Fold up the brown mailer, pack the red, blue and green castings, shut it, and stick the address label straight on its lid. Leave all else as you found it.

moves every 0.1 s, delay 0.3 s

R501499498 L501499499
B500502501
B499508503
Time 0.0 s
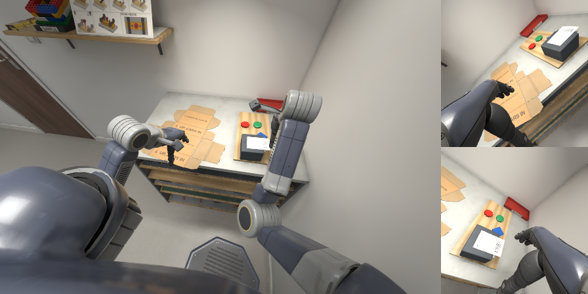C552 R550603347500600500533500594096t515488623i521606624m504606625r487607622l472604602e524608273 L459615336500600500466500406096t515512623i521394624m504394625r487393622l472396602e406616274 E519552

B499517506
B498526509
B497533512
B497540514
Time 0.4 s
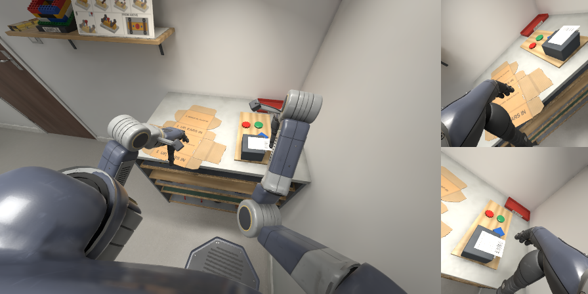C552 R550603347500600500533500594096t515488623i521606624m504606625r487607622l472604602e522608274 L459614336500600500466500406096t515512623i521394624m504394625r487393622l472396602e405616275 E519552

B496546516
B496551518
R499500499 B495555519
L499500498 B495559520
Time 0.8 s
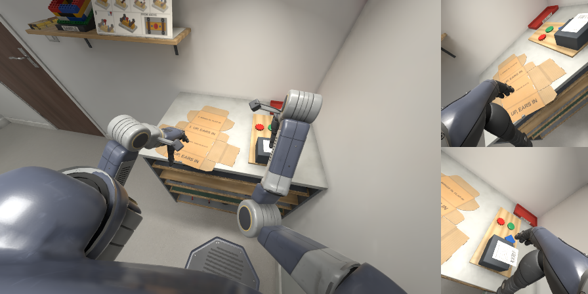C552 R550603346500600500533500594096t515488623i521606624m504606625r487607622l472604602e524608273 L459615336500600500466500406096t515512623i521394624m504394625r487393622l472396602e406616274 E519552

B494561521
B495562522
B495561522
B495560522
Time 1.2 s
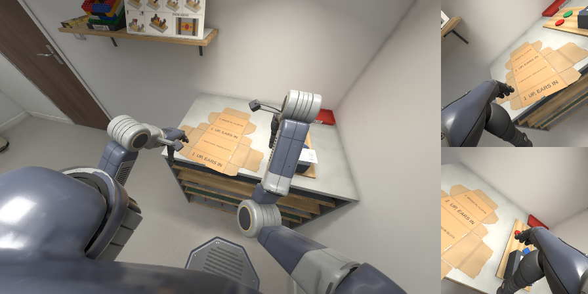C552 R550603346500600500533500594096t515488623i521606624m504606625r487607622l472604602e528608272 L459615336500600500466500406096t515512623i521394624m504394625r487393622l472396602e410616274 E519552

B495557520
B495554519
R502499498 B495549517
B496544516
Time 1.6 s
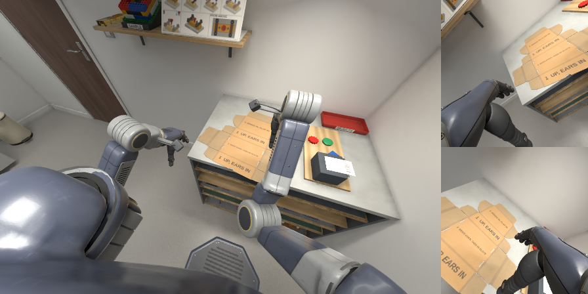C552 R550603346500600500533500594096t515488623i521606624m504606625r487607622l472604602e525608273 L459615336500600500466500406096t515512623i521394624m504394625r487393622l472396602e407616274 E519552

B497537513
B498530511
B499522508
B499514505
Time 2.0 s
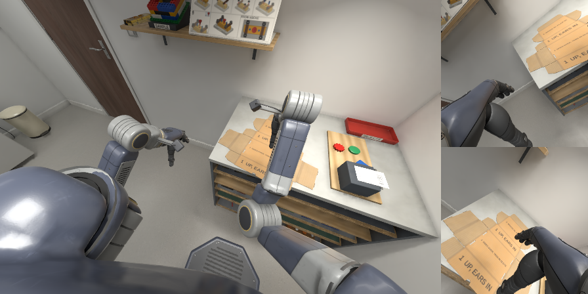C552 R551603346501600500533500594096t515488623i521606624m504606625r487607622l472604602e525608273 L460615336500600500466500406096t515512623i521394624m504394625r487393622l472396602e408616274 E519552

B499506502
hold
hold
hold
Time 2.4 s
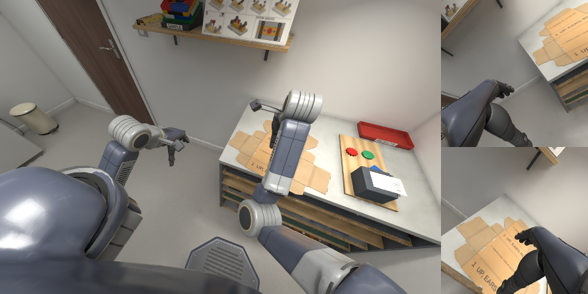C552 R551603346500600500534500594096t515488623i521606624m504606625r487607622l472604602e525608273 L460615336500600500466500406096t515512623i521394624m504394625r487393622l472396602e408616274 E519552

hold
hold
hold
hold
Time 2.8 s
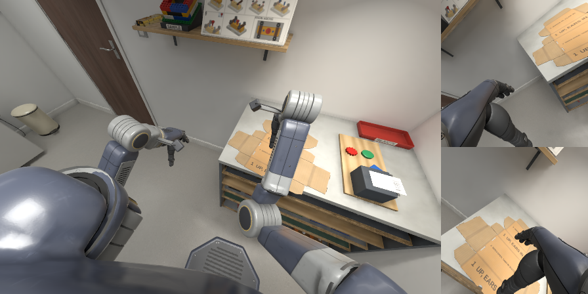C552 R550603347500600500533500594096t515488623i521606624m504606625r487607622l472604602e524608273 L459615336500600500466500406096t515512623i521394624m504394625r487393622l472396602e406616274 E519552

hold
hold
E499500
E484494
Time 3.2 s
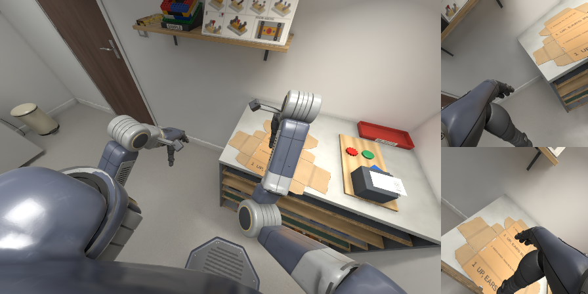C552 R550603347500600500533500594096t515488623i521606624m504606625r487607622l472604602e524608273 L459615336500600500466500406096t515512623i521394624m504394625r487393622l472396602e407616274 E519552

E459485
E436477
E430475
E446481
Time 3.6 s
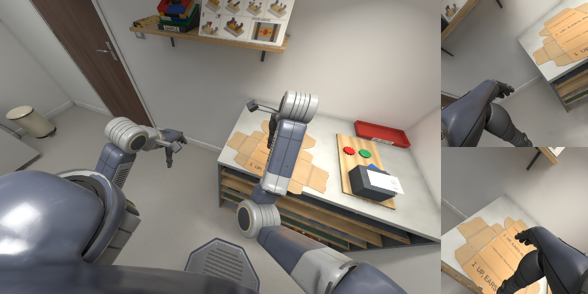C551 R543604349500600500528500596096t515488623i521606624m504606625r487607622l472604602e522609274 L453615333500600500472500404096t515512623i521394624m504394625r487393622l472396602e404616268 E515550

hold
hold
hold
hold
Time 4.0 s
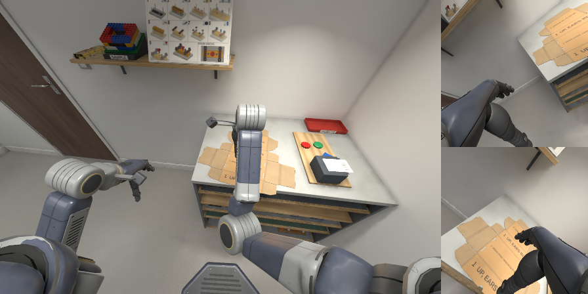C545 R512605356500600500503500600096t515488623i521606624m504606625r487607622l472604602e510611278 L429617318500600500497500400096t515512623i521394624m504394625r487393622l472396602e398618243 E501545

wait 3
Lt509495502i500496498m500499500
Lt540471500i501488494m500489498r500496499l500499499
Lt558440485i504472483m500473493r498485494l497496497
Lt547417465i505465474m500466486r497477489l493488491
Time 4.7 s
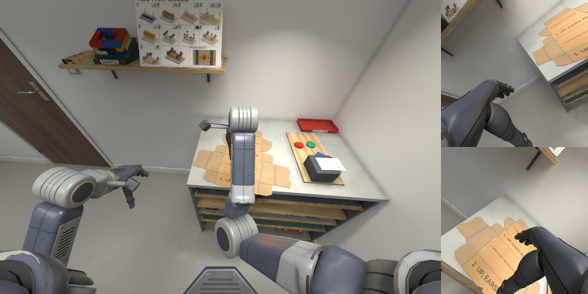C545 R510606356500600500502500600096t515488623i521606624m504606625r487607622l472604602e509611278 L427617317500600500498500400096t517511623i521394624m504394625r487393622l472396602e397618241 E500545

Lt505414453i505472476m500472485r496474484l490483485
Lt482441465i502487487m500484489l491485485
Lt478471483i501495494m500490491r498490492
Lt488491496i500497496m501493493r499492492
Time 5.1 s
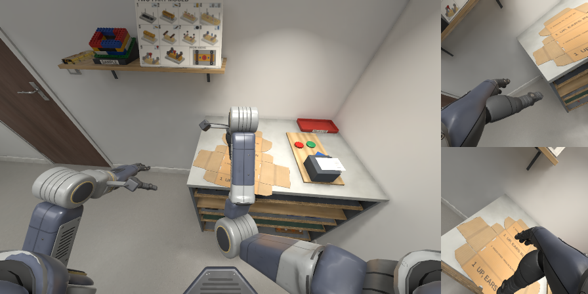C545 R510606356500600500502500600096t515488623i521606624m504606625r487607622l472604602e509611278 L427617317500600500498500400051t579426592i526362604m504358613r484369611l466386596e397618241 E500545

Lt494497499
Ll499497496
L501500502i501497496
L500501506499502501500
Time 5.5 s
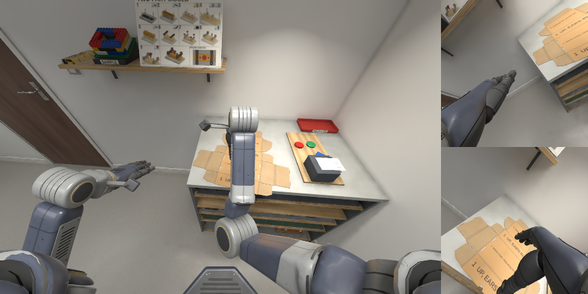C545 R510606356500600500502500600096t515488623i521606624m504606625r487607622l472604602e509611278 L427617317500600500498500400028t557397575i526360601m505347603r482357599l461380589e397618241 E500545

L500501511498503501500
L501502516497504502500e494494520
L502502521497504502500e495494524
L504501525497505502500e495492528
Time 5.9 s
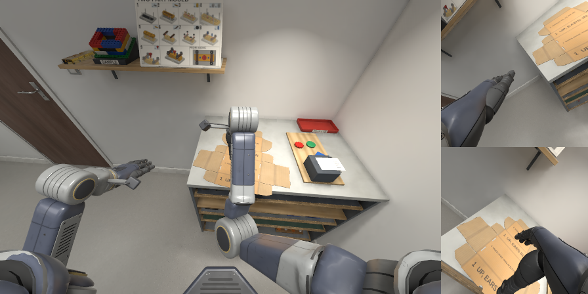C545 R510606356500600500502500600096t515488623i521606624m504606625r487607622l472604602e509611278 L427618320499600498496498400028t555396574i527360601m505346602r482356598l461380589e396617244 E500545

L506500528497506503500e496490532
L509498532498507503500e498488536
L513496536498507502500e502487540
L518495538498508502500e506486542
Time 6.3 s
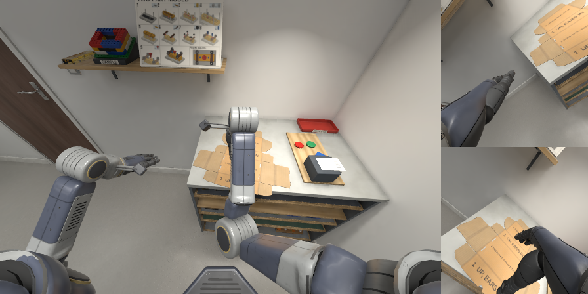C545 R510606356500600500502500600096t515488623i521606624m504606625r487607622l472604602e509611278 L428619330496600493488492401028t555396574i527360601m505346602r482355598l461380589e394613257 E500545

L523493538499508502500e510485543
L529490537499508501500e515485544
L534488536499508500500e521485544
L538487534500509500500e524484541
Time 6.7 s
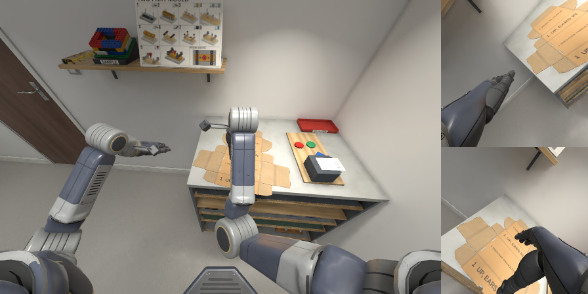C545 R510606356500600500502500600096t515488623i521606624m504606625r487607622l472604602e509611278 L437616349491599490476488404028t555396574i527360601m505346602r482355598l461380588e396606275 E500545

L542486530500509499500e527484537
L544485525500508499500e529485534
L543486521500507499500e530487529
L542487517500507498500e529487525
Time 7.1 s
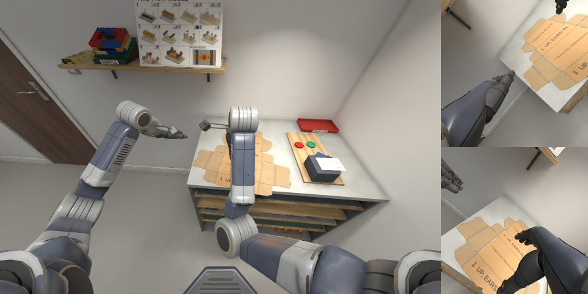C545 R510606355500600500502500600096t515488623i521606624m504606625r487607622l472604602e509611277 L454611363491599489463486408028t555396574i527360601m505346602r482355598l461380588e407599293 E500545

L539488512499507498500e527488520
L534490508499506498500e524491515
L528492505500504498500e519493511
L520494502500503499500e514495507
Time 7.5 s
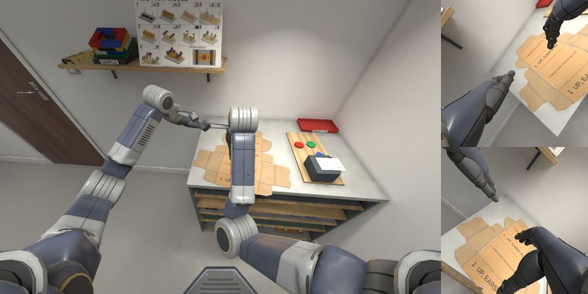C545 R510605355500600500502500600096t515488623i521606624m504606625r487607622l472604602e509611277 L470606370491599488454485412028t555396574i527360601m505346602r482355598l461380588e419593304 E500545

L512496501500502499500
L505498500
hold
hold
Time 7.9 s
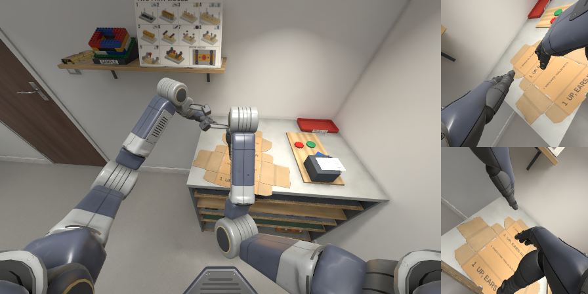C545 R510606355500600500502500600096t515488623i521606624m504606625r487607622l472604602e509611277 L479604372493599488449486415028t555396574i527360601m505346602r482355598l461380588e426591308 E500545

hold
hold
L501499497
hold
hold
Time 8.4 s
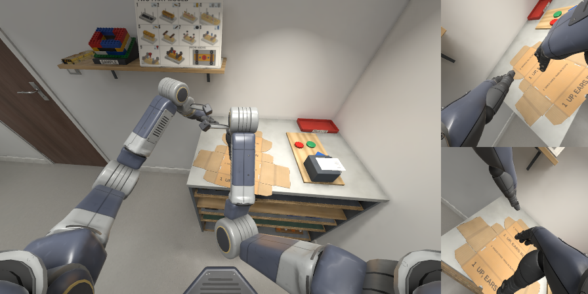C545 R510606355500600500502500600096t515488623i521606624m504606625r487607622l472604602e509611277 L479603372493599488449486415028t555396574i527360601m505346602r482355598l461380588e426591308 E500545

hold
Rt502501500i500502499
Rt527518502i501506497m500506499r500502499
Rt554548492i503523487m500519496r499511496l498503498
Rt556575473i505533479m500534488r497525488l495508495
Rt524588456i505532475m500533484r496528484l491514489
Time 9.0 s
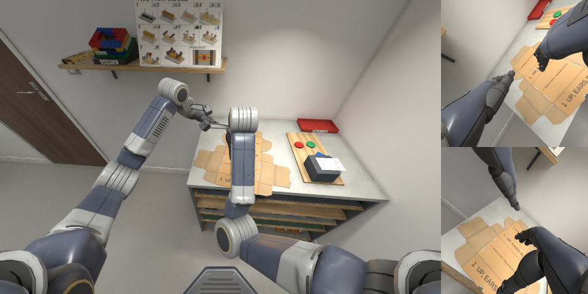C545 R510606355500600500502500600096t517489623i521605624m504607625r487607622l472604602e509611277 L479603371493599488449486415028t555396574i527360601m505346602r482355598l461380588e426591307 E500545

Rt488571459i503520481m501521486l491515486
Ri501508491m501510491r498510492l494509490
Rt483516492i501504495m500508492r499508492l497504495
Rt492505498r499506493l498503496
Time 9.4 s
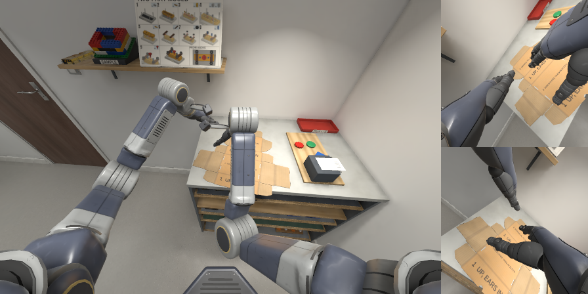C545 R510606355500600500502500600040t574587583i526639602m504646610r484636606l464617593e509611277 L480603371493599488449486415028t555396574i527360601m505346602r482355598l461380588e426591307 E500545

Ri500503496
R501497500501500501500t498501499
R501492503502500501500e503498506
R501486506504500502500l499504495e506498510
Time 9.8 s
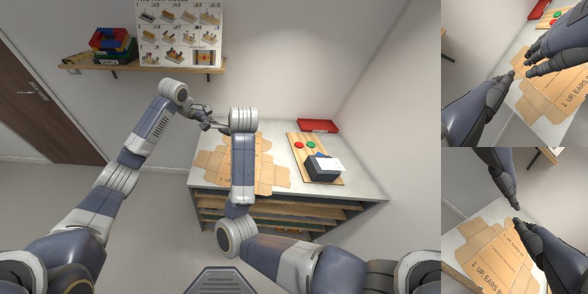C545 R510606355500600500502500600029t557603575i527640601m504653602r483644599l461619590e509611277 L480603371493599488449486415028t555396574i527360601m505346602r482355598l461380588e426591307 E500545

R502481509506500504500e508497513 L501499499
R503476512508500505500e511496516
R505471514509499505500e514494519
R506466514510499505500e518493521
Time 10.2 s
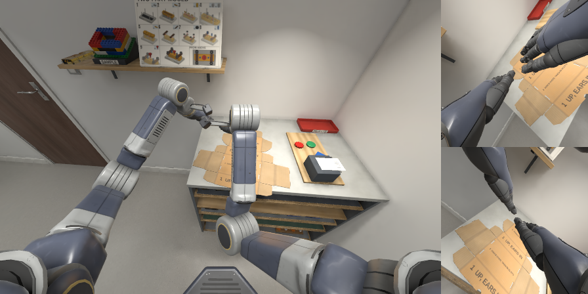C545 R510601358498600504502496600028t555604574i526641601m504653602r482645597l461620589e511610281 L480603371493599488449486415028t555396574i527360601m505346602r482355598l461380588e426591308 E500545

R506462513511499505500e522493523
R507460512512498505500e526492524
R509459511512497504500e531491525
R510460509512497503500e536490524
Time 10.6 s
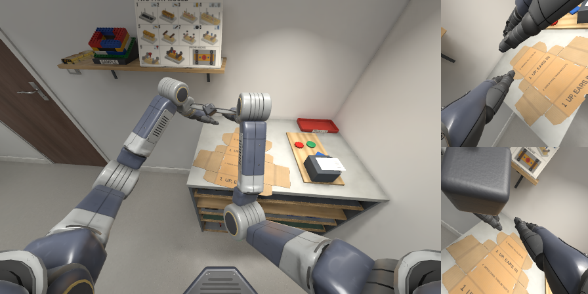C545 R512588365491598518501482598028t555604574i526641601m504653602r482645597l461620588e519607290 L480603371493599488449486415028t555396574i527360601m505346602r482355598l461380588e426591307 E500545

R510463506511497502500e540490522
R510468504510496500500e544488520
R510474501508495499500e547488517
R511482499505495498500e550487513
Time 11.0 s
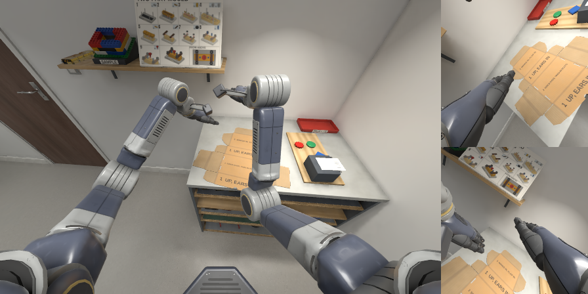C545 R515570370485592535498464593028t555604574i526641601m504653602r482645597l461621588e534602300 L480603371493599488449486415028t555396574i527360601m505346602r482355598l461380588e426591307 E500545

R512491497503496496500e553486508
R514500496500497495500e555485503
R517509495497497495500e555485498
R520517494494498494500e554484494
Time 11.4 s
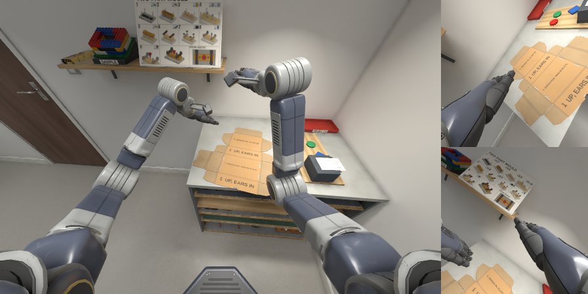C545 R519560372486589543491455589028t555604574i526641601m504653602r482645597l461621588e556596306 L480603371493599488449486415028t555396574i527360601m505346602r482355598l461380588e426591307 E500545

R522525492491499494500e552484489
R526530490488501495500e549483485
R529534488487502496500e545485481
R531536486486504497500e542487478
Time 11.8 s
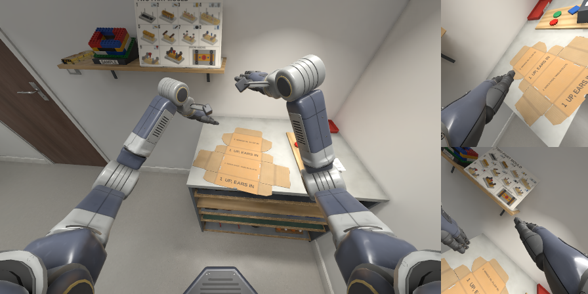C545 R527566369493593537484462591029t555604574i526641601m504653602r482645597l461621588e580589303 L479603371493599488449486415028t555396574i527360601m505346602r482355598l461380588e426591307 E500545

R532537484486505497500e537486477
R531535483486505498500e532486477
R530532481486506499500e527487478
R527529481487506500500e522489480
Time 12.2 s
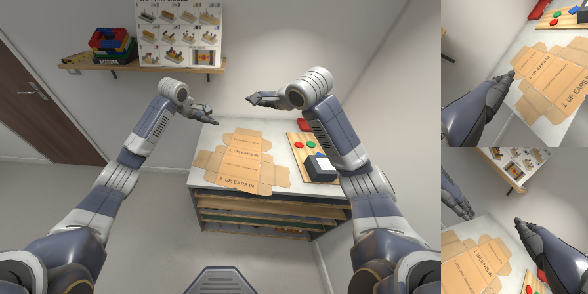C545 R540582363499598518487482598029t555604574i526641600m504653602r482645597l460621588e598583293 L479603371493599488449486415028t555396574i527360601m505346602r482355598l461380588e426591307 E500545

R524525482488506500500e518491482
R520521484490505500500e514491485
R515516486492504500500e511493488
R510510489495503500500e507495492
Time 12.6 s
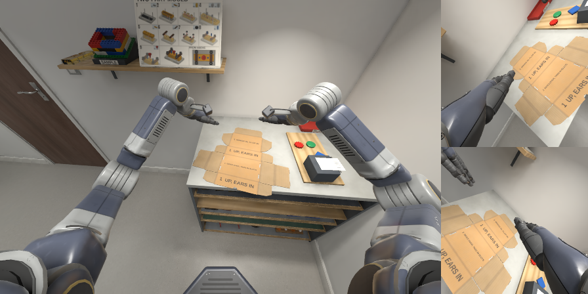C545 R553597355501600497495503600029t555604574i526641600m504653602r482645597l460621588e609579283 L479603371493599488449486415028t555396574i527360601m505346602r482355598l461380588e426591307 E500545

R506505493497502500500e503497496
hold
hold
hold
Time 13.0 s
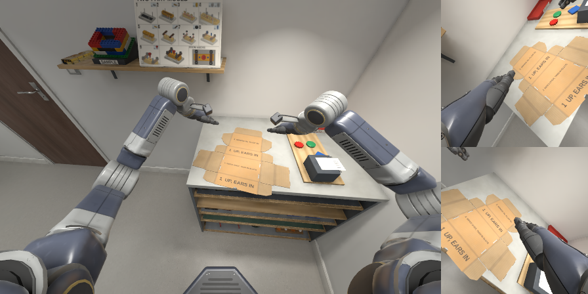C545 R559603349500599487501513599029t555604574i526641600m504653602r482645597l460621588e613576278 L479603371493599488449486415028t555396574i527360601m505346602r482355598l461380588e426591308 E500545

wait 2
Rl500499500
R499499498
hold
R499499498l499504495
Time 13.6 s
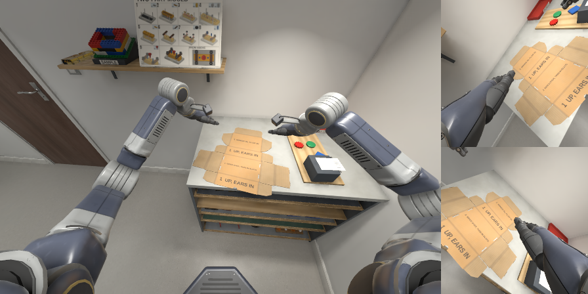C545 R560603349500599486501514599029t555604574i526641600m504653602r482645597l460621588e613577278 L479603371493599488449486415028t555396574i527360601m505346602r482355598l461380588e426591307 E500545

hold
hold
hold
R499501499e499502502 L499502499e501502501
R499506499e499507502 L499507499e501507501
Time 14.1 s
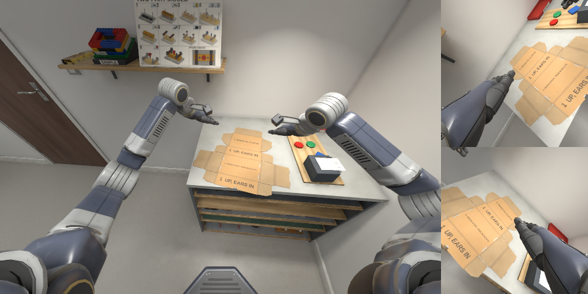C545 R560603348500599486501514599029t555604574i526641600m504653602r482645597l460620588e613577278 L479603371493599488449486415028t555396574i527360601m505346602r482355598l461380588e426591307 E500545

R499512499e499512502 L499512498e501512501
R499517499e499517501 L499517498e501517500
R500522499e499521500 L499522499e501520499
R500523498e499522500 L500523499e500521499
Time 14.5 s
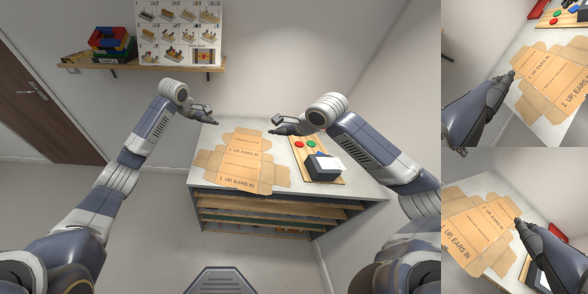C545 R559603349500599486501514599029t555604574i526641600m504653602r482645597l460621588e613576278 L479603371493599488449486415028t555396574i527360601m505346602r482355598l461380588e426591308 E500545

R499520498e499520501 L500520499e500520500
R499518499e499519502 L499518498e501519501
R499518499e499519502 L499518498e501519501
R500520499e499520501 L499520499e501520501
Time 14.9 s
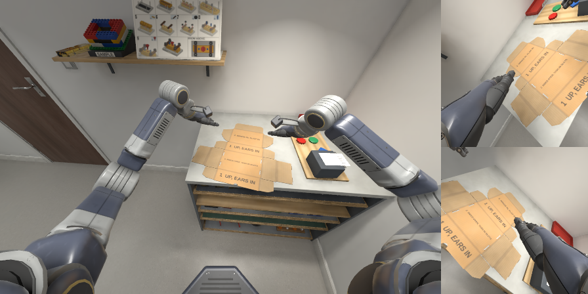C545 R559605348500599486501514599029t555604574i526641600m504653602r482645597l460621588e613577278 L479605371493599488449486415028t555396574i527360601m505346602r482355598l461380588e425592307 E500545

R500520499i501503496e499521501 L500520499e501520501
R499520499e499521501 L500520499e501520501
R499520499e499521502 L500520499e501520500
R499519499e499520502 L499519499e501519501
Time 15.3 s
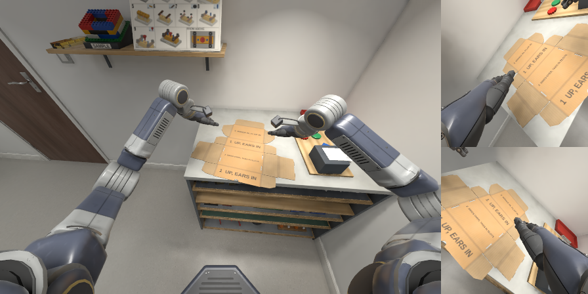C545 R560605349500599486501514599029t555604574i526641600m504653602r482645597l460621588e613577278 L479605371493599488449486415028t555396574i527360601m505346602r482355598l461380588e426592307 E500545

R499519499e499520502 L499519499e500519501
R500520499e499521501 L499521499e500521500
R500520499e499521501 L499520499e501521500
R500520499e499520501 L499520498e501520500
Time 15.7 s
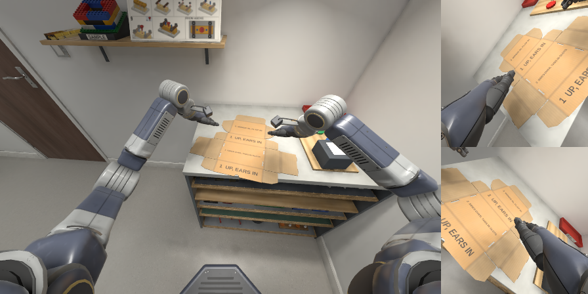C545 R559605349500599486501514599029t555604574i527641600m504653602r482645597l460621588e613577278 L479605372493599488449486415028t555396574i527360601m505346602r482355598l461380588e425592307 E500545

R499518499e499519501 L500518498e501518501
R499517498e499518502 L499517499e501518501
R499518498e499519502 L499518499e501519501
R500518499l500499500e499519502 L500518499e500519501
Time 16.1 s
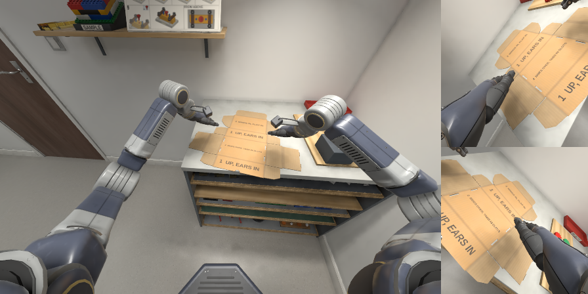C545 R560605349500599486501514599029t555604574i527641600m504653602r482645597l460621588e613578278 L479605371493599488449486415028t555396574i527360601m505346602r482355598l461380588e426592307 E500545

R500514499e499517503 L500514499e501516502
R499508499e499511503 L499509499e501511502
R499503499l499504495
hold
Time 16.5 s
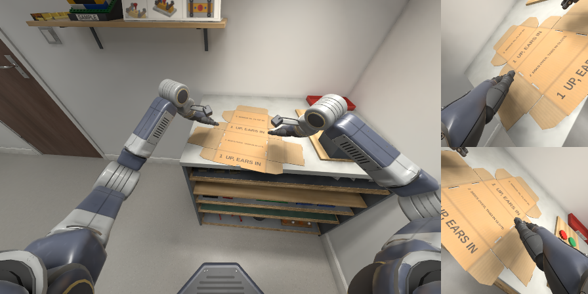C545 R560603349500599486501514599029t555604574i527641600m504653602r482645597l461618591e613576278 L479603371493599488449486415028t555396574i527360601m505346602r482355598l461380588e426590307 E500545

hold
hold
hold
R502511498 L503511499
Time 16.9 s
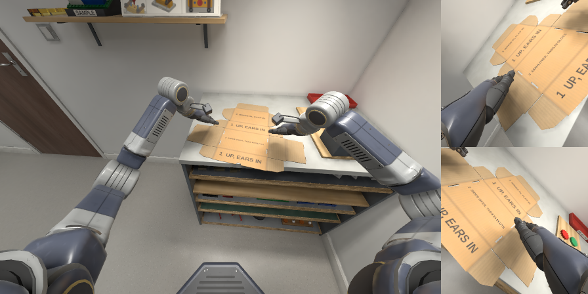C545 R560603349500599486501514599029t555604574i527641600m504653602r482645597l460620588e613576279 L479603371493599488449486415028t555396574i527360601m505346602r482355598l461380588e426591308 E500545

R505522497500501500500 L506522500
R507526497 L507526500500501500500
R506524498500501500500 L506524500
R503521498 L503521499
R501517498e500507495 L501518499
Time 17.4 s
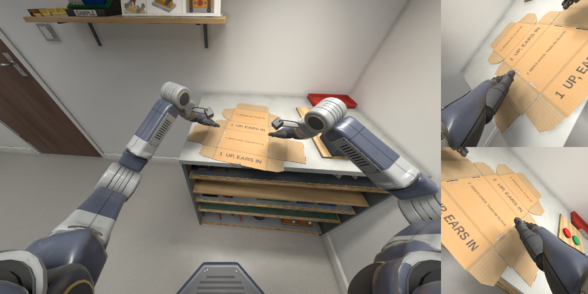C545 R561609348500599486502514599029t555604574i527641600m504653602r482645597l460621588e613581275 L481609372493599488449486415028t555396574i527360601m505346602r482355598l461380588e427595306 E500545

R499515499 L499515499
R498514498 L497514497m500501500
R492511493499498500500 L491511488500499501500m499502502
R486508489498496500500i500501498m501496504 L484508479498497501500i500498497
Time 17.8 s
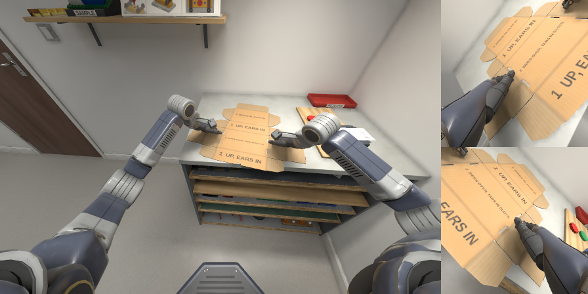C545 R563618348500599486503514599029t555604574i527641600m504654601r482645597l460621588e613585272 L483618372493599488448486416029t555396574i527360601m505345601r482355598l461380588e427599304 E500545

R481506486497495500500i501501499m503496505r500499501 L479506474497496501500i500498498m499504504
R480504483496495500500i502500499m504495506 L478505472497495501500i500499499m500505506e485512484
R480504483495495500500m505493509r501499502 L479505472496495501500i500499498m500505506
R481504484496495500500m505492511 L479504472496496502500i500499498
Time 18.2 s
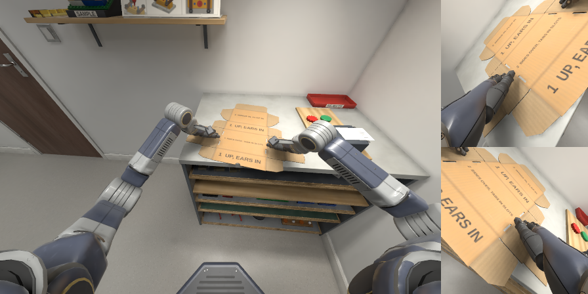C545 R559620346500599490500510599032t555604574i525644597m501658596r482645596l460621588e613588271 L478620367494599491451489414032t555396574i527357597m504342596r482355597l461380588e422606298 E500545

R481504484496495500500m506491511 L479504472496496502500i500500498m500506508
R481504484496494500500i501499501m506490511e497498507 L480504472496496501500i500500499m500507509r500502502
R480504484495494500500i500499501m506489512e498497508 L480504473496496501500i500500498
R480504483495494500500i500498501 L479504473496496502500i500500498m500508510r500502502
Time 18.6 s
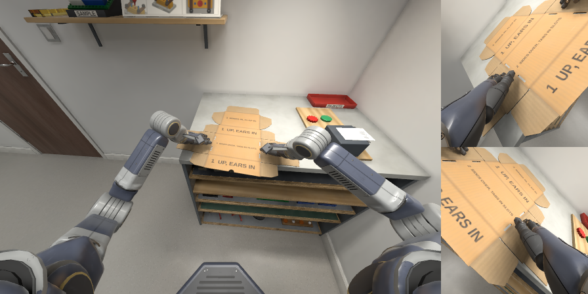C545 R552620340501599490495510599033t555604574i527644596m502658596r482646596l460621588e612589273 L470620356495599491456490411032t555396574i527356596m504342595r482354596l461380588e417612290 E500545

R480504483495495500500i500498501m506489513 L479504472496496502500i501498496m500509511r500502502
R482504484495495500500m506490511 L481504473496496501500i501498495m500510512
R488505489m506489512 L488505483i501497494m499511513r500502502
Ri499499502m506488513 L495505493i501497494m499512513r500502502
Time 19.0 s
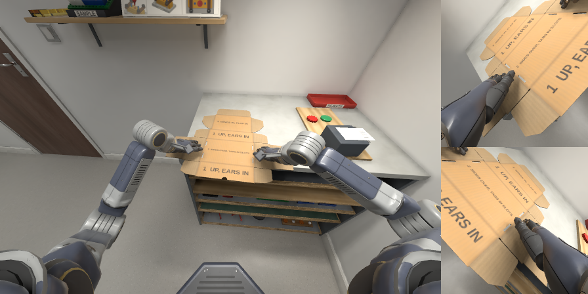C545 R544620334502599490489510599031t555604574i527643596m503657597r483645597l460621588e611589275 L461620345495599491462490408032t555396574i527356597m504342596r482355597l461379588e414617281 E500545

R498505497495498500500i499500502m506488513r499500500 Li500496494m499514515r500502503
Ri499501500m506487514 Li500498497m499515515
R498503496i499500501m507486514 L498503497i500499499r500501502
R497494496i500501499m507486515r499500499l500499500 L498494497m500515515
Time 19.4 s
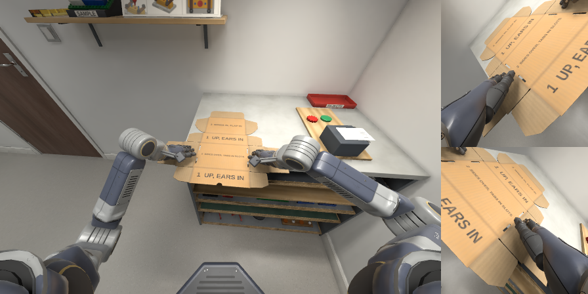C545 R541620332502599490486510599031t555604574i527642597m503657598r483645598l460621588e610589276 L458620340496600491464491407032t555396574i527355595m504343597r482356598l461379588e413619278 E500545

R498484497m505485515r500499500 L498484497m500514515
R499478499r501500500 L499478498m501512512r500499498e493480522
R501477501498498500500m502491507l499504495 L500477498m500505505e489478519
R510486514501492500500m496506495 L504485492500504499500m500495495e488486507
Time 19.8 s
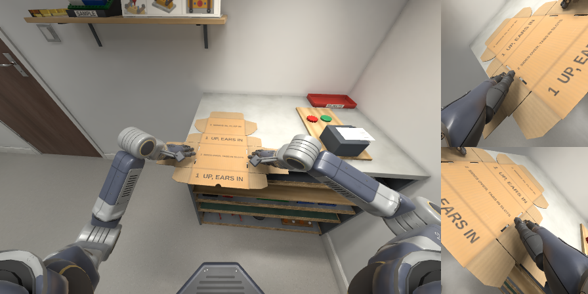C545 R540617331502599489485511598028t555604574i526643597m508650606r482645598l461620589e610587277 L457618340496599490464489407029t555396574i527354595m504351606r482357600l461379588e412617280 E500545

R521497528503486499500m495509492 L508496486502509498500m500491492r500499499e493499494
R526503535503484499500m495510491r499500500 L509502485503511498500m500492492
R526504536504483500500m498507493 L510503485504512498500m500493493
R526504535505483500500e502501496 L509504485504512497500
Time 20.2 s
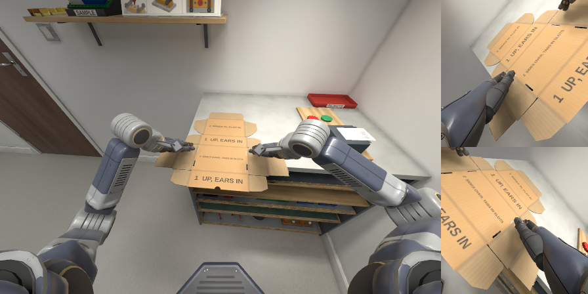C545 R543611335503599488477512597025t555604574i527643597m508644611r483645598l460620589e612584277 L458610337496599489460488409026t555396574i527354594m504355611r482356598l461379588e408611283 E500545

R526504535505483499500e501498500 L509503485504511497500
R526503535505483499500 L509503485504511498500m500498498
R525503535505483499500 L509503485504511498500m500498498
R525504535505483499500 L509503485503511497500
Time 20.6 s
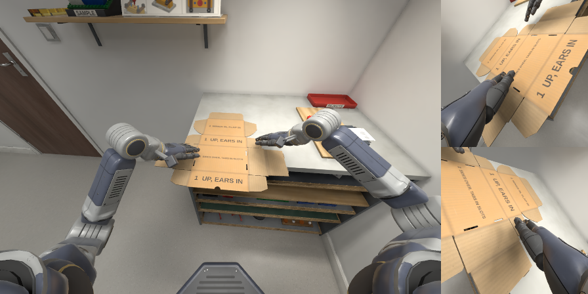C545 R555612351506600495453507588030t555604574i527643597m505653603r482645598l460620588e613584275 L463612331498600496444495417031t555396574i527354594m504346602r482355597l461379588e409616277 E500545

R525504534505483499500 L509503486503511497500
R520505530506484500500 L512506487503511496500
R514507524507485502500 L515509489501511494500m500501501
R507510516508486504500 L516510490501511493500
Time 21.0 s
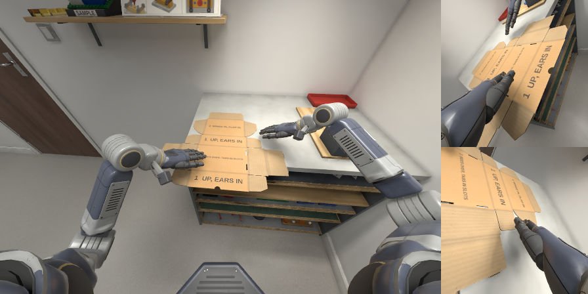C545 R567614367507600503432503574030t555604574i527643597m505653602r482645598l460621588e609584281 L467613325501600501431502428032t555396574i527354594m504345600r482355597l461379588e411621271 E500545

R501512511509486505500 L516510490501510494500m500501501
R498512509510486505500l500502497 L517509490501510494500
R497512509510486505500 L517510491501510493500
R497513509509487505500 L516510490500511493500
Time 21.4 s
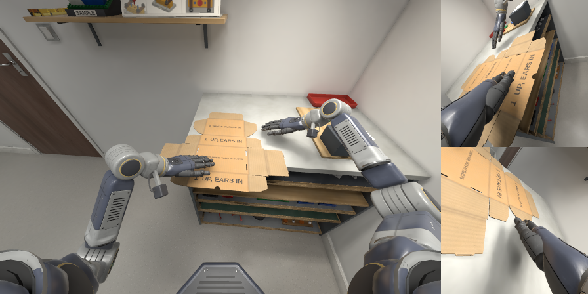C545 R572618378501599515418492556030t555604574i527643597m505653602r482645598l460621588e605587284 L474617321510599503420510440031t555396574i527354594m504346601r482355597l461379588e416626264 E500545

R497512508508488505500 L515509491500510494500
R498507505506492503500 L509506494501506497500
hold
hold
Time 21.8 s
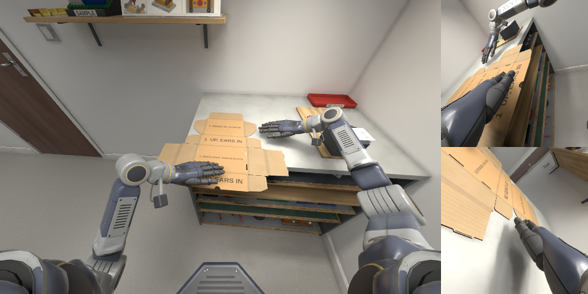C545 R570624383488596527409479537030t555604574i527643597m505653602r482645598l461620588e600592287 L482621317520598501413519454031t555396574i527354594m504346602r482355597l461379588e421630258 E500545

hold
hold
hold
R501499499
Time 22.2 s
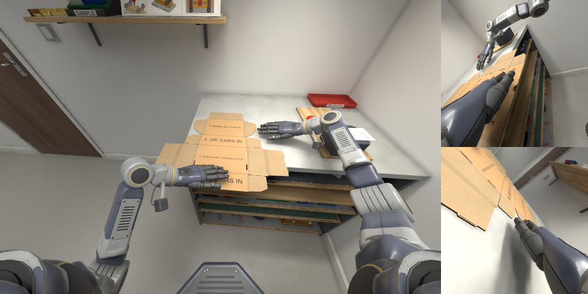C545 R570625384485594530408476531030t555604574i527643597m505653602r482645598l461620588e599592288 L483622316522598501412520457031t555396574i527354594m504346602r482355597l461379588e422630257 E500545

L499500500
hold
L499500499
hold
hold
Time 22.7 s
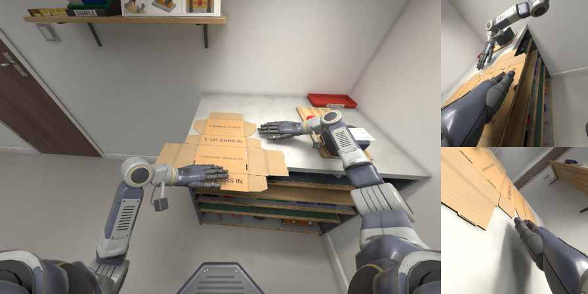C545 R571625384486594530408476531030t555604574i527643597m505653602r482645598l461621588e599592288 L483623316522598501412520457031t555396574i527354594m504346602r482355597l461379588e422630257 E500545

L498506497
L497512495
L497515495501500499500
L498515497503501499500
L499516499504501500500
R499500500 L500515500505500500500m501501501
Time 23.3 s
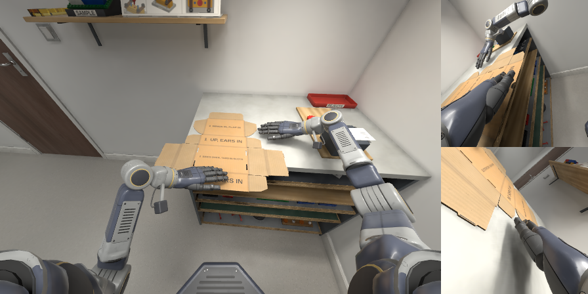C545 R571625384486594530408476531030t555604574i527643597m505653602r482645598l461621588e599592288 L482626315522597501412521457031t555396574i527354594m504346602r482355597l461379588e426633251 E500545

R493501498499500502500e500499501 L500511500
R487501496499500504500 L500506500502500501500r501502502
R485502495499501504500 L499505500
R483503496499501505500 L499504500501500500500r501502502
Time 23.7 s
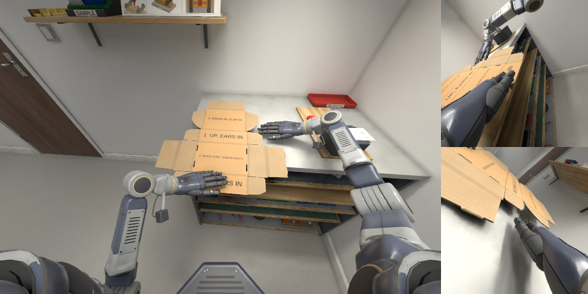C545 R570625384485594530408476531030t555604574i527643597m505653602r482645598l461621588e599592288 L482632315524597507412525459031t555396574i527354594m504346602r482354596l461379587e435635243 E500545

R476505497498501507500
R468506499497501510500 Lr500502502
R464506500497502511500 Lr500502503
R463505502497502510500e487510504
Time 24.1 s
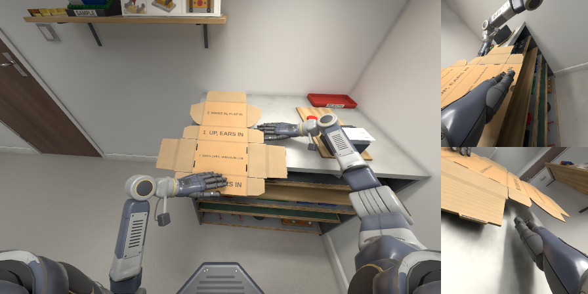C545 R563626383478593528411469533030t555604574i527643597m505653602r482645598l461621588e598596287 L482634316523597509412525459031t555396574i527354594m505346602r483355597l460379587e438635241 E500545

R463503503497501509500e487505507
R463501505497500507500
R463500506498500506500 Lr500501501
R466500506498501505500 Lr499501501
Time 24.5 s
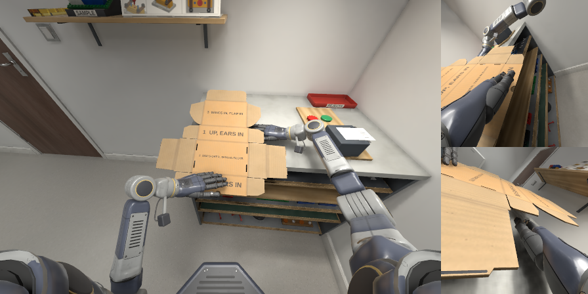C545 R547629383465590524417458537030t555604574i527643597m505653602r482645598l461621588e592600289 L482634316523597509412525459031t555396574i527354594m505346602r483355598l461379587e438635241 E500545

R479499503499501503500 L500497498499500500500
R493499500 L500494498498500500500r499501501
R500499499500500501500l500499500 L500493498498500501500e482498510
L500492498498500501500
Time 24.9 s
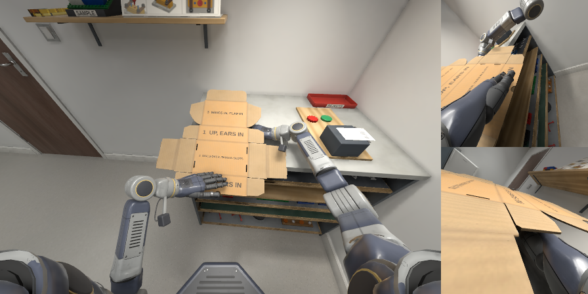C545 R532629386457588521421452539030t555604574i527643597m505653602r482645598l461621588e586601292 L482634316523597509412525459031t555396574i527354594m505346602r483355598l461379587e437635242 E500545

L502483500497497500500
Rl499504495 L506474502497495500500r500500499
L512475508497491500500r500499499
L517481515497487500500
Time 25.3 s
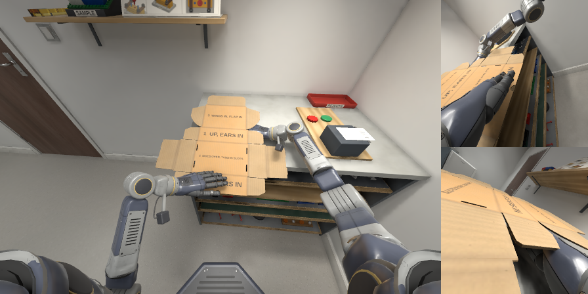C545 R531629386456587521422451539030t555604574i527643597m505653602r482645598l461618591e585602292 L482631315522597506412523458031t555396574i527354594m505346602r482356599l461379587e429634247 E500545

L519485518498485500500
L519487518499485500500
L518491515500485501500
L517495513500485502500
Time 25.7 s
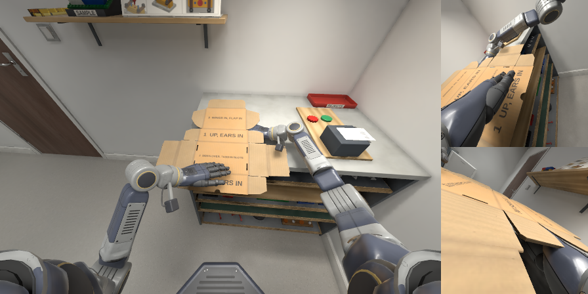C545 R531629386456587521422451539030t555604574i527643597m505653602r482645598l461620588e586602292 L488621320521598505420520444031t555396574i527354594m505346602r482355597l460378587e422629262 E500545

L517497513501485503500
L516499513501486503500
L510506510501492501500
L504514508501497500500
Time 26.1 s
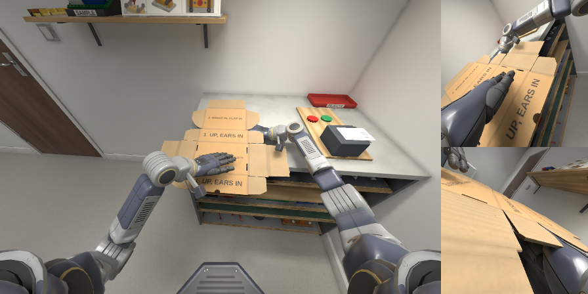C545 R531629386456587521422451539030t555604574i527643597m505653602r482645598l461621588e586602292 L496618327517598509434518427031t555396574i527354594m505346602r482355598l460378587e423625274 E500545

L500518507e499505489
L499519506
L498520502m499501501
L496522498r499501501
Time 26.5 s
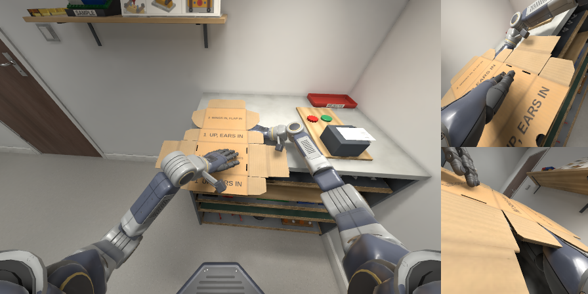C545 R531629386456587521422451539030t555604574i527643597m505653602r482645598l461621588e586602292 L500622332514598511442517420031t555396574i527354594m505346602r482355598l460378587e425625274 E500545

L495525495m497504504r499502502
L495527494m497507509
L496523495m497509512r499507509
Li500503504m497511515r499509512l500503503
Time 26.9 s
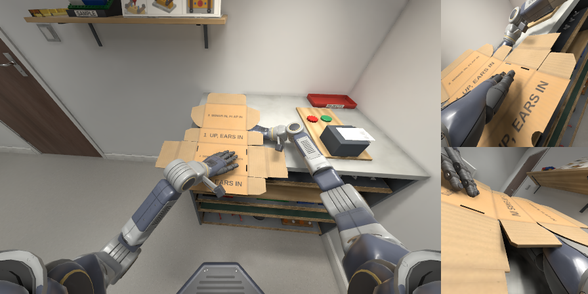C545 R531630386456587521422451539030t555604574i527643597m505653602r482645598l461621588e585602293 L500628333516597516442522422034t555396574i527354594m506341594r483350590l460377586e427630264 E500545

Li500505506m497513516r499510513
Li500506507m497511515r499512514l500503503
Rt499500500 Lm497510513r499510512l500502502
Li500509510m497511514l500502501
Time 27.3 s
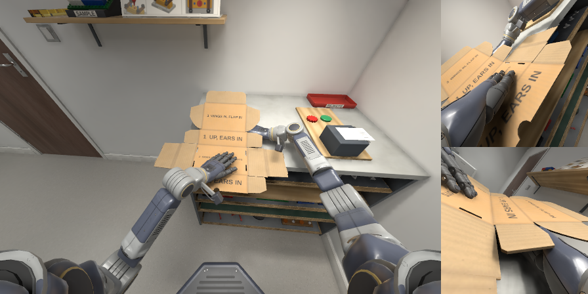C545 R531630386456587521422451539030t555604574i527643597m505653602r482645598l461621588e585602293 L499631333517597519442525422036t555396574i527351590m505339592r482349589l460375583e428632260 E500545

Rt499501500 Li500509511m497513516r499510512l500502500
R501493495499499499500t501500500 Li500509511m497514516r499511512
R504488490499498498500t501500500 Li500509511m497514516r500512513l500502501
R506485486499497498500 Li500508509m497515515r500513514l500501500
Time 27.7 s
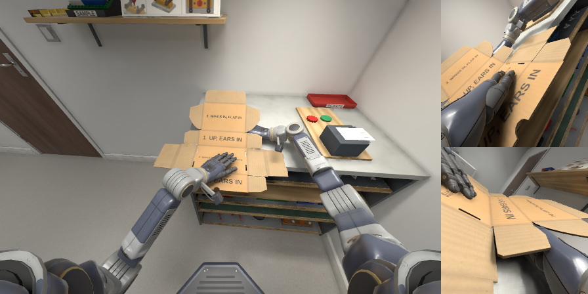C545 R531630386456587522422451539030t554604574i527643597m505653602r482645598l461621588e585602293 L499630333517597519442526423034t555396574i527353592m505341595r482351592l460377585e428632260 E500545

R505485484499496498500t502500499 Li500509510m497515515l500501502
R502486483499495498500t503500499 Li500509510m497515514r500513513
R498488481498494498500t504499499l500499500e510495497 Li500510510m497516515r500513514
R496491480498494497500e510495496 Lm497515514r500514514
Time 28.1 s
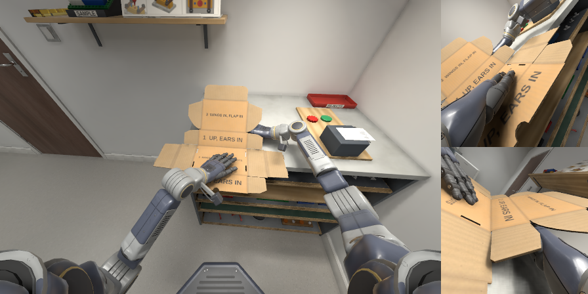C545 R533625382457588520420453537029t553604575i527643597m505653602r482645598l461621588e589601290 L499630333518596520442527423032t555396574i527355594m505343597r482353594l460378585e428632259 E500545

R495494479498495495500t505499499l499502497 Li500510510m497518517r500514514
R495499479500495494500l499504495 Lm497519517r500515514
R495503479502495493500t506499498 L496518496m497520518r500515514l500498499
R494508479506495493500t505499499 Li499510510r500515514
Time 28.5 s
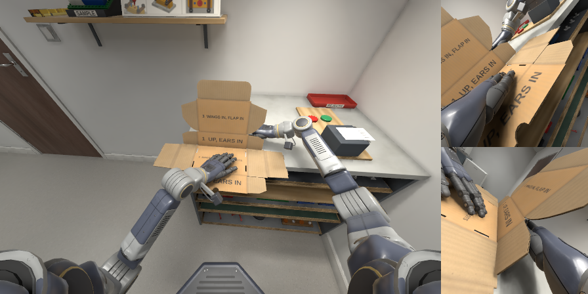C545 R532621374461591514415458531029t553605575i527643597m505653602r482645598l461619590e593600289 L499630333518596520442527423031t555396574i527356596m505345598r482354596l460379586e428632259 E500545

R494512479510495492500t506498499 Lm497520518
R495510485508495494500t506498500 Lm497520518r500515514l500500499
R497505493504497497500t509496500 Lm497521519l500499498
Rt512495501 Li500510510
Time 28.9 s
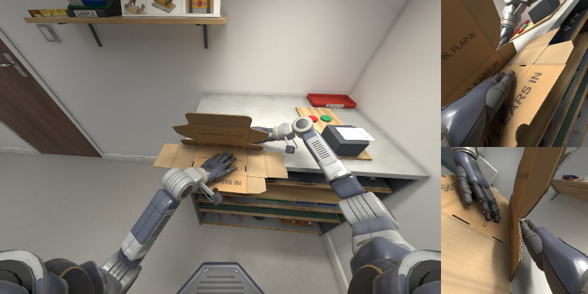C545 R531622367468593518410464524028t552606574i527643597m505653602r482645598l460620589e595603283 L499629333518596521442527423030t555396574i527357596m504345599r482354596l460377585e428632259 E500545

Rt515493501 Lm497518517l500499498
Rt516493502
Rt517492502 Li499508509m497518517
Rt517491502
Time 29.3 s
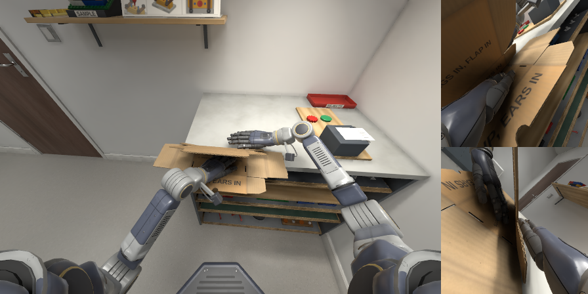C545 R531623365470593521409465521026t548607573i527643597m505653602r482645598l460620588e596604282 L499629333519596521442528423029t555396574i527358598m504346601r482355598l460378587e428632259 E500545

R497505497t515492502 Li499508508l499498498
Rt516492502 Li499510509r501514513
Rt516493502 Lm497519517l499498497
Rt518492502 Li500508508l500498497
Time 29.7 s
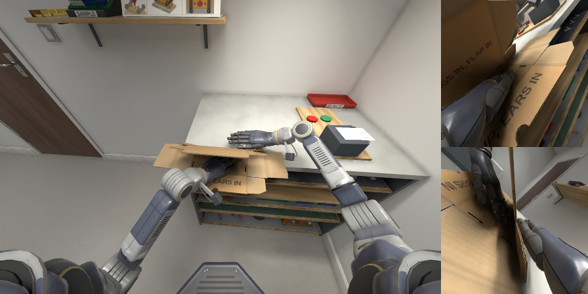C545 R531623365470593521409465522028t549606574i527643597m505653602r482645598l460621588e596604282 L499629333519596521442528423030t555396574i527357598m504346601r482355598l461379587e428632259 E500545

Li500507507m497519517r501513513l500499499
Ll500501500
Li499507507m497519518l500501501
Rt518492502 Lr500512512
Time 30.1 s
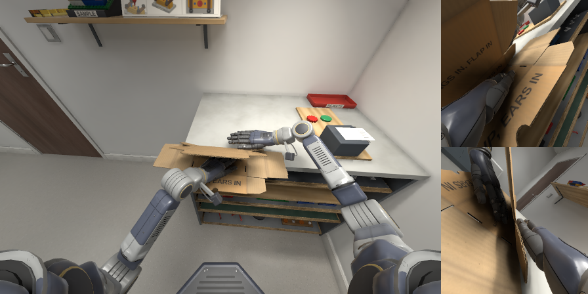C545 R531623365469593521409465522028t550605574i527643597m505653602r482645598l460621588e596603282 L499629333519596521442528423029t555396574i527357598m505346601r482355598l460376584e428632259 E500545

Lm496520518
Rt518491501
Rt520490501 Li499506506r500513512
Rt521489501
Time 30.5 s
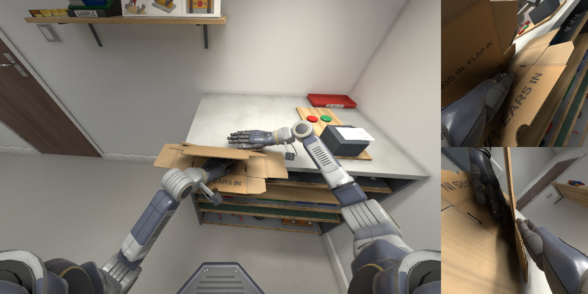C545 R531623365469593521409465522028t551605574i527643597m505653602r482645598l460621588e596603282 L499629333519596521442528423030t555396574i527357598m505346601r482355598l460377585e428632259 E500545

Rt523489501
Rt523489500 Lm496520517
Rt524488500
Rt519490500 Li499505505r501512511
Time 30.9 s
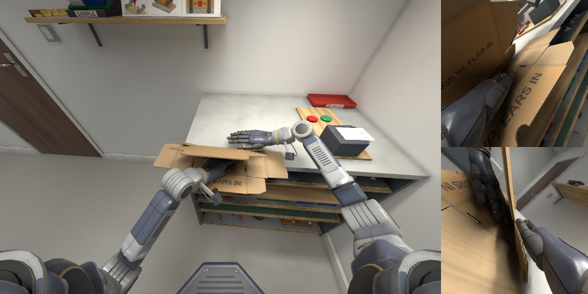C545 R531623365469593521409465522029t551604574i527643597m505653602r482645598l460621588e596603282 L499629333519596521442528423029t555396574i527358598m504346601r482355598l460377585e428632259 E500545

hold
hold
Rt522488500 Li499505505
Rt524487500
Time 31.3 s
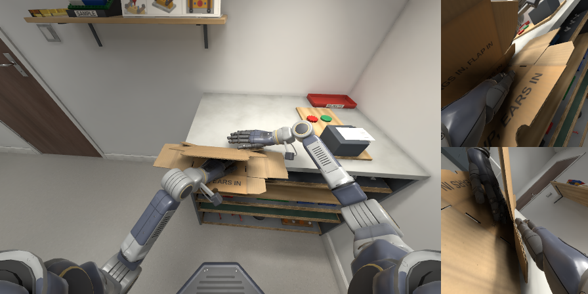C545 R531623365470593521409465523028t552605575i527643597m505653602r482645598l460621588e596603282 L499629333519596521442528423029t555396574i527357598m504346601r482355598l460377585e428632259 E500545

Rl500499500 Lm496521518
hold
Rt521489500l500499500 Lr501512511
Rl499504495
Rt522488500 Li499504505
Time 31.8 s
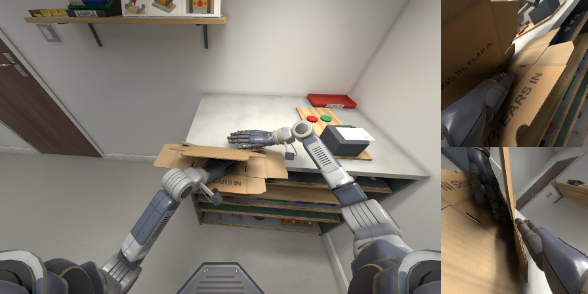C545 R531623365470593521409465523029t553605575i527643597m505653602r482645598l461619589e596603282 L499629333519596521442528423030t555396574i527357597m504346601r482355598l460377585e428632259 E500545

hold
Rt523488500 Lm496522518
Rt523487499
Li499504504
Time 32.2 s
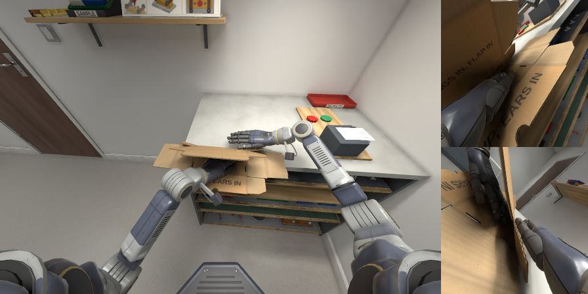C545 R531623365470593521409465523029t553605575i527643597m505653602r482645598l460620589e596603282 L499629333519596521442528423030t555396574i527357597m504346601r482355598l460377585e428632259 E500545

Rt523487500 Li499503504m496522519
hold
Rt521488500 Li499503503m496523519
Rt522488500 Li499507507m496523519
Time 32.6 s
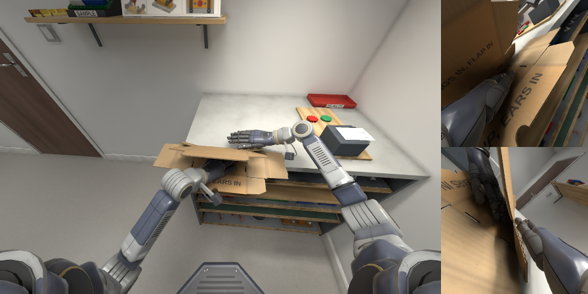C545 R531623365470593521409465523029t554605574i527643597m505653602r482645598l460620588e596603282 L499629333519596521442528423030t555396574i527357597m504346601r482356598l460377585e428632258 E500545

Li499508507r500511511
Rt524486499 Li500503502m496523519
Rt523487500 Li500502501m496523519
Rt523487500 Li500502501r500510509
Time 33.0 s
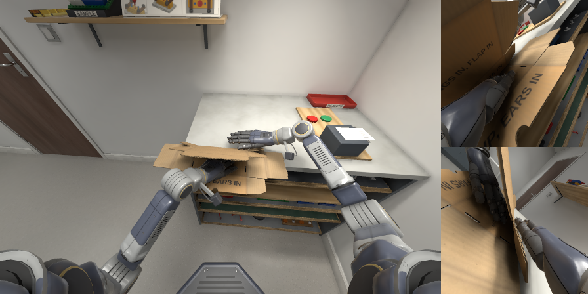C545 R531623365470593521409465523029t554605574i527643597m505653602r482645598l460620588e596603282 L499629333519596521442528423029t555396574i526358599m504347602r482356598l460377585e428632259 E500545

Rt524487499 Li500502501
Li500502500
hold
Rt522487500l500502497 Li500502499m496523520
hold
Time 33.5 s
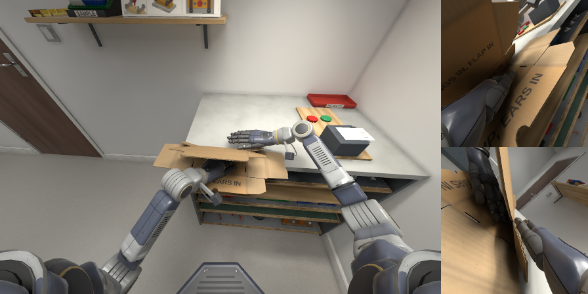C545 R531623365470593521409465523029t555604574i527643597m505653602r482645598l460621588e596603282 L499629333519596521442528423029t555396574i527357598m504347602r482356598l460377585e428632258 E500545

R499503501499498500500 Li500499498
R501498509494500503500 Li500498497
R502496515494502505500t520487500 Li499501502
R502497519496503506500 Li500499501
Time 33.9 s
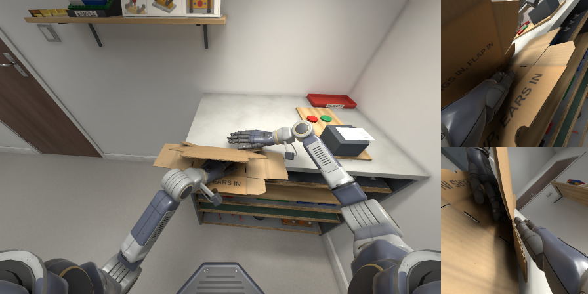C545 R531623365469593520409465523030t556604574i527643597m505653602r482645598l461620588e596603283 L499629333519596521442528423029t555396574i527358596m505346601r482355597l460377585e428632258 E500545

R503501521499503506500t506495500e493495510 Lm496525521r500511511
R503504522501504505500t501500500e493497508 Li500500502
R504508522502505504500t499501500e492501506 Li500501502
R504511521502506504500t495504501e492503504 Lm496526521
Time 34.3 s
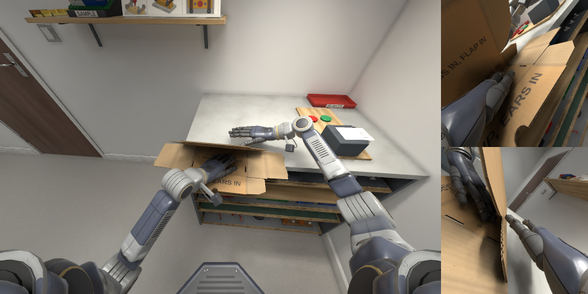C545 R532620372462591513414460531042t577592574i527643597m505653602r482645598l461620588e593600289 L499629333518596521442528423031t555396574i527356595m505345601r482355597l460377585e428632259 E500545

R515508515501505500500t484509501 L498513500
R530502506499503496500t481510500 L500504502m496526522
R540499502498503494500t484508500 L501497503
R542499500497503494500 L501493504
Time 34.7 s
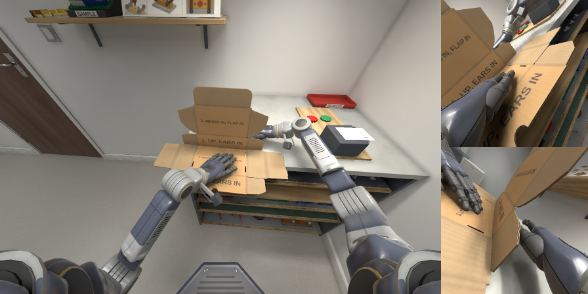C545 R534624381457589518419454536040t574594574i527643597m505653602r482645598l461620588e590600291 L499629333518596521442528423030t555396574i527356596m505346601r482355598l460377585e428632260 E500545

R539494496496504493500e517485495 L500489502m496521515r501505505
R535488490496505491500 L498484499m496517511r500496496
R532484487496506490500 L498480496m496511507r500492493
R530483486495507491500 L498477495m498503502r499490490e496483529
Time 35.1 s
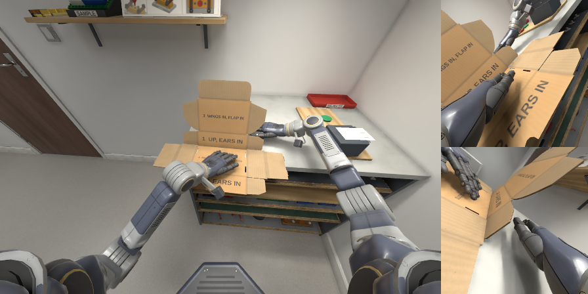C545 R552624381466593516417462542030t556603575i527643597m505653602r482645598l461621588e596595289 L500624334516597516442523422024t555396574i527356597m505358614r482365607l460377585e425627272 E500545

R523484486495506493500 L492478498497504502500m502488492e492482525
R513484488496504494500 L483483501497510504500m504482486
R506485489497503495500 L477486502497513505500m504483486r500499499
R504485489497503496500 L476486502497514506500m502490491
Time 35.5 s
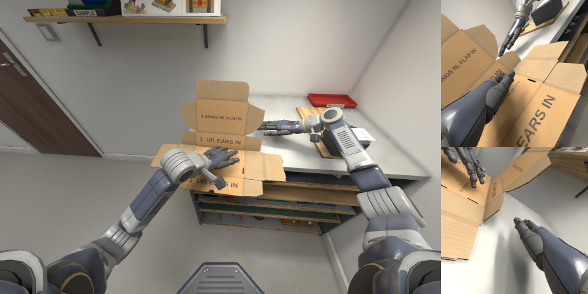C545 R566617376480597512418476552030t556603575i527643597m505653602r482645598l461621588e604589283 L499615333514598512441518421018t556396575i527356597m500370621r482357600l460377585e423620282 E500545

R505485489497503496500 L477486501497514506500m501493492
R506485489497504495500 L477486501497514505500
R506485489497504495500e508487496 L478487502497514505500m500497497
R506485489497503496500e508485496 L478487502497514505500
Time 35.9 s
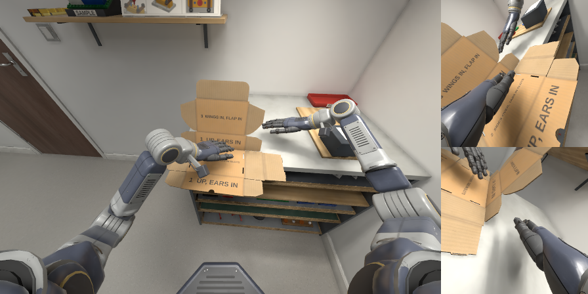C545 R571610370488599508419486557030t556603575i527643597m505653602r482645598l461621588e608586281 L489608334506600505424508436028t555396574i527356597m504350605r482355597l460377585e417613288 E500545

R504489492498502498500e504491499 L484490501498510503500
hold
hold
hold
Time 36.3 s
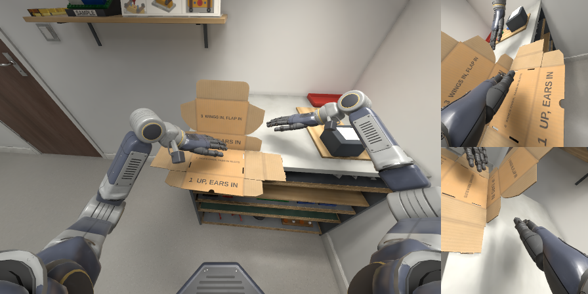C545 R573605366494600504422493562030t556603575i527643597m505653602r482645598l461621588e611581279 L480603335501600501413501451030t555396574i527356597m504346602r482355598l460377585e413606292 E500545

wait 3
R499500499l500499500
hold
Rl500499500
Rl499504495
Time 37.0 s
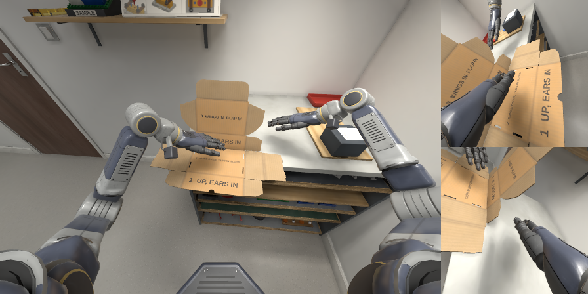C545 R573604366494600504422493562030t556603575i527643597m505653602r482645598l461621588e611581279 L480603335500600500412500452030t555396574i527356597m504346602r482355598l460377585e413606292 E500545

hold
B494500499
R499499499 B480500498
B466500496
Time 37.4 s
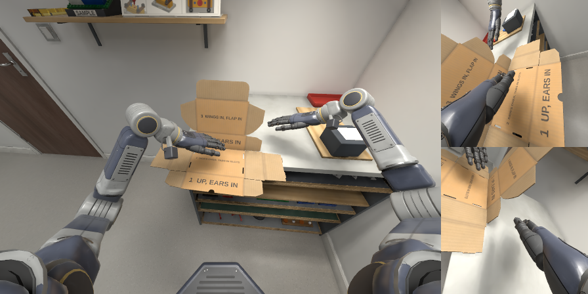C545 R573604366494600504422493562030t556603575i527643597m505653602r482645598l461620589e611581279 L480603335500600500412500452030t555396574i527356597m504346602r482355598l460377585e413606292 E500545

B461500495
B467500496
R499501501 B481500498
hold
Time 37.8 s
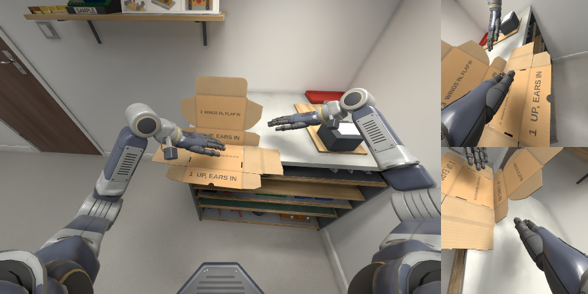C545 R573604365494600504422493562030t556603575i527643597m505653602r482645598l461620588e611581278 L480602334500600500412500452030t555396574i527356597m504346602r482355598l460377585e413606292 E500545

hold
hold
hold
hold
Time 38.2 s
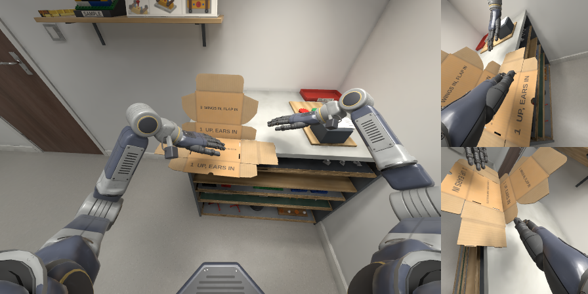C545 R573605366494600504422493562030t556603575i527643597m505653602r482645598l461620588e611581279 L480603335500600500412500452030t555396574i527356597m504346602r482355598l460377585e413606292 E500545

hold
hold
hold
hold
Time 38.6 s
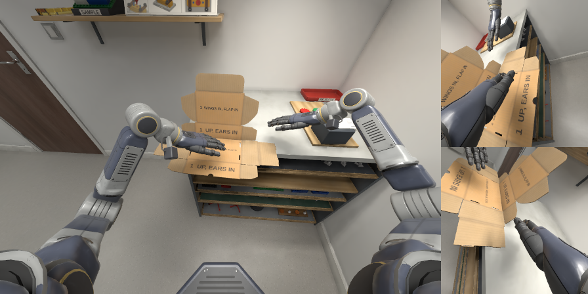C545 R573604366494600504422493562030t556603575i527643597m505653602r482645598l461621588e611581279 L480602335500600501412500452030t555396574i527356597m504346602r482355598l460377585e413606293 E500545

hold
Lt506503502i500503503m500501501
Lt521524515i498510511m500509508r501503503l501501501
Lt519553533i496525521m500525517r502513512l503504505
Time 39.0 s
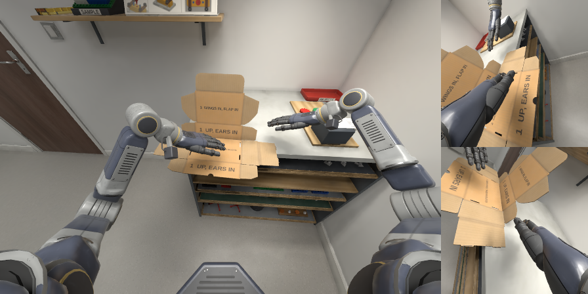C545 R573604366494600504422493562030t556603575i527643597m505653602r482645598l461621588e611581279 L480603335500600500412500452030t555396574i527356597m504346602r482355598l460377585e413606292 E500545

Lt492579545i495532523m499530518r504521516l506508509
Lt447589535m500531512r504531518l509514514
Lt447564517i498514507m500524507r503523512l509516513
Lt461532502r502514506l506511508
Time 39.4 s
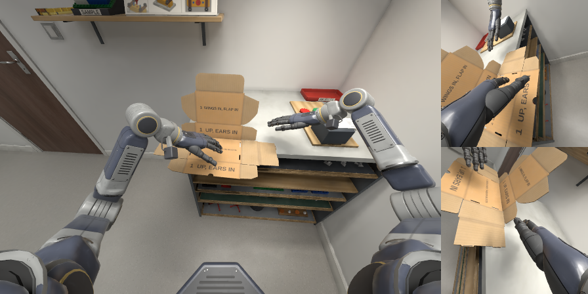C545 R573604366494600504422493562030t556603575i527643597m505653602r482645598l461621588e611581279 L480603335500600500412500452055t574445607i523380617m504370619r484368609l463381590e413606292 E500545

Lt485515497r501506502l502504503
Lt492507498r500503501
Rl500500499
Rt512491505i499495506m499497502
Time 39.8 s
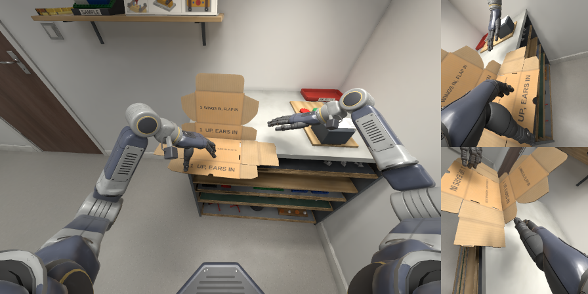C545 R573604366494600504422493562030t556603575i527643597m505653602r482645598l461621588e611581279 L480603335500600500412500452096t519508624i521394624m504393625r488391621l471396602e413606292 E500545

Rt523465522i497483517m499489510r502493507
Rt512435539i495473522m499474518r503484515l503497503
Rt475414544i496473518m500465517r504472520l507492508
Rt445419528i497479511m500469512r504473515l509491508
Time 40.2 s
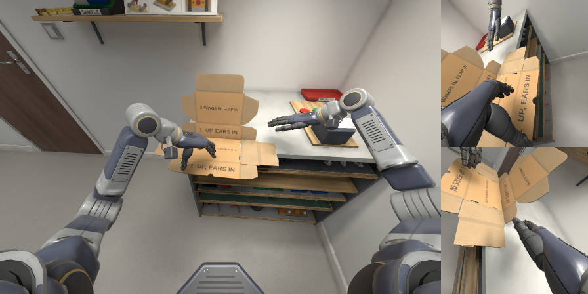C545 R573604366494600504422493562035t568593581i526637604m504649606r482643599l461619590e611581279 L480603335500600500412500452096t515512623i521394624m504394626r487393621l472395602e413606292 E500545

Rt451448510i499488505m500481505r502482509l507491507
Rt473473498m500490502r501489504l504494504
Rt491489497i500498501l502496503
Rt492496499m500498500
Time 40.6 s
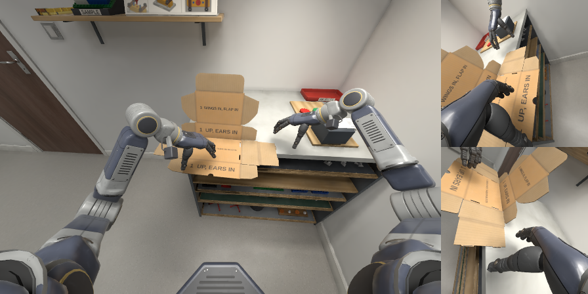C545 R573604366494600504422493562096t529498626i521608623m504611625r487612620l470609599e611581279 L480603335500600500412500452096t515512623i521394624m504394626r487393621l472395602e413606292 E500545

hold
Rt496500500
hold
hold
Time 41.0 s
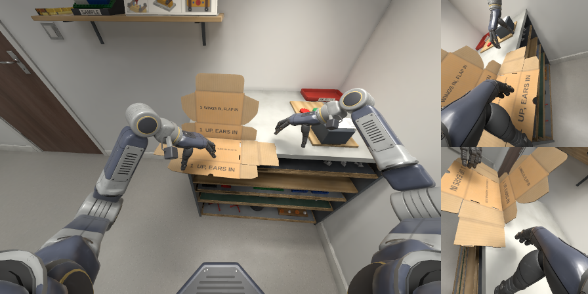C545 R573604366494600504422493562096t516488623i521606624m504606625r487607622l472605602e611581279 L480603335500600500412500452096t515512623i521394624m504394626r487393621l472395602e413606292 E500545

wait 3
R492498494501501501500t500508501i500494501m500497500r500497500l500498501 L494499512502507500500t500497501i500506501m500503500r500504500l500503502
R484497489503501503500t500516501i500484501m500488500r500488500l500491505 L489498526504514501500t500489501i500515501m500512499r500512500l501509505
R481497487503501504500t500515501i500485501m500488500 L487498531505517501500t500489501i500515501m500511500r500512500
R480497487503501504500t499512500i500488500m500488500r500490499l500493503 L488498530505517501500t500487500i500511500m500512500r500512500l501509504
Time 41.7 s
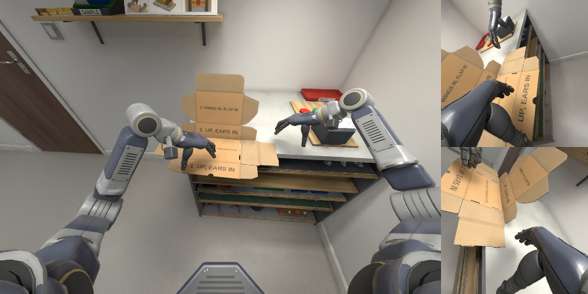C545 R572604365493600504422492562096t515490624i521604624m504606625r487606622l472604602e611581278 L479603337500600501410501455096t515512623i521396625m504394626r487394622l472396602e413606293 E500545

R481497487503501503500t499512500i500488500m500488500r500489500l500490503 L488498530505517501500t500495500m500505500r500505500l500504502
R481497487503501503500t500513500i500488500m500488500r500489500l500488502 L488498530505517501500t500495500m500505500r500505500l500503501
R481497488503501504500t500513500i500488500m500488500r500488500l500488501e501508492 L487498530505517501500t500496500i500501500m500501500r500503500l500504501
R481497488503501504500t500510500i500490500m500488500r500488500l500492499 L488498530505517501500t500487500i500506500m500503500r500503500
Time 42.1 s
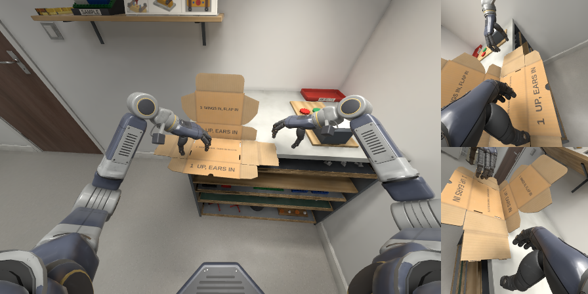C545 R563603360488599510424485563064t515508624i521585625m504589625r487591622l473591609e612587274 L474602351500600508402501480072t515497624i521412625m504408625r487409622l473406608e413599298 E500545

R481497487503502503500t500503500i500495500m500489500r500488500l500491499 L490499530505516501500t500496500i500502500m500501500l500502501
R481497487503502503500t500502500i500496500m500495500r500495500l500496500 L494503527505515501500t500502500i500498500m500502500
R481497487503501504500t500499500i500499500m500500499r500496500l500496500 L510514517503509500500
R482497488503501504500t501509498i500495499m500499499 L526525508501503500500t500503500
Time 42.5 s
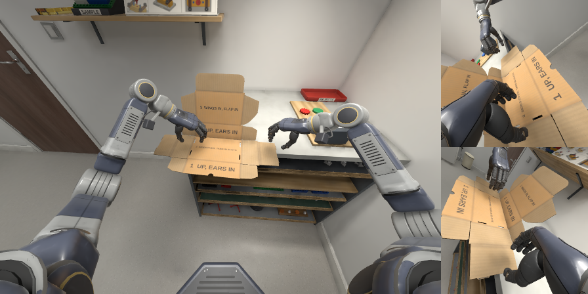C545 R555602355484598515426478564037t515521625i521572625m504574625r487575622l473577609e612591270 L469601365502599515400501505060t515489624i521416625m504411625r487412622l472410609e415590304 E500545

R482497487503501504500t500502500i500499500m500498500 L527527503
R481497487503501503500t500507499i500496499r500499500 L519523501e508507500
R481497487503501503500t500498501i500502501 L509518500
R480498487503501504500e498507494 L502514500
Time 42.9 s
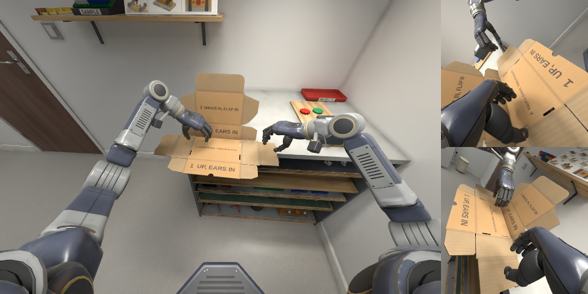C545 R547600351478596520429471564030t515525624i521568625m504572625r487572622l473573609e611596266 L477610371503599516401500514066t515493624i521413625m504412625r487412622l473410609e422591307 E500545

R479505482503501504500 L502508501501499500500
R478512477503500504500i500501500 L505508504500498501500
R478514476504500504500 L507508506500497501500
R478514476504500505500 L507508507500497502500i500497500
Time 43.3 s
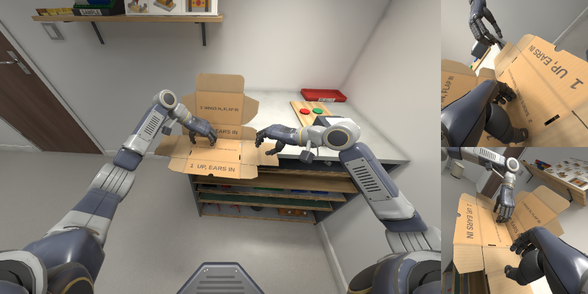C545 R538601345474593525432464564031t515524625i521570626m504571625r487571622l473573609e610601263 L481615372504598518401501513066t515494624i521414625m504412625r487412622l473410609e423592307 E500545

R478514475504499505500 L507508507500497502500
R479513477504499504500 L506508506500497502500i500496500
R487508486 L504508503t500498500i500495501
R496502495500500501500 Li499494501
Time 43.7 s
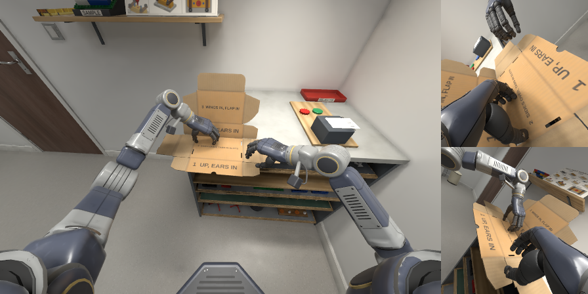C545 R528607335467590530434456561032t515524625i521571626m504571625r487571622l473573609e603613253 L484615375503598517401501510066t515495624i521416625m504412625r487412622l473410609e425591308 E500545

hold
L500508501i499493500
L500508501500499502500t500501500i499492500
Lt500501500i499492500
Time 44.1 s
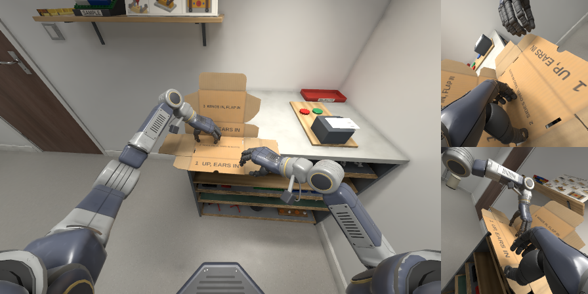C545 R524609331465588532435453560032t515524625i521571626m504571625r487571622l473573609e600617249 L485615375503598517400502509064t515493624i521416626m504412625r487412622l473410609e426591309 E500545

Li500492500
hold
R501501501
Li500494499
Li500495499
hold
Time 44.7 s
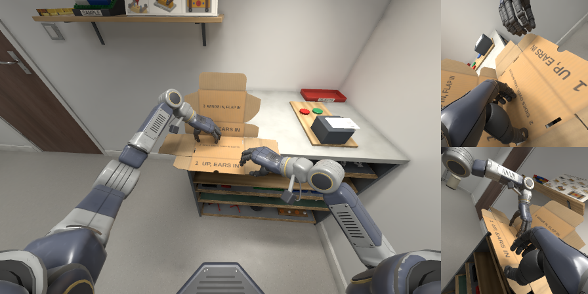C545 R524609331465588532435453560032t515524625i521571626m504571625r487571622l473573609e600617249 L485615376503598518400502508066t515493624i521411626m504412625r487412622l473410609e426591309 E500545

Li501497500
R495505499501501500500 L500508500
R486514497502502501500e487512491 L500510500
R479520496502504502500e479518485 L499511499i501498500
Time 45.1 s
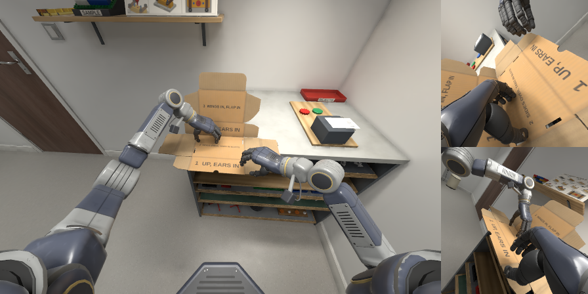C545 R524609331465588532435453560032t515524625i521571626m504571625r487571622l473573609e600617248 L485615376502598518400501508067t515493624i520411625m504412625r487412622l473410609e426591309 E500545

R477522496502504503500 L499513499
R479518503502504503500 L499513500
R483511515502504502500 Li501498500
R488500519
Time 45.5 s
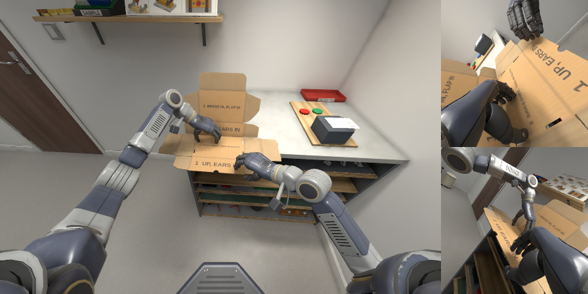C545 R516617330464586536439449561032t515524625i521571626m504571625r487571622l473573609e591624243 L485615376503598518400501508067t515494624i521411625m504412625r487412622l473410609e426591309 E500545

R493489514500501500500
R497480509500501500500 Lt500500501i501499501
R499475508500501500500
R501474512499501498500t498504499 Li502499501
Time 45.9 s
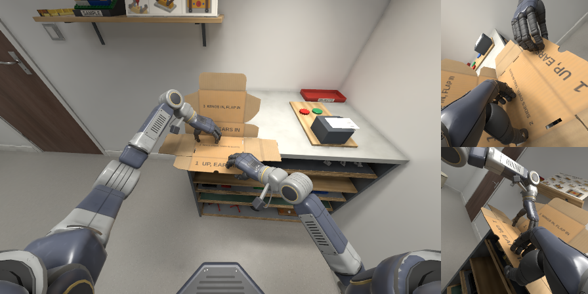C545 R511617336464585539442447563034t516522625i521571626m504571625r487571622l473573609e586626249 L485615376503598518400501508068t515494624i521411625m504412625r487412622l473410609e426591309 E500545

R501474516498500498500t497506499 Li502499500
R501477521497500497500t497508499 L498514500t500493500i501503500m500502500
R501481524496500496500t497509499 Lt500485499i501508500m500504500
R502486527496500496500t497509499 Lt501476498i501512500m500506500
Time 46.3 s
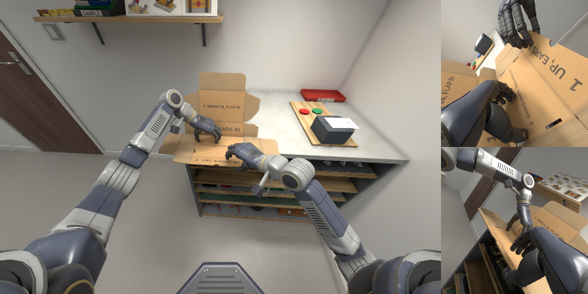C545 R511607341466587537442450564038t517518625i521571626m504571625r487571622l473573609e590620263 L485615376503598518400501508067t515494625i520412626m504412625r487412622l473410609e426591309 E500545

R505491529496500496500t497509498 Lt501479498
R508497529495500495500t497510498 Lt502488499i501509500m500501499
R509504529493500494500 Lt502499500i501507500m500498500
R509509528493500493500e502477521 Lt502503500i501505500m500497500
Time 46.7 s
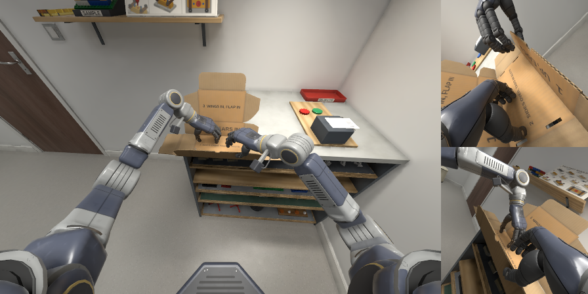C545 R513601351472591531439458567035t516521625i521571626m504571625r487571622l473573609e594609279 L485615376503598519400501508053t513483624i520412625m504418625r487412622l473410609e426591309 E500545

R509514526494500493500t495505499 Lt502505501i502504501
R507513520495500494500t494502499 Lt502507501i502502501m500498500
R505507510t493500500 L497513498t502507501
R503503504t493499500 Lt502508501i502501500
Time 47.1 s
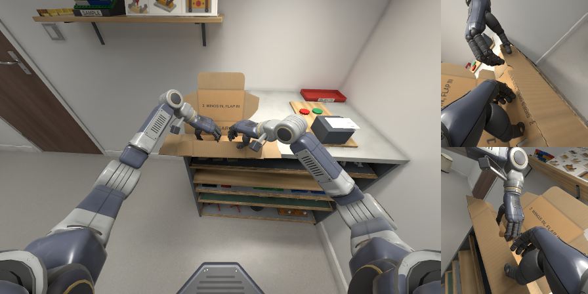C545 R516605362480596521436471571028t518528623i521571626m504571625r487571622l473573609e594600288 L485615376503598519400501508053t513482623i519413625m504415625r487412622l473410609e426591309 E500545

Rt492498500 Li502500500m500499500
Rt491498500 Lt502509501
Rt491497500
Rt491496500
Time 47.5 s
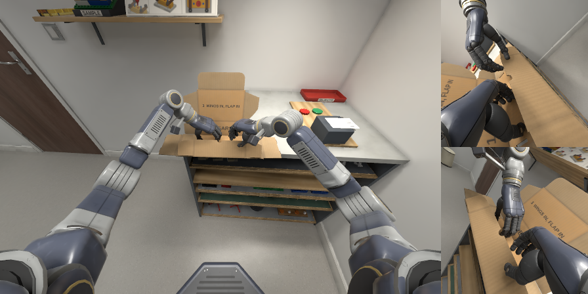C545 R517606364482597519435474572028t518528623i521571626m504571625r487571622l473573609e593599290 L485615376503598519400501508054t512483624i519414625m504414625r487412622l473410609e426591309 E500545

Rt491496500
Rt491495501
hold
Rt491495500
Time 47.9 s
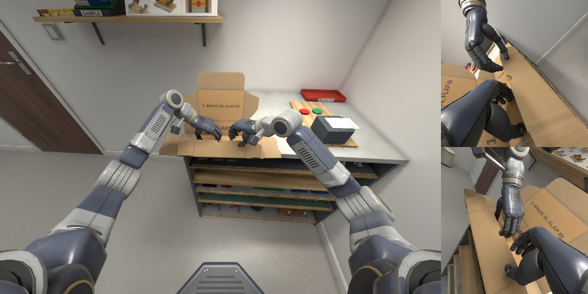C545 R517605364482597519435474572029t516527624i521571626m504571625r487571622l473573609e593599290 L485615376503598519400501508054t512483624i519414625m504414625r487412622l473410609e426591309 E500545

Rt491495500 Lt503510500
Rt492495500
Rt492495500
Rt493495500
Lt502507501
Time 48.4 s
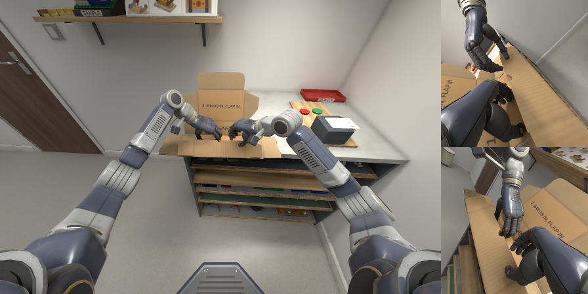C545 R517605364482597519435474572032t514524624i521571626m504571625r487571622l473573609e593599290 L485615376503598519400501508057t513485624i519414625m504414625r487412622l473410609e426591309 E500545

hold
hold
Rt494496500
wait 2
Rt495496500
hold
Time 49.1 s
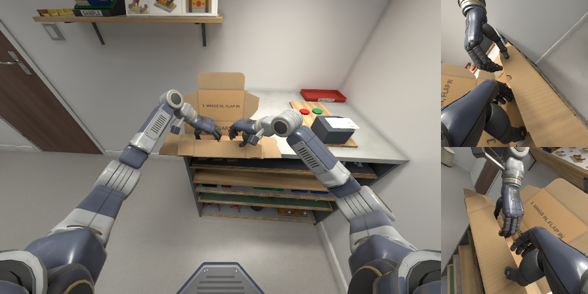C545 R517605364482597519435474572033t514523624i521571626m504571625r487571622l473573609e594599290 L485615376503598519400501508063t513491624i519413625m504414625r487412622l473410609e426591309 E500545

hold
R500497492503500502500t500507500i500494500m500492500r500494500l500492500
R497491481506500505500t501511500m500490500l500490500
R494489474508500507500t502508500i500497500m500495500r500494500l500495500
R493489471507500507500t502506500i500500499m500496500r500494500l500496500
R497482469503500503500t501507498i500494499r500493500l500495500
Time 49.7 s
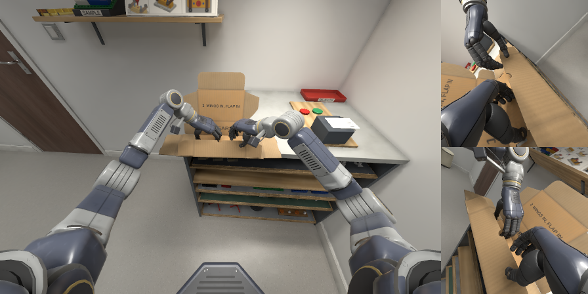C545 R515602359478594525437466570021t514529625i521567626m504563625r487566622l472565609e594601286 L485615376503598519400501508064t513492624i519413625m504414625r487412622l473410609e426591309 E500545

R504474469498500500500i500494499m500498499e512488500
R515479480492500502500t501507498i500493499m500498499r500500499l501500500
R524490493487501505500t500506498i500496499m500498499r500502500l500502500
R529497500485501507500t499497502i500500501m500500501r500502500l500502500
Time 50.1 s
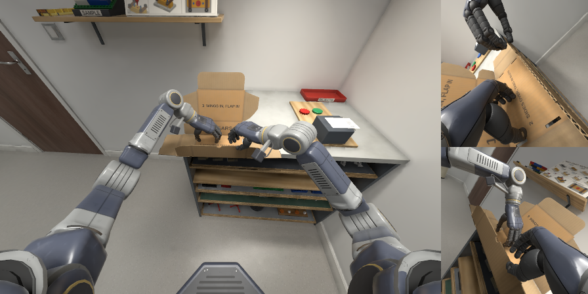C545 R515594348474592529439461569011t515535623i521562625m504561625r487559622l472561609e597604281 L485615376503598519400501508064t513492624i519413625m504414625r487412622l473410609e426591309 E500545

R531498502485501508500t500503499i500498500m500499500
R531498503484502508500t500495502i500501501m500501501
R530499503484502508500t500496501
R530499503485502508500
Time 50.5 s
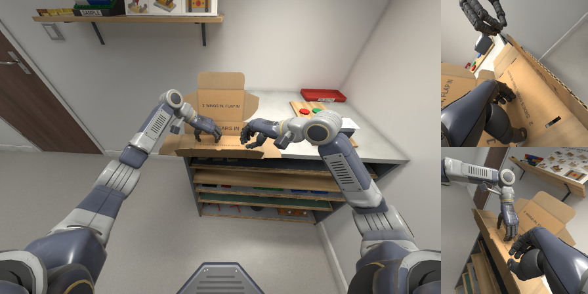C545 R528591345463593508444472578006t515538623i521559625m504559625r487561622l472563609e601602278 L485615376503598519400501508064t513492624i519413625m504414625r487412622l473410609e426591309 E500545

R530499503485502507500e508493496
R530499503484502507500
R528500502485502508500
R519506498490506510500
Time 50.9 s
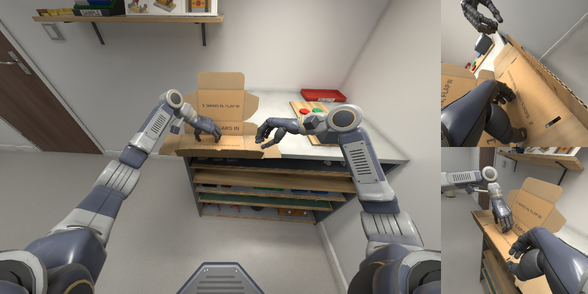C545 R539591345453588490449482584012t515534624i521560625m504560625r487561622l472563609e604600276 L485615376503598519400501508064t513492624i519413625m504414625r487412622l473410609e426591309 E500545

R508511495495509511500
R502514494497511512500
R501514493497512512500
R500514493497512512500
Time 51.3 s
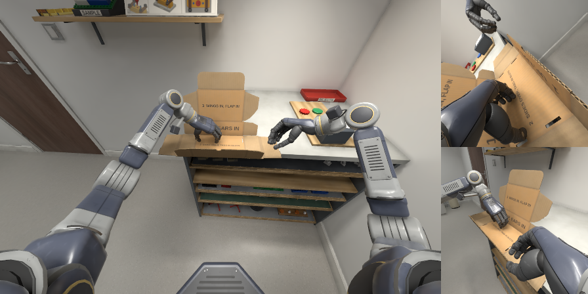C545 R548593344439577482459489590012t515533624i521560625m504560625r487561622l472563609e604604271 L485615376503598519400501508064t513492624i519413625m504414625r487412622l473410609e426591308 E500545

R500514493497512512500
R500515493497512512500e479526472
R500515493498512512500e476525472
R500514493498511512500
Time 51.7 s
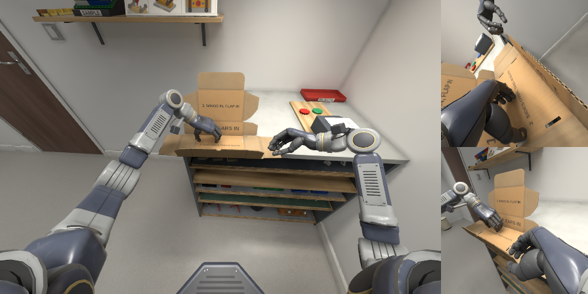C545 R548598341423563491478487597012t515533624i521560625m504560625r487561622l472563609e596617259 L485615376503598519400501508064t513492624i519413625m504414625r487412622l473410609e426591309 E500545

R500514493497511512500
R500515492497512512500
R500514493498511512500
R499508496499506507500
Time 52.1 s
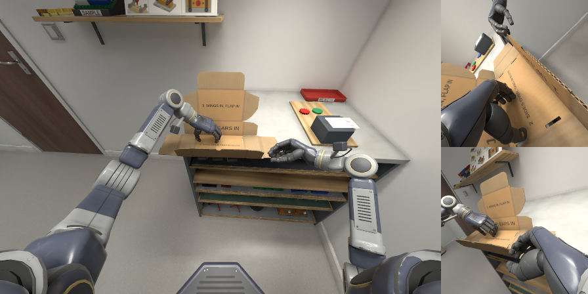C545 R548604339412547504498488599012t515533624i521560625m504560625r487561622l472563609e583628247 L485615376503598519400501508064t513492624i519413625m504414625r487412622l473410609e426591309 E500545

R499503499499502502500
hold
hold
hold
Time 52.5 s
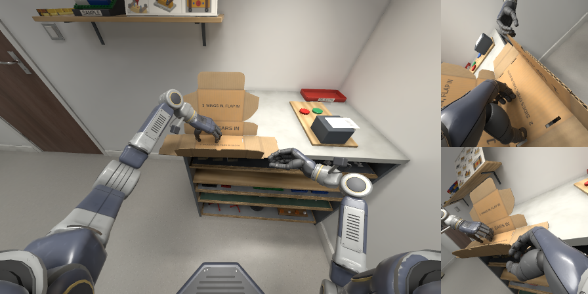C545 R548607337408537514511490599012t515533624i521560625m504560625r487561622l472563609e571633242 L485615376503598519400501508064t513492624i519413625m504414625r487412622l473410609e426591309 E500545

hold
R499500500
R498500500
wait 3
R495501501501497500500
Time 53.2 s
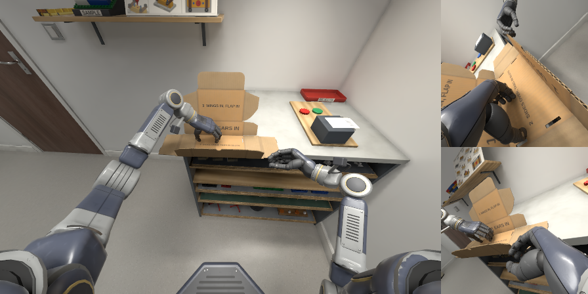C545 R547607337408537513510490599012t515533624i521560625m504560625r487561622l472563609e571633242 L485615376503598519400501508064t513492624i519413625m504414625r487412622l473410609e426591309 E500545

R490501503501495500500
R483501503
R478500504
R484499513
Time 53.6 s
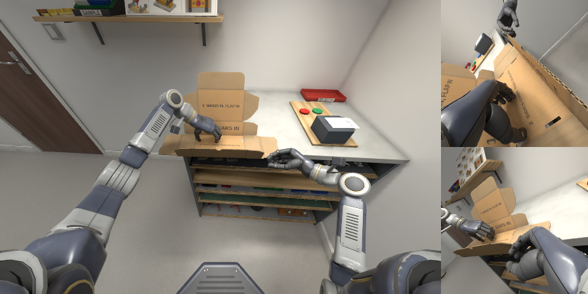C545 R545608338408537510507490599012t515533624i521560625m504560625r487561622l472563609e573632243 L485615376503598519400501508064t513492624i519413625m504414625r487412622l473410609e426591309 E500545

R493498523500499500500
R496497527
R494497526e519490518
R487498519e511493512
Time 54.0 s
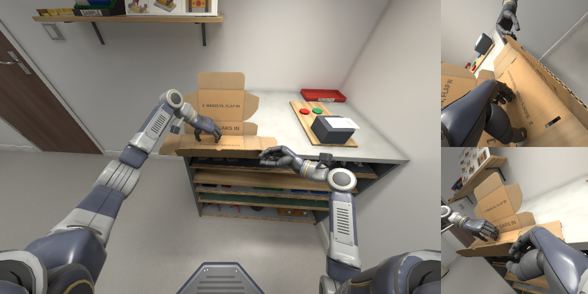C545 R539607343408537509505490599012t515533624i521560625m504560625r487561622l472563609e576631246 L485615376503598519400501508063t513492624i519413625m504414625r487412622l473410609e426591309 E500545

R482499510m500502500
R478500499
R476501491
R473501492m500499500
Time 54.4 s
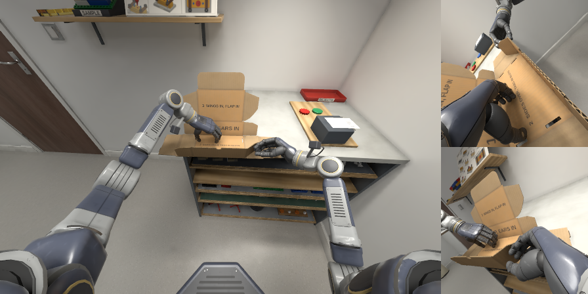C545 R535606351407537508505490599012t515533624i521559625m504560625r487561622l472563609e581628252 L485615376503598519400501508064t513492624i519413625m504414625r487412622l473410609e426591309 E500545

R470501496m500499500
R469501499i501502501
R472501500
R482501500t500501500
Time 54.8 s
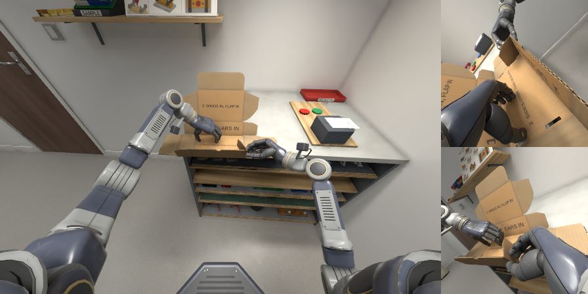C545 R524607349407537509505489599013t515533624i521560625m504560625r487561622l472563609e576630251 L485615376503598519400501508064t513492624i519413625m504414625r487412622l473410609e426591309 E500545

Ri500499500
Ri499499499
Rt500501500r500499500
hold
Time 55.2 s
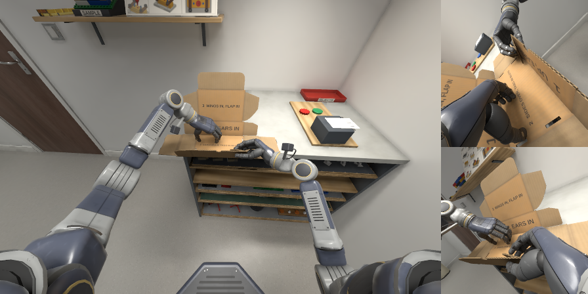C545 R516607349408537509505489599013t515533625i522561626m504561625r487561622l472563609e574631252 L485615376503598519400501508064t513492624i519413625m504414625r487412622l473410609e426591309 E500545

hold
Rt500501499
R501500500
R511500499e505499497
R522500499t500501500
R528500500r501498499
R528500501r500499499
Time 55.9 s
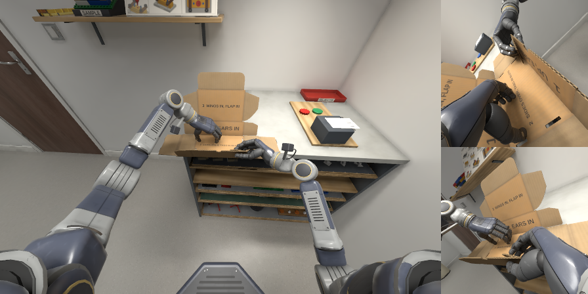C545 R519607349407537509505489599012t515533624i521560625m504561625r487562622l472563609e575631252 L485615376503598519400501508063t513492624i519413625m504414625r487412622l473410609e426591309 E500545

R527500502t501502500
R527499506r500501500
R529498517t500499500
R531498528500500499500
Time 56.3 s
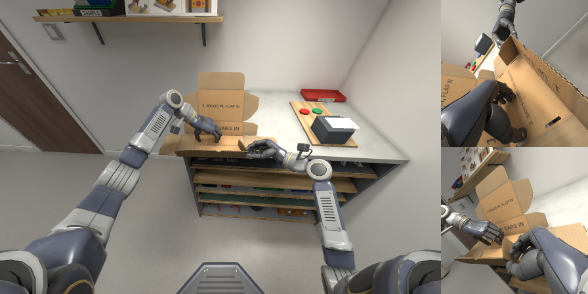C545 R531607349407537509505489599012t515534624i521560625m504560625r488560621l472563609e578630251 L485615376503598519400501508064t513492624i519413625m504414625r487412622l473410609e426591309 E500545

R529498534500500498500e527479527
R524499537498501497500e525476530
R515501541496501494500
R507503545495501491500
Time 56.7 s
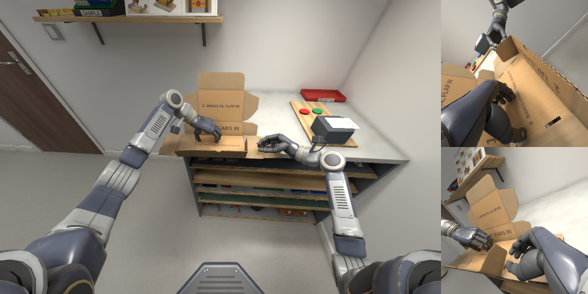C545 R544606359408538508505489599012t515533624i521560625m504560625r488561621l472563609e587623259 L485615376503598519400501508064t513492624i519413625m504414625r487412622l473410609e426591309 E500545

R504504547495501489500
R503505547495502489500
R500504547496502492500
R498502543498501496500e490470538
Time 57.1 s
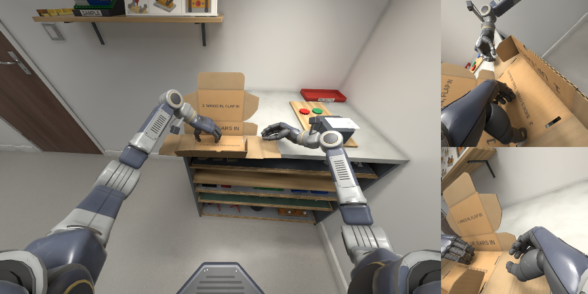C545 R550607378413549506504496600013t515533624i521560625m504560625r488561621l472563609e594610276 L485615376503598519400501508064t513492624i519413625m504414625r487412622l473410609e426591309 E500545

R497501527e493480523
R498501509500501499500e498493508
Re499501501
hold
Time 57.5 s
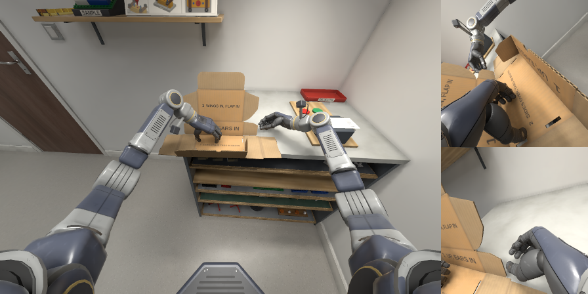C545 R550608395417555504505500600013t515533624i521560625m504560625r488561621l472563609e592598291 L485615376503598519400501508064t513492624i519413625m504414625r487412622l473410609e426591308 E500545

hold
hold
hold
R483501505
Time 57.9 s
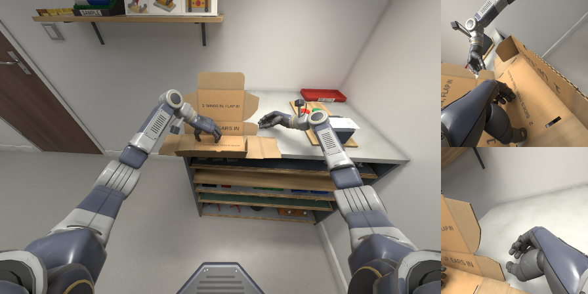C545 R550608395417556505506500600013t515533624i521560625m504560625r488561621l472563609e592598291 L485615376503598519400501508064t513492624i519413625m504414625r487412622l473410609e426591308 E500545

R470501508
R476501497
R490500482
R495499476
R492500476e509511483
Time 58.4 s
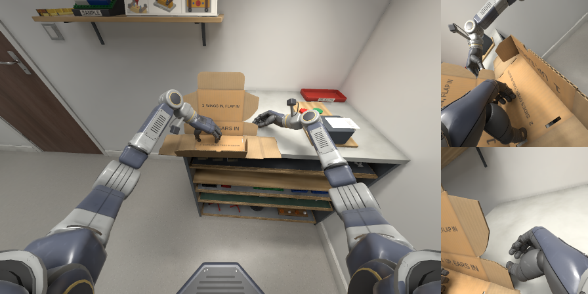C545 R542609396417556505505500600012t515533624i521560625m504560625r488561621l472563609e589599292 L485615376503598519400501508064t513492624i519413625m504414625r487412622l473410609e426591308 E500545

R488500481
R484500487
R480500497
R478501507
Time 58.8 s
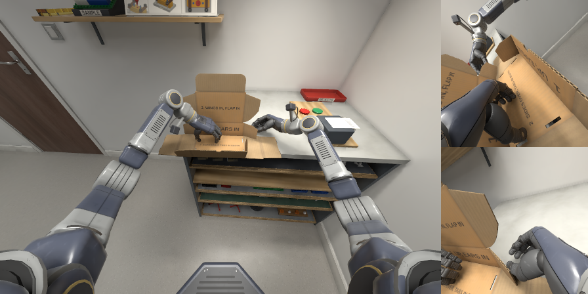C545 R539608387417556505506499600012t515534624i521560625m504560625r488561621l472563609e592605284 L485615376503598519400501508064t513492624i519413625m504414625r487412622l473410609e426591308 E500545

R476501510
R475500509t502499501
R474500506
R475500503
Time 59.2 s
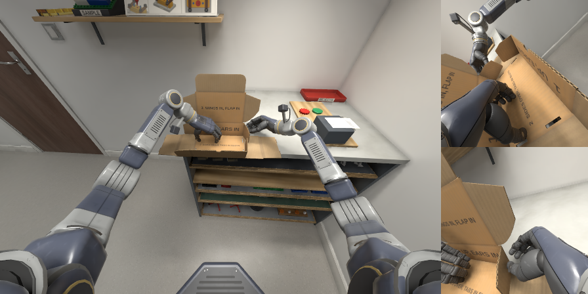C545 R530609388417556505505500600012t514533624i521560625m504560625r488561621l472563609e590605287 L485615376503598519400501508064t513492624i519413625m504414625r487412622l473410609e426591308 E500545

R483500501t502501500
hold
R495500499500499499500t502502500
Ri501498500
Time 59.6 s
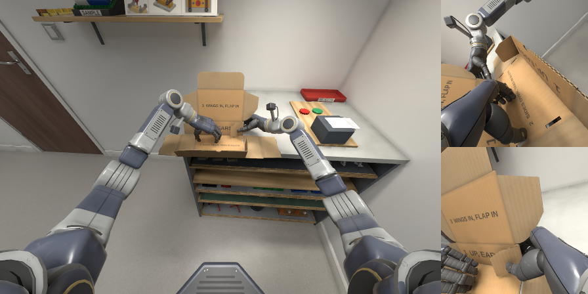C545 R522609390417555505506500600014t515532625i521561625m504560625r488561621l472563609e586604290 L485615376502598519400501508064t514493624i518414625m504414625r487412622l473410609e426591308 E500545

hold
Rt501502499
hold
Ri500497500
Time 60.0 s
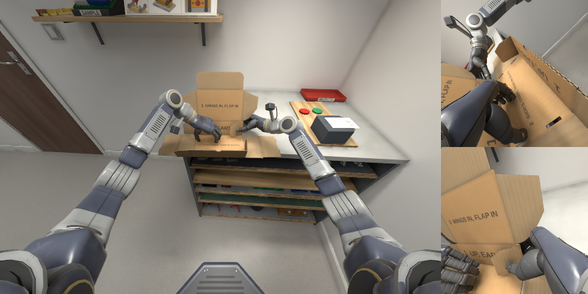C545 R521609390417555505506500600014t516532625i521561626m504560625r488561621l472563609e586605290 L485615376502598519400501508064t514493624i518414625m504414625r487412622l473410609e425591308 E500545

Rt500502499i499497499
hold
Ri499497499
hold
Rt500503500
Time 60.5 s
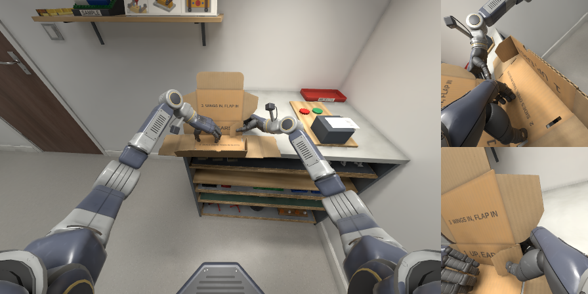C545 R521609390416555505506500600013t516533624i521561626m504560625r488561621l472563609e586605290 L485615376502598519400501508064t514493624i518414625m504414625r487412622l473410609e425591308 E500545

R498500500i500496499
R506500499
R515500499e508496498
R522499499t499502499
R524499498
R523500496
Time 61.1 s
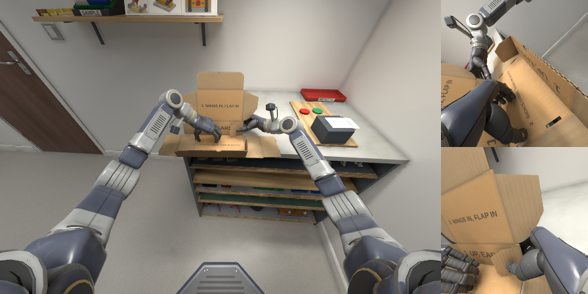C545 R523609389417555505505500600012t516534625i521561626m504560625r488561621l472563609e588604289 L485615376502598519400501508064t514492624i518413625m504414625r487412622l473410609e426591308 E500545

R523500492t500499500i500498499
R521499478500501503500t500498501i500502500
R521498464500503506500
R521498458500504507500e509524458
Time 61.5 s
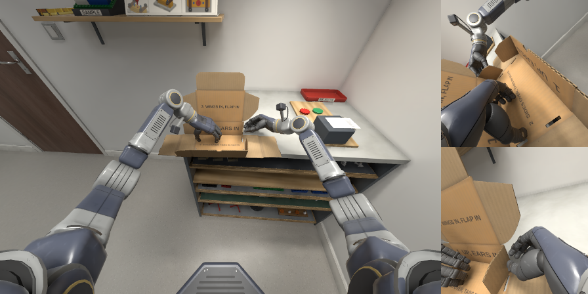C545 R534608388417556505505500600008t515536624i521557625m504560625r488561621l472563609e591605285 L485615376502598519400501508064t514492624i518413625m504414625r487412622l473410609e426591308 E500545

R519497460501503506500
R511498475500501504500
hold
hold
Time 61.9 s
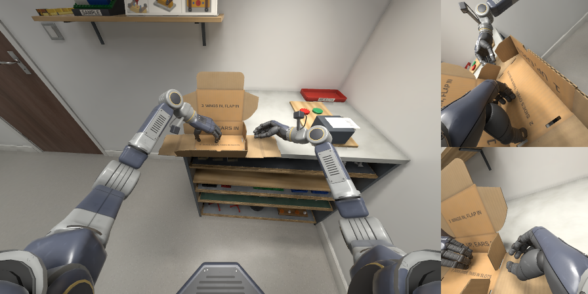C545 R543607373413549509510500599012t515534625i521560625m504560625r488561621l472563609e594615268 L485615376502598519400501508064t513493624i518414625m504414625r487412622l473410609e426591308 E500545

hold
R499492500501497494500t500496500i500504501m500504500r500504500l500504500
R499484499502495489500t500488500i500513501m500512500r500511500l500510500
R498480499502494487500t500480500i500520500m500519500r500514501l499516501
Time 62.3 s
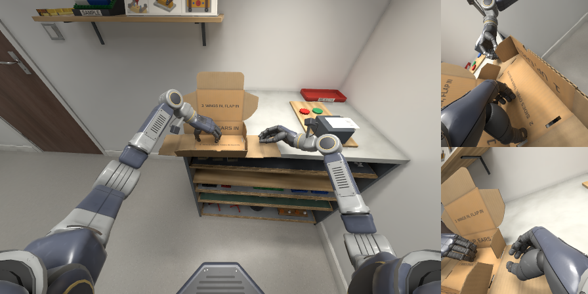C545 R545607369412547509511500599012t515534625i521560625m504560625r488561621l472563609e594616267 L485615376502598519400501508064t513493624i518414625m504414625r487412622l473410609e426591309 E500545

R498481499502493487500t500475500i500524500m500524500r500519501l500521500
R498480500502493487500t500474500i500525500m500521501r500522501l500521498
R497481499502494487500m500517500r500518500l501514497
R493487496502494487500i500508499r500513499l501509497
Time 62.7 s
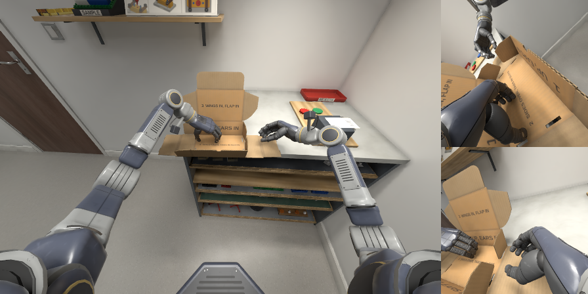C545 R545601368420560504503497600042t515519625i521576626m504576625r488573622l472577610e600607273 L485615376502598519400501508064t513493624i518414625m504414625r487412622l473410609e426591309 E500545

R487492492502494487500l500505498e507480511
R484494491502494487500
R484494491501494487500
R484494491501494487500
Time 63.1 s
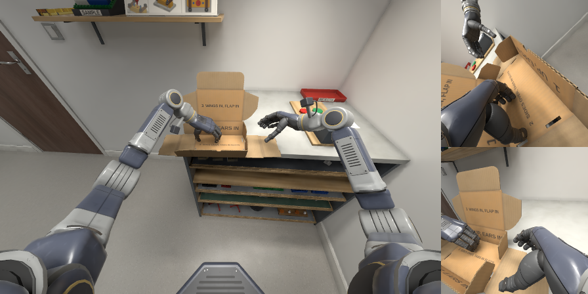C545 R543594367433574499492494600084t514497625i521596626m504596626r488595622l473596607e603598279 L485615376502598519400501508064t513493624i518414625m504414625r487412622l473410609e426591308 E500545

R484494491502494487500
R483495490502494487500
R483495490501494487500
R484495491501494486500
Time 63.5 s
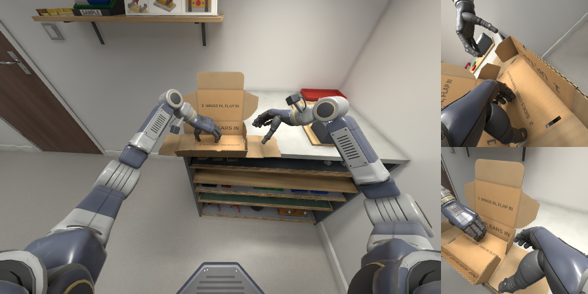C545 R537592362450586495482495598085t514496625i521596625m504596626r488597622l472597606e604590284 L485615376502598519400501508064t513493624i518414625m504414625r487412622l473410609e426591308 E500545

R484495491501493487500
R483495490502493487500e495476514
R483495490502494487500
R484495491501494487500
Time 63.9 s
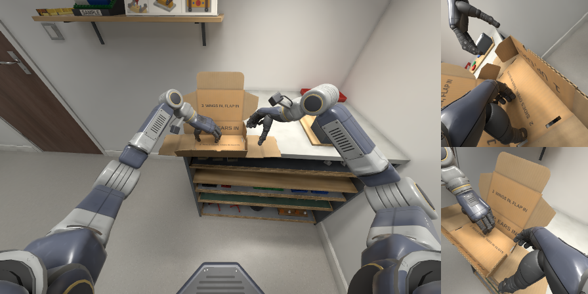C545 R530590358471596493471498596085t515496625i521596625m504596626r488597622l472597606e603581290 L485615376502598519400501508064t513493624i518414625m504414625r487412622l473410609e426591308 E500545

R483496491501494488500
R479500495501497493500
R475504498
R474507500
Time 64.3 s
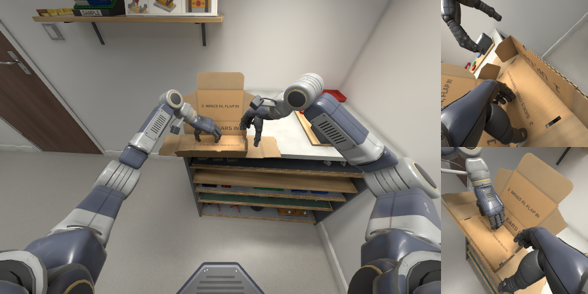C545 R525589354489599493463502593085t515496625i521596625m504596626r488597622l472597606e599571297 L485615376502598519400501508064t513493624i518414625m504414625r487412622l473410609e426591308 E500545

R475510501500500500500
R484517501e491505505
R494524501e498511499
R498527502e502514496
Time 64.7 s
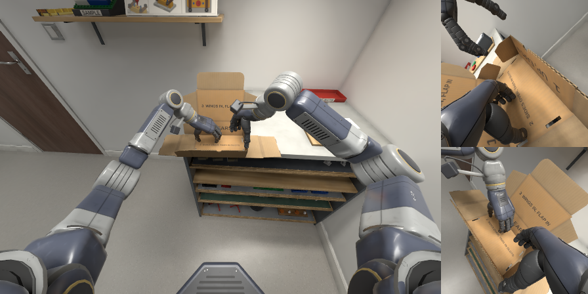C545 R514591353493600494462503592085t515496625i521596625m504596626r488597622l472597606e592571302 L485615376502598519400501508064t513493624i518414625m504414625r487412622l473410609e426591308 E500545

R499527504
R498526507
R497526510
R498525511
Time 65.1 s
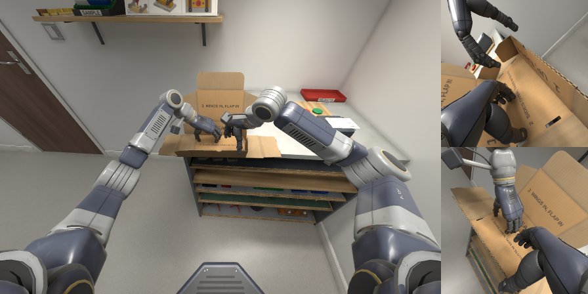C545 R511601354493600493461503592085t515496625i521596625m504596626r488597622l472597606e592576301 L485615376502598519400501508064t513492624i518414625m504414625r487412622l473410609e426591308 E500545

R499523511
R499519507t500501499
R500516502e500505498
R500511499
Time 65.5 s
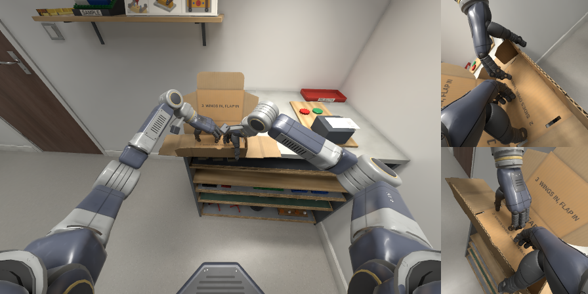C545 R511613359493600493462503592086t515496625i521596625m504596626r488597622l472597606e590582301 L485615376502598519400501508064t513492624i518413625m504414625r487412622l473410609e426591308 E500545

R501510499t500501500m500502501
hold
Rm500503502
Rm499503502 L498509499t502491500i503508500m500507500r500512500l500508501
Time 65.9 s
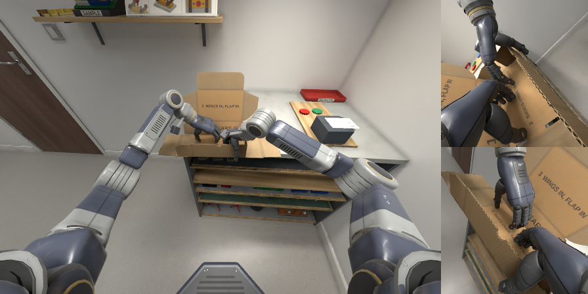C545 R510615360492600496461500592084t515497624i521596625m504595624r488597622l472597606e591583300 L485615376502598519400501507064t513492624i518413625m504414625r487412622l473410609e426591309 E500545

Rm499504502 L498492499t503477498i503515500m500511500l500512500
L497471498t504461492i502524498m500514498
Rt500500501 L492453496500499500500t505456485i500526495m500514497r500505500l500505499
R501509498m499506502 L486451492499497500500t504466485i500522494m500515497r500508500l500507500
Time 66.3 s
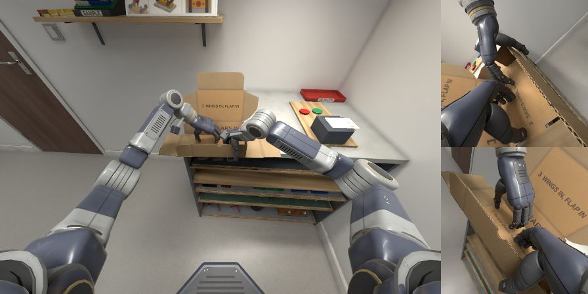C545 R510615360492600497461500592083t515497624i521596625m504595624r488597622l472597606e591583300 L485615376502598518400501508058t514489624i519415625m504417625r487419622l473416610e426590309 E500545

Rm499507502 L482458491498495499500t498516507i501497503m500502502e487481502
Rm499507503 L481468492496493499500t497520511i500495504m500506503r500512500l500512500
L479481494492490498500t498517508i500498502m500501502r500505500l500507500
Rm499507502 L478491495490488496500t499505502i500504500m500504500r500505500l500505500
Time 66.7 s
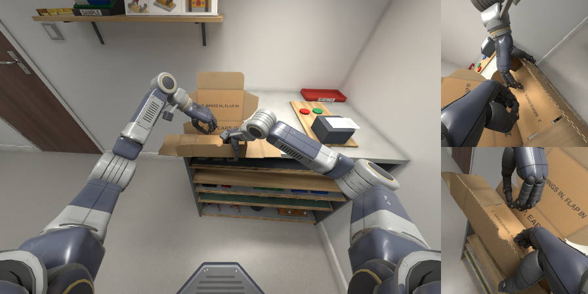C545 R510615360492600497461500592084t515496625i521596625m504595624r488597622l472597606e591583300 L480596373501599517400501505000t518447614i521440622m504435622r487429622l473426609e423582311 E500545

Rm499508502 L486497497493491497500t501492498i500506499m500502499r500503500l500503500
Rt500500499 L495500499497497499500t500501500i500501500m500501500r500501500l500501500
Rm499509501 Lt500495499i500502500m500501500r500502500l500502500
Rm500510501 Lt499504501i500499500m500500501l500501500
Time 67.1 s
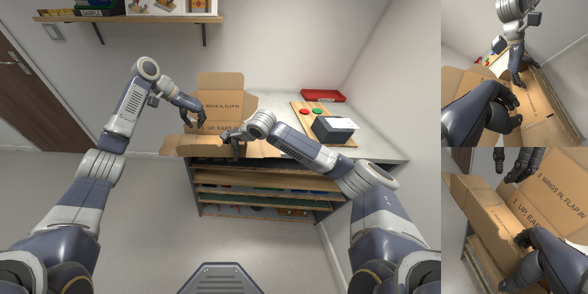C545 R510615360492600498461499592084t515497625i521596625m504595625r488597622l472597606e591583300 L472589370504600506401504489013t515466624i521439625m504437625r487437622l472435609e418581310 E500545

R500500500500500500500 Lt500497499i500502499m500501499
Rm500511501 Lt501488496i500507498m500504499
Rm500504499 Lt503478491i499512496m500506497
R500500498m500496499 Lm500505498
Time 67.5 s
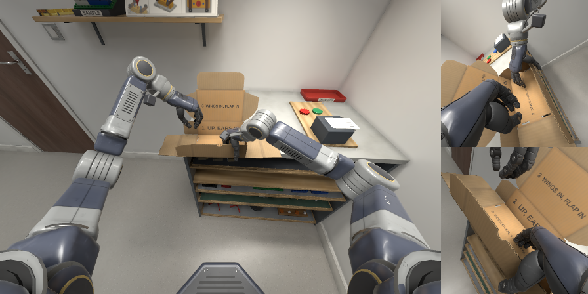C545 R510615360492600498461499592084t515497624i521596625m504596626r488597622l472597606e592584299 L471589370504600505401504488009t515464623i521440625m504438625r487439622l472437609e418581310 E500545

Rt500500501m500495499 Lm500504499
Rm500493499 L499499498t500514505i501495502m500496503
R501503498497500499500m500495499 L493498497497496499500t500515505
R501507497495500499500m500496500 L485496495492490497500
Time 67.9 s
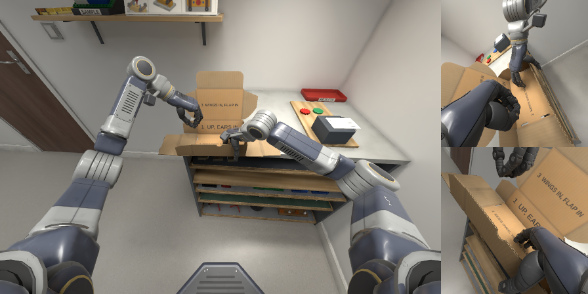C545 R510615359492600498461498592088t515497624i521596625m504602626r488597622l472597606e592584299 L471589370504600505401504489000t515452620i520444624m504444623r487439622l472437609e418581309 E500545

R501508496495500499500t500501500m500495501 L479495493489487496500
L477495493488486496500t500501500
R501509497m501493502 L477495494488486496500
Rm501492502 L478495493489486496500
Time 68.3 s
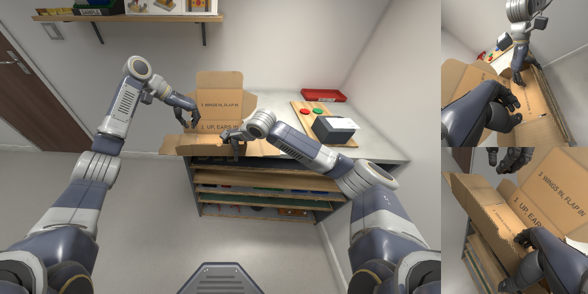C545 R510615359492600496461501592087t515496625i521596625m504600624r488597622l472597606e591583299 L467588368506600498402506479011t515466624i521440626m504440626r487439622l472437609e415581308 E500545

Rm501491503 L480497492490486495500
L483501490490486493500
Rm500490503 L486504488491487492500
L488506488491487492500
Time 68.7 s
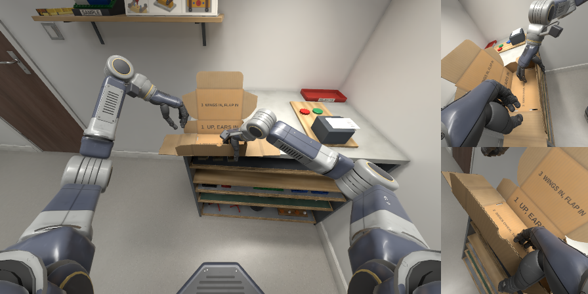C545 R511615359492600496461501592087t515497625i521596625m504600624r488597622l472597606e591584299 L457585365515597483410506457011t515466624i521440626m504440626r487439622l472437609e410583305 E500545

Rm500489502 L489507487491486492500
Rm500489502 L489508487492486491500e490521481
Rt499500499m500488502 L489507487492486491500
L490507486492487491500
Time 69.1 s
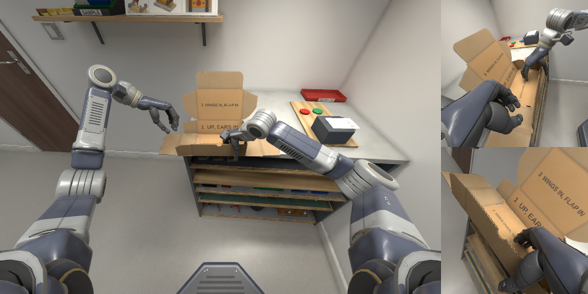C545 R511615360492600497461500592086t515497625i521596625m504600625r488597622l472597606e591584299 L452587360531591474422509438011t515466624i521440626m504440626r487439622l472437609e407592298 E500545

Rm501488502 L492509488492487491500
Rm501487502 L495511492493487490500
Rt500500501 L497512494493487489500
Rm501486502 L498513495493487489500
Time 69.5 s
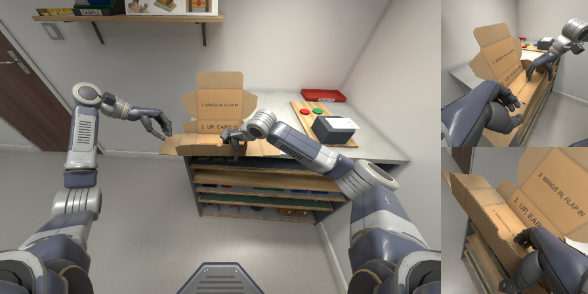C545 R511615360492600497461500592086t515497624i521596625m504599625r488597622l472597606e592584299 L447591353551581471440510421012t515466624i521440626m504440626r487439622l472437609e404602290 E500545

Rt501500501 L498514495494488489500
Rm500486502 L498514495494488488500
Rt501499500m500488502 L499513495494487488500
Rt500504501i500497501m500496501r500495500l500496502 L499513495494487488500
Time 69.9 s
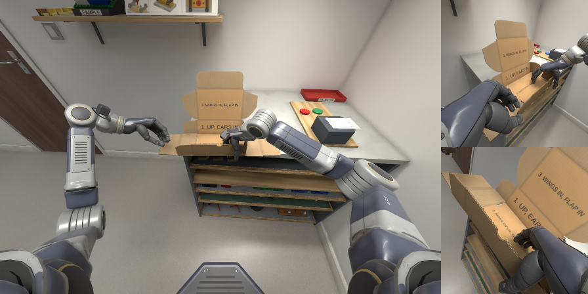C545 R511615360492600497461500592086t514496624i521596625m504599625r488597622l472597606e592584299 L447595352567570475456509411012t515466624i521440626m504440626r487439622l472437609e407612281 E500545

Rt500510501i500494501m500496500 L498514495494488489500
Rt500515501i500492501m500495500 L499514495494488489500
R501509497t500515501i500493501 L499514495494487488500
Rt500506500i500497500 L499514495494488488500
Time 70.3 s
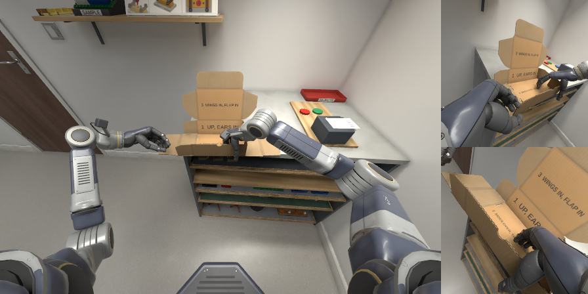C545 R511615360492600497461500592082t515500625i521594626m504600625r488593622l472595607e591584299 L446602350584552485478506403012t515466624i521440626m504440626r487439622l472437609e413622271 E500545

Rt500500499m500493502r500497500l500498501 L500510496496492492500
Rt500495499i500500499 L500504498498496497500
Rt500495499i500500499r500496500l501497501
Ri500500499m500492501r500496500l501496501
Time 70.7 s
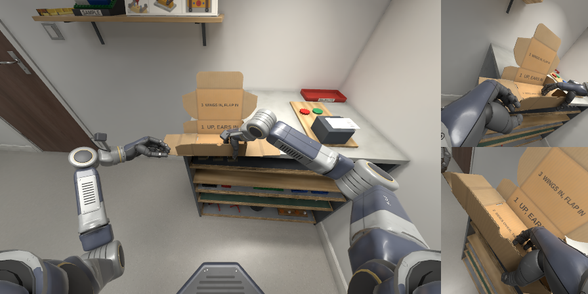C545 R511615360492600497461500592068t515512626i521589626m504600624r488592622l472593608e591584299 L446606349592538495495500400012t515466624i521440626m504440626r487439622l472437609e421629262 E500545

Rt500497500 L501499500
Rm500491502l500498500
Rr500499500
L502499500
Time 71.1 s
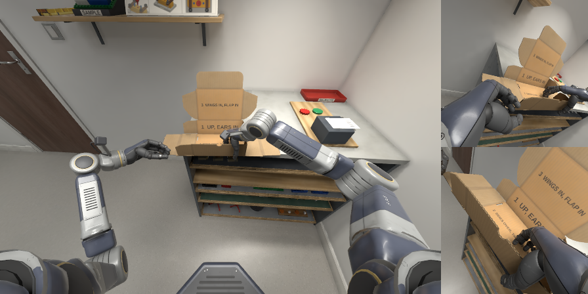C545 R511615360492600496461500592073t515506625i521588625m504600624r488587622l473589609e591584299 L446607348593537497497499400012t515466624i521440626m504440626r487439622l472437609e421629262 E500545

Rt500499500 L502499500
hold
hold
L519500495502500500500
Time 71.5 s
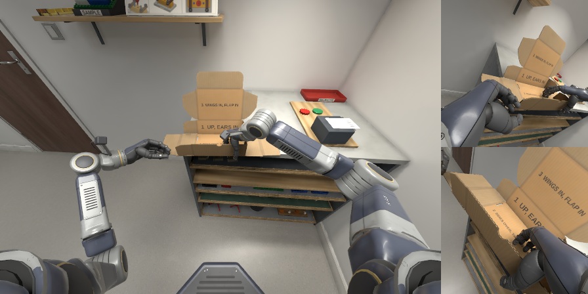C545 R511615360492600497461500592075t515504625i521588625m504600624r488586622l473588609e591584299 L446606348593537497497499400012t515466624i521440626m504440626r487439622l472437609e421629262 E500545

L535500493503499500500
L528500504
L512500519
Rt500494499i500508500m500496501r500512500l499510497 L505500526
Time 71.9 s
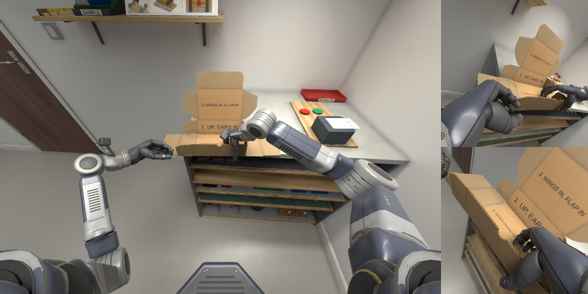C545 R511615360492600497461500592076t515504625i521588625m504600624r488586622l473588609e592584299 L454607347593537498497502400012t515466624i521440626m504440626r487439622l472437609e425631259 E500545

L507500525
L513499518m499499500e495495511
Rt500497500i500502500 L519499509m499498500e499498504
Rm500496502 L522500497
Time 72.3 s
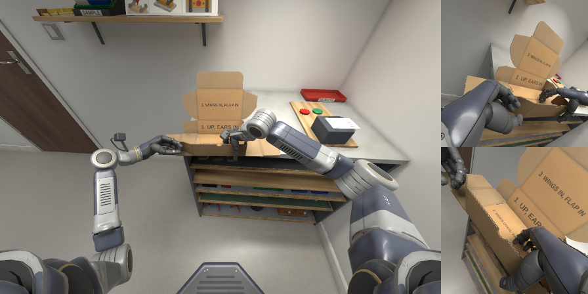C545 R511615360492600496461500592083t515500624i521595625m504600623r488595622l472596607e591584299 L458607356593537498497502400011t515466624i521440626m504441625r487439622l472437609e423629265 E500545

Rm500495503 L524500489
Rm500494503 L526500490i500498500m501500500
Rm501493503 L528500495
Rm501493503 L529500498i499500500m500501500
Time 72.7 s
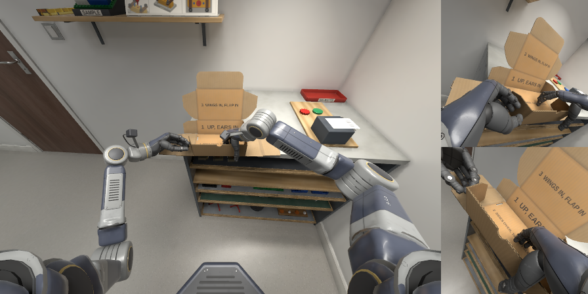C545 R511615360493600496461500592087t515496624i521597625m504601623r488597622l472597606e591584299 L467607357593537499498502400012t515466624i521440626m503439625r487439622l472437609e425629265 E500545

Rt500501500m501492503 L528500498
Rm501492503 L518500498
Rm500491502 Li500501499
Rm500491502 L500500500
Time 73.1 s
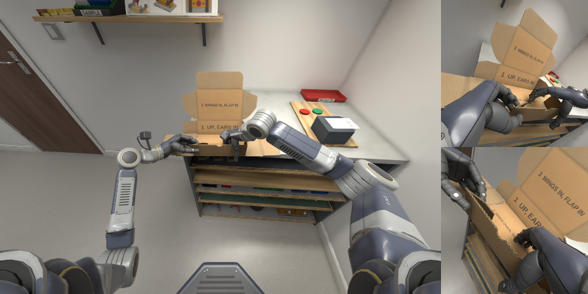C545 R511615360492600497461500592087t515496624i521597625m504600625r488597622l472597606e591584299 L478606355593537498497502400012t515466624i521439626m504439625r487439622l472437609e428631264 E500545

Rm500490502 Li501501499
Li501501500
Rm500490502
Rt499501500m500489502 Lm501501499
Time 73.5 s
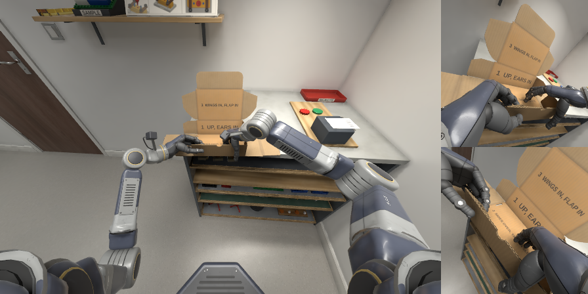C545 R511615360492600497461500592086t515497624i521597625m504599625r488597622l472597606e591584299 L480607355593537498497502400012t515466624i521439625m504439626r487439622l472437609e429631263 E500545

Rt499501501 L498500500
L488500500
Rm500488502 L478500500i499501500
L473499500
Rm500487502 L472499501m499500500
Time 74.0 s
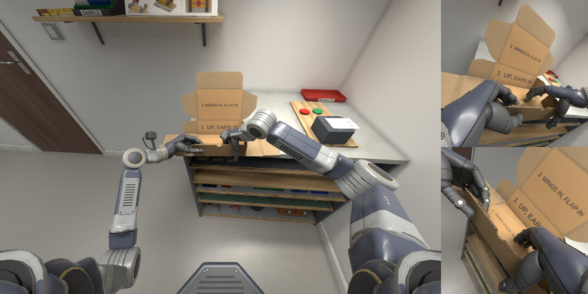C545 R510615360492600497461500592086t515497625i521597625m504599625r488597622l472597606e591584299 L477607355593537498497502400012t515466624i522439625m505440625r487439622l472437609e428631263 E500545

L473500503
Rm500487501 L473500507
Rt500500499 L472500517
Rm500486501 L471500527i500499500
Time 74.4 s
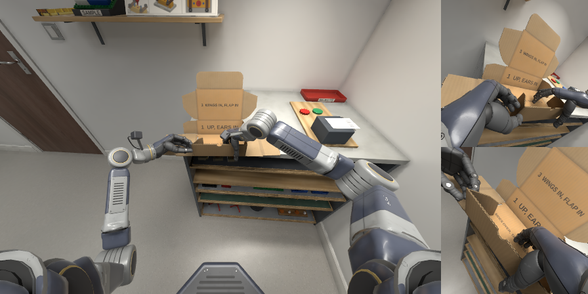C545 R511615360492600497461500592086t515497625i521597625m504599626r488597622l472597606e591584299 L466606356593537498498502400011t515466624i521440625m504440625r487439622l472437609e425630265 E500545

L473499533500500502500e479481526
L477500535500500503500e480478528
Rt500499500 L485501539500499507500
L494502542499499510500
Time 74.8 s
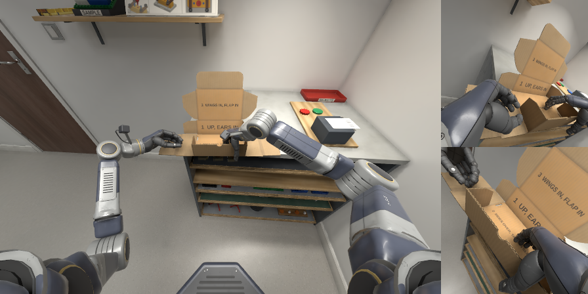C545 R511615360492600497461500592085t515497624i521597625m504598625r488597622l472597606e592584299 L453606367593538498497502400011t515466624i521440625m504440625r487439622l472437609e418623273 E500545

Rm501486501 L499502543499499512500
L500502544500499511500
L502502544500499508500
L505501541
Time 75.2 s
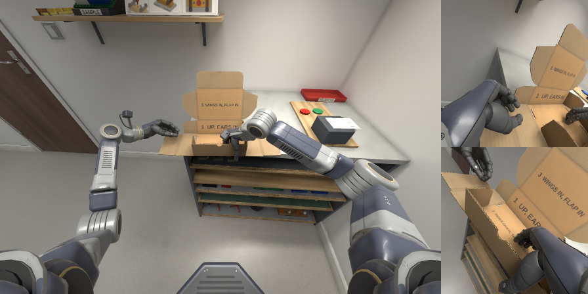C545 R511615360492600497461500592086t515496624i521597625m504598625r488597622l472597606e592583299 L449608385587549498497500400012t515466624i521439625m504440625r487439622l472437609e414611288 E500545

Rt501501500 L505500525500500502500
hold
hold
hold
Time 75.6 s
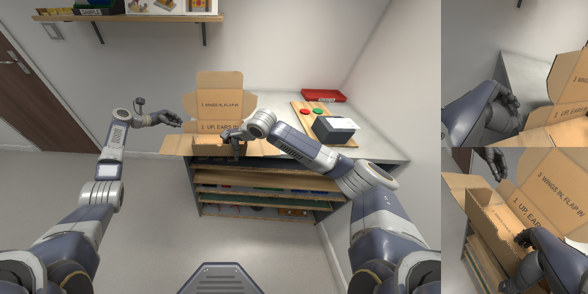C545 R510615360492600497461500592086t515496624i521597625m504597625r488597622l472597606e591583299 L450608401583555497497500400012t515466624i521439625m504440625r487439622l472437609e416597301 E500545

Rm500486501
Rt500500501
hold
Rt499500501 L500500500
hold
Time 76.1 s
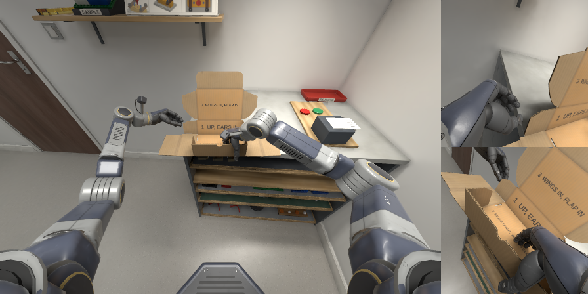C545 R511615360492600497461500592085t516497624i521597625m504597625r488597622l472597606e591583299 L450608401583556498497500400012t515466624i521439625m504440625r487439622l472437609e417597301 E500545

hold
Rt500501500 L501500499
Rt500501499
Rt500501499m499486501 L509500501
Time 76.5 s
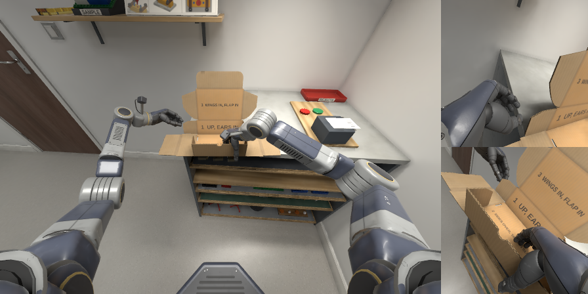C545 R511615360492600497461500592086t515496625i521597625m504597625r488597622l472597606e592583299 L450609401583556498497500400012t515466624i521439625m504440625r487439622l472437609e417597301 E500545

L525499504
L528499499
L516499486e498515489
L506500477e492519482
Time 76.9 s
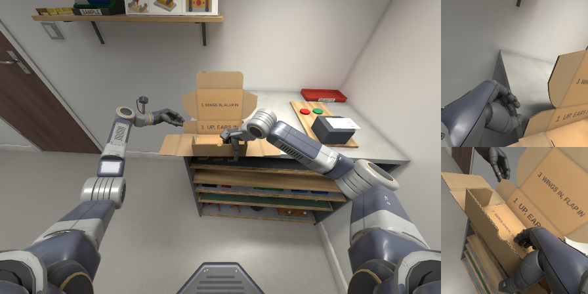C545 R511615360492600497461500592085t515497624i521597625m503597625r488597622l472597606e592583299 L455609402583555498497500400012t515466624i521439625m504440625r487439622l472437609e419598302 E500545

Rm500487501 L504500474
L508500477500500500500t500501500
Rm501491501 L513500482
Rm501492502 L518500491
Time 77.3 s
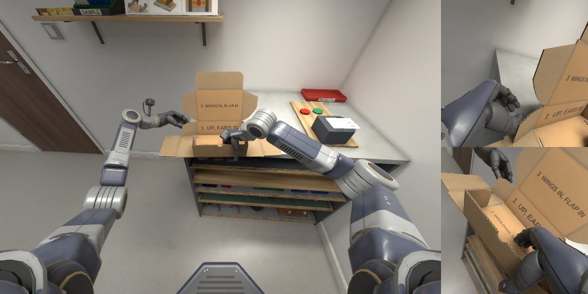C545 R511615359492600497461500592083t515497624i521597625m503593625r488597622l472597606e592584299 L459609394583556498498500400011t515466624i521439625m504440625r487439622l472437609e417606295 E500545

Rm501493502 L520500502
L523499508t501502501
Rm500494502 L525499508t501503501
Rm500495502 L527500505
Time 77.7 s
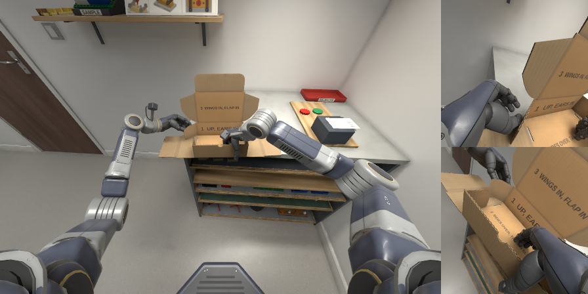C545 R511615360492600497461500592083t515497624i521597625m504593625r488597622l472597606e592583299 L465609391583556498498500400010t514465624i521439625m504440625r487439622l472437609e418610292 E500545

Rm500497502 L529500501t504506502
Rm501500502 L523500499t504506502
Rt500500501m501503502 L513500499t504506502
Rm500506502 Lt503505501
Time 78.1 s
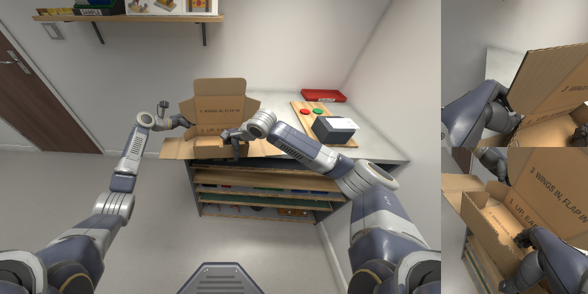C545 R511615359493600497461500592081t515497624i521597625m504588625r488597622l472597606e592583299 L475609393583556498497500400009t513464624i521439625m504440625r487439622l472437609e422609295 E500545

Rm500508502
Rt501503501m500509502
Rt501504501m500510502
Rm500511501
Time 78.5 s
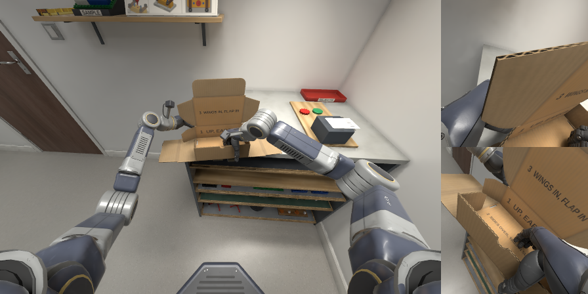C545 R511615359492600496461500592084t515494624i521597625m504589625r488597622l472597606e592584299 L478609393583555498497500400012t515467625i521439625m504440625r487439622l472437609e423609296 E500545

Rt501504500m500513501
Rm500514501 Lt502503500
Rt500503500m500516501
Rm499517501
Rt500501500m499518501
Rm499520501
Rt500499500m500521500
Rm500522500 L497501499t501504501
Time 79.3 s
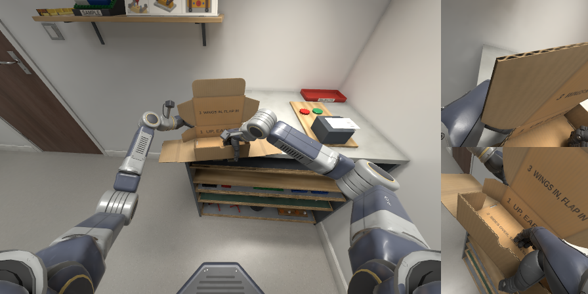C545 R511615359493600496461501592080t515499624i521597625m504590625r488597622l472597606e592583299 L478609393583555497497500400012t516467624i521439625m504440625r487439622l472437609e423609296 E500545

Rm500522499 L488501499
Rm500519499 L479500499
Rt500499500m500511500 L475500499t500502500
Rm500503501 L476500498t499500500
Rm500498502 L477500497t499498499
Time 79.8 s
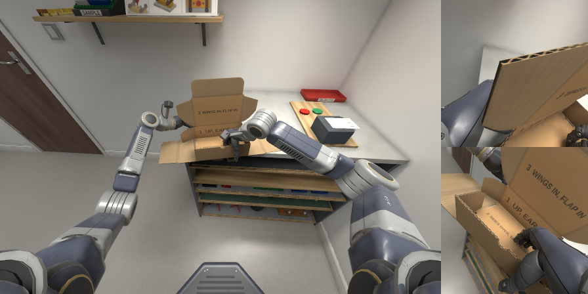C545 R510615359492600496461501592089t515498624i521597625m504606624r488597622l472597606e591584299 L474609393583556497497500400014t517469625i521439625m504440625r487439622l472437609e421609295 E500545

Rm500495502 L477500487500499499500t499497499e488506488
Rm500492502 L476499472500498496500
Rm500489503 L477497461500497493500
Rm500486503 L477496458500497493500
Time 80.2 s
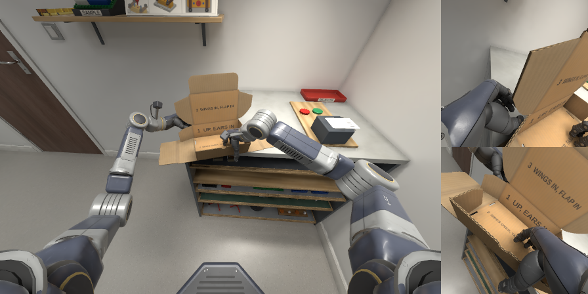C545 R511615359492600497461500592093t515497624i521597625m504612624r488597622l472597606e591584299 L464609392583556498498500400014t516468625i521439625m504440625r487439622l472437609e418610292 E500545

Rm500484503 L483497467500498495500t500501501
Rm500482502 L493499484500499497500
Rm500479502 L499500497
Rm500477502 Li501501500
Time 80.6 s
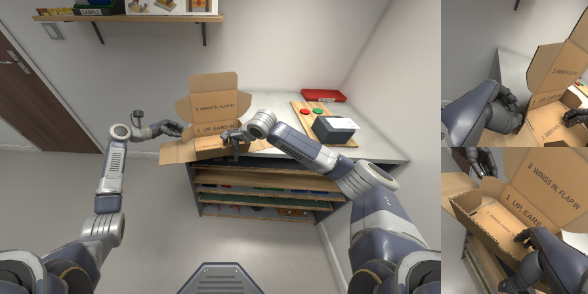C545 R511615359492600497461500592092t515496624i521597625m504610624r488597622l472597606e592584299 L454607376588548503503500400011t515466624i521439625m504440625r487439622l472437609e416620278 E500545

Rm500476502
Rm500476502 Li500501500
Rt499501500m500477501
Rm499479501
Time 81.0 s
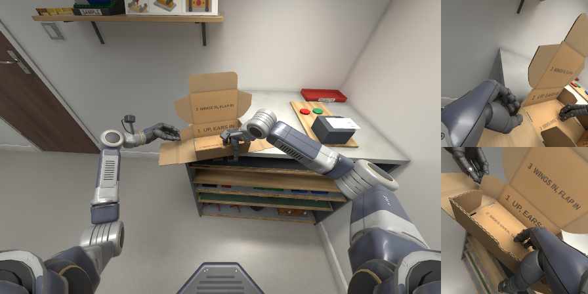C545 R510615360492600497461500592090t515496624i521597625m504605624r488597622l472597606e591584299 L453607374588546503503500400012t515467625i521439625m504440625r487439622l472437609e416620277 E500545

hold
hold
Ri500499500m500488501r500498500l501498501 L495499500
Rt501502500m500491501l501499500 L489499500
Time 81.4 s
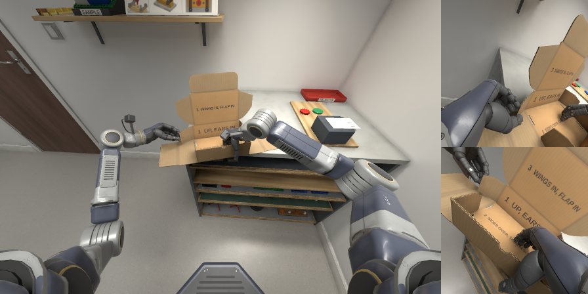C545 R510615360492600497461500592084t514497624i521597625m504595625r488597622l472597606e591584299 L453607374588546503503500400012t515467625i521440625m504440625r487439622l472437609e416620277 E500545

Ri500499500 L486498500
R502506495m499491501 L487499502
R503489492 L492500508500501501500
R504468490e500479507 L499500515500502502500
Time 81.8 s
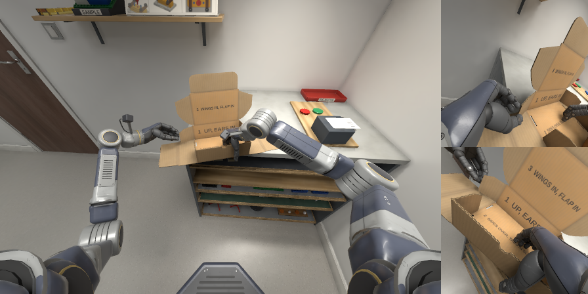C545 R510615360492600497461500592082t515498624i521596625m504595625r488596622l473595607e591583299 L450607374589546503503500400012t515467625i521440625m504440625r487439622l472437609e415619278 E500545

R503452491m500502500e501470508 L502499517500502502500
R503451491499499499500t500499500m501508500 L502499516500502502500
R502464498501495498500m501508500 L501500516500502502500
R500479508503491497500 L501501518500502502500
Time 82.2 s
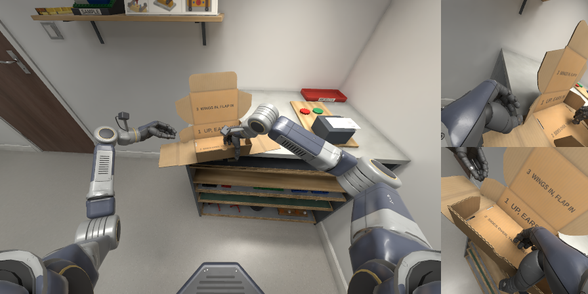C545 R511606356493600493461503592077t515499624i521596625m503586626r488596622l473593608e592576301 L447607378588548501501500400011t515467625i521440625m504440625r487439622l472437609e413615282 E500545

R499491514504487496500 L501501518501502502500
R499498516505485496500 L502501518501502502500
R499500516505484496500 L501501517500501503500
R499500515506484495500 L501500517500501503500
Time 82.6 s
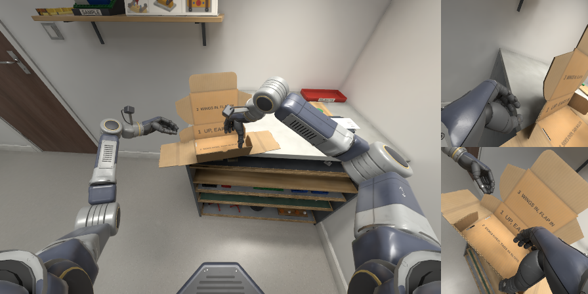C545 R512593358497600496453502588082t515498624i521596625m504594626r488596622l473593608e590570303 L447607387586550498497500400011t515467625i521440625m504440625r487439622l472437609e413609290 E500545

R499500515506484495500 L501500517500502502500
R499501516506484495500 L501500517500502502500
R499500516506483495500e493497504 L501500517500502502500
R499500514505485496500e493496504 L502500516501502502500
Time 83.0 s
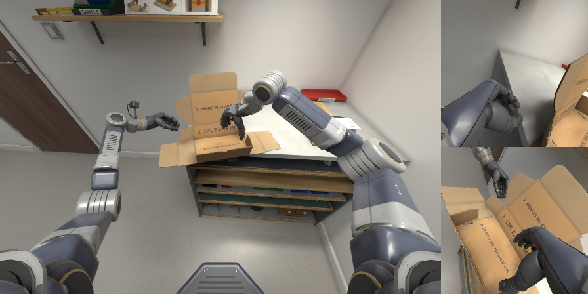C545 R512593365505600504433501574082t515498624i521596625m504595626r488596622l473593608e587570305 L448608394584553495494500400011t515467625i521440625m504440625r487439622l472437609e414600297 E500545

R499500508503491498500 L501500509
R500500502502497499500
R501499499
R501499498500500500500
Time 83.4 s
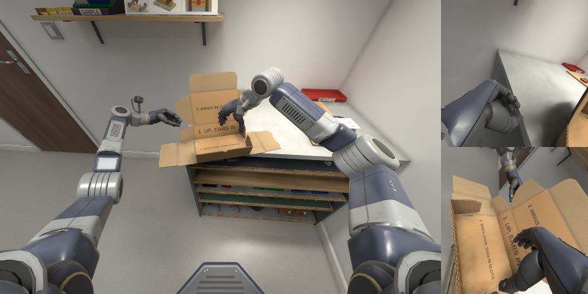C545 R511593373510599512418501557082t515498624i521596625m504595626r488596622l473593608e584568306 L448609402583555493491500400011t515467625i521440625m504440625r487439622l472437609e417591304 E500545

hold
hold
hold
R501499498 L501499498
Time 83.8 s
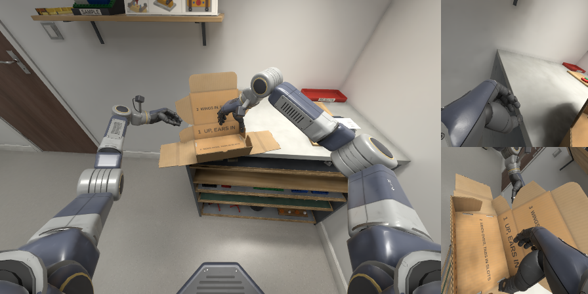C545 R511593373510599513417501556082t515498624i521596625m504595626r488596622l473593608e585568306 L448609402583556493491500400011t515467625i521440625m504440625r487439622l472437609e417591304 E500545

R502499498 L501498497
hold
hold
hold
R500502498500493500500t500505500i500494500m500496499r500495500l499497501
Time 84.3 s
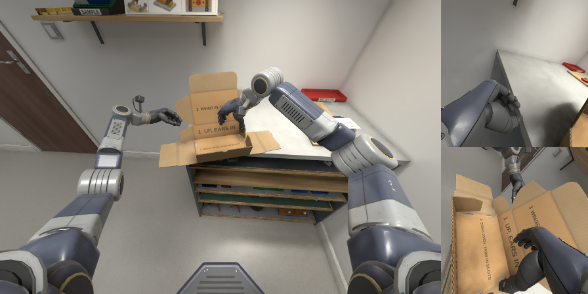C545 R512593373510599513417501556082t515498624i521596625m504595626r488596622l473593608e585568306 L448608402583556493491501400011t515467625i521440625m504440625r487439622l472437609e417592304 E500545

R501505498500486500500
R501507498500484500500t500505500i500495500m500495500r500495500
R501508498500484501500t500501500i500499500m500499500r500496500
R501511499500485501500t500511500i500494500m500497500
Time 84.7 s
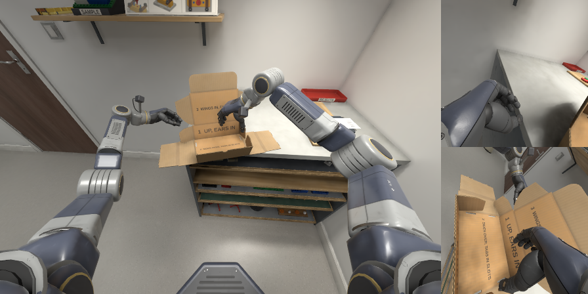C545 R512594373509599514412501547075t515502624i521591625m504592625r488592622l473588609e585570306 L448609402583556493491500400011t515467625i521440625m504440625r487439622l472437609e417592304 E500545

R501516498500486500500t500503500i500498500
R500528498500487500500t500510500i500494500m500496500
R500537499500488500500t500497500i500501500m500499500e495518498
R501534499500492500500e497516497
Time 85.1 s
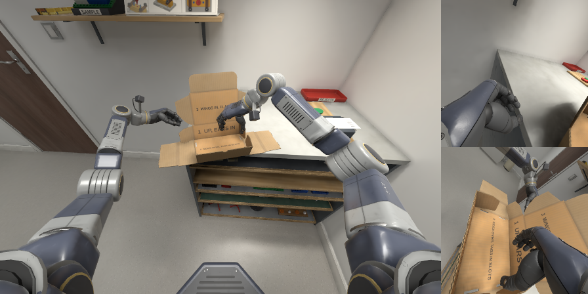C545 R512599372505599516403500525063t515509624i521586625m504588625r488588622l473587610e583574306 L448609402583556493491500400011t515467625i521440625m504440625r487439622l472437609e417592304 E500545

R501524498500496500500e499511497
R501517498
R501513498
R501508498501504500500
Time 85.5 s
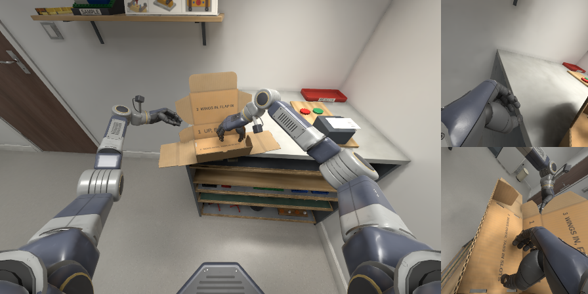C545 R512613372502599516401500513065t515507625i521587625m504587625r488588622l473587610e582581305 L448609402583556493491500400011t515467625i521440625m504440625r487439622l472437609e417592303 E500545

R501508497500508499500
R501508497499510498500
R502507497499510498500
R502508496499511498500i501502501
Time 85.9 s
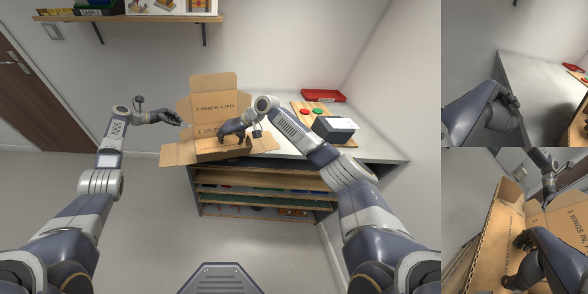C545 R511615372502598517402499518066t513506624i521586625m504587625r488588622l473587610e584584304 L448609402583556493491500400011t515467625i521440625m504440625r487439622l472437609e417592304 E500545

R502508496499511498500t503500500
R502508497499511498500
R502508497499510498500
Rt503501500
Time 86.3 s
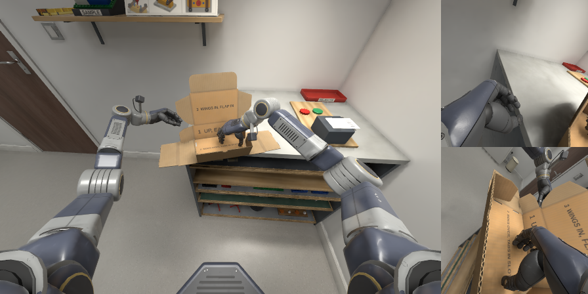C545 R512615371504599516405498532066t514506624i521587625m504587625r488588622l473587610e586584302 L448609402583556493491500400011t515467625i521440625m504440625r487439622l472437609e417592304 E500545

R502508499499503497500i499501500
hold
Ri499500500
R502508500499501498500 L500500498500499500500
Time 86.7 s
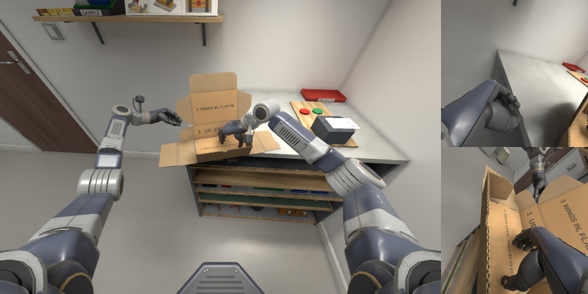C545 R512615370505599516408498540066t515506624i522588626m504587625r488588622l473587610e587585302 L448608402583556493491500400011t515467625i521440625m504440625r487439622l472437609e417592305 E500545

L498500490499495500500
R502509500 L496501482499491500500e488533473
R502510500500501499500 L496500477500488500500
R502512500 L496500472500486500500
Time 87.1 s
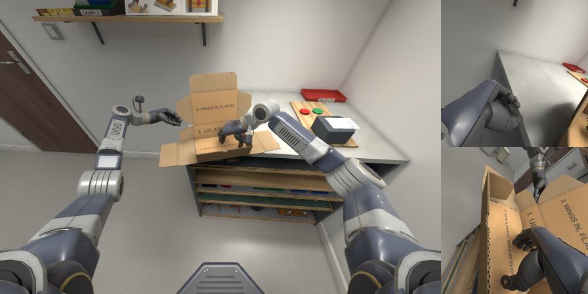C545 R512615370505599516409498540066t515506624i522588625m504587625r488588622l473587610e587585302 L448609401583556495494500400011t515467625i521440625m504440625r487439622l472437609e416596302 E500545

R502513500t503501501i499500500 L500499472500486500500
R503514500499501500500 L517499483500490500500
R503515501e502504497 L529499493
L524500490500499500500
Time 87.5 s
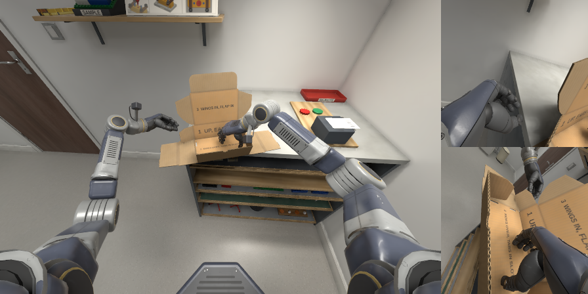C545 R512615370505598517409498540067t514505624i521587625m504587625r488588622l473587610e587585302 L446609390582556512515500401011t515467625i521440625m504440625r487439622l472437609e413612287 E500545

R504515501500501500500t505502501 L514500482
L510500478
Rt505503501 L511500479
L515500484
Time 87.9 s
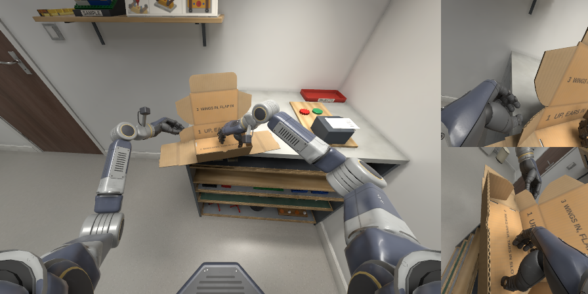C545 R511615370505599516409498541067t514505624i521587625m504587625r488588622l473587610e587584302 L455608385581556516520500402011t515467625i521440625m504440625r487439622l472437609e416618282 E500545

L518500491
L520501503
Rt506504501i500501501 L521501512t500502500e501495510
L522500514
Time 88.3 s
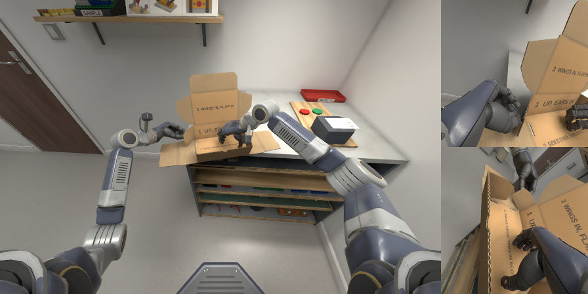C545 R512615371506598517409498541067t514505625i521587625m504587625r488588622l473587610e587584303 L460608377581556516519500402010t515465624i521440625m504440625r487439622l472437609e418622277 E500545

Rt506504500 L523500512
Rt502504500i501499500m500499500 L528500509t501501500
R501514497t500513500i502496500m500497500 L530501505i501499500
R500508496t500524499i503492499m500495499 L523501501t501500500
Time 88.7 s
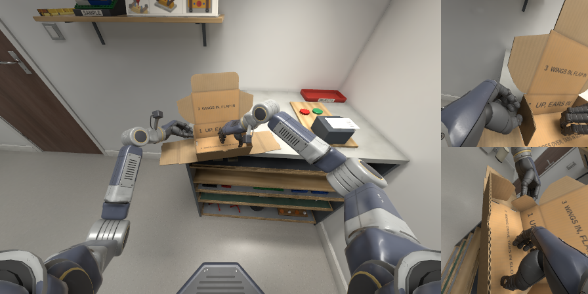C545 R512615371506598517409499542068t515504625i519585626m504587625r488588622l473587610e588584302 L468608382581556517520500402012t514467624i520440625m504440625r487439622l472437609e420620281 E500545

R500503496t501526499i503493500m500495500 L515501499500503500500t500499500
R499502497499503501500t503518499i502498500m500499500 L511501502500505500500i501504500
R499502496500506501500t502504500i501503501m500502501 L508501505500508500500
R499502495500508500500t501494501i501507501 L506500506500509500500i501504500
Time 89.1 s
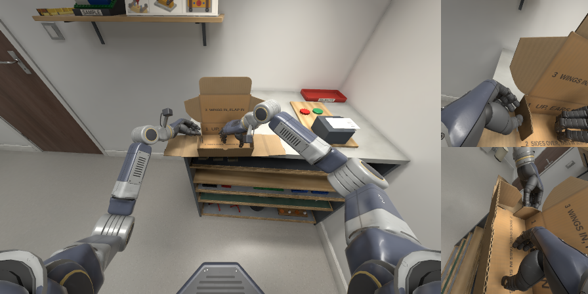C545 R513615370506598516409499542050t513515624i520578625m504583624r488588622l473587610e588584301 L475608383581556516519500402014t515467624i521436626m504440625r487439622l472437609e421619283 E500545

R499502495500508500500t501492501i501507500m500502500 L506500506500509500500i500503499
R499502496500508500500t501492501i501507500m500502500 L506500507500508500500
R500502497500508500500t501493500i500505500 L506499507500508500500
R500502496500508500500t502492500m499500500r500498500l499503499 L505499507500508500500t501500500i500499500
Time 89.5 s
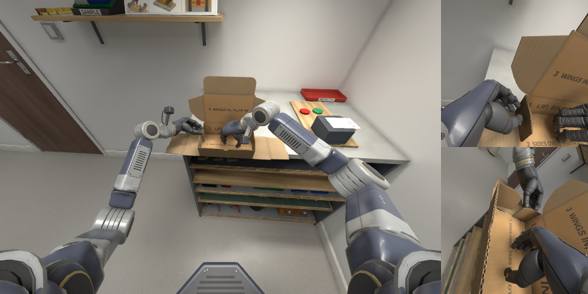C545 R512615369507599516414498551050t514517624i521580626m504584625r488588622l473587610e589585300 L477608386583556506508500400012t515467624i522440626m504440625r487439622l472437609e421615287 E500545

R500502496500509500500t503490500i500503500m500502500r499500500e501498500 L504499507500508500500
R500502496500509500500t503491500i500503500 L505500507501508500500
R501503496500508500500t504492500i500504500r500501500 L505500506501507500500i500499500
R501507497l500502499 L503499503500504500500
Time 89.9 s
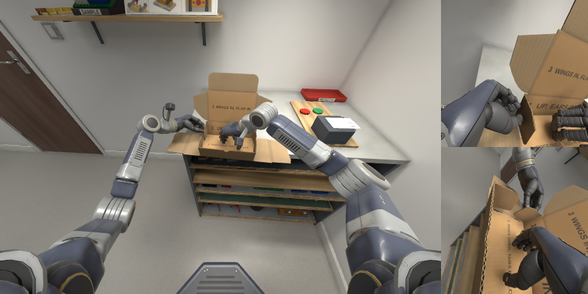C545 R512615368509598515421498561061t513509624i521584625m504586625r488587622l473587610e589584300 L479608389583556496495499400011t515467624i521441625m504440625r487439622l472437609e422610293 E500545

R501511498499502500500 L499499500
R501512498t505497500i500503500 L490499500
Rt506498500i501503500 L481500502
Rt507498500 L477501502e490495500
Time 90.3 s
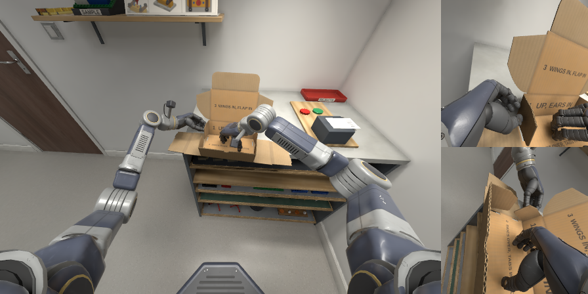C545 R512615367510598515425498566068t512504624i520586625m504587625r488588622l473586610e589584301 L480608390582556490488500401011t515467624i521440625m504440625r487439622l472437609e423607297 E500545

L477501501
Rt508499501 L477500499
L477500494
Rt509500501i502503500 L475499481500498497500
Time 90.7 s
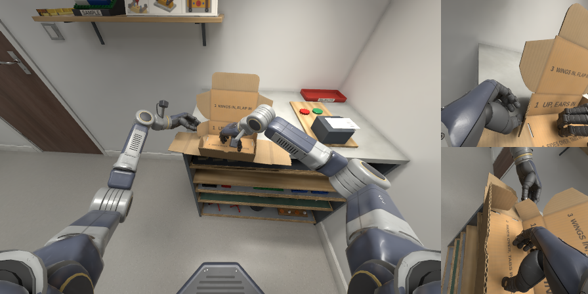C545 R511615368510598515425497566068t512504624i520587625m504587625r488588622l474586610e589585301 L471608391582556490488500401011t515467624i521440625m504440625r487439622l472437609e419606297 E500545

L474498468500497494500
Rt509500501 L473497462499497493500
Rt509501500i501503500 L476497465499497494500
Rt510501500 L487498479
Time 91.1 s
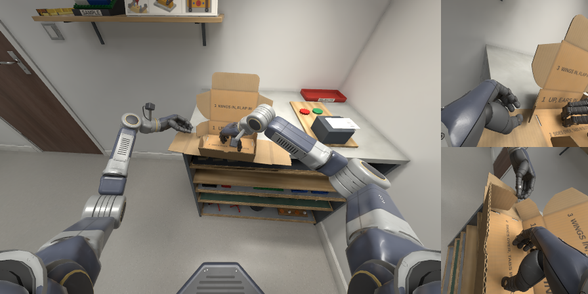C545 R512615368510598514425498566068t513505624i521587625m504587625r488588622l474586610e588584301 L460608384585552493491501400011t515467624i521440625m504440625r487439622l472437609e415611289 E500545

hold
hold
Rt511501501 L500501501
L502501504500501500500
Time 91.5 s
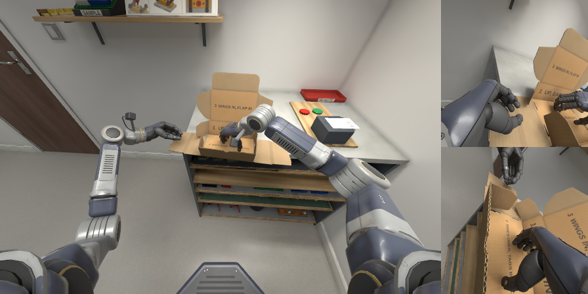C545 R512615368510598514425498566068t513505624i521588625m504587625r488588622l474586610e589584301 L454607375588547495494500400011t515467624i521440625m504440625r487439622l472437609e414617281 E500545

R500513498t511502501 L510501520500503502500
L518502536500506505500e500472534
R500514498t512502501 L522502543501507506500
L524502540501506506500
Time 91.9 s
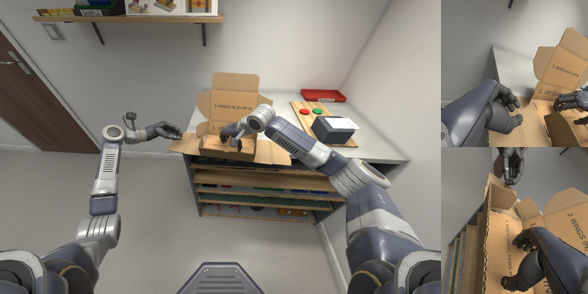C545 R512615368510598514425498566067t513505624i521587625m504587625r488588622l473586610e589584301 L455607378587548493492500400011t515467624i521440625m504440625r487439622l472437609e414614285 E500545

R501515497t512503501i500503501 L531502528501504504500
L535501514
Rt513504500 L527501496500500501500
R500516498 L518501485
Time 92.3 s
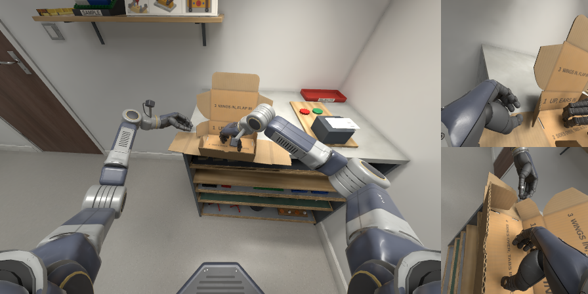C545 R512615368510598514425498566067t514505625i521587626m504587625r488588622l473586610e588584301 L469608394582555485482500402011t515467624i521440625m504440625r487439622l472437609e419601300 E500545

L518500490
L524500500t499500500
L527501506
Rt514504500i500503499 L527501506e509495507
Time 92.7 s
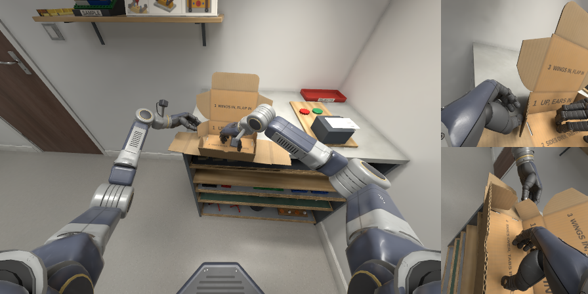C545 R512615368510598515425498566067t514506624i521587626m504587625r488588622l473586610e589585301 L477608391582556486482500402011t515467624i521440625m504440625r487439622l472437609e421605299 E500545

L531500500i500496502
L530501497i500494502
Rt513507500 L519501497i500496502m500498502
Ri502503500 Li500499500m501497502
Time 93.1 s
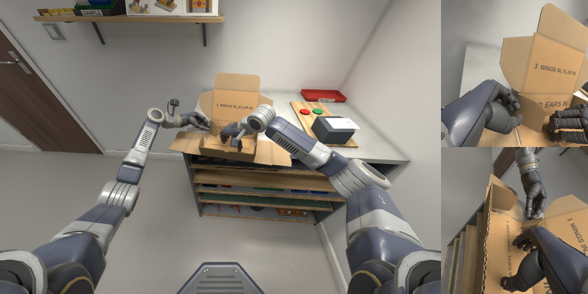C545 R512615368510598515425498566068t515504624i520586625m504587625r488588622l473587610e589585301 L488608392582555486483500402010t515467624i521442625m504442624r487439622l472437609e426604301 E500545

Rt513507501 Li500501500m500499501r500497501
Lr500496501
Lr500496502
Lr500495502
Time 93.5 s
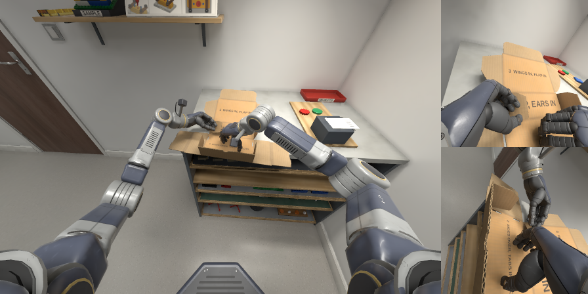C545 R512615368511598514425499566068t515505624i520588625m504587625r488588622l473587610e588584302 L492608392582556486483500402012t515467624i521439626m504439626r488442621l472437609e427604301 E500545

Lr499495502
Rt513507500i502502501 L501502500r499495502
Ri502501501 Lr499495502
L499502501r500495502
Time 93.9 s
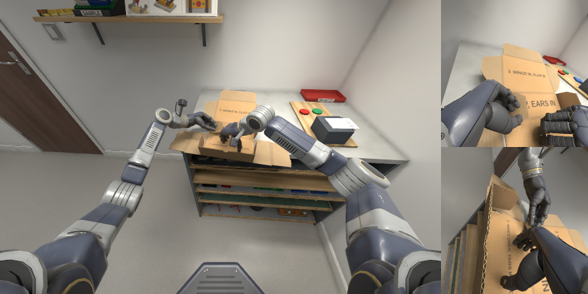C545 R512615368511598514425499566068t515505624i521588625m504587625r488588622l473587610e588584302 L492608392582556486483500402012t515467624i521440626m504439626r488441621l472437609e427604301 E500545

Rt512508500 L490502502
L480502503r500495501
L476502504r499496501
L476500502500500500500r500501500
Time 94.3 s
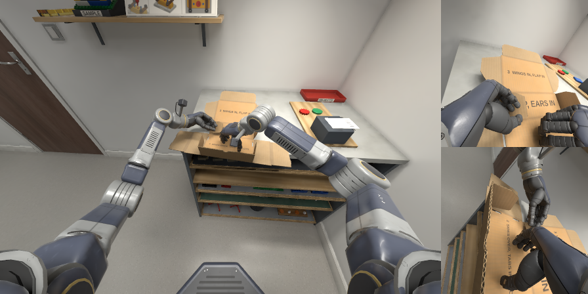C545 R512615368510598514425498566067t516506624i521588626m504587625r488588622l473587610e588584302 L490608392582556485482500402012t515467624i521440626m504439626r488439622l472437609e426604301 E500545

Ri502500500 L476500501r500503499
L476500496r500504499
Rt511508501 L473499482500499497500r500502499
L471498469499497494500
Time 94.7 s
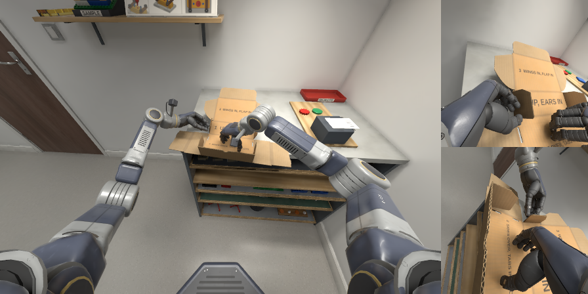C545 R512615368510598514425498566067t516505624i521588626m504587625r488588622l473587610e588584301 L480608393582556486482500402012t515467624i521440626m504439626r487437623l472437609e423603301 E500545

Rt511509501i501500500 L470498463499496493500e484527465
L473498466499497494500
L485499479499499496500
Rt511509500
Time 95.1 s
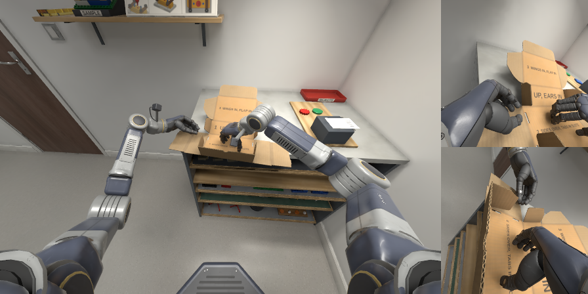C545 R512615368511598514425499567067t516505625i521588625m504587625r488588622l473588610e588584302 L466607380586549489487501401012t515467624i521440626m504439626r487439622l472437609e417612289 E500545

hold
Rt510510500 L500500501
hold
Rt510510500i501499501
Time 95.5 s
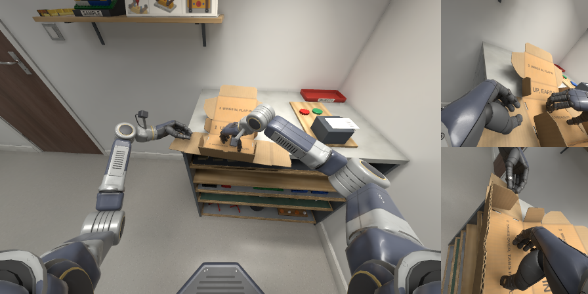C545 R512615368511598514425499567067t516505625i521588625m504587625r488588622l473588610e588584302 L464607376588547489488500401012t515467624i521440626m504439626r487439622l472437609e415616285 E500545

L499501502
L499502502
L499502502
L499501501
Ri502499500
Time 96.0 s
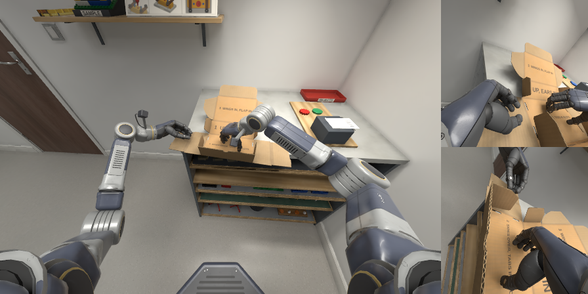C545 R512615368511598514425498567067t515506625i521588626m504587625r488588622l473588610e588584302 L464607377588547489488500401012t515467624i521440626m504439626r487439622l472437609e415615285 E500545

hold
Rt510511499 L496500496t500506500i500494499m500495499r500495500l500494500
Ri502498500 L483499481500498499500t500514500i500486499m500486499r500486500l499487500
L470498468500495498500t501519500i500481500m500481500l499483500
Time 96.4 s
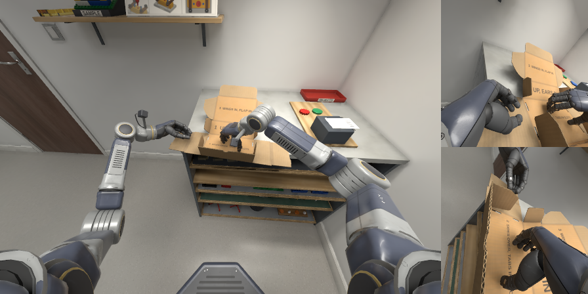C545 R512615368511598514425498567067t515505624i521588626m504587625r488588622l473588610e588584302 L463607377588547489488500401012t515467624i521440626m504439626r487439622l472437609e415615285 E500545

Rt509512500 L466498463500495498500r500488500l501487500
L467499463499495498500t500508500r500492500l501492499
L470504463499495499500
Ri501497500 L476513466500495500500r500497500l500499500
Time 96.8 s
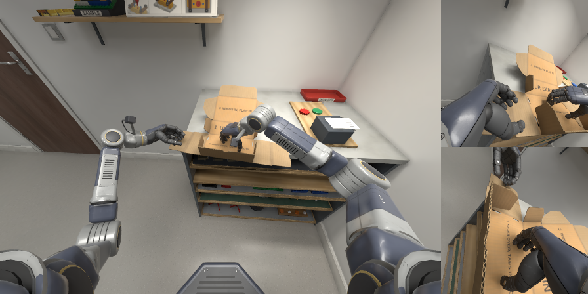C545 R512615368510598514425498567068t516505624i521588625m504587625r488588622l473588609e588584301 L453606366589545495494501400047t515484624i521422625m504421625r487425622l472420610e414621275 E500545

L486528475500496501500
Rt509513501 L494538486500497501500
L500539499e512508485
L503532510
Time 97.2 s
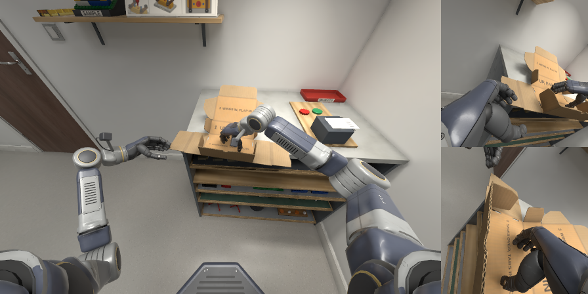C545 R512615368510598514426498567068t515505624i521588625m504587625r488588622l473588609e588584302 L442612352589545502502501400052t515487624i521420625m504420625r487419622l472417609e419629261 E500545

Ri502496501 L505517521499500500500
L507500525501501501500
L506483516505502502500
Rt509514500 L505473505509504504500
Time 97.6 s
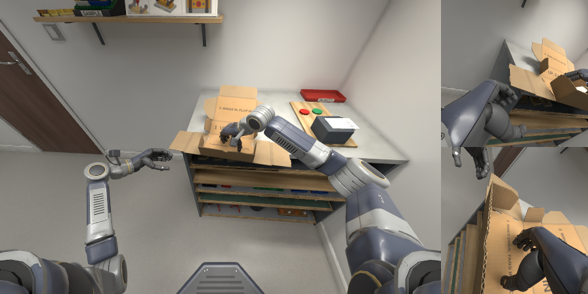C545 R512615368511598514426499567067t515505624i521588625m504587625r488588622l473588609e588584302 L443625355589545503503500400052t515487624i521420625m504420625r487419622l472417609e421630259 E500545

L504470501511505504500
L505473501512507504500
L507479502513508504500
L508484503514509504500i501500500
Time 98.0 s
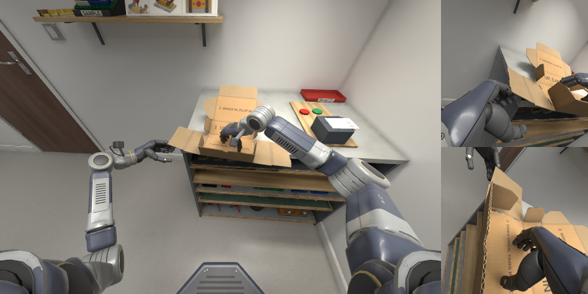C545 R512615368511598514426498567067t515505624i521588625m504587625r488588622l473588609e588584302 L446615359587549503497512401052t515487624i521420625m504420625r487419622l472417609e418627265 E500545

Rt509515500i501496501 L509487504515510503500
L509487504515510503500
L509486503515510504500
Ri502496500 L509487504514510504500i500499500
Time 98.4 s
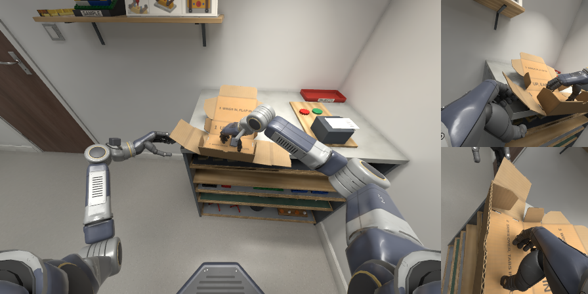C545 R512615368511598514426498567067t515505624i521588625m504587625r488588622l473588609e588584302 L449607361585553502483532407052t515487624i521420625m504420625r487419622l472417609e416625269 E500545

L509490505514511502500
L509493506513512501500
Rt508516500 L509493507513512501500i500498500
Ri502495500 L509493507513512501500
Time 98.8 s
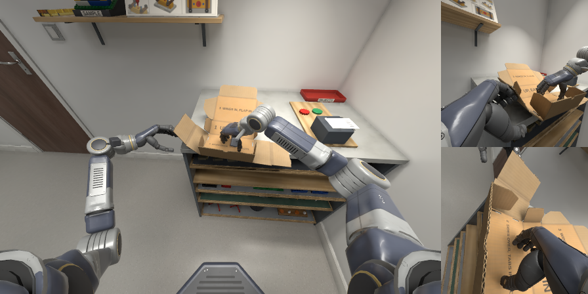C545 R512615368510598514426498567067t515505624i521588626m504587625r488588622l473588609e588584302 L453602362582557501467550420052t515487624i521421625m504420625r487419622l472417609e415622275 E500545

L509494508513512501500
L510494508513512501500e497485519
L510494507513512502500
L509494507513512502500i500497500
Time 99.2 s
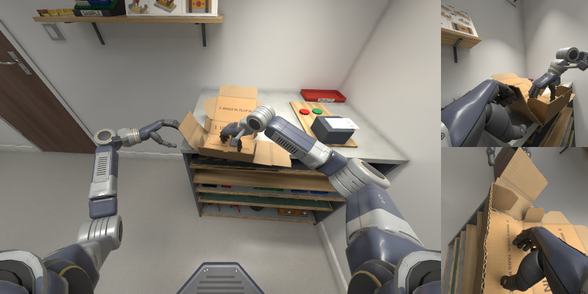C545 R512615368511598514426499567067t515505624i521588625m504587625r488588622l473588609e588584302 L457599365582558498453564439052t515487624i521421625m504420625r487419622l472417609e415616283 E500545

Rt508517500 L510494508513512501500
L512494508514511500500
L515494509514510499500
Ri502494501 L517494511515510498500i501498500
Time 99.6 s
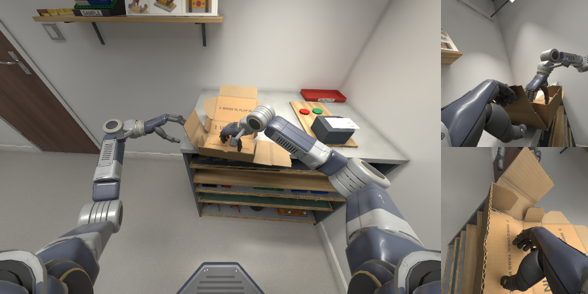C545 R512615368511598514426499567067t515505624i521588625m504587625r488588622l473588609e588584302 L461596368580560495443573463052t515487624i521420625m504420625r487419622l472417609e415608292 E500545

L519495512515509498500
L521495511514508498500
Rt508517500 L523495509510506500500i500499500
L525496507506505504500
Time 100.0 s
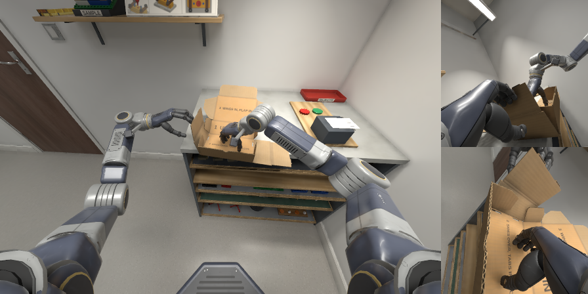C545 R512615368511598514426498567067t515506624i521588625m504587625r488588622l473588609e588584302 L468593372581559496441580490053t515487624i522419625m504420625r487419622l472417609e420600302 E500545

L523499505503505509500
Ri501493500 L518500502502505511500i499500500
L509501500501503508500
hold
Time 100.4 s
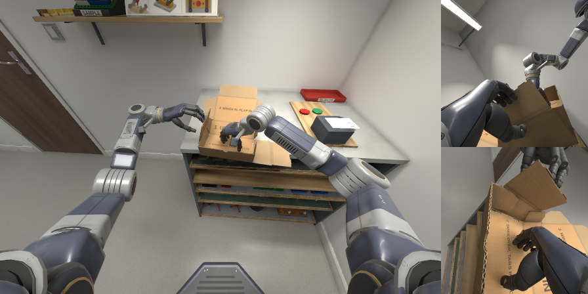C545 R512615368511598514426498567067t515506625i521588626m504587625r488588622l473588609e588584302 L478592375577563495437577504053t515487624i522419625m504420625r487419622l472417609e425592308 E500545

Rt508517499
hold
L502502501500500502500
L508504500500501509500i500501501
Ri502493501 L511504499501501513500
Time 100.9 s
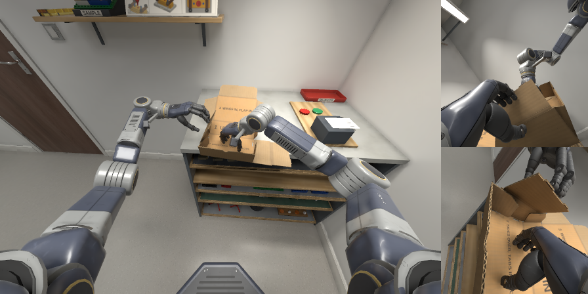C545 R512615368511598514426499567067t515506624i521588625m504587625r488588622l473588609e588584302 L480592375572569494432573507053t515487624i521419625m504419625r487419622l472417609e426590309 E500545

L507503499501501509500
hold
L500502500
Rt507517500i502492500
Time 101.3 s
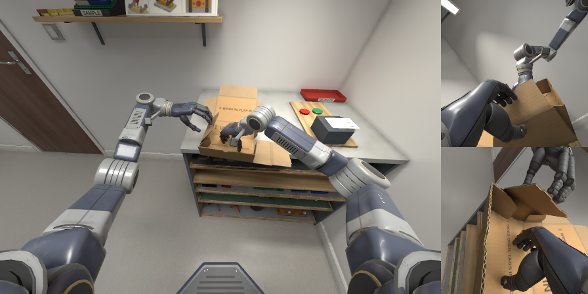C545 R512615368510598514426498567067t515506624i521588626m504587625r488588622l473588609e588584302 L483593374563577494423564509053t515487624i521419626m504419625r487419622l472417609e427588310 E500545

Li500502499
Li500503499
hold
hold
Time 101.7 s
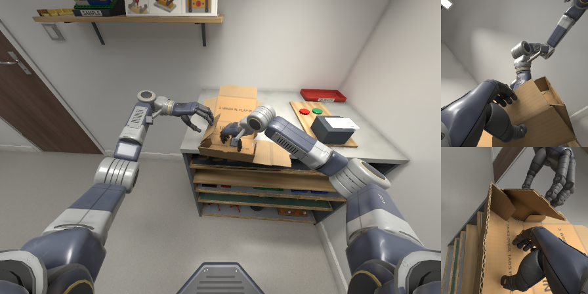C545 R512615368510598514426498567067t515506624i521588626m504587625r488588622l473588609e588584302 L483593374563578493423563509053t515487624i521418626m504419625r487419622l472417609e427588310 E500545

hold
hold
Li501501500
hold
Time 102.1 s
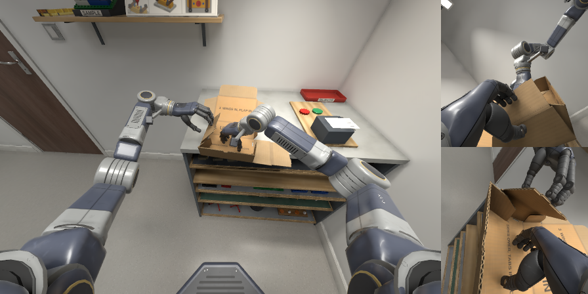C545 R512615368510598514426498567067t515506624i521587626m504587625r488588622l473588609e588584302 L483593374563578493423563509052t515487624i521420625m504419625r487419622l472417609e427588310 E500545

Ri501493500
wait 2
Li500500501
hold
Rt508517500
Li500499500
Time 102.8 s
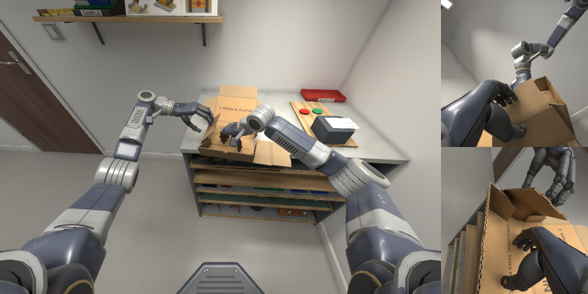C545 R512615368510598514426498567067t514506624i521587625m504587625r488588622l473588609e588584302 L483593374563578494423563509052t515487624i521421625m504419625r487419622l472417609e427588310 E500545

hold
Li500499499
L494499502500499499500
L476493504499496497500e486496497
L458490506499493496500
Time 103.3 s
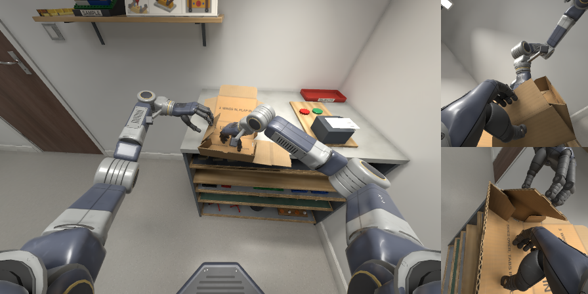C545 R512615368510598514426498567067t514506624i521587625m504587625r488588622l473588609e588584302 L483593374563578493423563509052t515487624i521420626m504419625r487419622l472417609e427588310 E500545

L450494507500491500500
L452497507500491505500
L461494506500493511500
L471491505500496516500
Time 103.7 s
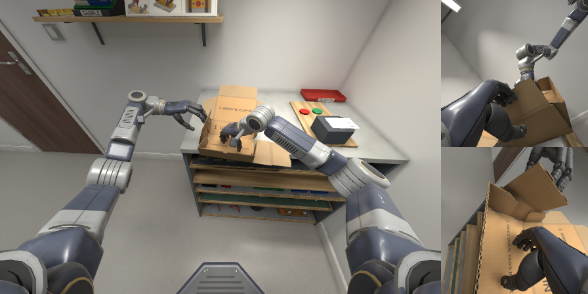C545 R512615368511598514426498567067t514506625i521587625m504587625r488588622l473588609e588584302 L471590376566575498425566502052t515487624i521420625m504419625r487419622l472417609e419587308 E500545

L484489505502499518500
L496490506504501518500
L508491506507502517500
L516491506509504516500
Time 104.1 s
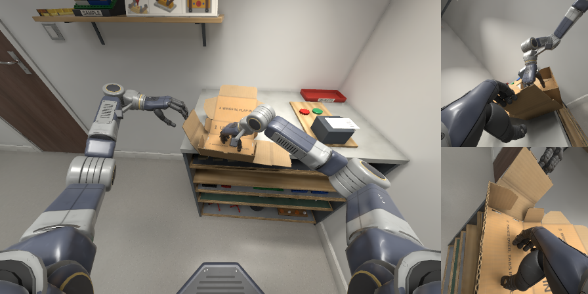C545 R512615368511598514426498567067t514506625i521587625m504587625r488588622l473588609e588584302 L455588379551586504414551496052t515487624i521420625m504420625r487419622l472417609e414578309 E500545

L522493506509505515500
L528496506509505514500e510487507
L539503507509506513500
L547509508509507512500
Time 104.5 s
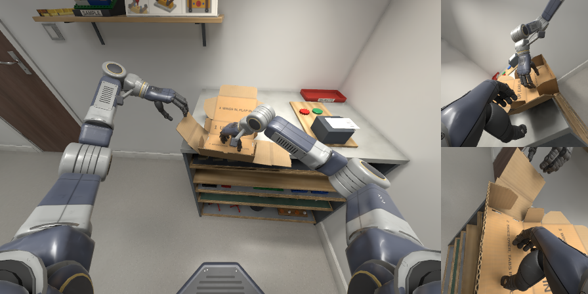C545 R512615368511598514426498567067t514506625i521587625m504587625r488588622l473588609e588584302 L458584382528595513404528505052t515487624i521420625m504419625r487419622l472417609e417571312 E500545

L551512509508507511500
L547512509507507509500t498496500
L527509506504504504500t498494500
Ri502494500 L507505502t498494500
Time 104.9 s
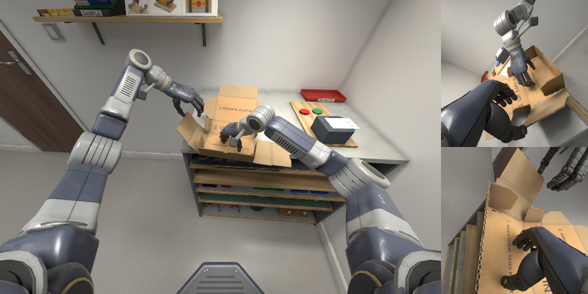C545 R512615368511598514426499567067t514506625i521587625m504587625r488588622l473588609e588584302 L474585385511596524402507516057t517492624i521420625m504419625r487419622l472417609e427568315 E500545

L499503501500500499500t498495500
L498502501
Ri502494501 L500502501500500500500t499499500i500506501m500506500r500506500l500505500
L501502502501500503500t500501500i500512501m500512500r500512500l500511500
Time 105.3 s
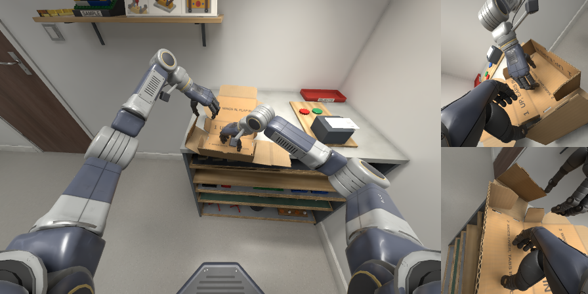C545 R512615368511598514426499567066t514506625i521587625m504587625r488588622l473588609e588584302 L484587387506596529402500521053t515487625i521420625m504419625r487419622l472417609e431567316 E500545

Rt508516500 L501501503501500506500i500512500m500512500r500512500l500511500
L501501503501501507500t500493499i500501499m500499499r500503500l500503500
L502501503502501507500t501476496i499504498m501499498
Rt508515500i501495500 L502501504502500507500t503461489i499512496m501503497
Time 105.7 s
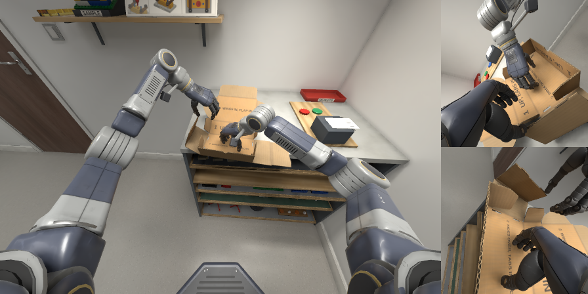C545 R512615368510598514426498567066t514506625i521587626m504587625r488588622l473588609e588584302 L484587387502595530402496521044t515487625i521428626m504428626r487428622l472425609e432566317 E500545

L501504504501500506500t504459484i499518494m500509497
L499512506t503476489i500512496m500506498
L497520507500500501500t501491497i500508498m500507499r500502500l500502500
L497524508t499501503i500510498m500506501r500510500l500510500
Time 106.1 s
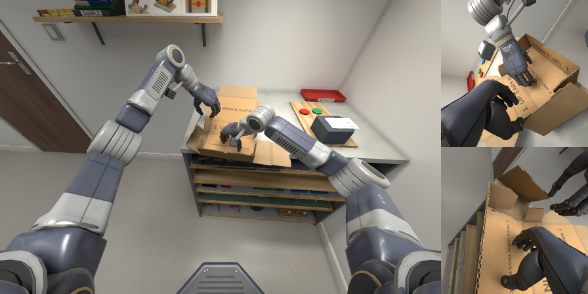C545 R512615368510598514426498567066t514506625i521587626m504587625r488588622l473588609e588584302 L485587388492594533403484521009t517458618i520438623m504431623r487428622l472426609e436563317 E500545

L499524508t497524511i501492504m500497504r500505500l500505500
L500522507t497524509
L501519506m500495502
Ri501496500 L500511503
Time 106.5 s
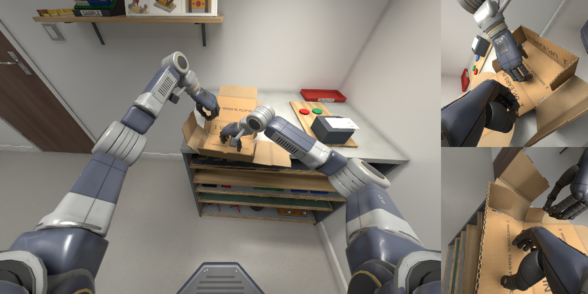C545 R512615368510598514426498567066t514506625i521587625m504587625r488588622l473588609e588584302 L484596391490594532404483521000t518450616i520443622m504439623r487434622l472432610e438566317 E500545

hold
hold
R499500500500500500500t508514500i500496501
L500501500
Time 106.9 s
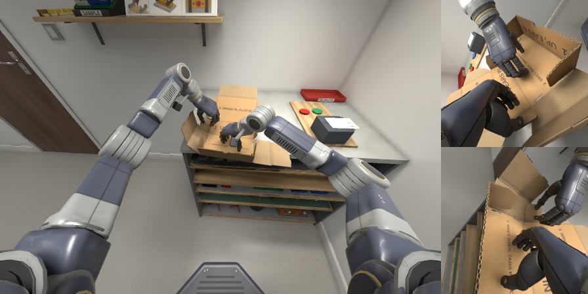C545 R512615368510598514426498567066t514506625i521587625m504587625r488588622l473588609e588584302 L485602393490594533404483521023t515472624i521434626m504434625r487434622l472432610e439568317 E500545

Rt504505499i500498500
Rt498497500i500502500
R500502498t497495500i500503499
Rt496493500
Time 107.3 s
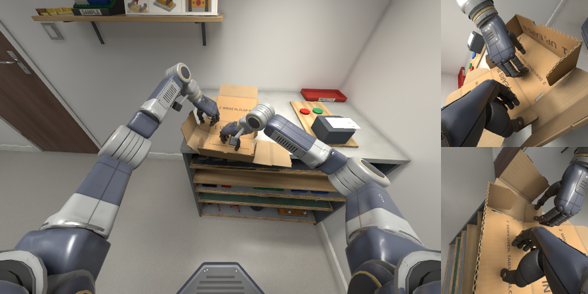C545 R512614367511599513425500567055t521516625i521584626m504587625r488588622l473588609e588583301 L485602392490594532404483521023t515472624i521434626m504434625r487434622l472432610e438568316 E500545

R500507499501500501500t496491500
R500515499502501502500t497491500i500501500 L500500498
R502518499t497492500 L501500498
Rt499492500
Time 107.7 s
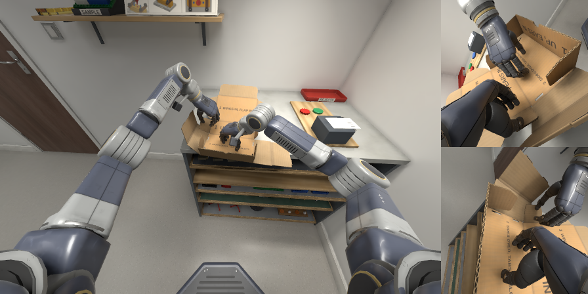C545 R511615367510599514425498567059t518513624i521586625m504587625r488588622l473588609e588584301 L485602392490594533404483521023t515472624i521434626m504434625r487434622l472432610e438568316 E500545

Rt501491500
Rt502490501
Rt503490501
R506517500t503490501i499501500
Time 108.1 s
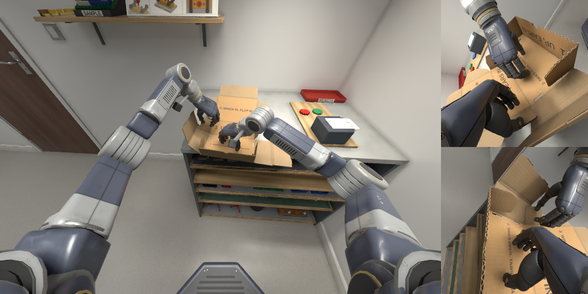C545 R510615368510598515426497567062t513510623i522587625m504587625r488588622l473588609e588585302 L485602393490594533404483521023t515472624i521434626m504434625r487434622l472432610e439568317 E500545

Rt503489500
Rt504488500 L503500500
Rt505488500
Rt505487500
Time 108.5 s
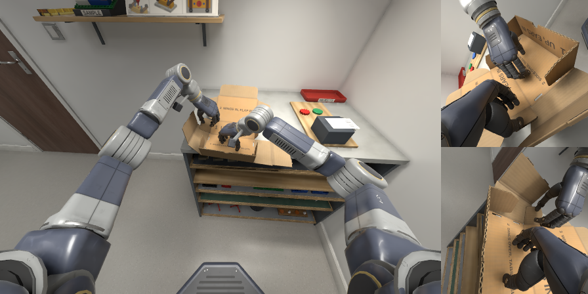C545 R510615368510598515426498567063t513510624i521587625m504587625r488588622l473588609e588585302 L485602393490594533404483521023t515472624i521434626m504434625r487434622l472432610e439568317 E500545

Rt506487500
Rt506486500
Lt500496500i500505500m500505500r500505500l500505500
Rt506486500 L502500500t500495500i500506500r500506500l500506500
Rt507486500 L503500499t500495500i500506500m500506500r500506500l501506500
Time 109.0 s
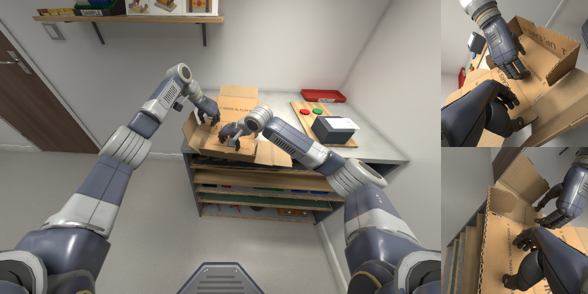C545 R510615368510598515426498567064t513509624i521587625m504587625r488588622l473588609e588585302 L486602392490594533404483521023t515472624i521434626m504434625r487434622l472432610e439568317 E500545

Rt507485500 Lt500496500i500506500m500506500r500506500l501506500
L502501499t500496500i500506500m500506500r500506500l500506500
Rt507484499 L502501499t500496500i500507499m500506499r500506500l500506500
Rt508484499 L503500499t500496500i500507499m500506499r500506500l500506500
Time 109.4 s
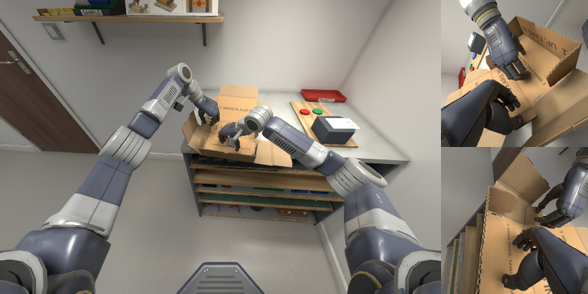C545 R510615368510598515426498567064t514509624i521587625m504587625r488588622l473588609e588585302 L486602392490594533404483521011t515467624i521441626m504440626r487441622l473439610e439568317 E500545

Rt508484499i501500500 L503500499t500496500m500505500
Rt508483499 L503500499t500496500
L503500499t500496500
Rt508483498 L503500498t500499500
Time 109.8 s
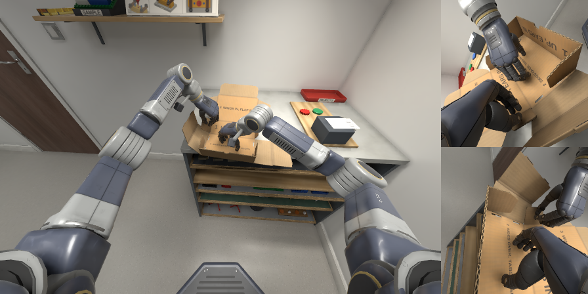C545 R510615368510598515426498567064t514509625i521587625m504587625r488588622l473588609e588585302 L487602392490594533404483521000t515462624i522449625m504448625r487448622l472446610e439569317 E500545

Rt508482498i500500501 L501501494502500500500t501493498i499504499m500502499
L499501490504500500500t502485494i499508497m500504498
Rt508482498 L499501488505501499500t503478490i498512495m500506497
L499502488505501499500t502487495i499509497m500503499
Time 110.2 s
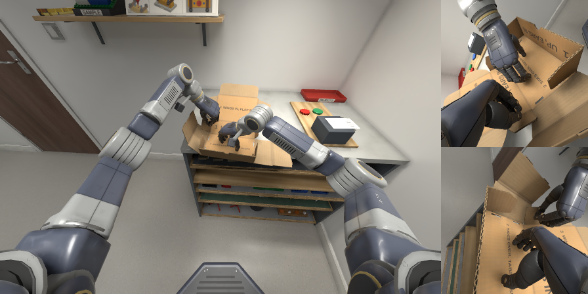C545 R510615368510598515426498567064t515508625i522587625m504587625r488588622l473588609e587585302 L487602390490594534404483521000t515460624i521449625m504450625r487449622l472447610e437571316 E500545

Rt508481497 L499504489504501499500t501497499i500504499m500501500
L499504489504501499500t501500500i501503499m500499500
Rt509481498i499501499 L500505489504501499500
Rt509482498 L500506489504501499500
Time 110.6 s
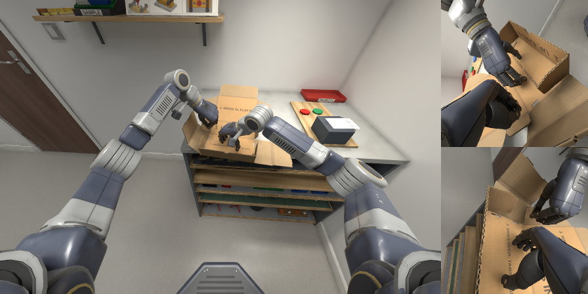C545 R510615368510598515426498567065t514508624i521587626m504587625r488588622l473588609e588585302 L486603385492591541404483521000t514457623i521449626m504451625r487449622l472447610e429578313 E500545

Rt509483498 L499507490504501499500m500501500
Rt509484498 L499507491505501500500
Rt509485498 L500508491505501500500
Rt509486499 L500508492504501499500
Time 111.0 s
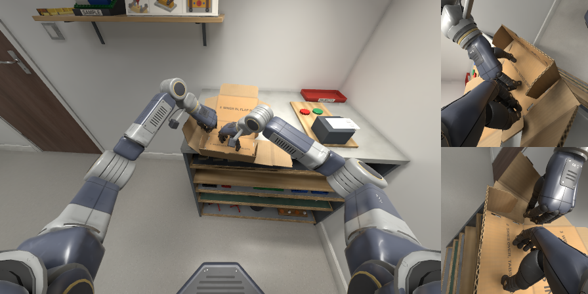C545 R510615368510598515426497567066t515507624i521588625m504587625r488588622l473588609e588585302 L485605381495588547404483521000t515458624i522449626m504450625r487449622l472447610e423585310 E500545

Rt510487499 L500505495
Rt510488499i501500500
Rt510489499i501499500
Rt510490499
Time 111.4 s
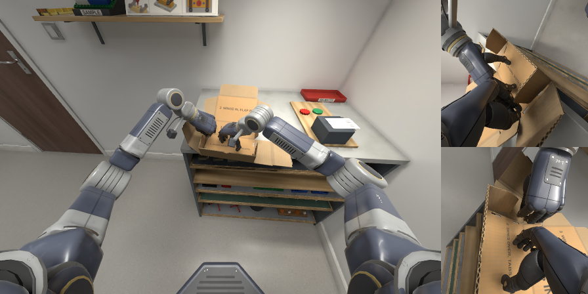C545 R511615368510598515426498567066t515507623i520588625m504587625r488588622l473588609e588585302 L484608378496585552404483521000t515459624i522449626m504451625r487449622l472447610e420591306 E500545

Rt510491499 Li499502499m501500500
Rt510490500i500498501 L500498500t500505500i500494501m500492501r500493501l499493501
Ri500497501 L499496501t500519501i501482502m499481502r500485501l497482501
Rt509490501i500496501 L499496501499499500500t500527501i500476501m500472501r500473500l499477500
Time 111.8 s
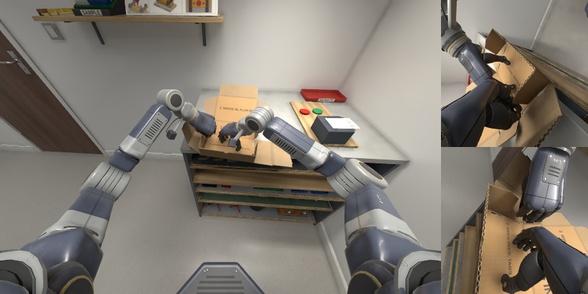C545 R511615368510598516426497567066t516508621i521589625m504587625r488588622l473588609e588585301 L484608378496585552404483521000t515459624i521449626m504450625r487449622l472447610e420591306 E500545

L499496501498499501500i499477499m500479499r501481499l501479499
L499496501m501487498l502488499
Ri499496500 L499496501499500500500m500495499r500494499l502493499
Rt508491500i499495500 L499497500499500500500
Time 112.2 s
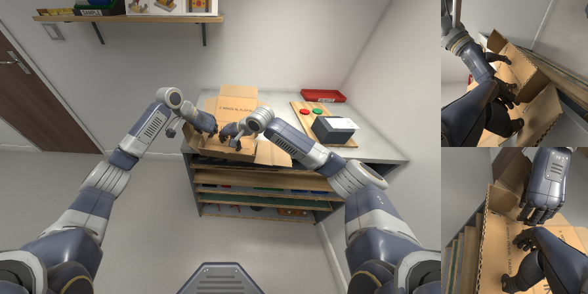C545 R511615368509598516426496567066t516508622i521589626m504587625r488588622l473588609e588585301 L483606378495586551404483521042t515482625i522426627m504425626r487425622l471424610e420589307 E500545

L499496500499500500500e498493502
L498496501498500500500
L498496501
Ri500495500 L499496501499500501500
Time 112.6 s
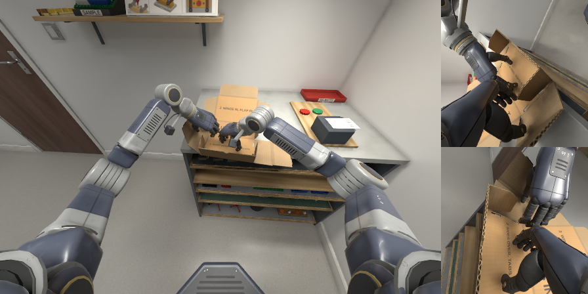C545 R511615368509598516425496567066t516507622i521588625m504587625r488588622l473588609e588585301 L483605378495587549404483521052t514486625i521419626m504420625r487419622l473417609e420587308 E500545

L499496501499499501500
Rt509492501 L499496501
Ri501494500 L499496501499500500500
Rt508493501 L499496501498500500500
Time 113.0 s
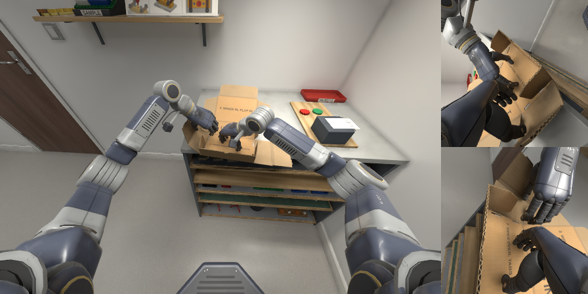C545 R511616368509598516426496567066t515507621i521588625m504587625r488588622l473588609e588586301 L481603379494588548404483521052t514486625i521419626m504420625r487419622l473417609e420585309 E500545

L499497500
L499497500499500501500
Rt507494501 L499496502498500501500
L502498509497499500500
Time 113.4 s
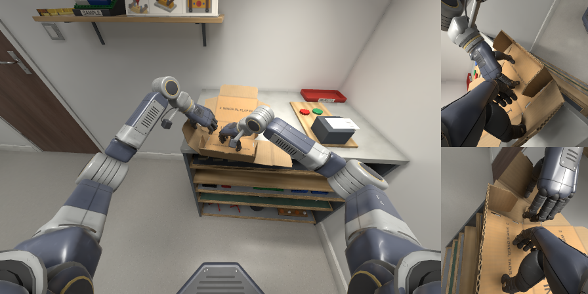C545 R511616368509598516426496567065t516508621i521588625m504587625r488588622l473588609e588585301 L480601379494589546404483521052t514486625i521419626m504420625r487419622l473417609e420584309 E500545

L504502517496499500500
Rt506495501 L505503521495499500500
L505503521494499500500
Rt506496502 L505503520495499499500
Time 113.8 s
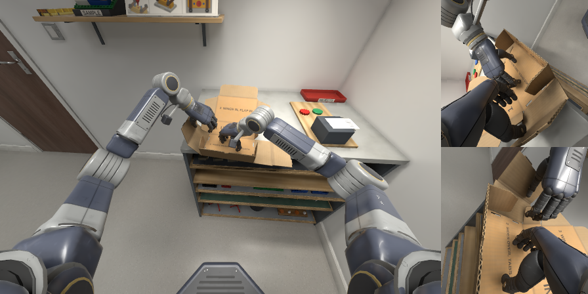C545 R511616368509598516426496567065t516508621i521588625m504587625r488588622l473588609e588586301 L481601384493591541404484521051t514486625i521419626m504420625r487419622l473417609e424580312 E500545

Rt505496502i500494501 L505502518496500499500
Rt505497502 L503501511497500500500
L502501504
Rt505497501i500496500
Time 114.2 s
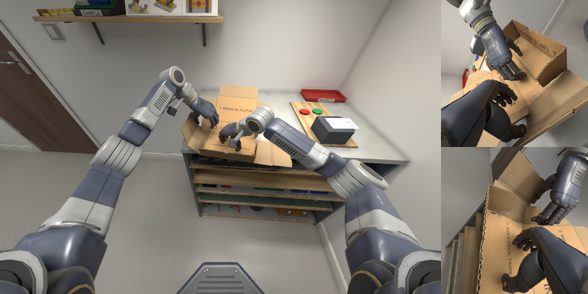C545 R511615368509598515426497567063t515509622i521586625m504587625r488588622l473588609e588585301 L483602391494594534403486521052t514486625i521419626m504420625r487419622l473417609e434572316 E500545

hold
Rt505496501
hold
Ri501496500 L499501500
Rt505496502
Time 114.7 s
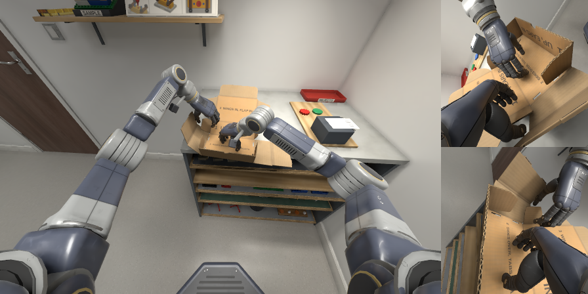C545 R511615368509598515426497567062t515510623i521587626m504587625r488588622l473588609e588585301 L483602392494594533403486521052t514486625i521419626m504420625r487419622l473417609e436570317 E500545

Rt505495502
Rt504495502i501497500
hold
Rt505494501i500499500 Lt501501500
Ri501500500 L501502501t501493500i500505500m500505500r500505500l500504500
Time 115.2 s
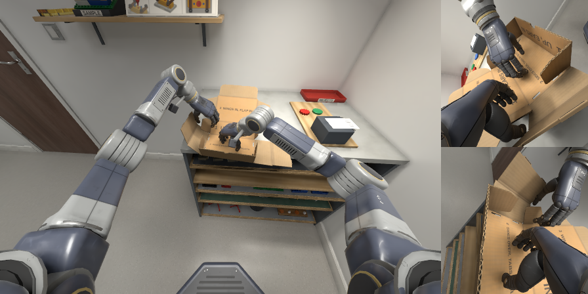C545 R511615368510598515426497567061t515510624i521585626m504587625r488588622l473588609e588585302 L483602392494594533403486521051t514486625i521419626m504420625r487419622l473417609e436570317 E500545

Rt505493501i500501500 L502504502
L504506503499500500500t500495500i500505500m500505500r500505500l500504500
Rt505492501i500502500 L504506503t500495500i500506500m500505501r500505500l500504500
Rt505491501 L503504502499500501500i500506500m500505501r500505500l500504500
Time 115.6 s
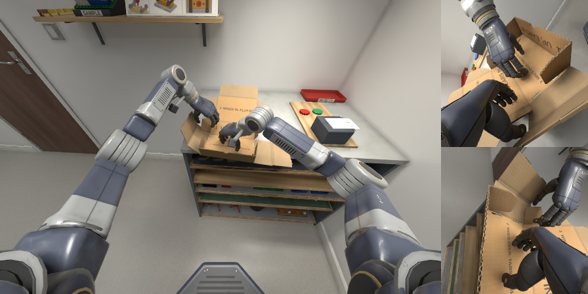C545 R511615368510598515426497567061t515510624i521584625m504587625r488588622l473588609e588585302 L483603392494594533403486521046t515483625i521422626m504422625r487421622l473419609e436570317 E500545

Ri500503500 L503502501t500495500i500506500m500505500r500505500l500504500
Rt505490501 L503501500t500495500i500506500m500506500r500505500l500504500
Rt505490500i500502500 L503500500t500495500i500506500m500506500r500505500l500504500
L503500500t500495500i500506500m500506500r500505500l500505500
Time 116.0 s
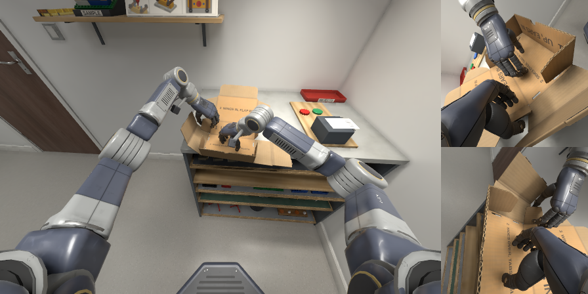C545 R511615368510598515426498567062t514510624i521586625m504587625r488588622l473588609e588585302 L484605393493595532403486521032t515477625i521430626m504429626r487429622l473425609e439569317 E500545

Rt506489500 L504500499t500495500i500506500m500506500r500505500l500505500
Lt500495500i500506500m500506500r500505500l500505500
Rt506488500 L503501500t500494500i500506500m500506500r500505500l500505500
L503501500t500494499i500507499m500506499r500505500l500505500
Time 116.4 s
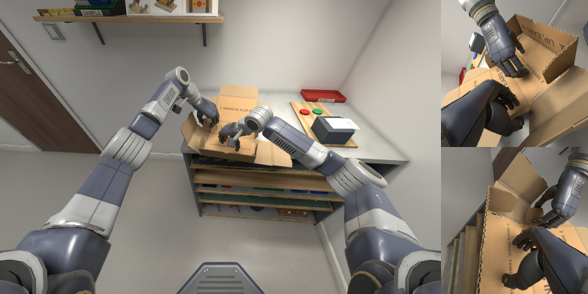C545 R510615368510598515426498567063t514509624i521588625m504587625r488588622l473588609e588585302 L485605393493595532403486521020t515472625i521436626m504436626r487434622l473430609e440569317 E500545

L504500499t500494499i500507499m500506499r500505500l500505500
Rt506487500 L504500499t500495500i500506500m500506500r500505500l500505500
Li500504500m500505500r500505500l500505500
L504500500t501489496i500505497m500502498r500508500l500510500
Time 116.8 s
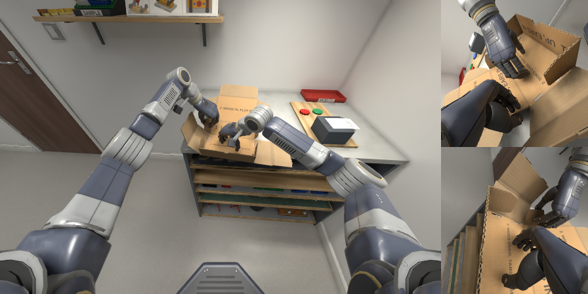C545 R510615368510598515426498567064t514509624i521588625m504587625r488588622l473588609e588585302 L486605393493595532403486521006t515465624i521445625m504444625r487440622l472436609e440570317 E500545

Rt507486499i500499500 L504500500t503475488i499511494m501504496
L503500500t504466481i498517491m501507495
Rt507486499 L502500499t504469483i498518491r501506497
Rt507486499 Lt503470484i497520490m500510495r502508496l500502500
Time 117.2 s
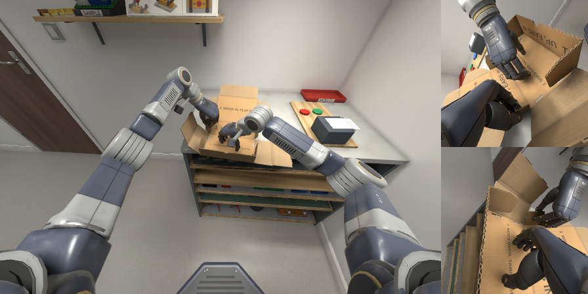C545 R510615368510598515426498567064t514509625i521588625m504587625r488588622l473588609e588585302 L487605393493595532403486521000t516462624i521447625m504447625r487448622l472445610e440569317 E500545

hold
L499501497501500500500m501509496r501506497
L498500492504500499500
Ri499499500 L497501489506500499500
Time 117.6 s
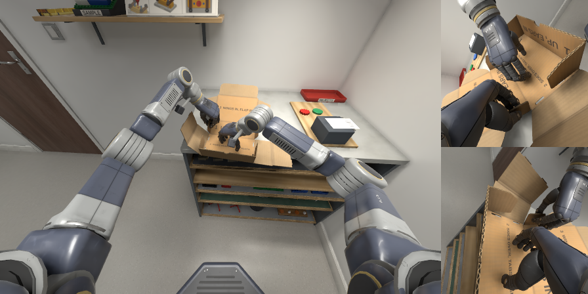C545 R510615368510598515426497567065t514508624i521588625m504587625r488588622l473588609e588585302 L487604392493595532403486522000t516460623i522447625m504448624r487449622l472449609e440570317 E500545

L497502487506500499500
L498502487505500499500e479516492
Rt505489499 L498503487504500499500
L498505487504501499500m500507496r501503499
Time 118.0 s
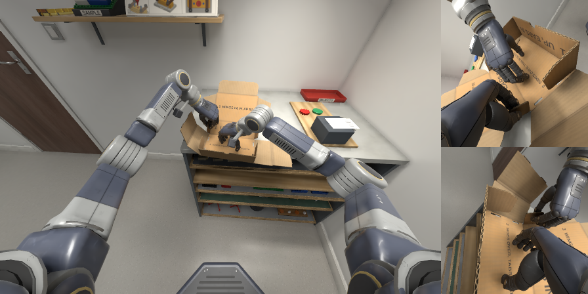C545 R510615368510598515426497567065t515507624i521587625m504587625r488588622l473588609e588585301 L487604389495592538403486521000t516460623i522447625m505448624r487450621l472450609e431578314 E500545

Rt504495500 L498506487504501499500
Rt503499500 L498507488504501499500
Rt503502501 L499509488504500499500
Rt502504501 L499508490502500499500
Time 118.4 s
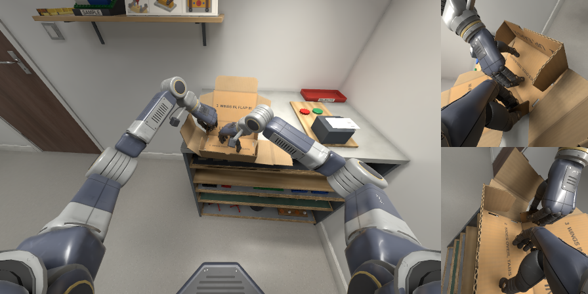C545 R510615368510598515426497567073t517499623i521587625m504587625r488588622l473588609e588585301 L485605384497589546403486521000t516460623i522447625m505449624r488451621l472450609e424585310 E500545

Rt502505500 Li498520490m499506498
Rt502506500 L500503499499500500500
Rt501507500
Rt501508500i500496500
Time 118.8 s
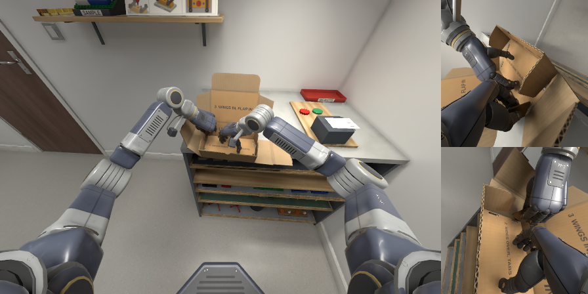C545 R511615368510598514426498567072t517501624i521589625m504587625r488588622l473588609e588585302 L485607381499586552403486521000t516460623i521447625m505449623r488451621l472450609e420590307 E500545

Rt501508500 L500502500
R504508501t501508500i500495500
R503497500t501509500i500494501
R503485498t500509500e506494498
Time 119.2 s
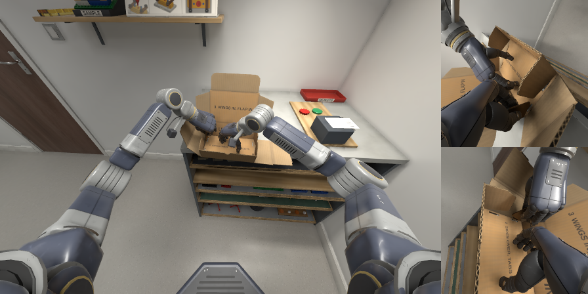C545 R511615368510599514426498567071t517503624i521590625m504587625r488588622l473588609e588585302 L484607381499586552403486521000t515460623i519447625m503449624r488450621l472450609e420590308 E500545

R503474494t498503500i500498500e508488499
R504471492t497497501i500502500
R504473492t498495501
R508475493499505501500 L499502499500500500500i500521489
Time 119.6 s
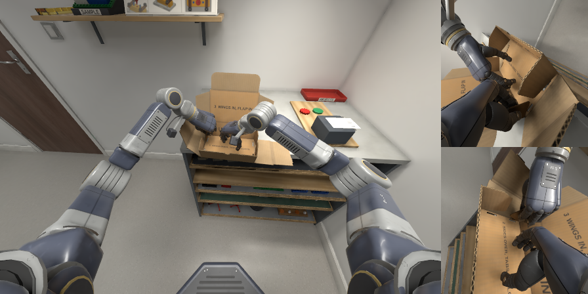C545 R512610366510598515426497567059t517512624i521584626m504587625r488588622l473588609e589582300 L485607380499586551403486521000t515459623i519447625m503449624r488451621l472450609e420590306 E500545

R513477494496512503500t499498500 L499502498501500500500
R516479494495516504500 L500503498
R516480494495517504500 L500503498501500500500
R516484495495515505500 L500503498501500500500
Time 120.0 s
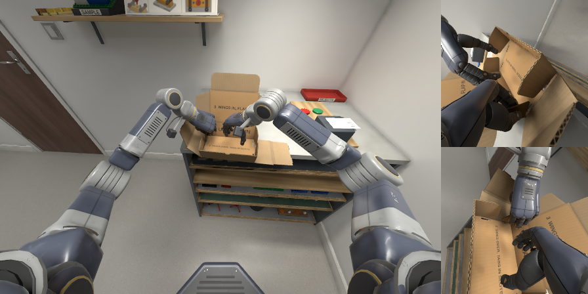C545 R516599363508599512432497573065t515507625i521587626m504587625r488588622l473588609e592577300 L484607380499585552403486521000t515460623i520447625m503449624r488451621l472450609e419590306 E500545

R516489495495513508500e510499493 L499503498501500500500
R517493496495512511500e513506489 L500503498501500500500
R517497496496510513500e513513486 L500503498501500500500
R516499496496510514500 L500503498501500500500
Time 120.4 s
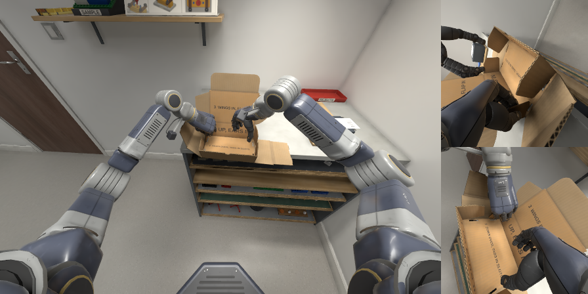C545 R523592360501600503451498587066t515507624i521587626m504587625r488588622l473588609e595575299 L484608379500584554403486521000t515460623i520447625m503449624r488451621l472450609e419591305 E500545

R516499496496510514500 L499503498501500500500
R516499496496509514500 L499503498501500500500
R516499496496509514500 L499503498501500500500
R516500496495510514500 L500503498501500500500
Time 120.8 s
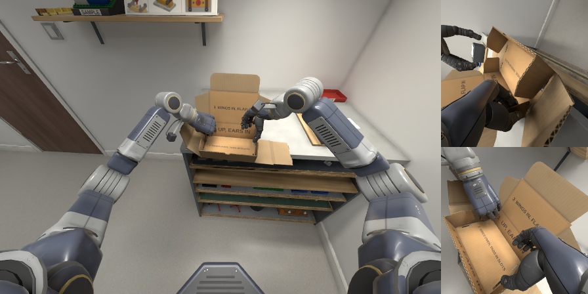C545 R529591359480598499467494594066t515507624i521587626m504587625r488588622l473588609e601582292 L484608379500583556403486520000t515460623i520447625m503449624r488451621l472450609e418593304 E500545

R516500496495510514500 L500503499501500500500
R515500496496509514500 L499503499501500500500
R515499495496509514500 L499503498501500500500i499522489m501505498r500502499
R516500495496510514500 L500503498501500500500
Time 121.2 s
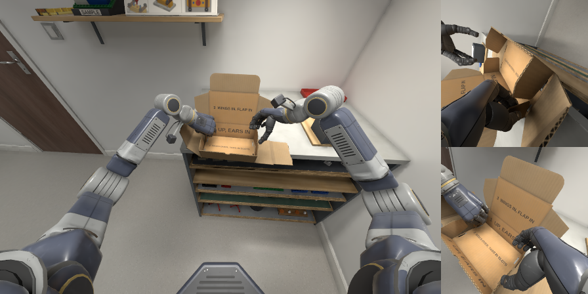C545 R536590357459591497482495598066t515507624i521587626m504587625r488588622l473588609e604590284 L484608379500581558403486520000t515460623i520447625m503449624r488451621l472450609e417594303 E500545

R515500496496510514500e502516482 L500503499501500500500
R511502498498507515500e499518482 L499503499501500500500
R508504500500505516500 L499503498501500500500
R506506501500505517500 L499503498501500500500
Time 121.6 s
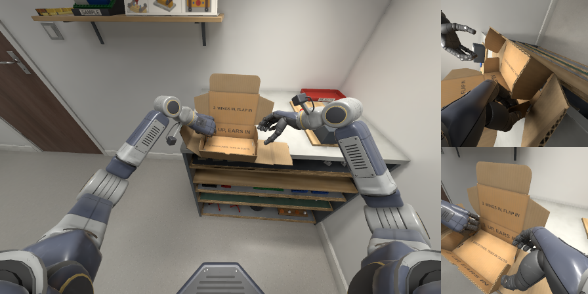C545 R542590355439580500498498600066t515507624i521587626m504587625r488588622l473588609e604599276 L484608379500580560403486519000t516460623i521447625m504449624r488451621l472450609e417595302 E500545

R505506501501504517500 L499503499501500500500
R505505501501504517500 L499503499501500500500
R505505501501504517500 L500503499501500500500
R505506502501504517500 L500503499501500500500
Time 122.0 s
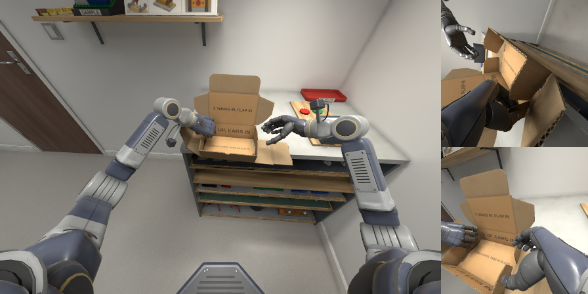C545 R544591356421562505505498600066t515507624i521587626m504587625r488588622l473588609e600610268 L484609379501578562403486519000t516460623i521447625m504449624r488451621l472450609e416596301 E500545

R505506502501504517500 L499503498501500500500
R505506501501504516500 L499503498501500500500
R504506501501505516500 L500503499501500500500
R502504500501503511500
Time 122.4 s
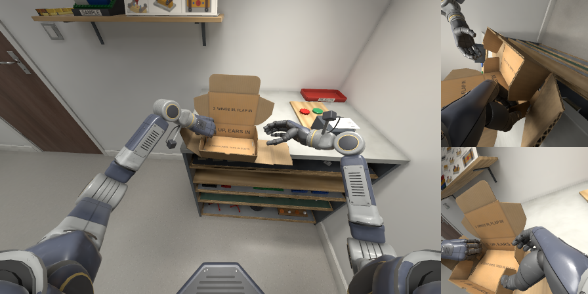C545 R546593357409539512512499599066t515507624i521587626m504587625r488588622l473588609e592619261 L484609378501577564403486519000t516460623i521447625m504449624r488451621l472450609e416598301 E500545

hold
hold
R500500499500500500500
hold
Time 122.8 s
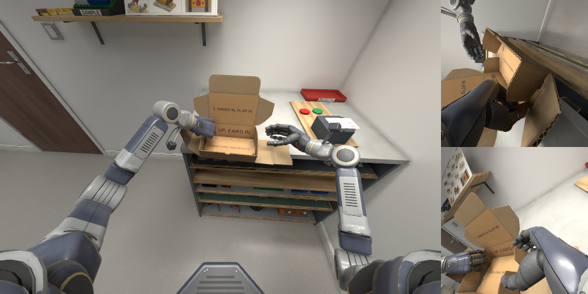C545 R547594358404524516516499599066t515507624i521587626m504587625r488588622l473588609e586625257 L484609378501576565403486518000t516460623i521447625m504449624r488451621l472450609e416598300 E500545

Rt500498500i500503500m500497499
Rt500493500i498508500m500480492r500490499l500498501
Rt500487500i496514499m501463475r500467485l503474499
Rt500485499i495515498m501464459r502455462l506453480
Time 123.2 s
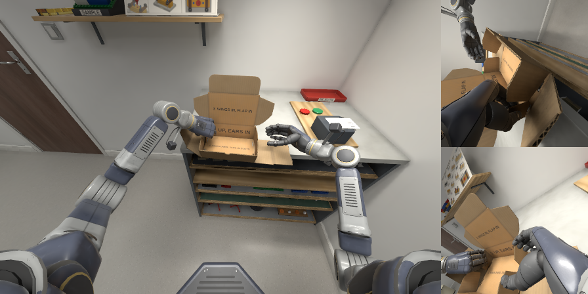C545 R548594358404523516517499599066t515506624i521587626m504587625r488588622l473588609e586625257 L484609378501576565403486518000t516460623i521447625m504449624r488451621l472450609e416598300 E500545

Rt500488498i498510498m499479461r503467451l505458459
Rm500492480r502487463l502480456
Ri498501499m501498493l500497474
Rm501499495
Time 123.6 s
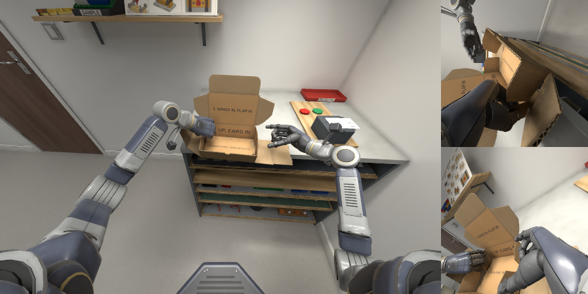C545 R548594358404523516516500599070t515490624i517604624m505545584r489542585l478541589e586625257 L484609378501576565403486518000t516460623i521447625m504449624r488451621l472450609e416598300 E500545

Rr500500498l501500498 Lt503470485i498523488m501504499
Rl501500498
hold
Rl500500498
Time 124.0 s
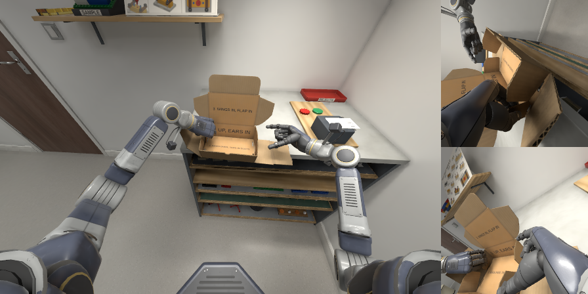C545 R548594358404523516516499599072t515487623i515605623m506543575r490540567l478538563e586625257 L484609378501576565403486518000t516460623i521447625m504449624r488451621l472450609e416598300 E500545

hold
hold
Rl500501499
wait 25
Lr500501500
R499500500t500509502i500491502
R495501500499500501500t500510502
R491502500499500503500t500508502i500490502e499501499
R489503501499500504500t500517502i500482502m500500498r500500497l501500498
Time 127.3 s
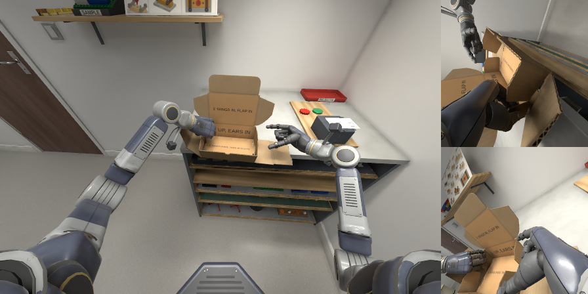C545 R548594358404523516516499599071t515488623i515605623m506543574r490540566l478539560e586625257 L484609378501576565403486518000t516460623i521447625m505449625r487451621l472450609e416598300 E500545

R490503501498501504500t500503501i500496501m500501500r500500499l500500499
R489503500498501503500t501510501i501490501m500500498r500500498l500500498
R489503500499500503500t500493498i500509498m500500501r500500501l500500501
R489503501499500504500
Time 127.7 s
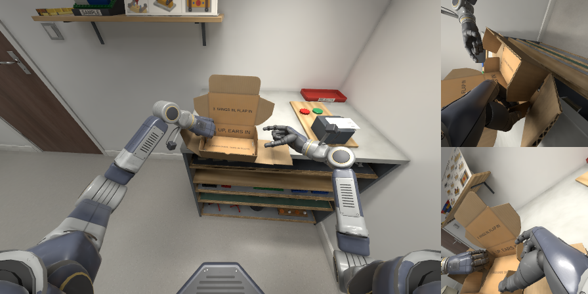C545 R544595359403519516517502599047t515504626i515587627m506543573r490540565l479539559e584626257 L484609378501576565403486518000t516460623i521447625m505449625r487451621l472450609e416598300 E500545

R490503501498500504500
R490503501498500503500m500500501r500500501
R490503500499501503500i500501500 Lt503470485i497523487r501502499
R494505500
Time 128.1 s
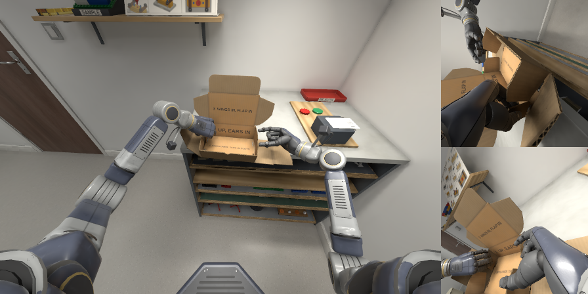C545 R539596359402514516517506598056t515498624i515595625m506544574r490540566l479539560e582627256 L484609378501576565403486518000t516460623i521447625m505448625r487451621l472450609e416598300 E500545

R498506500
R500507500
R500507499
R500505499
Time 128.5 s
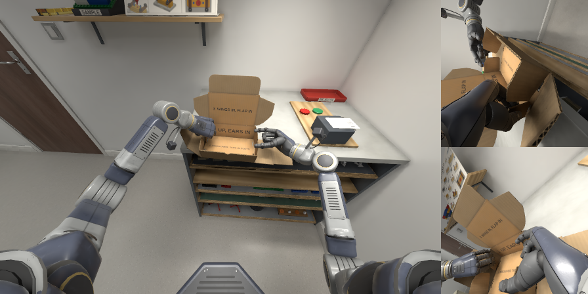C545 R536598360402511517517507598057t515498624i515596625m506543574r490540566l479539560e579628256 L484609378501576565403486518000t516460623i522448625m505449625r488451621l472450609e416598300 E500545

hold
R500503500499499500500i498501500
Rt496501500i497501500
hold
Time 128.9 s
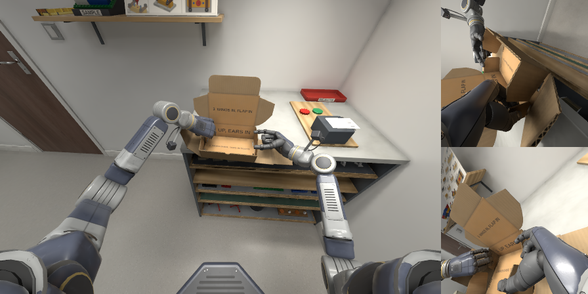C545 R536600360402511517518507598057t518497624i517595625m506543574r490540566l479539560e579629255 L484609378501576565403486518000t516460624i522448625m505449625r488451621l472450609e416598300 E500545

Rt495501500
Rt497508500i498493500
R499503501500500499500t497512500i498489500
R499504502501500499500t497512500i498489500
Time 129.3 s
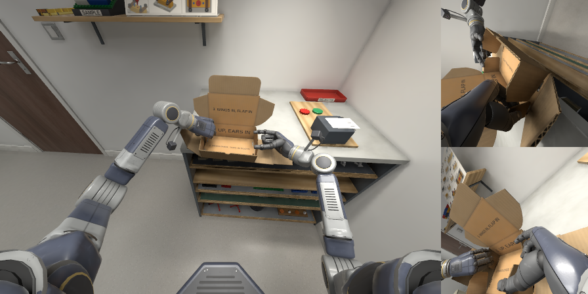C545 R536600360402511516517507598056t518498624i517595626m506543574r490540566l479539560e579629255 L484609378501576565403486518000t516460624i522448625m505449625r488451621l472450609e416598300 E500545

Rt497511500i499490500
R499503501501499500500t497501500i499500500
R499503501502499499500t497505499i499496499m500500498r500500498l500500498
R499504502502500499500t497506499i499495499m500500497r500500497l501500497
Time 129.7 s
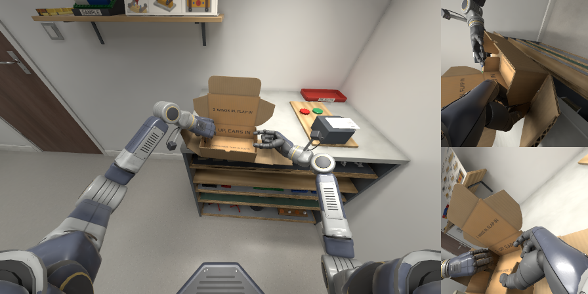C545 R536600360402511516517505598035t518512625i516581626m506543574r490540566l479539560e579629255 L484609378501576565403486518000t516460624i522448625m505449625r488451621l472450609e416598300 E500545

Rt497508499i499494499m500500497r500500497
R499504501501499500500t497507499i499494499m500500497r500500497l501501497
R499503502502499500500t497505500m500500497r500500497
R500503502t497501500i499499500m500500497r500500497l500500498
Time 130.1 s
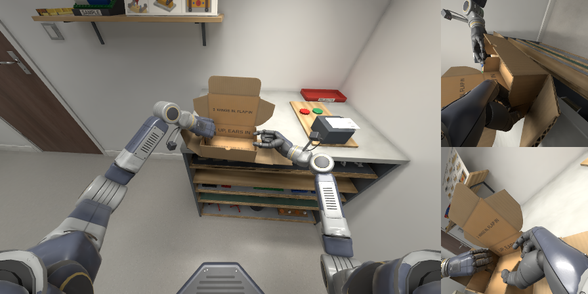C545 R536601361402511516517503599027t518518624i517576625m506544572r490540563l479539557e578629256 L484609378501576565403486518000t516460624i522448625m505449625r488451621l472450609e416598300 E500545

R500503502501500499500t498498501i499502501m500500497r500501498l500500498
R499503502501500499500t497498500i498504500m500500499r500501500l500500499
Rt497498500i499504500m500500501l500500501
Ri499505500m500500502r500500502l500500502
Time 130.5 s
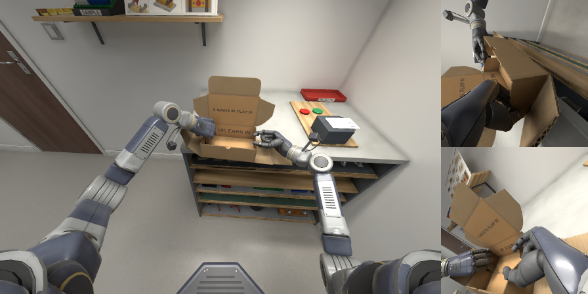C545 R536601362402511516516500599022t518520624i517571625m506544568r490540560l479540554e578629257 L484609379501576565403486518000t516460624i522448625m505449625r488451621l472450609e416598300 E500545

R500504500t497499500m500500503r500500502l500500502
Rt497499500r500500502l500500502
R500503501t496498500i498506501m500500502
R500501502t496496500i498507501m500500502r500500502l500500502
R500501503t496494500i498509501m500500503
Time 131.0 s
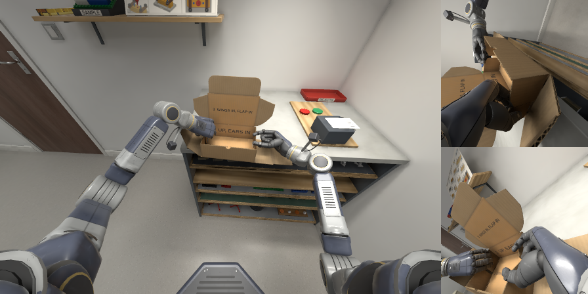C545 R536601362402511516516499599024t519519624i517571625m506544570r490541562l478540556e578629257 L484609379501576565403486518000t516460624i522448625m505449625r488451621l472450609e416598300 E500545

R500501503t497494500i498510500m500500503r500500502l500500502
R500502503t497495500i498510500
Rt497496500i498511500r500500502
R500504502t497496500i498511500l501499501
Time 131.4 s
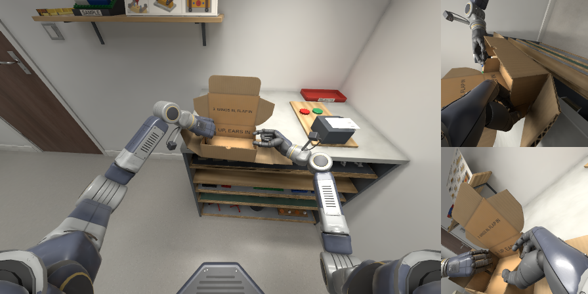C545 R536601363402511516516499599029t517515624i516574625m506543574r490541564l478540558e579628258 L484609379501576565403486518000t516460624i522448625m505449625r488451621l472450609e416598300 E500545

R500506502i498511500
R500507502t496497500i497511499
Ri496512499 L500502499
Rt495498500i496513499
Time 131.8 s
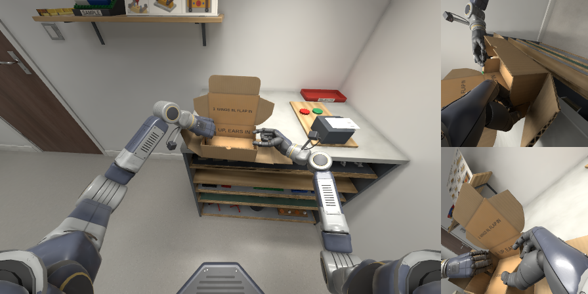C545 R536601364402511516516499599034t517512624i517577626m506543574r490541566l479539560e579628258 L484609379501576565403486518000t516460624i522448625m505449625r488451621l472450609e416598301 E500545

Rt494498500i495513499
Ri495514499
Rt493498499 Lt501483493i498514494m500502499r500501500
Ri494514498 L501501499t500498500i500501500m500501500r500501500
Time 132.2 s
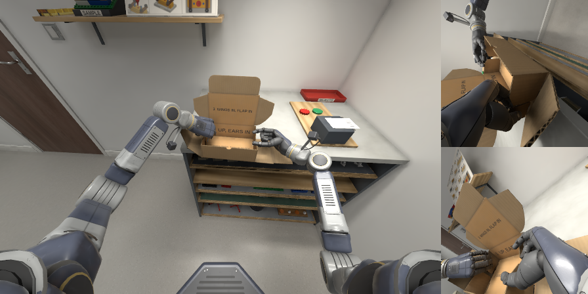C545 R536601364402511516516498599034t517512625i517578625m506543574r490541566l479539560e579628258 L484609379501576565403486518000t516460624i522448625m505449625r488451621l472450609e416598301 E500545

R501507502t493498499i494514498 Lt500501500i500499500m500499500r500499500l500498500
Ri494513498 L501501499500500500500t500502500i500498500m500497500r500497500l500497500
Rt492497499 L501500500t500503499i500496499m500496500r500495500l500496500
L501499500t500506499i500493499m500491500r500489500l499491500
Ri494510499 L501498500t500507500i500492500m500491500r500489500l500490500
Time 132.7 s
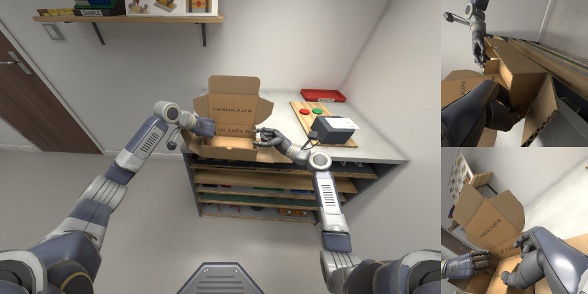C545 R536600364402511516516498599035t517513624i516582625m506543574r490541566l479539560e579628259 L484609378501576565403486518001t516463624i522446625m505448625r488450621l472449609e416598301 E500545

Rt492496500
Ri494508499 Lt499502501r500496500l501493500
Rt494498500i496505499
Rt498509499i501489500m500500499r500500498l500500499 Lm499500500
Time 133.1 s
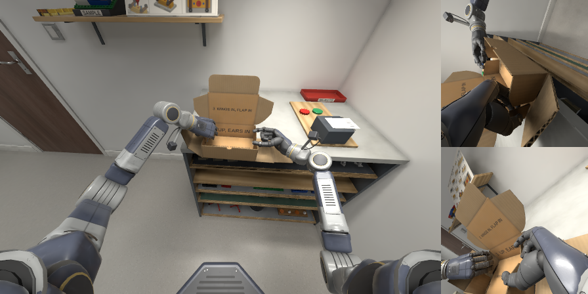C545 R536600364402511516516498599037t516513624i516585625m506543574r490541566l479539560e579628259 L485609378501576565403486518016t516469624i522438625m505438625r488439621l472439609e416598301 E500545

Rt500522497i503475498m500500497r500500497l500500497 Lt500499500
Rt501531492i504466493
Rt499518496i502479495m500500497r499500497l501500497 L500499499i499500500
Rt497498500i499499500m500500497r499500497l501501497 L499498498
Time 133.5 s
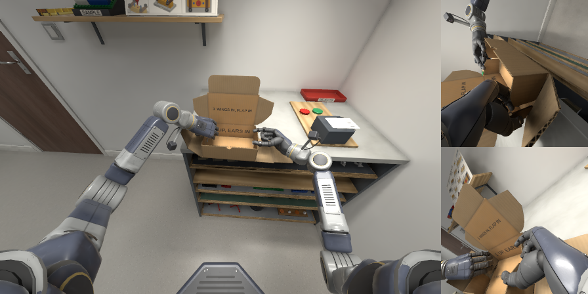C545 R536601364402511516516499599030t518518624i515581625m506544574r491541565l479539559e579628258 L485609378501576565403486518018t515470625i522437625m504437625r488436621l473434609e416598300 E500545

Rt497484504i498514504m500500497r500500497
Rt497482504i498517504m500500497r500500497l500500498
Rt496484503i498514502m500500497r500501497l500500498
Rt495486502i498511501m500500497
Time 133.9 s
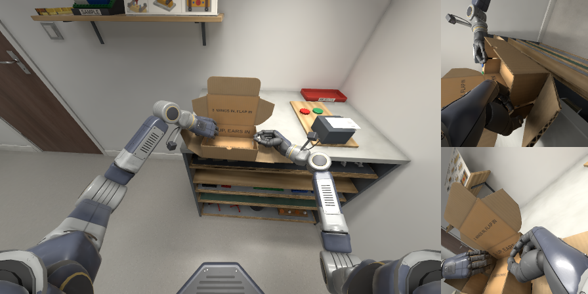C545 R536602364402511516516500599000t519537620i518558622m506544570r490541561l479540555e579628257 L484609377501576565403486518018t515470624i521437625m504437625r488436621l473434609e415598300 E500545

Rt495488501i498510501m500501498l500501499
Rm500500501r500501501l500501501
Rt494491501i498508501m500500502r500500502
Rm500500503r500500503l500500502
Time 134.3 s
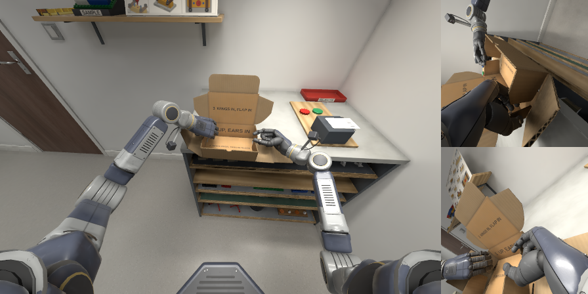C545 R536601364402511516516499599018t521524623i517570624m506544566r490541558l479540553e579628258 L484609378501576565403486518018t515470624i521437625m504437625r488436621l473434609e416598300 E500545

Rt493492501i498507500m500500503r500499502l501499502
Ri498507500r500499502
Rt493492501m500500502l501499502 Lt500497500i500501500m500502500r500502500l500503500
Rm500500502r500500502 Lt500495500i500504500m500504500r500505500l500505500
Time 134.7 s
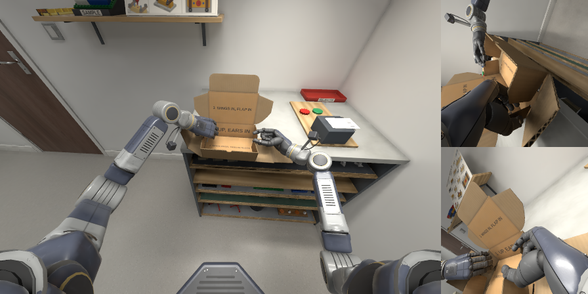C545 R536601364402511516516499599022t522521624i517572625m506544568r490541561l478540555e579628258 L484609378501576565403486518018t515470624i521437625m504437625r488436621l473434609e416598300 E500545

Ri498507500 Lt500495500m500504500l500505500
Rl500500501 Lt500495500i500504500m500504500r500505500l500506500
Rm500500501r500500501 Lt500495500i500504500m500504500r500505500l500506500
Lt500495499i500504500m500504500r500505500l500506500
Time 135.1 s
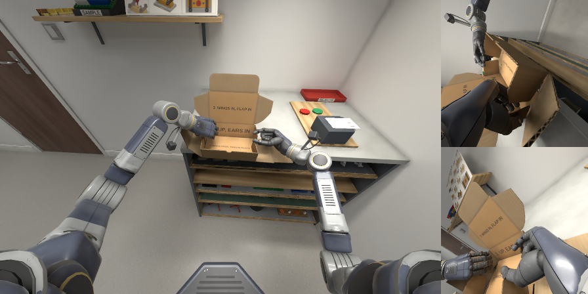C545 R536601364402511516516499599024t522520624i517573625m506544571r490541563l479539557e579628258 L484609378501576565403486518012t515467625i521439625m504440625r488440622l472437609e416598300 E500545

Lt500495499i500504500m500505500r500505500l500505500
Lt500495500i500504500m500505500r500504500
Rm500500501l500500501 Lt500498500i500501500m501500500r500503500l500502500
Lt502484494i500508497m501502498
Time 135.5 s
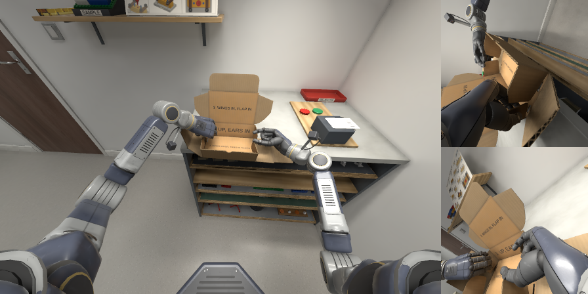C545 R536601364402511516516499599025t522519624i517575625m506544572r490541564l479539558e579628258 L484609378501576565403486518002t515461624i521444625m504445625r488446622l472445610e416598300 E500545

Lt504472485i499514493m501506496
Lt505467481i499519491m500508495
Lt504469483m500508496r500501500
Li501521491m500509496r501505498l500501500
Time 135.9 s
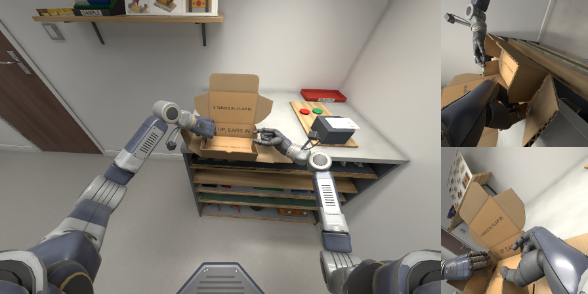C545 R536601364402511516516499599025t522519624i517575625m506544573r490541564l479539559e579628258 L484609378501576565403486518000t516458624i521445625m505447624r488449622l472447610e416598300 E500545

Li503521491r501506497
hold
hold
Lt502470483r500503499
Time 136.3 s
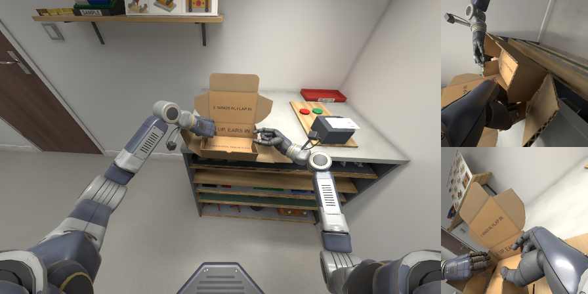C545 R536601364402511516516499599026t522519624i517575625m506544573r490541564l479539559e579628258 L485609378501576565403486518000t515457623i517445625m504447624r488450622l472448610e416598300 E500545

hold
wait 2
L500502499503500500500
L500503497505500500500
L500503497504500500500t500470484r501504498
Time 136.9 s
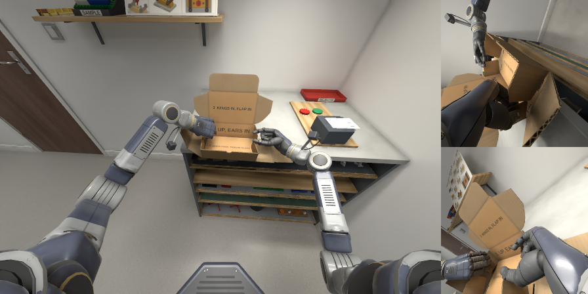C545 R536601364402511516516499599025t522519624i517575625m506544573r490541564l479539559e579628258 L484608378501576565403486518000t517457623i522445626m504448624r488451621l472448610e416598300 E500545

hold
hold
R500501499t492492500i498507500r500500501
R500497499t493485501i498515501
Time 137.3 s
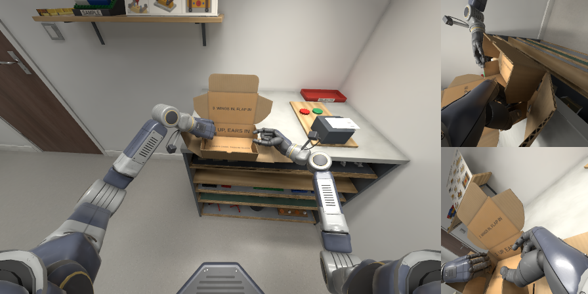C545 R536601364402511516516499599025t523519624i517575625m506544573r490541564l479539559e579628258 L484609377502572569403485518000t517458623i521445626m504448624r488451621l472448610e415601298 E500545

R500493498t493476500i498524500m500500501r500500501l500500501
R499491497t494475499i499522499r500500501
R500493498t494479497i500514498m500500501
R500496498t495485496
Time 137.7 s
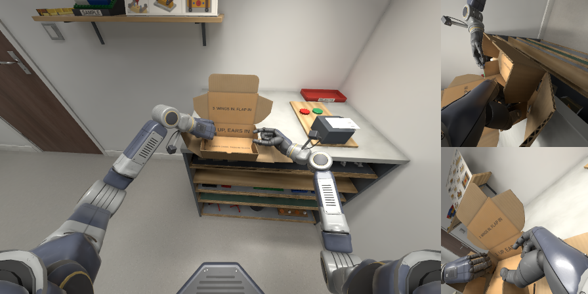C545 R536600364402511516516500599038t521512625i515585626m506544573r490541565l479539559e580628258 L485609377502572569403485518000t517458623i521445626m504448624r488451621l472448610e415601298 E500545

R500498499500499500500t496491497
R500499499 Lt499470484i498521490
R500499499499500500500t498498499
R500499499499500500500t499500500
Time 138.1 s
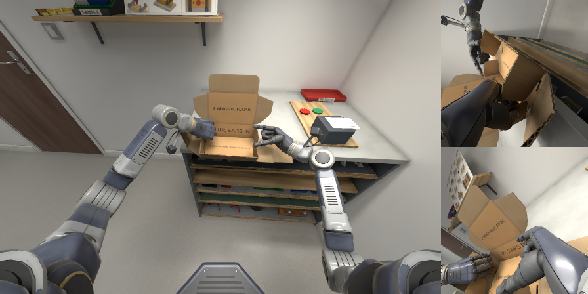C545 R536597363402512515516500599072t515486623i515604624m506544574r490541566l478539560e580627259 L484609377502572569403485518000t517458623i521445626m504448624r488451621l472448610e415601298 E500545

Rt500503501
R500499499500499500500t501505502
Rt502505502
R500499500499500500500
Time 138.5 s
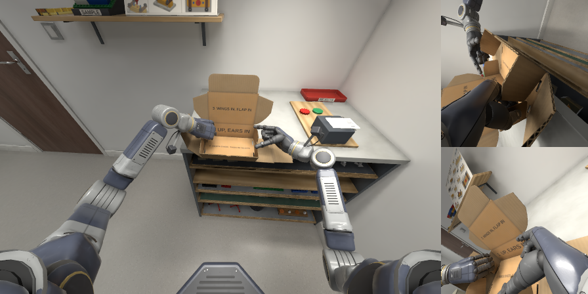C545 R536597363402512515515501599076t513483621i515604624m506544574r490541566l478539560e581627259 L484609377502572569403485518000t516458623i520445625m504448624r488451621l472448610e415601298 E500545

R500499500499500500500
R500499499e505497501 Lt498471484i499522489
R500499499499499500500
R500499499
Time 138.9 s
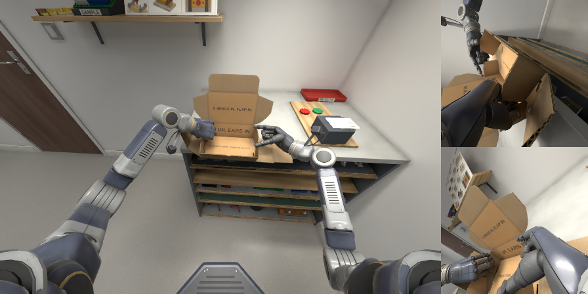C545 R536597363402512514514502599071t515488623i515604624m506544574r490541566l478539560e581626259 L484609377502572569403485518000t516458623i520445625m504448624r488451621l472448610e415601298 E500545

R500499499
hold
R501499499499500500500
hold
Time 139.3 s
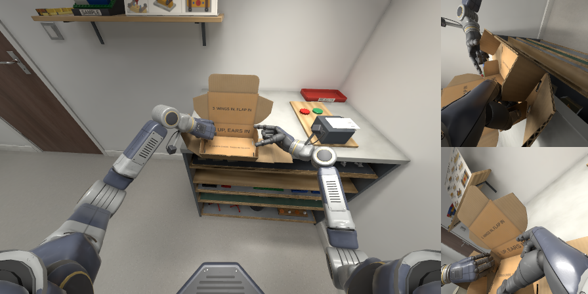C545 R537597363402512513513503599070t515488623i515604624m506544574r490541566l478539560e583626260 L484609377502572569403485518000t516458623i521445625m504448624r488451621l472448610e415601298 E500545

R500499499499499500500
R500498499
hold
hold
hold
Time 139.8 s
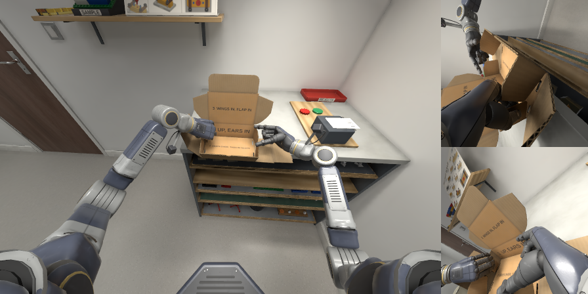C545 R537596363401512512513505599070t515488623i515604624m506544574r490541566l478539560e584625260 L484609377502572569403485518000t516458623i521445625m504448624r488451621l472448610e415601298 E500545

hold
hold
R499500500 Lt497471484r500503499
hold
R499499499
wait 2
R499504498
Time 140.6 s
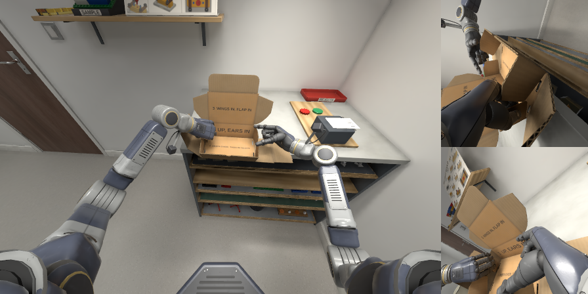C545 R537596363401512512512505599070t515488623i515604624m506544574r490541566l478539560e584625260 L484609377502572569403485518000t516458623i520445625m504448624r487451621l472448610e415601298 E500545

R499508497
R500509497
R500508498
Lt496471485r501504498
R499503499500499500500t495500500
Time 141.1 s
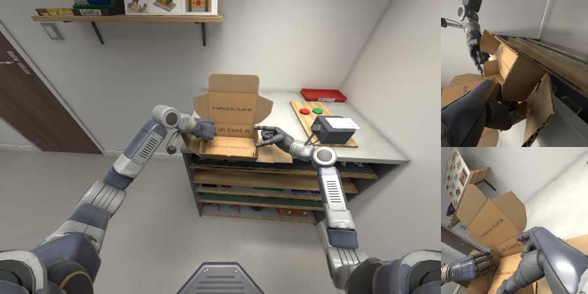C545 R537598362401512512513505599070t516488623i515604624m506544574r490541566l478539560e582626259 L484609377502572569403485518000t516458623i520445625m504448624r487451621l472448610e415601298 E500545

Rt494500500
Rt493500500
Rt493503501i498496501
R499503500t495511501i499488501 L499500500501500500500
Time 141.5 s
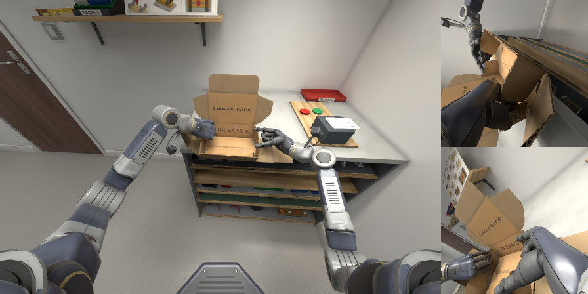C545 R537600362401511511512505599070t520489624i516604625m506544574r490541566l478539560e582626259 L484609377502572569403485518000t515458623i520445625m504448624r488451621l472448610e415601298 E500545

R499503501501500499500t495511501i499488501 L499501499502500500500
R499503502502500499500t495511500i499489499 L500501498502500499500
R499503502502500500500i499497499 L500500498502500499500
R498503501502500500500i499496500 L499500499503500500500
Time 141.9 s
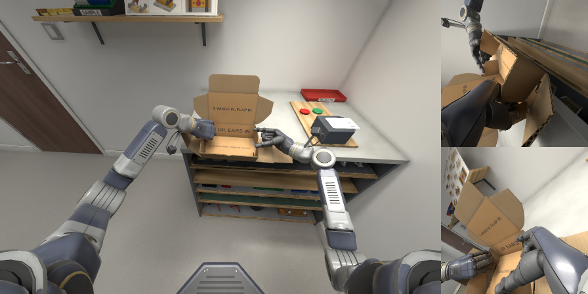C545 R537600362401512511512505599057t520497625i516593626m506544574r490541566l478539560e582626259 L484610377502571570403485518000t515458624i520445625m504448624r488451621l472448610e414602297 E500545

R498503501502499500500t495503498i499497500 L499500498503500500500
R498503502502499499500t495498500i499493500 L500501498502500500500
R499503502t495503500i499491500m500500497r500500497l501500498 L500501499502500500500
R499504502502500500500t495504500 L500501499502500500500
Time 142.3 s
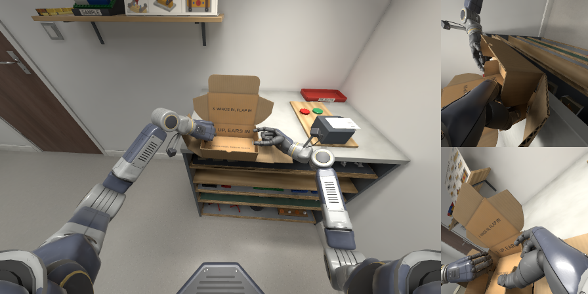C545 R537600363401511512512502599046t520505625i516588626m506544574r490541566l478539560e581626259 L484610377502569572403485517000t515458624i520445625m504448624r488451621l472448610e414604295 E500545

R498504502502500500500m500500497r500500497l501500497 L500501499503500500500
R498503501t495503500i499500500m500500497r500500497 L499501498503500500500
R498503501501499499500i499503500m500500497l500500498 L499501498502500500500
Ri499504500m500500497l500501498
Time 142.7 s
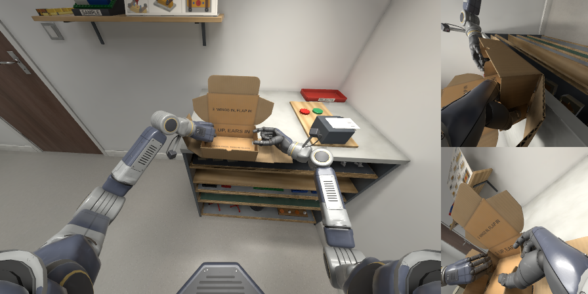C545 R537601365401511512512499599036t520511625i516578626m506544571r490541563l479539557e581626260 L484610376503566575403485517000t515458624i520445625m504448624r488451621l472448610e414605294 E500545

R499503500501500500500t496498499i499505500m500500499l500501499
Rm500500501r500501501
Ri499505500m500500502l500500501
Rt495496500m500500503r500500502l500500502
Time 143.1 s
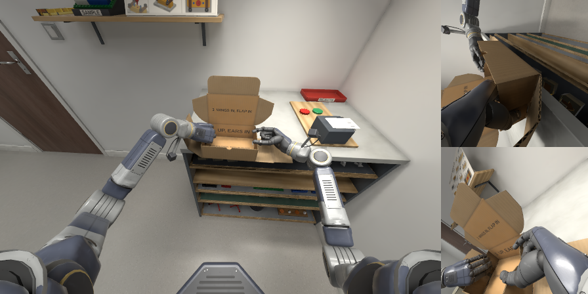C545 R536601365401511512511497599033t519513625i516579626m506544568r490541561l479540555e581626261 L484610376503565576403485516000t515458624i520445625m504448624r488451621l472448610e413606293 E500545

hold
R499504500m500500502r499499502
R499505500l500499501
Rm500500501
Rr500500501
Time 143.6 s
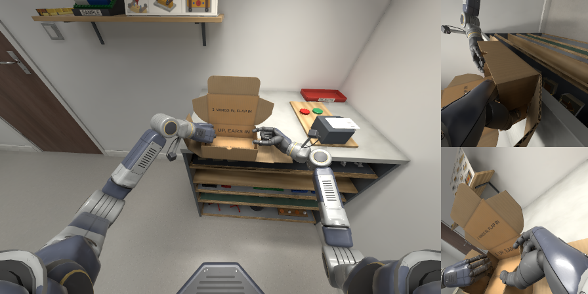C545 R537601365401511512512497599035t520512625i516581626m506544571r490541563l479540557e581626261 L484610376503565576403485516000t515458624i520445625m504448624r488451621l472448610e414606293 E500545

Rm500500501l501500501
hold
Ri499504500 Lt496483493i499513495m501504499r500502499
Lt500498500i500501500m500501500r500501500
L501499499t500501500i500499500m500499500r500499500l500498500
Rt495496500 Lt500502500i501497500m500497500r500497500l500497500
L501499499t500503499i500496499m500496499r500495500l500495500
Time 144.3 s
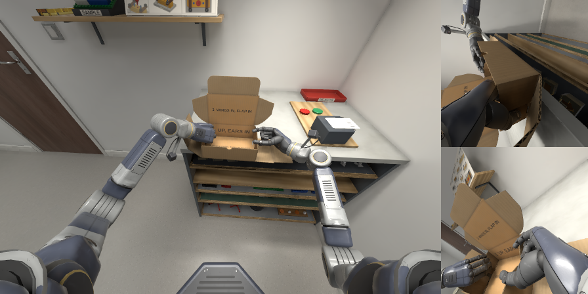C545 R537601366401511512512497599036t520512625i517582626m506544573r490540565l479539558e581626261 L484610376503565576403485516000t515460624i520445625m504448625r487451621l472448610e414606293 E500545

L500499498t500507500i500493500m500492500r500489500l500490500
Lt500507500m500492500r500488500
Lm500494501l500493500
Li501499500l500495500
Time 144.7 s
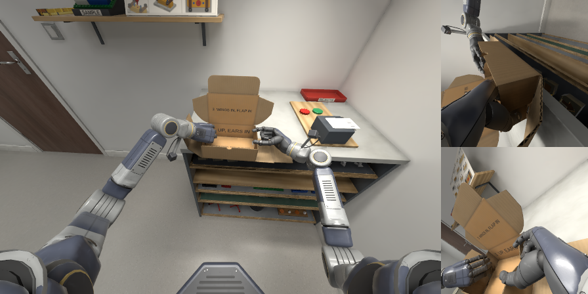C545 R537601366401511512512497599037t520512625i517583626m506544573r490540565l479539558e581626261 L485610376503565576403485516007t515464624i520440625m504443624r487445621l472442609e414606293 E500545

Lt500501500
hold
Ri498502499 L500494499497500500500
R498505499m500500501r500500501 L500482499492498500500l501500500
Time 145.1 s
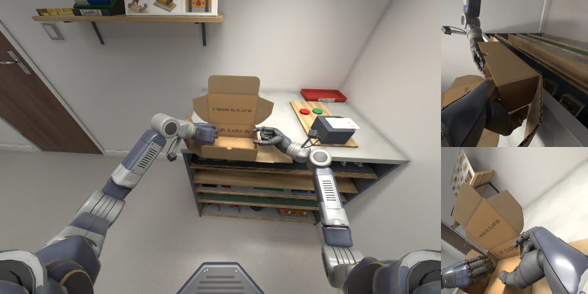C545 R537601366401511512512497599037t520512625i517583626m506544573r490540565l479539558e581626261 L484610376503565576403485516017t515469624i521437625m504437625r487436621l472434610e414606293 E500545

Rt494498499i498501499l500500501 L499473499487496500500e501470523
R499505498m500500501r500500501 L499472499484495500500e503466524
Ri498501500m500500501 L499474499483496500500
Rt493496500 L499475499483496500500
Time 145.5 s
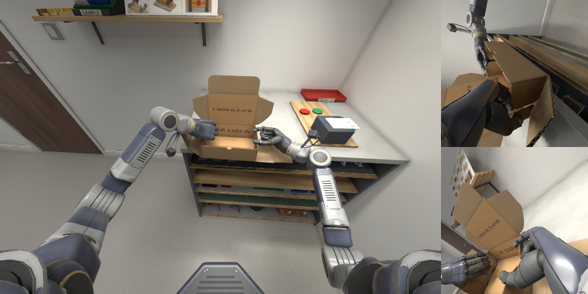C545 R537601366401511512512497599036t521512625i517583625m506544573r490540565l479539559e581626261 L484604375500573569402486515017t515469624i521437625m504437625r487436621l473434609e414599299 E500545

R498505499t491495500i497502500 L499479499487496500500
Rt490494500 L499489499493498500500
Rt489494500
Rt488494499i496501499
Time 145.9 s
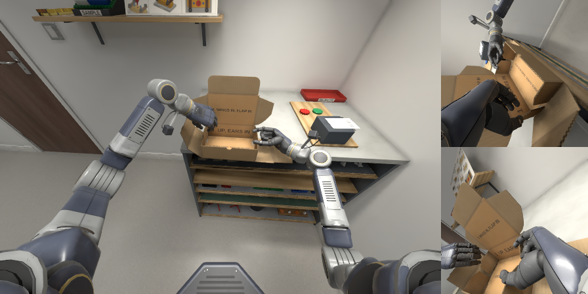C545 R537602365401511512512497599036t520513624i517583626m506544574r490540566l479539559e580627260 L484593374496587548401489512017t515469624i521437625m504437625r487436621l473434609e417586307 E500545

Rt487494499
Rt487493499 L500499499t500503500i500497500m500497500r500497500l500498500
Rt487493499i497502500 L496487499495498499500t500512500i500489500m500489500r500489500l500490500
Rt487493498 L491472500489497497500t500517500i500484500m500483500r500485500l500487500
Rt486493498i497503500 L486465500486497495500r500487500l500487500
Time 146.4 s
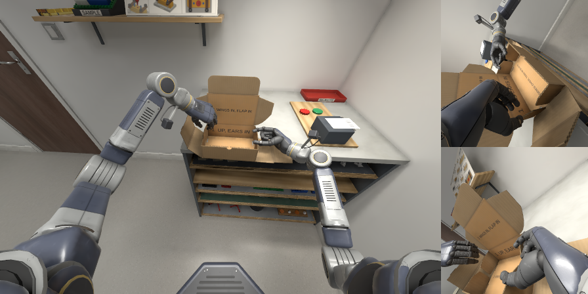C545 R537601365401511512512497599036t518512625i515583625m506544574r490540566l479539559e581627260 L483593374496588547401489512017t515469624i521437625m504437625r487436621l473434609e418585308 E500545

L482467499485497494500
Rt486492498 L472477499487499492500
Rt486492498 L462489499490500488500
Rt485492498 L458497500492500486500e482502492
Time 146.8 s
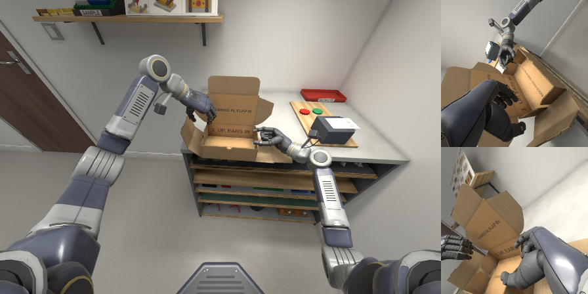C545 R537601365401511512512497599037t517511624i515583626m506544574r490540566l479539559e581626260 L479582373499595532400496509049t515485624i521421625m504420625r487421622l473419610e420574312 E500545

Rt485491498 L461501500493500486500
Rt485491498 L469505501494500485500
Rt484491498i498502499 L478511502494500485500
Rt488493498i499502499 L481514502494500485500
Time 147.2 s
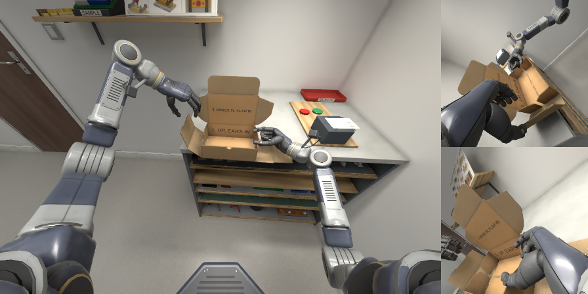C545 R537601365401511512512497599038t517511624i514584626m506544574r490540566l479539559e581626260 L464578373517597517402516508052t515487624i521420625m504419625r487419622l473418610e413574309 E500545

Rt496502500i500496500m500500499 L482514502494499485500
Rt498506500i501494500m500500497r500500497l500500497 L488517501495500485500
Rt498504500i500496500 L497522500495500485500
Rt496500500i499500500m500500497r500500497 L502525499495501485500
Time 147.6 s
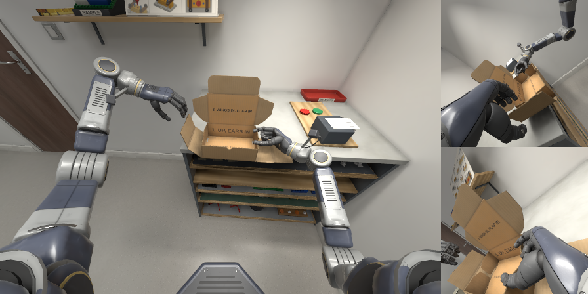C545 R537601365401511512512497599038t517511624i515583625m506544574r490540566l479539559e581626260 L454582374539592508408539506052t515487624i521420625m504419625r487419622l473418610e411579307 E500545

Ri499503500m500500497r500501498l501501498 L502525499495501485500
Rt495498500m500500498l501501499 L501516499497500490500
Rt495498500i499503500m500500501r500501500 L501506499
Rt495498500i498503500r500500501l500500501
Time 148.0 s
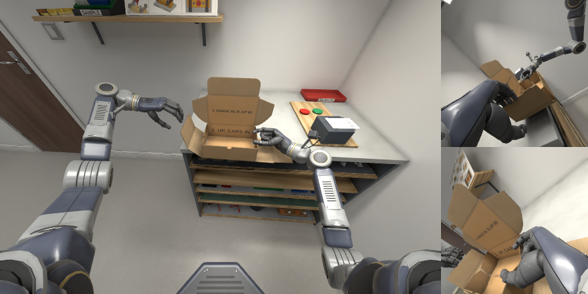C545 R537602365401511512512497599032t520514625i516578625m506544571r490540562l478539556e581627260 L453591373560580501420560502052t515487624i521420625m504419625r487419622l473418610e414586305 E500545

Ri498503500l500499502
Rt495497500m500500501r500500502 L501500500
Ri499503500m500500501 L507500499500501499500
Rr500500501 L516500498500502498500
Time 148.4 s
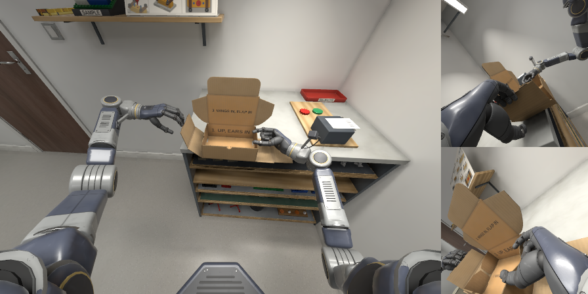C545 R537602365401511512512497599033t520514625i516579626m506544571r490541563l479540557e581627260 L453594373564577500423564501052t515487624i521420625m504419625r487419622l473418610e414588305 E500545

Rm500500501l500500501 L520501498500502497500
L521501498500502497500
L521500498500503497500
L521499499500503497500
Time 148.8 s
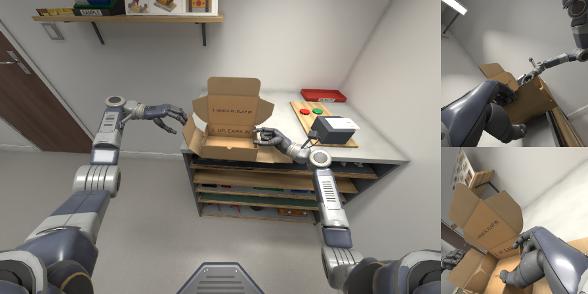C545 R537602365401511512512497599034t520513625i517580626m506544572r490541564l479539558e581627260 L459594373566575498425566502052t515487624i521420625m504419625r487419622l473418610e417590305 E500545

Rr500500501 L520499499500503498500e507499504
L520499499500504498500
L521498498500504499500i500499500
L522498498500503501500
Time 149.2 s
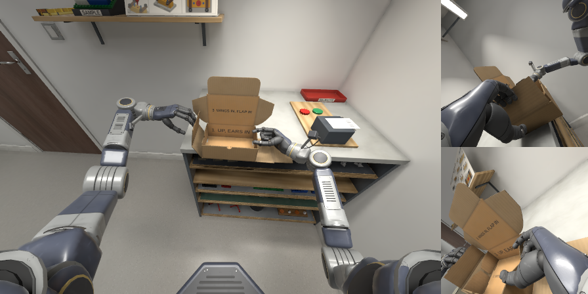C545 R537602365401511512512497599034t520513625i517580626m506544572r490541564l478539558e580627260 L468594372569572495428569505052t515487624i521420625m504419625r487419622l473418610e420591306 E500545

L521499498500501504500
L521500497501500505500i499499500
L521502497501500508500
L520503497501500511500
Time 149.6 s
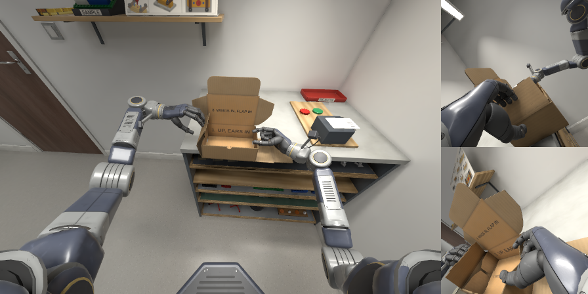C545 R537602365401511512512497599034t520513625i517580626m506544572r490541565l478539558e581627260 L477593372568573492427568509052t515487624i521420625m504419625r487419622l473418610e424590308 E500545

L515505498502500514500
L510509498502500516500i501500500
L506515499501500513500m501500500
L503521499501500509500
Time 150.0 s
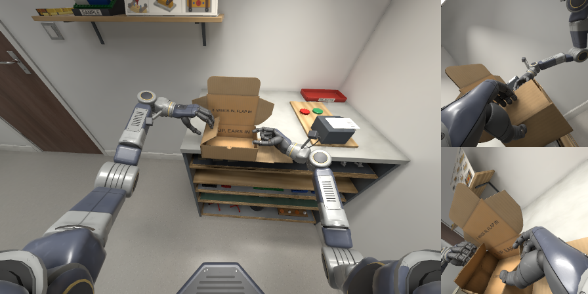C545 R537602365401511512512497599034t520513625i517580626m506544572r490541565l478539558e580627260 L485595371555583494417555510052t515487624i520419625m504420625r487419622l473418610e427590309 E500545

L501517499501499505500
L499507499500500502500e497500498
Lm500501501
hold
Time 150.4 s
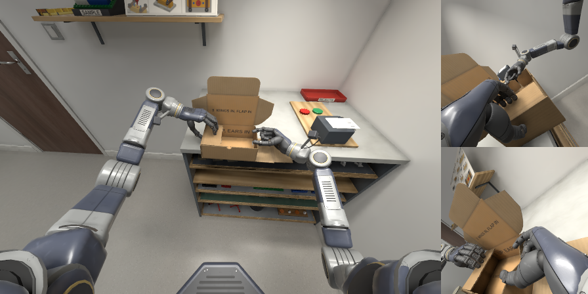C545 R536602365401511512512497599034t520513625i517581626m506544572r490541565l478539558e580627260 L486602370542590496410543511052t515487624i521420625m504419625r487419622l473418610e427591309 E500545

hold
hold
L503502499501499508500t500495500i500505500m500501500r500505500l500503500
L505504498502499515500
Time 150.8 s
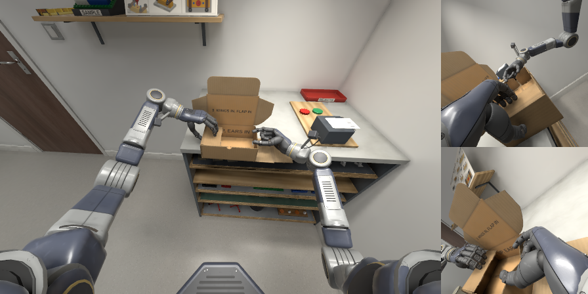C545 R537602365401511512512497599034t521513625i517581626m506544572r490541565l478539558e580627260 L486603370542591495410542511053t515487624i521419625m504419626r487419622l473418610e426590309 E500545

L505505498502500517500t500495500i499500500r500505500
L503507499501500517500t500496500i500498500r500505500l500503500
L502508499501500515500t500494499i500504499m500502499r500502500l500504500
L502508499501500512500i500507499
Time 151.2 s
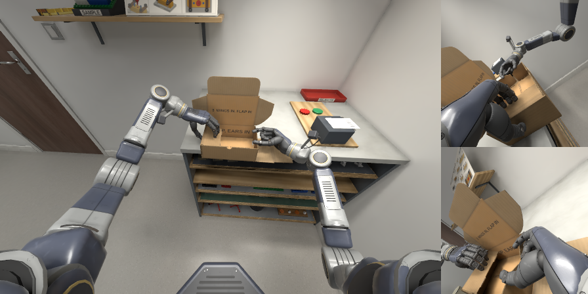C545 R537602365401511512512497599034t521513625i517581626m506544572r490541565l478539558e580627260 L487604370526597498404526511047t515483624i521422625m504419626r487424622l473420610e427588310 E500545

L501507500501500510500t500495500i500505500m500503500r500501500l500503500
L499507500501500508500
L498506500500500506500t500494499m500502500l500502500
L498505500500500505500t500494499i500503500m500503500r500501500l500502500
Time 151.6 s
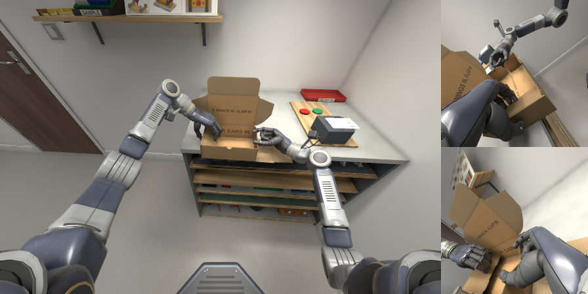C545 R537602365401511512512497599034t521513625i517581626m506544572r490541565l478539558e580627260 L486607370507600500401507511041t515480624i521425625m504422625r487426622l473424610e429584312 E500545

L498503499501500505500i500504500l500503500
L498502499501500506500t500496500i500505500m500503500
L497502500500500506500t501494499i500506499m500503499r500501500l500502500
L497501500500500505500i500506499l500502500
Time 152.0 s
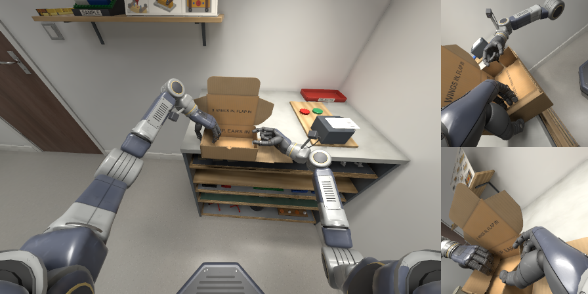C545 R536602365401511512512497599034t521513625i517581626m506544572r490541565l478539558e580627260 L485609370498600501401498511035t515475623i521427625m504425625r487427622l472427610e429583312 E500545

L496501500500500504500t501494499i500506499m500503500r500501500l500502500
L497501500t500494499i500506499r500501500
L498501499501500501500t500494499i500507499m500503500r500502500l500502500
L499502499t500493499i500508499m500503500l500502500
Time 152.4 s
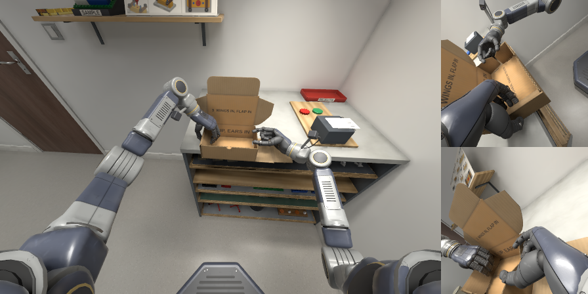C545 R536602365401511512512497599035t521513625i517581626m506544572r490541565l478539558e580627260 L484610370491600501401490511026t516471623i521430625m504428624r487428621l472430610e430581313 E500545

L499501500500500500500t500492498i499508498m500503499r500502500l500503500
Lt501491498i499508499m500503500r500502500
Lt501490497i500508498m500504499l500503500
Lt501489497r500502500
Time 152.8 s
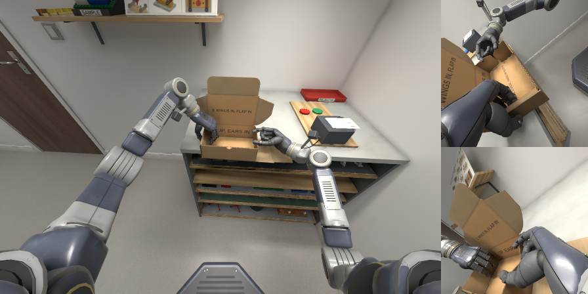C545 R537602365401511512512497599035t521513625i517581626m506544572r490541565l478539558e580627260 L483610371489599501401489511018t516466623i521435624m504432625r487430621l472432610e430582313 E500545

L501500499t501488496i500507498m500504499r500502500l500503499
Lt501487496i499507499r500502499
L502498499t501486495i499507498r500502499
Lt501485495i500508498m500503500r500502500l500501500
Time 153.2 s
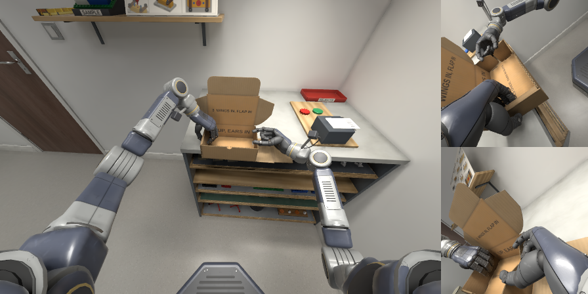C545 R537602365401511512512497599035t521513625i517581626m506544572r490541565l478539558e581627260 L483610371489599501401489511011t516464622i521439624m505436624r487433621l472436609e430582313 E500545

L502497499t501484494i500509497l500502500
L502497499t501484494i500509497m500503499
L502497499t502483493i499511496m500503499r500502500l500502500
Lt502482493m500503499r500503499
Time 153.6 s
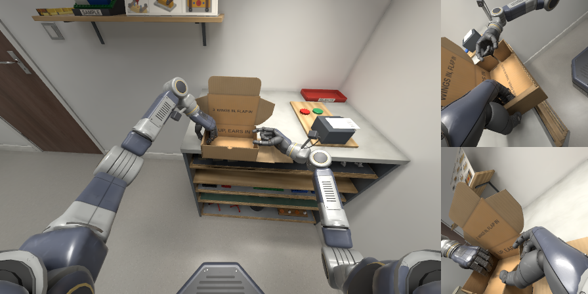C545 R537602365401511512512497599035t521513625i517581626m506544572r490541565l478539558e581627260 L483610370489599501401489511006t515461622i521441624m505440623r487435621l472438609e430581313 E500545

L502498499t502481492i499512496m500503499l500502500
Lt502479491i500513495m500504499r500502500
Lt502478491i500514495m500505499
Lt503477489i500515494r500501500l500501500
L502501499t502479491i499514495r500502500
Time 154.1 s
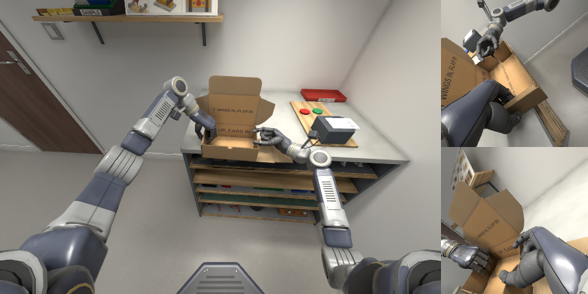C545 R537602365401511512512497599035t521513625i517581626m506544572r490541565l478539558e581627260 L483609370489599501401489511005t515461622i520441624m504440623r487438620l472441609e430581313 E500545

L502506499t502481492i499513495
L502511499t501483493i499512496m500503499
L502513499t501484494i500511496r500501500e499503499
L502515500t501485494i500509496m500502499
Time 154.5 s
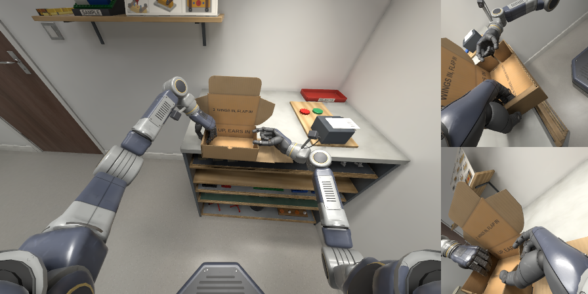C545 R537602365401511512512497599035t521513625i517581626m506544572r490541565l478539558e581627260 L483610370490599501401490511004t515461623i520442624m504441624r487440621l472441609e430582313 E500545

Li500508497
Li500507498m500501500r500501500
Lt502484494
hold
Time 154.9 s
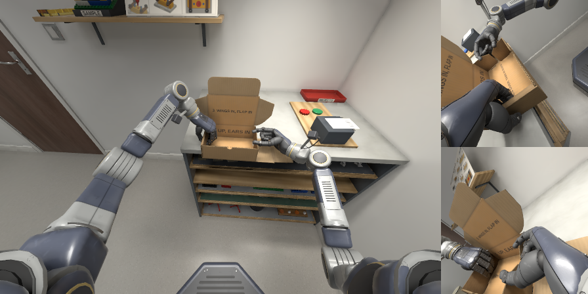C545 R537602365401511512512497599035t521513625i517581626m506544572r490541565l478539558e580627261 L483613371490599502401490511004t515463623i521444624m504442623r488441621l472441609e429583313 E500545

hold
L500505499t501491498i500504499m500501500
L499503499t500499500i500501500m500500499
L499502500t500501500i500499500m500499500r500498500l500498500
L498501500t500502500i500498500m500497500r500497500l500497500
Lt500502499i500498499r500497500l500497500
Li500499500
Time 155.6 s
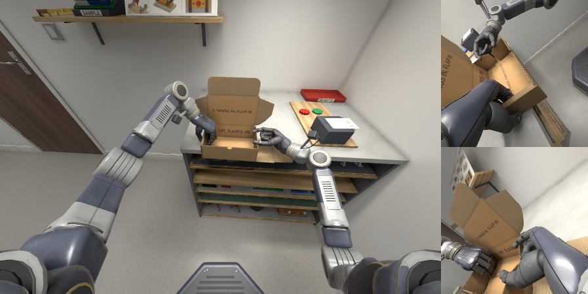C545 R536602365401511512512497599035t521513625i517581626m506544572r490541565l478539558e580627260 L483613371490599501401490511007t515464624i521442625m504441623r487441621l472441609e429583312 E500545

Lt500501500
hold
hold
Li500501499
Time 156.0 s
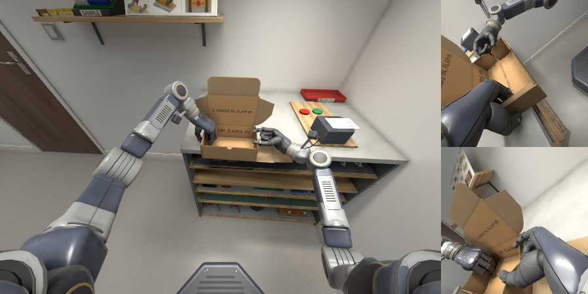C545 R536602365401511512512497599035t521513625i517581626m506544572r490541565l478539558e580627260 L483613371490599501401490511012t515466623i521439625m504439624r487438621l472438609e429583312 E500545

hold
L499501499i499501499
hold
Li500502500
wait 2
L500487499500500502500i500502499
L501473498500500503500
L502467497500500503500
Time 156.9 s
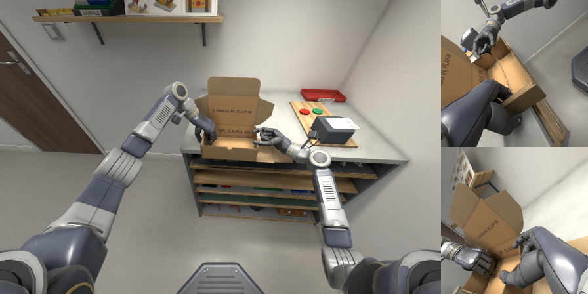C545 R536602365401511512512497599035t521513625i517581626m506544572r490541565l478539558e580627260 L482614370490599501401490511012t515466623i521439625m504439624r487438621l472438609e429583312 E500545

L501468496501500503500
L498469497501500505500
L497471498500500506500i500503499
L499482499500500504500t500500499i500501500m500501500r500499500l500499500
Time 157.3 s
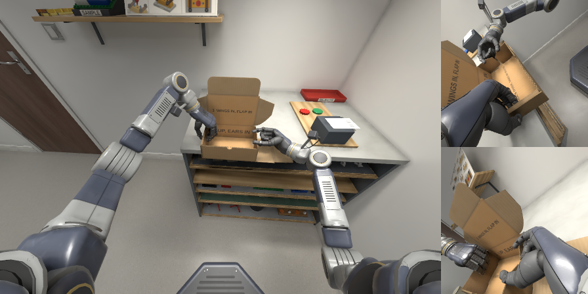C545 R536602365401511512512497599035t521513625i517581626m506544572r490541565l478539558e580627260 L483603370486599502402486511013t515466623i521438624m504438624r487438621l472438609e430576314 E500545

Lt500502500i500498501m500499501r500498500l500496500
Li500497501
Lt500502501i500497501
hold
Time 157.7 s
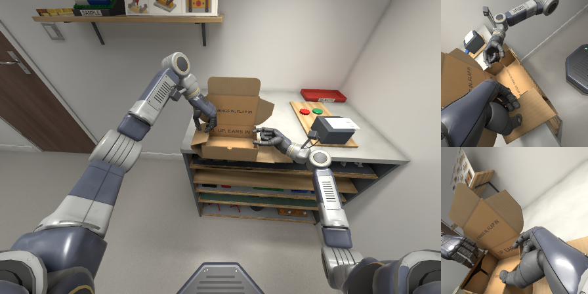C545 R536602365401511512512497599035t521513625i517581626m506544572r490541565l478539558e580627260 L482593369479598503403479511011t515466623i521441624m504439624r487438621l472438609e432570316 E500545

Lt500498501i500502501m500503501r500503501l501505500
L500502499t500497501i500503501
L500503499t500496500i500504500m500504500r500504500
L499503499t501497499m500501499r500504500l500503500
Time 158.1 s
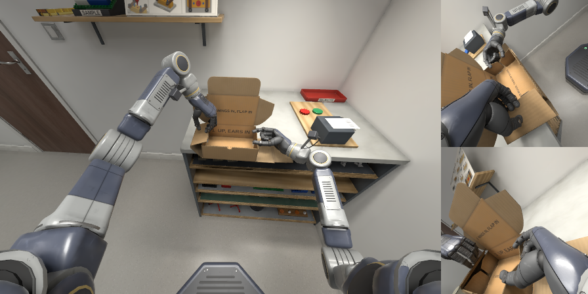C545 R537602365401511512512497599035t521513625i517581626m506544572r490541565l478539558e580627260 L482593369479598503403479511015t515468624i521438625m504438625r487436621l472434609e432570316 E500545

L499503499t502487496i500507498m500504499
Lt502479492i499511496m500506498
L500504499t503475489i499513495m500507498
L500509499t502484493i499510496
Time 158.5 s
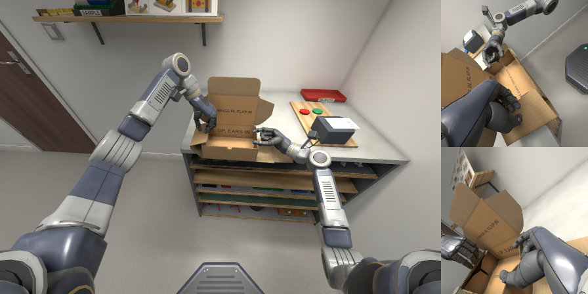C545 R536602365401511512512497599035t521513625i517581626m506544572r490541565l478539558e580627260 L482594369479598503403479511007t515464624i521443625m504442625r487441622l473440609e432571315 E500545

L500513500t502494498i500506498m500501500
L499513500t500511504i501497501m500496502
L499515500t500511503e497507498
L498520500i501493503e496508498
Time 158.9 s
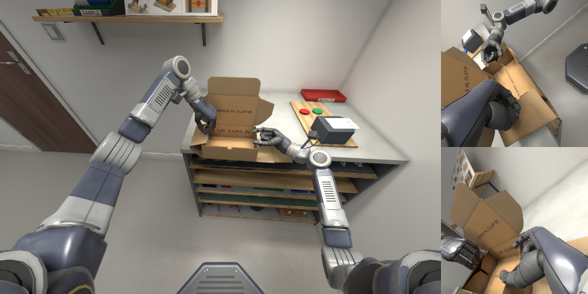C545 R536602365401511512512497599035t521513625i517581626m506544572r490541565l478539558e580627260 L482597369479598502403479511000t515453621i520446624m504447623r487442622l472441609e432573315 E500545

L496522500i501491504m500493503
Li501487505m499490505
Lt500499500i501484506m499488506r500496502
Li501482506m499486507r500495503
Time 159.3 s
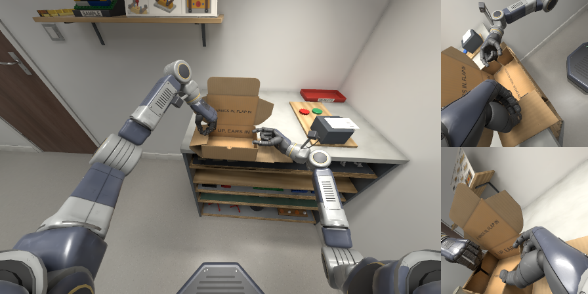C545 R536602366401511512512497599034t520514625i517582626m506544572r490541565l478539558e580627261 L483598370481598504403480511000t514464624i521452622m504451621r488446620l472441609e431573316 E500545

R498502501 L494516501i501481507m499485508r499494503
R498497501 L495505501t501499500i501479507m499483508r499494503
R498492501 L496495501i501478506m499483507r499494502
R498488500 L498487500i501480505m499485506r500498501
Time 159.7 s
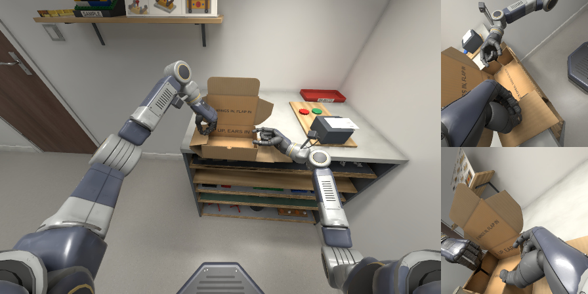C545 R536602366401511512512497599034t520514625i517582626m506544572r490541565l478539558e580627262 L483598370481598504403480511000t514464624i521451622m504449622r488445621l472441609e431573316 E500545

R499488498t498498500i499502500m500500502r500499501l500500501 L500484498i500485503r500502499
L501488497i500500499m500504499
R500497497r500500501 Li500507498m501510496
Li500511497m501510496
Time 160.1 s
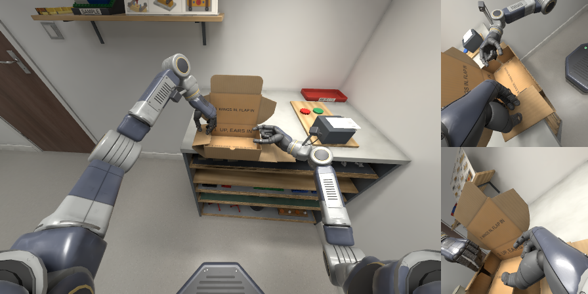C545 R536598365401512512511498599037t515511625i515583626m506544573r490540565l478539559e582625261 L482593369479598502403479511018t515464624i521430629m503432630r487440623l472441609e432569315 E500545

L499500499i500509498
Li500506499
hold
hold
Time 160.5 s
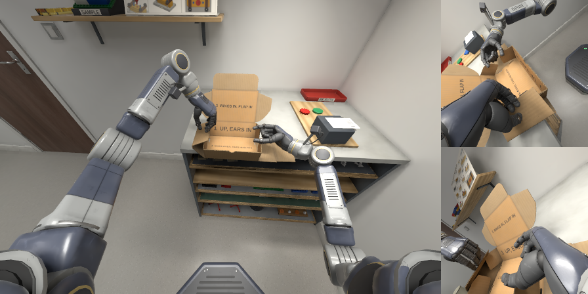C545 R536597365401511512512497599039t515510625i515584626m506544574r490540566l478539559e582626261 L482592369479598502403479511007t515464624i521440626m504442626r487442622l472441609e432569315 E500545

L499501499
L499504499
L499506499
L499508499
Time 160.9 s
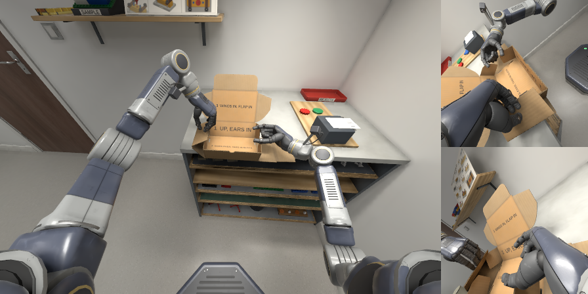C545 R536597365401511512511497599039t515510625i515584626m506544574r490540566l478539559e582626261 L482592369479598503403479511006t515464624i521443626m504443625r487442622l472441609e432569315 E500545

L498508499
L498508499m499497502
Lm499496502
Lm499495503
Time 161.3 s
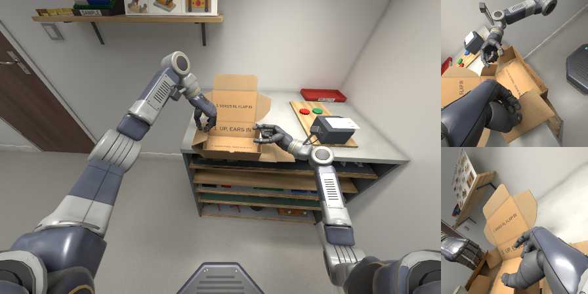C545 R536597365401511512511497599039t515510625i515584626m506544574r490540566l478539559e582626261 L483593369480598503403480511003t515464624i521445625m504446624r487442622l472441609e432570316 E500545

Rt500498500i500502500 Li500497501m500494503
R500495500t500489500i500510500 Lm500493503
R502489500t500481499i500517499 Li500496501m500492503
R502489500t501481498i501518498
R502496501 Lm500493503
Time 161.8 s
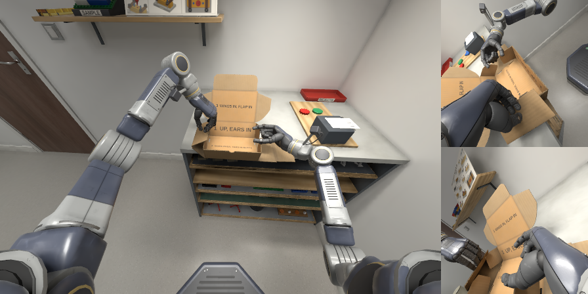C545 R536597365401511512511497599044t515507625i515587626m506544574r490540566l478539559e582625262 L483593369481598503403481511003t515464624i521445625m504446624r487442622l472441609e432570316 E500545

R501500501
R501501501i500501500 Lm500494503
R501501501
R501501502 L496508500
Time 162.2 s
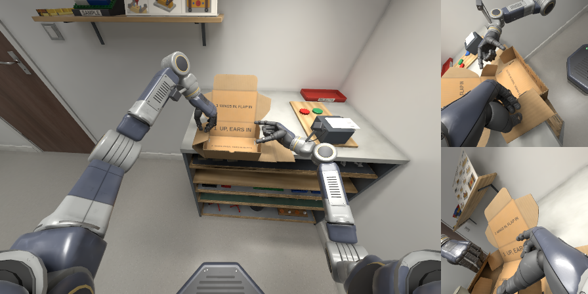C545 R537594365401511512511497599071t515488623i516605624m506544574r490540566l478539559e583624263 L483593369481598503402481511005t515464624i521443625m504443625r487442622l472441609e432570316 E500545

R501501502
R501501501
R501501501
R501501502
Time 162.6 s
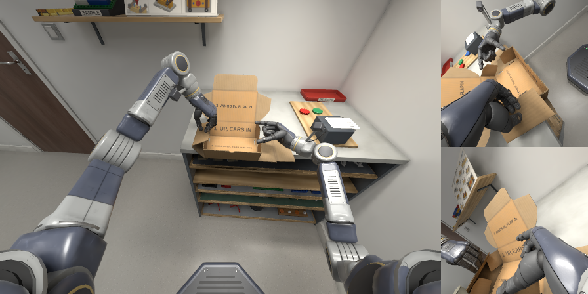C545 R538595366401511512511497599071t515488623i515605624m506544574r490540566l478539559e583624263 L483593369481598503402481511006t515463624i521443626m504443625r487442622l472441609e431570316 E500545

R501501502
R501501501 Lm499496502
R501501501 Li500499500
R501501502
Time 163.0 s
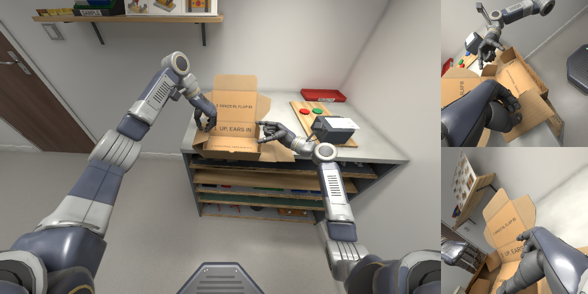C545 R539595367401511512511497599071t515488623i515605624m506544574r490540566l478539559e583624264 L483593369481598503402481511006t515463624i521443626m504443625r487442622l472441609e431570316 E500545

hold
hold
R499501500
Li500500501
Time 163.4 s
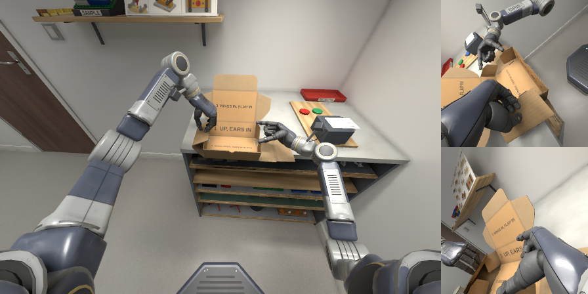C545 R540596368401511512511497599071t515488623i515605624m506544574r490540566l478539559e583624264 L483593369481598503402481511006t515463624i521442625m504443625r487442622l472441609e431570316 E500545

R499500500
hold
Lm500496503
Li501499500
hold
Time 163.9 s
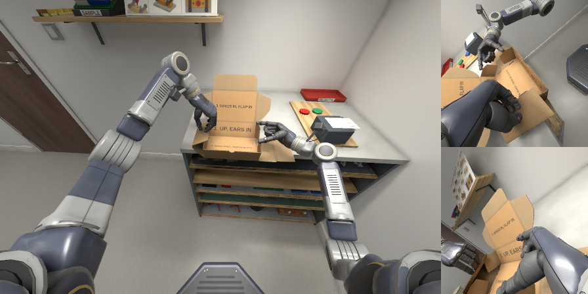C545 R540596368401511512511497599071t515488623i515605624m506544574r490540566l478539559e583624264 L483593369481598503402481511005t515463624i521444626m504443625r487442622l472441609e431570316 E500545

hold
Lm500495502
R499500500 Li500498500
R499503501
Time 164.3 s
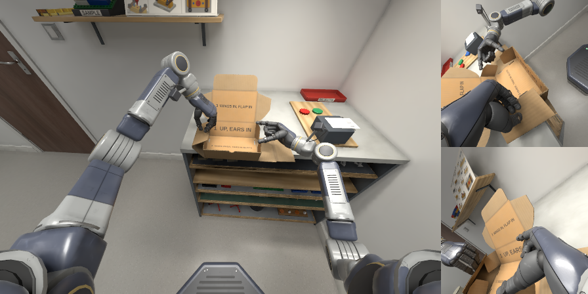C545 R540596368401511512511497599071t515488623i515605624m506544574r490540566l478539559e583624264 L483593369481598503402481511004t515463624i522444626m504444626r487442622l472441609e432570316 E500545

R499507503499500499500
R499508504e502498501 Lm500494502
R499508504e502498501 Li499499500
R500505502t499500500
hold
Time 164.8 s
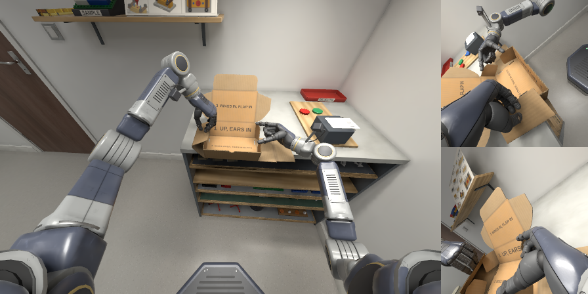C545 R540598369401512512511498599071t516488623i516605624m506544574r490540566l478539559e584624264 L483593369481598503402481511005t515463624i521443625m504444626r487442622l472441609e432570316 E500545

Rt497500500i498502499 Li500501500m499495502
Rt496500500i497502499
L497506500
Rt495499500i497502499 L494497504
Ri497502499 L493488507
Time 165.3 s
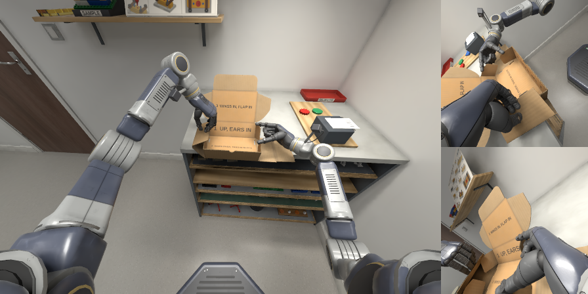C545 R540599369401512512512498599071t518488623i517604624m506544574r490540566l478539559e584623265 L483593369481598504402481511005t515463624i521443625m504443625r487442622l472441609e432570316 E500545

Rt495499499i497502499 L496489505m500499500
Rt495499499 L499494500m501503498
Ri496500500 Lm501504498
Ri496499500
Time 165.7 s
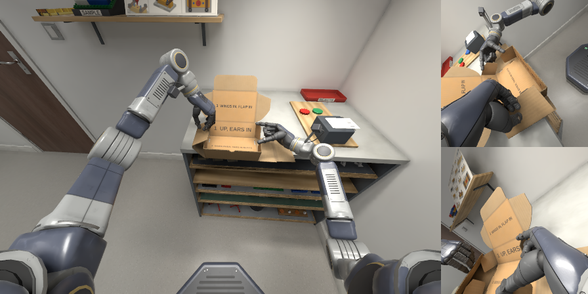C545 R540599369401512512512498599073t516488623i516607623m506544574r490540566l478539559e584623264 L481590371480598502403480511007t515463624i521443625m503439627r487442622l472441609e433566316 E500545

Rt495499499
Rt499511501i499491502 L499500500500500498500t500509500i500490500m500491500r500491500l500491500
R498504498t499515501i499487502 L497501500499500495500t500518500i500482500m500485500r501487500l500483501
R498504497i499487501 L495502499499500492500t500521500i500478500m500480500r501483500l499483501
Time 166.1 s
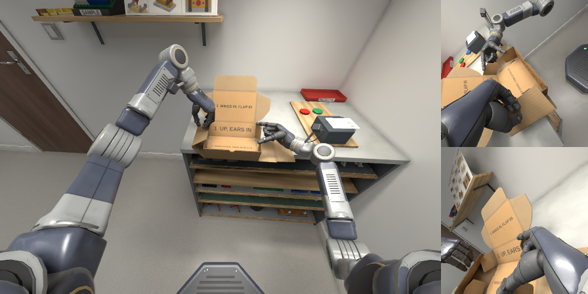C545 R540599369401512512512498599072t515488623i515607623m506544574r490540566l478539559e584623264 L481589371479598502403479511006t515463624i521443625m504442625r487442622l472441609e433566316 E500545

R498504497t501507501i498486500 L494502499499500491500t500515500m500485500l500487500
R498504497i498488500 L494502499499499491500r500490500l500491499
R498504497500499500500t500502498i498494500 L495502499500499492500l501495499
R498504497t498497499i498497500 L495502500500500492500
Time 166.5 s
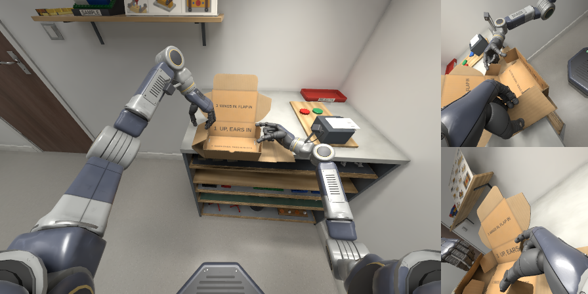C545 R540599369401512512512497599050t514503627i517594625m506544574r490540566l478539559e584624263 L480590371488599501401488511042t515482624i521424625m504425625r488427622l472424610e430569315 E500545

R498505497t498503500i499493500m500500498r500500498l501500499 L495501500499500491500
R498505497t497505500i499490500m500500497r500500497l501500497 L494502499499500491500
R498505497m500500497 L494502499499500491500
R498505497t496505499i498497499m500500497r500500497l501500497 L495502500499500492500e494505497
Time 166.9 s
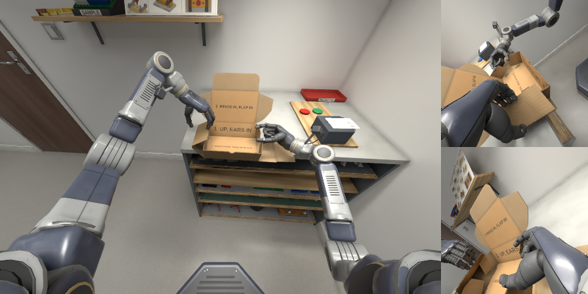C545 R540600368401512512511496599043t519506625i517585626m506544574r490540566l478539559e583624263 L478591371501600500401501511052t515487624i521420625m504419625r488420622l473417609e427573314 E500545

R498504497t496504500i498502500m500500497r500500497 L495502500499500492500
R498505497500499499500t496501500i498504500m500500497l500501498 L495502499499500491500
R498505497t497498500i499505500r500501499 L495502499500500491500
R499505497t497496500i499505500m500500501l500501500 L495502499500500492500
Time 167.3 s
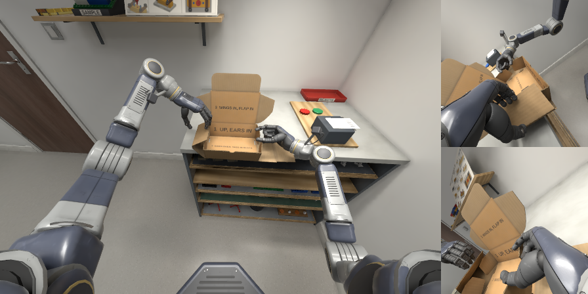C545 R540600367401512511511497599029t519515624i517574625m506544570r490540562l479539556e583625262 L477591372514599499402514510052t515487624i521419625m504419625r488419622l473417609e424577312 E500545

R498506497t496495500r500501501l500500501 L495502499499500492500
Rt495494500m500500502r499500502l500499502 L496502499499500491500
R498506497i498503500m500500502l500499502 L496503500499500491500
Rr500500502 L496502500499500494500
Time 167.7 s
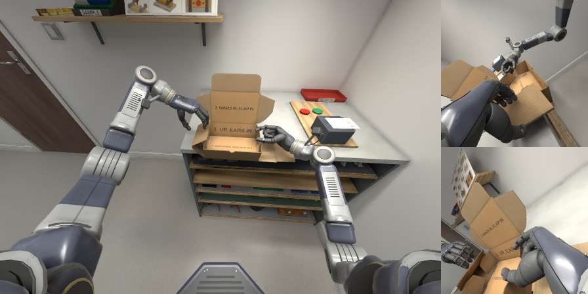C545 R540600367401512511510496599028t520518625i517578625m506544569r491541561l479540555e583625262 L475592371527596498404527510052t515487624i521419625m504419625r488419622l473417609e423581311 E500545

Ri498503500m500500502l500500501
Rt494494500r500500501 L500500499500500499500
Rl501500501
hold
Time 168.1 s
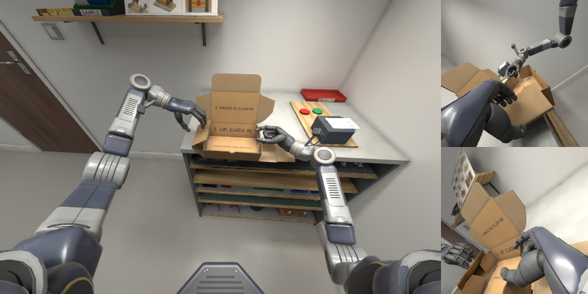C545 R540600366401512511511496599029t521518625i517580626m506544571r490541563l478539557e583625262 L474593372537593496408537510052t515487624i521419625m504419625r488419622l473417609e422583310 E500545

Rr500500501
L500499499
Rm500500501 L501499499
hold
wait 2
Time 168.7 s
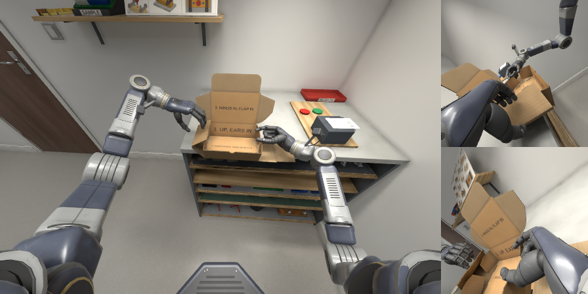C545 R540600366401512511511496599030t522517625i517580626m506544572r490541565l479539558e583625262 L474593372537593496408538510052t515487624i521419625m504419625r488419622l473417609e422583310 E500545

L502510500
L504519501
L504518501
L503512500
L502507499
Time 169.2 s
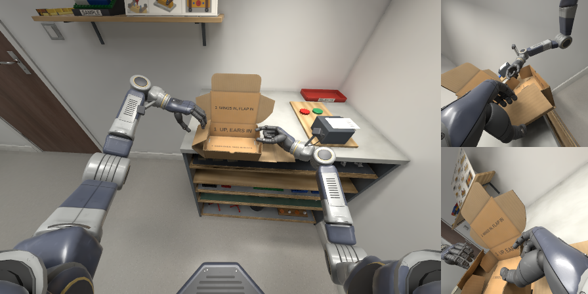C545 R540600366401512511511496599030t522517625i517580626m506544573r490541565l479539558e583625262 L475596372537593496408538510052t515487624i521419625m504419625r488419622l473417609e423585310 E500545

hold
Li501502500m500503500
hold
R497505499t493493500
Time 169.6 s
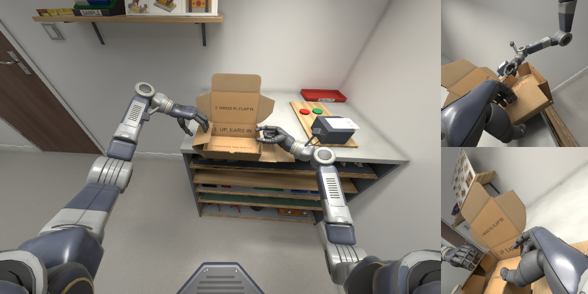C545 R540600366401512511511496599030t522517625i517581626m506544573r490541565l479539558e583625262 L476599372539592497408539510054t515487624i521418625m504418625r488419622l473417609e423587309 E500545

R497496499t493488500i498507500l500500501 Lm499504501
R497487499t493478500i498518500m500500501r500500501 Li500503500
R499488499t496476499i500522499l500500501
R500494498t499482498i500516498m500500501 Li500502501m499505501
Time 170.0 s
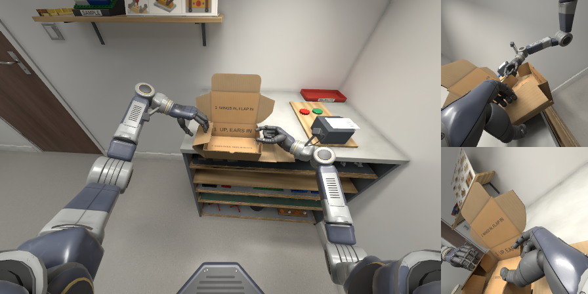C545 R539600366401513511510497599034t519514625i516582626m506544573r490541565l479539558e583625262 L476599372539592496409539510053t515487624i521419625m504418625r488419622l473417609e423587309 E500545

R500498498499500500500
R500499499i500503499
R500499499499500500500 Lm500505500
R500500499 Lm500506500
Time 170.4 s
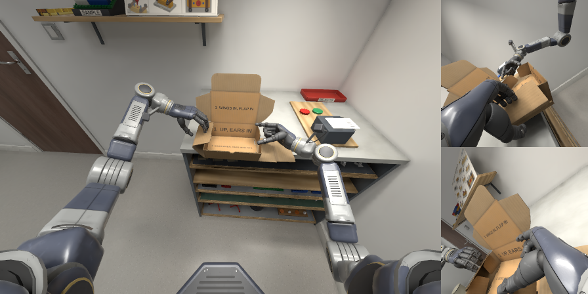C545 R539597366401513510510497599070t515489623i515604624m506544574r490541565l479539559e584624263 L476599372539592496409539510052t515487624i521420626m504418626r488419622l473417609e423587309 E500545

R500500499 Li500501499
R500500499499500500500
Li500500499
R500499499499500500500 Li500499500m500506500
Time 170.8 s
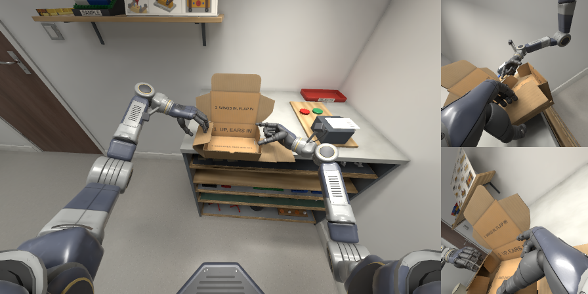C545 R539596365401513510510498599072t515488623i515606624m506544574r490541566l479539559e584624263 L476599372539592496409539510052t515487624i521421626m504419626r488419622l473417609e423587309 E500545

hold
R500500499499500501500 Li500499500
R500500499 Lm500506500
R500500499499500500500
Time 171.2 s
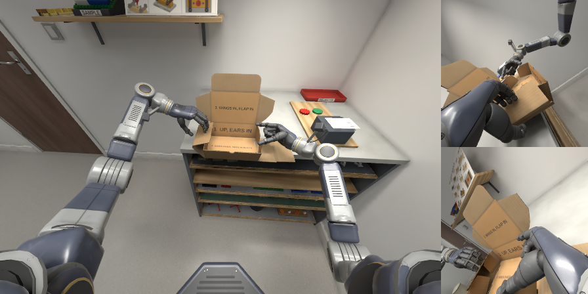C545 R539596365401513510510500599072t515488623i515606624m506544574r490541566l479539559e584624263 L476599372539592497409539510052t515487624i521420625m504419625r488419622l473417609e423587309 E500545

hold
R500500499499500500500
hold
R500499499
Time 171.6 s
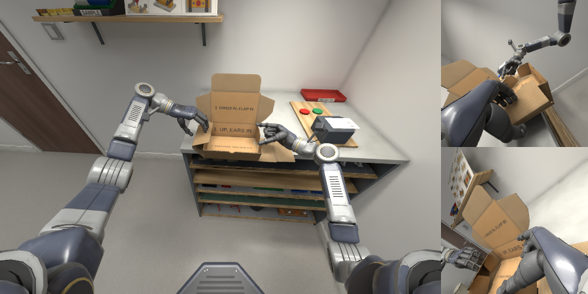C545 R539596365401512510510501599072t515488623i515606624m506544574r490541566l479539559e584624263 L476599372539592497409539510052t515487624i521420625m504420625r488419622l473417609e423587309 E500545

hold
hold
R500504500
R500508500500499500500
R500510499
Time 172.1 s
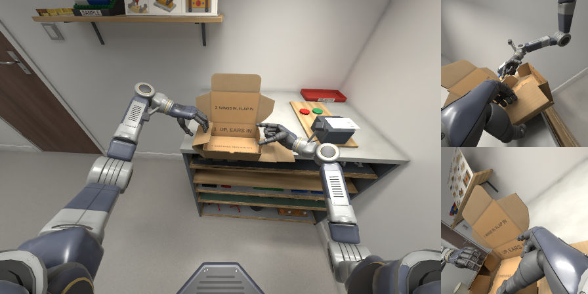C545 R539596365401512510510502599072t515488623i515606624m506544574r490541566l479539559e584624263 L476599372539592497409539510052t515487624i521420625m504420625r488419622l473417609e423587309 E500545

R500508499500499500500
R500505499
Lm499505500
Rt497500500
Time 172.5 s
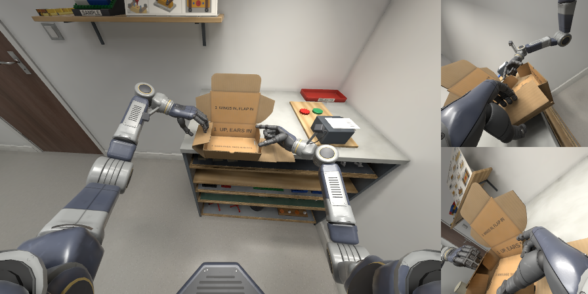C545 R540599365401512509509502600072t516488623i515606624m506544574r490541566l479539559e583625262 L476599372539592497409539510052t515487624i521420625m504420625r488419622l473417609e423587309 E500545

hold
Rt496499499i498499500 L500505500499499501500m500504501
Rt495499499 L500499500499499495500m500503501
L502493500498500489500i500499501
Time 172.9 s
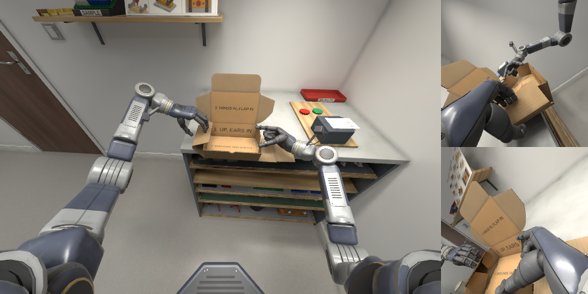C545 R540600365401512509509502600072t518488623i516606624m506544574r490541566l479539559e583625262 L476599372539592497409539510051t515487624i521420625m504420625r488419622l473417609e423587309 E500545

L506493499498500485500m500500501
Rt494501500i497500500 L511496498499500484500m500497500
L516499497499500488500
L518500497499500493500m500497499e505507499
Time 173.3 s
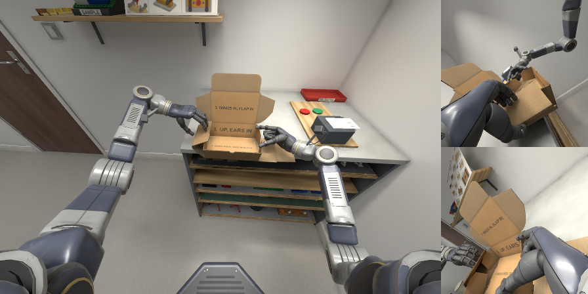C545 R540600364401512509509502600073t517487623i516605624m506544574r490541566l479539559e583625261 L478597372552585495415553509050t515487624i521419626m504423626r488419622l473417609e424589308 E500545

L512499498i500501499
hold
hold
Rt495500499
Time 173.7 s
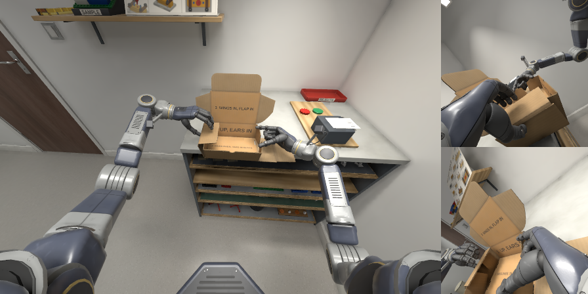C545 R540599364401512509509502600071t516488623i515605624m506544574r490541566l479539559e583625262 L484596371562578493422563508052t515487624i521420626m504420625r488419622l473417609e426593307 E500545

Rt497504501i499496501 L500500499
R499503500t499511501i500488501
R499504500i500488501
Rt498512500i499490500
R498503499t498505500i499501500
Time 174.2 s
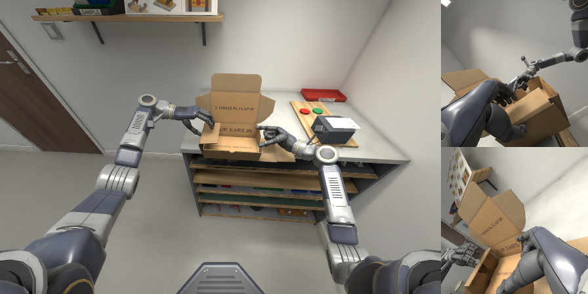C545 R540600364401512509509502600064t517492624i515599626m506544574r490541566l479539559e583625262 L484596371562578493422563508052t515487624i521420625m504419625r488419622l473417609e426593307 E500545

R498503500501501500500t498505500i499495500m500500499
Rt498507500i500491500m500500497r500500497l500500497
Lt500498500
R498503500t497506500i499493500m500500497r500500497l501500497
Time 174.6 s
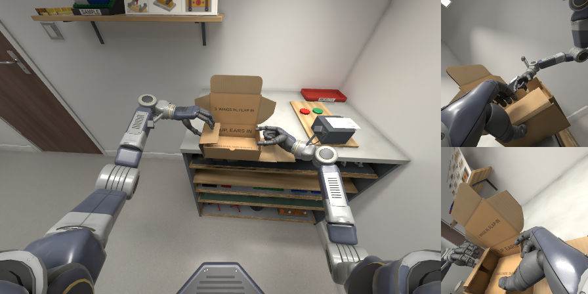C545 R540600365401512509510501600050t518503625i516592626m506544574r490541566l479539559e583625261 L484596371562578493422563508052t515487624i521420625m504419625r488419622l473417609e426593307 E500545

R498503500501500499500t497506500i499494500m500500497r500500497l501501498 Lt500498501
Ri499497500m500500497l501501498
Rt497501500i499501500m500500497r500501498l500501498
R499503500t498498500m500500499 Lt499499500
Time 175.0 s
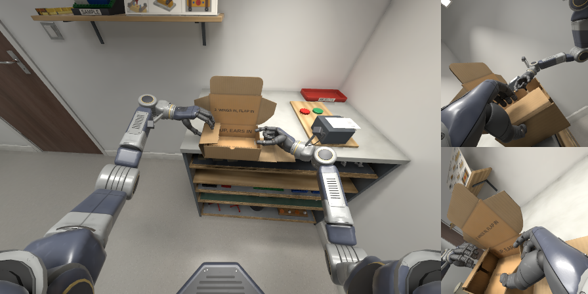C545 R539601365401512510510500600037t518510625i516581626m506544570r490541562l479540556e583625261 L484596371562578493422563508052t515487624i521420625m504419625r488419622l473417609e426593307 E500545

Rt498497500i499503500m500500501r500500501l500500501
R498503500501500500500m500500502l500499502
Rt497497500i499503500m500500502r500500502l500499502 Lt500500499
Ri499503499m500500502r500500502l500499502
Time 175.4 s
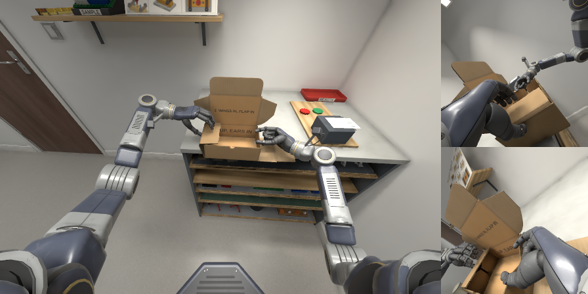C545 R539601365401512510510500600036t518511625i516581626m506544568r490541560l479541554e582625262 L484596371562578493422563508051t515486625i521420625m504419625r488419622l473417609e426593307 E500545

Rm500500502
Rm500500502r500500502
Ri499503500l501500501
hold
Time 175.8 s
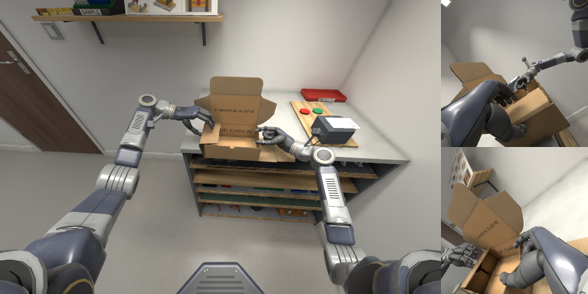C545 R539601366401512510510499599038t518510625i516583626m506544571r490541563l478539557e582625262 L484596371562578493422563508052t515487624i521420625m504419625r488419622l473417609e426593307 E500545

Rm500500501 L502502501505500499500
Rl500500501 L505505505513500498500
L507507507517500498500
L507507507518500498500t500499500
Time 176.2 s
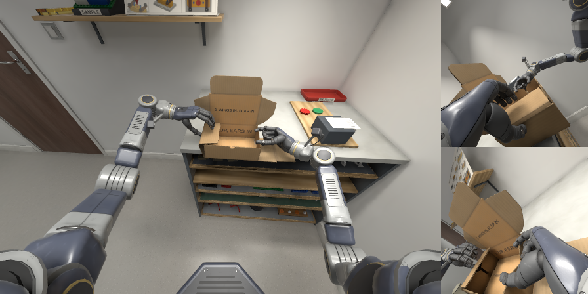C545 R539601366401512510510499599039t518510625i517584626m506544572r490541564l479539558e582625262 L484597372563578496423563509052t515487624i521420625m504419625r488419622l473417609e426593307 E500545

L506506507518500499500
L505504508518498502500
L505503507517497504500
Rr500499501 L504502507517498505500
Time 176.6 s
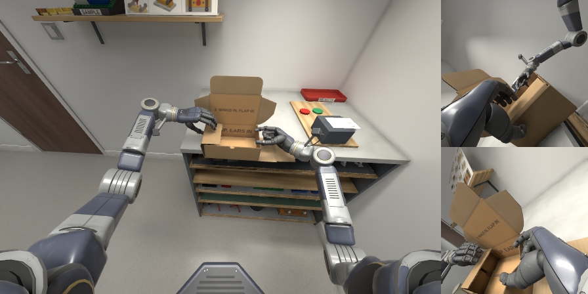C545 R539601366401512510510499599039t519510625i517584626m506544573r490541564l479539558e582625262 L488600377565574519424559528052t515487624i521420625m504419625r488419622l473417609e427597306 E500545

L503503506517497505500
L502504503517496505500
L501504501517495505500t500498501i500500501
L501504501517495504500
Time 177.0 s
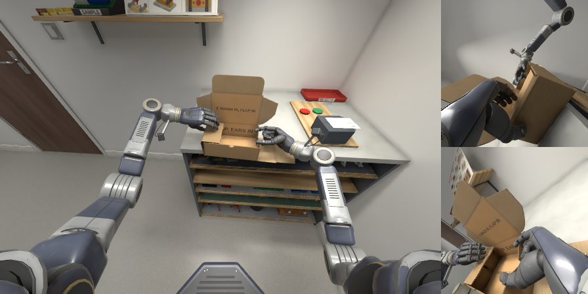C545 R539601366401512510510499599039t519510625i517584626m506544573r490540565l479539558e582625262 L489601380558571541419545538052t515487624i521420625m504419625r488419622l473417609e427600303 E500545

L501503501512497503500e496509491
L501501500505499502500t500499500
L500500500
L500500499500500500500t500500499
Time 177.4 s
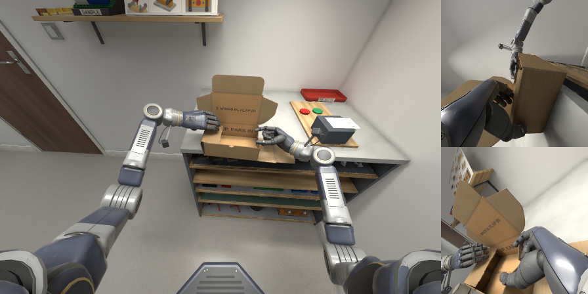C545 R539601366401512510510499599039t519510625i517585626m506544573r490540565l479539559e582625262 L489602382552564557415533541052t515486625i521419626m504419625r488419622l473417609e426606298 E500545

Li500501499
hold
hold
hold
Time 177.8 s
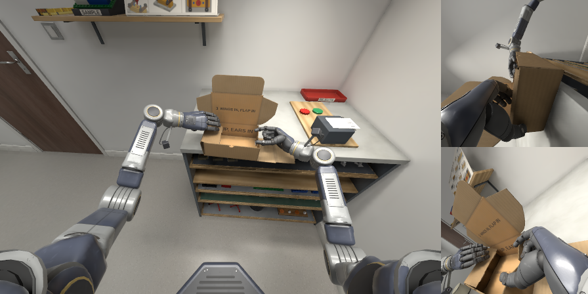C545 R539601366401512510510499599040t519510625i517585626m506544573r490540565l479539559e582625262 L489602382551563558414532541052t515486624i521420626m504419625r488419622l473417609e425607298 E500545

L505502503501498505500m500503500r500504500l500504500
L508504506501495511500m500505500r500505500l500506500
L507505502501492513500r500505500l500506500
L504506497502489513500m500505500r500505500l500506500
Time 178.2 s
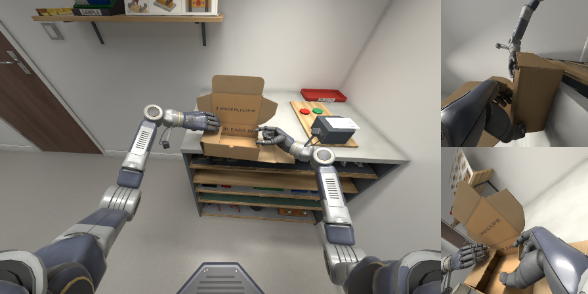C545 R539601366401512510510499599040t519510625i517585626m506544573r490540565l479539559e582625262 L490603382549564559413529540052t515487624i521420625m504420625r488420622l473418609e425606299 E500545

L502506496502488511500m500505500r500506500l500506500
L501505496502490509500m500505500r500506500l500505500
L500505497501492508500m500505500r500506500l500505500
L498505498501494506500t500501500m500505500r500506500l500505500
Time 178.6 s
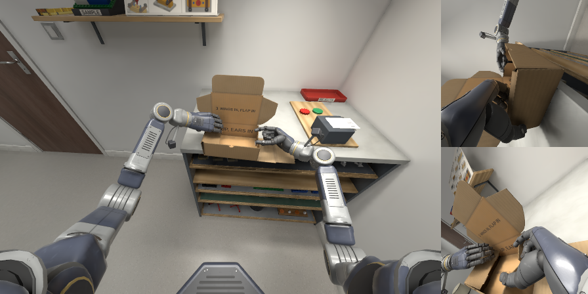C545 R539601366401512510510499599040t519510625i517585626m506544573r490540565l479539559e582625262 L491606383526570566404511527048t515486624i521420625m504427625r488427622l473427609e425606298 E500545

L498504499501496504500m500505500r500506500l500505500
L498503499501497503500t500493500i500503501m500501500r500498500l500497500
L497501499501496504500t500490499i500504500m500502499
L496501499500496505500
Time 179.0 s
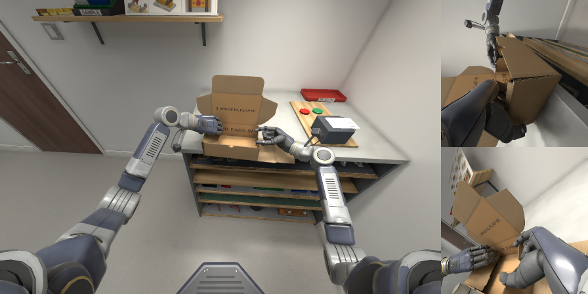C545 R539601366401512510510499599039t519510625i517585626m506544573r490540565l479539559e582625262 L490608382513571569402501517046t515487624i521420625m504431626r488435622l472433609e424607297 E500545

L496500500500496504500t500493500i500505500m501505499r500501500l500501500
L497500500501496503500t500496500i500504500l500503500
L497500500501497503500t500497500i500504500m500505499r500503500l500504500
L496500500t500497499i500504499m500506499r500503500l500504500
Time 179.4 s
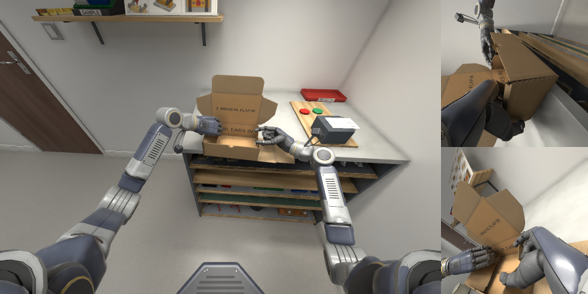C545 R539601366401512510510499599040t519510625i517585626m506544573r490540565l479539559e582625262 L489608382505571570401495512034t515477623i521424625m504431625r488432622l472429609e424607297 E500545

L497500500t500497500m500506499r500503500
Lt500497500i500503500l500502500
Lt500497500i500503500m500506499r500502500
Lt500495499i500504500m500507499r500502500l500502500
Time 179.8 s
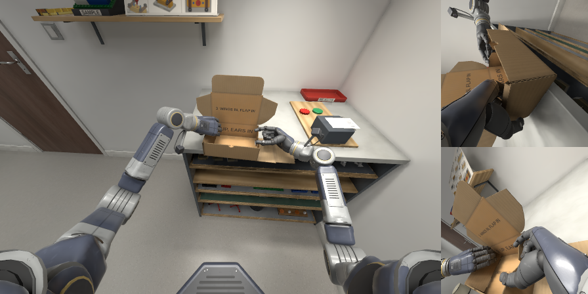C545 R539601366401512510510499599040t519510625i517585626m506544573r490540565l479539559e582625262 L488609382501570571401492509026t515473623i521428625m504434626r488436622l472434609e424607297 E500545

Lt500494498i500505499m500507498r500503500l500503500
Lt500493499i500505500m500507498
Lt500494499i500504500m500507498r500502500l500502500
Lt501493498i500504499m500507498r500502500l500502500
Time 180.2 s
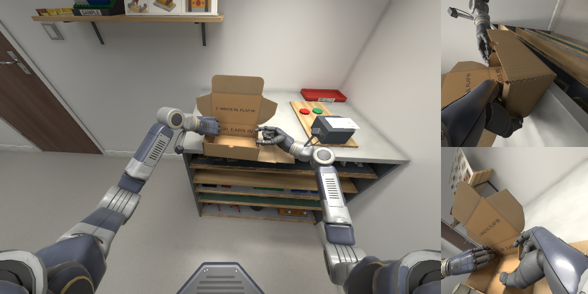C545 R539601366401512510510499599039t519510625i517585626m506544573r490540565l479539559e582625262 L488609382501570571401492509018t516468623i521432625m504437626r488438622l472436609e424607297 E500545

Lt501491498i500505499m501508498r500503500l500503500
Lt501490498i500505499m501508498
L500498499t500492498r500502500
L500497499t501489496i500503499m500507497r500502499l500502500
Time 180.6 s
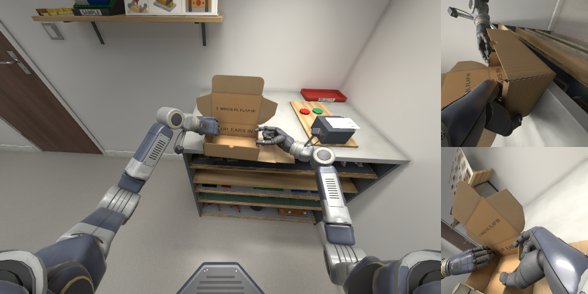C545 R539601366401512510510499599040t519510625i517585626m506544573r490540565l479539559e582625262 L487609382501570571401492509011t516465622i521438624m504440626r488441622l472439609e424607297 E500545

L501496499t501489496i500503499m500507497
L501496499t501487495i500504499m500509497r500504498l501503500
Lt501486495i500505499
Lt502484494m500510496
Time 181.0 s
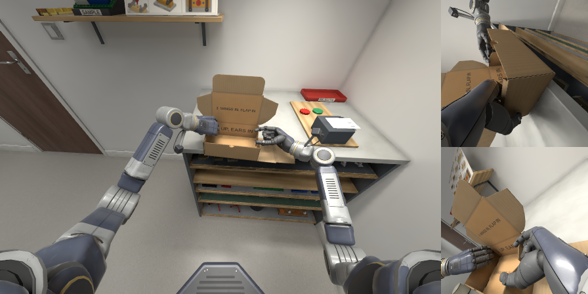C545 R539601366401512510510499599040t519510625i517585626m506544573r490540565l479539559e582625262 L487608382501570571401493509006t516463622i521442623m504442626r488442622l472442609e424607297 E500545

L500500499500499500500t502482493i500505498l500501500
Lt502480492i499506498m501511495l500502500
Lt502479492i499507498
Lt503478491m501512495
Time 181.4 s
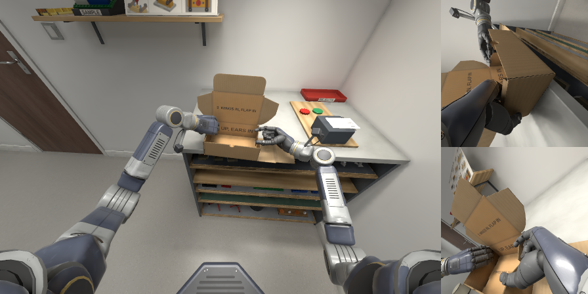C545 R539601366401512510510499599040t519510625i517585626m506544573r490540565l479539559e582625262 L488607382501570571401492509004t515463622i521443623m503443626r487443621l473444609e424606298 E500545

L500502500t503477490i500508497m501513495
L501506500
L501509499
L501510499t502478491i500507498l500501500
L501514499i500506498m500511495
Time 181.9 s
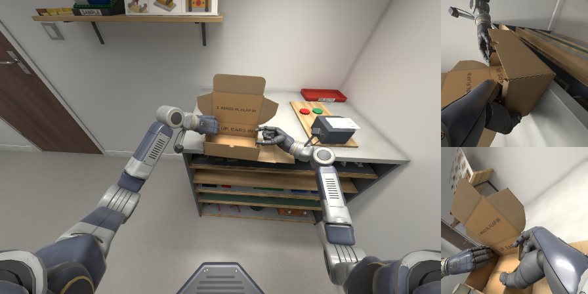C545 R539601366401512510510499599040t519510625i517585626m506544573r490540565l479539559e582625262 L487608382501570571401492509004t516463623i520444623m504444627r487443621l472445609e424607297 E500545

R499503500499500500500 L501517499t503478491r500502500
L501517500
Lt508478491i500505498l501502499
Lt506478491i500506497r501503499
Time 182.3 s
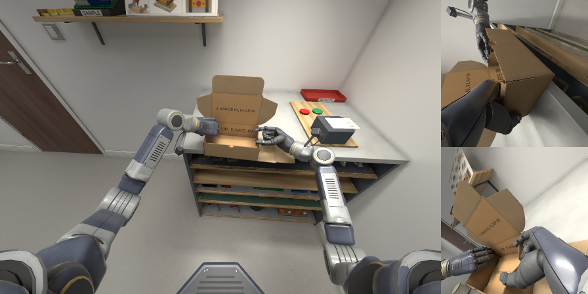C545 R539601366401512510510499599039t519510625i517585626m506544573r490540565l479539559e582625262 L488610383501569572401493508004t512463623i521444623m504444627r487444621l472445609e424609296 E500545

hold
Lt506479492i499505499l501501500
L501508500t506483494i499502500m501508497r500502499
L501503500t506485495i500501500m501507497r500501500
L501501501t505488496i501500500
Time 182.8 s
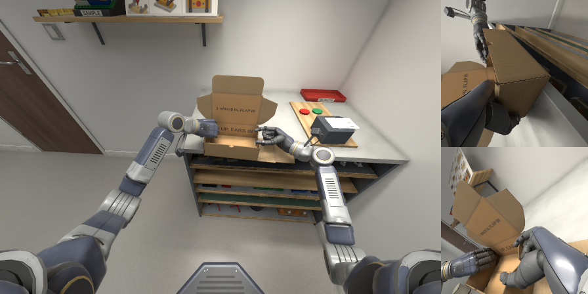C545 R539601366401512510510499599039t518510625i517585626m506544573r490540565l479539559e582625263 L488611383501569572401493508004t511464623i521445623m503445626r488445621l472446609e424609296 E500545

Lt505489497i500499500m501506497l499500500
Lt504490497
Lm500505498
L500505499t503490497i500499500m500505498
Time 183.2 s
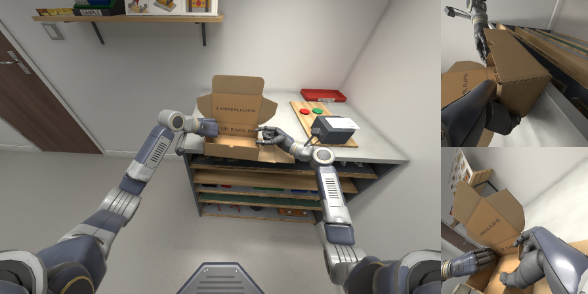C545 R539601366401512510510499599039t518510625i517585626m506544573r490540565l479539559e582625262 L488611382501570571401492508006t512465623i521444623m504445626r488445622l472447609e424608297 E500545

L500508499t503491498l501500500
L500510499
L500511499
L500509498
L500508499
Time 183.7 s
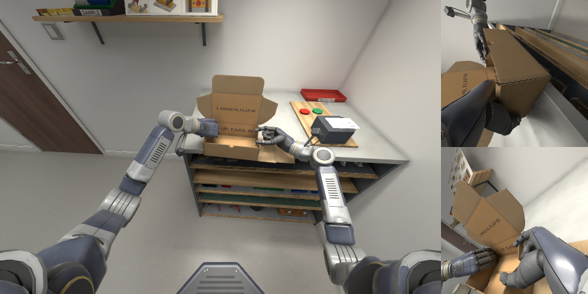C545 R539601366401512510510499599039t518510625i517585626m506544573r490540565l479539559e582625262 L488612382501570572401493508006t512466624i521443623m503445626r488445622l472446609e424609296 E500545

L500506499
Lt503491497
L500505499
hold
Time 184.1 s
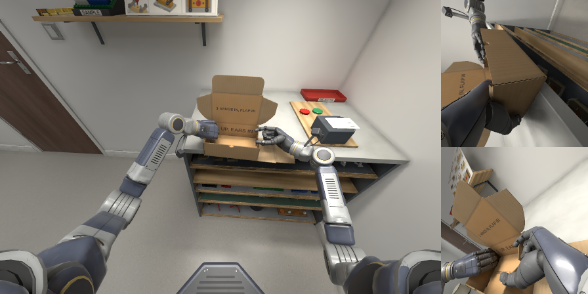C545 R539601366401512510510499599039t518510625i517585626m506544573r490540565l479539559e582625262 L488613382501570571401493509006t512466624i521443623m503445626r488445622l473446609e424610295 E500545

L500506499502500500500
L500507498505500500500
L500508497507500500500
L500509497507500499500t502491498
Lt503492498
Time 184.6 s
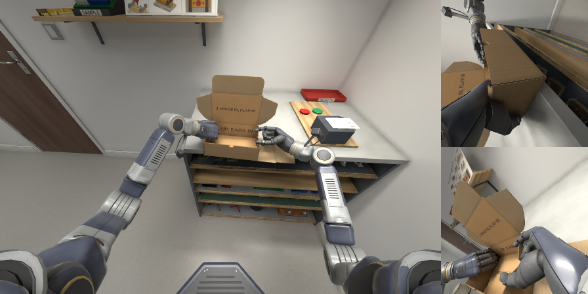C545 R539601366401512510510499599039t518510625i517585626m506544573r490540565l479539559e582625262 L488613382502568573401493509006t512466623i521443623m503445626r488445622l473446609e424611294 E500545

L500510498504500500500
hold
hold
L500506500498500501500
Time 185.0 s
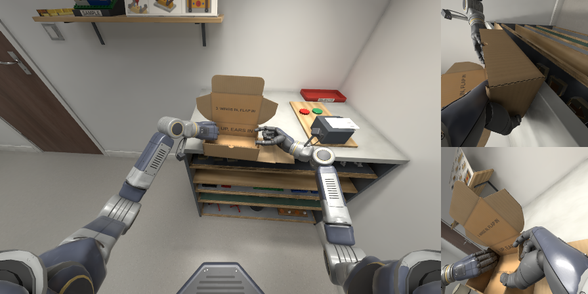C545 R539601366401512510510498599040t517509625i517584626m506544573r490540565l479539559e582626262 L488613382502565576401494508007t512466624i521443623m504445626r488445622l473446609e424612293 E500545

R499504501 L500502501493500502500
R500503505 L501499506497500500500e499490509
R501502510 L502499510
R501503513e506492510 L502500513
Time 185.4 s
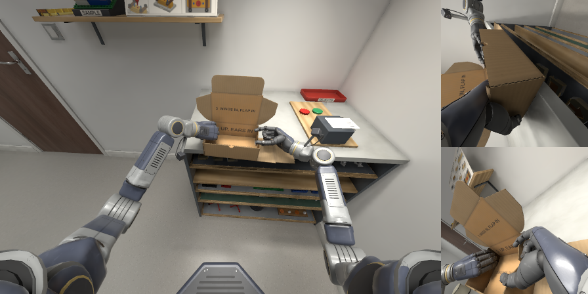C545 R539601366401512511510499599040t519510625i517585626m506544573r490540565l479539559e582625262 L488613382501569572401492509007t513466624i521443623m504445626r488445622l473446609e424609296 E500545

R501503512 L502500512
R500503507 L501500507
hold
hold
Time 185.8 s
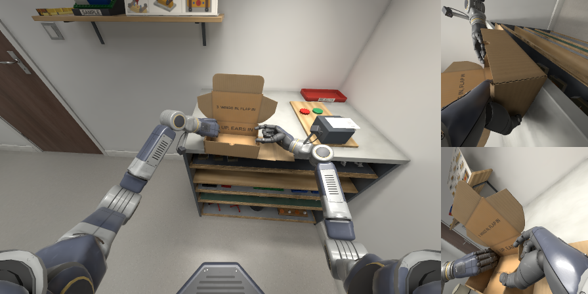C545 R540601371401512510510499599040t519509625i517584626m506544573r490540565l479539559e584623266 L489613387501570571401493509006t514466624i521443623m504445626r488445622l473446609e425606298 E500545

hold
hold
L500502500502499500500
L500504499504499500500t501491498m501506498
L499506499505499500500
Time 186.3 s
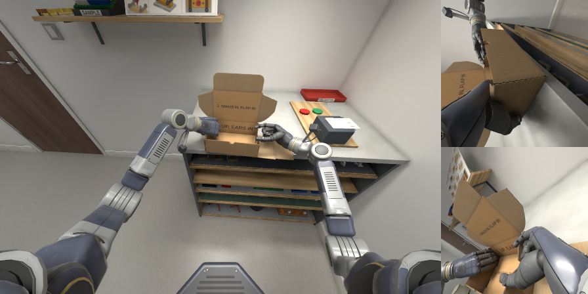C545 R540601371401512510510499599041t518508625i517584626m506544573r490540565l479539559e584623266 L489613387501570571401493509006t514466624i521443623m504445626r488445622l473446609e425606299 E500545

R500503500 L499508499506500499500
L499511499506500499500
L499513498506500500500
L499516498508500500500
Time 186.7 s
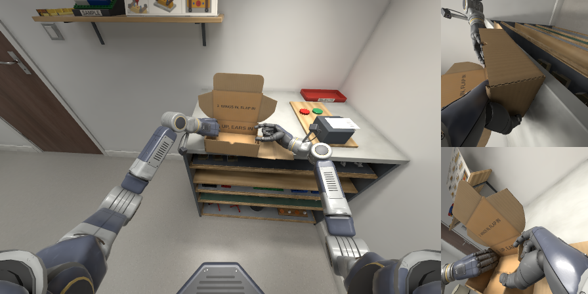C545 R540601371401512510510499599041t518508625i517584626m506544573r490540565l479539559e584623266 L489613388502566575401493508006t514466624i521443623m504445627r488445622l473446609e425609297 E500545

L499518498509500499500
hold
L499519498508501500500
hold
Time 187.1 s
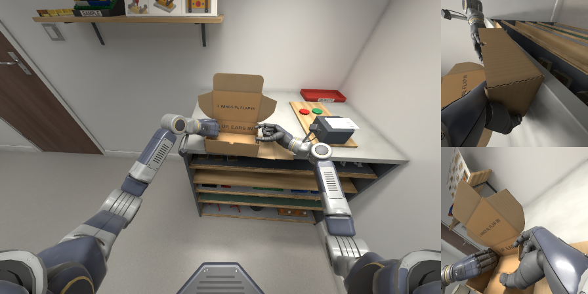C545 R540601372401512510510499599041t518508625i517584626m506544573r490540565l479539559e584623267 L489613388502564577400494507007t514465624i521443623m504445627r488444622l473446609e424610296 E500545

hold
L500521498510501499500
L500523498
L499525498511501499500
L499527499512501499500
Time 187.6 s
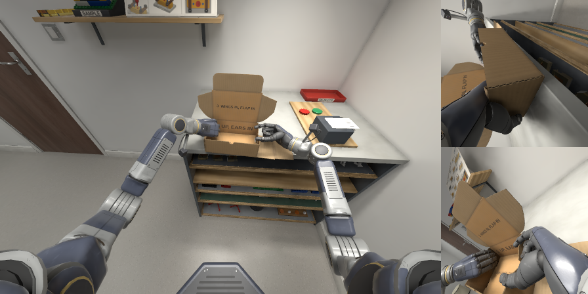C545 R540601372401512510510499599041t518508625i517584626m506544573r490540565l479539559e584623267 L488613388501564577400493507006t514465624i521443623m504445627r488444622l473446609e424610296 E500545

L499530499512501499500
L500532499513501499500
hold
hold
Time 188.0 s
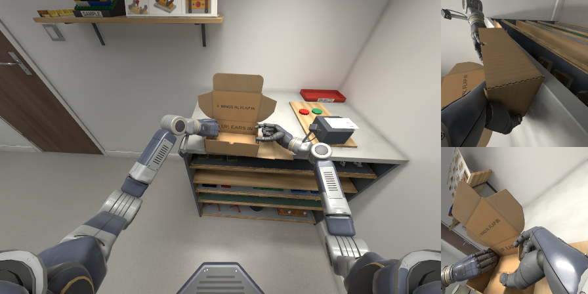C545 R540601372401512510510499599041t518508625i517585626m506544573r490540565l479539559e584623267 L488613389501563578400494507007t514465624i521443623m504445627r488444622l473446609e424610296 E500545

hold
L499524498505502501500t501491498
L498515498500502502500
L499504500499501501500
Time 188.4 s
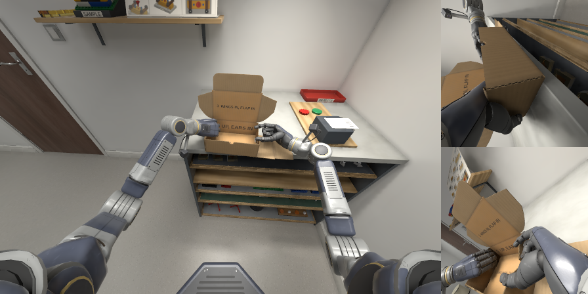C545 R540601372401512510510499599041t518509625i517585626m506544573r490540565l479539559e584623268 L489612389502562578400495506007t515466624i521443623m504445627r488444622l473446609e424610296 E500545

L498495500497501501500
L499493500499500500500
hold
hold
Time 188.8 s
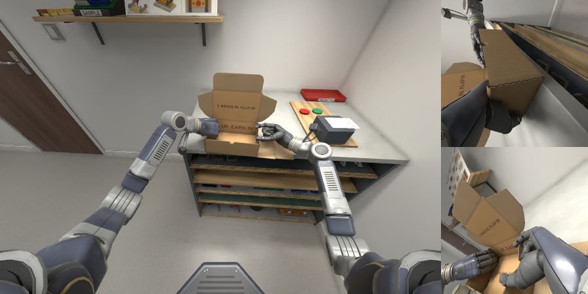C545 R540601372401512510510499599041t518508625i517584626m506544573r490540565l479539559e584622267 L489613387501570571401492509006t514465624i521443623m504445627r488445622l473446609e425606299 E500545

hold
L498500499500503497500t501490496i500501500m500507496r500502499
L498501500499505494500t501483493i500505498m500509495r500503499
L498501501499506493500t502481492l500501500
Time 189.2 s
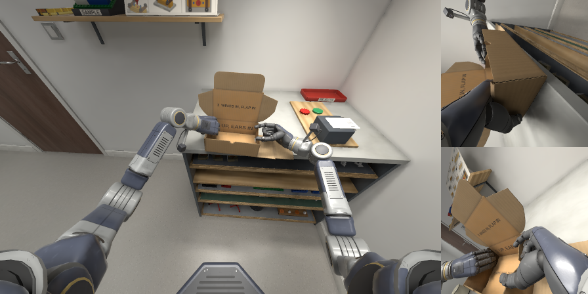C545 R540601371401512510510499599041t518508625i517585626m506544573r490540565l479539559e584622266 L488612387501570571401492509006t514465624i521443624m504445627r488445622l473446609e425606299 E500545

L498500500500506494500t501480493i500505499m500510496
L498499499501504496500t501480492m501509496l500502499
hold
L499499499501501498500t500479492
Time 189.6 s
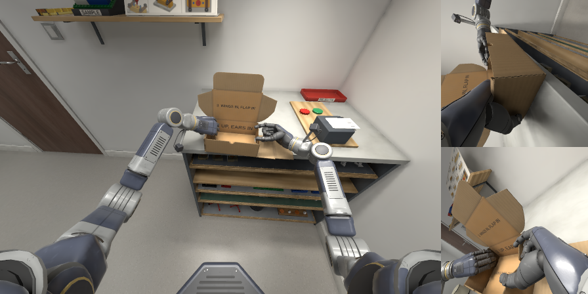C545 R540601371401512510510499599041t518508625i517585626m506544573r490540565l479539559e584622266 L488612387511571569401499516005t515465624i521445623m504446626r488445622l473446609e425606298 E500545

Ll500501500
hold
L499501499503501498500
L499504498505501498500
L499506498506501498500t499479492m500508496
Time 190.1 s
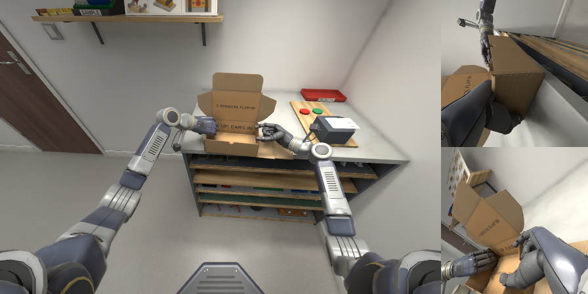C545 R540601371401512510510499599041t518508625i517585626m506544573r490540565l479539559e584622266 L488612387513571569402501518004t515465624i521446623m504446627r488446622l473446609e424606298 E500545

L499509498507502498500l501502499
L499512498508502498500
L499515498509502498500t502479492m500509496l500501500
L499518498509503498500
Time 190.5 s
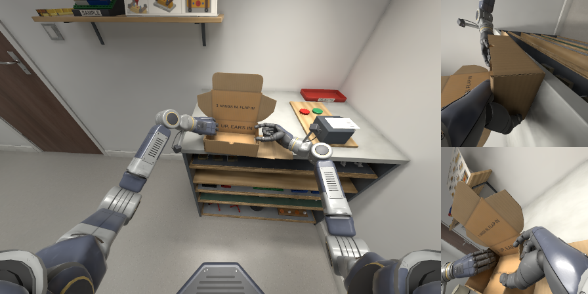C545 R540601371401512510510498599041t518508625i517585626m506544573r490540565l479539559e584623266 L488612388513568572401502517005t515466624i521446623m504446627r488446622l473446609e424608297 E500545

L498521498510503498500
Ll500502499
Lt501478492
hold
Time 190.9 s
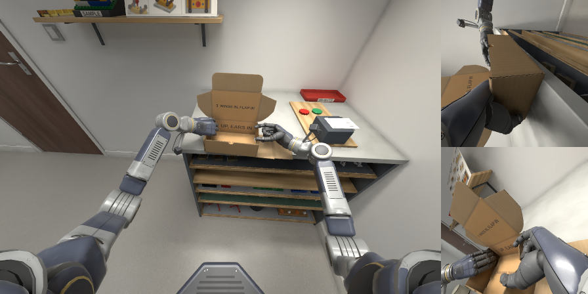C545 R540601372401512510510498599041t517508625i517585626m506544573r490540565l479539559e584623267 L488612388513565574401502516005t516466624i521446623m503447627r488446622l473446610e424610296 E500545

L498521497510504498500
hold
hold
L499516498506503499500t501483495m501506497l500501500
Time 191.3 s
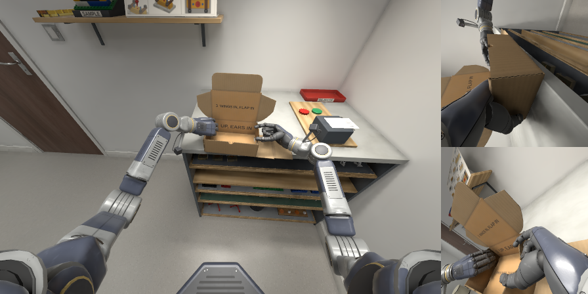C545 R540601372401512510510498599041t518508625i517585626m506544573r490540565l479539559e584623267 L488612388513566574401502516005t516466624i521446623m503447627r488446622l473446609e424610296 E500545

L499511498501503500500t500494499i500501500m500502499r500501500
L500504500500503499500t500501500i500499500m500499500r500499500l500499500
L500499500497501499500t500502500i500498500m500498500r500497500l500497500
L499496499494500501500t501503499i500496500m500497500r500496500l500496500
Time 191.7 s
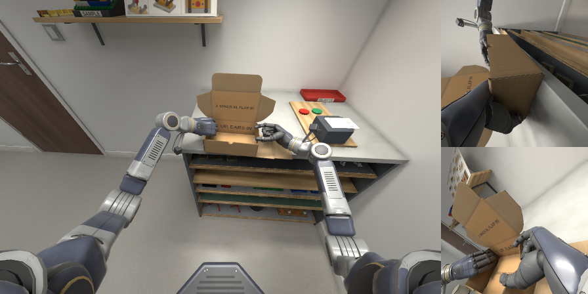C545 R540601372401512510510499599041t518508625i517585626m506544573r490540565l479539559e584622267 L488612387512569571401500516005t516467625i521446623m503446627r488446621l473446609e424608297 E500545

L499496498491500502500m500497500r500496500l500496500
L500496497488499503500r500498500l500498500
L501497497487498504500t500499500m500500499
L500497498487499504500t500499500
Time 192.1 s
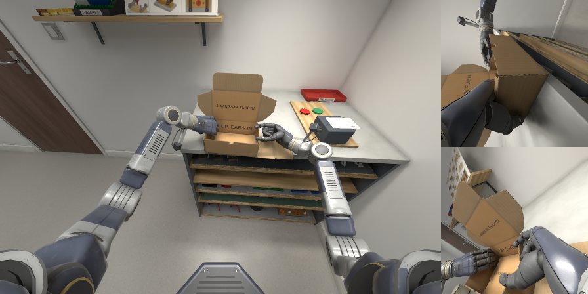C545 R540601371401512510510499599042t518508625i517584626m506544573r490540565l479539559e584622266 L488612387511576565401500516012t516469624i521442624m503443627r488443622l473443609e425603301 E500545

L500497498487499504500
L500497499487499504500
L500498499486499504500i500502499
L500498499486499503500
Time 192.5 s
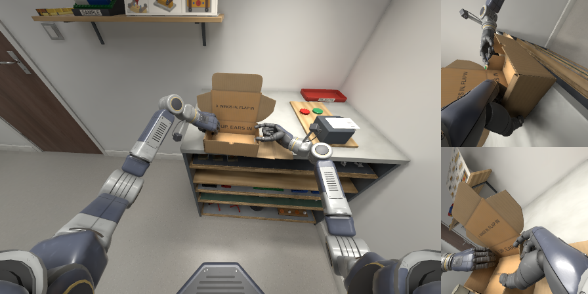C545 R540601371401512510510499599042t518508625i517585626m506544573r490540565l479539559e584622266 L488611385504589546401496515014t517470624i521440624m503441627r488441622l473442609e428594307 E500545

L500498500487499503500
L500498500487500503500m501501499
L500499500487500503500
L500499499492500502500m500502500
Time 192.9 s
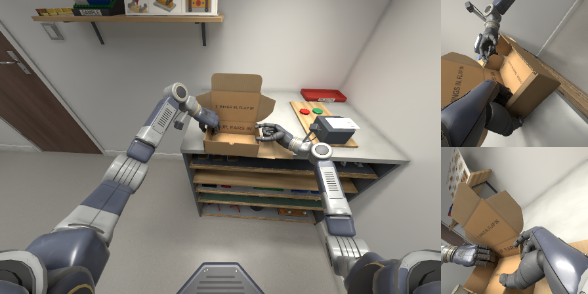C545 R540601371401512510510499599042t518508625i517585626m506544573r490540565l479539559e584622266 L488610384498596527401494515014t517470624i521441623m503442627r488441622l473442609e434584313 E500545

Li500502500
Ri498499500r500500499 L499500499t499495499i500496501m501503498r500503500l498500500
Rl500500499 Lt499491498i500498501m501503498
Rm500500499 Lt500493499i500498501r500503500l499501500
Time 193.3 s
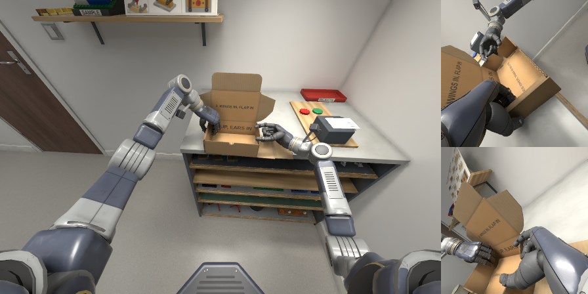C545 R540601371401512510510499599042t518508625i517586626m506544573r490540565l479539559e584622266 L488610384495599515401493516014t516470624i521441623m503442626r488441622l474442609e440577315 E500545

Rt497503500i498497500r500501499 Lt500493498
Rt497505500i498495500m500500497r500501498l500501498
Rm500500497r500500497 Lt502485495i500505498m501505498r500501500l499501500
Rt497503500m500500497r499500497l501501498 Lt503474490i499511496m501508496
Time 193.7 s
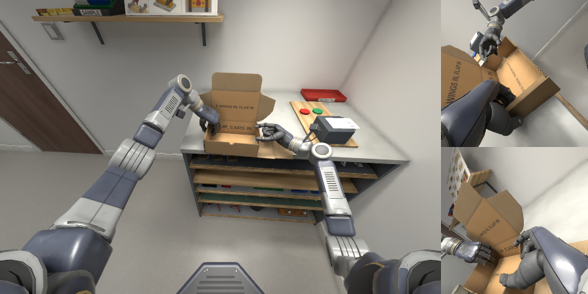C545 R540601371401512510510499599042t518508625i517586626m506544572r490540564l479539558e584622266 L488610384495599515402493516012t516468624i521439625m504443626r487444622l473442609e440577315 E500545

Rt497500500i498499500 Lt504469487i499513495m501509496
Ri498500500r500501500 Lm500509496r501505498l498502500
Rt497499499i498501499m500500501r500500501l500499501 Lt504472487i500510496m500510495r501506497l498503500
Rt497499499m500500502
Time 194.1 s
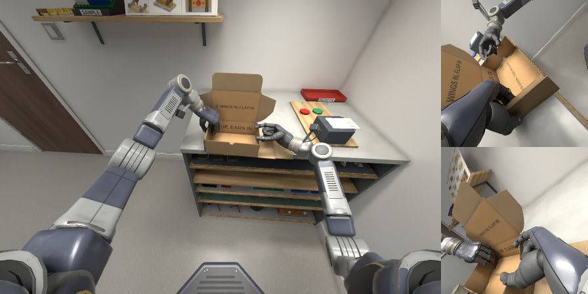C545 R540601371401512510510499599038t518511625i517583626m506544569r490541561l479540555e584622266 L488610384495599515402493516004t515464623i521444623m504445625r487444622l474443609e440577315 E500545

Rr500500502 Lt505472487
Rt497498500i498501500m500500502l500500501 Lm501510496r500504498
L501502499
Rm500500502r500500501l500500501 L501505499
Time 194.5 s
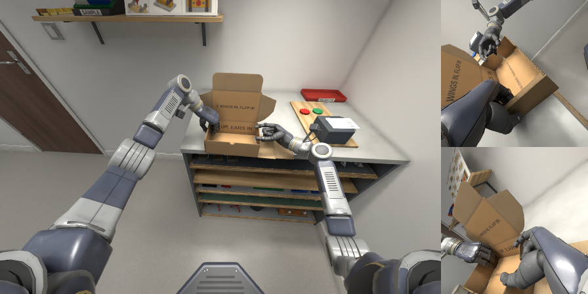C545 R540601371401512510510499599039t518510624i517584625m506544570r490541562l479539556e584622266 L488610384495599515402493516003t515463623i521445623m504445625r488446621l474445609e440577315 E500545

L501508499
Rl501500501 L501512499499499500500
Rr500500501 L501513499
Ri499500500 Lt503471486m501509496r501503499l498499500
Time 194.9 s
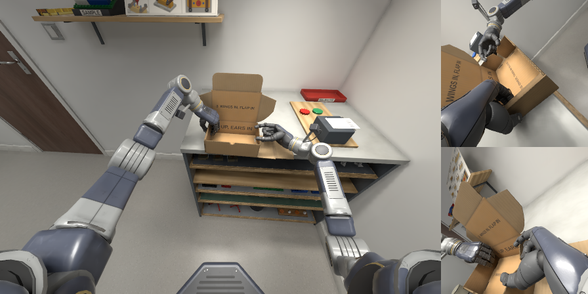C545 R540601371401512510510499599040t518510625i516585626m506544572r490541564l478539557e585623266 L488611384496599516402493516003t516464623i521445623m504446625r487446621l474446609e440578315 E500545

hold
hold
hold
R499490500t498504500i499491500 L499508497498498501500
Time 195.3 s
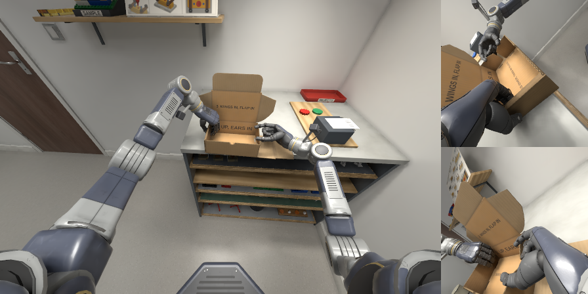C545 R540601372401512510510499599040t518510625i516586626m506544572r490541564l479539558e585623267 L488611385496599516401493516003t515464623i521445623m504446625r488446621l474446609e440578316 E500545

R498478499499500499500t498515498i500481498m500500499r500500499l500500499 L498503494498496501500
R494477495501501494500t501527496i502471495m500500497r500500497l500500498 L498503495
R490484490502501488500t502534491i503467490l500500498 L499503499499500500500
R488489488502501486500t499497501i498502502m500500503r500499503l500500503 L499503501
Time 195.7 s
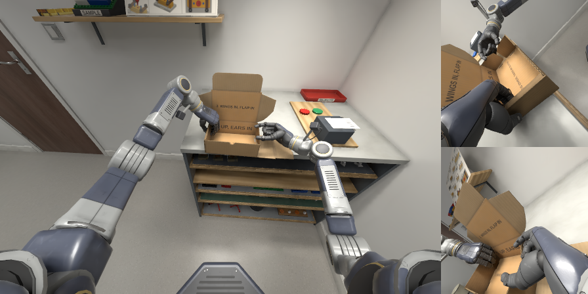C545 R540597371401513510510500599030t516515624i516576625m506544572r490541564l479539558e586621267 L487610383495599516401493513003t515463623i521445623m505445625r488446621l473445609e438579314 E500545

R487490488502501485500t498492504i498508505 L499503503
R487491489501501485500t498491504i498509505l500500503e513489504 L499503504500501500500i499511496l501500500
R487491489501501486500t500501501i500498501e514487505 L500503504
R487491489502501486500t500507500i500495500 L500503504m500510495l499500500
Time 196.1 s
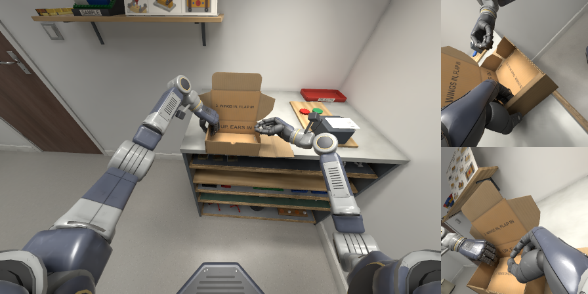C545 R535592367406532513511495599009t516529623i516562625m506543573r490540565l479539559e590618268 L487610384495599515401493514003t516463623i521444623m505445625r488446621l473445609e439578315 E500545

R490492491502501488500i501494500 L500504502500500501500
R495496495t500505500i501495500
Rt500504500 L498503500500500500500
R499500500t500508498i501491497r500500499l500500499
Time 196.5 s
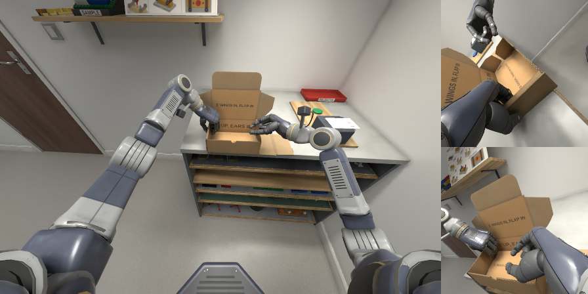C545 R531589363415550515512490599003t515533624i516559626m506544574r490540566l479539560e595613270 L488610386495599515401493515003t516463623i521444623m504445625r488446621l473445609e441575316 E500545

Rt499500500i500499500r500501500l501500500
Rt500504499i500496499 L499500499500500500500
Rt501513495i502488495m500500497r500501498l500500498
Rt503523490i504478489r500500497l500500497
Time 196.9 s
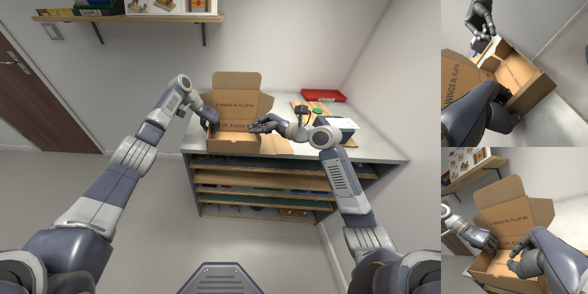C545 R530589363415551515512490599000t515539624i517552624m506544574r490540566l479539559e595613270 L488610386496599515401493516003t516463623i521444623m504445625r488446621l472445609e441575316 E500545

Rt503522490i504479489m500500497 Lt502472487i500512495
Ri504480489m500500497r500500497l501500497
Rt501495502i499507502m500500503r500500502l500500502
R499499497500500499500t501494502r500500502l500500502 L499501499t501475489i499510495m501509495r500502499
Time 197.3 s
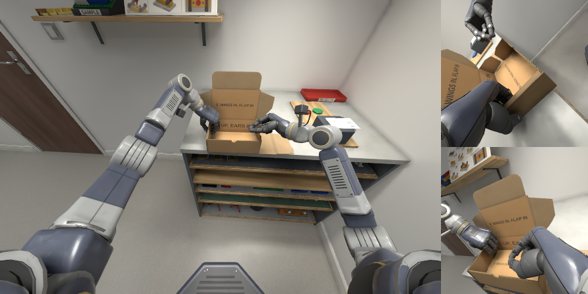C545 R530589363415551515512490599000t515542622i517550624m506544571r490540563l479539557e595613270 L488610386496599515402493516003t516463623i521444624m504445625r488446621l472445609e441575315 E500545

R497498496501500497500t500494501i499507502m500500504l500500503 L498503499t501473487i499512494
R489497495501501493500t500497501i500503501r500500502 L498504499
R479497494502501487500 Li499512495
R474497494503501484500t500501500i500499500
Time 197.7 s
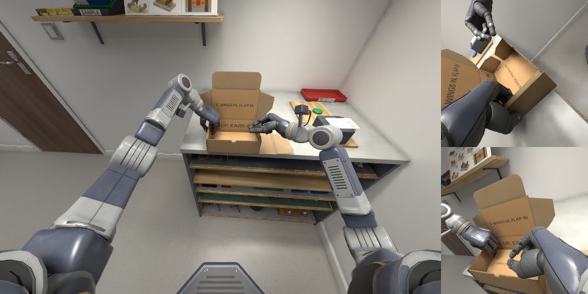C545 R529589362417553516512489599000t515536624i516557626m506544574r491540565l479539559e595613270 L488611386496599515402493516003t516463623i522444623m504445625r488446621l472445609e441575316 E500545

R474497495503502484500
R474497495503502484500
R473497495503502483500e496474530
R473497495503502483500t500501500
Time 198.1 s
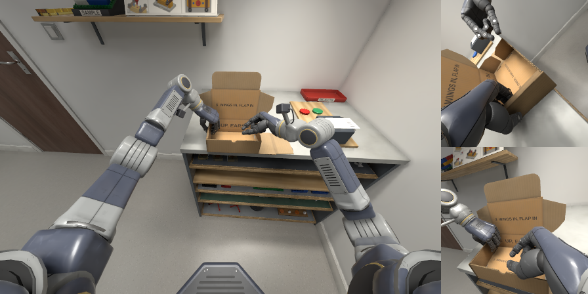C545 R521588360430568519511484598000t515537624i517557626m506544574r491540566l479539559e596607278 L488611386496599515402494516003t516463623i521444623m504445625r488446621l472445609e441575316 E500545

R474497494502502484500i500499499
R474497494502501484500
R473498495503501483500
R471500500503502483500e473471531
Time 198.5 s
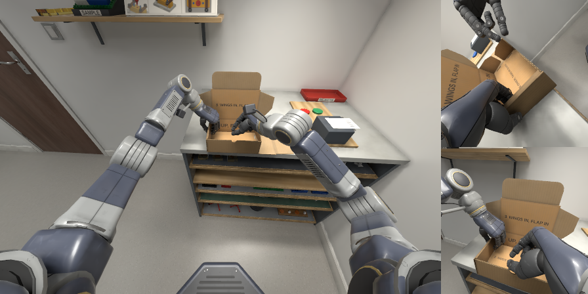C545 R510588358449583523509478597000t515538624i516556626m506544574r491540566l479539559e592596292 L488611386496599515402493516003t516463623i521444623m504445625r488446621l472445609e441575316 E500545

R470503507503503484500e467471529
R469504512503504484500e461474526
R469505513504504484500e457475522
R469505512504503484500
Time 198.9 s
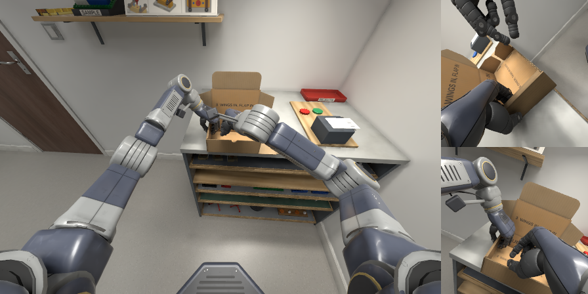C545 R499588359473592528505472596000t515538624i517556625m506544574r491540566l479539559e581583305 L488610386496599515402494516003t516463623i521444623m504445625r488446621l472445609e441575316 E500545

R469505512503503485500
R478503508502503489500 Lt500474488i499513495
R491501502
hold
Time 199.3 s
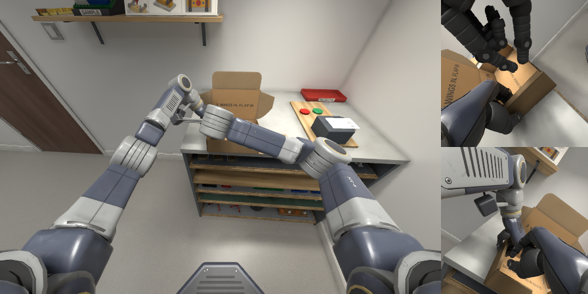C545 R485591366499594533503467594000t515538624i517556625m506544574r491540566l479539559e562573313 L488610386496599515402494516003t516462623i521444623m504445625r488446621l472445609e442575316 E500545

hold
hold
hold
R505506502500494500500 L499506499t499476490i499511495m500509496
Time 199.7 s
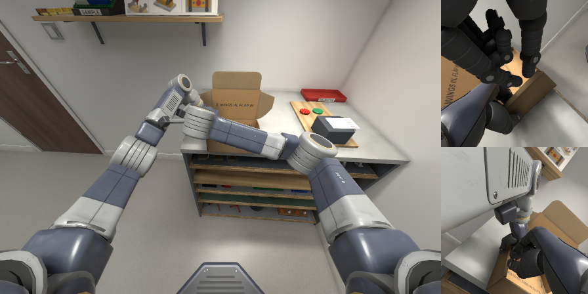C545 R484591366501594534503466594000t515538624i517556625m506544574r491540566l479539559e558572314 L488610386496599515401494516003t516463623i521444623m504445625r488446621l472445609e442575316 E500545

R509510503500489500500 L499508499t498481492i499509496m500508497
R508508502500492500500 Lt498484494i499507497m500507497r500501500
Lt498486495m501506498
L498508500t498487495i500506498m501505498
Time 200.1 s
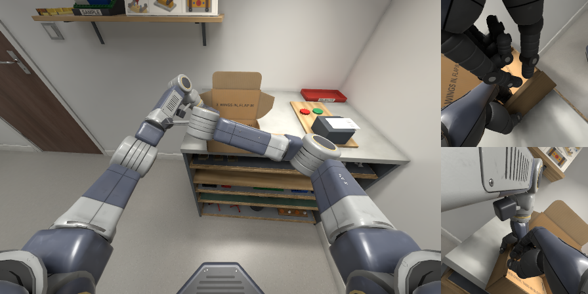C545 R486593367499594534495466594000t515538624i517556625m506544574r491540566l479539559e564575313 L488611386496599516401494516003t515463623i521444623m504445625r488446621l472445609e442575316 E500545

Lt497488496i500505498
Lt497489496
Lt497489497i500504499m500504499
Lt498489497
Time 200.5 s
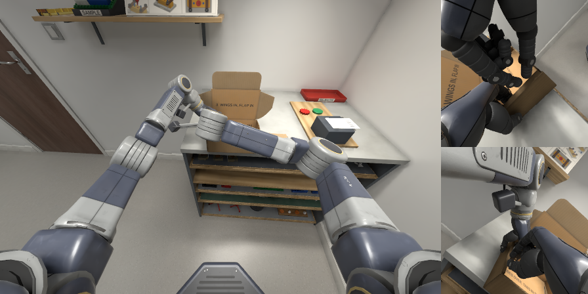C545 R487594367498594534493466594000t515538624i517556625m506544574r491540566l479539559e565575313 L488611386496599516401494516004t515463623i521444623m504445625r488446621l472445609e442575316 E500545

R500500501
Lt499490497
hold
hold
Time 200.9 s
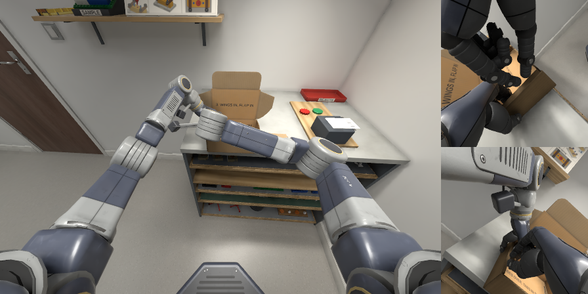C545 R487594368498594534493466594000t515538624i517556625m506544574r491540566l479539559e565575313 L488611386496599516401494516005t514464624i521443623m504445625r488446621l472445609e442576316 E500545

R500505500e501499500
R500510500
R501512501
R501514502
R501517503t500496502
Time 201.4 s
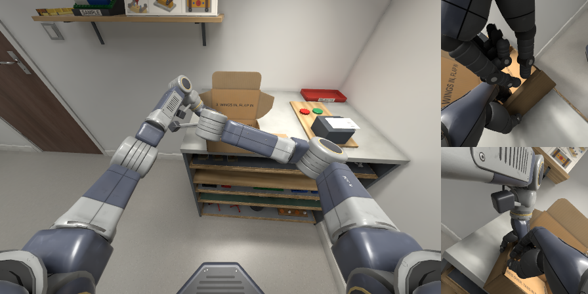C545 R487595368498594534493466594000t515538624i517556625m506544574r491540566l479539559e565575313 L488611386496599516401494516005t514464624i521443623m504445625r488446621l472445609e442576316 E500545

R501519503t499492503 Lt501491497
R502517503t499489504
Rt498484505
R503515503t498481506
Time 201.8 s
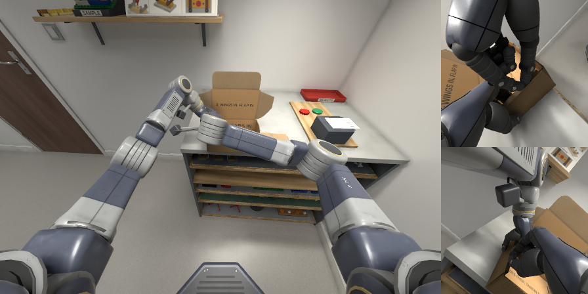C545 R486598369497594535493465593000t516547621i516558626m506544574r491540566l479539559e566578313 L488612387496599516401494516005t513464623i521443624m504444626r487446622l472445609e442576316 E500545

Rt498479506
Rt498477506
Rt497475506
Rt497473506 Lt502491497m500505497
Rt497471506
R503514501t497469507
R503502500496501499500t497467507
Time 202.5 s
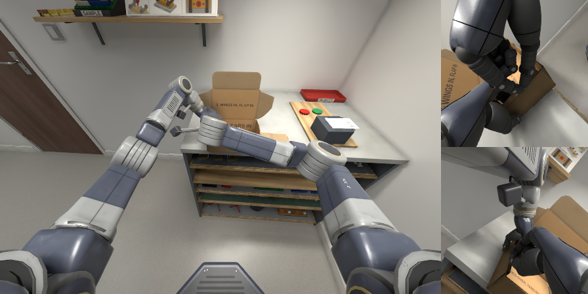C545 R486598369497593536493464593000t516547621i516559626m506544574r491540566l479539559e566578313 L488612387496599516401494516005t514464623i521443624m504444626r487446622l472445609e442575317 E500545

R503492500494501499500t497466506
R503497499495500499500t496467503
R503508499496500499500t496476500e501498500
R503515500t496484500
R503519500t496486501
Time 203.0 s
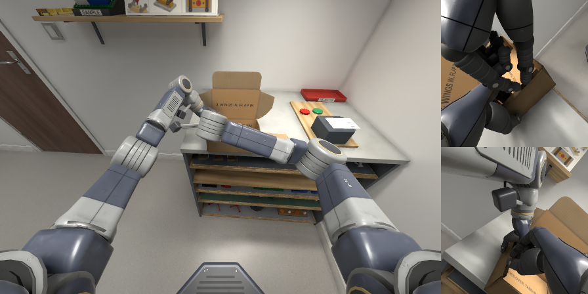C545 R487595369497595532493468595005t516530627i516556625m506544574r491540566l479539559e565575313 L488612386496599515402494516005t514464623i521443624m504445625r487446621l473445609e442576316 E500545

R503524501t496488501 Lt503491497i499506498l499499500
R504528502t496489501
R504528504t496490502
Rt496489503
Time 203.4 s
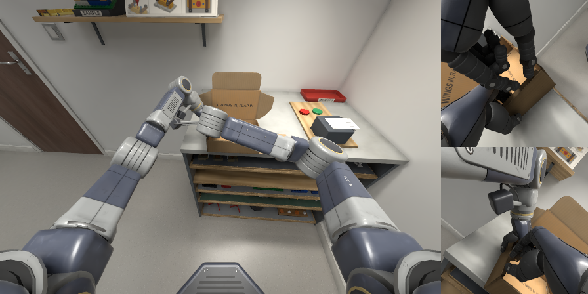C545 R486596369497595530493469595004t515531625i516556625m506544574r491540566l479539559e565576314 L488612387496599516401493516005t514464623i521443624m504444625r487446622l473445609e442576317 E500545

Rt496490503
Rt497490503
Rt497491502
hold
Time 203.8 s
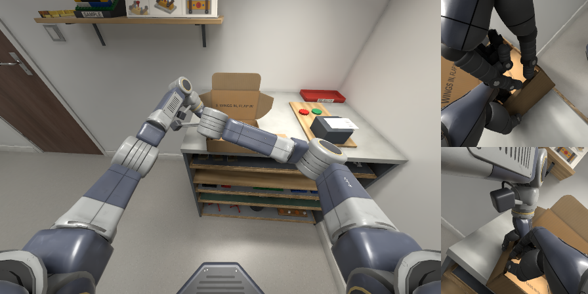C545 R486596369496595530493470595000t515535624i516556625m506544574r491540566l479539559e565576314 L488612387496599516401493516005t514464623i520443624m504444625r487446622l472444609e442576317 E500545

Rt497492502
hold
R504524507t497493502
R503515504
R503503500t497493502 Lt505490497
R504492496501501499500t497493502
R506483491503500500500e506492500 Lr500501500l497500501
R505484491t499500500e504490501 L499502497
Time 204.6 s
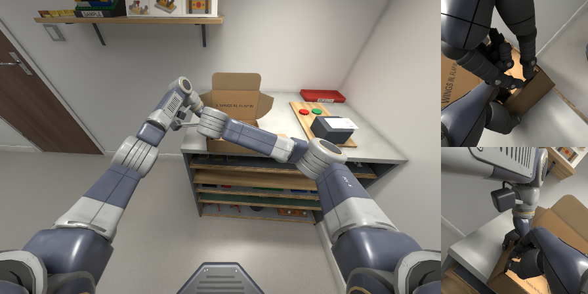C545 R486596368497596529493471595000t515537625i516556625m506544574r491540566l479539559e565576314 L488612387496599516401494516005t514464623i520443624m504444625r487446621l473444609e442576317 E500545

Rt502506499 Lt501490497m500504499
Rt503507498 Li500505498m500503499r500502499
hold
Rt501502499
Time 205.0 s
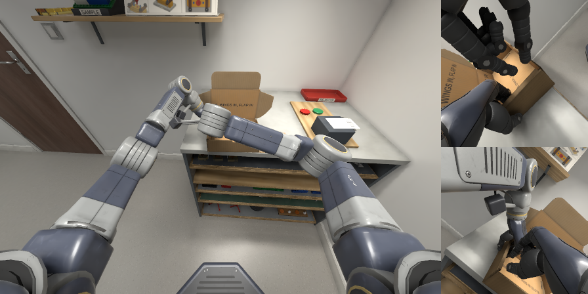C545 R488591365498595531493469595003t512532626i516556625m506544574r491540566l479539559e566572313 L488612386496599516402493516005t516464623i520444623m504445625r487446622l472444610e441576315 E500545

hold
hold
R500500498
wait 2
Lr501500500l497499500
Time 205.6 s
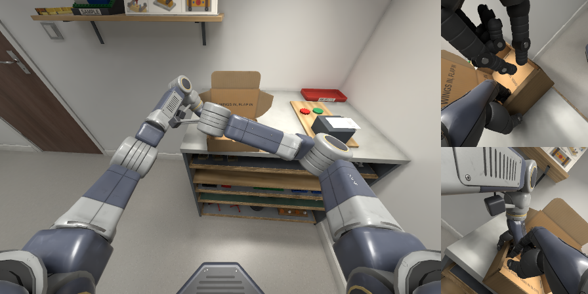C545 R488591365498595531493469595000t515538624i516556625m506544574r491540566l479539559e566572312 L488612386496599516402493516005t516464623i520444623m504445625r487447621l472445610e442576315 E500545

hold
R512500500497500501500
R533501501492501502500
R549501503488502503500 L500501498
R554502504487502504500e539508484
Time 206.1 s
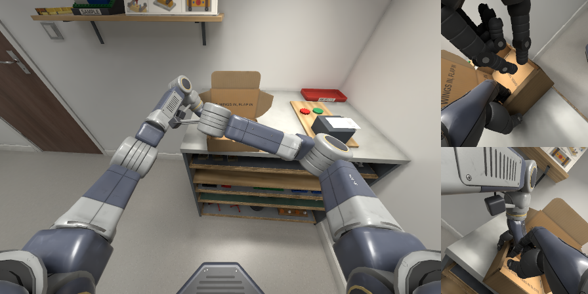C545 R490591364497596529493471595000t515538624i516556625m506544574r491540566l479539559e568573312 L488612386496599516402494516005t515464623i520443623m504445625r488447621l472444609e442576315 E500545

R553503506486502506500e536506483
R551503508486503507500e529506484
R547506509486504506500e522507486 L500500498
R541511508488504505500e516508488
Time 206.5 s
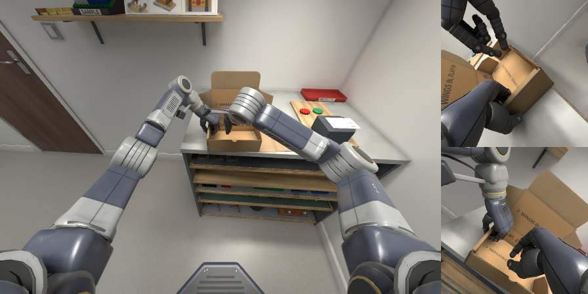C545 R512592366491599511498489599000t515538624i516556625m506544574r491540566l479539559e584577305 L488612386496599515401493516005t515464623i520443623m504445625r488447621l472444609e441576315 E500545

R527518505492503503500e510511490 Lt500492498i500504499m501503500r499499500l497500500
R512527501e505516491 Lt500493498i500503499r499500500
R502525497 L499499498t500494498
R499512492500500500500 Lt500493498m500502499
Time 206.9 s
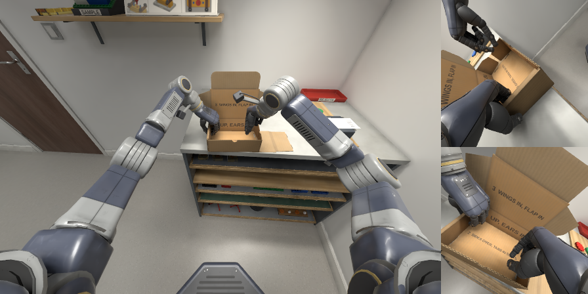C545 R529597368483598494503506600000t515538624i516556625m506544574r491540566l479539559e592581299 L488612386496599515401493516005t515464624i520443623m504445625r488446621l472444609e441576315 E500545

R497502487500501500500 L497500496
R493499484500502500500 L494500491500501500500
R489499483500502500500 L491500487500502500500t501492498m500503499
R488500483500502500500 L490500486500502500500t501490498i500504499r500501500
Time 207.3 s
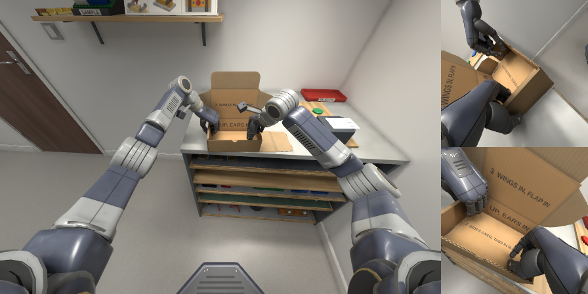C545 R530604365482598494504507600000t515538624i516556625m506544574r491540566l479539559e593585296 L487612385496599515402493516006t515465624i520443623m504445626r487447621l472444609e441577315 E500545

R488500483500502500500 L490500486499502500500t501489497i500505499m500504499
R489500482500502500500t500498501 L491500486499502500500t501489496i500506498m500504498
R492500486500502500500e499498502 L493500488500502500500t501488496i500507498m500506498r501502499l497502500
R496500493e499497502
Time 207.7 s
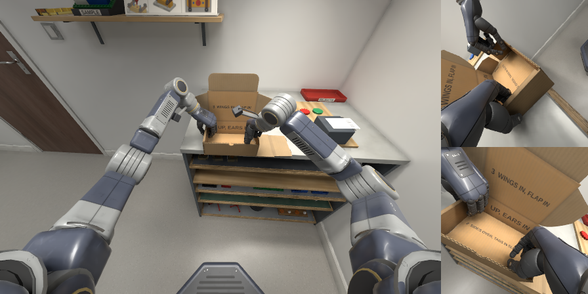C545 R525604359482598494507507599000t515539624i516556625m506544574r491540566l479539559e592587297 L484612380496599516402493519005t515464624i520443624m504445626r487447622l472444609e435582313 E500545

R499499498
Lt501487496m501505498r499500500
Rt500498500
hold
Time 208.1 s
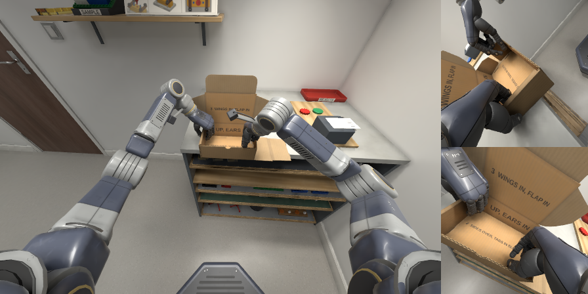C545 R523604355482598495509507599000t515538625i516556625m506544574r491540566l479539559e592586297 L482612377496599516403493521005t515465624i520444624m503446626r488448621l472446609e433585312 E500545

R500499500 L499500499499499500500t501490497i500505498m500503498r501501500l498500500
R500494502 L499500499499497500500t500497499i500502499m500501499r501500500l499500500
R500489505t499499500 L498500498498495500500t500501500i500499500m500499500r500499500l500499500
R499486504t500501500 L498499498497494500500t500502500i500498500m500498500r500498500l500498500
R499484501 L498499497497493500500t500503500i500497500m500497500r500496500l499495500
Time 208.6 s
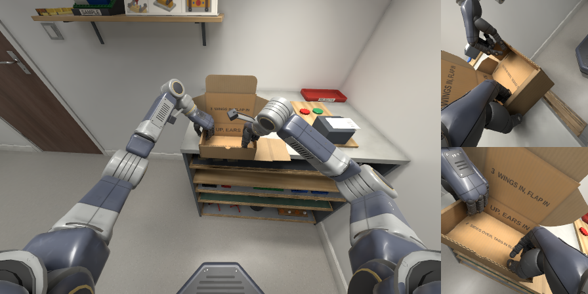C545 R523603356482598495509507599000t515537625i516556625m506544574r491540566l479539559e591586297 L482612377496599515402493520005t515465624i520444624m504446626r488447621l472446609e433585312 E500545

R500482499 L498499497498493501500t500504500i500496500m500496500r500495500l499496500
R500484499 L498499497498494501500t500505500i500493501m500490499r500490500l498487500
R500490499 Lt500503500i501495501m500492499l500490500
Lm500495500
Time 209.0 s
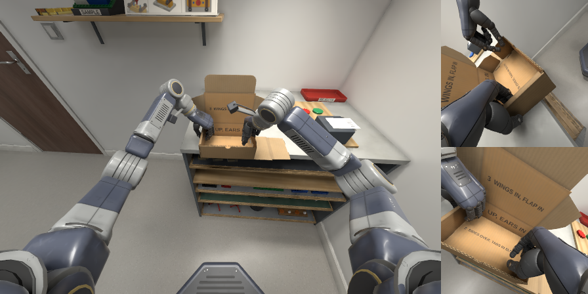C545 R523597357482598495509507599000t515537625i516556625m506544574r491540566l479539559e590582300 L481612377495599511401493512011t515468624i520441624m504443626r488444621l472442609e432586311 E500545

Ll501499500
Lm500501500
hold
hold
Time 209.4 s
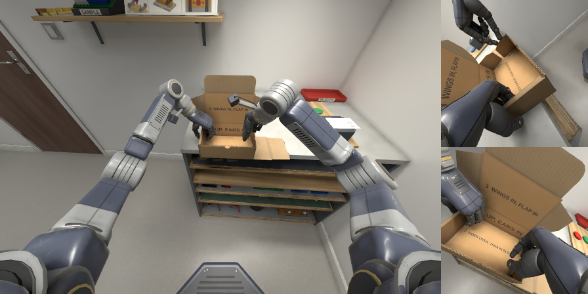C545 R523594357482598495509507599000t515538625i516556625m506544574r491540566l479539559e590581300 L481612376493599510401493508022t515472624i521436625m504434626r487435621l472432609e432586311 E500545

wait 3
R512498497502501506500t500491500i499509500 L500499497501500499500t500508500i500491500m500491500r500491500l500491500
R524497495504502513500t500483500i499517500e523520475 L501499496t500517500i500482500m500483500r500487501l500485500
R530496494504503515500t500476500i499524500 L502499496501499499500t500520500i500479500m500482500r500482501l499481500
R530496494504503515500t500480500i499519500 L502499497501499499500m500486500r500486500l501487499
R528497494504503515500 L501501497501500498500r500490499l501494499
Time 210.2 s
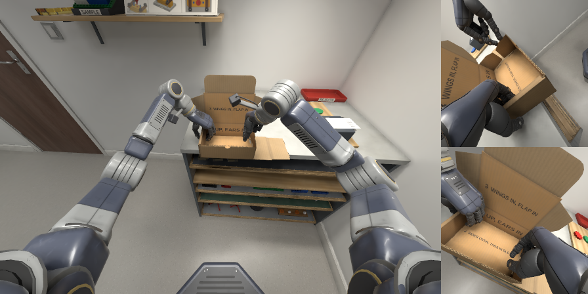C545 R526594356476597497510506599004t515533625i516560625m506544574r491540566l479539559e596585295 L481612376494599510401494508030t515476624i521431625m504430625r487430621l472427610e432587310 E500545

R527498494504503515500i500504500 L501501497502500498500
R527499493504503515500 L501500497
R527501491504503515500e503528465 L501499496501500499500l499497499
R526504488503504515500 L501500496501500499500
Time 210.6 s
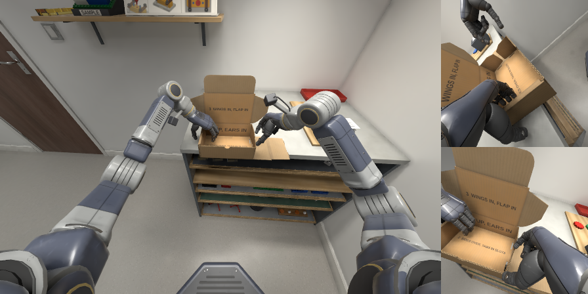C545 R538592355454589505513502599037t515511625i515582625m506544574r491540566l479539559e601598280 L482612375496599512400496507065t515493624i521413625m504413625r487413622l473413610e430589310 E500545

R525507486503505515500 L501500497502500499500
R524509485503505515500 L501500497502500499500
R524510485503504515500 L501500497501500498500
R524510485504504514500 L501500497501500498500
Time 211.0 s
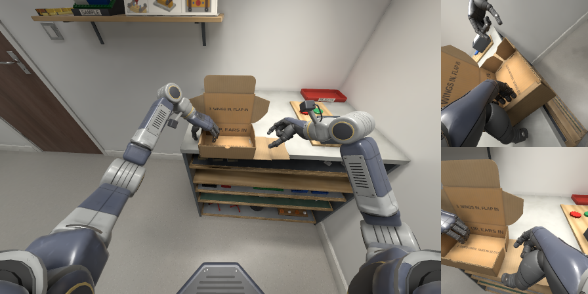C545 R549593351436575513519500598039t515510625i515583625m506544574r491540566l479539559e600611264 L482612374498599514400497507065t515493624i521413625m504413625r487412621l473413610e429591309 E500545

R524509485504505514500 L501500497502500499500
R523509484503505515500 L501500496502500499500
R522509485503504514500 L501501496
R513505491502502508500 L501506498
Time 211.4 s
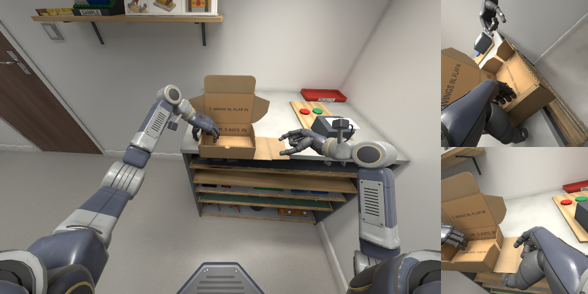C545 R559596345422558522526499597039t515510625i515583625m506544574r491540566l479539559e590624250 L483612373500599516400499507065t515493624i521413625m504413625r487412621l473413610e429593308 E500545

R504501497 L500511499
L499514499
L499513499
L499513499
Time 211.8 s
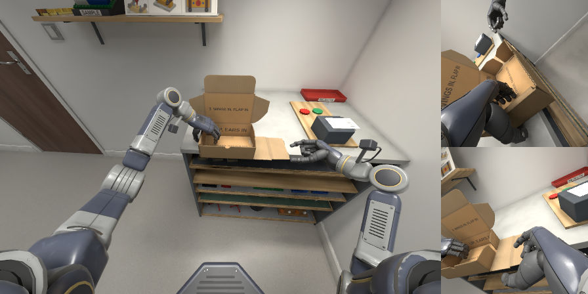C545 R567599340415544528531499595039t515510625i515583625m506544574r491540566l479539559e582628245 L484614373501599517400500507065t515493624i521413625m504413625r487412621l473413610e429596307 E500545

R499501501 Li501499501
hold
Li501499502
L499512500
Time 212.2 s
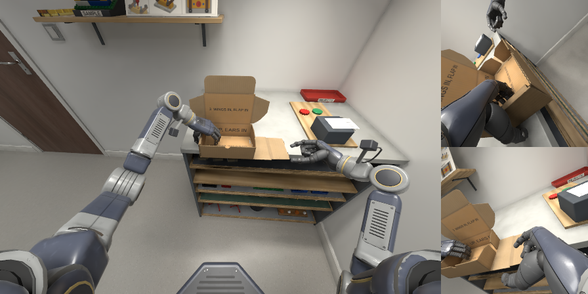C545 R567599341415544528531499595039t515510625i515583625m506544574r491540566l479539559e583628246 L484616373504598518400502507065t515493624i520413624m504413625r487412621l473413610e429597307 E500545

Li501499501
R500500501 Li502498501
R500500502 L499513500500499504500
Re504498499
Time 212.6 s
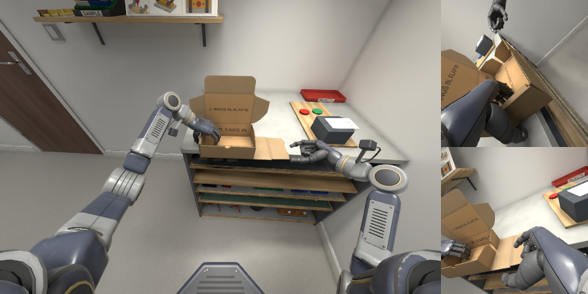C545 R567599341415544528531499595039t515510625i515583625m506544574r491540566l479539559e583628246 L484615373504598518400503507065t515493624i520414626m504413625r487412621l473413610e429597307 E500545

L500513500
hold
hold
Ri500502501m500500501 Li502498500
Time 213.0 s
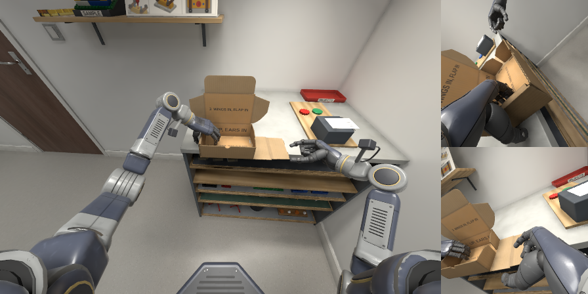C545 R567599341415544528531499595039t515510625i515583625m506544574r491540566l479539559e584628245 L484615373505598518400504507065t515493624i521413626m504413625r487412621l473413610e429597307 E500545

Rt500495500i501507501m499501511r499499505l500499501
Rt500487501i503513501m498509532r499501525l501497513 Li501497500
Rt500482499i505518499m498538546r497526550l499509538 Li501497500
Rt500484498i505514498m498559537r497554549l495542546
Ri503508498m500551517r498563527l491561529
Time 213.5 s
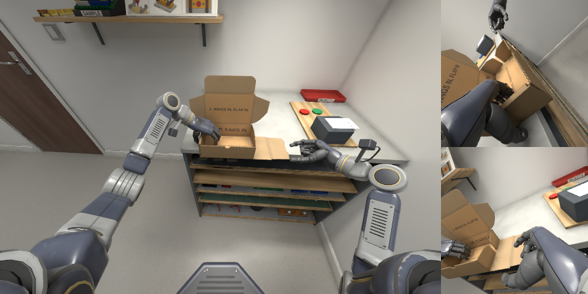C545 R567599341415544528531499595044t515507625i516588626m506543582r490539570l479539560e584628245 L484615374505598518400504507065t515493624i521413626m504413625r487412621l473413610e429597307 E500545

Rm501525501l494551505
Rm500509499r501518498l499526494
Rr500506498l501509496
Rl500505497
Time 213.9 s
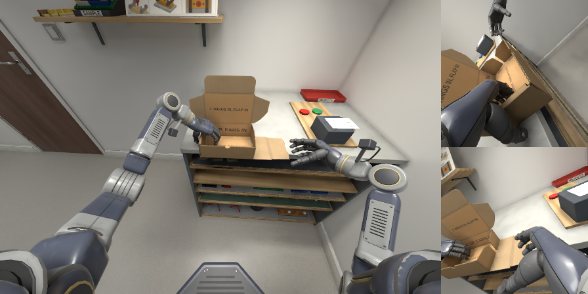C545 R567599341415544528531499595096t515489623i521605625m504601626r487596624l473587609e584628245 L484615374505598518400504507065t515493624i521413625m504413625r487412621l473413610e429597307 E500545

Rm500501500
hold
Rl500500501
hold
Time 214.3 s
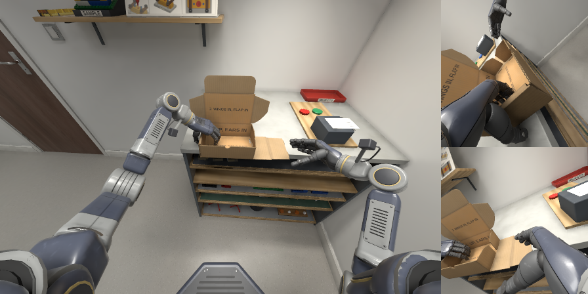C545 R567599341415544528531499595096t515488623i521604625m504606625r487607621l472603603e584628245 L484615374505598518400504507065t515493624i521413625m504413625r487412621l473413610e429597307 E500545

Rl500501500
Rl500501499
Li501497501
hold
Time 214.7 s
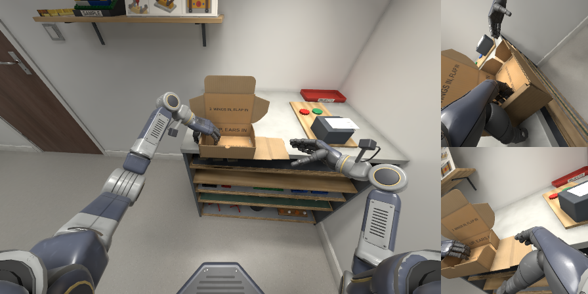C545 R567599341415544528531499595096t515488623i521604625m504606625r487607621l472602603e584628245 L484615374505598518400504507065t515493624i521413625m504413625r487412621l473413610e429597307 E500545

Rl500499501
hold
Rl500500501 Li501496500
Rl500501499
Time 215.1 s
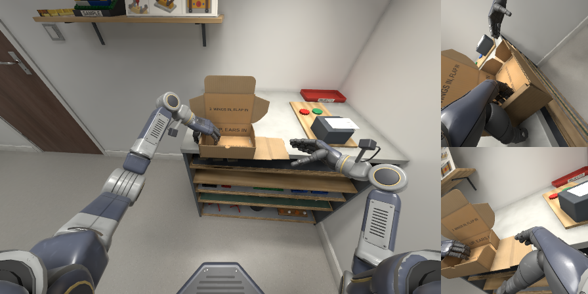C545 R567599341415544528531499595096t515488623i521604625m504606625r487607621l472604602e584628245 L484615374505598518400504507065t515493624i521413626m504413625r487412621l473412610e429597307 E500545

Rt500502501i500499501m500499500r500499500l500499500
R500511494500499500500t500514501i500491501m500491500r500490500l500494503
R500529485499497500500t500516501i500487501m500488500r500487500l500489505
R500540482499498499500t500512501i500488500m500488500r500488500l500488504
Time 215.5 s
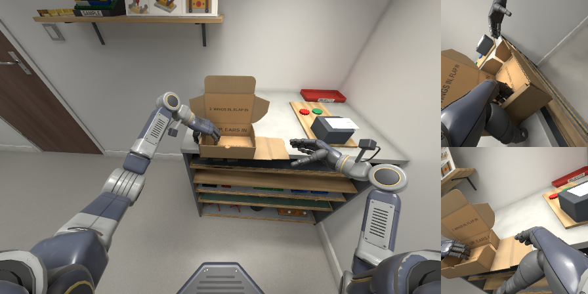C545 R567599341415544528531499595096t515488623i521604625m504606625r487607621l472601604e584628245 L484615374505598518400504507065t515493624i521413625m504413625r487412621l473412610e429597307 E500545

R499543484500501499500i500490500m500488500r500488500l500488502
R498541493500502499500i500490500m500488500r500487500l500496500
R498536504t500501498i500496500m500489500r500494500l500500499
R500524516t500506499i500496500m500495500r500495500l500500499
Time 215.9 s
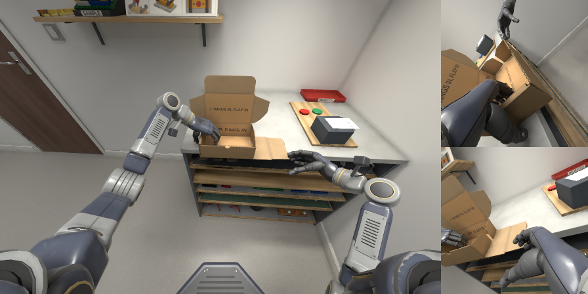C545 R566614335415545527530500595071t515505627i521589626m504591625r487591621l473586610e568634240 L484615374505598518400504507065t515493624i521413625m504413625r487412621l473412610e429597307 E500545

R502510526t500509500i500497500m500497500r500497500l500498500
R501493523502499498500t500503500i500496500m500497500e527494507
R499477511506497496500t501518498i500488498m500493499e523494505
R498470503509496494500t502533493i500481497m500490498
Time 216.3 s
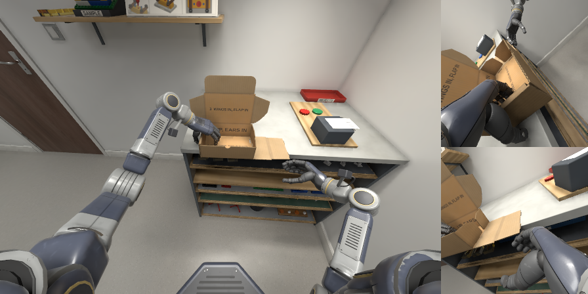C545 R566625341415545527530500595058t515509625i521582626m504582625r487582621l473583609e567634240 L484615374505598518400504507066t515493624i521412625m504413625r487412621l473412610e429597307 E500545

R496470502510495493500t502532492i500485497
R495475503511493493500t499487502i500511502m500506501
R494482504512491493500i501520503
R494486505513490493500t499476504i501521501m500507501
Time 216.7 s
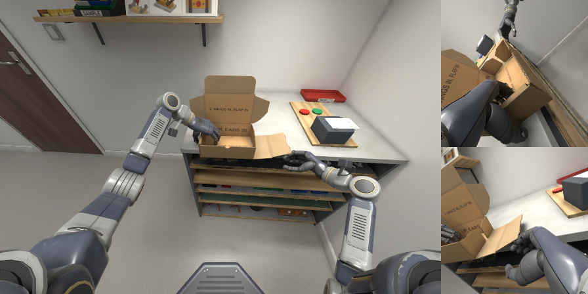C545 R566614344418550527524486596015t517538620i521565623m504572624r487581621l473583609e576632243 L484615374505598518400504507066t515493624i521413625m504413625r487412621l473412610e429597307 E500545

R493487505514490493500i501512499
R492486505514490493500
R492486505513490493500i500502500
R493488506513490493500i500499500
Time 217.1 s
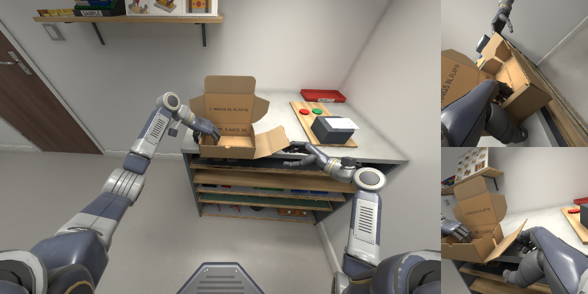C545 R563607346420554525507466594054t515514625i521586625m504580625r487581621l473583609e581629246 L484615374505598518400504507065t515493624i521413625m504413625r487412621l473412610e429597307 E500545

R493491508513489495500i500498500
R492493509512488496500i500497500
R492494509512488496500i500497500
R493494509512488496500i500497500
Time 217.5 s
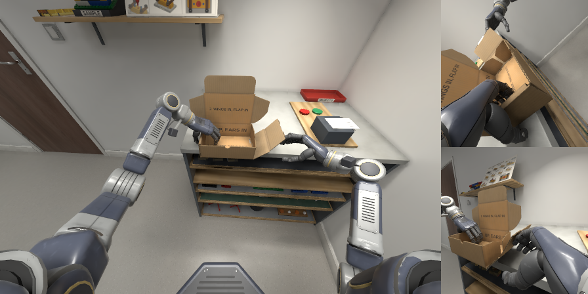C545 R560602348421557524488448585055t515513624i521585625m504580625r487581621l473583609e586626252 L484615374505598518400504507065t515493624i521413625m504413625r487412621l473412610e429597307 E500545

R493494509512488496500e511488518
R492494509513488495500e511487519
R492494509513488495500i501500501
R492494510512488496500
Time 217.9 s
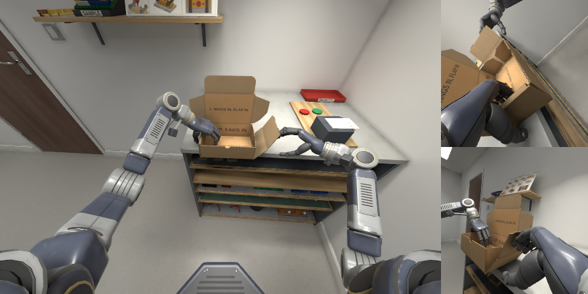C545 R557599352421558520470435570052t515513624i521580625m504580625r487581621l473583609e590622259 L484615373505598518400504507065t515493624i521413625m504413625r487412621l473412610e429597306 E500545

R492494510512488496500
R491494511512488497500i500502500
R490495512512487499500
R489496513511486500500i500503500
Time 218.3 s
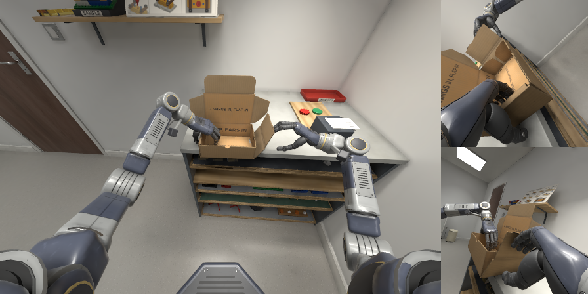C545 R553596356422560516453427549051t515513624i521579626m504580625r487581621l473583609e593616269 L484615373505598518400504507065t515493624i521413625m504413625r487412621l473412610e429597306 E500545

R489496514511487500500
R489496514512487500500
R489496514512486500500
R485495514509489499500
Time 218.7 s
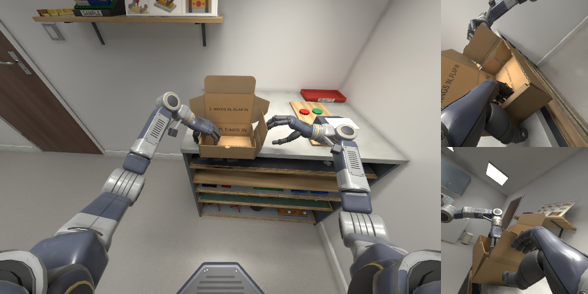C545 R549594361420559511445420525052t515513624i521580626m504580625r487581621l473583609e592608282 L484615373505598518400504507065t515493624i521413625m504413625r487412621l473412610e429597306 E500545

R479496514505494497500
R477498510502497492500i499502499
R478500505500499486500e501487508
R483502502499500484500
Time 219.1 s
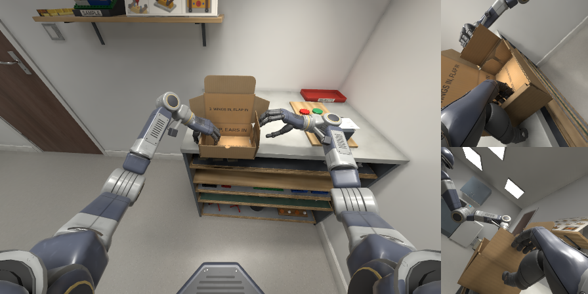C545 R542592367420559506441419505052t515513624i521581626m504580625r487581621l473583609e588598294 L484615373505598518400504507065t515493624i521413625m504413625r487412621l473412610e429597306 E500545

R487505501499501485500i500502500
R490507501499501486500
R491508501499500487500i500501501
R493509501499500487500i500499501
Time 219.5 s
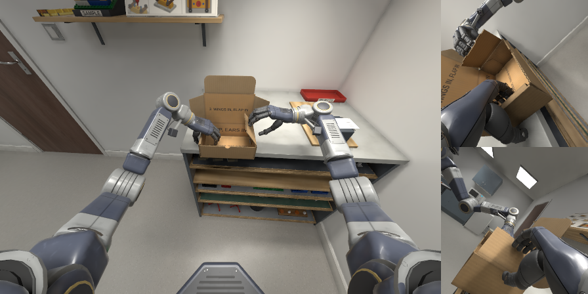C545 R535593369434575505425434505053t515513624i521581625m504580625r487581621l473583609e589594296 L484615373505598518400503507065t515493624i521413625m504413625r487412621l473412610e429597306 E500545

R494511501499500487500
R496515501499500489500i500498500
R498520500500500491500
R500518500500500494500m500498500
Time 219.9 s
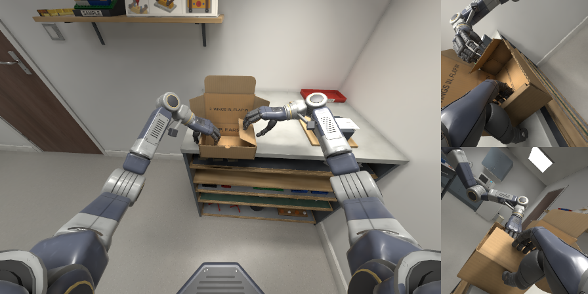C545 R533597369450587503414450506054t515513624i521581626m504582625r487581621l473583609e589590298 L484615373505598518400504507066t515493624i521412625m504413625r487412621l473412610e429597306 E500545

Rm501497500
hold
R500501500
Rm500498500
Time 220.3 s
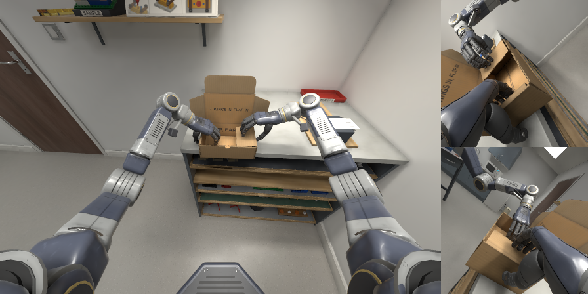C545 R532603369458591503409458506053t515513624i521580626m504581625r487581621l473583609e589591298 L484615373505598518400504507066t515493624i521412625m504413625r487412621l473412610e429597306 E500545

R500501500500500499500t500504500i500496500m500499500r500496500l500496500
R499502500499501492500t500505500i500495500m499500500r500495500l500495500e503491503
R497503500499501485500i500499500r500495500
R497505500499500483500t500504500i500501500r500495500l500495500
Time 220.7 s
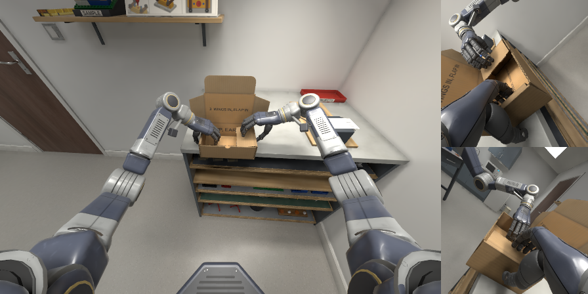C545 R532603369458591503409458506051t515514624i521580626m504580625r487580621l473582609e589591298 L484615373505598518400504507066t515493624i521412625m504413625r487412621l473412610e429597306 E500545

R497507500499500484500t500504500r500495500l500495500
R498509500499500486500r501500500l500495500
R498509500499500488500t499500500i500499500r501500500l500501500
R500509500499500490500t500506499i500496500m501498500r500499500
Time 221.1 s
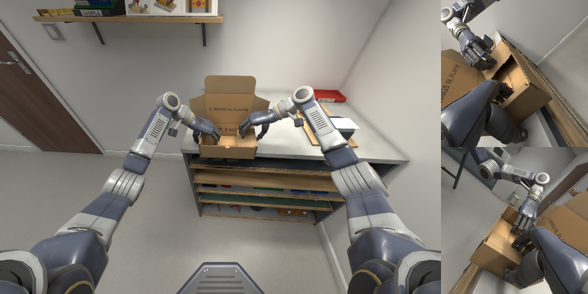C545 R532605369480598502402480507046t515519624i521579626m504581625r487574621l473575609e589584301 L484615373505598518400504507066t515493624i521412625m504413625r487412621l473412610e429597306 E500545

R501508500499500492500r500499500
R502507500500500494500t500506499i500495500m500497500l500499500
R502505500500500495500t500505499i500496499m500497499r500499500 Li501497501
R503504500499500494500i500496499l500498500
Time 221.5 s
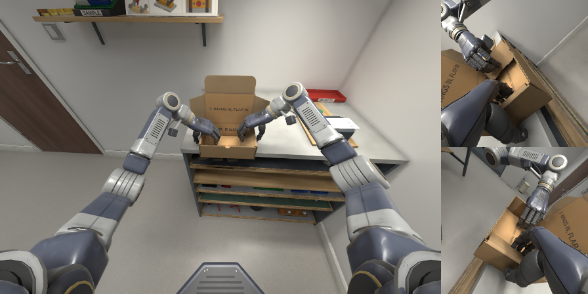C545 R532608369496600500400496507041t515522624i521577626m504579625r488574621l473576609e588581303 L484615373505598518400504507066t515493624i521412625m504413625r487412621l473412610e429597306 E500545

R503503500499500494500t500504500i500496500m500498500l500498500e499491503
R503502501500500494500i500496500 Li501497500
R504502500500500495500m500498500
R504502500500500496500t500503500i500496500m500498500l500498500
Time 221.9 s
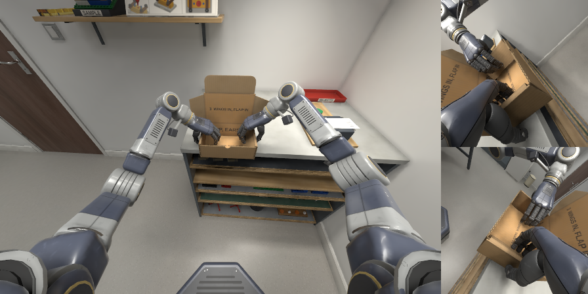C545 R533610369504600500400504507034t515527623i521574625m504576625r488573621l472574609e587579304 L484615373505598518400504507066t515493624i521412626m504413625r487412621l473412610e429597306 E500545

R504502500m500498500l500498500 Li501498500
R503502500500500499500t500503499i500495499m500498500l500497500
R502503500i500495499m500497500
Rt500502500i500495499l500498500
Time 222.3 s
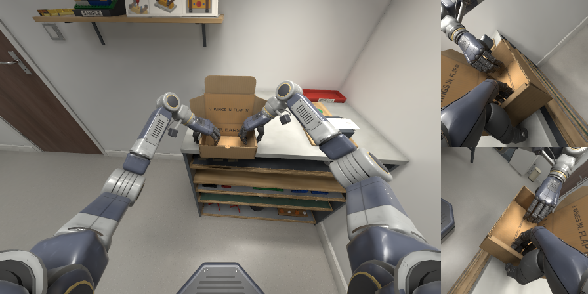C545 R535610369510599500401510507029t515530624i521573626m504574625r488573621l472572609e587578304 L484616373505598518400504507066t515493624i521412625m504413625r487412621l473412610e429597306 E500545

Rt500501500
hold
R501500500t500501500i500496500m500498500l500499500 L501500500500500500500i501499501
hold
Rt500502500i500496500l500499500
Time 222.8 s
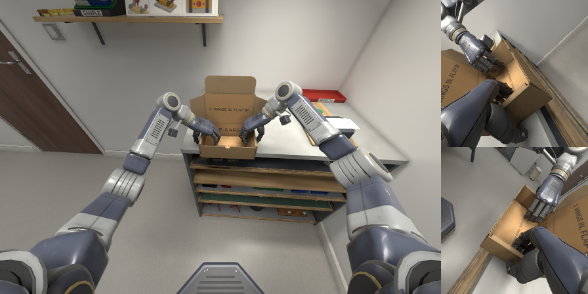C545 R535611368510599500401510507024t515532623i521571625m504572625r488573621l472569609e587578304 L484616373505598518400504507066t515493624i521412625m504413625r487412621l473412610e429597306 E500545

R500500498t500505499i500496499m500498500r500499500l500498500 Li500502500
Rt501507498i500495499m500497499
Rt501508498 L499504499500500502500i499503499
R499501498t501509497i500494499r500499500 L499510499500500505500
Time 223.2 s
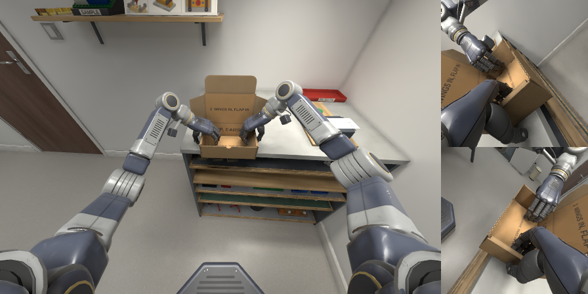C545 R535611368510599500401510507023t515531624i521569625m504571625r488573621l472568609e587578303 L484615373506598518400505507067t515494624i522410626m504413625r487412621l473412610e428597305 E500545

R499501498500499500500t501510497 L498513499500500506500i499504500
Rt502511497i500493499r500499500
Rt502512496m500497499r500499500 Li501505501
Rt502514496i500492498m500497500r500498500 Li502506501
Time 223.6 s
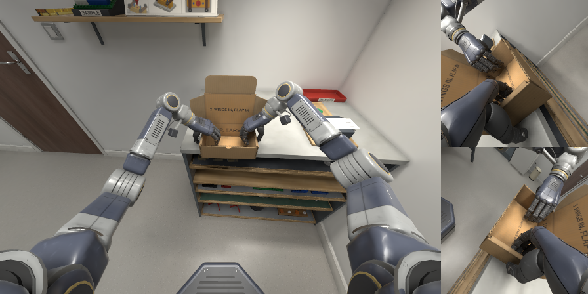C545 R535611368510599500401510507022t515532623i521568625m504569625r488572621l472567609e587578304 L484616373503598519400502507067t515493624i520410624m504413625r487412621l473412610e429597306 E500545

Rt503515495i500491498m500497500l500499500 Li502507501
Rt503516495m500496500r500498500 L498513500499499504500
R498500499t503518494i500490497m500496499r500498500 Li502508501
R498499499 Li502508502
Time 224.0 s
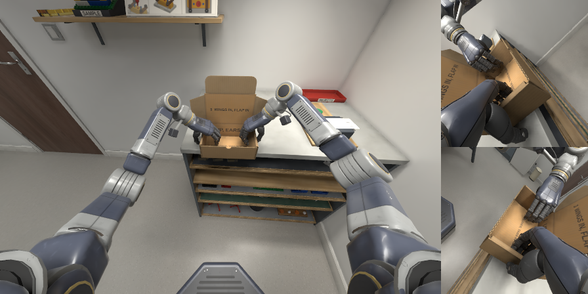C545 R535611368510599500401510507021t515533623i521568625m504569625r488570621l472566609e587578304 L484616373504598518400502507067t515493624i520410624m504413625r487412621l473412610e429597306 E500545

Rt503520493i500488497m500495499r500498500 Li502509502
R498498499t503521492r500498500l501499500
R498497499t503522492i499487497r500498499 Li502509501
Rt504523491m500494498r500497499
R498497500t504525490i499486496m500493498 Li502510501
hold
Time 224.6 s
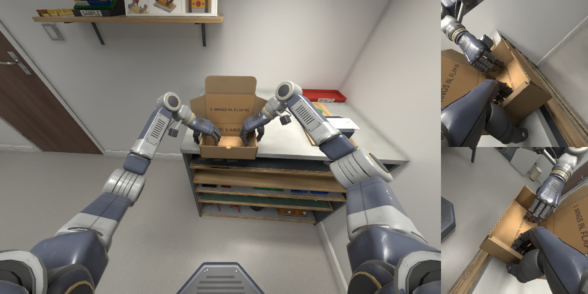C545 R535611368510599500401510507020t515533623i521568625m504568625r488568622l472565609e587578304 L484616373504598518400503507066t515493624i521411625m504413625r487412621l473412609e429597306 E500545

Rt504527489i500484496m501493498l500499500
Rt504528488i500484495m501493498
Rt504529487i500484495m500493498l500498500 Li501510500
R497497499t504530486i499484494m500493497r500498500
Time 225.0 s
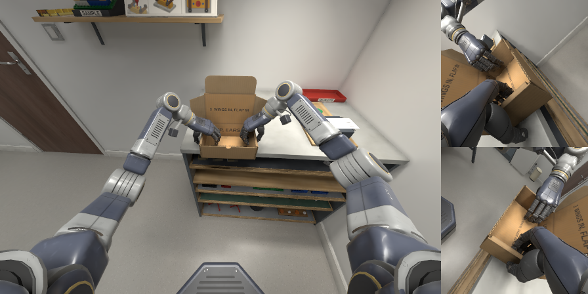C545 R535611368510599500401510506018t515534623i520566625m504567625r488566621l473565609e587578304 L484615373505598518400503507066t515493624i521412626m504413625r487412621l473412609e428597306 E500545

R496496499t504529486i499483494m500493497r500498500l500498500
R496495500t504526487m500493498r500498500
R496494500t504523488r500498500 Li502504501
Rt504524488i500485495r500498500l500499500
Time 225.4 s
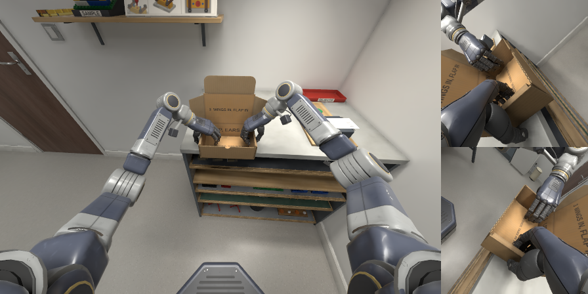C545 R535611368511599499401511507005t516542622i520561624m504562623r488564621l473563609e587578304 L484615373504598518400503507064t515493624i521416625m504413625r487412621l473412609e428597306 E500545

R496495500m501495498r500498500l500498500 Li502503501
Rt504526487i499485495m501494498r500498500 Li502502501
Ri499484494
Li502501501
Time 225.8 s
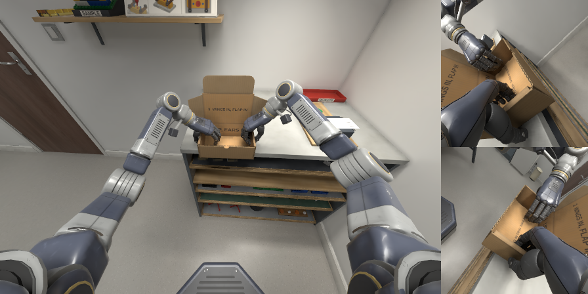C545 R535610368511599500401511507005t516541622i521560625m504561624r488562621l473561609e587577304 L484615373504598518400503507064t515493624i521416625m504413625r487412621l473412609e428597306 E500545

Rr500497499l500499500
Rt503524488i499486495 Li502500501
R497502500t503522490i499487496m500496499r500498500
R497508500t502520491i499489496m500497499r500499500 Li501499501
R497511500t502518492
R497516501i500491497m500498500r500499500 L498512499
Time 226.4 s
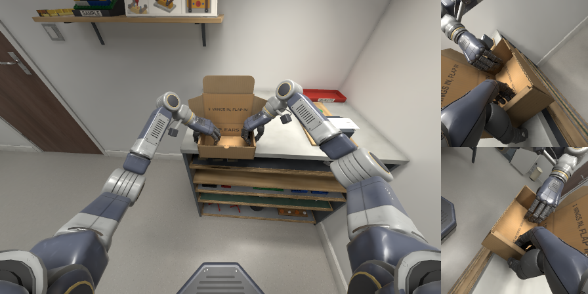C545 R535610368511599500401511506004t516541622i521560625m505561624r488561621l472560609e587578304 L484615373504598518400503507064t515493624i521415625m504413625r487412621l473412609e428597306 E500545

R497516501t502517493i500492497m500499500 L499501500i502499501
Rt502517493i500493498 L500489500i503499501
R498506500 L501487499
R499503498t501516494 L500491498i500499499
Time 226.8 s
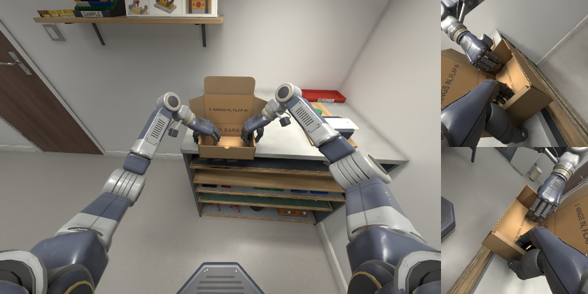C545 R535614369510599500401510507005t516540623i521559624m505560624r488560621l472559609e587580304 L484615373503598518400502506065t515493624i520414626m504413625r487412621l473412609e429597307 E500545

Li498500499
Rr500498499
hold
hold
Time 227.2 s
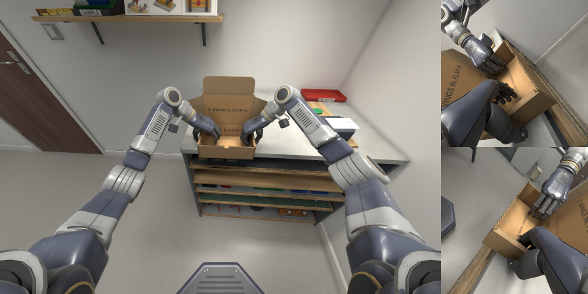C545 R534614368510599500401510506005t516540623i521559625m505561624r488560621l472559609e587580303 L484612372500598518400499506065t515493624i522413626m504413625r487412621l473412609e429595307 E500545

hold
L499500500
hold
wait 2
R498502498 L498483496t500495500i500504500m500505500r500505500l500503500
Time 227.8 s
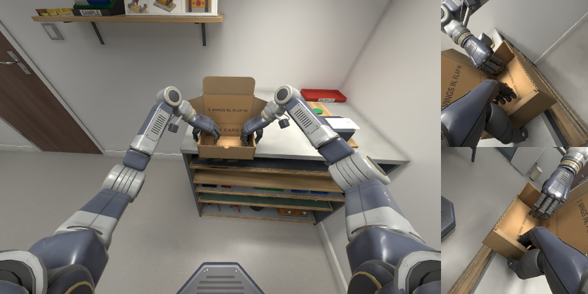C545 R535614368510599500401510507005t516540623i521559625m505561624r487560621l472559609e587580303 L484612373500598518400499506065t515493624i521413626m504413625r487412621l473412609e429594307 E500545

R497501498 L496467494l500503500
R496500498 L496460493t500495500i500504500m500505500r500505500l500501499
R497499498 L498463491500499500500t500496500i500504500m500505500r500505500
R498499501 L502475490499493498500t500496500i500505500m500505500r500505500l499497498
R499500505500501500500 L506488489498487496500t500496500i500505500m500505500r500505500l499496498e495506496
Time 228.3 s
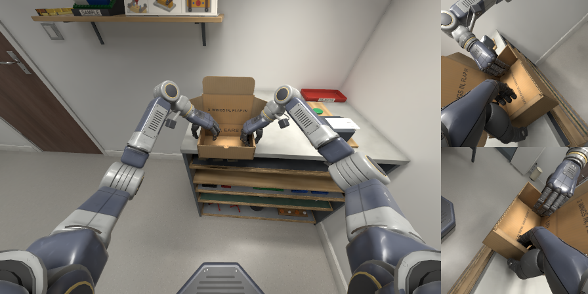C545 R534614368510599500401510506005t516540623i521560625m505561625r487560621l472559609e587580303 L483603371500598518400499506057t515489624i521417626m504417625r487416621l474417611e428590309 E500545

R500500507 L507495488498484495500t500496500i500505500m500505500r500505500l499492498
R500499507 L507496488498484495500t500496500i500506500m500505500r500505500
R501500507 L507495489497484495500t500496500i500506500m500505500r500505500l499494498
R501500506 L508495489497484495500t500496500i500506500m500505500r500505500
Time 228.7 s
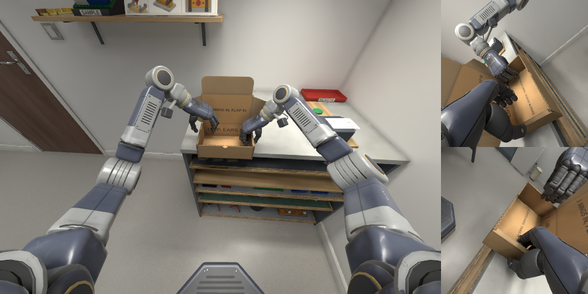C545 R533614369510599499401510507005t516540623i521560625m505561625r487561621l472559609e585579304 L484593367502599516400503493047t515485624i521422626m504423625r487422621l474417611e427591308 E500545

R501499506500501500500 L508495488498484495500t500496500i500506500m500505500r500505500
R500499507 L507495488498484495500t500496500i500506500m500505500r500505500
R500500507 L507495488498484495500t500496500i500506500m500505500r500505500
R500500506501501500500 L507495488498484495500t500496500i500506500m500505500r500505500
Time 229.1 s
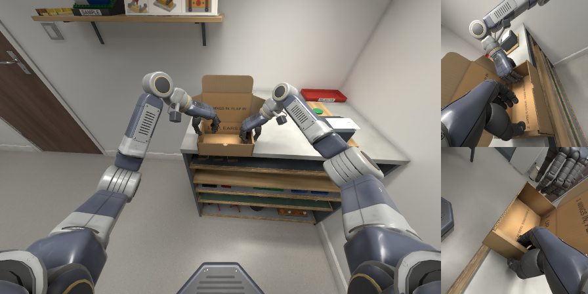C545 R534614372510599499401510507005t516540623i521560625m505561625r487561621l473560609e583577306 L488591362505599513406509468035t515480624i521430626m504430625r488429621l473410609e427596305 E500545

R501499506 L507495488498484495500t500496500i500506500m500506500r500505500
R501499506 L509495489498484495500t500496500i500506500m500506500r500505500
R500500503 L515498493500484496500t500496500i500506500m500506500r500505500
Rt501515494m499499500l500499499 L522501497502485497500t500496500m500505500r500505500
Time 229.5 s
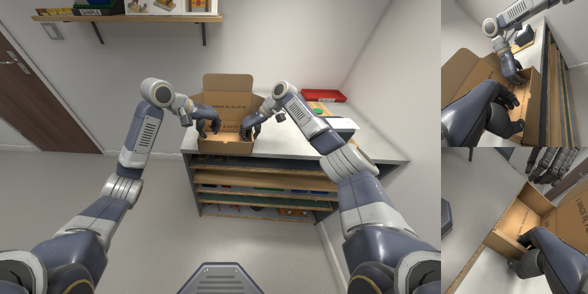C545 R534614376510600499401510508005t516540623i521560625m505561625r487561621l472560609e580576307 L491589357510599512417515446024t515475624i521437626m504436626r488435621l473410609e428601303 E500545

L525502498503485498500t500495500r500505500
L525502498504485498500t500496500
Rt501516493m500497499 L525502498504485498500t500495500
L525502499503485498500t500495500e516499503
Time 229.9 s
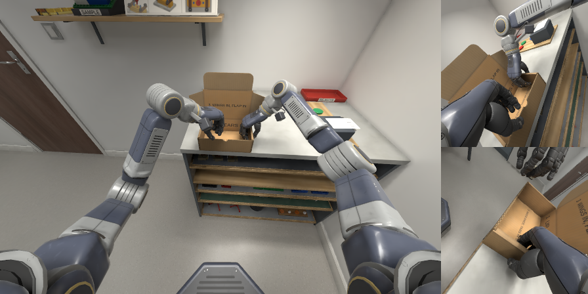C545 R534614377510600499401510508005t516540623i521560625m504561625r487561621l472559609e579575308 L499589355513598515433520428012t515471625i521444626m504443626r488441622l473410609e433603303 E500545

L525502499503485497500t500495500e517497504
L526502500504486497500t500498499i500502499m500501499l500502501
L531502505504487498500t500498500i500500499m500500499l499516503
L536503512503487499500l500530501
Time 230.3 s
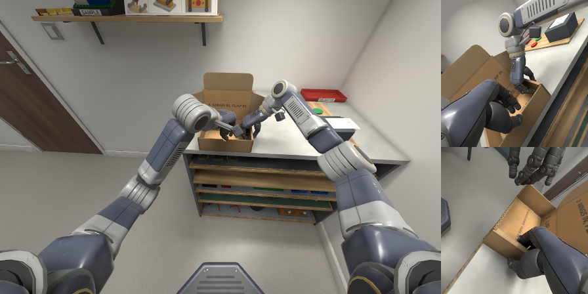C545 R534614377510600499401510508005t516541623i521560625m504561625r487561621l472559609e579575308 L510590355511597523452525416006t515465625i521444626m504444626r488444621l473410609e441603304 E500545

L538504516503488500500l501524499
L536503516503489499500i500499501m500500501l501514498
L522502509502493499500l500505499
hold
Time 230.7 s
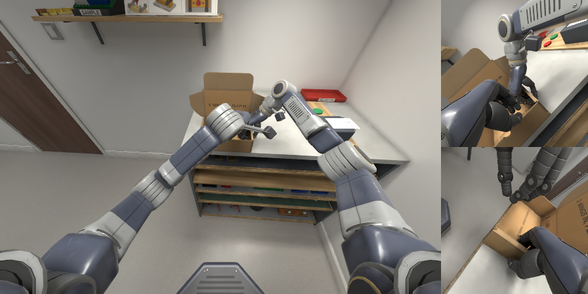C545 R534614377510600499401510508005t516541623i521560625m504561625r487561621l472559609e579575308 L524591359508595529471531409003t516462625i521445625m504444625r488444621l472433611e454599306 E500545

R499499499
L498499499
Rt500516494i500491497r501497499l500501500
hold
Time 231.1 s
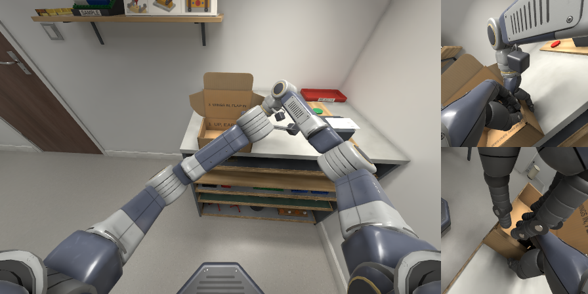C545 R534614377510600499401510508005t516541623i521560625m504561625r487561621l472559609e579575308 L532592362506594532479533408003t515462625i521444626m504444626r488444621l472441609e459596306 E500545

R499499498
R498499498
hold
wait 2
L498506502500501500500
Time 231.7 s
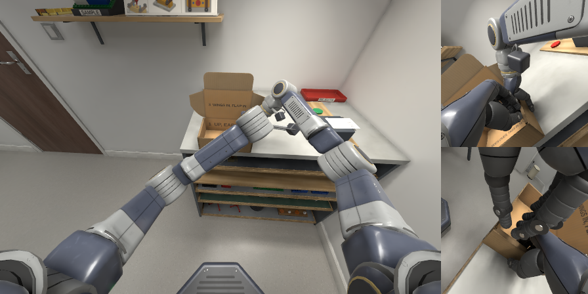C545 R534614377510600499401510509005t516541623i521560625m504561625r488560621l473560609e579575308 L532592362506594532478533408003t515462625i521444626m504444626r488444621l472441609e459596306 E500545

L497513504
L497513503500501500500
L497510501
L498509500
L498512500
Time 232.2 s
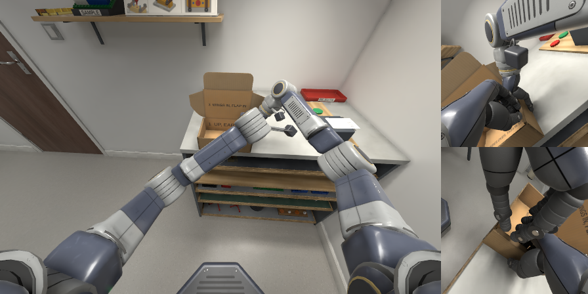C545 R534614377510600499401510509005t516541623i521560625m504561625r488560621l473560609e579575308 L531596363506595532478533408003t515462625i521444626m504444626r488444621l472441609e458599305 E500545

L498515501t498505502
L497517501t498508502e494505498
L497517502t498511503
L497515503t497515504i500502499
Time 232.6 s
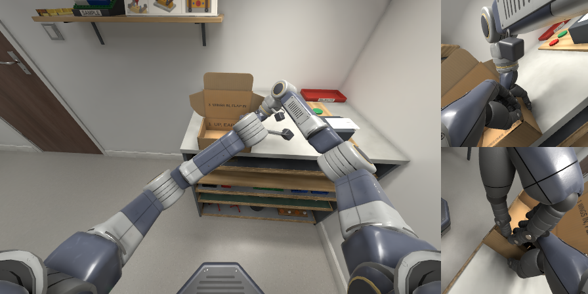C545 R534614377510600500401510509005t515541623i521560625m504561625r488560621l473560609e579575308 L531597364508594533477534409000t516455622i521443626m504444626r488444621l472441609e457600305 E500545

Lt497519505
L497512502t496521506
L497503501t496523506
L496494499t496525507
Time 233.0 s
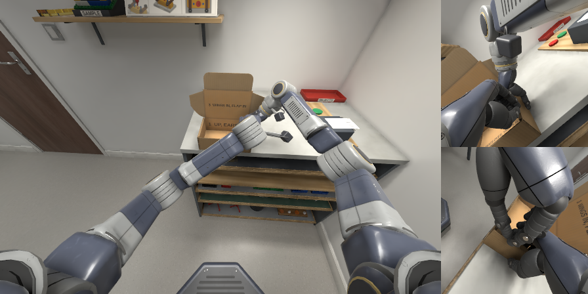C545 R534614378510600500401510509005t515541623i521560625m504561625r488560621l473560609e579575309 L532598364508594534477535409000t517452620i521442626m504444626r488444621l472441609e456600305 E500545

L492486496t495525506
L489483494t495521504
L492488496t498505500
Lt502489498
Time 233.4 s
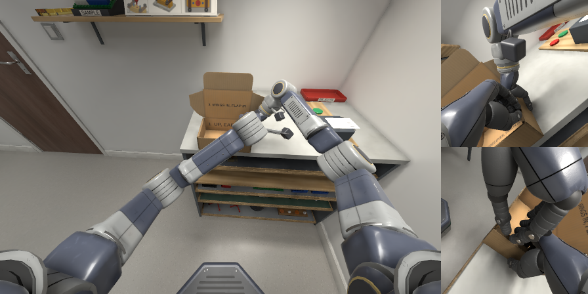C545 R534614377510600499401510508005t516541623i521561625m504561625r488560621l473560609e579575308 L530595363507594532477533408010t514469626i521444625m504444626r488444621l472441609e456598306 E500545

Lt503485497
Lt502489498
L496498497500500499500t501499499i500496500m500496500r500496500l501496500
R498498498500501499500 L481495489499501496500t500511500i500488500m500487500r500487500l499488500
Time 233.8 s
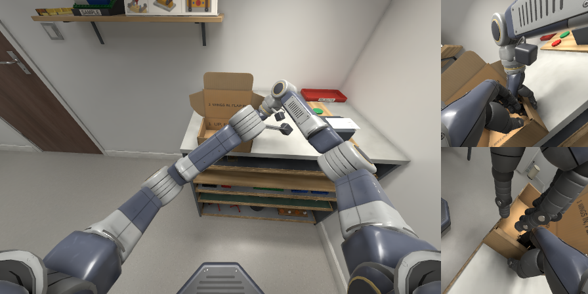C545 R534614377510600499401510509005t516541623i521561625m504561625r488560621l473560609e579575308 L528592363507595532477533408009t514468626i521444625m504444626r488444621l472441609e456597306 E500545

R496497498 L465493482498501493500t500519500i500480500m500480500r500484500l499482500
R495497498500501500500 L457492478498501491500t500521500i500479500r500481500l500483500
R494497499500501500500 L457492478498501491500m500486500r500485500l501488500e470519487
R497498499 L457494479498501491500l501493500e471518484
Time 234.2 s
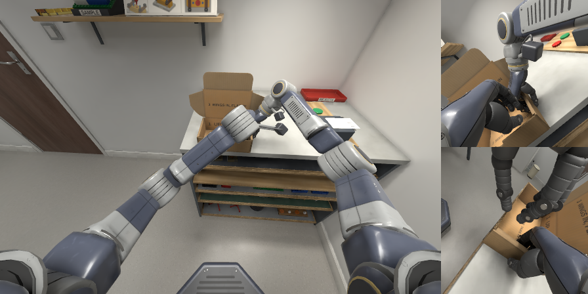C545 R533613377510599499401511509005t516541623i521560625m504561625r488560621l473560609e579575308 L521590359512594531478533408027t515474625i521432625m504432626r488432622l471430610e450602304 E500545

L456496479498501492500l501496500e473520480
L456498479499501492500e475521477
L457498480499501492500e477521475
L457498480499501492500e480519473
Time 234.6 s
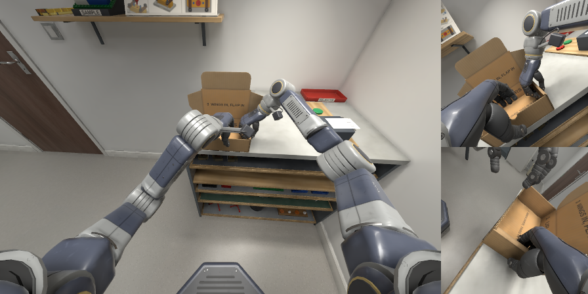C545 R532613377510599499401510510005t516541623i521561625m504561625r488560621l473560609e579575308 L503588350526593528481533407054t515488625i521419625m504418626r488418622l472417610e438611297 E500545

L456498480499501492500
L456499480498501492500
L457499480498501492500
L457498480499501492500
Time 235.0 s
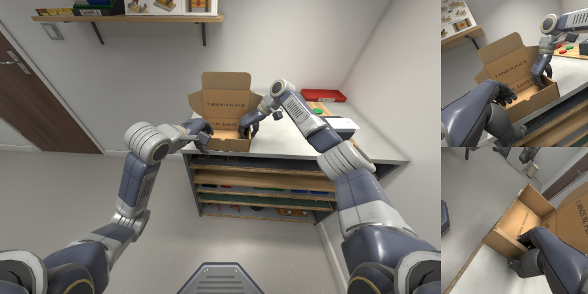C545 R533613377510599499401510510005t516541623i521561625m504561625r488560621l473560609e579575308 L484587342538589526484534407055t515488625i521419625m504418626r488418621l473416610e429620285 E500545

L457498480499501492500
L458498480499501492500
L458499481499501492500
L457499480498501492500
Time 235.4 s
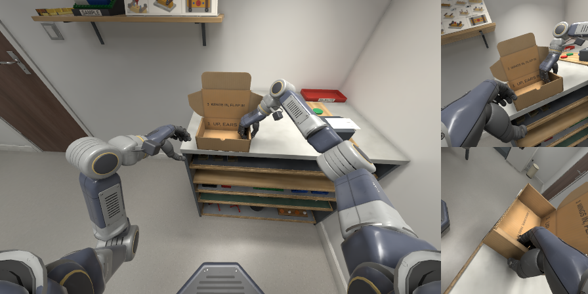C545 R533613377510599499401510510005t516541623i521561625m504561625r488560621l473560609e579575308 L465586333549584524487534407055t515488625i521419625m504418626r488418621l473416610e424626273 E500545

L460498481499501493500
L476499488499501496500
hold
hold
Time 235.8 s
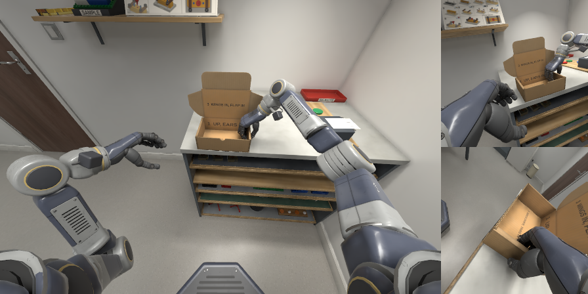C545 R533613377510599499401510510005t516541623i521561625m504561625r488560621l473560609e579575308 L447585325559578523491535407055t515488625i521419625m504418626r488418621l473416610e422628265 E500545

L502499500500500500500
hold
hold
hold
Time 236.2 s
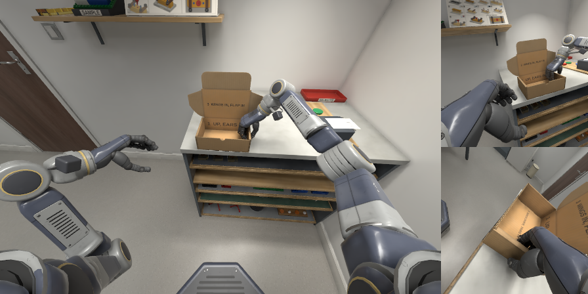C545 R532613377510599499401510510005t516541623i521561625m504561625r488560621l473560609e579575308 L445585325560577522491534406055t515488625i521419625m504418626r488418621l473416610e421628265 E500545

hold
R501499498
hold
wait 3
R500500498 B501500500
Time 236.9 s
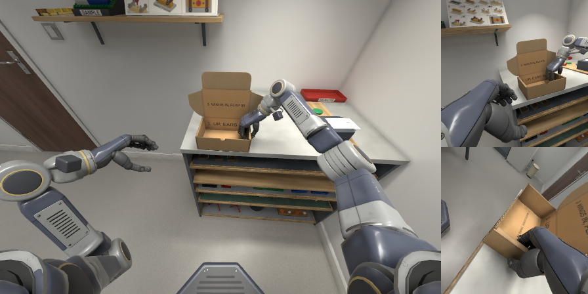C545 R533613377510599499401510510005t516541623i521561625m504561625r488560621l473560609e579575308 L445585325560577522491534406055t515488625i521419625m504418626r488418621l473416610e421628265 E500545

R500499497 B502500500
R500499496 B503500500
R500500495e505498498 B504500500
R500500493e506499498 B506499500
R499498493 B507499500
R499499492 B507499500
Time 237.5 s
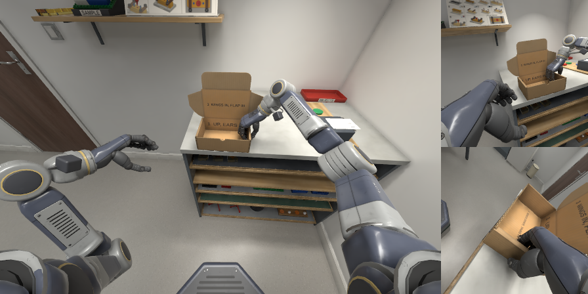C545 R533613376510599499401510510005t516541623i521561625m504561625r488560621l473560609e581575308 L445585325560577522491534406055t515488625i521419625m504418626r488418621l473416610e421628266 E500545

R500499491 B508500500
R500499489 B509500500
R499500489 B510499500
R499500489 B511499500
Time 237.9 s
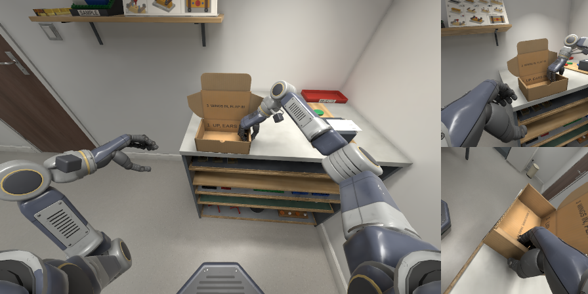C545 R532613373510599499401510510005t516541623i521561625m504561625r488560621l473560609e583577306 L445585325560577522491534406055t515488625i521419625m504418626r488418621l473416610e421628266 E500545

R499499488 B512499500
R499499487 B512499500
R499499485 B513499500
R499499484 B514499500
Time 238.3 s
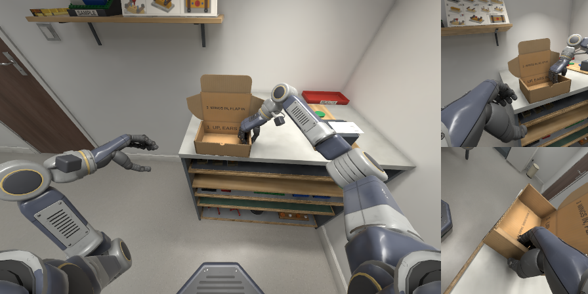C545 R532613368510599499401510510005t516541623i521561625m504561625r488560621l473560609e586579304 L445585325560577522491534406055t515488625i521419625m504418626r488418621l473416610e421628266 E500545

R499500485i499490497m501496499 B515499500
R499500485 B515499500
R499500484 B515499500
R498499483 B516498500
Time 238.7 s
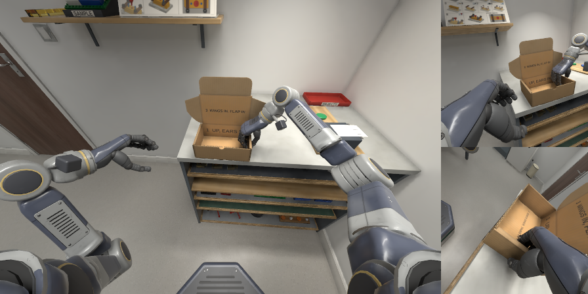C545 R531613362510599499401510510005t516541623i521561625m504561625r488560621l473560609e590582302 L445585325560577522491534406055t515488625i521419625m504418626r488418621l473416610e421628266 E500545

R499499483e508503493 B516498501
R499500483e508502493 B516499501
R499500483 B517499500
R498499482 B517499499
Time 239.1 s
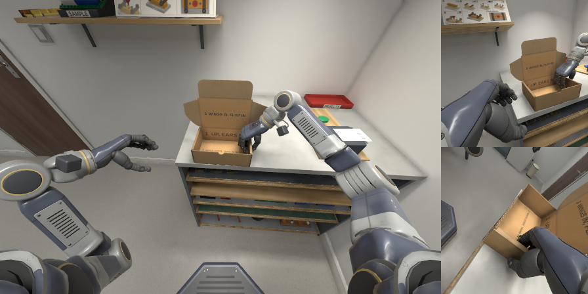C545 R530613356510599499401510510005t516541623i521561625m504561626r488560621l473560609e593584298 L445585325560577522491534406055t515488625i521419625m504418626r488418621l473416610e422628266 E500545

R498499483 B517499500
R499499482 B517499500
R499499482 B517498500
R499500483 B516498500
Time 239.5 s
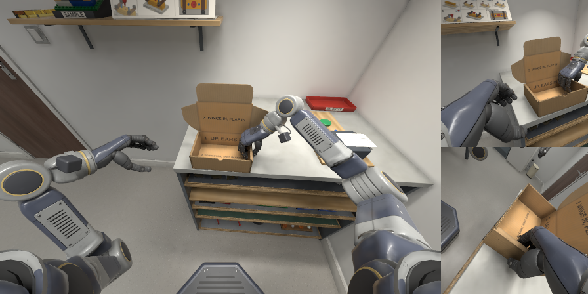C545 R530613348510599499401510510005t516541623i521560625m504561626r488560621l473560609e596587295 L445586325560577522491534406055t515488625i521419625m504418626r488418621l473416610e422628266 E500545

R499500483 B516499500
R498499483 B516499500
R498499484 B516499500
R499500484e506501494 B516499500
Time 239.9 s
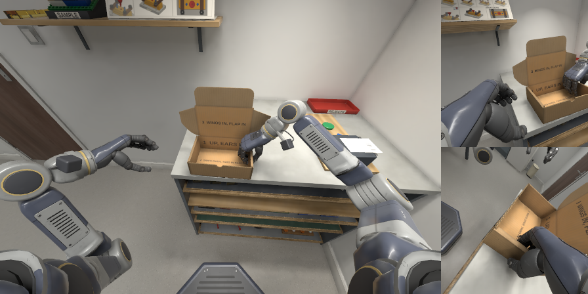C545 R529613341510599499401510510005t516541623i521561625m504561626r488560621l473560609e598590291 L445586325560577522491534406055t515488625i521419625m504418626r488418621l473416610e421628266 E500545

R499500484 B515499500
R499499485 B514499500
R499499485 B514499500
R499499486 B514499500
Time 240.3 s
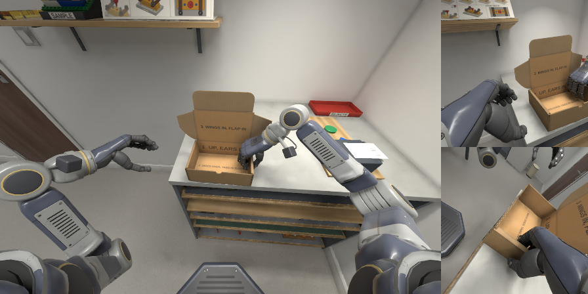C545 R528613334510599499401510510005t516541623i521561625m504561626r488560621l473560609e601591288 L445585325560577522491534406055t515488625i521419625m504418626r488418621l473416610e421628266 E500545

R499500487 B513499501
R499500488 B512499501
R499499488 B511499500
R499499489 B510499499
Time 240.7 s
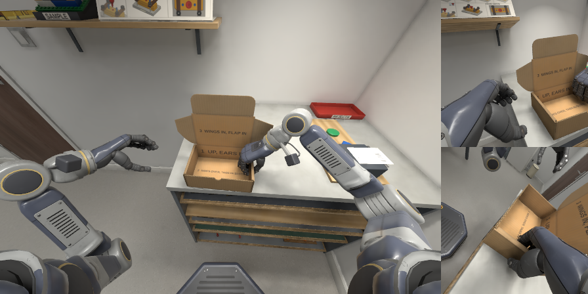C545 R527613328510599499401510510005t516541623i521560625m504561626r488560621l473560609e602592286 L445585325560577522491534406055t515488625i521419625m504418626r488418621l473416610e421628266 E500545

R499500490 B509499500
R499500491 B508499500
R499499492 B507499500
R500499492 B506500500
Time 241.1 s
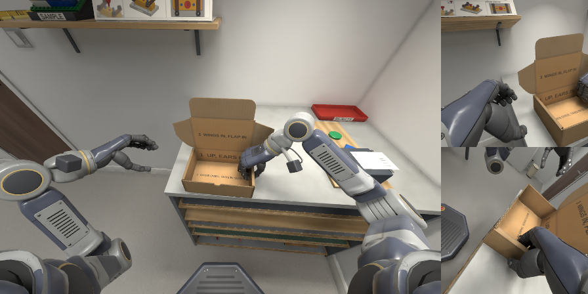C545 R527613324510599499401510510005t516541623i521561625m504561626r488560621l473560609e602594284 L445585325560577522491534406055t515488625i521419625m504418626r488418621l473416610e421628266 E500545

R500499493 B506500500
R499500495 B505500500
R499500496 B503499500
B502500500
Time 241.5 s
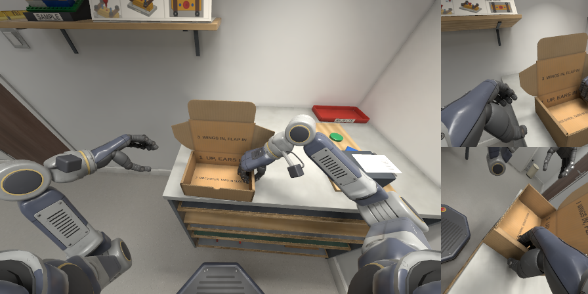C545 R527613320510599499401510510005t516541623i521561625m504561625r488560621l473560609e603595282 L445585325560577522491534406055t515488625i521419625m504418626r488418621l473416610e421628266 E500545

hold
hold
R500499499
hold
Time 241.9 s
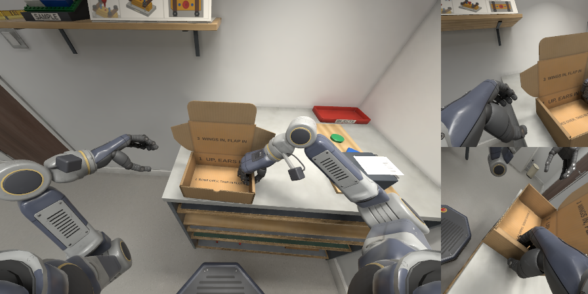C545 R526613319510599499401510510005t516541623i521561625m504561625r488560621l473560609e603595282 L445585325560577522490534406055t515488625i521419625m504418626r488418621l473416610e421628266 E500545

hold
R500500499
hold
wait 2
R502499506 L502500501498506498500
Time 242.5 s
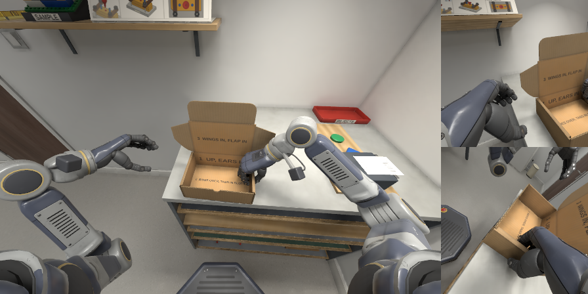C545 R526613319510599499401510510005t516541623i521561625m504561625r488560621l473560609e603595282 L445585325560577522491534406055t515488625i521419625m504418626r488418621l473416610e421628266 E500545

R503499513 L504500503496512496500
R503500516500501500500 L505501504495514495500e490493507
R504500515 L506501503494514495500e487493504
R504499514 L505501503494513495500e486493503
R504499514501501500500 L505501503495513494500e486492503
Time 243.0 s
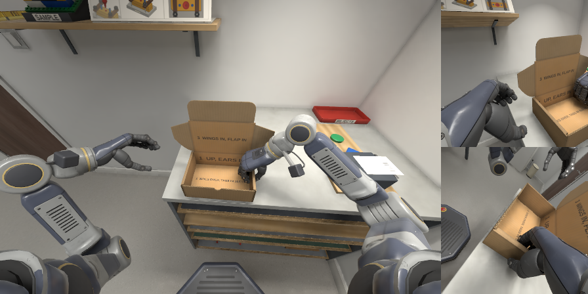C545 R527613323510599499401510510005t515541623i521560625m504561626r488560621l472560609e602594283 L447585326565575511481531407055t515488625i521419625m504418626r488418621l473416610e419626268 E500545

R504499515 L506501503495514494500e486492503
R504499516 L506501504495514495500e487491505
R504500516500501499500 L506501504495513495500e487490506
R503500514 L506501503495512495500e488490505
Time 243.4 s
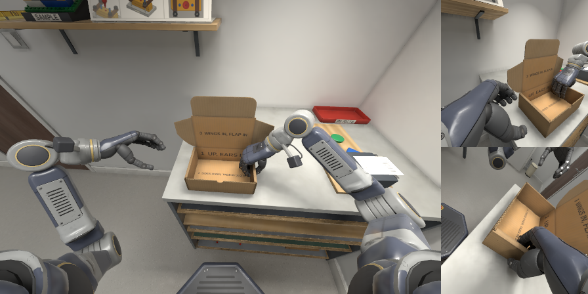C545 R529613330510599499401510511005t515541623i521560625m504561626r488561621l472560609e601592285 L449586326571570490464525410055t515488625i521419625m504418626r488418621l473416610e413622270 E500545

R502499508 L503500501497508497500
L501500499
hold
hold
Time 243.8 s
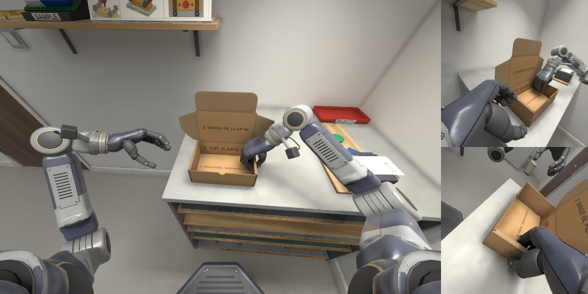C545 R531613336511599499401511512005t515541623i521560625m504561626r488561621l472560609e600590288 L452586327572563471448521417055t515488625i521419625m504418626r488418621l473416610e408619271 E500545

Rt501512495i499494498m500497498r500498499 L500500502498499500500
R500499500t500504498i500498499m500499499r500499500 L500502504496498500500
R499499500t500499500i500501500m500501500r500501500l500501500 L500503505495498499500
R499499500500499500500t500498500i500502500m500502500r500502500l500502500 L500503505495498499500
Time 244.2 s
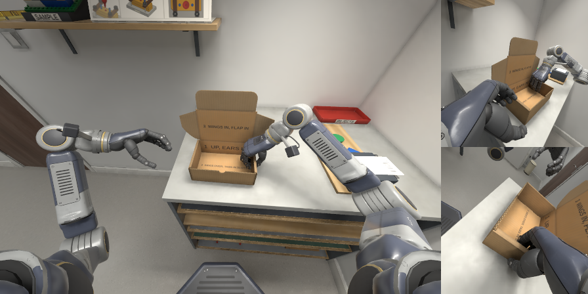C545 R531613337511599499401511512005t515541623i521560625m504561626r488561621l472560609e600591288 L452587327572563470448521417055t515488625i521419625m504418626r488418621l473416610e408619272 E500545

Rt500497500i500503500m500504500r500504500l500504500 L500502505495499499500
R500495500t500496500i500504500m500505500r500505500l500505500 L500503505495499500500
R499480498500500498500t500485500i500512500m500511500r500512500l500511500 L501505507494499500500
R498464497500500496500t500484501r500511500l500512500 L502506510492499500500
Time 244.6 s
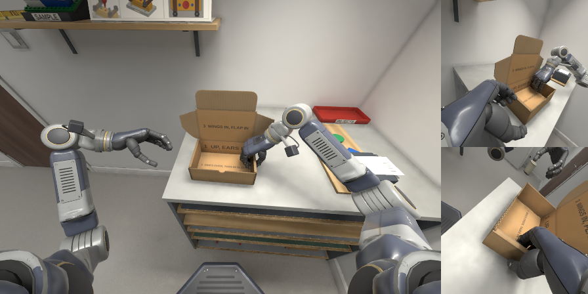C545 R530613337511599499401511512010t515538624i521562625m504563625r488562621l473562609e600590288 L452588330573560468450515415055t515488625i521419625m504418626r488418621l473416610e408618273 E500545

R499458496500500494500t500487501i500507500r500507500e497465518 L502506511491499500500
R501462496499500493500 L502506511492499500500
R501477497499500495500l500502500 L501504506495499500500
Rt500499500r499500500
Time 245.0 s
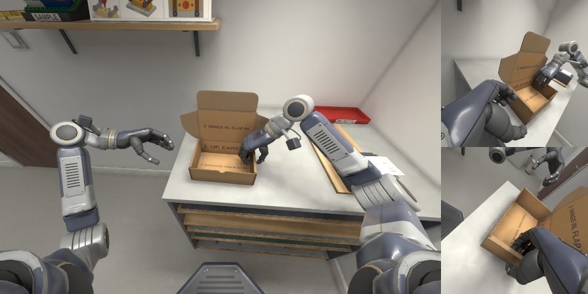C545 R530602337515599499402515511035t515524624i521573625m504573625r488574621l473574609e599581294 L452590334574556462451505413055t515488625i521419625m504418626r488418621l473416610e408617275 E500545

R501499499
hold
hold
hold
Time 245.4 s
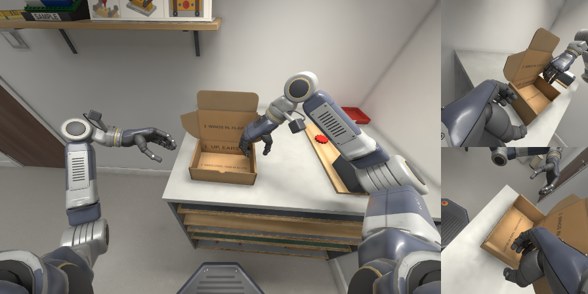C545 R531594336521598498403521511039t515520625i521574625m504574625r488575621l473577609e598575296 L453591336574553459452500412055t515488625i521419625m504418626r488418621l473416610e408616276 E500545

hold
R500501500
hold
R501500499
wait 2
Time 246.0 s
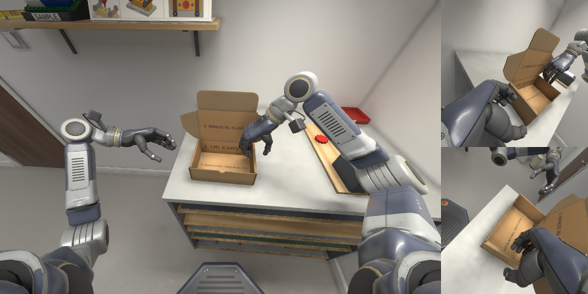C545 R531594336521598498403521511039t515520624i521574625m504574625r487575621l473577609e598575296 L453591336574553460452500412055t515488625i521419625m504418626r488418621l473416610e408616276 E500545

R500497499 L501498499
R500492499e499492501 L501492499e499492500
R500485499e500485500 L500484499e499484499
R500479499e499479501 L500478499e499478500
R500474498e499477502 L500474499e499477502
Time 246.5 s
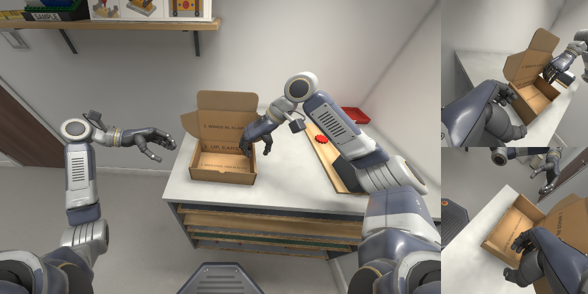C545 R531594336521598498403521511039t515520624i521574625m504574625r487575621l473577609e598574296 L453591336574553459452500412055t515488625i521419625m504418626r488418621l473416610e407615276 E500545

R500474499e499477502 L500475499e499477503
R500478499e499479501 L500479499e500479501
R500479499e499480500 L500479499e500479500
R501479499e500479500 L500479499e500479500
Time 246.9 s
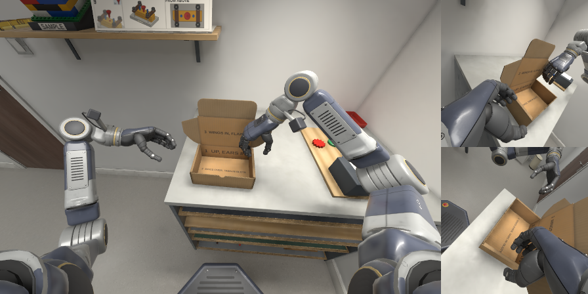C545 R531593336521598498403521511039t515520624i521574625m504574625r487575621l473577609e598573297 L453590336574553460452500412055t515488625i521419625m504418626r488418621l473416610e407614277 E500545

R501480499e500480500 L501479499e500480500
R500480499e499481500 L501480499e501480500
R500481499e499480500 L500481499e501480500
R500485499e500482499 L500485499e502482498
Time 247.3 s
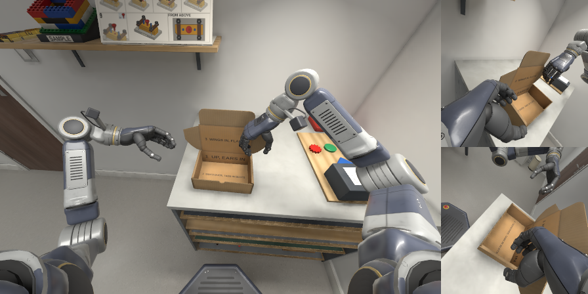C545 R531593336521598498403521511039t515520624i521574625m504574625r487575621l473577609e598573296 L453590336574553460452500412055t515488625i521419625m504418626r488418621l473416610e407614277 E500545

R500491499e500490499 L500491499e501489498
hold
hold
hold
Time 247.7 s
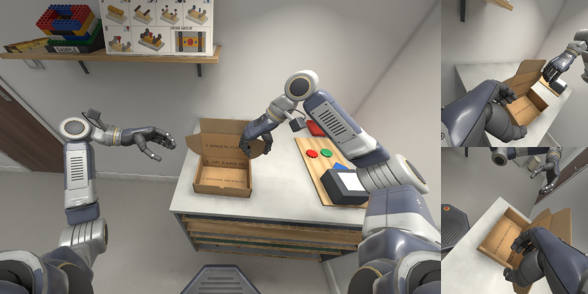C545 R531594336521598498403521511039t515520624i521574625m504574625r487575621l473577609e598575296 L453591336574553460452500412055t515488625i521419625m504418626r488418621l473416610e407616276 E500545

hold
R503501498500501500500t500499500 L501500499500500499500t500498500i500501500m500501500r500501500l500499500
R514509496501507502500t500491500i500509500m500509500r500509500l500509500 L501504506499500498500t500495499i500502500m500502499r500505500l500505500
R526518494502514504500t500484500i500516500m500516500r500516500l500515500 L502507514498499497500t501481497i500510499m500506499
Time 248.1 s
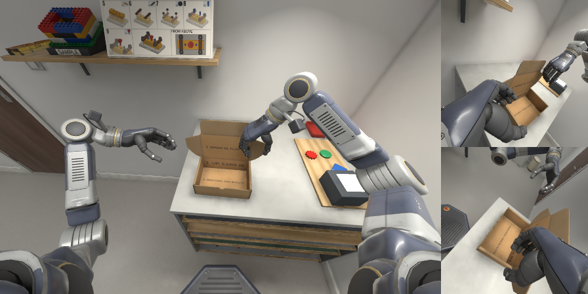C545 R531594336521598498403521511039t515520624i521574625m504574625r487575621l473577609e598575296 L453591336574553460452500412055t515488625i521419625m504418626r488418621l473416610e407616276 E500545

R533522493502518505500 L503509517498499496500t500497500i500502500m500501500
R533523493501518505500 L503509517498499495500t501483497i500510499m500506499
R532522493501517505500l500502500e516526461 L502509517498499495500t500507501i500498500m500501500
R532521495502517504500e513522461 L501510517498499496500
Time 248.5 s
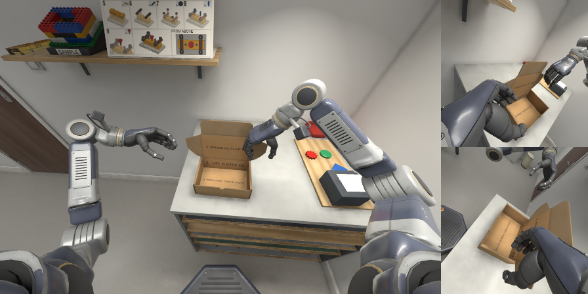C545 R538600335517599497405517525062t515509625i521586626m504586625r487586621l473589609e606584285 L454594341577549459453500412039t515477623i521424625m504422625r488422622l473421610e409616277 E500545

R536516504502518503500t500499500e509516468 L500510517498499496500
R540510515501518502500e506509478 L501509517498499496500
R543506524501518501500e504502488 L502509517499499495500
R544504528502518501500e503499494 L502509517499499495500
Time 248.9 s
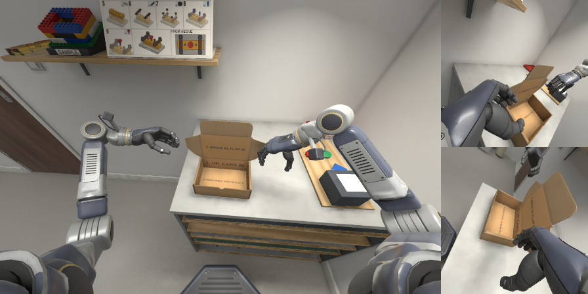C545 R552610333508600496414509550071t515504624i521590625m504590625r487590621l473592608e611594269 L454598349580542458454500411042t515481624i521424625m504423625r488422622l473421610e410615280 E500545

R545502530502518501500e503497498 L501509517498499496500
R545501529502517500500e503494501 L501509517498499496500
R545502529502518500500e502493504 L501510517498499495500
R546502529502518501500e501493506 L502510517498499495500
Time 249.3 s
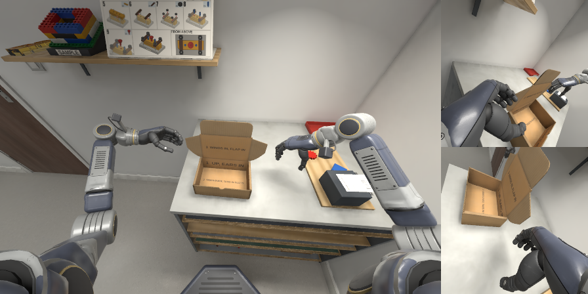C545 R571613343504600496431506572072t515503624i521590625m504590625r487591621l473591609e613595265 L455602357584535458455501411045t515483624i521423625m504423625r488422622l473421610e412613284 E500545

R545502529502518501500e500492509 L502509517498498496500
R544502530502518500500e499491512 L501509517498498496500
R544501530502518500500e499489514 L501509516498499496500
R544501529502518500500 L501509516498499496500
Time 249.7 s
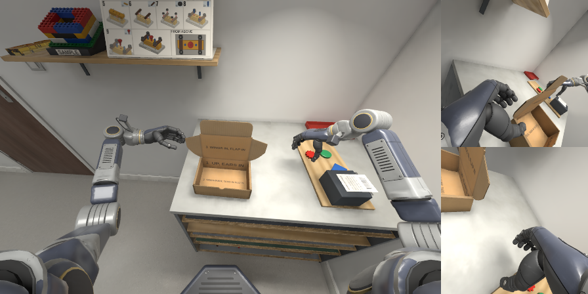C545 R592614356502600497453504588072t515503624i521590625m504590625r487591621l473591609e613592266 L456607365586528458456501410045t515483624i521423625m504423625r488422622l473421610e414610289 E500545

R544502529502518500500 L501510517498499495500
R541502528502516500500 L501509516498499496500
R525500517502510500500 L501505509499499498500
hold
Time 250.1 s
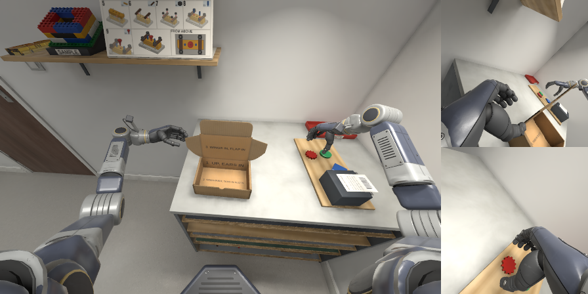C545 R612615369500600498479502598072t515503624i521590625m504590625r487591621l473591609e612586273 L457610373589521458457500410045t515483624i521423625m504423625r488422622l473421610e416604296 E500545

L499499497500500500500
hold
hold
R499500500
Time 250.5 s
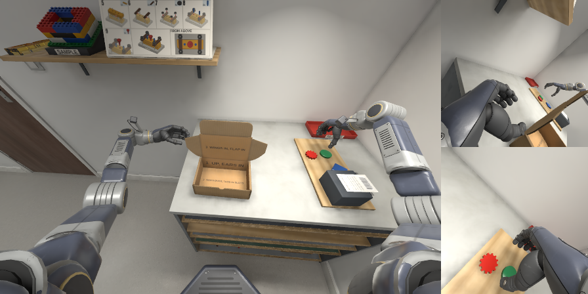C545 R621616375500600500491500600072t515503624i521590625m504590625r487591621l473591609e611584276 L457612376589517459458500409045t515483624i521423625m504423625r488422622l473421610e417601298 E500545

L500499499
R496510498
R490530497
R487542497e494521494
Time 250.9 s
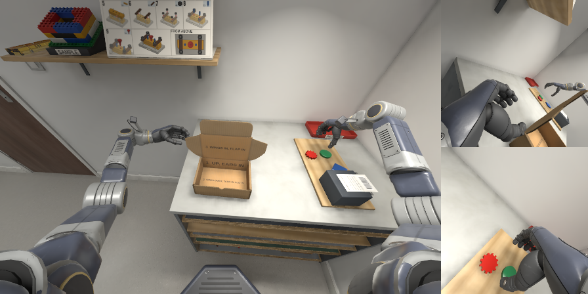C545 R621616376500600500491500600072t515503624i521590625m504590625r487591621l473591609e611584276 L457612376589517459458500409045t515483624i521423625m504423625r488422622l473421610e417601299 E500545

R489542497
R493535498
R496529498
R498519499
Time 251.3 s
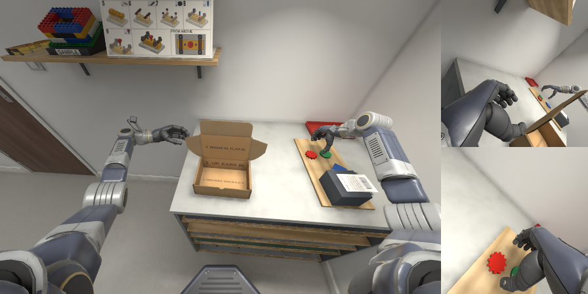C545 R617629375500600500491500600072t515503624i521590625m504590625r487591621l473591609e609593273 L457612376589517459458500409045t515483624i521423625m504423625r488422622l473421610e417601299 E500545

hold
R500500499
hold
hold
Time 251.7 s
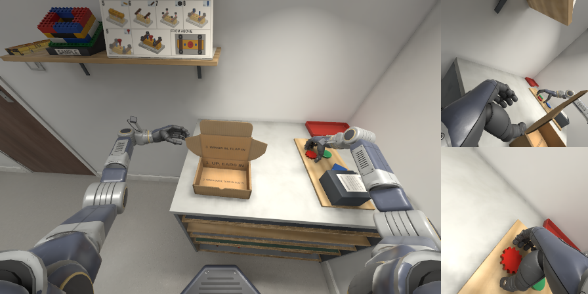C545 R616640375500600500491500600072t515503624i521590625m504590625r487591621l473591609e607597273 L457612376589517459458500409045t515483624i521423625m504423625r488422622l473421610e417601299 E500545

hold
hold
R499498498m499500500
hold
R499499499
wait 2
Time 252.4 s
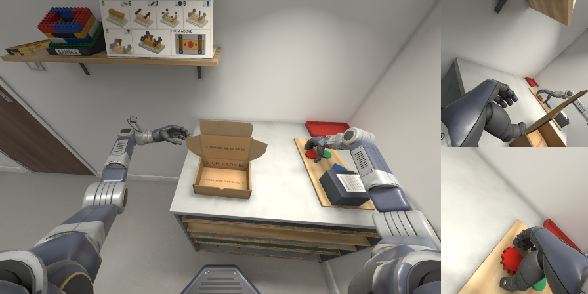C545 R616640375500600500491500600072t515503624i521590625m504590625r487591621l473591609e607597273 L457612376589517459458500409045t515483624i521423625m504423625r488422622l473421610e418601299 E500545

Rt500504500i500496500m501496500r500495500l500496501
Rt500512500i500488500m501488500r500487500l500488501
Ri500488500m500488500r500487500
Rt500511500i500488500m500488500r500488500l499493499
Rt500509500i500495500m500495500r500495500l499500499
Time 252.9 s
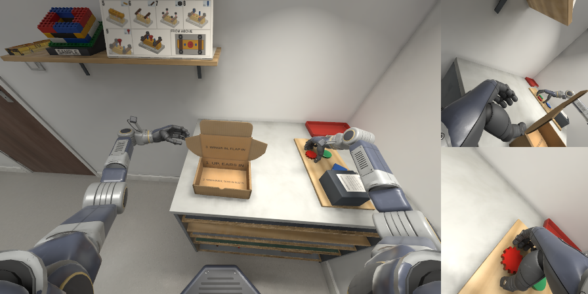C545 R616640375500600500491500600063t515507625i521585625m504585625r487585621l473585610e607597273 L457612376589517459458500409045t515483624i521423625m504423625r488422622l473421610e418601299 E500545

Rt500502500i500499500m500500499r500497500l500497499
Rt501510499i500496499m500499499l500497500
Rt501517497i500491499m500496499
R499497499t501519496i500490498m500495499
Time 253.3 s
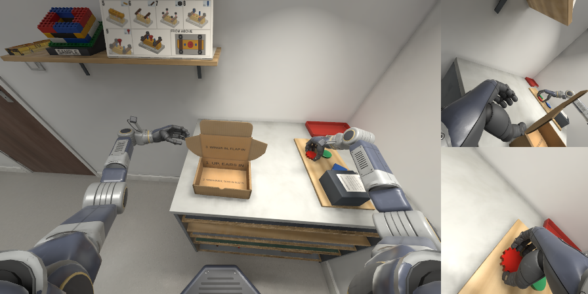C545 R616640375500600500491500600050t515514625i521578626m504578625r487574621l473577609e607597273 L457612376589517459458500409045t515483624i521423625m504423625r488422622l473421610e418601299 E500545

R499489499t501520496i500487498m500491499r500498500l500498500
R500477499i499486498r500496500l500496500
R500463498m501489498e508482504
R497455497t500518497r500497500l500497500
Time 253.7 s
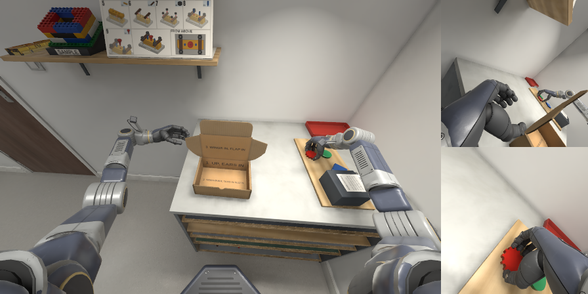C545 R616639375500600500491500600044t516518624i521576625m504578625r487573621l473575609e607596273 L457612376589517459458500409045t515483624i521423625m504423625r488422622l473421610e417601299 E500545

R484462488500502500500
R470473478500503500500t500520496i500488498m500491498l500498500
R462481471499503500500
R458485468500504500500e504508483
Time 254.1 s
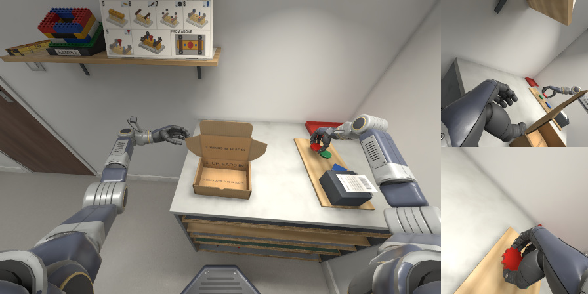C545 R613622373500600501492499600042t516518624i520574625m505576625r487570621l473571609e611591272 L457613376589517459458500409045t515483624i521423625m504423625r488422622l473421610e417601299 E500545

R455491467500504500500e502509484
R455495467499504501500
R455498467499504501500
R454500467499504500500
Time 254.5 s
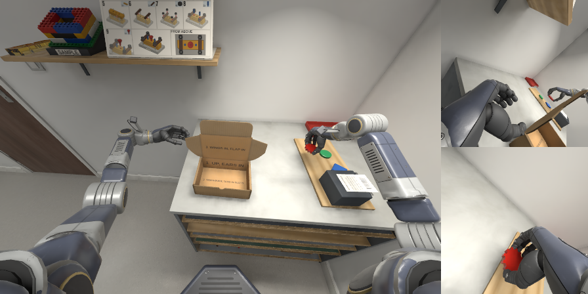C545 R595616360501600501498499600042t515517624i520573625m505575625r487570621l473570609e613595263 L457612376589517459458500409045t515483624i521423625m504423625r488422622l473421610e418601299 E500545

R455500467500504500500e495510497
R455501467500503500500e494508501
R455501467499503500500e493507506
R455500467499504501500e491506512
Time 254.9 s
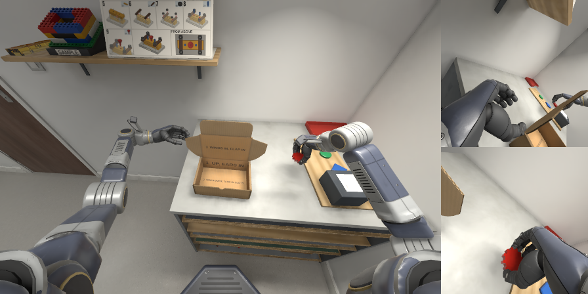C545 R576615346500600501504499600042t515517624i520573625m505575625r487570621l473570609e611601260 L457613376589517459458500409045t515483624i521423625m504423625r488422622l473421610e418601299 E500545

R455500467499504501500e489506517
R458500469500503500500e487504521
R474500481500502500500
hold
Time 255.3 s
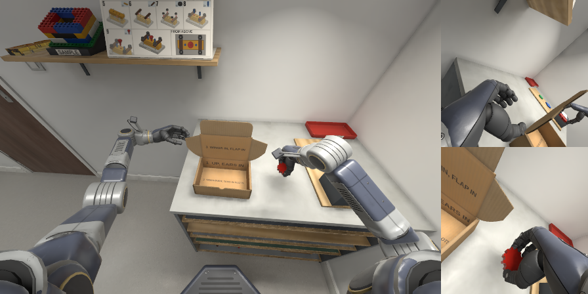C545 R556616332500600500510500599042t515517624i520573625m505575625r487570621l473570609e607604264 L457612376589517459458500409045t515483624i521423625m504423625r488422622l473421610e418601299 E500545

Rt500520496i501490498r501498500
hold
hold
R500499499
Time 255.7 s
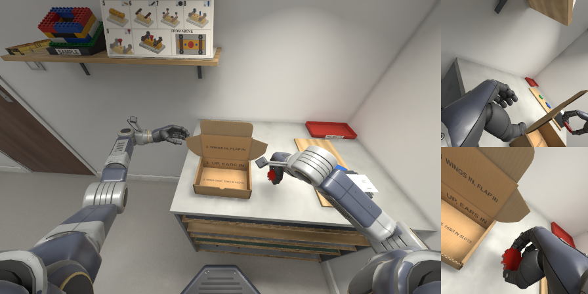C545 R549616328500600500512500599042t515517624i521573625m505575625r487570622l473570609e605604268 L457612376589517459458500409045t515483624i521423625m504423625r488422622l473421610e418601299 E500545

R489499500
R470501503
R456501505
R452501506e470492544
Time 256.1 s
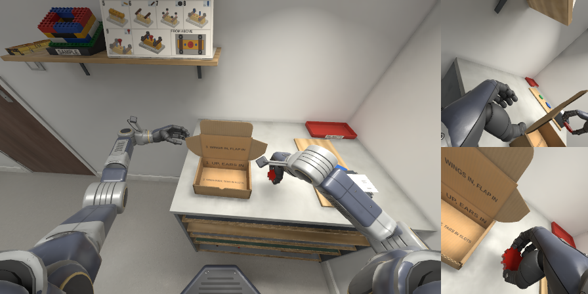C545 R547616328500600500512500599042t515517624i521573625m505575625r488570622l473570609e604604270 L457612376589517459458500409045t515483624i521423625m504423625r488422622l473421610e418601299 E500545

R452501506e468491540
R453501505e464492535
R454501504e462493531
R454501505e461494527
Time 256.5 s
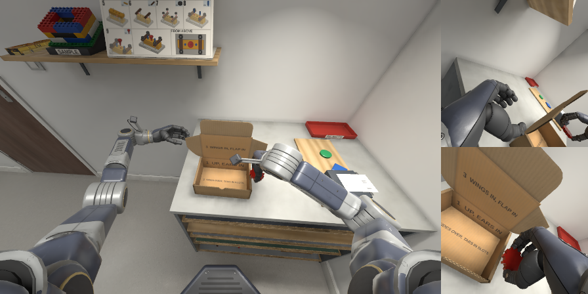C545 R528617331500600500512500599042t515517624i521573625m505575625r488570622l473570609e592602287 L457612376589517459458500409045t515483624i521423625m504423625r488422622l473421610e418601299 E500545

R453501505e459493524
R454501505e459491520
R457505508e463493515
R462512514t500519496m499492498r500497499e469496509
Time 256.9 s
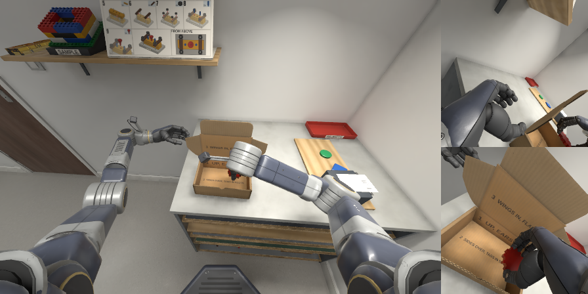C545 R507617334500600500512500599042t515517624i521573625m505575625r488570622l473570609e574598300 L457612376589517459458500409045t515483624i521423625m504423625r488422622l473421610e418601299 E500545

R472523515e480503502
R486534510e492511495
R496538504e501515491
R500535500
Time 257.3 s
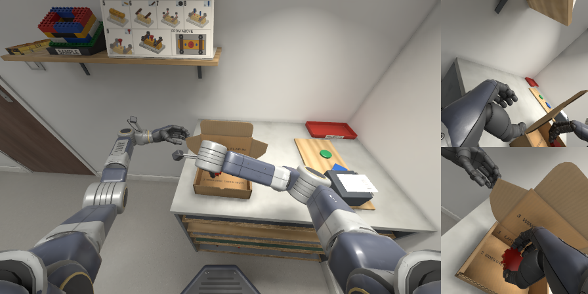C545 R490623340500600500512500599042t515517624i521573625m504575625r488569621l473570609e561597305 L458613376589517459458500409045t515483624i521423625m504423625r488422622l473421610e418601299 E500545

R501528499
R501522499
R501514499
R501506499
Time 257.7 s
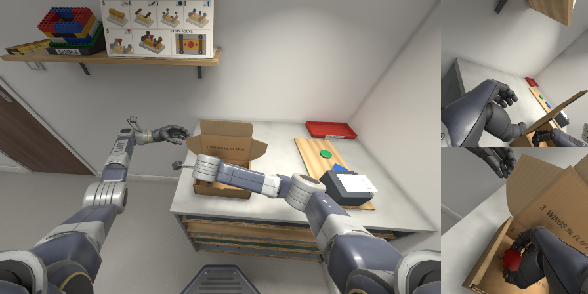C545 R488638341500600500512500599042t515517624i521573625m504575625r488569621l473570609e561603301 L457612376589517459458500409045t515483624i521423625m504423625r488422622l473421610e418601299 E500545

Rt501520496
hold
hold
hold
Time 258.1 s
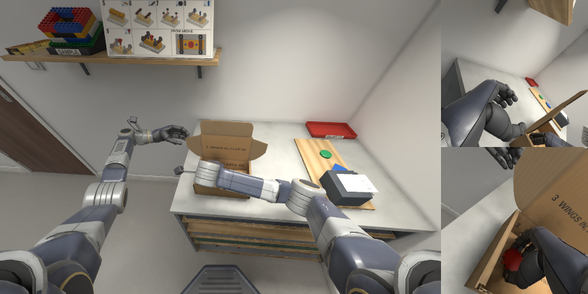C545 R489642341500600500512500599042t516517624i521573625m504575625r488569621l473570609e562605300 L457612376589517459458500409045t515483624i521423625m504423625r488422622l473421610e418601299 E500545

R501499499
R502499499
hold
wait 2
Rt500510499i500495499m500496499r500499500
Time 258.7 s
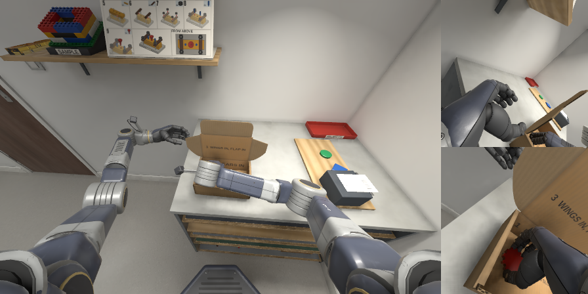C545 R489642341500600500512500599042t516517624i521573625m504575625r488569621l473570609e562605299 L457612376589517459458500409045t515483624i521423625m504423625r488422622l473421610e418601299 E500545

R501495499t500499500i500500501m500499500r500500501
R501481499t500499500i500502500m500502500r500502500l500502500
R501465499t500498500i500503500m500503500r500503500l500503500e497484511
R503455496t500497500i500504500m500504500r500504499l500505500e497479514
R509453493t500493500i500509500m500508500r500512500l500512500e500480512
R523464487t500488500i500514500m500513500r500516500l500519499
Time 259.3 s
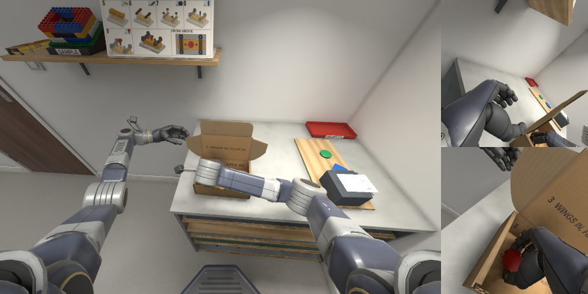C545 R489637341500600500512500599046t516515624i521575626m505576626r488570622l473571609e562602302 L457612376589517459458500409045t515483624i521423625m504423625r488422622l473421610e418601299 E500545

R538477482t499491500m500510500r500515500
R549488484r500509500
R555495489t500499500l500502499e545507479
R556498491e547507473
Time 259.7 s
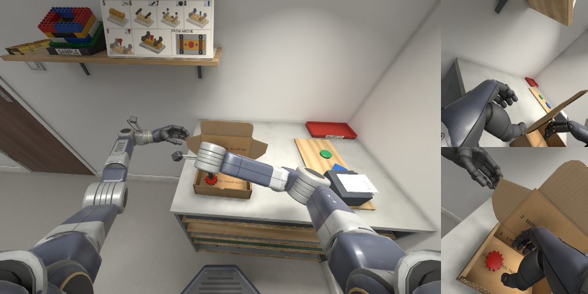C545 R496620337500600501512499599067t516505625i521587626m504588626r487585622l473588609e568598303 L458613376589517459458500409045t515483624i521423625m504423625r488422622l473421610e418601299 E500545

R555498491e545507468
R554497491e542507464
R555497492e539506459
R555497492e536505455
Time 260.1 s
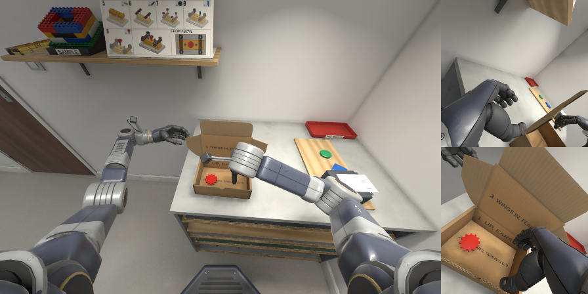C545 R519617332500600501512499599073t515503625i521591626m504590626r487591622l473589609e588601291 L457613376589517459458500409045t515483624i521423625m504423625r488422622l473421610e418601299 E500545

R555498493500501499500e531504453
R554498499500505500500e523503457
R554499506500508500500e516501464
R554499511499510500500e512499473
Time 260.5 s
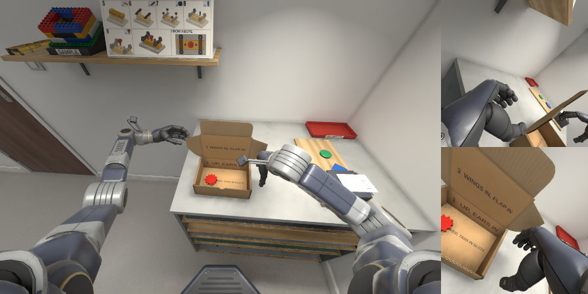C545 R543616329500600500512500599073t515503625i521591626m504590626r487591622l473589609e603604271 L457612376589517459458500409045t515483624i521423625m504423625r488422622l473421610e418601299 E500545

R554499513500511500500e508497479
R553499513500512499500e508497483
R553499512500512499500e506497487
R553499512500511500500e506496489
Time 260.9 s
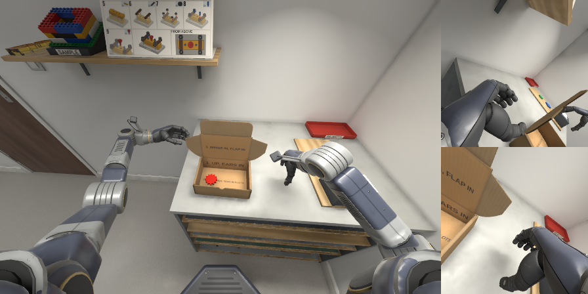C545 R567616332499600500524500597073t515503625i521591626m504590626r487591622l473589609e609604257 L457612376589517459458500409045t515483624i521423625m504423625r488422622l473421610e418601299 E500545

R553499512501511500500e506494491
R553499512501511499500e506493495
R553499512500511499500e505492499
R553498512500511500500e505491502
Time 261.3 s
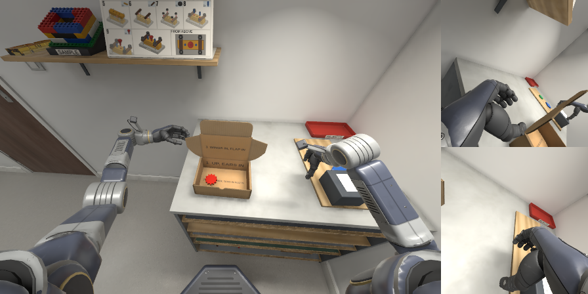C545 R590616337499600500540501592073t515503625i521591626m504590626r487591622l473589609e612602252 L457612376589517459458500409045t515483624i521423625m504423625r488422622l473421610e418601299 E500545

R552499512501511500500e505490504
R552499512501511499500e505489507
R552499512500511499500e505488510
R552498512500511499500e505486513
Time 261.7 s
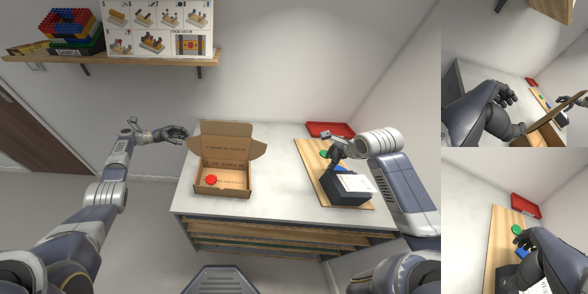C545 R614616343499600500555501584073t515503625i521591626m504590626r487591622l473589609e614598252 L457613376589517459458500409045t515483624i521423625m504423625r488422622l473421610e418601299 E500545

R548498511501510499500e504486514
R529498507501506499500
R508499502
hold
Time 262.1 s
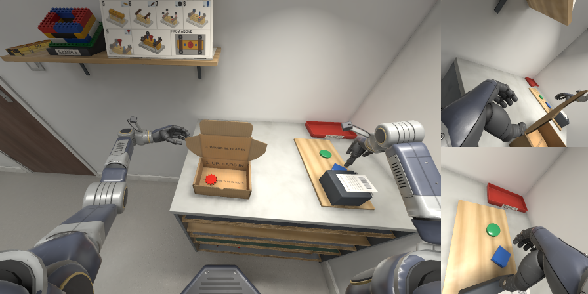C545 R637615348499600499568501573073t515503625i521591626m504590626r487591622l473589609e616592256 L457612376589517459458500409045t515483624i521423625m504423625r488422622l473421610e417601299 E500545

hold
R499499499
hold
R497511501500501500500
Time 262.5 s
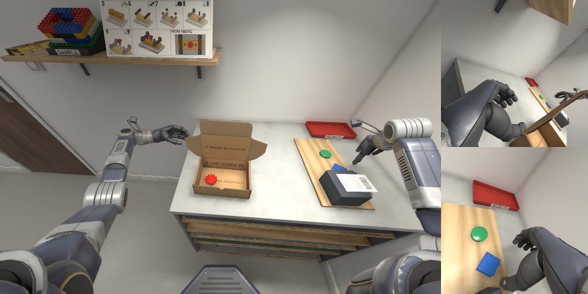C545 R642615349500600500570500571073t515503625i521591626m504590626r487591622l473589609e616592257 L457612376589517459458500409045t515483624i521423625m504423625r488422622l473421610e417601299 E500545

R492531503500502500500
R490543504500503500500
R491542504e490518500
R494535502500501500500e492513499
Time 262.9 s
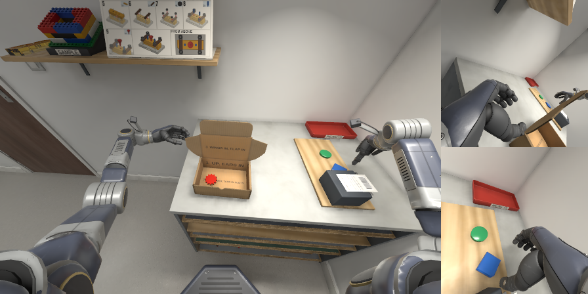C545 R642619350500600500571500570073t515503625i521591626m504590626r487591622l473589609e615595257 L457612376589517459458500409045t515483624i521423625m504423625r488422622l473421610e417601299 E500545

R498528500e493511499
R499519499e495507500
R499508499
hold
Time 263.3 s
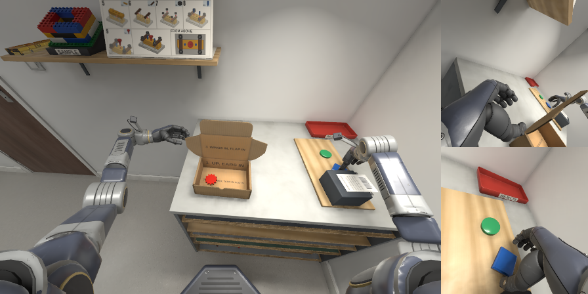C545 R639636351500600500573500568073t515503625i521591626m504590626r487591622l473589609e611602256 L457612376589517459458500409045t515483624i521423625m504423625r488422622l473421610e417601299 E500545

hold
hold
hold
hold
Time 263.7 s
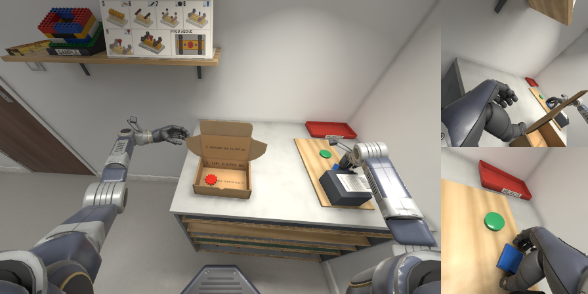C545 R639640352500600500573500568073t515503625i521591626m504590626r487591622l473589609e610603256 L457612376589517459458500409045t515483624i521423625m504423625r488422622l473421610e418601299 E500545

R499498499
hold
R499499499
hold
Rt500504500i500497500m500496500r500496500l499498500
Rt500512500i500489500m500488500r500488500l499490500
Rm500488500
Rt499511500i500489500m500488500r500488500l499494499
Rt499509500i500495500m500494500r500495500
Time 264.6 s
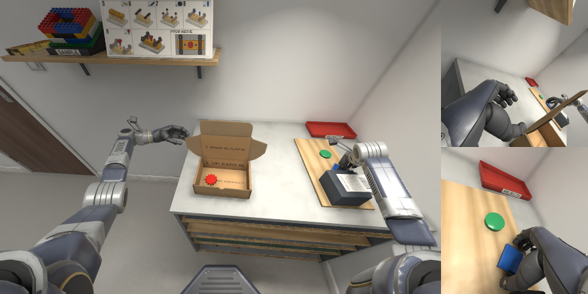C545 R638640352500600500573500568069t516505625i521589626m504588626r487588622l473586610e610603256 L457612376589517459458500409045t515483624i521423625m504423625r488422622l473421610e418601299 E500545

Rt500497500i500498500m500500499r500495500l500497500
Rt500506499i500497499m500498499r500499500
Rt501515498i500493499m500495499r500498500l500497500
R499498499t501522497i500491499m500494499
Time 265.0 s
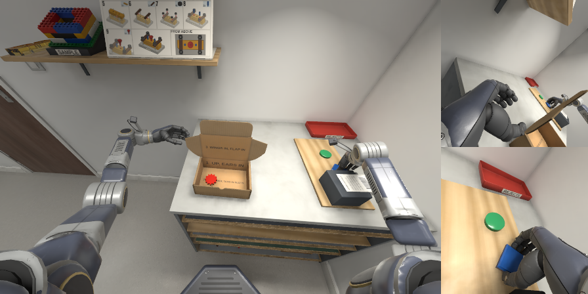C545 R638640352500600500573500568051t515512625i521578626m504578626r487576622l472578610e610603256 L457612376589517459458500409045t515483624i521423625m504423625r488422622l473421610e418601299 E500545

R499489499r500498499
R499478499t500521496i500488498m500491498r500497499l500497500
R499465499t500514497l500495500
R497456498t499491502i500503501m500500501r500499500l500501500e510481506
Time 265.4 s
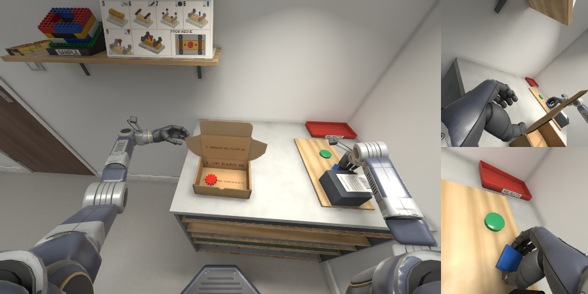C545 R638638352500600500573500568042t516520624i521576625m504576625r487575622l472575610e611602256 L457612376589517459458500409045t515483624i521423625m504423625r488422622l473421610e417601299 E500545

R483462494500496500500t499488503e508486501
R475476492500494500500
R484490495i500501500
R496498498
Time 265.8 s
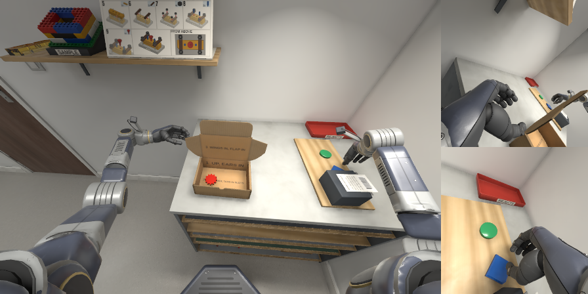C545 R635623351500600500571500570032t515524624i521571625m504572625r487573621l472574610e614596257 L457612376589517459458500409045t515483624i521423625m504423625r488422622l473421610e417601299 E500545

hold
R499499499
R495498498500499500500
R486497496500497500500 L499500499
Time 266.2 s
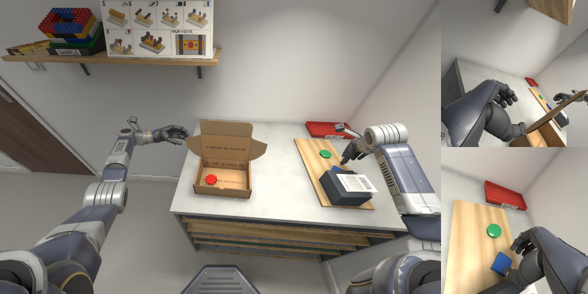C545 R632620350500600500569500572036t515521624i521572625m504572625r487573621l472575610e614597256 L457613376589517459458500409045t515483624i521423625m504423625r488422622l473421610e418601299 E500545

R469493491500493500500
R454490486500490500500e498506494
R448490484500489500500e498506494 L499499498
R447493484500488500500e497507497
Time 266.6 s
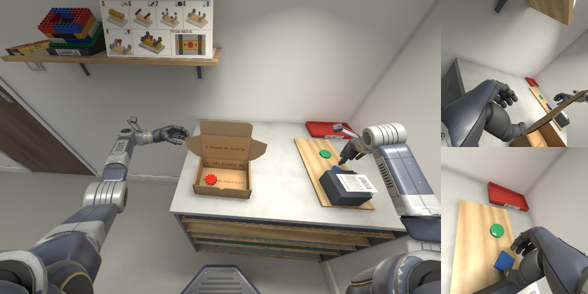C545 R624619348500600500565500576036t515521624i521572625m504572625r487573621l472575610e613598255 L457613377589517459458500409045t515483624i521423625m504423625r488422622l473421610e417600299 E500545

R447497485500488500500e495508499
R448499485500488500500e495507502
R447500484499488501500e495507504
R447500484499488501500e494506507
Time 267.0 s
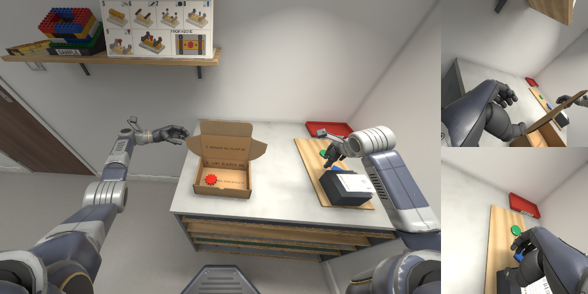C545 R602616342501600501551499586036t515521624i521572625m504572625r487573621l472575610e612601253 L457613377589517459458500409045t515483624i521423625m504423625r488422622l473421610e418600299 E500545

R447500485500488500500e493505510
R448500484500488500500e493504513
R448500484500489501500e493503517
R447500485500489501500e492502521
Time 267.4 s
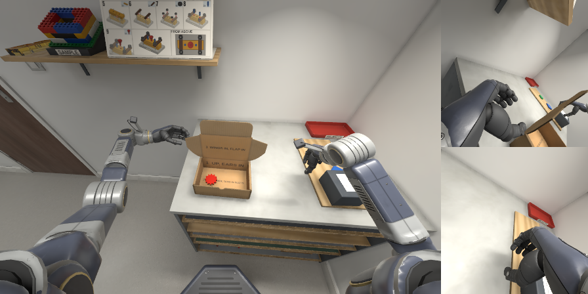C545 R578616336501600500534500594036t515521624i521572625m504572625r487573621l472575610e609604256 L457613377589517459458500409045t515483624i521423625m504423625r488422622l473421610e418600299 E500545

R448500485500488500500e489500525
R454500486499489500500e489500524
R474500491
R493500497500498500500
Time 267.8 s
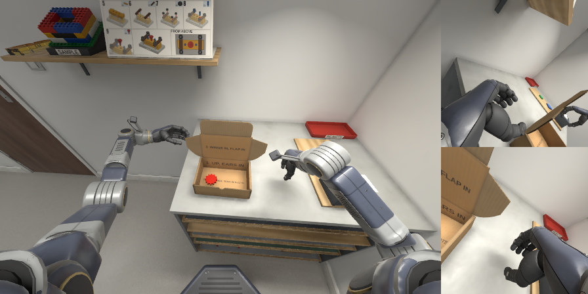C545 R553616329500600500515500599036t515521624i521572625m504572625r487573621l472575610e606605264 L457613377589517459458500409045t515483624i521423625m504423625r488422622l473421610e418600299 E500545

R501499499
hold
hold
hold
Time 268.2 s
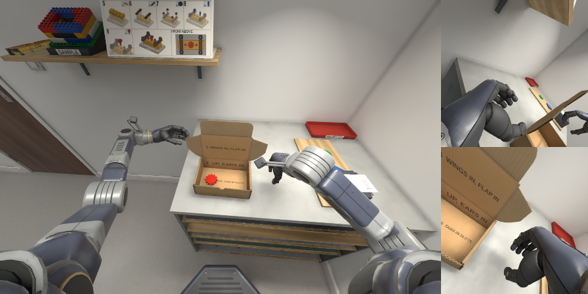C545 R549617328501600500512500599036t515521624i521572625m504572625r487573621l472575610e604605268 L457613376589517459458500409045t515483624i521423625m504423625r488422622l473421610e418600299 E500545

R500500500
hold
R501500499
hold
R500500499
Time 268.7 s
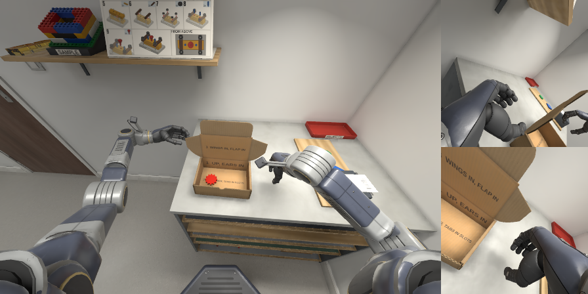C545 R549617328500600500512500599036t515521624i521572625m504572625r487573621l472575610e604605268 L457613376589517459458500409045t515483624i521423625m504423625r488422622l473421610e418600299 E500545

R500500499t500498500i500502500m500502500r500502500l500501500
R515499503500496500500t500490500i500510500m500510500r500510500l500510500
R537499509500490500500t500485500i500515500m500515500r500515500l500515499
R550499511500486501500i500512500
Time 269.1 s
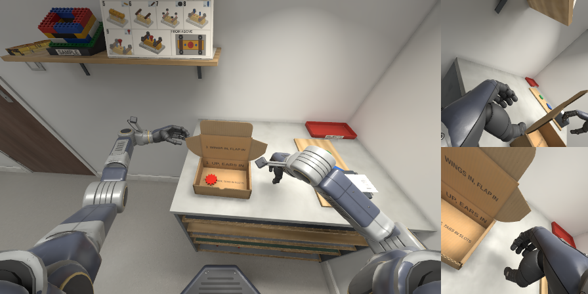C545 R549617328500600500512500599037t515521624i521573625m504573625r487573621l472575610e604605267 L457613377589517459458500409045t515483624i521423625m504423625r488422622l473421610e418600299 E500545

R552499512500485501500r500506500e514495464
R551499512501485500500l500501500e512491474
R551499513501485500500e510491482
R550499513500485500500
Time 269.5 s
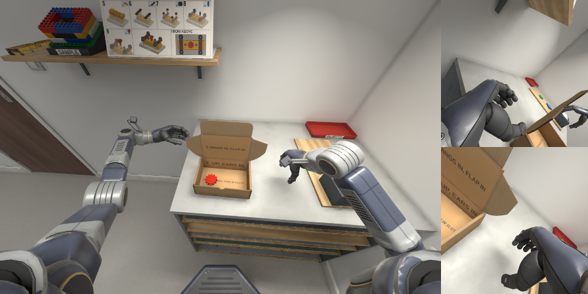C545 R571617334500600500490500600066t515506624i521587625m504587625r487588621l472590609e610605252 L457613377589517459458500409045t515483624i521423625m504423625r488422622l473421610e417600300 E500545

R550499512500485499500
R551499512501485499500
R551499512501485500500
R550499512500485500500e508481514
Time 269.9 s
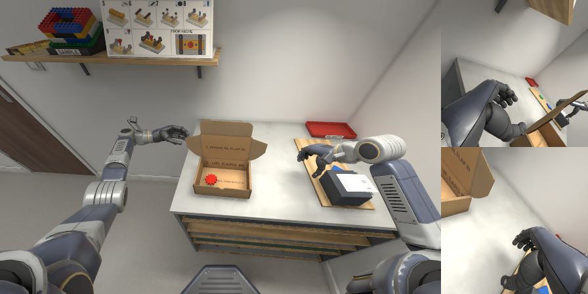C545 R590616339500600500471500596067t515506624i521587625m504588625r487588621l473590609e614600247 L457613377589517459458500409045t515483624i521423625m504423625r488422622l473421610e418600299 E500545

R550499512500485499500e508477519
R550499512500485499500e506476525
R550500512500485499500e503474531
R544500511501487499500e501473532
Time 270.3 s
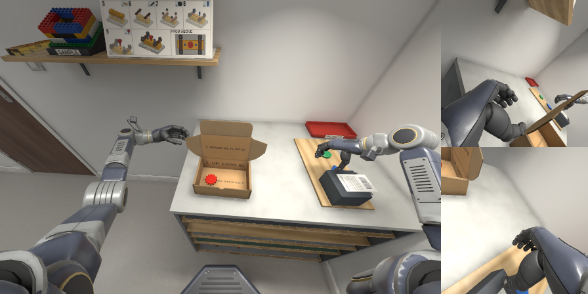C545 R613616344499600500450500587067t515506624i521587625m504588625r487588621l473590609e617592252 L457613377589517459458500409045t515483624i521423625m504423625r488422622l473421610e418600299 E500545

R536499508501490499500
R531499506500491499500
R524499505500493499500
R512499502
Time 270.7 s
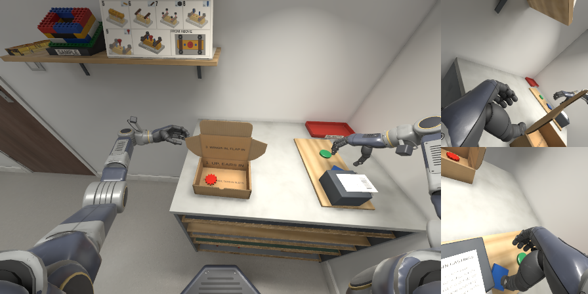C545 R632616349499600500434499575067t515506624i521587625m504588625r487588621l473590609e618581265 L457613376589517459458500409045t515483624i521423625m504423625r488422622l473421610e417600299 E500545

hold
hold
R499500498500500500500
R499500499
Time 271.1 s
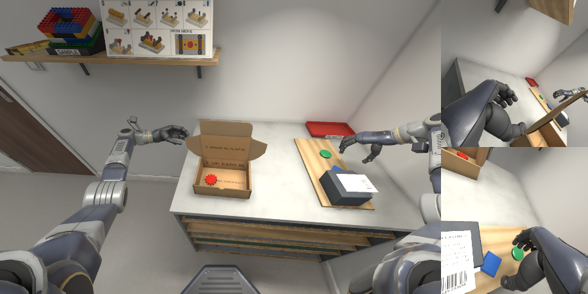C545 R639616350500600500429500571067t515506624i521587625m504588625r487588621l473590609e616575273 L457613376589517459458500409045t515483624i521423625m504423625r488422622l473421610e417600299 E500545

R498507498
R495526495
R493542492
R494543493
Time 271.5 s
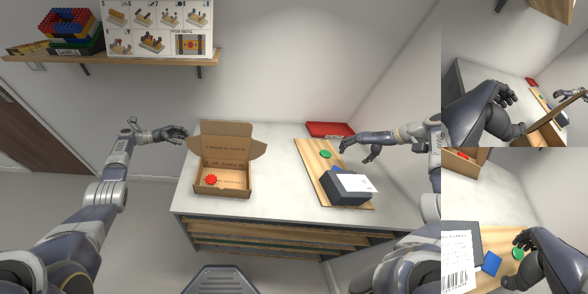C545 R639617350500600500429500571067t515506624i521587625m504588625r487588621l473590609e616575273 L457613376589517459458500409045t515483624i521423625m504423625r488422622l473421610e417600299 E500545

R496536495
R497529497
R498521499e497504503
R498510499
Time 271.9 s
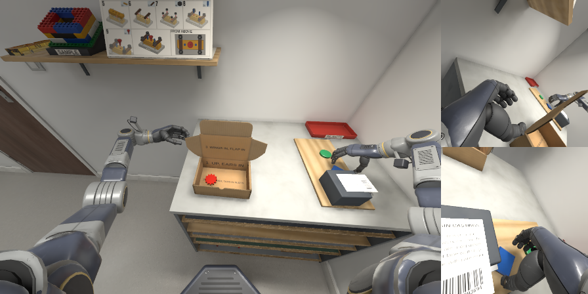C545 R636637348500600500429500571067t515506624i521587625m504588625r487588621l473590609e614586269 L457613376589517459458500409045t515483624i521423625m504423625r488422622l473421610e417600299 E500545

hold
hold
hold
Rt500508500i500493500m500493500r500493500l500493500
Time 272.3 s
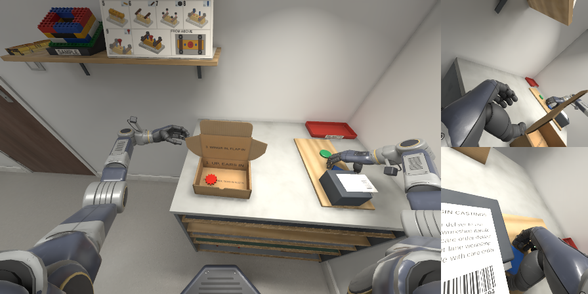C545 R636641348500600500429500571067t515506624i521587625m504587625r487588621l473590609e614587270 L457613376589517459458500409045t515483624i521423625m504423625r488422622l473421610e418600299 E500545

Rt500513500i500488500m500488500r500488500l500487500
Ri500488500r500488500l500488500
Rt500511500i500493500r500495500l500496500
Rt501502500i500499500m499500500r500496500l500498500
Rt501512498i500494499m500498499r500499500
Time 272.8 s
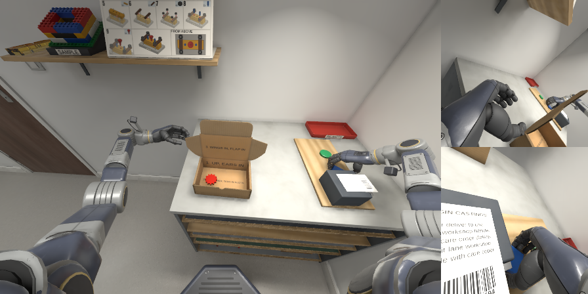C545 R636640348500600500429500571051t515512624i521579626m504578625r487577621l473578609e614587270 L457613377589517459458500409045t515483624i521423625m504423625r488422622l473421610e418600299 E500545

Rt502522496i500489498m500495498r500498500
R500501498t502527495i499487498m500493499r500497500
R500497498m500493499
R500487498t501526495i499484498m500491499l500497500
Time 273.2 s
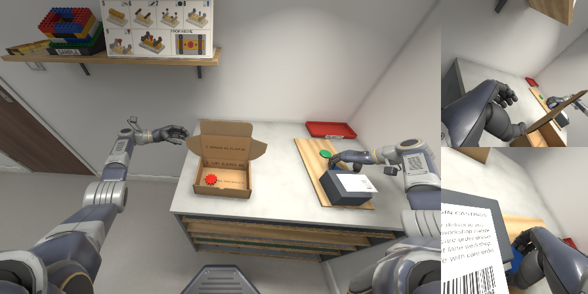C545 R636640348500600500429500571050t515514624i521578625m504578625r487577622l473576609e614587270 L457613377589517459458500409045t515483624i521423625m504423625r488422622l473421610e418600299 E500545

R500474499t500526495r501496499
R499459499i500484497m501490498r501496499
R495453498500501500500
R486458495500504500500
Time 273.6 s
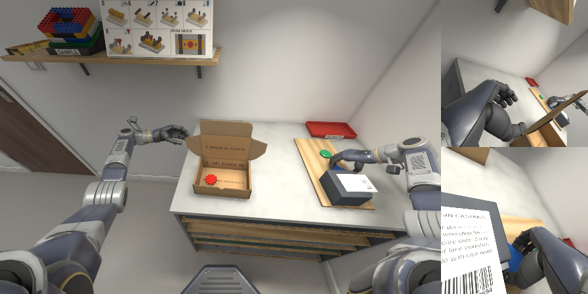C545 R636635348500600500429500571049t516515624i520578626m504578626r487576622l473574609e615585269 L457612376589517459458500409045t515483624i521423625m504423625r488422622l473421610e417600299 E500545

R474469492500507500500e507505477
R462482489500511500500e505515471
R453491488500514500500
R448494487500515500500
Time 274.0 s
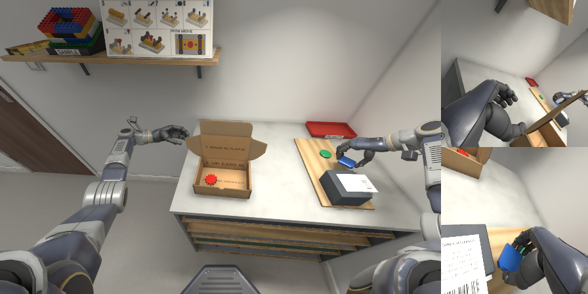C545 R631618346500600500434500575048t515514624i521578625m504577626r488575621l473573609e618584262 L457613376589517459458500409045t515483624i521423625m504423625r488422622l473421610e417600299 E500545

R446494487500515501500
R445497486500516501500e494517482
R445500486500516501500e494514486
R445500486500516501500
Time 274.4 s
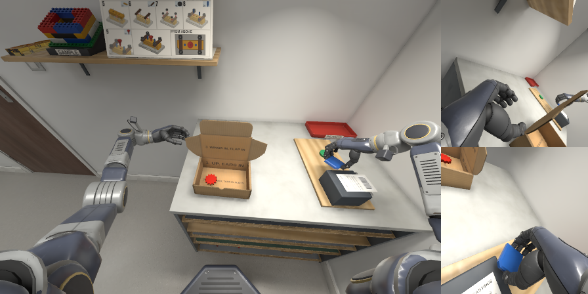C545 R606615341500600500454500589048t515514624i521578625m504577626r488575621l473573609e617594250 L457613377589517459458500409045t515483624i521423625m504423625r488422622l473421610e418600299 E500545

R445500486500516501500
R446500486500516500500
R446501487500515500500e494506515
R446501487500515501500
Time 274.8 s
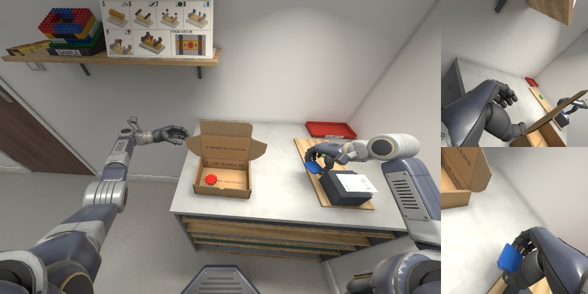C545 R586616336500600500475500597048t515514624i521578625m504577626r488575621l473573609e613601246 L457613377589517459458500409045t515483624i521423625m504423625r488422622l473421610e418600299 E500545

R446501486500516501500
R447500486500517500500
R452500488500515500500e484498547
R471500493500509501500
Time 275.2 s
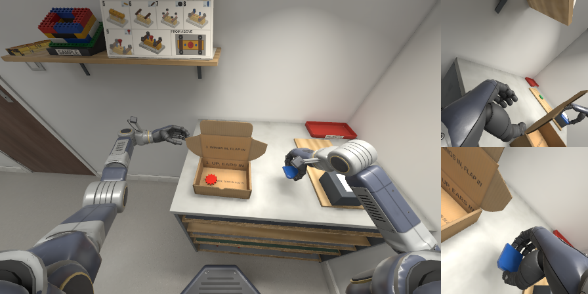C545 R562616331500600500498500600048t515514624i521578625m504577626r488575621l473573609e610604255 L457613377589517459458500409045t515483624i521423625m504423625r488422622l473421610e418600299 E500545

hold
hold
hold
hold
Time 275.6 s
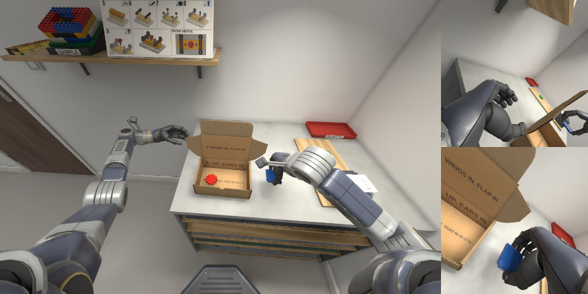C545 R549616328500600501512499599048t515514624i521578625m504577626r488575621l473573609e606603267 L457613376589517459458500409045t515483624i521423625m504423625r488422622l473421610e418600299 E500545

R478501502
R456502506
R447502507e468493549
R448502507e464491545
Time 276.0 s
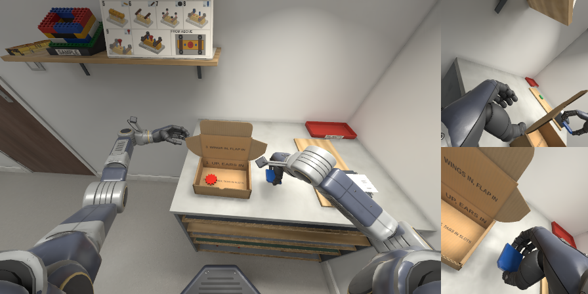C545 R545617329499600500512500599048t515514624i521578625m504577626r488575621l473573609e604603271 L457613377589517459458500409045t515483624i521423625m504423625r488422622l473421610e417600300 E500545

R449502506e461492540
R450502505500500500500e459493535
R451505505t500527494e459495528
R454511505e462499519
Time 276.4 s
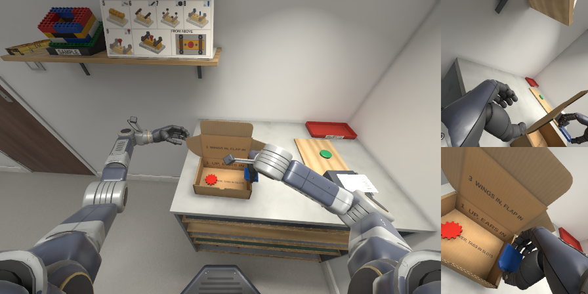C545 R523618332500600500512500599048t515514624i521578625m504577626r488575621l473573609e589600291 L457613376589517459458500409045t515483624i521423625m504423625r488422622l473421610e418600299 E500545

R466525504e475507506
R480537502e489514495
R492540500e499516489
R499536499e504515487
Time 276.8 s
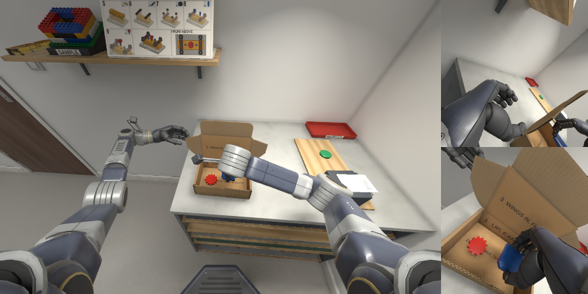C545 R504624335500600500512500599048t514514624i521578625m504578626r488575621l473573609e574600299 L457613376589517459458500409045t515483624i521423625m504423625r488422622l473421610e418600299 E500545

R502529498e505512489
R501521498e504508492
R501511499
hold
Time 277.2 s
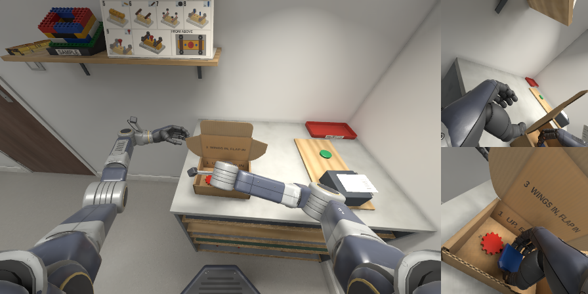C545 R501640336500600500512500599048t514514624i521578625m504578626r488575621l473573609e574606295 L457613376589517459458500409045t515483624i521423625m504423625r488422622l473421610e418600299 E500545

hold
hold
Rt502520497i500489499m500493498
R500501499t500507500i500497500m500498500
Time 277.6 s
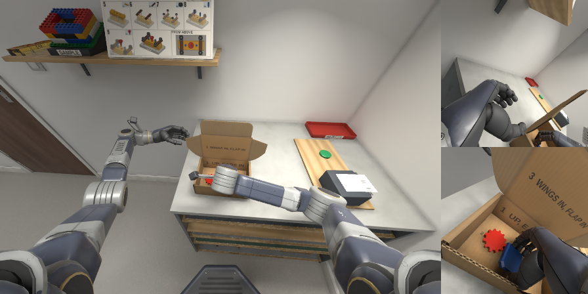C545 R501642336500600501512499599048t513514624i521577625m504578626r488573621l473573609e574607294 L457613377589517459458500409045t515483624i521423625m504423625r488422622l473421610e418600300 E500545

R500489499t500499500i500501500m500501500r500501500l500501500
R501473499t500498500i500502500m500502500r500503500l500503500
R502457498t500498500i500503500m500503500r500504500l500504500e496483515
R506451497t500497500i500504500m500504500r500505500l500505500e498479516
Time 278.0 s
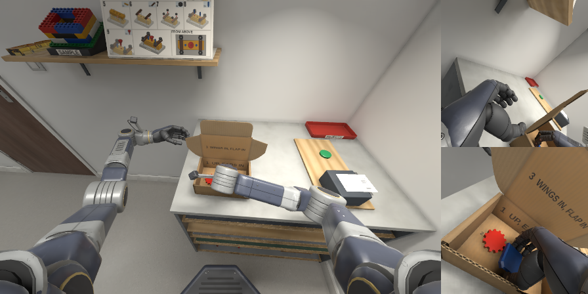C545 R501640336500600500512500599051t513512624i521578625m504578626r488573621l473573609e574607295 L457613377589517459458500409045t515483624i521423625m504423625r488422622l473421610e418600299 E500545

R521460496t501490500i500511500m500511500r500514500l500513500e512486505
R538474494t501492500i500509500r500513501l500512500e528494492
R549486492t501495500e539501480
R553493492t501499500r500503500l500503499e543505471
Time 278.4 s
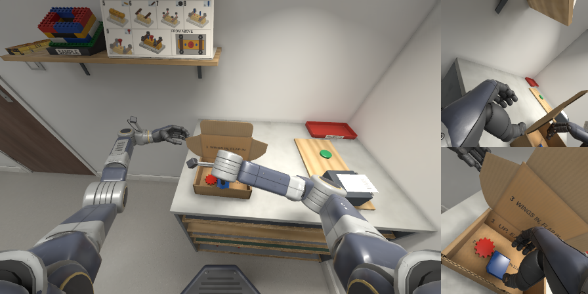C545 R506622335500600500512500599062t513508624i521584625m504584626r488581621l473582610e575600299 L457613376589517459458500409045t515483624i521423625m504423625r488422622l473421610e418600299 E500545

R553496491l500503499e542506465
R552497491r500501500e539506461
R552497491e536505457
R552497493e531504454
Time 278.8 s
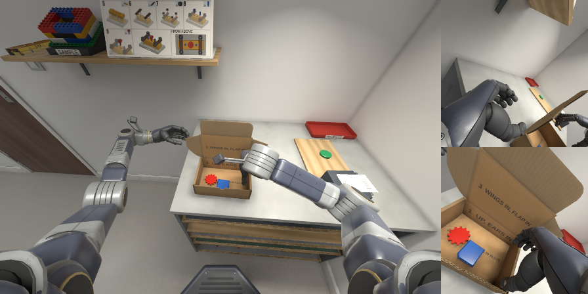C545 R527618332500600500512500599073t515503624i521590625m504591626r488590622l473591609e592601287 L457613376589517459458500409045t515483624i521423625m504423625r488422622l473421610e418600299 E500545

R550497502500502500500e524501459
R549498513500503500500e517499469
R548499521500504499500e513497478
R547499524500504499500e510495485
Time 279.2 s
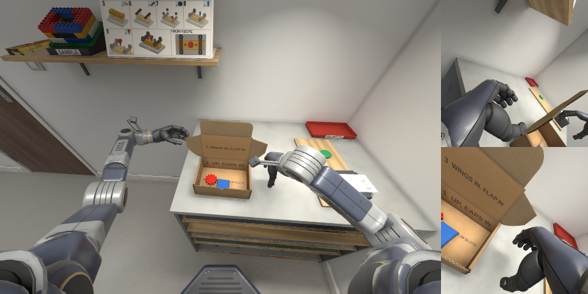C545 R550617330499600500513500599073t515503624i521590625m504591626r488591622l473593608e606603268 L457613377589517459458500409045t515483624i521423625m504423625r488422622l473421610e418600299 E500545

R546499524500504500500e508494489
R546500523500504500500e507494492
R546499524501504500500e506493496
R546499524501505500500e505492500
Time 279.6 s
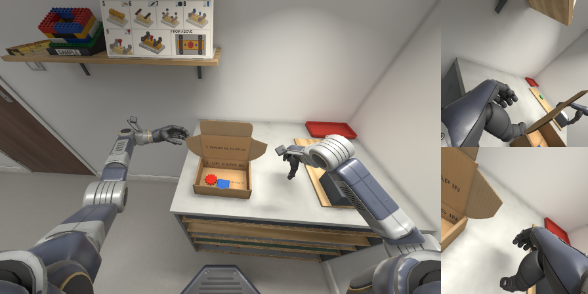C545 R571617340500600499519501598073t515503624i521590625m504591626r488591622l473593608e610601259 L457613377589517459458500409045t515483624i521423625m504423625r488422622l473421610e418600299 E500545

R546499524501505499500e504491504
R545499524501504499500e504490506
R545499524500504500500
R546498524500504500500
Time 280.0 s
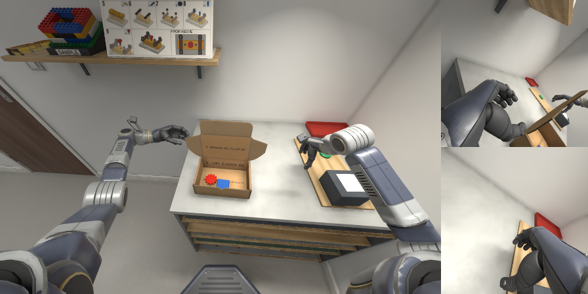C545 R591616350500600500525500597073t515503624i521590625m504591626r488591622l473593608e613598259 L457613377589517459458500409045t515483624i521423625m504423625r488422622l473421610e418600299 E500545

R546498524501504499500
R545499524501504499500e501486515
R545499524501505500500e500483518
R545499524501505500500e498482521
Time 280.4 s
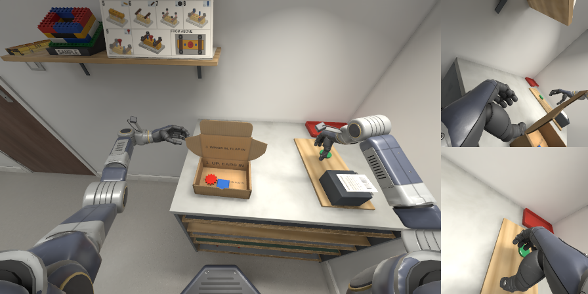C545 R612616361500600499531501595073t515503624i521590625m504591626r488591622l473593608e614593263 L457613376589517459458500409045t515483624i521423625m504423625r488422622l473421610e418600299 E500545

R545499524501504499500
R542499522501504499500
R525499513
hold
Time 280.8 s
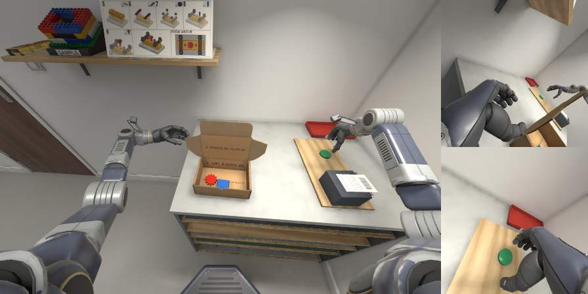C545 R633617372499600500537501593073t515503624i521590625m504591626r488591622l473593608e613585272 L457613376589517459458500409045t515483624i521423625m504423625r488422622l473421610e418600299 E500545

R499498499
hold
R498503499
R494521501
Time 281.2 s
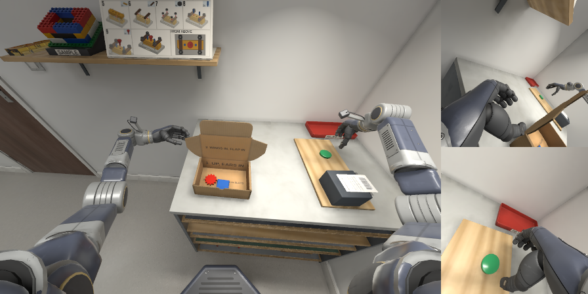C545 R639616375500600500539500592073t515503624i521590625m504591626r488591622l473593608e612582276 L457613376589517459458500409045t515483624i521423625m504423625r488422622l473421610e417601299 E500545

R490539503
R490544503
R493539501e493514501
R496531500
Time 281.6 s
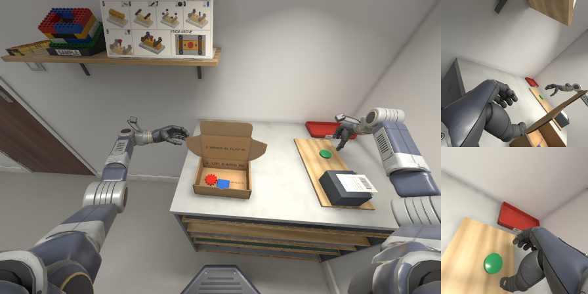C545 R637625376500600500539500592073t515503624i521590625m504591626r488591622l473593608e611587276 L457613376589517459458500409045t515483624i521423625m504423625r488422622l473421610e418600299 E500545

R498523499
R498513499500500500500
hold
R500501498
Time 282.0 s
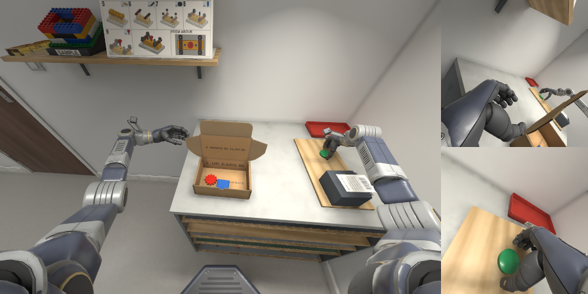C545 R636640377500600500539500592073t515503624i521590625m504591626r488591622l473593608e608592276 L457613376589517459458500409045t515483624i521423625m504423625r488422622l473421610e418600299 E500545

hold
Rt500504500i500495500m500496500r500496500l500496501
Rt500512500i500487500m500488500r500489500l500488501
Rt500512500i500487500r500489500l500487501
Rt500512500i500488500m500488500r500488500l500489500
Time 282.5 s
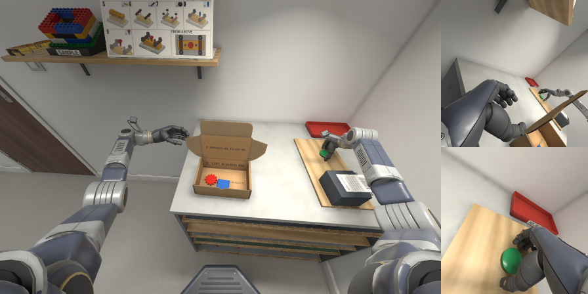C545 R636641377500600501539499592071t515504624i521589625m504590625r488590622l473591608e608593276 L457613376589517459458500409045t515483624i521423625m504423625r488422622l473421610e418600299 E500545

Rt500511500i500495500m500495500r500495500l500496500
Rt500498500i500501500m500495500r500495500l500496500
Rt500503500i500497500m500499500r500495500l500496500
Rt501512499i500492499m500497499
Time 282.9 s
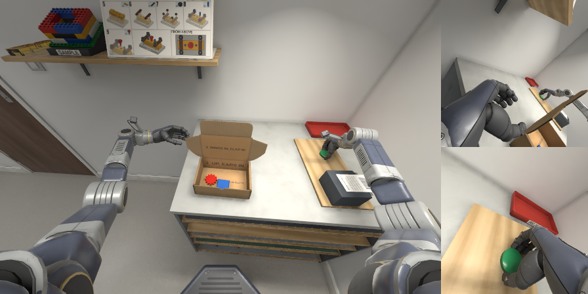C545 R636641377500600500539500592049t515512625i521576626m504577625r488576622l473577609e608593276 L457613377589517459458500409045t515483624i521423625m504423625r488422622l473421610e418600299 E500545

Rt502522497i499488498m500495499
Rt502524496i499488498
R499500498t502525495i499486497m500492498r500498500l500498500
R500491498i500485497m500491498r500497500l500497500
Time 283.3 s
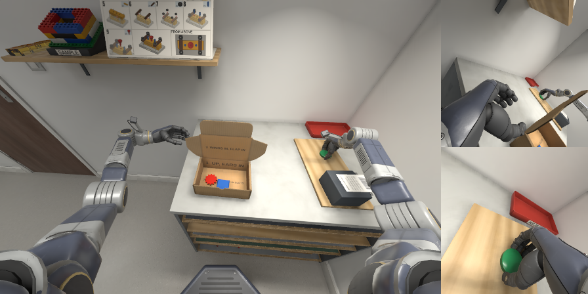C545 R636641377500600500539500592047t515513625i521575625m504577625r488572622l473573609e608593276 L457613376589517459458500409045t515483624i521423625m504423625r488422622l473421610e418600299 E500545

R500479498
R500464499
R498455498
R491456494500499500500e509483499
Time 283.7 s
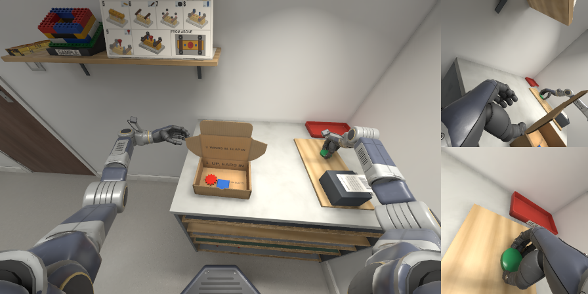C545 R636637377500600500539500592046t515515624i522575626m504577625r488569622l473571609e608591276 L457613376589517459458500409045t515483624i521423625m504423625r488422622l473421610e417600299 E500545

R482463489
R469477481500497500500
R458488475500496500500
R453494472499496500500
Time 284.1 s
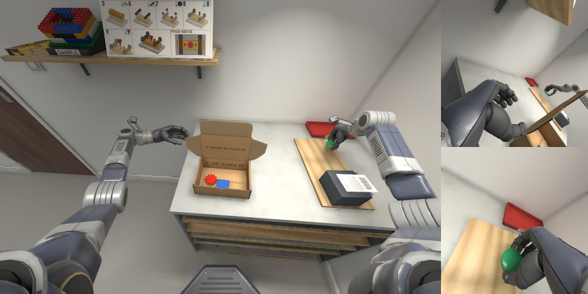C545 R632619375500600500538500592046t515515624i522575626m504577625r488569622l473570609e612585274 L457613376589517459458500409045t515483624i521423625m504423625r488422622l473421610e418601299 E500545

R453495472499495501500e502511484
R453497472500495501500e501510485
R452500472500496500500t500523496e498512488
R452501472499496500500e497512491
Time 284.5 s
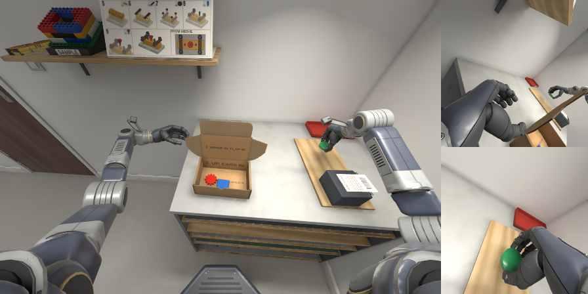C545 R613615364500600500532499595046t515515624i522575626m504577625r488569622l473570609e614591265 L457613376589517459458500409045t515483624i521423625m504423625r488422622l473421610e418600299 E500545

R453501472499495501500e496511494
R453502472499495501500e495511496
R453502472500495501500e495509498
R452501472500496500500
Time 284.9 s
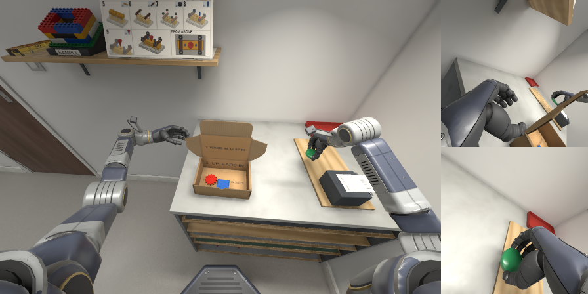C545 R590616351500600500525499597046t514515624i522575626m504577625r488569622l473570609e613597260 L457613376589517459458500409045t515483624i521423625m504423625r488422622l473421610e418600299 E500545

R453501472499496500500
R453501473499495500500
R453501472499495501500t502524495i499485497r500496499e492505512
R453500472500496501500e491503516
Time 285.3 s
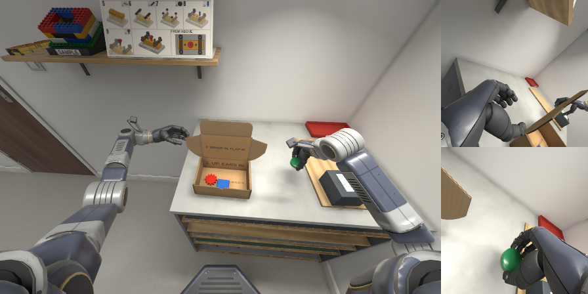C545 R569616339500600500519500598046t514515624i522574625m504577625r488569622l473570609e610601260 L457613377589517459458500409045t515483624i521423625m504423625r488422622l473421610e418600299 E500545

R457500474500496500500e489503519
R474500484r500499500e492501514
R491500494
hold
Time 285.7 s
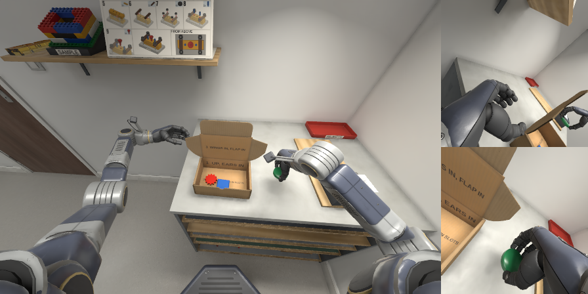C545 R551617329500600501513499599046t515515624i522574625m504576625r488567621l473570609e606603266 L457613377589517459458500409045t515483624i521423625m504423625r488422622l473421610e418600299 E500545

hold
R479501503
R457502507
R448503509e469494548
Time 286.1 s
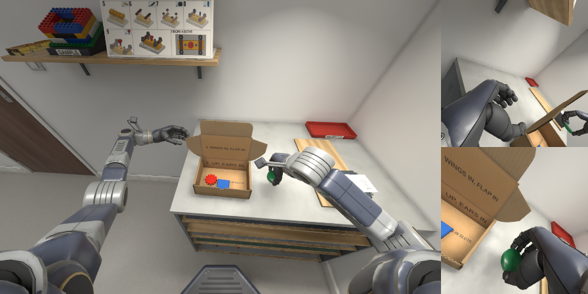C545 R548617328500600500513500599046t515515624i522574625m504577625r487567622l473570609e606603268 L457613377589517459458500409045t515483624i521423625m504423625r488422622l473421610e418600299 E500545

R449504509e467493543
R453507510e465496535
R459513512e469500524
R472525513e480506509
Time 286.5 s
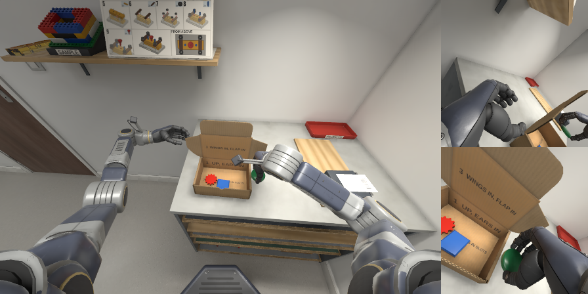C545 R529618332500600500513500599046t515515624i522574625m504577625r487567622l473570609e594601286 L457613376589517459458500409045t515483624i521423625m504423625r488422622l473421610e418600299 E500545

R484536511e492512496
R494539506e500515488
R499536501e503515485
R501529499e504512487
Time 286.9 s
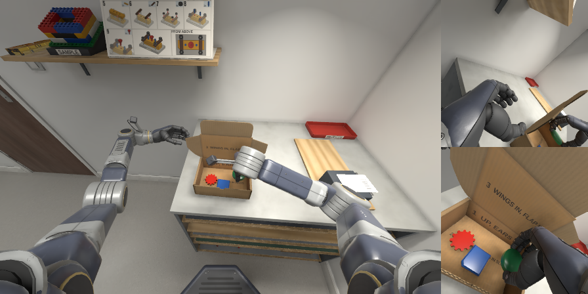C545 R516629338501600500513500599046t515515624i522574625m504577625r487567622l473570609e584603292 L457613376589517459458500409045t515483624i521423625m504423625r488422622l473421610e418600299 E500545

R501521499
R501511499
hold
hold
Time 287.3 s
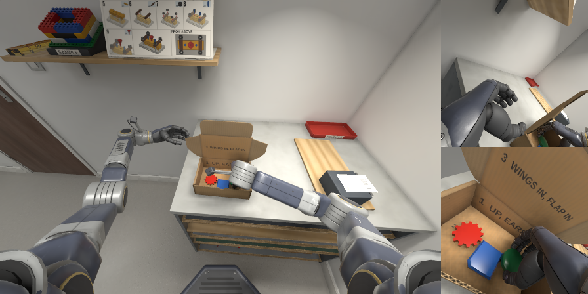C545 R515642339500600500513500599046t515515624i522574625m504577625r487567622l473570609e584608287 L457613376589517459458500409045t515483624i521423625m504423625r488422622l473421610e418600299 E500545

hold
Rt500512499i499493499m501495499r501500500 L502499499
Rt500501500i500500501m500499500r500500501 L503499499
Rt500499500i500502500m500502500r500502500l500502500 L504499499
Rt500498500i500503500m500503500r500503500l500503500 L504499500
Rt500497500i500505500m500504500r500504499l500505500 L504499500
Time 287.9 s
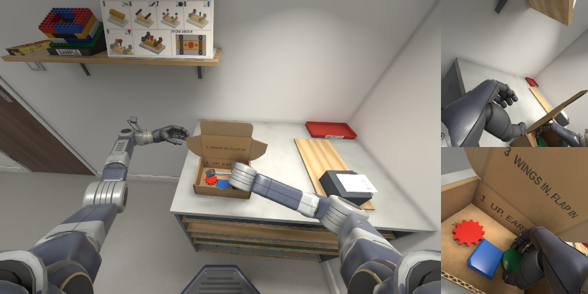C545 R515643339500600501513499599047t515514625i522574626m504576625r488568622l473570609e585609287 L458613377589517459458500409045t515483624i521423625m504423625r488422622l473421610e418600299 E500545

Rt500493500i500510500m500507500r500508500l500512500 L506499499
R501503499t500492500i499513500m500508500r500517500l500515500 L514500496
R502505499t500493499i499513499m500507500r500514500 L522499494
R502508498i499510499m500505500 L526499493
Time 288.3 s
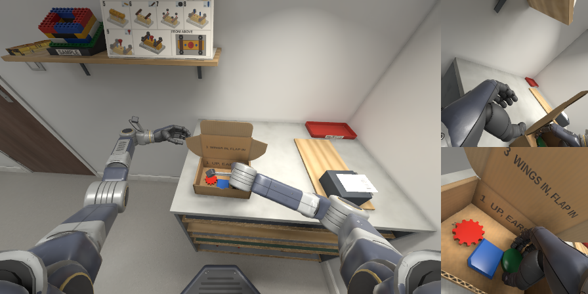C545 R515643339500600500513499599055t515510625i522578626m504581625r487573622l473577610e585609287 L459613377589517459458500409045t515483624i521423625m504423625r488422622l473421610e419601299 E500545

R501510498i500502499m500504500l500501500 L525499492
Ri500497500m500505500 L513499485500498500500
Rt500497501i500495501m500505501 L501499477500496500500
Rt499497501m499506502 L497499473500495500500
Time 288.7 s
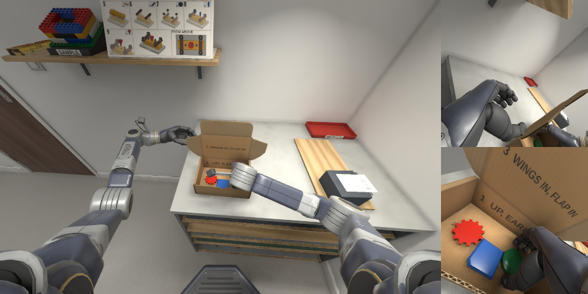C545 R515643339500600501513499599067t515507624i521591625m504585624r487586622l473588609e585609287 L468613375589517459458500409045t515483624i521423625m504423625r488422622l473421610e422608296 E500545

Ri500496501 L500498472500494500500
Ri500496500 L506497473500492500500
Rt500500501m500503501 L512496475500491500500t501504501i500500501e508523465
Rt502506500i500499500m500499500 L519496481500491500500t501505501
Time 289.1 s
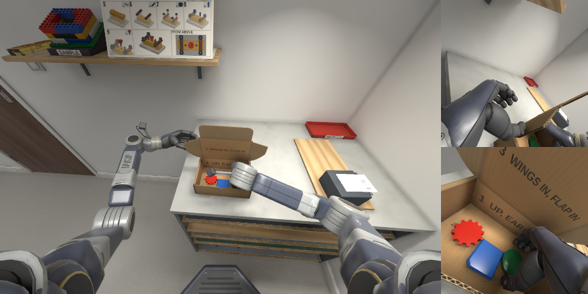C545 R515643340500600501513500599067t515506624i521589625m504586625r487587622l473589609e585609287 L469613365592518465464500407042t515480624i521423625m504423625r488422622l473421610e422620282 E500545

Rt502513500i500496500m500497500 L525496488500491500500t501507501
R501510497t502518499i500493500m500495500 L528496497500490500500t502507501
Ri500493500m500496500 L526497504500491500500
Rt502514500i500495500 L517499505500495500500
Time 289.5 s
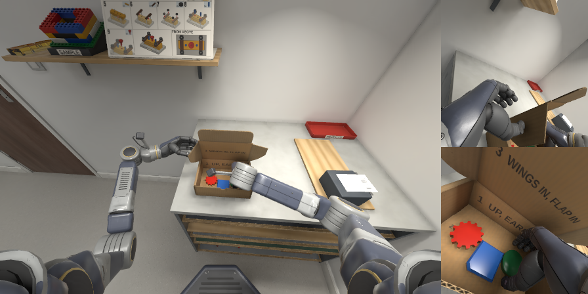C545 R515643340500600500513500599067t513505624i521587625m504587625r487587622l473589609e585609287 L475611357596518478478500403042t514480624i521423626m504423625r488422622l473421610e427629268 E500545

Rt502510500m500499500
Rt502507500i500497500 Lt501500500
Rt502506500i500498500m500501500 Lt501499499
Rt501504501m500502501 Lt500500499i500505499m500504500r500504500l500502500
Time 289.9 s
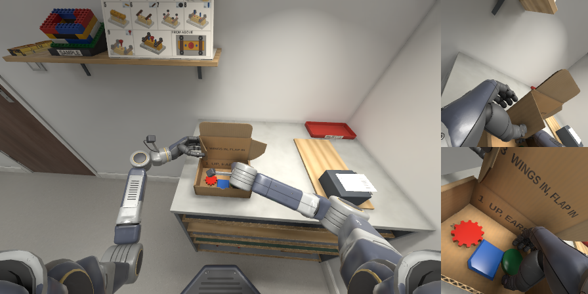C545 R515643340499600500512500599063t514507624i521586625m504584625r487587622l473589609e585609287 L483610358598518488487500401048t515487625i521423626m504423625r488422622l473421610e430630266 E500545

Ri500499501 L503499501t500499500i500506500r500505500l500503500
Rt501503501i500500501 L505499501t499499500i500506500m500504500r500505500
L506499501i500505500m500504500r500505500l500503500
Ri500501500 L506498501i500506500m500504500r500505500l500503500
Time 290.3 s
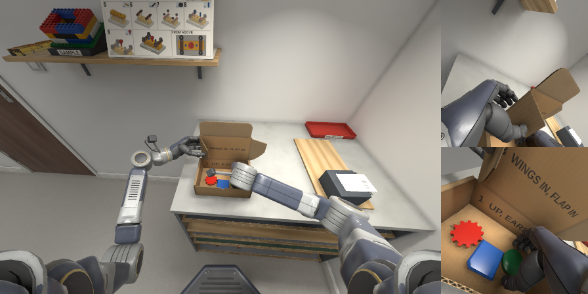C545 R515643340499600500512500599063t514506624i521585625m504584624r487587622l473589609e585609287 L483610358598518488487500401046t516487624i521426625m504425625r488425622l473422610e430630266 E500545

L506498502i500506500m500504500r500505500l500503500
L506499502i500505500m500504500r500505500l500504500
L505499502i500506500m500504500r500505500
Rt501502500 L505499502i500506500m500504500r500505500l500504500
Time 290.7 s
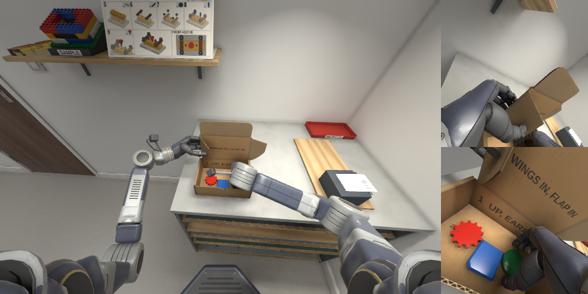C545 R515643340499600501512500599063t514506624i521585625m504584625r487587622l473589609e585609287 L485609359598518487487500401039t514486624i521434626m504431625r488432622l473426610e430630267 E500545

L506499502i500506500m500504500r500505500l500505500
L506498502i500506499m500504500r500505500l500505500
L506498502m500504500r500505500l500506500
L505499501i500500499m500504500r500505500l500506500
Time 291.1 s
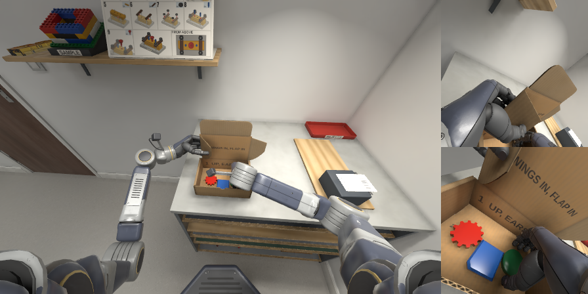C545 R515643340500600501512500599063t514506624i521585625m504584625r487587622l473589609e585609287 L487609360598518488487500401034t514487624i521440626m504435625r488437622l473430610e431630268 E500545

L505499501i500499500m500504500r500505500l500506500
R501508498 L505499501m500504500r500505500l500506500
R501500498 L504499501i500499500m500504500r500505500l500506500
R501490498 Li500499500m500504500r500501500l500506499
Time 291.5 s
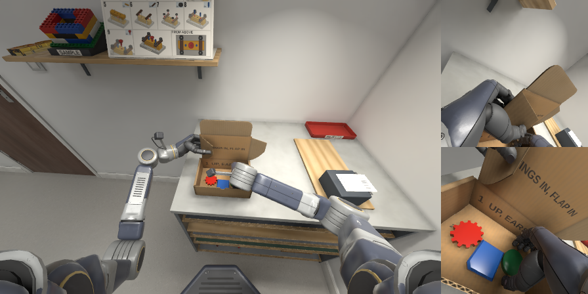C545 R515643340500600501512499599063t514506624i521585625m504584625r487587622l473589609e585609287 L489609360598518487487500401030t514487624i521443625m504440625r488444622l472438610e431630269 E500545

R501481499t501501500 Lm500505500
R500478498t501500500i500501500m500501500e500490509 L500499498m500505500
R500485498e501492507 Lt501487499i500502499m500501499r500502499
Rt500499500 Lt502473496i500509497m500503497r500503499
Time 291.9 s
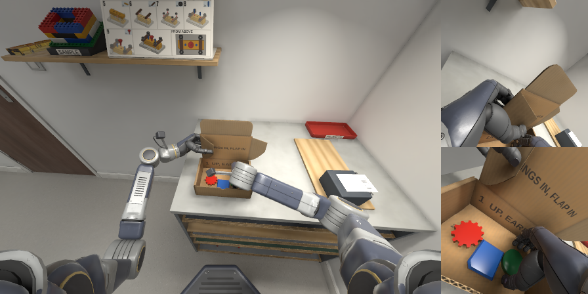C545 R515640339500600500513500599063t514508624i521586625m504586625r487587622l473589609e584608288 L490608360598518487487500401029t514487624i521442625m504445625r487447622l472446609e431630268 E500545

Lt503463490i499515494m501507495r501504498
Lt503470490i499513494m501510494r501506497
Lt502477491i499515494m501514494r501503499l500502500
R500490499500499500500t500505500i500493500m500495500r500495500l500495500 Lt502478492l500504500
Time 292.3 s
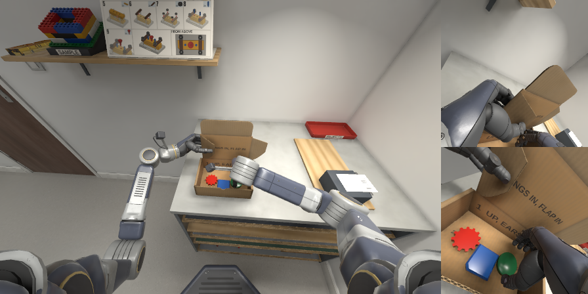C545 R515635339500600500512500599064t515508624i521586625m504586625r487587622l473589609e584606290 L490608360598518488487500401010t515472623i521447623m504447624r487448621l472447609e431630268 E500545

R501469499500497500500i500490500l500491500 L500500499t502476491i499516494m501514494
R505460497500496503500t500505500i500495500m500495500r500495500 Lr500502499
R514467495500496508500t500504500i500496500m500495500r500495500l499498499e518495492 L500501499i499515493r500502499
R523479493500497513500t500504500m500495500l499499500e529506473
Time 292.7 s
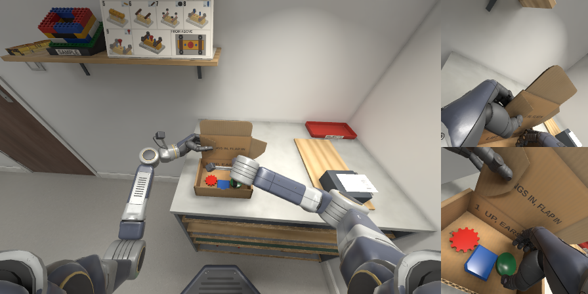C545 R515632339500600500511500599059t515510624i521583626m504584625r487584622l473585610e584604291 L490608360598518488487500401003t515469623i521450623m504451624r488450621l472449609e431630268 E500545

R528487491500497517500t500499500i500499500m500499500r500497500e531516457
R529489491500497518500t500507499i500496499m500498499l500499500 L501503498
R529490491501497518500t500502500i500499500m500499500
R528490492501497518500t500506500i500497500m500498500 L500503499499500500500
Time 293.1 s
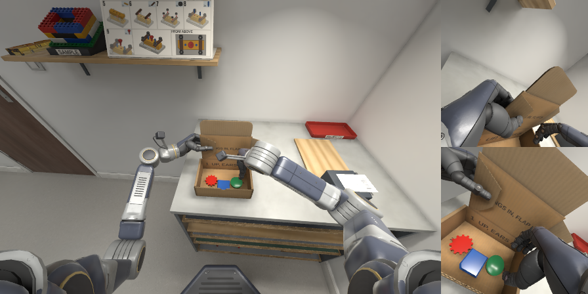C545 R522619337486599500506501600048t515515624i521577626m504578625r487578622l472580609e594606281 L489608360598518488487501401003t515469623i519451624m503451624r488451620l472451609e431630268 E500545

R529490492500497518500t500499500i500502500m500500501 L500504499
R527492495499497518500t500499500
R522495503499497517500i500502500e498509474
R518496510499496517500
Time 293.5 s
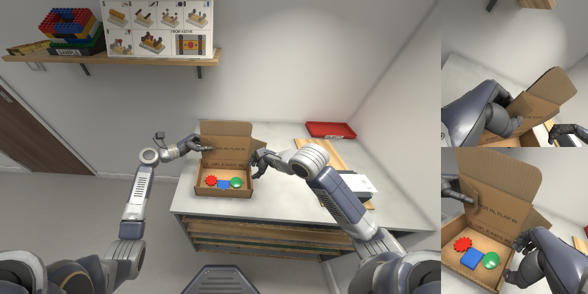C545 R533614333459591500501500600042t515519624i521575625m504576625r487578622l472579609e599615258 L489608360598517488488500401003t515469623i519451624m503451624r488451620l472451609e431630268 E500545

R518497512498495517500 Lt501474490i501515492m502512493
R518497511498496517500
R517497511498496517500
R517497511498496517500
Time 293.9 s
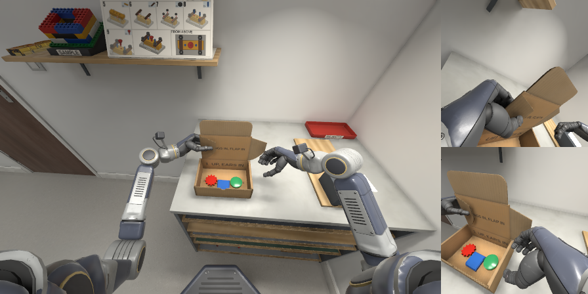C545 R542611335436577496495501600045t515517624i521577625m504577626r487578622l472579609e597618251 L489608361598517488488500401003t515470623i519451623m503451624r488451620l472451609e431630268 E500545

R517497511498496517500
R515497513499496517500
R512497519499496516500
R507497528498496516500
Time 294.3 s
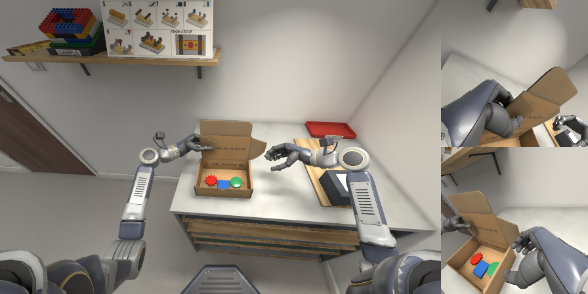C545 R550610340419558490488501599045t515517624i521577625m504577626r487578622l472579609e596619252 L489608361598517488488500401003t515470623i520451623m505451624r488451620l472451609e431630268 E500545

R501497539497496515500e504484537
R497498547497496514500e501479544
R496498549497497514500 Lt499474490i500515493r500501500
R495499539497498511500
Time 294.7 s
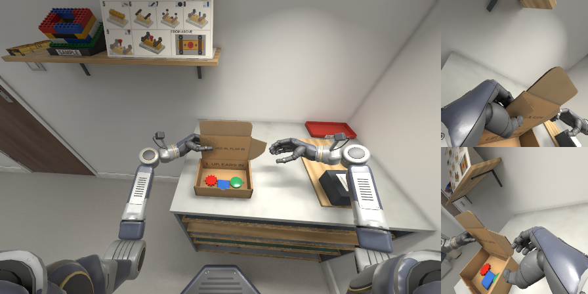C545 R554607350408535483482500598045t515517624i521577625m504577626r487578622l472579609e597615263 L489608361598517488488500401003t515470623i520451623m505451624r488451620l472451609e430630268 E500545

R497499519498499505500
R499499504
hold
hold
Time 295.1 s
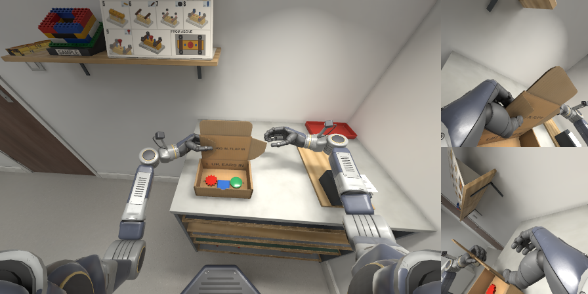C545 R553606368404518477477500597045t515517624i521577625m504577626r487578622l472579609e594608279 L489608360598517488488500401003t515470623i519451624m505452624r488451621l472451609e431630268 E500545

hold
hold
R499501499
hold
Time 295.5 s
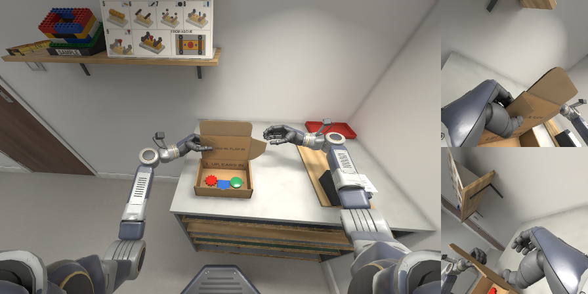C545 R553606369404517477477500597045t515517624i521577625m504577626r487578622l472579609e594608279 L489608360598517488488500401003t515470623i519451624m505451624r488451621l472451609e431630268 E500545

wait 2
L500503499t499485496i500509496m500507497
L500502499t500499500i500501500m500501500r500501500
L499502499t500501500i500499500m500499500r500498500l500498500
L499501499t500502500i500497500m500497500r500497500l500497500
L499500499t499503499i500496499m500496499r500495500l500496500
L497499499t499505500i500489501m500489500r500491500l500491500
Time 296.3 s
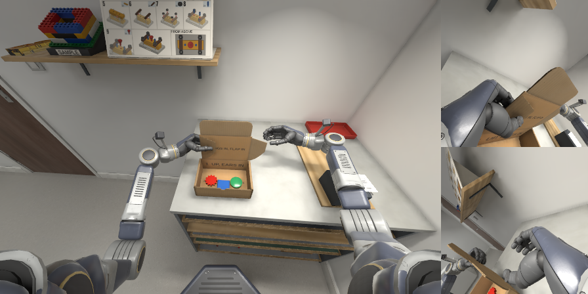C545 R553606369404518477477500597045t515517624i521577625m504577626r487578622l472579609e594608279 L489608360598517488488500401006t516472624i519451624m504451625r488451621l472450609e430630268 E500545

L488499499t499513500i500480501m500481500r500481501l499481501
L479500499t500523500i501476502m500473501r500477501l500473501
L476500500t500531499i501472501m500472501r500475501l500473500
L476501500t500522498i501479500m500480500r500483501l500480499
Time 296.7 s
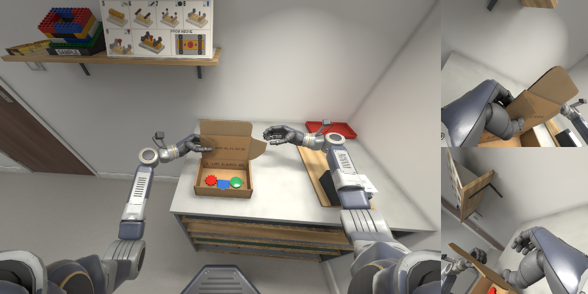C545 R553606368404518477477500597045t515517624i521577625m504577626r487578622l472579609e594608279 L487609360598518488488500401026t515480624i519438625m504439625r488440621l472439609e430630268 E500545

L476501499t500506500m500489500r500485500l502490498
L477500497501500501500t500494501
L483501488501500508500t500491502m500498500l501497499
L488502477502501514500t500493501l500499500
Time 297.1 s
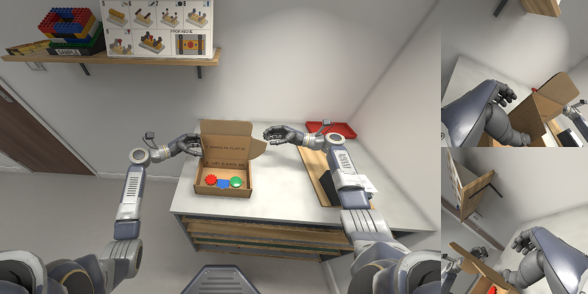C545 R553606368404518477477500597045t515517624i521577625m504577626r487578622l472579609e594608279 L478609361598517488488500401081t515507623i520411626m504412625r488415623l471411609e428629268 E500545

L491501472502502517500i501500500l500499500e494502489
L492501471502501518500l500499500e494501490
L492502472502501518500
L493502473502502517500
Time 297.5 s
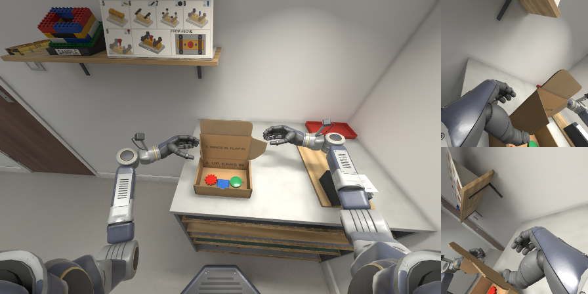C545 R553606368404518477477500597045t515517624i521577625m504577626r487578622l472579609e594608279 L471610354594531488487500401075t515499625i520409625m504409625r488408622l473408608e426630264 E500545

L496502474502502517500
L500503475503502518500
L507503477503503517500
L513503480503504517500
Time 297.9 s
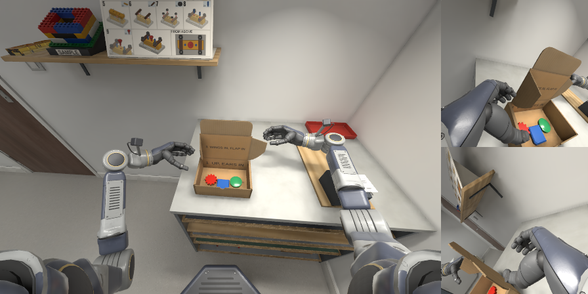C545 R553606368404518477477500597045t515517624i521577625m504577626r487578622l472579609e594608279 L467612343582556488486500401074t515498625i521409625m504409625r488408622l473408608e425631260 E500545

L516504481503504517500
L517504481503503517500
L516504481503503517500
L516504481503504517500
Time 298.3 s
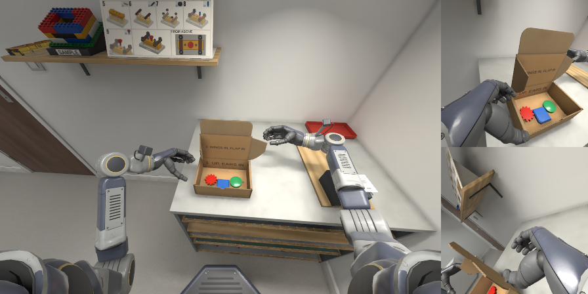C545 R553606368404518477477500597045t515517624i521577625m504577626r487578622l472579609e594608279 L470615333564576488481501402074t515498625i521409625m504409625r488408622l473408608e426632259 E500545

L519503486503503517500
L523503492504503517500
L526504497504503517500e495489529
L528504499504503517500
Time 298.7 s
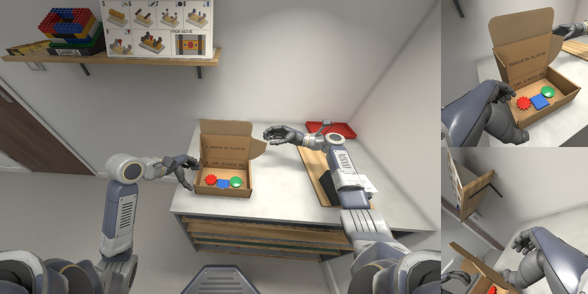C545 R553606368404518477477500597045t515517624i521577625m504577626r487578622l472579609e594608279 L476617326542590490477500403074t515498625i521409625m504409625r488408622l473408608e427631261 E500545

L528504499504503517500
L526504499504502515500
L516502499503501509500
hold
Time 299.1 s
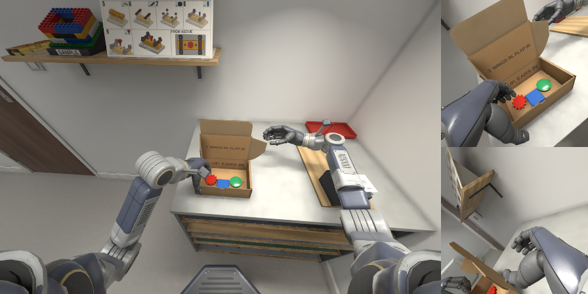C545 R553606368404518477477500597045t515517624i521577625m504577626r487578622l472579609e594608279 L487619324516599495473500404074t515498625i521409625m504409625r488408622l473408608e427625276 E500545

hold
hold
hold
hold
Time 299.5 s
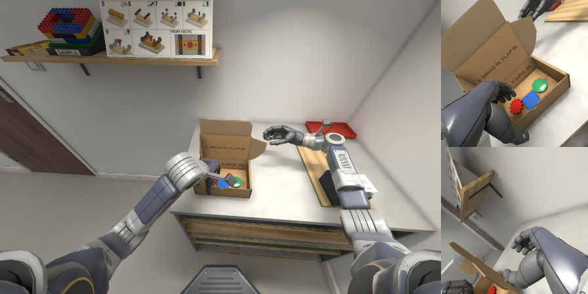C545 R552606368404517477477500597045t515517624i521577625m504577626r487578622l472579609e594608279 L492620324504600498471500404074t515498625i521409625m504409625r488408622l473408608e429623281 E500545

hold
hold
hold
R495499498 L503504517502501504500
R492499498 L507510534503501508500
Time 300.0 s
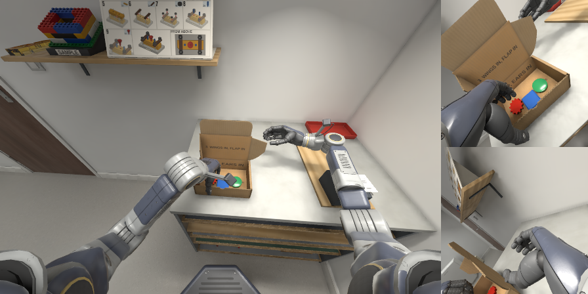C545 R553606368404517477477500597045t515517624i521577625m504577626r487578622l472579609e594608279 L492620324505600498471500404074t515498625i521409625m504409625r488408622l473408608e429623281 E500545

R491500498500501500500 L507517535502501508500
R491499498 L505524527502501506500e499496505
R491498497 L501534514502501503500
R491499497 L496539504
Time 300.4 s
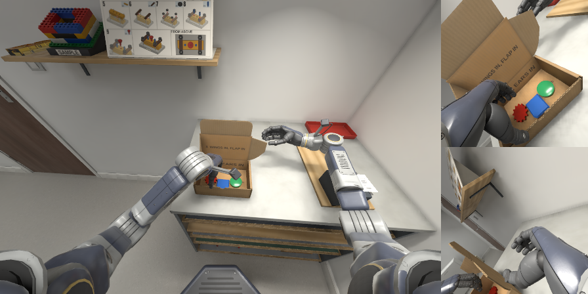C545 R550607368404517478477500597045t515517624i521577625m504577626r487578622l472579609e593609278 L494625336496600500470499405074t515498625i521409625m504409625r488408622l473408608e430620286 E500545

R491499497 L496533499
R491499498500501500500 L498523499
R491499498 L499516499
R492500497 L500513499
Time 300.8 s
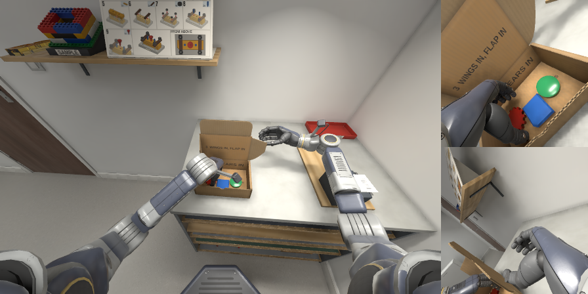C545 R547606368404517478478500598045t515517624i521577625m504577626r487578622l472579609e592611277 L494640340493600502469500405074t515498625i521409625m504409625r488408622l473408608e429624279 E500545

R494500488500501500500 L499510498
R496501480500503500500e502514478 Lt501499500i500499500
R497500476500504500500e501516472
R496498475500504500500 Li500499500
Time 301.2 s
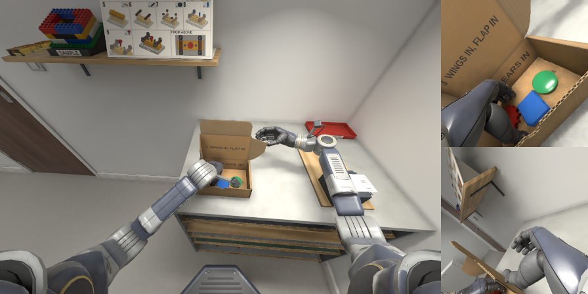C545 R543606366404517479479500598045t515517624i521577625m504577626r487578622l472579609e591613275 L494643340494600503469501405074t514498624i521410625m504409625r488408622l473408608e429626276 E500545

R493499475500505500500
R490501476500506500500t500497500 Lt502499500i500498500
R485501481500507500500
R479500487500508500500t501495501 Lt502498500
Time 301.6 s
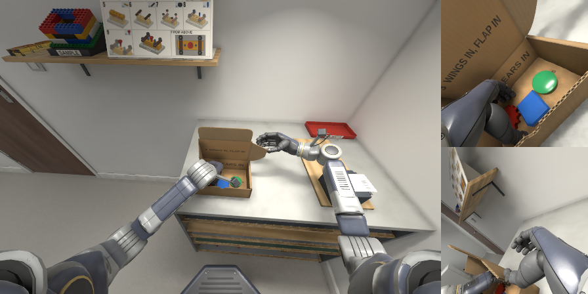C545 R542606356402517487486500599043t515519624i521577625m504577626r487578622l472579609e589621262 L494643340494600503469501405074t514499624i521410625m504409625r488408622l473408608e429626276 E500545

R476498496500509500500
R475496504500509500500t502495501e489507493
R475495508500508500500 Lt503498501i501498501
R477495509500508500500 L499510499
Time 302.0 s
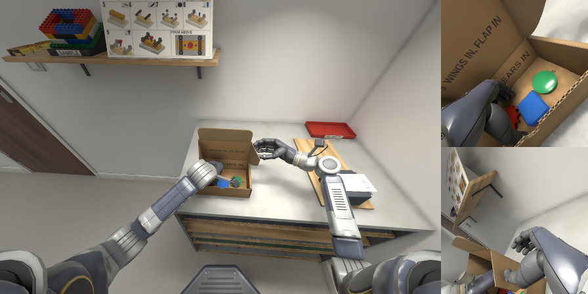C545 R535606351401517499499500600044t514518624i521577625m504577626r487578622l472579609e582628253 L494643341494600503469501405074t514498624i521409625m504408625r488408622l473408608e429626277 E500545

R485497506
R494499502500502500500t501500500 Li501497500
Rt501501500
Lt503497501
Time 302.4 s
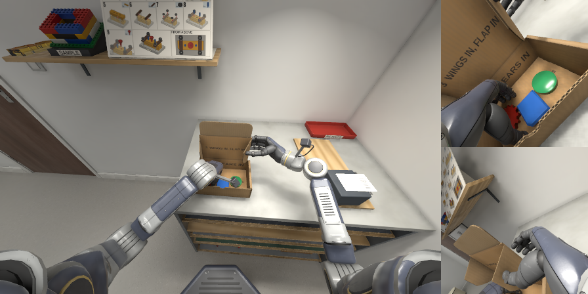C545 R527604355402517509509500600048t515514625i521577625m504577626r487578622l472579609e579629253 L494643341494600503469501405074t514498624i521410626m504409625r488408622l473408608e429626277 E500545

Rt501500500i500496500m500495499r500496500l500495500 Li501496499
R497500502t500501500i500495500m500494499r500495500
R496499503m500494500r500495500l500495500 Lt502498500i500496499
R495499502i500495500m500495500r500495500l500495500 Lt501493500i500501500m500502500
R495499502i500496500m500495500r500495500l500495500 Lt501488501i500503501m500503500
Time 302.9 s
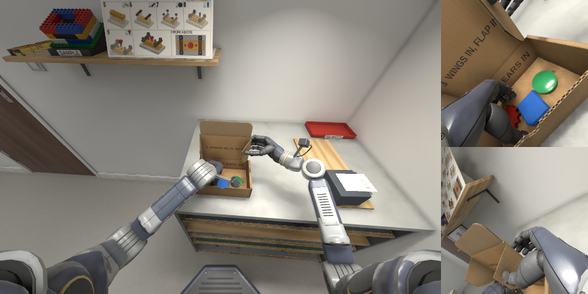C545 R526604355402517510510500600045t515514625i521575625m504574625r487576622l472576609e579629253 L494643341494600503469501405074t515498625i521409626m504409625r488408622l473408608e429626277 E500545

R495499502i500495500m500495500r500495500l500495500 Lt501489501
R495499503i500495500m500495500r500495500l500495500 Lt501492501m500501500
R495500503i500495500m500495500r500495500l500495500 Lt501494500i500502500m500499500
R495500503i500495500m500495500r500495500l500495500 Lt501495500
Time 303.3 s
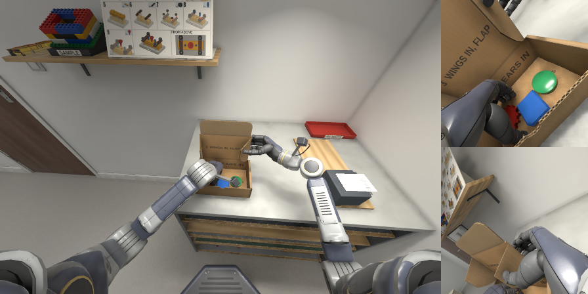C545 R525604356402517510510500600038t515515624i521569625m504567625r487569622l472570609e579629254 L494643341494600503469501405073t514498624i521409626m504411625r488408622l473408608e429626277 E500545

R495499502i500495500m500495500r500495500l500495500 Li500501500
R495499502i500495500m500495500r500495500l500495500 Lt501496501
R495499502i500495500m500499500r500495500l500495500 Lm500499500
R495499502i500495500r500495500l500495500 Lt501497501i501500500
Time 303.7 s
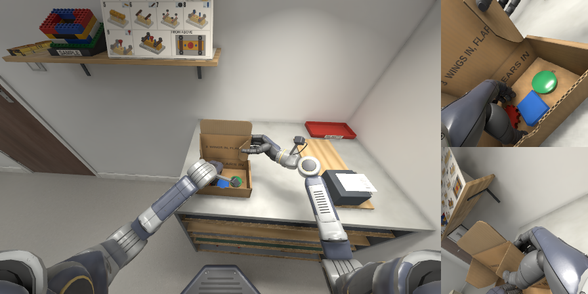C545 R523604357402517510510500600032t515515625i521563625m504561625r487563622l472564609e579628255 L494643341494600503469501405073t514498624i520410626m504410625r488408622l473408608e429626277 E500545

R495499502t501505500i500498500m500499500r500494500l500495500
R495499502t502520497i500494497m500495498 Lt501495500i501501500
R495499502t503534492i499487494m500491497r501496498 Lt501493500m500501500
R495499502t504540486i499482491m500490495r501493497
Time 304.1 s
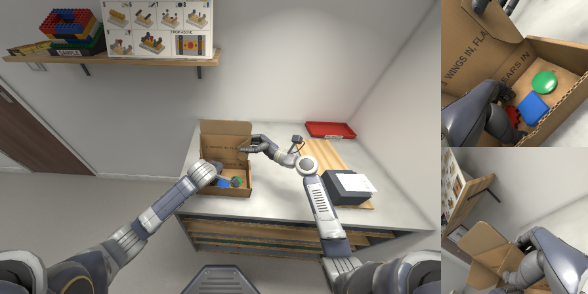C545 R521603358402517510510500600029t514514625i521557626m504559625r487557622l472558609e580628256 L494643341494600503469501405074t514499625i520410625m504410625r488408622l473408608e429626277 E500545

R497499501t502526489i499484492r501495498 Lt501494501
R498499500t503526489i499479491m501489496r500497499l500495500 Lt501496501m499500500
Ri497478490m501488496r500496498l500494500 Li501500500
Rt502527488 Lt501497500
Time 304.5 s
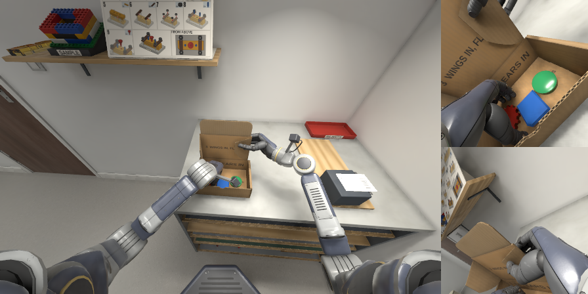C545 R520603359402517510510500599004t516534622i521552623m504553623r488552621l472555609e580628257 L494643341494600503469501405074t514499624i521410625m504410625r488408622l473408608e429626277 E500545

Rt503529487 Lm500499500
Rt503530487i498481490l501498499 L500500498500500499500i500499500
R497501500 L502481497500499496500e499494509
L504464497502499493500
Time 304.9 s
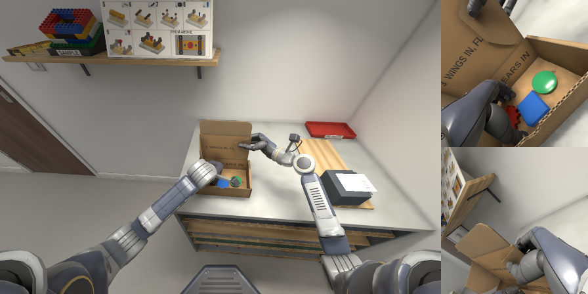C545 R520603359402517510510500599003t515532623i521549624m503550624r487551620l472550610e580628257 L494643341494600503470501405074t514499624i521410625m503410625r488408622l473408608e429626277 E500545

R499502499 L504461494504499491500t500501500
L503467491506500488500
R499503499 L501473490508500486500
R499504499 L499476489508500486500
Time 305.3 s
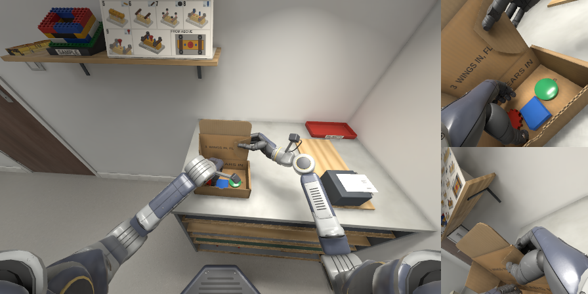C545 R520603358402517510510500600003t516532623i521549624m503550624r488550620l472549609e580628256 L496633339501600504471504404072t515496624i521409625m504409625r488408622l473408608e429624279 E500545

R499505500 L500477489508500486500
Rt501530486m502490494r501499500 L500475492508500486500
R499506500 L499472495506500485500e498505485
R499507500 L498468498504502484500e495501496
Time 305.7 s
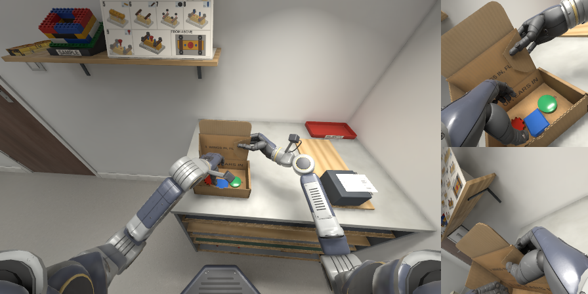C545 R520603358402516510510499600003t516532623i521549624m503550624r488550620l473549609e579628257 L497621336522596515474521406073t514497624i521409625m504409625r488408622l473408608e428629270 E500545

L497464501503503484500e494497505
R499507501 L497462504502503484500e493494511
R499508501 L497461505501503484500e492493513
R499509500t499529487 L497461505501503484500e493493512
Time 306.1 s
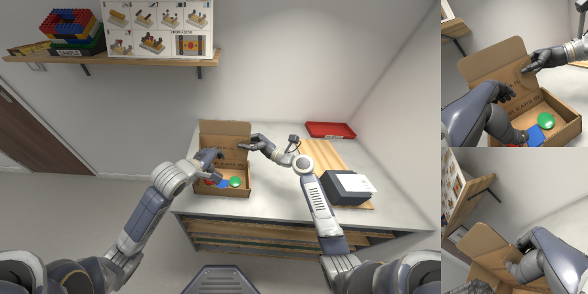C545 R520603359402516510510499599003t517532623i521550624m505550624r488550620l473549609e579628257 L498608335544587522479534408073t514497624i521409625m504409625r488408622l473408608e427629267 E500545

R499509500 L498461504502503483500e494493511
R499509500t502531486i498483492m500492496r500498499 L501464508498500488500
R499509500 L505468514492496497500
L510469519487493503500
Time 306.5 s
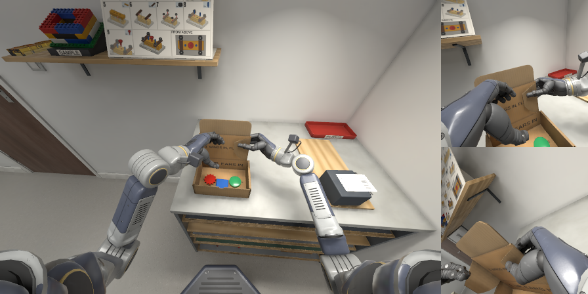C545 R520604359402516510510499599003t517532623i521550624m505550624r488550620l473549609e579628257 L498590337564573521484540410073t514497624i521409625m504409625r488408622l473408608e424626273 E500545

Ri498481490m499491495 L511468520486492505500
L510470519487492506500
L510474519487492506500
L512482523487493507500
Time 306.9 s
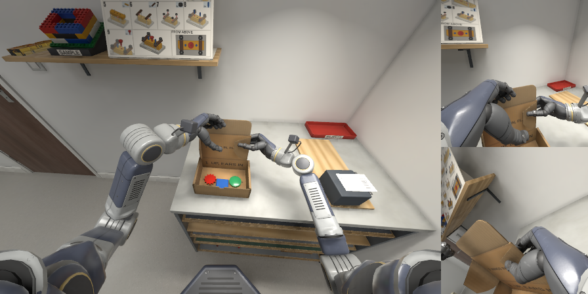C545 R520604359402516510510499599003t520533623i521551625m506550625r488550620l473549609e579628257 L501575343566574516491528404073t514497624i521409625m504409625r488408622l473408608e424608297 E500545

Rt498530486 L514495528488495509500e518460523
L516503531489495510500e519466517
L516506532489495510500e523468514
L516506532488495510500
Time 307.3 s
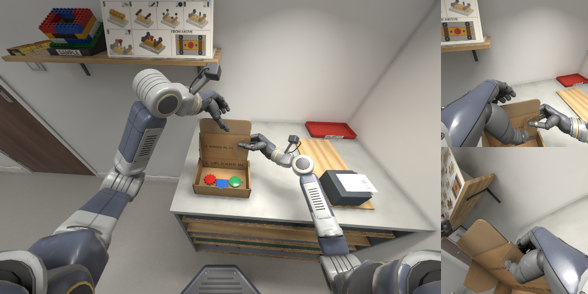C545 R520604359402516510510499599002t520533623i521551625m504550625r488550620l473549609e579628257 L505566352556582506500508400073t514497624i521409625m504409625r488408622l473408608e432587311 E500545

L515507532488495511500
Rt497530486l501499500 L515506531489495510500
L514506530490496509500
L512511526492496508500
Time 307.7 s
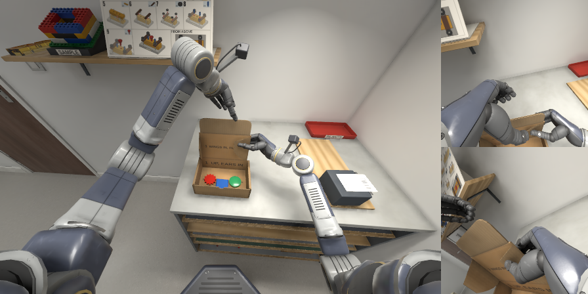C545 R520604359402516510510499599002t520533623i521551625m504550625r488550620l473549609e579628256 L512569366542590494507490401073t514497624i521409625m504409625r488408622l473408608e444572316 E500545

L507524518495497506500
Rt496529486m501490494 L502531510498499503500
L499521504
L499506501
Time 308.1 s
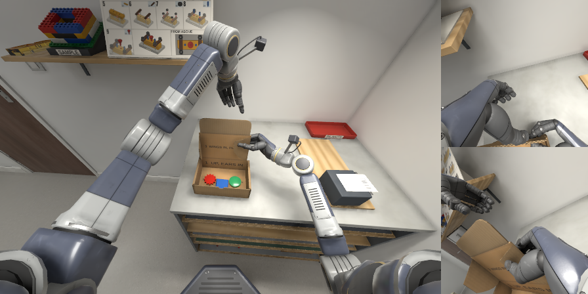C545 R520604359402516510510499599002t520533623i521551625m504550625r488550620l474549609e579628256 L518573377531594482515477404073t514497624i521409625m504409625r488408622l473408608e457562316 E500545

hold
hold
L498500495t501494500i500506500m500505500r500505500l500505501
Rt495529486l500499500 L497500491501500500500r500510500
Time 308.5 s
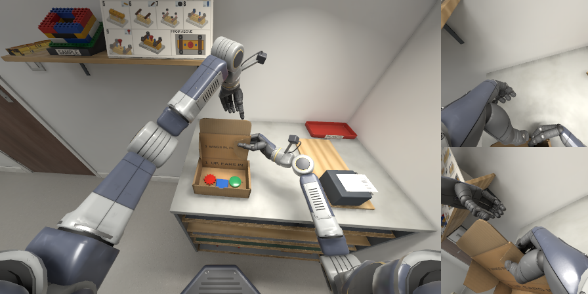C545 R520604359402516510510499599002t520533623i521551625m505550624r488550620l474549609e579628256 L518580379529594481516476404073t514497624i521409625m504409625r488408622l473408608e457565316 E500545

L497499490502500500500i500506500m500505500r500505500l500505501
L498499490502500500500t500495500i500505500m500505500r500504500l499500499
L498500490502500500500m500505500r500502500l499498499
L498500490t500490500i500505500m500502500l499499498e493502501
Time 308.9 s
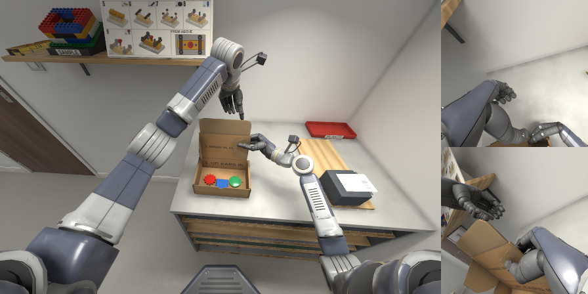C545 R520604359402516510510499599002t520533623i521551625m505550624r488550620l473548609e579628256 L518580376529594483516477404063t515492624i521414625m504413625r488415622l474415610e455567316 E500545

L498499490501501501500t500499500i500501500m500502500l499495498
Rt494529486r500499500 L498499490t500501500l499499499
L498500486501500500500
L498499482l500502500
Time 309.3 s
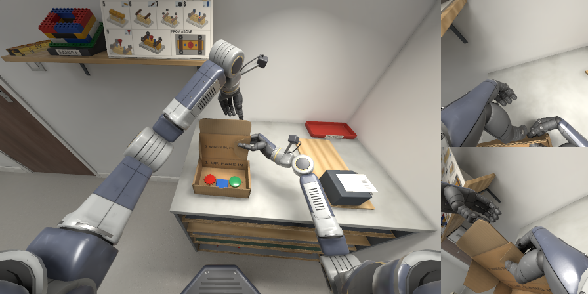C545 R520604359402516510510499599003t519533623i521551625m505550624r488550620l473548609e579628256 L517580372529595485516480403051t515485624i521420625m504418625r488417622l473417610e452569317 E500545

L497501481
L497504481t499503500
L498508481t499505500
Rt495532486i498485492m500492496r500498499 L498511482t498507500
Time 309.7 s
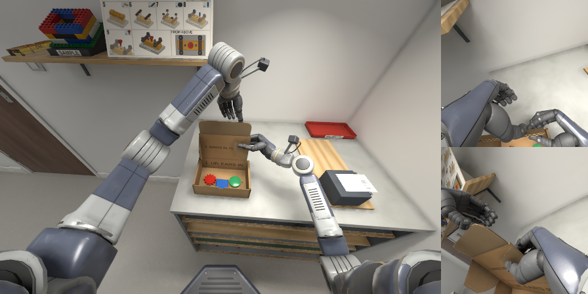C545 R520604359402516510510499600003t519532623i521550624m505550624r488550620l473549609e579628256 L516580366529595487516481403051t516485624i521419625m504419625r488418622l472416610e449573316 E500545

L499515485t498508500
L499519488t497509501
L499521492t497509501
L499521495
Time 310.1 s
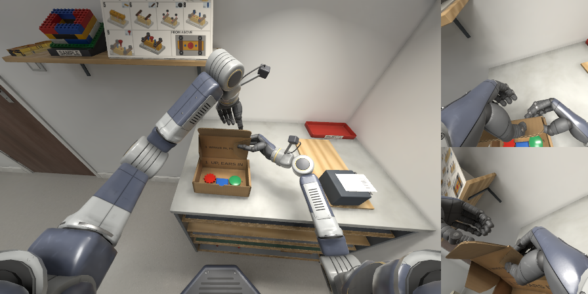C545 R520604359402516510510499600003t518530623i522548624m505549624r488550621l473550610e579628257 L515583359529595487516481403049t517483624i521419625m504419625r488418622l472416609e447578316 E500545

L498521500499501500500
L497520504498502500500
L497513504
Lt497501499
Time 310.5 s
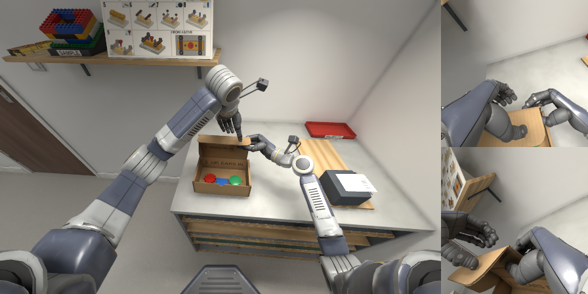C545 R520604359402516510510499600003t518530623i522548624m505549624r488550621l473550610e579628257 L515590356529595486516481403055t515489625i521419625m504419625r488418622l472416609e445584314 E500545

L499503500t497498499
Lt497497499
Lt497496500
Lt496495500
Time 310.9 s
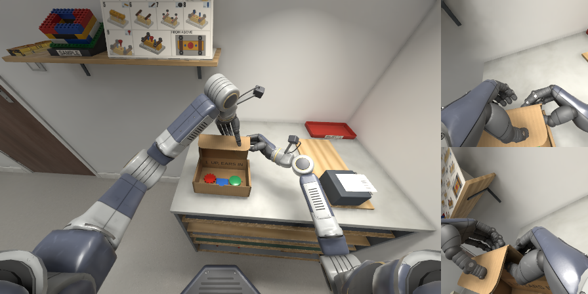C545 R520604359402516510510499600003t518531623i522548624m505549624r488550621l473549610e579628257 L514594357529594484514479403060t516493624i521419625m504419625r488418622l472416609e445586313 E500545

Lt496495500
Lt497495500
Lt497494500
hold
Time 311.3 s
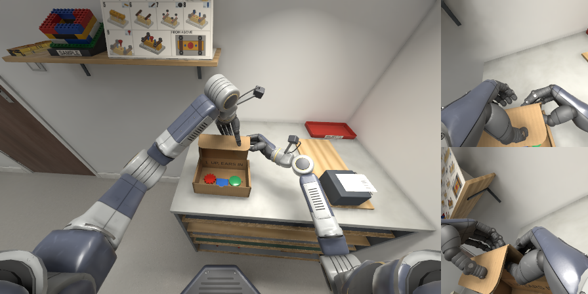C545 R520604359402516510510499600003t518531623i523549624m505549624r488550620l473549610e579628257 L515594357529594484514479403057t515491624i521419625m504419625r488418622l472416609e445586313 E500545

Lt498494500
Rt495530487m500492495
R499506500t496515495i498492496m500496497r500499500 L499502500501500501500e497498501
R500505500t500499500i500500499m501500500r500501500l500501500 L499502499502500501500t499495500
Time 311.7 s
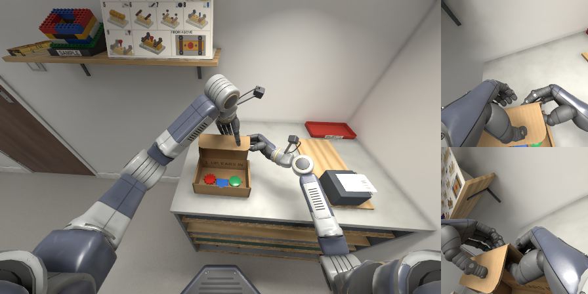C545 R520604359402516510510499599003t518532623i523549624m505550624r488550620l473549610e579628257 L515594357529594484514479403055t514489624i521419625m504419625r488418622l472416609e445586313 E500545

R500503500t500498500i500501500m500501500r500502500l500502500 L499501499503500500500
R500501500t500498500i500503500m500503500r500503500 L499501498503501500500
R501497499t500498499i500504500m500504500r500504500l500504500 L498502497503501501500
R501496499t498493500i501513501m500514501r500509500l499512500 L498502497503501501500
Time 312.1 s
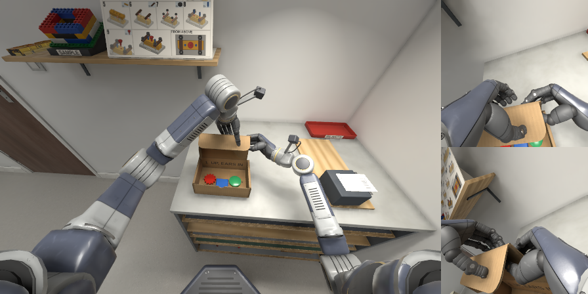C545 R520605359402517510510500600007t519529623i523551624m505551625r488551621l474550609e579628257 L515594356528595486514481403053t514487625i521419625m504419625r488418622l472416609e444585313 E500545

R508497499t497484500i500521501m500517500r500519501l498524500 L499502498500502500500
R518499499t497475500i499524501m500525500r500523501l498526501 L501503500494505500500t499499500
R524501500t498469499i498528501m500525501r500526501l500526499e508496498 L502505502490507500500
R525502500t499471497i499528500m500527501r500528500l500522496 L502505502490508499500
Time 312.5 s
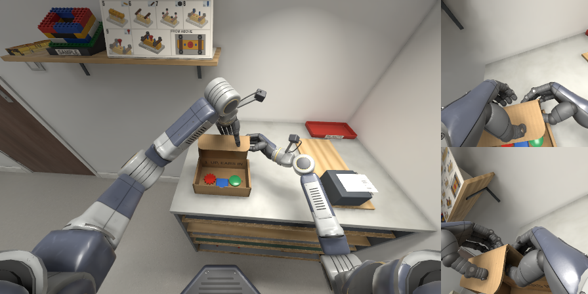C545 R521604359402517510510500600022t517523623i523559625m504560625r488558621l473558610e580628256 L514595355528595488513484402051t515485625i521419625m504419625r488418622l472416609e443586313 E500545

R526502500t500484498i499523499m500526500r500523500l501519494 L502504502490508499500t499499500
R525501499t500496500r500515499l500513495 L502505501490507499500
R519504498500496498500t500502501i499506498m500510499r500509500 L501505500491506499500t500499499
R511508496501490495500t500503501r500506500l500505497 L500504500492504500500
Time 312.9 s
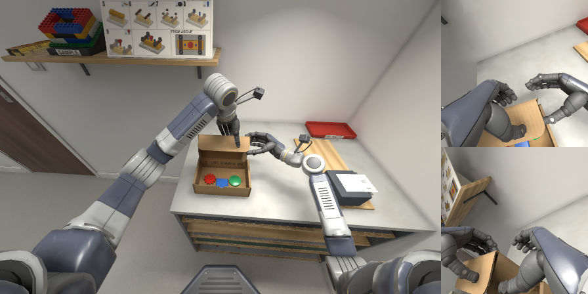C545 R531605359402517510510500599092t515487622i522596626m504592626r488593622l472592608e582627255 L515596355526592472503470405053t514487625i521419625m504419625r488418622l472416609e445584313 E500545

R505510494502485494500i500502499 L500504500492503501500
R504510494502484494500 L501504499492503501500
R504510494501485494500 L500504499493503500500t500497500
R503510493501485494500 L500504499493503500500
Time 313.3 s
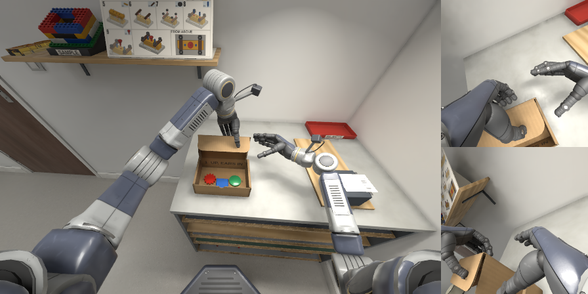C545 R539608357402521500500499600096t515488623i521602625m504606625r487606622l472603603e587624258 L516597355523587457495457410054t514488624i521419625m504419625r488418622l472416609e448582314 E500545

R503510493502484493500e513483519 L500504496t500496501
R503510493502484493500e512482520 L499504494501501500500t500496501
R503510493501485494500 L499503492505501500500t501496501
R503511493501485494500 L498503491508500499500t501495500
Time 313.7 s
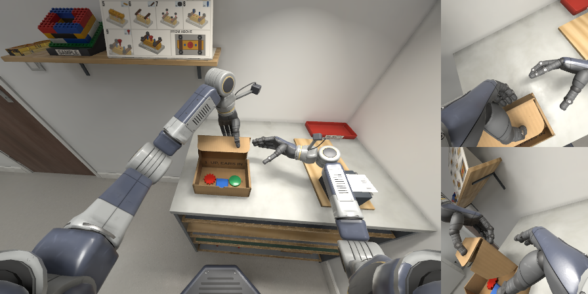C545 R541613354407530478476498597096t515488623i521601626m504607625r487607622l472604602e592617265 L516599354521582446492447416055t514489624i521419625m504419625r488418622l472416609e450580314 E500545

R499513495502486494500 L498503491509500499500
R492518497502489495500 L498504490509500499500t501495500
R484525499501494497500 L498504490509500499500t501495500
R476532501500498499500 L499504490509500499500
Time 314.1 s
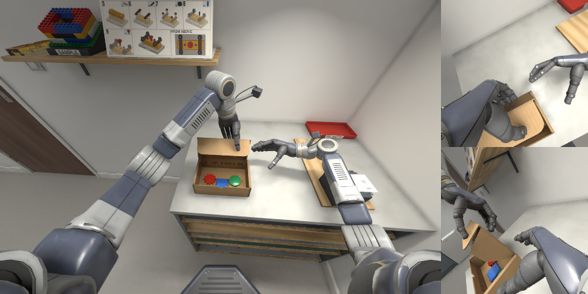C545 R543619350419540456452499588096t515488623i521601626m504607625r487607622l472604602e594611274 L516600350521586454490455411054t515488625i521419625m504419625r488418622l472416609e447585313 E500545

R469530498 L499504491509500499500e490509496
R464523493e488512496 L498504490509500500500
R471513492 L498503492506500500500
R487504495 Lt499498500
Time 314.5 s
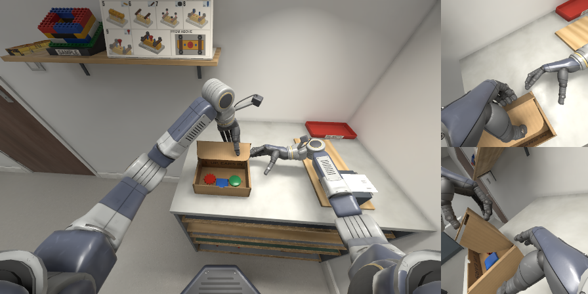C545 R535630350423542452447500585096t515488623i521602626m504607625r487607622l472604602e589614276 L516601347522591464490466407053t516487625i521419625m504419625r488418622l472416609e443590311 E500545

Ri500504499
Lm501501500
Ri500503499 Lt498499500
Ri500501500
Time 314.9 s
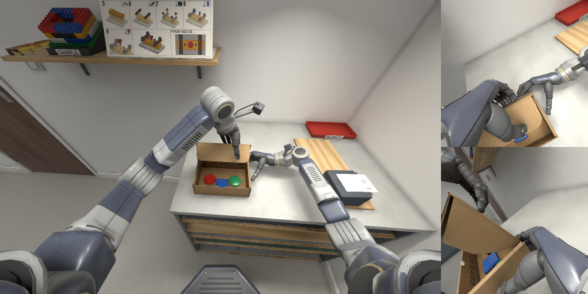C545 R526635349423542453448500585096t515488623i521603625m504607625r487607622l472604602e587616274 L515602345522593470490472405052t516486625i521419625m504418625r488418622l472416609e441592310 E500545

hold
Ri500499500 Lm500501500
Lt498499499
Lt498500499
R499499499
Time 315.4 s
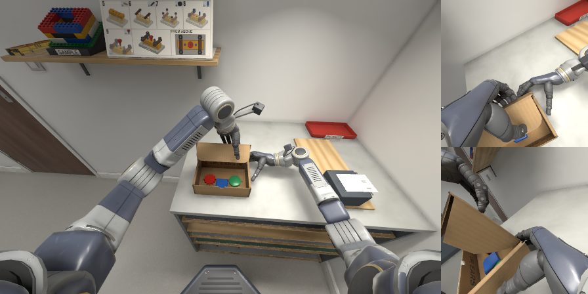C545 R526635348423542452447500585096t515488623i521606624m504607625r487607622l472604602e587616274 L515602345522593470490472405053t516487625i521419625m504418625r488418622l472416609e441592310 E500545

Lm499501500
hold
hold
hold
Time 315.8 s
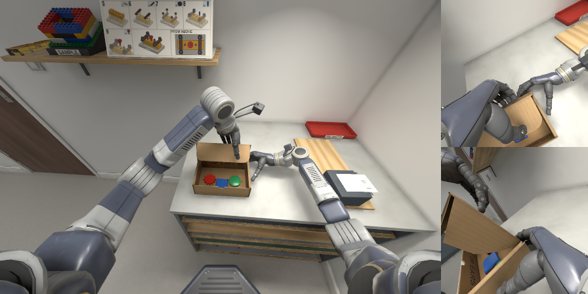C545 R526635348423542452447500585096t515488623i521606624m504607625r487607622l472604602e587616274 L515602345522593470490472405054t515488624i521419625m504418625r488418622l472416609e441592310 E500545

Lt498498501
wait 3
Lm501501500
Lt498497500
hold
R499499499 L499503496505499499500
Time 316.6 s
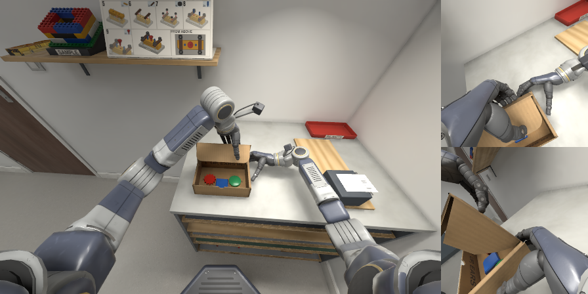C545 R526635348423542452447500585096t515488623i521606624m504607625r487607622l472604602e587616274 L515602345522593470490472405054t515488625i521419625m504419625r488418622l472416609e441592310 E500545

R499499499500499500500 L498506491511499499500
R498499498500498500500 L497508487514499499500t499497499
R497499498500498500500 L497510486515498499500
R498499498 L497511486516498499500m499500499
L497512486517499499500
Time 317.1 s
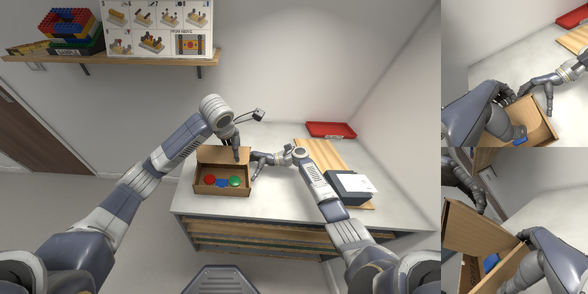C545 R526635348423542451446500584096t515488623i521606624m504607625r487607622l472604602e587616275 L515603343524595482490484402054t514488625i521419625m505419625r488418622l472416609e438596308 E500545

L498513487517500499500
L498513487517500499500t499498500m500501500e485519482
Ri501499501 L498514488517500499500e484518481
L498515488517500499500e485520478
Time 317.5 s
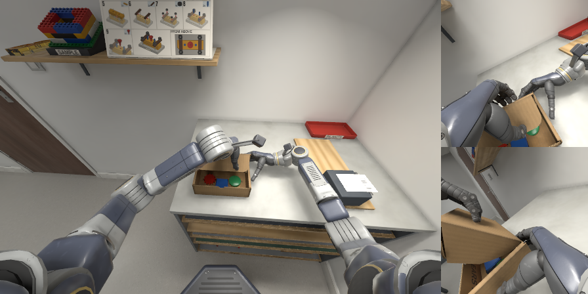C545 R526635348424542451446500584096t515488623i521607624m504607625r487607622l472604602e587616275 L514608338526596507492509401053t515487624i521419625m504419624r488417622l472416609e433605301 E500545

Ri501498500 L498515489518500499500m500501501e486521476
L498516490518500499500t499498501e485519475
Ri500497500 L498516490517500499500
Ri500496501 L499516490517500499500
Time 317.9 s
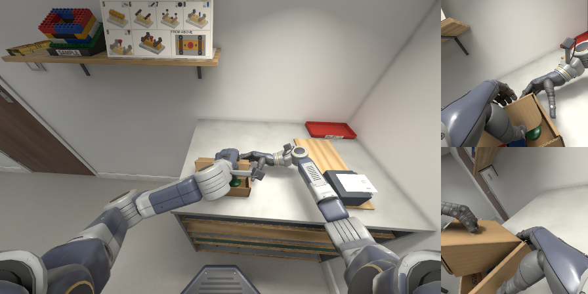C545 R526635348424542451446500584096t515488623i521607624m504607625r487607622l472604602e587616275 L514614334528591531492534406054t515488624i521419625m504419625r488417622l472416609e427613293 E500545

Ri500493503 L500512492513500499500
Ri500490503 L500506496506500499500
hold
Ri500490502
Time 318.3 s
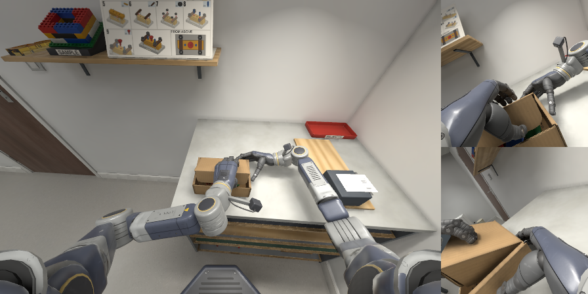C545 R526635348424542451446500584096t515488623i521606623m504607625r487607622l472604602e587616275 L514619330530581551493555417054t515488625i521419625m504418626r488417622l472416609e422619283 E500545

Ri500491502 Lt500497499
Ri500490503 L499500500499500501500
R499500498i500489503 L499500498494499502500m500501499
R499500499i500490502 L499500496487498504500
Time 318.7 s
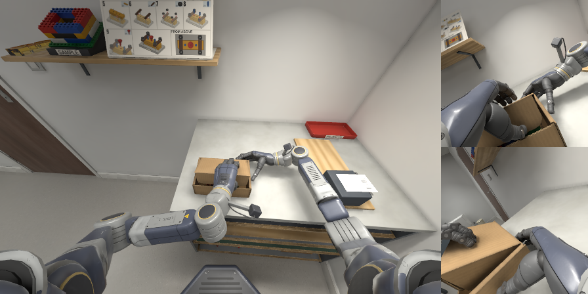C545 R526635348424542451446500584096t515488623i521602625m504607625r487607622l472604602e587616275 L514620330530580551493556417054t514488625i521419625m504419626r488418622l472416609e422619282 E500545

R499500500 L500501494484498505500
R500500500 L500502494483499505500r499502499
R500500501 L500502494483499506500e518491518
Ri500498500 L500502494483498506500m500504500e518489520
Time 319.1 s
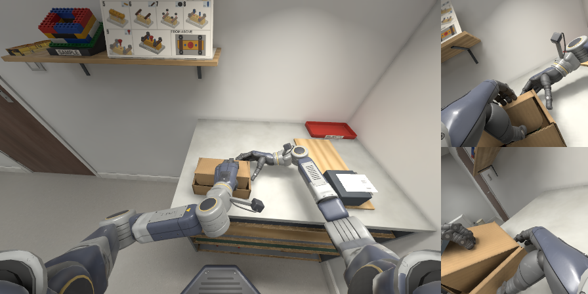C545 R526635349424542451446500584096t515488623i521595627m504607625r487607622l472604602e587616276 L513620328525589539492541409056t514489624i521419625m504417625r488417622l472416609e427619286 E500545

R499499501i500507499 L500503496483498507500t501498500
R500499501i500512498 L501504497484499508500t501500500m500505500
R500499501i500512497 L501505497487500507500t500501500r500500501
R499499501 L501507497490500505500t500502500m499505500
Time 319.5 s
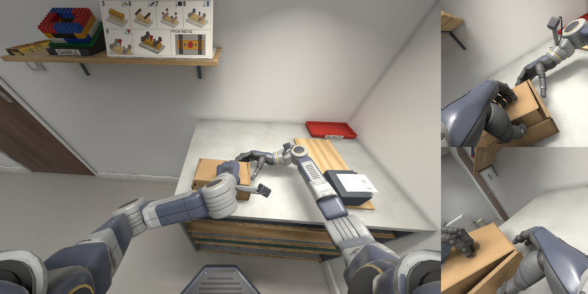C545 R526635349424542450445500584096t515488623i521594627m504607625r487607622l472604602e587615276 L513621326515598515492516402053t515486624i521419625m504417625r487419621l472416609e435615293 E500545

R499499501 L500511498494500502500
R499499501 L499511499
L497498499501499498500
L495486498502500496500m500500501
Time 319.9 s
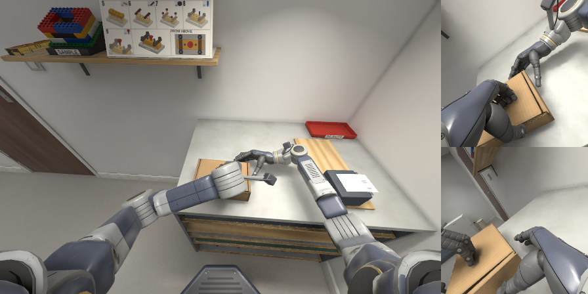C545 R526635350424542451445500584096t515488623i521602625m504607625r487607622l472604602e587615277 L514625324507600500491501400052t515487624i521419625m503420625r487419622l472416609e439613296 E500545

L491478499504500492500m500498500
L489479499506500490500m501497500e483504492
L493487498505500493500
L497495498
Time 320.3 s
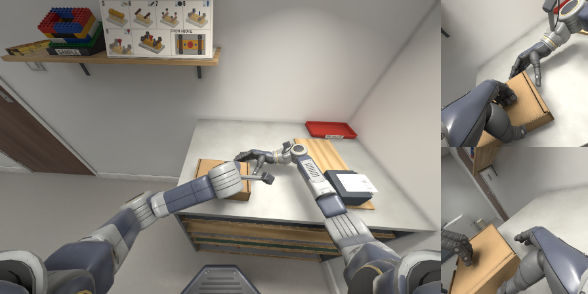C545 R526634351424542451445500584096t515488623i521602626m504607625r487607622l472604602e587614278 L512620324513599503491504400052t515487624i521419625m504421625r487419622l472416609e437614294 E500545

R500500499
L500500500
hold
hold
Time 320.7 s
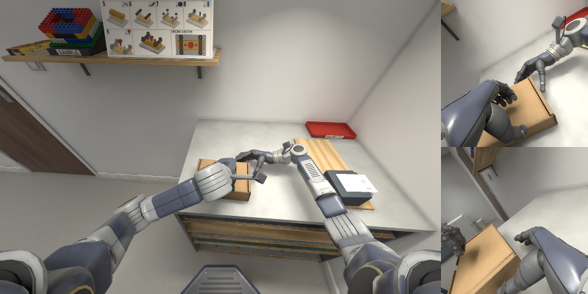C545 R526635351424542451445500584096t515488623i521602626m504607625r487607622l472604602e587614278 L510617324519598507492509401053t515488624i521419625m504419625r487419622l472416609e434615293 E500545

hold
hold
hold
hold
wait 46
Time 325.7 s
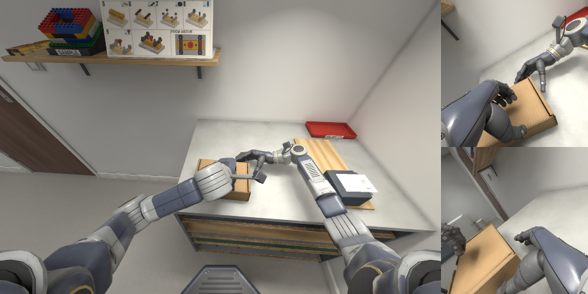C545 R526635351424542451445500584096t515488623i521603625m504607625r487607622l472604602e587614278 L510617324519598507492509401053t515488624i521419625m504419625r487419622l472416609e434615293 E500545

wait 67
R517487491500502500500t500513501i500493500m500492500r500493500l500495503 L495499500500501500500t500495500i500505500m500505500r500505500l500504500
R534473484500504500500t500517501i500488500m500488500r500488500l500491505 L492498502500503501500
R537462485t500515501i500487500m500488500r500489500e521495484 L491498503500503502500t500495500i500505500m500505500r500505500l500504500
R533458490500502499500t500513500i500488500m500488500r500489500l500494503e521488494 L490498503500503502500t500496500i500504500m500504500r500505500l500504500
R531463493499504497500t500514500i500487500m500488500r500489500l500491503e519487494 L490499504500503501500t500497500i500504500m500504500l500504500
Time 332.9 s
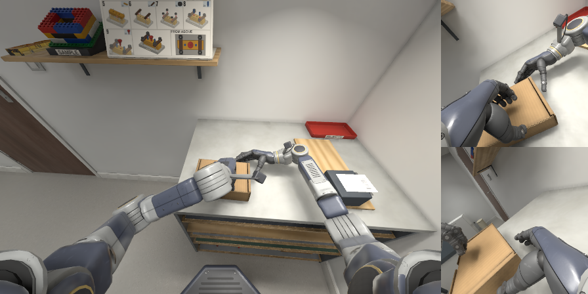C545 R531631348423542452447500585090t515495624i521599626m504602625r488602622l472602604e590615272 L509617325519598507491509401049t515485624i521422625m504422625r487421622l472419609e433615292 E500545

R531471493498506495500t500513500i500487500m500488500r500489500l500490502 L490498504500503501500t500501500i501500500m499500500l500503500
R531481491498510492500t500512500i500488500m500488500r500489500l500489501 L490498503499503502500t501491499i500504500m500502500l500502500
R532489490497513490500t500509500i500488500m500488500r500488500l500487500 L490498503500502502500t500498500i500501500m500501500
R532492490497514489500t500507500i500495500m500488500r500488500l500488500 L490499503500502502500t500491499i500505500m500503500
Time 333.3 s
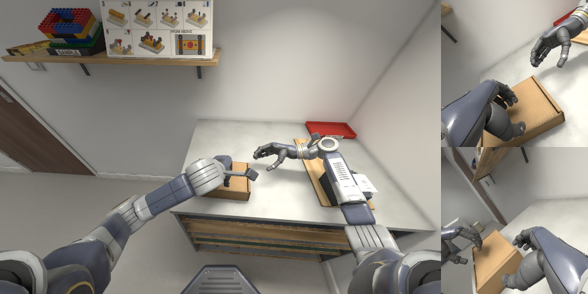C545 R546615344421544457453502588056t515514624i521582625m504586625r488587622l472590609e599611268 L505617327517598506486508401039t515481624i521427625m504427625r487427622l472424609e429615292 E500545

R531492490497514489500t500501500i500496500m500495500r500494500l500495500 L490499503500503502500t499502500i500499500m500500501
R531494491496515491500i501500500r500495500l500495500e513493480 L490498503500503502500
R532497491496515492500t501507498i500494499m500499499e512494479 L490498503500503501500t500504501m500499500
R532498490496516492500t500502500i500499500m500497500 L490498504500503501500
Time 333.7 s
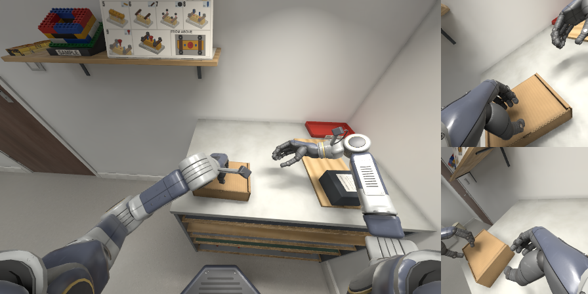C545 R560611341422555470472512595031t515524624i521570625m504571625r488572622l473575609e604610258 L501616329514599504482507402031t515475624i521430625m504428625r487427622l472425609e426614291 E500545

R532498490495516493500t501507498i500496499 L490498503499503502500
R532498491495516493500t500498501i500502501 L490498503499503502500
R532498491495516493500 L490499503500503501500
R533499490495517495500e506494483 L490499503500502501500
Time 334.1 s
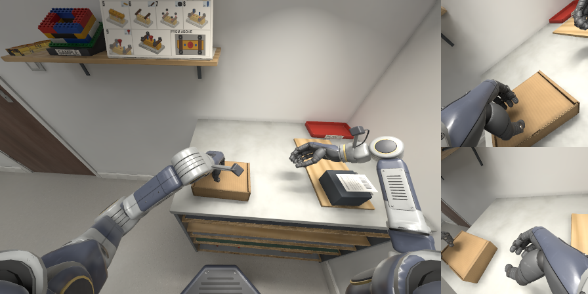C545 R577610337424563487501522598025t515528624i521567625m505569625r488569622l473571609e608608249 L497615331511599503476506403036t515479624i521428625m504428625r487427622l472425609e423613291 E500545

R533499490494517497500e506494484 L490498503500502502500
R533499490494517497500e505493487 L490498503500503502500
R532499491494517497500e505493489 L490499504500503502500
R532499491494516498500e505492490 L490499504500503501500
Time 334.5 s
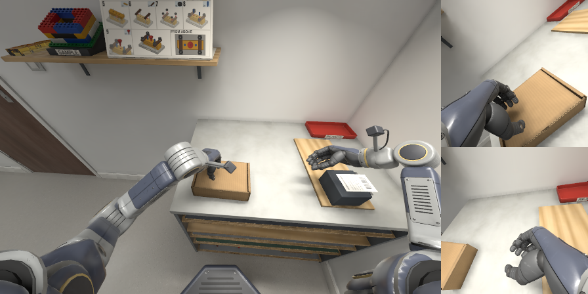C545 R590610334427568499525528593028t515526624i521569626m505568625r488569622l473571609e610606241 L493615332510600502473505404036t515479624i521428625m504427625r487427622l472425609e420613290 E500545

R532499491493516498500 L490498503500503501500
R533499491492517499500 L490498503500503502500
R533499491492517500500 L490499503500503502500e492495501
R533499491492517500500 L490499503499503502500
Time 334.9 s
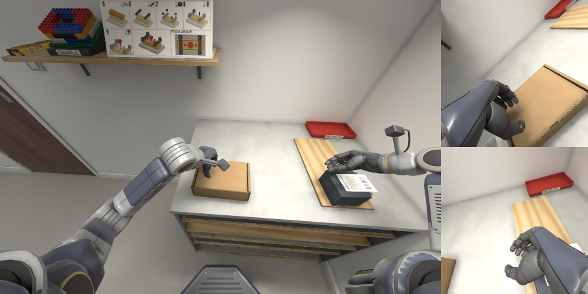C545 R605610331430571511548535580028t515526624i521569626m505568625r488569622l473571609e612603236 L489615335507600502468504405036t515479624i521428625m504427625r487427622l472425609e417612289 E500545

R533499491492516500500 L490498503
R533499491492516500500e508486498 L490498503500502501500
R532499491492516501500e508484499 L490499503500503502500
R532500491492516502500 L490498503500503502500
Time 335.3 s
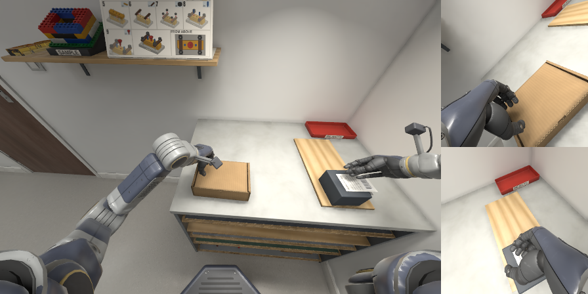C545 R620610327434573520566544560028t515526624i521569626m505568625r488569622l473571609e615598235 L485614336504600501464502407036t515479624i521428625m504427625r487427622l472425609e414610289 E500545

R532500491491516502500 L490498503500503501500
R532500491491516502500 L490499503500503501500
R530500492492515502500 L490499503500503502500
R518499495495510501500 L494499501
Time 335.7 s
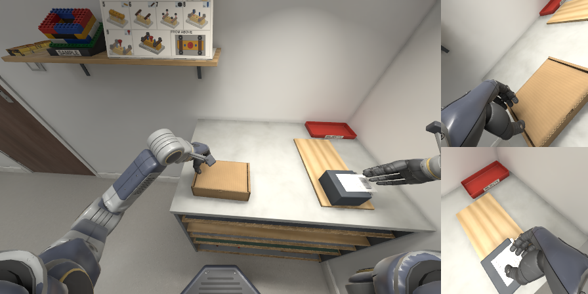C545 R635610324438574526577552537028t515526624i521569626m505568625r488569622l473571609e618592235 L481614338502600501460501408036t515479624i521428625m504427625r487427622l472425609e412610288 E500545

L497499500
R499499499500500499500
hold
R499501499
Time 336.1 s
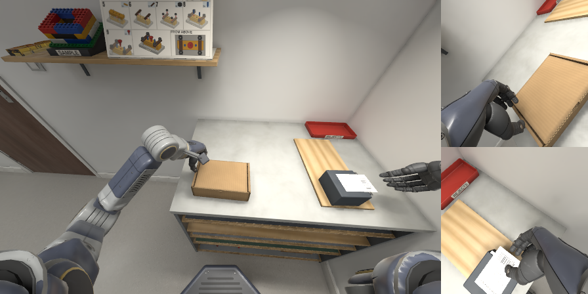C545 R646610321440575530580557517028t515526624i521569626m505568625r488569622l473571609e620588237 L478613339500600500457500410036t515479624i521428625m504427625r487427622l472425609e410609288 E500545

R499509500500500501500
R498518501500499502500e497507499
R498524501500499502500e496509499
R498524499500499503500e495511500
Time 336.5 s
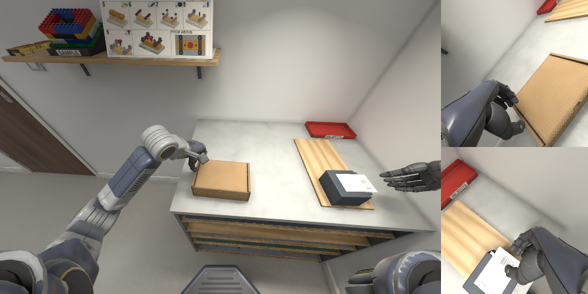C545 R646611321441575530581557517028t515526624i521569626m505568625r488569622l473571609e619589237 L478613340500600500457500410036t515479624i521428625m504427625r487427622l472425609e410609288 E500545

R494521499501498505500e495511501
R490516499501497507500
R486510499500498506500
R485504499500499504500
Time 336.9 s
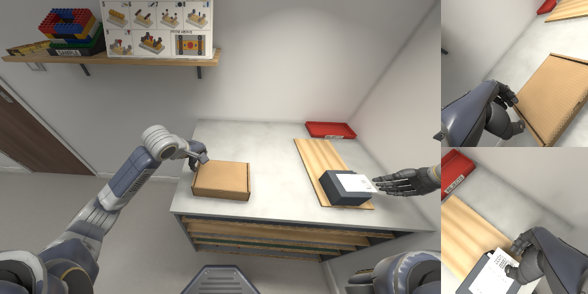C545 R645621322437572529577561518028t515526624i521569626m505568625r488569622l473571609e617593237 L478613340500600500457500410036t515479624i521428625m504427625r487427622l472425609e410609288 E500545

R490501499
hold
hold
hold
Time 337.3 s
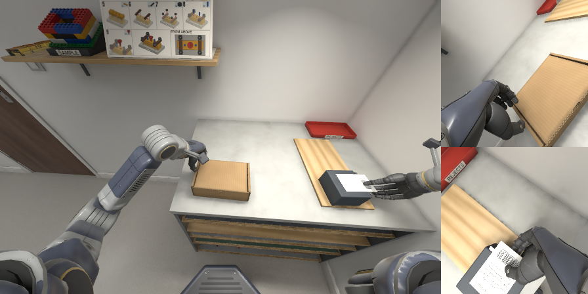C545 R639626322431566527572566521028t515526624i521569626m505568625r488569622l473571609e616596237 L478613340500600500457500410036t515479624i521428625m504427625r487427622l472425609e410609288 E500545

R500497500t500505500i500493500m499495500r500494500l500495500
R500496501
R501496501t500505500i500493499m500495500r500494500l500495500
R501496500t500504500i500493499m500495500r500494500l500495500
R501496500t500504500i500494500m500495500r500494500l500495500
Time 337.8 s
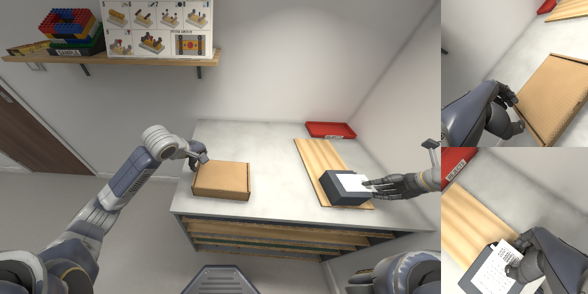C545 R639625322431567527572566521022t515528624i521565626m504565625r488566622l473569609e616596238 L478613340500600500457500410036t515479624i521428625m504427625r487427622l472425609e410609288 E500545

R501496500t500504500m500495500r500494499l500495500
R501496500t500505500i500495500m500495500r500494499l500495500
R500496500t499505500i500494500m500495500r500494500l500495500
R500495501t499505500m500495500l500495500
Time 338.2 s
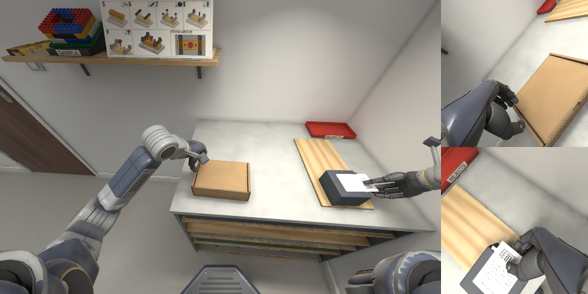C545 R640624323431567527572566521010t516533625i521557626m504559625r488558622l473562609e617595238 L478613340500600500457500410036t515479624i521428625m504427625r487427622l472425609e410609288 E500545

R501496501t500501499i500498499m500499500r500495500l500494500
R501497500t501507497i500496498m500500499r500496500l500493500
Rt501511496i499495498m500499499l500495500
R499498499t501513496i499494498m500498499
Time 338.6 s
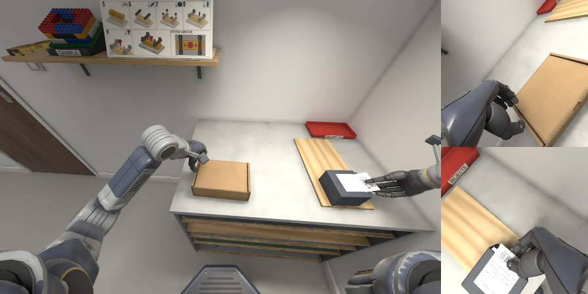C545 R641622323431567527572566521002t515536625i521553626m504553625r488552622l473556609e617594239 L478613340500600500457500410036t515479624i521428625m504427625r487427622l472425609e410609288 E500545

R499497499t501512496i499492497
R496491499
R492484499i499491496m500499499
R489481499t501510496m501496498r500499500l500499500
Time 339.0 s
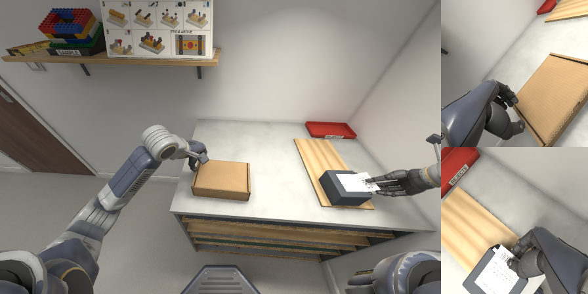C545 R641622323431567527572566521000t515540624i521553626m504552624r488548622l473550609e618593239 L478613340500600500457500410036t515479624i521428625m504427625r487427622l472425609e410609288 E500545

R488481499500499500500t501510497e504492500
R488481499i500492497
R489481499
R489481499
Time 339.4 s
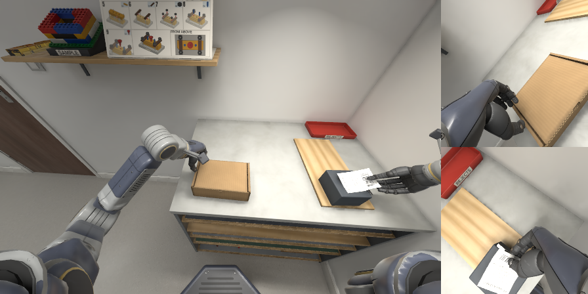C545 R638616324431567527572566521000t515541623i520551625m504553624r487548622l473550609e618591239 L478613340500600500457500410036t515479624i521428625m504427625r487427622l472425609e410609288 E500545

R489481500
R491480500
R493480499
R495479499
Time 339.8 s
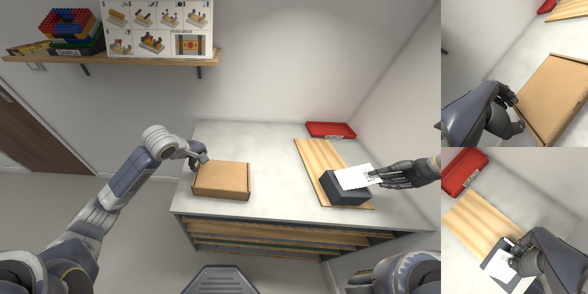C545 R633607324431567527572566521000t515541624i521551625m505553625r487548622l473549609e620589239 L478613340500600500457500410036t515479624i521428625m504427625r487427622l472425609e410609288 E500545

R496480499
R497487499
hold
hold
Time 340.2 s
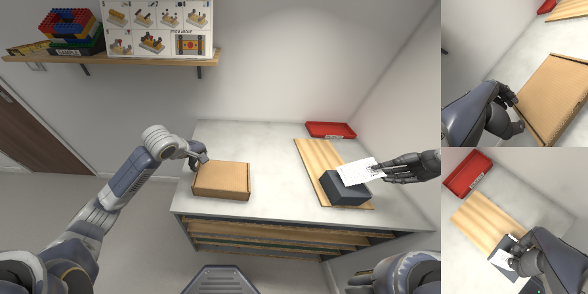C545 R631599324431567527572566521000t515541624i521551625m505553625r487548622l473549609e621585241 L478613340500600500457500410036t515479624i521428625m504427625r487427622l472425609e410609288 E500545

hold
R478500501500501502500e498506498
R457500503501501503500i499493497m500495497e497509497
R448499503501501503500e498505494
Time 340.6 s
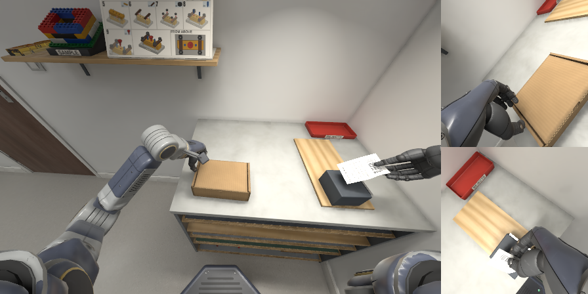C545 R631597324430567527572566521000t515541624i521551625m505553625r487548622l473549609e621584241 L478613340500600500457500410036t515479624i521428625m504427625r487427622l472425609e410609288 E500545

R448499503501501504500e499503496
R449500503500501504500
R449500503500501504500
R449500504501501504500
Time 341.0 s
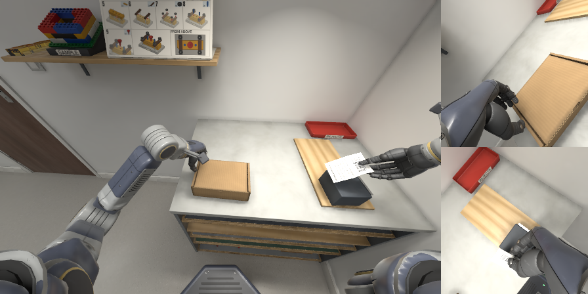C545 R613597326428564529569569521000t515541624i520552625m504552624r487548622l473549609e620587239 L478613340500600500457500410036t515479624i521428625m504427625r487427622l472425609e410609288 E500545

R450500504501501504500e499501507
R449500503501501503500e503492506
R449500502500501503500e501496512
R449501503500501504500e497502520
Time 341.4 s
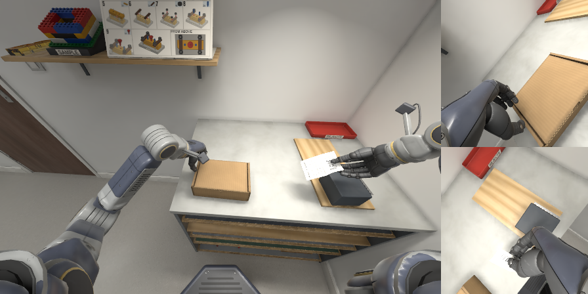C545 R591597328425559531566573520000t515541624i520552625m504552624r487548622l473549609e619591242 L478613340500600500457500410036t515479624i521428625m504427625r487427622l472425609e410609288 E500545

R450503504501501504500e495504523
R450505504500501504500e494505525
R450506504500501504500e492505527
R450507503500501504500e491505528
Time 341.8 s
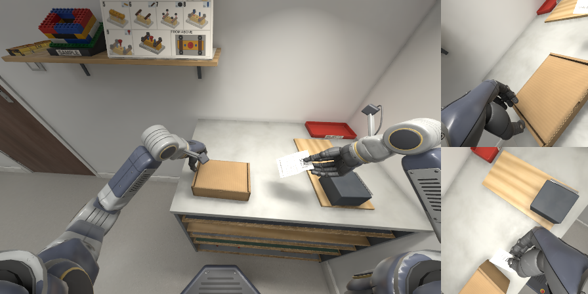C545 R569598330423555532562576519000t515541624i520552625m504552624r487548622l473549609e618591250 L478613340500600500457500410036t515479624i521428625m504427625r487427622l472425609e411609288 E500545

R450507503500501503500e489505531
R450507503500500503500e483509534
R450507503501500504500
R451507504501501504500
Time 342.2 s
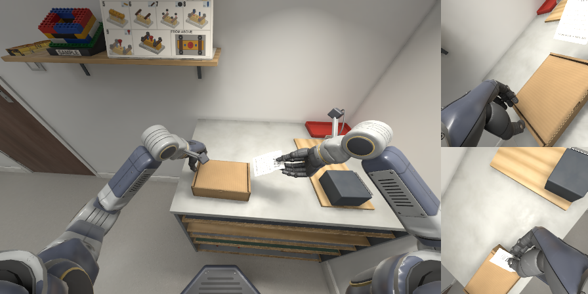C545 R544601333420550534558579518000t515541624i520552625m504552624r487548622l473549609e615592262 L478613339500600500457500410036t515479624i521428625m504427625r487427622l472425609e411609288 E500545

R451506503500501504500
R450506503500501504500e476502533
R454506503500501503500e476499531
R472504502
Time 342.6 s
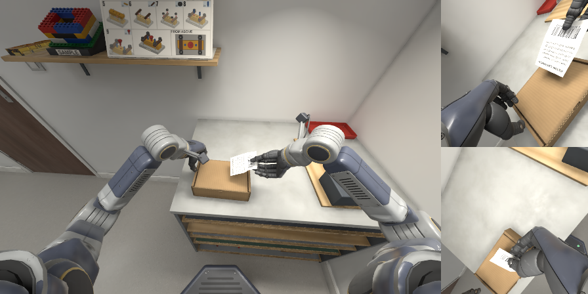C545 R525604335418546535554582518000t515541624i520552625m504552624r487548622l473549609e605596277 L478613339500600500457500410036t515479624i521428625m504427625r487427622l472425609e411609288 E500545

R491501500
hold
R501499498
hold
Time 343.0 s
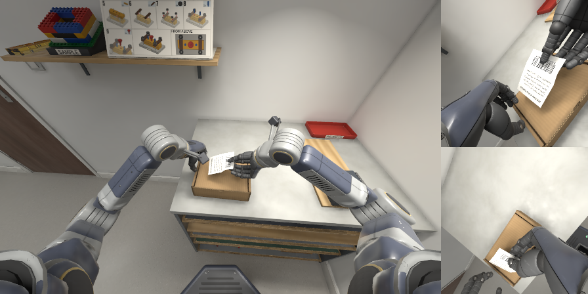C545 R509606337417543535551584518000t515541624i520552625m504552624r487548622l473549609e599596285 L478613339500600500457500410036t515479624i521428625m504427625r487427622l472425609e411609288 E500545

hold
R500505500493501501500t501509497m500495497 L503501499500502500500
R500510501486503502500 L506503498500504500500
R500512500483504502500 L508503498500504500500
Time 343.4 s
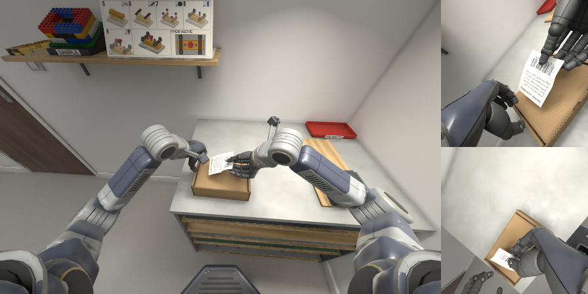C545 R509606337417543535551584518000t515541624i520552625m504552624r487548622l473549609e599596286 L478613339500600500457500410036t515479624i521428625m504427625r487427622l472425609e411609288 E500545

R500511500484503501500 L507502498500504500500
R500506500490502501500 L504501498
hold
hold
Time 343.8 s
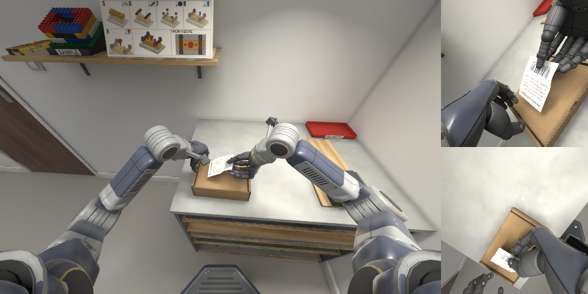C545 R509611337417548530549587498000t515541624i520552625m504552624r487548622l473549609e596597288 L481614339500600500453500412036t515479624i521428625m504427625r487427622l472425609e412609288 E500545

hold
hold
R500500499
hold
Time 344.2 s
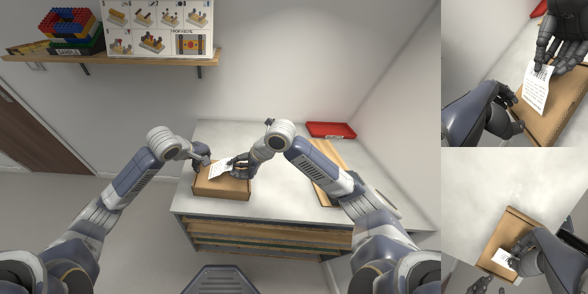C545 R509612337417549528549587492000t515541624i520552625m504552624r487548622l473549609e595597288 L481615339500600500451500413036t515479624i521428625m504427625r487427622l472425609e412609288 E500545

R500500499
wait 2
R500505499501500498500e500495502 L504502499499504500500
R501509499501499495500e501496502 L508505499498508501500
R501511500501499495500e499499502 L509506499498509502500
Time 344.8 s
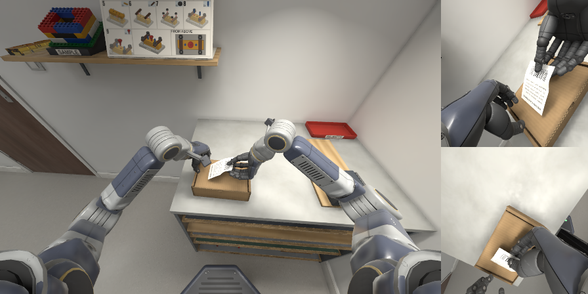C545 R509612337417549528549587493000t515541624i520552625m504552624r487548622l473549609e595597288 L481615339500600500451500413036t515479624i521428625m504427625r487427622l472425609e412609288 E500545

R500511499502500495500t500509497 L509506499498509502500
R500511499502500495500 L509506499498509502500
R500510499501500496500 L508505498498509501500
R500506499501500497500 L504503498
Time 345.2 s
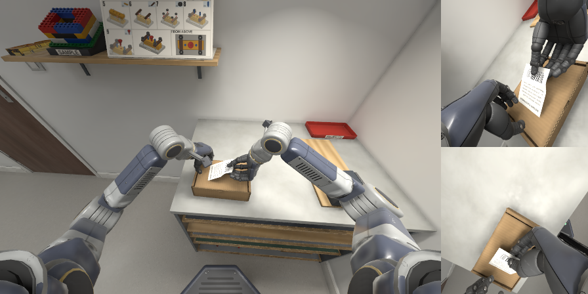C545 R510616337420553528554584494000t515541624i520552625m504552624r487548622l473549609e595596289 L484617339498600498442497419036t515479624i521428625m504427625r487427622l472425609e413609290 E500545

hold
L500499499500500500500
L500499499
R501499499 L500500499500501500500
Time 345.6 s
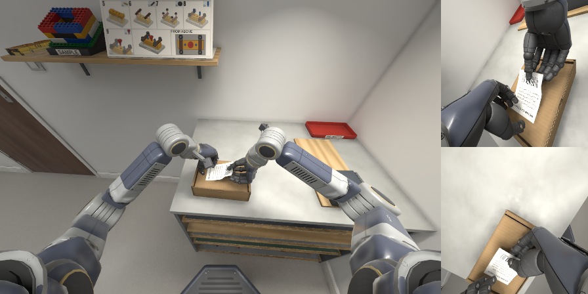C545 R510620337423557529558581496000t515541624i520552625m504552624r488548622l473549609e595596289 L487619338496600495434494425036t515479624i521428625m504427625r487427622l472425609e414608291 E500545

R503499498 L502503499500504500500
R505498498500501500500 L504506499500507500500
L503509499500505500500
L502511498
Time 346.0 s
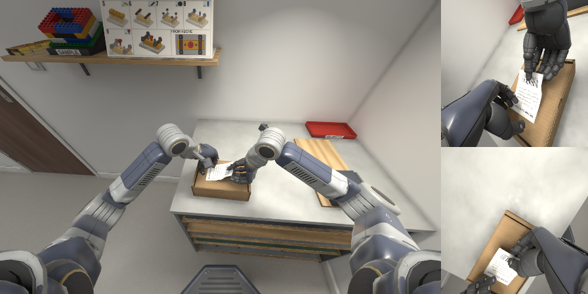C545 R510620337423557529558581496000t515541624i520552625m504552624r488548622l473549609e595596289 L487619338496600495432494427036t515479624i521428625m504427625r487427622l472425609e414608291 E500545

L501512499
L500511499
L500507499
R500500499
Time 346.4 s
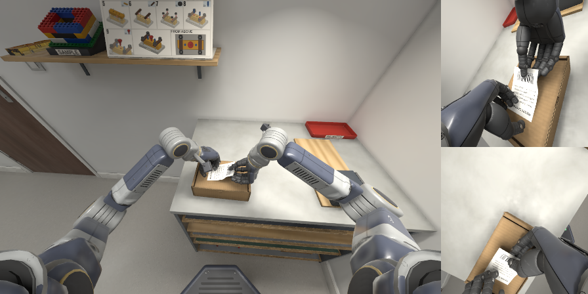C545 R511619337423557530558581495000t515541624i520552625m504552624r488548622l473549609e596596288 L488624338495600496429494430036t515479624i521428625m504427625r487427622l472425609e414610289 E500545

Li500499501
hold
Rt500506498i500495499m500497499 L499505498i500498501
Rt500502499i500498499m500499499 Lm500498501
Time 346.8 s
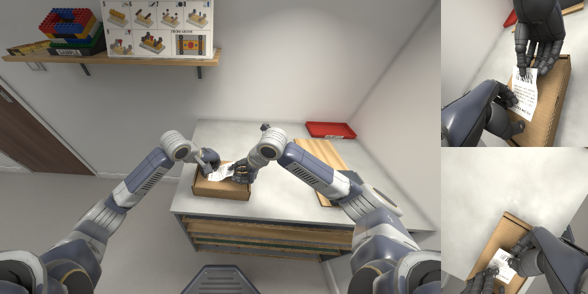C545 R511620337423557530558581495000t515541624i520552625m504552624r487548622l473549609e595596289 L489625339497600497429495430035t515479624i521429625m504429625r487427622l472425609e414611288 E500545

R500499499t500499500i500501500m500501500r500501500l500501500 Li501497501
Rt500498500i500503500m500502500r500503500l500503500
Rt500497500i500504500m500503500r500504500l500504500 Lm500498501
Rt500496500i500505500m500504500r500505500l500505500 Li501496501m500497501
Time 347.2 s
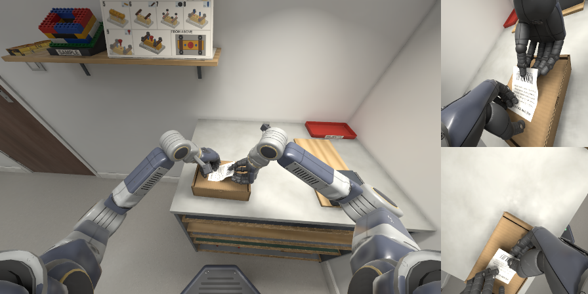C545 R511620337423557530558581495000t515540624i520552625m504553624r488548622l473549609e596596289 L489625339497600497429495429035t515479624i521429625m504429625r487427622l472425609e414611288 E500545

Rt500493500i500511499m500509500r501509500l498513500
Ri500511500m500510501r500508499l500512500 Lm499497502
Rt500496500i500509499m501509501r500509500
Rm501505501r499506500l501504500
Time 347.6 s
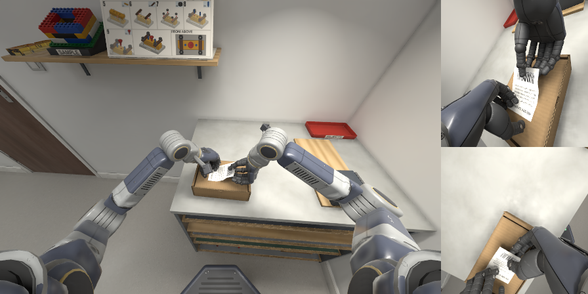C545 R511619337423557529558581495009t514535624i520559625m504559624r488554622l472557609e596596289 L489625339497600497429495429035t515479624i521429625m504428625r487427622l472425609e414611288 E500545

Rt501499500m500500501 Li500496501
Ri501500500m500496500r500502500
Ri501498501
Ri501497501
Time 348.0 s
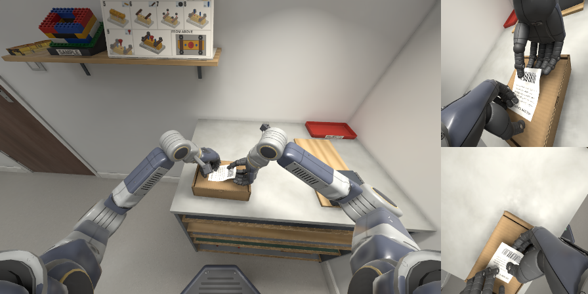C545 R511620337423557529558581495021t515531624i521568625m504568626r487563621l473566609e596596289 L489625339497600497429496430035t515479624i521428625m504428625r487427622l472425609e414611288 E500545

Ri500496500 Lm500497501
Li500495501
R505499499
R515497498
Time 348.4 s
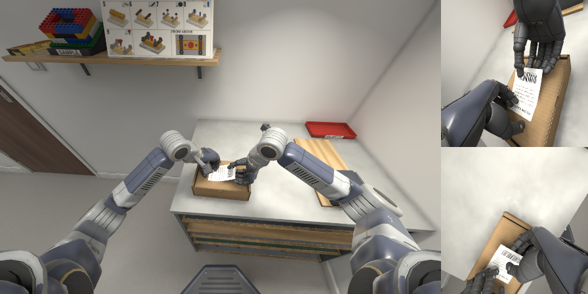C545 R511619337423557530558581495018t515531624i522565625m504564625r488564622l473566609e596596289 L489625339497600497429495430035t515479624i521428625m504428625r487427622l472425609e414611288 E500545

R523495497e515499486
R525494496e516498484 Lm500497501
R521496497e512499487 Li500495501
R510498499e506500493 Le498498502
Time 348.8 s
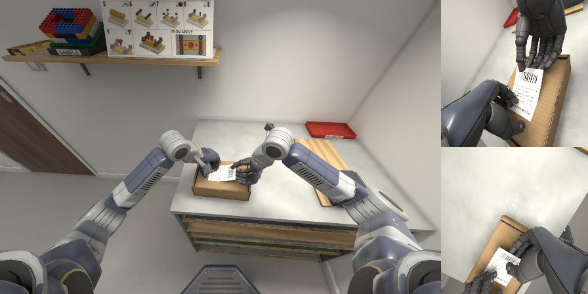C545 R517618336423557530558581495018t515531624i521564625m504564625r488564622l473566609e599596285 L489625339497600497429496430036t515479624i521428625m504428625r487427622l472425609e414611288 E500545

hold
hold
Li500494501m501497501
hold
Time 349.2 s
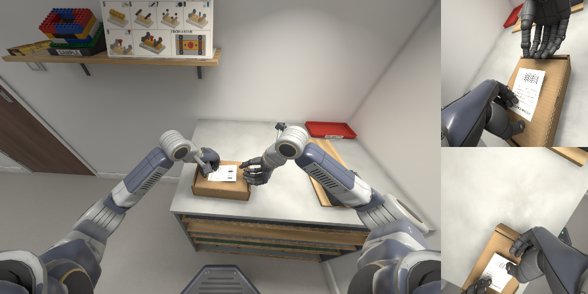C545 R523617336423557530558581495018t515531624i521564625m504564625r488564622l473566609e602596282 L489625339497600497429495430036t515479624i521428626m504428625r487427622l472425609e413611289 E500545

R502500499
R513500498499500499500 Lm500497501
R527500497499500497500
R534500496500500496500e516496481
R533502495500500495500e515495481
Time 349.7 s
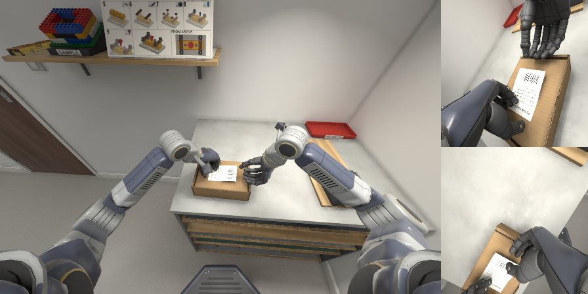C545 R523617336423557529559581495018t515531624i521564625m504564625r488564622l473566609e604596280 L489624339497600497429495430036t515479624i521428626m504427625r487427622l472425609e413611289 E500545

R520514497499500495500e507502486
R506527500499500496500e499509491
R497534501e496513493
R495533500500500498500 L500506499
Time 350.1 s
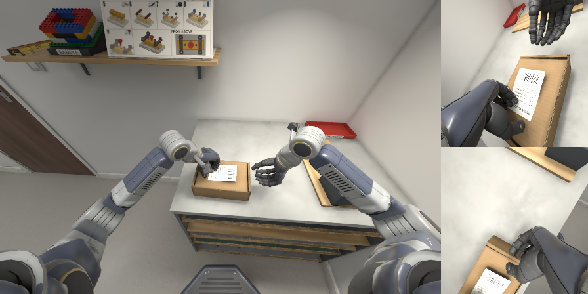C545 R537618334427562529564577495018t515531624i521564625m504564625r488564622l473566609e609596272 L488625339497600497429495430036t515479624i521428626m504427625r487427622l472425609e413611289 E500545

R497521499 L505506498499500501500
L511506497500500500500i501494500
L515507496501501499500
L516506496501501499500i501492501
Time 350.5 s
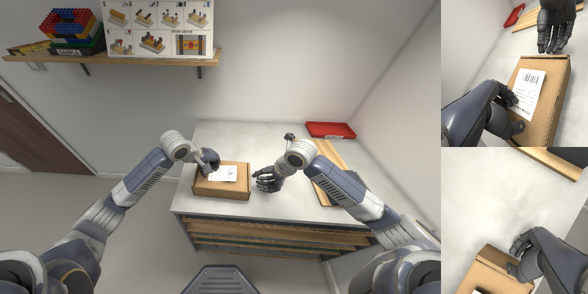C545 R536632334429565528566575494018t515531624i521564625m504564625r488564622l473566609e607601270 L489624339497600497429495429036t515479624i521428625m504427625r487427622l472425609e414611289 E500545

L516506496i501493501
R499500500t499498501 L517506495
L517506496
Rt499497501 L517506496i502491502
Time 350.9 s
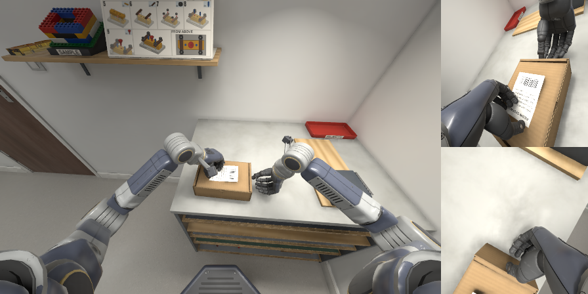C545 R537633334429565529566575494017t516532624i521564625m504564625r488564622l473566609e607601269 L494625338499600500429499429035t515479624i521429625m504428625r487427622l472425609e417612290 E500545

L516506496
Rt499496501 L516505496m500496502
L516506496i501493501
L516506496
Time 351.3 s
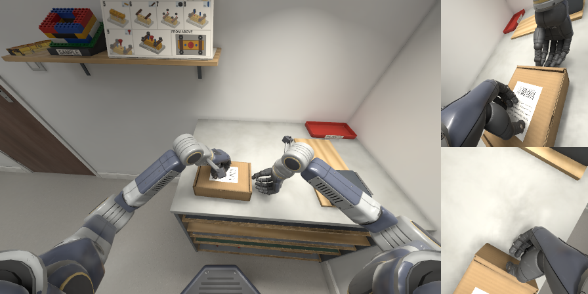C545 R536633334429565529566575494017t515532624i521564625m504564625r488564622l473566609e607601269 L501625337499600500429499430036t515479624i521427625m504428625r487427622l472425609e420611292 E500545

Rt499495501 L516506496
L516506496
L516506496i500495501
Rt499495501 L515506496e509496507
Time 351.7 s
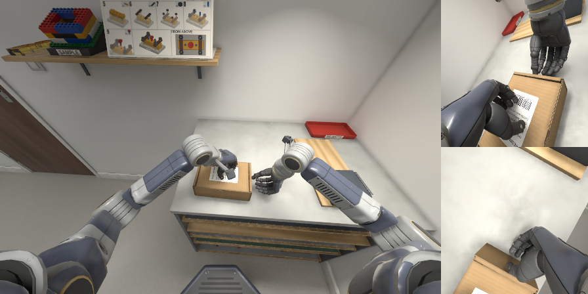C545 R537633334429565529566575494017t515532624i521564625m504564625r488564622l473566609e607601269 L507625337499600500429499430037t515479624i521426625m504428625r487427622l472425609e425610295 E500545

Rt499494501 L515506497e509495507
L515506497i501496501
L510506496i501496501
Li501496501
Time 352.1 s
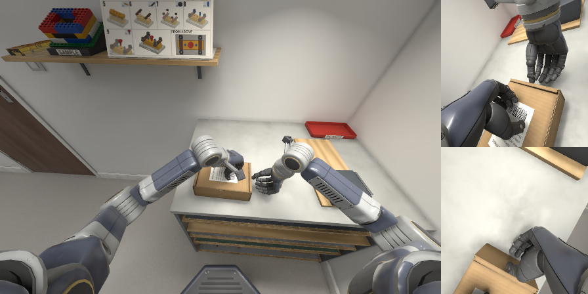C545 R537633334429565529566575494017t515532624i521564625m504564625r488564622l473566609e607601269 L514625336499600500429499430036t515479624i521426626m504428625r487427622l472425609e428608298 E500545

Rt499494501 L502506497m500495502
Li501497500
Rt499489501i500504500m500504500r500504500l499504500 L500505497t500503500i501495500m500494501r500497500l500497500
Rt499479500i500512500m500512500r500512500l500512500 L498496498t500511500i501485499m500484500r500489500l500490500
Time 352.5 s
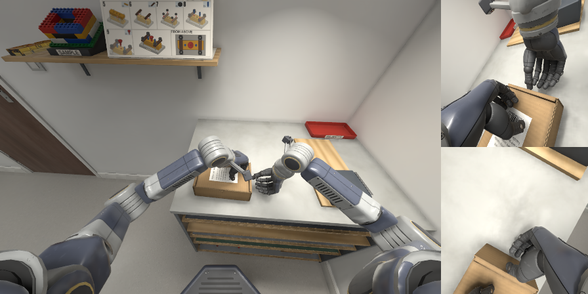C545 R537633334430565529566575494017t515531624i521564625m504564625r488564622l473566609e607601269 L516625335499600500429500430037t515479624i521426626m504428625r487427622l472425609e430608299 E500545

R499499499t499467499i500520500m500520500r500518500l499519500 L496485498499499501500t500517500i501478498m500475499r501485500l500484499
R502495499500500499500t500464497i500521500m500521500r500516501l500518500 L494480499500493500500i500486499m500482499r500487499
R506490498500500497500t501474496r500514500 L491483499500487499500i499498500m500496499
R508488497500500497500t501499500 L489485499501484499500t500502500i499504501m500505500
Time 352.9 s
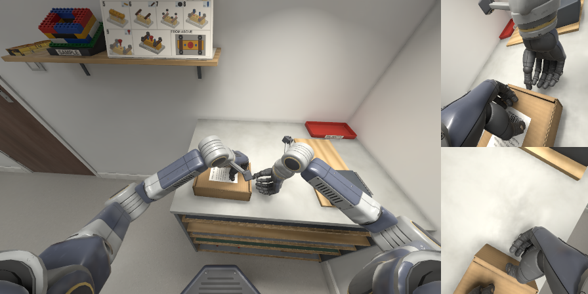C545 R536633334429565528566575494047t514514625i521575625m504575625r487575622l472578610e607601269 L516622335499600499429498429061t515488625i522412625m504412626r487417622l472414610e430606300 E500545

R508489498500500497500t500511502l500503499 L485486499501484499500r500499500
R508489498500500497500t500512502 L473488500501488500500e487498498
R507489498500500497500t500507501r500501500 L459489501500493500500e475501492
R508491498500500499500 L451489501500496500500e471503486
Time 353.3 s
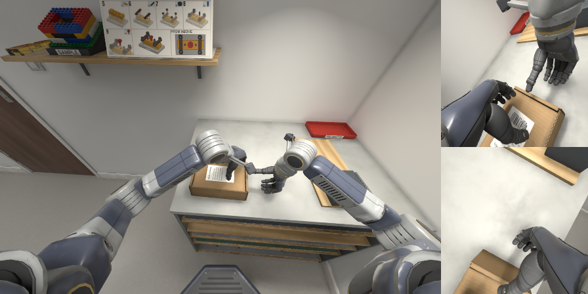C545 R539629333432567528569572494080t515494623i521589625m504589625r487589622l472589609e608598270 L512616335500600500444500417071t515496625i521410625m504409625r487410621l472408608e431605301 E500545

R510492498500500501500 L450489500500496500500e471504484
R512493498500500502500 L451489500500496500500
R512494498500500502500 L454489500500497501500
R508496498 L470493500500498501500
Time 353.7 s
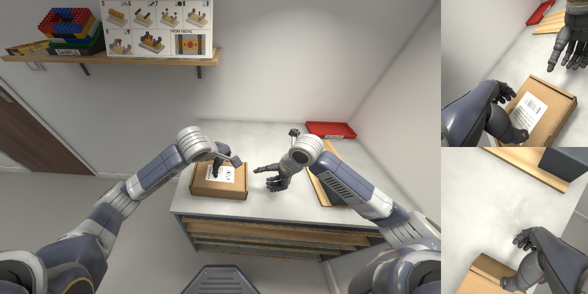C545 R543625333433569528570571494070t515504624i521589625m504589625r487590622l472592608e610596268 L495611336500600500454501411070t515496625i521410626m504410625r487410621l472408608e419606295 E500545

hold
L499500500
hold
hold
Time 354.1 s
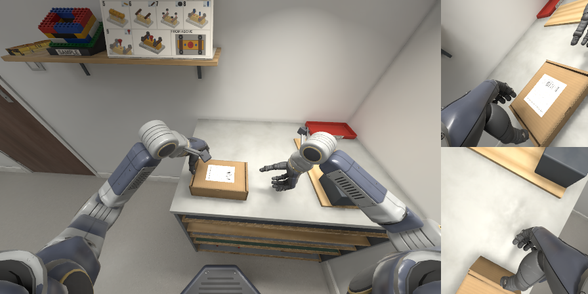C545 R548623332432568528569572494070t515504625i521589625m504589625r487590622l472592608e612596266 L479608337500600501457501410070t515496625i521410626m504410625r487410621l472408608e412607291 E500545

hold
hold
hold
R499499499
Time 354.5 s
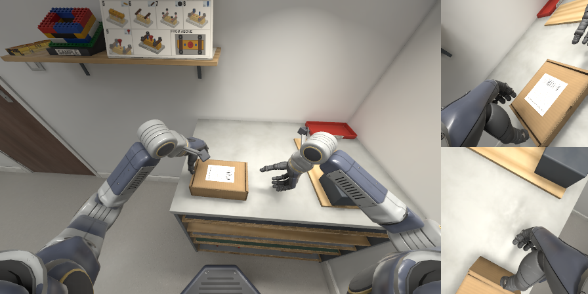C545 R547623332432568528569572494070t515504625i521589625m504589625r487590622l472592608e612596266 L479608337500600500457500410070t515496625i521410626m504410625r487410621l472408608e412607291 E500545

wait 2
R496502499t500503500i500496500m500497500r500497500l500497501 L500503497499503500500t500498500i500503500m500503500r500504500l500503501
R494504500500500501500t500511500i500487500m500488500r500489500l500488501e499500502 L501507496498506501500t500490500i500511500m500512500r500512500l500511501
R493505500t500511500i500487500m500488500r500488500l500488501 L501508496498506501500t500489500i500511500m500512500r500512500l500512501
R494505500t500511500i500488500m500488500r500488500l500490499 L501507496498506501500t500490500i500511500m500512500r500512500l500510499
R494504500501500501500t500510500i500488500m500488500r500488500l500491499 L501507495498506501500t500490500i500512500m500512500r500512500l500509499
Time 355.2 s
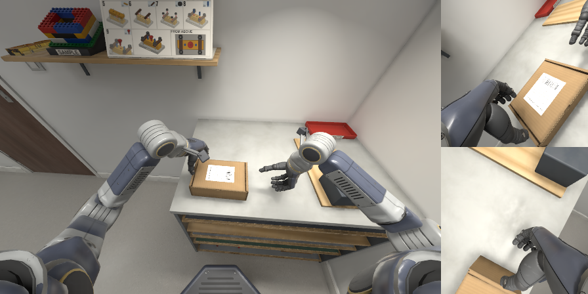C545 R546624332431567528568573494061t515508625i521584625m504585625r487586622l472587610e611596266 L479609336499600499453499411063t515493625i521415626m504415625r487415621l472413610e412608290 E500545

R494504500t500509500i500488500m500488500r500488500l500489500 L501508495498506501500t500491500i500513500m500512500r500512500l500511500
R494505499t500510500i500495500m500495500r500494500l500494500 L501508496498507501500t500490500i500506500m500505500r500505500l500506500
R493505500t500509500i500496500m500495500r500495500l500495500 L501508496498507501500t500494500i500503500m500502500r500504500l500505500
R493504500500500501500t501510498i499494499m500496499r500497500l500496500 L501508496498506501500t501490497i500507498m500504499
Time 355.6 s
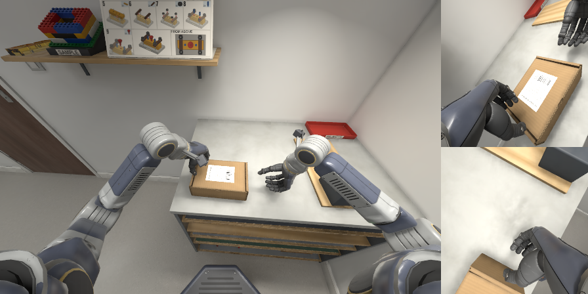C545 R544626333431566529568574494032t515521625i521567625m504568625r487569622l472572609e610597267 L480613334497600496446495416034t515479625i521431626m504431626r487431622l472428609e412609289 E500545

R494504500t500502500i500498500m500497500l500497500 L501508496499506501500t500497500i500503500m500503500
R494504500t501510497i500495499m500497499 L501507495499506502500t501490498i500505499m500503499
R493504500500500501500t502521493i500490497m500495498 L501507495498507502500t502480494i500510497m500505498
R493505500t499498500i500502500m500501500 L502508496498507501500t499502500i500499500m500500501
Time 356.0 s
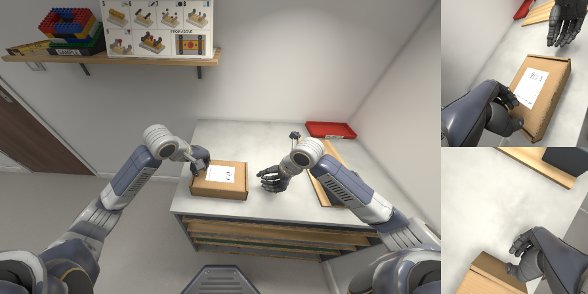C545 R541628333430565528567574494016t516532624i521561625m504563625r487564622l473566609e609599268 L480617333495600494438492422018t516470623i521437625m504435625r487435621l472433609e412610287 E500545

R494505500t499490503 L502508496498506501500t499509502m500498501e498500499
R493504500 L501509497i500493502e498501497
R492503500i500502501 L500511498m500499500e499505494
R492502500 L500513498
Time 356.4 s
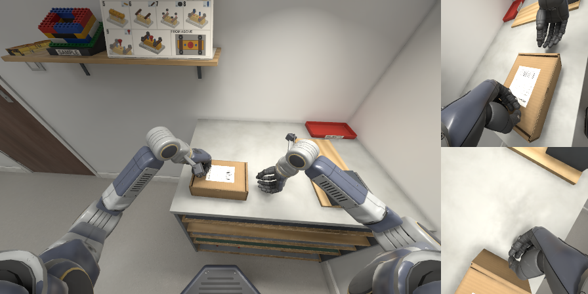C545 R538631334429565528566575494011t515535623i521561624m504563625r487564622l473566609e607600269 L481620331492599491430488429013t515466623i521438625m504437625r487435621l472433609e411611287 E500545

R493502500 L502512499
R495501499 L508507499
L514504497
L518503496i500495502
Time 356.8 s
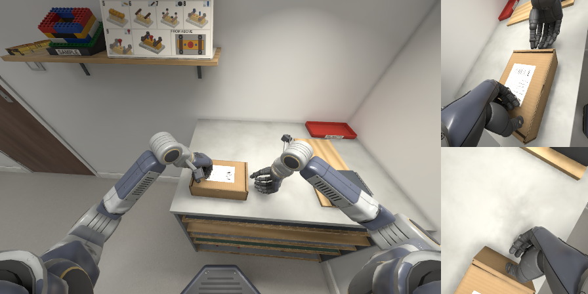C545 R535632334429565528566575494018t515530625i521563625m504564625r487564622l473566609e606601271 L482625332492599492430488429018t515471624i521439624m504437625r487435621l472433609e412613284 E500545

R501500500 L519503496
L519503497i501492502m500496502
L519503497i501491502m500495502
L519503496i501490502
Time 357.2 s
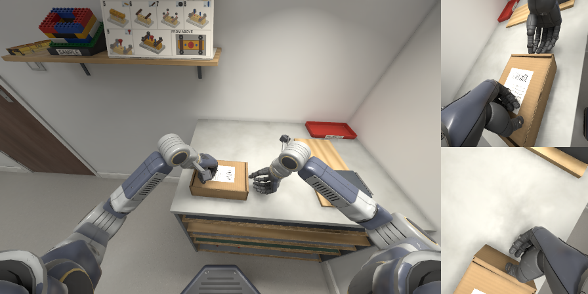C545 R534632334429565528566575494018t515530625i521563625m504564625r487564622l473566609e606601271 L488625331492599492430488429016t515471624i520441624m504438624r487435621l472433609e415612288 E500545

L519503496i501489503m500495503
L519503497m500495503
Rt499499500 L519503497i501489503m500494503
L519504496
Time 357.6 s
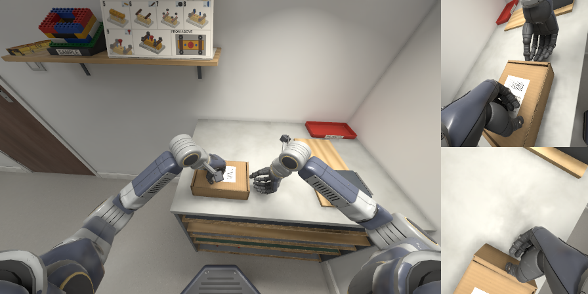C545 R535632334429565528566575494018t516531624i521563625m504564625r487564622l473566609e606601271 L496625330492599492430488429017t515471624i521439624m504438624r487435621l472433609e420611292 E500545

L519504496i501490502m500494502e510496508
L520504496i501489502
L519504496
Rt499497500 L519504496
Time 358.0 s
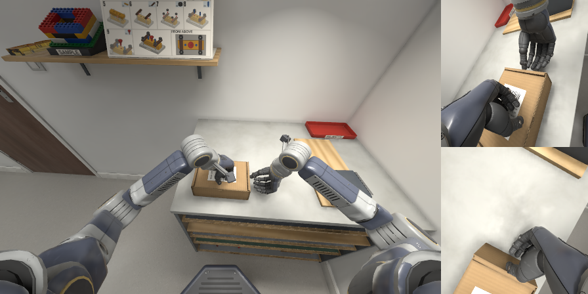C545 R535632335429565528566575494017t516532624i521563625m504564625r487564622l473566609e606601271 L504625329492599492430488429019t515471624i521437625m504436625r487435621l472433609e425610295 E500545

Rt498497501 L518504496
L511505497
Rt498496501 L504505498
hold
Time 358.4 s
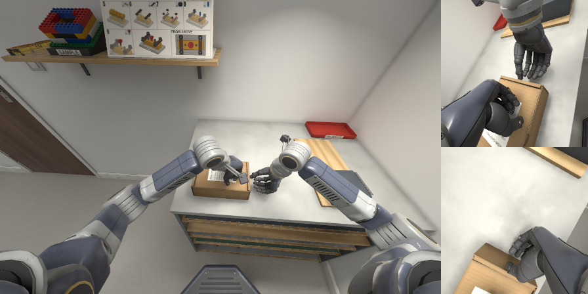C545 R535632334429565528566575494017t515532624i521563625m504564625r487564622l473566609e606601271 L512625328492599492430488429021t515471624i521434626m504435625r487435621l472433609e430608299 E500545

Li501492501
Rt498491500i500504500m500504500r500504500l500504500 L500503498t500505500i501488501m500491501r500495500l500496500
Rt498481500i500513500m500512500r500511500l500512500 L498493498t500513500i501479499m500482500r500488500l500488500
R499499499t498470499i500520500m500518500r500514500l499519500 L496483498t500520501i500468498m500476500r501485501l499480500
R503495499500500499500t500471499i500521500m500519501r500519500l500518500 L492481501502494498500t500520501i499479498m500479499r500482500l500483500
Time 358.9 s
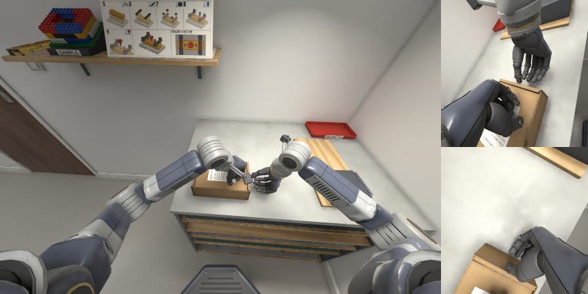C545 R535632334429565528566575494018t515531624i521564625m504565625r487565622l473567609e606601271 L512625328492599492430489429023t515472624i521433626m504434625r487434622l472432609e431608299 E500545

R508490498500500498500m500514500r500515500e506491501 L489485502504487497500t500513500i499496500m500491499r500486500l501491499
R510488497500500497500t501497500r500510499 L488488502505485496500i500506501m500499500
R510489498500500497500t501505501l500503499 L487489502505486496500i500506501l501497499
R509490498500500497500m500501500r500502500 L480489504504488497500l500499500e488500496
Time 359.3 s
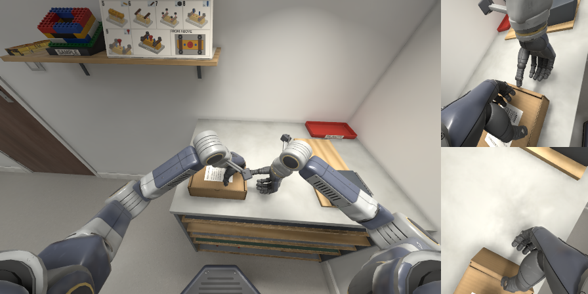C545 R536630334430566528567574494073t514499624i521587626m504586626r487586622l472589609e607599271 L509618328495600494437492423072t515494625i521404624m504408625r487413622l472411609e430606299 E500545

R509490498500500497500 L472488506503491499500
R510490498t500502500 L464487508502494500500l500499500
R512492498 L458487508500496500500
R513493498500500501500 L456486507500498500500
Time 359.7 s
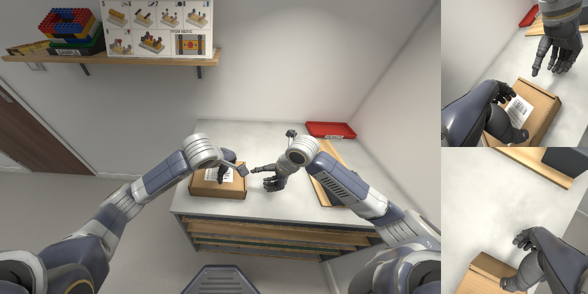C545 R541626333433569528570571494071t515503624i521589626m504589625r487590622l472592608e609596271 L501613331500600499452499413070t515495625i521410625m504410626r487410622l473410609e425607298 E500545

R512493498500500502500 L457486508500498500500
R512494498500500502500 L457486509500498500500e476495489
R512494498 L460487508500498500500
R507496498 L475492504
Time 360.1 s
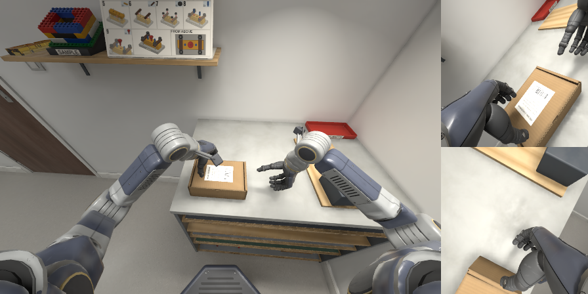C545 R546623333432568528570572494069t515505624i521589626m504589625r487590622l472592608e611595268 L483607335500600500456500410070t515495625i521410625m504411626r487410622l472408608e415607293 E500545

R502499498501500500500
R500500499 L499500500
hold
hold
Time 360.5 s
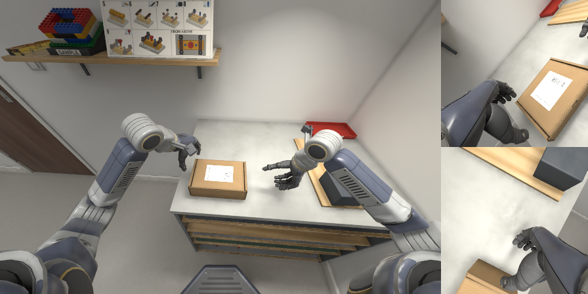C545 R550621332432567528569572494069t515505624i521589626m504589625r487590622l472592608e612595265 L472604338501600500457500410070t515495625i521410625m504411626r487410622l472408608e409606290 E500545

hold
hold
hold
hold
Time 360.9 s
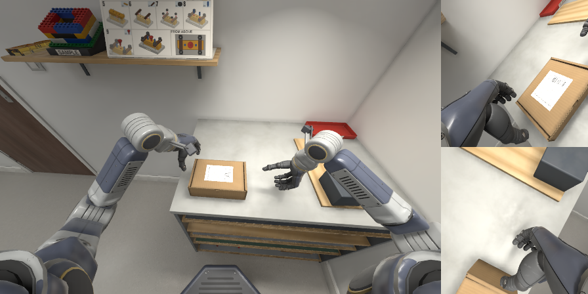C545 R550621332432567528569572494069t515505624i521589626m504589625r487590622l472592608e612595265 L472604338500600500457500410070t515495625i521410625m504411626r487410622l472408608e409606290 E500545

hold
hold
hold
hold
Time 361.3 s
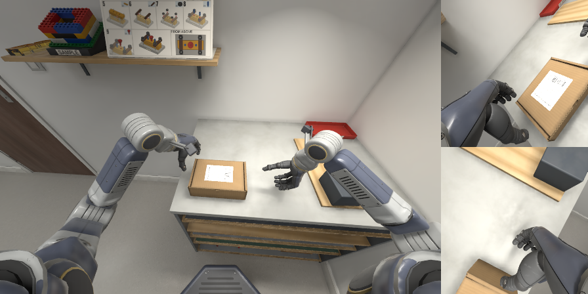C545 R550621332432567528569572494069t515505624i521589626m504589625r487590622l472592608e612595265 L472604338500600500457500410070t515495625i521410625m504411626r487410622l472408608e409606290 E500545

hold
hold
hold
hold
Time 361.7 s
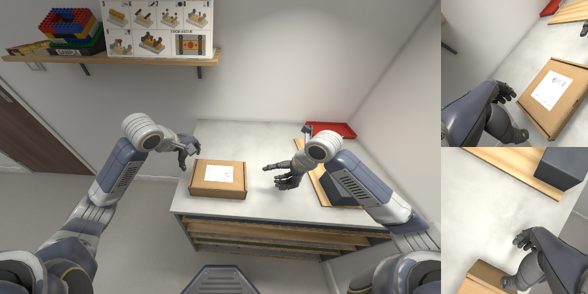C545 R550621332432567528569572494069t515505624i521589626m504589625r487590622l472592608e612595265 L472604338500600500457500410070t515495625i521410625m504411626r487410622l472408608e409606290 E500545

done
